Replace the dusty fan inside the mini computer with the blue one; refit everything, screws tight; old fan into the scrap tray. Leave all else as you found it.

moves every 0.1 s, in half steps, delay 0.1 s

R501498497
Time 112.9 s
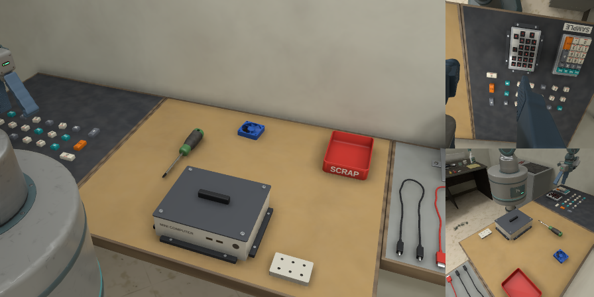C536 R367636475500600500413500550090e385491428

E505491
E517468
R501496497 E535436
E553403
E567376
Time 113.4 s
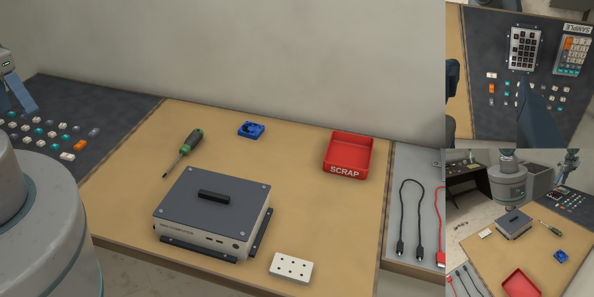C536 R367636475500600500413500550090e385491428

E576361
E577359
E570371
E557395
E538429
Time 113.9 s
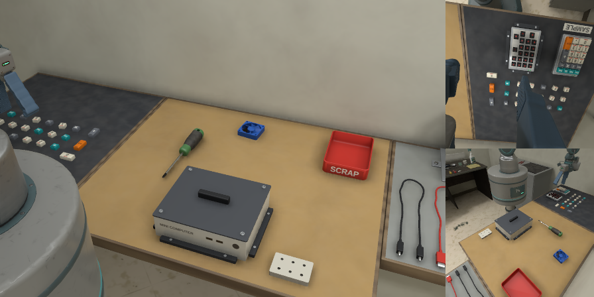C536 R367636475500600500413500550090e385491428

hold
hold
hold
hold
hold
hold
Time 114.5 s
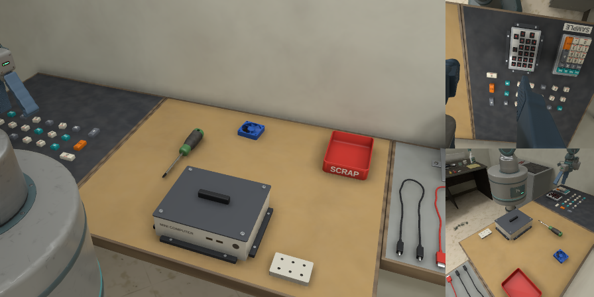C536 R367636475500600500413500550090e385491428

R509496495500502500460
R546492480500512500460
R590486463500524500460
R612482453500532500461
R613480455500532500500
R610482455502532499500
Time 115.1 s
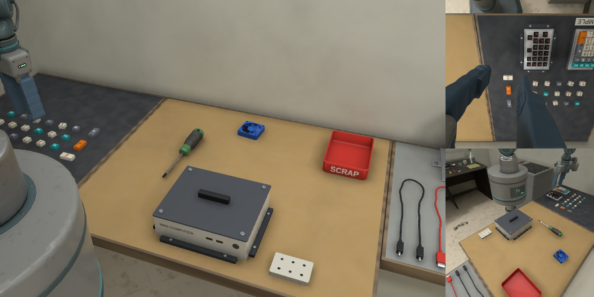C536 R383634469499600500422499562047e394486425

R610482454500532497500
R613482454499532499500
R613482455498532499500
R614484454500532497500
R614484454499530497500
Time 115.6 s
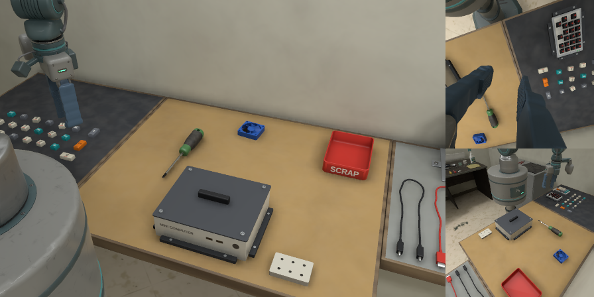C536 R412630458499600501443499582047e411480416

R613482456499530497500
R612482455499532497500
R611482454499532497500
R613484456499532497500
R615482457499532497500
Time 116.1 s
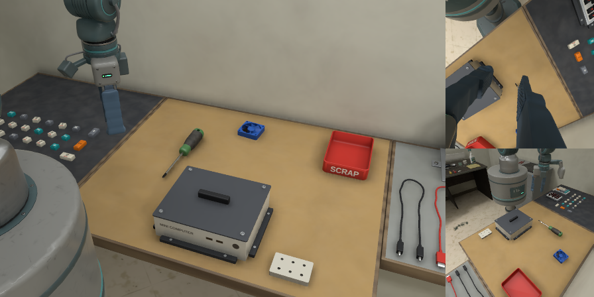C536 R442626446499600501469499595047e425477406

R613482454499532498500
R613484454498530498500
R613484456498530498500
R614484456498532498500
R613482456498532498500
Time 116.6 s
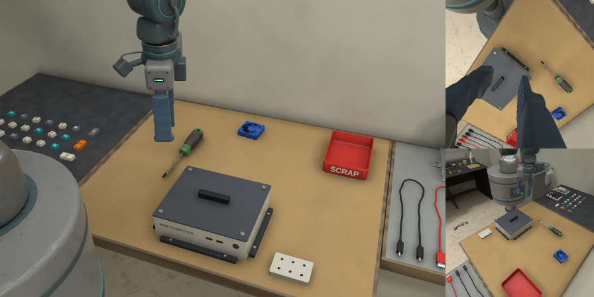C536 R472622435499600501497499600047e438477398

R612482455498532498500
R612484456498532496500
R610484456497532496500
R603484458498530498500
R566488475499518498500
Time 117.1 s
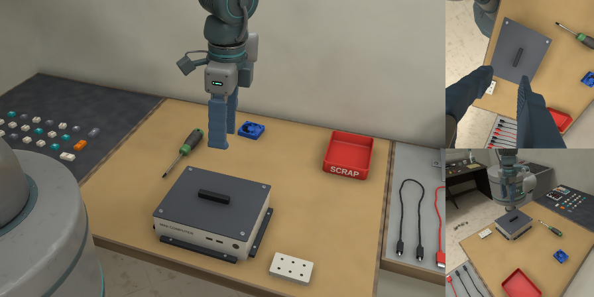C536 R502618423499600500527500596047e451480392

R522494490
R500496500
hold
B500499500
B501493500
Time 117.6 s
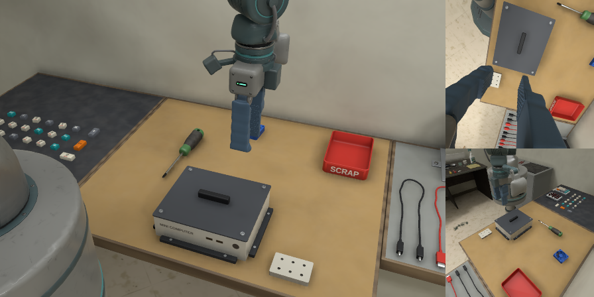C536 R511616420500600500535500594047e454482391

R497498499 B502482500
B504468500
B505456500
B506447500
B506441500
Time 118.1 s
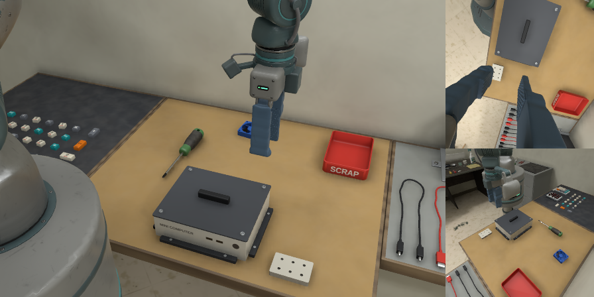C536 R522616416500600500535500594047e466482386

B507438500
B507438500
B507440500
B506446500
B505455500
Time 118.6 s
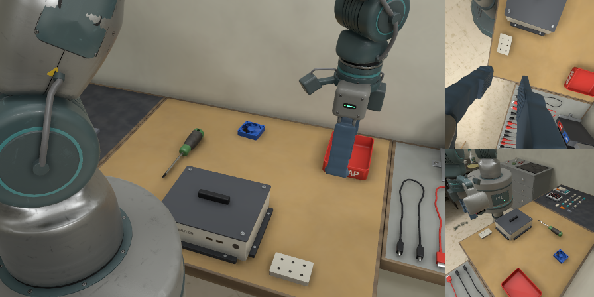C536 R552617402500600500535500594047e496482373

B504466499
B503479499
hold
hold
hold
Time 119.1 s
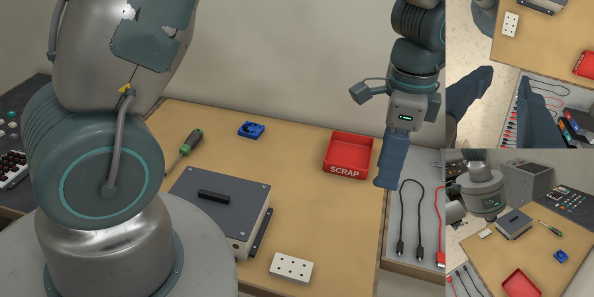C536 R567617396500600500535500594047e510482367

hold
hold
hold
hold
hold
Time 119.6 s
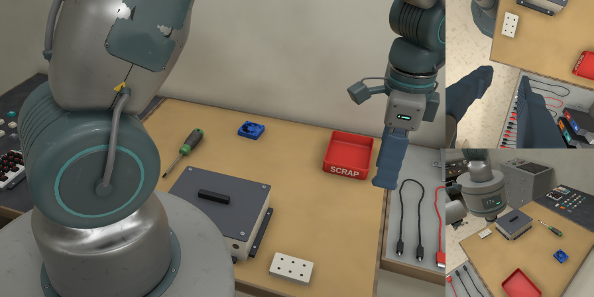C536 R566617396500600500535500594047e510482367

hold
hold
Re497506499
R497496499
Re492512497
Re490514495
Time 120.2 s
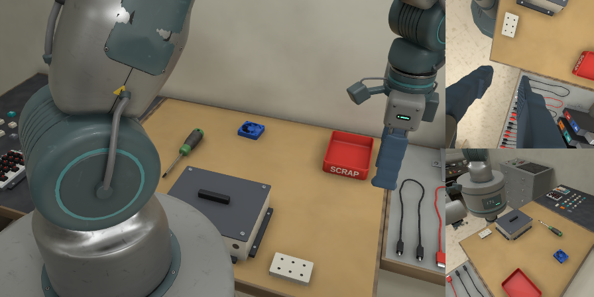C536 R566617396500600500535500594047e509483366

Re490516495
Re490516495
Re487518494
R497496499e485522493
Re485524493
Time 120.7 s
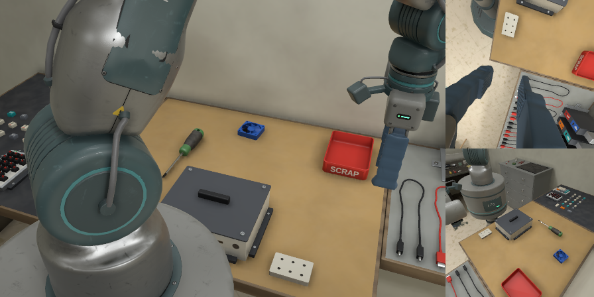C536 R566616396500600500535500594047e506486365

Re484526491
Re482528492
Re482530492
R498496501e482532492
Re482534492
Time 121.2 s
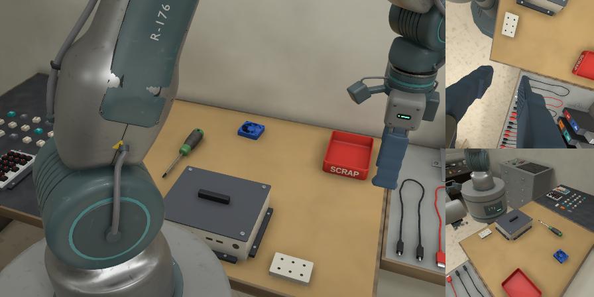C536 R566616396500600500535500594047e500493362

Re482534492
Re484534491
Re485534493
Re485534493
Re486536492
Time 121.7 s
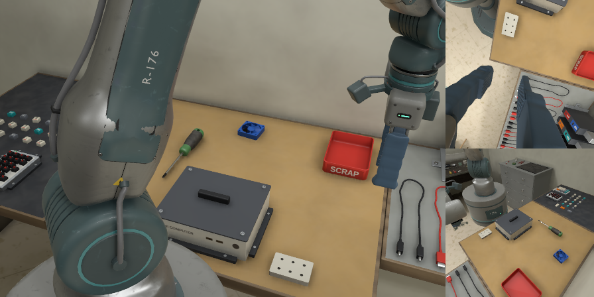C536 R566616396500600500535500594047e495502359

Re486536492
Re487536494
Re487536494
Re489538493
Re490538495
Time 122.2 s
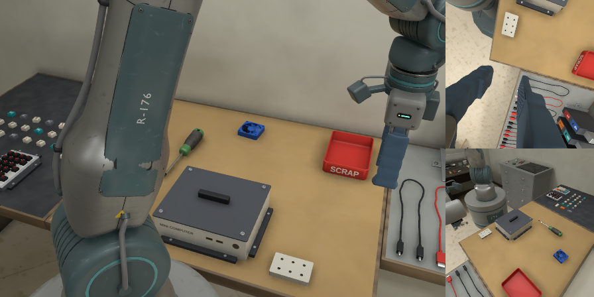C536 R566616396500600500535500594047e490511357

Re490538495
R497498499e490538495
Re492540497
Re492540497
Re492540497
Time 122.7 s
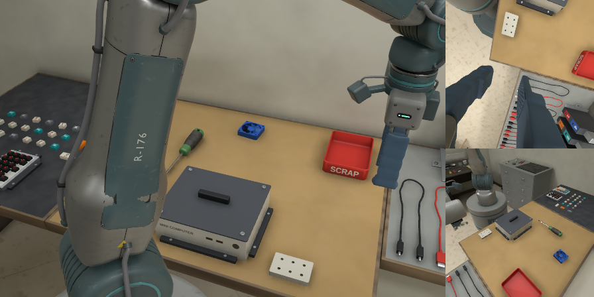C536 R566616396500600500535500594047e487521355

R497498499e492540497
Re495540498
Re497536499
Re497528499
Re500524500
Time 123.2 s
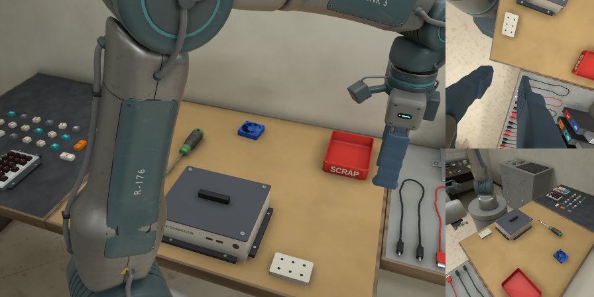C536 R566616396500600500535500594047e484531354

Re500522500
R497500499
Re501514502
hold
Re501512502
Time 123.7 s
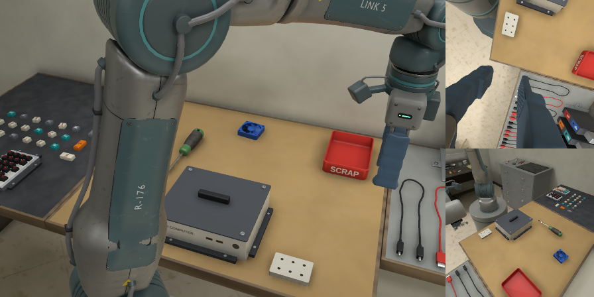C536 R566616396500600500535500594047e484536353

hold
hold
hold
hold
R465512537500486500500
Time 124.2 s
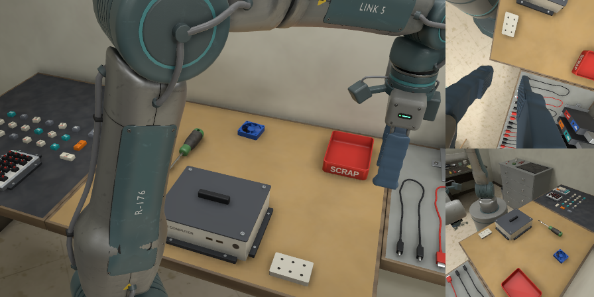C536 R566616396500600500535500594047e484537353

R431526573500470500500
R414530590499462498500
R415530586500462500500
R417530587502464500500
R418530588502464502500
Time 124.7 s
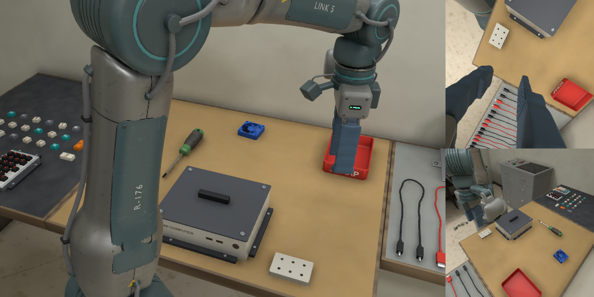C536 R549624415500600499507501600047e479537356

R418530588502462502500
R419532587502462500500
R416530587502462500500
R417530588502462500500
R418532588501462502500
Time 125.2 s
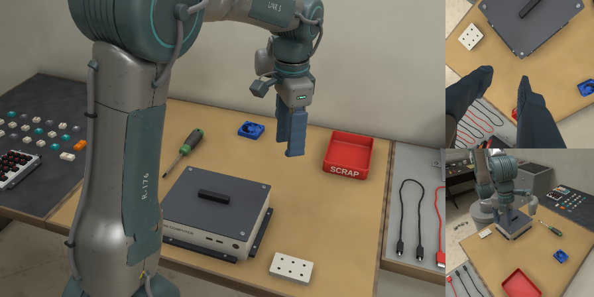C536 R527632438501600500473501596047e477538363

R418530588501464503500
R419530587502464501500
R417530587502462501500
R418532587502462501500
R419532588503464502500
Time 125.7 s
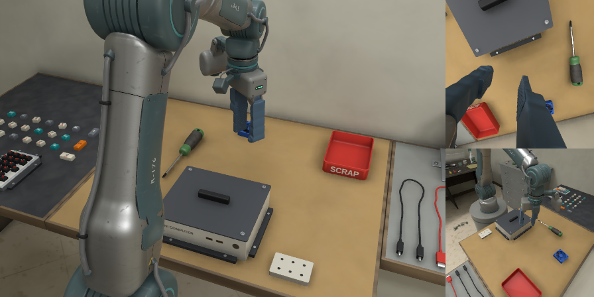C536 R505641461501600499442501582047e476541377

R420530587503464502500
R419530586502462501500
R419530586501462501500
R419532587503462500500
R420530586503464500500
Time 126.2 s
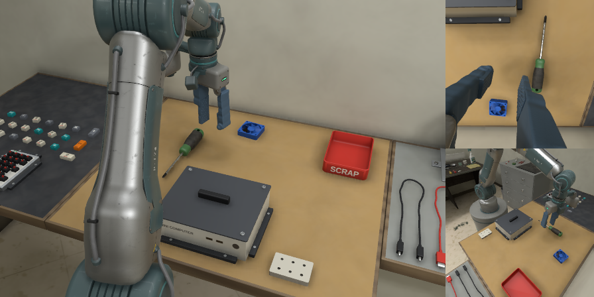C536 R484649485500600499418501557047e472550396

R426528580503466501500
R453518550501478502500
hold
hold
R504496498503500501500
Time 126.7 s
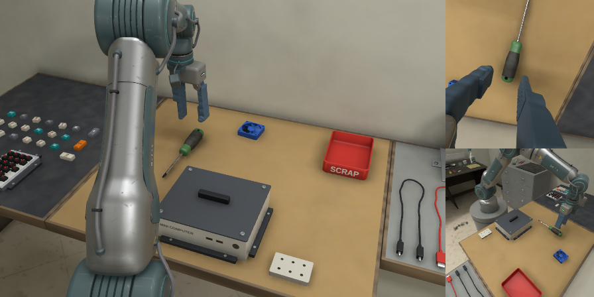C536 R471654498500600500408501540047e467559409

R500504500
R504528500
R508554499500498500500
R508560499
R504550498
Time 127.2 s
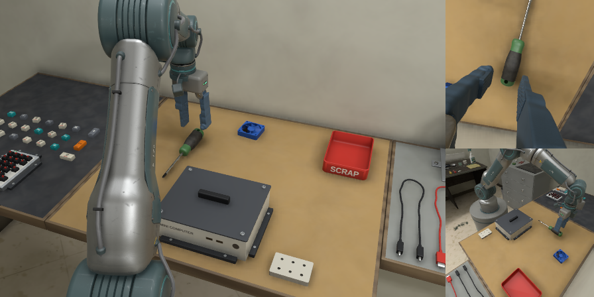C536 R472662499500600500408500539047e467561411

R501540497503500501500
R501536497
R501520497
hold
R501496497
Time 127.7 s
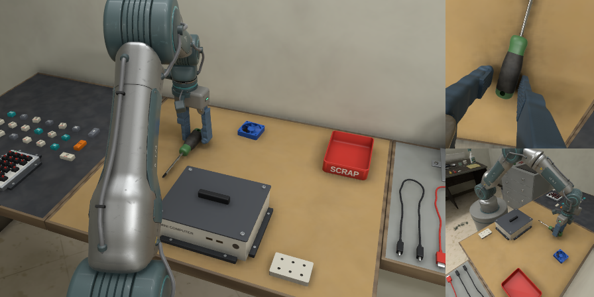C536 R473672499500600501408499539047e468564414

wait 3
R501496497
hold
R500496496
R500496496
hold
hold
R501500497
R501502497
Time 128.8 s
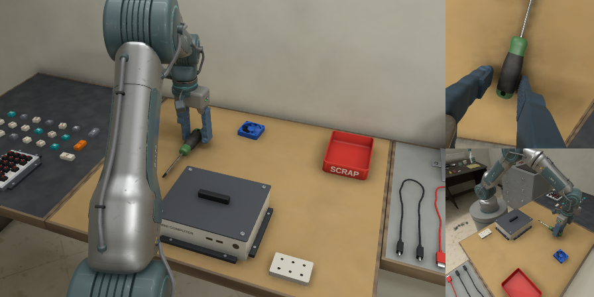C536 R473671499500600501408499539047e468563414

R501506497
R501508497
R501508497
R501506497
R501506497
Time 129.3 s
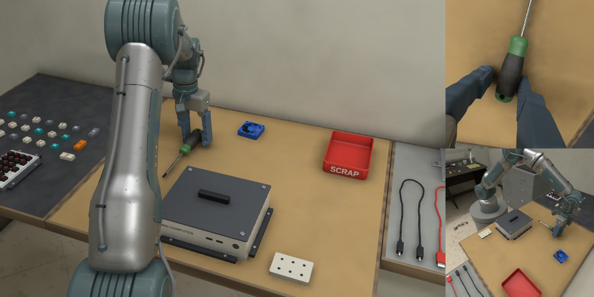C536 R473674499500600501408499539047e468564415

R501498497
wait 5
R501496497500500500491
R503496497
R505494496
R505494496500500500460
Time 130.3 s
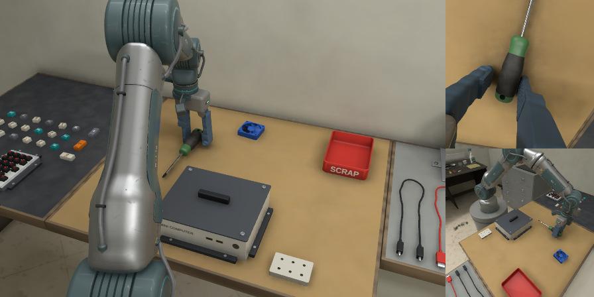C536 R473674499500600501408499539045e468564415

R503494497500500500462
hold
hold
hold
hold
R501470497
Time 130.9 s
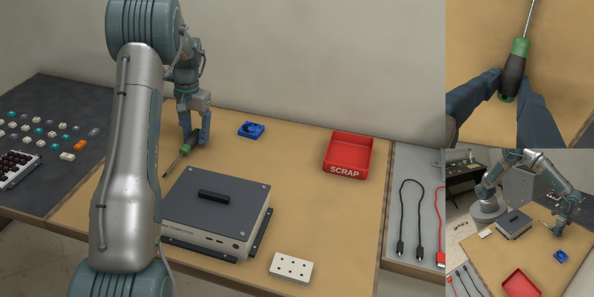C536 R474673498500600501408499539031e468564414

R505442496504498498500
R532418493520498491500
R561408489539496483500
R574400486548496480500
R575400482550496479500
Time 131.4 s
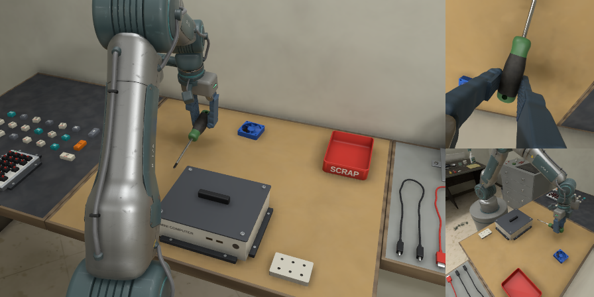C536 R482656497507598520407499537031e469554402

R574406475552496479500
R567416463552496479500
R535458440537498486500
R503498422519498493500
R486496422494500500500
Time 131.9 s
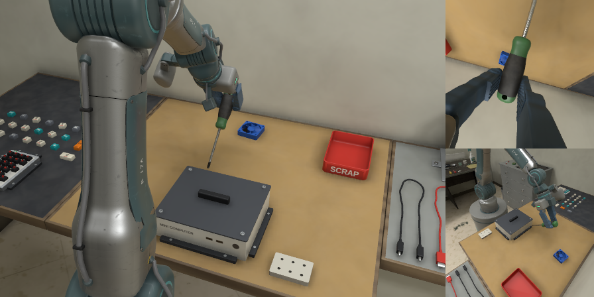C536 R497639486520579558406499534031e469539372

R480472428473502508500
R474458429457500516500
R470454426451500518500
R471458421447500519500
R470462419449500519500
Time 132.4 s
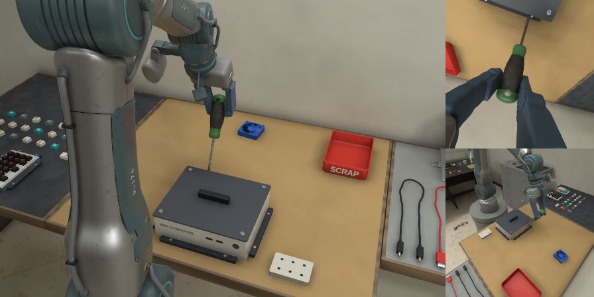C536 R491631467512593534406500534031e466536359

R472472425453500517500
R477480436461500514500
R484488450474500510500
R489492464485500505500
R493488475
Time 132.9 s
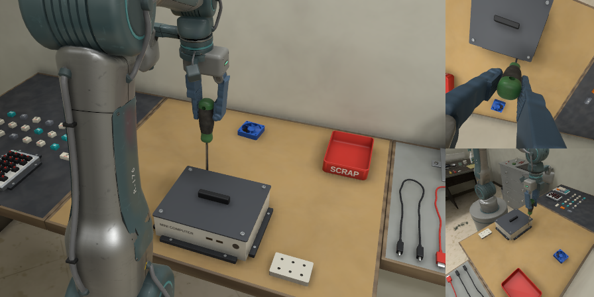C536 R485626451501600504406499533031e467536360

R496474489
R498442494
R499418498
R502440499498500501500
R502478499
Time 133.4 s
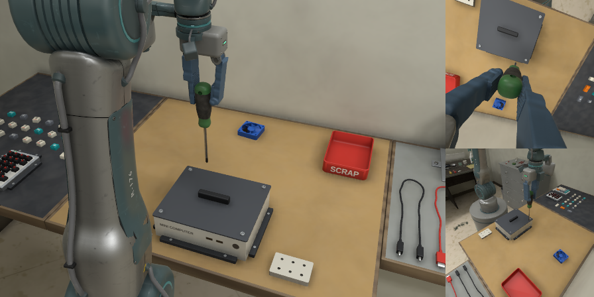C536 R484613449500600501406500533031e466536357

hold
hold
hold
hold
R499498503502540499500
R496500506502582499500
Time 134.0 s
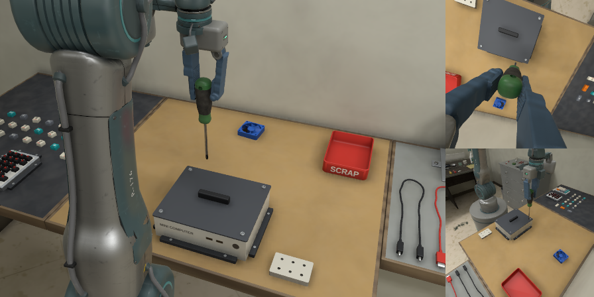C536 R484612449500600501407500536031e466536357

R496500506500598500500
R496498505500598500500
R497496503501598499500
R496496500503596499500
R494496498502596501500
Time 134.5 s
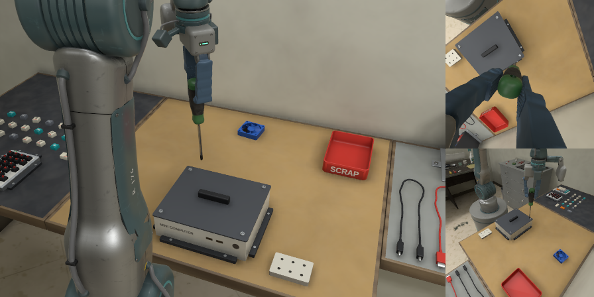C536 R483613451500600501471500596031e466536359

R495498497500598500500
R496498496500598500500
R497498492502598500500
R496496489502598499500
R496496486500598500500
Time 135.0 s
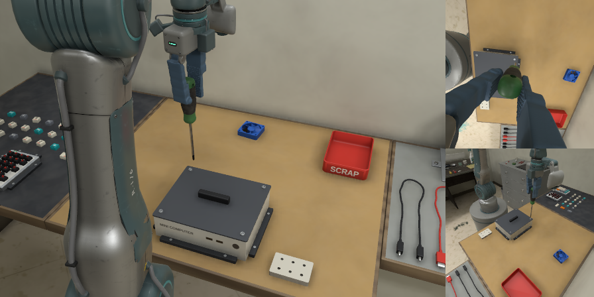C536 R482613450500600501558499582031e466536358

R497500487500598500500
R497504488500592500500
R498502490500558500500
hold
hold
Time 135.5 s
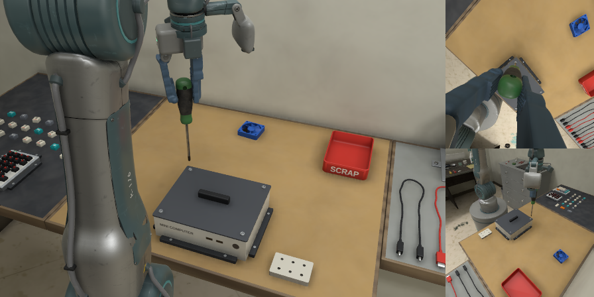C536 R482614448501600501597499524031e465535356

R500496498500500500500
hold
R499498498
R499502496
R501506496
R501508494
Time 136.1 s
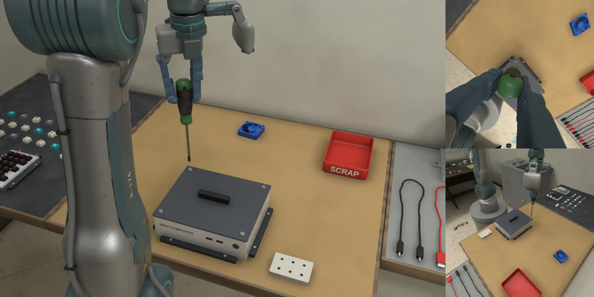C536 R482614448501600501597499524031e465535356

R501510496
R501508496
R501508496
R501508496
R499508498
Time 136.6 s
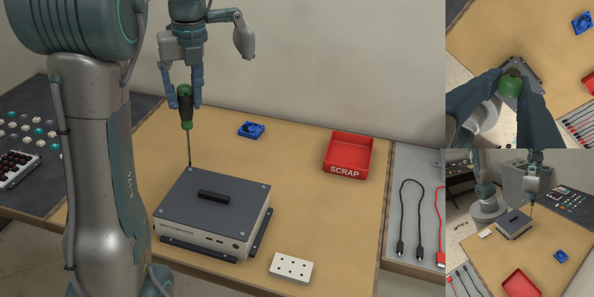C536 R482617447501600501597499524031e465535356

R499508498
R500508498
R500508498
R500510498
R500498498
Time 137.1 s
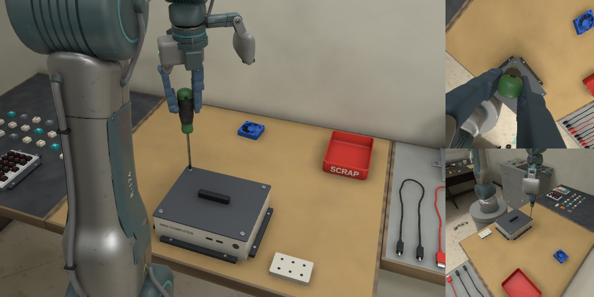C536 R482619447500600501597499524031e465536356

hold
hold
R499498498
hold
hold
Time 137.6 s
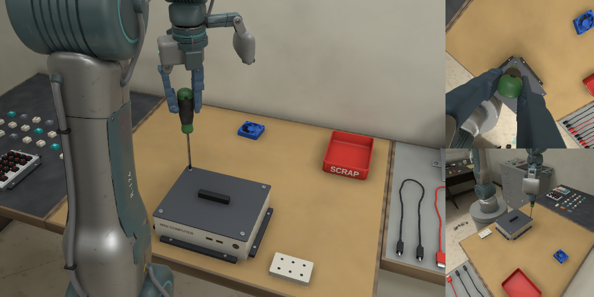C536 R482619447501600501597499524031e465536356

R499500506500452500500
R495502513500402500500
R490504515500382500500
R488504511502382501500
R486504505501382501500
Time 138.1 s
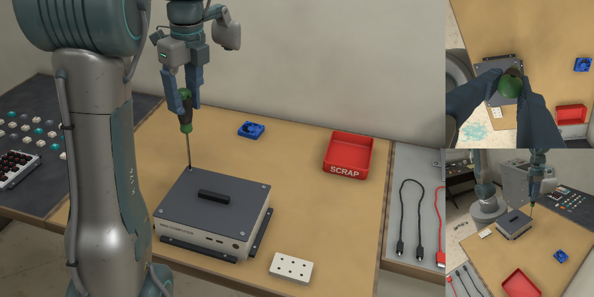C536 R480619450501600500561500579031e466536359

R483502503501380502500
R482500498501380502500
R481500494500382502500
R483500490500382502500
R486500487499380502500
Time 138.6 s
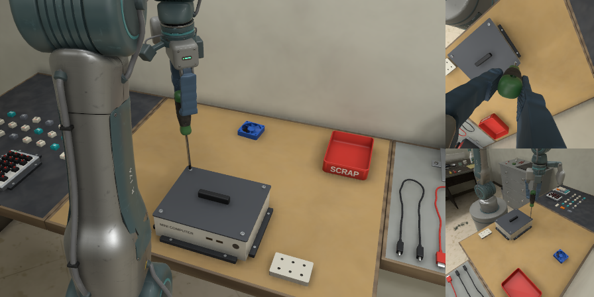C536 R476619450501600501457500590031e465536359

R489500484499380502500
R493500482499382501500
R495500482498382501500
R499500481498382501500
R504500481498382500500
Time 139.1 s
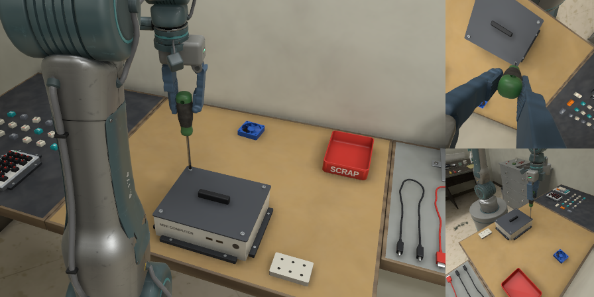C536 R474619447501600502400501501031e464535355

R508500481498382500500
R509500484498382499500
R513500487498382499500
R515500490499380499500
R516500492499380498500
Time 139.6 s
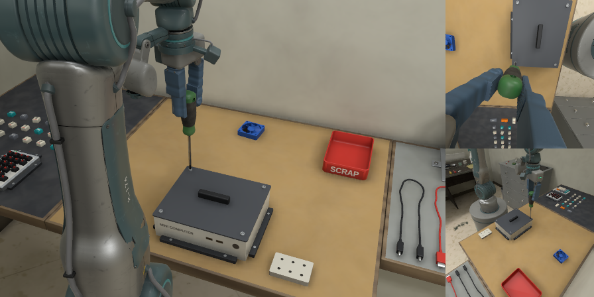C536 R476619443500600501444501417031e464535351

R516500496499382498500
R514500500500390498500
R508500501500430498500
R502500499501474498500
hold
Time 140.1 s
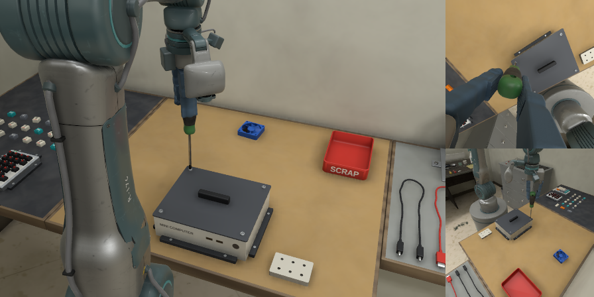C536 R480619443500600501538501408031e465535352

hold
R497476497
R495456496500510500500
R489462495500550500500
R484486498500594500500
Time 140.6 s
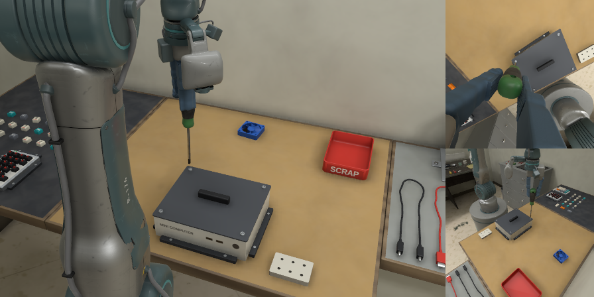C536 R479615443500600501536501407031e464535351

R483498502500616500500
R484498504500618500500
R487496507502618502500
R490498511503618501500
R492498513501618502500
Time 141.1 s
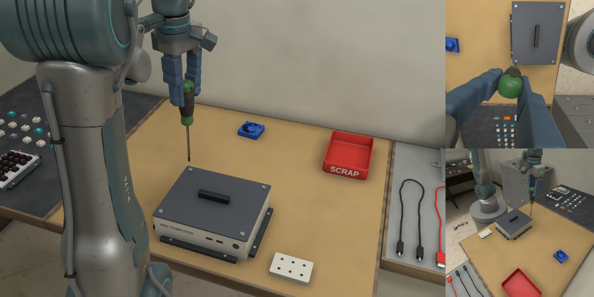C536 R475613444500600501433501426031e464535351

R495498514502618501500
R500496513502618501500
R502496513502618501500
R507498512502618500500
R510498513502618500500
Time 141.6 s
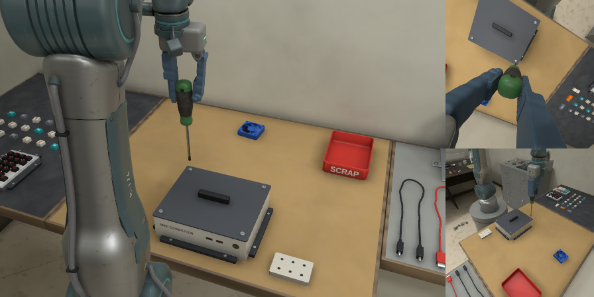C536 R474613449500600501403500526031e464535355

R513496510502620499500
R513498505500620500500
R516498501500618500500
R517498498503618499500
R518496495503618499500
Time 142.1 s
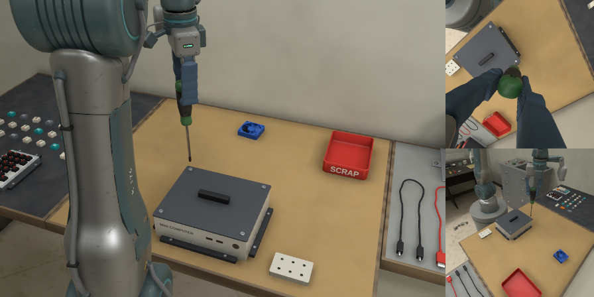C536 R478614451500600500480500598031e465536358

R517496491500618500500
R514498488500618500500
R511498485500620500500
R506496484502620499500
R503496486501610499500
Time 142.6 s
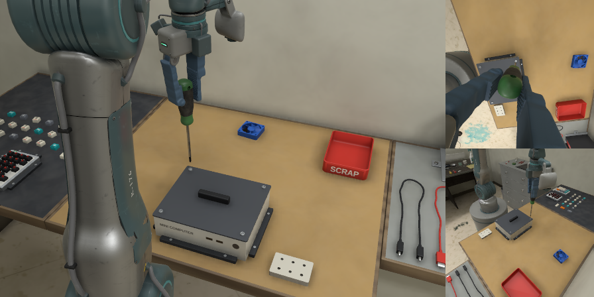C536 R482614449500600501572500570031e466536357

R501498491498568499500
R499498496498526499500
hold
hold
R498510498
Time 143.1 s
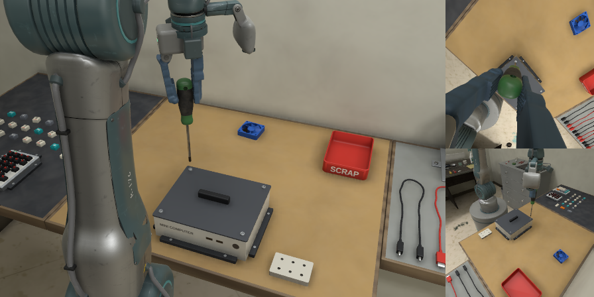C536 R482614448501600500597499523031e465535356

R499522498
R499522498500500502500
R500514498
R501510496
R499508498502492500500
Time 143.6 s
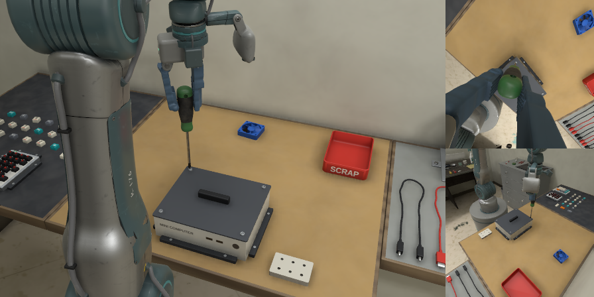C536 R482618448500600500597500523031e466536357

R497504505502452500500
R495500513500408500500
R492500516499386502500
R488500511501380503500
R483500506501380501500
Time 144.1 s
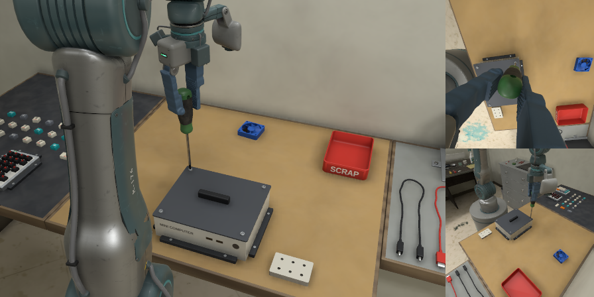C536 R481619450500600499561500579031e466536359

R482500502503380501500
R482500498501380502500
R483500496500380504500
R485500490500382502500
R486500487499382502500
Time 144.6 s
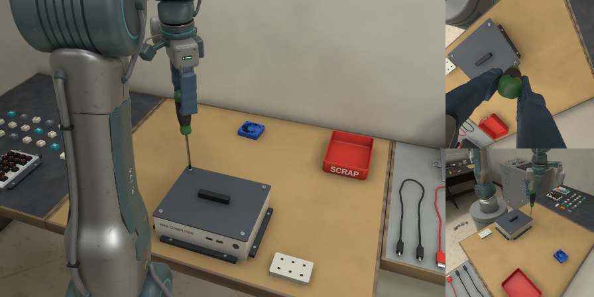C536 R477619451501600500466500594031e465536359

R489500484499380502500
R491500483499380501500
R495500482498382501500
R499500481498382501500
R503500479498382500500
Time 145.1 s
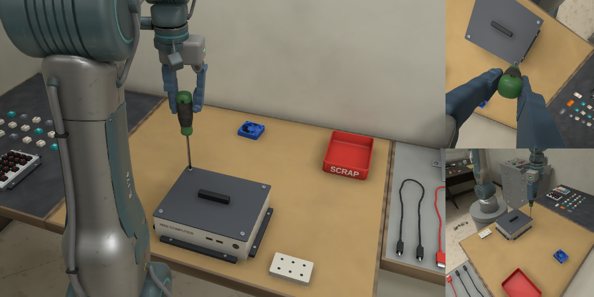C536 R474619447501600501400501501031e464535355

R506500480498382500500
R509500484498382499500
R513500487497380501500
R515500490497380500500
R516500492499382498500
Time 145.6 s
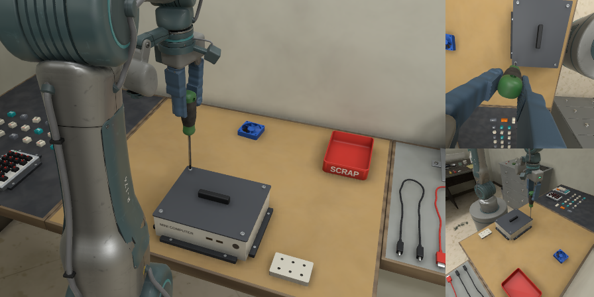C536 R476619443499600501455501411031e464535351

R516500496499382498500
R512500500500390498500
R508500501500430498500
R502500499501474498500
hold
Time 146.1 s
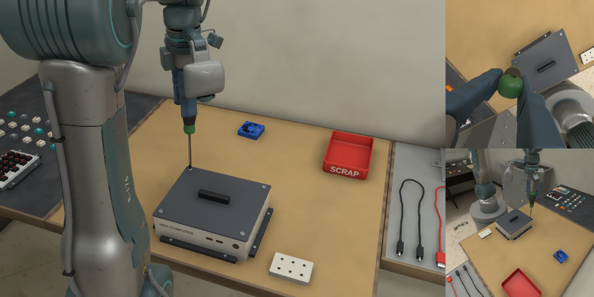C536 R480619443500600501538501408031e465535352

hold
R499476497
R495456496500510500500
R489462495500550500500
R484484498500594500500
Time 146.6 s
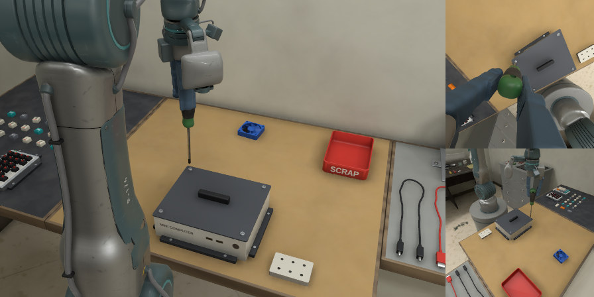C536 R479614443500600501532501405031e464535351

R483496502500614500500
R484498504500618500500
R487498507502620502500
R490498511503620501500
R492498513501618502500
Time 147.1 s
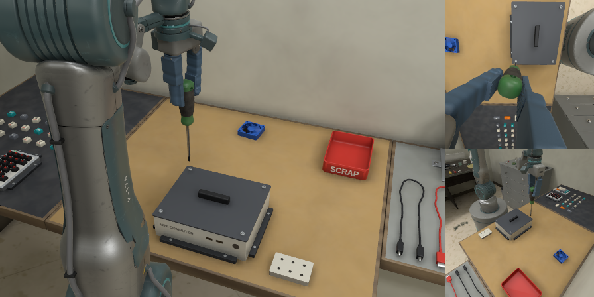C536 R475613444500600501433501426031e464535351

R495498515502616501500
R500496513502618501500
R502496513502618501500
R507498512502618500500
R510498513502618500500
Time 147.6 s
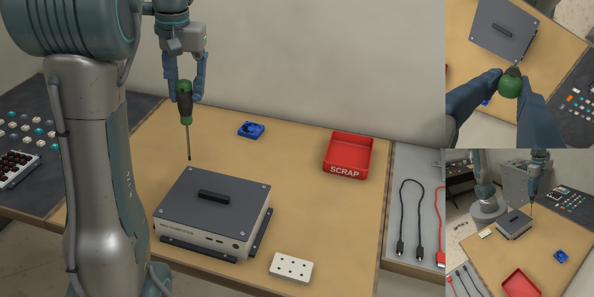C536 R474613448500600500403500526031e464535355

R513496510502618499500
R513496505500618500500
R516498501500620500500
R517498498503620499500
R516498495503618499500
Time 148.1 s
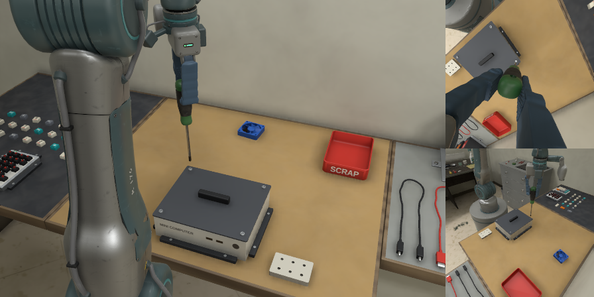C536 R478613451500600500470500595031e465536358

R517496491500618500500
R514496488500618500500
R511498485499618498500
R506498484499618498500
R504498487500612500500
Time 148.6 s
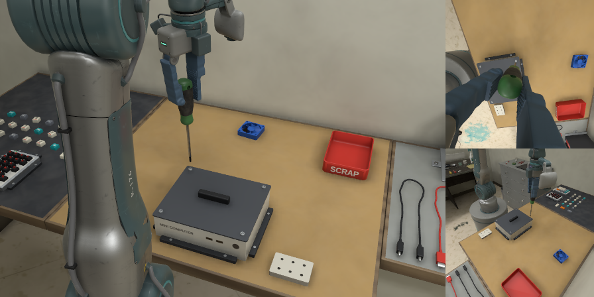C536 R482613449500600500579500562031e465536357

R501496491500570500500
R499496496500526500500
hold
hold
R500510498
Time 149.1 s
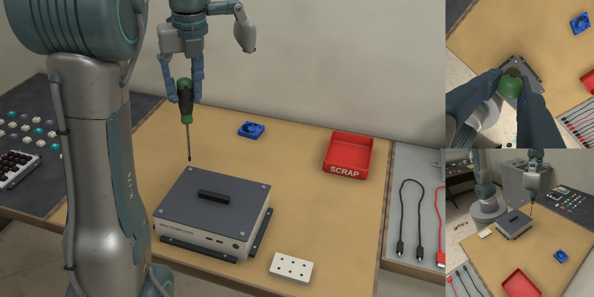C536 R482613448500600500597500523031e465535356

R500524498
R499524498
R499516498
R499510496
R500508498500492500500
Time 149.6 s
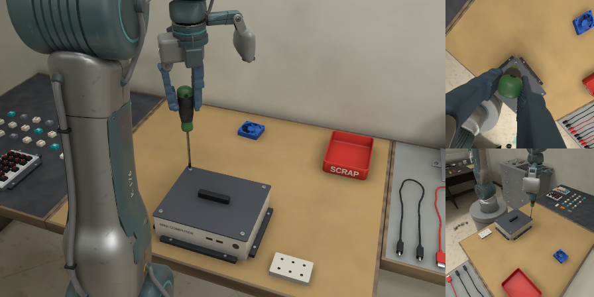C536 R482619448500600500597500524031e466536357

R499502506500452500500
R495500513500408500500
R490500513500386500500
R486500510502382501500
R484500504503380503500
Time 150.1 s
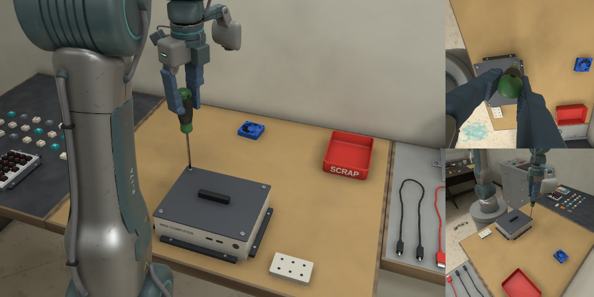C536 R481619450501600499569500572031e466536359

R482500502502380503500
R482500498501382502500
R481500494500382502500
R483500490500380502500
R486500487499380504500
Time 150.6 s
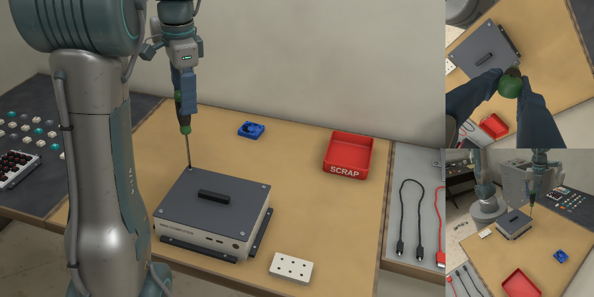C536 R476619450501600501456500590031e465536359

R489500484498382503500
R491500483497382503500
R494500480498382501500
R499500479498382501500
R503500479498382502500
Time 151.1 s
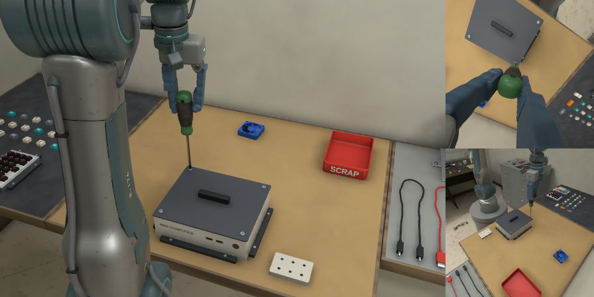C536 R474619447501600502400501501031e464535355

R508500483496382502500
R509500484496382499500
R512500484498380499500
R515500487499380499500
R516500492499382498500
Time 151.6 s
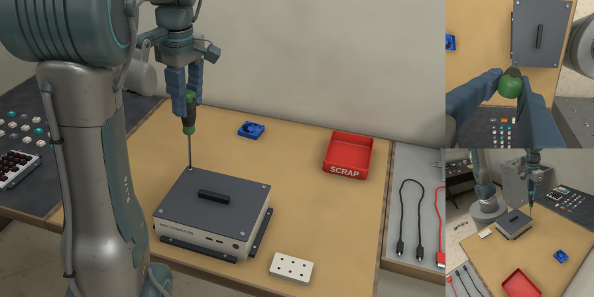C536 R476619443499600502455501411031e464535351

R516500498497382499500
R514500500498390498500
R508500501500430498500
R502500499501474498500
hold
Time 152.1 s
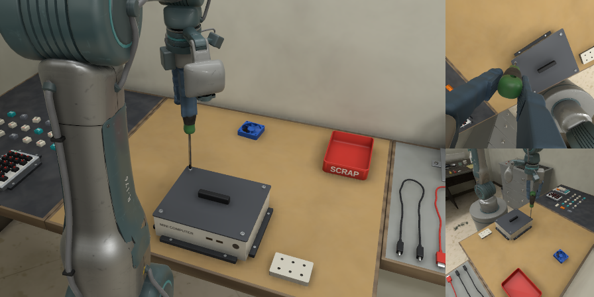C536 R480619443500600501538501408031e465535352

hold
R497476497
R493456495500510500500
R489462495500550500500
R486486497500594500500
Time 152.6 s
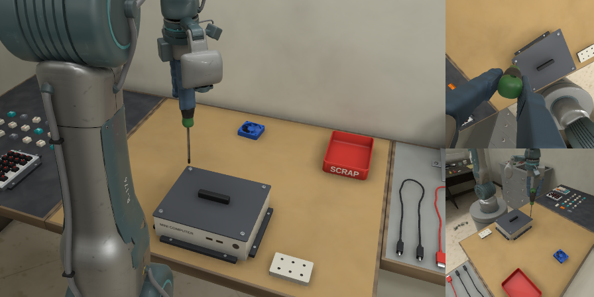C536 R479614443500600500532500405031e464535351

R483496502502614500500
R484496506502618500500
R487496507500618500500
R490498511501618502500
R492500513501618502500
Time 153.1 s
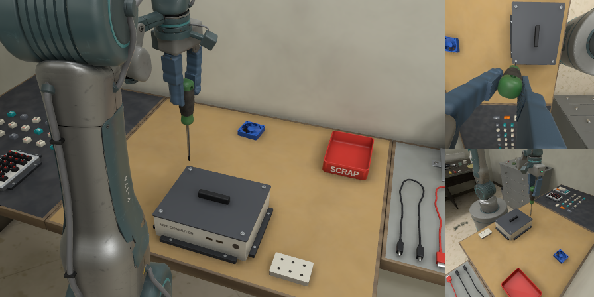C536 R475613444500600500433500426031e464535351

R497498513502618501500
R500496513502618501500
R502496513502618501500
R507498512502620500500
R510498513502620500500
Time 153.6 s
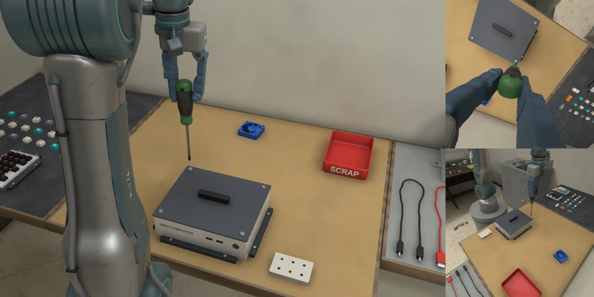C536 R474613448500600500403500526031e464535355

R513498510502618499500
R513498505500618500500
R516498501500618500500
R517496498501618498500
R519496493501618498500
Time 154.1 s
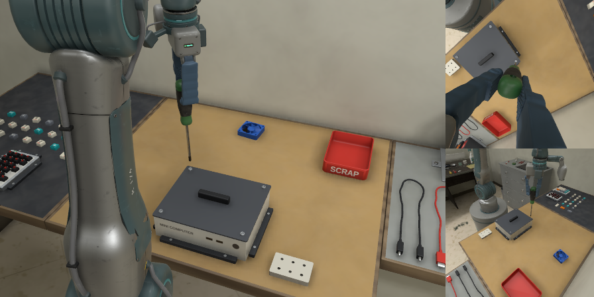C536 R478613451500600500480500598031e465536358

R517496491502620500500
R514498488502620500500
R511498485500618500500
R506498484500618500500
R501496487499610499500
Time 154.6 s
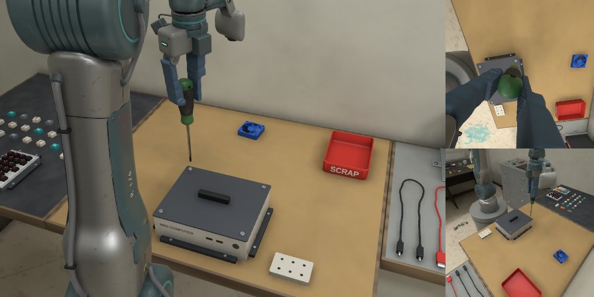C536 R482613449500600501579500562031e466536357

R499496490498570499500
hold
R500498498500504500500
hold
hold
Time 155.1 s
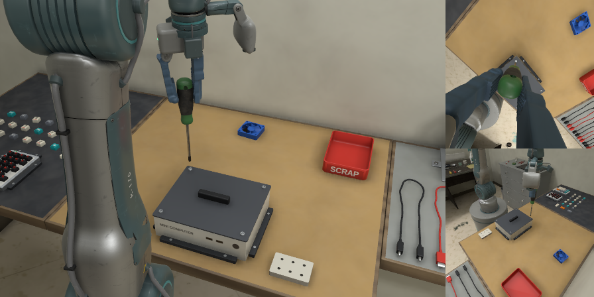C536 R482613447500600500597500523031e465535356

R500510498
R499522498
R499522498
R499514498
R500510498
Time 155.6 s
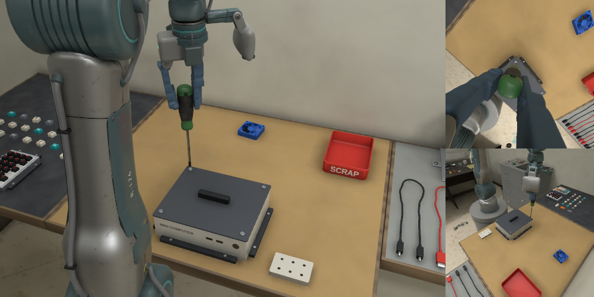C536 R482617448500600500597500524031e465536356

R500508498502492500500
R499504506502452500500
R495500513500408500500
R490500515500386500500
R486500510502382501500
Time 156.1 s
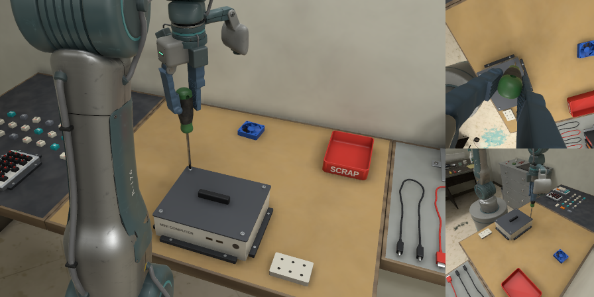C536 R481619449501600499577500564031e466536358

R484500504503380503500
R482500502501380502500
R483500500501382502500
R483500496500382502500
R485500490500380502500
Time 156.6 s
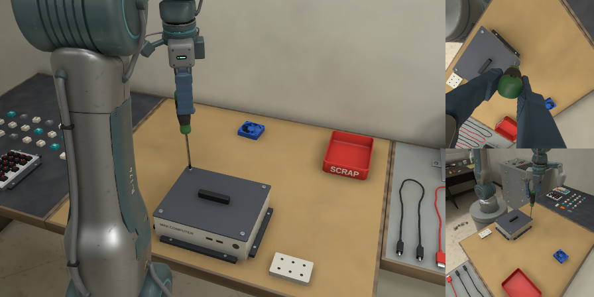C536 R477619451501600500478500597031e465536359

R486500487499380502500
R489500484499380502500
R491500483499382501500
R495500482498382501500
R499500479498382501500
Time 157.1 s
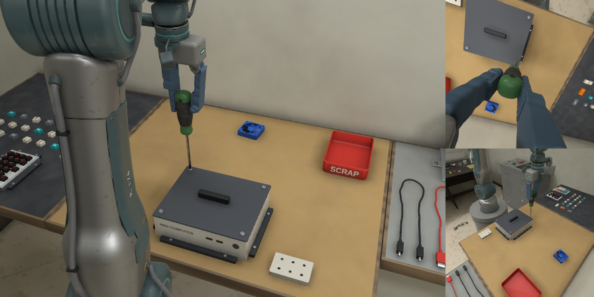C536 R474619448501600501406500534031e464535356

R503500479498382502500
R508500481498382500500
R509500484498380499500
R513500487498380499500
R515500490499382499500
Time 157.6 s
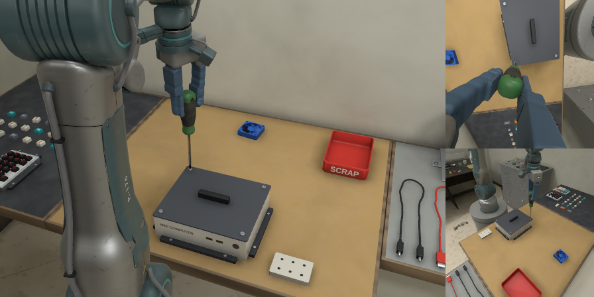C536 R476619444500600501436501423031e464535352

R516500492499382498500
R516500496499382498500
R514500500500390498500
R508500501500430498500
R502500499501474498500
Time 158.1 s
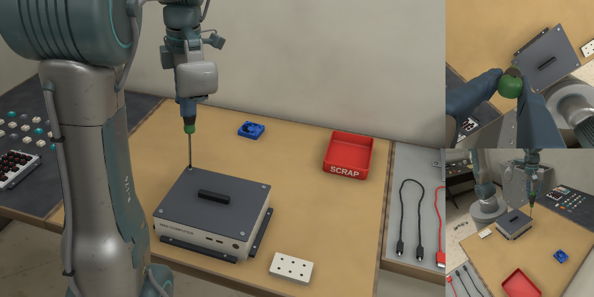C536 R479619443499600500527501404031e465535352

hold
hold
R497476497
R495456496500510500500
R489462495500550500500
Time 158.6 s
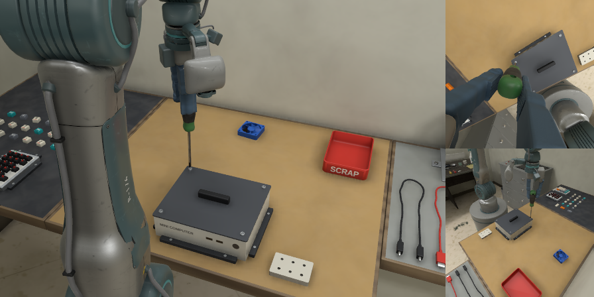C536 R479616443500600500538500407031e464535352

R484486496500594500500
R483496502502614500500
R484496506502618500500
R487496507500618502500
R489498509501618502500
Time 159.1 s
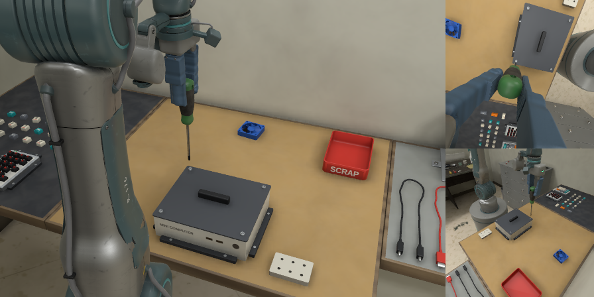C536 R475613444501600501451501413031e464535351

R492498513501618502500
R495498514502618501500
R500498513502618501500
R502498513502618501500
R507498512500620500500
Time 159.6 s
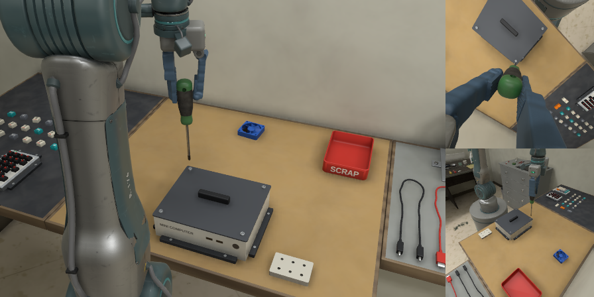C536 R474613447500600500400500493031e464535354

R510498513500620500500
R513496510502618499500
R515496504502618499500
R516498501501618499500
R517498498501618498500
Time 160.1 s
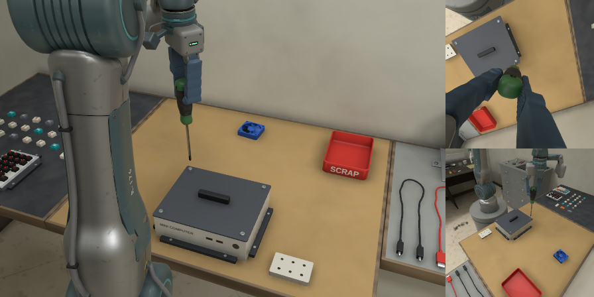C536 R477613451500600501449499586031e465536358

R518496495500618500500
R517496491502620500500
R514498488502620500500
R511498485499618498500
R507498486499618498500
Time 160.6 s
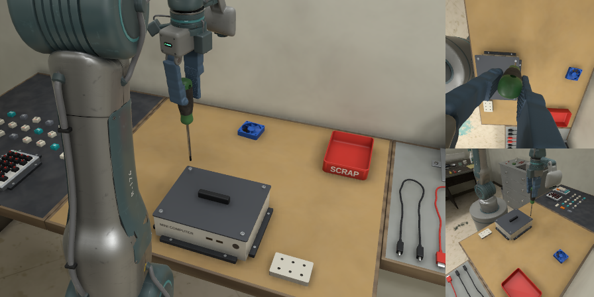C536 R481613449500600501564499577031e465536357

R501496487500610500500
R499496490500570500500
hold
R500498498500504500500
hold
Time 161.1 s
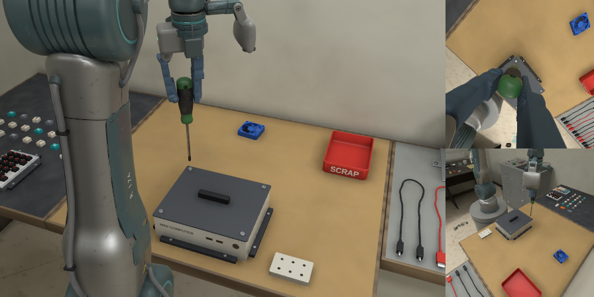C536 R482613447500600500597500524031e465535355

hold
R499510498
R499522498
R500524498
R500516498
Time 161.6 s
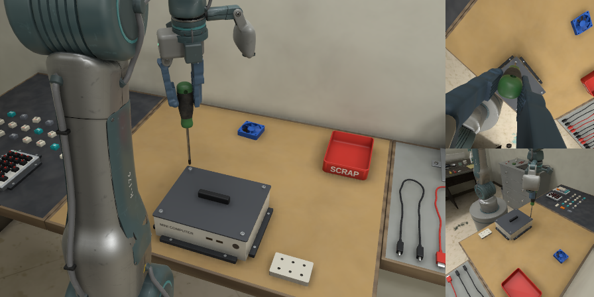C536 R482616447500600500597500524031e465536356

R499510496
R499506498500492500500
R499502506500452500500
R495500513500408502500
R490500513500386500500
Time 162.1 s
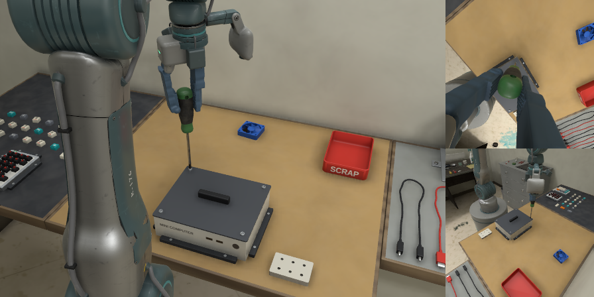C536 R482619448500600500589500546031e466536357

R486500510502382501500
R484500507501382501500
R483500503501382502500
R482500498501380504500
R483500494502380504500
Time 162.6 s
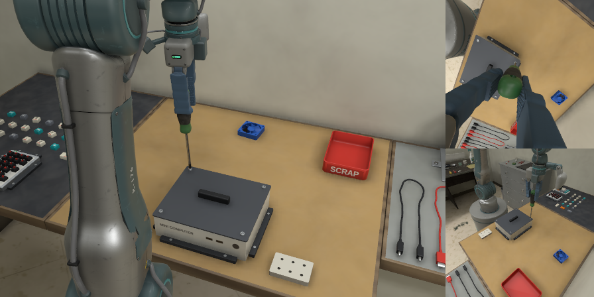C536 R478619451501600500510500599031e465536360

R483500490502382502500
R485500488499382502500
R488500485499382502500
R493500482500382503500
R496500479499380503500
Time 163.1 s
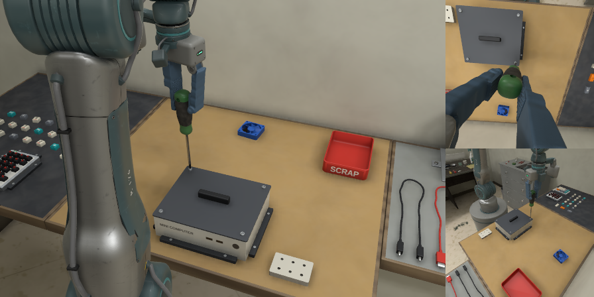C536 R474619449501600501410500544031e465536357

R499500479498380501500
R502500482498382500500
R506500482498382500500
R510500482498382499500
R514500485498382499500
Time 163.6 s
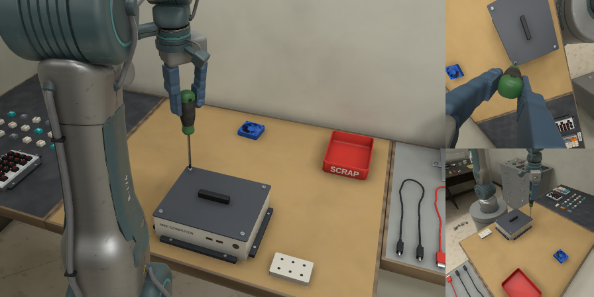C536 R475619444500600501421501439031e464535352

R515500490499382499500
R517500493499380498500
R516500498499380498500
R512500500500390498500
R508500501500432498500
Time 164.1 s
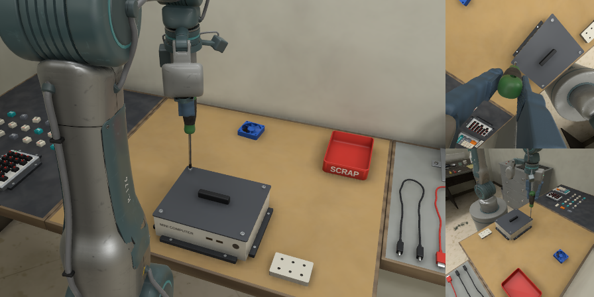C536 R479619443499600500518501402031e464535352

R502500499501474498500
hold
hold
R497476497
R495456496500510500500
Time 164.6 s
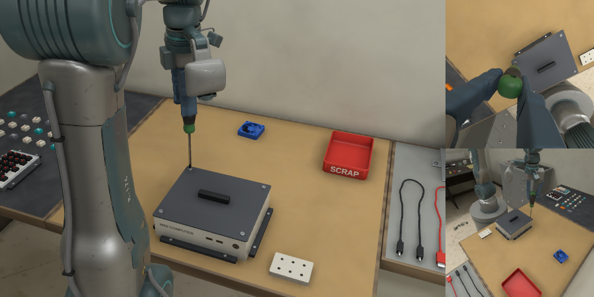C536 R480619443500600500539500408031e465535352

R489462495500550500500
R486486497500594500500
R483496502500614500500
R484498504502618500500
R487498507502618500500
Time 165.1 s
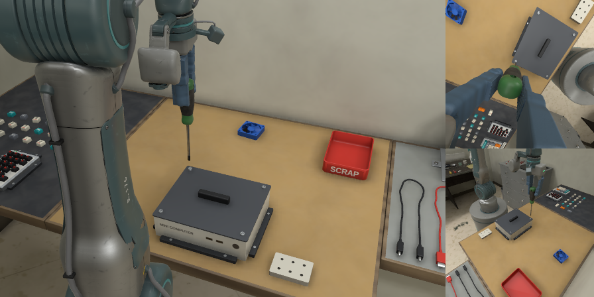C536 R476613443500600500471500404031e464535351

R490498511501618502500
R492496513501618502500
R495498514502618501500
R500496513502618501500
R502498513502620501500
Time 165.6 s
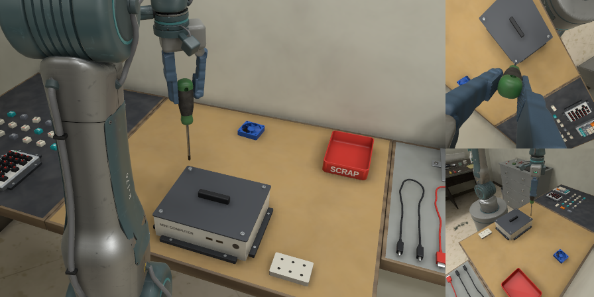C536 R474613447500600500402500482031e464535354

R507498512502620500500
R510496512502618500500
R513496510502618499500
R513498505500618500500
R516498501500618500500
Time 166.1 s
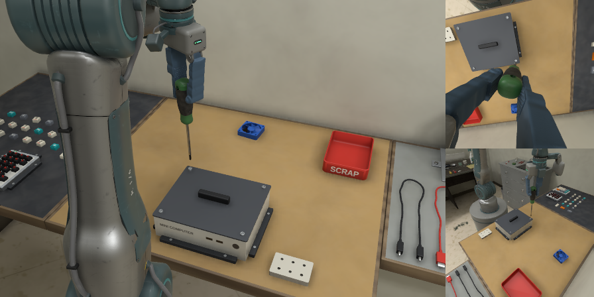C536 R476613451500600501440499580031e465536357

R517498498501618498500
R516496495501618498500
R517496491502620500500
R514496488502620500500
R511498485500618500500
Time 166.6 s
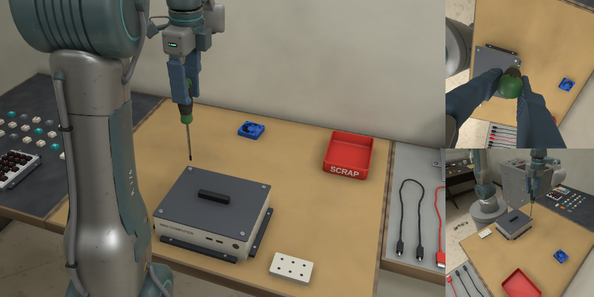C536 R480613450500600501535499594031e466536358

R506498484499618498500
R503498486499610499500
R501496491500570500500
R501496496500526500500
hold
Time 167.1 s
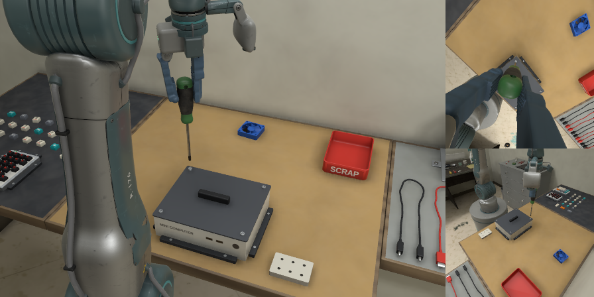C536 R482613447500600501597500524031e465535355

R499498498500500500500
hold
R499500498
R498510498
R499522498
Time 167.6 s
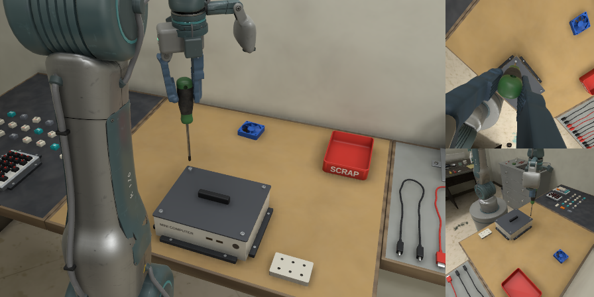C536 R482613447500600500597500523031e465535356

R500522498
R500514498
R500510498
R499508498500494500500
R497504503500454500500
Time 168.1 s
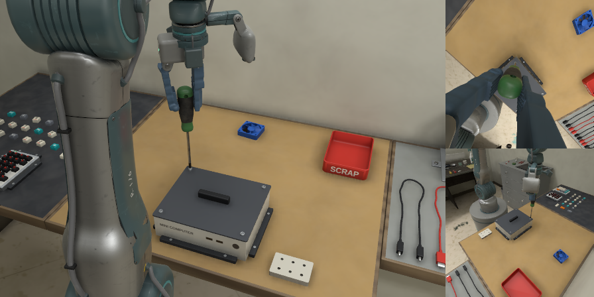C536 R482619448500600500597500524031e466536357

R495500511500412500500
R492500514499390502500
R489500510501386503500
R486500506501386501500
R482500502503386501500
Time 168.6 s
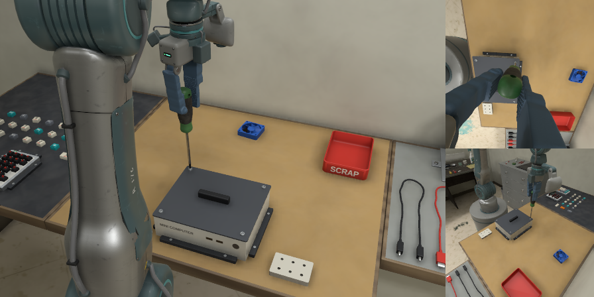C536 R480619451500600500546500589031e466536360

R482500499501386502500
R483500497500386502500
R484500491500386504500
R486500488500386502500
R487500485499388502500
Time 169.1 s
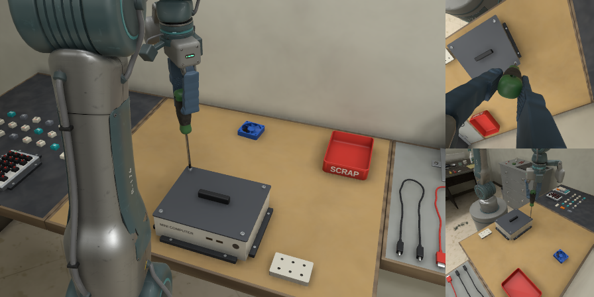C536 R476619450501600500455500589031e465536358

R490500484499388502500
R493500482497386503500
R497500481496386502500
R501500481499388502500
R505500482498388502500
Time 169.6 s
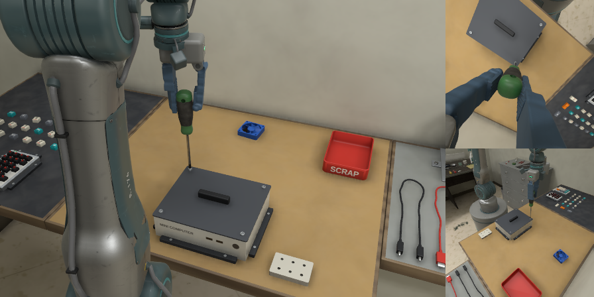C536 R474619446500600501400500494031e464535355

R507500483498388500500
R508500484498388499500
R511500486498386499500
R514500489499386499500
R516500492499388498500
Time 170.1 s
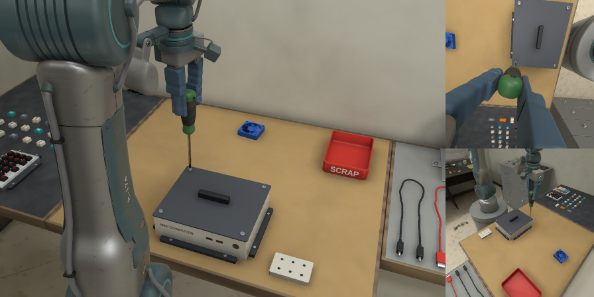C536 R476619443500600501447501415031e464535351

R518500496499388498500
R518500499500388500500
R516500503500388498500
R512500508501386498500
R509500509501394498500
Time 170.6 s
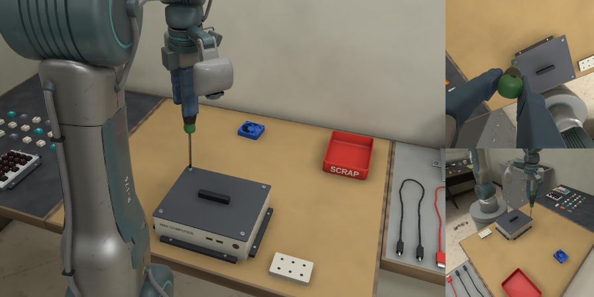C536 R480619443499600501547501412031e465535352

R505500504500434500500
R500500500500476500500
hold
R499500498
R501496497
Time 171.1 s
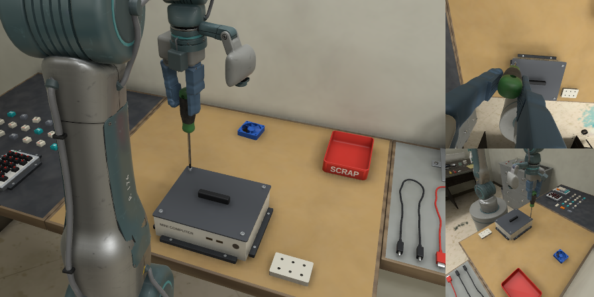C536 R481619444500600501584500446031e465535354

R501484497
R498468497502508499500
R492466488502546499500
R485474479500588500500
R482486473500608500500
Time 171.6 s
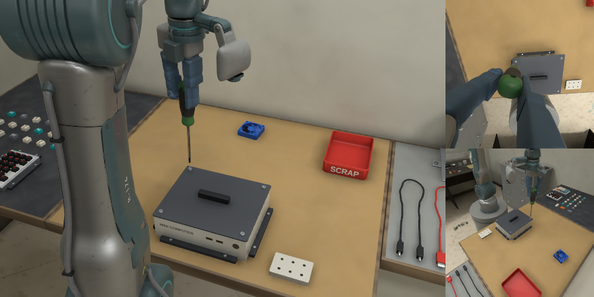C536 R480614443500600501570501428031e465535351

R480494474500612500500
R477498473499612502500
R477498476500610502500
R477498477500610502500
R478498477500612502500
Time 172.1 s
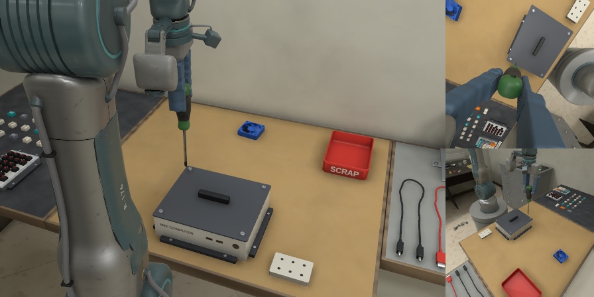C536 R475613437500600500484501401031e463535345

R479496478500612500500
R480496480500612500500
R481498482501612501500
R483498482502612501500
R488498481502610501500
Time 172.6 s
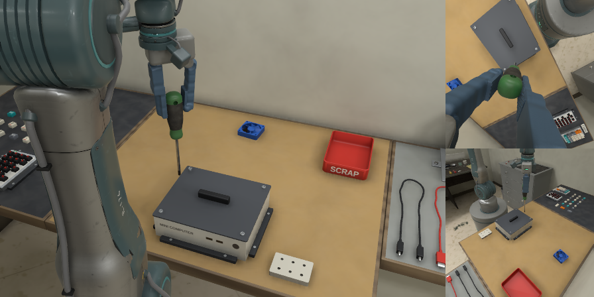C536 R469613432500600501403500474031e463535339

R491498480500610500500
R493496480500610500500
R494496479500610500500
R498498479502612499500
R501498476502612499500
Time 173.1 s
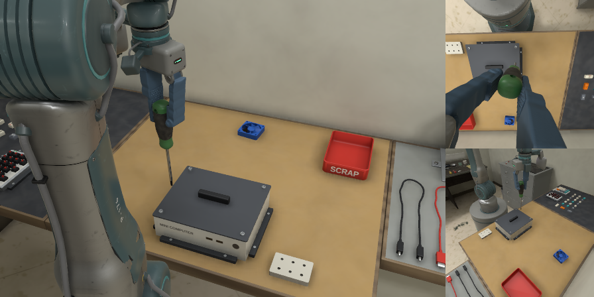C536 R467613427500600500428500569031e463535335

R502496476502610501500
R505496473500610500500
R506498473500612500500
R506498472500612498500
R504498469500612498500
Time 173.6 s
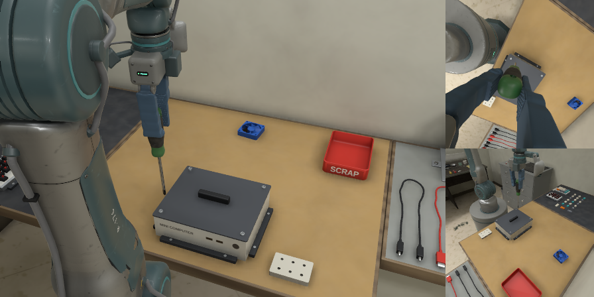C536 R469613421500600501523499597031e462536328

R504496469500610500500
R503500470500610500500
R502502473500604500500
R501502481498566499500
hold
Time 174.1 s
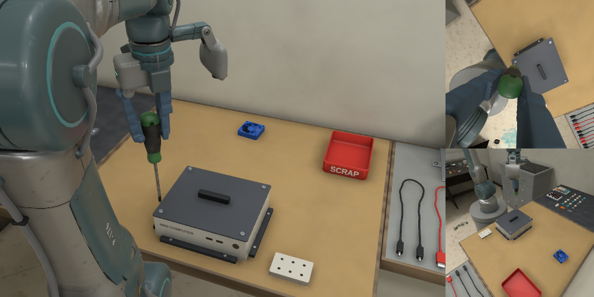C536 R470614414500600501594500535031e461537321

R499498497500502500500
R500498500500500500500
hold
hold
R499508497502500501500
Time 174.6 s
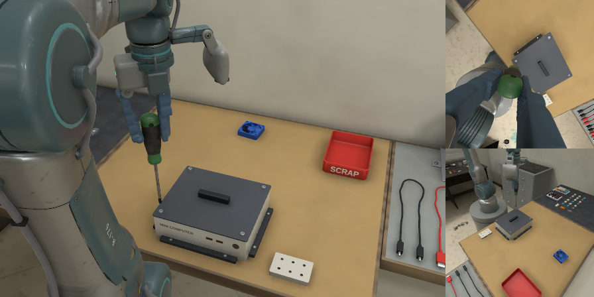C536 R470614413500600500595500531031e461537321

R497520497
R496522499
R498518499
R501514498
R501510498500492500500
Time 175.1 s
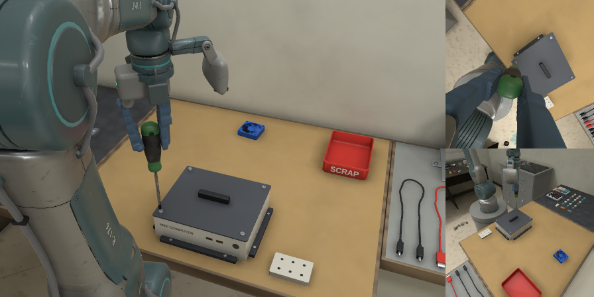C536 R469619414500600501595500531031e461537321

R496504505500452500500
R492504512500408500500
R489504513500386500500
R486504509499380502500
R484504506501380502500
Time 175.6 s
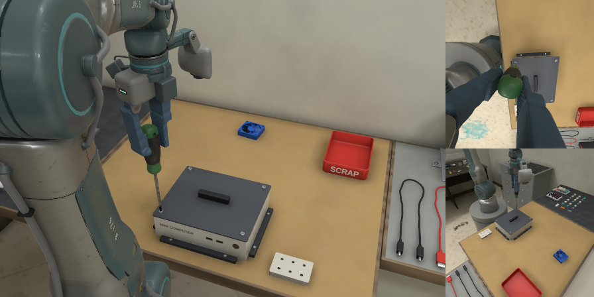C536 R468619416500600500555500584031e462536324

R482502500501380502500
R483500496501380502500
R484502495500380502500
R485500491500380502500
R486500487499380502500
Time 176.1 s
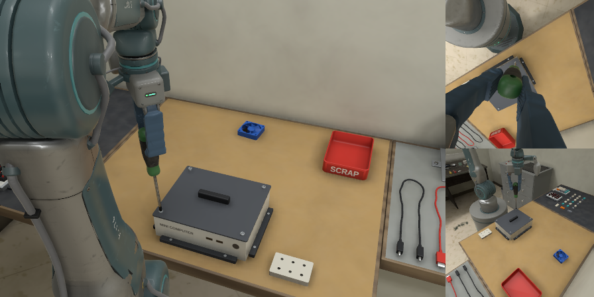C536 R464620416501600501449500586031e463537324

R489500485499380502500
R493500482498382501500
R497500481498382501500
R499500482498382501500
R503500482498382500500
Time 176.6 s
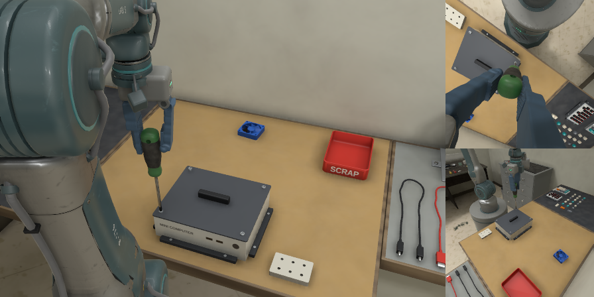C536 R462620412500600502400500493031e463537319

R507500483498382500500
R511500485498382499500
R512500489498382499500
R515500492497380497500
R516500496499380498500
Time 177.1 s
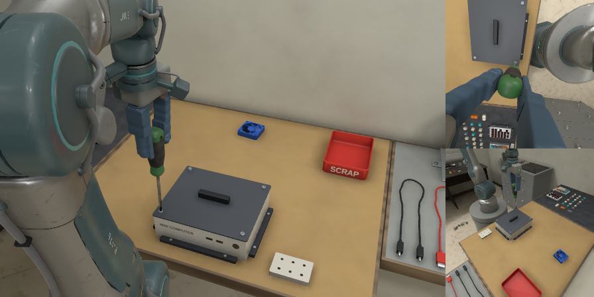C536 R464620409499600501461501408031e462538316

R515500500499382498500
R512500503498390498500
R508500503498430498500
R502502501500474500500
hold
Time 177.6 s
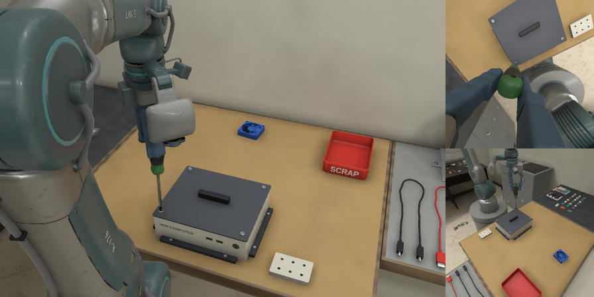C536 R467620409500600500545500411031e461538317

hold
R497476496
R495456497500510500500
R488464496500550500500
R486486498500594500500
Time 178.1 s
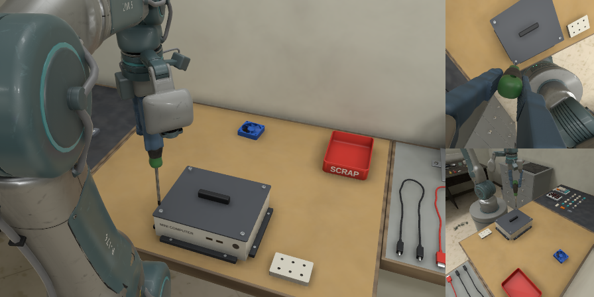C536 R467614409500600501539501408031e461538315

R483496501500614500500
R483498504500618500500
R487498508500618502500
R489498510503620501500
R491498512503620501500
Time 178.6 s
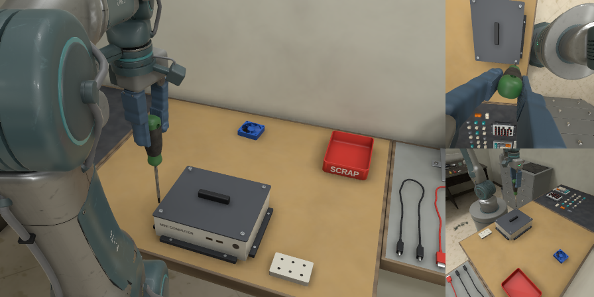C536 R463614410500600500439500421031e463538316

R493498513500618500500
R497498515499618502500
R501498515502618501500
R504498513502618500500
R507498511502618500500
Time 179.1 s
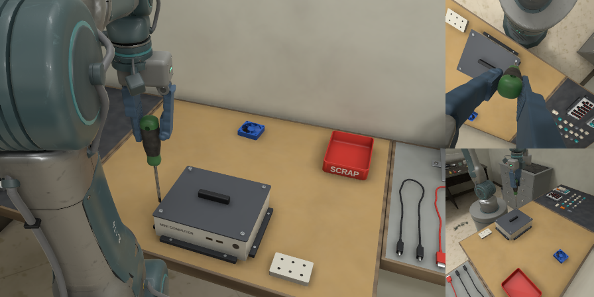C536 R462614414500600500402500519031e463537321

R512498511502618499500
R514498508502618499500
R514498503501618499500
R514498500500618500500
R517496496500618500500
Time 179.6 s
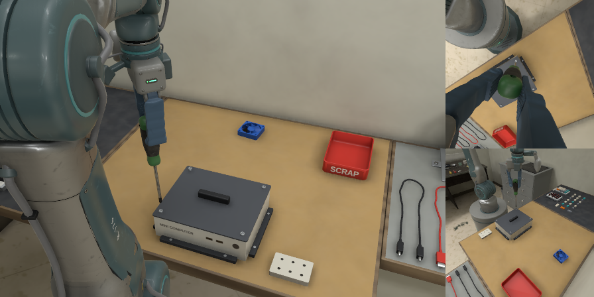C536 R465614416500600501462499592031e462537323

R515496492500620498500
R513498489502620498500
R511498488502618499500
R508498486500618500500
R504498486500610500500
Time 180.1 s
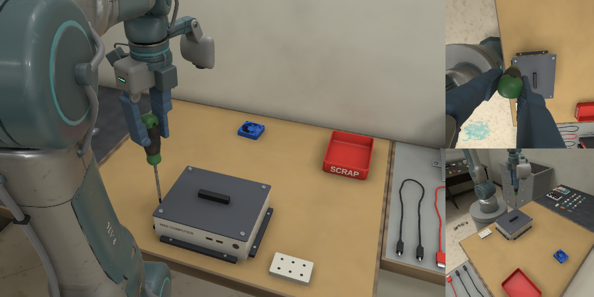C536 R469614415500600501574499568031e461537321

R500498493498570499500
R499496497
hold
R499498497500500500500
hold
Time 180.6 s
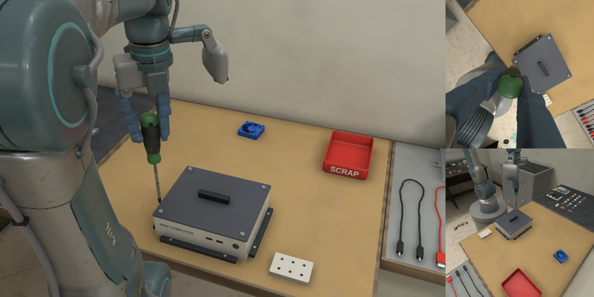C536 R469614414500600500595500532031e461537321

hold
R499510497
R499524497
R499524497502502501500
R501516498
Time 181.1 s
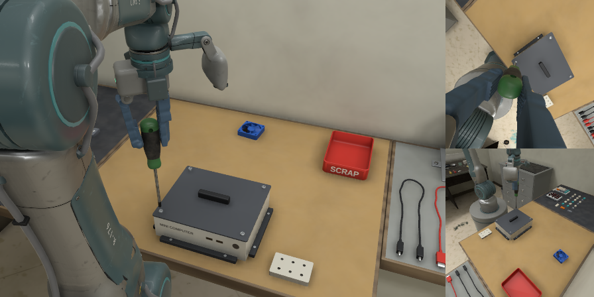C536 R469617413500600500595500531031e461537321

R501510498
R498508499500492500500
R496504505500450500500
R494502513500406500500
R489502513499384502500
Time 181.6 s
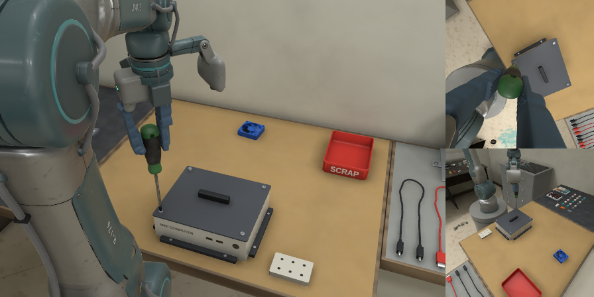C536 R469620414500600501585499553031e461537322

R486502509500380500500
R483500504501380502500
R482500500501380502500
R483500496501380502500
R484500495500380502500
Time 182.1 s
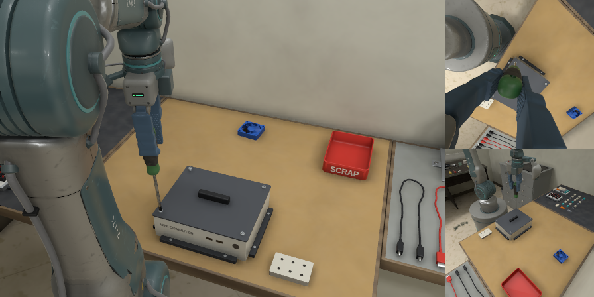C536 R465620416501600501491499600031e462536324

R485500491500380502500
R488500488499380502500
R489500485499380502500
R493500482498380501500
R497500481498382501500
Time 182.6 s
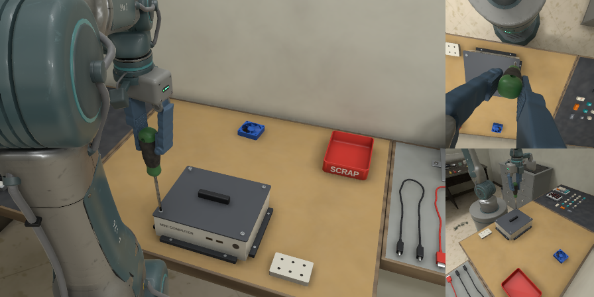C536 R462620414500600501407500536031e463537321

R501500481498382501500
R505500482498382500500
R507500483498382500500
R510500487498382499500
R512500489497380498500
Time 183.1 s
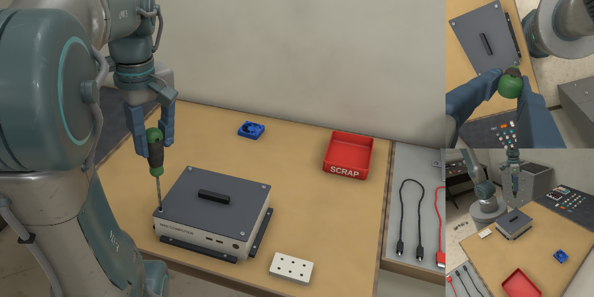C536 R463620409499600502426501433031e463538316

R515500492497380497500
R516500496499382498500
R515500500499382498500
R512500503500390498500
R506500503500430498500
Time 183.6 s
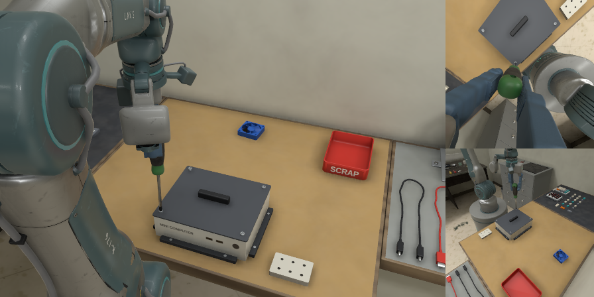C536 R467620409499600501526501403031e461538316

R502500501501474498500
hold
hold
R497476496
R496456496500510500500
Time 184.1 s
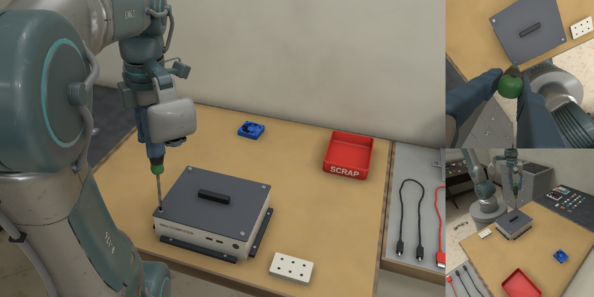C536 R467619409500600501546500411031e461538317

R489464495500550500500
R486486498500594500500
R483496501502614501500
R483498504502618502500
R485498508500618502500
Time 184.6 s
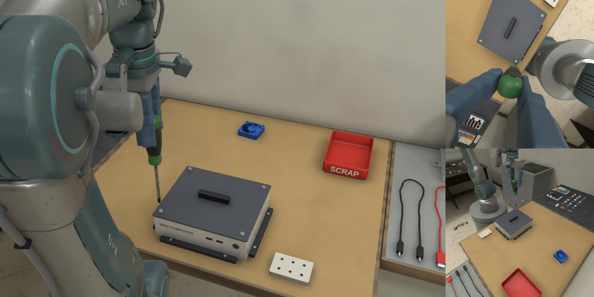C536 R464614408500600501479501402031e462539315

R489498510501618502500
R491498512501618502500
R494498514501618501500
R497498515500618500500
R501498515500618500500
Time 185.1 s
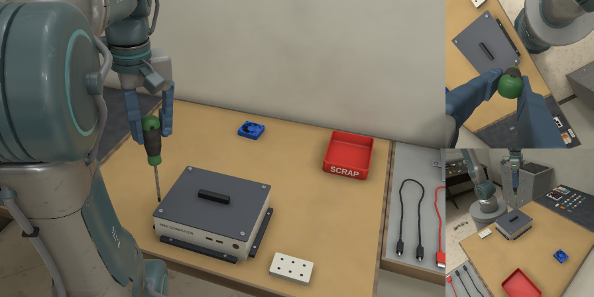C536 R462614412500600501403500475031e463538318

R504498515502620500500
R507498511502620500500
R511498509502618499500
R513498506502618499500
R515498505501618499500
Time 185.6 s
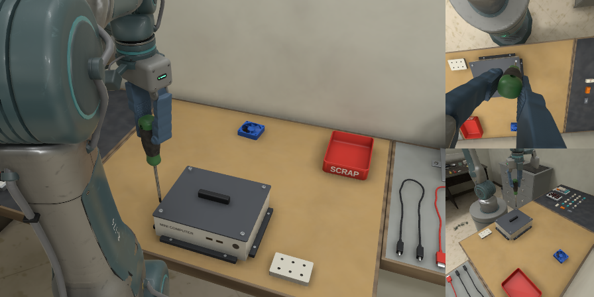C536 R464614416500600501434499575031e463537322

R516498501500618500500
R516498498502618501500
R515496492502618498500
R513496489500618498500
R511498487500618500500
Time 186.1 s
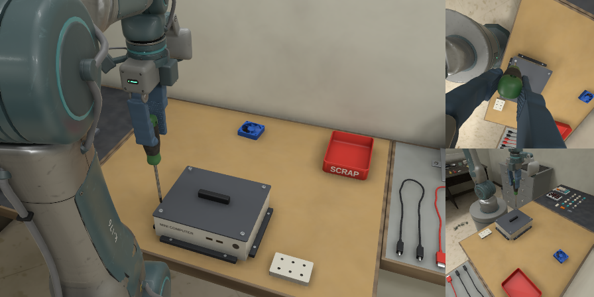C536 R468614416500600501537499593031e462537322

R507498487500620500500
R504498486500612500500
R501498491500570500500
hold
R498496499498504499500
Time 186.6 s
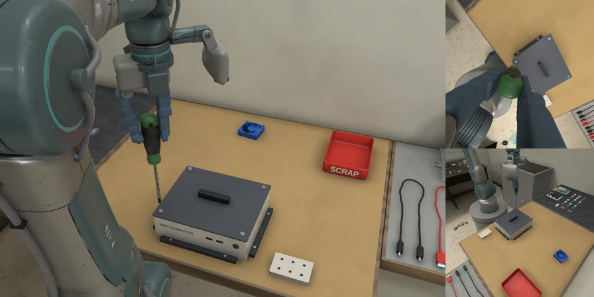C536 R469614413500600501595500532031e461537320

hold
R501498498500500500500
R501500498
R499512497
R499522497
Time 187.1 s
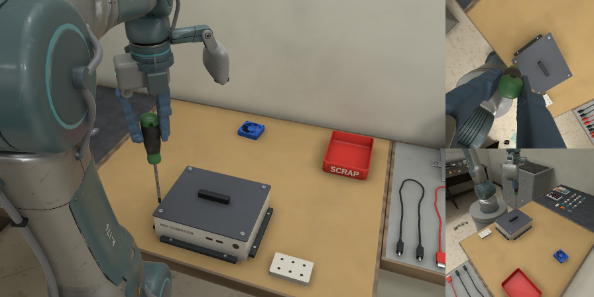C536 R469614413500600500595500531031e461537321

R498522499
R499516497
R499510497
R500508500502492501500
R496504505500452500500
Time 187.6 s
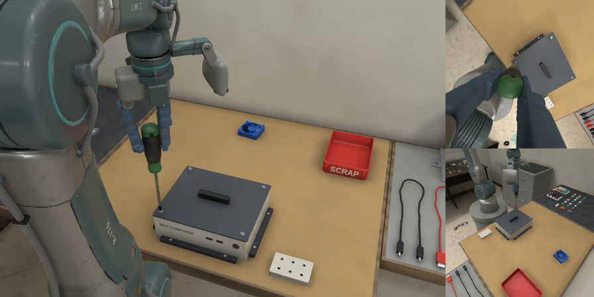C536 R469619413500600501595500532031e461537321

R492502512500408500500
R488500512500384500500
R486500509500380503500
R485500504501380502500
R482500500501380502500
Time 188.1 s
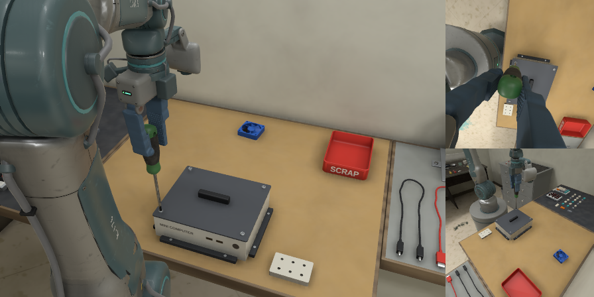C536 R467619416501600500535500594031e462536324

R483500496500380502500
R484500495500380502500
R485500491500380502500
R486500487499380502500
R489500485499380502500
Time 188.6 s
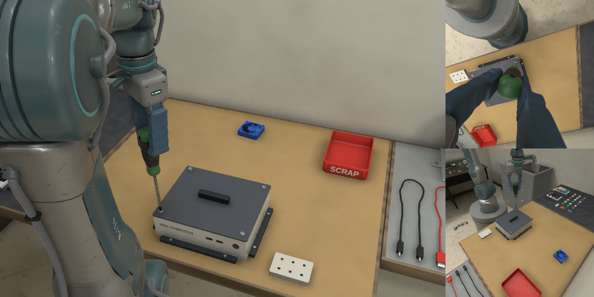C536 R463619415501600501431500573031e463537323

R493500482498382501500
R497500481498382501500
R501500481498382501500
R505500482498382500500
R509500483498382500500
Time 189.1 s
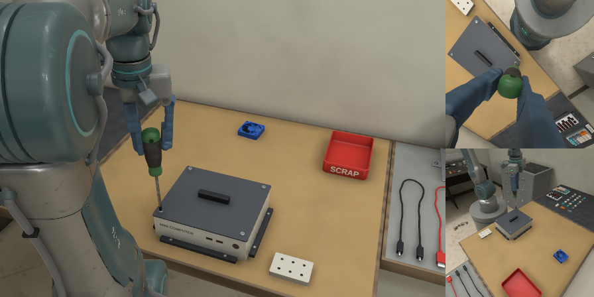C536 R462619411500600502404500471031e463538318

R510500487498382499500
R512500489497380498500
R515500492497380497500
R516500496499382498500
R515500500499382498500
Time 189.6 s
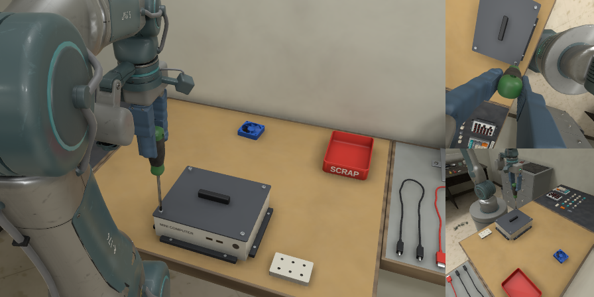C536 R465619408499600501483501401031e462538316

R512500503500390498500
R506500503500430498500
R502500501501474498500
hold
hold
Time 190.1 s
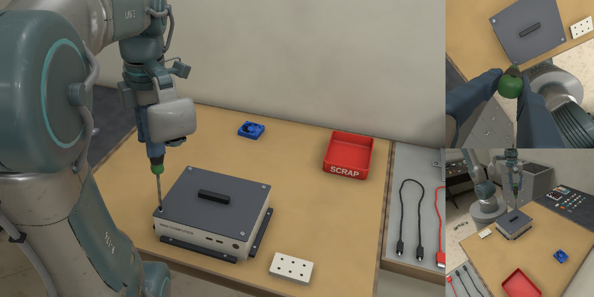C536 R467619409500600501546501411031e461538316

R497476496
R496456496500508500500
R489464495500550500500
R486486498500594500500
R483498501500614500500
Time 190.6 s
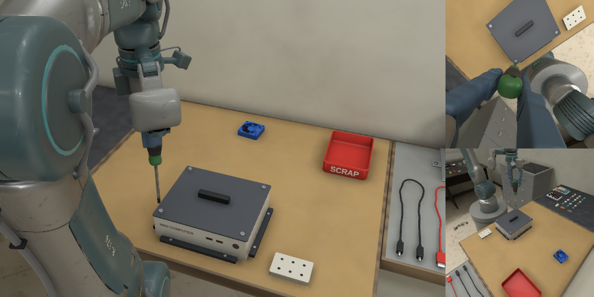C536 R466614408500600501522501402031e462539315

R483498504502618502500
R485498510502620502500
R489496510501620502500
R491498512501618502500
R493498513501618501500
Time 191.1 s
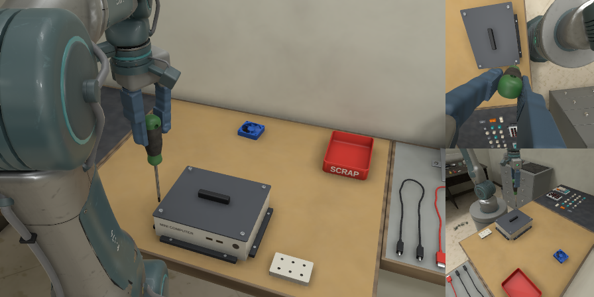C536 R462613410500600501423500436031e463538316

R496498514502618501500
R501498515500618500500
R506498515500618500500
R509498513502618500500
R511498509503618501500
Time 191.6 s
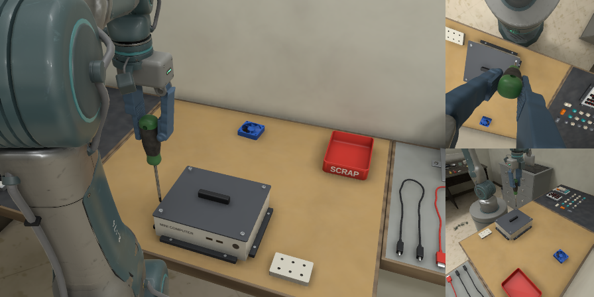C536 R462614415500600500408500540031e463537321

R513498506503618501500
R514498503501618499500
R514498500501618498500
R516498498500620500500
R515498494500620500500
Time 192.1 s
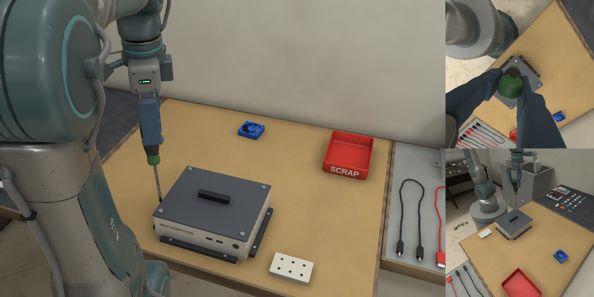C536 R466614416500600501494499600031e462537323

R513496489500618500500
R511496486499618498500
R508498486499618498500
R503498489500610500500
R501498491500570500500
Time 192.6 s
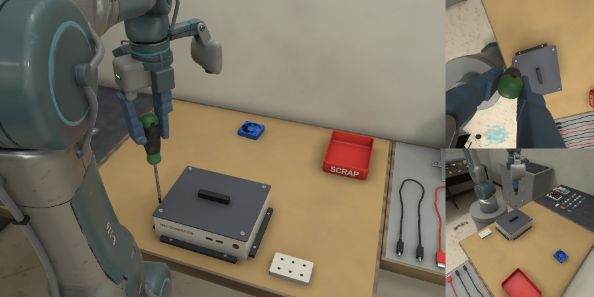C536 R469614414500600500586500551031e461537321

R500498496500526500500
R499498497
hold
R499496497500500500500
hold
R501506498
R501518498
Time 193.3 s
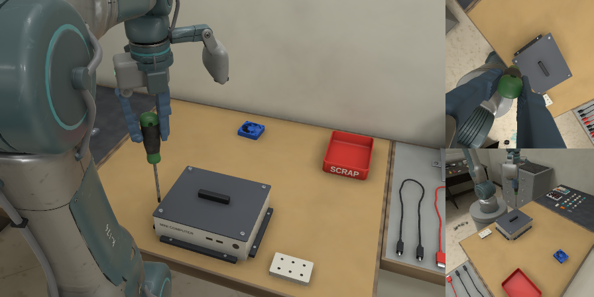C536 R469613413500600500595500531031e461537320

R500524500
R498518499
R499512497
R499508497
R497506501500474500500
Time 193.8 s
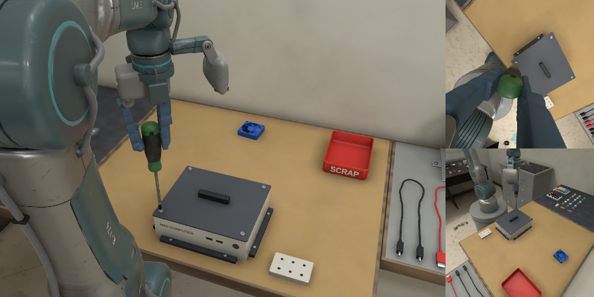C536 R469619413500600500595500531031e461537321

R495502509500428500500
R490500513500394500500
R487500510500382500500
R485500507501380501500
R482500502501380502500
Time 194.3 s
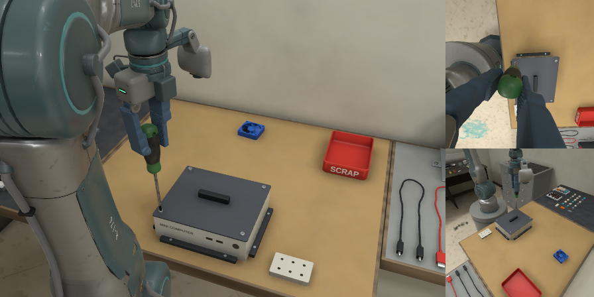C536 R468619416501600500554500584031e462536324

R482500498501382502500
R483500494500382502500
R485500491500380504500
R486500490499380504500
R487500486499380502500
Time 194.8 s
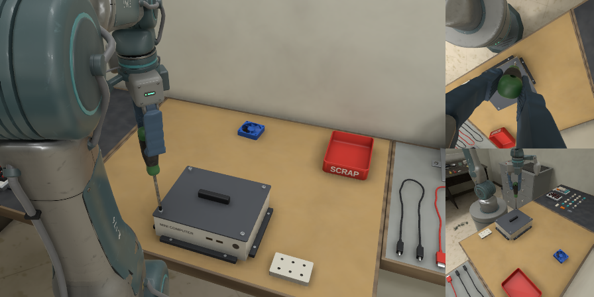C536 R464619416501600501449499586031e463537323

R491500483499382501500
R495500482498382501500
R499500481498382501500
R501500482498382500500
R505500482498382500500
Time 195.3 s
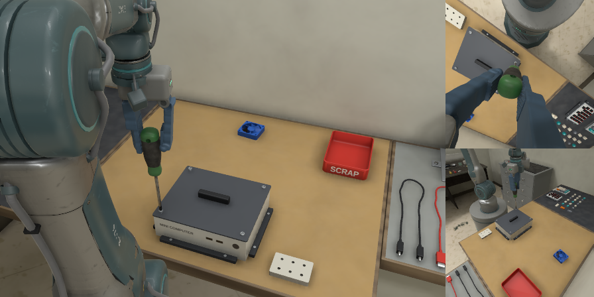C536 R462619412500600502400500493031e463538319

R509500484496382499500
R512500486496380498500
R515500489499380499500
R517500493499382498500
R516500497497382499500
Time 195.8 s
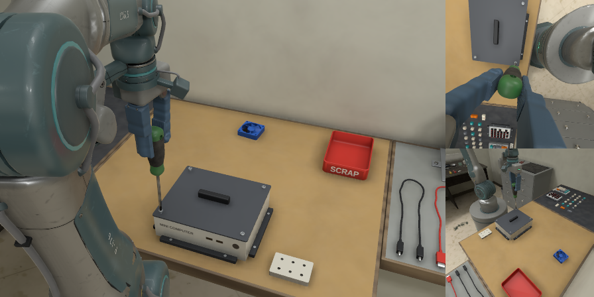C536 R464619408499600502462501408031e462539315

R514500501497382496500
R510500502498408498500
R504500501501454498500
hold
hold
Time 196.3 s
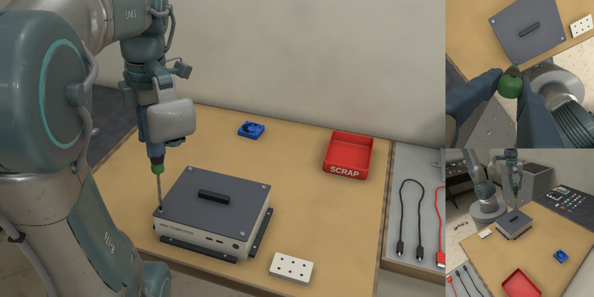C536 R467619409500600501545501411031e461538316

hold
R498476499
R495456497500508500500
R489464495500550500500
R484486497500594500500
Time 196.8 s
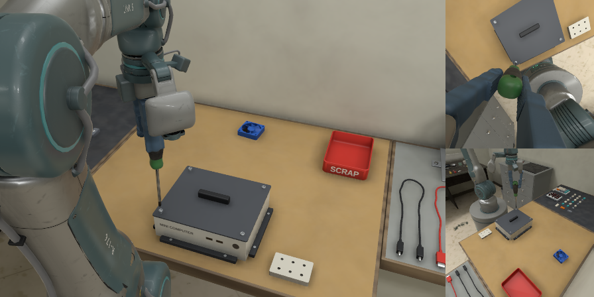C536 R467615409500600501544501410031e461539315

R483496501500614500500
R483498504500618502500
R487498508500618502500
R489498510501620502500
R490498513501618502500
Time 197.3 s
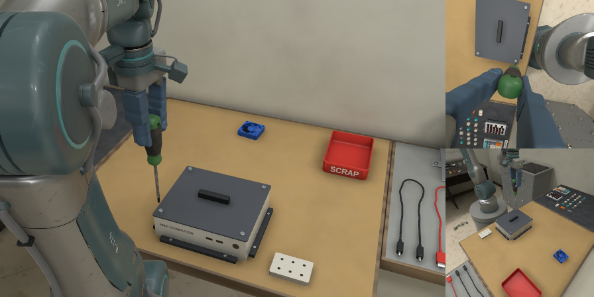C536 R463613409500600500448500414031e463538316

R493498515501618501500
R497498515500618500500
R501498513500618500500
R504498513502618500500
R507498511502618500500
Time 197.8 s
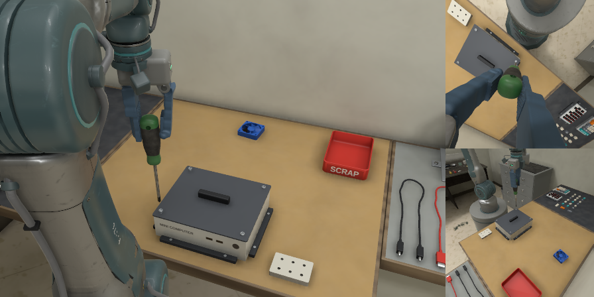C536 R462613413499600500400499507031e463537320

R511498509502618499500
R514498508502618499500
R515498505501620499500
R516498501500620500500
R516496498500618500500
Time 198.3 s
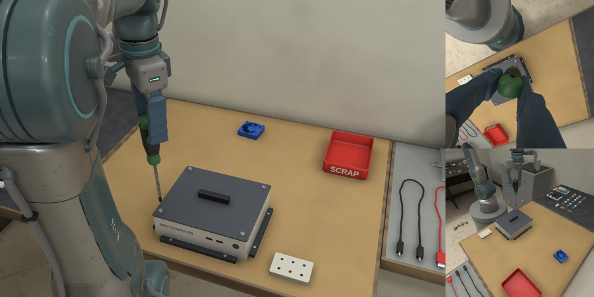C536 R465613416500600501462499593031e462537323

R515496492500618498500
R513498489500618498500
R511498486500618500500
R508498486500618500500
R504498486500610500500
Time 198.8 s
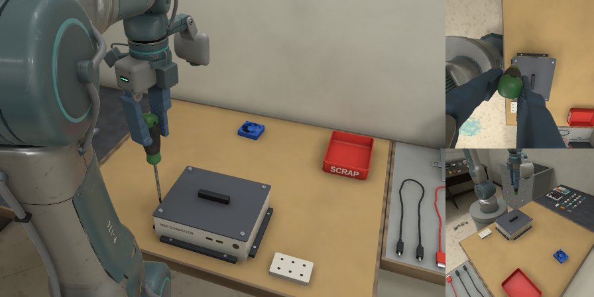C536 R469613415500600501566500576031e461537322

R501498491500570500500
R500496496500526500500
hold
R498498499
R498500499500500500500
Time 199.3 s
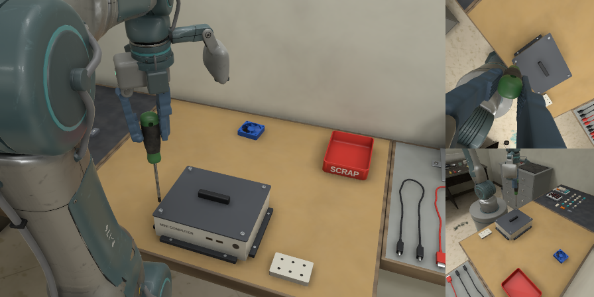C536 R469613413500600501595500531031e461537320

R499512497
R501522496
R501522498
R499516497
R499510497
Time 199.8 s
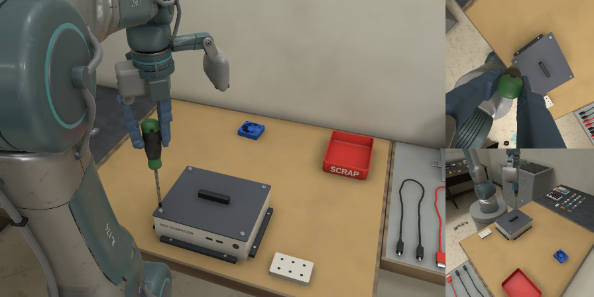C536 R470617413500600501595500531031e461537321

R500508500500492500500
R496504507500452500500
R492500512500408500500
R487500514500386500500
R485500509502380501500
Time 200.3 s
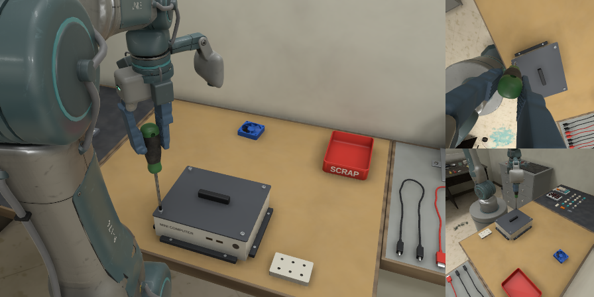C536 R469619415500600500579500562031e461537323

R484500506501380502500
R482500500501380502500
R481500497501380502500
R482500493500380502500
R485500491500380502500
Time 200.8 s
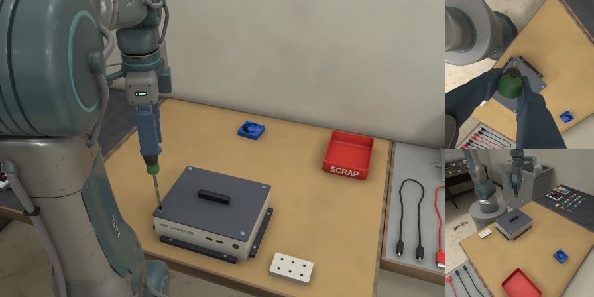C536 R465619416501600501480500598031e463536324

R488500488499380502500
R489500485499380502500
R493500482498380501500
R497500481498380501500
R501500481498382501500
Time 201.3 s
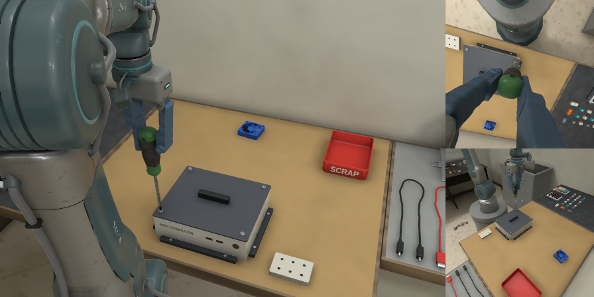C536 R462619414501600501407500537031e464537320

R505500482498382500500
R507500483498380500500
R511500485498380499500
R514500488498382499500
R515500492497382497500
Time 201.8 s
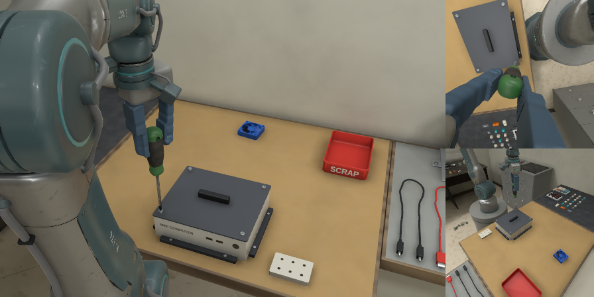C536 R463619409499600502434501425031e463538316

R516500496498382497500
R515500500499382498500
R514500503500390498500
R508500503500430498500
R502500501501474498500
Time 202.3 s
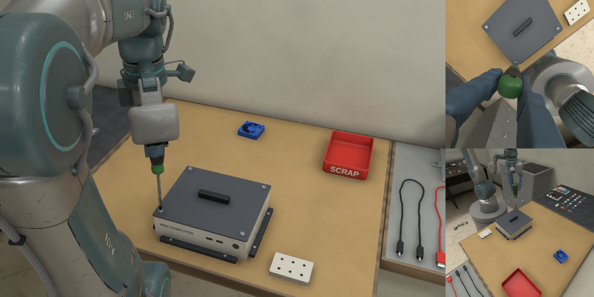C536 R467619409499600501535501406031e461538316

hold
R500500500500500500500
R500500500
hold
R498496499
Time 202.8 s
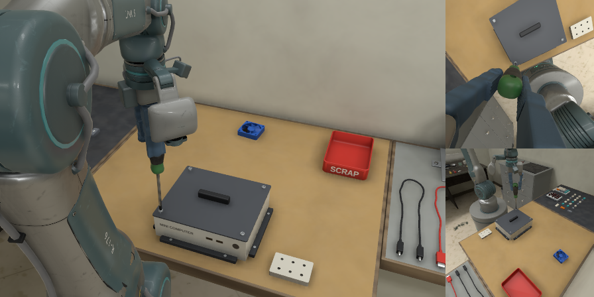C536 R467619409500600501546501411031e461538316

R497476496
R494458495500508500500
R489466495500550500500
R486486498500594500500
R482496503500614500500
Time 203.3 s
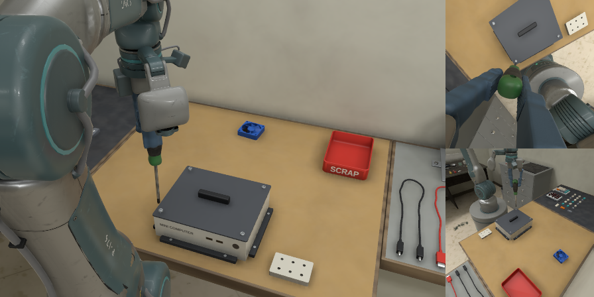C536 R466614408500600501532501405031e462539315

R483496504500618500500
R485498508502620502500
R489498510503620501500
R491498512501618502500
R494498514501618501500
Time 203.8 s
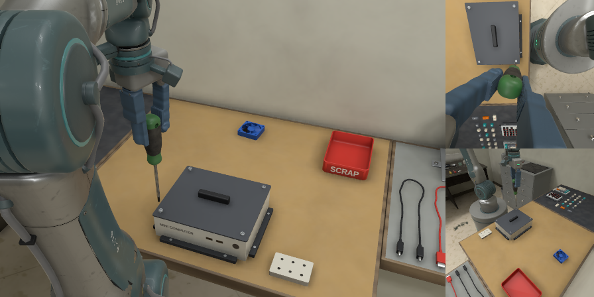C536 R462613410500600501430501428031e463538316

R497498515502618501500
R501498515502618501500
R504498515500618500500
R507498511500618500500
R511498509502618499500
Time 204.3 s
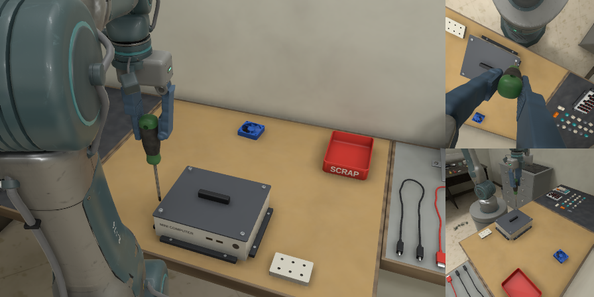C536 R462613414500600500404500529031e463537321

R513498506503618501500
R515498505503618500500
R516498501501620498500
R517498496500620500500
R515496492500618500500
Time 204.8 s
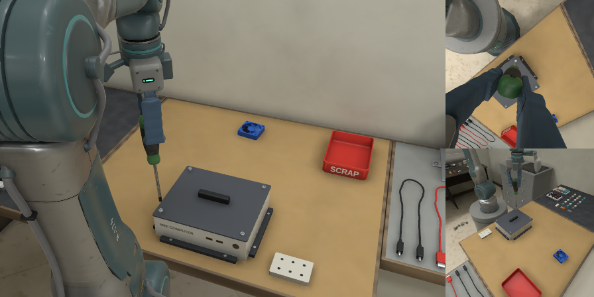C536 R466613416500600501483499599031e462537323

R513496489500618498500
R511498488499618498500
R508498486500618500500
R504498486500610500500
R500498490500570500500
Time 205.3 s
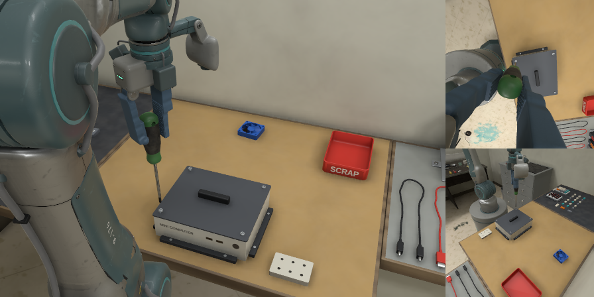C536 R469613414500600501581500559031e461537321

hold
R500498500500504500500
hold
hold
R499510496500500500500
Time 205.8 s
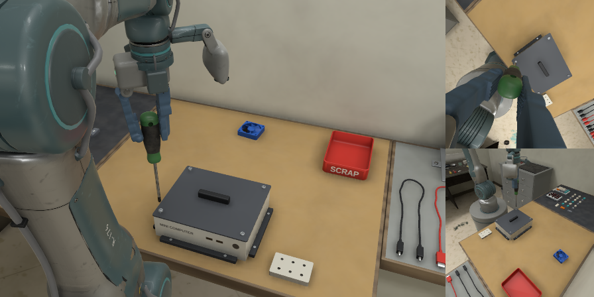C536 R469613414500600501595500531031e461537321

R499522496
R501522498
R500516500
R498510499
R498508499500492500500
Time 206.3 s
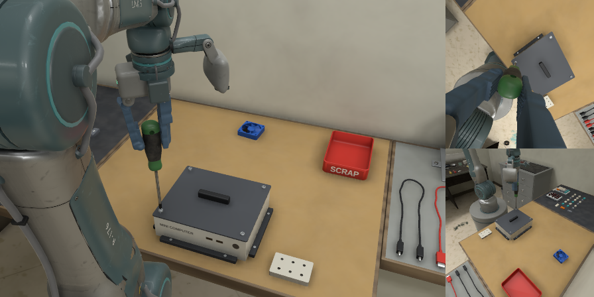C536 R470618413500600500595500531031e461537321

R496504505500454500500
R494500511500412500500
R489500513500390500500
R486500509502386501500
R484500506501386502500
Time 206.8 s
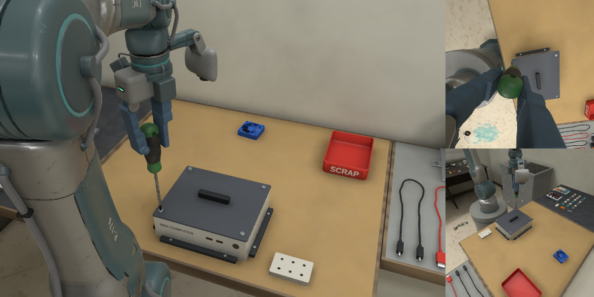C536 R468619416500600500565500576031e462536324

R483500503501386502500
R483500499501386502500
R483500493500386502500
R485500490500386502500
R487500489499386502500
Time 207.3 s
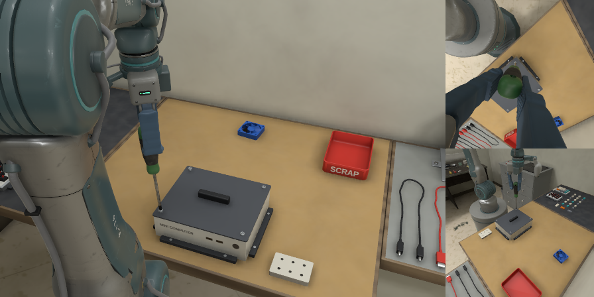C536 R465619416501600500477500597031e463536324

R489500487499386502500
R491500483499386501500
R495500482498386501500
R499500481498386501500
R503500483498388500500
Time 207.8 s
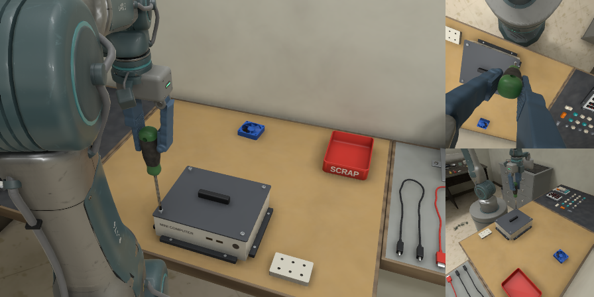C536 R462619413501600501404500528031e464537320

R505500482498388500500
R508500483498386500500
R511500486498386499500
R513500490498388499500
R515500493499388498500
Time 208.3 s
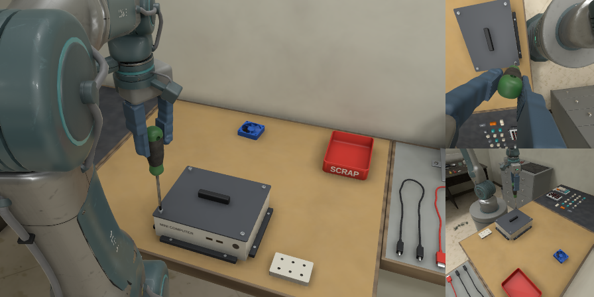C536 R463619409499600501437501423031e463538316

R516500496499386498500
R516500499499386498500
R516500503500388498500
R515500506500388498500
R512500509501386498500
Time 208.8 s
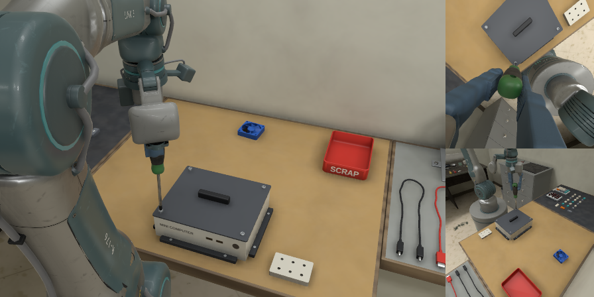C536 R467619409499600501536501407031e461538316

R508500510501394498500
R503500506501434499500
R501500502500476500500
hold
hold
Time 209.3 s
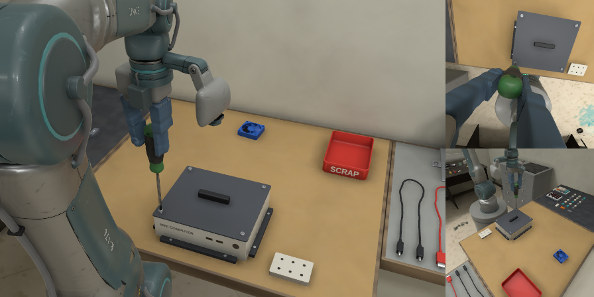C536 R469619410500600501588501453031e461538318

R497484499
R498470496500508500500
R501468493502546499500
R504478486500586500500
R505486484500606500500
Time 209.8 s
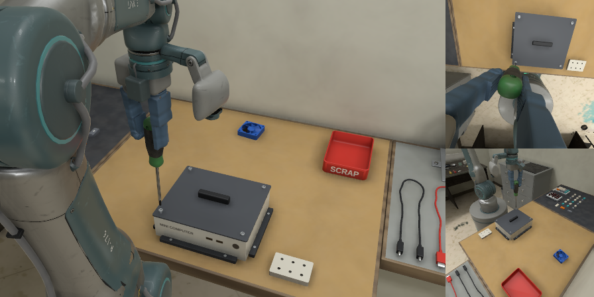C536 R469615410500600501581501442031e461538317

R507494484500608500500
R507498485500608500500
R506498489500606500500
R509498493500606500500
R512498493500608500500
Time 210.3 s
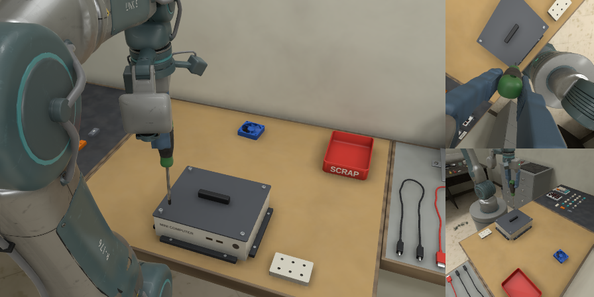C536 R471613406500600501495501400031e459539314

R515498494500608500500
R516498497500608500500
R520498500501608502500
R526498501502608501500
R530498500501608498500
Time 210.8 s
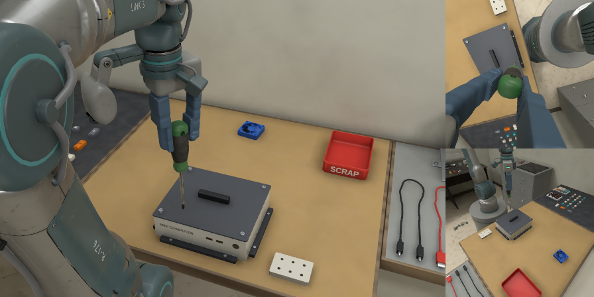C536 R475613406500600500419500442031e457539314

R531498501501608498500
R534498502500608498500
R536498501500608500500
R539498498502608499500
R541498496502608499500
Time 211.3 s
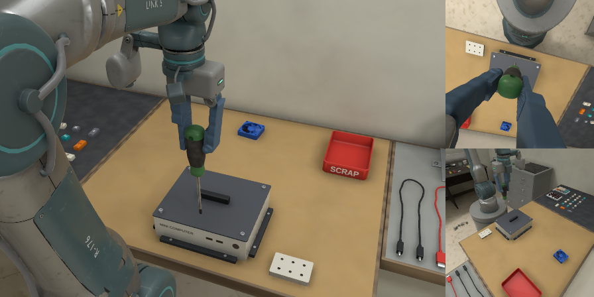C536 R484613406500600500412500547031e455538318

R543498492500608497500
R545498492498608499500
R543496490501608498500
R542496488501608498500
R541498484500608498500
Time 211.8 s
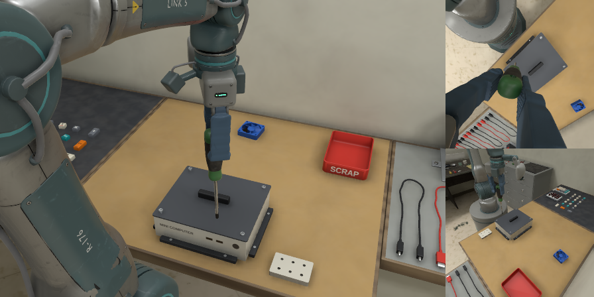C536 R496613405499600501493499600031e452537323

R538498482500608498500
R536498481499608498500
R531498478500606500500
R526498478500606500500
R523498477498608499500
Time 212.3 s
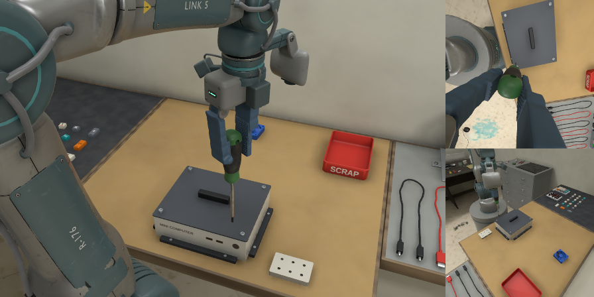C536 R506613401500600501581500559031e450537326

R519500478498608499500
R513502480498600500500
R506502486500564498500
R501500494500524498500
hold
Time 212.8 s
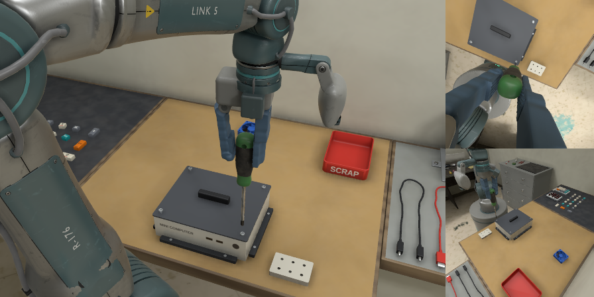C536 R511614396500600501597500476031e448537327

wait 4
R498498499
hold
hold
hold
R498508499
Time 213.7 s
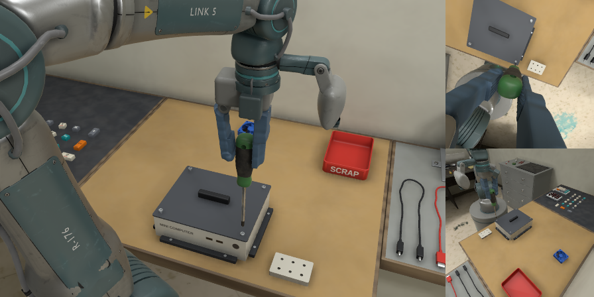C536 R510614396501600500597500474031e448537327

R497520497
R497522497
R498518499
R500512500
R500510500500494500500
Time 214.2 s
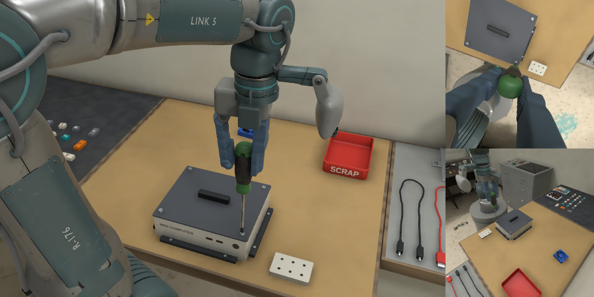C536 R510619396501600501597500474031e449537327

R500506506501452502500
R502504514499406502500
R498504518498384502500
R493504516500380500500
R488504511502380501500
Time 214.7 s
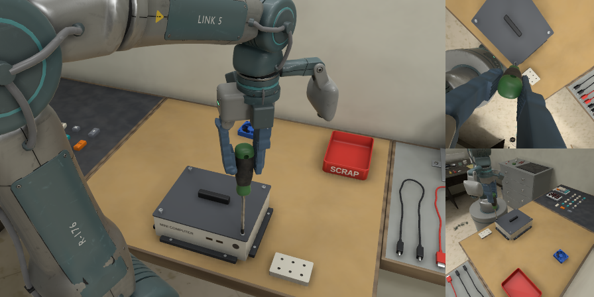C536 R511620399500600499595500530031e451536329

R485504510502380501500
R483504506501380501500
R482504505501380502500
R480504499501380502500
R481504497501380504500
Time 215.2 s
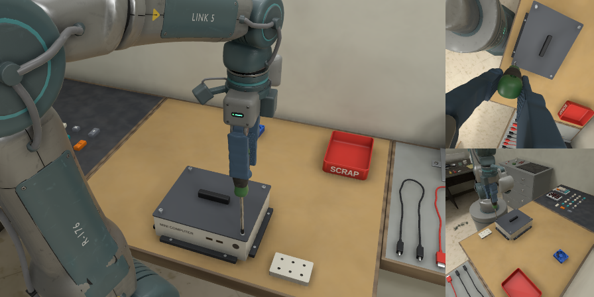C536 R507620402501600500516500599031e452536328

R482504493500380504500
R484504489499380504500
R485504485499380502500
R488504484499380502500
R491504482497380502500
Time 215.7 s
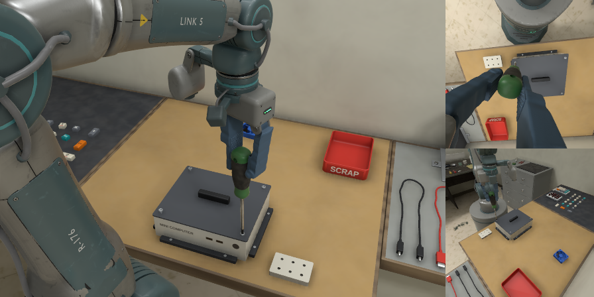C536 R503620400501600501419500559031e450537324

R496504482497380503500
R500504480498380502500
R503504482498380502500
R508504484498380501500
R511504488497380501500
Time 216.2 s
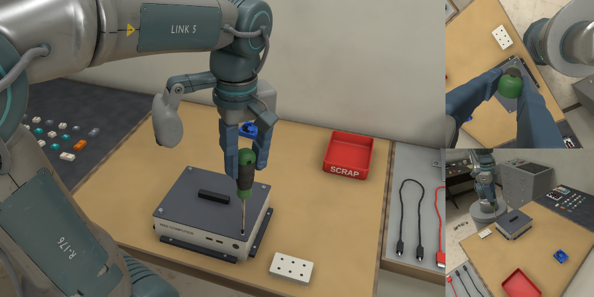C536 R503620395501600502411502454031e446538321

R510504491497380500500
R511504494497388500500
R507504497498430501500
R501504498498474500500
hold
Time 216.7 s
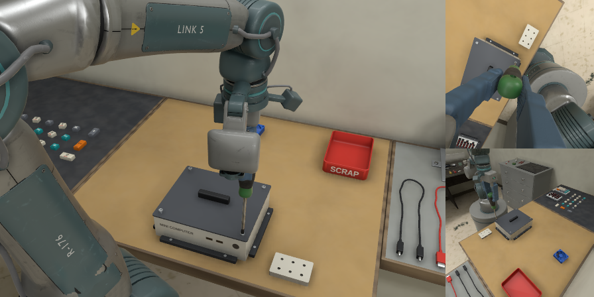C536 R506620394500600501487501401031e446538323

hold
R496478498
R494458499500508500500
R488462503500548500500
R487484506500592500500
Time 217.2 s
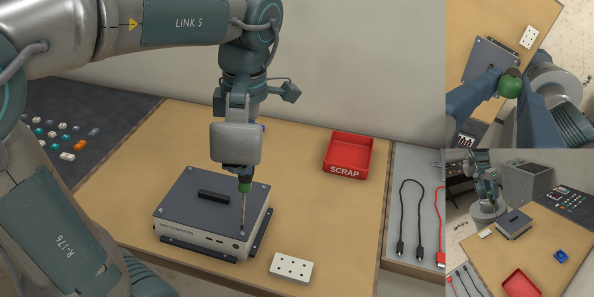C536 R506616394500600500487500401031e445538322

R486496510500614500500
R488498513501618502500
R493498514501618502500
R496498515501620498500
R499498515501620498500
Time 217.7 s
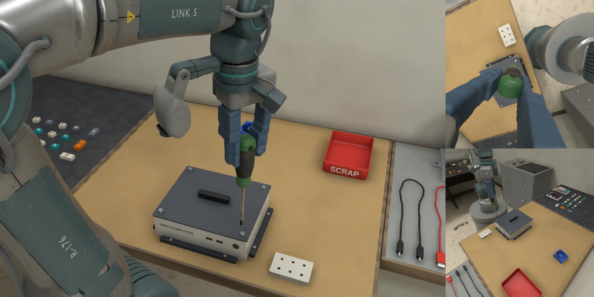C536 R503614396500600500410500457031e447538322

R503498515502618500500
R508498514502618500500
R511498512502618500500
R511498508502618499500
R514498504502618499500
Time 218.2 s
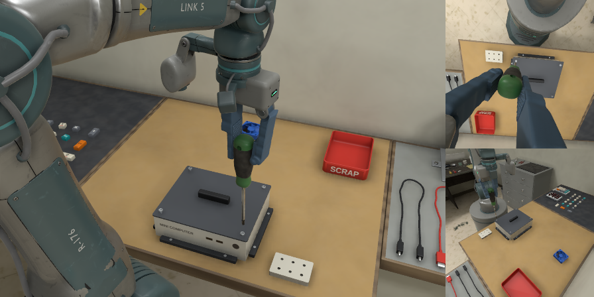C536 R504614400500600500415500552031e450537325

R514498501501618498500
R516498499500618500500
R516498494500618500500
R514498490500618498500
R510496488500620498500
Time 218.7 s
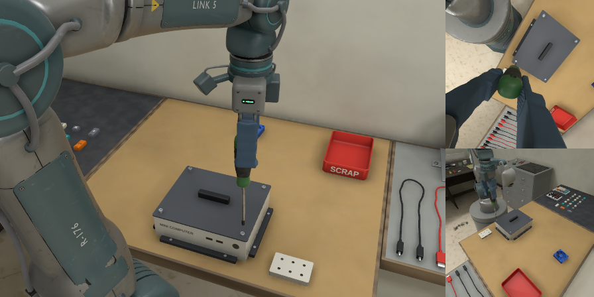C536 R508614401499600500519500598031e451536328

R509496485501620497500
R505498484500618497500
R503498481500618500500
R499498484500618500500
R495498488498610499500
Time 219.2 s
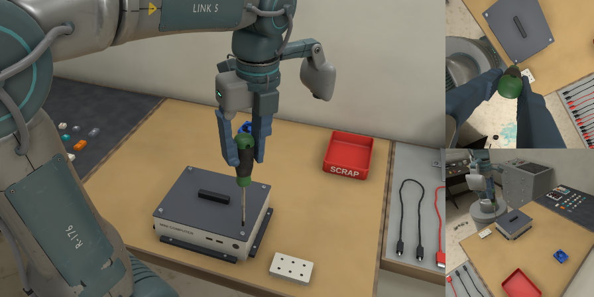C536 R511614398501600501593499538031e449537327

R494498492498570500500
R497498496
R500498498500504500500
hold
hold
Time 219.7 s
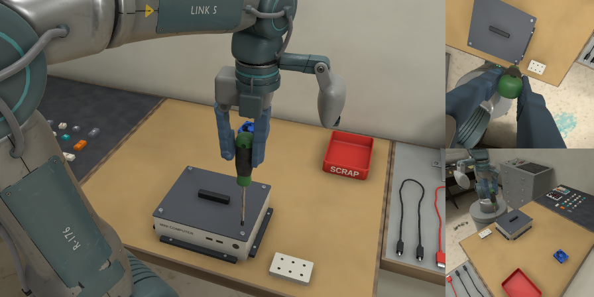C536 R510614396500600500597500474031e449537327

R498510499
R498522499
R500522500
R499516498
R499512498
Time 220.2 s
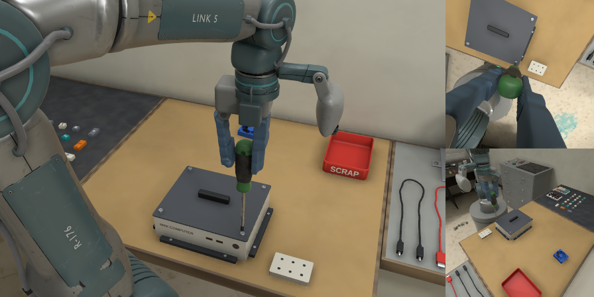C536 R510618396500600500597500474031e449537327

R500508500502494499500
R500504506501452502500
R502500514500406500500
R498500516500384500500
R495500516502380500500
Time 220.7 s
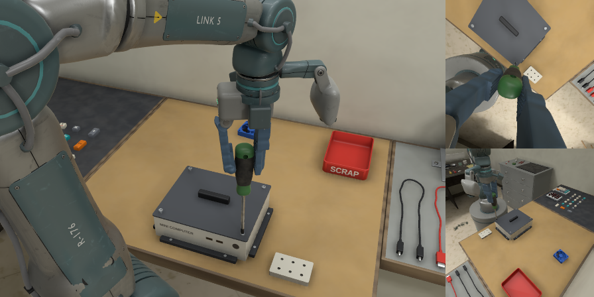C536 R511620398500600500598500519031e450536328

R490500514502380501500
R487500511502380501500
R485500508501380501500
R482500505501380502500
R481500501501380502500
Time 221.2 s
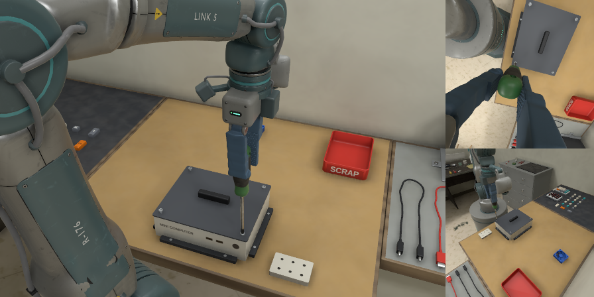C536 R508620402501600500527500596031e452536329

R481500497500380502500
R482500491500382502500
R484500489499380502500
R487500486499380502500
R489500485499382502500
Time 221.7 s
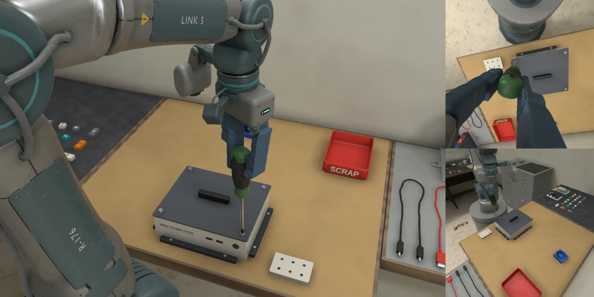C536 R504620400501600501425500567031e450537325

R493500483498382501500
R497500482498382501500
R501500482498382502500
R505500482498380500500
R506500483498380499500
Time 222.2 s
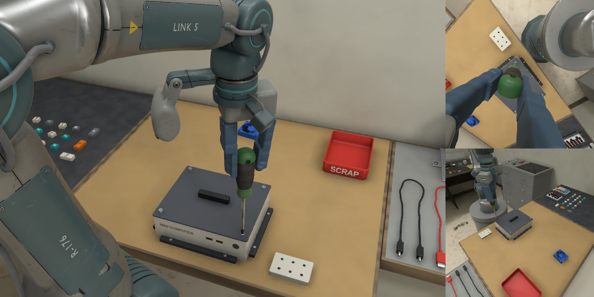C536 R503620396500600501407501463031e447538322

R510500485498382499500
R513500490497382500500
R512500496497390500500
R505500498499430498500
R501500498500474498500
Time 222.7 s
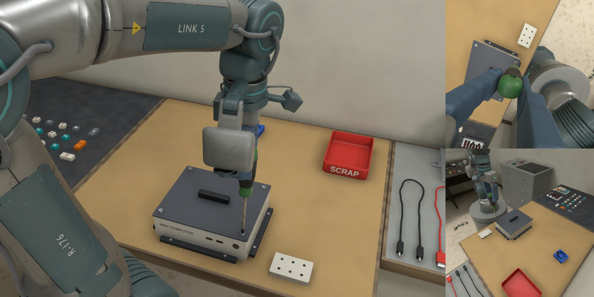C536 R506620394500600500478500402031e446538323

R498500498500496500500
hold
R498496498
R496478498
R494458499500508500500
R490464501500550500500
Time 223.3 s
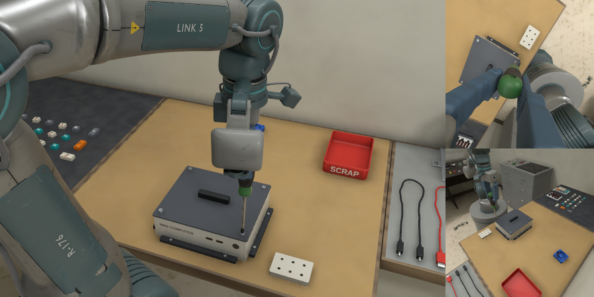C536 R506618394500600500489500401031e446538323

R487486506500594500500
R487498512500614500500
R489498514500618500500
R491496515503618500500
R496498515503618500500
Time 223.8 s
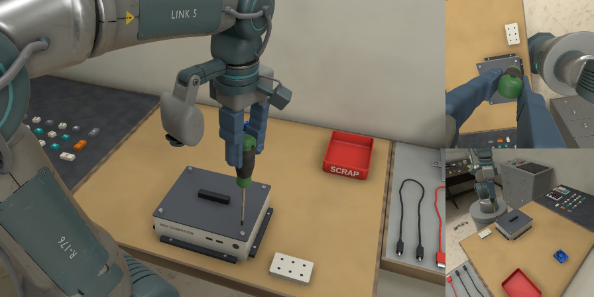C536 R503614395501600500429500430031e447538322

R499498515502620501500
R505498515502620500500
R508498514502618500500
R509498510502618500500
R512498507500618500500
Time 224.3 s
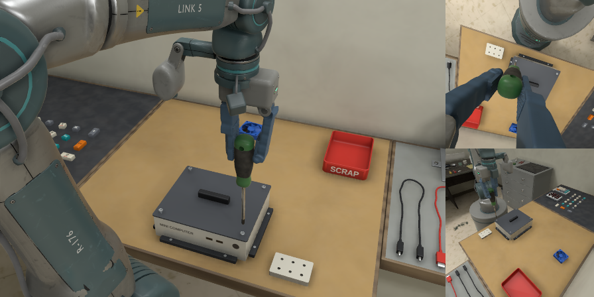C536 R504614400500600501409500542031e450537324

R515498506500618500500
R516498503501618498500
R515498496501618498500
R514496493500618498500
R514496490500618498500
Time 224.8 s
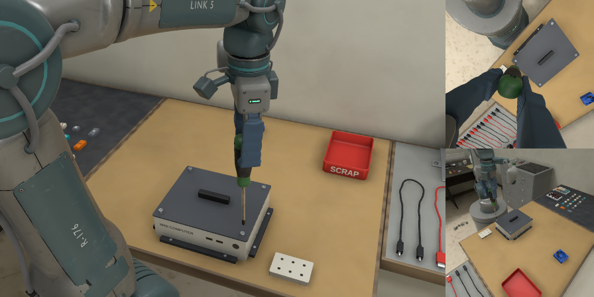C536 R508614402500600501497499600031e451537327

R512498487500618498500
R509498485502620499500
R505498484502620499500
R503496481498618499500
R498498483498618499500
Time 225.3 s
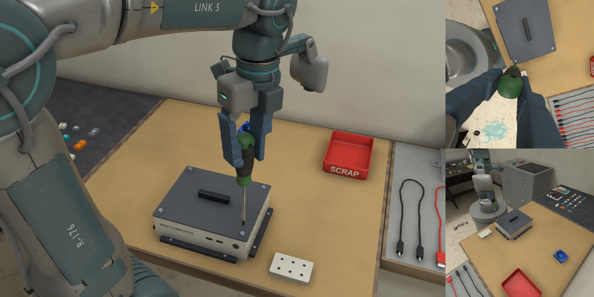C536 R511614399500600501588499547031e450537328

R495498486500610500500
R496498492500570500500
hold
hold
R498498499500500500500
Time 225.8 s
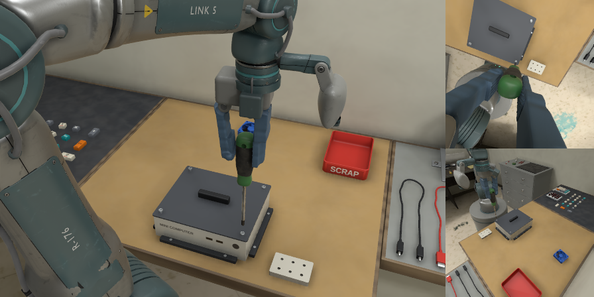C536 R511614396501600500597500474031e448537327

hold
hold
R499510498
R498522501
R498522501
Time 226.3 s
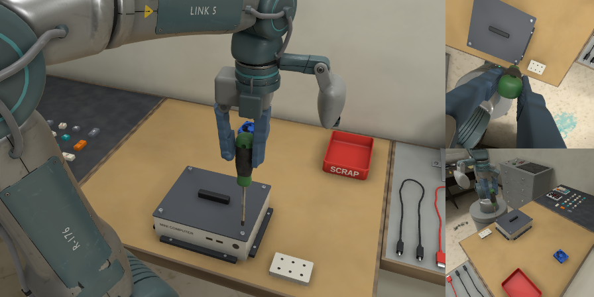C536 R510615396501600500597500474031e448537327

R498516499
R499510498
R500508500500494500500
R502504506500452500500
R502502514501406502500
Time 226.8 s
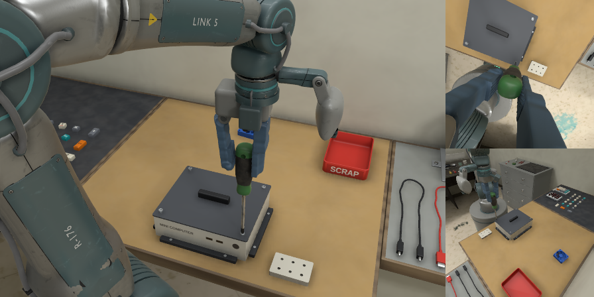C536 R510619396501600500597499476031e449537327

R498500516500384502500
R493500517502380500500
R488500513502380501500
R487500511502380501500
R485500508503382503500
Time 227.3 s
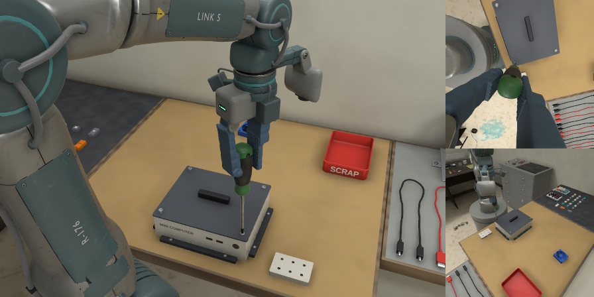C536 R510619401501600499573500568031e452536329

R483500504502382503500
R481500501501380502500
R479500497500380502500
R480500493502380502500
R482500489501380502500
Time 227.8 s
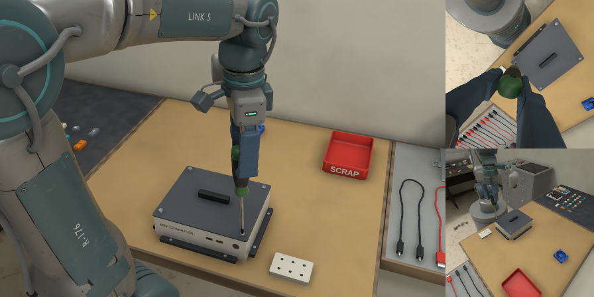C536 R506619402501600500472501596031e451537327

R487500486500382504500
R489500485497382503500
R493500483498382501500
R496500480498382501500
R500500480498382502500
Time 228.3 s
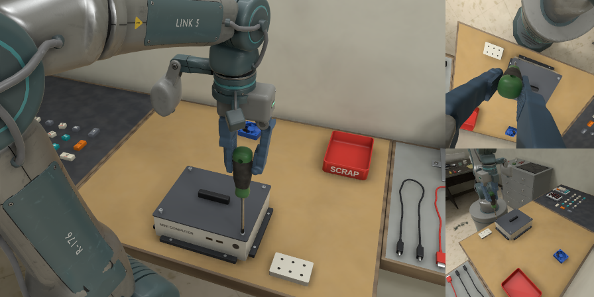C536 R503619398501600501402501518031e448538323

R505500482498380502500
R508500484498380501500
R509500487498382499500
R511500491498382499500
R511500494499390498500
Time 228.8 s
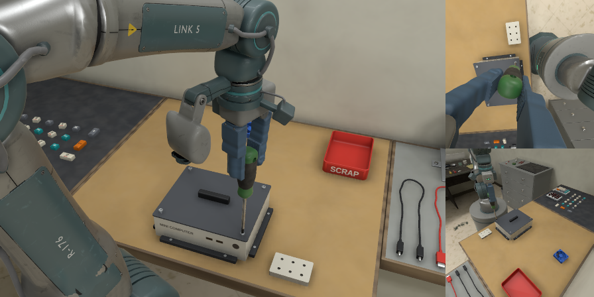C536 R504619394500600502440501420031e446538322

R508500498497430499500
R502500500500474500500
R498500498500496500500
R498500498
R498498500
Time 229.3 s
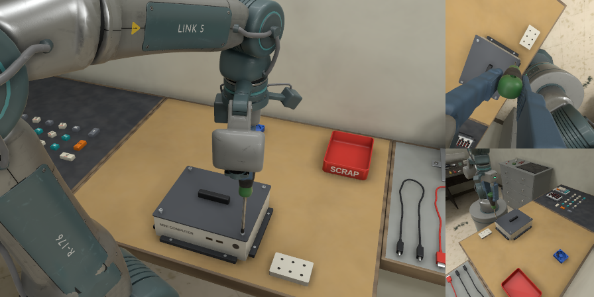C536 R506619394500600501489501401031e446538323

R496478498
R494458499500508500500
R490464501500550500500
R487484506500594500500
R487496512500614500500
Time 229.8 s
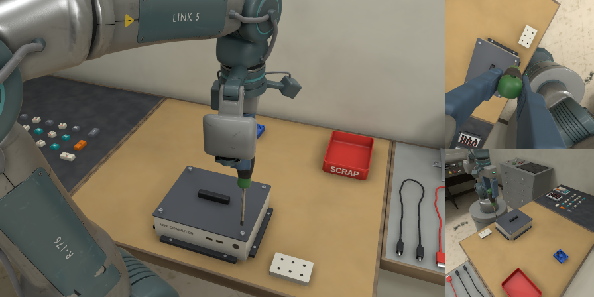C536 R505614394500600500474500403031e445538322

R489498514502618499500
R493498516503618500500
R496498515502618501500
R499498515502620501500
R503498515502618500500
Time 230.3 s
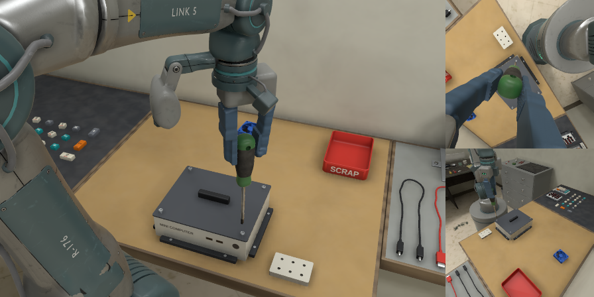C536 R503614398500600500403500477031e448538322

R506498514502618500500
R511498512502618500500
R513498509500618500500
R514498504500618500500
R516498500501618498500
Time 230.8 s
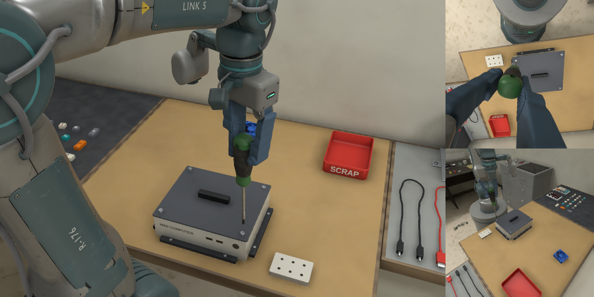C536 R505614401500600500436500577031e451537326

R517498497501618498500
R516496494500620498500
R514496490500620498500
R512498487500618498500
R509498485502618499500
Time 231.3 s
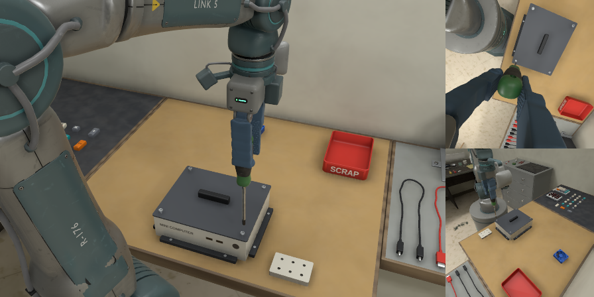C536 R509614401500600500540500591031e451536328

R505498484502618499500
R501496480500618500500
R498498483498618499500
R495498488498610499500
R496498494500570500500
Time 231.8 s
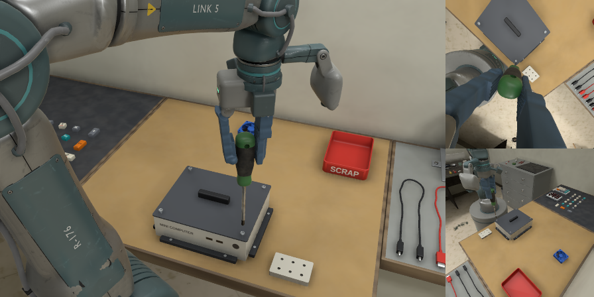C536 R511614397500600501600499505031e449537327

R497498496500526500500
hold
hold
R499510498
R499522496
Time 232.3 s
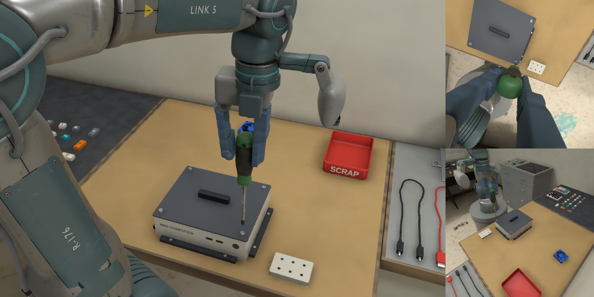C536 R510614396501600500597499474031e448537327

R499522496500502500500
R498516499
R498510501
R500508500500492500500
R502504506501450502500
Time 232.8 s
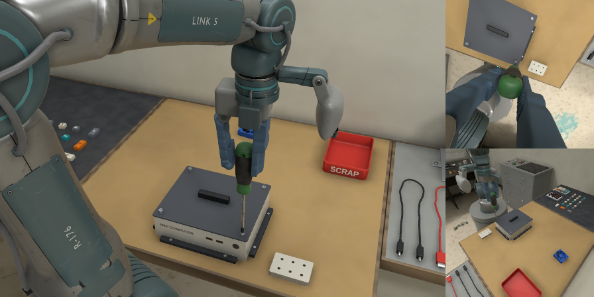C536 R510619396501600500596499474031e449537327

R502502514501406502500
R498500518500384500500
R493500518502380500500
R490500514502380501500
R487500511502380501500
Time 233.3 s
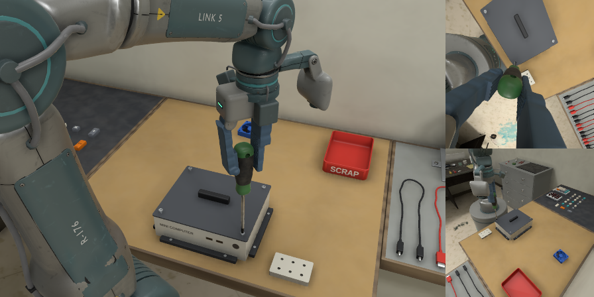C536 R510619400500600499586500550031e452536329

R485500508501380501500
R482500505501380502500
R480500499501380502500
R481500495500380502500
R482500491500380504500
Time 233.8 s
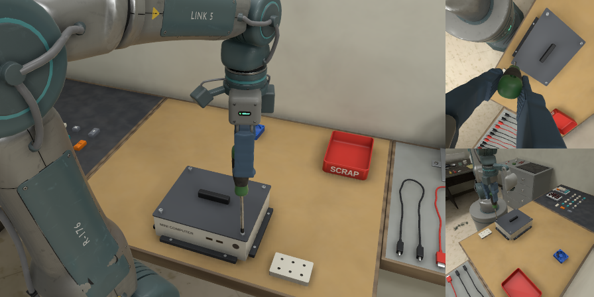C536 R507619402501600500494500600031e452536327

R484500489499380504500
R485500485499382502500
R488500484499382501500
R492500481498382501500
R497500482496382502500
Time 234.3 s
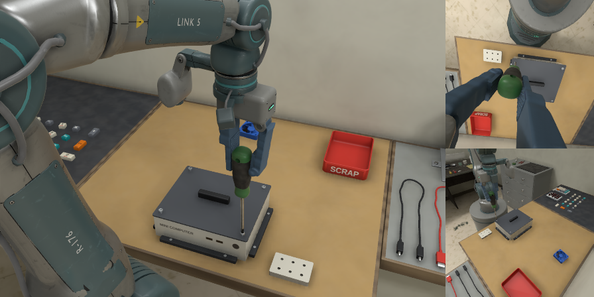C536 R503619399501600501408500539031e449538323

R501500482498382500500
R505500480498382500500
R508500484498380499500
R512500486496380498500
R513500490496382499500
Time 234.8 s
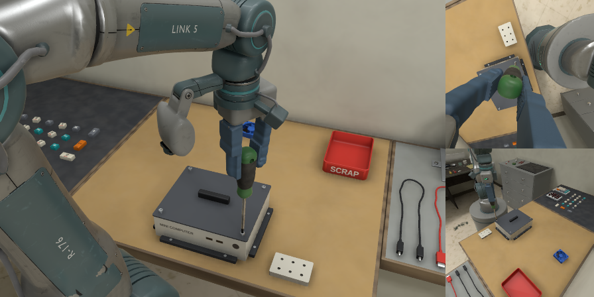C536 R504619395500600502424501435031e446538322

R511500494497390500500
R507500497499430498500
R501500498500474500500
hold
hold
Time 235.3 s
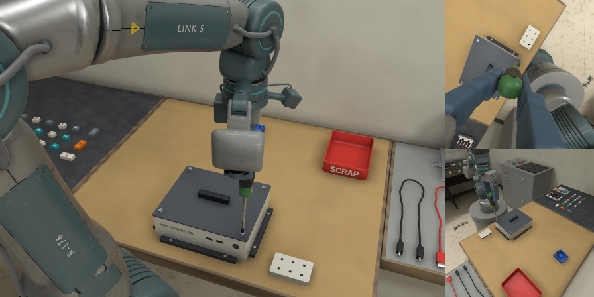C536 R506619394500600501489501401031e446538323

R496476498
R492456501500508500500
R488464503500550500500
R487486506500594500500
R487496512500614500500
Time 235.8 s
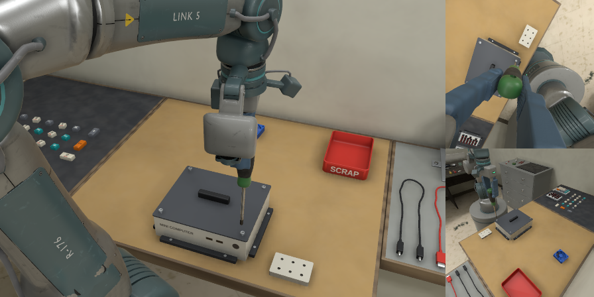C536 R505614394500600500475500403031e445538322

R489498514500618500500
R494498515500620500500
R498498516502620501500
R500498515502618501500
R503498515502618498500
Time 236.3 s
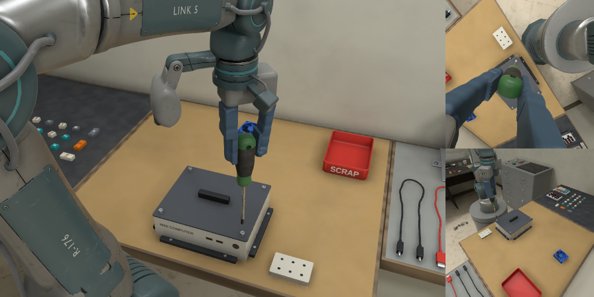C536 R503613398500600500402500478031e448538323

R508498514502618498500
R511498512502618500500
R512498507500618500500
R514498504500618500500
R516498500501618498500
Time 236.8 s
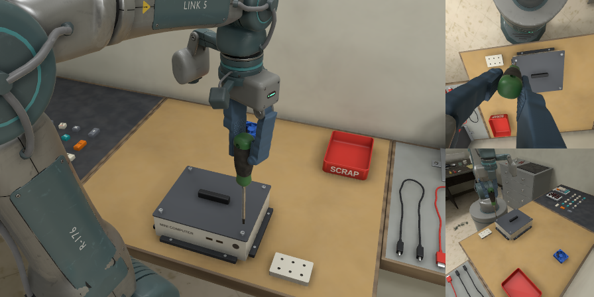C536 R505613401500600500436500577031e451537326

R517498497501618498500
R516496494500618498500
R514498490500620498500
R511498486500620498500
R508498483502618499500
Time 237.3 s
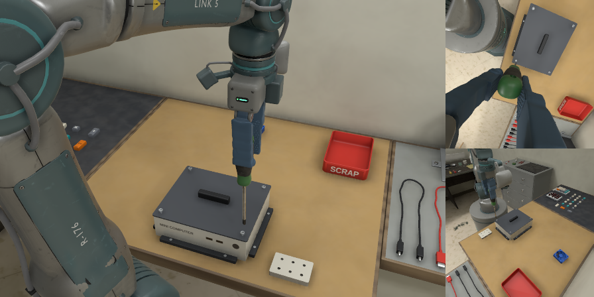C536 R510613401500600500540500592031e451536328

R504496482502618499500
R501496483498618499500
R497498485498618499500
R495498488500610500500
R496498492500570500500
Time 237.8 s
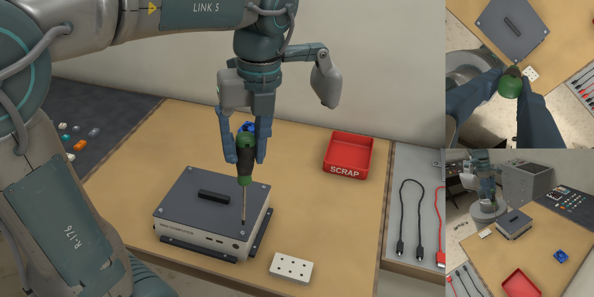C536 R511613397501600500600499505031e449537327

hold
R500498498498504500500
hold
hold
R498512499502500499500
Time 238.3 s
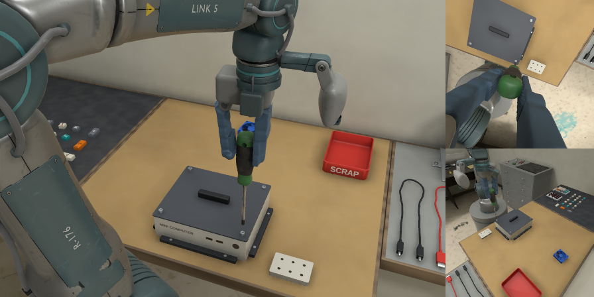C536 R511613396500600500597500474031e449537327

R498524499
R498522499
R499514498
R499510498
R500508500500492500500
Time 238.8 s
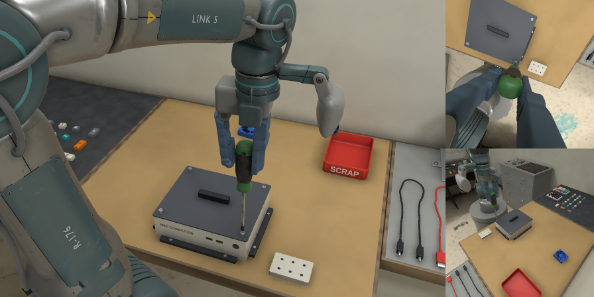C536 R511618396500600500597500474031e449537327

R502504506500452500500
R502500514500408500500
R498500516500384500500
R495500518502380500500
R492500514502380501500
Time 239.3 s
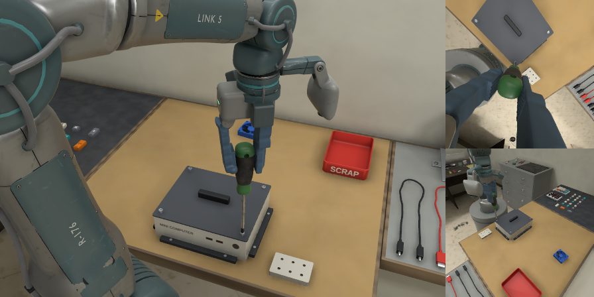C536 R511619399500600499595500530031e451536329

R487500511502380501500
R485500508501380501500
R482500505503380500500
R481500501503380501500
R481500497500380502500
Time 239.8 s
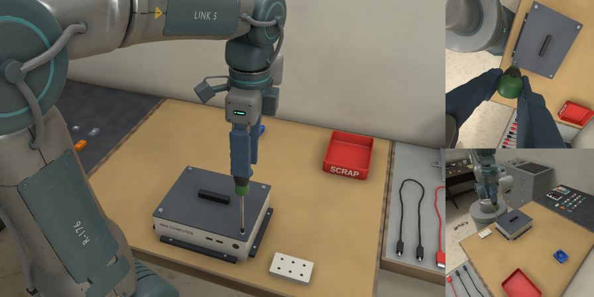C536 R508619402501600500516500599031e452536328

R482500493500380502500
R482500491499380502500
R484500487499380502500
R488500484499382502500
R492500481500382503500
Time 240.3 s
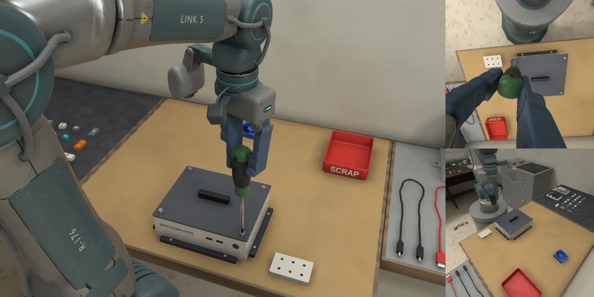C536 R503619400501600501418501558031e450537324

R496500480499382503500
R501500482498380500500
R503500482498380500500
R507500483498382499500
R510500485498382499500
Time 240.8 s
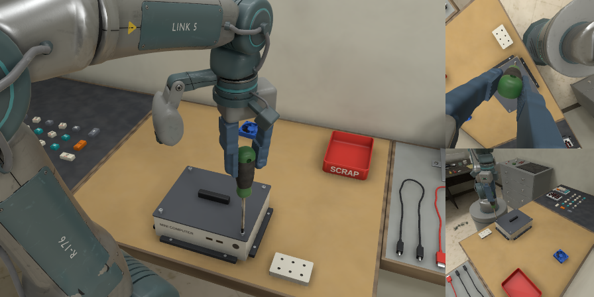C536 R503619396500600501412501453031e447538322

R513500490497382500500
R514500495497390500500
R507500497499430498500
R501502498500474498500
hold
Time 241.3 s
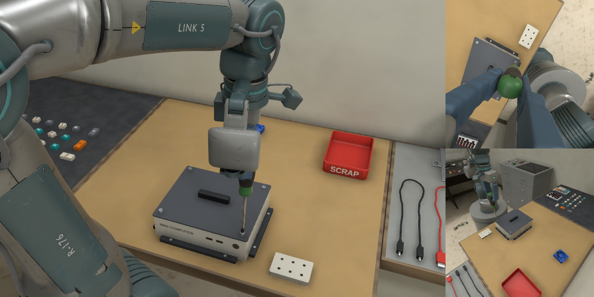C536 R506619394500600501487501401031e446538323

R500500500500500500500
hold
hold
R496478498
R492458499500510500500
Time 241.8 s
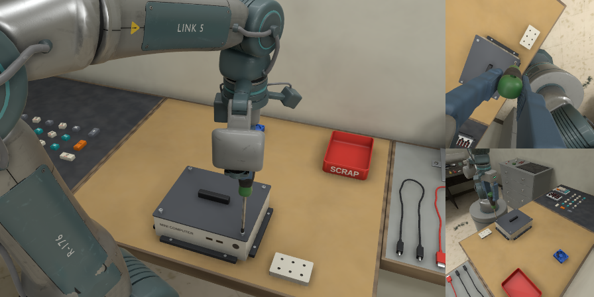C536 R506619394500600501490501401031e446538323

R488462503500550500500
R487484508500594500500
R487496512500614500500
R489498514500618500500
R494498515501618502500
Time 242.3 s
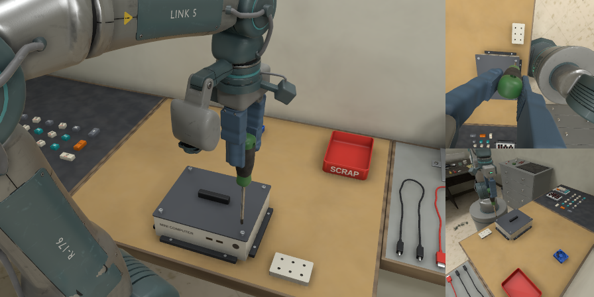C536 R504613395501600500446500416031e446538321

R498498516502618501500
R501498516503620499500
R503498515502618498500
R506498514502618500500
R511498512500618500500
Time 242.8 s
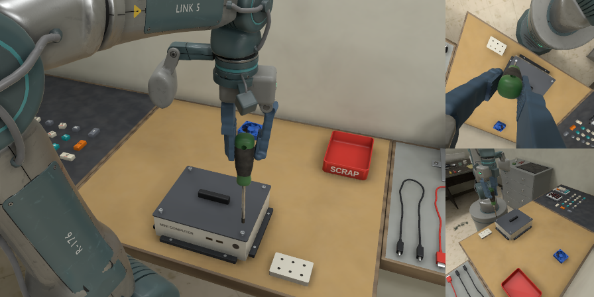C536 R503613400500600500402500521031e449538323

R515498508500618500500
R515498503502618499500
R516498500501618498500
R515498496501618498500
R516498494500620498500
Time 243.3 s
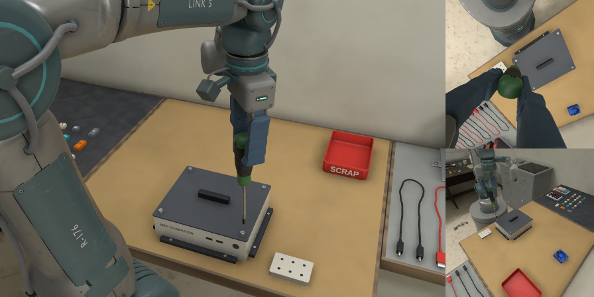C536 R507613402500600500475500597031e451537327

R514498490500620498500
R511496485502618500500
R508496483502618499500
R504498482499618498500
R501498483498618499500
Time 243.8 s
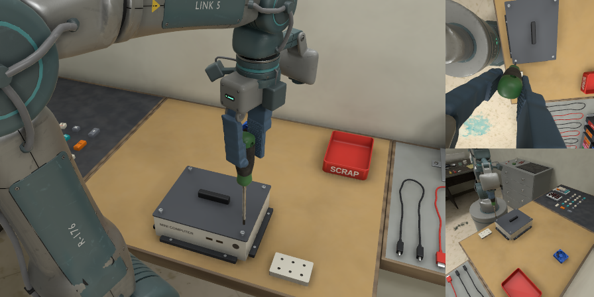C536 R511613399500600501575499566031e450537328

R499498484500618500500
R495498486500610500500
R494498492498570500500
R497498496498526500500
hold
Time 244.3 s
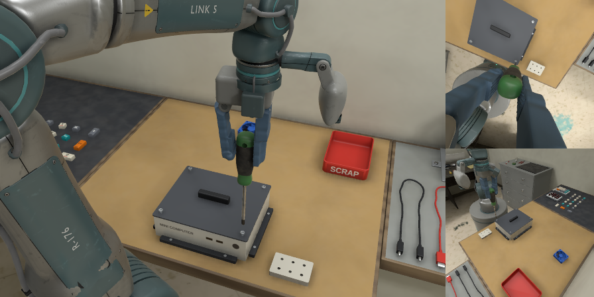C536 R511613396501600500597500476031e448537327

hold
R498510499502500499500
R498522499
R498522499
R498516499
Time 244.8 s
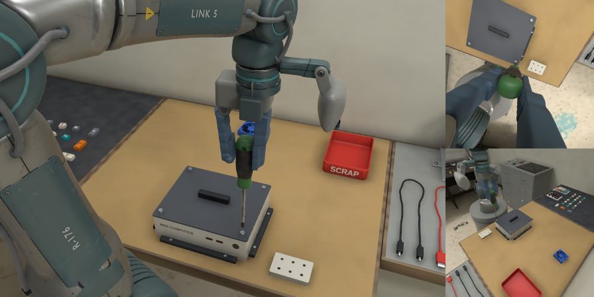C536 R511616396500600501597500474031e448537327

R498510499
R500508500500494500500
R502504506500454500500
R504500514501412502500
R500500516500390500500
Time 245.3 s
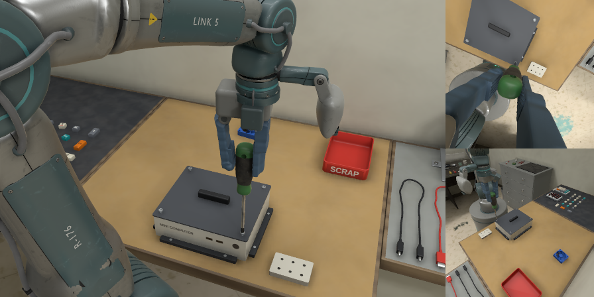C536 R511619397500600500599500487031e449537328

R495500516502386500500
R490500514502386501500
R487500511502386501500
R485500509502386501500
R484500505503386500500
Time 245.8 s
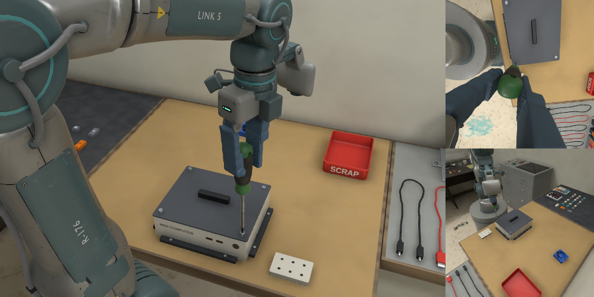C536 R510619401500600499570500572031e452536329

R481500503503386501500
R482500501500386502500
R482500497500386502500
R483500493500386502500
R485500490501386503500
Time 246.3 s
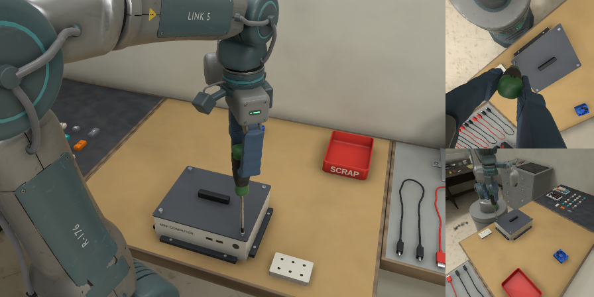C536 R505619402501600500462500592031e451537327

R487500487501386503500
R489500483500386503500
R491500482500388500500
R496500482500388500500
R500500482498386500500
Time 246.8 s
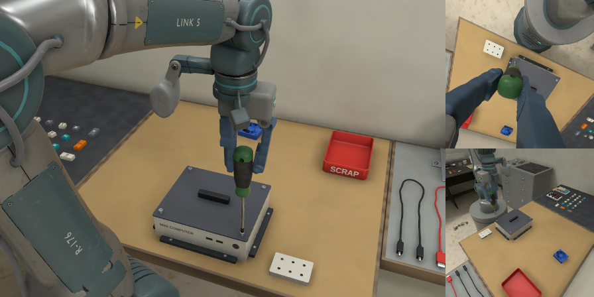C536 R503619398501600501401500512031e448538323

R503500482498386500500
R507500483498388499500
R510500485498388499500
R512500489498386499500
R514500492499386498500
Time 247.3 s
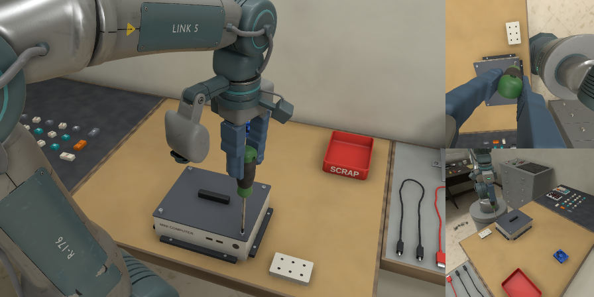C536 R504619394500600501440501420031e446538322

R515500495497388499500
R516500498498388500500
R512500502500394500500
R506500501500432498500
hold
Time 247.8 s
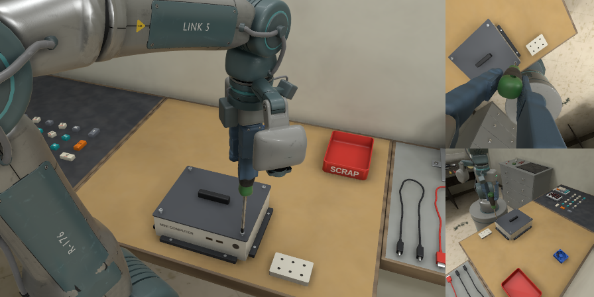C536 R508619394500600501538501408031e446538325

hold
hold
R500484500
R500468500500508500500
R495466504500546500500
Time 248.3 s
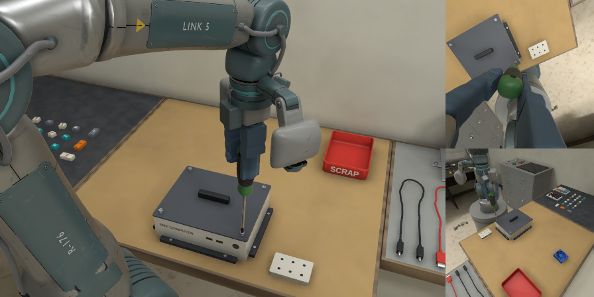C536 R508618394500600501548500412031e446538325

R491476509500588500500
R490488515500608500500
R491494521500610500500
R493498526502610502500
R495498530502610501500
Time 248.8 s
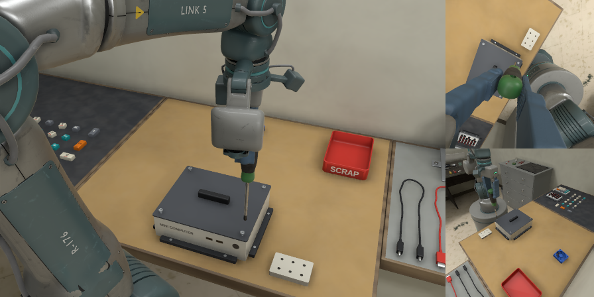C536 R507613397501600500476500403031e448537324

R497498535500612500500
R499498538500612500500
R505498541503610500500
R508498540503610499500
R510498543502612501500
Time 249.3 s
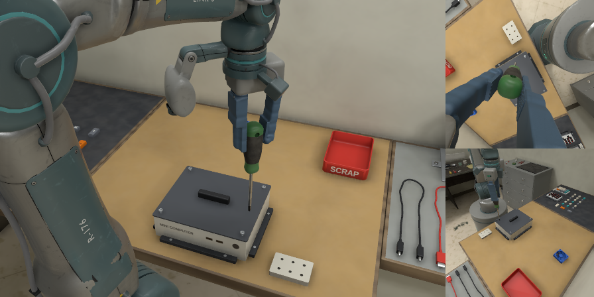C536 R507613407500600500404500471031e454536330

R512498543502612500500
R517498542502610500500
R521496541502610499500
R524498539502612499500
R523498536501612499500
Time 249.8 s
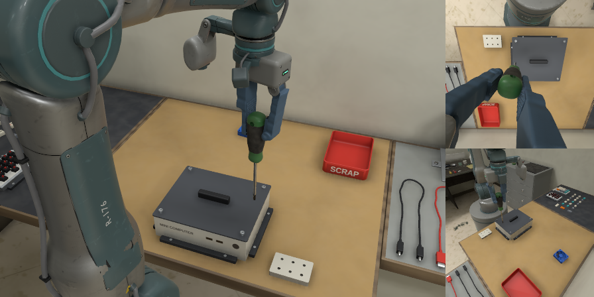C536 R511613419500600500426500567031e461535340

R522498531501610498500
R523496527501610498500
R524498523502612498500
R524498520502612500500
R521496514500610500500
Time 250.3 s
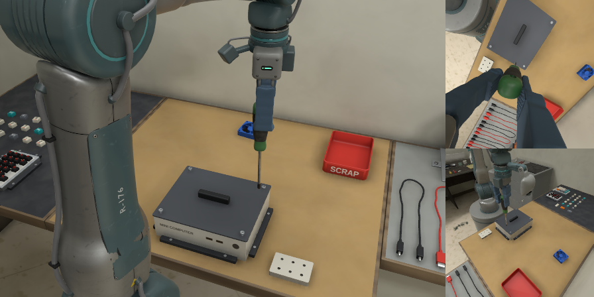C536 R518613428500600500520500598031e467535349

R518498512500610500500
R515498507500610497500
R511498502499610499500
R507500500500610500500
R504502499500604500500
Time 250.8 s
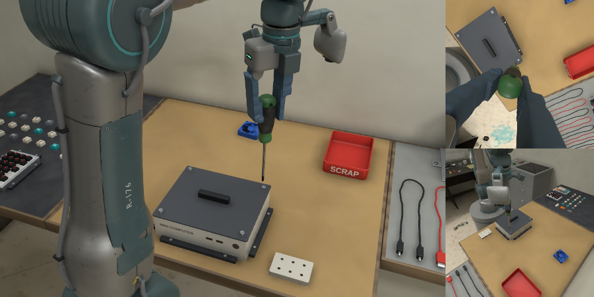C536 R522613431500600501594500533031e470535353

R500500498500566498500
hold
R498498498500502500500
hold
hold
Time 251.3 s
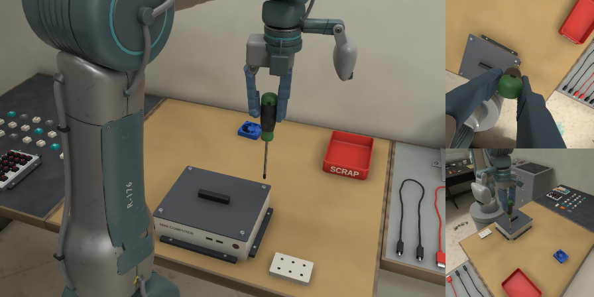C536 R523614431500600501599500484031e470535354

R497508496
R497520496
R497522496
R500516498
R498512498
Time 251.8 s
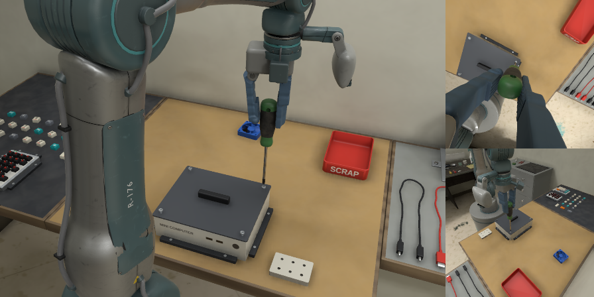C536 R523617431500600501599500484031e471536354

R498510500500494500500
R501504508500452500500
R502504516498406502500
R498504518500384502500
R493504515502382500500
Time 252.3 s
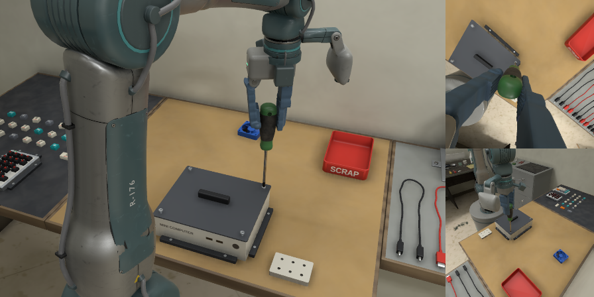C536 R524619432500600500598500519031e472536356

R486502512503380499500
R485504511502380501500
R483504508501380501500
R481504504501380502500
R481500499502380501500
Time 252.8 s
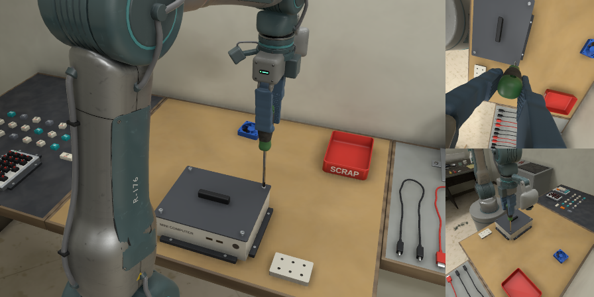C536 R521620436500600500528500596031e472536358

R482500495500380502500
R483500493500380502500
R485500490499382502500
R487500487501382503500
R489500483500380503500
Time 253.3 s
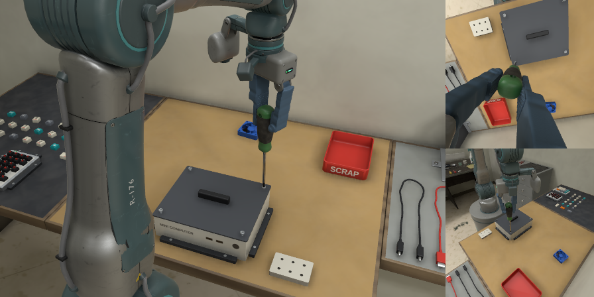C536 R516620435501600500426500568031e470536355

R493500481499380503500
R496500480500380500500
R500500482498382500500
R504500482498382500500
R508500484497382501500
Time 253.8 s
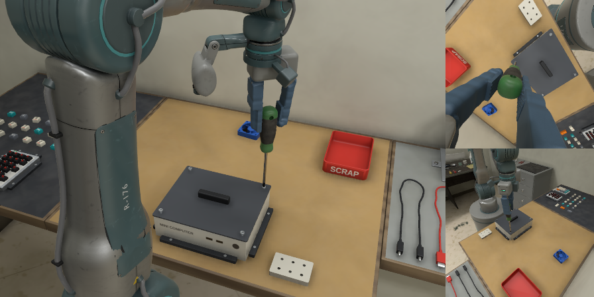C536 R515620431500600501407501464031e468535351

R510502485500382500500
R513502490500380500500
R513502494499388498500
R508502497499430498500
hold
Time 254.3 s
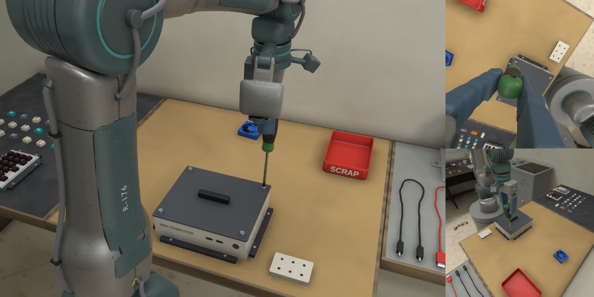C536 R518619428499600501479501402031e468535351

hold
R498502500500500500500
hold
hold
R496478498
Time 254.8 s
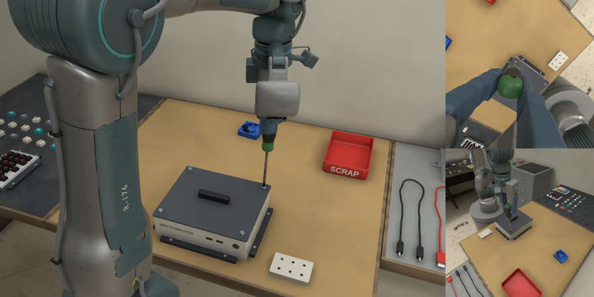C536 R519619428500600500500500400031e468535351

R492456498502510500500
R488462500500550500500
R486484504500594500500
R487496510500616500500
R487498511500618500500
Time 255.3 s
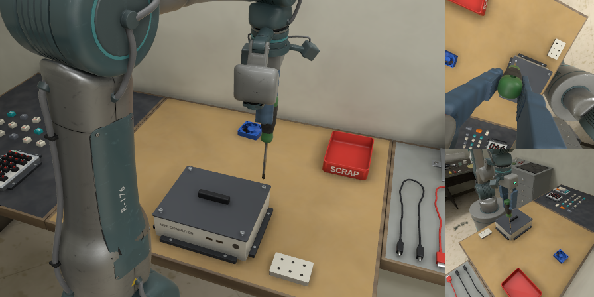C536 R517614428500600500475500403031e467535350

R490498514501618502500
R495498514501618501500
R501498514502618501500
R501498515500618500500
R507496515500618500500
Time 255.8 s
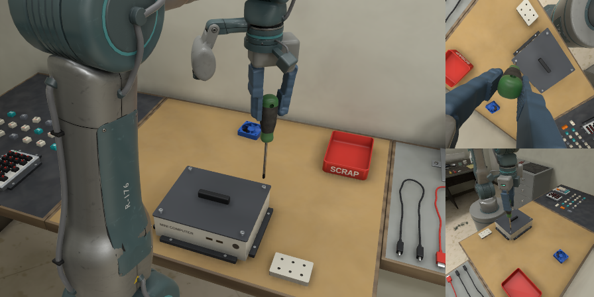C536 R515614432500600500401500489031e468535352

R510498513502618500500
R513498508502618499500
R515496505502618499500
R516496501501620499500
R515498498500620500500
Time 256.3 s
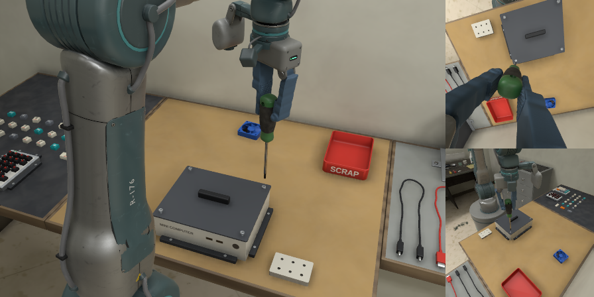C536 R518614436499600501445499584031e471536355

R515498495500618500500
R515498492500618498500
R513496487500618498500
R510496484500618500500
R506498483500618500500
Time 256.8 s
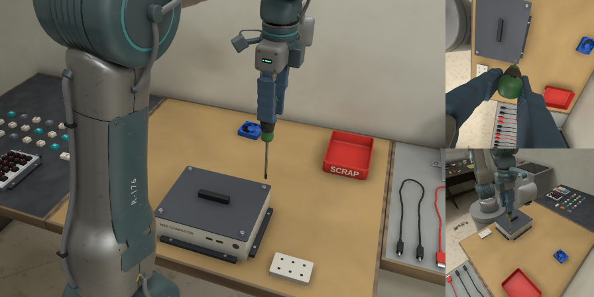C536 R523614435500600501551499586031e472536356

R503498483499618499500
R498498484498620499500
R496498488500612500500
R497496492500570500500
R498496496
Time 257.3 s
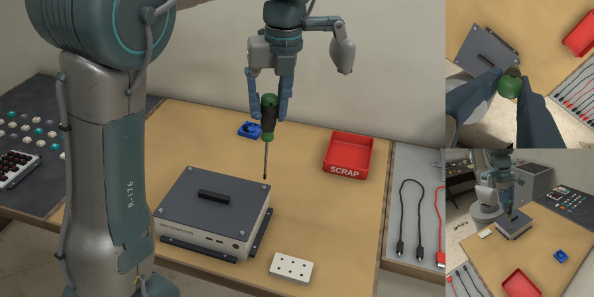C536 R523614431500600501600500495031e471536354

hold
R498498498500500500500
hold
R498500498
R498510498
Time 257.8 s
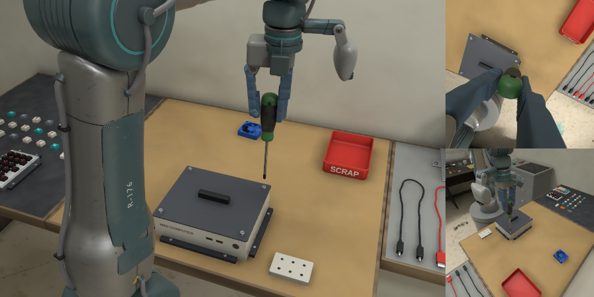C536 R523614431500600500599500484031e470535354

R498522498500502500500
R498522498
R500516500
R500510498
R500508500500492500500
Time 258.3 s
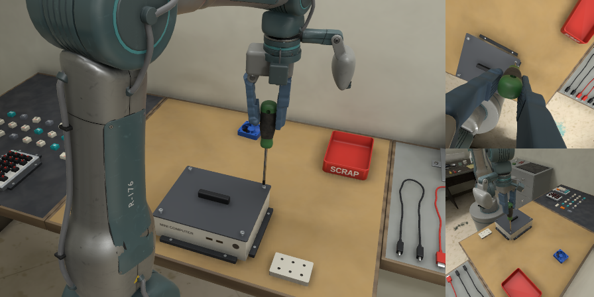C536 R523618431500600500599500483031e471536354

R499502506500450500500
R500500514500406500500
R498500516502386500500
R493500515502382500500
R488500512502380501500
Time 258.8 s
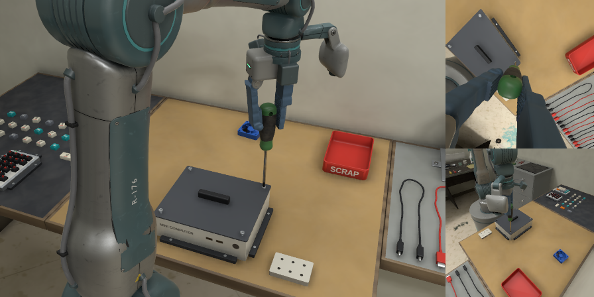C536 R523619433500600500592500540031e472536357

R486500512502380501500
R484500506501382501500
R481500503501382502500
R481500499502382501500
R482500495500382502500
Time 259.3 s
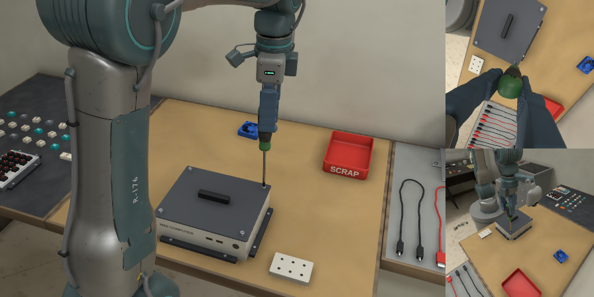C536 R520619436501600500506500600031e472536357

R483500491500380502500
R485500490499380502500
R487500487501382503500
R489500483500382503500
R493500481498382501500
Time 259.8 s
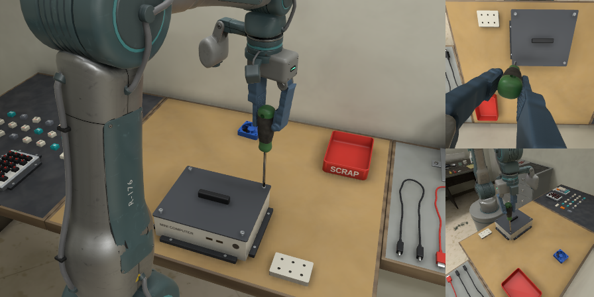C536 R516619434501600501413500550031e470535354

R496500480498382501500
R502500482498380500500
R505500480498380500500
R508500484500382500500
R512500486500382500500
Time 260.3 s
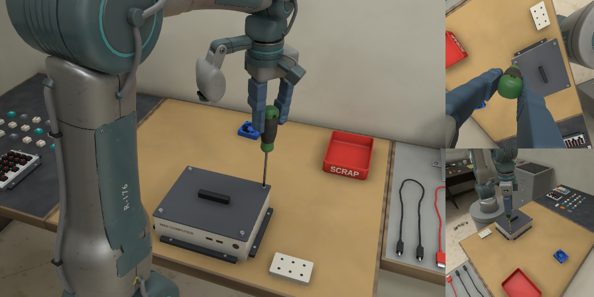C536 R516619430500600501417500444031e468535351

R513500490499382499500
R511500495499390498500
R508500497501430497500
R502500498502474498500
hold
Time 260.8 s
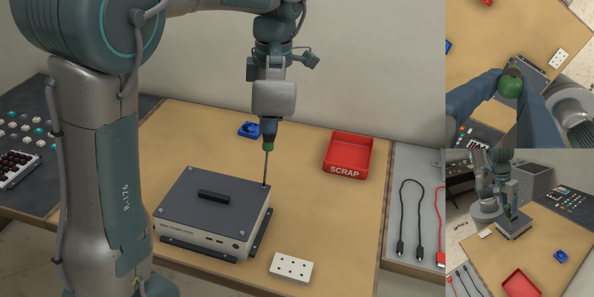C536 R519619428499600500498500400031e469535351

hold
R496476498
R492456498500510500500
R488462500500550500500
R486486505500594500500
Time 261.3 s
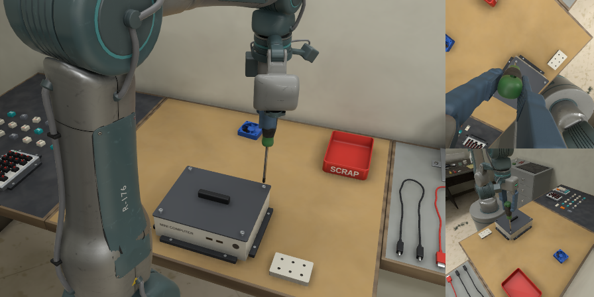C536 R519617428500600501499501400031e468535350

R486498511500614500500
R487498511501618502500
R492496513501618502500
R495496514501618501500
R500498516500618500500
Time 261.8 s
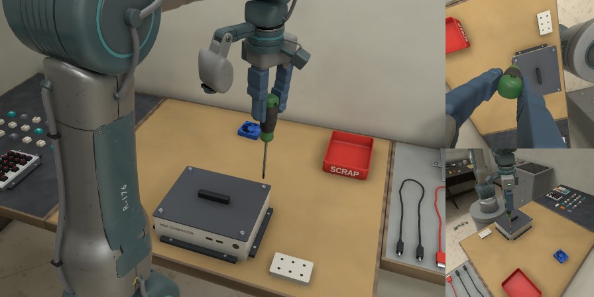C536 R515613431500600500415500448031e468535351

R503498516500618500500
R507498515502618500500
R509498511502618500500
R512498509502620499500
R515496505499620498500
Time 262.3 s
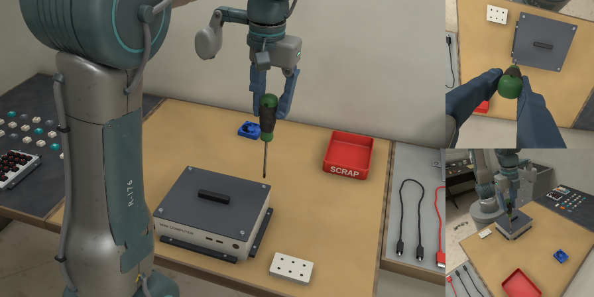C536 R517614435499600501415499552031e470536354

R516496501500618500500
R517498499501618498500
R515498495501618498500
R513498492500618498500
R513496487500618500500
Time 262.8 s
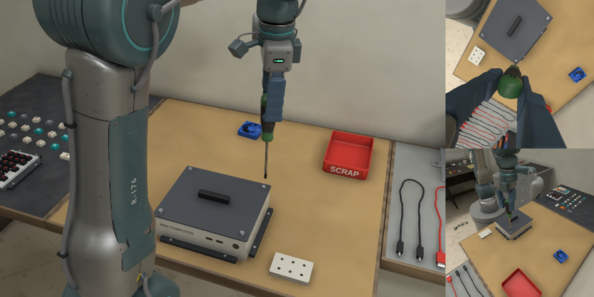C536 R521614436500600501498499600031e471536356

R511496484500620500500
R506498483500620500500
R502498482499618499500
R498498484498618499500
R496498488500610500500
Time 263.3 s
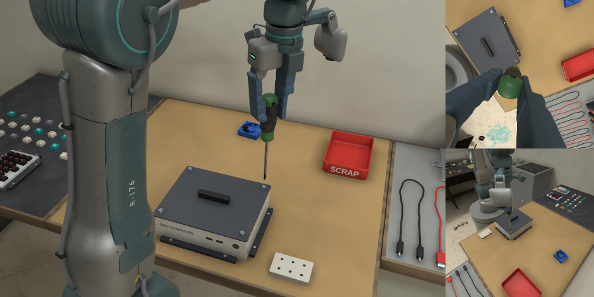C536 R524614433500600501589500547031e471536355

R497496493500570500500
R498496496
R498498498500504500500
hold
hold
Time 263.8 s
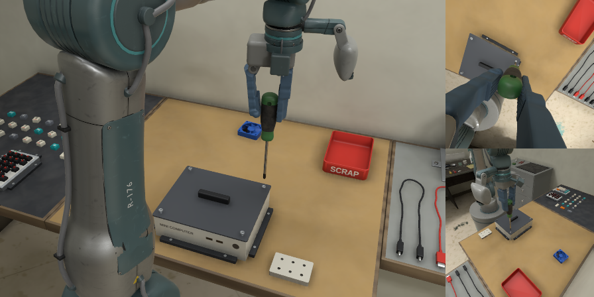C536 R523614431500600501599500484031e470535354

R500510498500500500500
R498522498
R497524496
R498514498
R500510498
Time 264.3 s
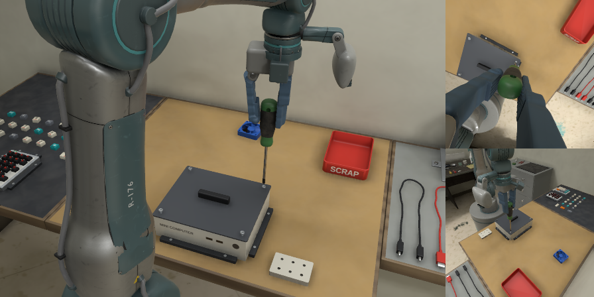C536 R523618431500600501599500484031e471536354

R500508500500492500500
R501504506500452500500
R500500514500408500500
R496500518500384500500
R493500517502380500500
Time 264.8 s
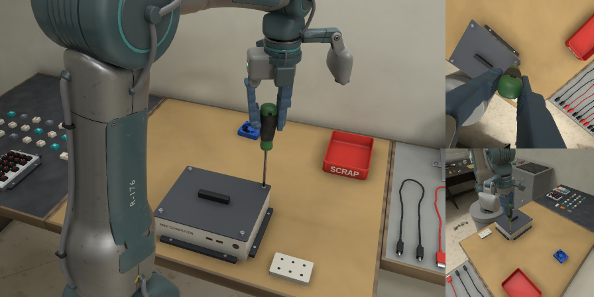C536 R523619432500600500598500518031e472536356

R488500512502382501500
R486500509502382501500
R483500508501380501500
R481500504501380502500
R481500499501380502500
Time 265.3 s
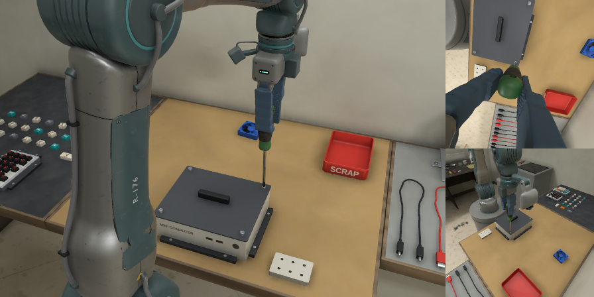C536 R521619436501600500527500596031e472536357

R482500495500382504500
R483500491499382504500
R483500489501380503500
R486500485501380503500
R489500483499382501500
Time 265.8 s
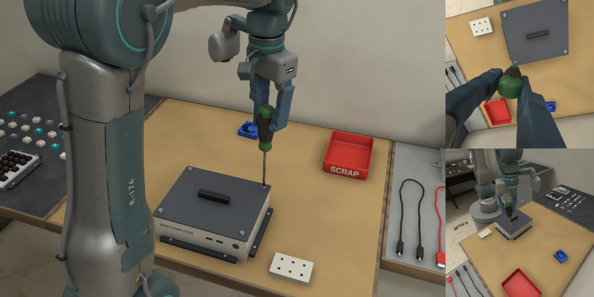C536 R517619435501600501426500567031e470536354

R493500483498382501500
R496500482498382501500
R500500482498382500500
R505500480498380500500
R509500482498380499500
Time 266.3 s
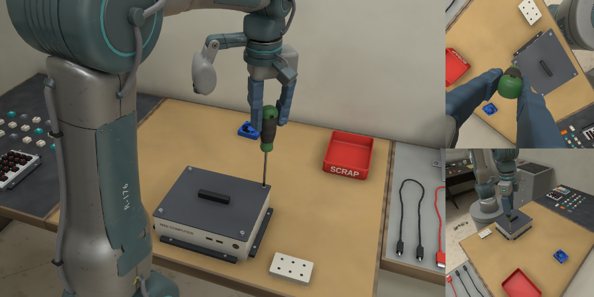C536 R515619431500600501407501464031e468535351

R512500486498382499500
R513500490499382499500
R513500494499390498500
R508500497499430498500
hold
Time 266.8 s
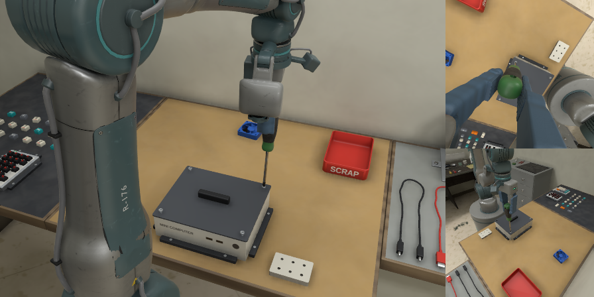C536 R519619428499600501488501401031e468535351

hold
hold
R496476498
R494456498500508500500
R488462500500550500500
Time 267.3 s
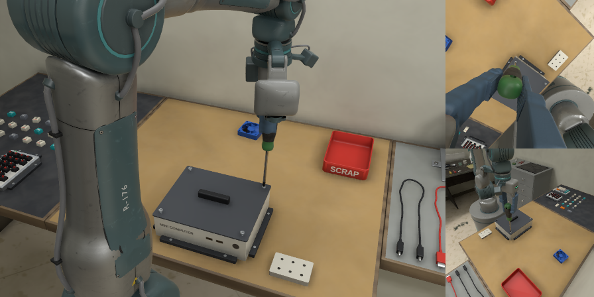C536 R519618428500600500499500400031e468535351

R486486504500594500500
R488498510502614500500
R488498513502618499500
R492496513501618502500
R495496514501618501500
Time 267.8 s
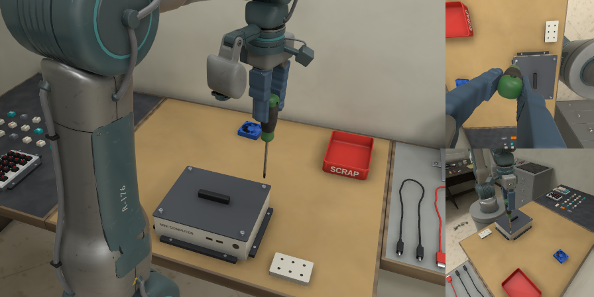C536 R516613430501600501428501430031e467535350

R499498513502618501500
R501498515502618501500
R507498515502618500500
R510498513500618500500
R512498509500618500500
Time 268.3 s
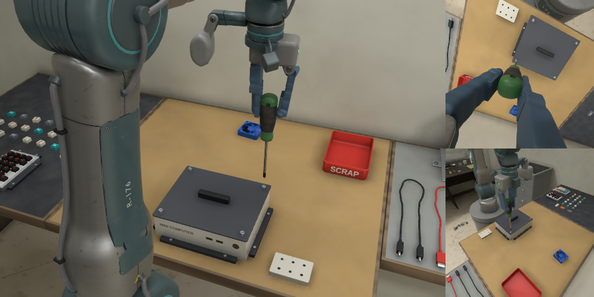C536 R516613434500600501405500532031e469535353

R515496505502620499500
R516496502501620499500
R515498498501618498500
R515498495500618500500
R515498492500618500500
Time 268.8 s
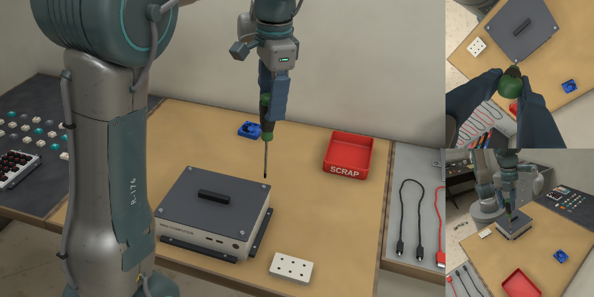C536 R520613436500600501476499597031e471536356

R513496487500618498500
R510496484499618498500
R506496483502620499500
R503498483500620500500
R498498484500618500500
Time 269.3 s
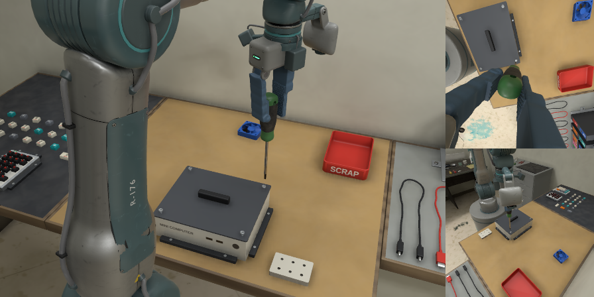C536 R523613433500600501583499556031e471536355

R496498488498610499500
R497498492498570500500
R498498496
R498498498500504500500
hold
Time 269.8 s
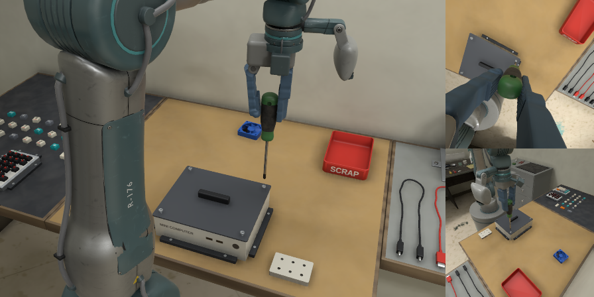C536 R523614431500600500599500484031e471536354

hold
R500510498
R498522498
R498522498
R498514498
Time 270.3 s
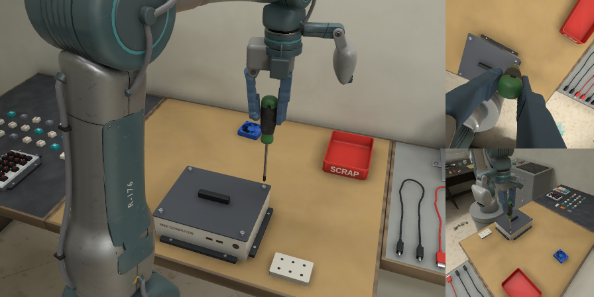C536 R523616431500600500599500484031e471536354

R500510498
R500508500500492500500
R501504506500452500500
R500500514502408500500
R496500516502386500500
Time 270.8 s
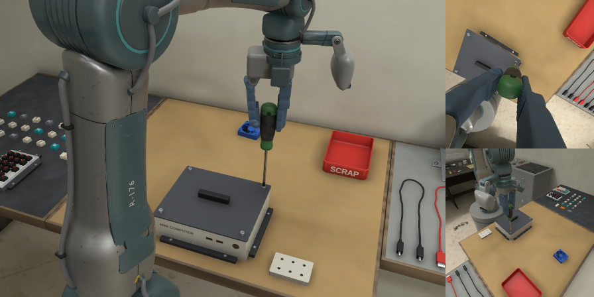C536 R523619431500600500600500490031e471536355

R493500517502382500500
R487500514502380501500
R485500511502380501500
R484500506503382503500
R481500503502382503500
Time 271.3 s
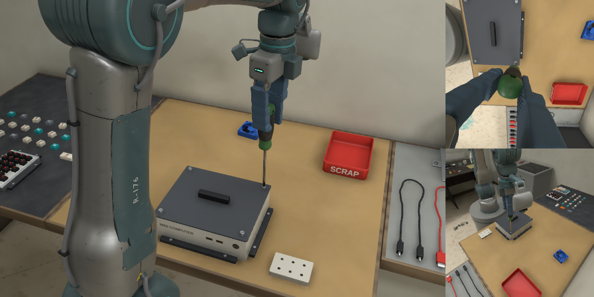C536 R522619435501600499548500588031e472536357

R481500499501380502500
R480500495500380502500
R483500491502382502500
R484500487501382503500
R486500485499380502500
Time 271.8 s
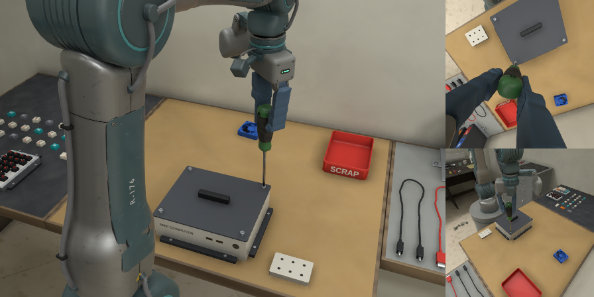C536 R517619435501600501443500582031e470536355

R489500483499380501500
R494500482498382501500
R498500482498382501500
R500500482498382500500
R504500482498382500500
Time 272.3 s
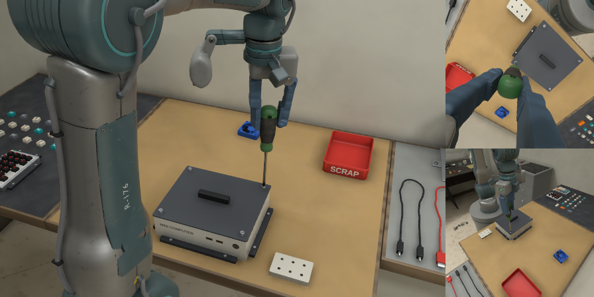C536 R515619432500600502400500496031e468535351

R508500484498382499500
R512500486498380499500
R513500490499380499500
R513500494499390498500
R508500497499432498500
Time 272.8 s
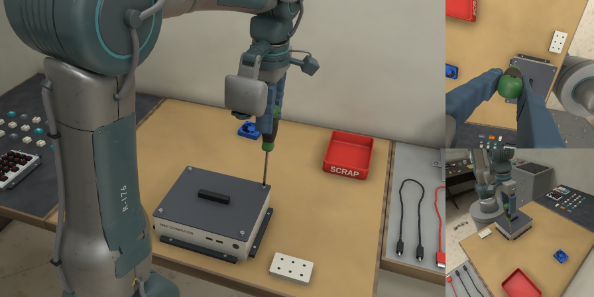C536 R518619428499600501459501409031e468535351

R502500498500474498500
hold
hold
R496476498
R492456498500510500500
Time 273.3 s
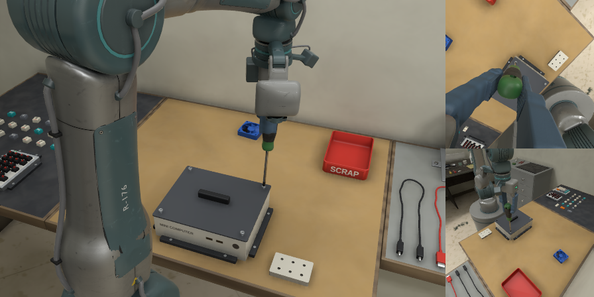C536 R519619428500600500500500400031e468535351

R488462500500550500500
R486486504500594500500
R487498510500616500500
R488498513502618499500
R490496514503618501500
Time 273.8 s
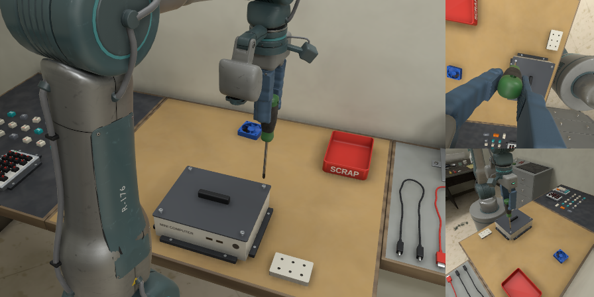C536 R516613429500600500445500416031e467535350

R495496514501618501500
R501498514502618501500
R503498516500618500500
R505496513502618500500
R509498511502618500500
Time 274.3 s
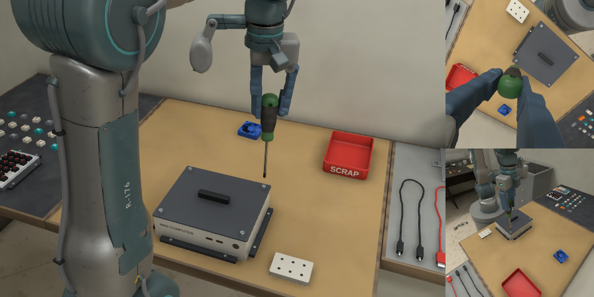C536 R516613433500600500401500511031e469535353

R513498508502618499500
R513498506500620500500
R516498502500620500500
R515498498500618500500
R515496495501618498500
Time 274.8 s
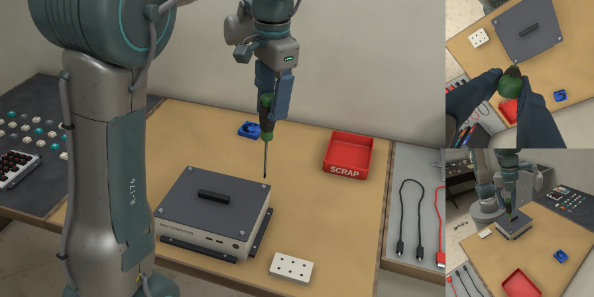C536 R519613436500600500466499594031e471536356

R515496492500618498500
R513496489500618498500
R510498486500618500500
R506498483502620499500
R502498482501620499500
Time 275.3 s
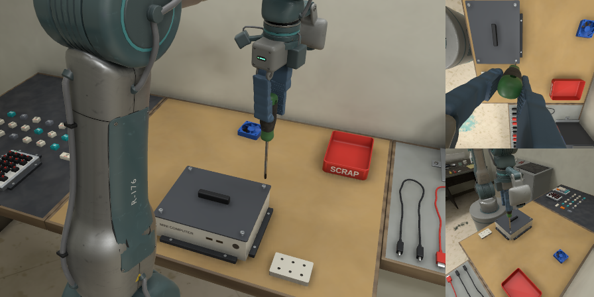C536 R523613434500600501568500573031e472536356

R499498483498618499500
R496498488497610501500
R497496493500570500500
R498496496500526500500
hold
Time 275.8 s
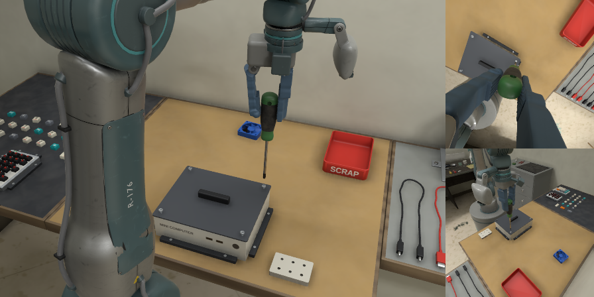C536 R523613431500600500599500489031e470535354

hold
R498510498
R498522498
R498524498
R500516498
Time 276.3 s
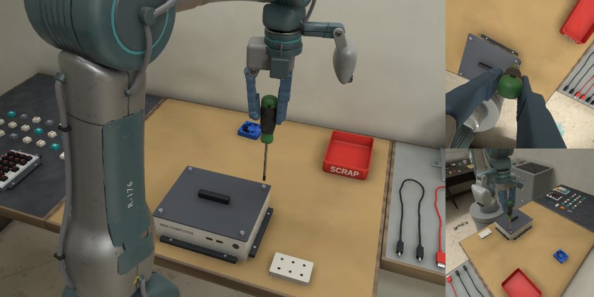C536 R523616431500600500599500484031e471536354

R500510498
R498508498500494500500
R499504506500452500500
R500500514500406500500
R498500518500384500500
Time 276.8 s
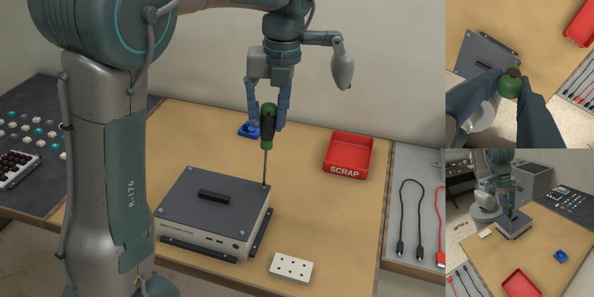C536 R523619431500600500599500490031e471536355

R493500517502382500500
R488500512502380501500
R485500511502380501500
R483500508501380501500
R481500504502380503500
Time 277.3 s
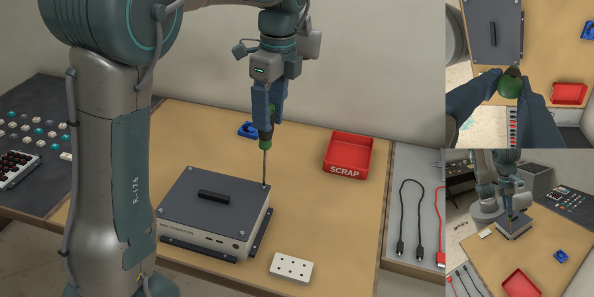C536 R522619435501600499548500588031e472536357

R481500499503380503500
R482500495502382502500
R481500493500382502500
R483500489499380502500
R486500485499380502500
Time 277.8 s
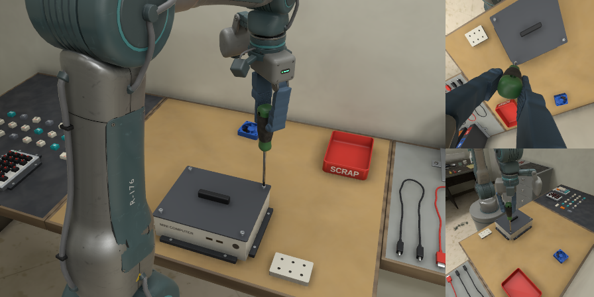C536 R517619435501600501443500582031e470536355

R489500483500380503500
R494500482499382503500
R497500482498382501500
R500500482498382500500
R505500480498382500500
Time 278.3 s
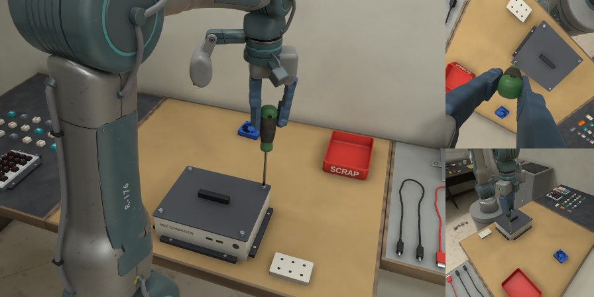C536 R515619431500600502401501486031e468535351

R508500484498380499500
R510500485498380499500
R513500490499382499500
R513500494499390498500
R508500497499430498500
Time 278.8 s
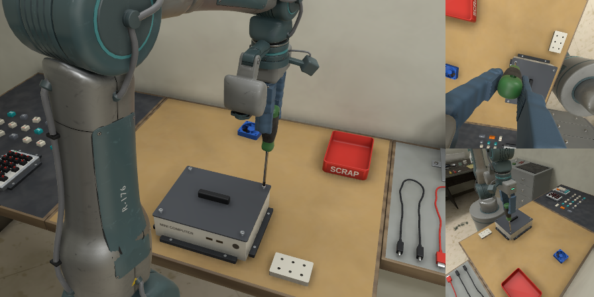C536 R518619428500600501469501405031e468535350

R500500498500474498500
R498500498
hold
R500496498
R498476498
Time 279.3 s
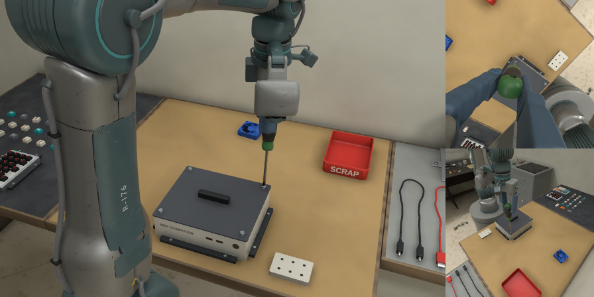C536 R519619428500600501500501400031e468535351

R494456498500510500500
R488464502500550500500
R486486505500594500500
R486496511500614500500
R487498511500618500500
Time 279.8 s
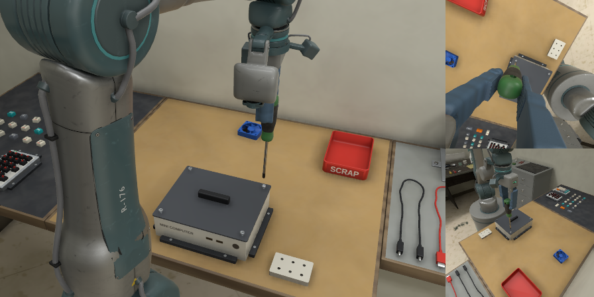C536 R517613428500600500464500407031e467535350

R492498513501618502500
R495498514501618501500
R500498516502618501500
R503498516503618499500
R507496513502618500500
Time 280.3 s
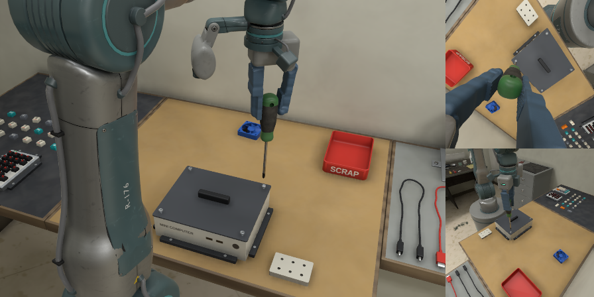C536 R515613432500600500401500489031e468535352

R507496511500618500500
R512498509500618500500
R514498508502618499500
R516496502501620499500
R516498498500620500500
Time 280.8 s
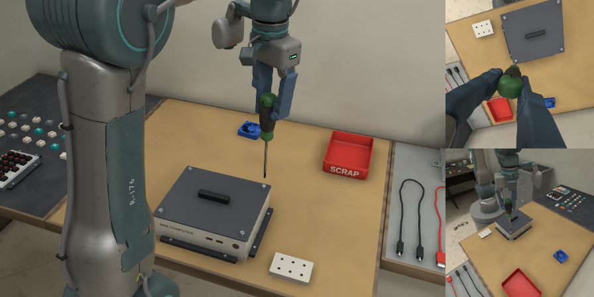C536 R518613436500600501445499584031e471536355

R515498495500618500500
R515498492500618498500
R513496487500618498500
R510496484499618498500
R506496483500620500500
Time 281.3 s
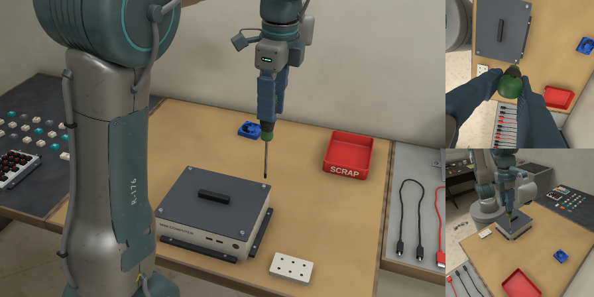C536 R522613435500600501550499586031e472536356

R503498483500620500500
R498498484500618500500
R496498488498610499500
R497496492498570500500
hold
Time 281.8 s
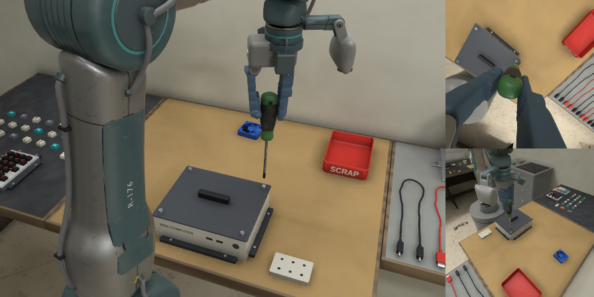C536 R523613431500600501600500495031e470535354

R500498498500504500500
hold
hold
R498510498
R498522500
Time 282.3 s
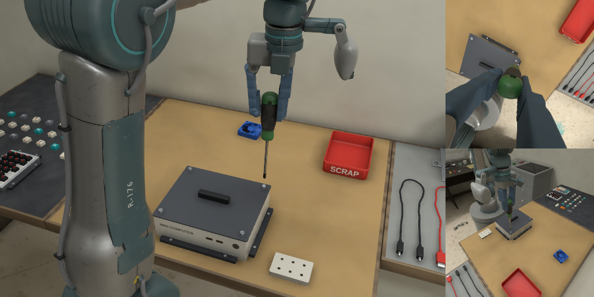C536 R523613431500600500599500484031e471536354

R498522500
R500516498
R500510498502500500500
R498508498502494500500
R499504506500454500500
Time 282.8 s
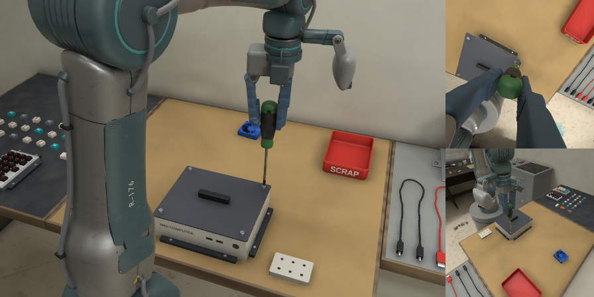C536 R523618431500600500599500484031e471536354

R500502514500412500500
R499500516500390500500
R493500515502386500500
R489500513503386499500
R486500510503386499500
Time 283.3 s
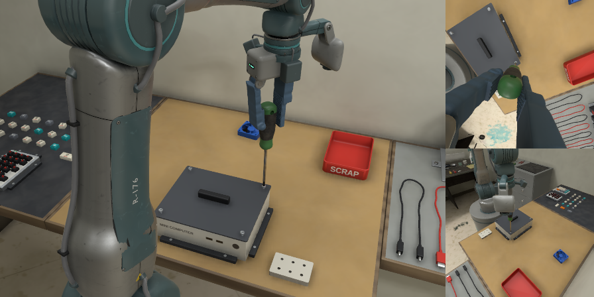C536 R523619434500600499583500556031e472536357

R484500507503386503500
R484500505502386503500
R481500501501388502500
R481500497502388502500
R482500493502386502500
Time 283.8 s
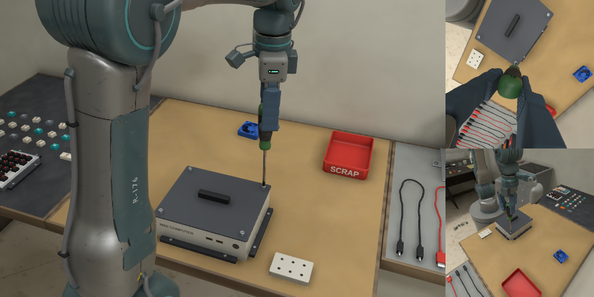C536 R519619436501600500493500600031e471536357

R484500491499386502500
R486500488499386502500
R489500485499386502500
R492500483498388501500
R494500483498388501500
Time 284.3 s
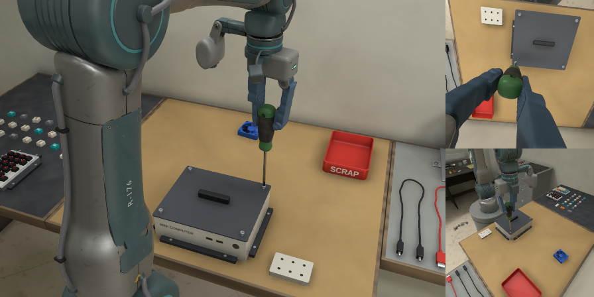C536 R516619434501600501409500542031e469535353

R497500480498388500500
R501500480498386500500
R505500483498386500500
R509500484498388499500
R512500486500388500500
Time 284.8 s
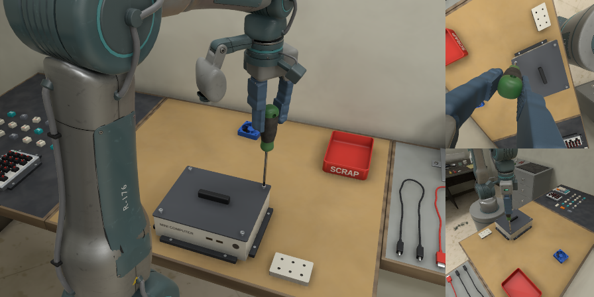C536 R516619430500600501418501442031e468535351

R513500488500388500500
R514500492499386498500
R515500495499386498500
R514500500500388498500
R512500503500396498500
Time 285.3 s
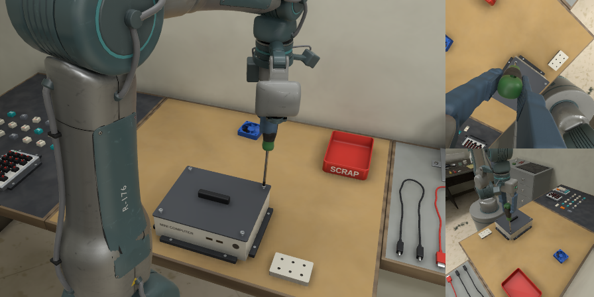C536 R520619428499600501510501400031e468535351

R506500502501434498500
R502500501501476498500
R498500499500496500500
hold
hold
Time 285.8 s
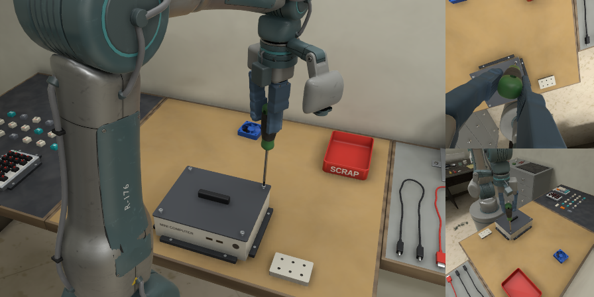C536 R521619428500600501557501418031e469535352

R498474499
R501454498501506498500
R506462499502532497500
R510486499503562492500
R515498501502576492500
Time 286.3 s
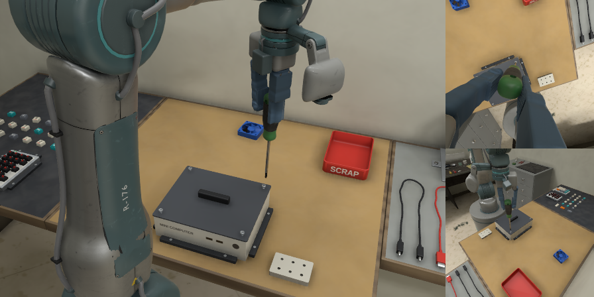C536 R522613428501600501549501413031e468535351

R515498499502576490500
R515498499502574490500
R514498499501574490500
R514498499498576492500
R514500499496576493500
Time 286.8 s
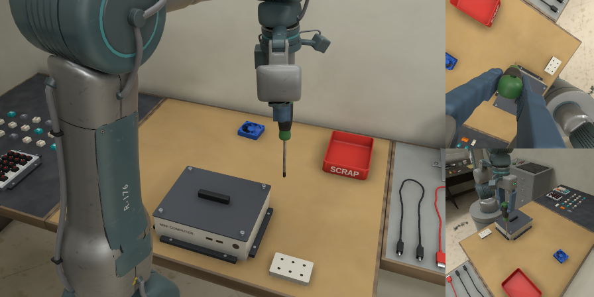C536 R526613429509600500488501401031e469535352

R515500499495576491500
R512498498495576491500
R513498498495576494500
R513498496494576494500
R512500497491576495500
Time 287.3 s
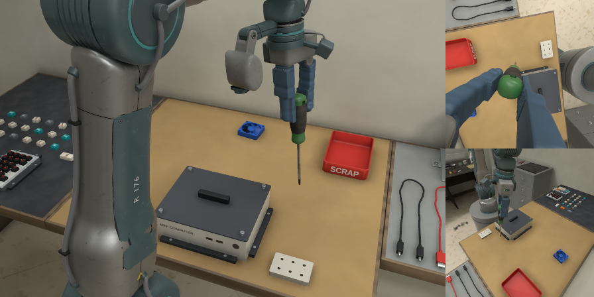C536 R530613429511598486421500438031e473536359

R510500499490576497500
R509500499492576499500
R509498496492576498500
R508498497492574499500
R510498499490574503500
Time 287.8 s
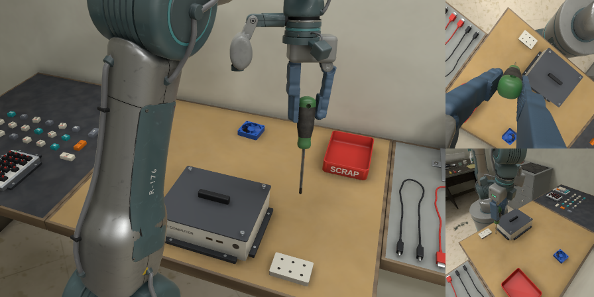C536 R533614429498597474400500505031e481540368

R509500502491576504500
R509500501492576503500
R507498501493576504500
R506498501495576506500
R510500504496576507500
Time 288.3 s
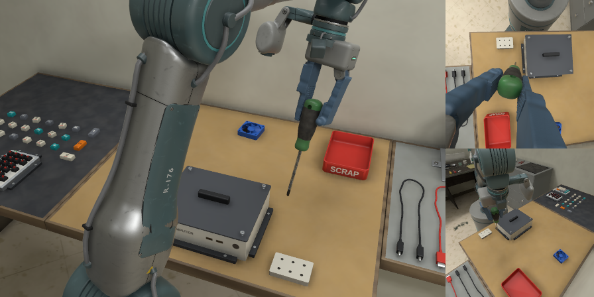C536 R536614429476594475427500569031e490543374

R509500505495576509500
R509502505497574510500
R509504506497574507500
R509508506498576508500
R511512507501576508500
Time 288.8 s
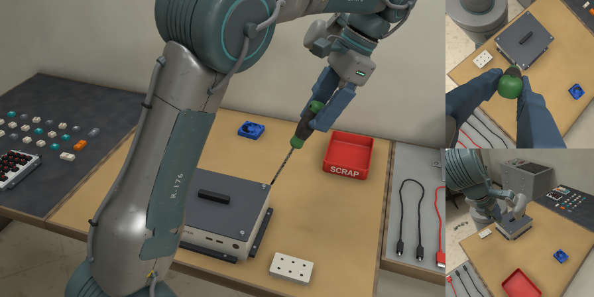C536 R539615431457590496489500599031e496545372

R512520507502576508500
R512532508503576507500
R513556508505576507500
R515576508505570506500
R512578503503550505500
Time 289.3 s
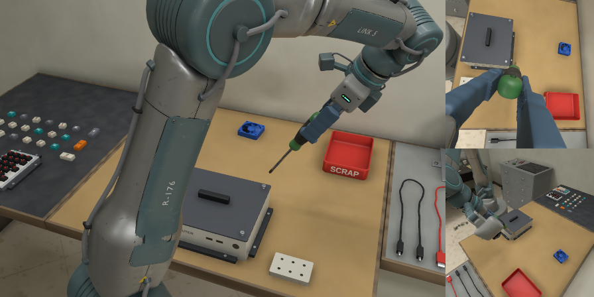C536 R543624434459586530557500582031e494542364

R507564499501528501500
R503544497
R501528493500502497500
R507520485497500495500
R516520477492500494500
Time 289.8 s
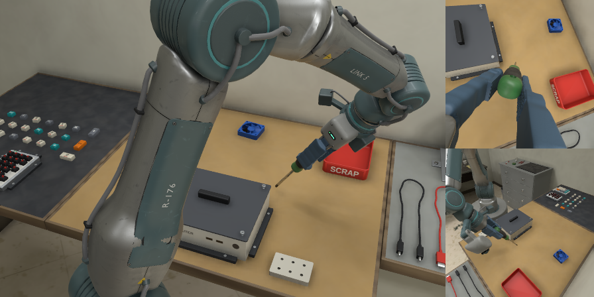C536 R545639434466585541576500565031e496542363

R530530460485500487500
R543546445474500478500
R544558440468500473500
R543564445465500471500
R538570451466498469500
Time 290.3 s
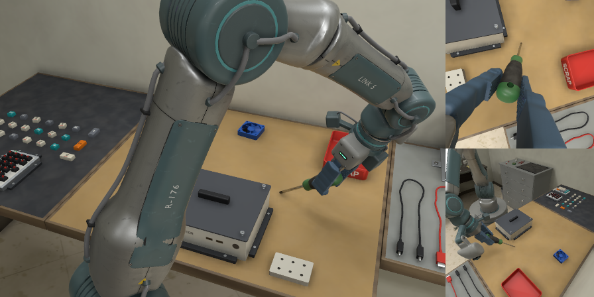C536 R554650423477593527577500564031e498543363

R531572459467498471500
R523568469471500476500
R515560479477500481500
R507550488
R502536494495500493500
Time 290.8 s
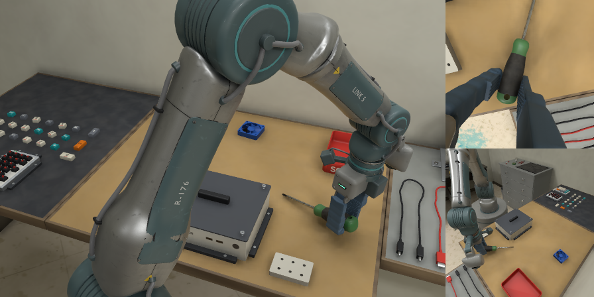C536 R563668413498600503577500564031e502546369

R498520496
hold
hold
R498498499
R498500499498500499516
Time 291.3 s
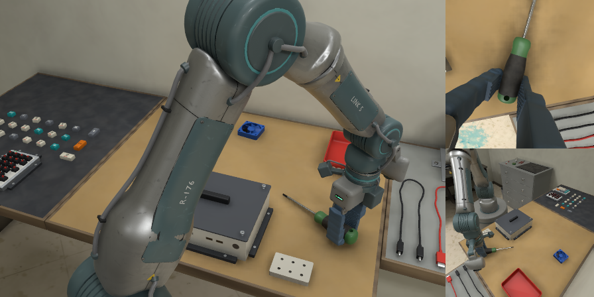C536 R563673413500600502577499564031e504547371

hold
R498498499
hold
hold
R500496503
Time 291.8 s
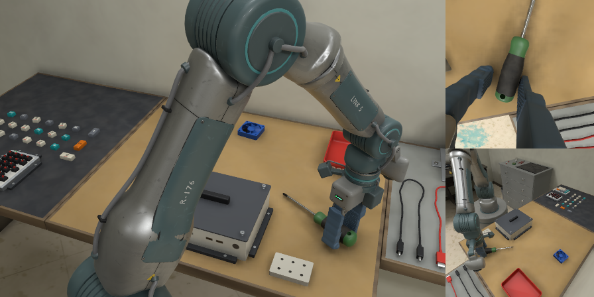C536 R563673412500600501577499564047e504548371

R502496504
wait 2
R498498499
hold
R498494499
R497474500
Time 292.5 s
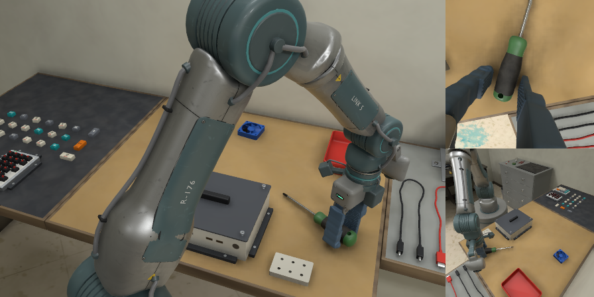C536 R564673413500600501577499564047e504548371

R497450500
R497438497
R491440498500496500532
R461454507501470498500
R426470514501444498500
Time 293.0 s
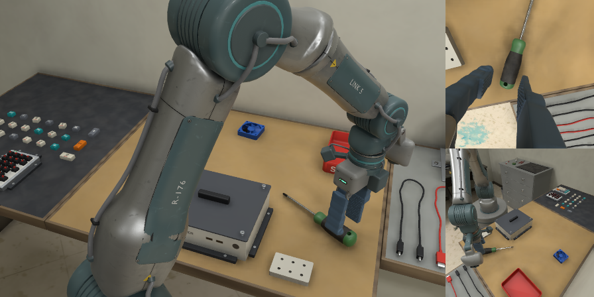C536 R563662413500600501576499565047e499544368

R407478515503432497500
R406480513503430498500
R406480515504430500500
R406480515504430500500
R406480514504430501500
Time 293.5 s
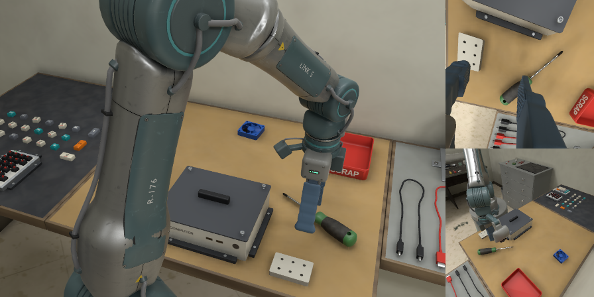C536 R541656417502600504527496596079e483538361

R405478516504430501500
R406478516504430504500
R406480513504430504500
R406480514503430503500
R404478514503430503500
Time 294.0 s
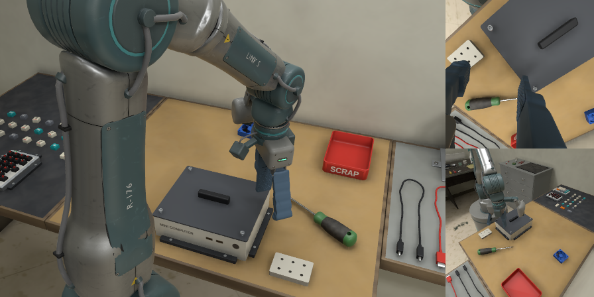C536 R516651421498600507463493592079e470535353

R405480514504430505500
R405480514502430507500
R405480514502430507500
R412480511502434506500
R443486506503460505500
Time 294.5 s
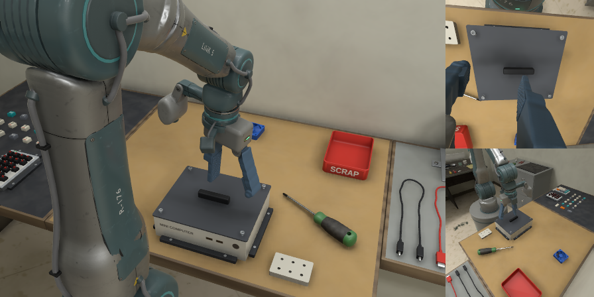C536 R491646424492599506414490550079e464535346

R478494501502486504500
hold
hold
hold
hold
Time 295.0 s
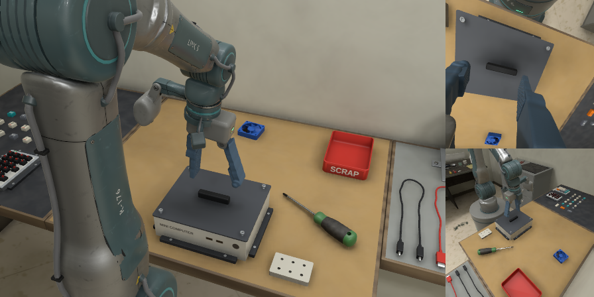C536 R484645425489599505407488534079e464535345

R498524501
R496548501
R496550500
R496536500500500500500
R497530497
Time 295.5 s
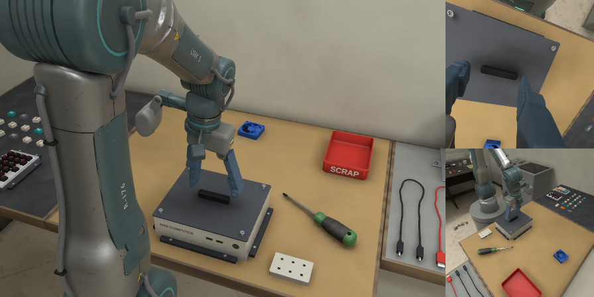C536 R484651426488599505407487534079e465535349

R499528498
R503516497
R505504496
hold
hold
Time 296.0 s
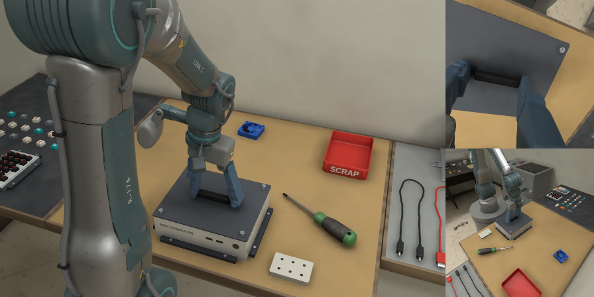C536 R484658426488599505407487534079e467535353

R499498498500500500460
R499498498500500500460
R499496498500500500460
R499496498500500500490
R500498500500500500490
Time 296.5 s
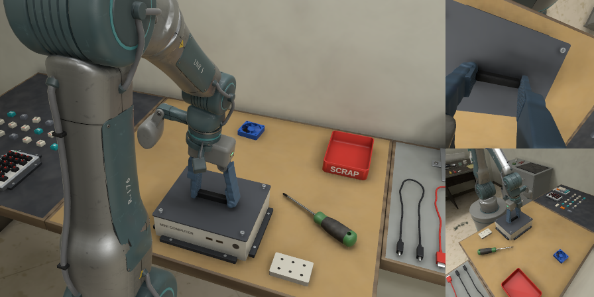C536 R484658425488599505407487534069e467535353

R502498499500500500490
hold
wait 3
R499494498
R499488498
R499484498
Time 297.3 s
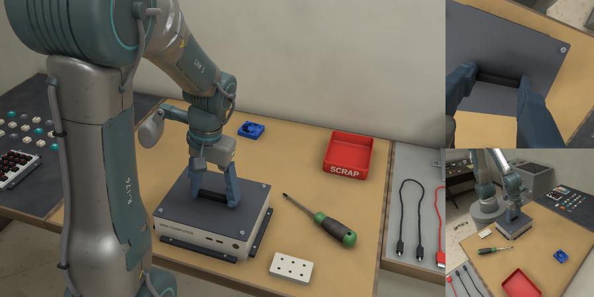C536 R484658426488599505407487534069e467535353

R499482496
R499486498
R499492498
R499496498
hold
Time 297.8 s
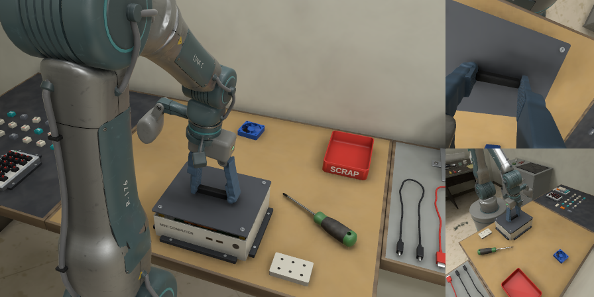C536 R484655425488599505407487534069e466535351

R503494497
R519482493
R532470488
R524476489
R509490495
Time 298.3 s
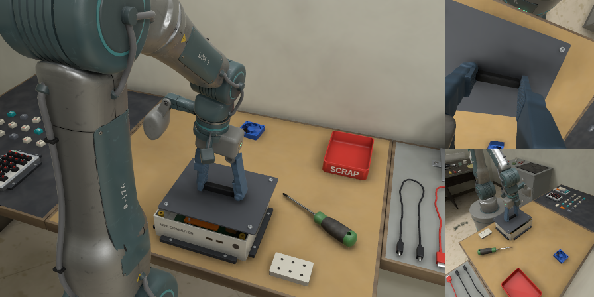C536 R489652424488599505407487534069e466535350

hold
hold
R509484546
R519472595
R522470622
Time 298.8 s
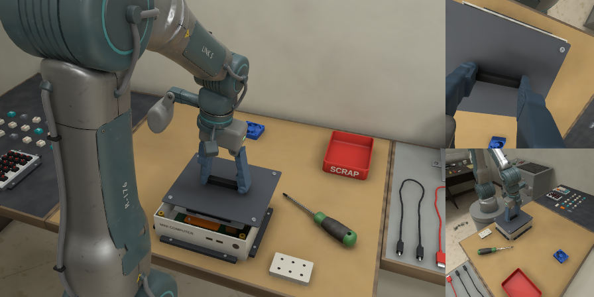C536 R490650427488599505407487534069e467535351

R522472620
R522480616
R521496614
R520530606
R517560592
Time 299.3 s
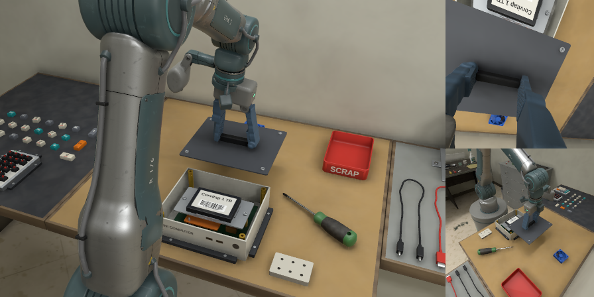C536 R496646462488599504407487534069e475541377

R513588570
R510598545
R505566519
hold
hold
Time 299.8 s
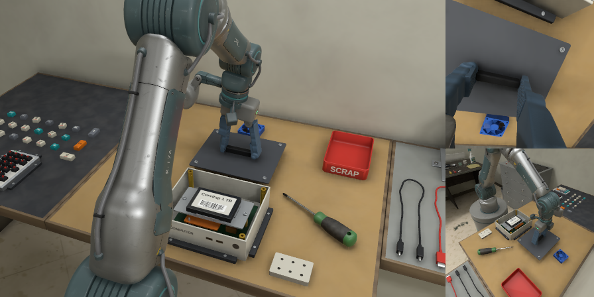C536 R499666477488599504407487534069e481552397

R500496496
hold
hold
hold
R501498497
hold
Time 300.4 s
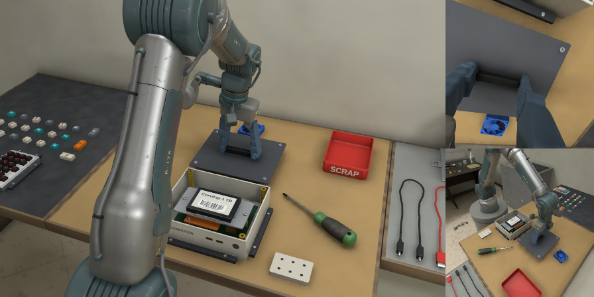C536 R499666476488599505407487534069e481552397

hold
hold
R499508498
R499522498
R499522498
R501514497
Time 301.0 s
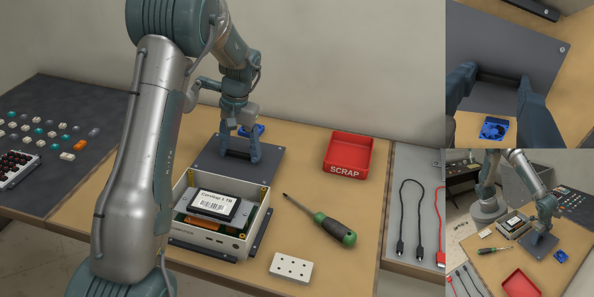C536 R499669476488599504407487534069e482553398

R501508497
R501508497
R499504498
hold
hold
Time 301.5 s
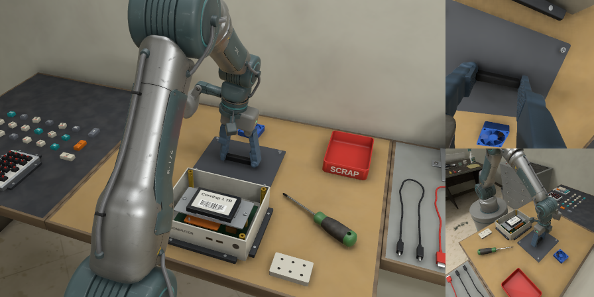C536 R499672476488599504407487534069e482554400

hold
R501498497500500500510
hold
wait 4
R499498498
R496498500
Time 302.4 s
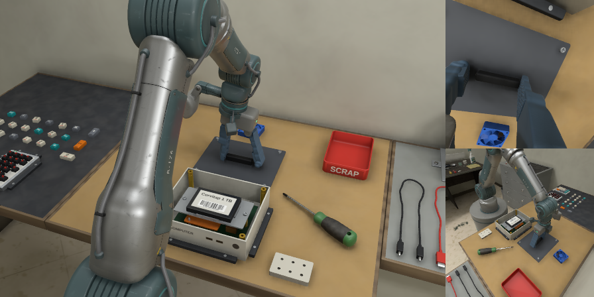C536 R499672476488599504407487534079e482554400

hold
R497498499
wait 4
R499496498
hold
R499496498
hold
hold
R499462498
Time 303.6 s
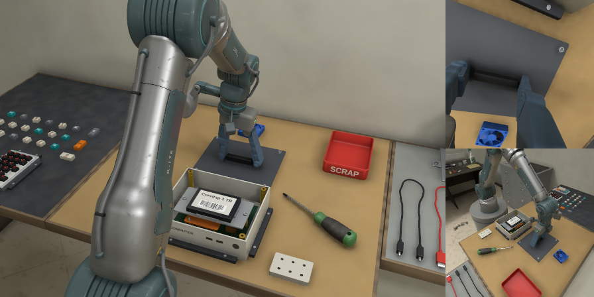C536 R498672477488599504407488534079e482554400

R504432494500506500467
R530438467499530498500
R561468437499554498500
R577482425498568496500
R579484423498570497500
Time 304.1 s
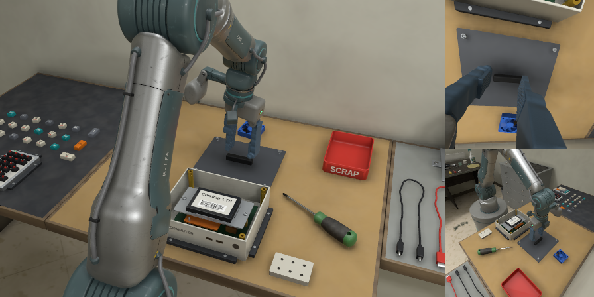C536 R504661470490599507416488553046e482548390

R577484424497570497500
R576482423494570497500
R575482423495570497500
R575484424495570497500
R575484423494570498500
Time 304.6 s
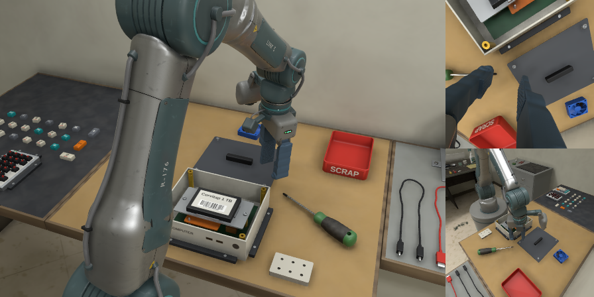C536 R525657450497600508466491593046e485543377

R576484422494570499500
R575484422494570500500
R574484422494570498500
R575488423494570499500
R574494424494570500500
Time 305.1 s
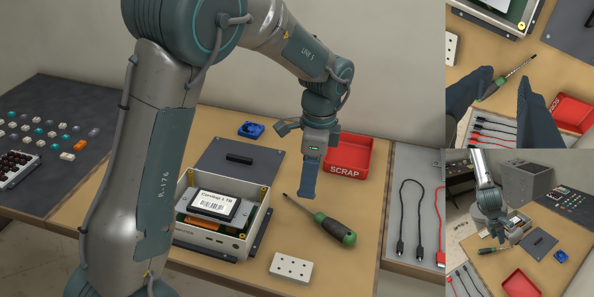C536 R545654430500600505530495595046e488541369

R574504423494568501500
R568510428496564500500
R542508454497540500500
R515502484499514499500
R500498500498502499500
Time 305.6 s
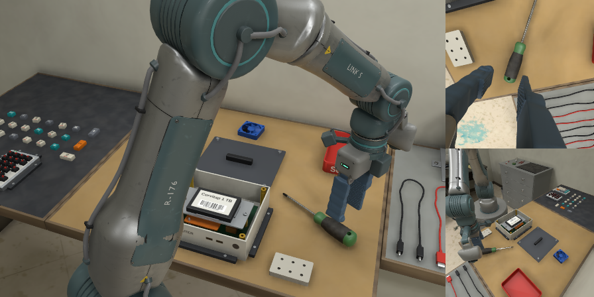C536 R563655412500600501576499565046e496543365

R497498500
hold
hold
R496498502
hold
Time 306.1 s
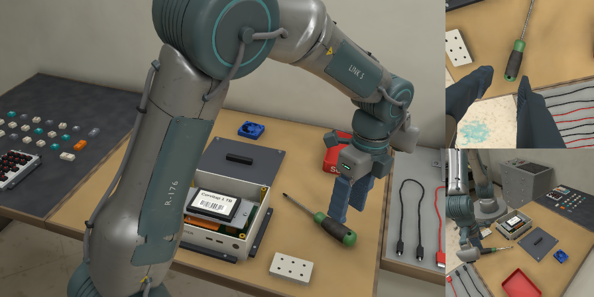C536 R563655412500600501577499564046e496543365

hold
hold
R497532500
R497562500500502500500
R500568500
R498554499500502500500
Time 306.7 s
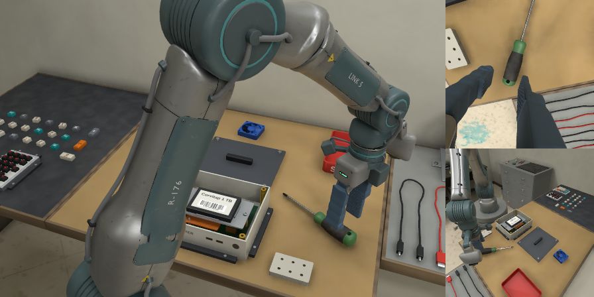C536 R563662413500600501577500564046e499544368

R497544497
R496538499501500498491
R494522498
R495506496
R495496496
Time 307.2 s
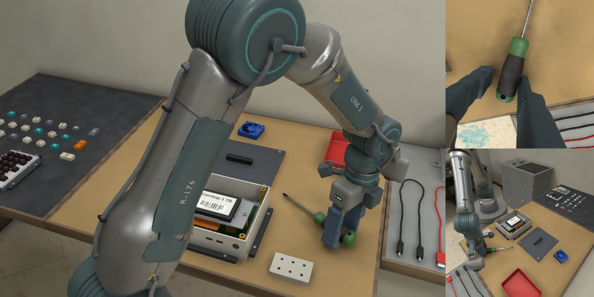C536 R563674412500600501578500563045e504548371

hold
hold
R497498500500500500463
hold
hold
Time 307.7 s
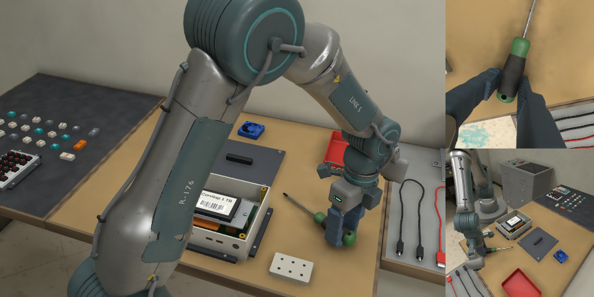C536 R563674412500600501578499563032e504547371

hold
hold
hold
R498472499
R498444499497498497500
R501424496484484485500
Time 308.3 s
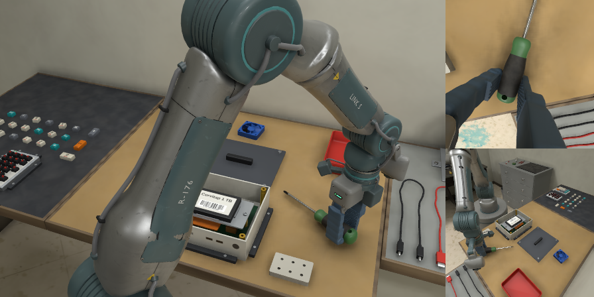C536 R563670412500600501578499563031e503547370

R507420495471468472500
R510418495465462464500
R507418496466460460500
R503420497471460456500
R495424504474460457500
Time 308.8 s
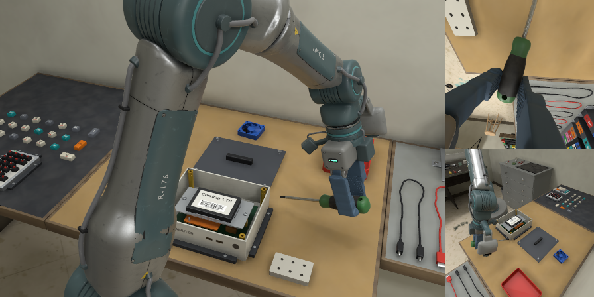C536 R565650411532593480555499584031e489541367

R469446514480468463500
R443470525488476472500
R429476527498486496500
R426470525506496519500
R429460522514500537500
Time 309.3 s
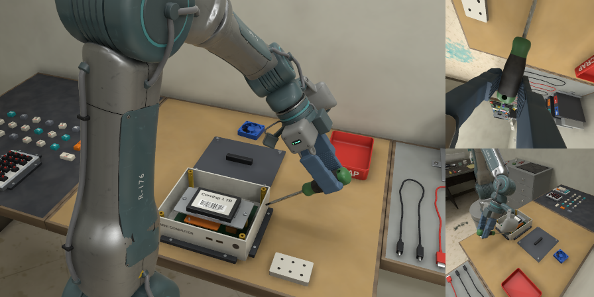C536 R553638416555581481534499594032e475537361

R426456524518502549500
R421454528520500552500
R418460531518500553500
R421470530518500549500
R433480525515500541500
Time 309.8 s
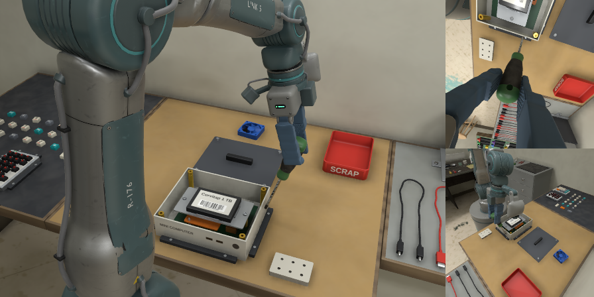C536 R533628423518598494534500594032e470535354

R447486518511500530500
R462490512506500517500
R477488506503500509500
R486478503
R494444500
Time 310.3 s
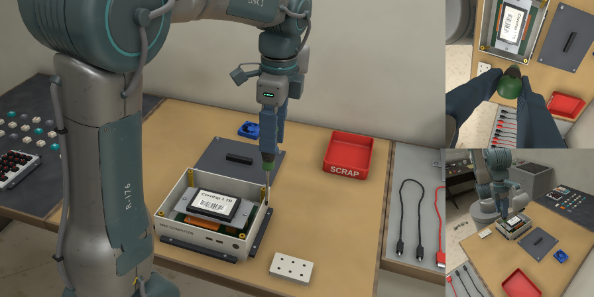C536 R522625427501600500534499594031e470535352

R497418499
R500438496
R501476497
hold
hold
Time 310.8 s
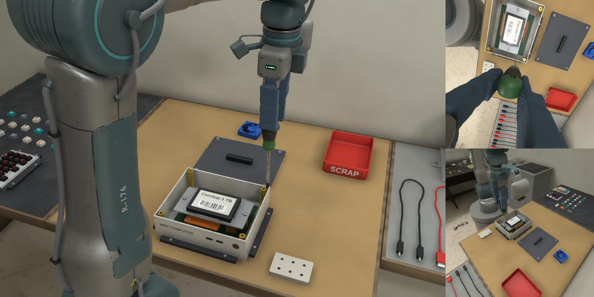C536 R522613427500600501534499594031e468535350

hold
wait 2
R499498496
hold
hold
R499496498
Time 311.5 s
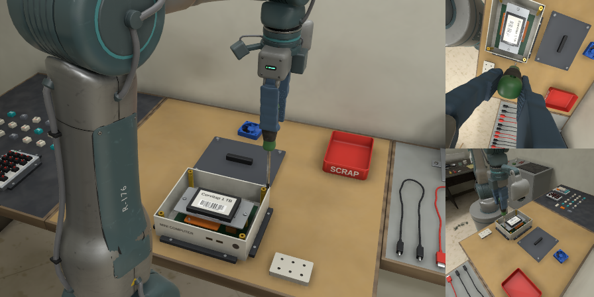C536 R522613427500600501534499594031e468535350

hold
R483506500500516500500
R452524503500542500500
R419526504500560500500
R395512505500566500500
R381500506500568500500
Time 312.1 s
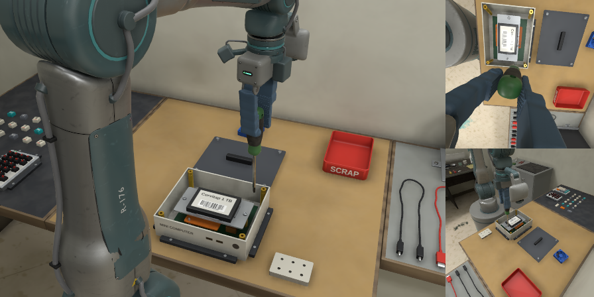C536 R513617428500600500557500582031e466535348

R378498507501568501500
R387500504502566501500
R404504502501566503500
R434504499501552503500
R469502498499526502500
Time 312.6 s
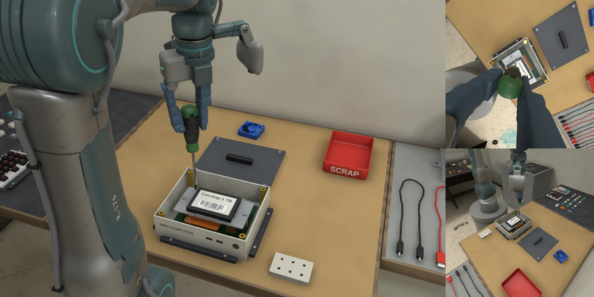C536 R484618429501600501594499533031e462535339

hold
hold
hold
hold
hold
R500502498
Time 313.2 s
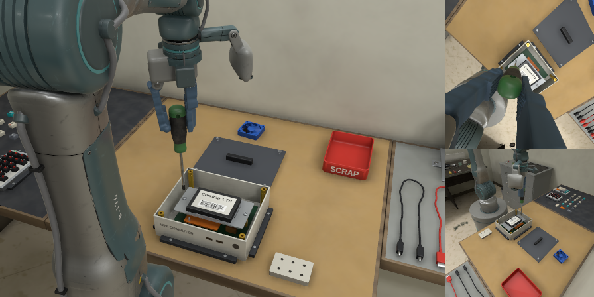C536 R480619429500600500598500522031e462535338

R500506498
R498508498
R498508498
R498508498
R500508498
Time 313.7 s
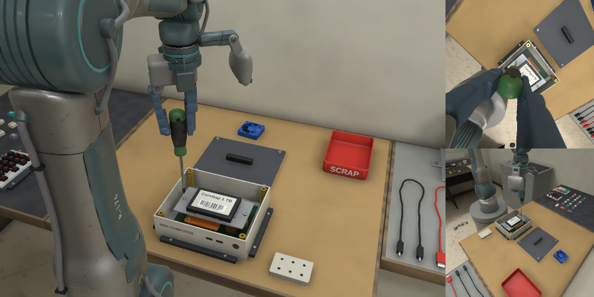C536 R480621429500600500598500522031e462535339

R500508498
R500510498
R498510498
R498508498
R500506498
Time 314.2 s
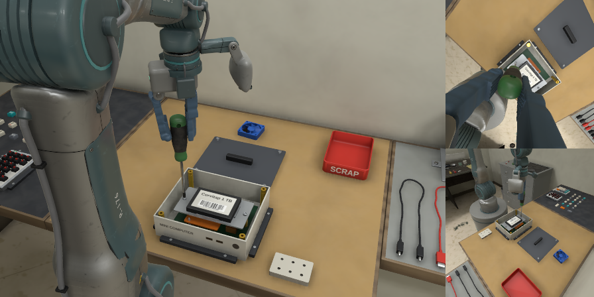C536 R480624429500600500598500522031e462535340

R500498498
hold
hold
hold
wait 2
R497500505500452500500
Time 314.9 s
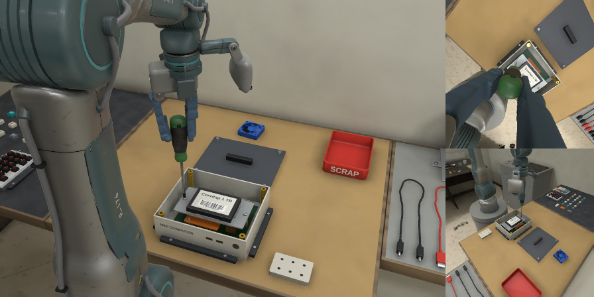C536 R480624429500600500598500522031e462535340

R493502513500402500500
R489502513500382500500
R486502510502382501500
R484502504503380503500
R482502502502380503500
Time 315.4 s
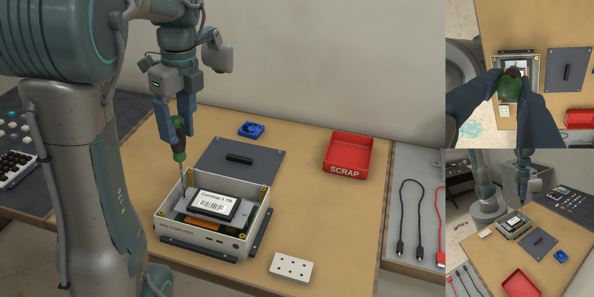C536 R478624432501600499553500585031e463535343

R482500498501382502500
R483500494500382502500
R485500491502380502500
R485500487501380503500
R488500486499382502500
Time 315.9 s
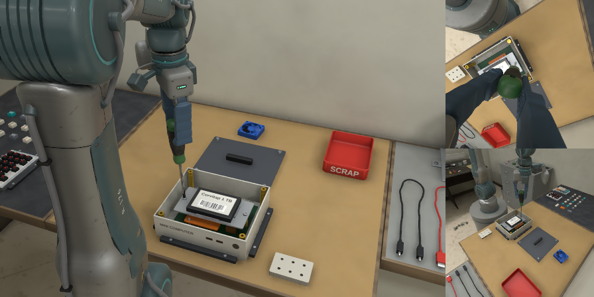C536 R474625431501600501448500585031e463535341

R493500485499382501500
R497500481499380503500
R499500481499380503500
R501500482498382500500
R505500482498382500500
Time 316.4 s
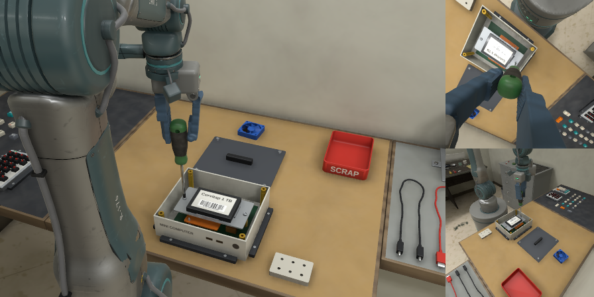C536 R472625427500600501400500491031e462535337

R509500484500382500500
R512500486500382500500
R514500491499382499500
R515500494499380498500
R514500498499380498500
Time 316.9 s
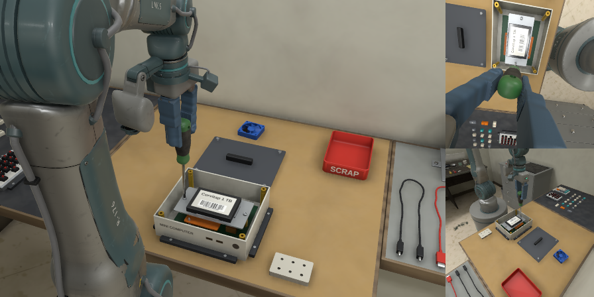C536 R475625424499600501463501407031e462535334

R512500502500390498500
R506500502500430498500
hold
hold
hold
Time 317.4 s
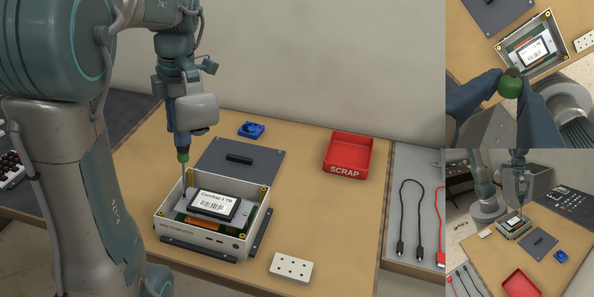C536 R478625425500600500537500407031e462535335

R497476497
R495456496500508500500
R490464494500550500500
R486486497500594500500
R484496500500614500500
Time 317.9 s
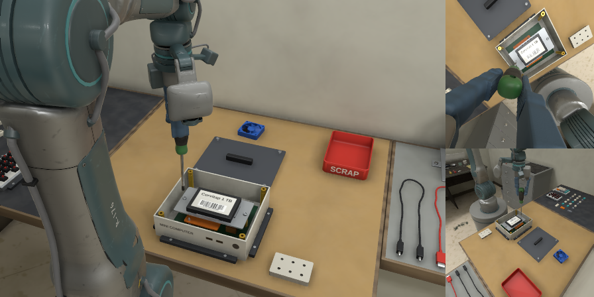C536 R477619424500600501531501405031e461535333

R484498504502618502500
R485498507502620502500
R489496509501620502500
R491496512501618502500
R494498513502618501500
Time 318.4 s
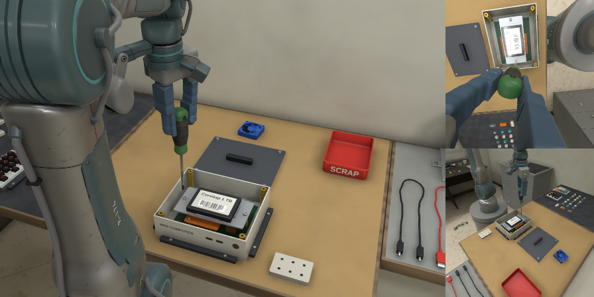C536 R473619426500600501424500435031e462535334

R497498514500618500500
R502498515500618500500
R505498514502618500500
R508498511502618500500
R512498508500618500500
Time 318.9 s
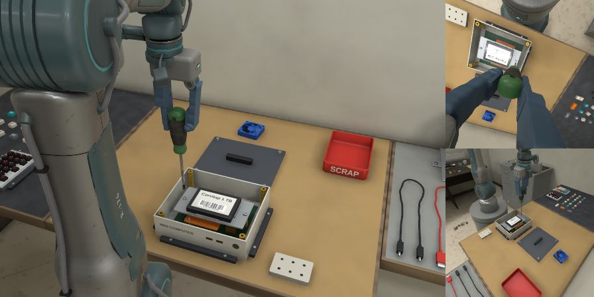C536 R473619430500600500408500538031e463535339

R514498505500618500500
R514496502503618500500
R516496500503618499500
R516496496501620498500
R514498493500620500500
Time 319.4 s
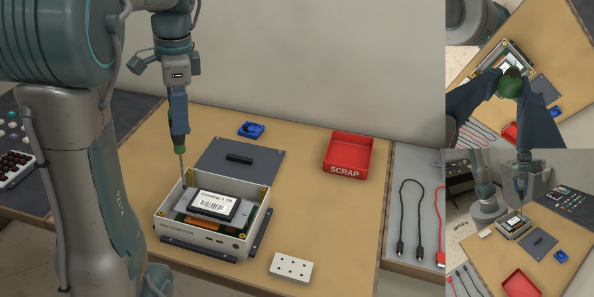C536 R476619432499600501482499598031e463535340

R513498490500618500500
R512498487500618500500
R507496485499618498500
R502496486499610499500
R501498491500570500500
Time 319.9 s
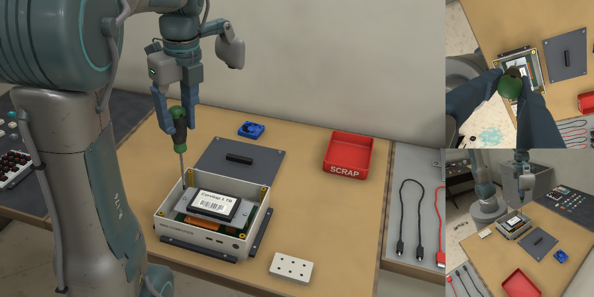C536 R480619430500600501586500551031e462535339

R501498496500526500500
R500498498
hold
R498500498500500500500
R498512498
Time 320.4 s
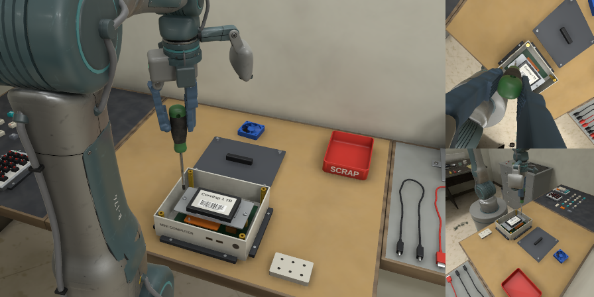C536 R480619429500600501598500522031e462535338

R498524498
R500522498
R500514498
R499510496
R498508498500492500500
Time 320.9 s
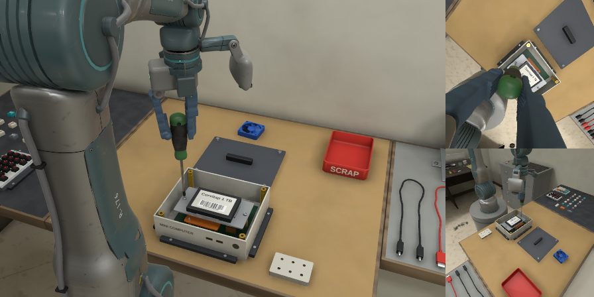C536 R480624429500600500598500522031e462535340

R497502505500452500500
R493500513500408502500
R491500514500384500500
R486500510502380501500
R484500504501380501500
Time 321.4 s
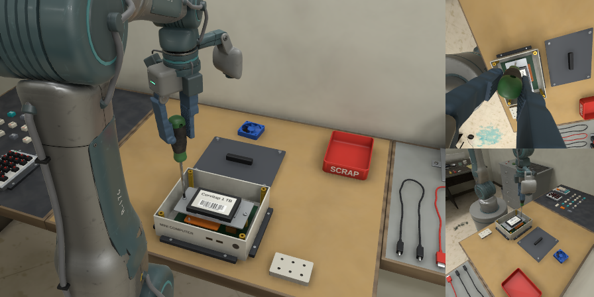C536 R479624431500600499571500571031e463535342

R482500502501380502500
R482500498501380502500
R483500494500380502500
R485500491500380504500
R487500487499380504500
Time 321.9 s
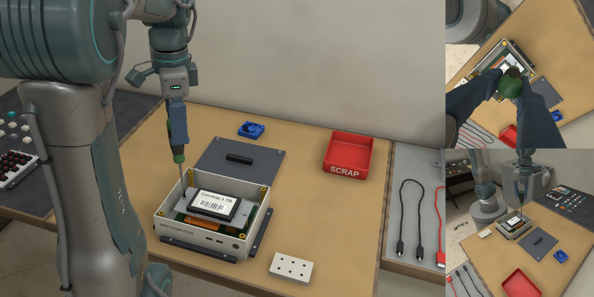C536 R475624432501600500468500595031e463535342

R489500484499380502500
R491500483500380503500
R495500482499380503500
R499500481498382501500
R501500482498382500500
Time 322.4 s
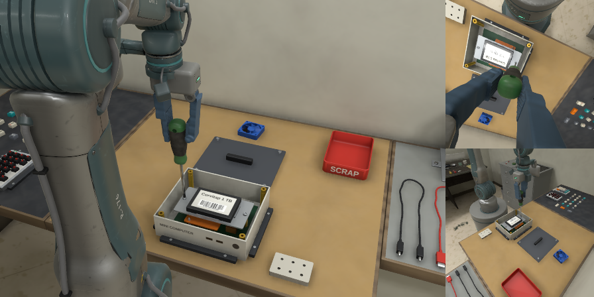C536 R472624428500600501401500514031e462535338

R505500482498380500500
R509500484498380501500
R512500486498382499500
R514500491499382499500
R515500494499382498500
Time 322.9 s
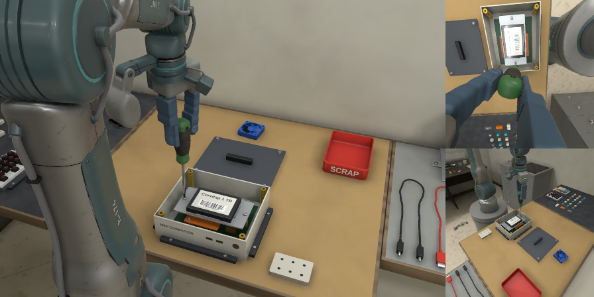C536 R474624425499600501444501417031e462535334

R514500498499382498500
R512500502500390498500
R506500502500430498500
R502500500500474498500
hold
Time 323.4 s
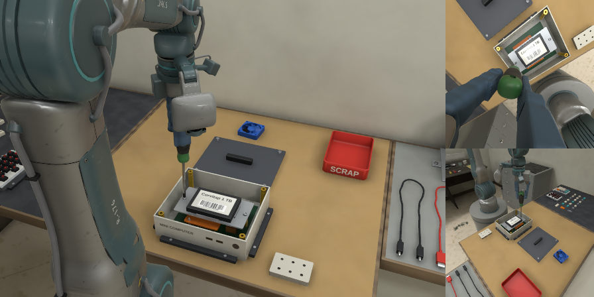C536 R478624425500600500535500406031e462535335

hold
R497478497
R495458496500510500500
R489464496500550500500
R486484497500594500500
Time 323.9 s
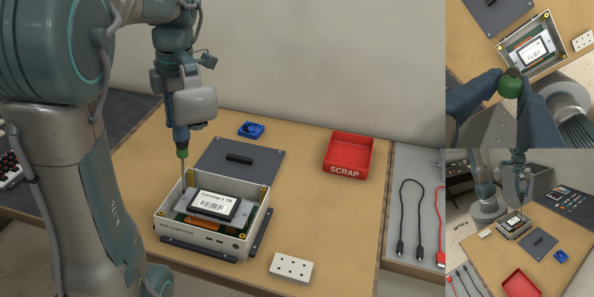C536 R477620424500600500535500406031e461535334

R484496500500614500500
R484498504502618502500
R485498507502618502500
R489496509500618500500
R491496512500618500500
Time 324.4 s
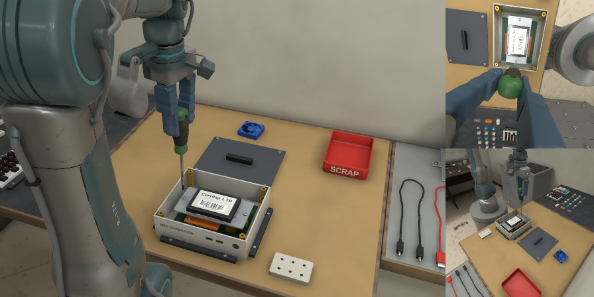C536 R474619425500600501449500414031e462535334

R494498513502618501500
R498498512502618501500
R503498513502618501500
R505498514502620500500
R508498513502620500500
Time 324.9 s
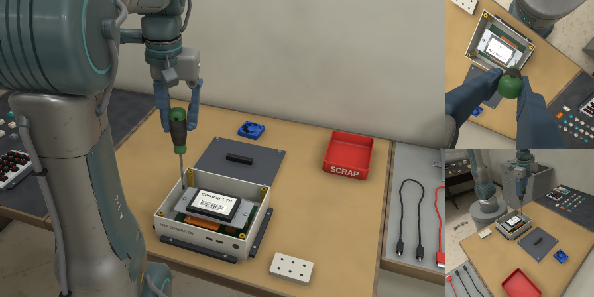C536 R472619429500600500401500517031e462535338

R510498509500618500500
R514498505500618500500
R514496502501618499500
R516496500501618498500
R516496496501618498500
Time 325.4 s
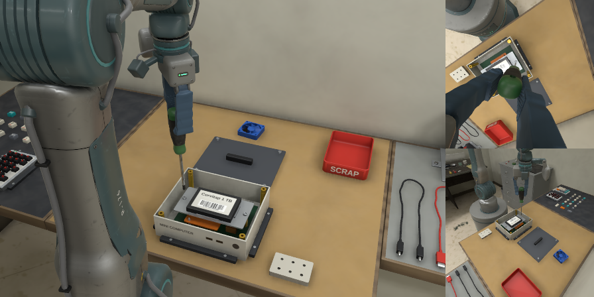C536 R475619432500600500471500596031e463535341

R514498493500620500500
R512498488502620500500
R512498487502618499500
R507496485499618498500
R504498487499610499500
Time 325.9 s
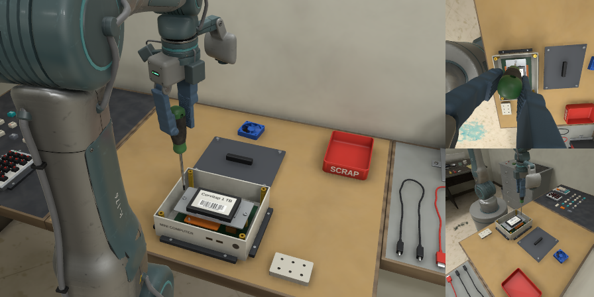C536 R479619430500600501573499569031e462535339

R501498491500570500500
hold
hold
R500498500500500500500
hold
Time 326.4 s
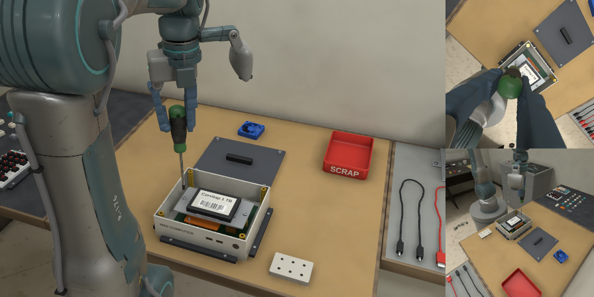C536 R480619429500600501597500522031e462535338

R498500498
R499510496
R499522496
R500522498500502500500
R500516498
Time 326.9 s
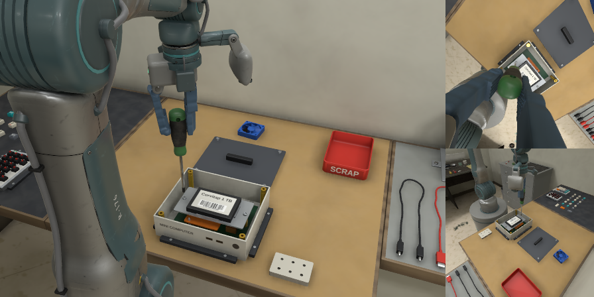C536 R480621429500600501598500522031e462535339

R498510498
R498506498500492500500
R497502505500450500500
R495502513500406502500
R491502514499384502500
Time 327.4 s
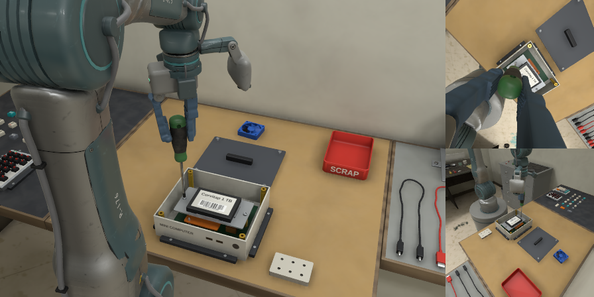C536 R480624429500600501593499536031e462535340

R486500510502380501500
R482500504503380500500
R482500502503380501500
R482500498501382504500
R485500494500382504500
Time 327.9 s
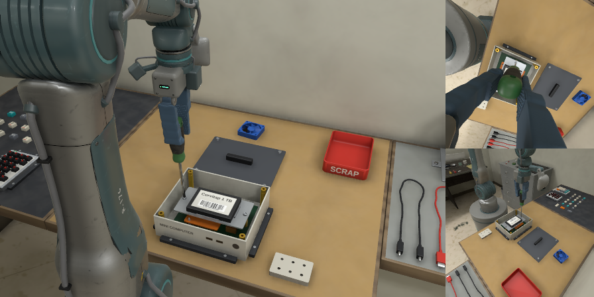C536 R476624432501600500512500599031e463535342

R485500491500380502500
R485500487499380502500
R488500486499380502500
R491500483500380503500
R495500482499382503500
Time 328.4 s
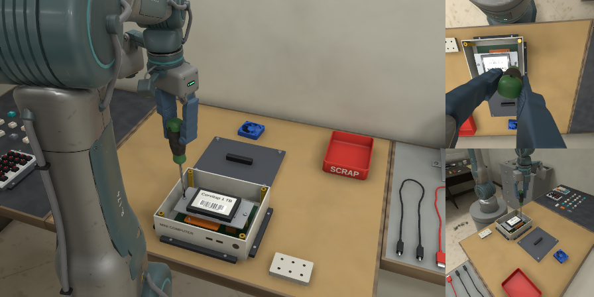C536 R473624430501600501416500555031e463535339

R499500481499382503500
R503500481498382500500
R505500482498380500500
R508500486498380499500
R511500488498382499500
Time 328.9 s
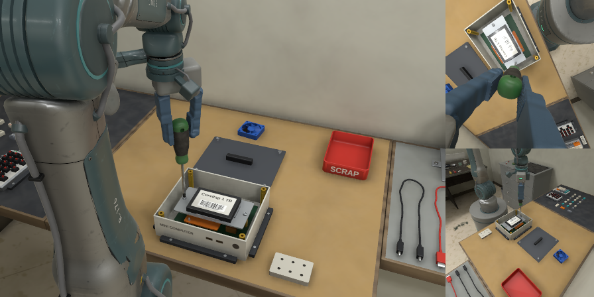C536 R473624426500600501408500460031e462535335

R514500491499382499500
R515500494500382500500
R514500498500382500500
R513500502500390498500
R506500500500430498500
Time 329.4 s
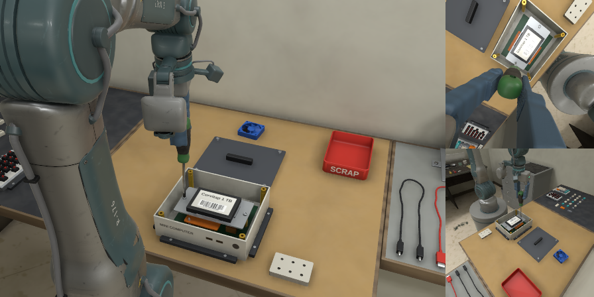C536 R477624424499600501506501400031e462535335

R502502499500474498500
hold
hold
R497478497
R493458495500510500500
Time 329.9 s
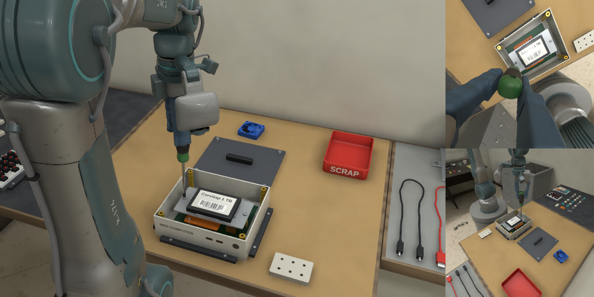C536 R478624425500600500537500407031e462535335

R489462496500550500500
R486484497502594501500
R484496500502614500500
R484498504500618502500
R485498507500618502500
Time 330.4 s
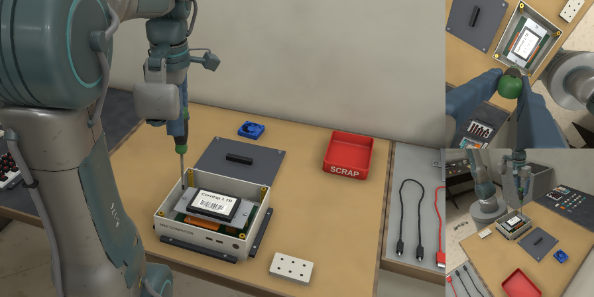C536 R475619424500600501480501402031e462535333

R490498511501618502500
R491496512500618500500
R494496513500618500500
R497498514502618501500
R503498513502618501500
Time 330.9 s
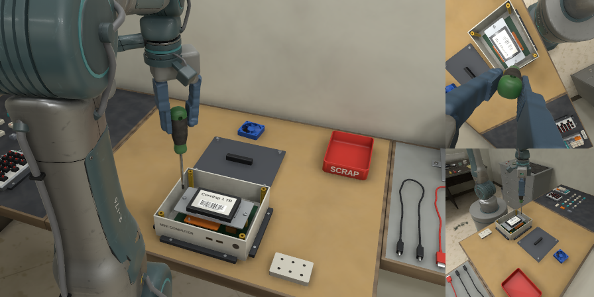C536 R472618428500600500404500473031e462535336

R507498512502618500500
R508498513502620500500
R510498509500620500500
R514498505500618500500
R517496502501618499500
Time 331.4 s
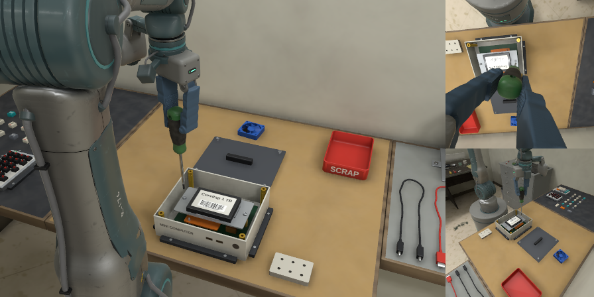C536 R474619432500600500433499574031e463535340

R516496500501618498500
R514498496501618498500
R514498493500618500500
R514496488502620500500
R511496485502620499500
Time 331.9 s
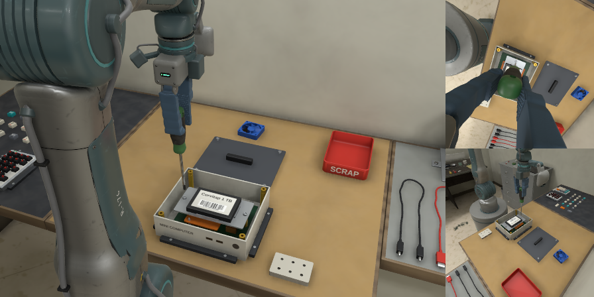C536 R478619432500600500536500593031e463535341

R507498485499618498500
R502498489499610499500
R500498493498570499500
hold
hold
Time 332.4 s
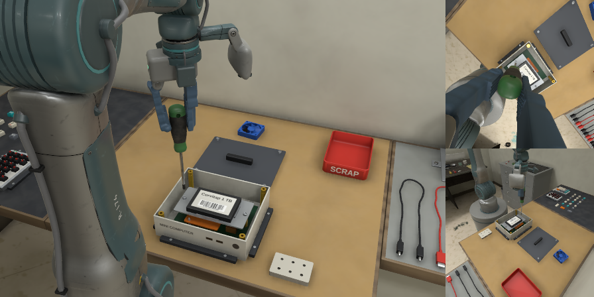C536 R480618429501600500597499524031e462535338

R500498498500500502500
hold
R500498498502502500500
hold
hold
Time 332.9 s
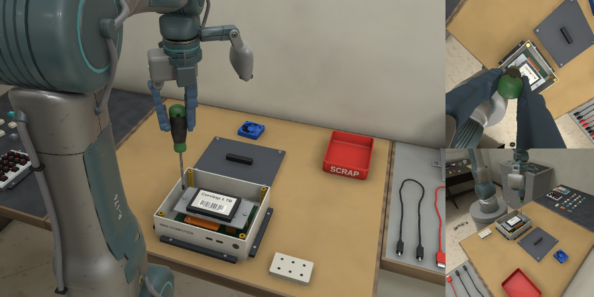C536 R480618429500600500598500522031e462535339

R498510498
R499524496
R501524496
R500514498
R500508498
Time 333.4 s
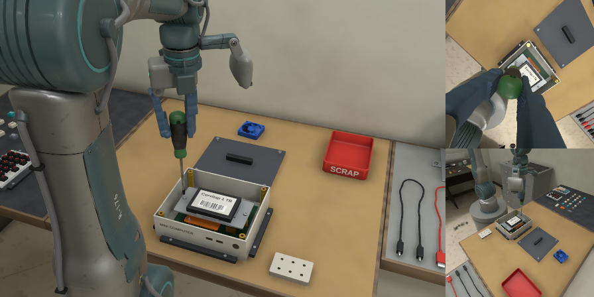C536 R480623429500600501598500521031e462535339

R498508500500492500500
R497504505500450500500
R493500513500406500500
R489500513500386500500
R486500510502382501500
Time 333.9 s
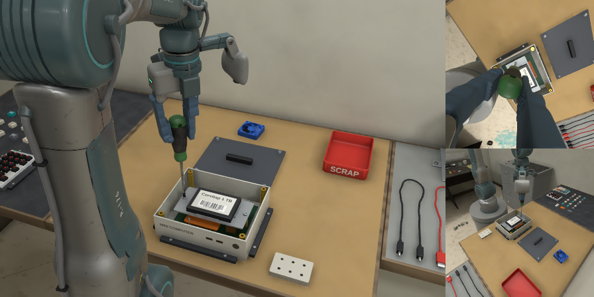C536 R479624430500600500584500554031e463535341

R484500504501380501500
R482500502501380502500
R482500498501380502500
R483500494501380504500
R485500491500380504500
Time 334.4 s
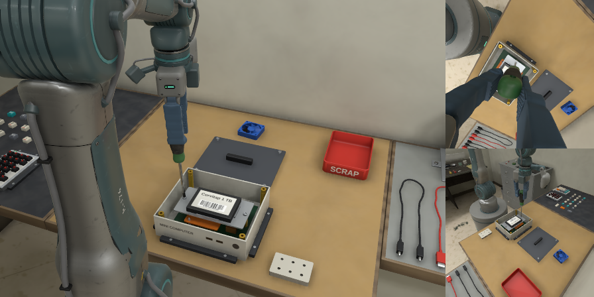C536 R475624432501600500490500600031e463535342

R485500487499380502500
R488500486499380502500
R491500483499380501500
R495500482499380503500
R499500481499380503500
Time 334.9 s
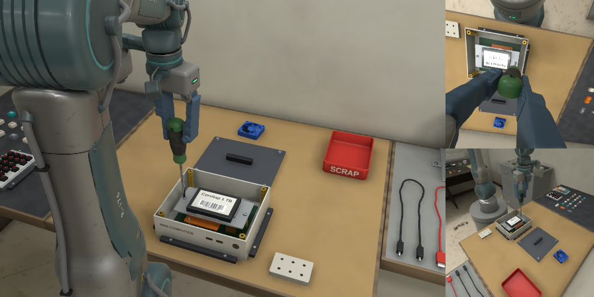C536 R472624429501600501406500535031e463535339

R503500481498382502500
R505500482498382500500
R509500484498380499500
R512500486498380499500
R514500491499382499500
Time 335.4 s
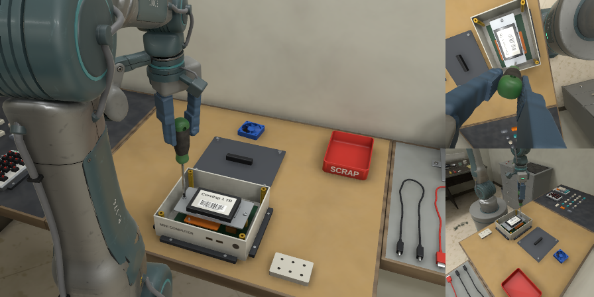C536 R473624426500600501420500441031e462535335

R514500493499382498500
R514500497499382498500
R512500500500390498500
R508500500500430500500
R502500500500474500500
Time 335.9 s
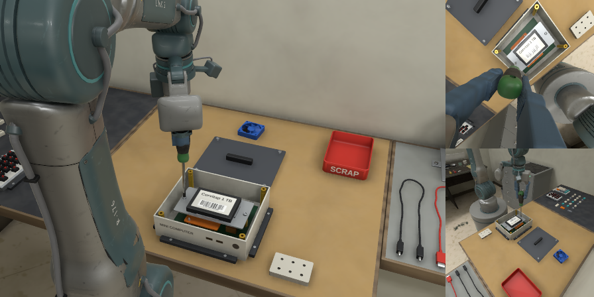C536 R477624424500600500526501403031e462535335

hold
hold
R498476495
R494458493502508501500
R490464494500550500500
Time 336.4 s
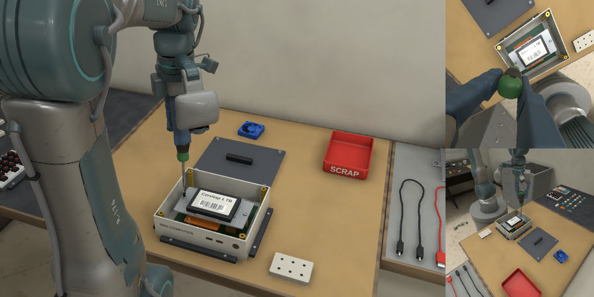C536 R478623425500600500537500407031e462535335

R486484497500594500500
R483496502500614500500
R482498504500618500500
R485498507500620500500
R490498511501620502500
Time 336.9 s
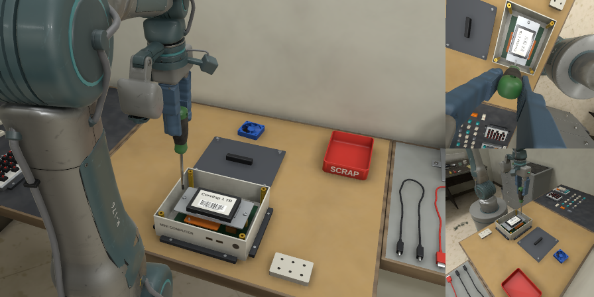C536 R474618425500600500459500409031e462535333

R493498513503618500500
R494498513502618501500
R498496512502618501500
R503496513502618501500
R505498514502618500500
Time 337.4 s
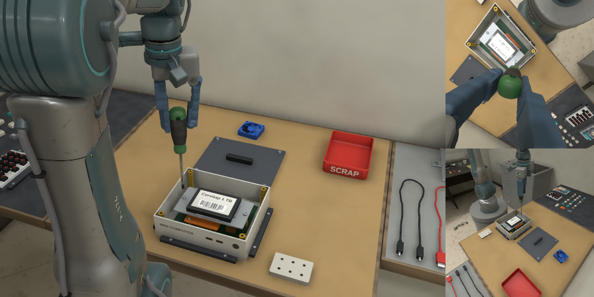C536 R472618428500600500401500485031e462535337

R508498513500618500500
R512498508500618500500
R514498505502618499500
R514496502501618499500
R516496500501618498500
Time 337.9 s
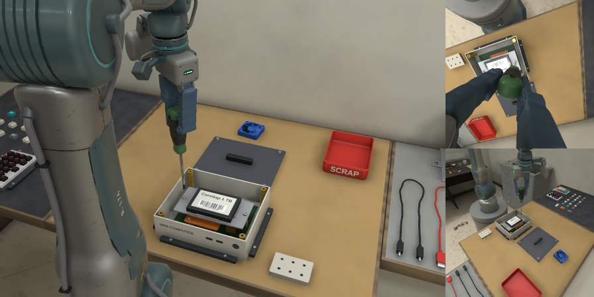C536 R475618432500600500451499587031e463535340

R516498496500620500500
R514498493502620500500
R514498488500618498500
R511496485499618498500
R507498485500618500500
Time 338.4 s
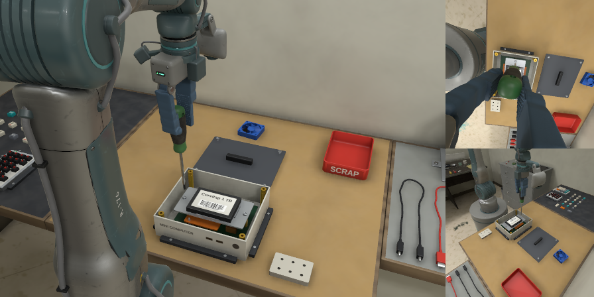C536 R479618431500600501556499583031e463535340

R502498489500610500500
R501498491500570500500
hold
R500498498500504500500
hold
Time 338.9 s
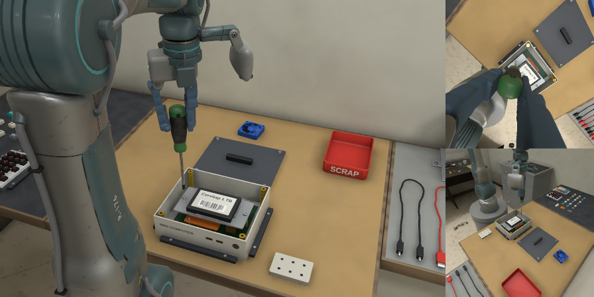C536 R480618429500600501597500522031e462535338

hold
R499510496500500500500
R499522496
R498522498
R500514498
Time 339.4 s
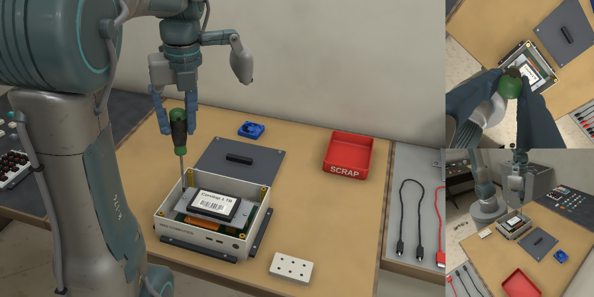C536 R480621429500600501598500522031e462535339

R500510498
R498508500500492500500
R496504507500452500500
R493500513500408500500
R489500513502384501500
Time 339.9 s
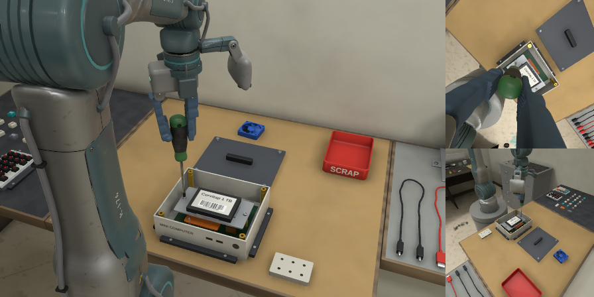C536 R480624430500600500593500536031e463535341

R486500510502380501500
R483500506501380501500
R482500502501380502500
R482500498501380502500
R483500494501380504500
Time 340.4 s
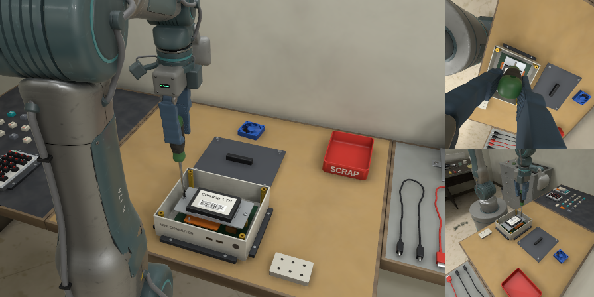C536 R476624432501600500512500599031e463535343

R485500491500380504500
R485500487501380503500
R489500484501380503500
R491500483499380501500
R495500482498380501500
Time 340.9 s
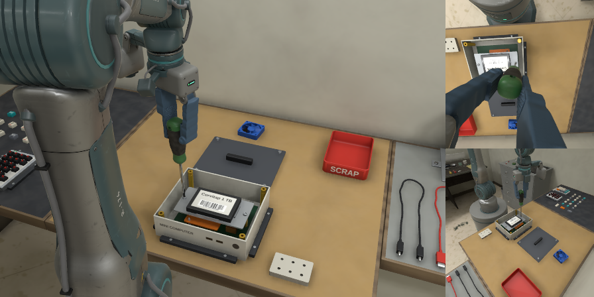C536 R473624430501600501417500555031e463535339

R499500481498380501500
R503500481498380500500
R505500482498380500500
R509500484498380499500
R512500486498380499500
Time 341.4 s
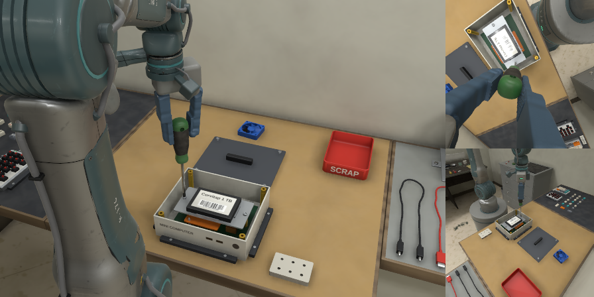C536 R473624426500600501408500460031e462535335

R515500489499382499500
R515500494499382498500
R514500498499380498500
R512500500500388498500
R508500500500430498500
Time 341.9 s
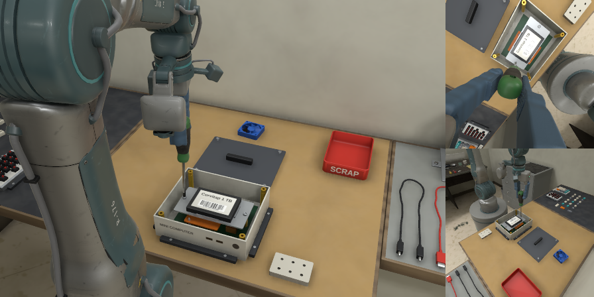C536 R477624424499600500506500400031e462535335

R502500499500474498500
hold
hold
R497476497
R493456495500508500500
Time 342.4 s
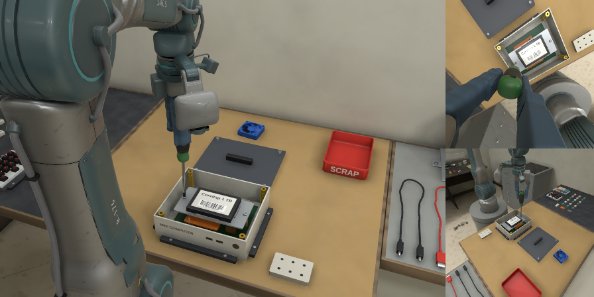C536 R478624425500600500537500407031e462535335

R490464494502548501500
R487486495502594501500
R484496500500616500500
R482498506500618500500
R486498509500618502500
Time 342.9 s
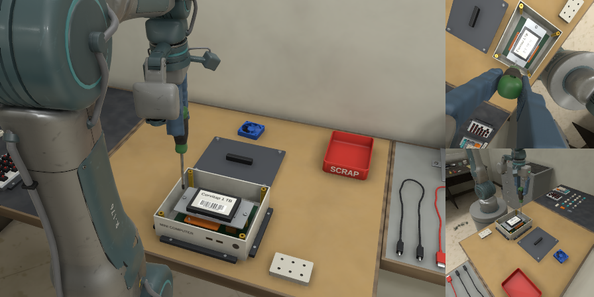C536 R475618424500600501480501402031e462535333

R489498509501618502500
R491496512501618502500
R494498513502618501500
R499498515502618501500
R502498515500618500500
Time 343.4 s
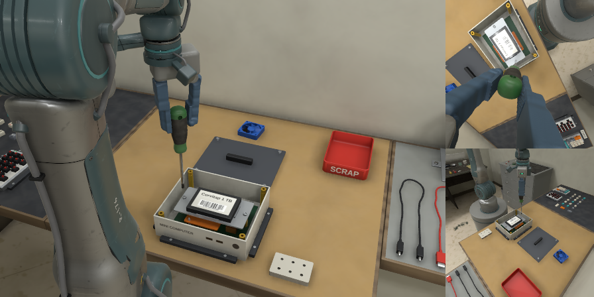C536 R472618428500600500404500473031e462535336

R506496512500618500500
R508498511502618500500
R512498508502618499500
R515498507502620499500
R516496503501620499500
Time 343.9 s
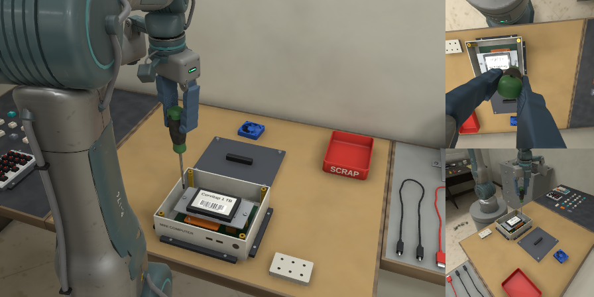C536 R474618431500600500433499574031e463535340

R516496500501618498500
R516498494500618500500
R515498491500618500500
R514498488500618500500
R512496487501618497500
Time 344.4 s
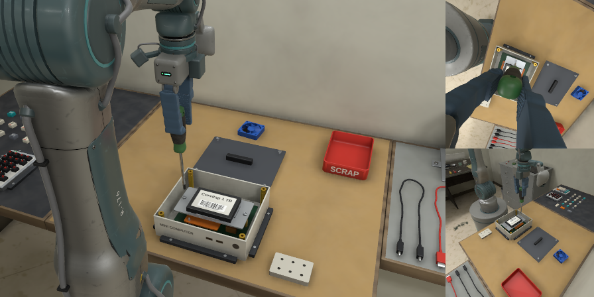C536 R478618432499600500536500593031e463535341

R507496486501620497500
R501498487500612500500
R501498491500570500500
hold
hold
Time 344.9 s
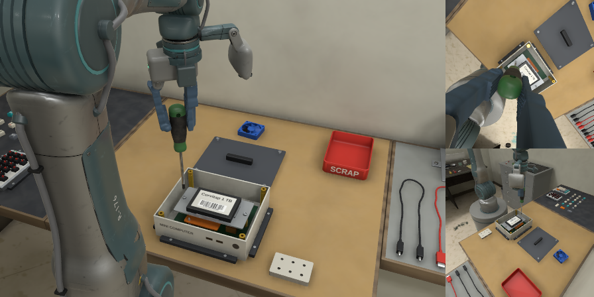C536 R480618429500600501597500523031e462535338

R498498498500500502500
hold
hold
R500512498
R500524498
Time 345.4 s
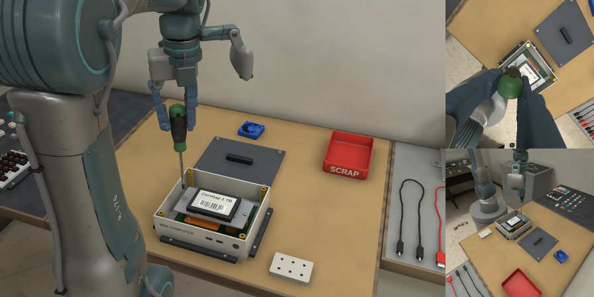C536 R480618429500600501598500522031e462535338

R500524498500502500500
R498514498
R498510498
R498506500500492500500
R497502505500452500500
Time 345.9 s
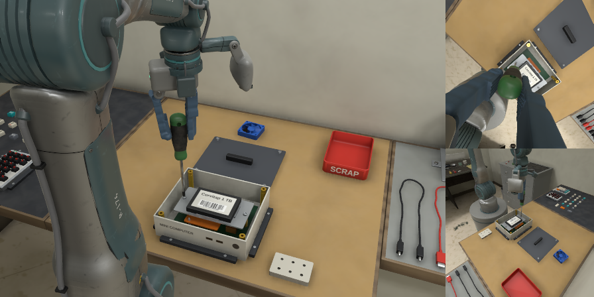C536 R480624429500600500598500521031e462535340

R493500513500410500500
R489500513500390500500
R487500511502386501500
R485500505503386503500
R484500501502386503500
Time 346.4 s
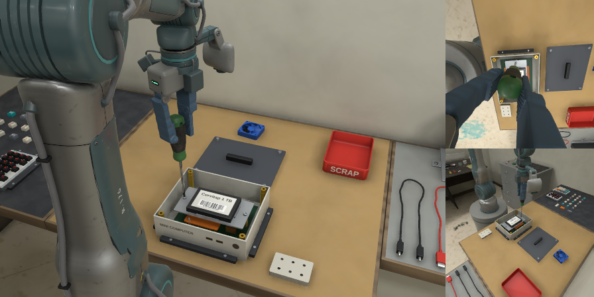C536 R478624432501600499556500583031e463535343

R482500499501386502500
R483500497500386502500
R484500492500386504500
R486500488501386504500
R487500485501388503500
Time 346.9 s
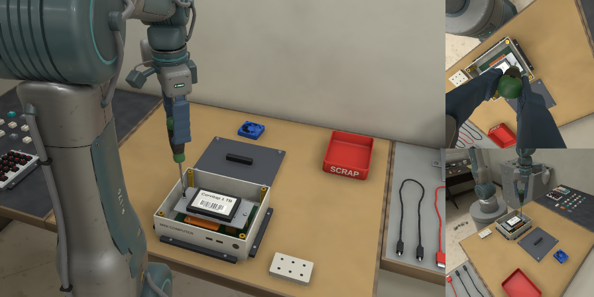C536 R474624432501600500456500590031e463535341

R489500484499388502500
R493500485498386501500
R498500483498386501500
R501500481499386502500
R503500482498388502500
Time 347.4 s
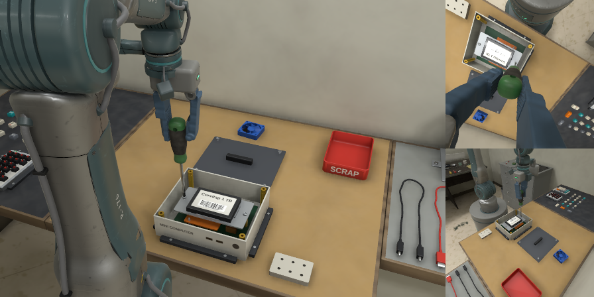C536 R472624428500600501400500506031e462535337

R507500483498388500500
R508500484498388499500
R511500486500386500500
R514500491500386500500
R516500495499388498500
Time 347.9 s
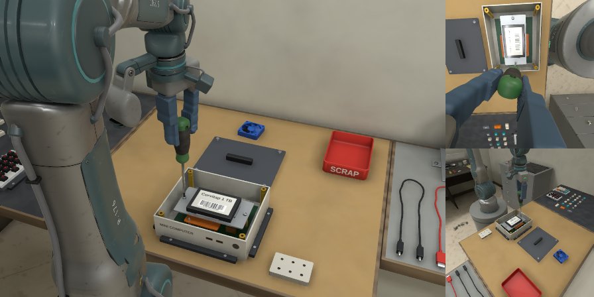C536 R474624425500600501437501422031e462535334

R514500499499388498500
R514500502500386498500
R514500503500386498500
R511500505501388498500
R508500506500396500500
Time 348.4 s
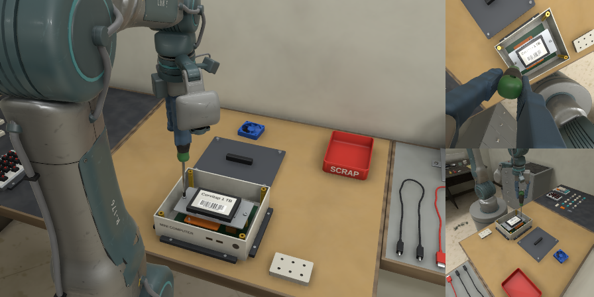C536 R478624425499600500546501411031e462535335

R503500505500434500500
R501500502500476500500
hold
hold
R499482498
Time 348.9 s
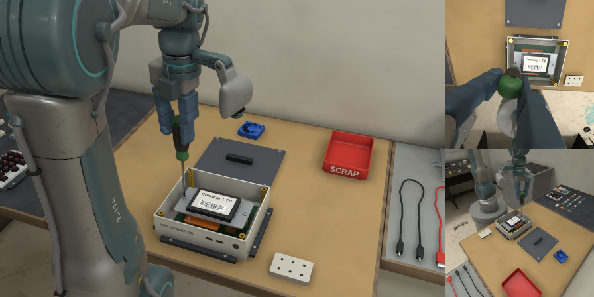C536 R479624426500600500583500445031e462535337

R499466496500508500500
R500464490500546500500
R502474486502588499500
R501486486500610500500
R502494487500612500500
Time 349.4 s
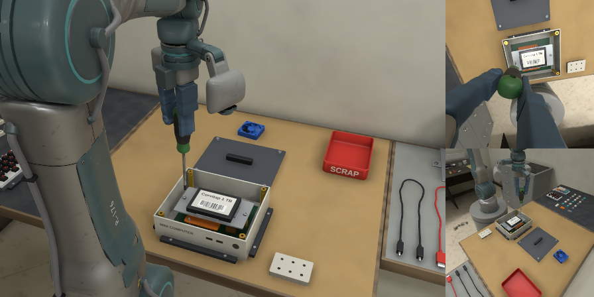C536 R480618425500600501561501421031e461535334

R503498488500612500500
R504498491500612500500
R506498492500612500500
R509498496500610502500
R512498497501610502500
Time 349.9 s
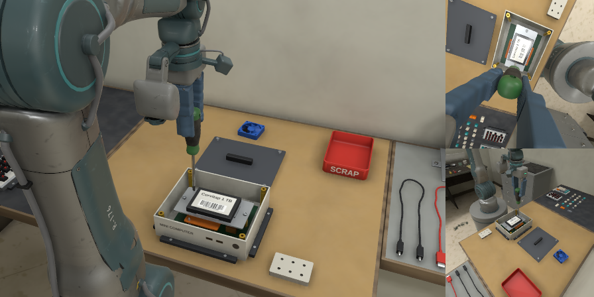C536 R481618422500600500461500408031e461535332

R514498500500612500500
R518498501500612500500
R520496503500612500500
R525496502501612498500
R528498502500612498500
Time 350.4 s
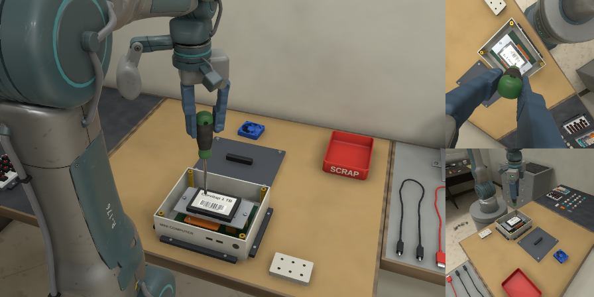C536 R485618423499600500403499476031e461535334

R532498501502612500500
R535498500502612499500
R538498498502612499500
R537496497500612497500
R538496493498612499500
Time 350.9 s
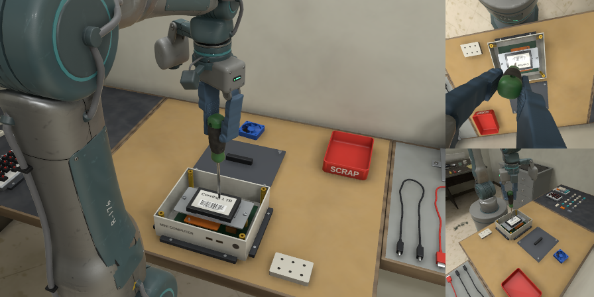C536 R494618424499600501439499579031e461535337

R539498492500612500500
R538498488500612498500
R536498487500612498500
R534498483500612498500
R532498482500612500500
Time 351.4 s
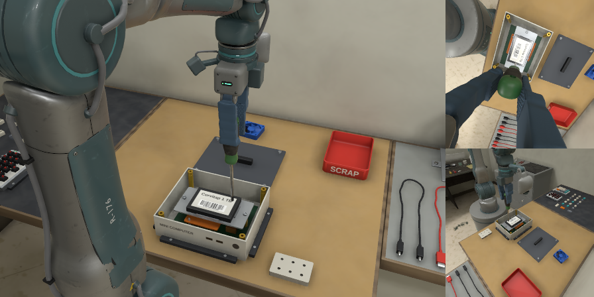C536 R504618422500600501538499593031e461535340

R528496481500610500500
R522498480500610497500
R518502478499612497500
R514506479500604500500
R508504487500566500500
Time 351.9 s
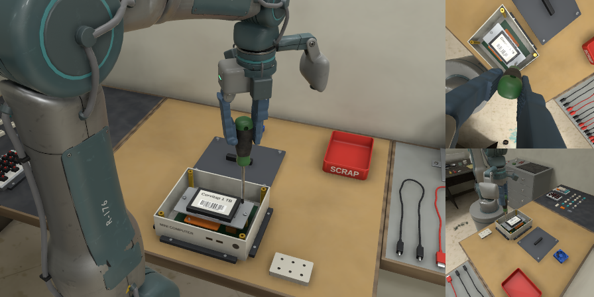C536 R512618417500600501599499514031e461535339

R500500494498524500500
R498498498
R498498498500500500500
hold
R498498498
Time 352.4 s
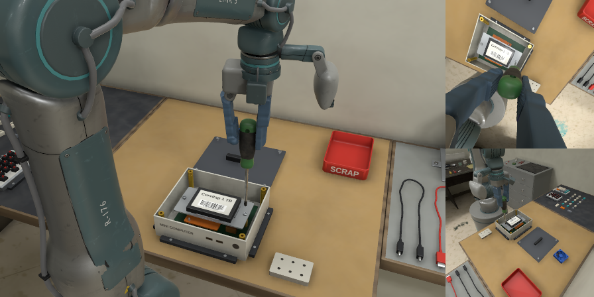C536 R513619416500600500599500485031e461535339

R500508498
R500520498
R500522498
R500518500
R498512498
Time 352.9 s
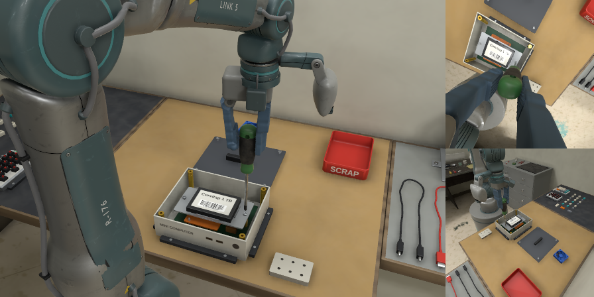C536 R513622415500600501599500485031e461535340

R498508500500494500500
R499504506500452500500
R498504514500406500500
R494504516500384500500
R491504515502380500500
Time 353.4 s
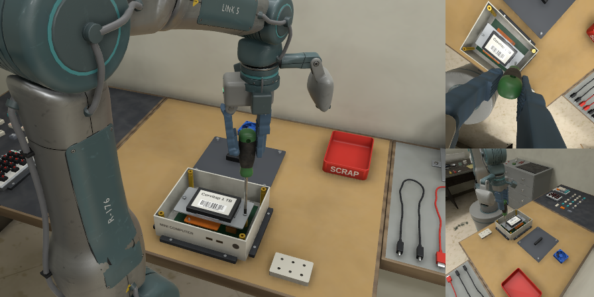C536 R513624417500600500598500519031e462535342

R487504510502380501500
R484504508502380501500
R483504505501380501500
R482504501501380502500
R482502495502380501500
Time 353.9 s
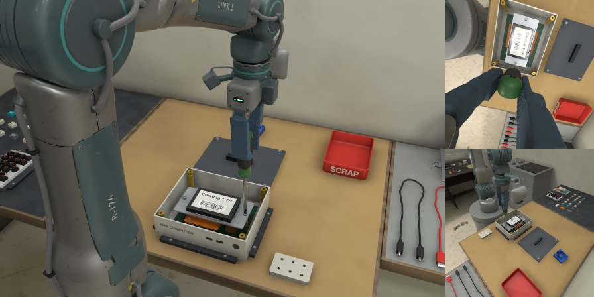C536 R510624420501600500538500593031e463535343

R482502493502380502500
R483502489500380502500
R485502488499380502500
R490502483499380502500
R492502483499380501500
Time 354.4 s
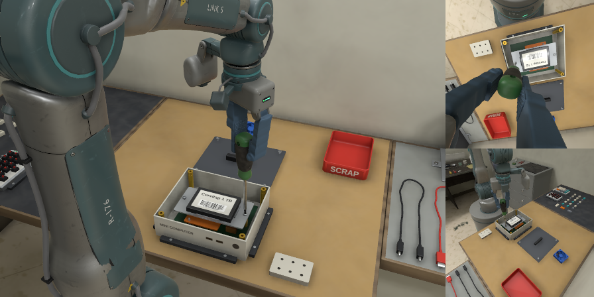C536 R506625419501600501426500567031e461535339

R496502481498380501500
R500502481498380501500
R504502482498380500500
R506502483498380500500
R510502485498380499500
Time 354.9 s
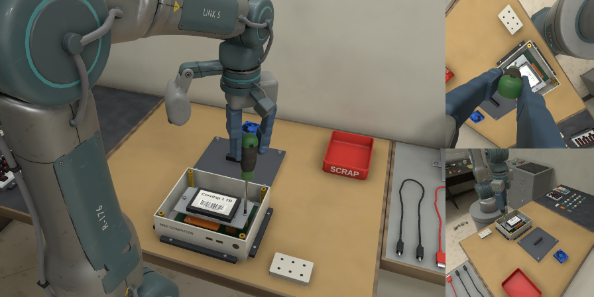C536 R505625414500600501407500464031e459535336

R512502489498380499500
R513502493499380499500
R511502495499390498500
R508502497499430498500
hold
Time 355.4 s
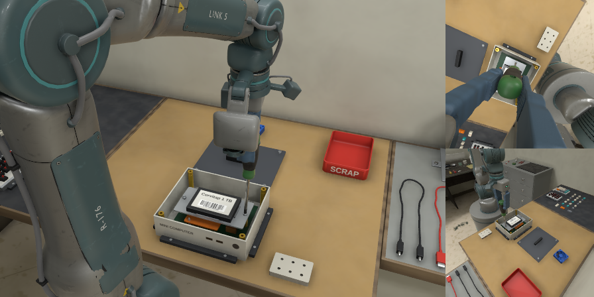C536 R509625412500600501488501401031e459535337

R498502498500494500500
hold
R498502498500500500500
R498498498
R496478498
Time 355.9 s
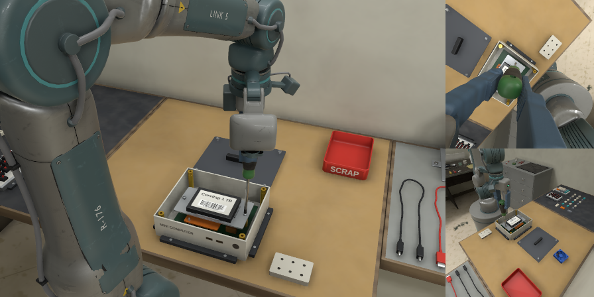C536 R509625412500600501500501400031e459535337

R494456498500508500500
R488462498500550500500
R484484503500594500500
R485498509500614500500
R487498511500618500500
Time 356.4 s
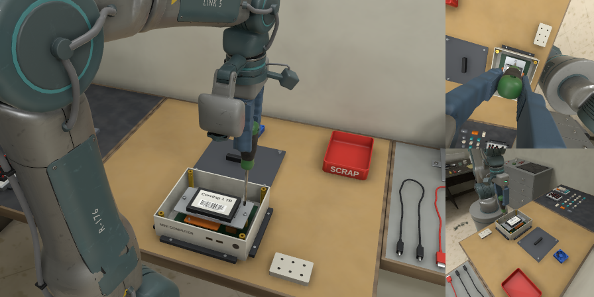C536 R507619413500600500455500411031e458535335

R491498511502618499500
R493498513503618500500
R496498514502620501500
R501498515502618501500
R505498515502618500500
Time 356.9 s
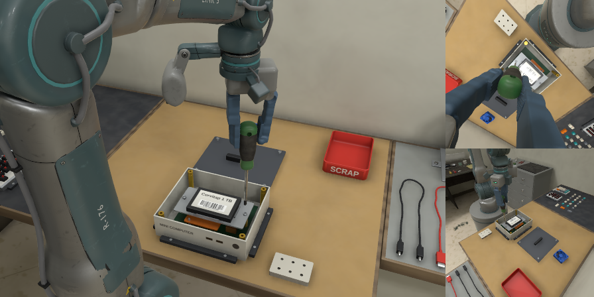C536 R505619417500600500400500500031e459535336

R505496511502618500500
R510496509500618500500
R513498509500618500500
R514500506501618499500
R516498501501618498500
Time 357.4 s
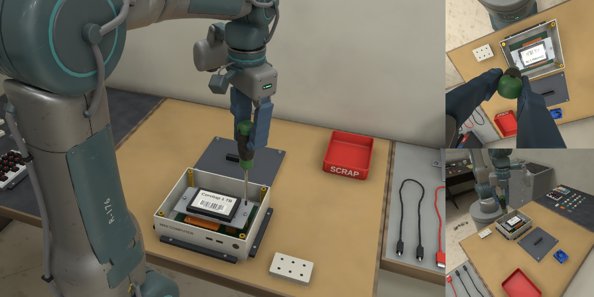C536 R508619420500600500455500589031e461535340

R515496495503618499500
R515496494500620500500
R513498491500620500500
R511498488499618498500
R509498483499618498500
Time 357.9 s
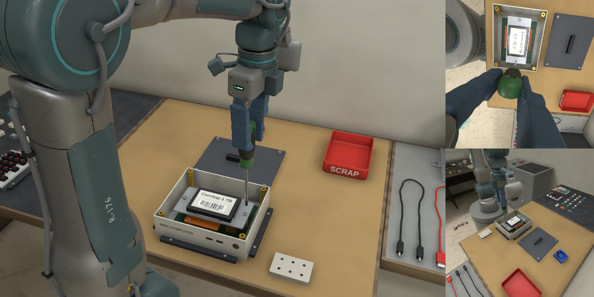C536 R512619419500600501560500580031e462535342

R506496483500618500500
R501498484500618500500
R496498488500610500500
R497498491498570500500
R498498496498526500500
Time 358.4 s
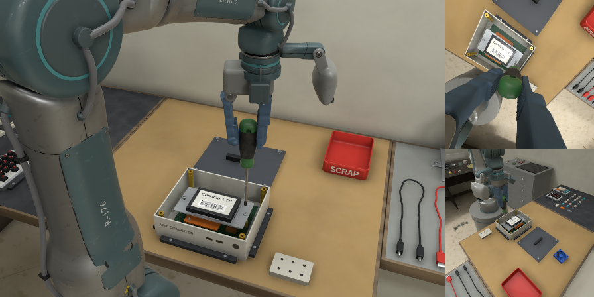C536 R513619416500600501599500489031e461535340

hold
hold
R500510498502500500500
R500522498
R500522498
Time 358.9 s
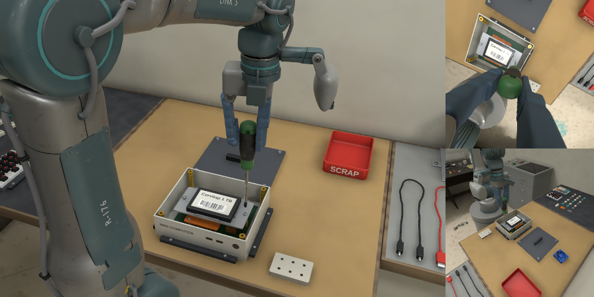C536 R513621416500600501599500485031e461535340

R500514500
R498510498
R498508500500492500500
R499504506500452500500
R498500514500408500500
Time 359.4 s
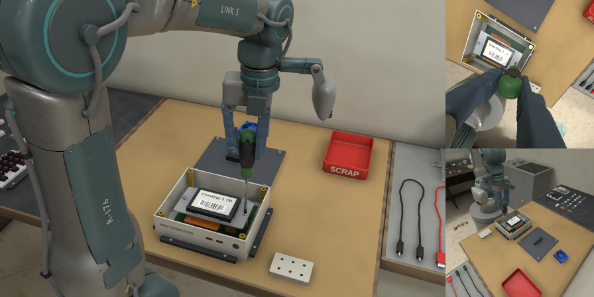C536 R513625416500600500600500491031e462535341

R494500516500386500500
R492500513502380500500
R487500510502380501500
R484500508502380501500
R483500505501380501500
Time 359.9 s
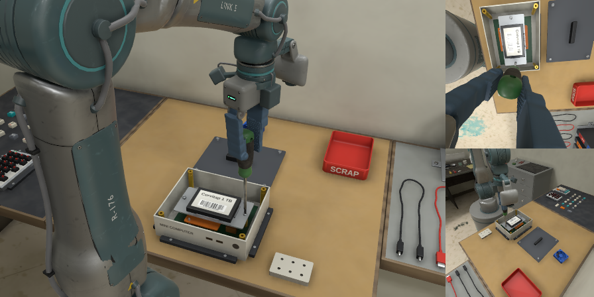C536 R511625420501600500557500582031e463535343

R482500501501380502500
R482500497502380501500
R482500493500380502500
R483500489500380502500
R486500488499380502500
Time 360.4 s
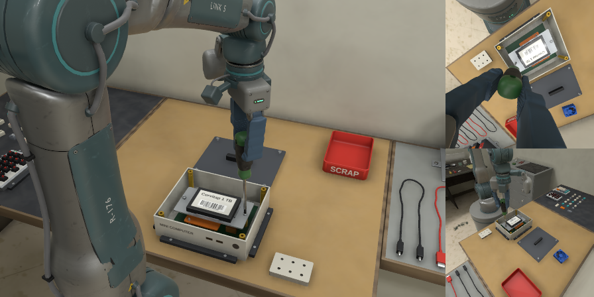C536 R507625420501600500452500588031e462535341

R489500485499380502500
R492500483499382501500
R496500481499382503500
R500500481499382503500
R503500482498382500500
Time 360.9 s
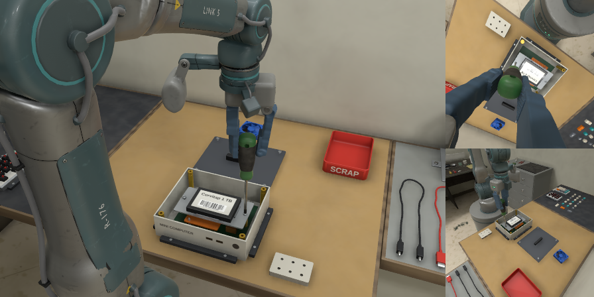C536 R505625416500600501400500496031e460535337

R506500483498382500500
R510500485498380499500
R513500487498380499500
R511500492499382499500
R511500496499390498500
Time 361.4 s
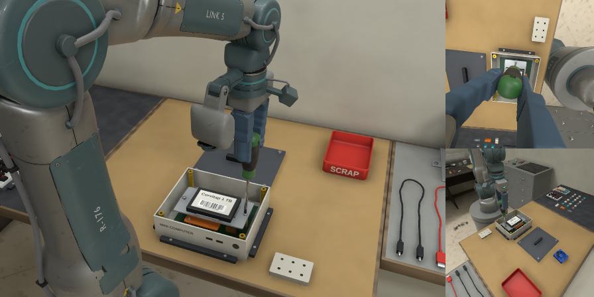C536 R508624412500600501459501409031e458535336

R508500497499430498500
R502500498500474500500
hold
hold
R496476498
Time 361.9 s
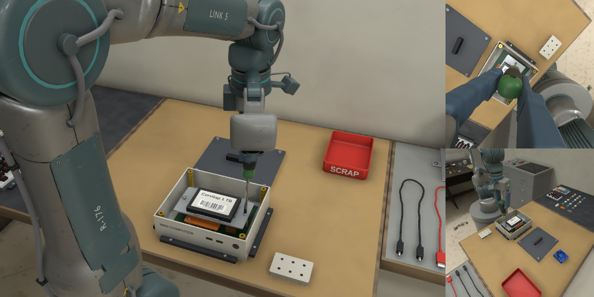C536 R509624412500600501500501400031e459535336

R494456498500510500500
R488464500500550500500
R484486503500594500500
R485496507500614500500
R487498509500618500500
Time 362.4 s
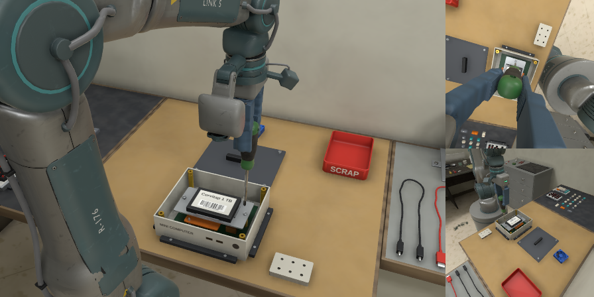C536 R507619413500600500455500411031e458535335

R490498514501618502500
R493498516501620501500
R496496514502620501500
R499498515502618501500
R505498515502618500500
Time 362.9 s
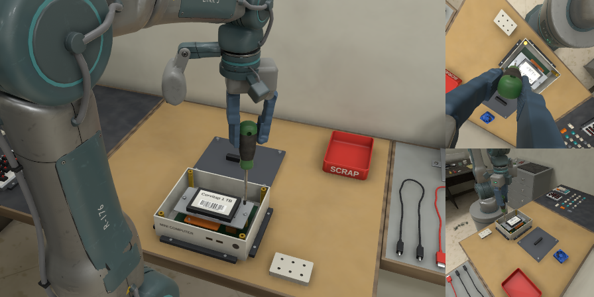C536 R505619417500600500400500500031e459535336

R508498513500618500500
R510496509500618500500
R511498507502618499500
R516498504501618499500
R516498501501618498500
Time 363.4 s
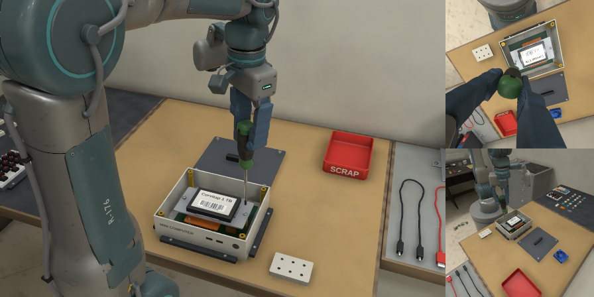C536 R508619420500600501455499589031e461535340

R516498497500618500500
R515496494500618500500
R513496491500620498500
R511498488499620498500
R509498483500618500500
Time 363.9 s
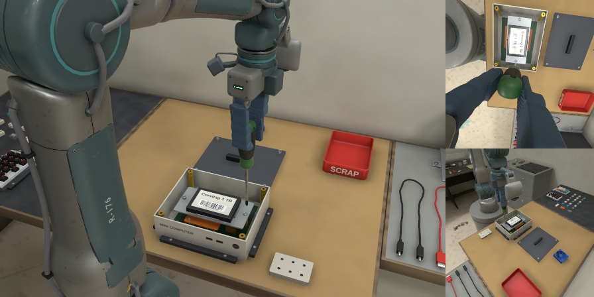C536 R512619419500600501560499580031e462535341

R506498483500618500500
R501496484498618499500
R499496487498610499500
R497498491500570500500
R498498496500526500500
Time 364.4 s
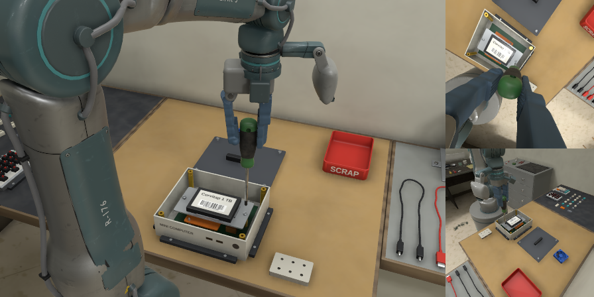C536 R513618416500600500599500489031e461535340

hold
hold
R498512498
R498524498
R498524498
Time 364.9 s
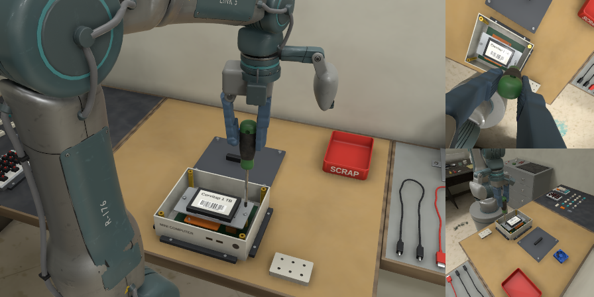C536 R513621416500600500599500485031e461535340

R500514498
R498510498
R498508500502494500500
R499504506500452500500
R500500514500408500500
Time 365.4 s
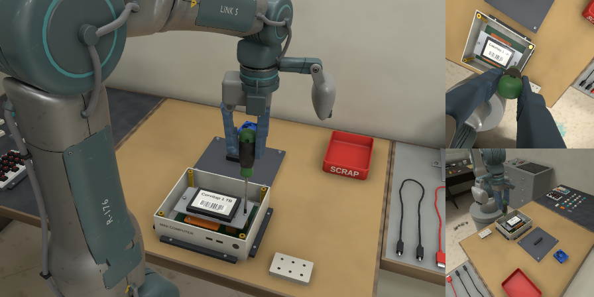C536 R513624416500600501600500490031e461535341

R496500516500384500500
R491500515502380500500
R487500510502380501500
R484500508502380501500
R483500505501380501500
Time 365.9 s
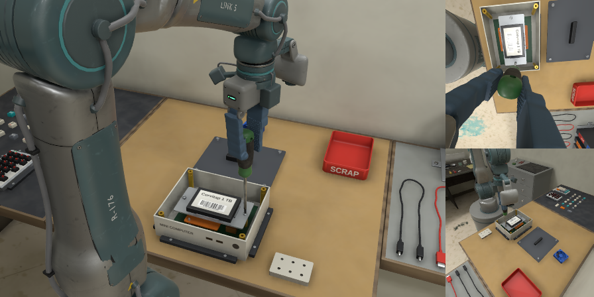C536 R511624420500600500557500582031e463535343

R482500501501380502500
R482500497501380502500
R482500493500380502500
R483500489500380502500
R486500488499380502500
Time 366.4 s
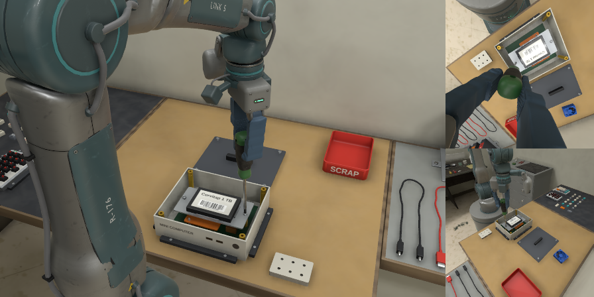C536 R507624420501600501452500588031e462535341

R489500485499380502500
R492500483500382503500
R496500481499382503500
R499500482498382501500
R503500482498382500500
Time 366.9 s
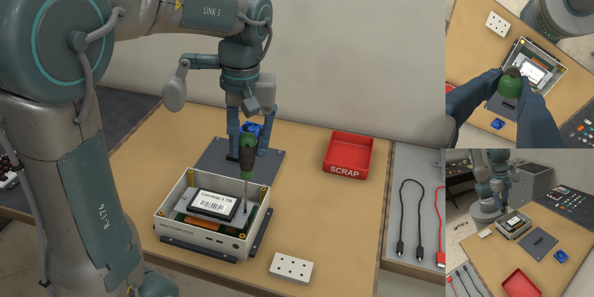C536 R505624416500600501400500507031e460535337

R506500483498382500500
R510500485498382499500
R513500487498380499500
R514500492499380499500
R511500496499390498500
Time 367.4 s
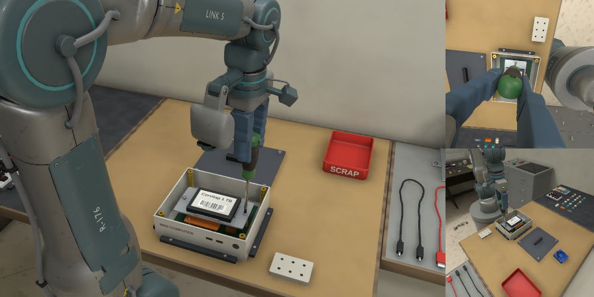C536 R507624413500600501449501414031e458535336

R506500498499430498500
hold
hold
hold
R498476498
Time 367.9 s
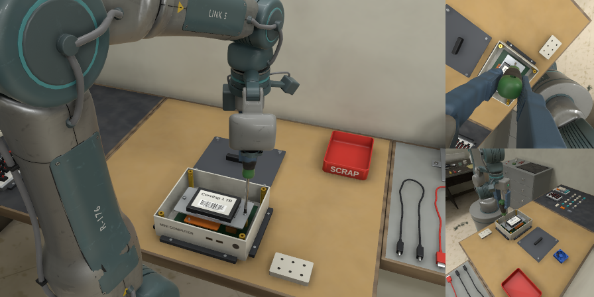C536 R509624412500600501500501400031e459535336

R494458498500508500500
R488464500500550500500
R484484502500594500500
R485496507500614500500
R487498509501618502500
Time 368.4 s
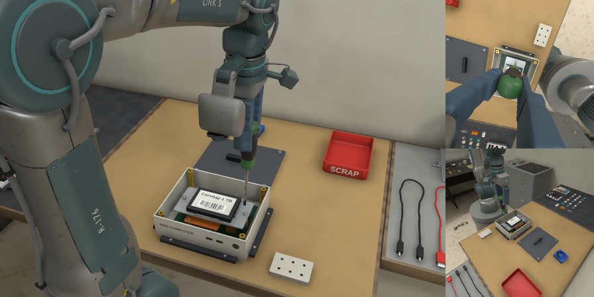C536 R507618413501600500455500411031e458535334

R490498514501620502500
R493498516501620501500
R496498514502618501500
R499498515502618501500
R505498515500618500500
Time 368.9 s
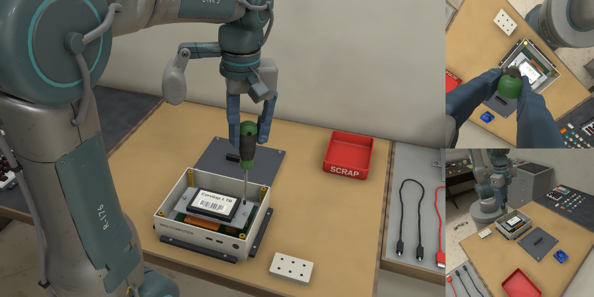C536 R505619417500600501400500500031e459535336

R508498513500618500500
R510496511502618499500
R511496507502618499500
R514498503500618500500
R516498501500618500500
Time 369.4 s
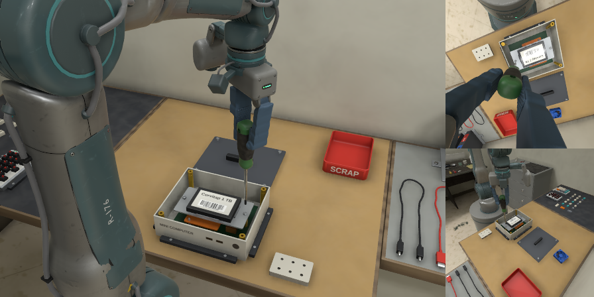C536 R507618420500600501455499589031e461535340

R516498497501618498500
R515498494500618498500
R513498491500620498500
R513496487500620500500
R509496483500618500500
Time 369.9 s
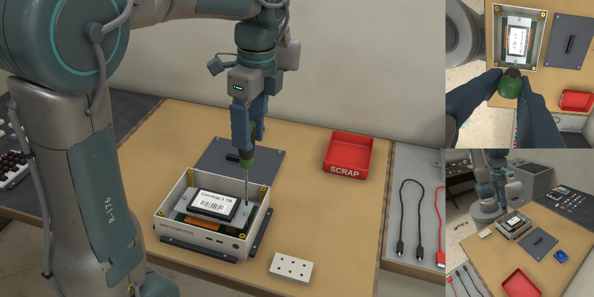C536 R512619419500600501560499580031e462535341

R505498482500618500500
R501498484498618499500
R498498489498610499500
R497498493500570500500
R498498496500526500500
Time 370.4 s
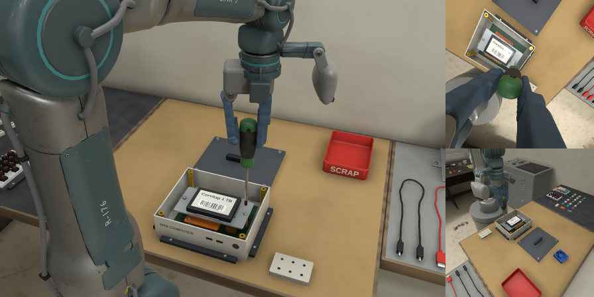C536 R513619416500600501599500489031e461535340

hold
hold
R498510498500500500500
R497522496
R499522496
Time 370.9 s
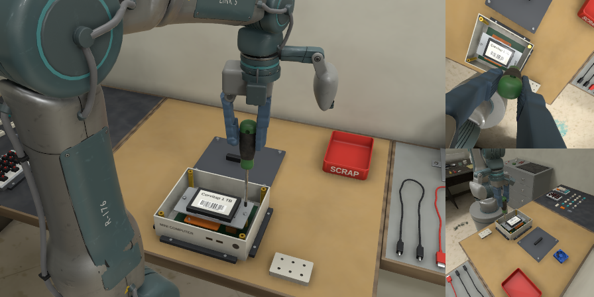C536 R513620416500600500599500484031e461535340

R500514498
R498510498
R498508500500492500500
R499504506500452500500
R500500514500408500500
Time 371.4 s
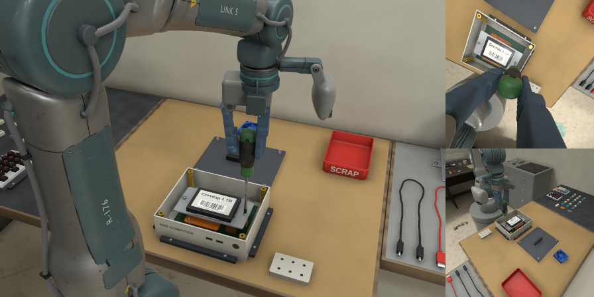C536 R513624416500600501600500491031e461535340

R496500516500384502500
R491500515500380500500
R486500512502380501500
R484500508502380501500
R483500505501382501500
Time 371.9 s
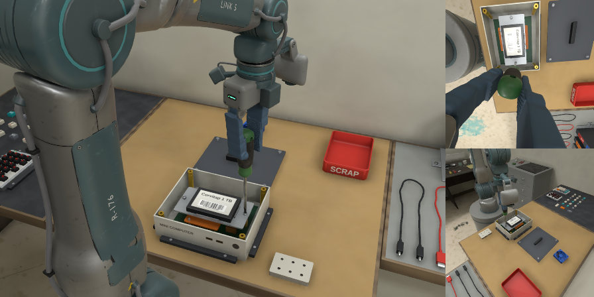C536 R511624420500600500557500582031e463535343

R482500501501382502500
R482500497501380504500
R482500493500380502500
R483500491500382502500
R486500488499382502500
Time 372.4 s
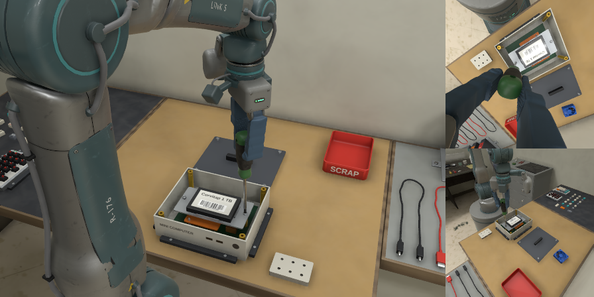C536 R507624420501600500462500592031e462535341

R489500485501382503500
R491500481500380503500
R495500480498380501500
R499500482498382501500
R503500482498382500500
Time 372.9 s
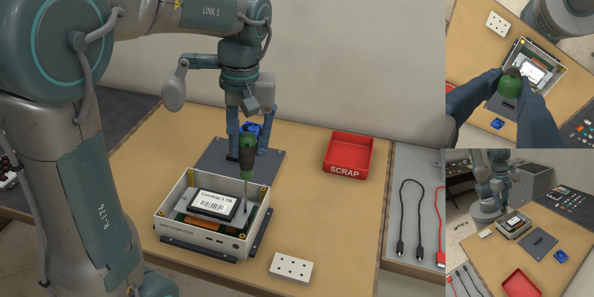C536 R505624416500600501400500496031e460535337

R507500483498382500500
R510500485498382499500
R513500487498382499500
R514500492499380499500
R511500495499388498500
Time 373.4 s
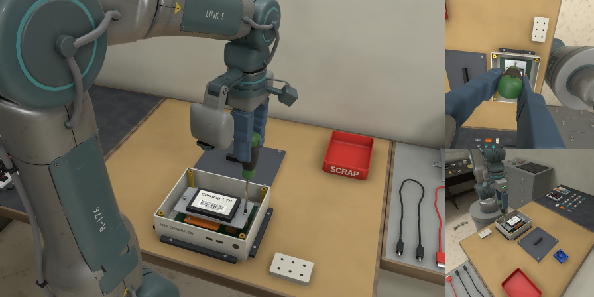C536 R508624412499600501459501409031e458535336

R506500498499430498500
hold
R500500498500496500500
hold
hold
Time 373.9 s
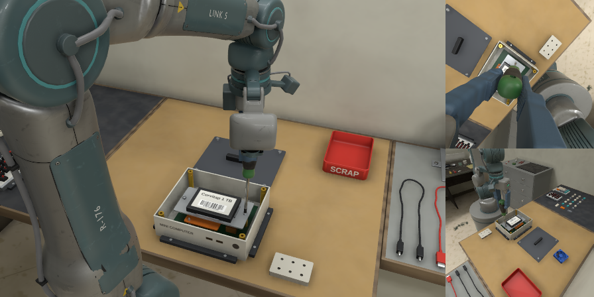C536 R509624412500600501500501400031e459535336

R496476498
R492456498500510500500
R488464500500550500500
R486486502500594500500
R485496508500616500500
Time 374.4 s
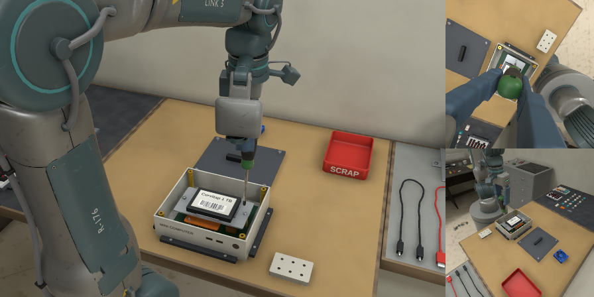C536 R507618412500600500475500403031e458535335

R486498509500618500500
R489498512500618500500
R493498513501618501500
R498498515502618501500
R501498515502618501500
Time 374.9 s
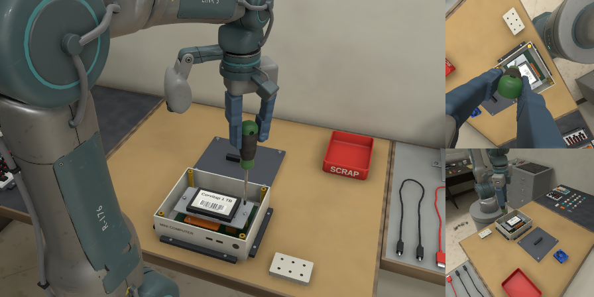C536 R505618416500600500402500478031e459535336

R503498514500618500500
R506496513502618500500
R510496511502618499500
R514498508502620499500
R516498504500620500500
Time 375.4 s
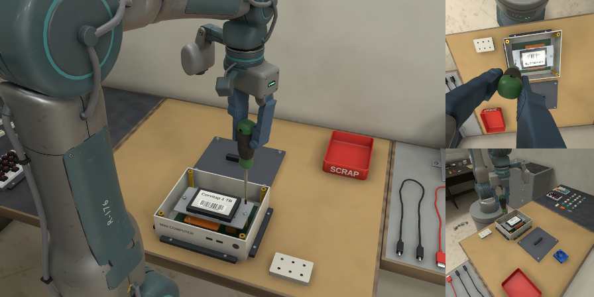C536 R507618420500600501436499577031e461535339

R514498500500618500500
R514498497501618498500
R515498494500618498500
R513496491500618498500
R513496487500618500500
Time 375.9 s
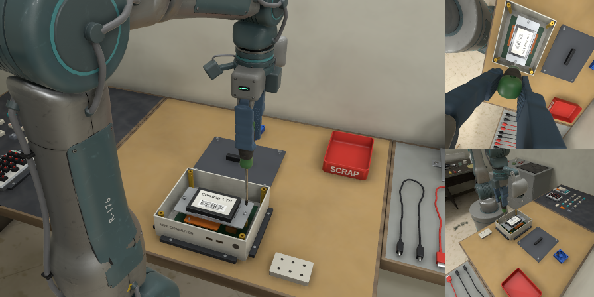C536 R511618420500600501540499592031e462535341

R509498483500618500500
R505498482500620500500
R500498486498620499500
R498496489498610499500
R497498492500568500500
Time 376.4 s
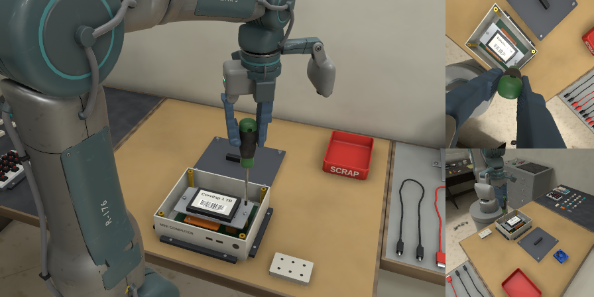C536 R513618416500600501600500505031e461535340

R498498496500526500500
hold
hold
R500510498
R499522496
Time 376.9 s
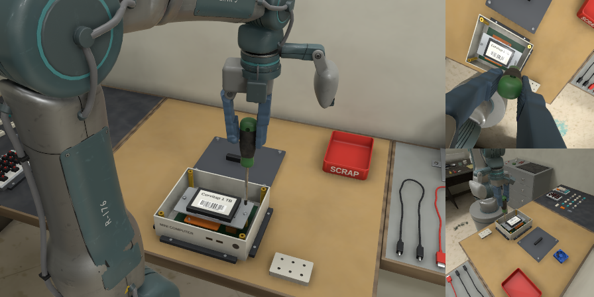C536 R513619416500600500599500484031e461535340

R497524496
R498516498
R498510498
R500506500500492500500
R499502506500452500500
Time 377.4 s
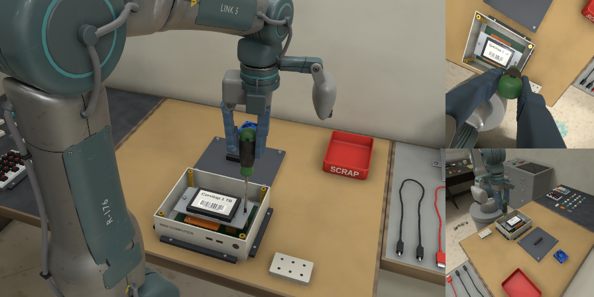C536 R513624416500600500599500485031e461535340

R500500514500408500500
R496500516500384500500
R491500515502380500500
R486500512502382501500
R484500508502382501500
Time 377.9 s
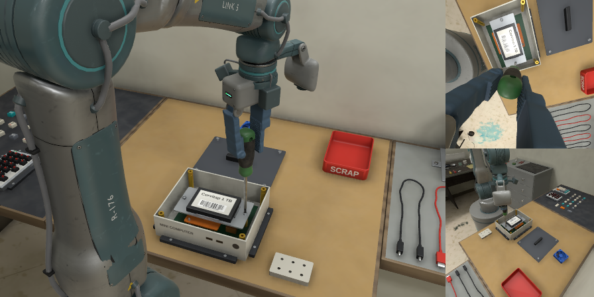C536 R512624419500600500573500568031e463535343

R483500505501380501500
R482500501502380503500
R482500497501380504500
R482500493500382502500
R482500489500382502500
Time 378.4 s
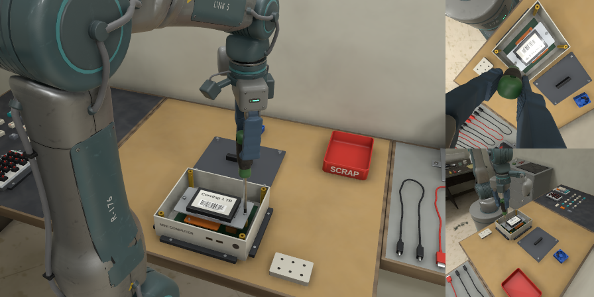C536 R508624420501600500483500598031e462535342

R484500487499382502500
R489500485499382502500
R492500483500380503500
R496500481499380503500
R500500481498382501500
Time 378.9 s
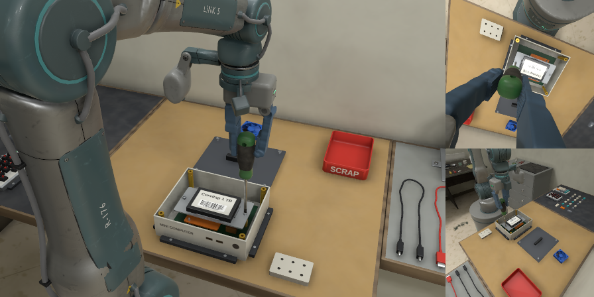C536 R505624417500600501402500518031e460535338

R503500482498382500500
R507500483498382500500
R510500485498382499500
R513500487498382499500
R514500492499382499500
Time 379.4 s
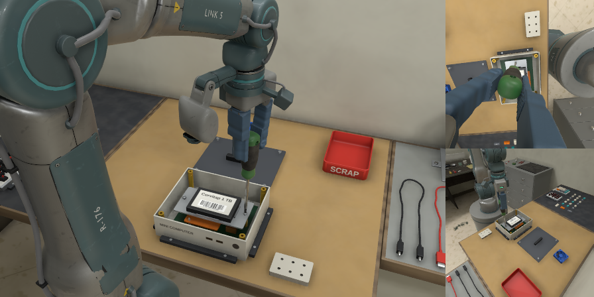C536 R507624413499600501440501420031e458535336

R511500495499388498500
R508500497499430498500
R502500498500474498500
hold
hold
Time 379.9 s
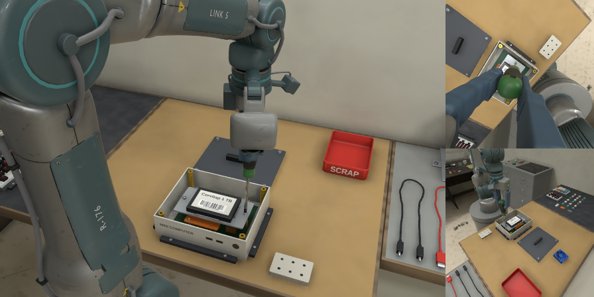C536 R509624412500600501500501400031e459535337

R496476498
R494456498500510500500
R488464500500550500500
R484486502500594500500
R485496508500616500500
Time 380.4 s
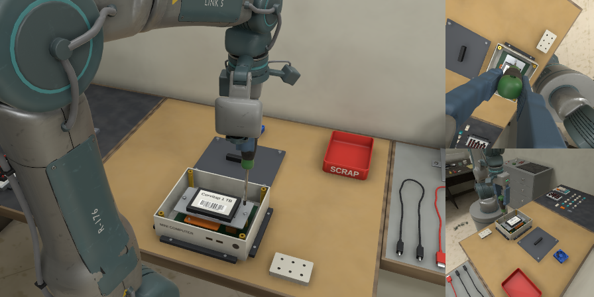C536 R507618412500600500475500403031e458535335

R487496511500618500500
R490498514501618502500
R493498513501618501500
R496498514502620501500
R499498515500618500500
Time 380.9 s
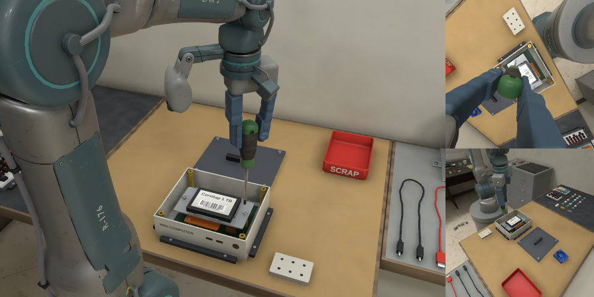C536 R505618415500600500405500467031e459535336

R505498515500618500500
R508498513502618500500
R510498509502618499500
R513498506502618499500
R516498504501618499500
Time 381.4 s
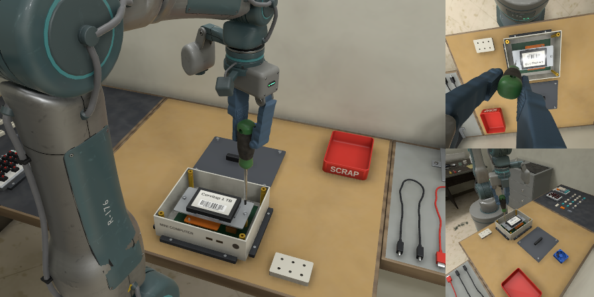C536 R506618419499600501428499570031e461535339

R516496501501618498500
R516496497500618500500
R515496494500620500500
R513498491500620498500
R510498486499618498500
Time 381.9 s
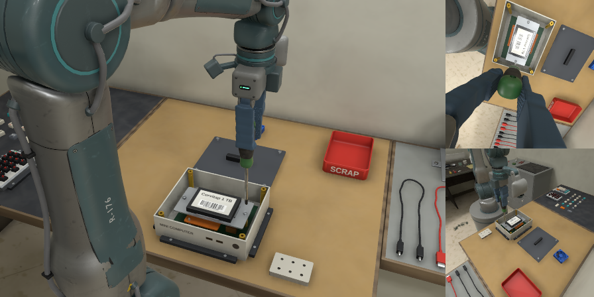C536 R511618420500600501541499591031e462535341

R509498483500618500500
R506498483500618500500
R501496484498618499500
R496496488498610499500
R497498493500570500500
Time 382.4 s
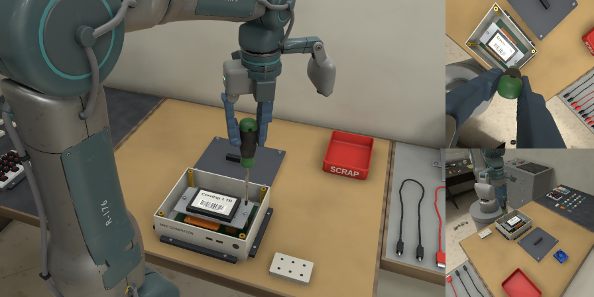C536 R513618416500600501600500506031e461535340

R498498496500526500500
R500498498
hold
R500500498500500500500
R498512498
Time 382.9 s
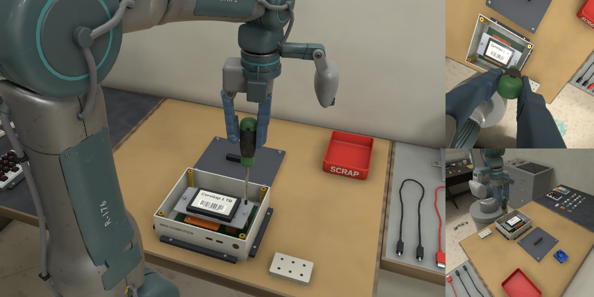C536 R513618416500600500599500485031e461535340

R498522498
R498522498
R498514498
R497510496
R500508498500494500500
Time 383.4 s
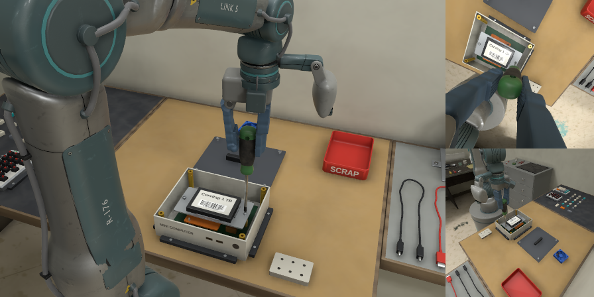C536 R513623416500600500599500485031e461535340

R501504506500454500500
R500500514500412500500
R496500516500390500500
R491500515502386500500
R487500510502386501500
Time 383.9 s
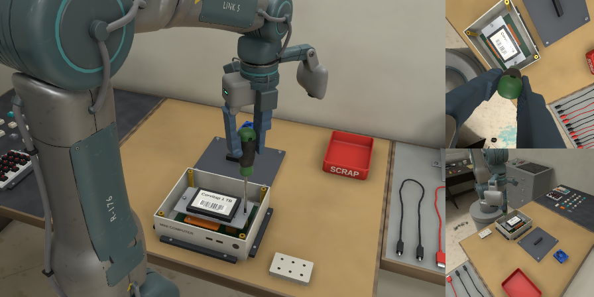C536 R513624418500600499588500547031e463535343

R484500509502386501500
R483500505501386501500
R482500502501386502500
R482500498501386504500
R483500494501386504500
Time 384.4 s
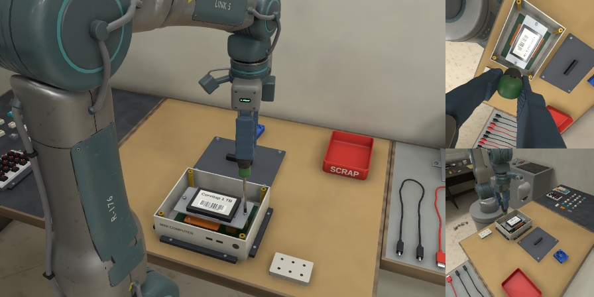C536 R509624420501600500503500600031e462535342

R484500493500388502500
R484500489499388502500
R487500486499386502500
R490500484499386502500
R494500482498388501500
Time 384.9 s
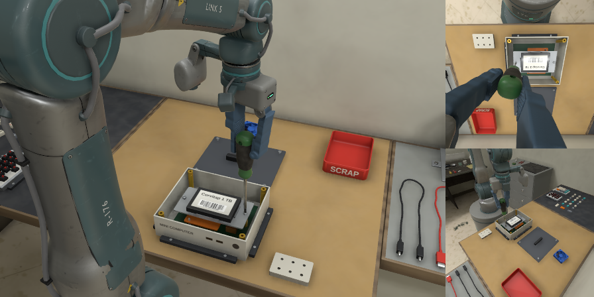C536 R505624418501600501414500551031e461535339

R496500482498388501500
R500500482498386500500
R504500482498386500500
R507500483498388500500
R511500485498388499500
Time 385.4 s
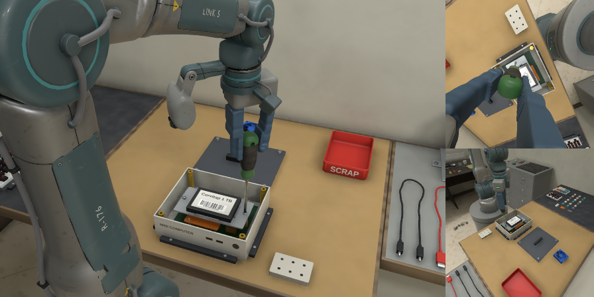C536 R505624414500600501413500451031e459535336

R514500488498388499500
R514500492499386499500
R516500495499386498500
R516500497500388500500
R514500500500388500500
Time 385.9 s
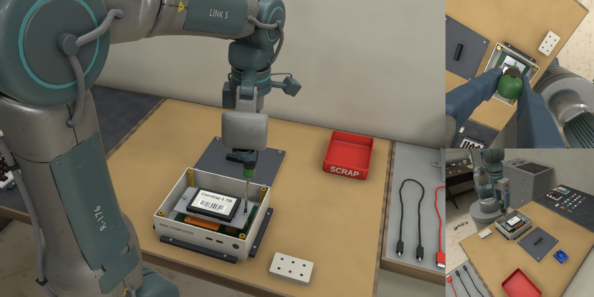C536 R509624412499600501500501400031e459535337

R510500505500394498500
R505500504501434498500
R500500500501476498500
hold
hold
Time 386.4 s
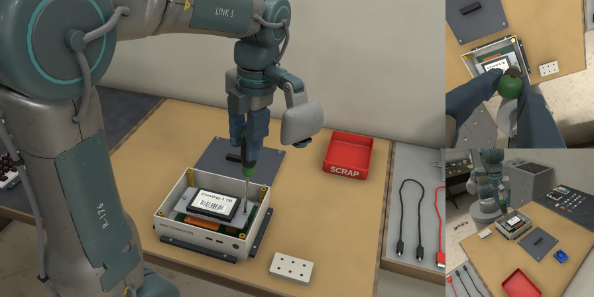C536 R511624413500600501557500418031e460535338

R501466498
R503438499500506500500
R508448503502532497500
R514480507503562492500
R520498509502574492500
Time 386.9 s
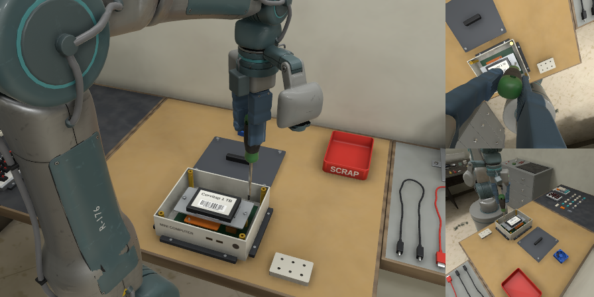C536 R512615414502600501544500410031e459535337

R522498509503576493500
R521496509502576490500
R519496508499576490500
R519498509497574490500
R520498508498576490500
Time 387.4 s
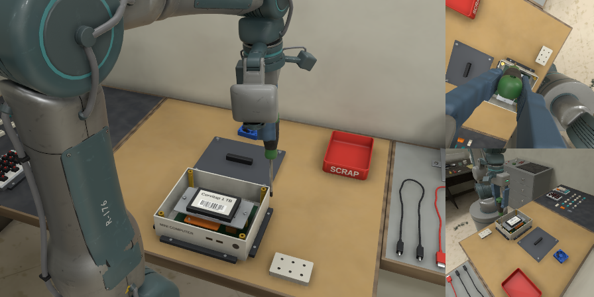C536 R518615416509600498481500402031e461535340

R522496507497576491500
R519498506495576494500
R517498507494576495500
R517498506494576494500
R516498505492576494500
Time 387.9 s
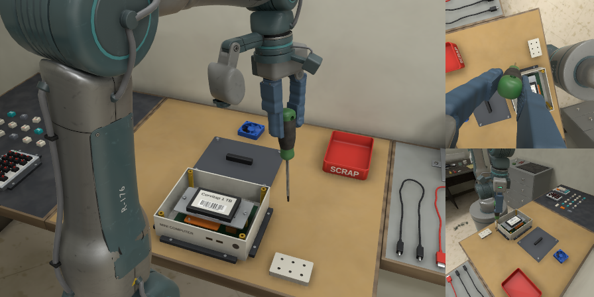C536 R524615419510598485417500444031e467535349

R518498505491576495500
R517498507492576499500
R515496506492576500500
R515496507490576501500
R514498507490574501500
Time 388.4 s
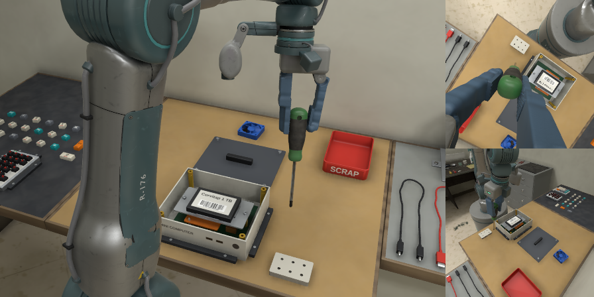C536 R528615421498597474400499504031e476537361

R514498509492574502500
R514496510492576503500
R514496511494576505500
R514498512495576506500
R514498512496576507500
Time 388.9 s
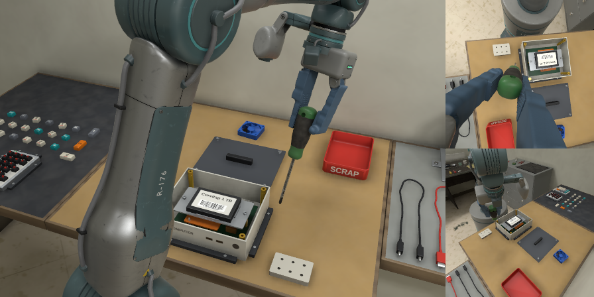C536 R533615424474594477432499573031e486541369

R514500511494576508500
R515500513497576510500
R516504515499574508500
R515506516500574508500
R515510515499576508500
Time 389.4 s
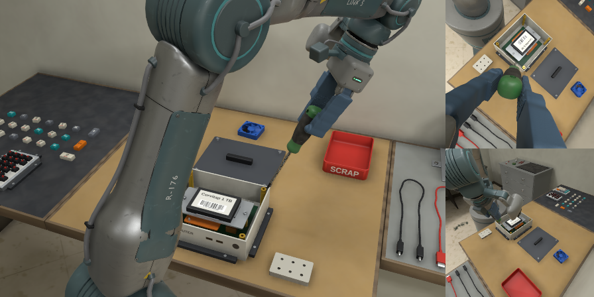C536 R537616428456590499496499600031e494543369

R517518515502576508500
R519530517503576507500
R520556516504576507500
R519576515505572506500
R514576510503550505500
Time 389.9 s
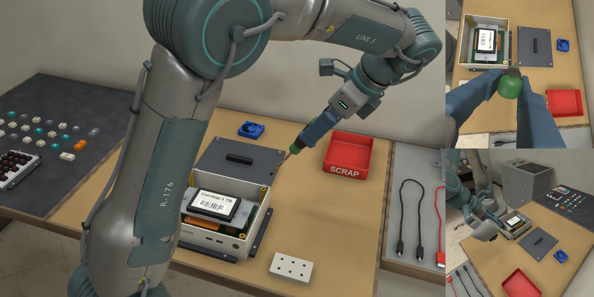C536 R543626433460586533563500578031e494542363

R510564502501528501500
R504546498
R501528493
R506520487497500495500
R516522477492500494500
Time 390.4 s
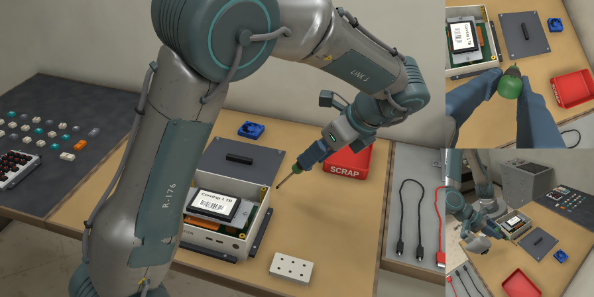C536 R546640433466585541576500565031e496542363

R530530460483500486500
R543546445474500478500
R544556440468500473500
R543564442466500472500
R538570451466498469500
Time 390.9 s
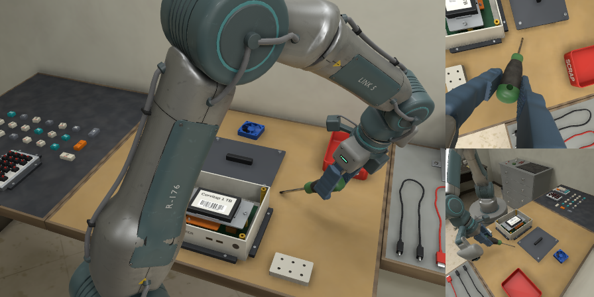C536 R556651421479595525577500564031e498543363

R533574460466498469500
R523568469471500476500
R514560480478500482500
R507550488487500487500
R504536493
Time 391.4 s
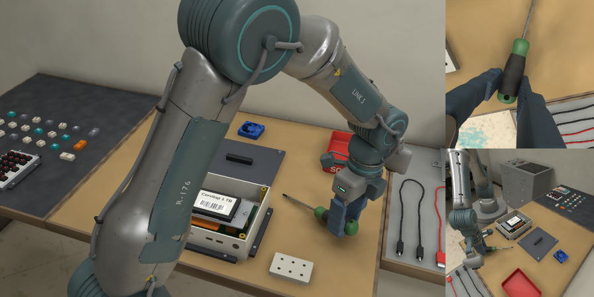C536 R563670413498600502577500564031e502546369

R499518494
hold
R498498499
R497498500498498499500
hold
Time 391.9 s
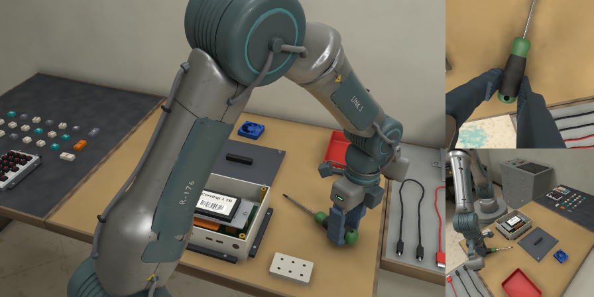C536 R563673412500600501577499564031e504547371

hold
R498498499498500499516
hold
hold
hold
R497498500
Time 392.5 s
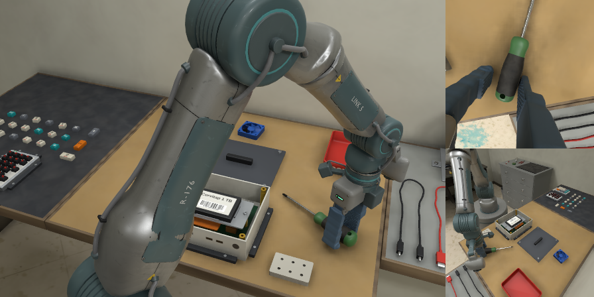C536 R563673412500600501577500564047e504548371

hold
hold
R500498500
R502498501
hold
R499496502
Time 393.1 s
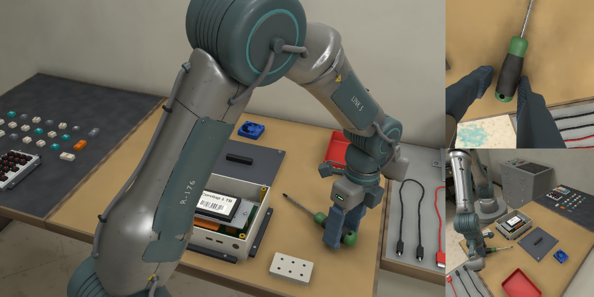C536 R564674413500600501577500564047e504548371

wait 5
R497498500
hold
hold
hold
R497472500
R497448500
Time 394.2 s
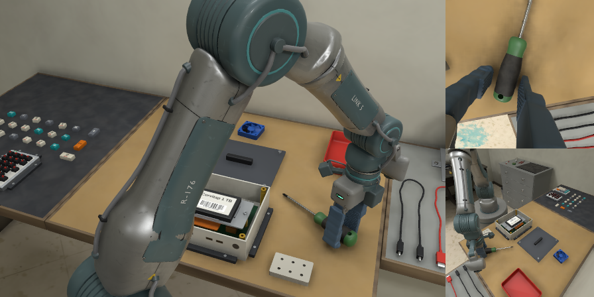C536 R564673413500600501577500564047e504548371

R497436497
R490442500500500500540
R454456511501492498540
R414474525504482495540
R392484531505476494534
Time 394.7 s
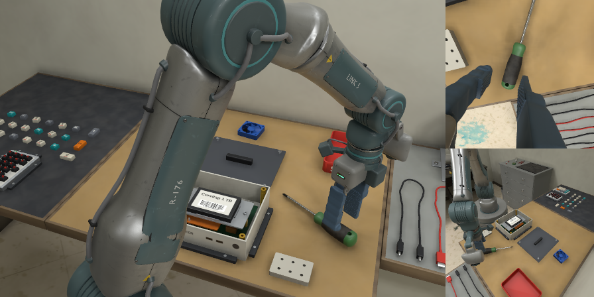C536 R560660414500600501575499566056e496543367

R389486530504476496500
R391486531506476497500
R391486530506476498500
R390486530506476498500
R389486532506478498500
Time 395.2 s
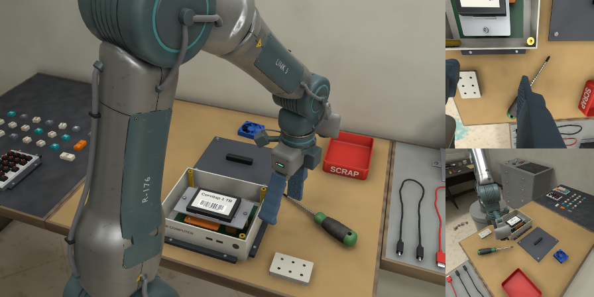C536 R531657422505600506559492581090e478537360

R390486533508478497500
R391486532509476499500
R390486530507476501500
R397486527506478499500
R436490518504486500500
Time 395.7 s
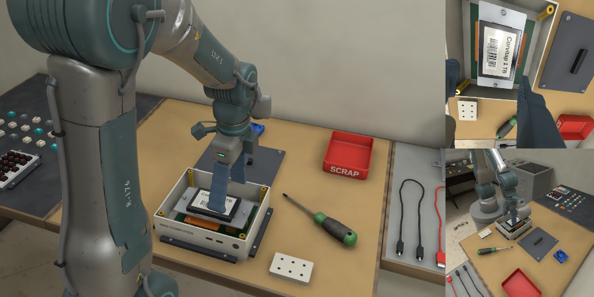C536 R505654430506599512542486590090e467535352

R476496505
hold
hold
hold
hold
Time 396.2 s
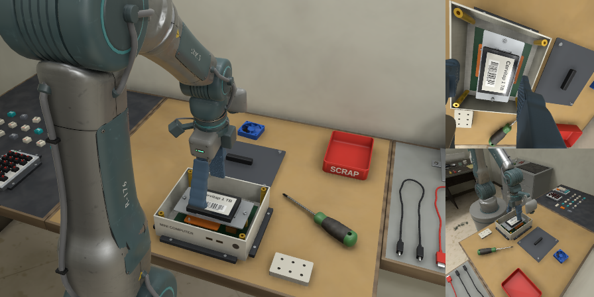C536 R494653433506599515534484593090e466535350

hold
R502498499
hold
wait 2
R500524500
R501548502
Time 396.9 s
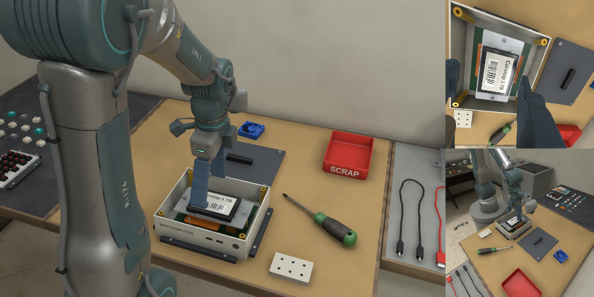C536 R494653433505599515534484593090e466535350

R501550502
R500538500
R499530496
R499528498
R499516498
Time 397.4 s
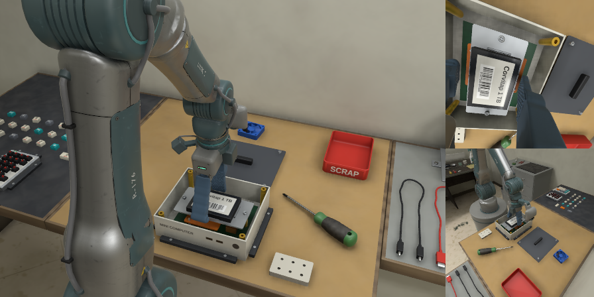C536 R495663434505599515534484593090e469536359

hold
hold
hold
R499498496
R498498494500500500460
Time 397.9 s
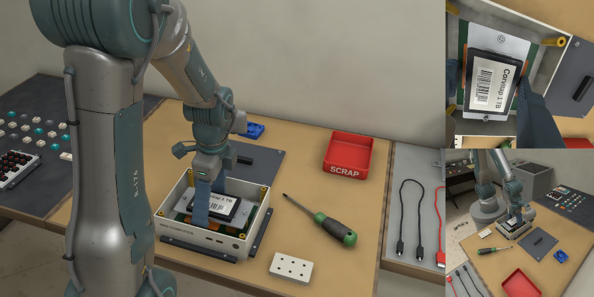C536 R495667433505599515534484593090e469536360

R498498494500500500460
R499498496500500500460
hold
R499498498500500500460
R499498498500500500490
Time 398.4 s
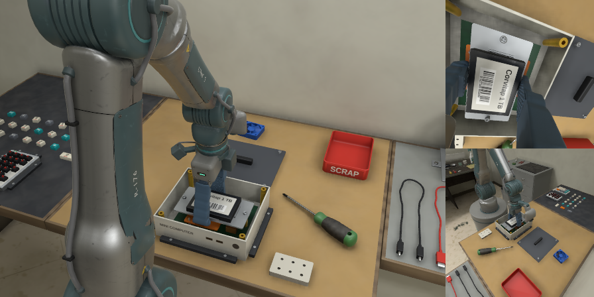C536 R494667433505599515534484593078e469536360

R499498498500500500490
R499498498500500500490
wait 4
R500494500
R500488500
R501482497
R501480497
R499484498
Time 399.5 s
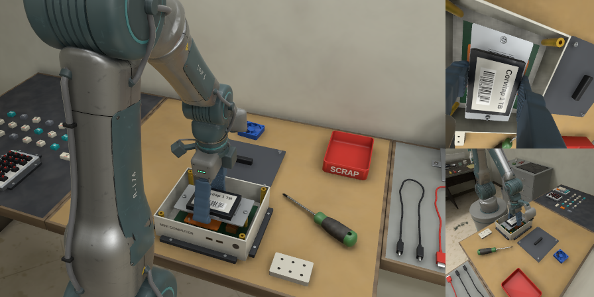C536 R494665433505599515534484593078e469536359

hold
hold
hold
R499460498
R504428494
R528426472
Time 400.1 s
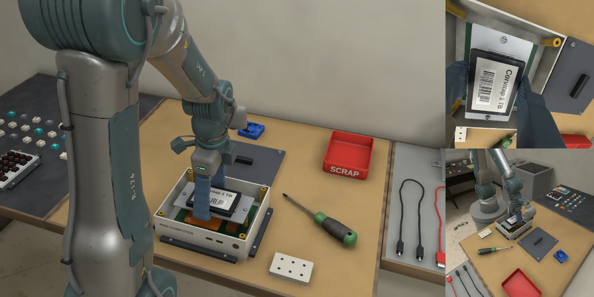C536 R494661433505599515534484593078e467536356

R556450449
R576472435
R582488428
R583494426
R583494424
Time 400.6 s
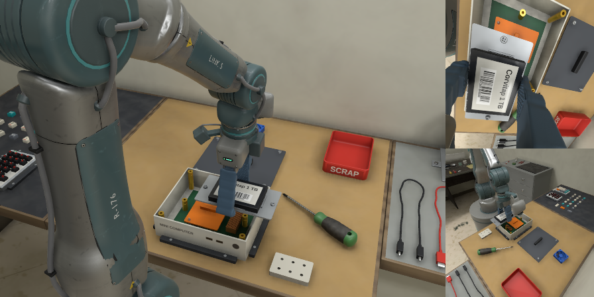C536 R509649420505599516534484593078e463535344

R583494424
R581500427
R574522436
R561550445
R534580466
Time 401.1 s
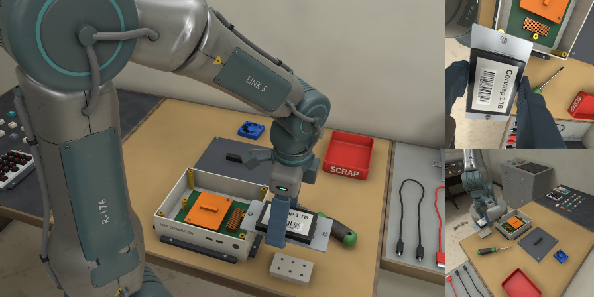C536 R529649404505599516534483593078e465535344

R512590487497502499500
R500562496
hold
R497498497
hold
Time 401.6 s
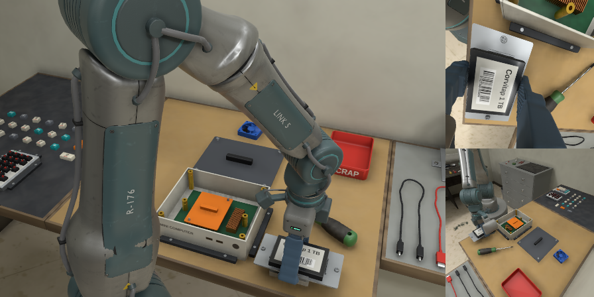C536 R535667398505599515535484592078e476536352

hold
hold
hold
R497510499
R499524498
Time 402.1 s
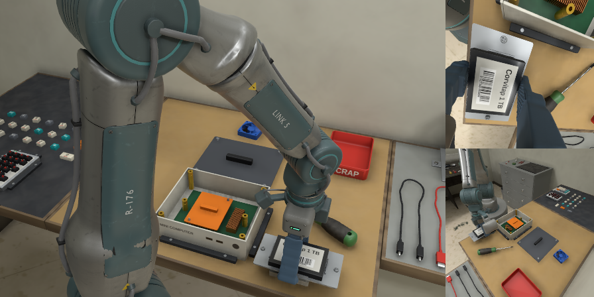C536 R535667398505599515535484592078e477536352

R500522500
R497514499
R497510499
R497508499
R497504499
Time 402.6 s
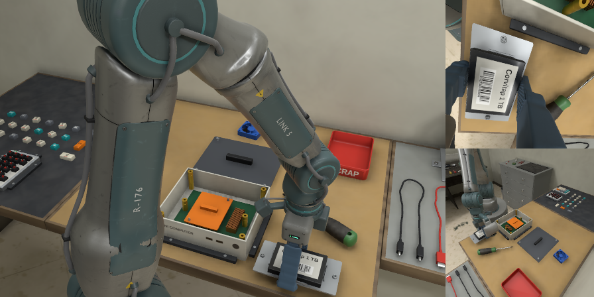C536 R535672398506599515535484592078e481537355

hold
hold
R497496499
hold
hold
hold
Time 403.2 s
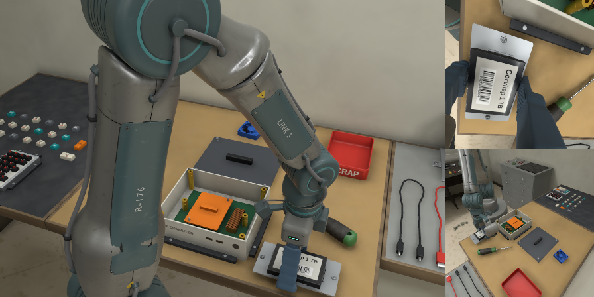C536 R535673398505599515535484592078e481537355

R500498500500500500511
hold
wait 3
R498500501
R499500503
hold
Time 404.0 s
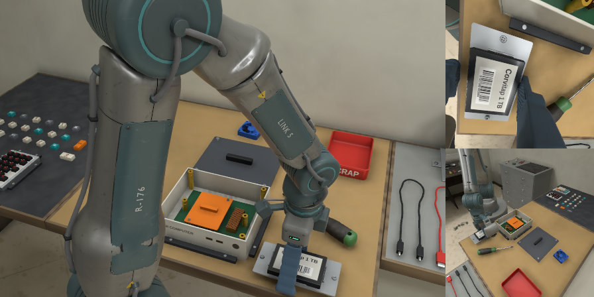C536 R535673398505599515535485592089e482537355

hold
hold
R499468498
R499440498
R497426499
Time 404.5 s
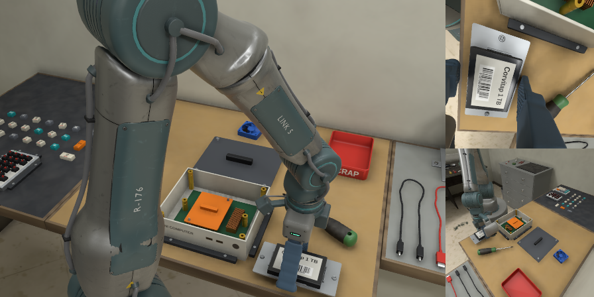C536 R536669399505599515535484592089e480537354

R493432503500494500463
R466456517498470501500
R438478534498444501500
R420490542498432501500
R418492542498430500500
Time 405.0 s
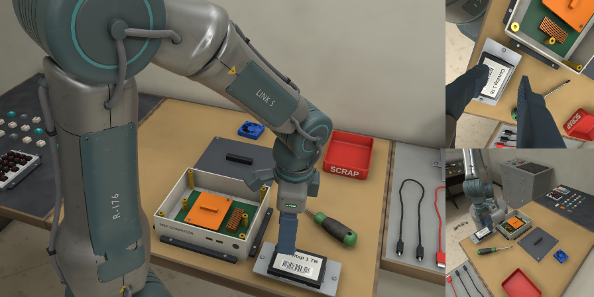C536 R527657403502599514508486599052e469535348

R417492541498428500500
R420492540498428502500
R420492541498428501500
R420492542497428501500
R418492542497428501500
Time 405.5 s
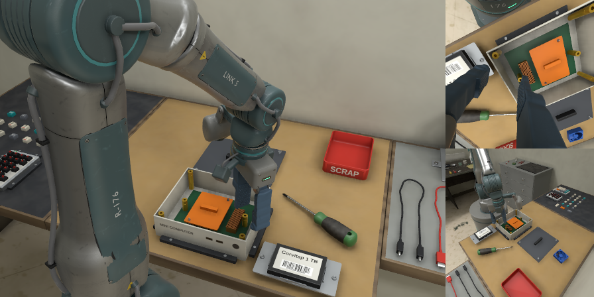C536 R506656414495599509446489584052e466535346

R419492540500430500500
R420492540500430500500
R426492539500434500500
R452496525501458502500
R481498507501484502500
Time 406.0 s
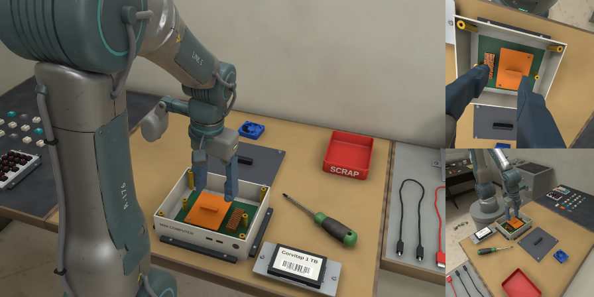C536 R486654425493600503407492537052e465535349

hold
hold
R498532501
R496562501
R496564500
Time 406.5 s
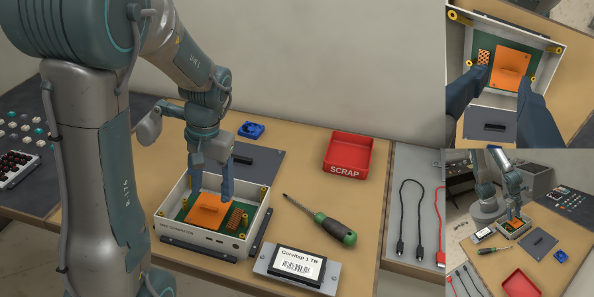C536 R485658425492600504406491534052e466535352

R497544499
R499522496
R499506498
hold
hold
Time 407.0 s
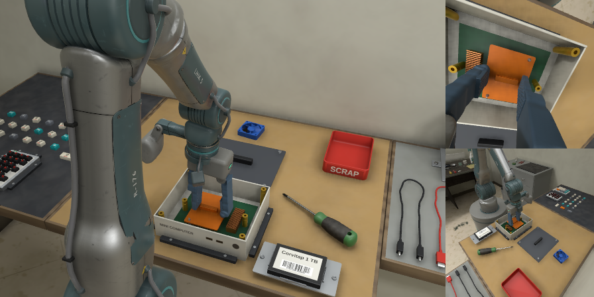C536 R484667425492600504407491534052e469536359

R499500498
R499502498
R499506498
R499506498
R499498498
hold
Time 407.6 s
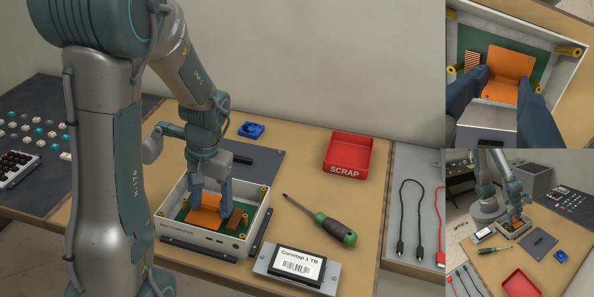C536 R484668425492600503406492534052e469536360

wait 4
R503498497
R505496496501500502482
hold
R501498497500500500500
hold
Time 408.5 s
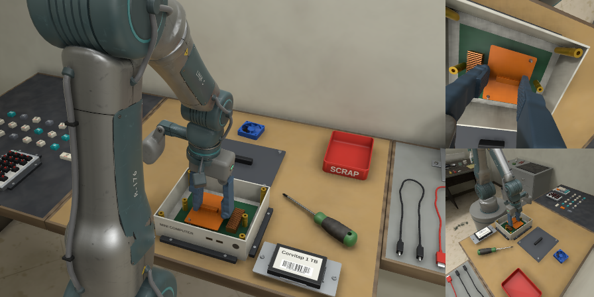C536 R485667425491600504407491534052e469536360

hold
hold
R499498498500500500495
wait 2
R499494498
R499490498
R500484500
R500482500
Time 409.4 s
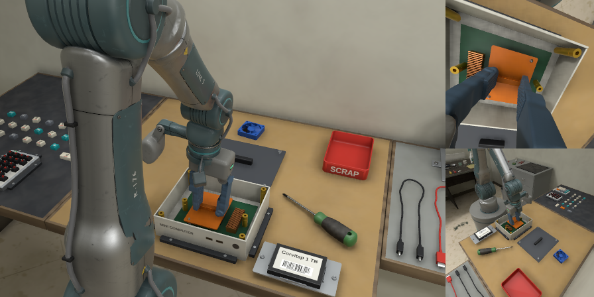C536 R485667425492600504407491534039e469536359

R499486498
hold
R499498498
hold
R499494498
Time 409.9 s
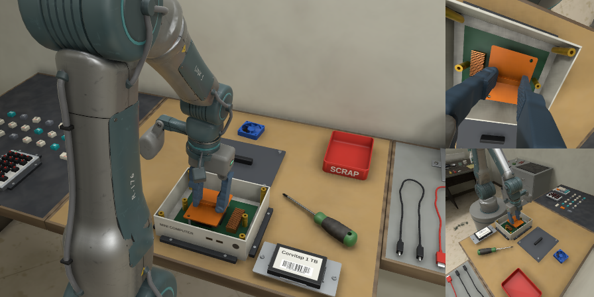C536 R485664425492600504407491534039e468536357

R499474498
R499454498
R499444498
R494444500
R463458514
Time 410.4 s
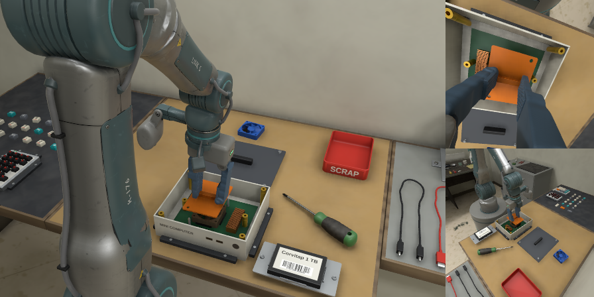C536 R485658425492600504407491534039e466535352

R425474528
R404492534
R399504534
R402512535
R404520534
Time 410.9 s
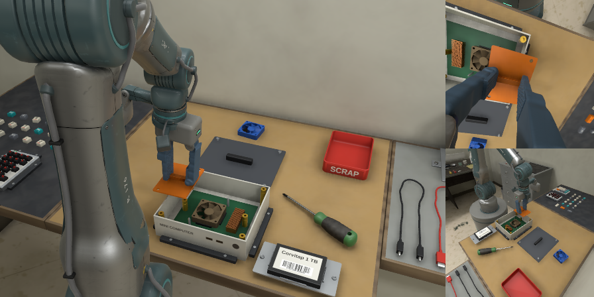C536 R467651432493600503406492535039e464535352

R406530533
R411542531
R424560526
R439568521
R466546511
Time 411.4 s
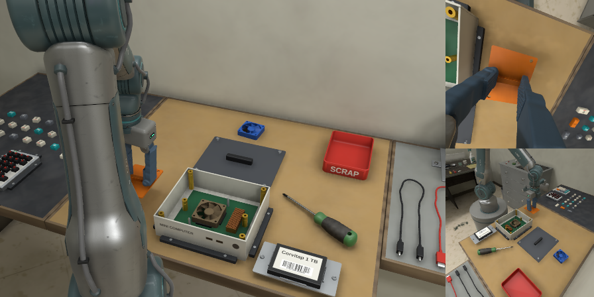C536 R443661441492600503406492534039e460537366

R489516500
R500500496
R501498497
R500500500
R499512498
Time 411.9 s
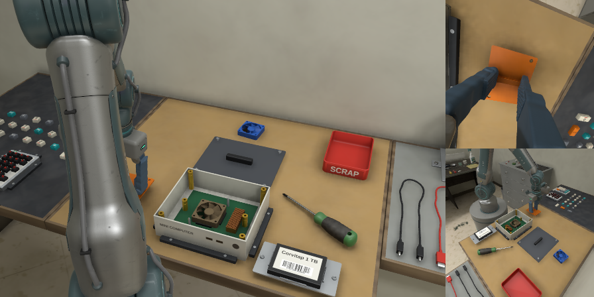C536 R439667442491600504407491534039e458539372

R501524497
R501524497
R501514497
R501510497
R501510497
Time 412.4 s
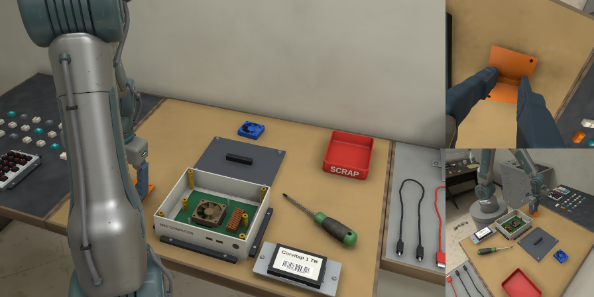C536 R439672442491600503407491535039e457540375

hold
hold
R501498497
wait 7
R501498497500500500513
hold
hold
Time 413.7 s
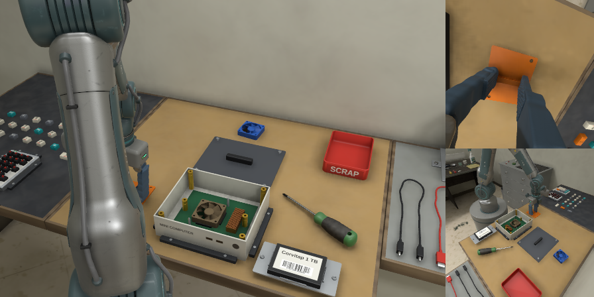C536 R439673442491600503407491534039e457540376

hold
hold
R497498499
R496500500
R496500500
R496500500
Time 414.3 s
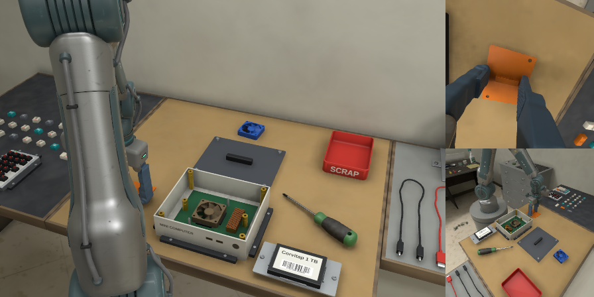C536 R439673442492600503407491535052e457541377

R497500499
hold
hold
R501480497
R501448497501502502520
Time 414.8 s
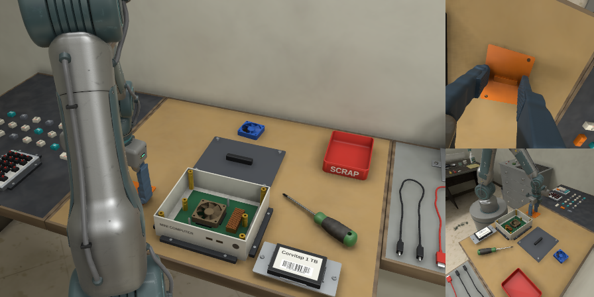C536 R438674443492600503407491534052e456541377

R519424493501516502500
R549418488501540502500
R573432483501560502500
R582454480501568502500
R586474480501570502500
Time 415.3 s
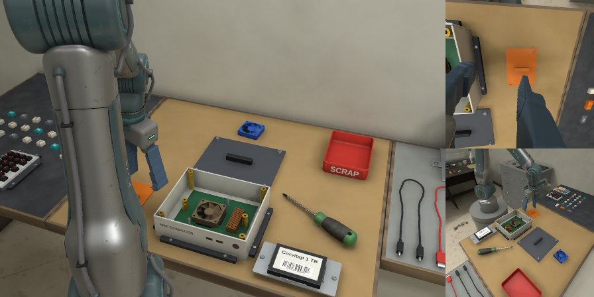C536 R449656440491599507423489563072e461536362

R587484479503572500500
R587490479503572500500
R589496477501572498500
R590498479501572498500
R588500478502572499500
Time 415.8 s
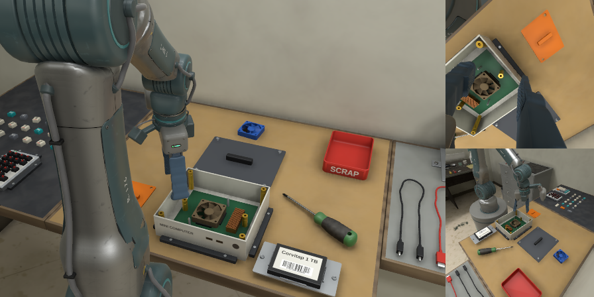C536 R470653436495599512471487595072e464535351

R588500479503572496500
R588500480502572496500
R567500484502554496500
R531500490500526498500
R507498495499506498500
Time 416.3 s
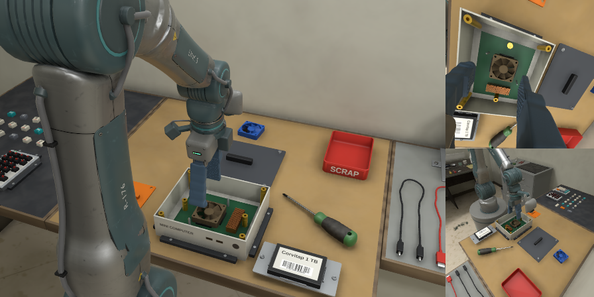C536 R493653431504599515534485593072e465535348

hold
hold
R500518500
R501548502
R501562502
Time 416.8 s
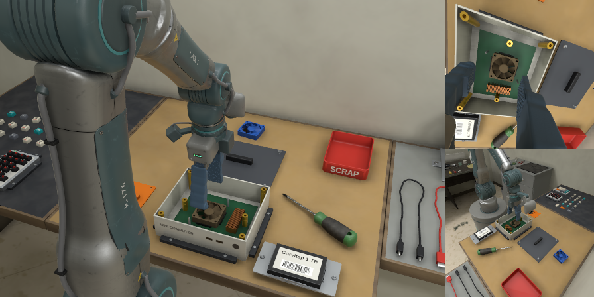C536 R493656431505599514534485593072e465535350

R500558500
R499548498
R499538498
R499524496
R498510494
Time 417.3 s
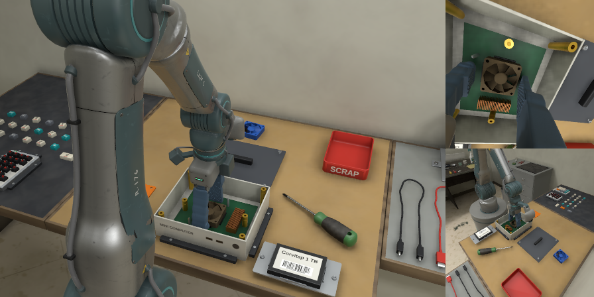C536 R493670431505599514534485593072e469536361

R498500494
hold
hold
R499498498500500500482
hold
hold
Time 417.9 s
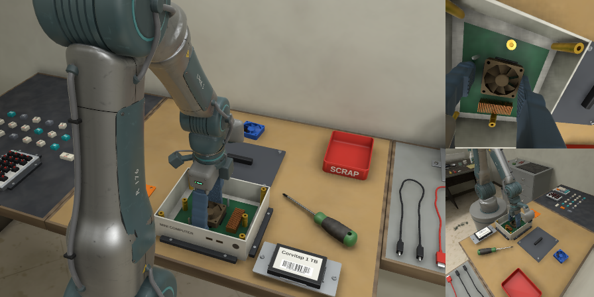C536 R493671431505599514534485593072e469537362

hold
R500500500
hold
hold
hold
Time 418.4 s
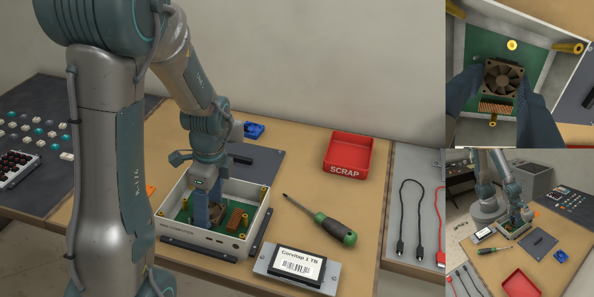C536 R493670430504599513534486593059e469537362

R500496500
R500492500
R499486498
R499482498
R499486498
hold
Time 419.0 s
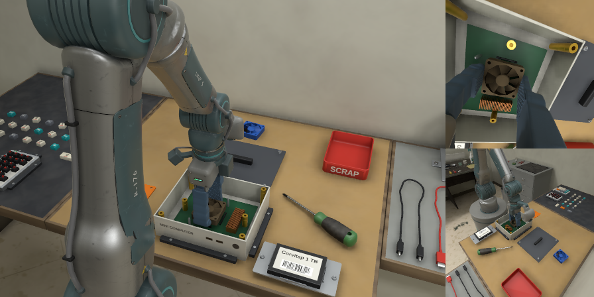C536 R493668431505599514534485593059e469536359

hold
hold
R499466498
R499434498
R499420498
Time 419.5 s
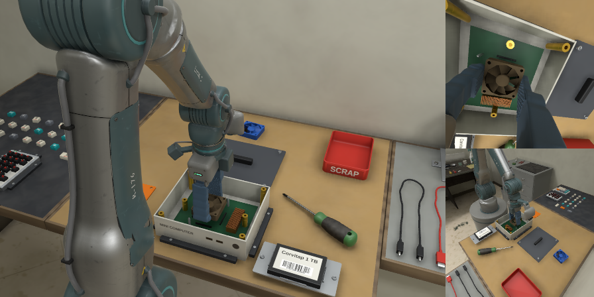C536 R493663431505599514534485593059e468536357

R504430500500494500500
R529458515500468500500
R554488527500440500500
R569504533498426501500
R571504533500424500500
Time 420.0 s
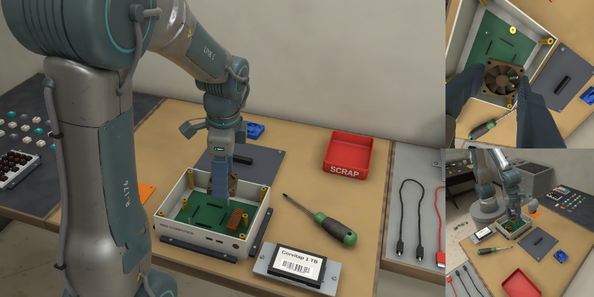C536 R500652435500599515505485599059e467535352

R568502531502424500500
R566502530502424498500
R568504531501424498500
R569504532498422499500
R569504530500422500500
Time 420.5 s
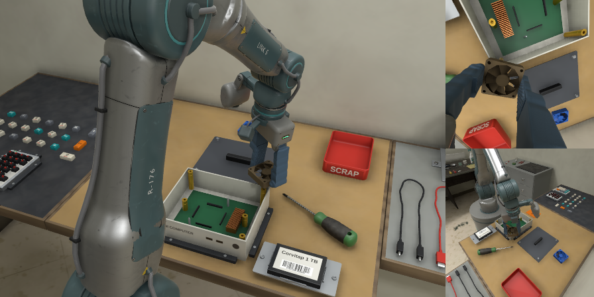C536 R519653444491599512439485578059e479539368

R567504530501424499500
R567502530502424499500
R568502530499424498500
R570504530499424498500
R569504531500424500500
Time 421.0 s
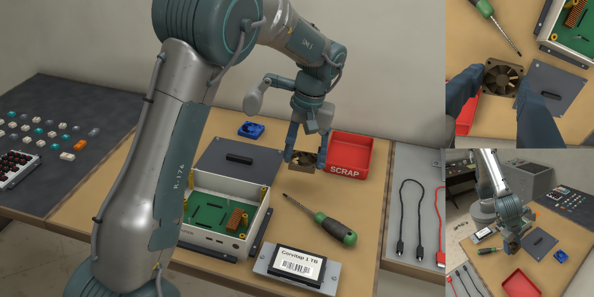C536 R538655453486599502403485519059e494548383

R569504531502424500500
R570504531502424498500
R568504531500424498500
R568506531501424498500
R570510531501424498500
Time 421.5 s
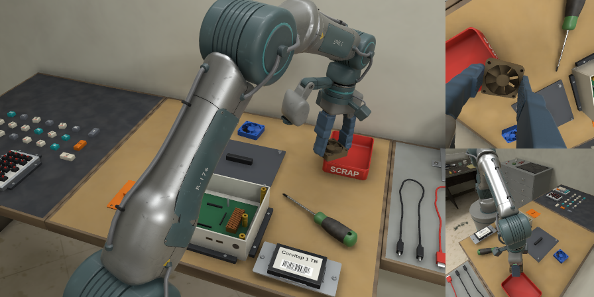C536 R557656461487599493414485451059e507561395

R571510530501424498500
R570514533501424499500
R564518530500428497500
R539512518501456497500
R513502505501484497500
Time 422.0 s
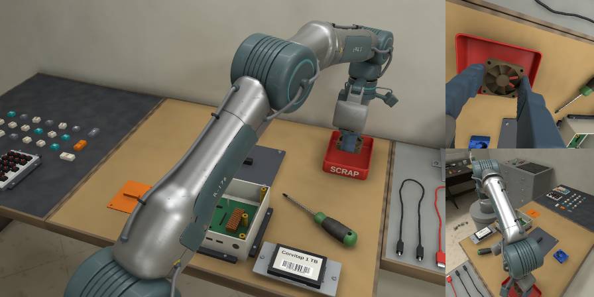C536 R575660470494599487464486408059e517578406

hold
hold
hold
hold
R496496500
hold
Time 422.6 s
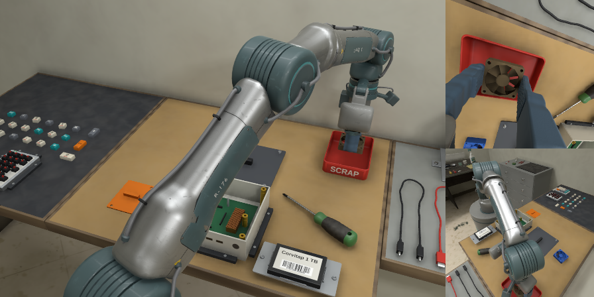C536 R576661470496599487466486407059e518580407

hold
R497498499
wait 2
R497520499
R497540499
R497544499
R497532499
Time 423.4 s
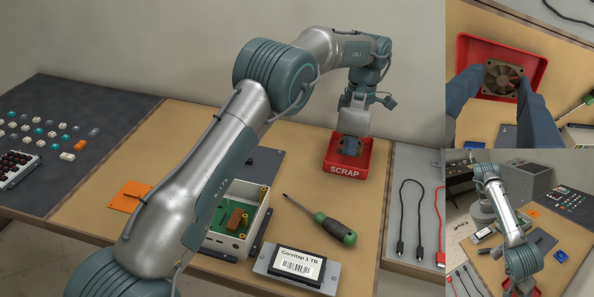C536 R575665470496599487466486407059e518581408

R497524499
R497516499
R497508499
hold
hold
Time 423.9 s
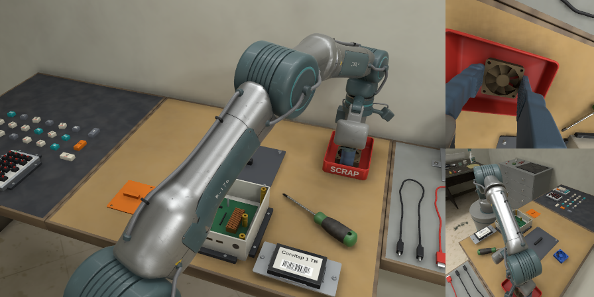C536 R575671470496599488466487407059e519582409

R497498499500500500500
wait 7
R497496499500500500513
hold
hold
hold
R499498498
hold
hold
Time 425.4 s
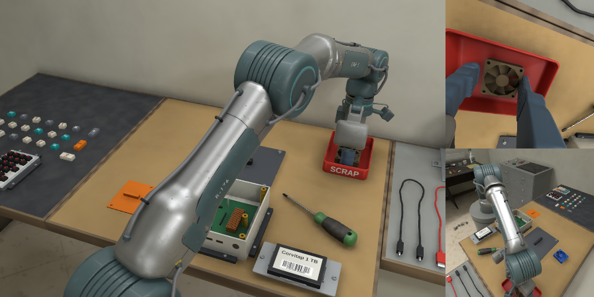C536 R575671470496599488466487407072e519582408

hold
hold
R497498497
R495500493
hold
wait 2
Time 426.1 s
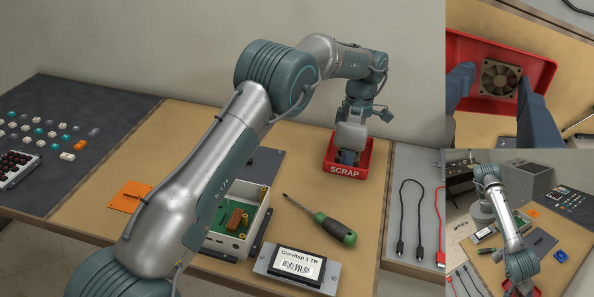C536 R575672470496599488466487407072e519581408

R497472499
R497448499
R497434499
R492442501
R458460520498502501500
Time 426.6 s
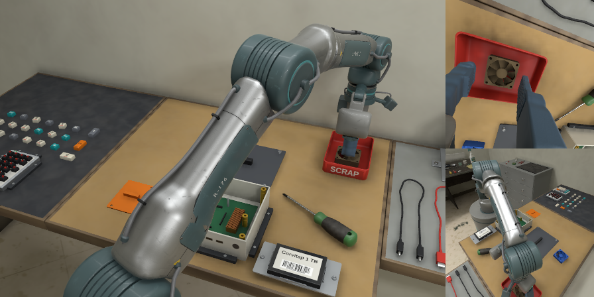C536 R575662470496599488466487407072e518579407

R421482540498504501500
R402492552500506500500
R400492552500506500500
R402490551500506500500
R402492550500506500500
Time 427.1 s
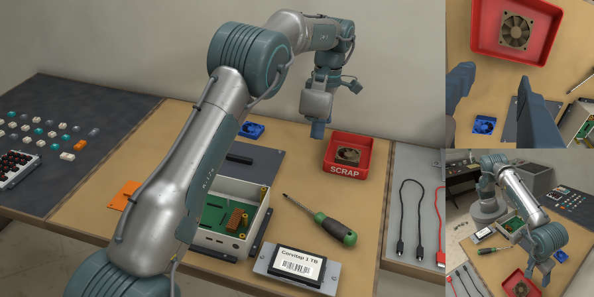C536 R556658480496599487462487408072e508575410

R402490551501506502500
R402492550501506502500
R403492551499506503500
R402492551499506503500
R404492549501506502500
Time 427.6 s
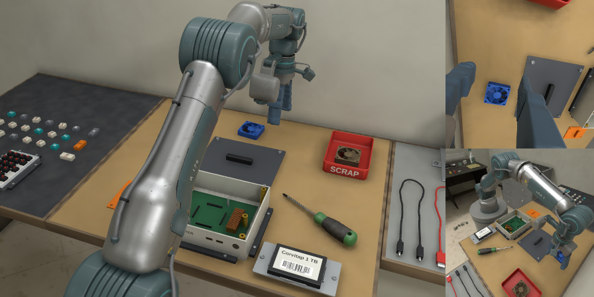C536 R528656495494599487457486411072e496575417

R411492545501506502500
R444494527
R480496509
R501496497
hold
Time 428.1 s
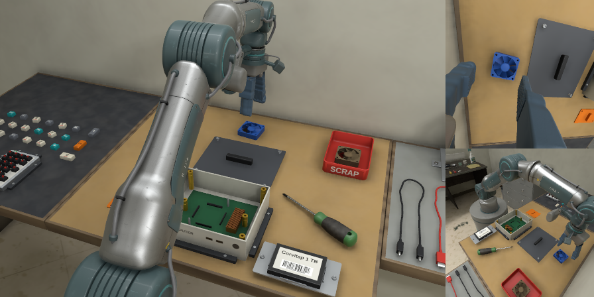C536 R513655503493599487454485412072e489578422

hold
hold
R503498496
hold
R502498495
hold
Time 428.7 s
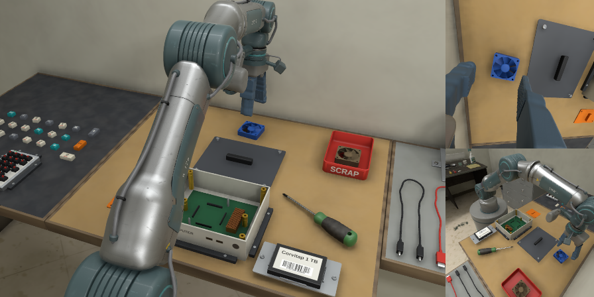C536 R513655503493599487454485412072e489578422

R501496497
hold
R500514496
R498542492
R498560492
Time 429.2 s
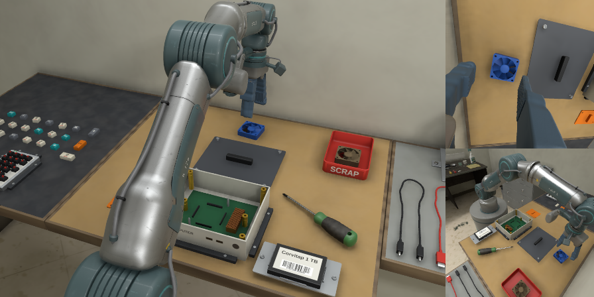C536 R513657503493599487454485412072e489578422

R499558494
R500548496
R500538496
R501526497
R503510501
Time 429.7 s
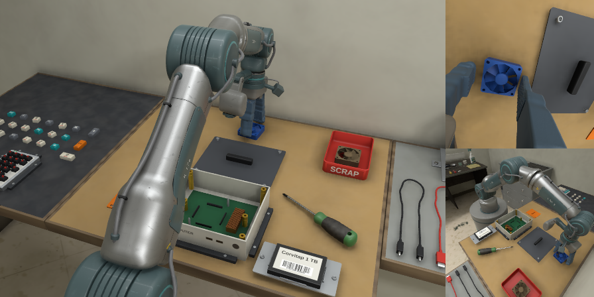C536 R513671502493599487454485412072e490580424

R503500501
hold
hold
R500498500500498500483
hold
hold
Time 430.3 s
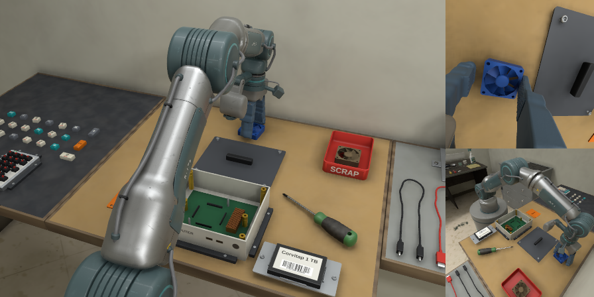C536 R513672503493599487454485412072e490582424

R501496497
hold
hold
R499496498502500499495
hold
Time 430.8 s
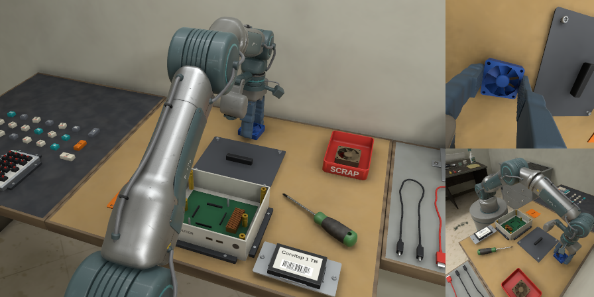C536 R513672503493599487455485412059e490582425

hold
hold
R500494496
R500490496
R501484497
R501482497
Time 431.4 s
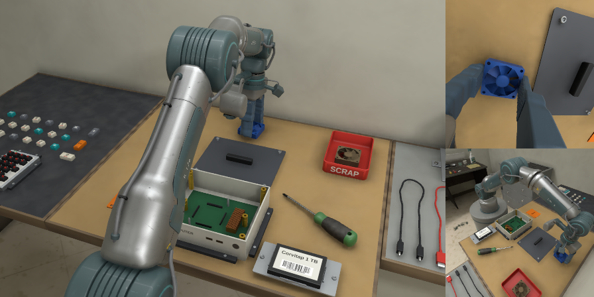C536 R513671502493599487455486412059e490581424

R501486497
hold
hold
hold
R499480498
R497462490
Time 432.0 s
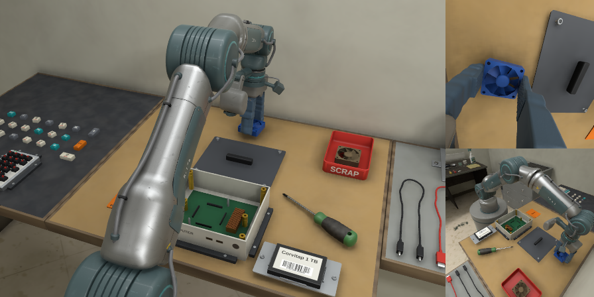C536 R513669503493599487455486412059e490580424

R487448455
R475446414500496500500
R468450388
R465464383498496501500
R466476383498494501500
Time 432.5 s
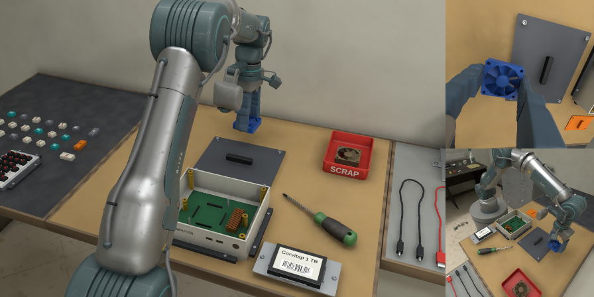C536 R510659491494599488456487411059e485563410

R467482383498494501500
R465482379498496501500
R466484379497496499500
R465486380497494499500
R464488380498494501500
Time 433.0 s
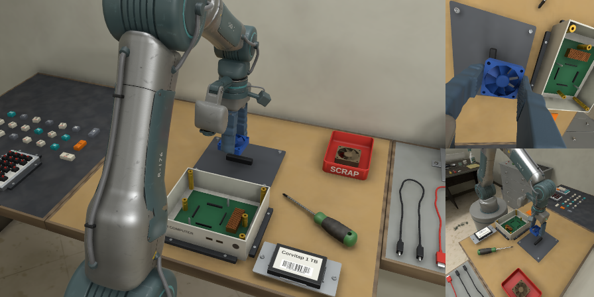C536 R500654459494599488460487409059e477545385

R464490381498494501500
R465492380
R465504382498496501500
R467512390498496501500
R479510431498496501500
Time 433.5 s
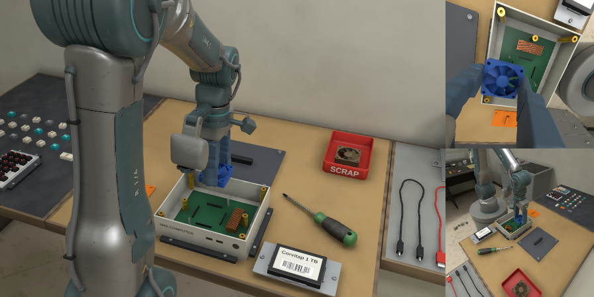C536 R490653424496599488465487407059e468536359

R493502475
hold
hold
hold
hold
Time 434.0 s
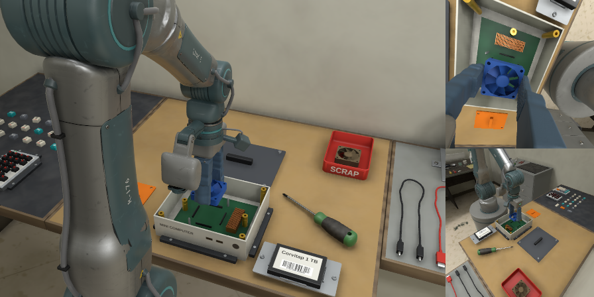C536 R487655416495599487466486407059e466535352

hold
hold
hold
R497520499
R497542499
R500552500
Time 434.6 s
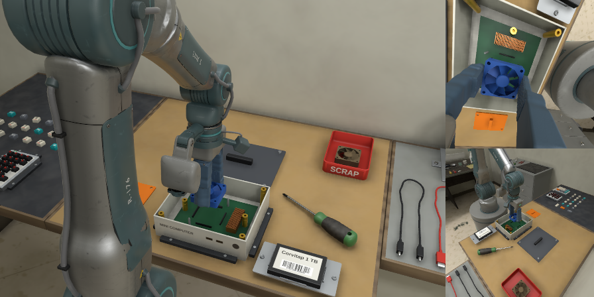C536 R487658416495599487466486407059e467535353

R499548498
R499536498
R499522498
R499510498
hold
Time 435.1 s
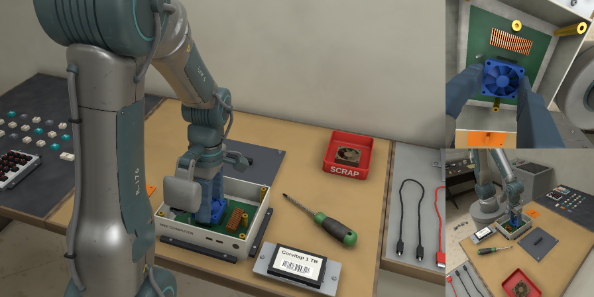C536 R487668416495599487466486407059e469537362

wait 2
R499500498
R499504498
R499508498
R499508498
R501508497
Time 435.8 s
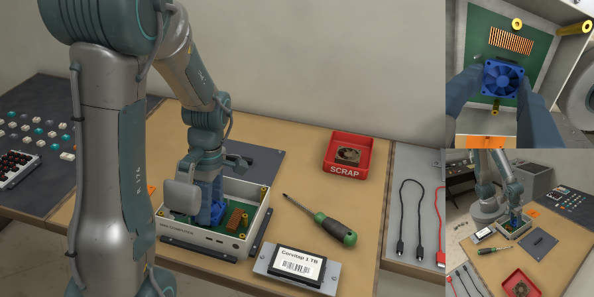C536 R487670416495599487466486407059e470537363

R501508497499502498500
R499496498498502501500
hold
R499498498498500501500
R499498498
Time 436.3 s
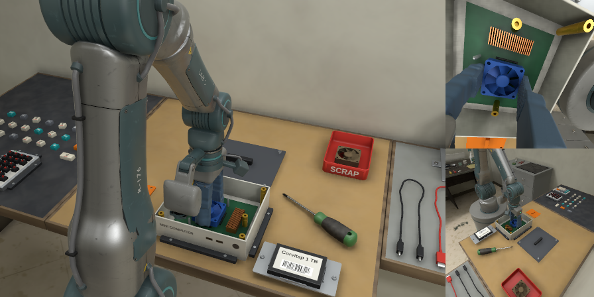C536 R487670416495599486466486407059e470537364

hold
hold
R500498500500500500513
hold
hold
hold
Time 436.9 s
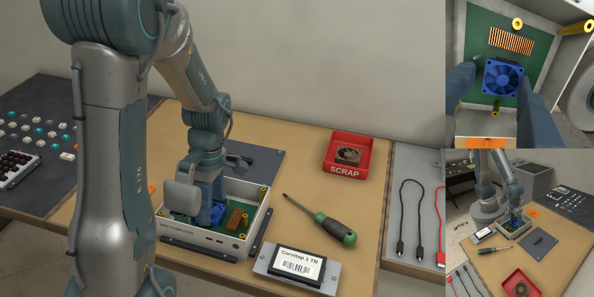C536 R487670416495599486466486407072e470537364

R499498496
R498498494
R498498494
hold
R500498496
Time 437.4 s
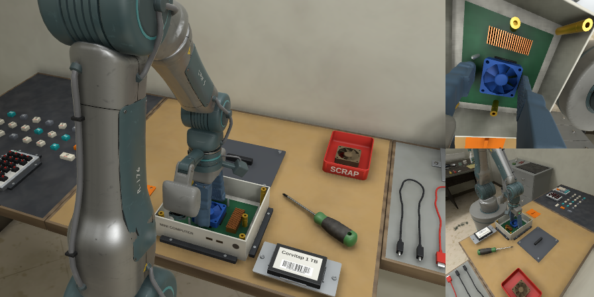C536 R487670416495599487466486407072e470537363

hold
R499498498
R499482498
R499452498
R499428498
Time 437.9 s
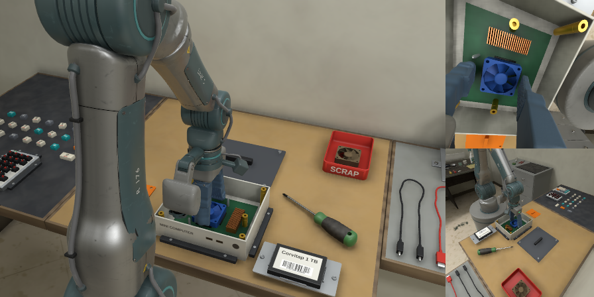C536 R487668415495599486466486407072e470537362

R499422498
R482440509500516500480
R452472525500544500500
R430496539501564497500
R422504541502570499500
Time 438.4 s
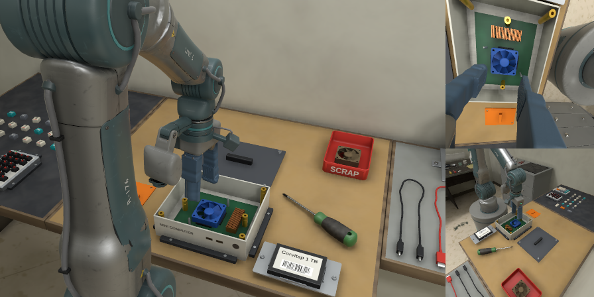C536 R481654419493599488447486416052e466535352

R422504540503570500500
R423502541503570500500
R423502541503570500500
R423504542503572499500
R425506541503572499500
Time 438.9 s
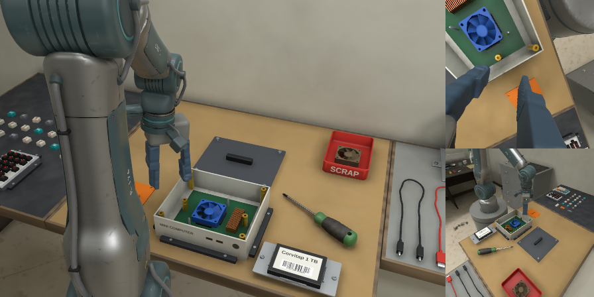C536 R460655430490599495407489465052e464536356

R424508540502570499500
R423512541502570498500
R425520540502572498500
R441520533502556500500
R470510514502528501500
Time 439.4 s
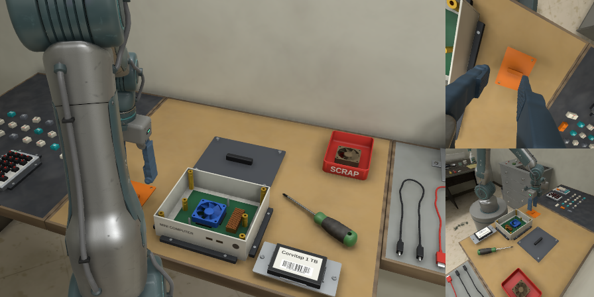C536 R441659441492600502405492529052e460537365

hold
hold
hold
hold
hold
R502500499
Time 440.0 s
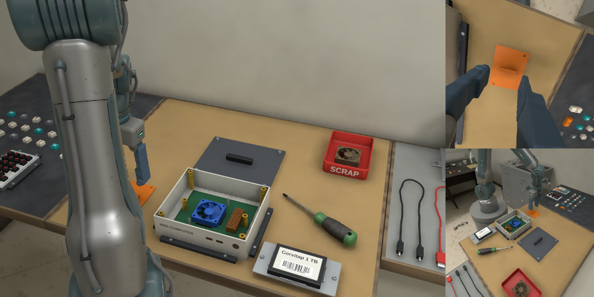C536 R438660442492600503407491535052e458538367

hold
hold
R501496497
hold
R501502497
R499532498
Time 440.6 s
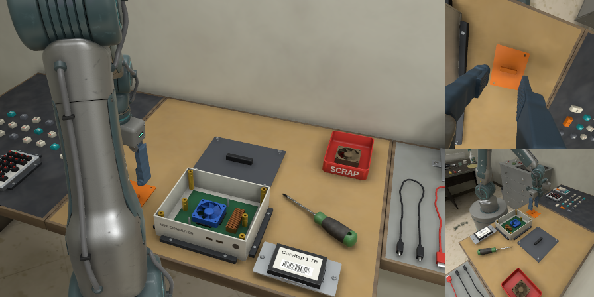C536 R439660442492600503407491535052e458538367

R499560498
R499562498500498500500
R500546496
R504524494
R507506495
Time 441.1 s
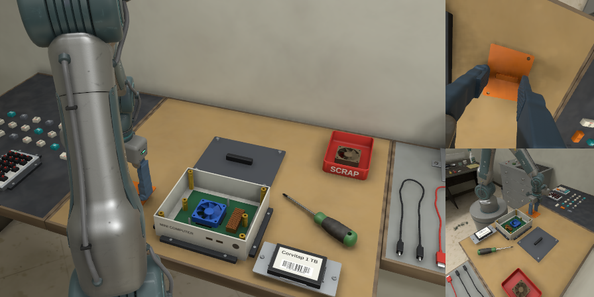C536 R438672443492600503406491534052e457540376

hold
R501498497500500500482
hold
hold
hold
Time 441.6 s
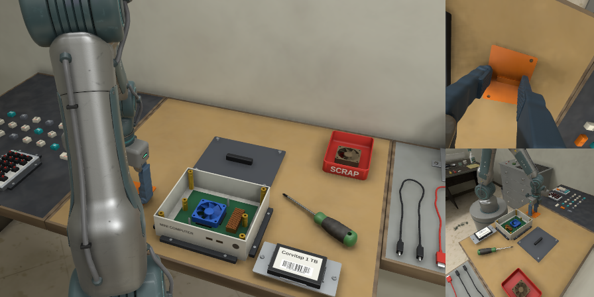C536 R439673442492600503406491534039e457541377

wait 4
R501494497
R501488497
R501482497
R501482497
R499488498
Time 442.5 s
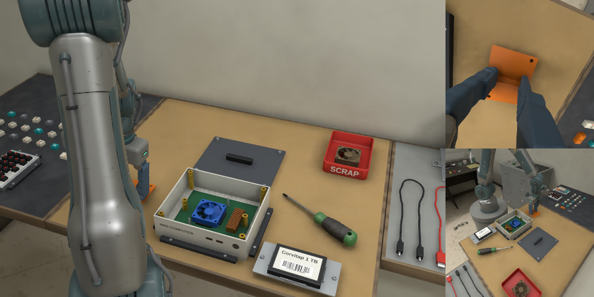C536 R439672442492600503406491534039e457540375

hold
hold
hold
R501480497
R505460496
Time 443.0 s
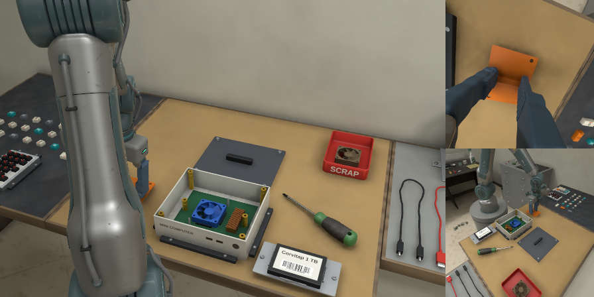C536 R439670442492600503406491534039e457540374

R520434490
R539418483
R564424476
R582446469
R593474463
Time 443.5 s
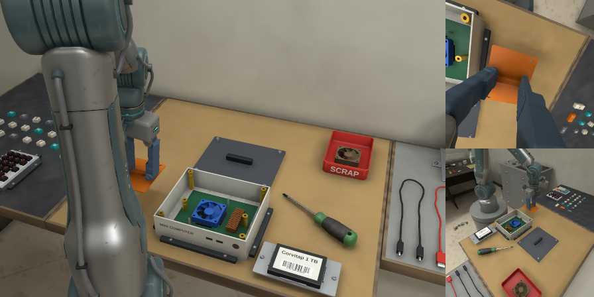C536 R449653439491600504406490534039e461536360

R599492461
R601506461
R601514461
R601518461
R593518463
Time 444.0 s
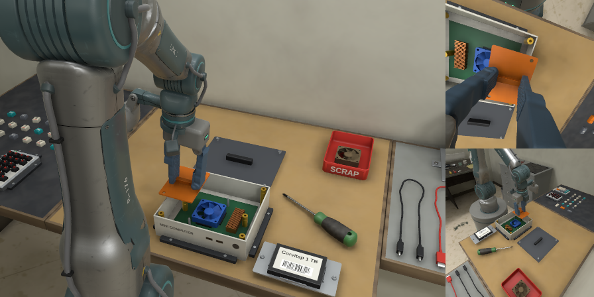C536 R475653429491600503406490534039e465535351

R559512474
hold
hold
hold
hold
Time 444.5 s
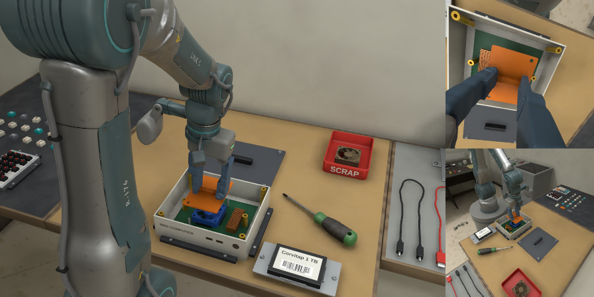C536 R485655425492600503406491534039e466535351

hold
R502526499
R502550499
R500550500
R499532498500500500500
R499514496
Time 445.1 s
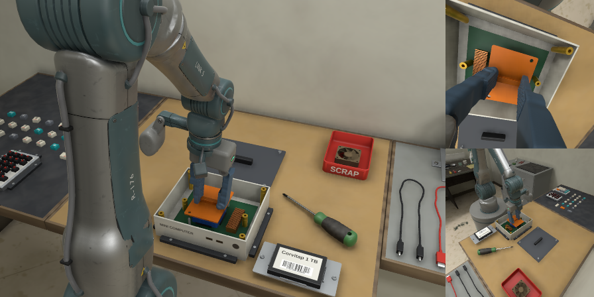C536 R486663426492600503406491534039e468536357

hold
hold
hold
R499498498
R499502498
R499508498
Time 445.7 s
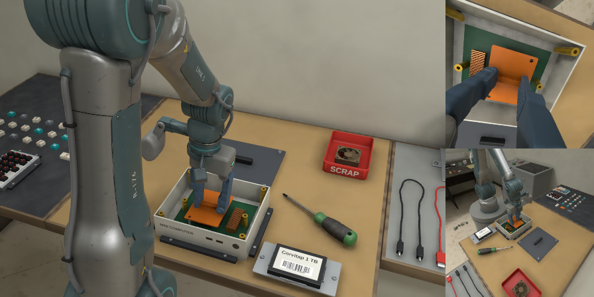C536 R486665425492600503406491534039e469536359

R499510498
R499508498
R499508498
R499498498
hold
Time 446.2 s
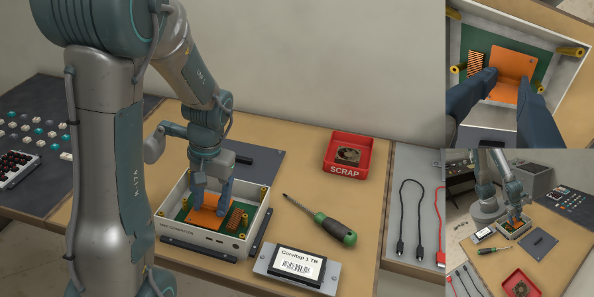C536 R485668425492600503406492534039e469536361

hold
hold
hold
hold
R499498498500500500513
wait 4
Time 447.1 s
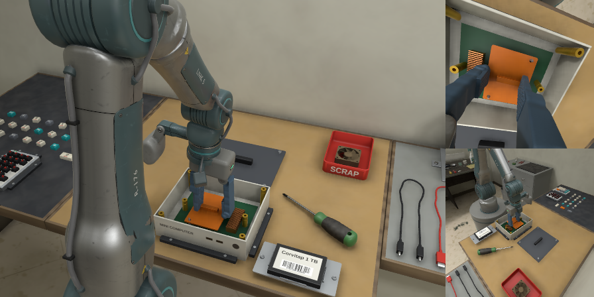C536 R485668425492600503406492534052e469536361

R497498499
R496498500
R496498500
hold
hold
R500494500
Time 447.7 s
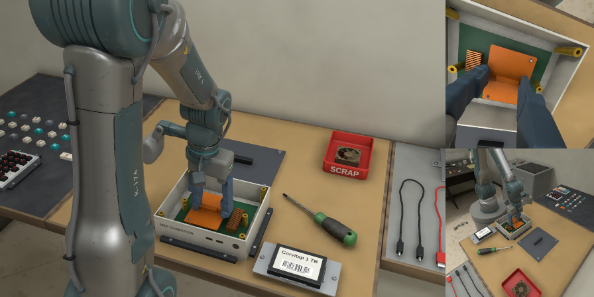C536 R485668425492600503406492534052e469536361

R500472500
R499450498
R499438496
R505442496500506500538
R532464482501530502500
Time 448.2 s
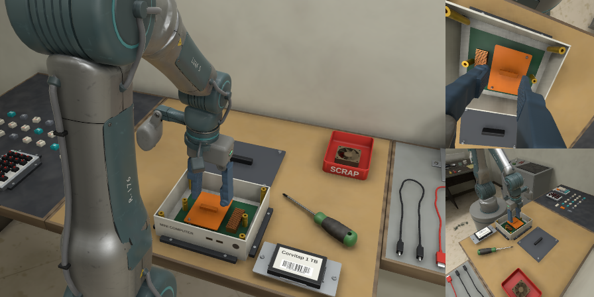C536 R485659425492600503406491534052e467535354

R562488465501554502500
R576498455501568502500
R578500455501572502500
R578500456503570500500
R579502455503570500500
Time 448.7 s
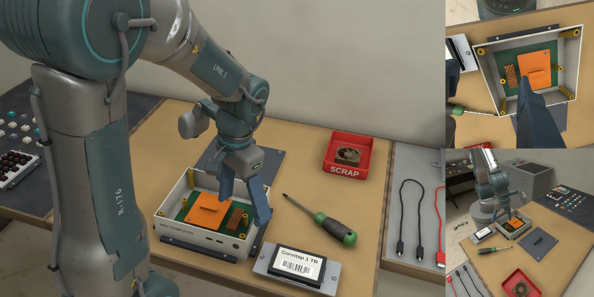C536 R500655417492599508433489573090e466535347

R577502454503570500500
R578504455501572498500
R578504454501572498500
R582508454502570498500
R580514454502570496500
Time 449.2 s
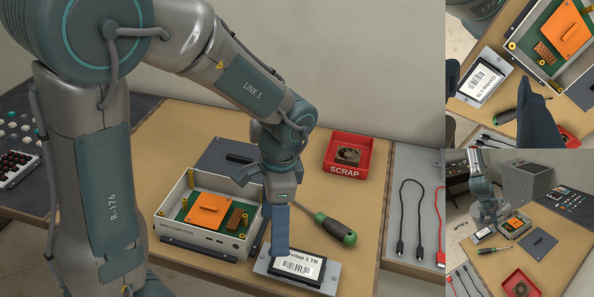C536 R523656405498599514498485599090e467535346

R574520459500566496500
R546514471499542496500
hold
hold
hold
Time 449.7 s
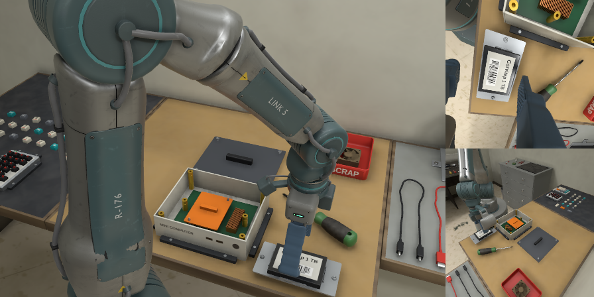C536 R535659398505599515535484592090e471535348

hold
R500500500500500500500
R500512500
R501536502
R500550504
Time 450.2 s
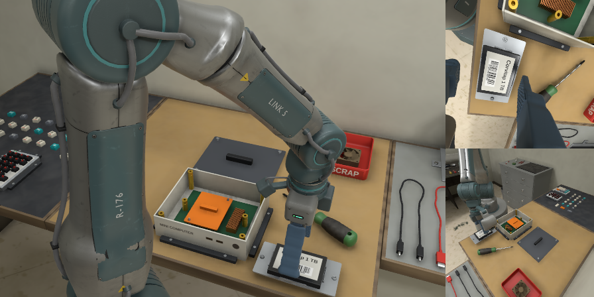C536 R536661398505599515534484593090e472535349

R499546503
R497536499500502500500
R497530499
R499520498
R498508494
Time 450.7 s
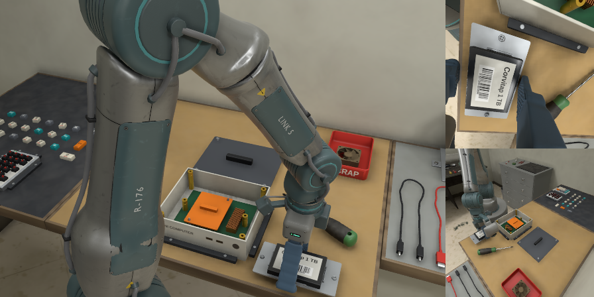C536 R536673399505599514535485592090e481537355

R495500493
hold
R497498499
R497498499500500500460
R497498499500500500460
R499498498500500500460
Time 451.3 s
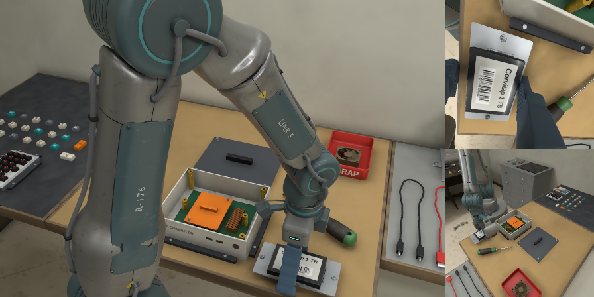C536 R535673398505599514535485592090e482537355

R499498498500500500460
R500498500500500500490
R498498501500500500490
R498498501500500500490
hold
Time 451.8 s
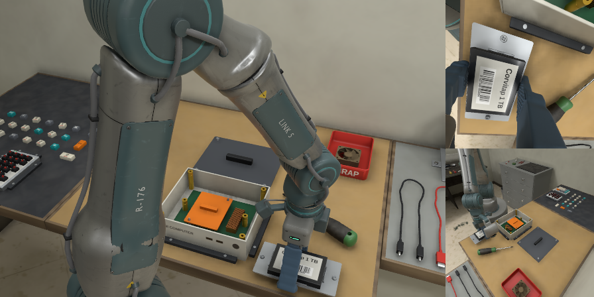C536 R535673398505599514535485592078e482537355

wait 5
R497498499
hold
hold
R497494499
R497488499
R497482499
R497480499
R497486499
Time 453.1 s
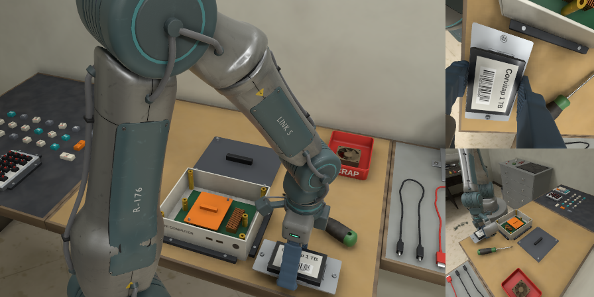C536 R535671398505599514535485592078e480537354

hold
hold
R499480498
R497456499
R496418501
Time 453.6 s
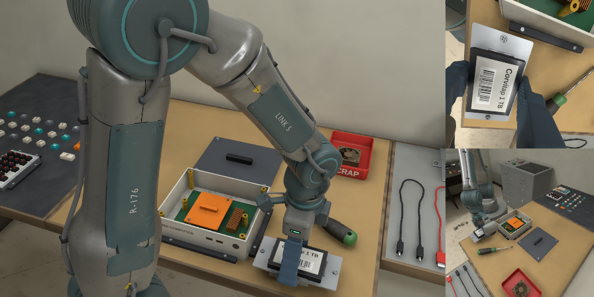C536 R535668398505599514535485592078e478536353

R488394509
R457414534
R427456561
R410494578
R403514581501498502500
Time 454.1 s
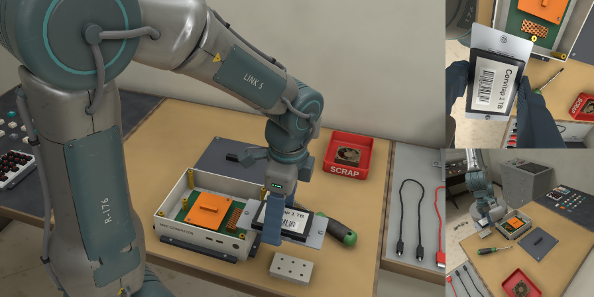C536 R525650407506599514536485592078e464535344

R401524582
R399524582
R399524582
R407522575
R441514547
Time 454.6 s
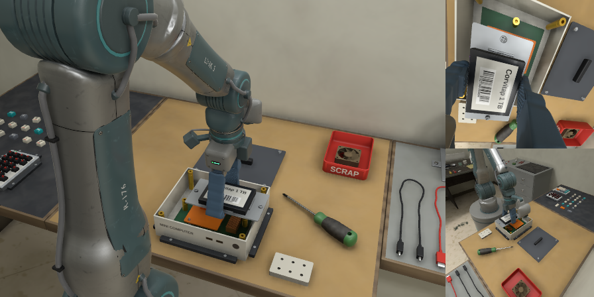C536 R499656429506599513535485593078e466535350

R477504518
hold
hold
hold
hold
R501498497
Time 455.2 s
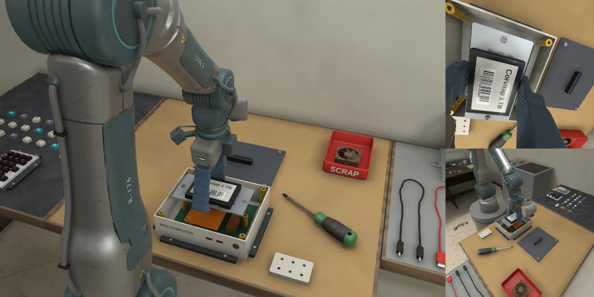C536 R494658433504599514535485592078e467535354

hold
hold
hold
R499514496
R499530496
R499530498
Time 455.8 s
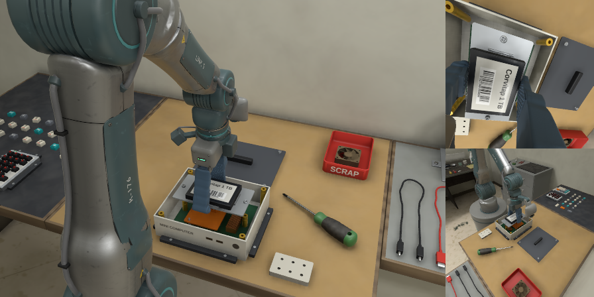C536 R494659433504599514535485593078e467535355

R499518498
R499508496
hold
hold
hold
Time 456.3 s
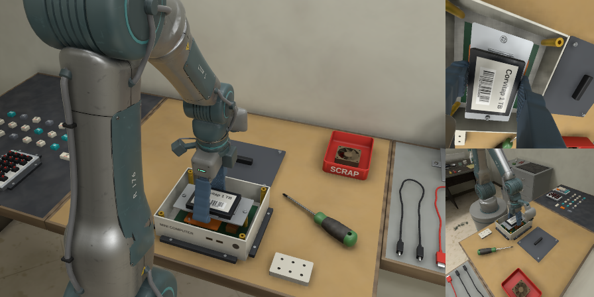C536 R494665433505599514535485592078e469536359

hold
hold
hold
R499496498
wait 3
R499500498
hold
R499502498
hold
R499500498
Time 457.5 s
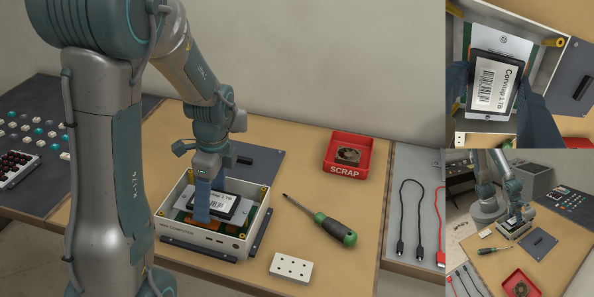C536 R494665433505599514535485593078e469536359

R499500498
R499500498
R499500498
R499500498
R499500498
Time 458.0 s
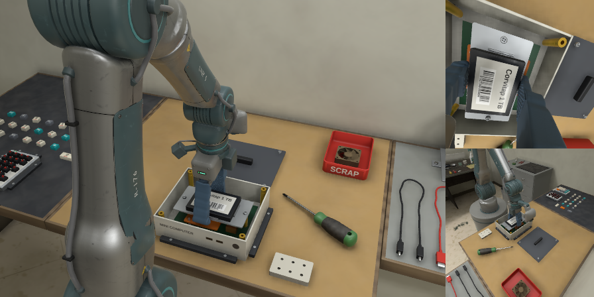C536 R494666433505599514535485593078e469536360

R499500498
hold
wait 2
R499498498500500500511
hold
hold
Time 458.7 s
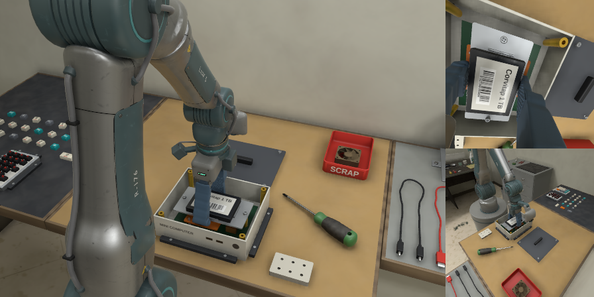C536 R494667433505599514535485593078e469536360

hold
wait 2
R500498500
R501498502
R501498504
hold
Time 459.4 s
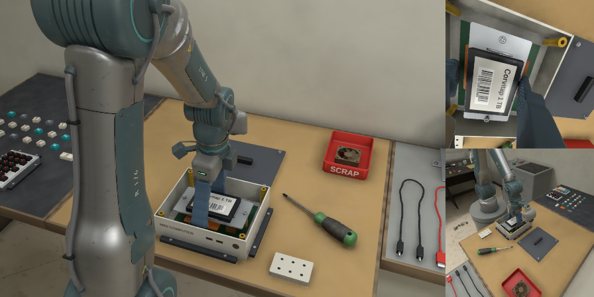C536 R494667433505599514535485593090e469536361

hold
hold
R499472498
R499446498
R499434498
R507440497500500500460
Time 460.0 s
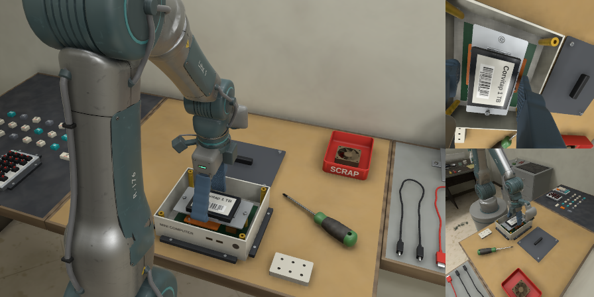C536 R495661433505599514535485593090e468536357

R546462485496508501460
R585486472494518502460
R605500466494524502500
R607502464494524501500
R607502463494524501500
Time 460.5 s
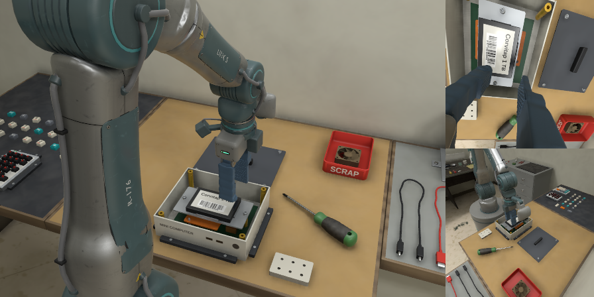C536 R509653429504599511545488589047e469535354

R608502464494524501500
R607502463494524501500
R607502465494524502500
R606502465494524502500
R608502465494524502500
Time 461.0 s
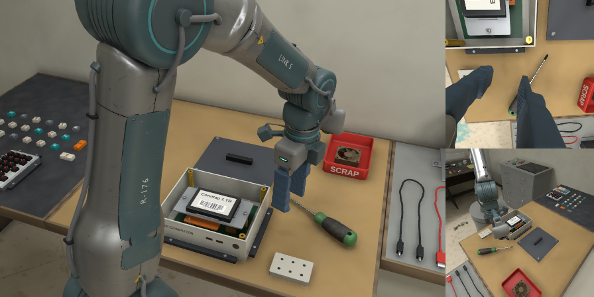C536 R538654420502600505563494577047e481538361

R608502464493522501500
R599502466493522501500
R561500478496514502500
R521500491
R498498499500500497500
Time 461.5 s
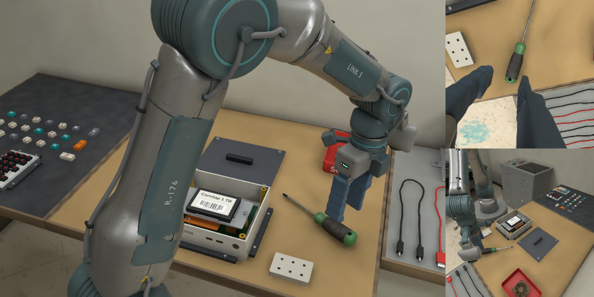C536 R563655412499600500577501564047e496543366

hold
hold
hold
R497498500
R496498502
hold
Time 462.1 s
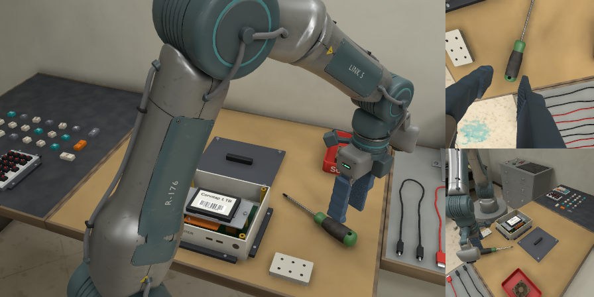C536 R563655412500600500577500564047e496543366

hold
hold
R498532499
R500564500500502500500
R500568500
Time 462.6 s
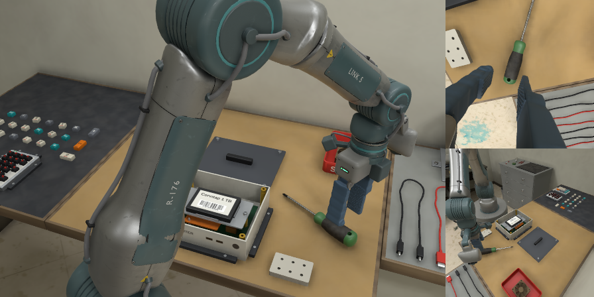C536 R563660412500600500577500564047e497543366

R498552499
R497544497
R498538499501502498491
R497524497
R494506495
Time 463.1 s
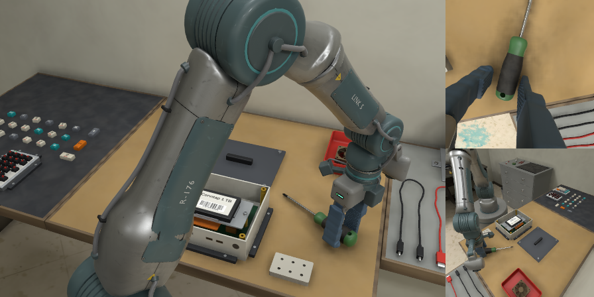C536 R564673412500600500578500563042e504548371

hold
hold
hold
R497496500500500500462
hold
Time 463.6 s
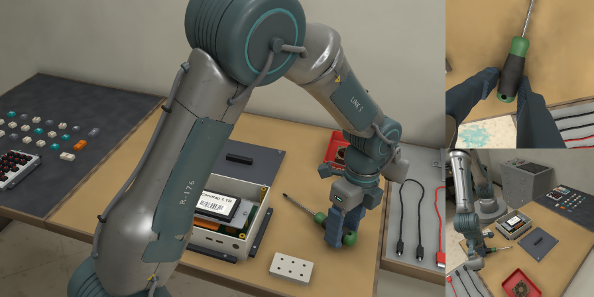C536 R563674412500600500578500563034e504548371

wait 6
R497496498
hold
hold
hold
R497470500
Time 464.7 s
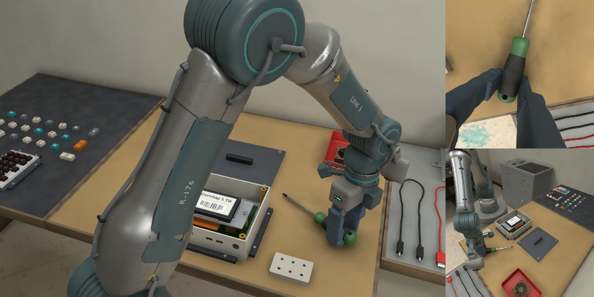C536 R563673412500600500578500563031e504547371

R498444499497496498500
R501426496484482485500
R507422495471468472500
R507418495465462464500
R506418497466460460500
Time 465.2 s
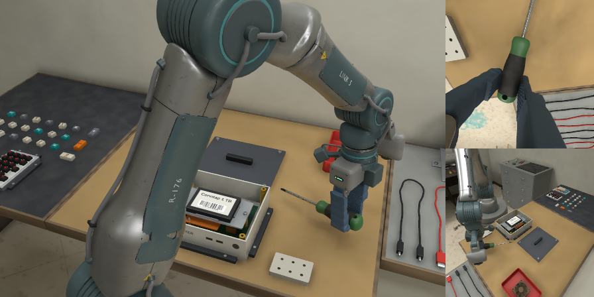C536 R564660411511599491569499572031e495543368

R503418500469460458500
R495422504474460457500
R468446513482468462500
R440470524489476474500
R427478528498486496500
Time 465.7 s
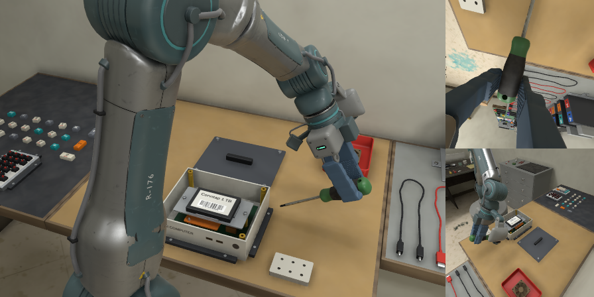C536 R562641412552583478540499592031e479538363

R428470525506496519500
R429460522512502538500
R426454525518502549500
R421456530520500552500
R418460531520500554500
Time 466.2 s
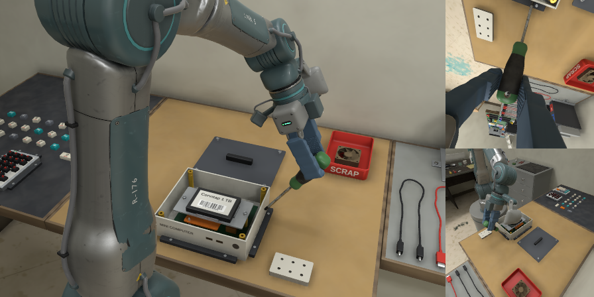C536 R543633419539591485535500594032e471536356

R423470529518500549500
R433478525515500541500
R447488518510500528500
R462492512506500517500
R477488506503502509500
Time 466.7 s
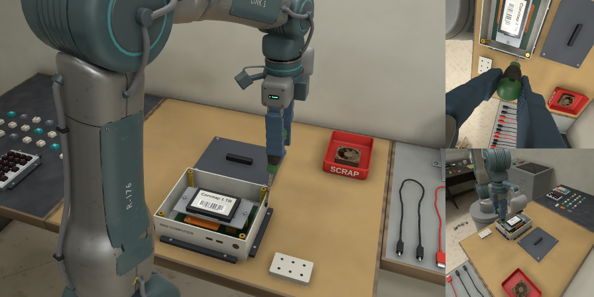C536 R525626426504600499534500594031e470535353

R486476503502502506500
R494444500
R499418498
R501438497
R499476498
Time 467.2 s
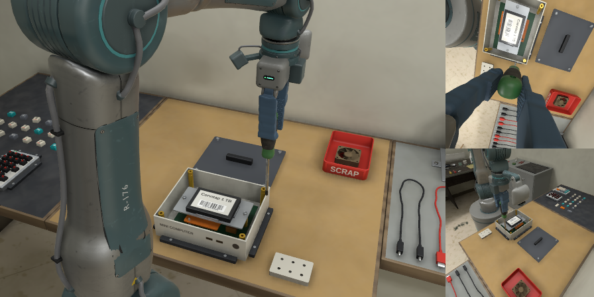C536 R522615427500600501535500594031e469535351

hold
hold
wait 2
R501498497
hold
hold
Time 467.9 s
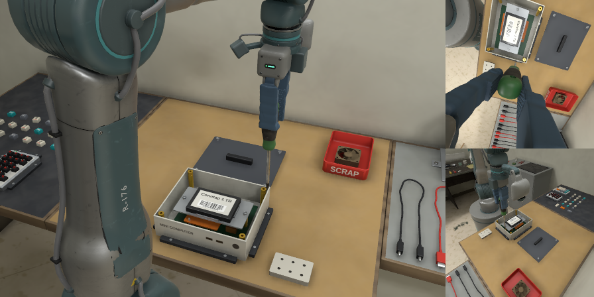C536 R522613427500600500535500594031e468535351

hold
R481516501500454500500
R464530501500406500500
R452522499500388500500
R450506497500390500500
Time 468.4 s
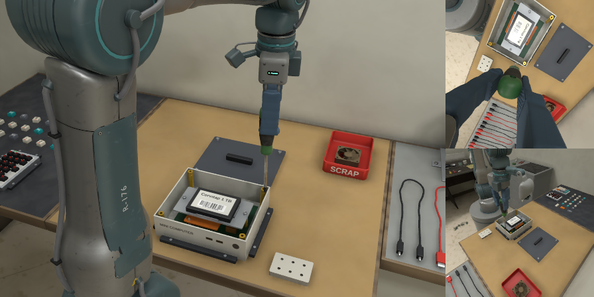C536 R519616427500600500502500600031e468535350

R446498496500390502500
R444496494499388502500
R444498494501388503500
R444498490500388503500
R444498490498388501500
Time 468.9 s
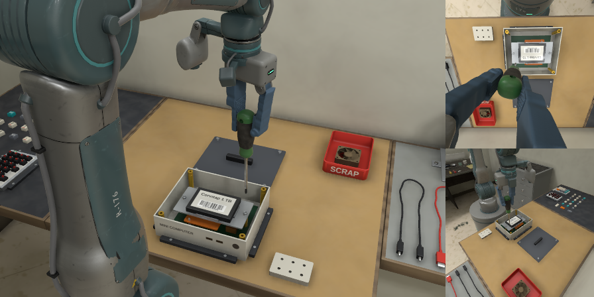C536 R505617427500600501415500552031e463535344

R445496490500388500500
R448496491500388502500
R453496491500390502500
R457498492499390502500
R458498494500388500500
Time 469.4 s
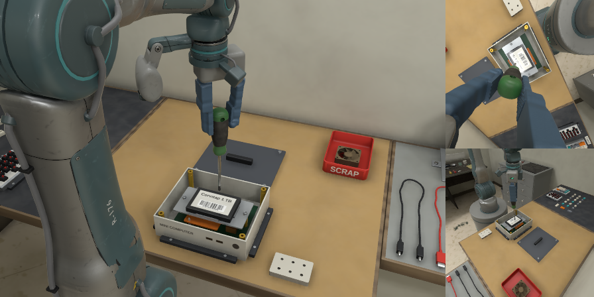C536 R491617424500600501412500452031e461535337

R464498496500388500500
R470498498498388501500
R473498500498388501500
R476498502500388500500
R482498505502390500500
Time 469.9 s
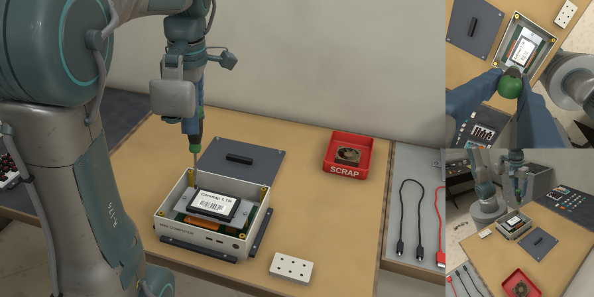C536 R482617424500600500497500400031e461535334

R487500506502398500500
R492500503500436500500
R497498501500476500500
hold
hold
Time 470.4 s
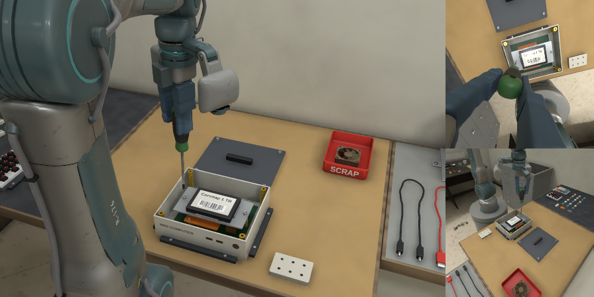C536 R479618425500600500563500422031e461535335

R500498497
R500502497
R500506497
R498510499
R498510499
R500508497500498500500
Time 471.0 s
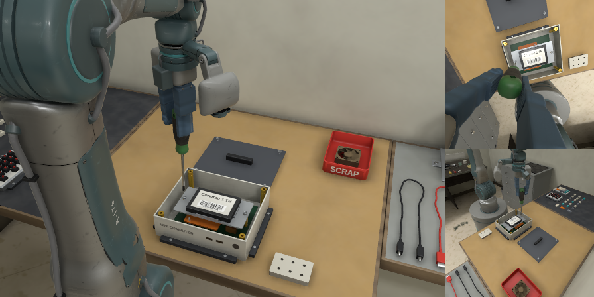C536 R479619425500600500562500422031e461535335

R500508497
R500508497
R498508499
R498508499
R500510497
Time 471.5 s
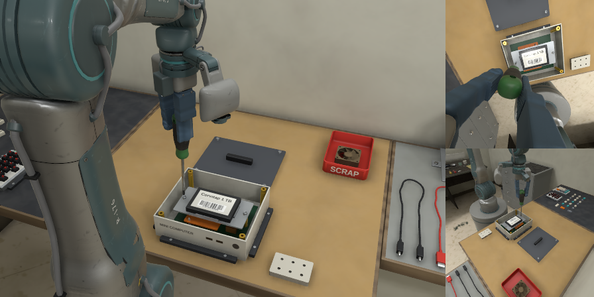C536 R478622425500600500563500422031e462535336

R500508497
R498496499
R498496499
hold
hold
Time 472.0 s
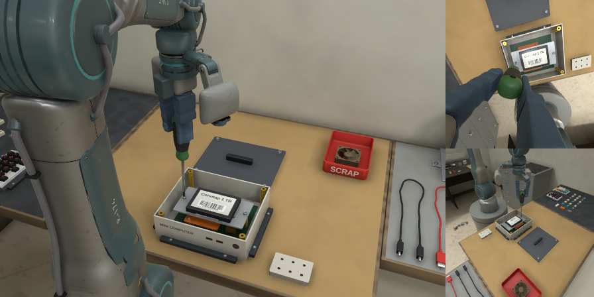C536 R479623425500600500563500422031e462535336

hold
hold
R491500493500550500500
R482502488500598500500
R477502491502618501500
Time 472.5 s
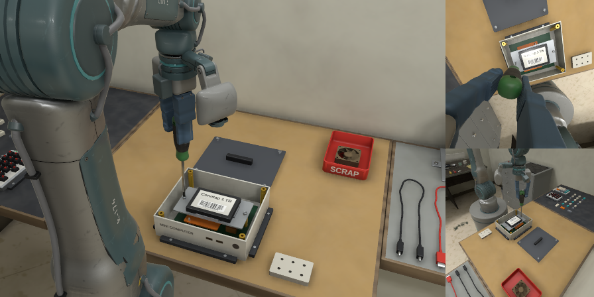C536 R478623425500600500560500420031e462535335

R480502498501618504500
R483502504499618506500
R485502510499618504500
R485502512501620504500
R489502512502620503500
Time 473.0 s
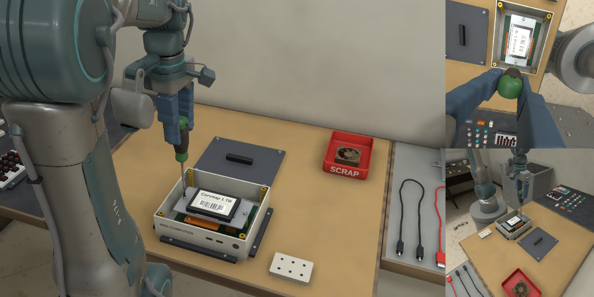C536 R474623425501600500447500415031e462535335

R494500514503618503500
R498500515502618504500
R501500515502620501500
R504500515502620500500
R509500513502618500500
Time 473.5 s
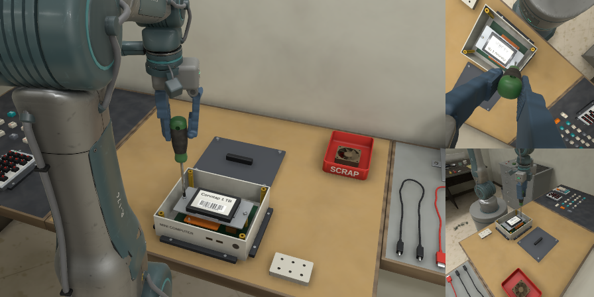C536 R472624429500600499400500509031e463535340

R512500511503618501500
R514500508503620498500
R515500505503620497500
R517500499503620499500
R519500496503620499500
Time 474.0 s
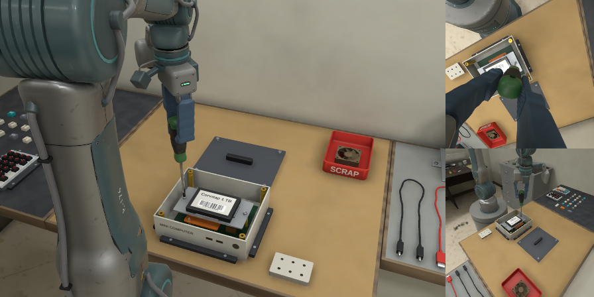C536 R475624432499600500464500593031e463535343

R517500492500618498500
R515500491500618498500
R511500488499620498500
R506500490499612498500
R502500493499570499500
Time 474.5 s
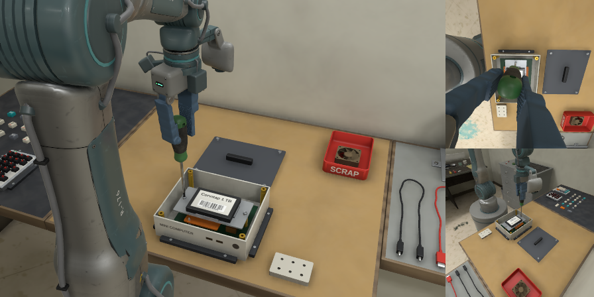C536 R479624431499600501567500574031e463535341

hold
hold
hold
R497476501
R496456502502492501500
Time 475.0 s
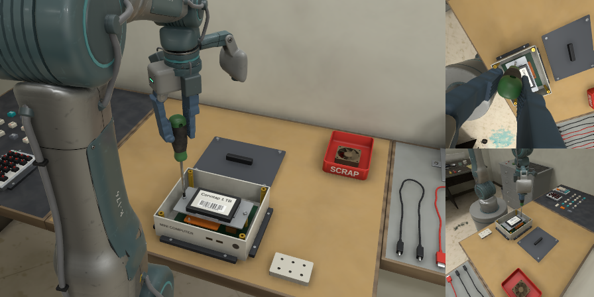C536 R480624430500600500587500550031e463535341

R493464505500452500500
R490486506500406500500
R487498507499384502500
R485498504501382502500
R484498499501384502500
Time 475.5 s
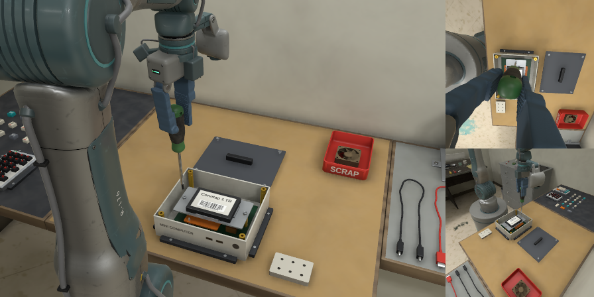C536 R477618432500600500545500589031e463535341

R482496494501382502500
R484496493500382502500
R486498489500382502500
R488498486500382500500
R492496484500382500500
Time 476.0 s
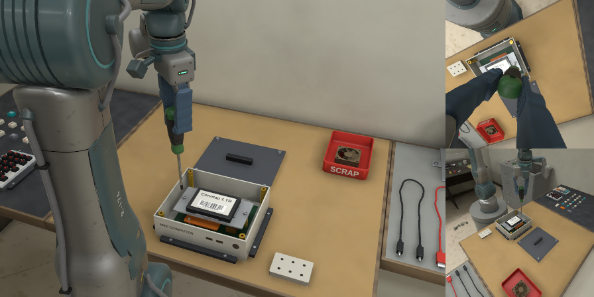C536 R474618431500600500451500587031e463535340

R495496480500382500500
R498498480498382501500
R503498482498382501500
R507498483500382502500
R509498483500380500500
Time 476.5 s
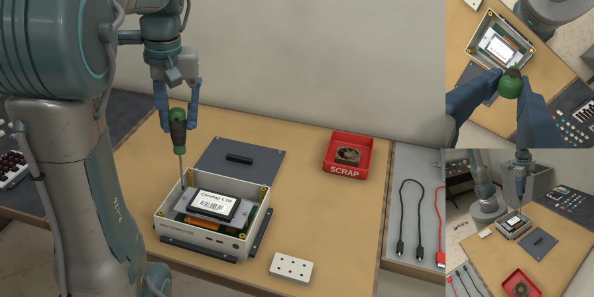C536 R472618427500600500401500484031e462535335

R510498485500380500500
R512498489498382499500
R516496493499382499500
R517496497500380500500
R516498499500380500500
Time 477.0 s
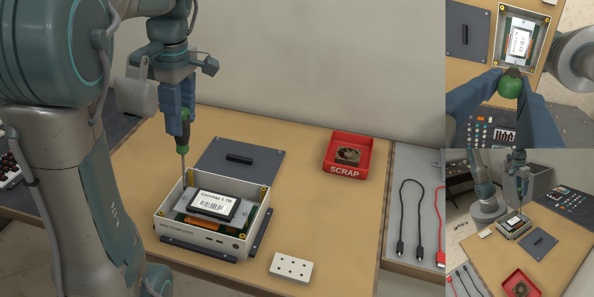C536 R475618424500600500470500405031e462535333

R512498501502382500500
R508498503502390498500
R504496501501430498500
hold
R501498498500496500500
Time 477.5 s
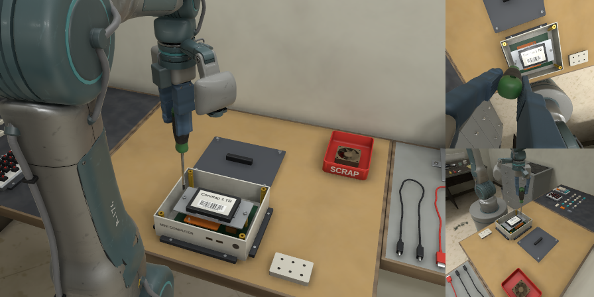C536 R478618425500600500561500421031e461535334

R500498497
hold
R498500499
R498512499
R497522498
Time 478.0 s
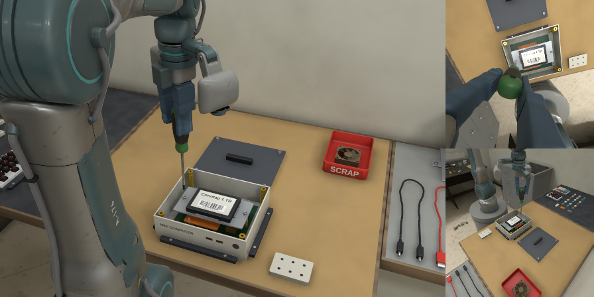C536 R478619425500600500562500422031e461535335

R497522498502498501500
R500514497
R501510498
R500508497500508500500
R489504494500550500500
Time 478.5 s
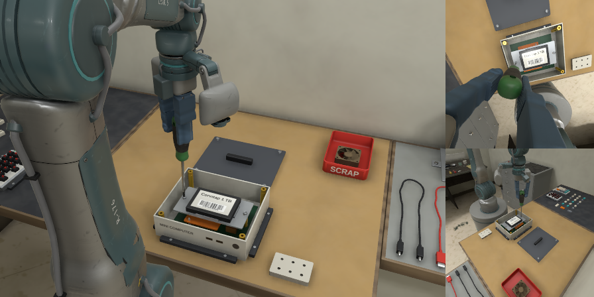C536 R478624425500600500563500422031e462535335

R482500491500594500500
R478500494501614503500
R479500499501618504500
R481500506500620504500
R485500508500620504500
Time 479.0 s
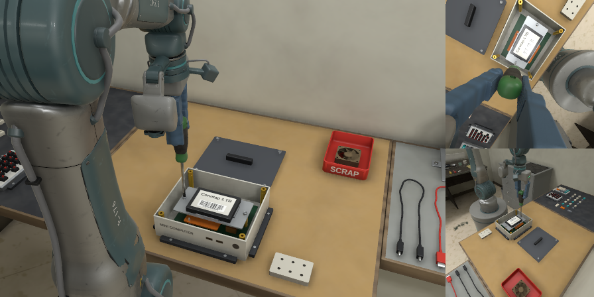C536 R474624424501600500478501403031e462535334

R487500511501618504500
R490500514502618503500
R494500514503618503500
R499500516503618502500
R503500516504620501500
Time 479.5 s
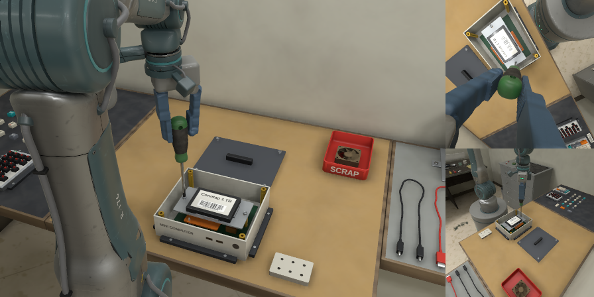C536 R472624428500600499403500476031e463535338

R506500515504620500500
R509500511504618500500
R514500510504618499500
R516500507503620498500
R517500503501620499500
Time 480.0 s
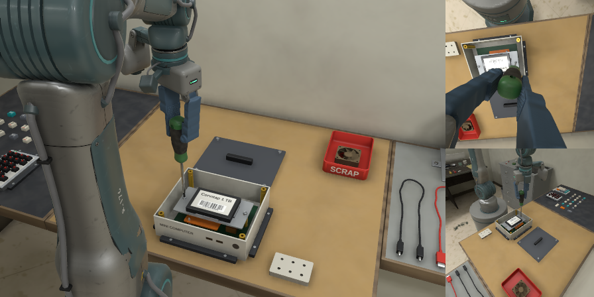C536 R474624432499600499435500576031e463535342

R518500498501618498500
R517500494501618498500
R516500490501620496500
R513500489500620498500
R511500488499618498500
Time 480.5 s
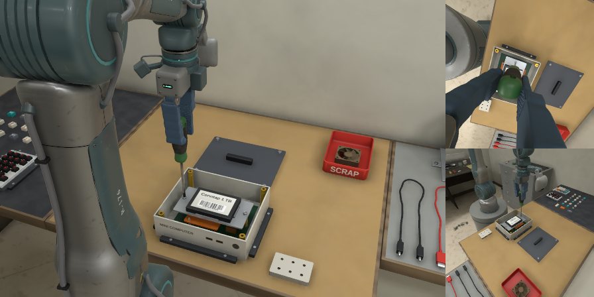C536 R478624431499600501539500592031e463535342

R505500488499610498500
R502500493499570499500
R500500497500526500500
hold
hold
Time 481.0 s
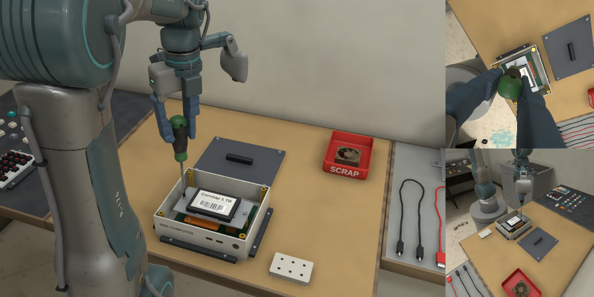C536 R480624430500600500587500550031e463535341

R498476499
R496456503500492500500
R494464506500450500500
R490486508500406500500
R487496507500386500500
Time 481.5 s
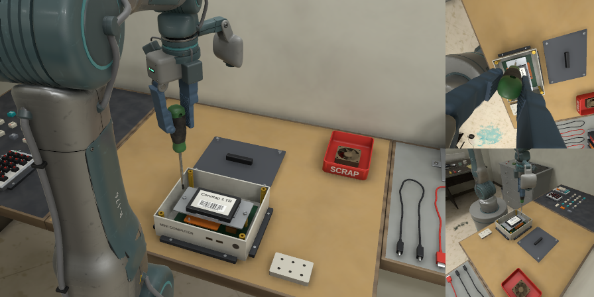C536 R479618431500600500572500570031e463535340

R484496506501382502500
R482498500501382502500
R482498496501382502500
R484498493500382502500
R486498489500382502500
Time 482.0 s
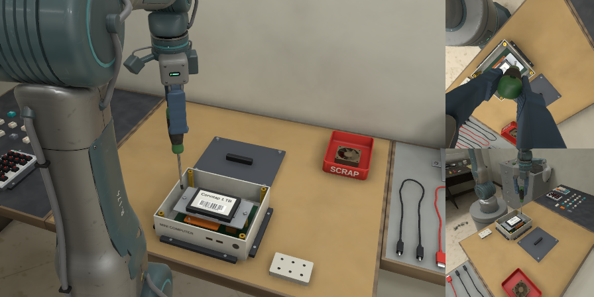C536 R475618432500600500471500596031e463535340

R488498486500382500500
R492496484500382500500
R494496481499382501500
R496498481498382501500
R501498483500382500500
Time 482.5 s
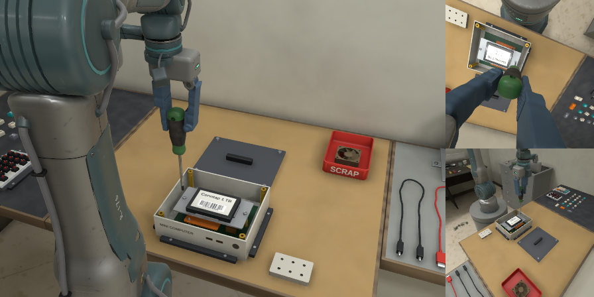C536 R472618429500600500404500528031e462535337

R505498482500380500500
R509498483500380500500
R510498485498382499500
R512496489498382499500
R514496492500382500500
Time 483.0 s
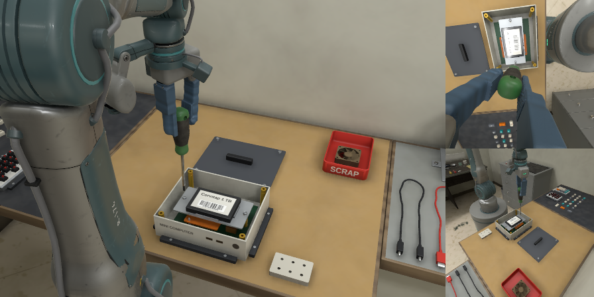C536 R474618425500600500440500420031e462535334

R516496495500382500500
R516498497500380500500
R514498501500380498500
R510498503500390498500
R504496501501430498500
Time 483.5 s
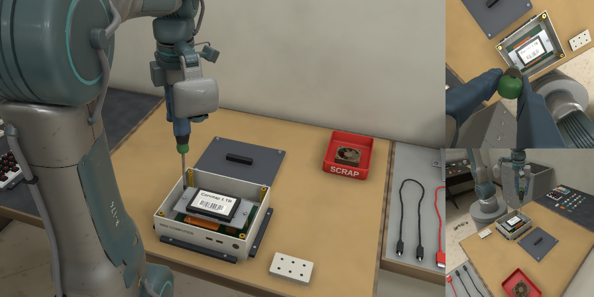C536 R478618425500600500545500411031e461535334

R501498498502474501500
R500498497
hold
R498500499500500500500
R497510498
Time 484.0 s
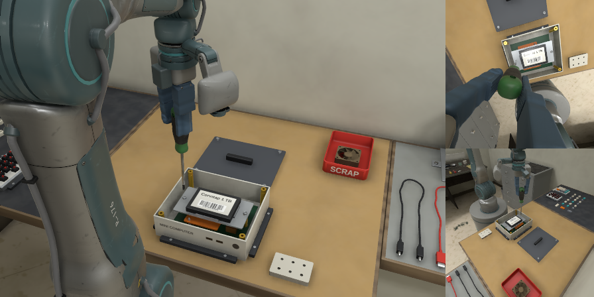C536 R478618425500600500562501422031e461535334

R497522498
R498522496
R500516497
R500510497
R497508498500506500500
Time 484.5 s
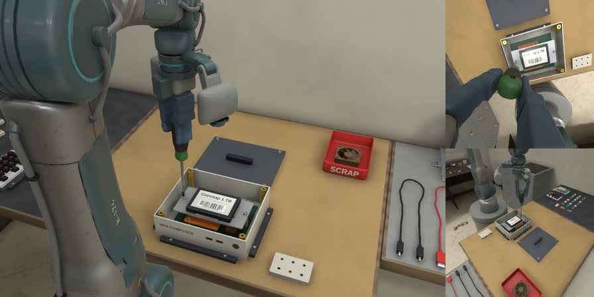C536 R478623425500600500562500422031e462535335

R489504494500548500500
R480500493499592502500
R479500497501614503500
R480500502501620504500
R483500506500620504500
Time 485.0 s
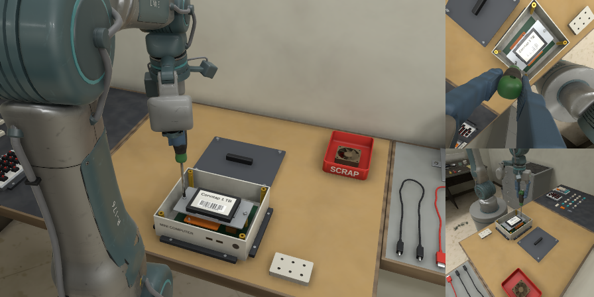C536 R475624424502600501500501400031e462535334

R485500510500620504500
R488500513501620504500
R491500515502618503500
R496500516503618503500
R499500516503620502500
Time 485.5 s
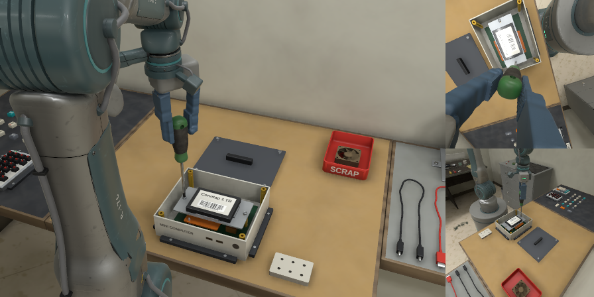C536 R472624428501600499411500455031e463535338

R503500514504620501500
R507500513504620500500
R511500511504620500500
R514500510502618499500
R516500507502618499500
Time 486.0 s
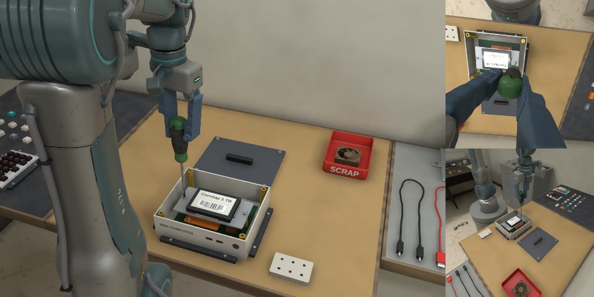C536 R474624431499600499420500560031e463535342

R517500500503620497500
R518500495502620497500
R517500494501620498500
R516500490500620498500
R513500487500620498500
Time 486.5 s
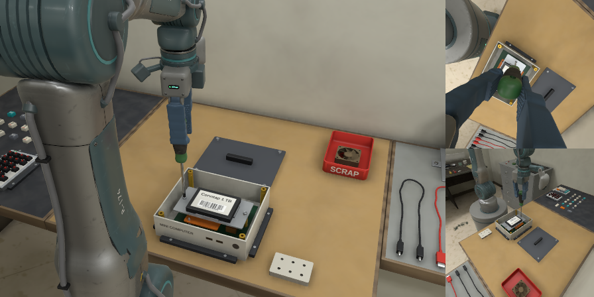C536 R478624432499600500507500600031e463535342

R510500484499618498500
R505500488497610499500
R502500493497570500500
R498500496498526499500
R499500497500504500500
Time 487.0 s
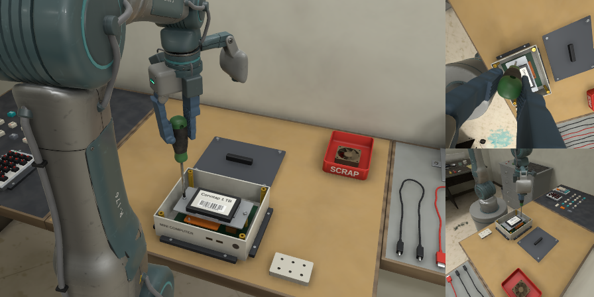C536 R480624430500600500586500550031e463535340

R499500497
R499496497
R499476502
R498456503500492500500
R494464506500450500500
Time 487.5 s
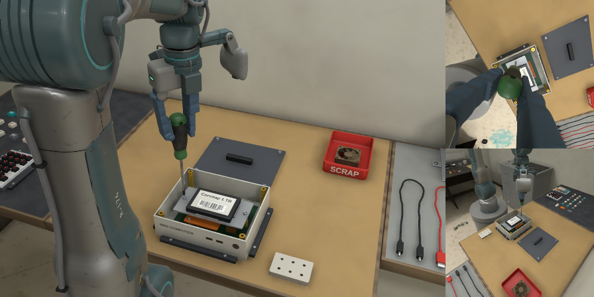C536 R480621430500600500586500550031e462535340

R490486508500406500500
R487498510499386502500
R485498507500382503500
R483498502501382502500
R482498496502382501500
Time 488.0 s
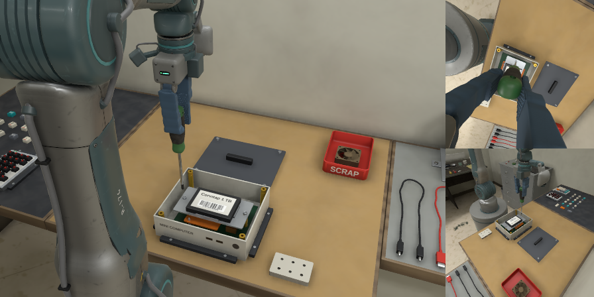C536 R477618432500600500514500599031e463535341

R484496493502382502500
R485496491500382502500
R488498488500382500500
R489498485500382500500
R491496481499382501500
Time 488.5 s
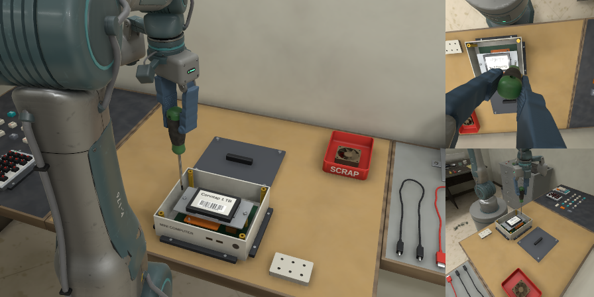C536 R473618431500600501418499557031e463535339

R496498481498382501500
R501498483500382500500
R503498482500382500500
R507496481500380500500
R510498485498380499500
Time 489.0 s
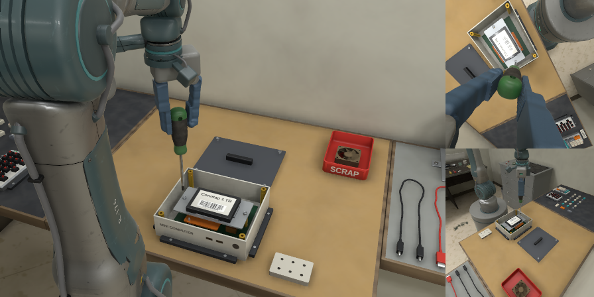C536 R472618426499600500412500453031e462535335

R513498487498382499500
R514498489500382500500
R517496493500382500500
R516496497500380500500
R512498501500380498500
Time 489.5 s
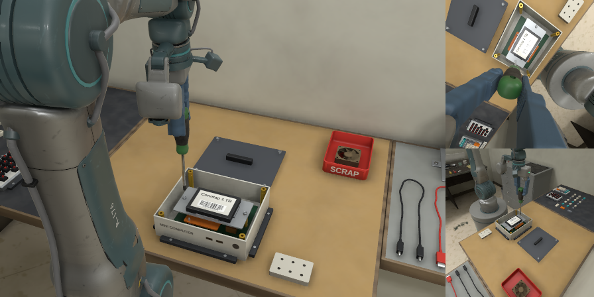C536 R476618424499600500503500400031e461535333

R510498503500390498500
R504496501503430499500
hold
R500498497500496500500
hold
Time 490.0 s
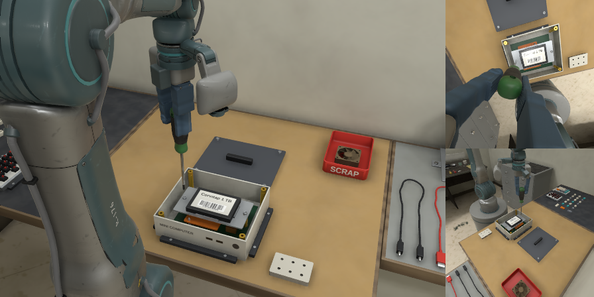C536 R478618425500600501562500422031e461535334

hold
R500510497
R497522498
R498524499
R498516499
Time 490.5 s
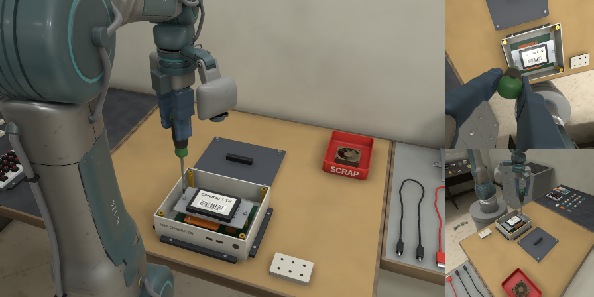C536 R478622425500600500562500422031e462535335

R500510497
R498508496502506501500
R491504495502548501500
R482500494500594500500
R479500497500616500500
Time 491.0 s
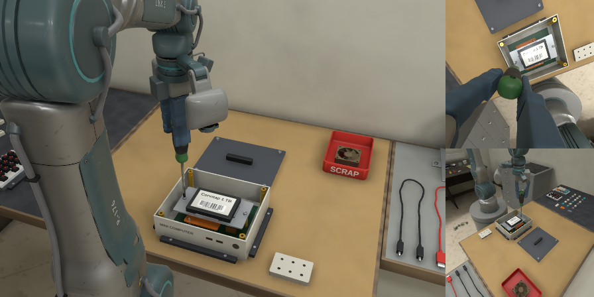C536 R477624424500600501551500414031e462535335

R481500500501618503500
R483500506502618504500
R485500510500620504500
R488500515501620504500
R492500514502618503500
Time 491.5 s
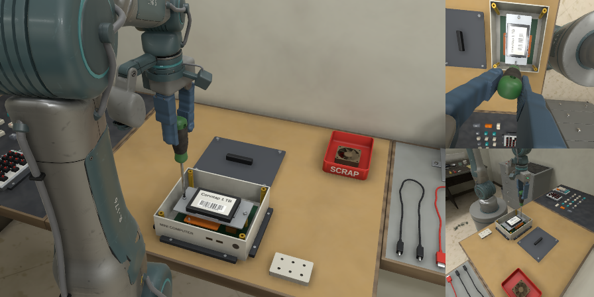C536 R473624426501600499438500422031e462535336

R496500516503618503500
R499500516504620500500
R503500516504620501500
R508500513504620500500
R511500511504620500500
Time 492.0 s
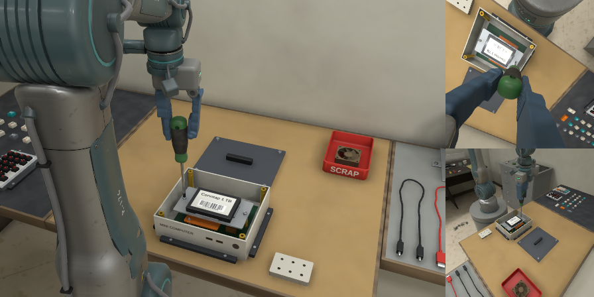C536 R472624430500600499400500509031e463535341

R513500508504620499500
R515500505503618498500
R518500502503618497500
R518500498501620498500
R517500494501620498500
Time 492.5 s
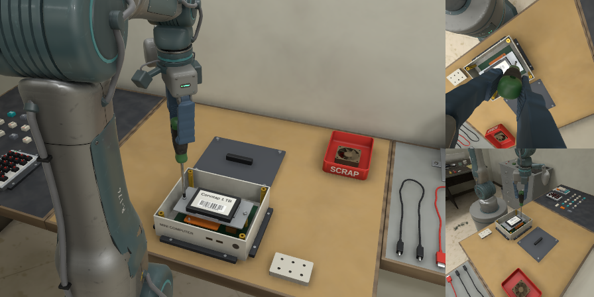C536 R476624432499600500474500597031e463535343

R516500490501620496500
R513500487500620496500
R510500486499620498500
R506500487499610498500
R500500492499568499500
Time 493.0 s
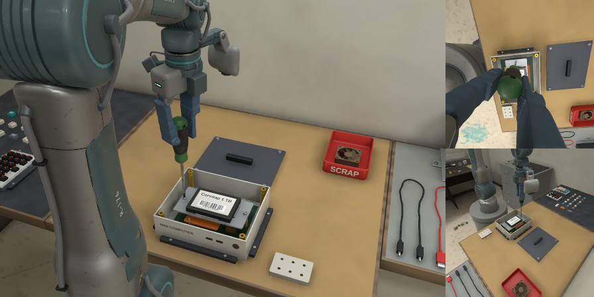C536 R480624430499600501567500574031e463535341

R498500496498526499500
R499500497500504500500
hold
hold
R499476502
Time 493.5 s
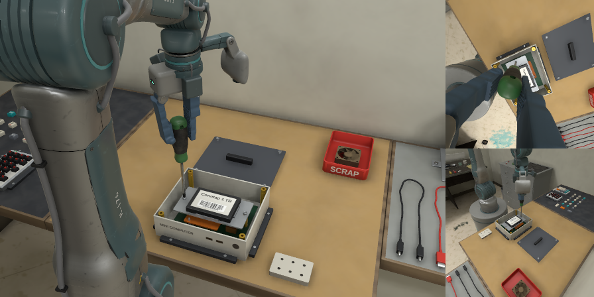C536 R480624429500600500587500549031e462535340

R497456505500492500500
R493464508500450500500
R490486508500406500500
R487496507500384500500
R484496506501382502500
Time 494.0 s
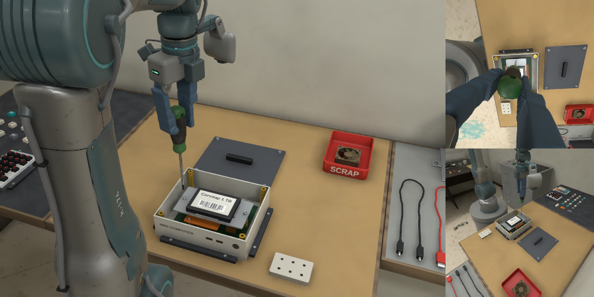C536 R478619431500600500555500583031e463535341

R483498502501382502500
R483498498501382502500
R484498495500382502500
R485498491500382502500
R488498488500382500500
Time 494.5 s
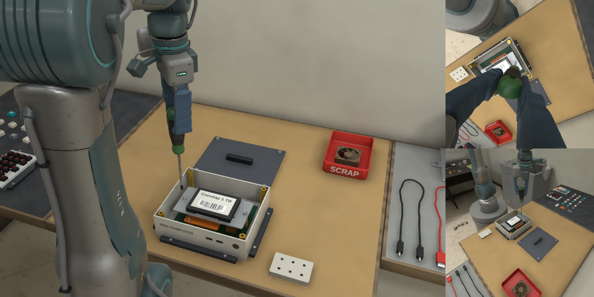C536 R474618432500600500460499592031e463535340

R489496485500382500500
R491496481500382500500
R495498480498382501500
R501498481498382501500
R503498482500382500500
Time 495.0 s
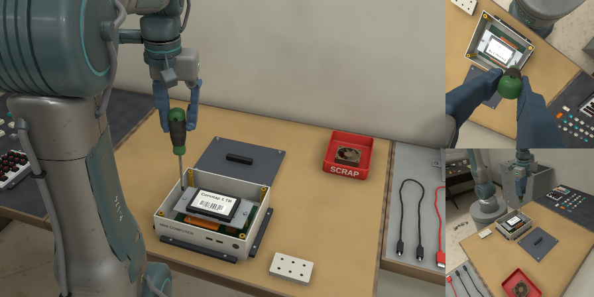C536 R472619428500600500400500495031e462535337

R507498483500380500500
R510498485500380500500
R513496487498382499500
R515496489499382499500
R515496494500382500500
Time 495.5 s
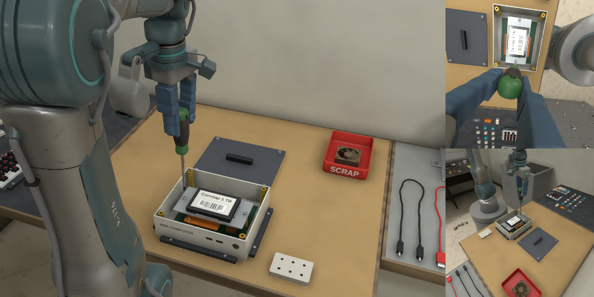C536 R475618424500600500460500409031e462535333

R516498497500380500500
R514498501500380500500
R510498501500390498500
R504498501501430498500
hold
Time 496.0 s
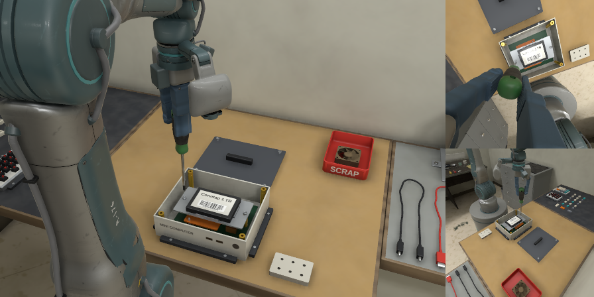C536 R478619425500600500559500419031e461535334

R501496498502496501500
R500496497
hold
R498500499
R498512499
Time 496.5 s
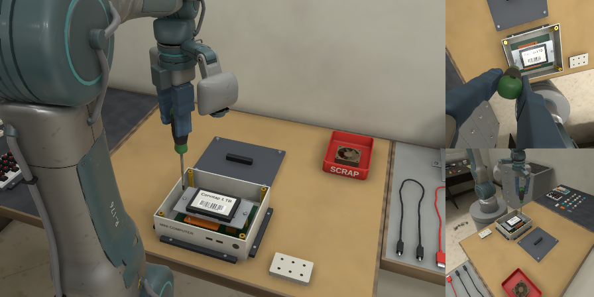C536 R478618425500600500563501422031e461535334

R498522499
R500522497500498500500
R500516497
R500510497
R497508497500508500500
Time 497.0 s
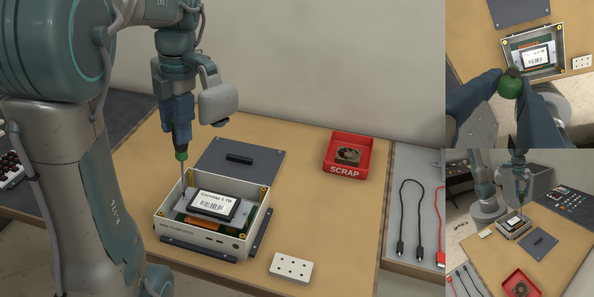C536 R478624425500600500563500422031e462535335

R489504494500550500500
R482500494500594500500
R479500497502616501500
R480500502501618503500
R483500508500618504500
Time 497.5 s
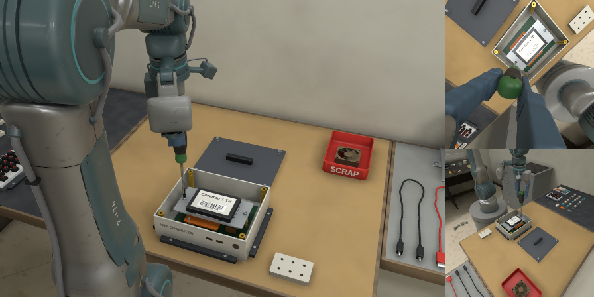C536 R475624424502600501500501400031e462535334

R487500512500620504500
R489500512501620504500
R492500514504618502500
R496500516504618501500
R499500516503620502500
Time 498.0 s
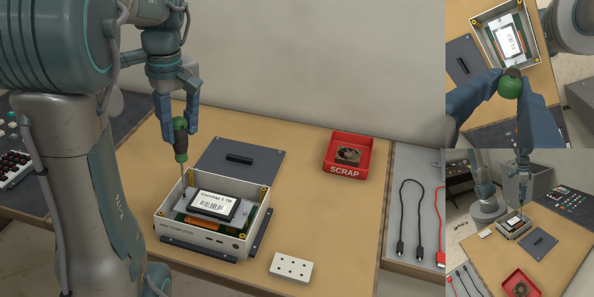C536 R472624428501600499411500455031e462535338

R505500515504620501500
R508500513504620500500
R511500511504620500500
R513500508504620499500
R516500504503618498500
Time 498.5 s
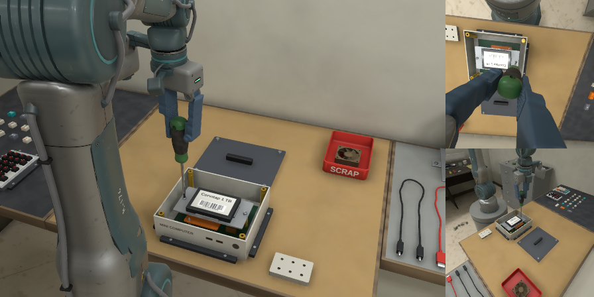C536 R474624431499600499420500560031e463535342

R518500502501618499500
R518500498501620498500
R517500494501620498500
R516500488501620496500
R513500487500620498500
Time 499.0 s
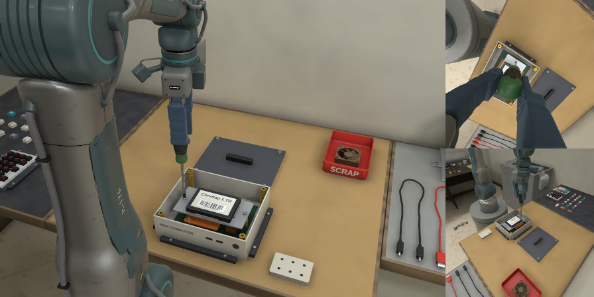C536 R478624432498600501518500598031e463535342

R508500485499620498500
R504500486499610498500
R500500492499570499500
hold
hold
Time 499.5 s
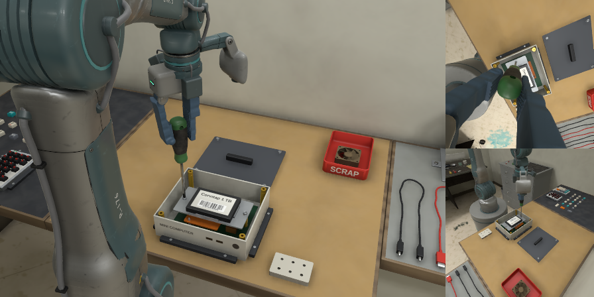C536 R480624429500600501587500550031e462535340

hold
R500476500
R498456503500492500500
R496462507500452500500
R491486511500406500500
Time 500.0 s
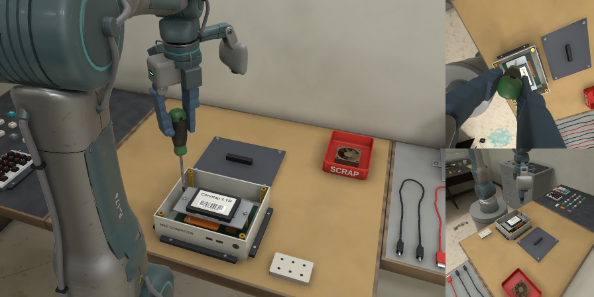C536 R480620430500600500585500552031e462535340

R487498510499384502500
R484498506501382502500
R482496500501382502500
R482496496501382502500
R484498495500382502500
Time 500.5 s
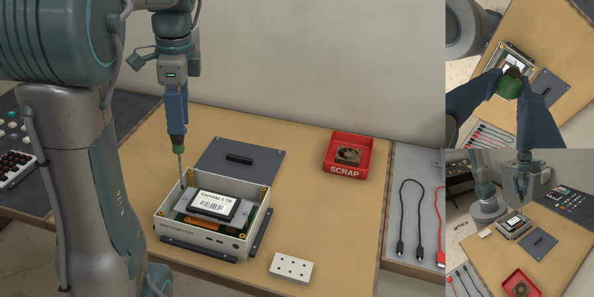C536 R476618432500600500492500600031e463535341

R485498491500382502500
R488498488500382500500
R489498485500382500500
R493498483499382501500
R495496482499382503500
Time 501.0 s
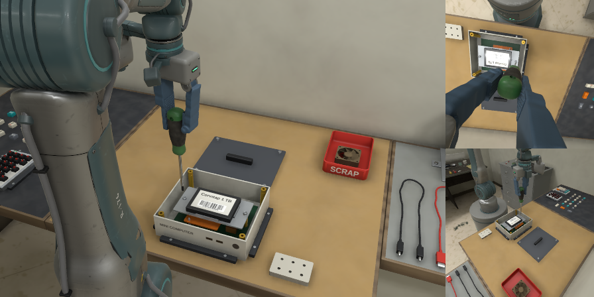C536 R472619430500600500407500538031e463535338

R499496482501382502500
R503498482500382500500
R507498483500382498500
R510498485498382499500
R512496486500380500500
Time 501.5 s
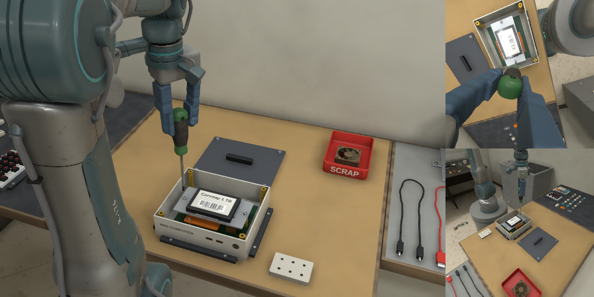C536 R473619426499600500424500435031e462535334

R514498489500380500500
R517498493500382500500
R516498497499382498500
R514496501500382498500
R510496501500390500500
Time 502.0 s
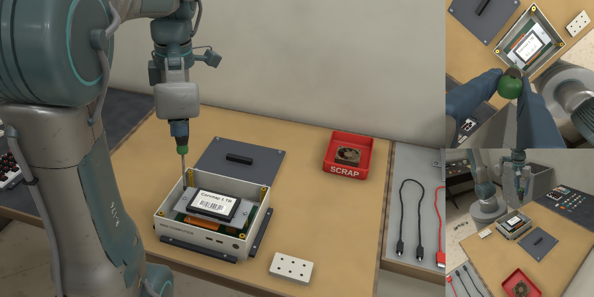C536 R477619424499600500514500401031e461535334

R504498501502430501500
R500498500503474499500
hold
R500496497500498500500
hold
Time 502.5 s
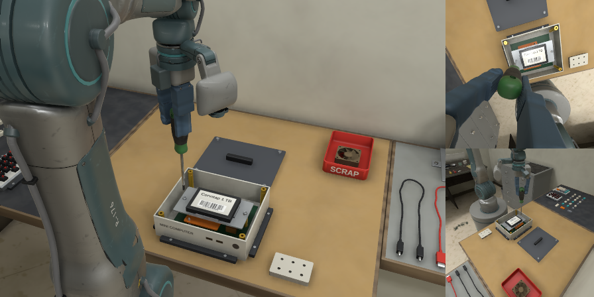C536 R478619425500600500562500422031e461535334

hold
R498512499
R498524499
R498524499
R500516497
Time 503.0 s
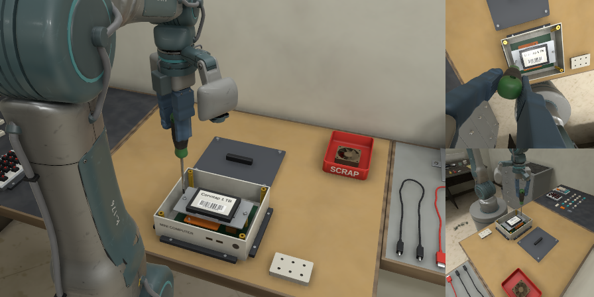C536 R478622425500600500563500422031e462535335

R500510497
R498508496500508500500
R491504495500548500500
R482500494500592500500
R479500497502616501500
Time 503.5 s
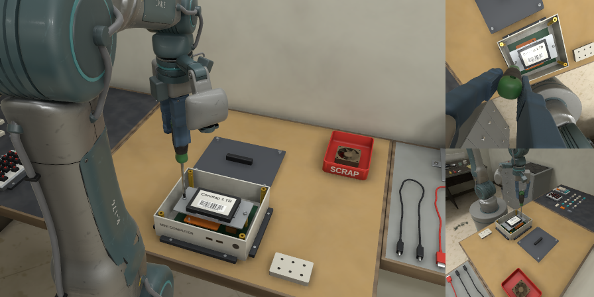C536 R477624424501600500543500410031e462535335

R480500502501620503500
R483500508500620504500
R487500512500618504500
R490500512503618503500
R492500514504620502500
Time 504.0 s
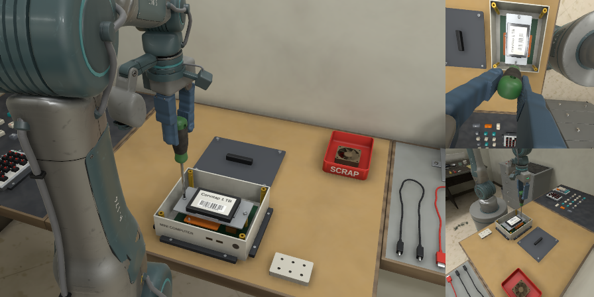C536 R473624426501600499438500421031e462535336

R496500516504620501500
R501500517503620502500
R505500515504620501500
R508500513504618500500
R511500511504618498500
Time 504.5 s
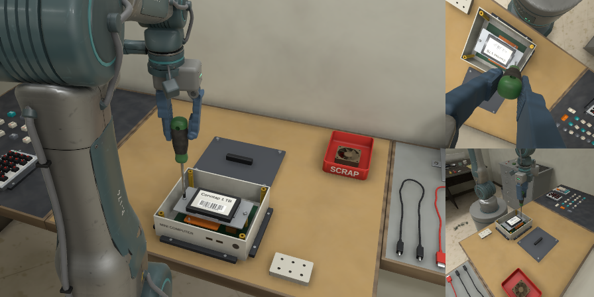C536 R473625430499600499402500520031e463535341

R513500508503620497500
R516500504503620498500
R518500502503620497500
R518500498501620498500
R517500494501614498500
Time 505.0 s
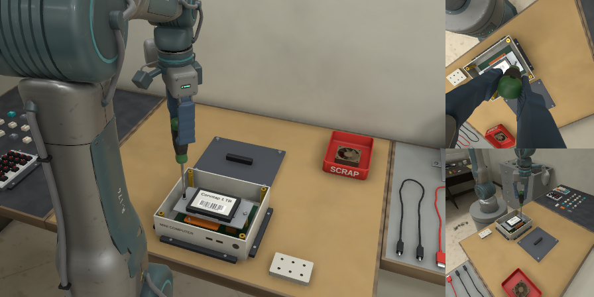C536 R476625432499600500474500596031e463535343

R498498498500496500500
hold
hold
hold
hold
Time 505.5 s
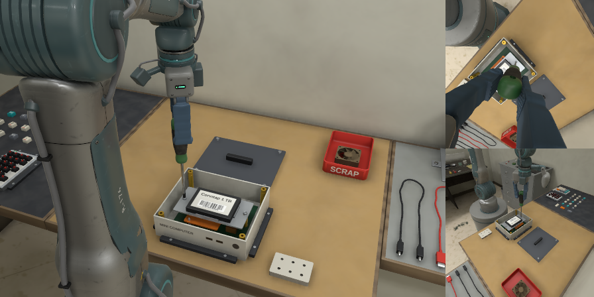C536 R477625432499600500483500598031e463535343

R501498496500514500500
R503500494502530498500
R503500494502538498500
R502500496500536500500
R502500498498522500500
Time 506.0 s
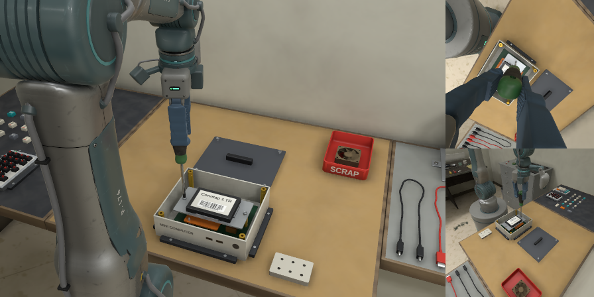C536 R477624432500600501503499600031e463535342

hold
R500500498500504500500
hold
R500500498500502500500
R498498498500494500500
R498498498500486500500
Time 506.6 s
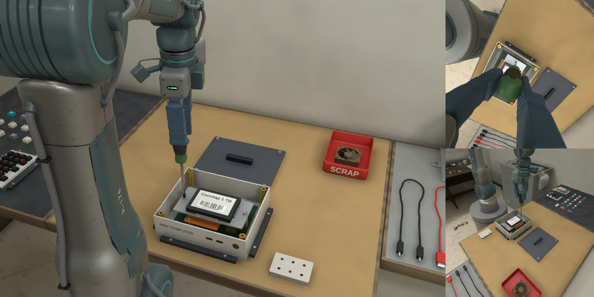C536 R477624432499600500508500600031e463535342

hold
R498498498500496500500
hold
hold
R500478496
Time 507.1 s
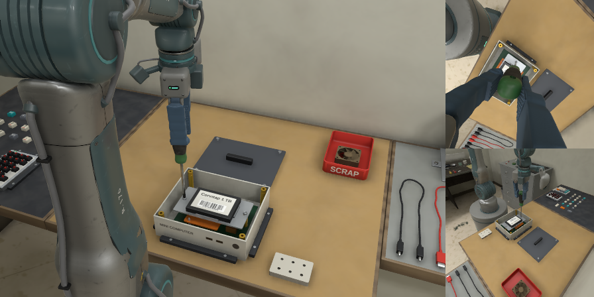C536 R477624432500600500502500600031e463535342

R500460496500492500500
R504460494500458500500
R508474492500418500500
R511486489500400500500
R515494484500398500500
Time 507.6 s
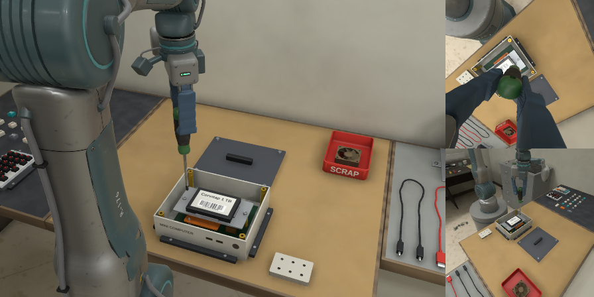C536 R478618431500600500462500593031e463535340

R522498480499398502500
R527498475499398502500
R532498472500398500500
R534498471500396500500
R538496470500396500500
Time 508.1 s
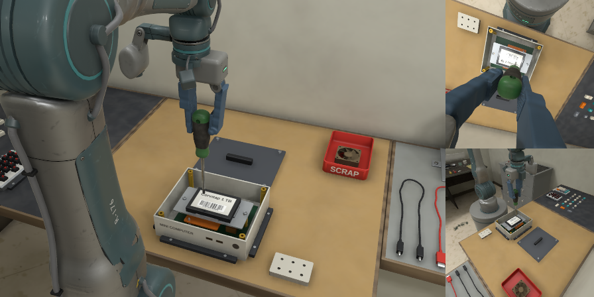C536 R485618425499600501403499523031e461535336

R542498470500396498500
R544498468500396498500
R545498470500396498500
R547496471498396499500
R546498474498396499500
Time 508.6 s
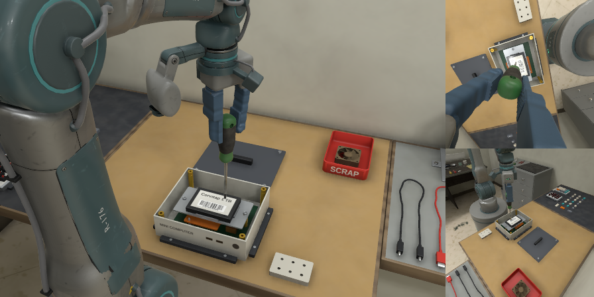C536 R497618418499600501426500433031e459535333

R545498478500398497500
R541498479501398497500
R537498484499396498500
R532500488500402500500
R520500492500438500500
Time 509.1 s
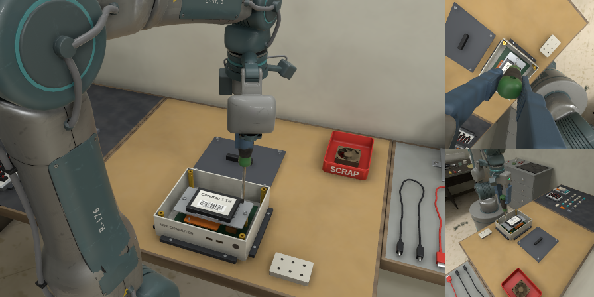C536 R508618413499600500512500401031e458535335

R507498495500478498500
R499498498
hold
R498498499
hold
R498504499
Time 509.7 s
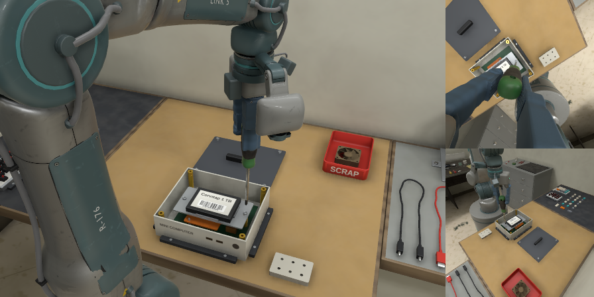C536 R510618413500600500530500405031e458535336

R496514499
R496520499
R498520499
R499516498
R499510498
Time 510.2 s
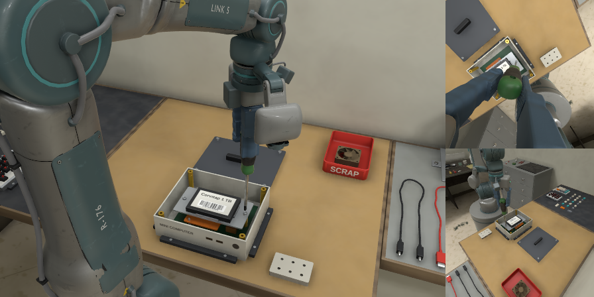C536 R509623413500600500530500405031e459535337

R494506498502526501500
R483504501502572501500
R478504505500606500500
R481504509502618500500
R486504512502620502500
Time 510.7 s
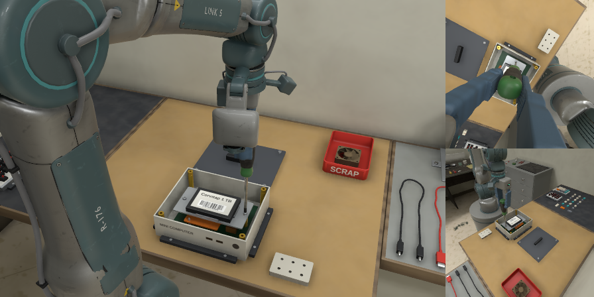C536 R507624413501600500474500403031e459535336

R491504514503620503500
R494504516504620502500
R498504517504620501500
R502504517504620500500
R505504516504620499500
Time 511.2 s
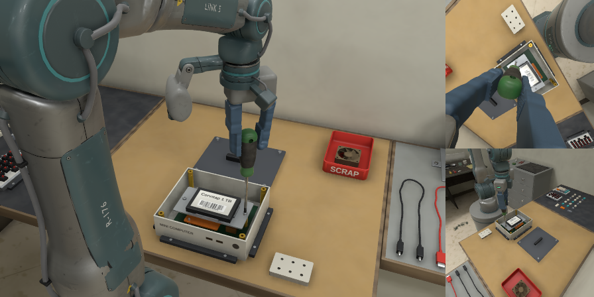C536 R505624417500600499402500480031e460535338

R509504513504620498500
R512504510504620499500
R515504507504620499500
R517504503503620498500
R517504500503620497500
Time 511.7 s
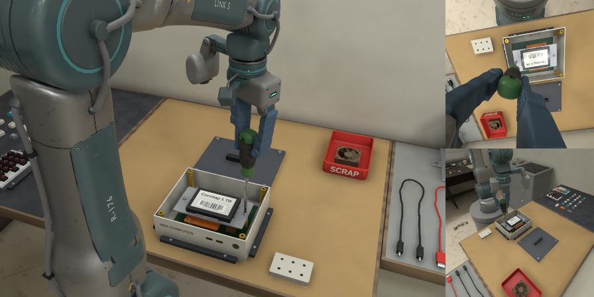C536 R508624420499600499430500571031e463535342

R516504496502620497500
R515504492501620496500
R515504490500620498500
R512504486500620498500
R509504484499620498500
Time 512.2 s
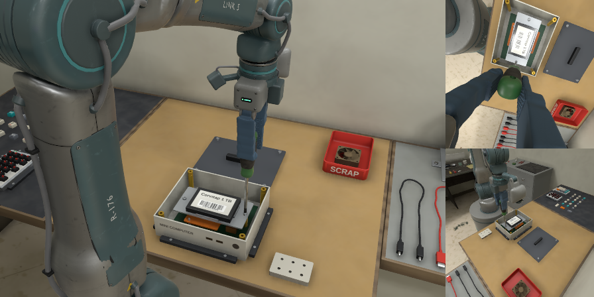C536 R512624419499600501532500595031e463535343

R504504483498620497500
R499504484499620499500
R498504489498594499500
R498504495500546500500
hold
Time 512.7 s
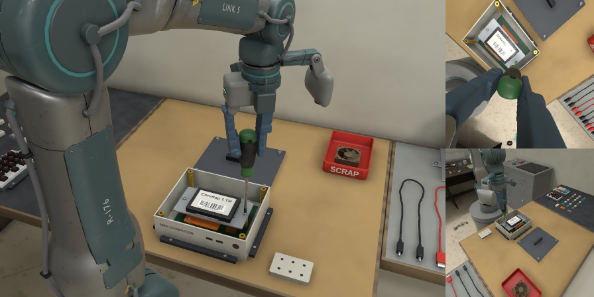C536 R513624416500600500598500520031e462535341

hold
R498478502
R499456504502494498500
R499462506500452498500
R496484512500406500500
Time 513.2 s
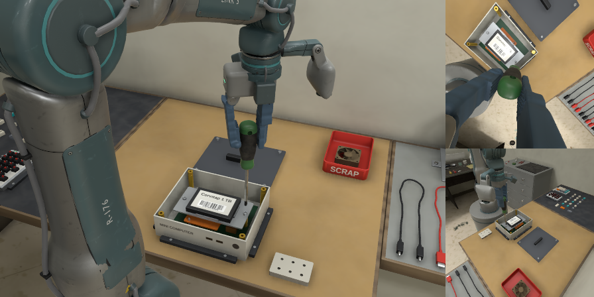C536 R513618417500600501598500521031e461535340

R492496514500384500500
R489498512502382501500
R485498508502382501500
R484498505501382502500
R483498501500382500500
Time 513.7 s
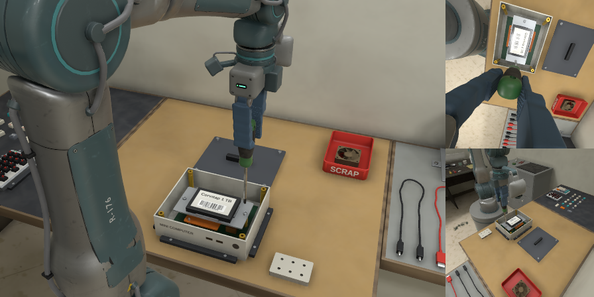C536 R511618420500600501529499596031e462535341

R483498497500382500500
R482496495500382500500
R484496492500382502500
R486498488499382502500
R489498485500382500500
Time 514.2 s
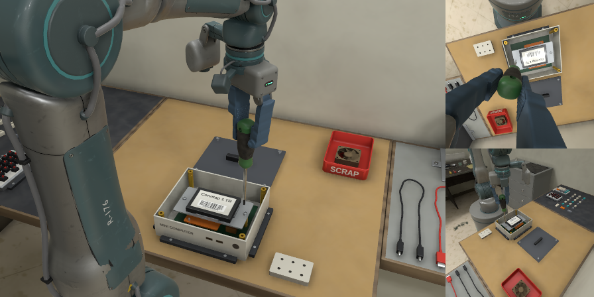C536 R506618419500600501428499569031e461535339

R492498483500382500500
R496498482500382500500
R500498482500382500500
R502498482498382500500
R506498483498382500500
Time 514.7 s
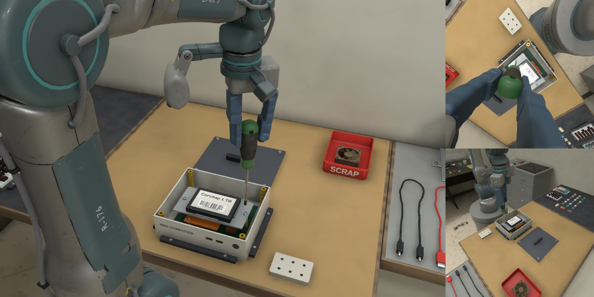C536 R505618415500600501406500467031e459535336

R509498486500380500500
R511496489500380500500
R512496490499382498500
R513498494499382498500
R510498498502390500500
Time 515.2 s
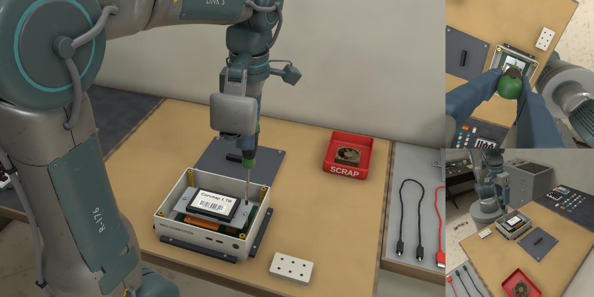C536 R508618412500600500488500401031e458535335

R506498498502430500500
R500496498500474498500
hold
R498498499
hold
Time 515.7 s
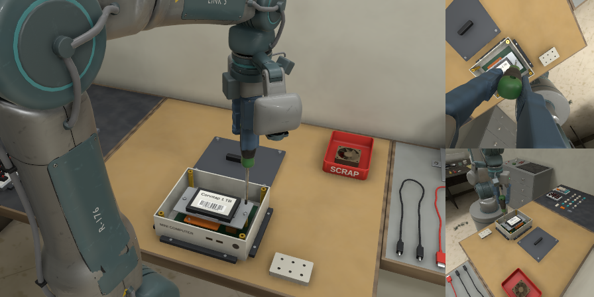C536 R509618412500600500530500404031e458535336

R499512498500498500500
R496522499
R498522499
R499516497
R499512497502500501500
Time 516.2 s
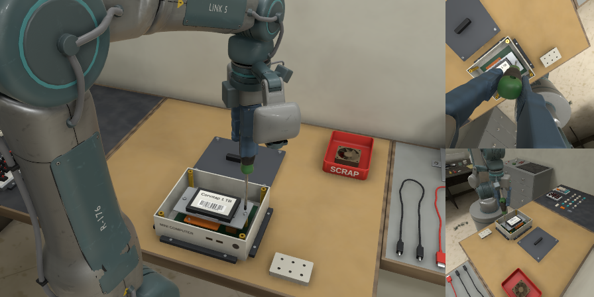C536 R509622413500600500530500405031e459535336

R496508499502508501500
R490502499500550500500
R482500503500594500500
R481500507502614502500
R485500511502618502500
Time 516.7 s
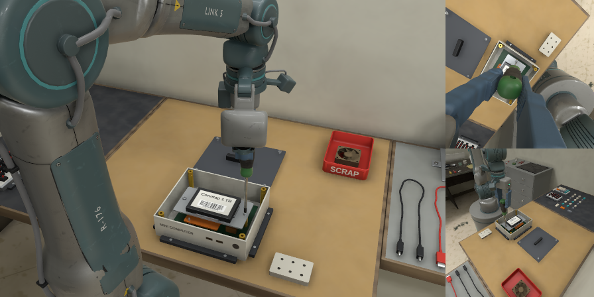C536 R507624413501600500484500401031e459535336

R489500513503620503500
R492498515504618503500
R495498515504618502500
R498498516504618501500
R504498515504618500500
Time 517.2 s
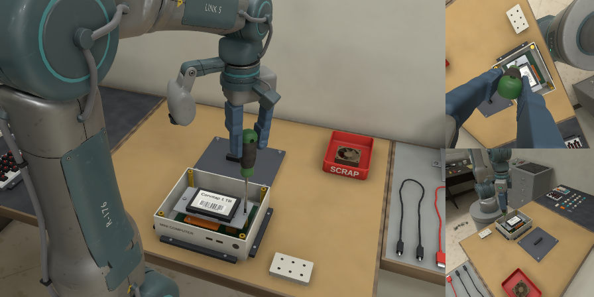C536 R505624417500600499405500470031e460535338

R508498514504620499500
R510498512504620498500
R513498509503618497500
R514498506504618498500
R515498503503618497500
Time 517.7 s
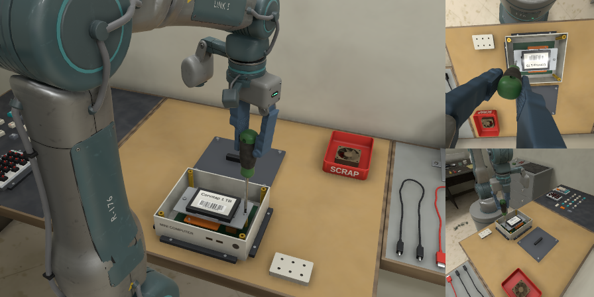C536 R508624420499600499430500572031e462535342

R517498498502618497500
R516498494502618496500
R514498491501618496500
R512498488500618496500
R509498486500618498500
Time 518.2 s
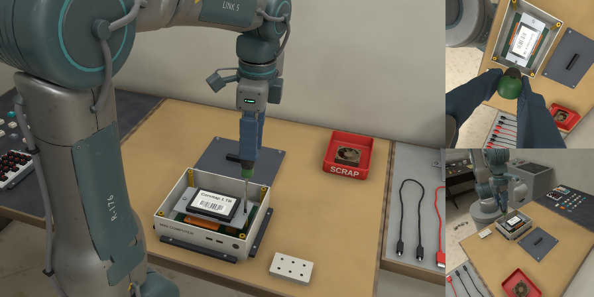C536 R512624419499600501533500595031e463535343

R507498483499618498500
R502498486498618497500
R499498489498610496500
R497498492499570497500
hold
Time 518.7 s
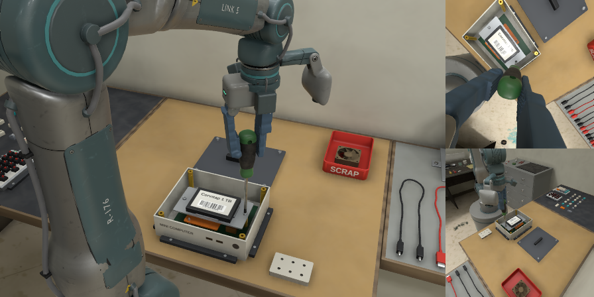C536 R513624416500600500598500520031e462535341

R500500500
hold
R500496500
R500476500
R501456504502492498500
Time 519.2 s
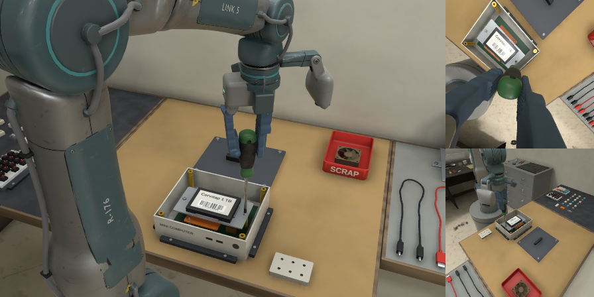C536 R513624416500600500599500516031e462535341

R499466508500452500500
R496486511500408500500
R492498514499386502500
R489498512501382503500
R486498509502382501500
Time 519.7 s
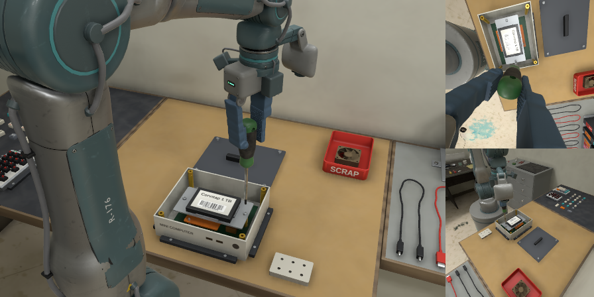C536 R512618419500600500567500574031e462535341

R484498505501382502500
R481496502500382500500
R482498499500382500500
R484498496502382502500
R484498492501382502500
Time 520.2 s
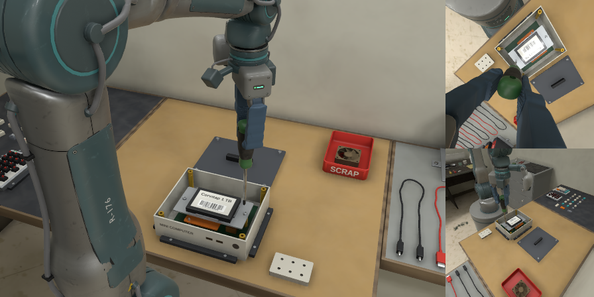C536 R508618420500600501464500593031e462535341

R486496488500382500500
R489496485500382500500
R492498483498382501500
R493498481500382500500
R498498482500382500500
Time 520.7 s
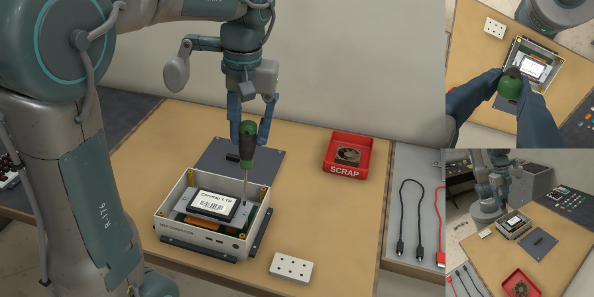C536 R505618417499600501401499510031e460535337

R502496482500382500500
R506498483498380500500
R508498484499380497500
R511498486501382498500
R514496489500382500500
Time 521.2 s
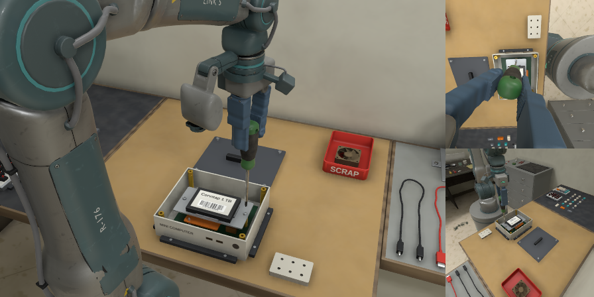C536 R506618413500600500447500415031e458535335

R513496496500382500500
R510498500500390498500
R504498498500430498500
R500498498500474498500
R499498498502496501500
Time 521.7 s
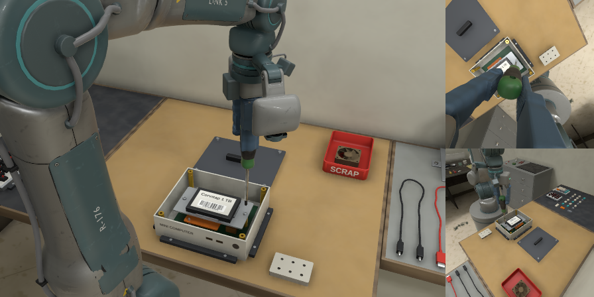C536 R509618412500600500529500404031e458535336

hold
hold
R498510499500498500500
R498522499
R501522498
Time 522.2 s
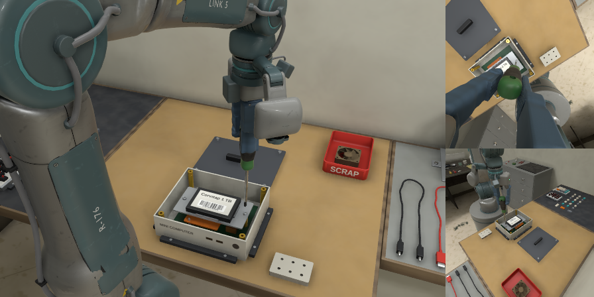C536 R509620412500600501530501405031e458535336

R499516497
R499510497
R496508499500508500500
R489504501500550500500
R480500503500594500500
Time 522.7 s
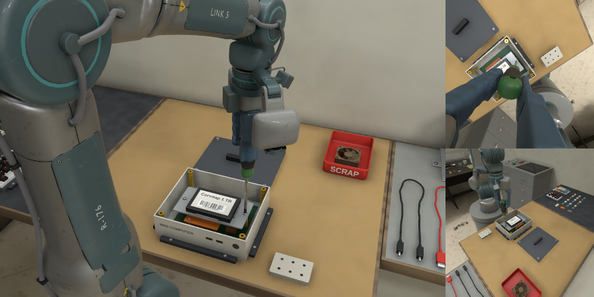C536 R509624412500600500524500403031e459535337

R481500507502614500500
R485500511502618502500
R489500513502620501500
R492500515503620501500
R496500517504618502500
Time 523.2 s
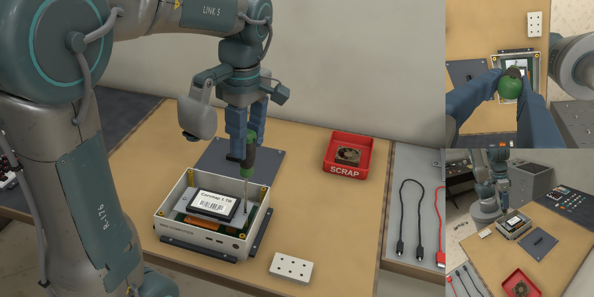C536 R505624415501600499427500432031e459535337

R500500517504618501500
R504500515504618500500
R508500514504620501500
R510500512504620500500
R513500509504618499500
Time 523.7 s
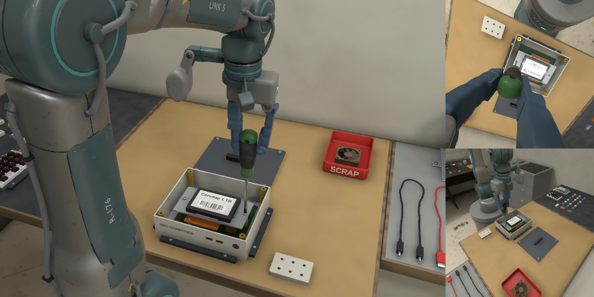C536 R506624419499600499406500535031e462535341

R516500505504618498500
R517500502503620497500
R517500498502620497500
R516500494502618496500
R514500491500618498500
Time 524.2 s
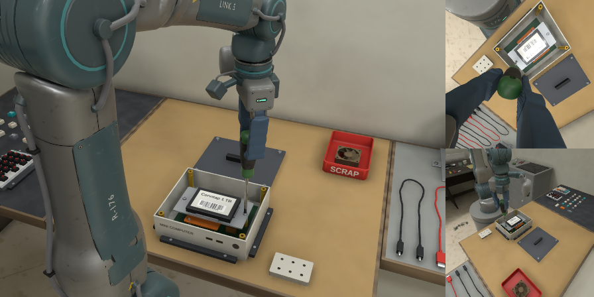C536 R510624420499600500489500599031e463535343

R514500488500620498500
R510500483500620498500
R506500481499620498500
R502500483499618498500
R497500488498610499500
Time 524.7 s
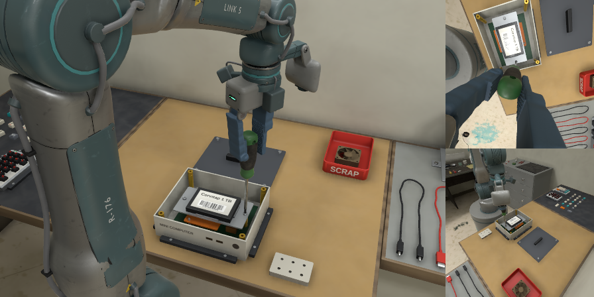C536 R513624417499600501584500554031e462535342

R496500494498570499500
R499500498500526500500
hold
hold
R498476502
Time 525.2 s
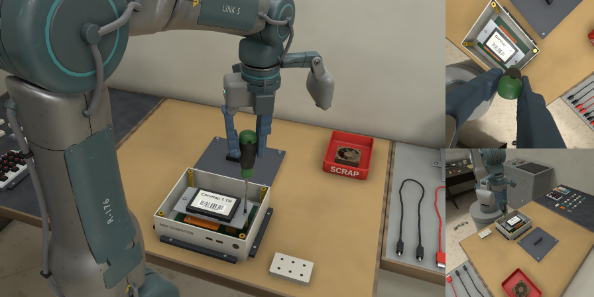C536 R513624416500600500599500515031e462535341

R499456504502492500500
R499464508500450500500
R498486512500406500500
R494498515500384500500
R489496512502382501500
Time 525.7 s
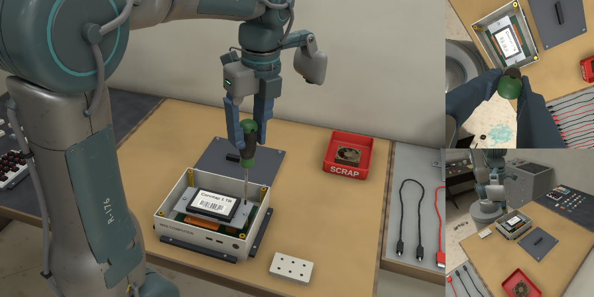C536 R513618418500600500582500558031e462535341

R485496508503382500500
R485498506503382500500
R482498504500382500500
R482498499500382500500
R482498495500382502500
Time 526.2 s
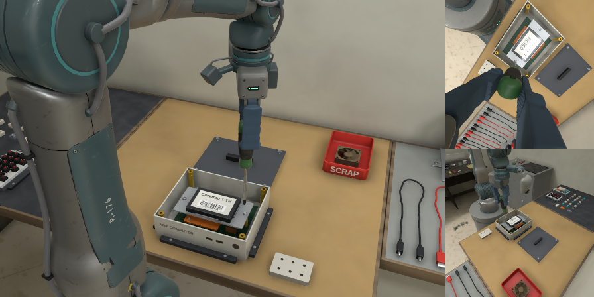C536 R509618420500600501496499600031e462535341

R484496492500382502500
R486496488500382500500
R489498485500382500500
R492498483500382500500
R494498483500382500500
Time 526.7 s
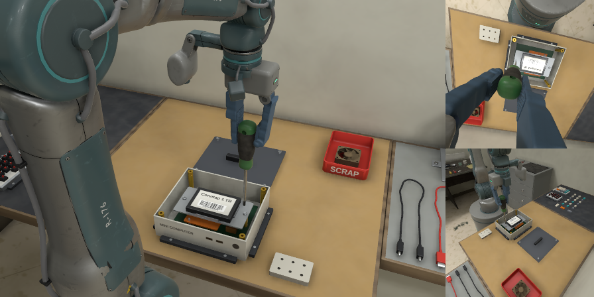C536 R505618418500600501405499532031e460535338

R498498482500382500500
R500498482498380500500
R506498483498380500500
R508498484500382500500
R511496486500382500500
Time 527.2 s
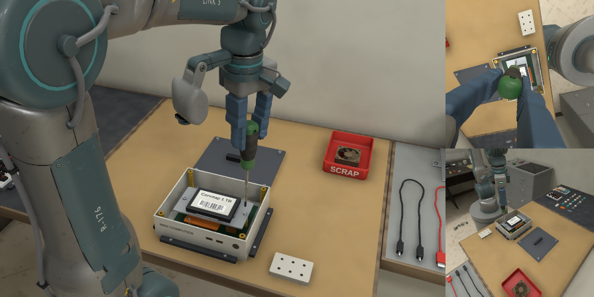C536 R506619414499600500429500429031e458535335

R514496489500382497500
R513498494501380497500
R510498498500388500500
R506496500500430500500
hold
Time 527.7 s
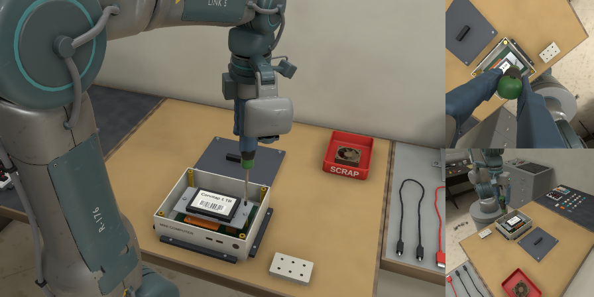C536 R509618412500600500519500402031e458535336

R499498498501496498500
hold
hold
R498510499
R498524499502500501500
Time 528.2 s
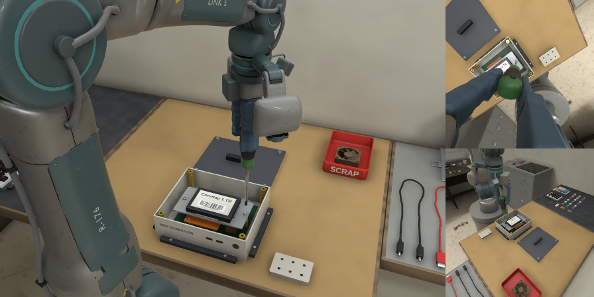C536 R509619412500600500530500405031e458535336

R498524499
R499516498
R499510498
R496508499500508500500
R489504501500548500500
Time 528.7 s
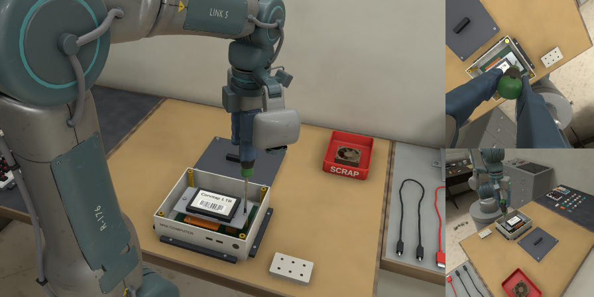C536 R509624412500600501529501404031e459535337

R482500503500592500500
R481500505502616500500
R484500509502620502500
R489500513502618501500
R492500515504618503500
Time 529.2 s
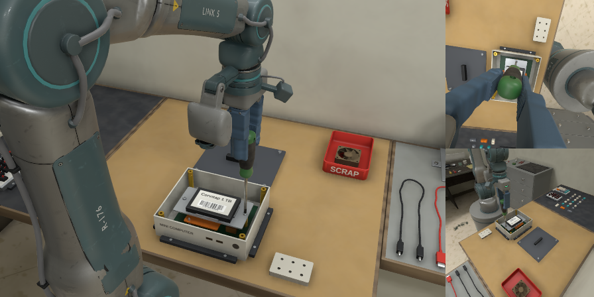C536 R506624414501600500453500412031e459535336

R496500517504618502500
R500500517504620501500
R504500515504620502500
R508500514504618501500
R510500512504618500500
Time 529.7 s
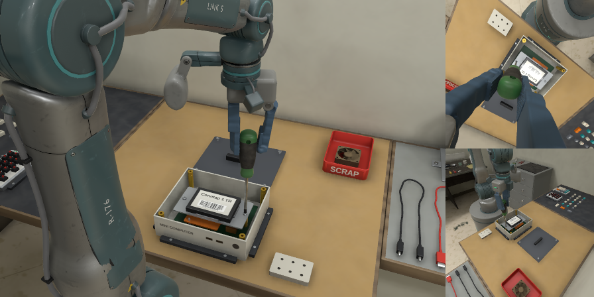C536 R506624418500600499401500514031e461535340

R513500509504618499500
R516500505504618498500
R517500502503620497500
R517500498502620497500
R516500494502618496500
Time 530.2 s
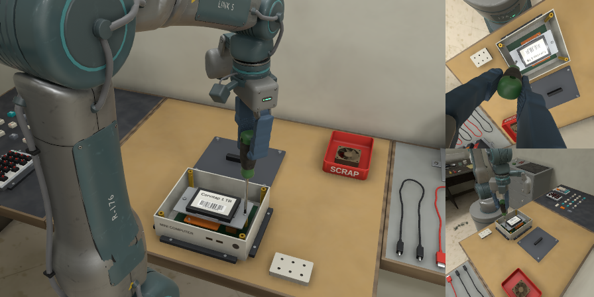C536 R509624420499600500468500595031e463535343

R517500489500618498500
R514500486500620498500
R510500483500620498500
R505500482498618496500
R500500484499618498500
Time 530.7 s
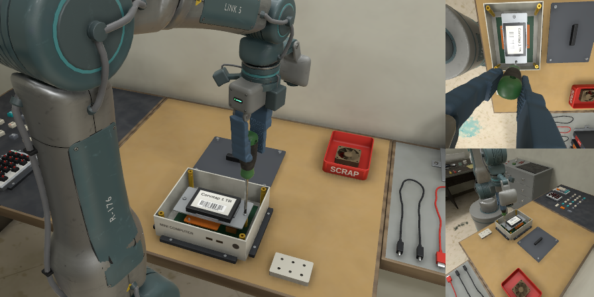C536 R513624418499600501570500571031e463535342

R498500486498610499500
R499500493498570499500
R499500498500526500500
hold
hold
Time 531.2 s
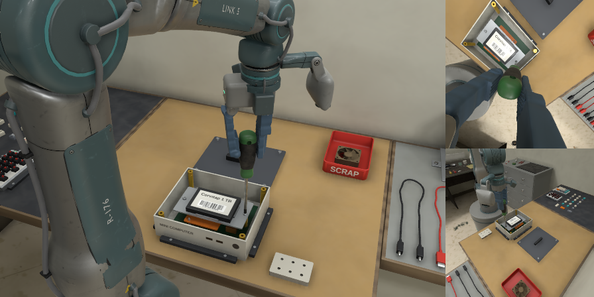C536 R513624416500600500599500515031e462535341

R500476502
R499458504500492500500
R499464508500450500500
R496484512500406500500
R492496514500384500500
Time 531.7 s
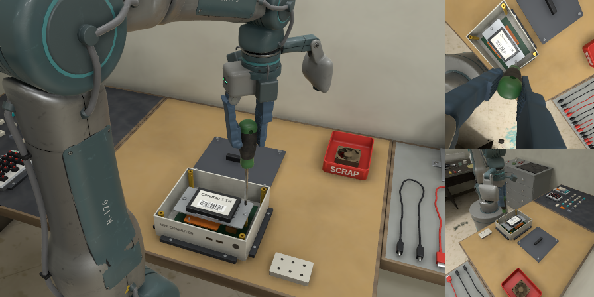C536 R513619417500600500592500539031e461535341

R489498512502382501500
R486498509502382501500
R485498506501384502500
R484498503501382502500
R482498500502382500500
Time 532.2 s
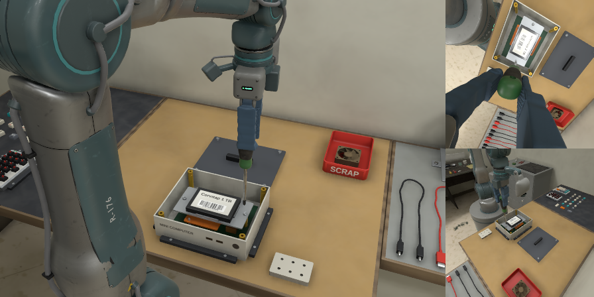C536 R510619420500600500508500600031e462535342

R482496496502382500500
R484496492500382500500
R486498488499382502500
R489498485499382502500
R492498483500380500500
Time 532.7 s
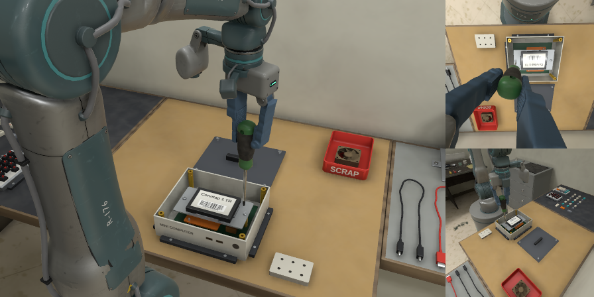C536 R506619419499600501415499552031e461535339

R493498481500380500500
R498496480500382500500
R502498482500382500500
R506498483498382498500
R510498485499382497500
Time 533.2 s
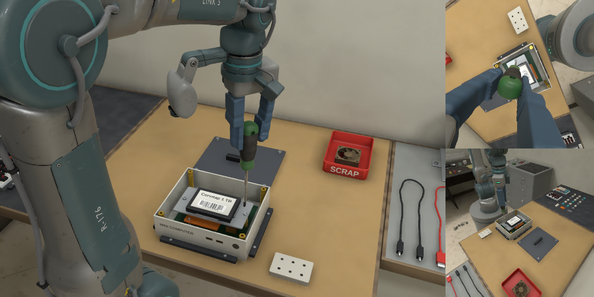C536 R505619414499600501415500447031e458535335

R510496487500380500500
R512498490500380500500
R513498494499382498500
R512498497500390498500
R506496500500430500500
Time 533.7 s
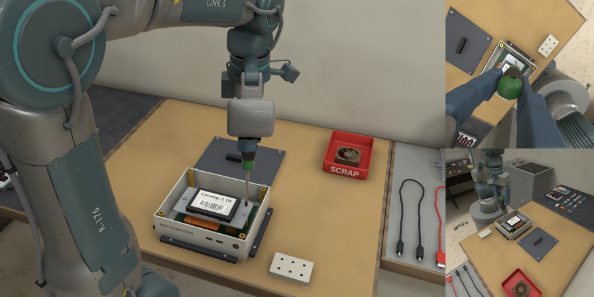C536 R509619412500600500509500400031e458535335

R500496498502474500500
hold
hold
R500512500
R500524500
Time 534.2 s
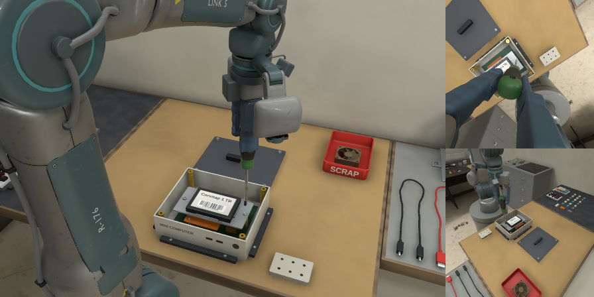C536 R509619412500600501530501405031e458535335

R498524499500498500500
R497514497
R499510498
R498508499500508500500
R489504501500550500500
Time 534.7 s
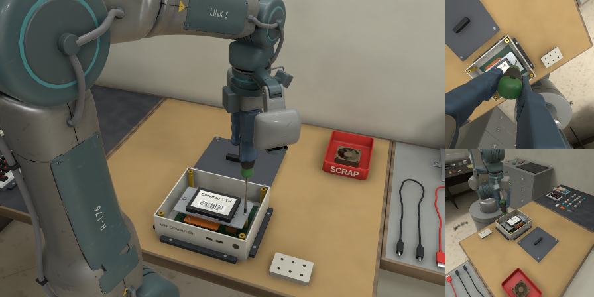C536 R509624412500600501530501405031e459535337

R480500503500594500500
R479502507502616500500
R485500511502618502500
R489500513503618503500
R492500515504620503500
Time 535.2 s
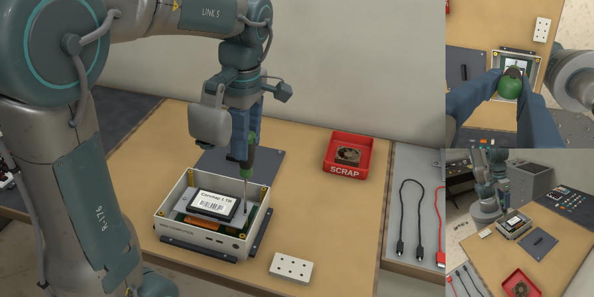C536 R506624414501600500444500417031e459535336

R496500517504620502500
R500500517503618502500
R504500517504618502500
R507500516504618499500
R510500512504618498500
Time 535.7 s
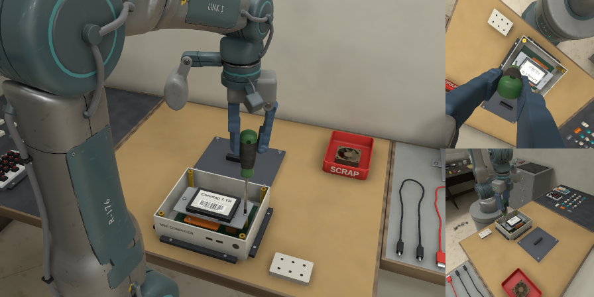C536 R506624419500600499401500513031e461535340

R515500509504620499500
R516500505504620498500
R517500502503618497500
R515500497502618497500
R517500492502620496500
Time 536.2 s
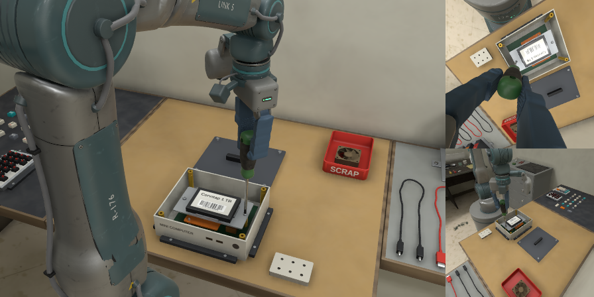C536 R509624420499600500467500594031e463535343

R515500489500620498500
R514500486500620498500
R508500484500618498500
R505500482499618498500
R500500484499618498500
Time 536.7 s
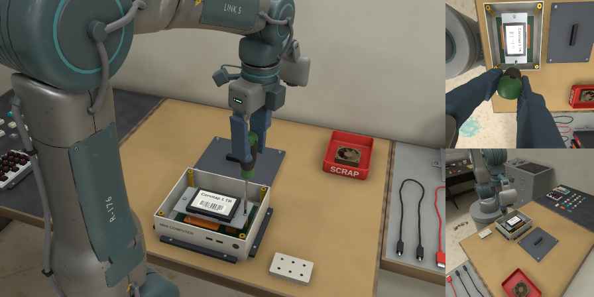C536 R513624418499600501570500572031e463535342

R498500486498612499500
R497500492498570499500
R499500498500526500500
hold
hold
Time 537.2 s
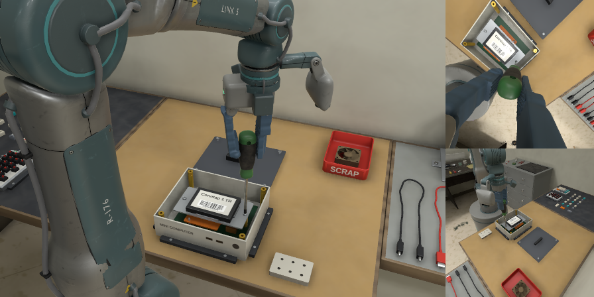C536 R513624416500600500599500515031e462535341

R500476502
R501456504502490500500
R499464508500450500500
R496486512500406500500
R492496514500386500500
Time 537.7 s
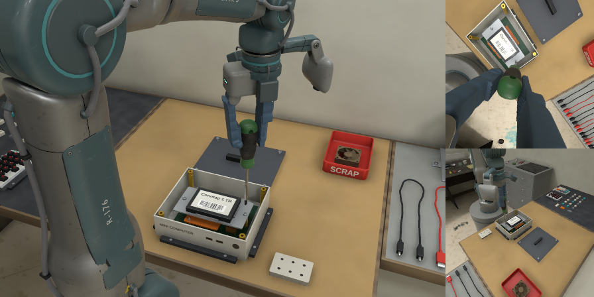C536 R513619417500600500592500539031e461535341

R489496512502382501500
R486498509502382501500
R485498506501382502500
R482498504500382500500
R482498500502382500500
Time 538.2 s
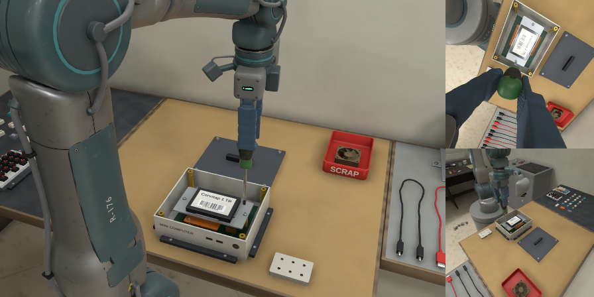C536 R510619420500600501507499600031e462535342

R482498495502382500500
R484496492500382502500
R486496488499382502500
R489498485500382500500
R491498482500382500500
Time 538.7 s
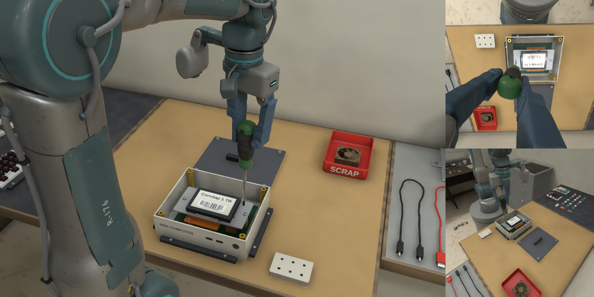C536 R506619419499600501414499552031e461535339

R493498481500382500500
R498498482500382500500
R502498482498380498500
R506498483498380498500
R508498484500382500500
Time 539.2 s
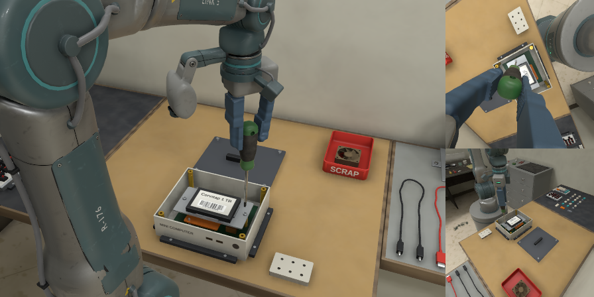C536 R505619415500600500416500446031e459535335

R511496486500382500500
R514496489499382498500
R513498496499380498500
R510498500500388500500
R506498500502430500500
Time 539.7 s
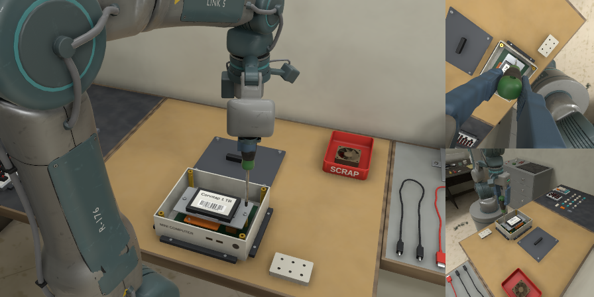C536 R509619412500600500510500400031e458535335

hold
R499496498501496498500
hold
hold
R499512498
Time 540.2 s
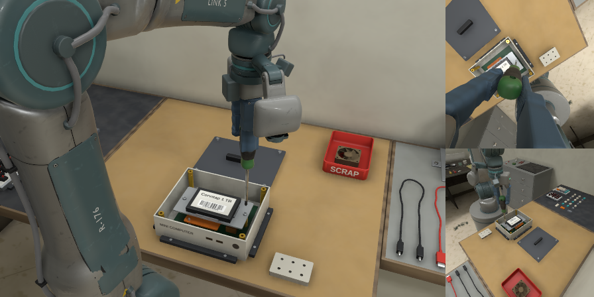C536 R509619412500600500530500405031e458535336

R497524497
R496524499
R498516499
R499510498
R499508498502508501500
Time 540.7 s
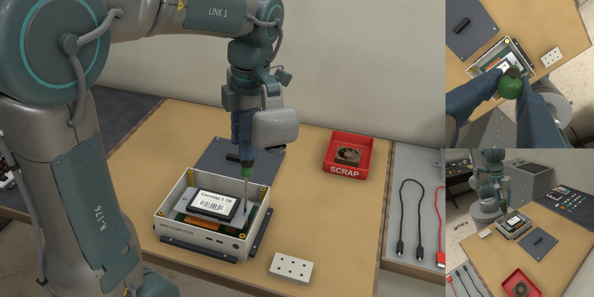C536 R509624413500600500530500405031e459535336

R490504499502548501500
R482500503500592500500
R480500509500614500500
R485500511502620502500
R489500513503620503500
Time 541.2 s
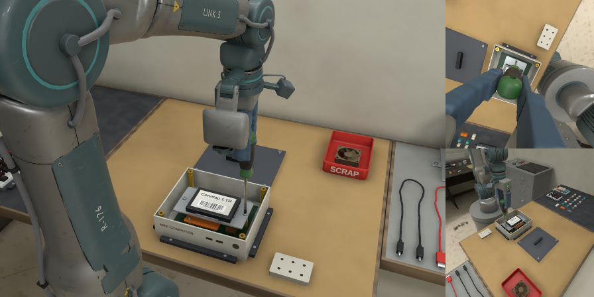C536 R506625414501600500464500407031e459535336

R492500515504620503500
R496500517504620502500
R500500517504620501500
R504500517504618502500
R507500516504618501500
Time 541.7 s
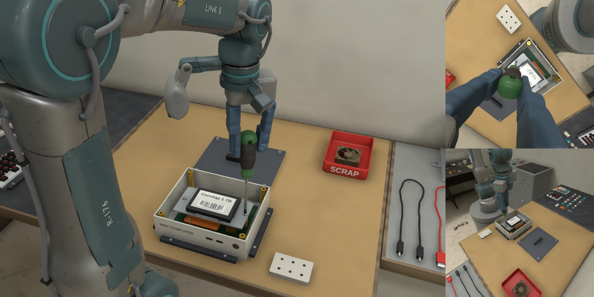C536 R505625418500600499400500491031e461535339

R510500512504620500500
R515500509504620499500
R516500505504620498500
R517500502503620497500
R517500498502620497500
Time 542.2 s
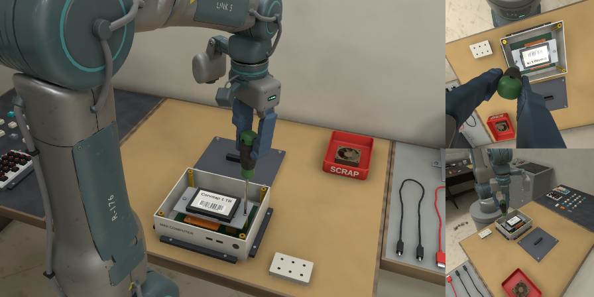C536 R509625420499600500447500585031e463535343

R516500494502620496500
R514500491501622496500
R512500488500616498500
R496498501500474500500
hold
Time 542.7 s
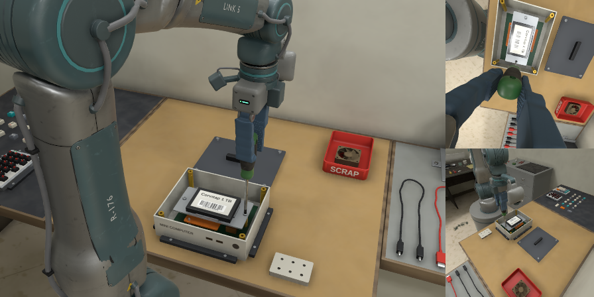C536 R512625419499600501540500592031e463535343

hold
hold
hold
R500498496502516500500
R501500494502532498500
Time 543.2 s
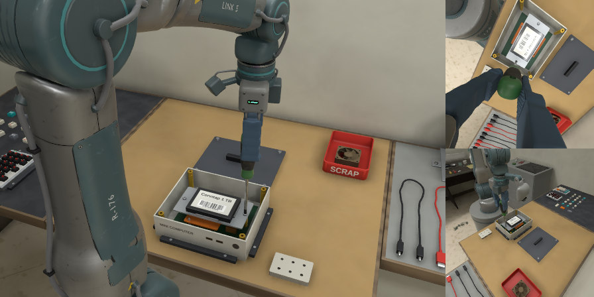C536 R511625420499600500511500599031e463535343

R501500494500538498500
R501500496500534500500
R501500498500522500500
R499500498
hold
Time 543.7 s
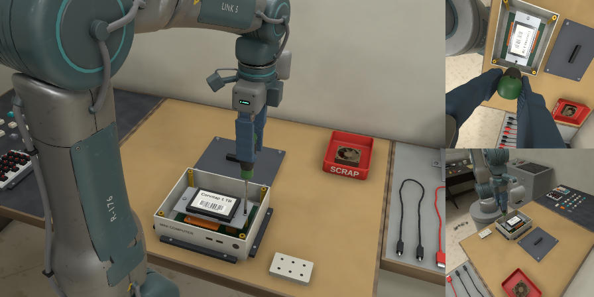C536 R512625419500600501535499594031e463535343

R497500499500504500500
hold
hold
R497500499500494500500
R497498499500486500500
hold
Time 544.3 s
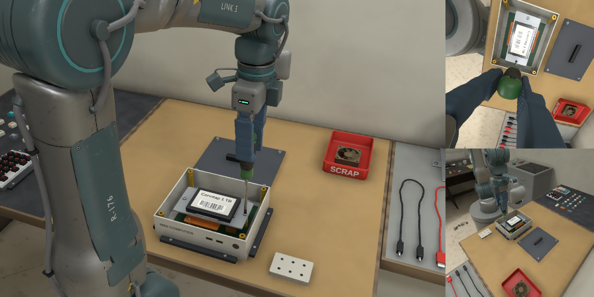C536 R511625419500600500534500594031e463535343

R497498499500496500500
hold
hold
R499462498
R506432500503504503500
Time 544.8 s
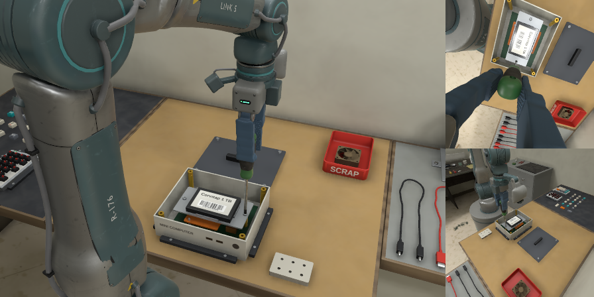C536 R511625419500600500530500596031e463535343

R545452517511524522500
R588494536518544541500
R617518550524554549500
R615522549530556545500
R601538541531550537500
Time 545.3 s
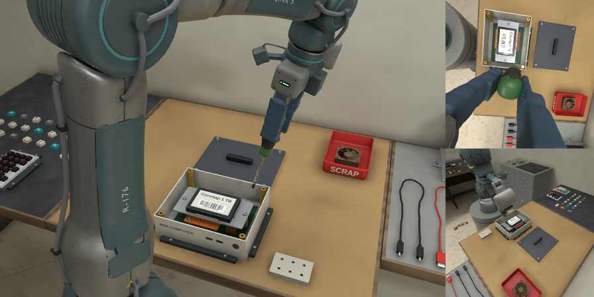C536 R523617425481598511550500587031e475536354

R582558534529542528500
R549574522517526514500
R516578506
R497560497
R498540493
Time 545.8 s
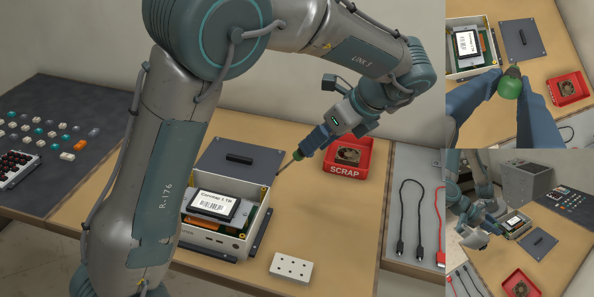C536 R545633434465584541577500564031e494541362

R506526487498500496500
R515522479495500493500
R527530463486500489500
R539542449477500481500
R545556441469500475500
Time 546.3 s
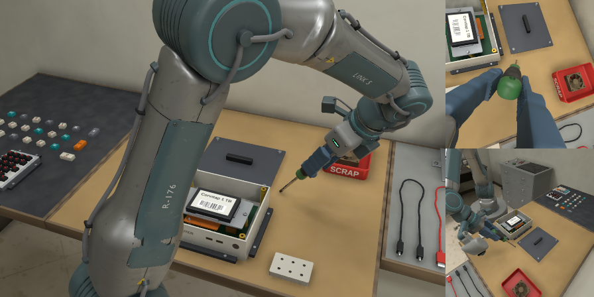C536 R549642430469587538577499564031e497542363

R544564443464500471500
R540572447463498470500
R534576455464498471500
R524574468469500475500
R516566477477500478500
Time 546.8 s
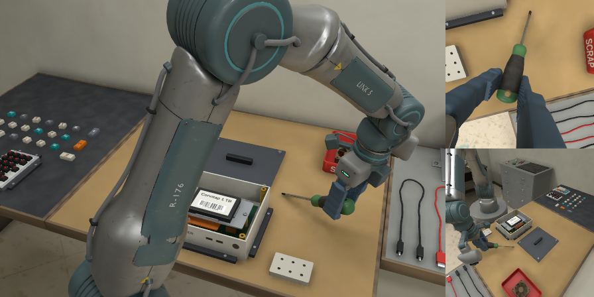C536 R560660416490599512577500564032e500545366

R507552485
R504538493495500493500
R501520496
R498506499
hold
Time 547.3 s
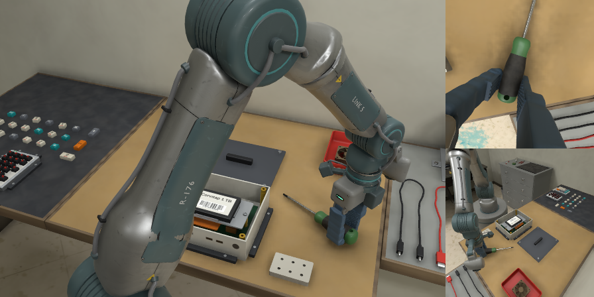C536 R563673412499600502577499564031e504548371

hold
R498498499500500500500
hold
hold
hold
R498496499500500500500
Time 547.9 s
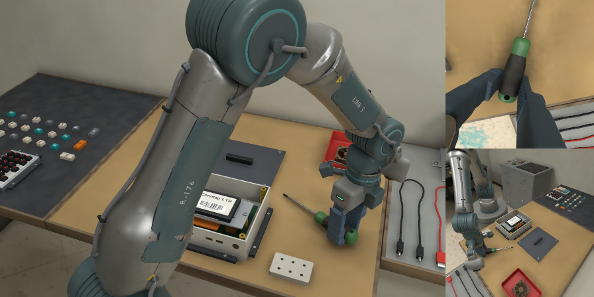C536 R563673412499600502577499564031e504548371

hold
hold
R497498500
R497498500500500500516
hold
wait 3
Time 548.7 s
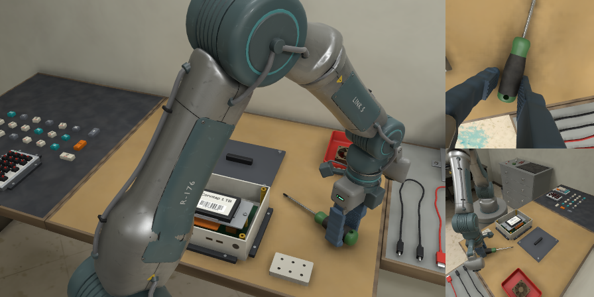C536 R563673412499600502577500564046e504548371

hold
hold
R499498502498500499500
R500498503
R502498501498500499500
R500498500
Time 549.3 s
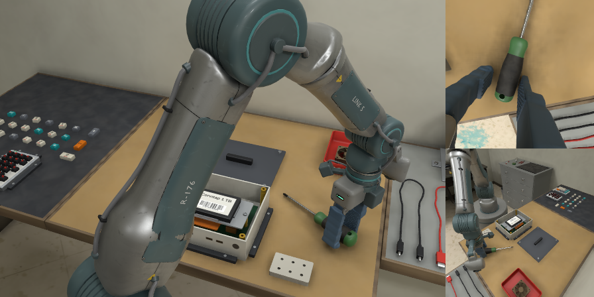C536 R564673413499600501577500564047e505548371

hold
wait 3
R496498499
hold
R497496500
R497496500
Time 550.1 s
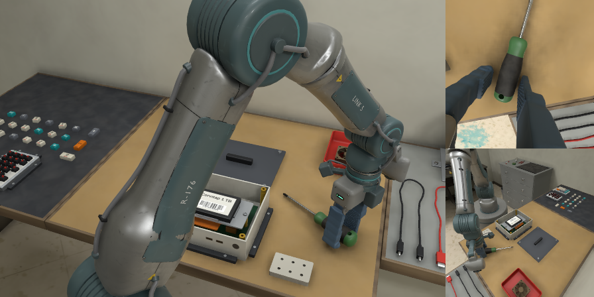C536 R564673413499600501577500564047e505548371

hold
hold
R498482499
R498458499
R498440499
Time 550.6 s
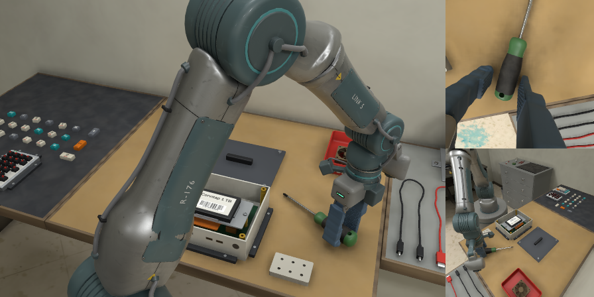C536 R564671413499600501577500564047e504548371

R497438500501498498532
R479454519501482498500
R448476548501454498500
R427490569503434497500
R422494575503430497500
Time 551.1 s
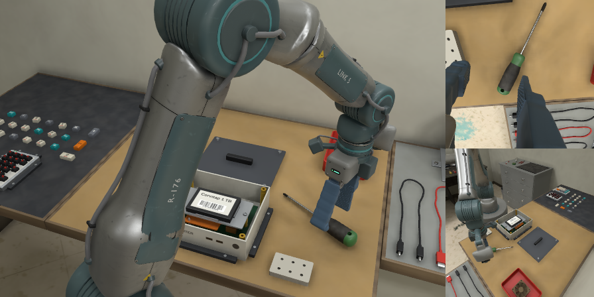C536 R557660420501600502561498579079e496544368

R424494573504430499500
R423496574504430500500
R424496573506430500500
R424494575506430501500
R423494574506430502500
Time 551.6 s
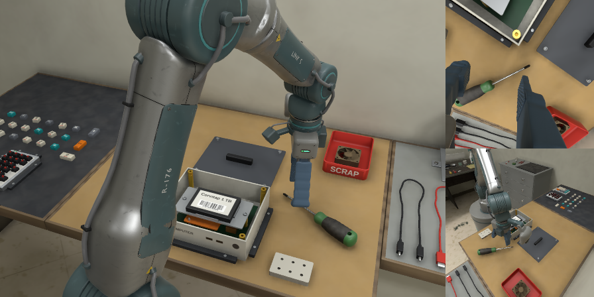C536 R537659439500600505500495600079e488543373

R422496573506430502500
R423496573506430503500
R423494573505430504500
R422496573505430504500
R423496574504430505500
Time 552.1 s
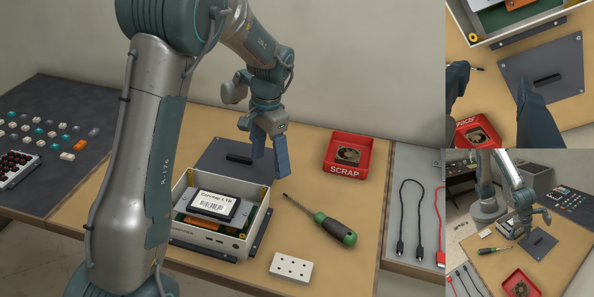C536 R516658459495600507439491579079e484544381

R423496573505430504500
R423494570504430504500
R442494551503450505500
R474496524502478504500
hold
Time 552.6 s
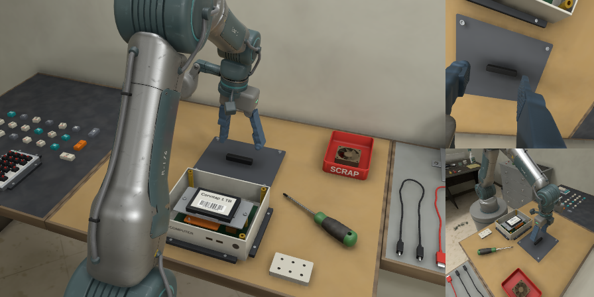C536 R498658476489599505407488534079e480549393

hold
hold
hold
R501498497500500500500
R503498497
R503498497
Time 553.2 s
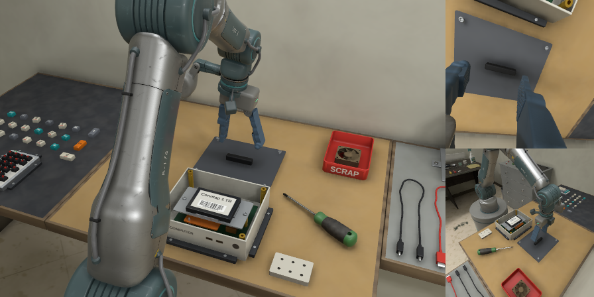C536 R498658476488599505407487534079e480550393

hold
R501498497
hold
R499504498
R497526499
R496546500
R496548501
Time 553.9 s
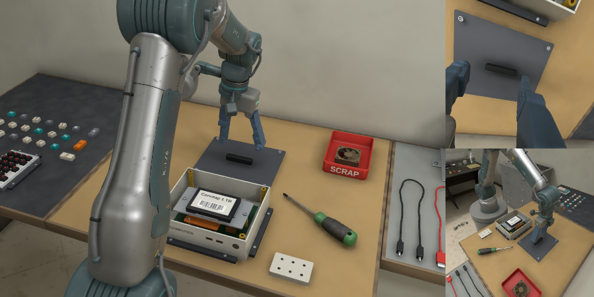C536 R499660476488599505407487534079e480550394

R497538499500500500500
R499532498
R501526497
R503514497
R505502496
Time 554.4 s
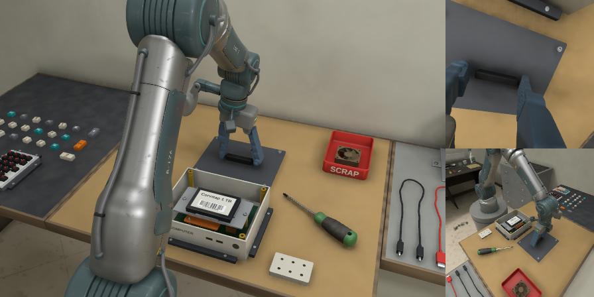C536 R498671477488599505407487534079e482554399

hold
hold
R501498497500500500460
R499498498500500500460
R499498498500500500460
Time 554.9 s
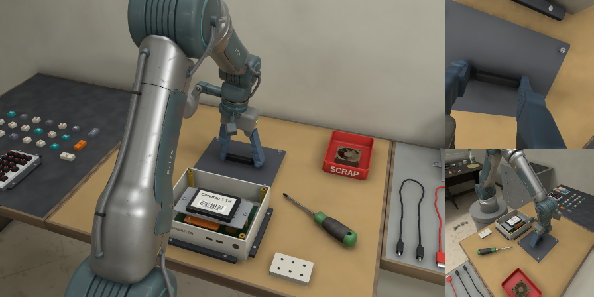C536 R499672476488599505407487534078e482554399

R499498498500500500460
R499498498500500500490
R499498498500500500490
R499498498500500500490
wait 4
R501494497
R501490497
R499482498
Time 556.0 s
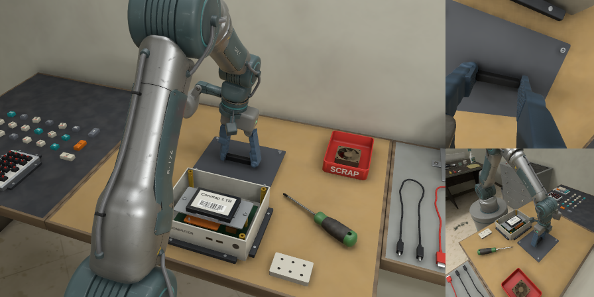C536 R499672476488599504407487534069e482554399

R499480498
R499484498
hold
hold
hold
R501480497
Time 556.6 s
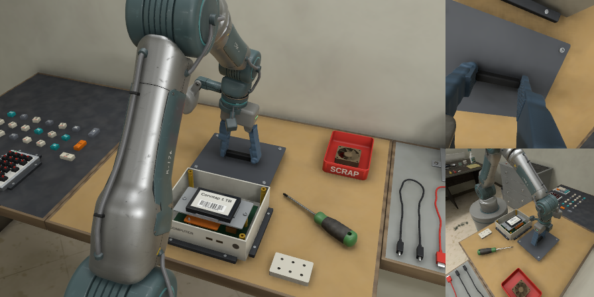C536 R499669476488599504407487534069e482553398

R500458496
R497422482
R492398462
R488398434
R485420414
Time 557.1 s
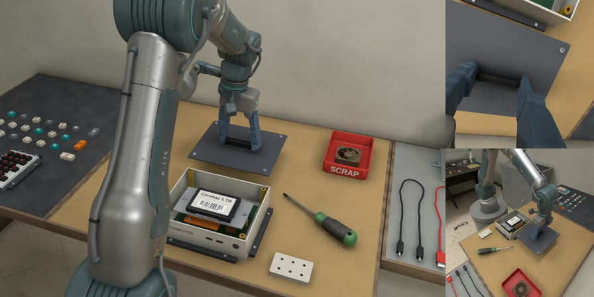C536 R498655473488599505407487534069e479547390

R481454394
R479486382
R478510378
R476524379
R476530381
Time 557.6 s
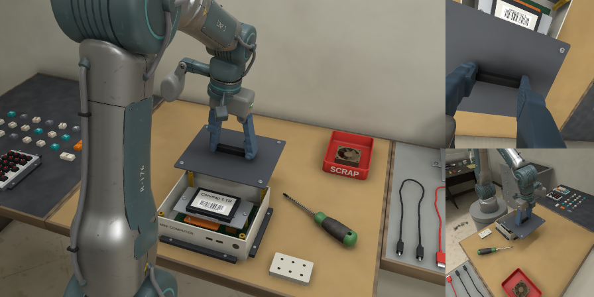C536 R493645445488599505407487534069e471537364

R479528388
R486516428
R494504472
hold
hold
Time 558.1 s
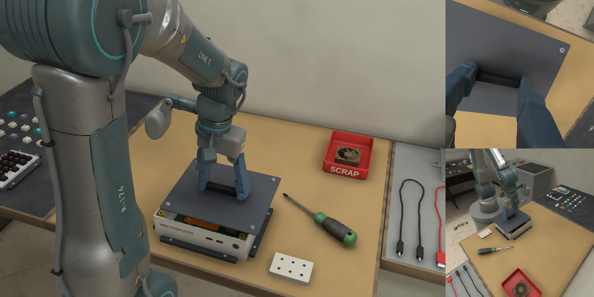C536 R489651423488599505407487534069e465535348

hold
hold
R499496498
R497496499
hold
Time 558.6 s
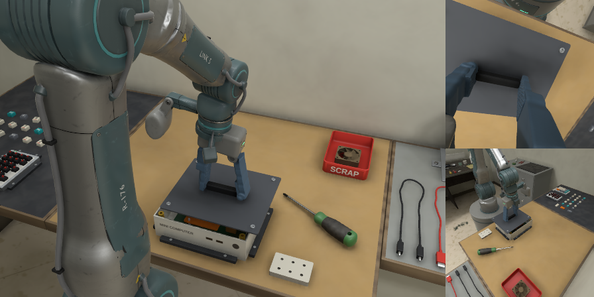C536 R489651423488599504407487534069e466535349

R499496498
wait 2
R482508504
R468518512
R474520510
R490516502
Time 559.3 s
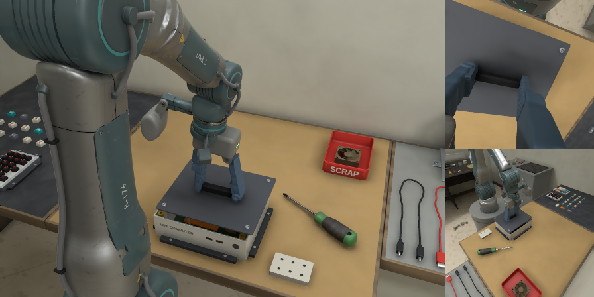C536 R486653425488599504407488534069e466535350

R499508498
hold
R499498498
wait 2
R501498497
R501500497
R499502498
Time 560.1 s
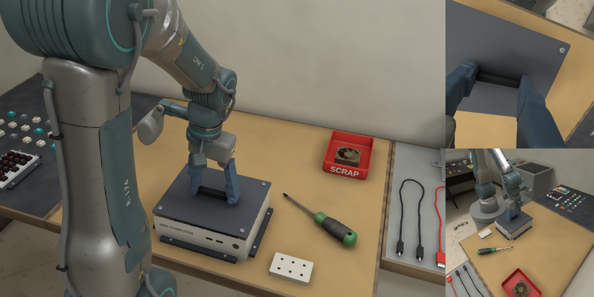C536 R484656425488599504407487534069e466535352

hold
R499500498
R499500498
R500502500
hold
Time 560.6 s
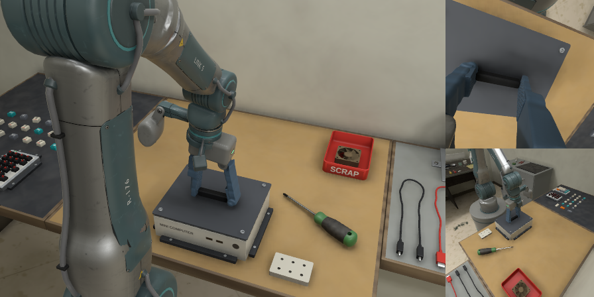C536 R484657425488599504407487534069e467535353

R501500497
R501500497
R499502498
hold
hold
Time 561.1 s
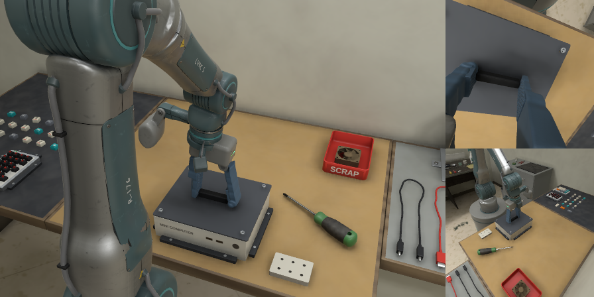C536 R484658425488599504407487534069e467535353

hold
hold
hold
R500500500
hold
hold
R499498498
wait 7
R499498498500500500510
hold
hold
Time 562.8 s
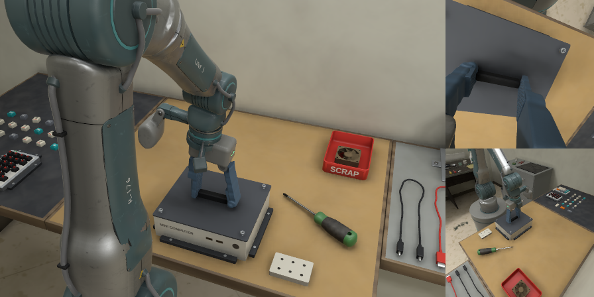C536 R484658425488599504407487534070e467535354

hold
hold
R498500501
R496500501
hold
hold
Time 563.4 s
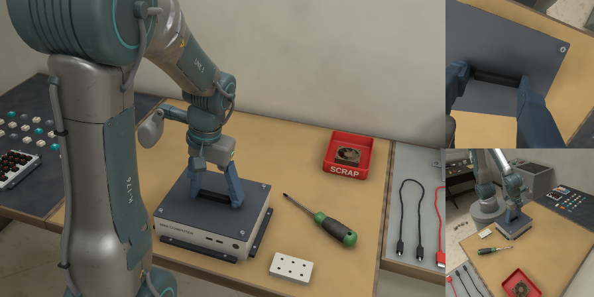C536 R484659426488599504407487534079e467535354

R499492498
R499464498
R507436497499500498467
R546434487500500494500
R587452476496500489500
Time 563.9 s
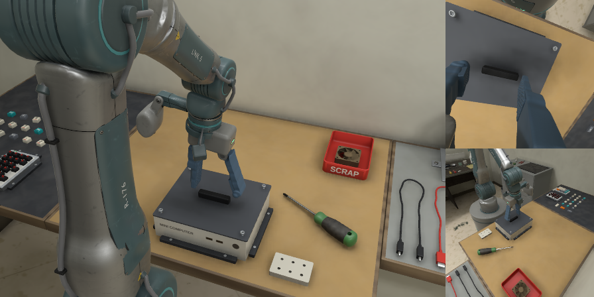C536 R485650426489599504407489534075e465535350

R610464469494500485500
R607468471494500483500
R567478479
R525490493
hold
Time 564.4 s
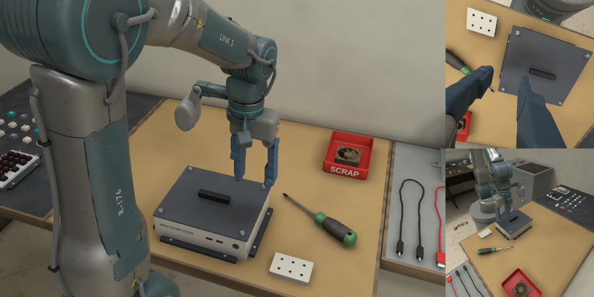C536 R508642420499600501406499534046e465535347

hold
R526506495499528498500
R552512491499558498500
R566514489500570500500
R565512490500570500500
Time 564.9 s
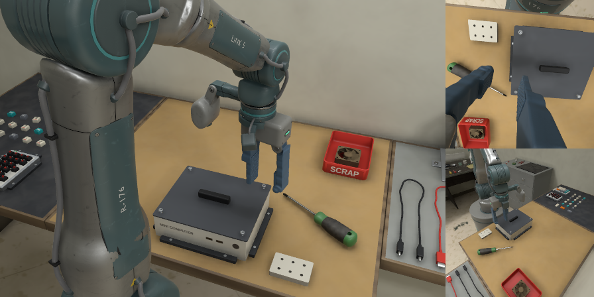C536 R515644419500600500419500558046e467535350

R563512489502570499500
R563512490500570497500
R562512488500570497500
R564514490501570498500
R564514489501570498500
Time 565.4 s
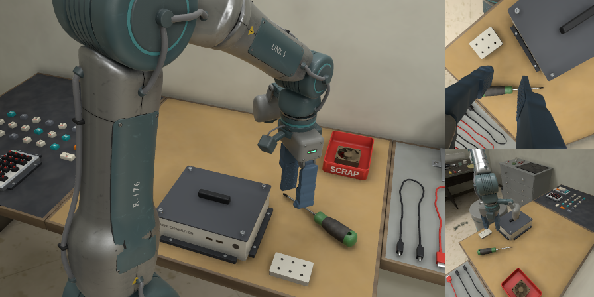C536 R533648417500600500472499596046e475536356

R563512491500568498500
R561512489500568498500
R562512489500570498500
R563512489500570498500
R562512491499568498500
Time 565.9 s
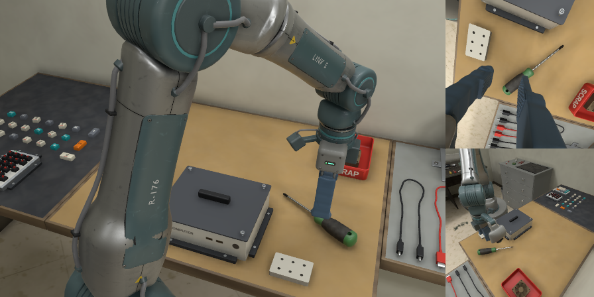C536 R550652414500600501536499593046e486539362

R562512491499568498500
R557512492500564500500
R535508495500542500500
R511500497
hold
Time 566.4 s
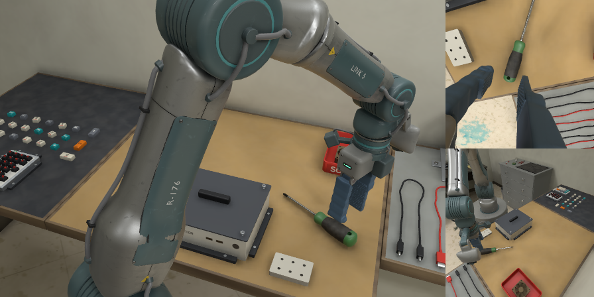C536 R564655413499600500577500564046e497543366

R496496499500498497500
hold
R497504500
R498530499500502500500
R498560499
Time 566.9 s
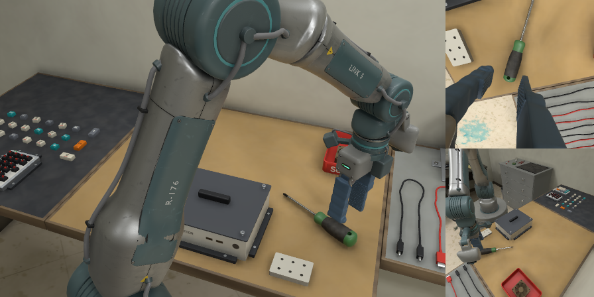C536 R564656413500600500577499564046e496543366

R500566500500502500500
R498554499
R497544497
R498538499501500498491
R496522499
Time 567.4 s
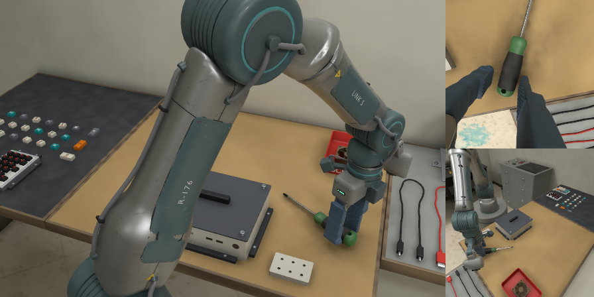C536 R564671412500600500578500563046e503547370

R493506497
hold
hold
hold
R498496499500500500463
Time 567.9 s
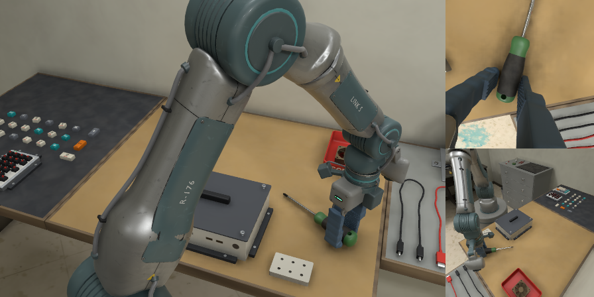C536 R563674412500600500578499563037e504548371

hold
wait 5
R496496499
hold
R496496499
hold
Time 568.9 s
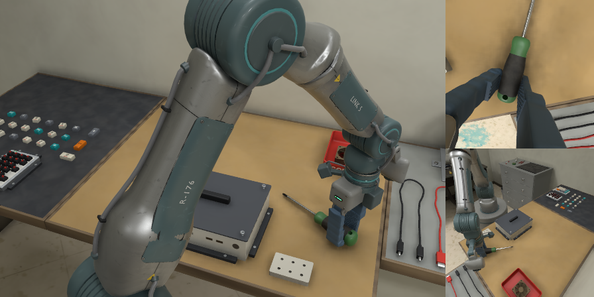C536 R563674412500600500578500563031e504547371

R497496500
hold
R497492500
R497472500
R498446499497498497500
R501428496486484486500
R507422495471468472500
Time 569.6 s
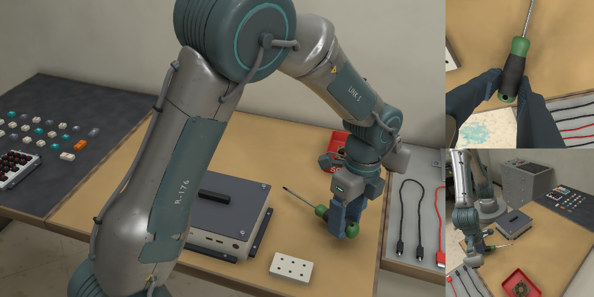C536 R563666412502600498576499565031e501546369

R507420495465460464500
R506418497466460460500
R504418499470460458500
R497424502474462457500
R469448514482468462500
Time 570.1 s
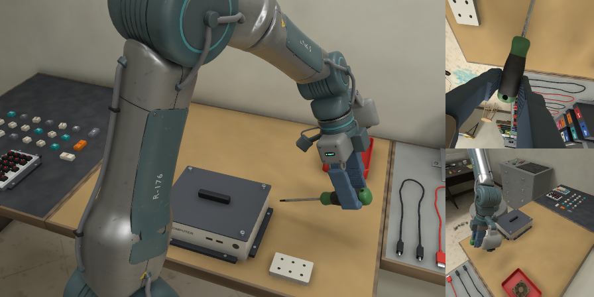C536 R565645411541589478548499588031e485540366

R442468523489474474500
R429476528498486496500
R428472524505496517500
R430462524511500536500
R425454523516502548500
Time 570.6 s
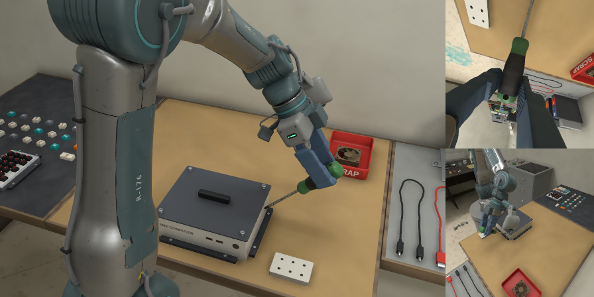C536 R551637417553582481534499594032e474537360

R422454526519502553500
R419460530521500552500
R423470529518500549500
R431478526516500543500
R447488519511500530500
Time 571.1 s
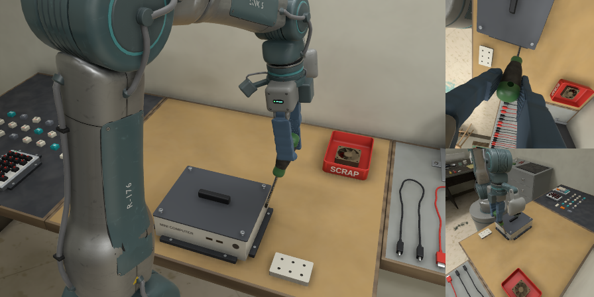C536 R529627424512599496534500594031e470535353

R462490512506500517500
R475488507504500511500
R486476503
R496444499501502504500
R497418499
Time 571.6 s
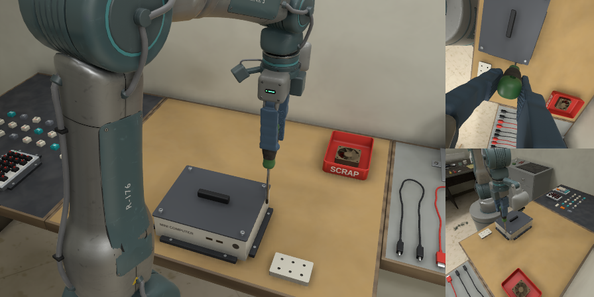C536 R523623427500600500534500594031e470535352

R499438496
hold
hold
R500498500
R497496499499492498500
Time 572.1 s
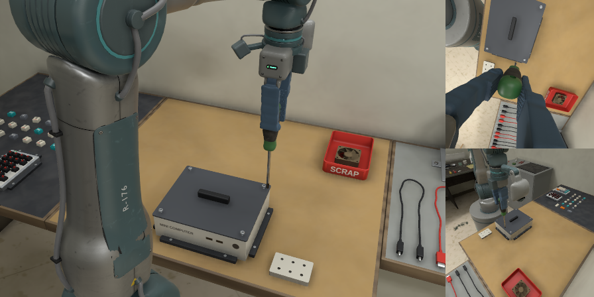C536 R522613427499600501534500594031e469535351

R494496500499458498500
R489496504500420500500
R485496506500402500500
R484498505500400500500
R484498502500400502500
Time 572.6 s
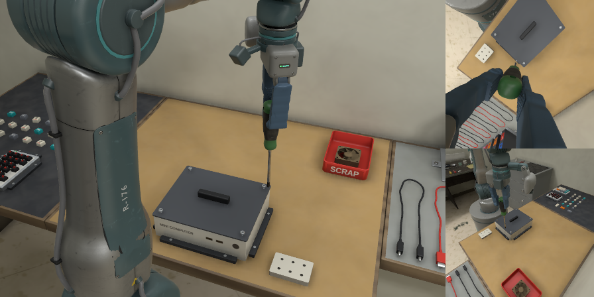C536 R520612428500600500476500597031e468535351

R485498499499400502500
R488498498502400501500
R488498498500398500500
R491498495500398500500
R493498495498398501500
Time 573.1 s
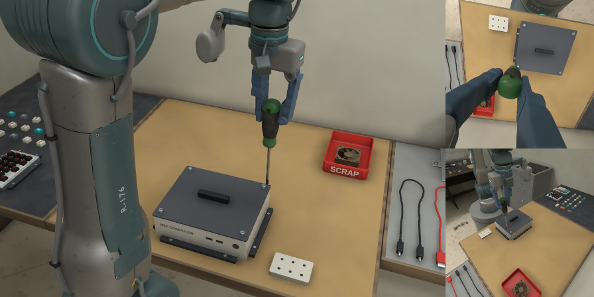C536 R517613428500600501412500547031e467535349

R496496495500400500500
R498496496500400500500
R500496496500398500500
R503498495498398499500
R506498496498398499500
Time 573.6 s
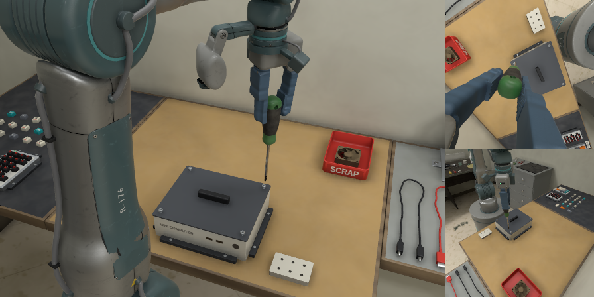C536 R516612428500600501415500447031e467535349

R507498498500398500500
R507496499500400500500
R510496501500400500500
R511498502500398500500
R511500502500404500500
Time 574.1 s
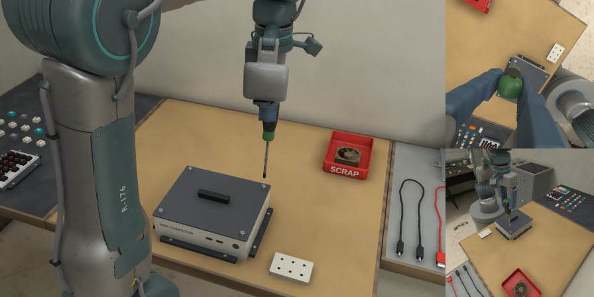C536 R519612428500600500483500401031e468535350

R506498500502440498500
hold
hold
R498498499500500500500
hold
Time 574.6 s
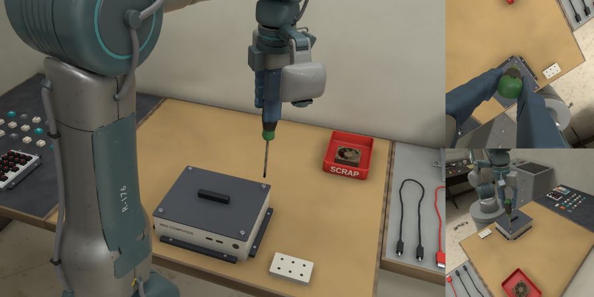C536 R520612428500600501529501404031e468535350

R498502499
R499506498
R499508498500498500500
R499508498
R498508499
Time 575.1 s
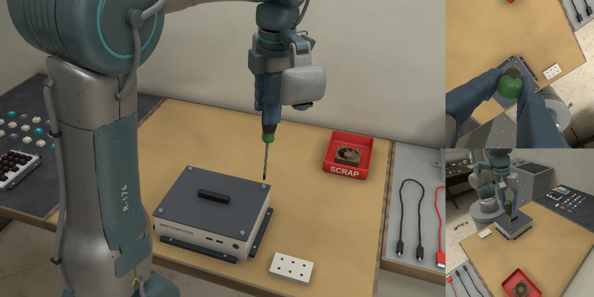C536 R520614428500600500530500405031e468535351

R498508499
R499508498
R499508498
R499508498
R499510498
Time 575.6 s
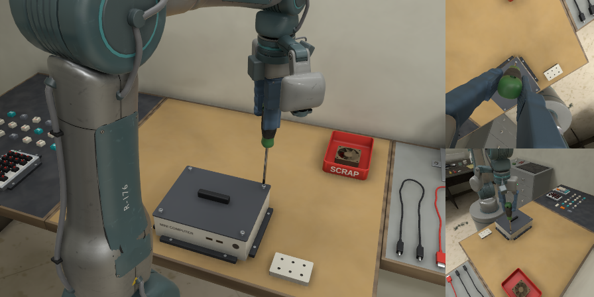C536 R520617428500600500530500404031e469535351

R499510498
R499498498
R498496499
hold
hold
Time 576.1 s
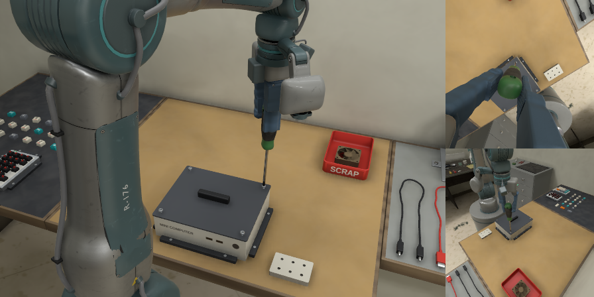C536 R520618428500600500530500404031e469535351

hold
hold
R490500499502550501500
R481504501502598501500
R477502505502618502500
R482502507502618504500
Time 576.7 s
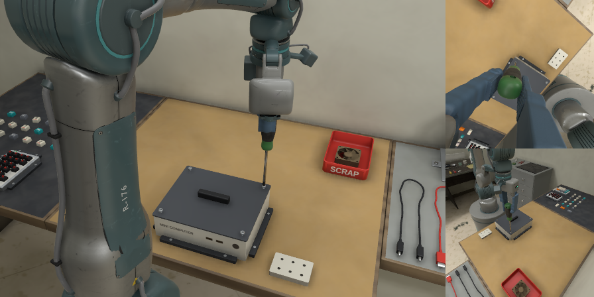C536 R518619428502600500484500401031e468535350

R487502512501618504500
R489502513502618503500
R492502515503620503500
R496502516503620502500
R500502515504618502500
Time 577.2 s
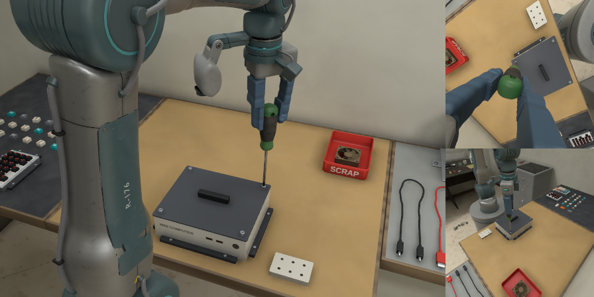C536 R516619431501600499408500460031e469535352

R503502515504618501500
R507502514504618500500
R511502511504618499500
R513502507504620500500
R517502504504620499500
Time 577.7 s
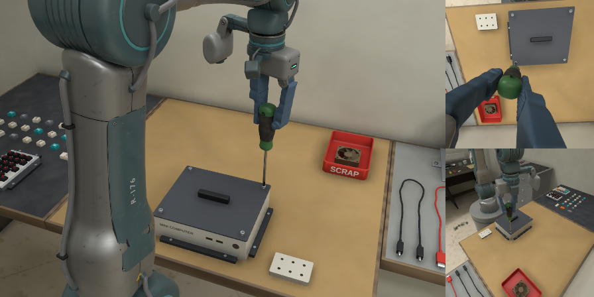C536 R517619435500600499431500572031e471536356

R516502502503618500500
R516502498501618498500
R514502493500620498500
R514502488502620498500
R511502485501620498500
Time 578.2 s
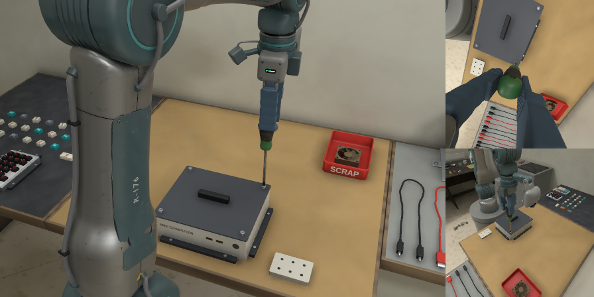C536 R522619435499600500534500594031e472536358

R508502485499618498500
R504502486499618498500
R501502488500612500500
R499502493500570500500
R499502498500526500500
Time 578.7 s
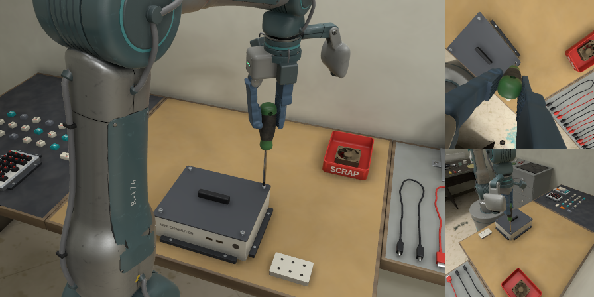C536 R523619432500600500598500518031e472536356

hold
R498502500
R498498500
R498478502
R498456504502490500500
R497462506502450500500
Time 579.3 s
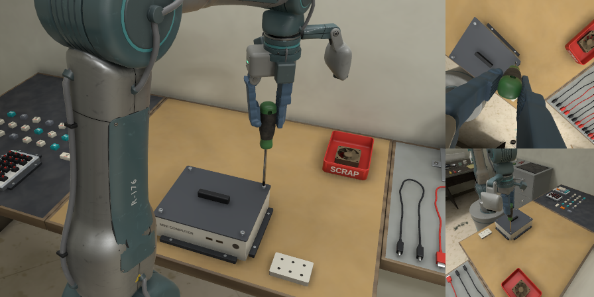C536 R523617433500600500599500514031e472536356

R495484509502406500500
R490498512500386500500
R487498511500382500500
R485498505502382501500
R484498502501382502500
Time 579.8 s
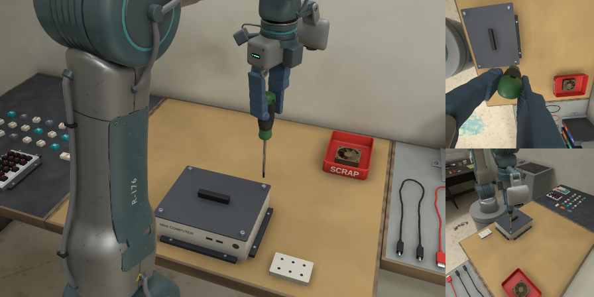C536 R521613435500600500559500581031e472536356

R482496499501382502500
R481496496500382500500
R484498492500382500500
R486498488500382500500
R488498488499382502500
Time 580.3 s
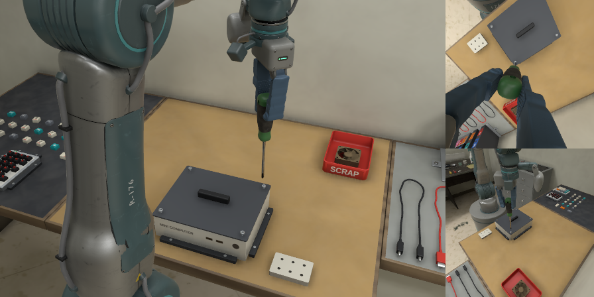C536 R517613435500600501455499589031e470536354

R490496484499382502500
R493498482498382501500
R498498481500382500500
R502498483500382500500
R504496484500380500500
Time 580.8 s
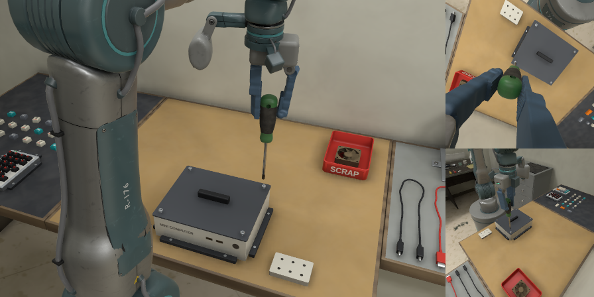C536 R515613432500600500400500500031e468535351

R508498483498380500500
R511498485498382499500
R513498490500382500500
R513496494500382500500
R512498496500382500500
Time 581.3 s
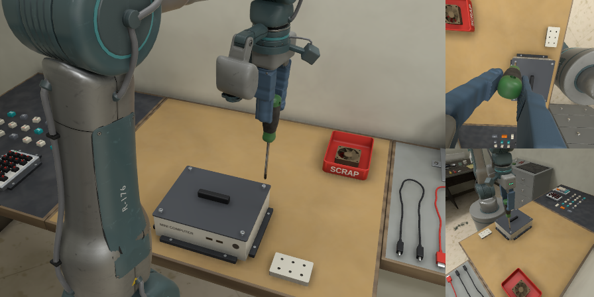C536 R518613428499600500455500411031e468535350

R510498499499388498500
R506498500500430498500
R500496500502474498500
hold
hold
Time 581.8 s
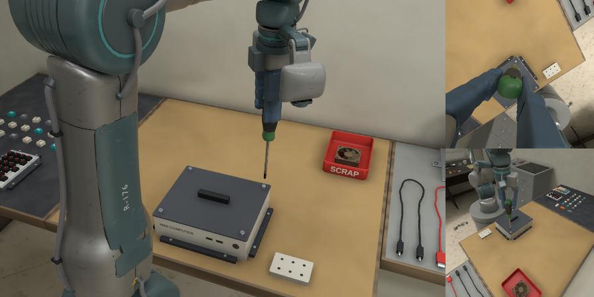C536 R520613428500600500529500404031e468535351

R499498498
R499498498499500502500
R499504498
R499518498
R497524497
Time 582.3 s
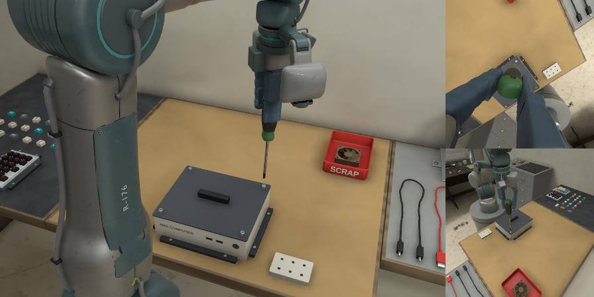C536 R520613428500600500529500404031e468535351

R497518497
R498510499
R499510498500498500500
R494506498500524500500
R484502499500574500500
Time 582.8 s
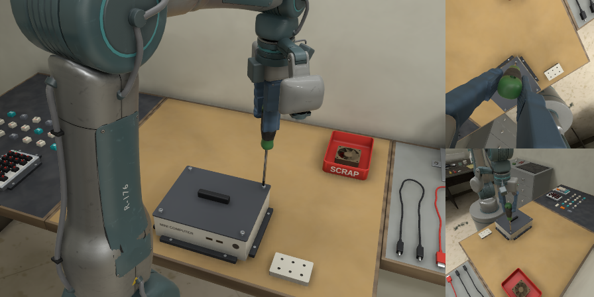C536 R520618428500600500529500404031e469535351

R479500503500608500500
R482500507502618502500
R485500509503618504500
R488500514503618503500
R492500516502618503500
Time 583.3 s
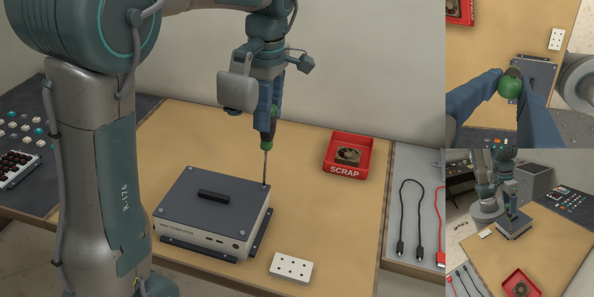C536 R516619429501600500443500418031e468535351

R497500516503618503500
R500500516503620502500
R502500515504620499500
R507500515504618498500
R510500513504618499500
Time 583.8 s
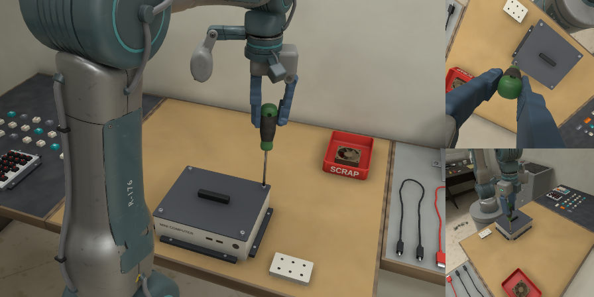C536 R516619434500600499401500515031e470536354

R514500509504618499500
R515500504503618498500
R516500501503620497500
R517500499502620497500
R516500495501620498500
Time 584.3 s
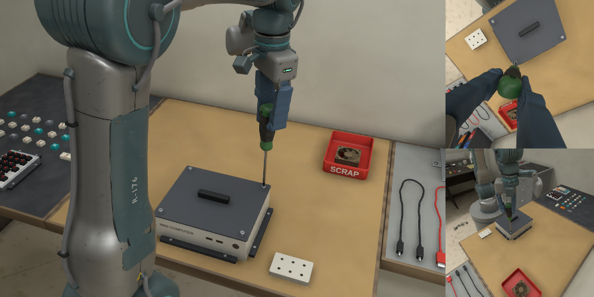C536 R519619436499600500458500591031e472536357

R515500489500618498500
R512500486500618498500
R511500483499620498500
R506500484499620498500
R501500487499618499500
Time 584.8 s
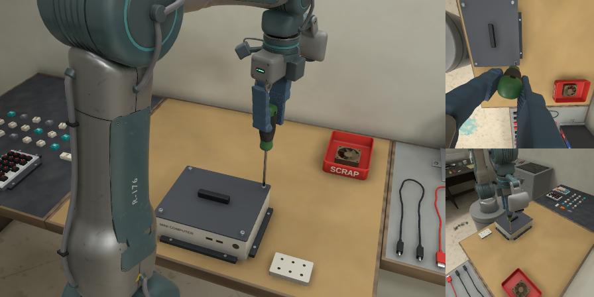C536 R523619434499600501571500571031e472536357

R498500492498592499500
R498500495500546500500
hold
hold
hold
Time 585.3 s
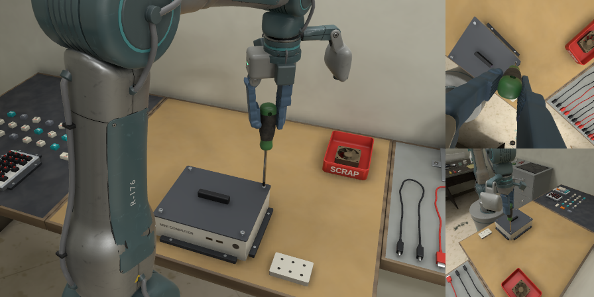C536 R523619432500600500599500514031e472536355

R500478502
R499458504500492500500
R497462508500450500500
R492484511500406500500
R490498512500386500500
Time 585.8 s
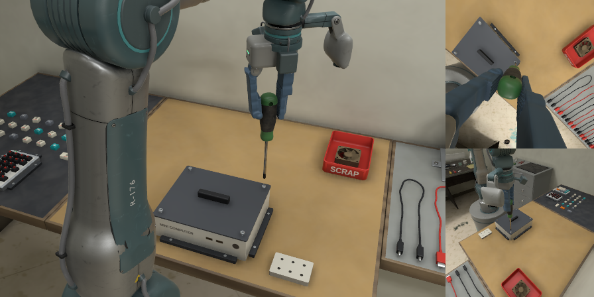C536 R523613433500600500596500529031e471536355

R488498510502382501500
R486496507502382501500
R484496505501382502500
R482498499501382502500
R483498495500382502500
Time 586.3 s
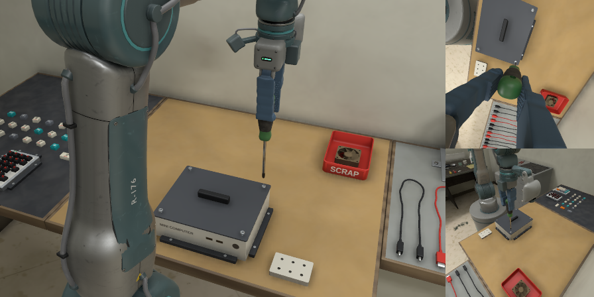C536 R520613436500600501519499598031e471536356

R484498492500382500500
R486498490500382500500
R487496487500382500500
R490496484500382500500
R493498482498382501500
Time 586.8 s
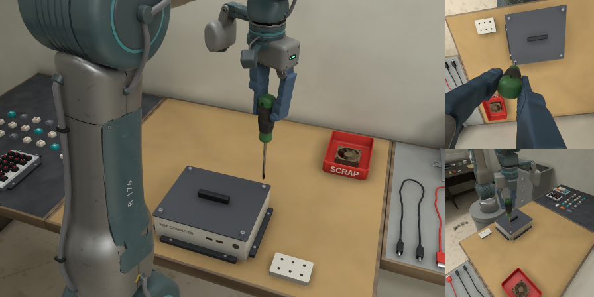C536 R516613434500600501421499562031e469535353

R497498484498382501500
R500498484500380500500
R504496482500380500500
R508496483500382500500
R511498485498382499500
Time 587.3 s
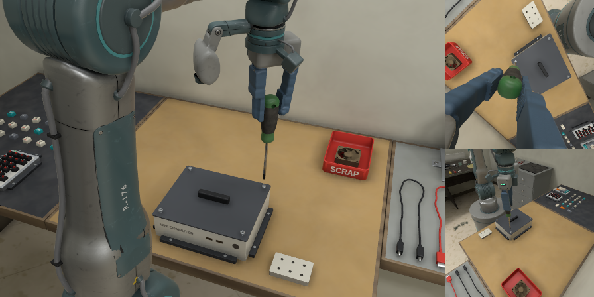C536 R516613430500600501410500457031e468535350

R513498490498382499500
R514498491500382500500
R512498496500380500500
R510498499500388500500
R504498500500430498500
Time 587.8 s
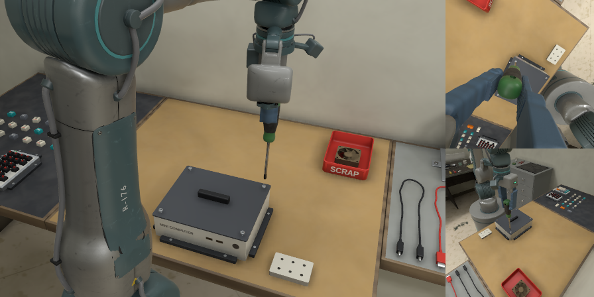C536 R519613428499600500498500400031e468535351

hold
R499496498502496499500
hold
hold
hold
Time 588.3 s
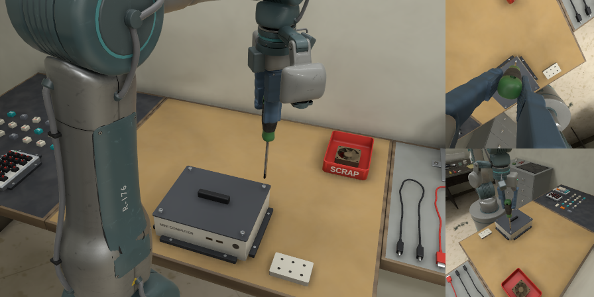C536 R520613428500600501529500404031e468535350

hold
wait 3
R499512498500498500500
R499524498
R499522498
R499514498
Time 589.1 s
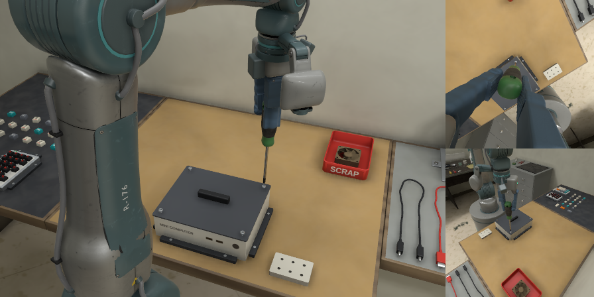C536 R520617428500600500530500405031e468535351

R499510498
R496508499500508500500
R490504499500550500500
R482502499500594500500
R479502503500616500500
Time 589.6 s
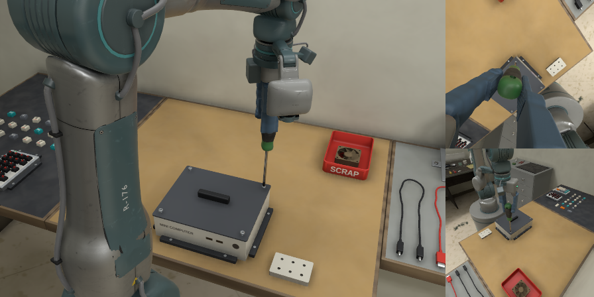C536 R519619428501600501505500400031e468535351

R483502509500618502500
R487502512501618504500
R490502515502620504500
R492502515504620502500
R497502515504620501500
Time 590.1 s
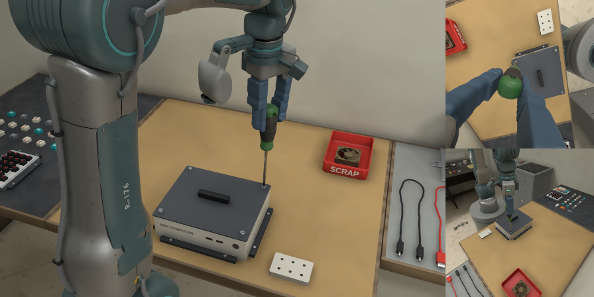C536 R516619431501600499413500450031e468535352

R502502516504620502500
R507502518502620500500
R509502514502620500500
R511502511503620497500
R514502506504620498500
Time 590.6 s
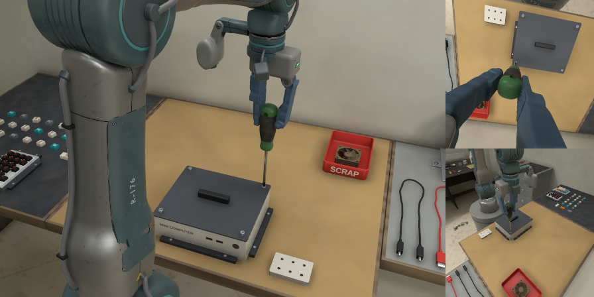C536 R517619435499600499411500545031e471536356

R517502504503620497500
R517502500502620497500
R517502497502620496500
R516502491501620496500
R516502488500620496500
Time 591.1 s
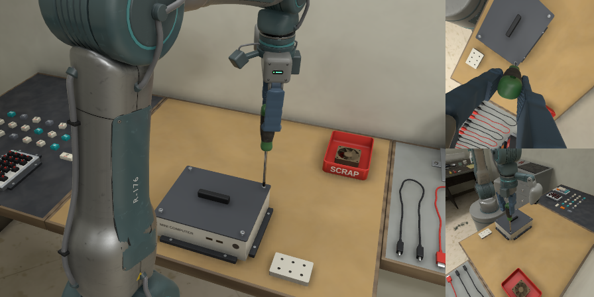C536 R521619436499600500512500599031e472536358

R513502485499620496500
R509502482498620496500
R505502483497620497500
R500502487497612498500
R499502493498570499500
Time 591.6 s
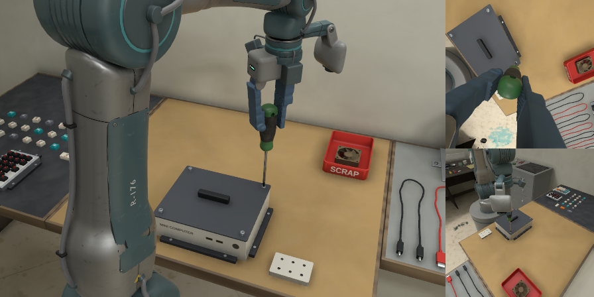C536 R523619432499600501594500534031e472536356

R499502498500526500500
hold
hold
R498478502
R497458504500492498500
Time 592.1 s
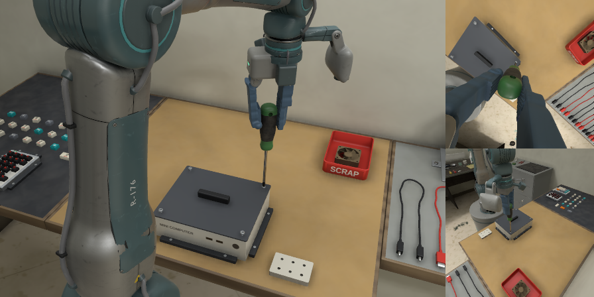C536 R524619432499600500599500514031e472536356

R495462507500452500500
R494486511500408500500
R492498512500386500500
R488498510500380500500
R485496506502382501500
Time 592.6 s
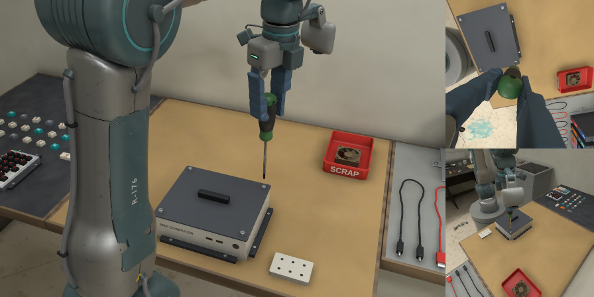C536 R522613435500600500568500573031e472536356

R482496503501382502500
R482496499501382502500
R481498498500382502500
R484498494500382502500
R486498490500382500500
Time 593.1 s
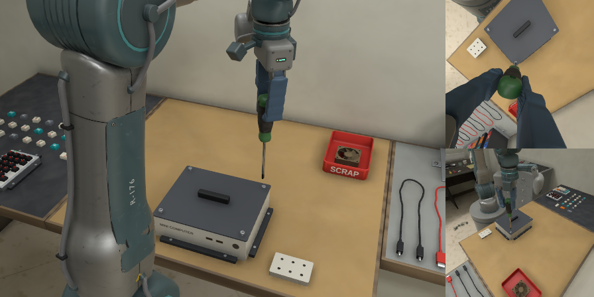C536 R518613436500600501465499594031e471536355

R487498485500382500500
R490496484500382500500
R493496482498382501500
R496498482498382501500
R500498482500380500500
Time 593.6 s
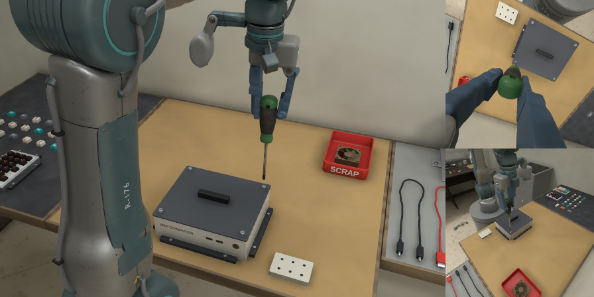C536 R515613432500600500401500511031e468535352

R504498482500380500500
R508498483500382500500
R510498487500382500500
R513496490498382499500
R515496493499382498500
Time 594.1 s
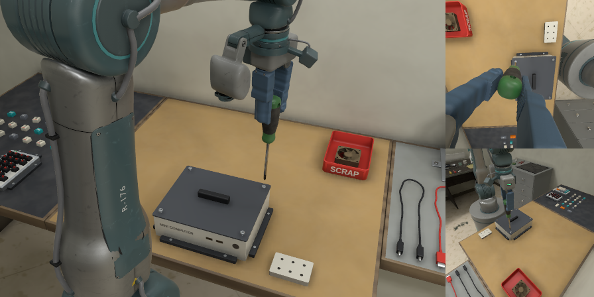C536 R517613428499600501446500416031e467535350

R513498495500380500500
R510498499500388500500
R504498500500430498500
hold
R499496498502496499500
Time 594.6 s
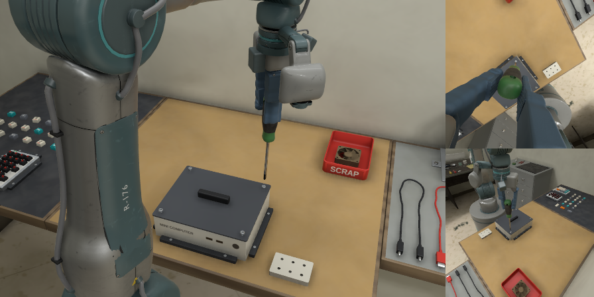C536 R520614428500600500528500404031e468535351

hold
hold
R498512499499500502500
R497524497
R499524498
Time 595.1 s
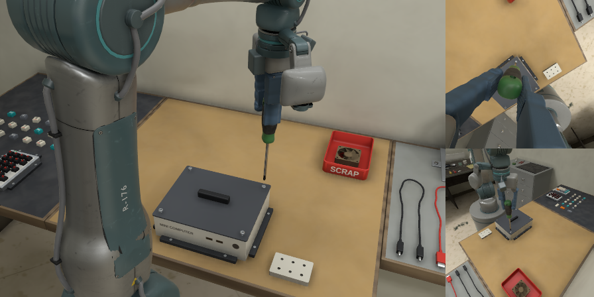C536 R520615428500600500529500404031e468535351

R499514498
R499510498
R496508499500508500500
R488504499500548500500
R481502501500592500500
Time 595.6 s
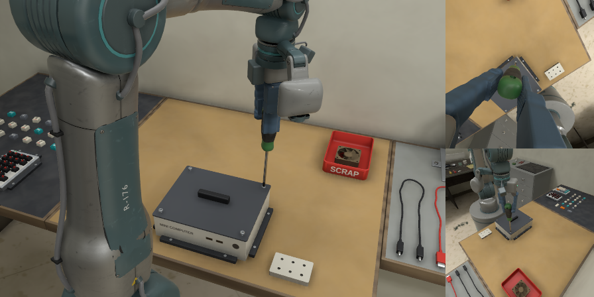C536 R520619428500600501523501403031e469535351

R479502505500614502500
R483502509500620502500
R487502512501620504500
R489502513502620504500
R493502514503620503500
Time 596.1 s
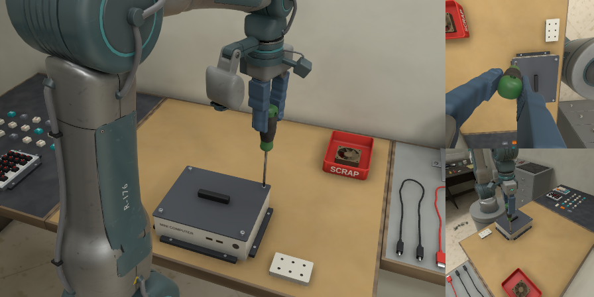C536 R516619430501600499434500424031e468535351

R495502516502620501500
R502502516502620501500
R505502515504620501500
R509502514504620500500
R511502511503620497500
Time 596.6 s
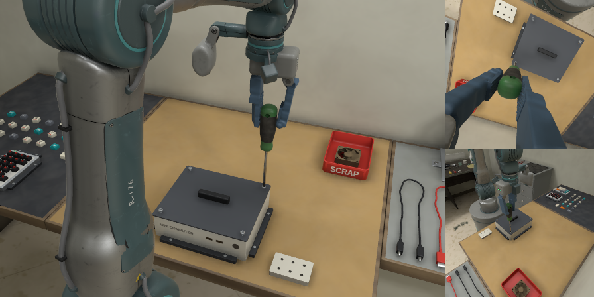C536 R516619434499600499407500535031e470536355

R514502509502620499500
R517502504503620497500
R517502500502620497500
R518502495502620496500
R516502491501620496500
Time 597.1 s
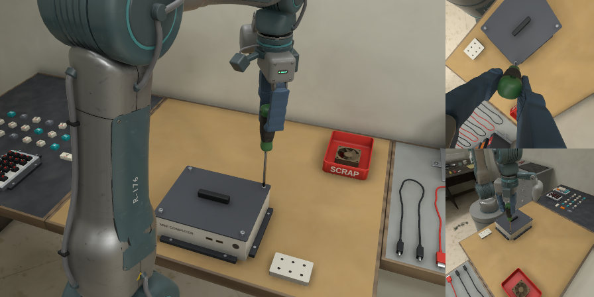C536 R520619436499600500490500599031e472536358

R514502488500620496500
R513502485499620496500
R510502484499620498500
R506502485499620498500
R500502487497612498500
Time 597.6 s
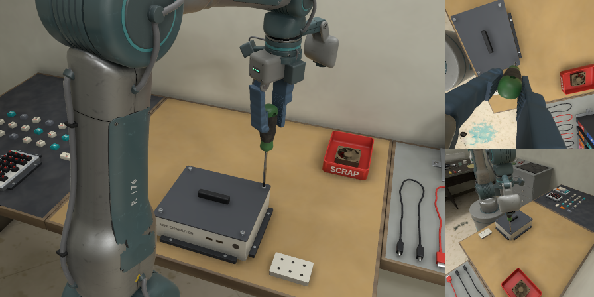C536 R523619433499600501584500554031e472536356

R499502493498570499500
R499502498498526500500
hold
hold
R498478500
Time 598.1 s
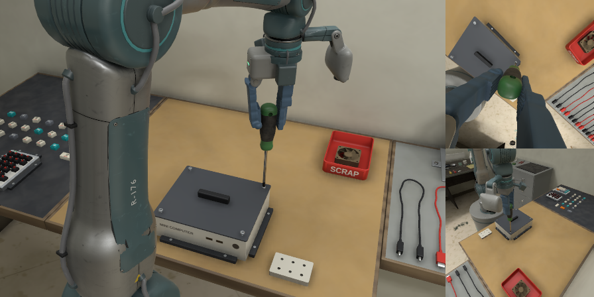C536 R524619432500600500599500514031e472536356

R499458504502492500500
R497462508502452500500
R494486511500406500500
R490498512500384500500
R487498511500382500500
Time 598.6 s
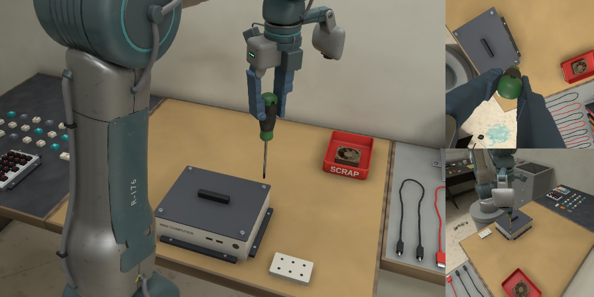C536 R523614434500600500582500557031e472536356

R484496507502382501500
R482496503501382502500
R482498499503382501500
R483498495502382500500
R484498492500382500500
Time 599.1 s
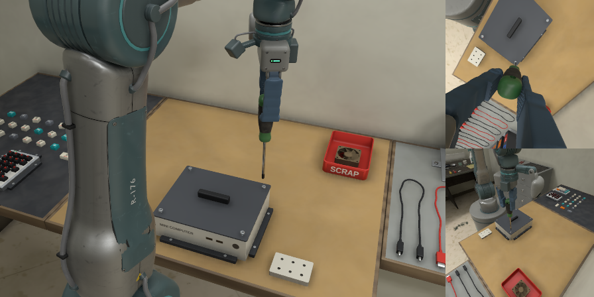C536 R519614436500600501486499599031e471536356

R484498490498382501500
R487496487499382502500
R490496484500382500500
R494496482500382500500
R496498482498382501500
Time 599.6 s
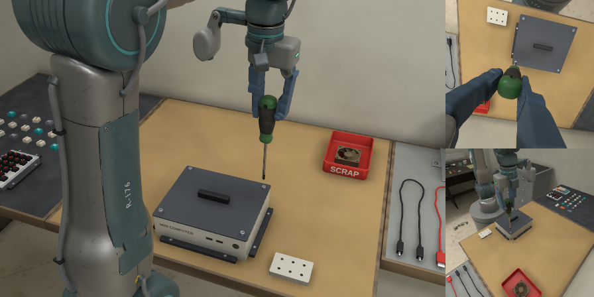C536 R516613433500600501410500543031e469535352

R502498483498382500500
R506498482500382500500
R508498483500380500500
R509498484500380500500
R513498490500382500500
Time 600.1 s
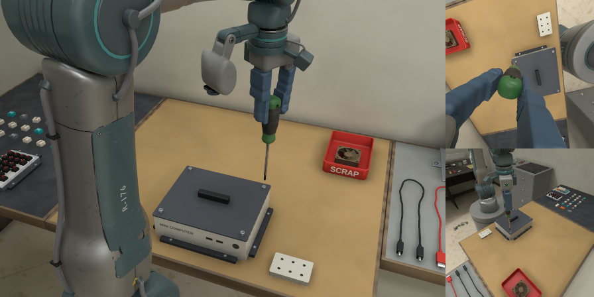C536 R517614429499600501429500430031e467535350

R515496493499382498500
R512496496499380498500
R508498500500388500500
R506498500502430500500
hold
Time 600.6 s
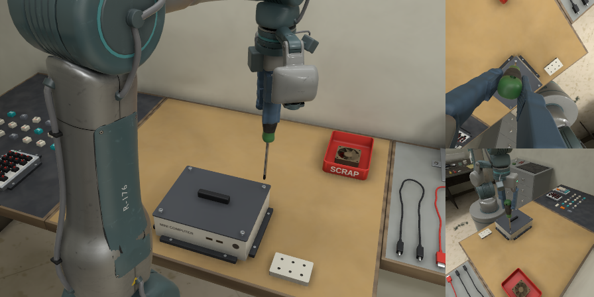C536 R520614428500600500518500402031e468535351

hold
R497498497501500498500
R498498499500498500500
hold
hold
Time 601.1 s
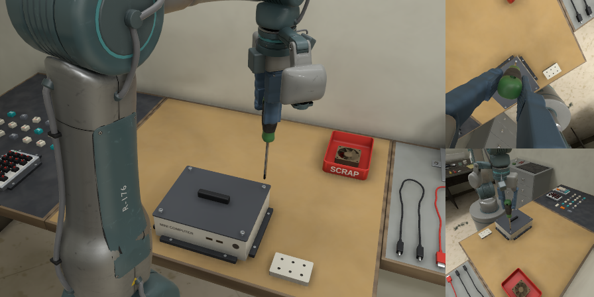C536 R520614428500600501529501404031e468535351

R499510498
R499522496
R499524498
R498514499
R499510498
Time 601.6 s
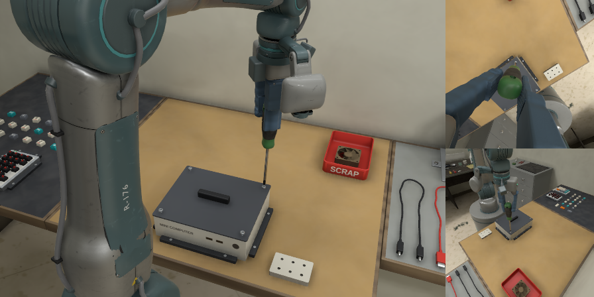C536 R520618428500600500529500404031e469535351

R497508497500508500500
R488504499500548500500
R479502501500592500500
R477502505500616500500
R482502507500620502500
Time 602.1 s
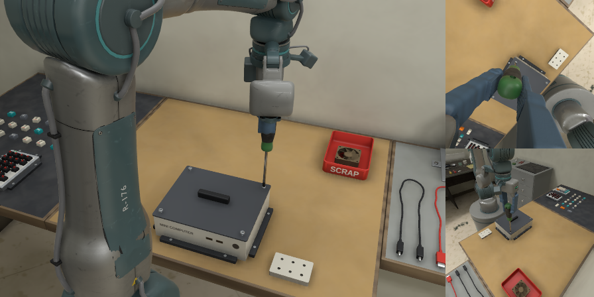C536 R518619428501600500484501401031e468535350

R487502512501620504500
R489502513502620504500
R492502515503620503500
R496502516503618502500
R502502516504618502500
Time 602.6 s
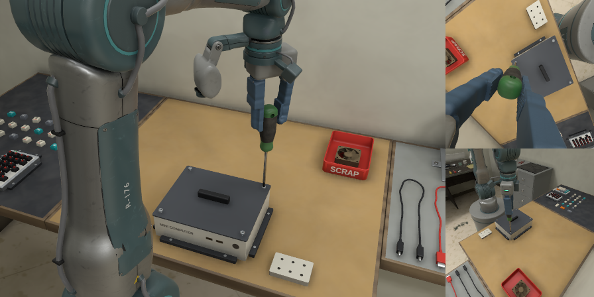C536 R515619432501600499404500470031e469535352

R505502515504620501500
R508502514504620500500
R511502511502620499500
R514502509502620499500
R517502504503620497500
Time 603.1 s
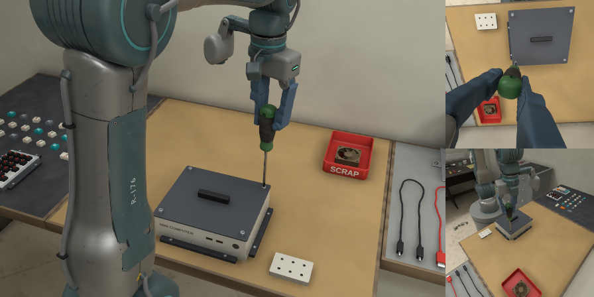C536 R517619435499600499423500564031e471536356

R517502501502620497500
R518502495502620496500
R516502491501620496500
R514502488500620496500
R513502485500620498500
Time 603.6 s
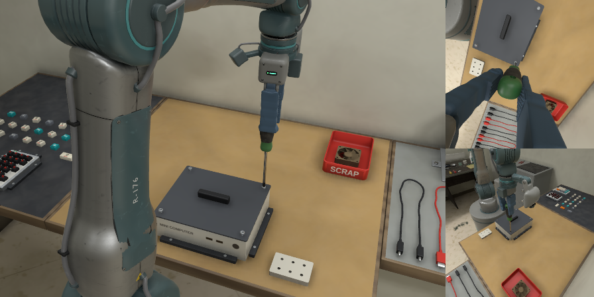C536 R521619435499600501523500597031e472536357

R510502484499620498500
R505502483497620497500
R500502487497612498500
R499502493498570499500
R499502498498526500500
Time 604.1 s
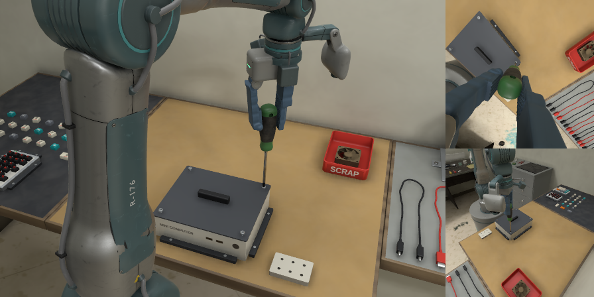C536 R523619432500600501598500519031e472536355

hold
hold
R498478500
R499458504502492500500
R497462508500452500500
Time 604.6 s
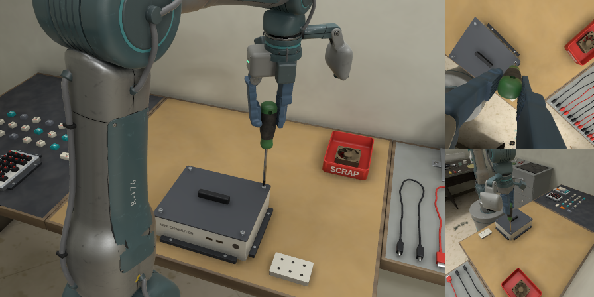C536 R523617432500600500599500515031e472536356

R494486511500408500500
R490498514500386500500
R487498511502382501500
R485496506502382501500
R482496503501382502500
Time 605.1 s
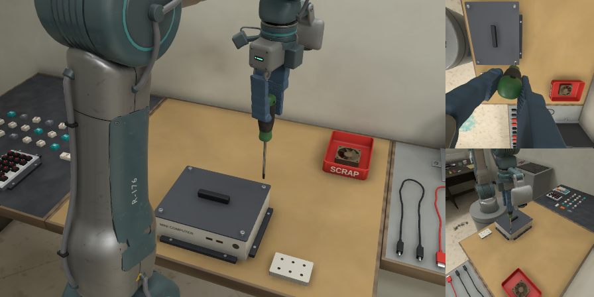C536 R521614436500600500550500586031e472536357

R480496500500382500500
R481498496500382500500
R484498492500382502500
R486498489500382502500
R488498488500380500500
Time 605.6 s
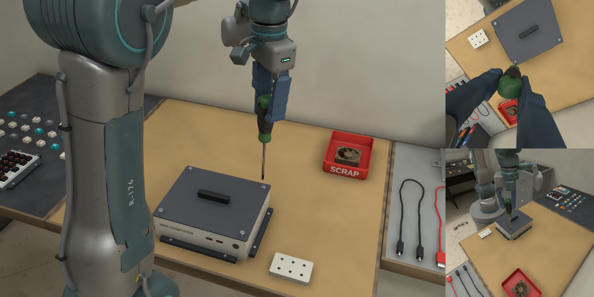C536 R517614435500600500446499584031e470536355

R490496484500380500500
R492496481498382501500
R498498481498382501500
R502498483500382500500
R504498482500382500500
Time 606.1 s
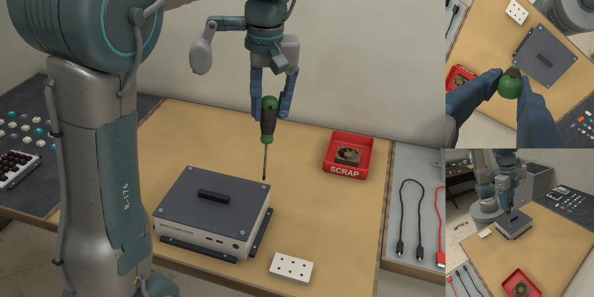C536 R516614431500600500401500489031e468535351

R506496483500382500500
R511498485498380499500
R513498490498380499500
R515498493500382500500
R513496495500382500500
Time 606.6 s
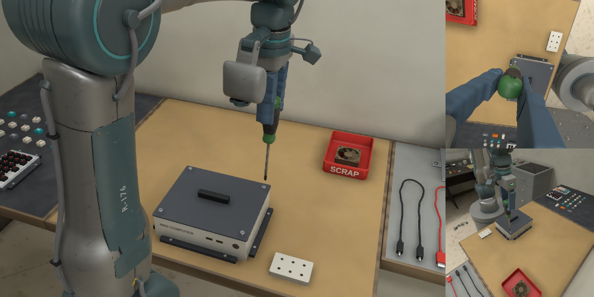C536 R518614428500600500455500410031e468535350

R510498499500390500500
R504498500500430498500
R500498500500474498500
hold
R499496498502500501500
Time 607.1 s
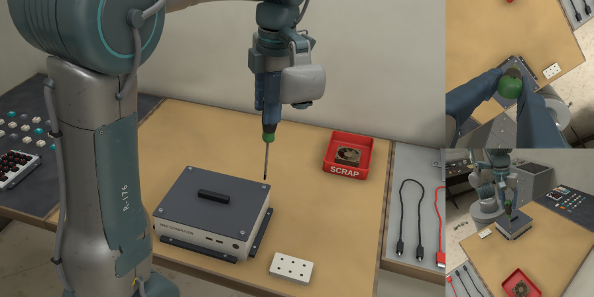C536 R520614428500600500529500404031e468535351

hold
hold
R498512499500498500500
R498524499
R498524499
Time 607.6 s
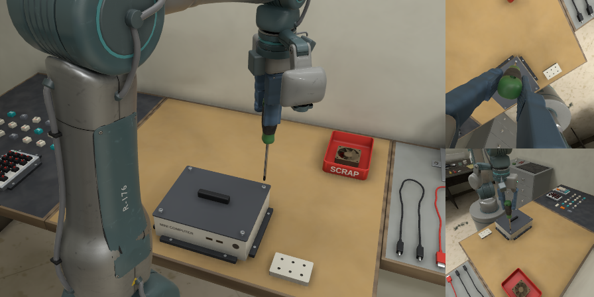C536 R520616428500600500530500404031e468535351

R499514498
R499510498
R498506499500508500500
R490502499500550500500
R481502501500594500500
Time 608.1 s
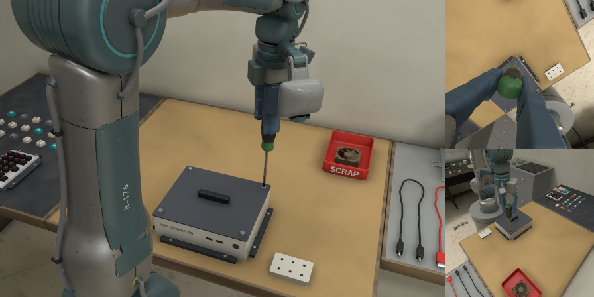C536 R520619428500600500523500403031e469535352

R477502503500614500500
R482502507502618502500
R487502512503620503500
R490502515502620504500
R493502517503620503500
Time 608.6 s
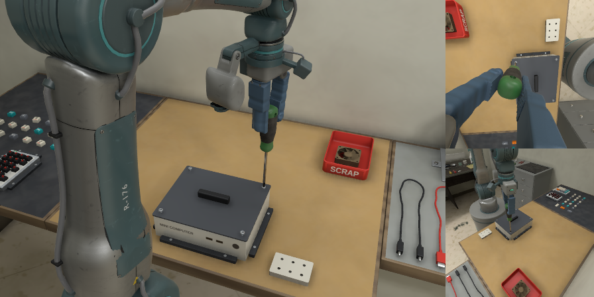C536 R516619429501600500435500424031e468535351

R497502515504620501500
R502502516504620500500
R505502515504620501500
R510502514502620500500
R511502512502616500500
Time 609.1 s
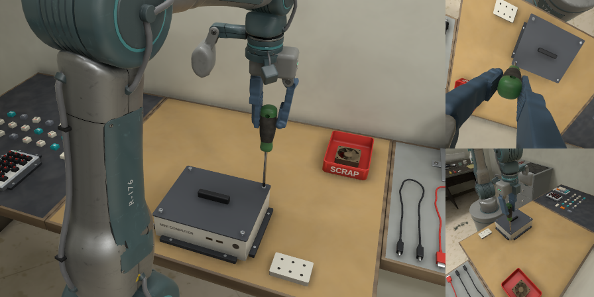C536 R516619434499600499406500534031e470536355

R494498492500456500500
R490498487
hold
hold
hold
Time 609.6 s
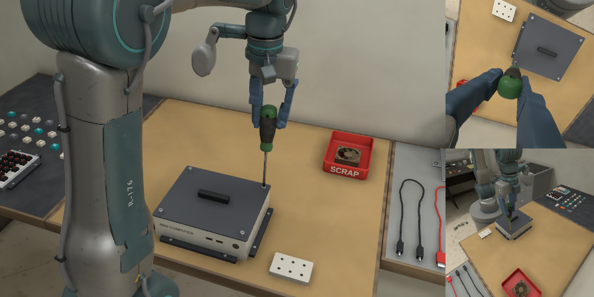C536 R516619434500600500404500527031e470536354

R499498498500514500500
R499500498502530499500
R502500499502538499500
R503500501500536500500
R500500500498522501500
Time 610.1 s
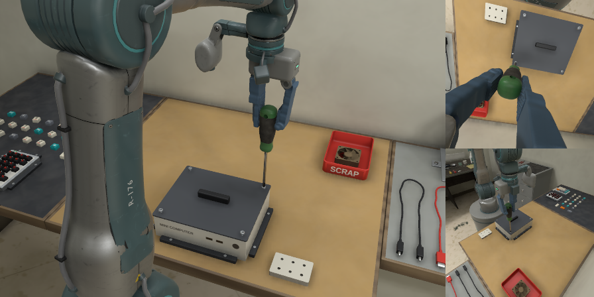C536 R516619434500600500411500545031e470536354

R499500498500510500500
hold
hold
R498500497498494501500
R498498497498486501500
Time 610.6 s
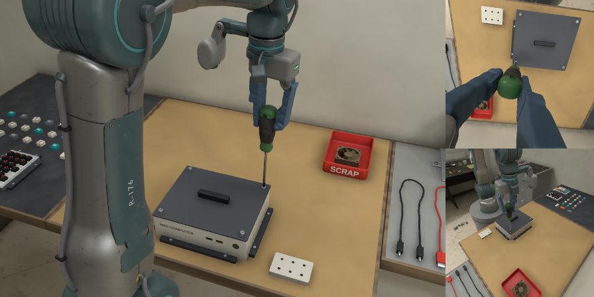C536 R517619434500600500413500550031e470536355

hold
R498498496500496500500
hold
hold
R499480498
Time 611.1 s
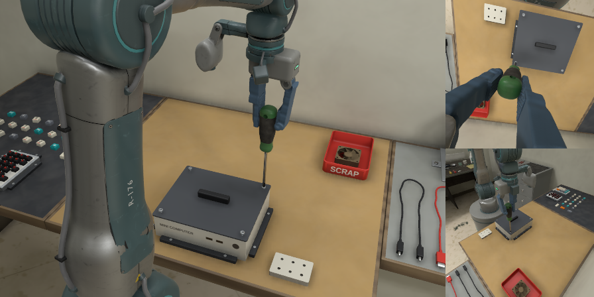C536 R516619434500600501410500545031e470536354

R497464495498494501500
R491462478500458500500
R484474459500422500500
R480484439500404500500
R480494430500402500500
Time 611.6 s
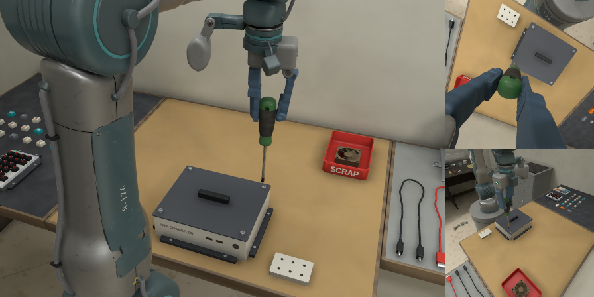C536 R514613428500600500400500507031e467535350

R479496426498400500500
R479496422498400502500
R482496422497400501500
R485498424500400500500
R486498427500400500500
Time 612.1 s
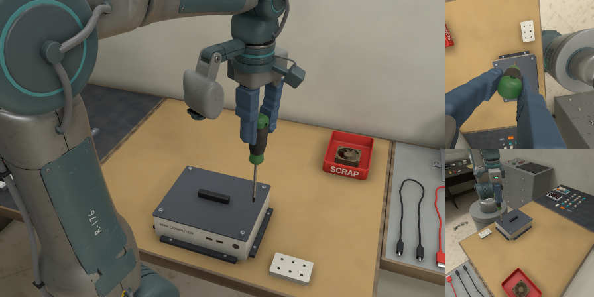C536 R509613408500600500435500424031e457535334

R489496434498400501500
R494496445497400499500
R498498459499408498500
R498498476500442500500
R501498492500478500500
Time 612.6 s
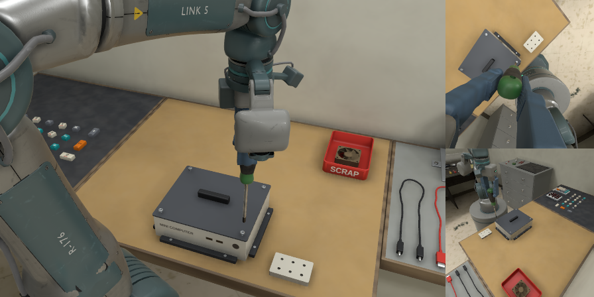C536 R507613394500600500516500401031e447538324

hold
hold
R498508500
R496520499
R498524500
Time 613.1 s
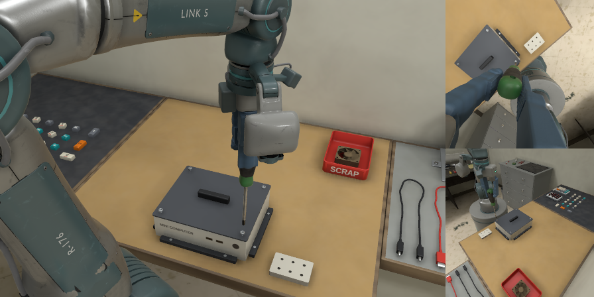C536 R508613394500600500520500402031e446538324

R498518498
R498512498
R496510499500508500500
R488504500500548498500
R480502501500592498500
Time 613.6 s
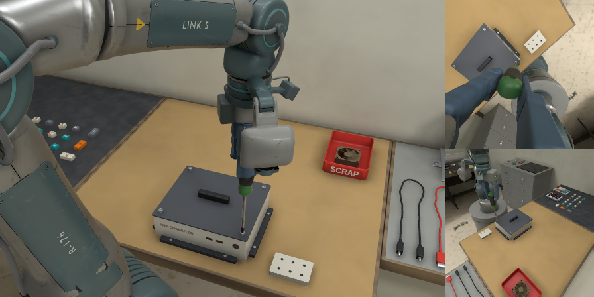C536 R507619394500600500514500401031e447538325

R480502505500616498500
R485502510500620502500
R491502514501620504500
R493502515501620502500
R496502516503620500500
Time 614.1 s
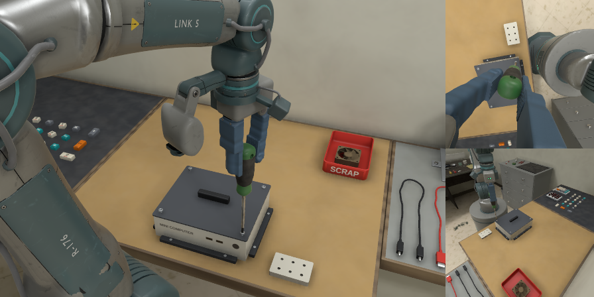C536 R503619396501600499420500440031e448538322

R500502516503620499500
R505500516503618499500
R509500515502618500500
R512500512504620497500
R514500510503620497500
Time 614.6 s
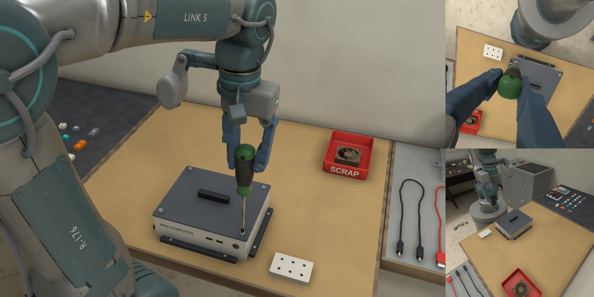C536 R504619400499600499410500545031e451537326

R516500506502618496500
R518500501501618496500
R518500497500618496500
R517500493501620496500
R515500490500620496500
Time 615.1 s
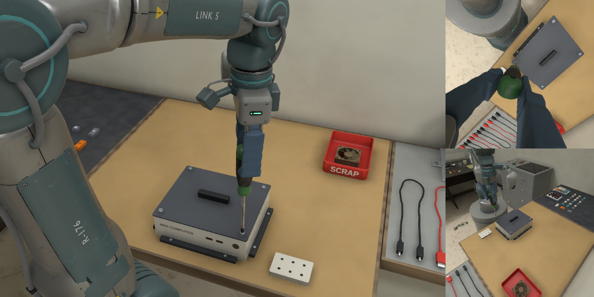C536 R508619402498600500500500600031e452536329

R512500486500618496500
R511500483499618496500
R507500481498618497500
R503500483497618497500
R499500487497610498500
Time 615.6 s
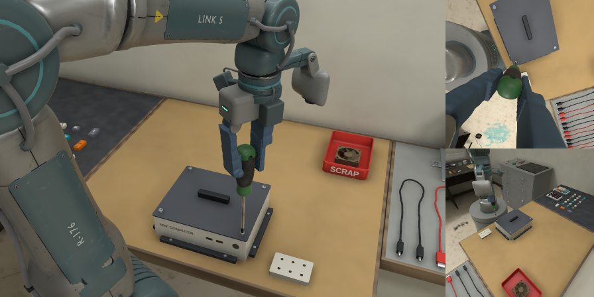C536 R511619398499600502589500545031e450536329

R498500493496570499500
R498500498498526500500
hold
hold
R498476500
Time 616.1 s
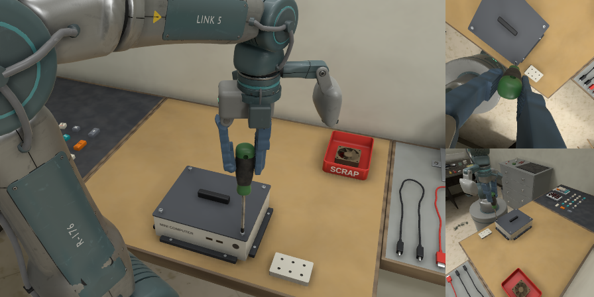C536 R511619397500600500600500504031e450537328

R500456504500490498500
R498464508500450500500
R495486512500406500500
R494498513500384502500
R489498511502382501500
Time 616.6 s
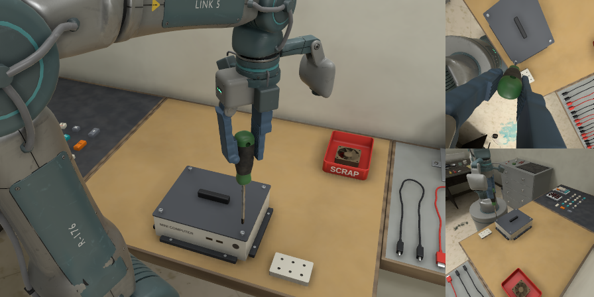C536 R510613400501600500587500549031e450537328

R486498510502384501500
R483496505501382501500
R483496503501382502500
R483498499501382502500
R484498495500382502500
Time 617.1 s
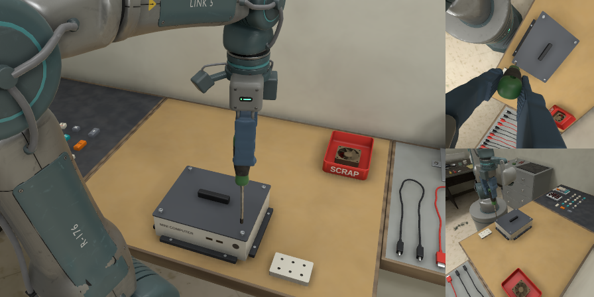C536 R507613402500600501496499600031e451537327

R483498492500382502500
R485498488500382500500
R488498485500382500500
R492496483499382501500
R496496482498382501500
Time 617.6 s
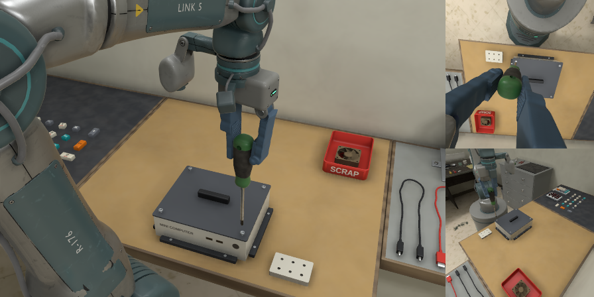C536 R503613399500600501409500542031e449537324

R499498484500380500500
R502498482500380500500
R506498483498382500500
R509498486498382499500
R512498489500382500500
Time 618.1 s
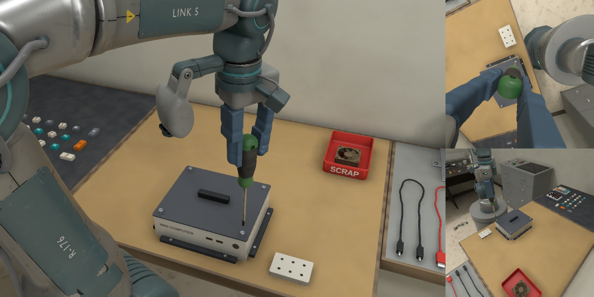C536 R504613395500600500422500438031e446538322

R513498490500380500500
R511498495500380500500
R510498498500390500500
R506498499500430498500
R502498498500474498500
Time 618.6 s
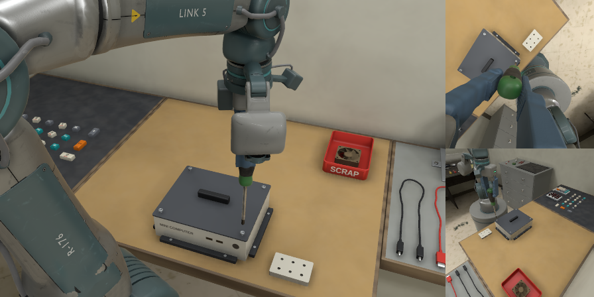C536 R507613394499600500515500401031e446538324

hold
R498498500
R498500500
R498510500
R498522500500498500500
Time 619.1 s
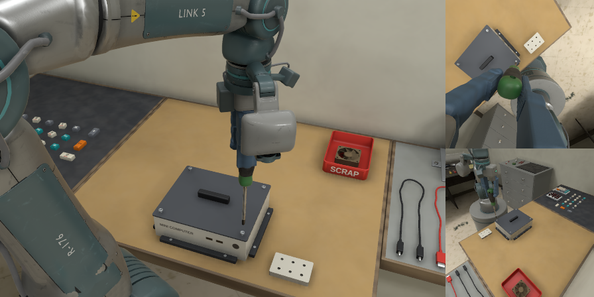C536 R507614394500600500519500402031e446538323

R498522500
R498516500
R498510498
R498508498502508500500
R490504500502550500500
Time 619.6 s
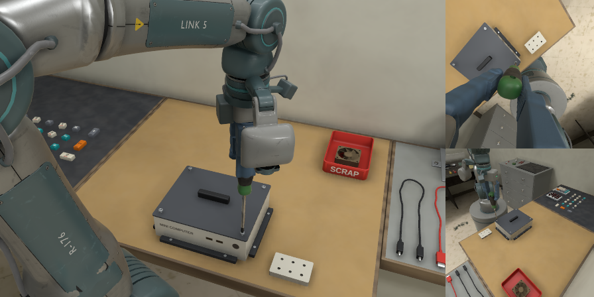C536 R507619394500600500520500402031e447538324

R482500501500594500500
R480500505500614500500
R485500510502618502500
R488500513501618502500
R491500516501620502500
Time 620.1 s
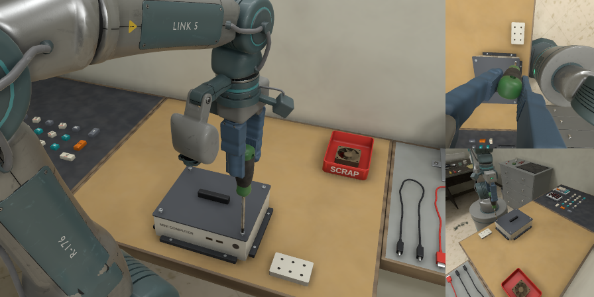C536 R504619395501600500435500424031e447538322

R496500516504620501500
R501500514504618500500
R505500516504618501500
R509500515502620500500
R512500513502620500500
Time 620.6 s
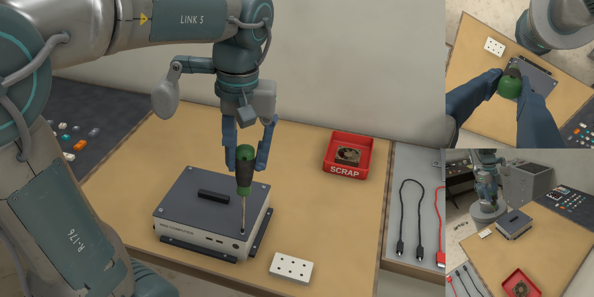C536 R504619400500600499403500524031e450537325

R514500508503618497500
R515500505502618496500
R517500503501618496500
R518500497502620497500
R517500493501620496500
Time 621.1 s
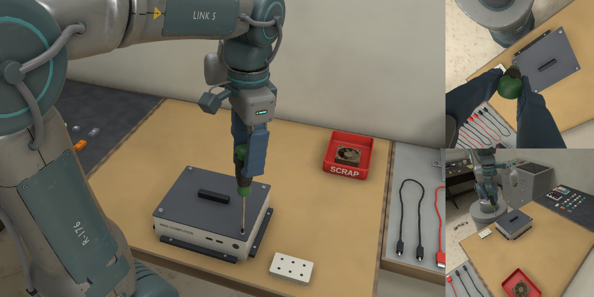C536 R507619402499600500477500597031e452536328

R515500490500618496500
R514500486500618496500
R511500483499620496500
R507500481498620497500
R501500484497618497500
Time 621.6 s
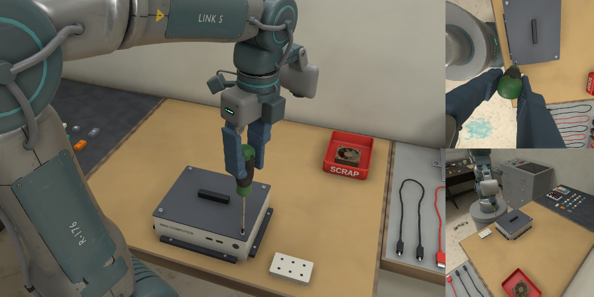C536 R511619399499600501577500563031e451536329

R499500487498610499500
R498500493498570499500
hold
R498500500500504500500
hold
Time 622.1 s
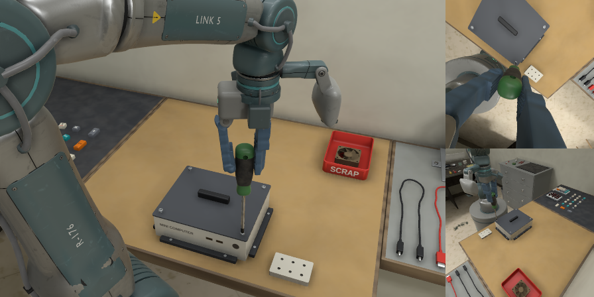C536 R511619397500600500600500505031e450537328

hold
R500476500
R500456504502490500500
R498464508500450500500
R495486512500406500500
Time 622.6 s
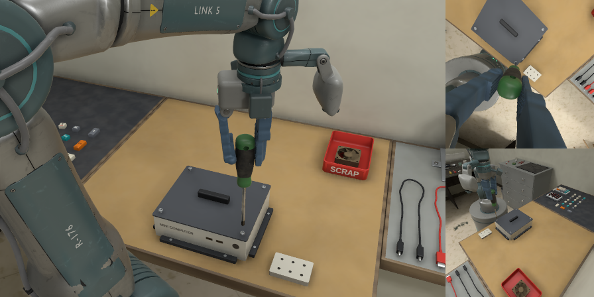C536 R511615398500600501600500507031e450537328

R493498513500386500500
R489498511502382501500
R486496510502382501500
R484496506501382501500
R483498503501382502500
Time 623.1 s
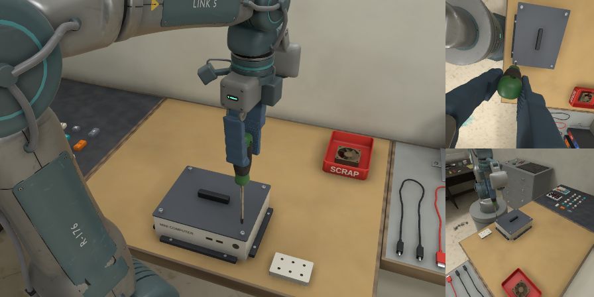C536 R508613401500600501539499592031e451537328

R482498497500382500500
R483498493500382500500
R483498492500382502500
R485498488499382502500
R488498485500382500500
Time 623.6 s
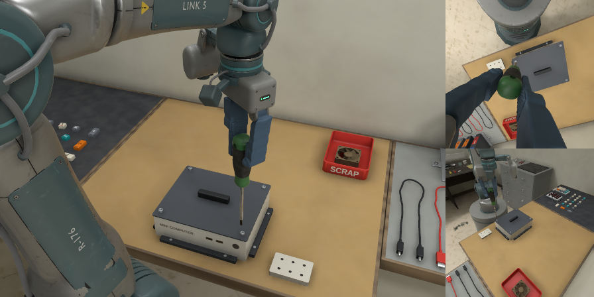C536 R504613401500600501435499576031e450537325

R492498483500382500500
R494496483498382501500
R499496484498380501500
R502498484500380500500
R506498483500382500500
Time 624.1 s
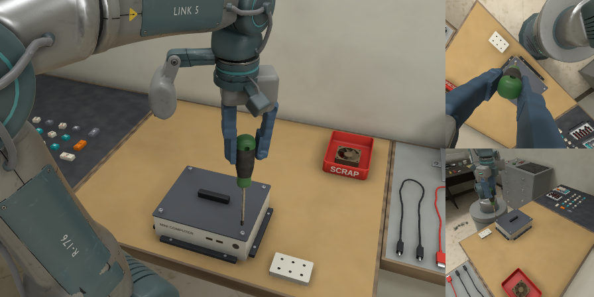C536 R503613397500600500403500476031e447538322

R510498484498382499500
R512498489498382499500
R514498491500382500500
R513498494500380500500
R510498498500388500500
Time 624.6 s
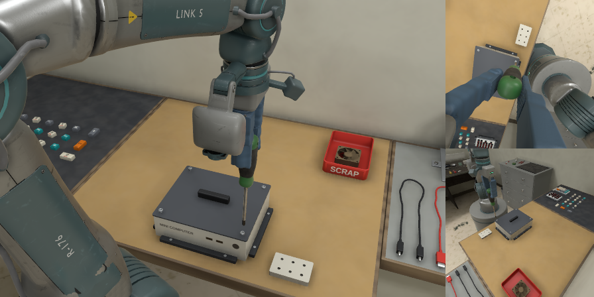C536 R506613394499600500466500406031e446538323

R504498499500430500500
R500498500500474498500
hold
hold
R500510498502500500500
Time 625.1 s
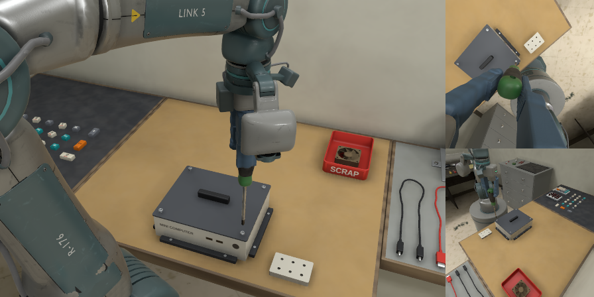C536 R507613394500600500520500402031e446538324

R500524500
R498524500
R498514500
R498510498
R498508500500508500500
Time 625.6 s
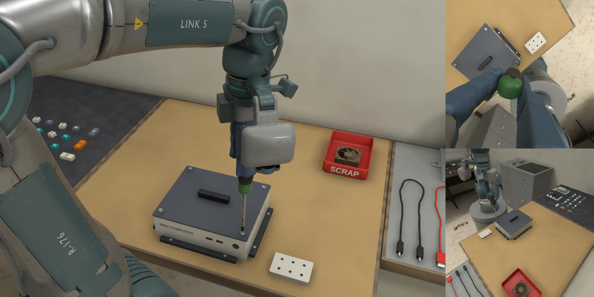C536 R507618394500600500520500402031e447538324

R490504500500548500500
R482500501502592500500
R480500505502616500500
R483500511502620502500
R491500515501618504500
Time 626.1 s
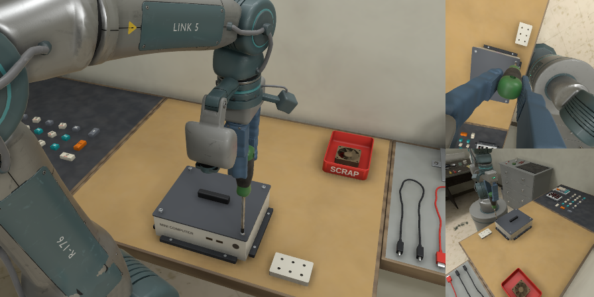C536 R504619394501600500463501407031e446538322

R494500516502618503500
R496500516504618501500
R500500516504618500500
R503500516504620499500
R509500515502620500500
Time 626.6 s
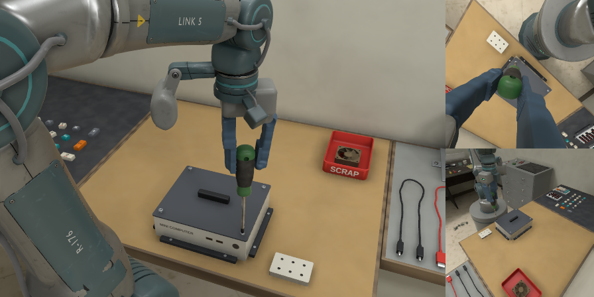C536 R503619399500600499400500501031e449537324

R512500512504618499500
R514500510504618499500
R516500506502620496500
R517500503501620496500
R518500497502620497500
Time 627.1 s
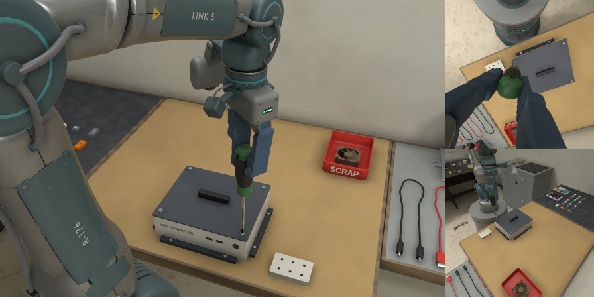C536 R506619402499600499457500590031e452536328

R517500493501618496500
R515500489500618496500
R513500486500618496500
R509500484499620496500
R507500481498620497500
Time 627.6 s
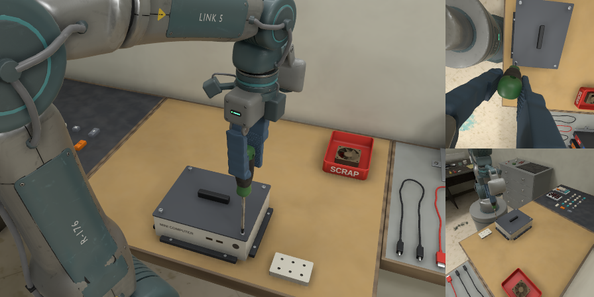C536 R510619400499600501561500579031e452536329

R503500483499620499500
R499500487498610499500
R498500493498570499500
R498500498
hold
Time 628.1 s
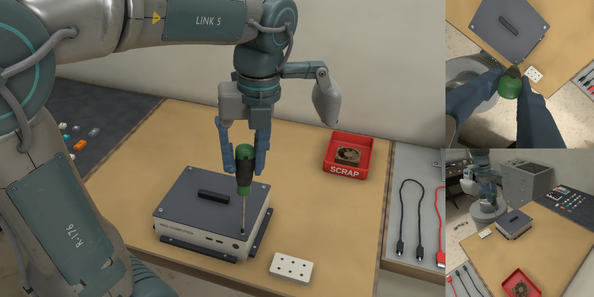C536 R511619397500600500600500505031e450537328

hold
R498476500
R500456504502492500500
R498464508500450500500
R495486512500406500500
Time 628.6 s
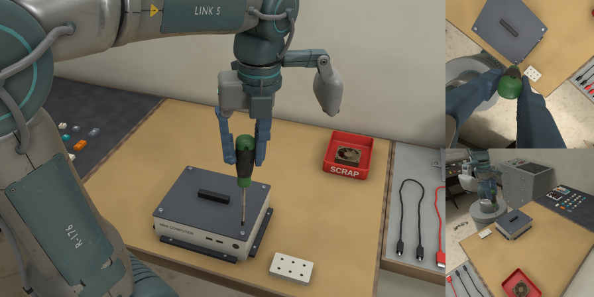C536 R511614398500600501599500511031e450537328

R493498513500386500500
R489498511502382501500
R487496508502382501500
R484496506501382501500
R483498503501382502500
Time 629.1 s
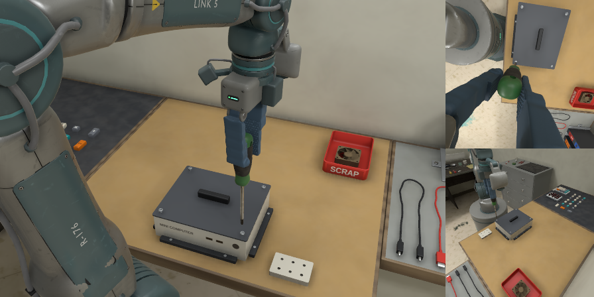C536 R509613401500600500539500592031e451536328

R482498497501382502500
R483498493502382500500
R483498492502382500500
R485498488500382500500
R488496485499382502500
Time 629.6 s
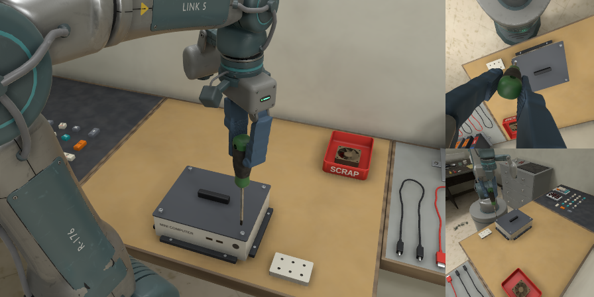C536 R504613401500600501435499576031e450537325

R490496484499382501500
R495498484500382500500
R501498483500380500500
R502498482500380500500
R506498483500382500500
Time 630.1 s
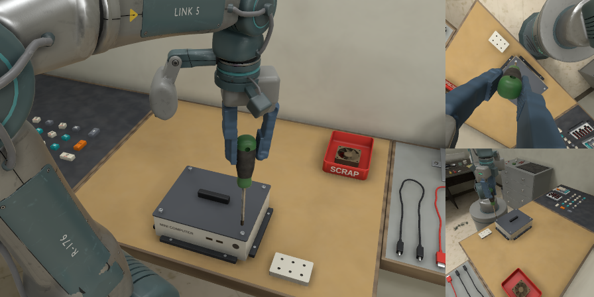C536 R503613397499600501403499476031e447538322

R509498486499382497500
R512498489499382497500
R513498490500380500500
R511498495500380500500
R510498498499390498500
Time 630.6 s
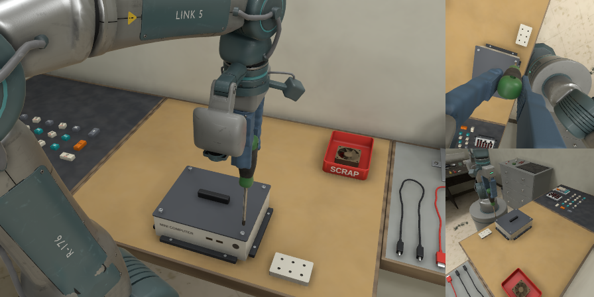C536 R506613394499600500478500403031e446538323

R506498499500430498500
hold
hold
R498498500500500500500
R498500500
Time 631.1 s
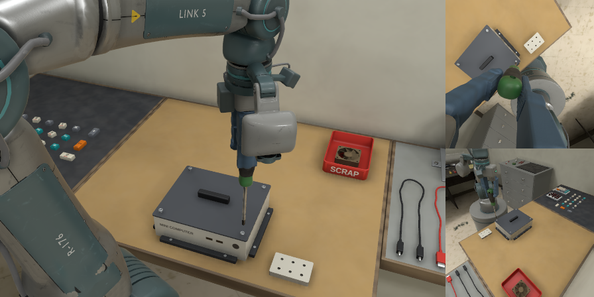C536 R507613394500600500519500402031e446538324

R498510498502498500500
R498522498
R498522498
R498516500
R498510500
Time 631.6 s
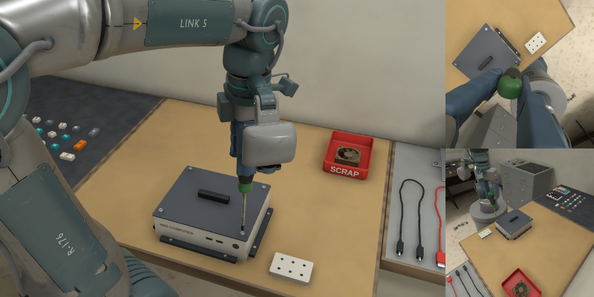C536 R507617394500600501520501402031e446538324

R498508500500508500500
R490504500500550500500
R481500503500594500500
R480500505502614500500
R483500509502618502500
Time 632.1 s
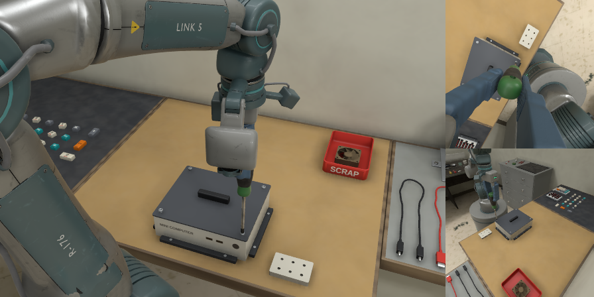C536 R505619394501600500474500403031e446538323

R488500513501618504500
R492500517502618503500
R498500517503620503500
R500500516503620502500
R503500516504618501500
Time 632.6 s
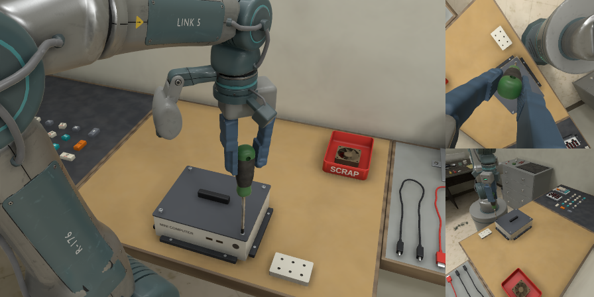C536 R503619398500600499402500480031e449538323

R507500515504618500500
R512500513504620499500
R514500510504620499500
R516500506503618498500
R517500503503618497500
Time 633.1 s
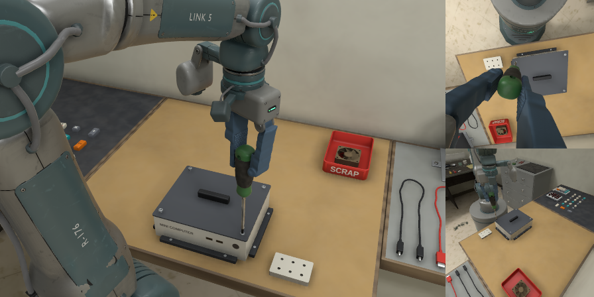C536 R506619401499600499438500578031e452537327

R517500499502620497500
R517500493501620496500
R515500490500618496500
R515500486500618496500
R511500483499620496500
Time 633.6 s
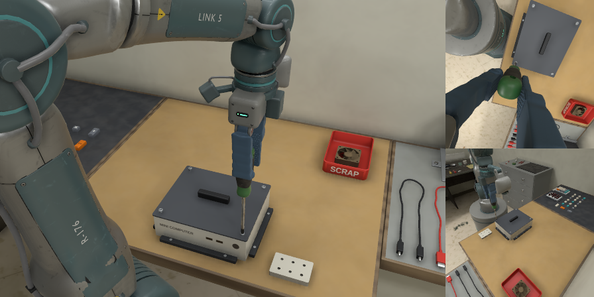C536 R510619401499600501542500591031e452536329

R507500481499620498500
R503500483499618499500
R499500487497610498500
R498500493498570499500
R498500498500526500500
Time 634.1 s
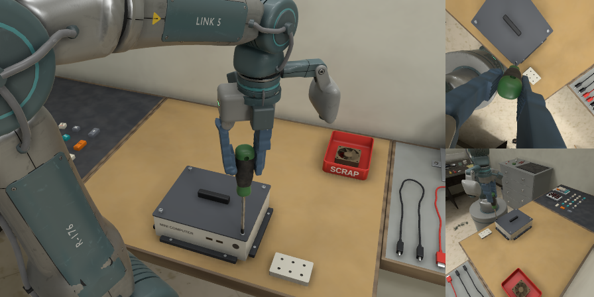C536 R511619397500600501600500509031e450537328

hold
hold
R500476502
R500456504502492500500
R498464508500452500500
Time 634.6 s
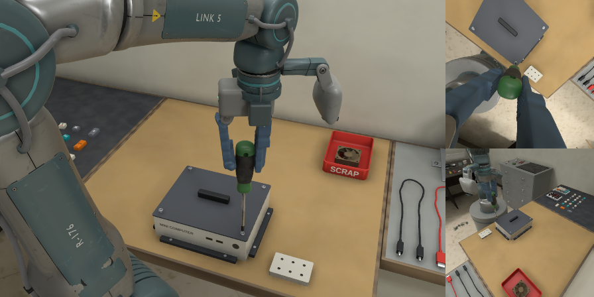C536 R511618398500600501600500505031e450537328

R495486512500406500500
R494498513500384500500
R489498511502382501500
R485496507502382501500
R484496506501382501500
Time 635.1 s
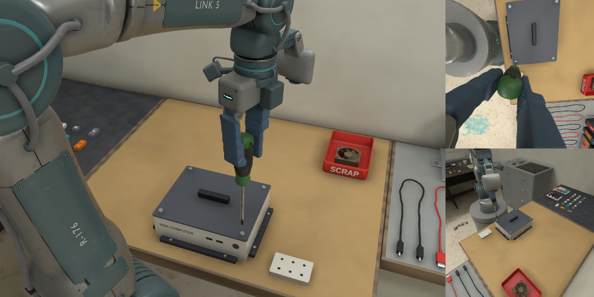C536 R509614401500600500558500581031e451536328

R483498503502382499500
R483498499502382499500
R481496493500382500500
R483498491500382502500
R487498489499382502500
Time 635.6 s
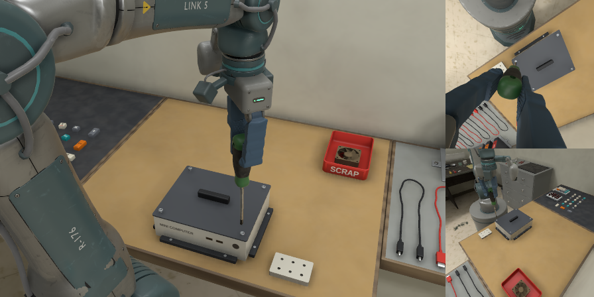C536 R505613401500600501463499593031e450537326

R488498485499382502500
R492498483500382500500
R494498483500382500500
R498498482500382500500
R502498482498382500500
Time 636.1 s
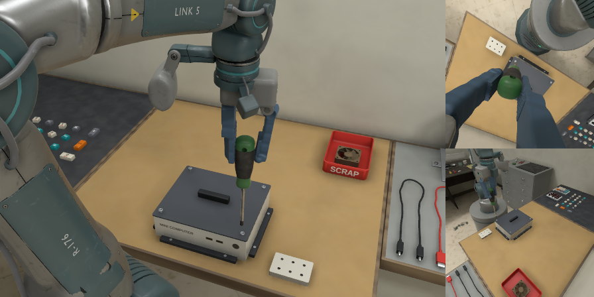C536 R503614397499600501400499499031e448538323

R506498483498380498500
R509498486501380498500
R512496489500382500500
R514496491500382500500
R514498496499380498500
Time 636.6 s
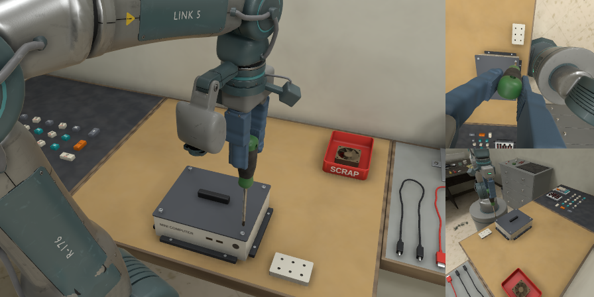C536 R505613394499600501456500410031e446538322

R510498498499388498500
R504498500500430500500
hold
R498498498500496498500
hold
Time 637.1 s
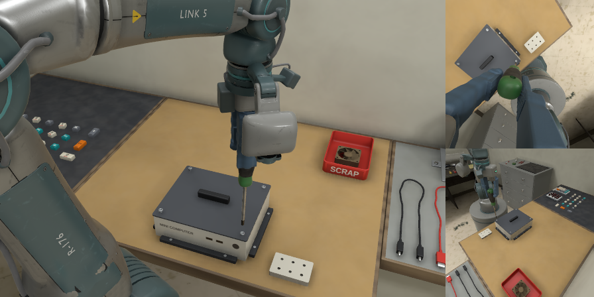C536 R507614394500600500519500402031e446538324

hold
R500512500502500500500
R498524500
R498522500
R498514500500500500500
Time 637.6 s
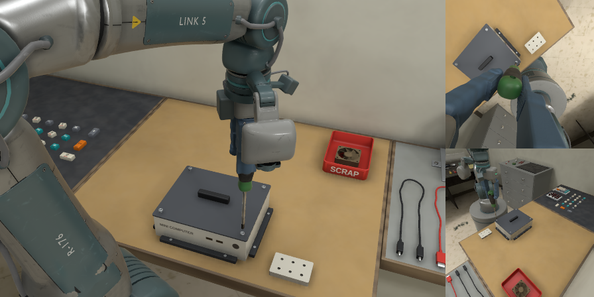C536 R507616394500600501520501402031e446538324

R498510500
R498508500500508500500
R490504500500548500500
R482502501502592500500
R480500505502614500500
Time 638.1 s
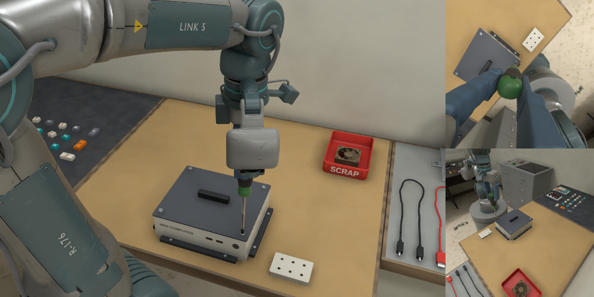C536 R506619394500600500506500400031e447538324

R485500510502620502500
R491500514501620504500
R494500516502618503500
R496500516504618501500
R500500516504620500500
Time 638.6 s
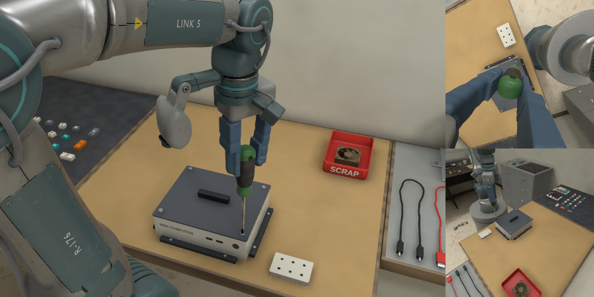C536 R503619397500600499414500449031e448538323

R503500516504620499500
R507500515504618500500
R512500512504618499500
R514500510504618499500
R516500506503620498500
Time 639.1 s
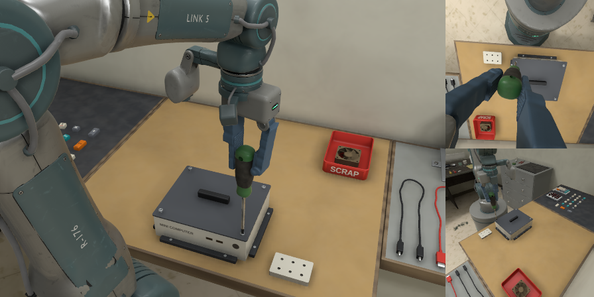C536 R505619401499600499422500563031e451537327

R517500503503620497500
R517500499502618497500
R516500495501618496500
R515500490500620496500
R513500487500620496500
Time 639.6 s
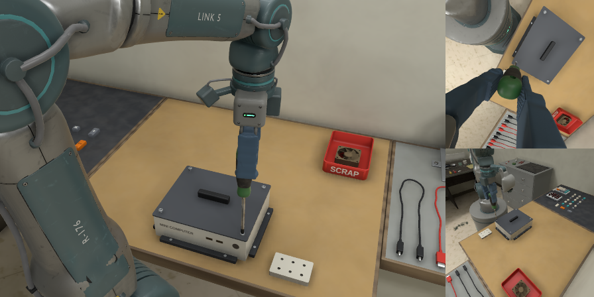C536 R509620401498600500510500599031e452536329

R509500484499618496500
R507500481499618498500
R503500483499618499500
R499500487498612499500
R496500492498570499500
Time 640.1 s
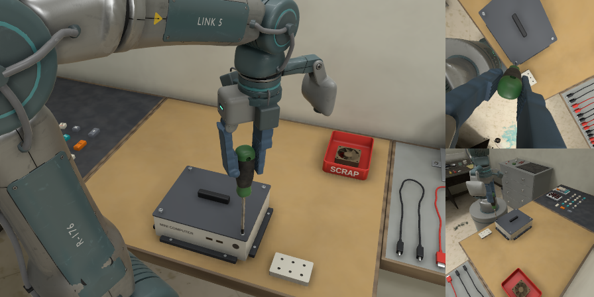C536 R511620398500600501597500525031e450537329

R498500498500526500500
R498500500500504500500
hold
hold
R500476500
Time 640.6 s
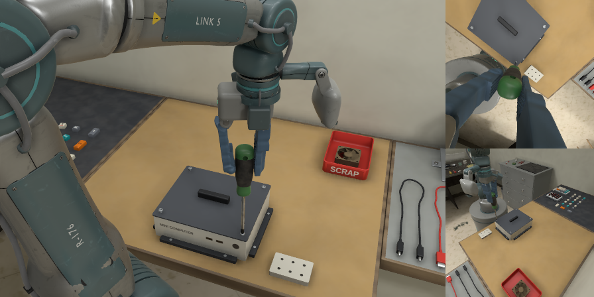C536 R511620397500600500600500504031e450537328

R500456504502490500500
R498464508500450500500
R495486512500406500500
R493498513500384500500
R489498511502382501500
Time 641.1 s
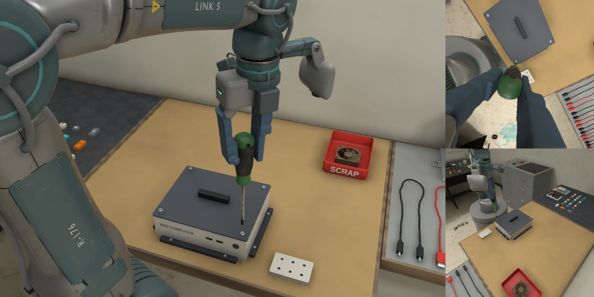C536 R510614400500600500587500549031e450537328

R486496510502382501500
R484496506501382501500
R483498503501382502500
R482498497502382501500
R483498493502382500500
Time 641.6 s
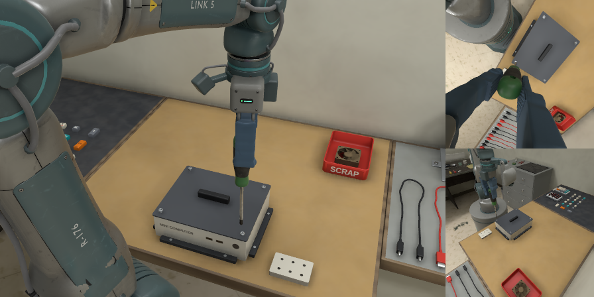C536 R507614402500600501495499600031e451537327

R483498489500382500500
R485498488500382500500
R489498488500382500500
R493498484500382500500
R496498481498382501500
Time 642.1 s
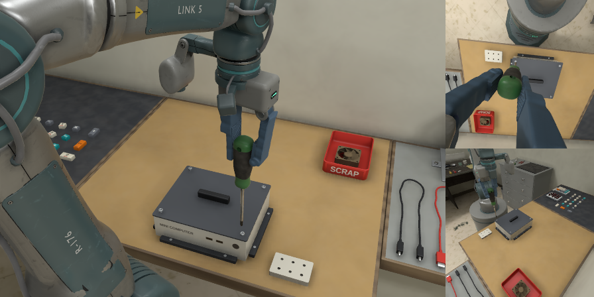C536 R503614399500600501409499541031e449538324

R498496482498382501500
R502496484500382500500
R506498485500380500500
R507500486501380498500
R512498489499382497500
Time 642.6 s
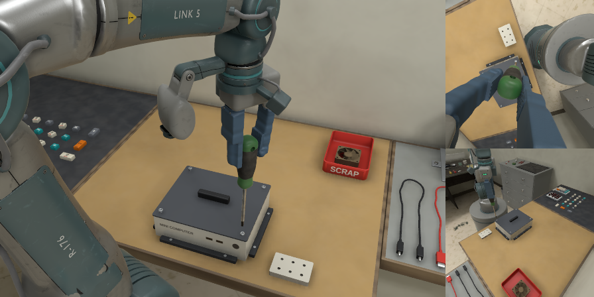C536 R504614395499600501422500437031e446538322

R513496490499382499500
R513498494500382500500
R510498498500390500500
R506498499500430498500
R500498500500474498500
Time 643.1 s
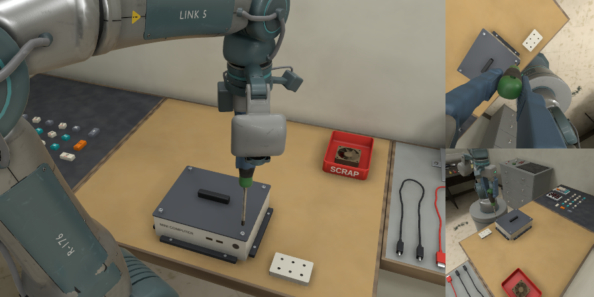C536 R507614394500600500515500401031e446538324

hold
R498498498502498500500
hold
hold
R498510500
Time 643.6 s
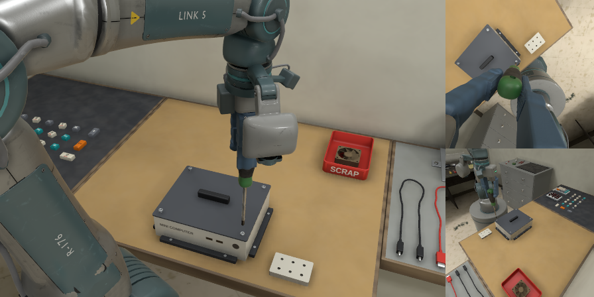C536 R507614394500600501520501402031e446538324

R498522500
R500522498
R500516498
R498510498
R496508499500508500500
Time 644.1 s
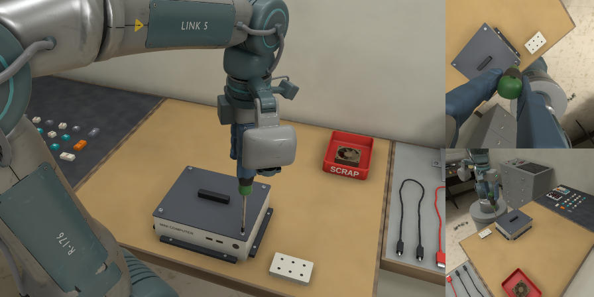C536 R507619394500600501520501402031e446538324

R489504502500548500500
R481500503500592500500
R480500507502616500500
R483500511502620502500
R490500513501618504500
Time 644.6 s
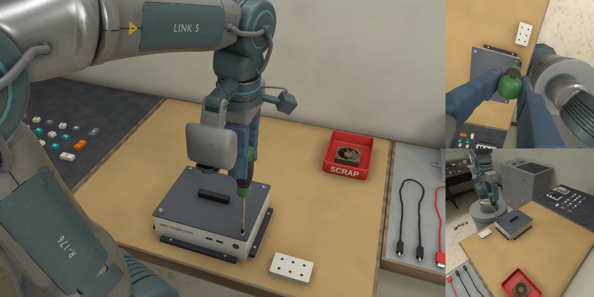C536 R504620395501600500453501411031e447538322

R494500516502618503500
R496500516504618501500
R500500516504620500500
R505500516504620501500
R509500517502618500500
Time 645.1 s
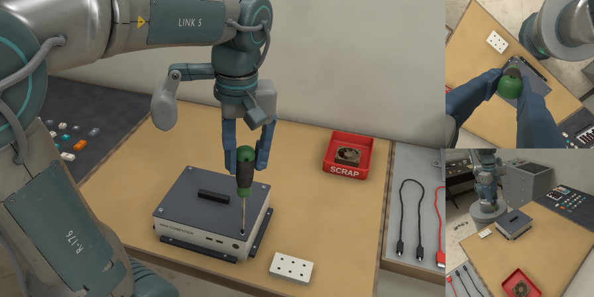C536 R503620398500600499400500491031e449537324

R512500512504618499500
R514500508503620497500
R515500505502620496500
R517500503503618497500
R518500497502618497500
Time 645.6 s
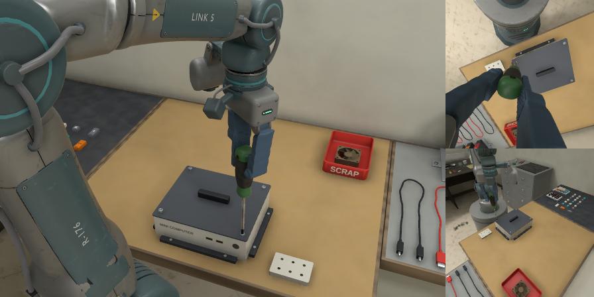C536 R506620402499600500457500590031e452536328

R517500493501620496500
R515500490500620496500
R513500487500614496500
R496498499500476500500
hold
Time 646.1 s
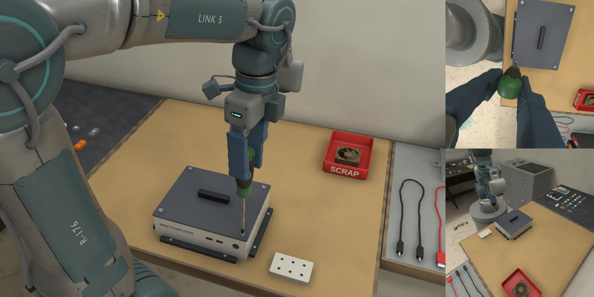C536 R510620400499600501550499586031e451536329

R494498502
hold
hold
R500498498500514498500
R499500496500528498500
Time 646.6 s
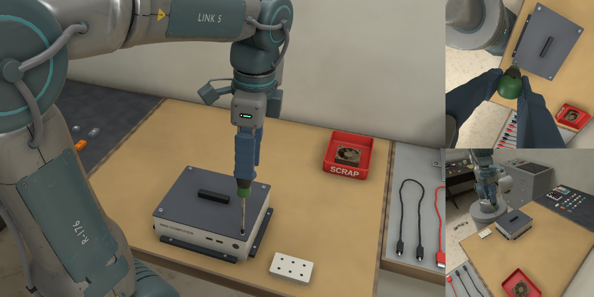C536 R509620401499600501522500597031e452536329

R501500496499536498500
R501500496499536498500
R501500497499524498500
hold
R499500498
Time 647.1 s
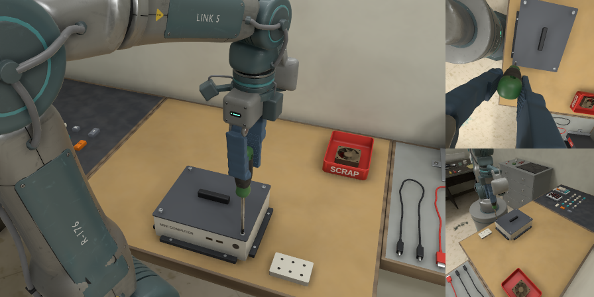C536 R509620401500600500546500589031e452536329

hold
R499500498500500500500
R499500498500494500500
R497498499500486500500
R497498499500488500500
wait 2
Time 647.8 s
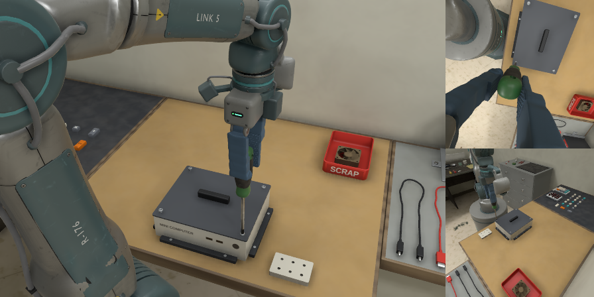C536 R509620401500600500540500592031e452536329

R499480498
R497464497500492500500
R484464503500456500500
R471474508502418499500
R462486511500398500500
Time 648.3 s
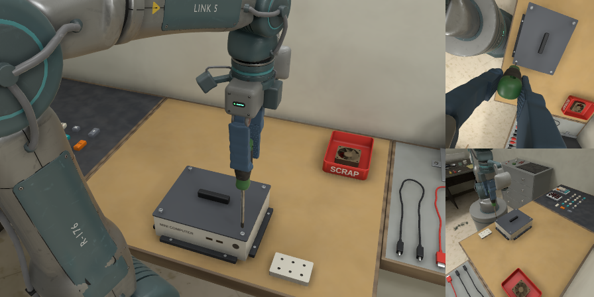C536 R508615401500600500527500596031e451537328

R457494508500394502500
R453498507500394502500
R450498506501396502500
R450496505499396502500
R451496503500396500500
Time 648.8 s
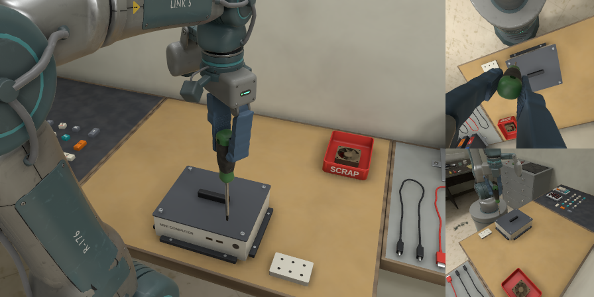C536 R497613404500600501436500577031e451538322

R450498502501394502500
R451498501501394502500
R452498502499394502500
R454498500498396502500
R458498502500396502500
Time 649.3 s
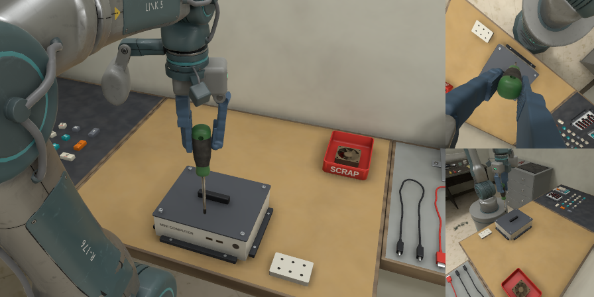C536 R484613405500600501401500488031e454539316

R461498503500394500500
R464498503500394500500
R469498503500396500500
R473498504501396502500
R476498506501394502500
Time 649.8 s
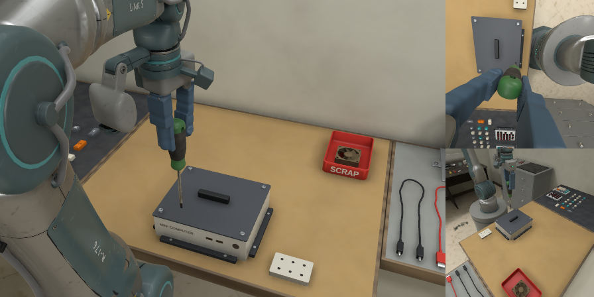C536 R474613406500600500454501411031e458539313

R479498508500394500500
R483498510500396500500
R487498511500396500500
R490496512500404500500
R494496506500438500500
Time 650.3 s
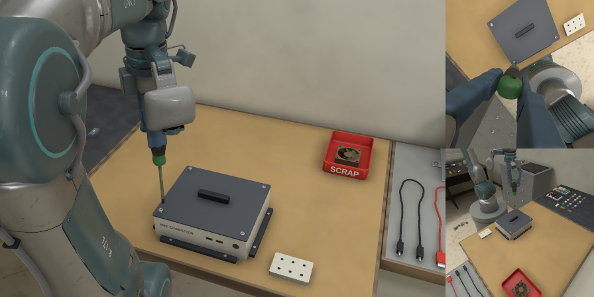C536 R468613408499600500549501413031e460539315

hold
hold
hold
R500510500
R501522501
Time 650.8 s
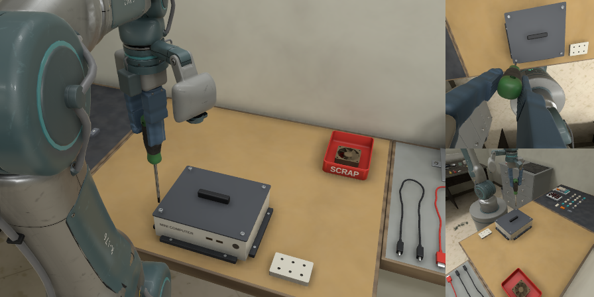C536 R468613409499600500570500429031e461538316

R501524501
R500518500501498499500
R499512499
R497508497500508500500
R491504494501550501500
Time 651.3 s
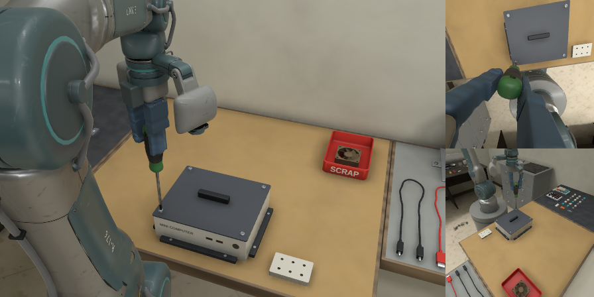C536 R468618409500600500571500429031e461538317

R483504492500594500500
R479504495500614500500
R480504500499618502500
R483504505501620504500
R484504510500620504500
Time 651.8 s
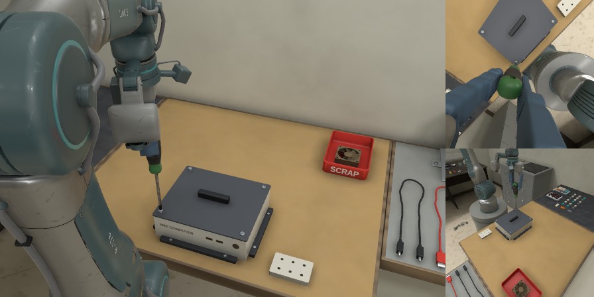C536 R464619409501600501500501400031e463538316

R489504513501620504500
R492504515502620504500
R494504515504620502500
R498504516503620500500
R503504517504620502500
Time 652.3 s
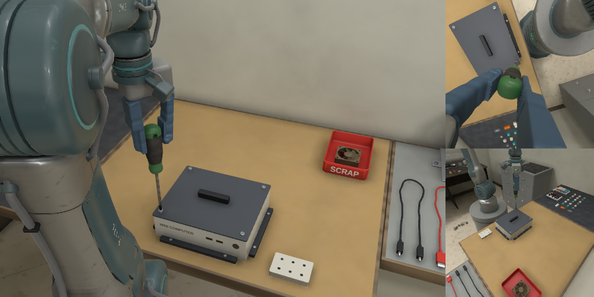C536 R462619412500600499410500456031e463537320

R507504516504620501500
R510504514504620500500
R513504512503620497500
R514502507504620498500
R517502502503620498500
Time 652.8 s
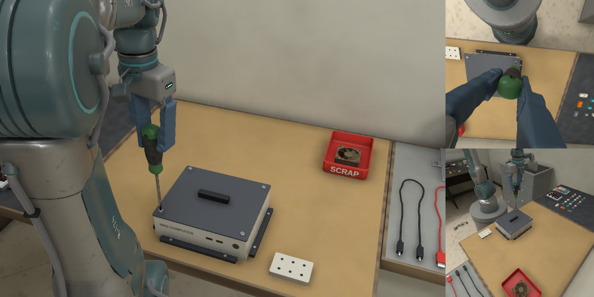C536 R463619416499600499420500561031e463536324

R518502500501620498500
R518502496501620498500
R516502492501620496500
R514502488500618496500
R510502488500618498500
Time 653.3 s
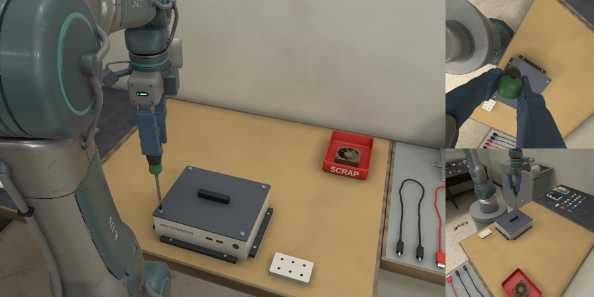C536 R468619416499600501519499598031e462537324

R506502489499612498500
R500502493499572498500
hold
R498502499
hold
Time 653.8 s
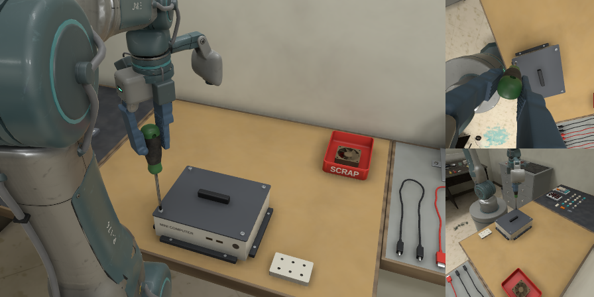C536 R469619414500600501581500559031e461537322

R498498499
R499478502
R498456503500492500500
R494464505500452500500
R490486507500406500500
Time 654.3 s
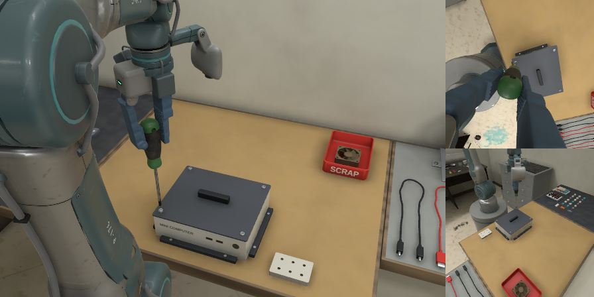C536 R469615415500600501580500561031e461537322

R487498507500384500500
R485498506500382500500
R483496500501382502500
R483496497500382502500
R484498493500382500500
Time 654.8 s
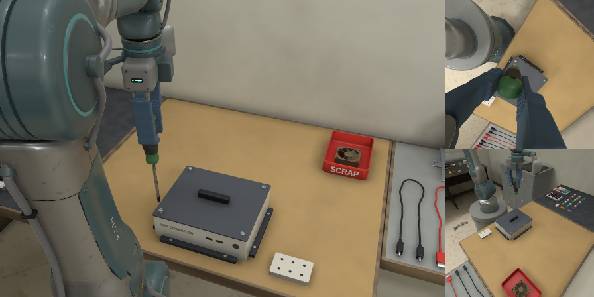C536 R466613416500600501492499600031e462537323

R484498489500382500500
R487498486499382502500
R491498484499382501500
R494498482498382501500
R497498482500382500500
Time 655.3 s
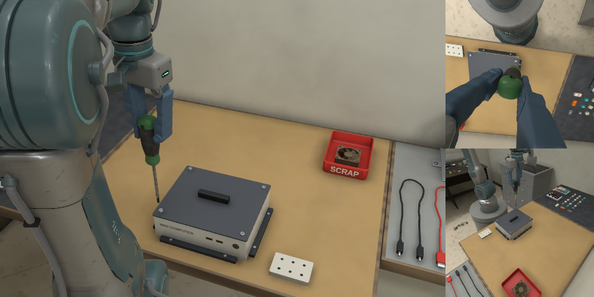C536 R462613414500600501408499538031e463537321

R501498482500382500500
R505498482500382500500
R508496484498382499500
R512498486499382497500
R513498490498380499500
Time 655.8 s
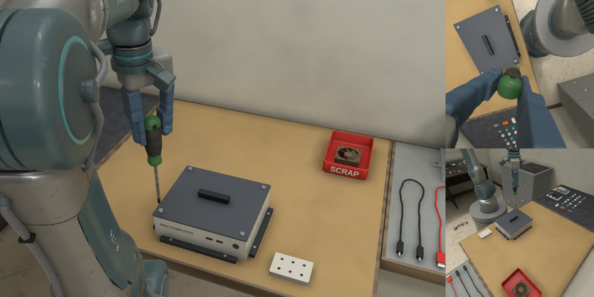C536 R463613410499600500424500435031e463538316

R514498492500380500500
R516498497500382500500
R516498499500382498500
R514496502500382498500
R509498504500390500500
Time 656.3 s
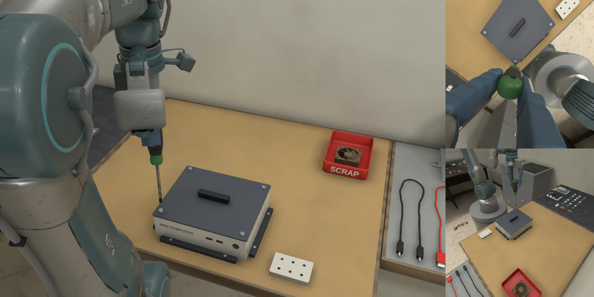C536 R467613408500600500524500403031e461538316

R504498502500430500500
R500498500501474498500
hold
R499498499501500501500
R500498500
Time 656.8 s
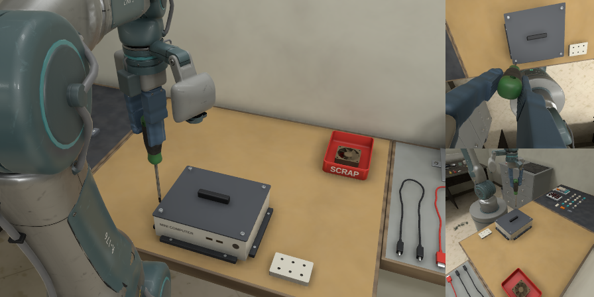C536 R468613409500600500570500429031e461538316

R501498499500498500500
hold
hold
R499512499
R497524500
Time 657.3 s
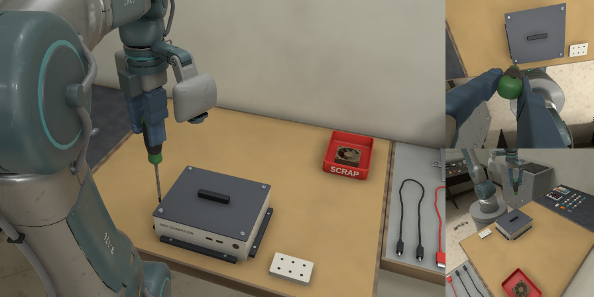C536 R468613409500600500571500429031e461538316

R497522500
R499514499
R500510497
R500508497501508501500
R491504494501550501500
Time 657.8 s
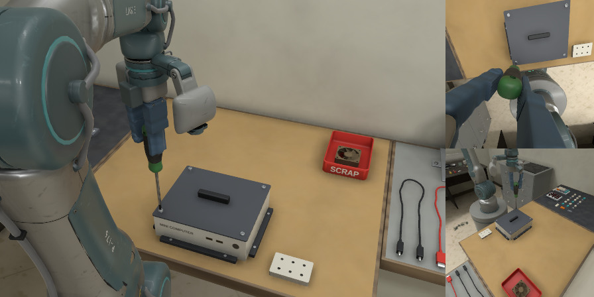C536 R468619409500600500571500429031e461538317

R481502493500594500500
R478500496500614500500
R482500501501618503500
R485500505501618504500
R486500510502620504500
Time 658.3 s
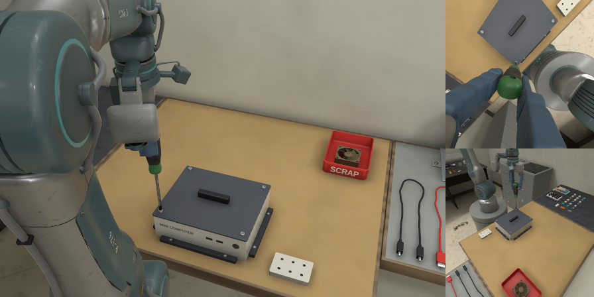C536 R464619409501600501499501400031e463538316

R487500514500620502500
R492500515503618501500
R496500517504618502500
R500500516504618501500
R503500517504618500500
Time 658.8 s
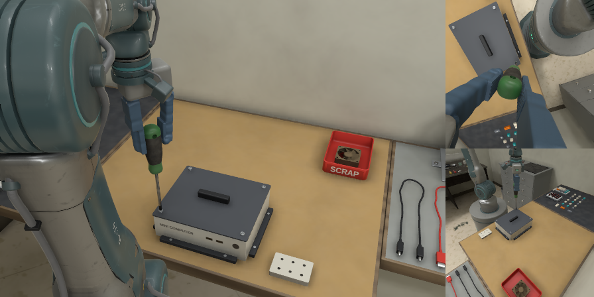C536 R462619412500600499410500456031e463537321

R507500516504620501500
R510500512504620500500
R512500510504618499500
R514500507504618498500
R518500504503620498500
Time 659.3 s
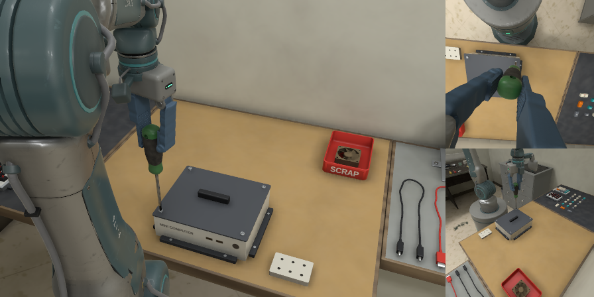C536 R464619416499600499420500561031e463536324

R518500500503620497500
R518500496502618496500
R516500492500618498500
R514500488500620498500
R510500488500620498500
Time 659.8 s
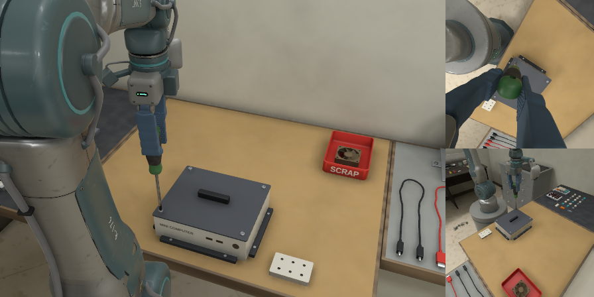C536 R468619416499600501519500598031e462536324

R506500489499610498500
R502500493499570498500
hold
R498500499
hold
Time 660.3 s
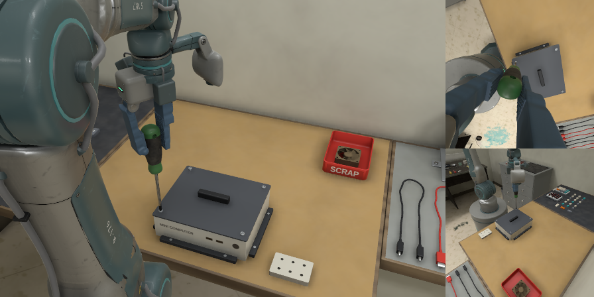C536 R469619414500600500581500558031e461537322

R498496499
R498476499
R498458503502492501500
R495464507502452501500
R491486508500406500500
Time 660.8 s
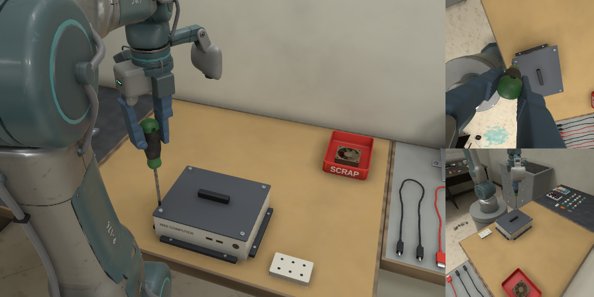C536 R469615415500600501580500560031e461537322

R486498509499384499500
R483498504500382500500
R483496500501382502500
R483496497500382502500
R484498493500382500500
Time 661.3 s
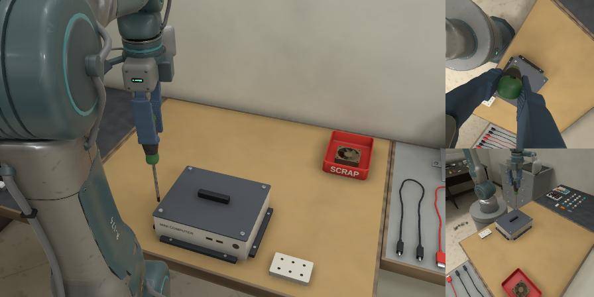C536 R466613416500600500493500600031e462537323

R484498489500382500500
R487498486499382502500
R491498484499382501500
R494498482498382501500
R497498482500382500500
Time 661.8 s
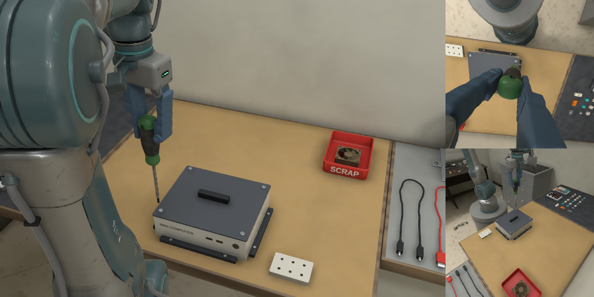C536 R462613414500600501408500539031e463537321

R501498482500382500500
R505498482500382500500
R508498484498382499500
R511498488498382499500
R513498490498380499500
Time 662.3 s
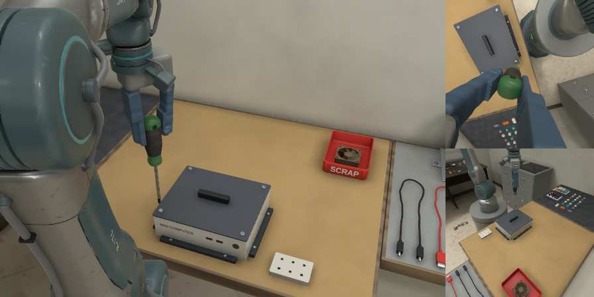C536 R463613410499600501424500435031e463538316

R514498492500380500500
R515498495500382500500
R516496499500382500500
R514496502500380498500
R509498504500388498500
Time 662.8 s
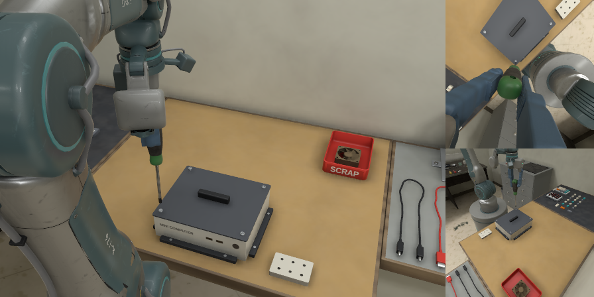C536 R467613408499600500524500403031e461538316

R505498503500430500500
R502498501502476501500
R499498499503496500500
hold
R500500497
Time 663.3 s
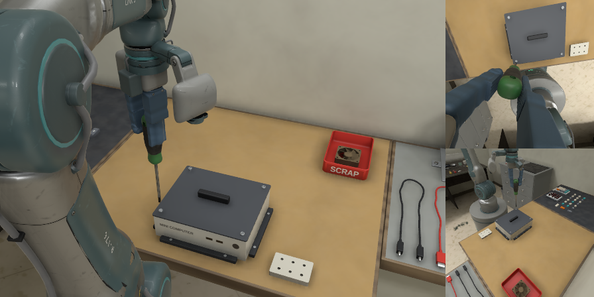C536 R468613409500600500570501429031e461538316

R500512497
R499522499
R499522499
R500516500
R500510497
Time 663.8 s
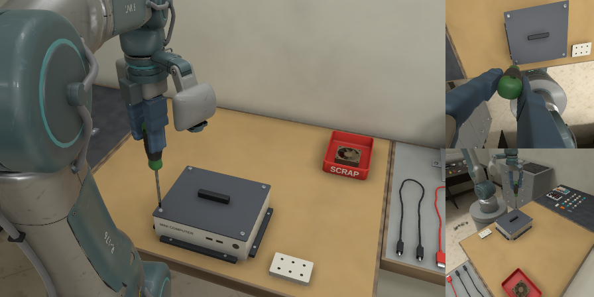C536 R468617409500600501570501429031e461538317

R497508497500508500500
R490504496500548500500
R483500492500592500500
R479500495502614501500
R480500500501620503500
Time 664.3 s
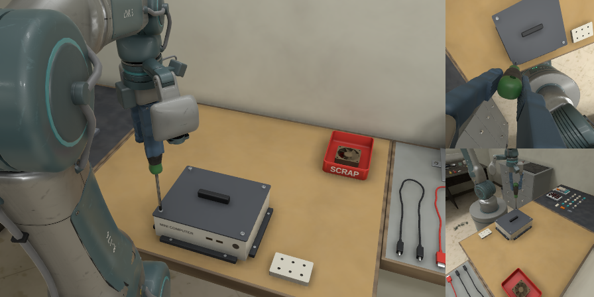C536 R466619409501600501542500409031e462538316

R484500507499620504500
R486500510500618504500
R488500511503618503500
R491500513504618503500
R495500517503618503500
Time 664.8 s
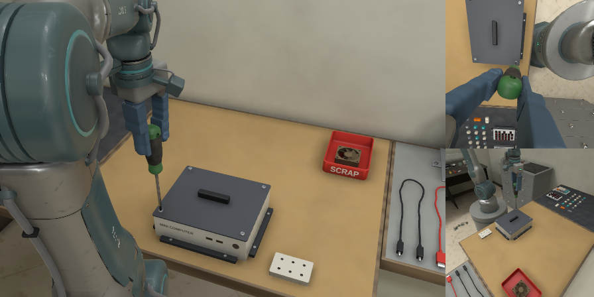C536 R462619410501600500438500422031e463538318

R498500519502620501500
R501500516504620500500
R505500513504618499500
R510500512504618500500
R515500511504620499500
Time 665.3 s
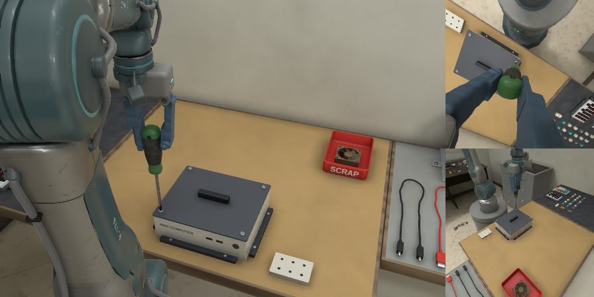C536 R462619414500600499402500521031e463537323

R517500508504620498500
R518500504503618498500
R517500498503618497500
R518500496502618496500
R517500492500618498500
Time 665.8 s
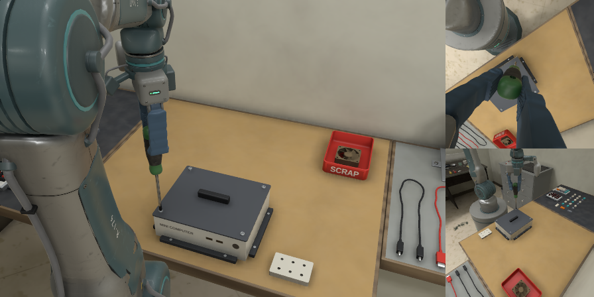C536 R466619416499600500475500597031e462536325

R514500488500620498500
R510500488500620498500
R506500489499610498500
R501500492499570498500
hold
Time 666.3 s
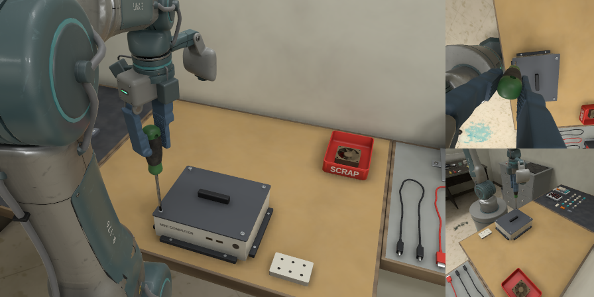C536 R469619414499600501574500568031e461537322

hold
hold
R499478502500500500500
R498458503500492500500
R493464507500450500500
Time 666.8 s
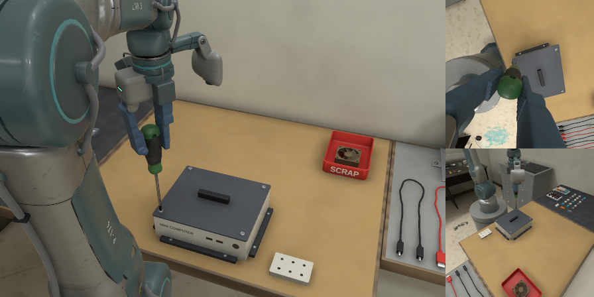C536 R469618414500600501581500558031e461537322

R488484509500406500500
R487496507500384500500
R485498503500382500500
R483498500501382502500
R483498497500382502500
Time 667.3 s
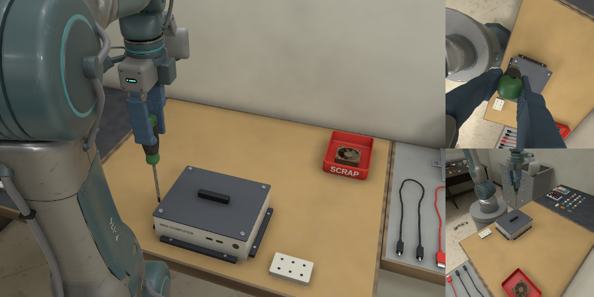C536 R466614416500600500515499599031e462537323

R484498493500382502500
R484498489500382500500
R489498487500382500500
R491498484499382501500
R493498483498382501500
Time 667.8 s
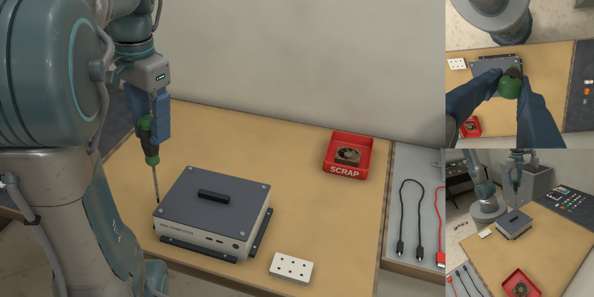C536 R463614415500600501418499558031e463537321

R497496482500382500500
R501496482500382500500
R505498482498382500500
R508498484498382499500
R512498486500382500500
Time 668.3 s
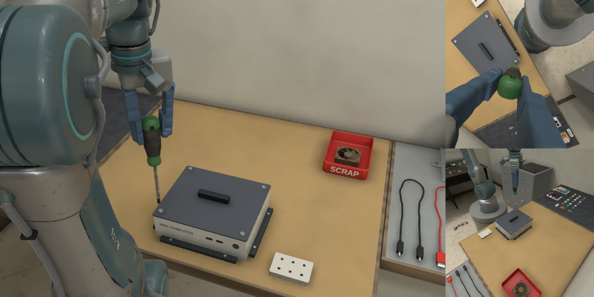C536 R462614411499600501412500453031e463538317

R513498490500380500500
R515498493500380497500
R516498497501382497500
R516498499500382500500
R512498502500382500500
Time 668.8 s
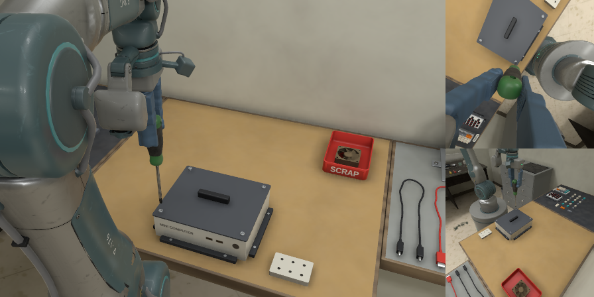C536 R466614408500600500502500400031e462539315

R507498504500388498500
R505498503501430498500
R503498500501474498500
hold
hold
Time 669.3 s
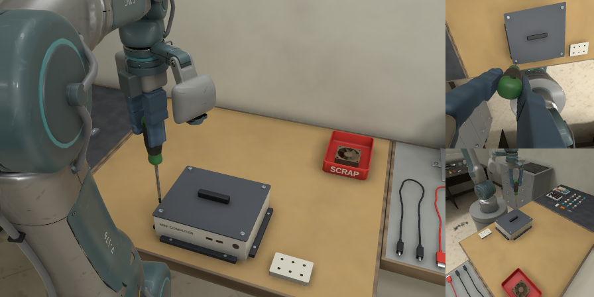C536 R468614409500600500570500429031e461538316

R497510497
R496522499
R499522499
R499516499
R499510499501498501500
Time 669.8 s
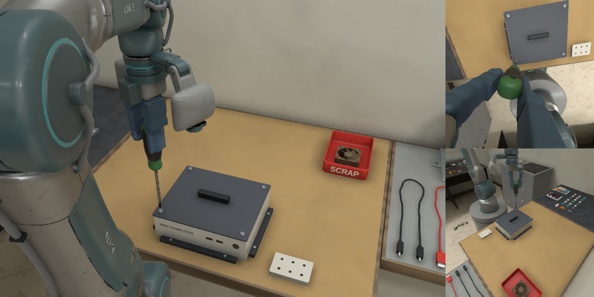C536 R468617409500600500570500429031e461538317

R497508497501506501500
R491504494500548500500
R484502493499594501500
R481502496500616503500
R482502501501620503500
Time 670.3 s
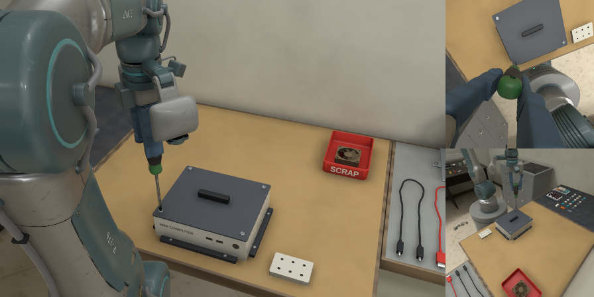C536 R466619409501600501542500409031e462538316

R482500507499618504500
R486500510500618504500
R489500513501618504500
R491502513504620503500
R494502515503620500500
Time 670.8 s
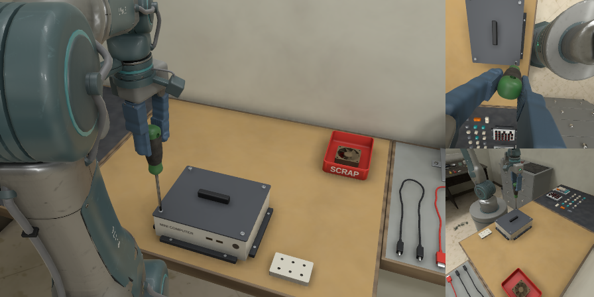C536 R463619410501600500447500415031e463538319

R498502516502618501500
R503500517504618502500
R507500514504620501500
R510500512504620500500
R513500511504618499500
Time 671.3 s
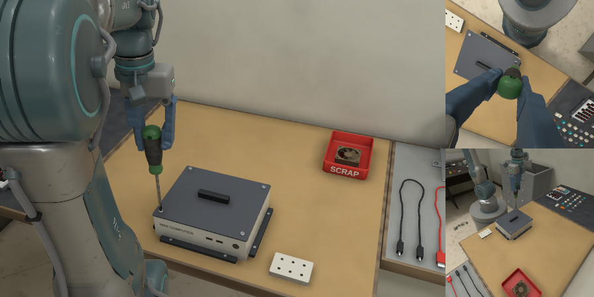C536 R462619414500600499400500510031e463537323

R515502508502618499500
R516502505502618499500
R517502498503618497500
R516500495502620496500
R517500492500620498500
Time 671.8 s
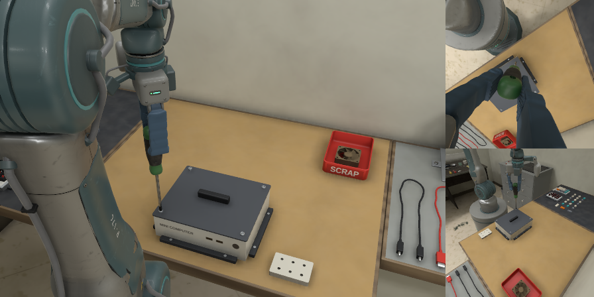C536 R466619416499600500474500597031e462536325

R514500488500618498500
R510500488500618498500
R506500489499612498500
R502502493499570498500
R500500497500526500500
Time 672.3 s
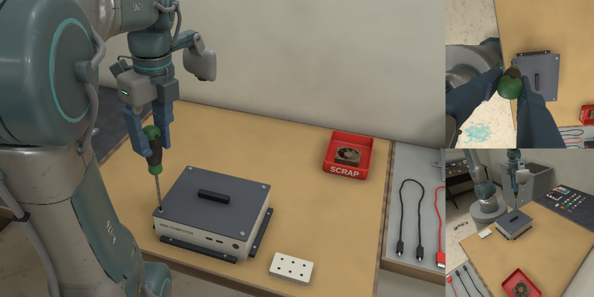C536 R469619414499600501574500567031e461537322

R498500499500504500500
hold
R498498499
R497478500
R498458503500490500500
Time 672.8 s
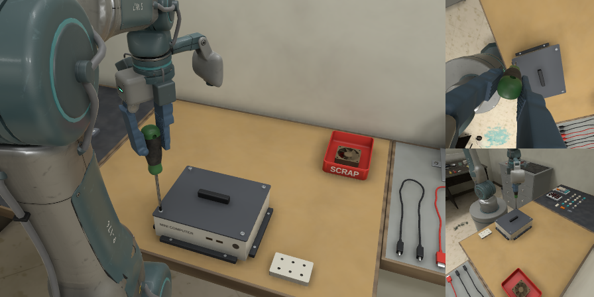C536 R469619414500600500581500558031e461537322

R494464505500450500500
R490484507500406500500
R486496509500386500500
R485498506501382502500
R483498500501382502500
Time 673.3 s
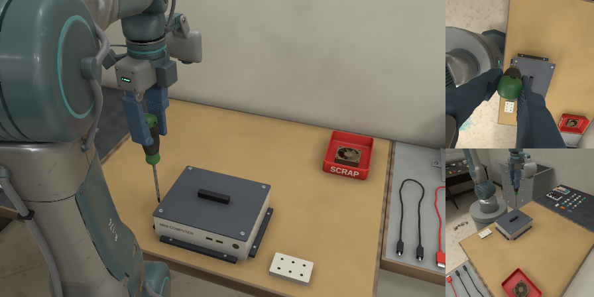C536 R467614416500600500536500593031e462537323

R485498496500382502500
R484498493500382500500
R484498489500382500500
R487498486499382502500
R492498485499382501500
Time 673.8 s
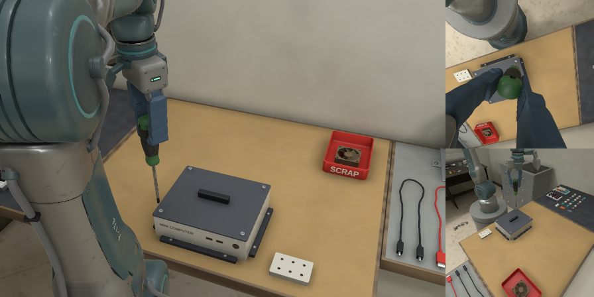C536 R463614415500600501433500574031e463537322

R494498485500382500500
R497496482500382500500
R501496482498382500500
R505498482498382500500
R508498484500382500500
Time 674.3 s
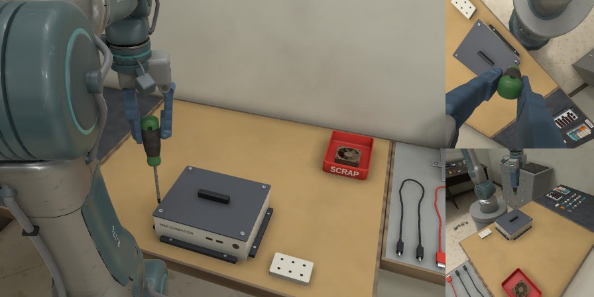C536 R462614412500600501404500474031e463538318

R510498485500380500500
R512498489500380500500
R514498492499382498500
R515498495499382498500
R516498499500382500500
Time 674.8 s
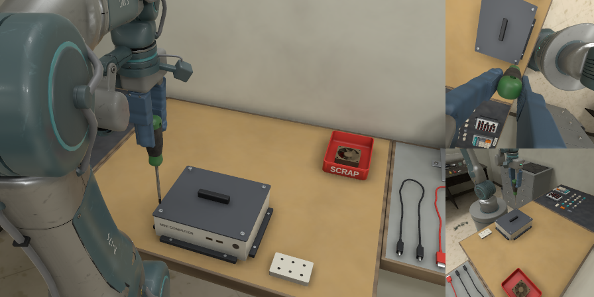C536 R465614408499600500480500402031e462538315

R514498502500382500500
R509496504500388498500
R505498504501430498500
R502498501503474500500
hold
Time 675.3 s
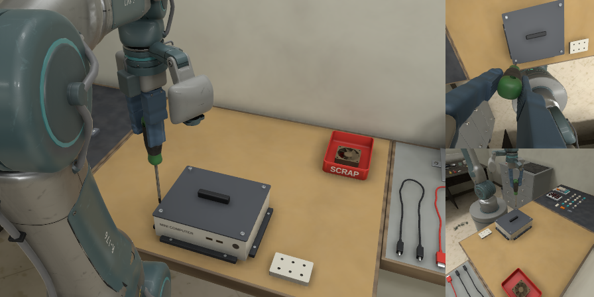C536 R468614409500600500569500428031e461538317

hold
R497512497500500500500
R497524497
R499522496
R500514497
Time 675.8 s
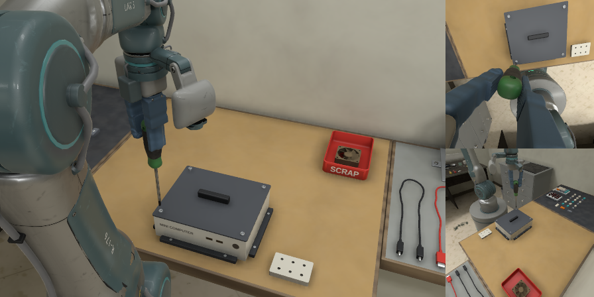C536 R468617409500600501570501429031e461538316

R500510497
R499510499500508500500
R491504497500548500500
R483500495499592501500
R481500496499614502500
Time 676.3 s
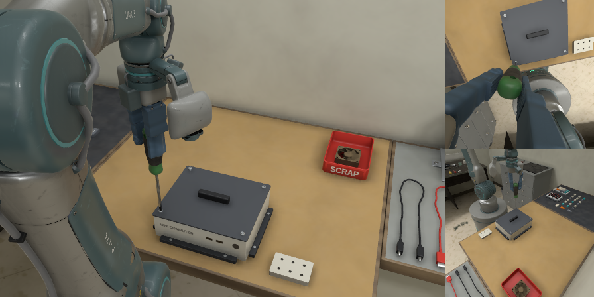C536 R467620409500600501559500420031e461538316

R482500501501618503500
R483500505502620502500
R484500510500620504500
R489500513501618504500
R492500515502618504500
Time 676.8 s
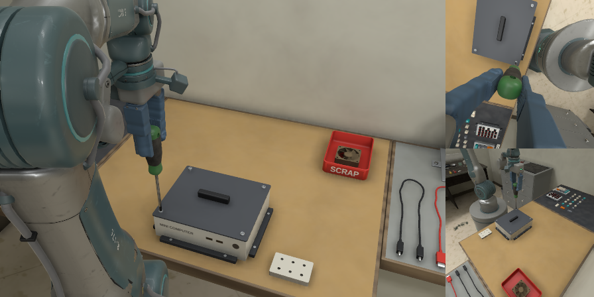C536 R463620410501600500456500410031e463538318

R494500515504618502500
R498500516504620501500
R504500515504620502500
R507500516504618501500
R510500512502618500500
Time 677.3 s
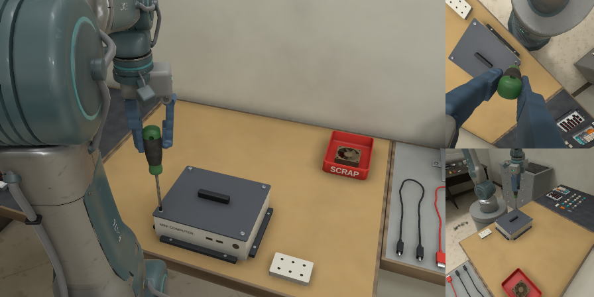C536 R462620414500600499400500499031e463537322

R512500510503618497500
R516500506504620498500
R518500504502620499500
R518500500501620498500
R516500495500618496500
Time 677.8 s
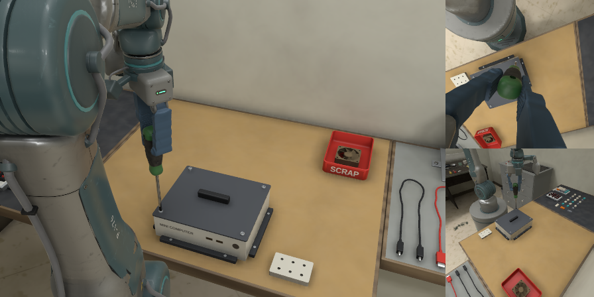C536 R465620416498600500454499589031e462536325

R515500489501618496500
R514500488500618498500
R510500488500620498500
R506500489497612499500
R501500492499570498500
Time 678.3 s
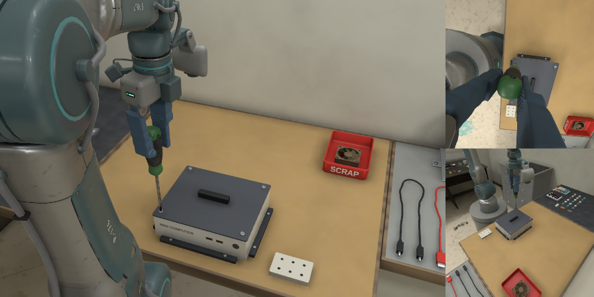C536 R469620415499600501559500581031e461537322

hold
hold
hold
R499478502500500500500
R498458503500492500500
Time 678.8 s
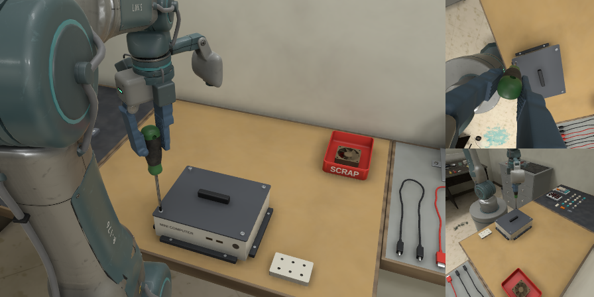C536 R469620414500600501581500559031e461537322

R494464505500450500500
R490484507500406500500
R486496509500384500500
R485498506498382501500
R483498500501382502500
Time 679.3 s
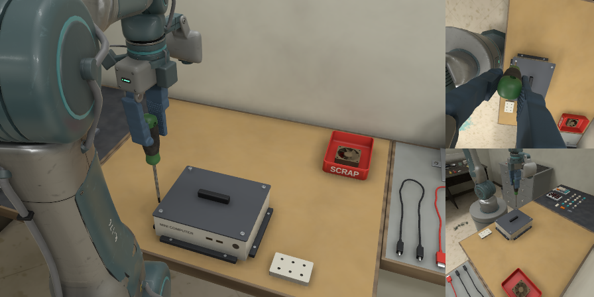C536 R467614416500600500536500593031e462537323

R483498497500382502500
R484496493500382502500
R486498492499382502500
R489498487501382503500
R491498484500382500500
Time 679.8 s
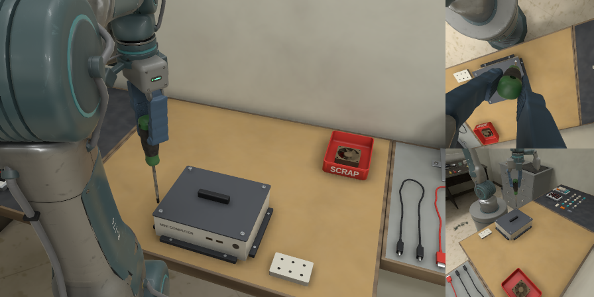C536 R463614416500600500433499574031e463537322

R494498482500382500500
R497498482500382500500
R501496482500382500500
R503496482498382500500
R507498483498382499500
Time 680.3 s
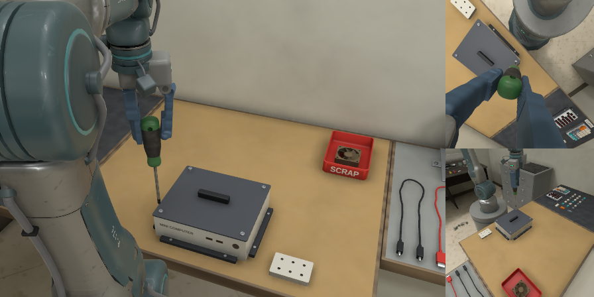C536 R462614411499600501404500474031e463538318

R511500488500382500500
R513498490500380500500
R514496492499380498500
R515498495499382498500
R516498499502382500500
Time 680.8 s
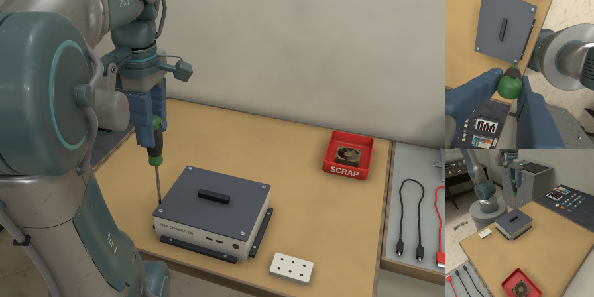C536 R465614409499600500481500402031e462538316

R514498502502382500500
R509498504500388498500
R505498503501430498500
R502498501500474500500
hold
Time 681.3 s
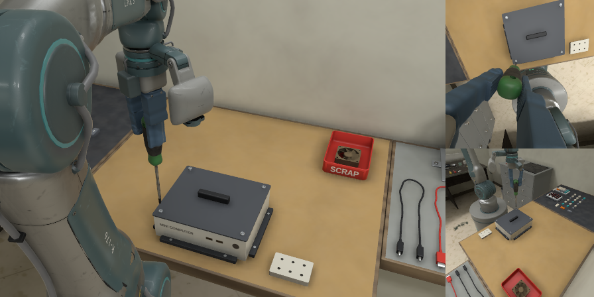C536 R468614409500600500569500428031e461538316

hold
R497510497
R497522497
R499524499
R500516500
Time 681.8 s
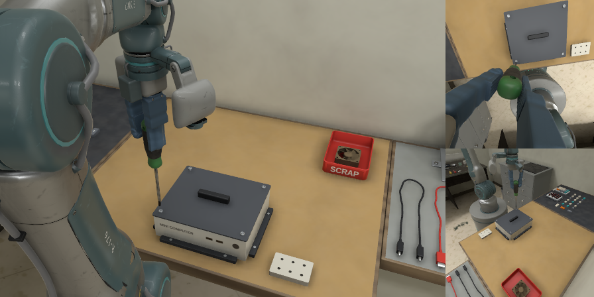C536 R468616409500600500570500429031e461538317

R500510497
R499508496501506501500
R491504494501548501500
R481500494500594500500
R478500496500614500500
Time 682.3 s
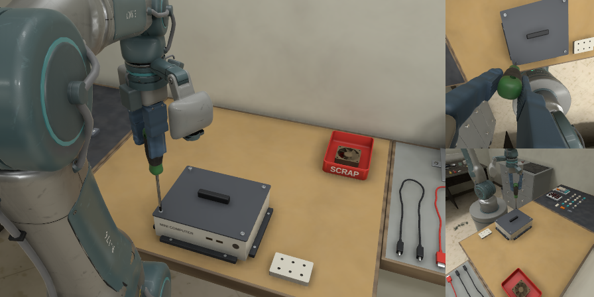C536 R467620409500600501559501420031e461538317

R482500501501618503500
R485500505501618504500
R486500510500620504500
R487500513500620502500
R491500513501618502500
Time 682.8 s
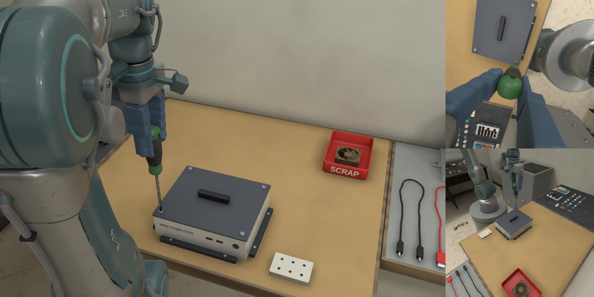C536 R463620410501600500456500410031e463538318

R496500514504618502500
R500500516503620502500
R503500517502620501500
R507500516502618500500
R510500512504618498500
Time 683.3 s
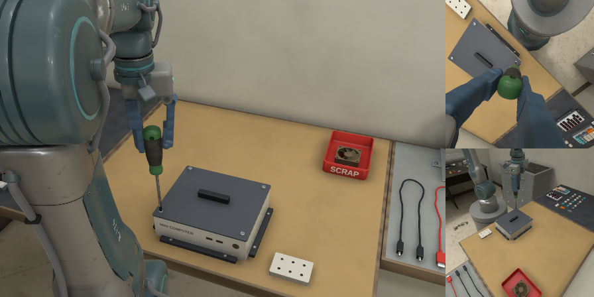C536 R462620414500600499400500499031e463537323

R512500510504618499500
R516500506504620498500
R517500502502620499500
R517500498501620498500
R515500497499614497500
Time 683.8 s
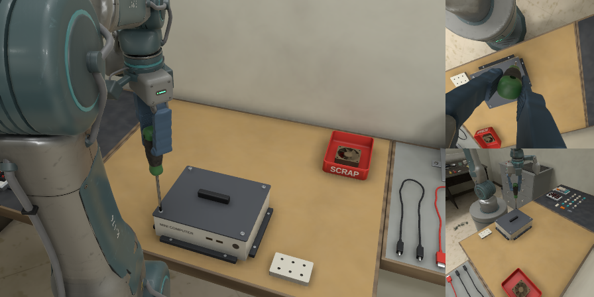C536 R465620416498600500454499589031e462536325

R494498498500464500500
hold
hold
hold
hold
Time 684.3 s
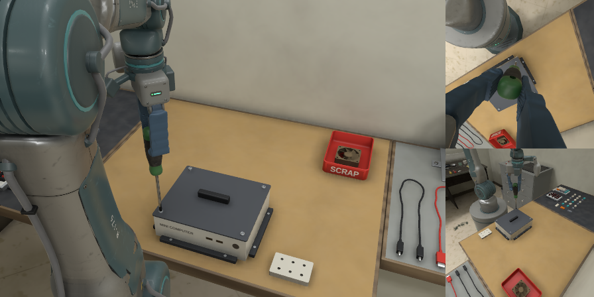C536 R465620416499600500459499591031e462536325

R501498498500516500500
R502500496501532498500
R503500497501538498500
R503500497501534498500
R502500499500522500500
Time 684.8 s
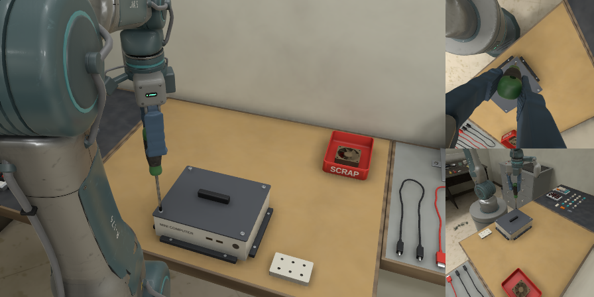C536 R466620416499600501476499597031e462536324

R500500498
hold
R498500498500504500500
hold
hold
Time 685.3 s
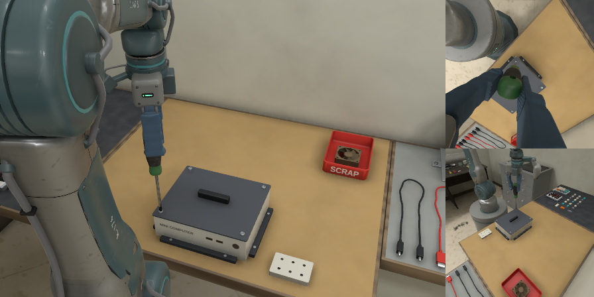C536 R466620416499600500485499599031e462536324

R498500498500494500500
R496498497500486500500
R498498498500488500500
hold
hold
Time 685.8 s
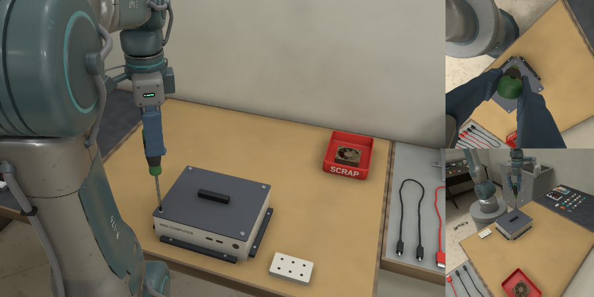C536 R466620416499600500479499598031e462536324

hold
R498480498
R498464500500492500500
R497462505500456500500
R497474514500416500500
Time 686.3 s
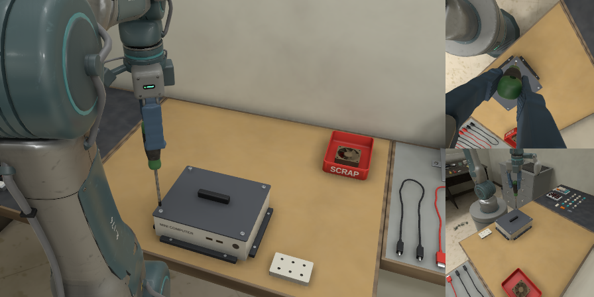C536 R466615417499600501473499596031e462537324

R497488520500396500500
R499496522500392500500
R501498523500392500500
R505496524501394502500
R509498524501394502500
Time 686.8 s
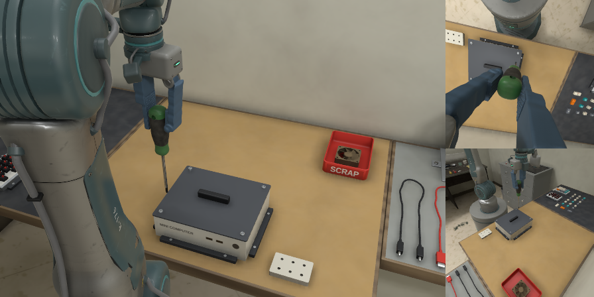C536 R466613422500600500405500532031e463536329

R515498527500394500500
R517498529500392498500
R520498529500392498500
R521498529502392501500
R524498529502392501500
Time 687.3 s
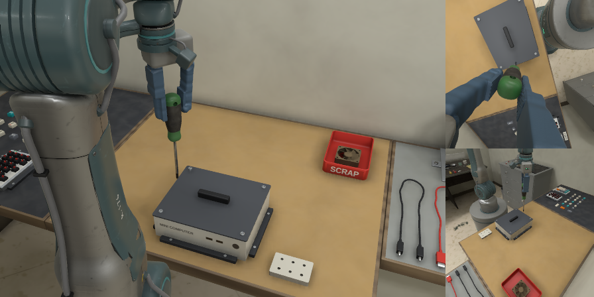C536 R470613431499600500421500438031e463535337

R525498529501392499500
R527496528500394497500
R525496528501394497500
R526498527502392500500
R524498526502392500500
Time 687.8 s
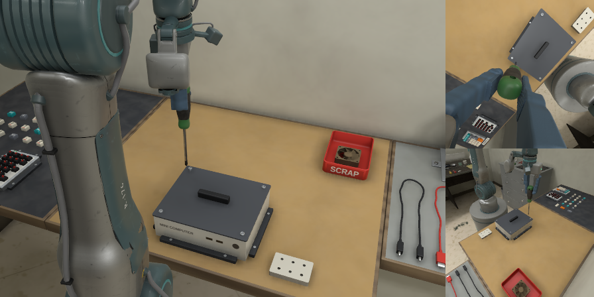C536 R477613439499600500509500400031e463535346

R520498522500400500500
R512498513501436498500
hold
hold
hold
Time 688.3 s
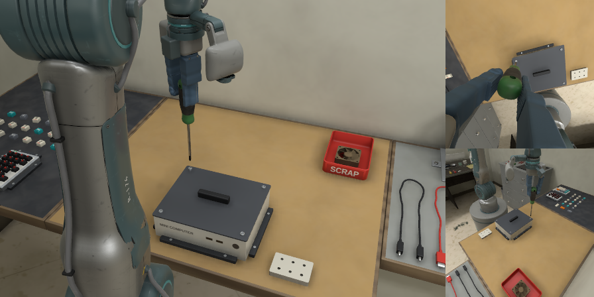C536 R480613443500600500563501422031e465535352

R500510497500498500500
R500520497
R500522497
R500516497
R500512497
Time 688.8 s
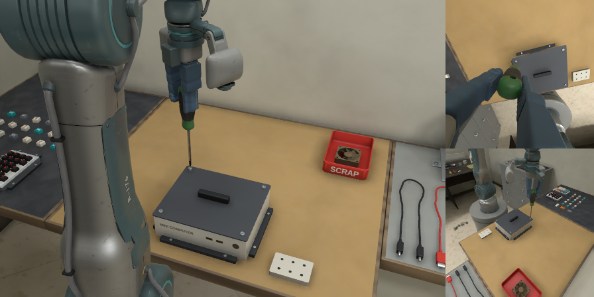C536 R480617443500600500564501423031e465535352

R498508496502508501500
R491504495500550500500
R482504494500594500500
R480504498500614500500
R480504502499618502500
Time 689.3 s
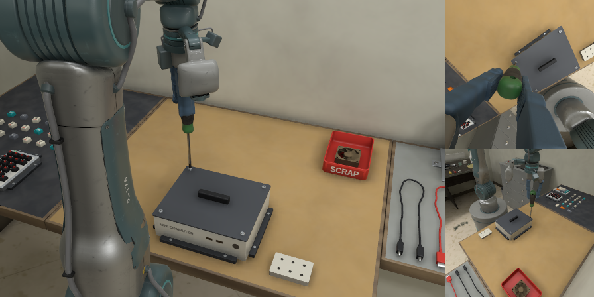C536 R478618443501600501522501403031e464535351

R483504508500620504500
R487504509500620504500
R489504512501620504500
R492504514501620502500
R496504516501620501500
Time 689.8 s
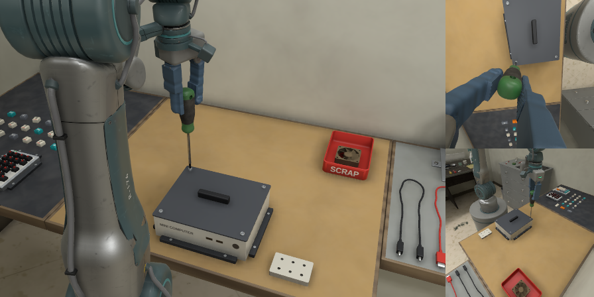C536 R475618445500600500423500436031e464535354

R500504514503620502500
R503504514504620501500
R506504513504620501500
R511504511502620500500
R513502508502620499500
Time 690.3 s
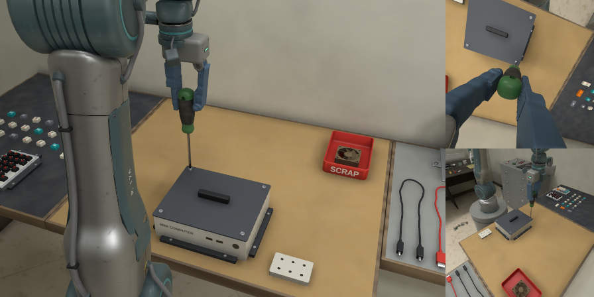C536 R475619449499600499405499530031e465536358

R516502504502620499500
R517502500501618499500
R517502497501618498500
R516502493501620498500
R516502490500620498500
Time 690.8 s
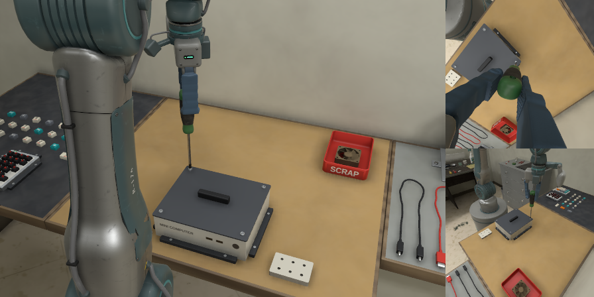C536 R479619451498600500484500599031e466536360

R513502487500620498500
R509502487499620498500
R504502486499612498500
R500502492499570499500
R500502497500526500500
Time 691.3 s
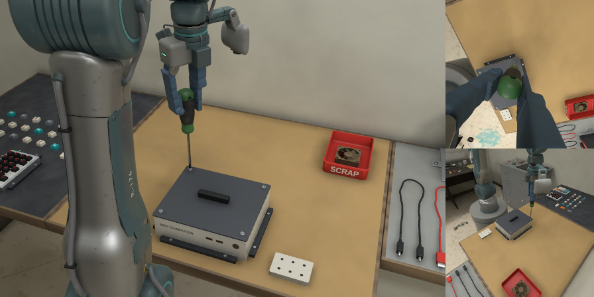C536 R482619448499600501584500555031e466536357

hold
hold
R498476499
R498456503503492499500
R494462506501450498500
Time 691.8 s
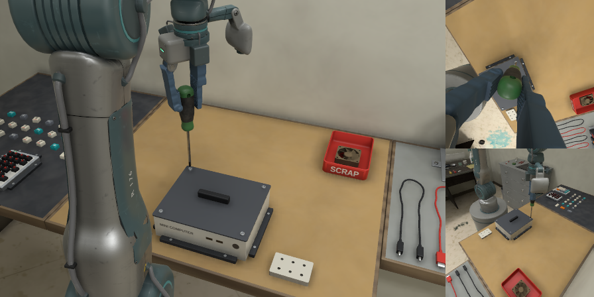C536 R482616448499600501586500551031e466536357

R490486508500406500500
R487496510500386500500
R487498506500382500500
R485496501500382500500
R483496498500382502500
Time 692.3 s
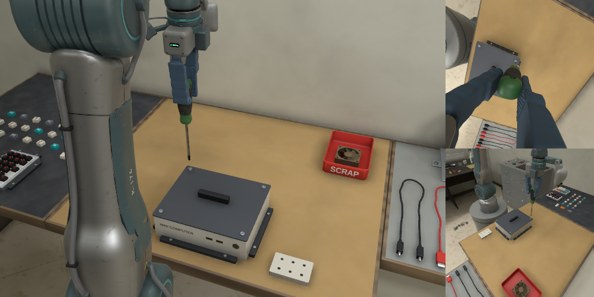C536 R479613451500600500513500599031e465536358

R484496495500382502500
R485498491502382502500
R486498487502382501500
R489498485500382500500
R493498483500382500500
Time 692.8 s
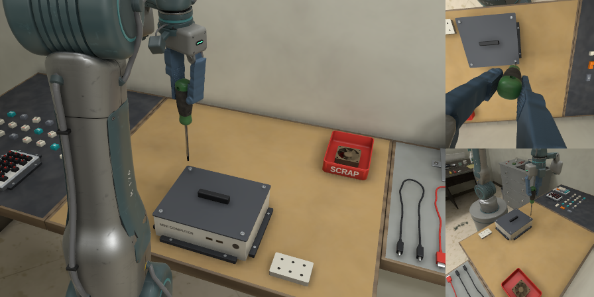C536 R475613449499600501418499557031e465536356

R497498481500382500500
R498496480500382500500
R503496480498382500500
R507496483498382500500
R510498485501380498500
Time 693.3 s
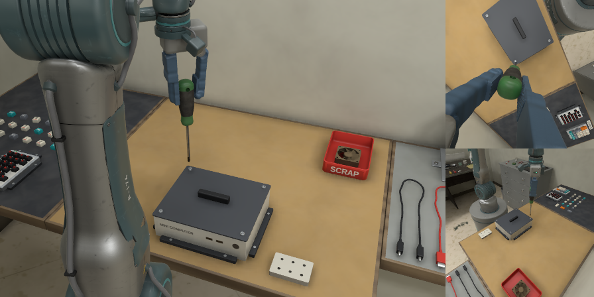C536 R475613445499600500412499452031e464535352

R512498486501380498500
R515498489500382500500
R517498493500382500500
R518498497499382498500
R514496499502382498500
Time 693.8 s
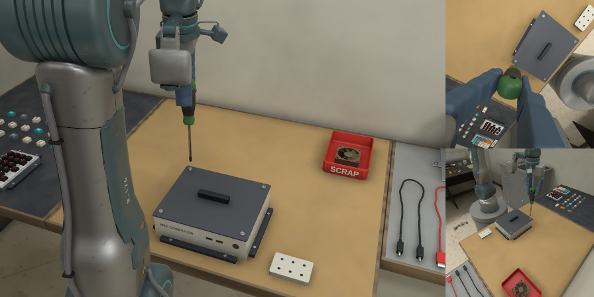C536 R478613443499600500504500400031e464535351

R510496503500388500500
R506498502500430500500
R501498498501474498500
hold
hold
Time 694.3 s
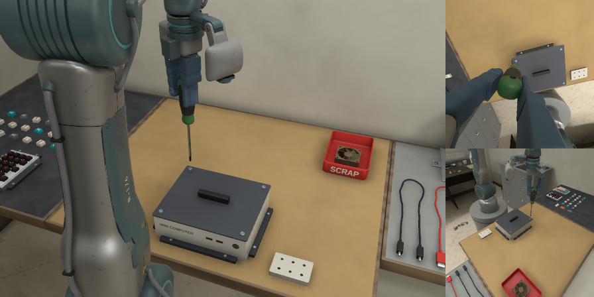C536 R480613443500600500563500423031e465535352

hold
hold
R501498498502500501500
hold
hold
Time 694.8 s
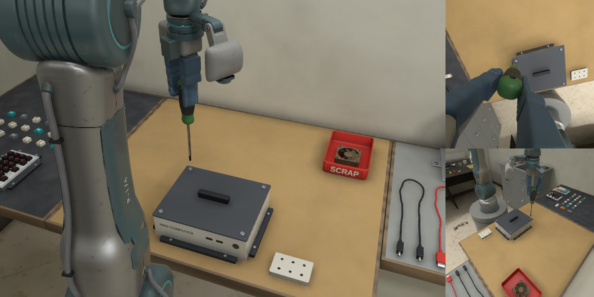C536 R480613443500600501563501423031e464535351

hold
R500512497
R501524496
R500522497
R500514497
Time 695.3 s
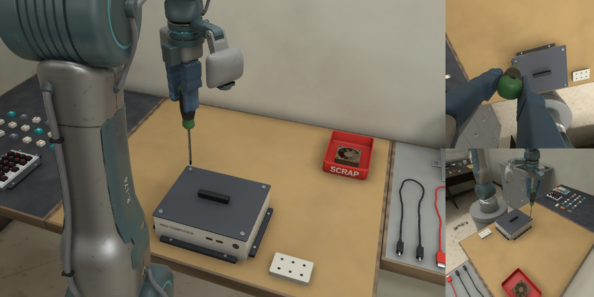C536 R480617443500600501563501422031e465535351

R500510497500498500500
R498508496500506500500
R491504495498550499500
R482502497498594499500
R479500500498614499500
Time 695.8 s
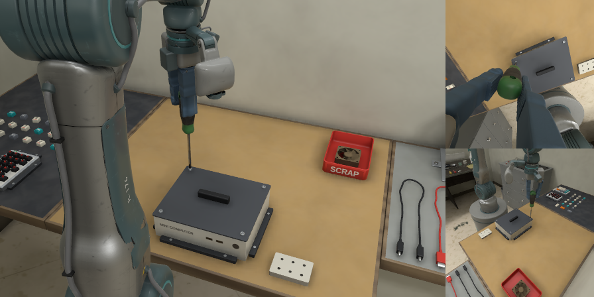C536 R479619443500600501543501410031e465535352

R482500502499618502500
R485500506502620502500
R487500509502620502500
R489500512501620502500
R493500516501618502500
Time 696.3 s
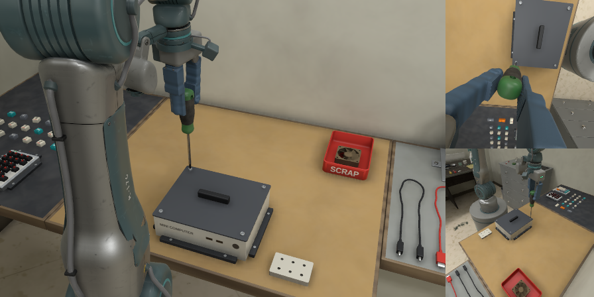C536 R475619445501600500439500421031e464535353

R498500516503618500500
R502500516503620499500
R505500515504620500500
R510500513504620499500
R513500511504620498500
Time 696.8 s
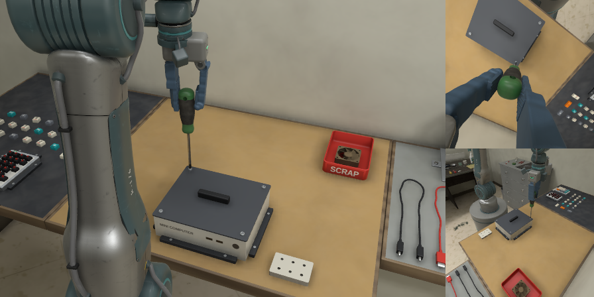C536 R475619449499600499402499519031e465536358

R515500508503620497500
R516500504502620496500
R520500501503618497500
R519500496502618497500
R520500493501620496500
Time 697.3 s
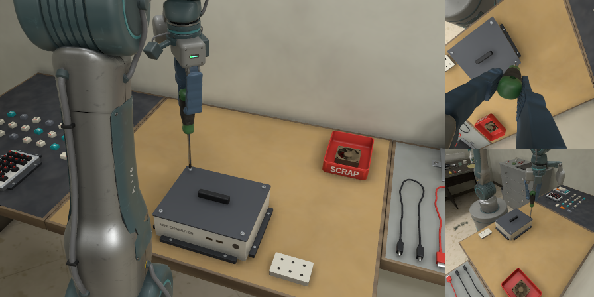C536 R479619451498600500473499596031e466536360

R516500488501620496500
R515500487500620496500
R511500486499620496500
R507500487498612497500
R503500492499570499500
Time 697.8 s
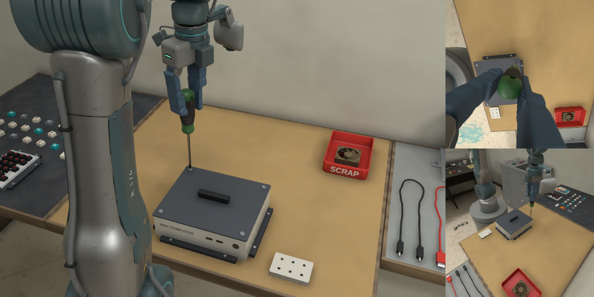C536 R482619448499600501574500567031e466536358

R501500496
R499500497499504497500
hold
hold
R500476500
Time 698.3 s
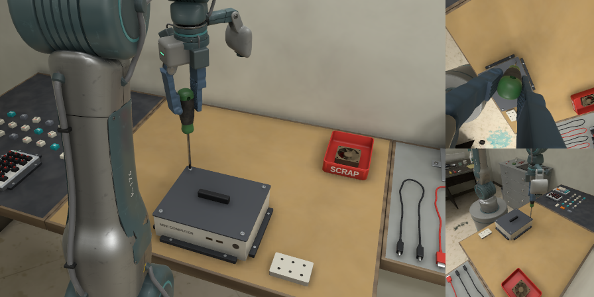C536 R482619448499600500586500550031e466536357

R500456504500490500500
R494462506500450500500
R490486508500406500500
R487498510500386500500
R487498506501382502500
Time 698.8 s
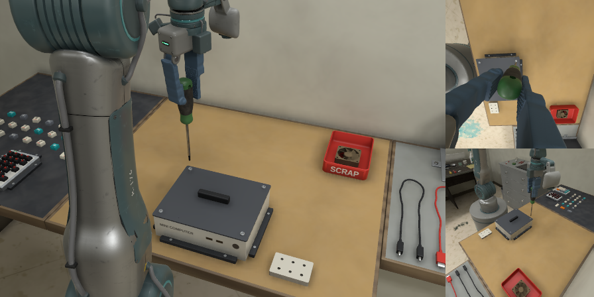C536 R481613450500600500554500584031e466536358

R485496501501382502500
R483496498500382502500
R484496495500382502500
R485498491502382502500
R488498488502382501500
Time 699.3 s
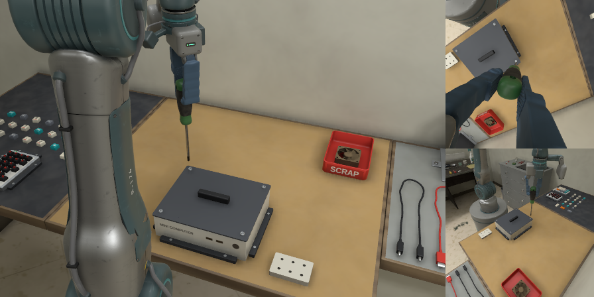C536 R477613450500600500450499586031e465536358

R489498485500382500500
R493496483500382500500
R495496482500382500500
R499498482498382501500
R503498480498382500500
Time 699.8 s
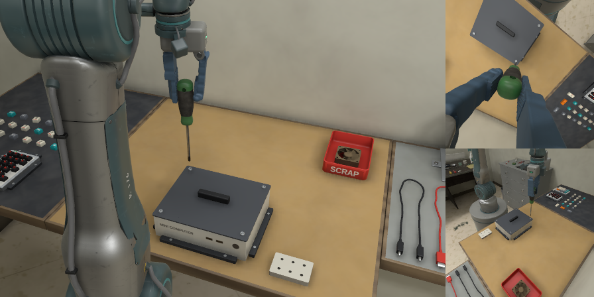C536 R474613447499600501400499494031e464535354

R507496483500382500500
R509496484500380500500
R512498486500380500500
R515498489500382500500
R517498493501382497500
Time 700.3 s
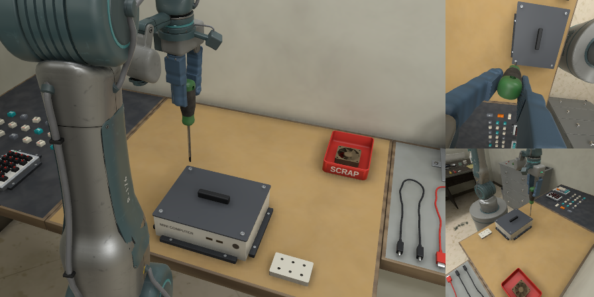C536 R477613443499600500461500408031e464535351

R517498495501380497500
R514498499500380500500
R510496501500390500500
R506496502501432498500
R501496498501474498500
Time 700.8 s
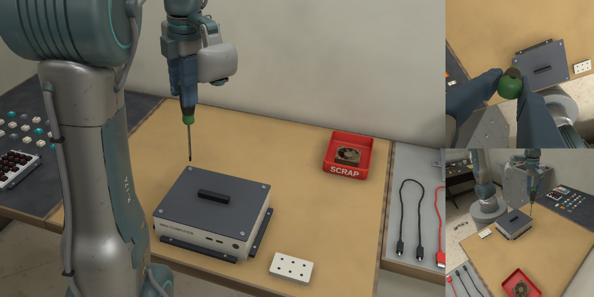C536 R480613443500600500559500420031e465535352

R500498497
hold
R501500498
R498510499502500501500
R497522497
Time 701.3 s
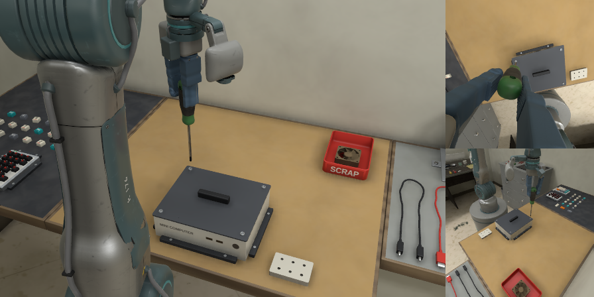C536 R480614443500600500563500423031e465535352

R498522496
R500514497500500500500
R500510497
R498508499500508500500
R491504495500548500500
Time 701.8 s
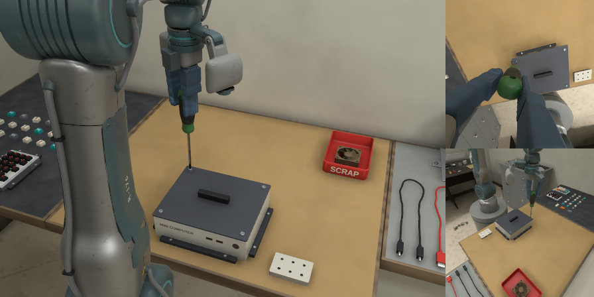C536 R480619443500600500563501422031e465535352

R484500495500592500500
R480500498500616500500
R482500502499620502500
R485500506502618502500
R487500510502618502500
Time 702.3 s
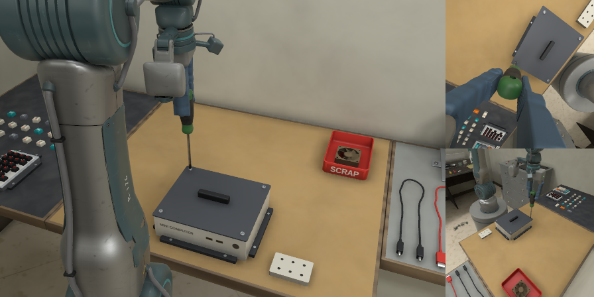C536 R476619443501600500478500402031e464535352

R489500512501618502500
R495500515501620502500
R498500516504620501500
R502500516504618500500
R505500515504618499500
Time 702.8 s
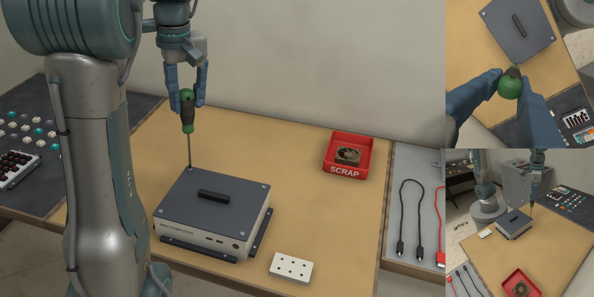C536 R474619447500600499403499476031e465535356

R510500513502620498500
R513500511502620498500
R515500508504618499500
R518500503503618498500
R520500501503618497500
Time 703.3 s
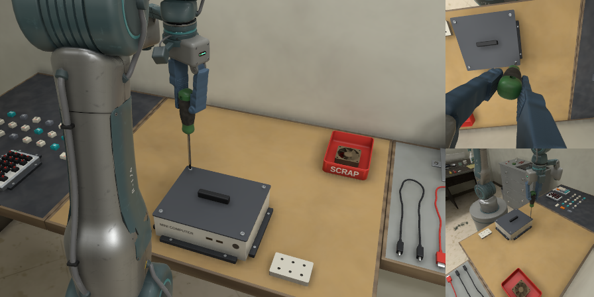C536 R477619451498600500434499576031e465536359

R518500498499620497500
R517500494500620496500
R516500488501618496500
R515500485500618496500
R510500484499620498500
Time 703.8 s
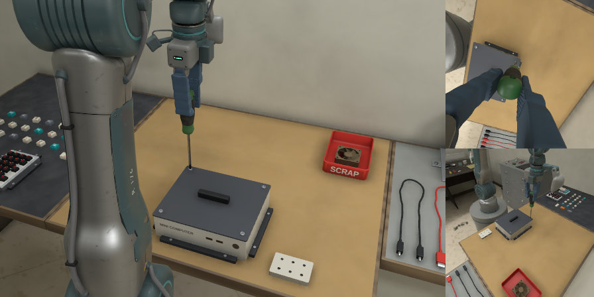C536 R481619450498600501538500592031e466536359

R505500488498612497500
R500500492497570497500
hold
hold
R501500498500500500500
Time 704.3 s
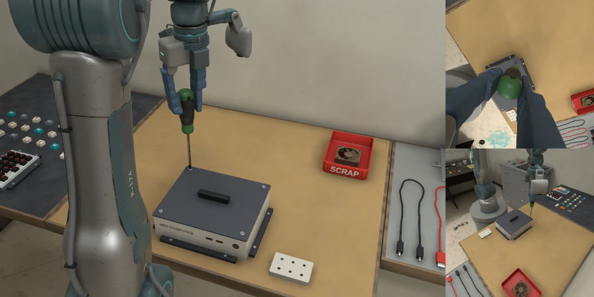C536 R482619448499600500586500551031e466536357

R501496498
R500476500
R498458503501490498500
R494464506502450501500
R490486508500406500500
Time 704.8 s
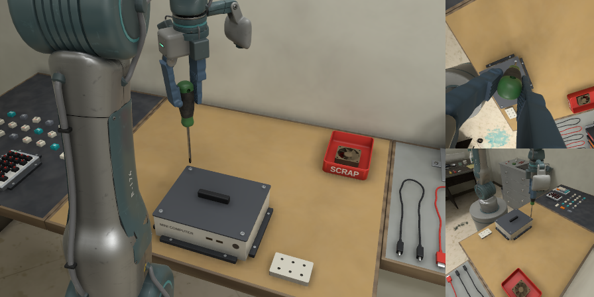C536 R482614449500600500583500556031e466536357

R488496508500386500500
R485498507501382502500
R485496501501382502500
R483496498501382502500
R484496495500382502500
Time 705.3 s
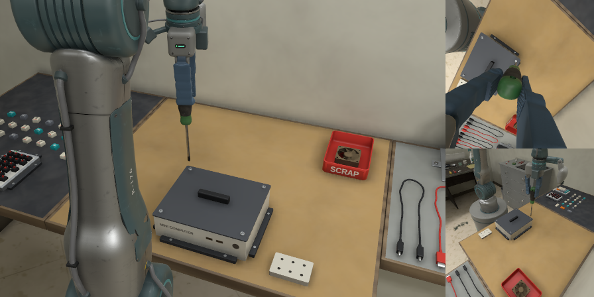C536 R478613451500600500491500600031e465536358

R485498491502382502500
R488498488502382501500
R489498485500382500500
R493496483500382500500
R495496482500382500500
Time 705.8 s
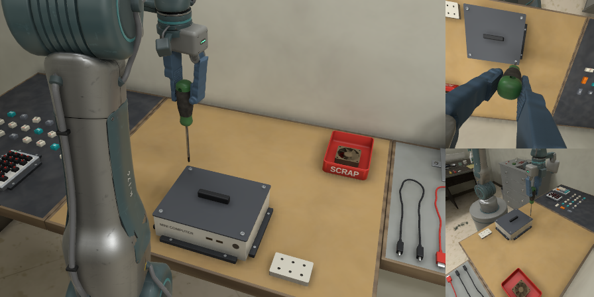C536 R475613448499600501407499537031e465536356

R499498482500382500500
R503498482498380500500
R507496481498380500500
R509496482500382500500
R512498486500382500500
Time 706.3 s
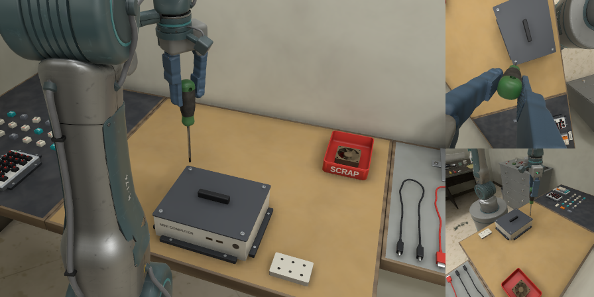C536 R475613444499600500425499434031e464535352

R515498489500382500500
R517498493500382500500
R516498497502380499500
R514498501502380498500
R510498501500390498500
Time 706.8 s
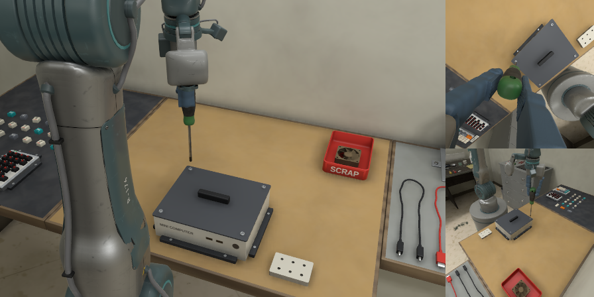C536 R479614443499600500526501403031e464535351

R506496500501430498500
hold
R500496497502496501500
hold
hold
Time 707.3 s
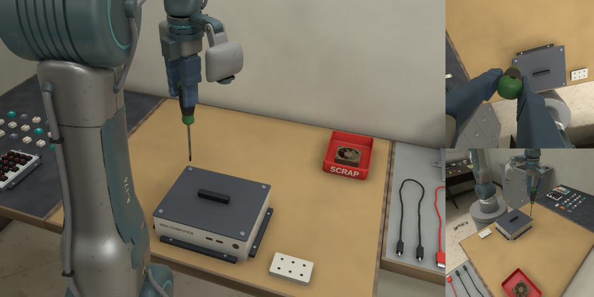C536 R480613443500600501563501423031e465535351

R500512497
R498524496
R498524496
R500514497
R500508497
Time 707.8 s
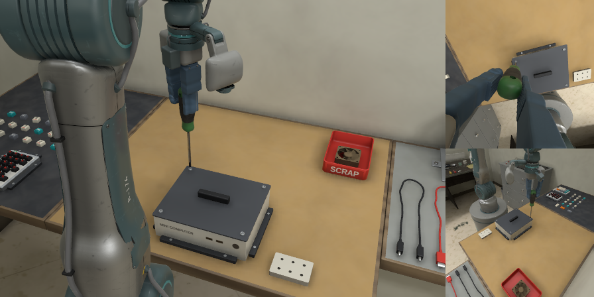C536 R480618443499600500563501423031e465535352

R500508497500506500500
R491504495500548500500
R482502494500594500500
R478502498500616500500
R482500504499618502500
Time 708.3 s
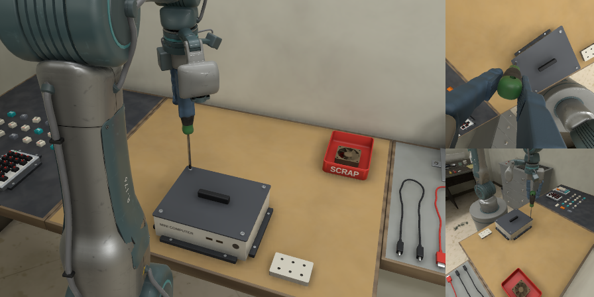C536 R478619443501600501522501403031e464535351

R485500508500618504500
R487500509500620502500
R489502512503620501500
R492502514503620501500
R498502516503620503500
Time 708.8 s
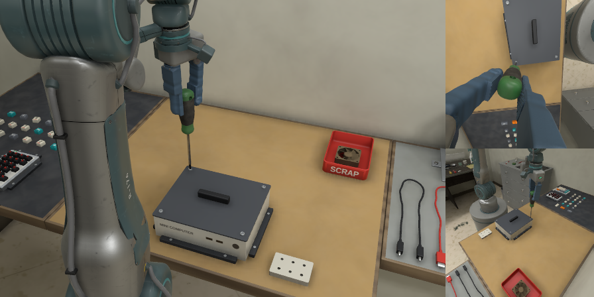C536 R475619445501600499423500436031e464535354

R502500516503620502500
R505502515504620501500
R508502513502620498500
R511502511502620498500
R515502508503620497500
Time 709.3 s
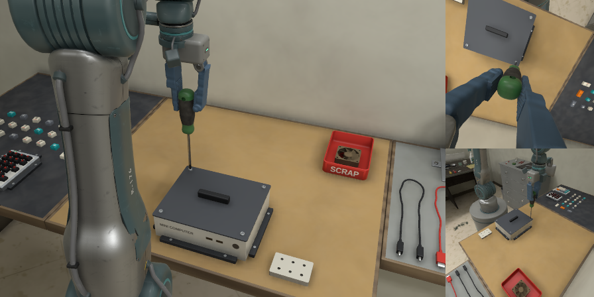C536 R475619450499600499408499540031e465536359

R516502504503620498500
R518502499503620497500
R519502496501618498500
R517502494501618498500
R516502490499620496500
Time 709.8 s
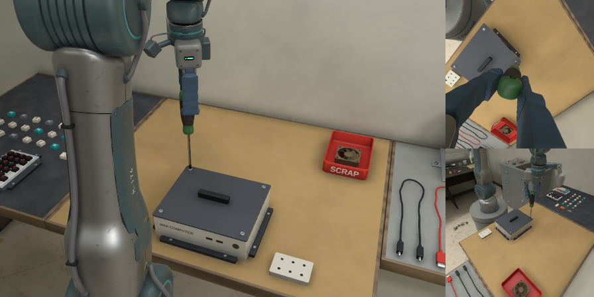C536 R480619451498600500494499600031e466536359

R513502487500620496500
R510502485499620498500
R506502485499612498500
R500502492499570499500
R498502496498526499500
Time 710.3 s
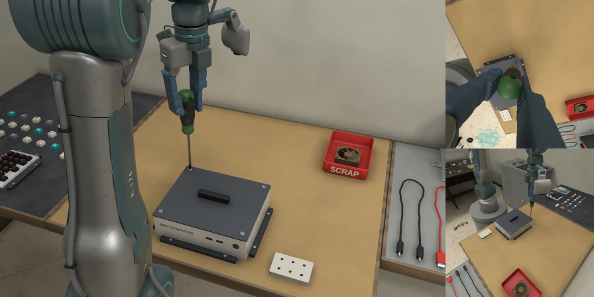C536 R482619448499600501584500555031e466536357

hold
hold
R500478500
R498458503500492500500
R494462506500452500500
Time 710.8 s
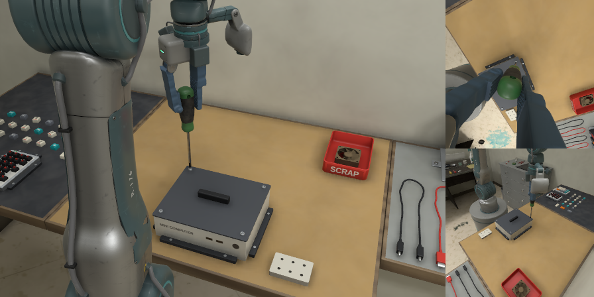C536 R482618448499600500586500551031e466536357

R490484508500408500500
R487496510500386500500
R485498507501382502500
R485498501501382502500
R485496498502382501500
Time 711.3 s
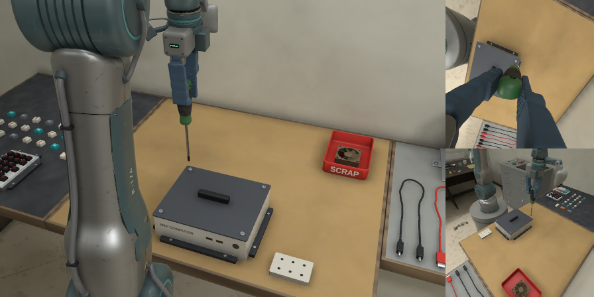C536 R479614451500600500514500599031e465536359

R484496495502382502500
R483496491500382502500
R486498487500382500500
R489498485500380500500
R493498483500380500500
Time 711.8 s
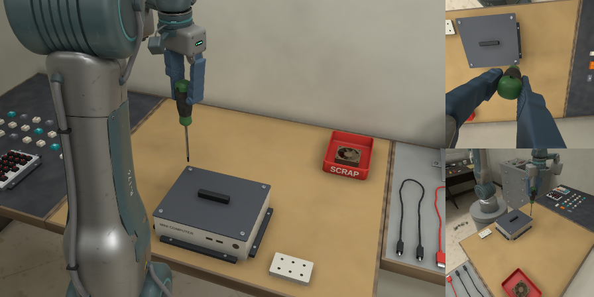C536 R475614449500600501418499557031e465536357

R497496481498382501500
R501498481498382501500
R503498482500382500500
R507498483500382500500
R509496482500382500500
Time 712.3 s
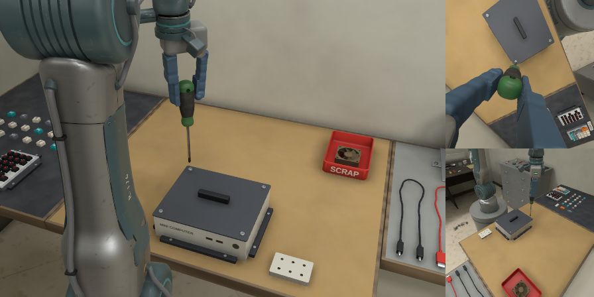C536 R475614445499600501412500452031e464535353

R513496485500382500500
R515496489500380500500
R517498493499380498500
R516498497499382498500
R514498501500382500500
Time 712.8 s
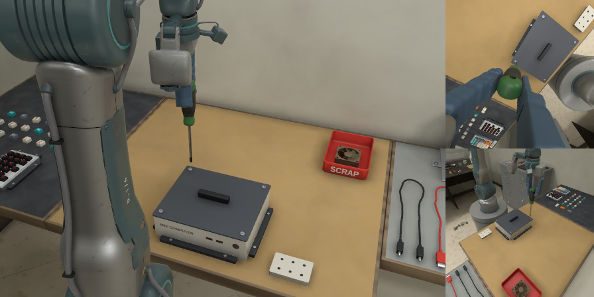C536 R478614443500600500504500400031e464535351

R510498501502390500500
R506498500503430499500
R501496498501474498500
hold
hold
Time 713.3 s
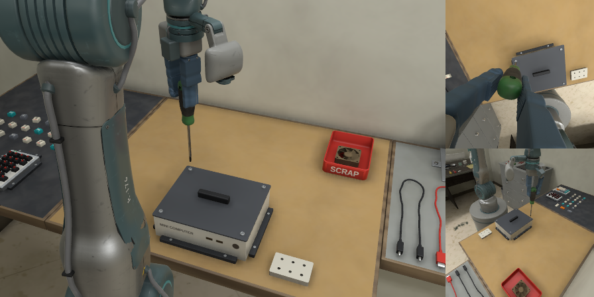C536 R480613443500600500563500422031e465535351

R500512497502500501500
R498524499
R498522499
R498514499
R500510497500498500500
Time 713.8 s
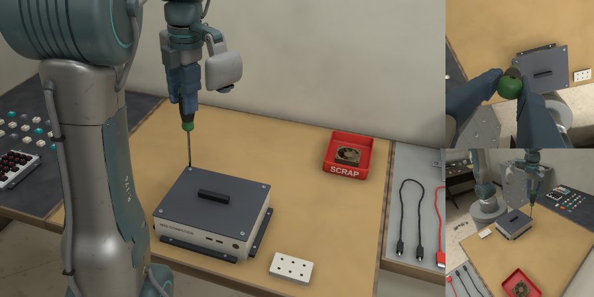C536 R480618444500600500563501422031e465535352

R498508496500506500500
R491504495500550500500
R482500494500594500500
R480500498502614501500
R482500502501618503500
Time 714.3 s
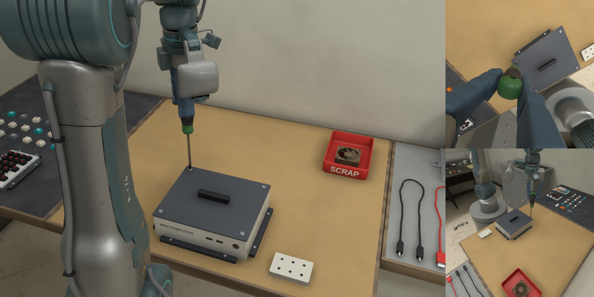C536 R478619443501600501523500403031e464535352

R485500506500620504500
R487500510500620504500
R489500512503618501500
R492500514503618501500
R497500517503618503500
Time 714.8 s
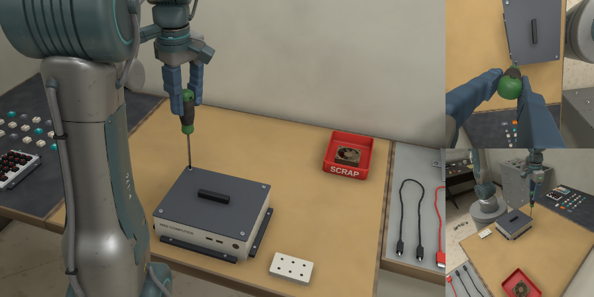C536 R474619445501600500423500436031e464535354

R502500516503618502500
R505500515504620501500
R508500513504620501500
R513500511502618500500
R515500508502618499500
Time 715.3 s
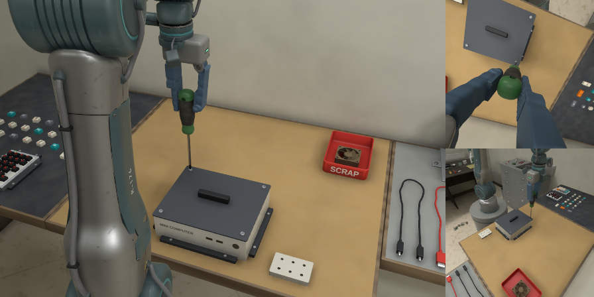C536 R476619450499600499409499541031e465536358

R516500504503620498500
R517500501503620497500
R518500498501618498500
R517500494501618498500
R516500490500618498500
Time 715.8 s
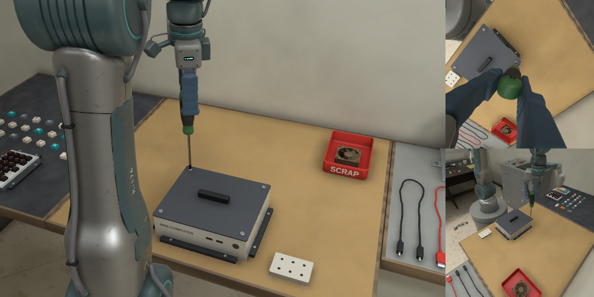C536 R480619451498600500495500600031e466536360

R513500485500618496500
R509500487499620498500
R505500488499612498500
R502500493499570499500
hold
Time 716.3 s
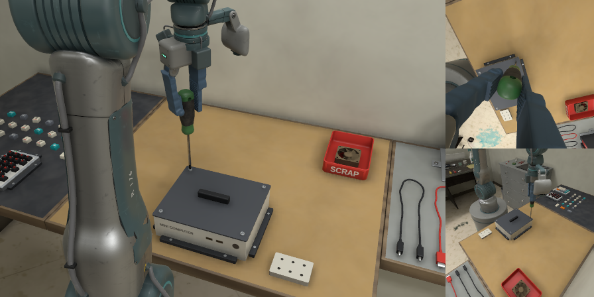C536 R482619448499600501584500554031e466536357

R499500497500504500500
hold
hold
R500478500
R498458503500490500500
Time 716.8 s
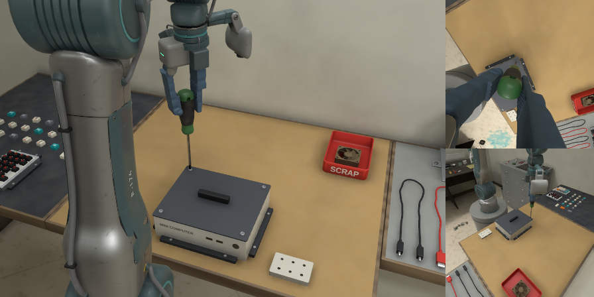C536 R482619448500600500587500550031e466536357

R494462506500450500500
R492484509502406501500
R488496511502384501500
R485498507500382500500
R483498502500382500500
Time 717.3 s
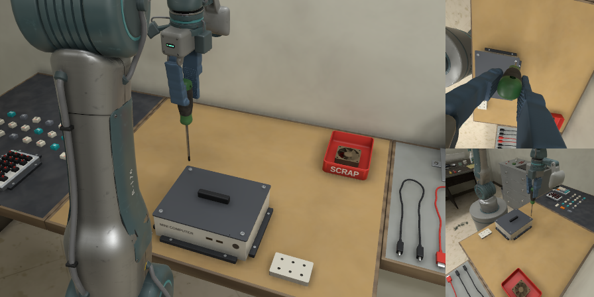C536 R480614451500600500534500594031e466536358

R483498498502382501500
R484496494502382502500
R486496489500382502500
R487498485499382502500
R489498485500382500500
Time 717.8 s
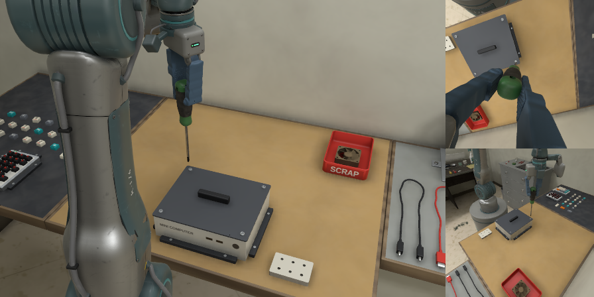C536 R476614450499600500432499573031e465536357

R491496484500382500500
R495496482500382500500
R501498481500382500500
R505498480500382500500
R507496483498382500500
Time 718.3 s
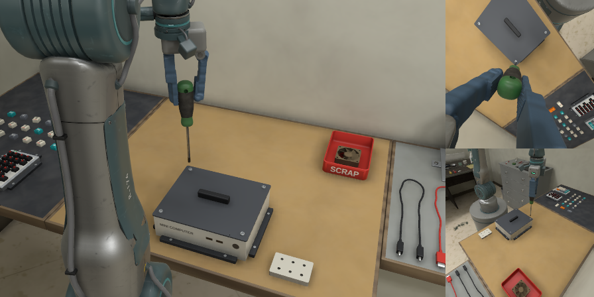C536 R474614446499600501404500472031e464535353

R509496484498380499500
R512498486500380500500
R515498489500382500500
R517498493500382500500
R516498497500380500500
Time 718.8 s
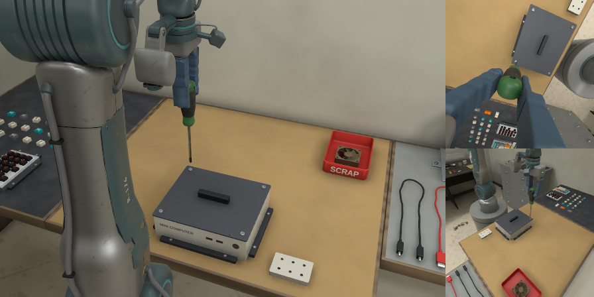C536 R477614443499600500482500402031e464535351

R514496499502380500500
R510496501502390498500
R506498500501432498500
R501498498501474498500
hold
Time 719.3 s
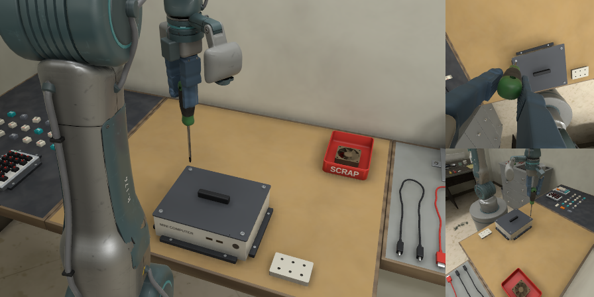C536 R480614443500600500562500421031e465535352

R500496497
R501500498
R498512499
R497522497
R498520499
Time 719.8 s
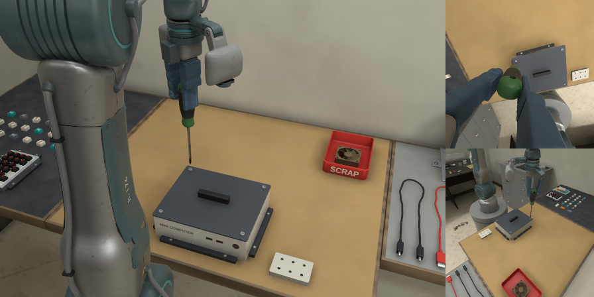C536 R480615443500600500563500423031e465535352

R500514497
R500510497
R498508496502506501500
R491504495502548501500
R484500495500594500500
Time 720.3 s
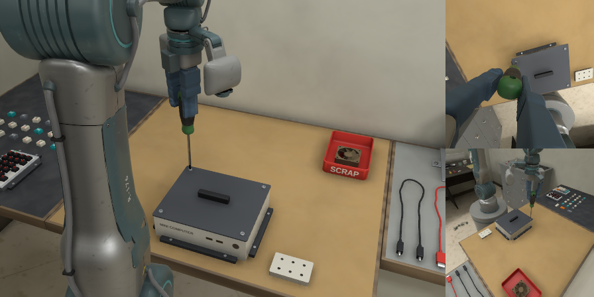C536 R480619443500600501562501421031e465535352

R479500499499614502500
R482500502499618502500
R485500506502620502500
R487500509502620504500
R489500512501618504500
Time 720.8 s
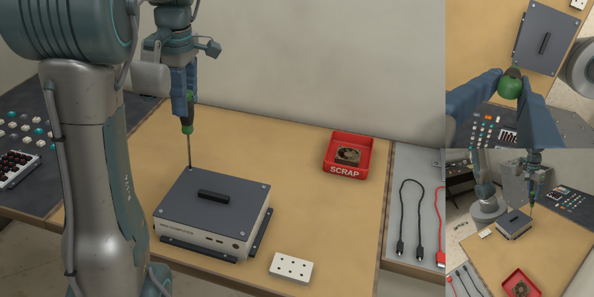C536 R476619444501600500457500409031e464535353

R493500516501618502500
R497500517501620501500
R502500516504620500500
R505500515504618499500
R508500513504618501500
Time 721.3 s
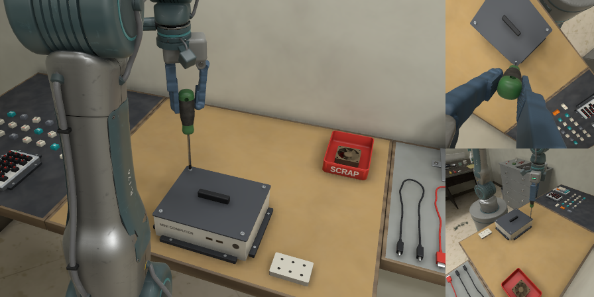C536 R475619448500600499400499497031e465536357

R513500511504620500500
R515500508504620499500
R516500504502618496500
R518500502500618497500
R518500498501620498500
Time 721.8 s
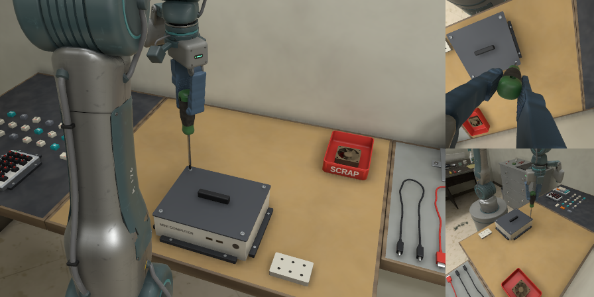C536 R478619451498600500452500588031e465536360

R517500494501616496500
R498496498500490500500
hold
hold
hold
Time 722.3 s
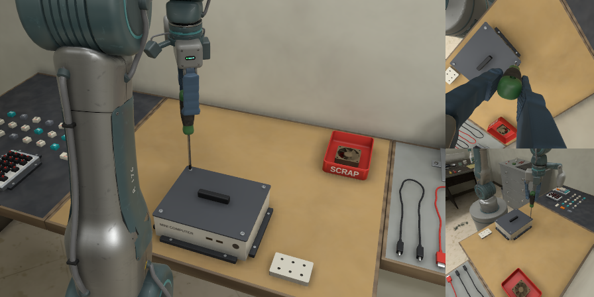C536 R479619451498600499479500598031e466536360

hold
R501498496502514498500
R501500494501530496500
R501500494500538498500
R502500496500536500500
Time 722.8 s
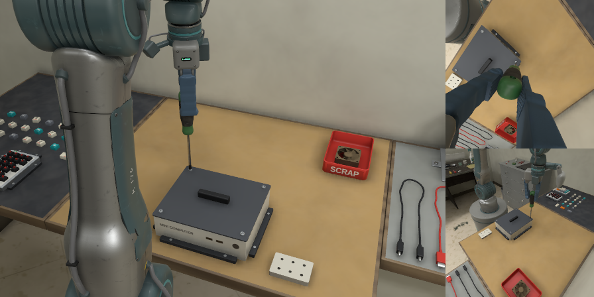C536 R479619451499600501489499599031e466536359

R502500498500522500500
R500500498500510500500
hold
hold
R498498498500494500500
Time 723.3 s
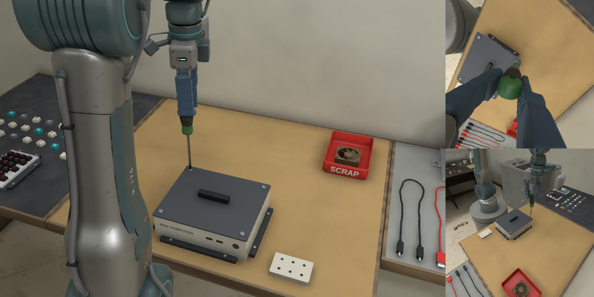C536 R479619450499600501505499600031e466536359

R498498498500486500500
hold
R500498498500496500500
hold
hold
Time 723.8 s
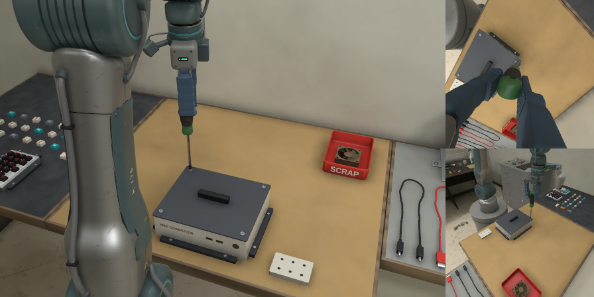C536 R479619451499600500498500600031e466536359

R500470496
R496448500500496502500
R482474516498472514500
R467520537496444526500
R461544549491432533500
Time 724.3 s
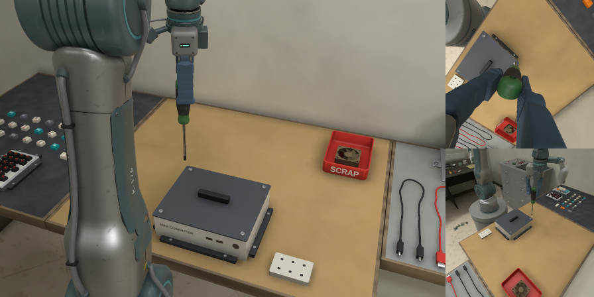C536 R477614453493600499484500599031e466536360

R461544547488432534500
R460542541484432532500
R461540541481432528500
R463542540477430526500
R465542539476434521500
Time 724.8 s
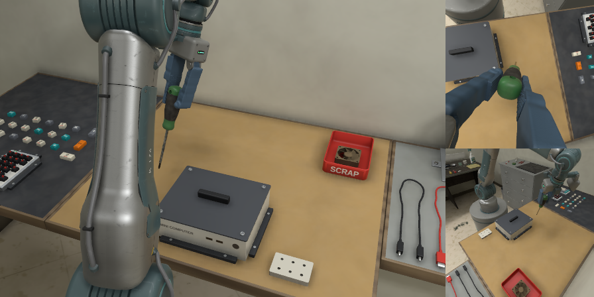C536 R466626466474593473428500569031e470546389

R476546531479450515500
R487546520487466509500
R496538509494484506500
R500526504
R508520512505500498500
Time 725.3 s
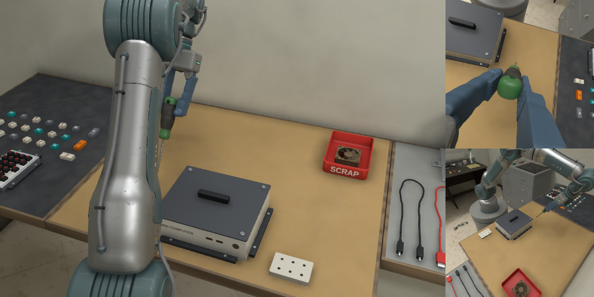C536 R461638473478585452408499540031e469562412

R513522525511500495500
R521530543520500491500
R530544561529502487500
R532558567537500484500
R531564563542500481500
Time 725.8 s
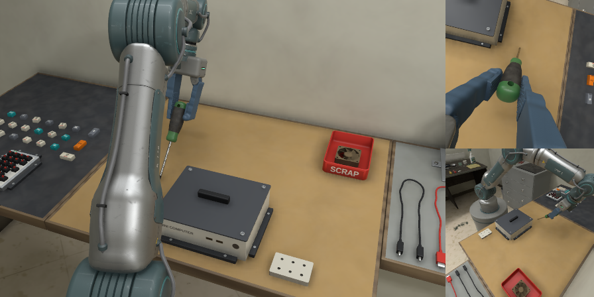C536 R467647484484592465409500541031e469565415

R526570556545500482500
R522572549545500482500
R516568536536500484500
R512560523527500488500
R508548512516500493500
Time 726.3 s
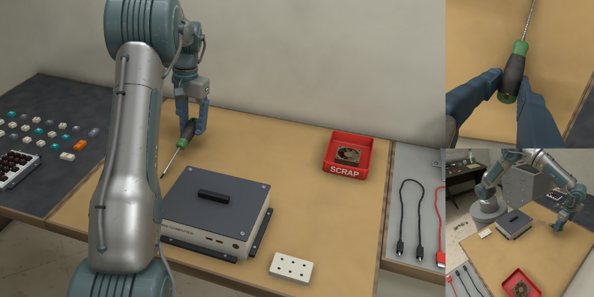C536 R472664496497600493408500540031e468563414

R504536505
R503520501
hold
hold
R501496497500500500500
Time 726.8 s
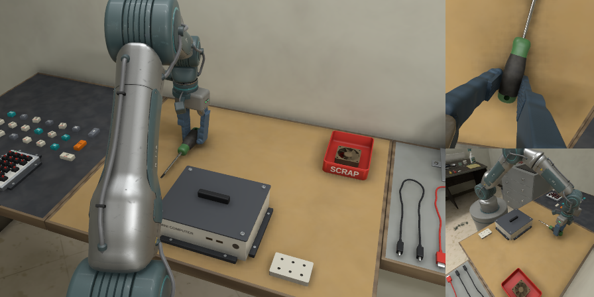C536 R473673498499600500409500541031e468565415

hold
hold
hold
R499498498500500500516
hold
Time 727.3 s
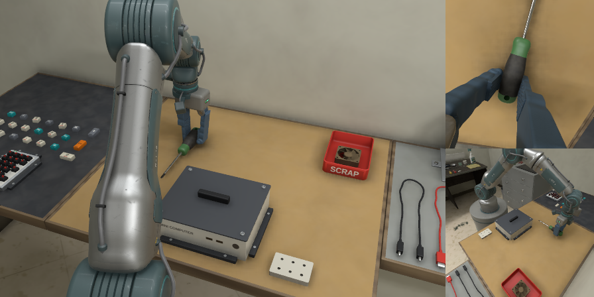C536 R473673498500600499409500541031e468564415

hold
R501496497
hold
R499496498
R496498500503500501500
hold
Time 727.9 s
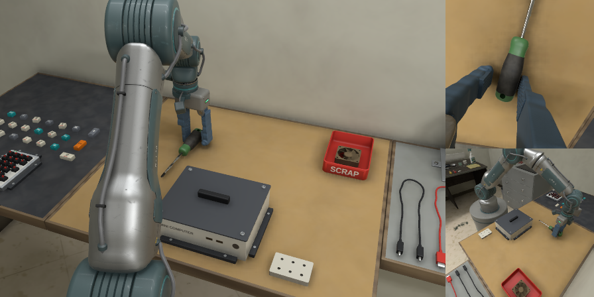C536 R473673498500600499409500541047e468565415

hold
hold
R501472497
R501448497
R501434497502500499500
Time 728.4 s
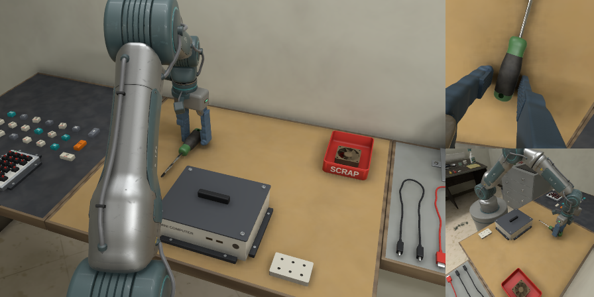C536 R472673499499600500409499541047e468564414

R503434497500500500540
R516418493500500500540
R534400487500500500540
R540386482500500500532
R538394483
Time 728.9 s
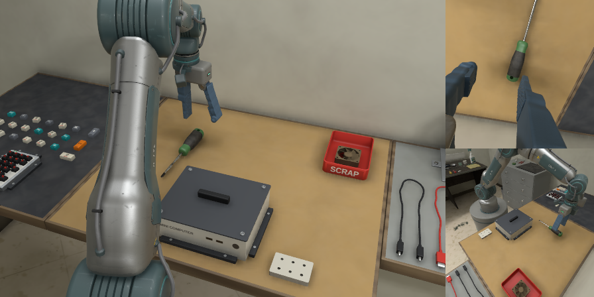C536 R476651497500600501409499541084e469557407

R524434489
hold
hold
hold
R500496496
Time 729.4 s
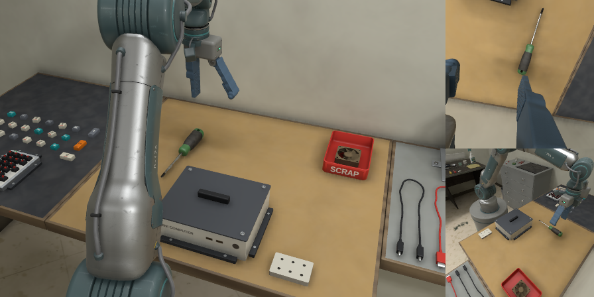C536 R481637496499600501409499541090e470554403

hold
hold
hold
hold
hold
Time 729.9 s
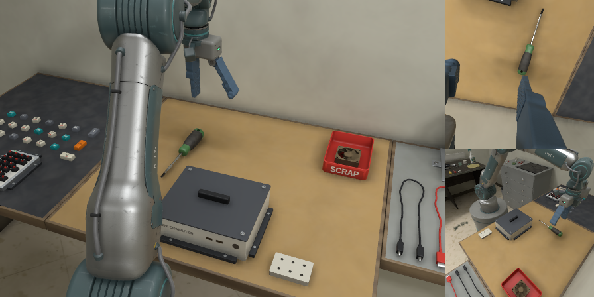C536 R481637495499600501409499541090e470554403

hold
hold
hold
hold
hold
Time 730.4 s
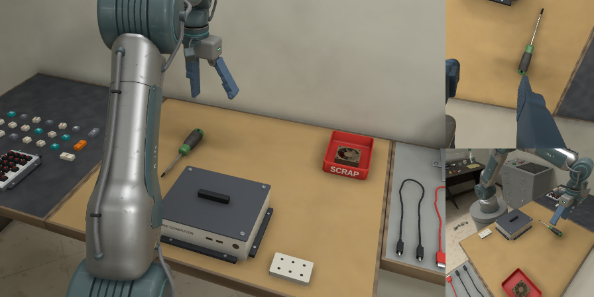C536 R481637495499600501409499541090e470554403

done
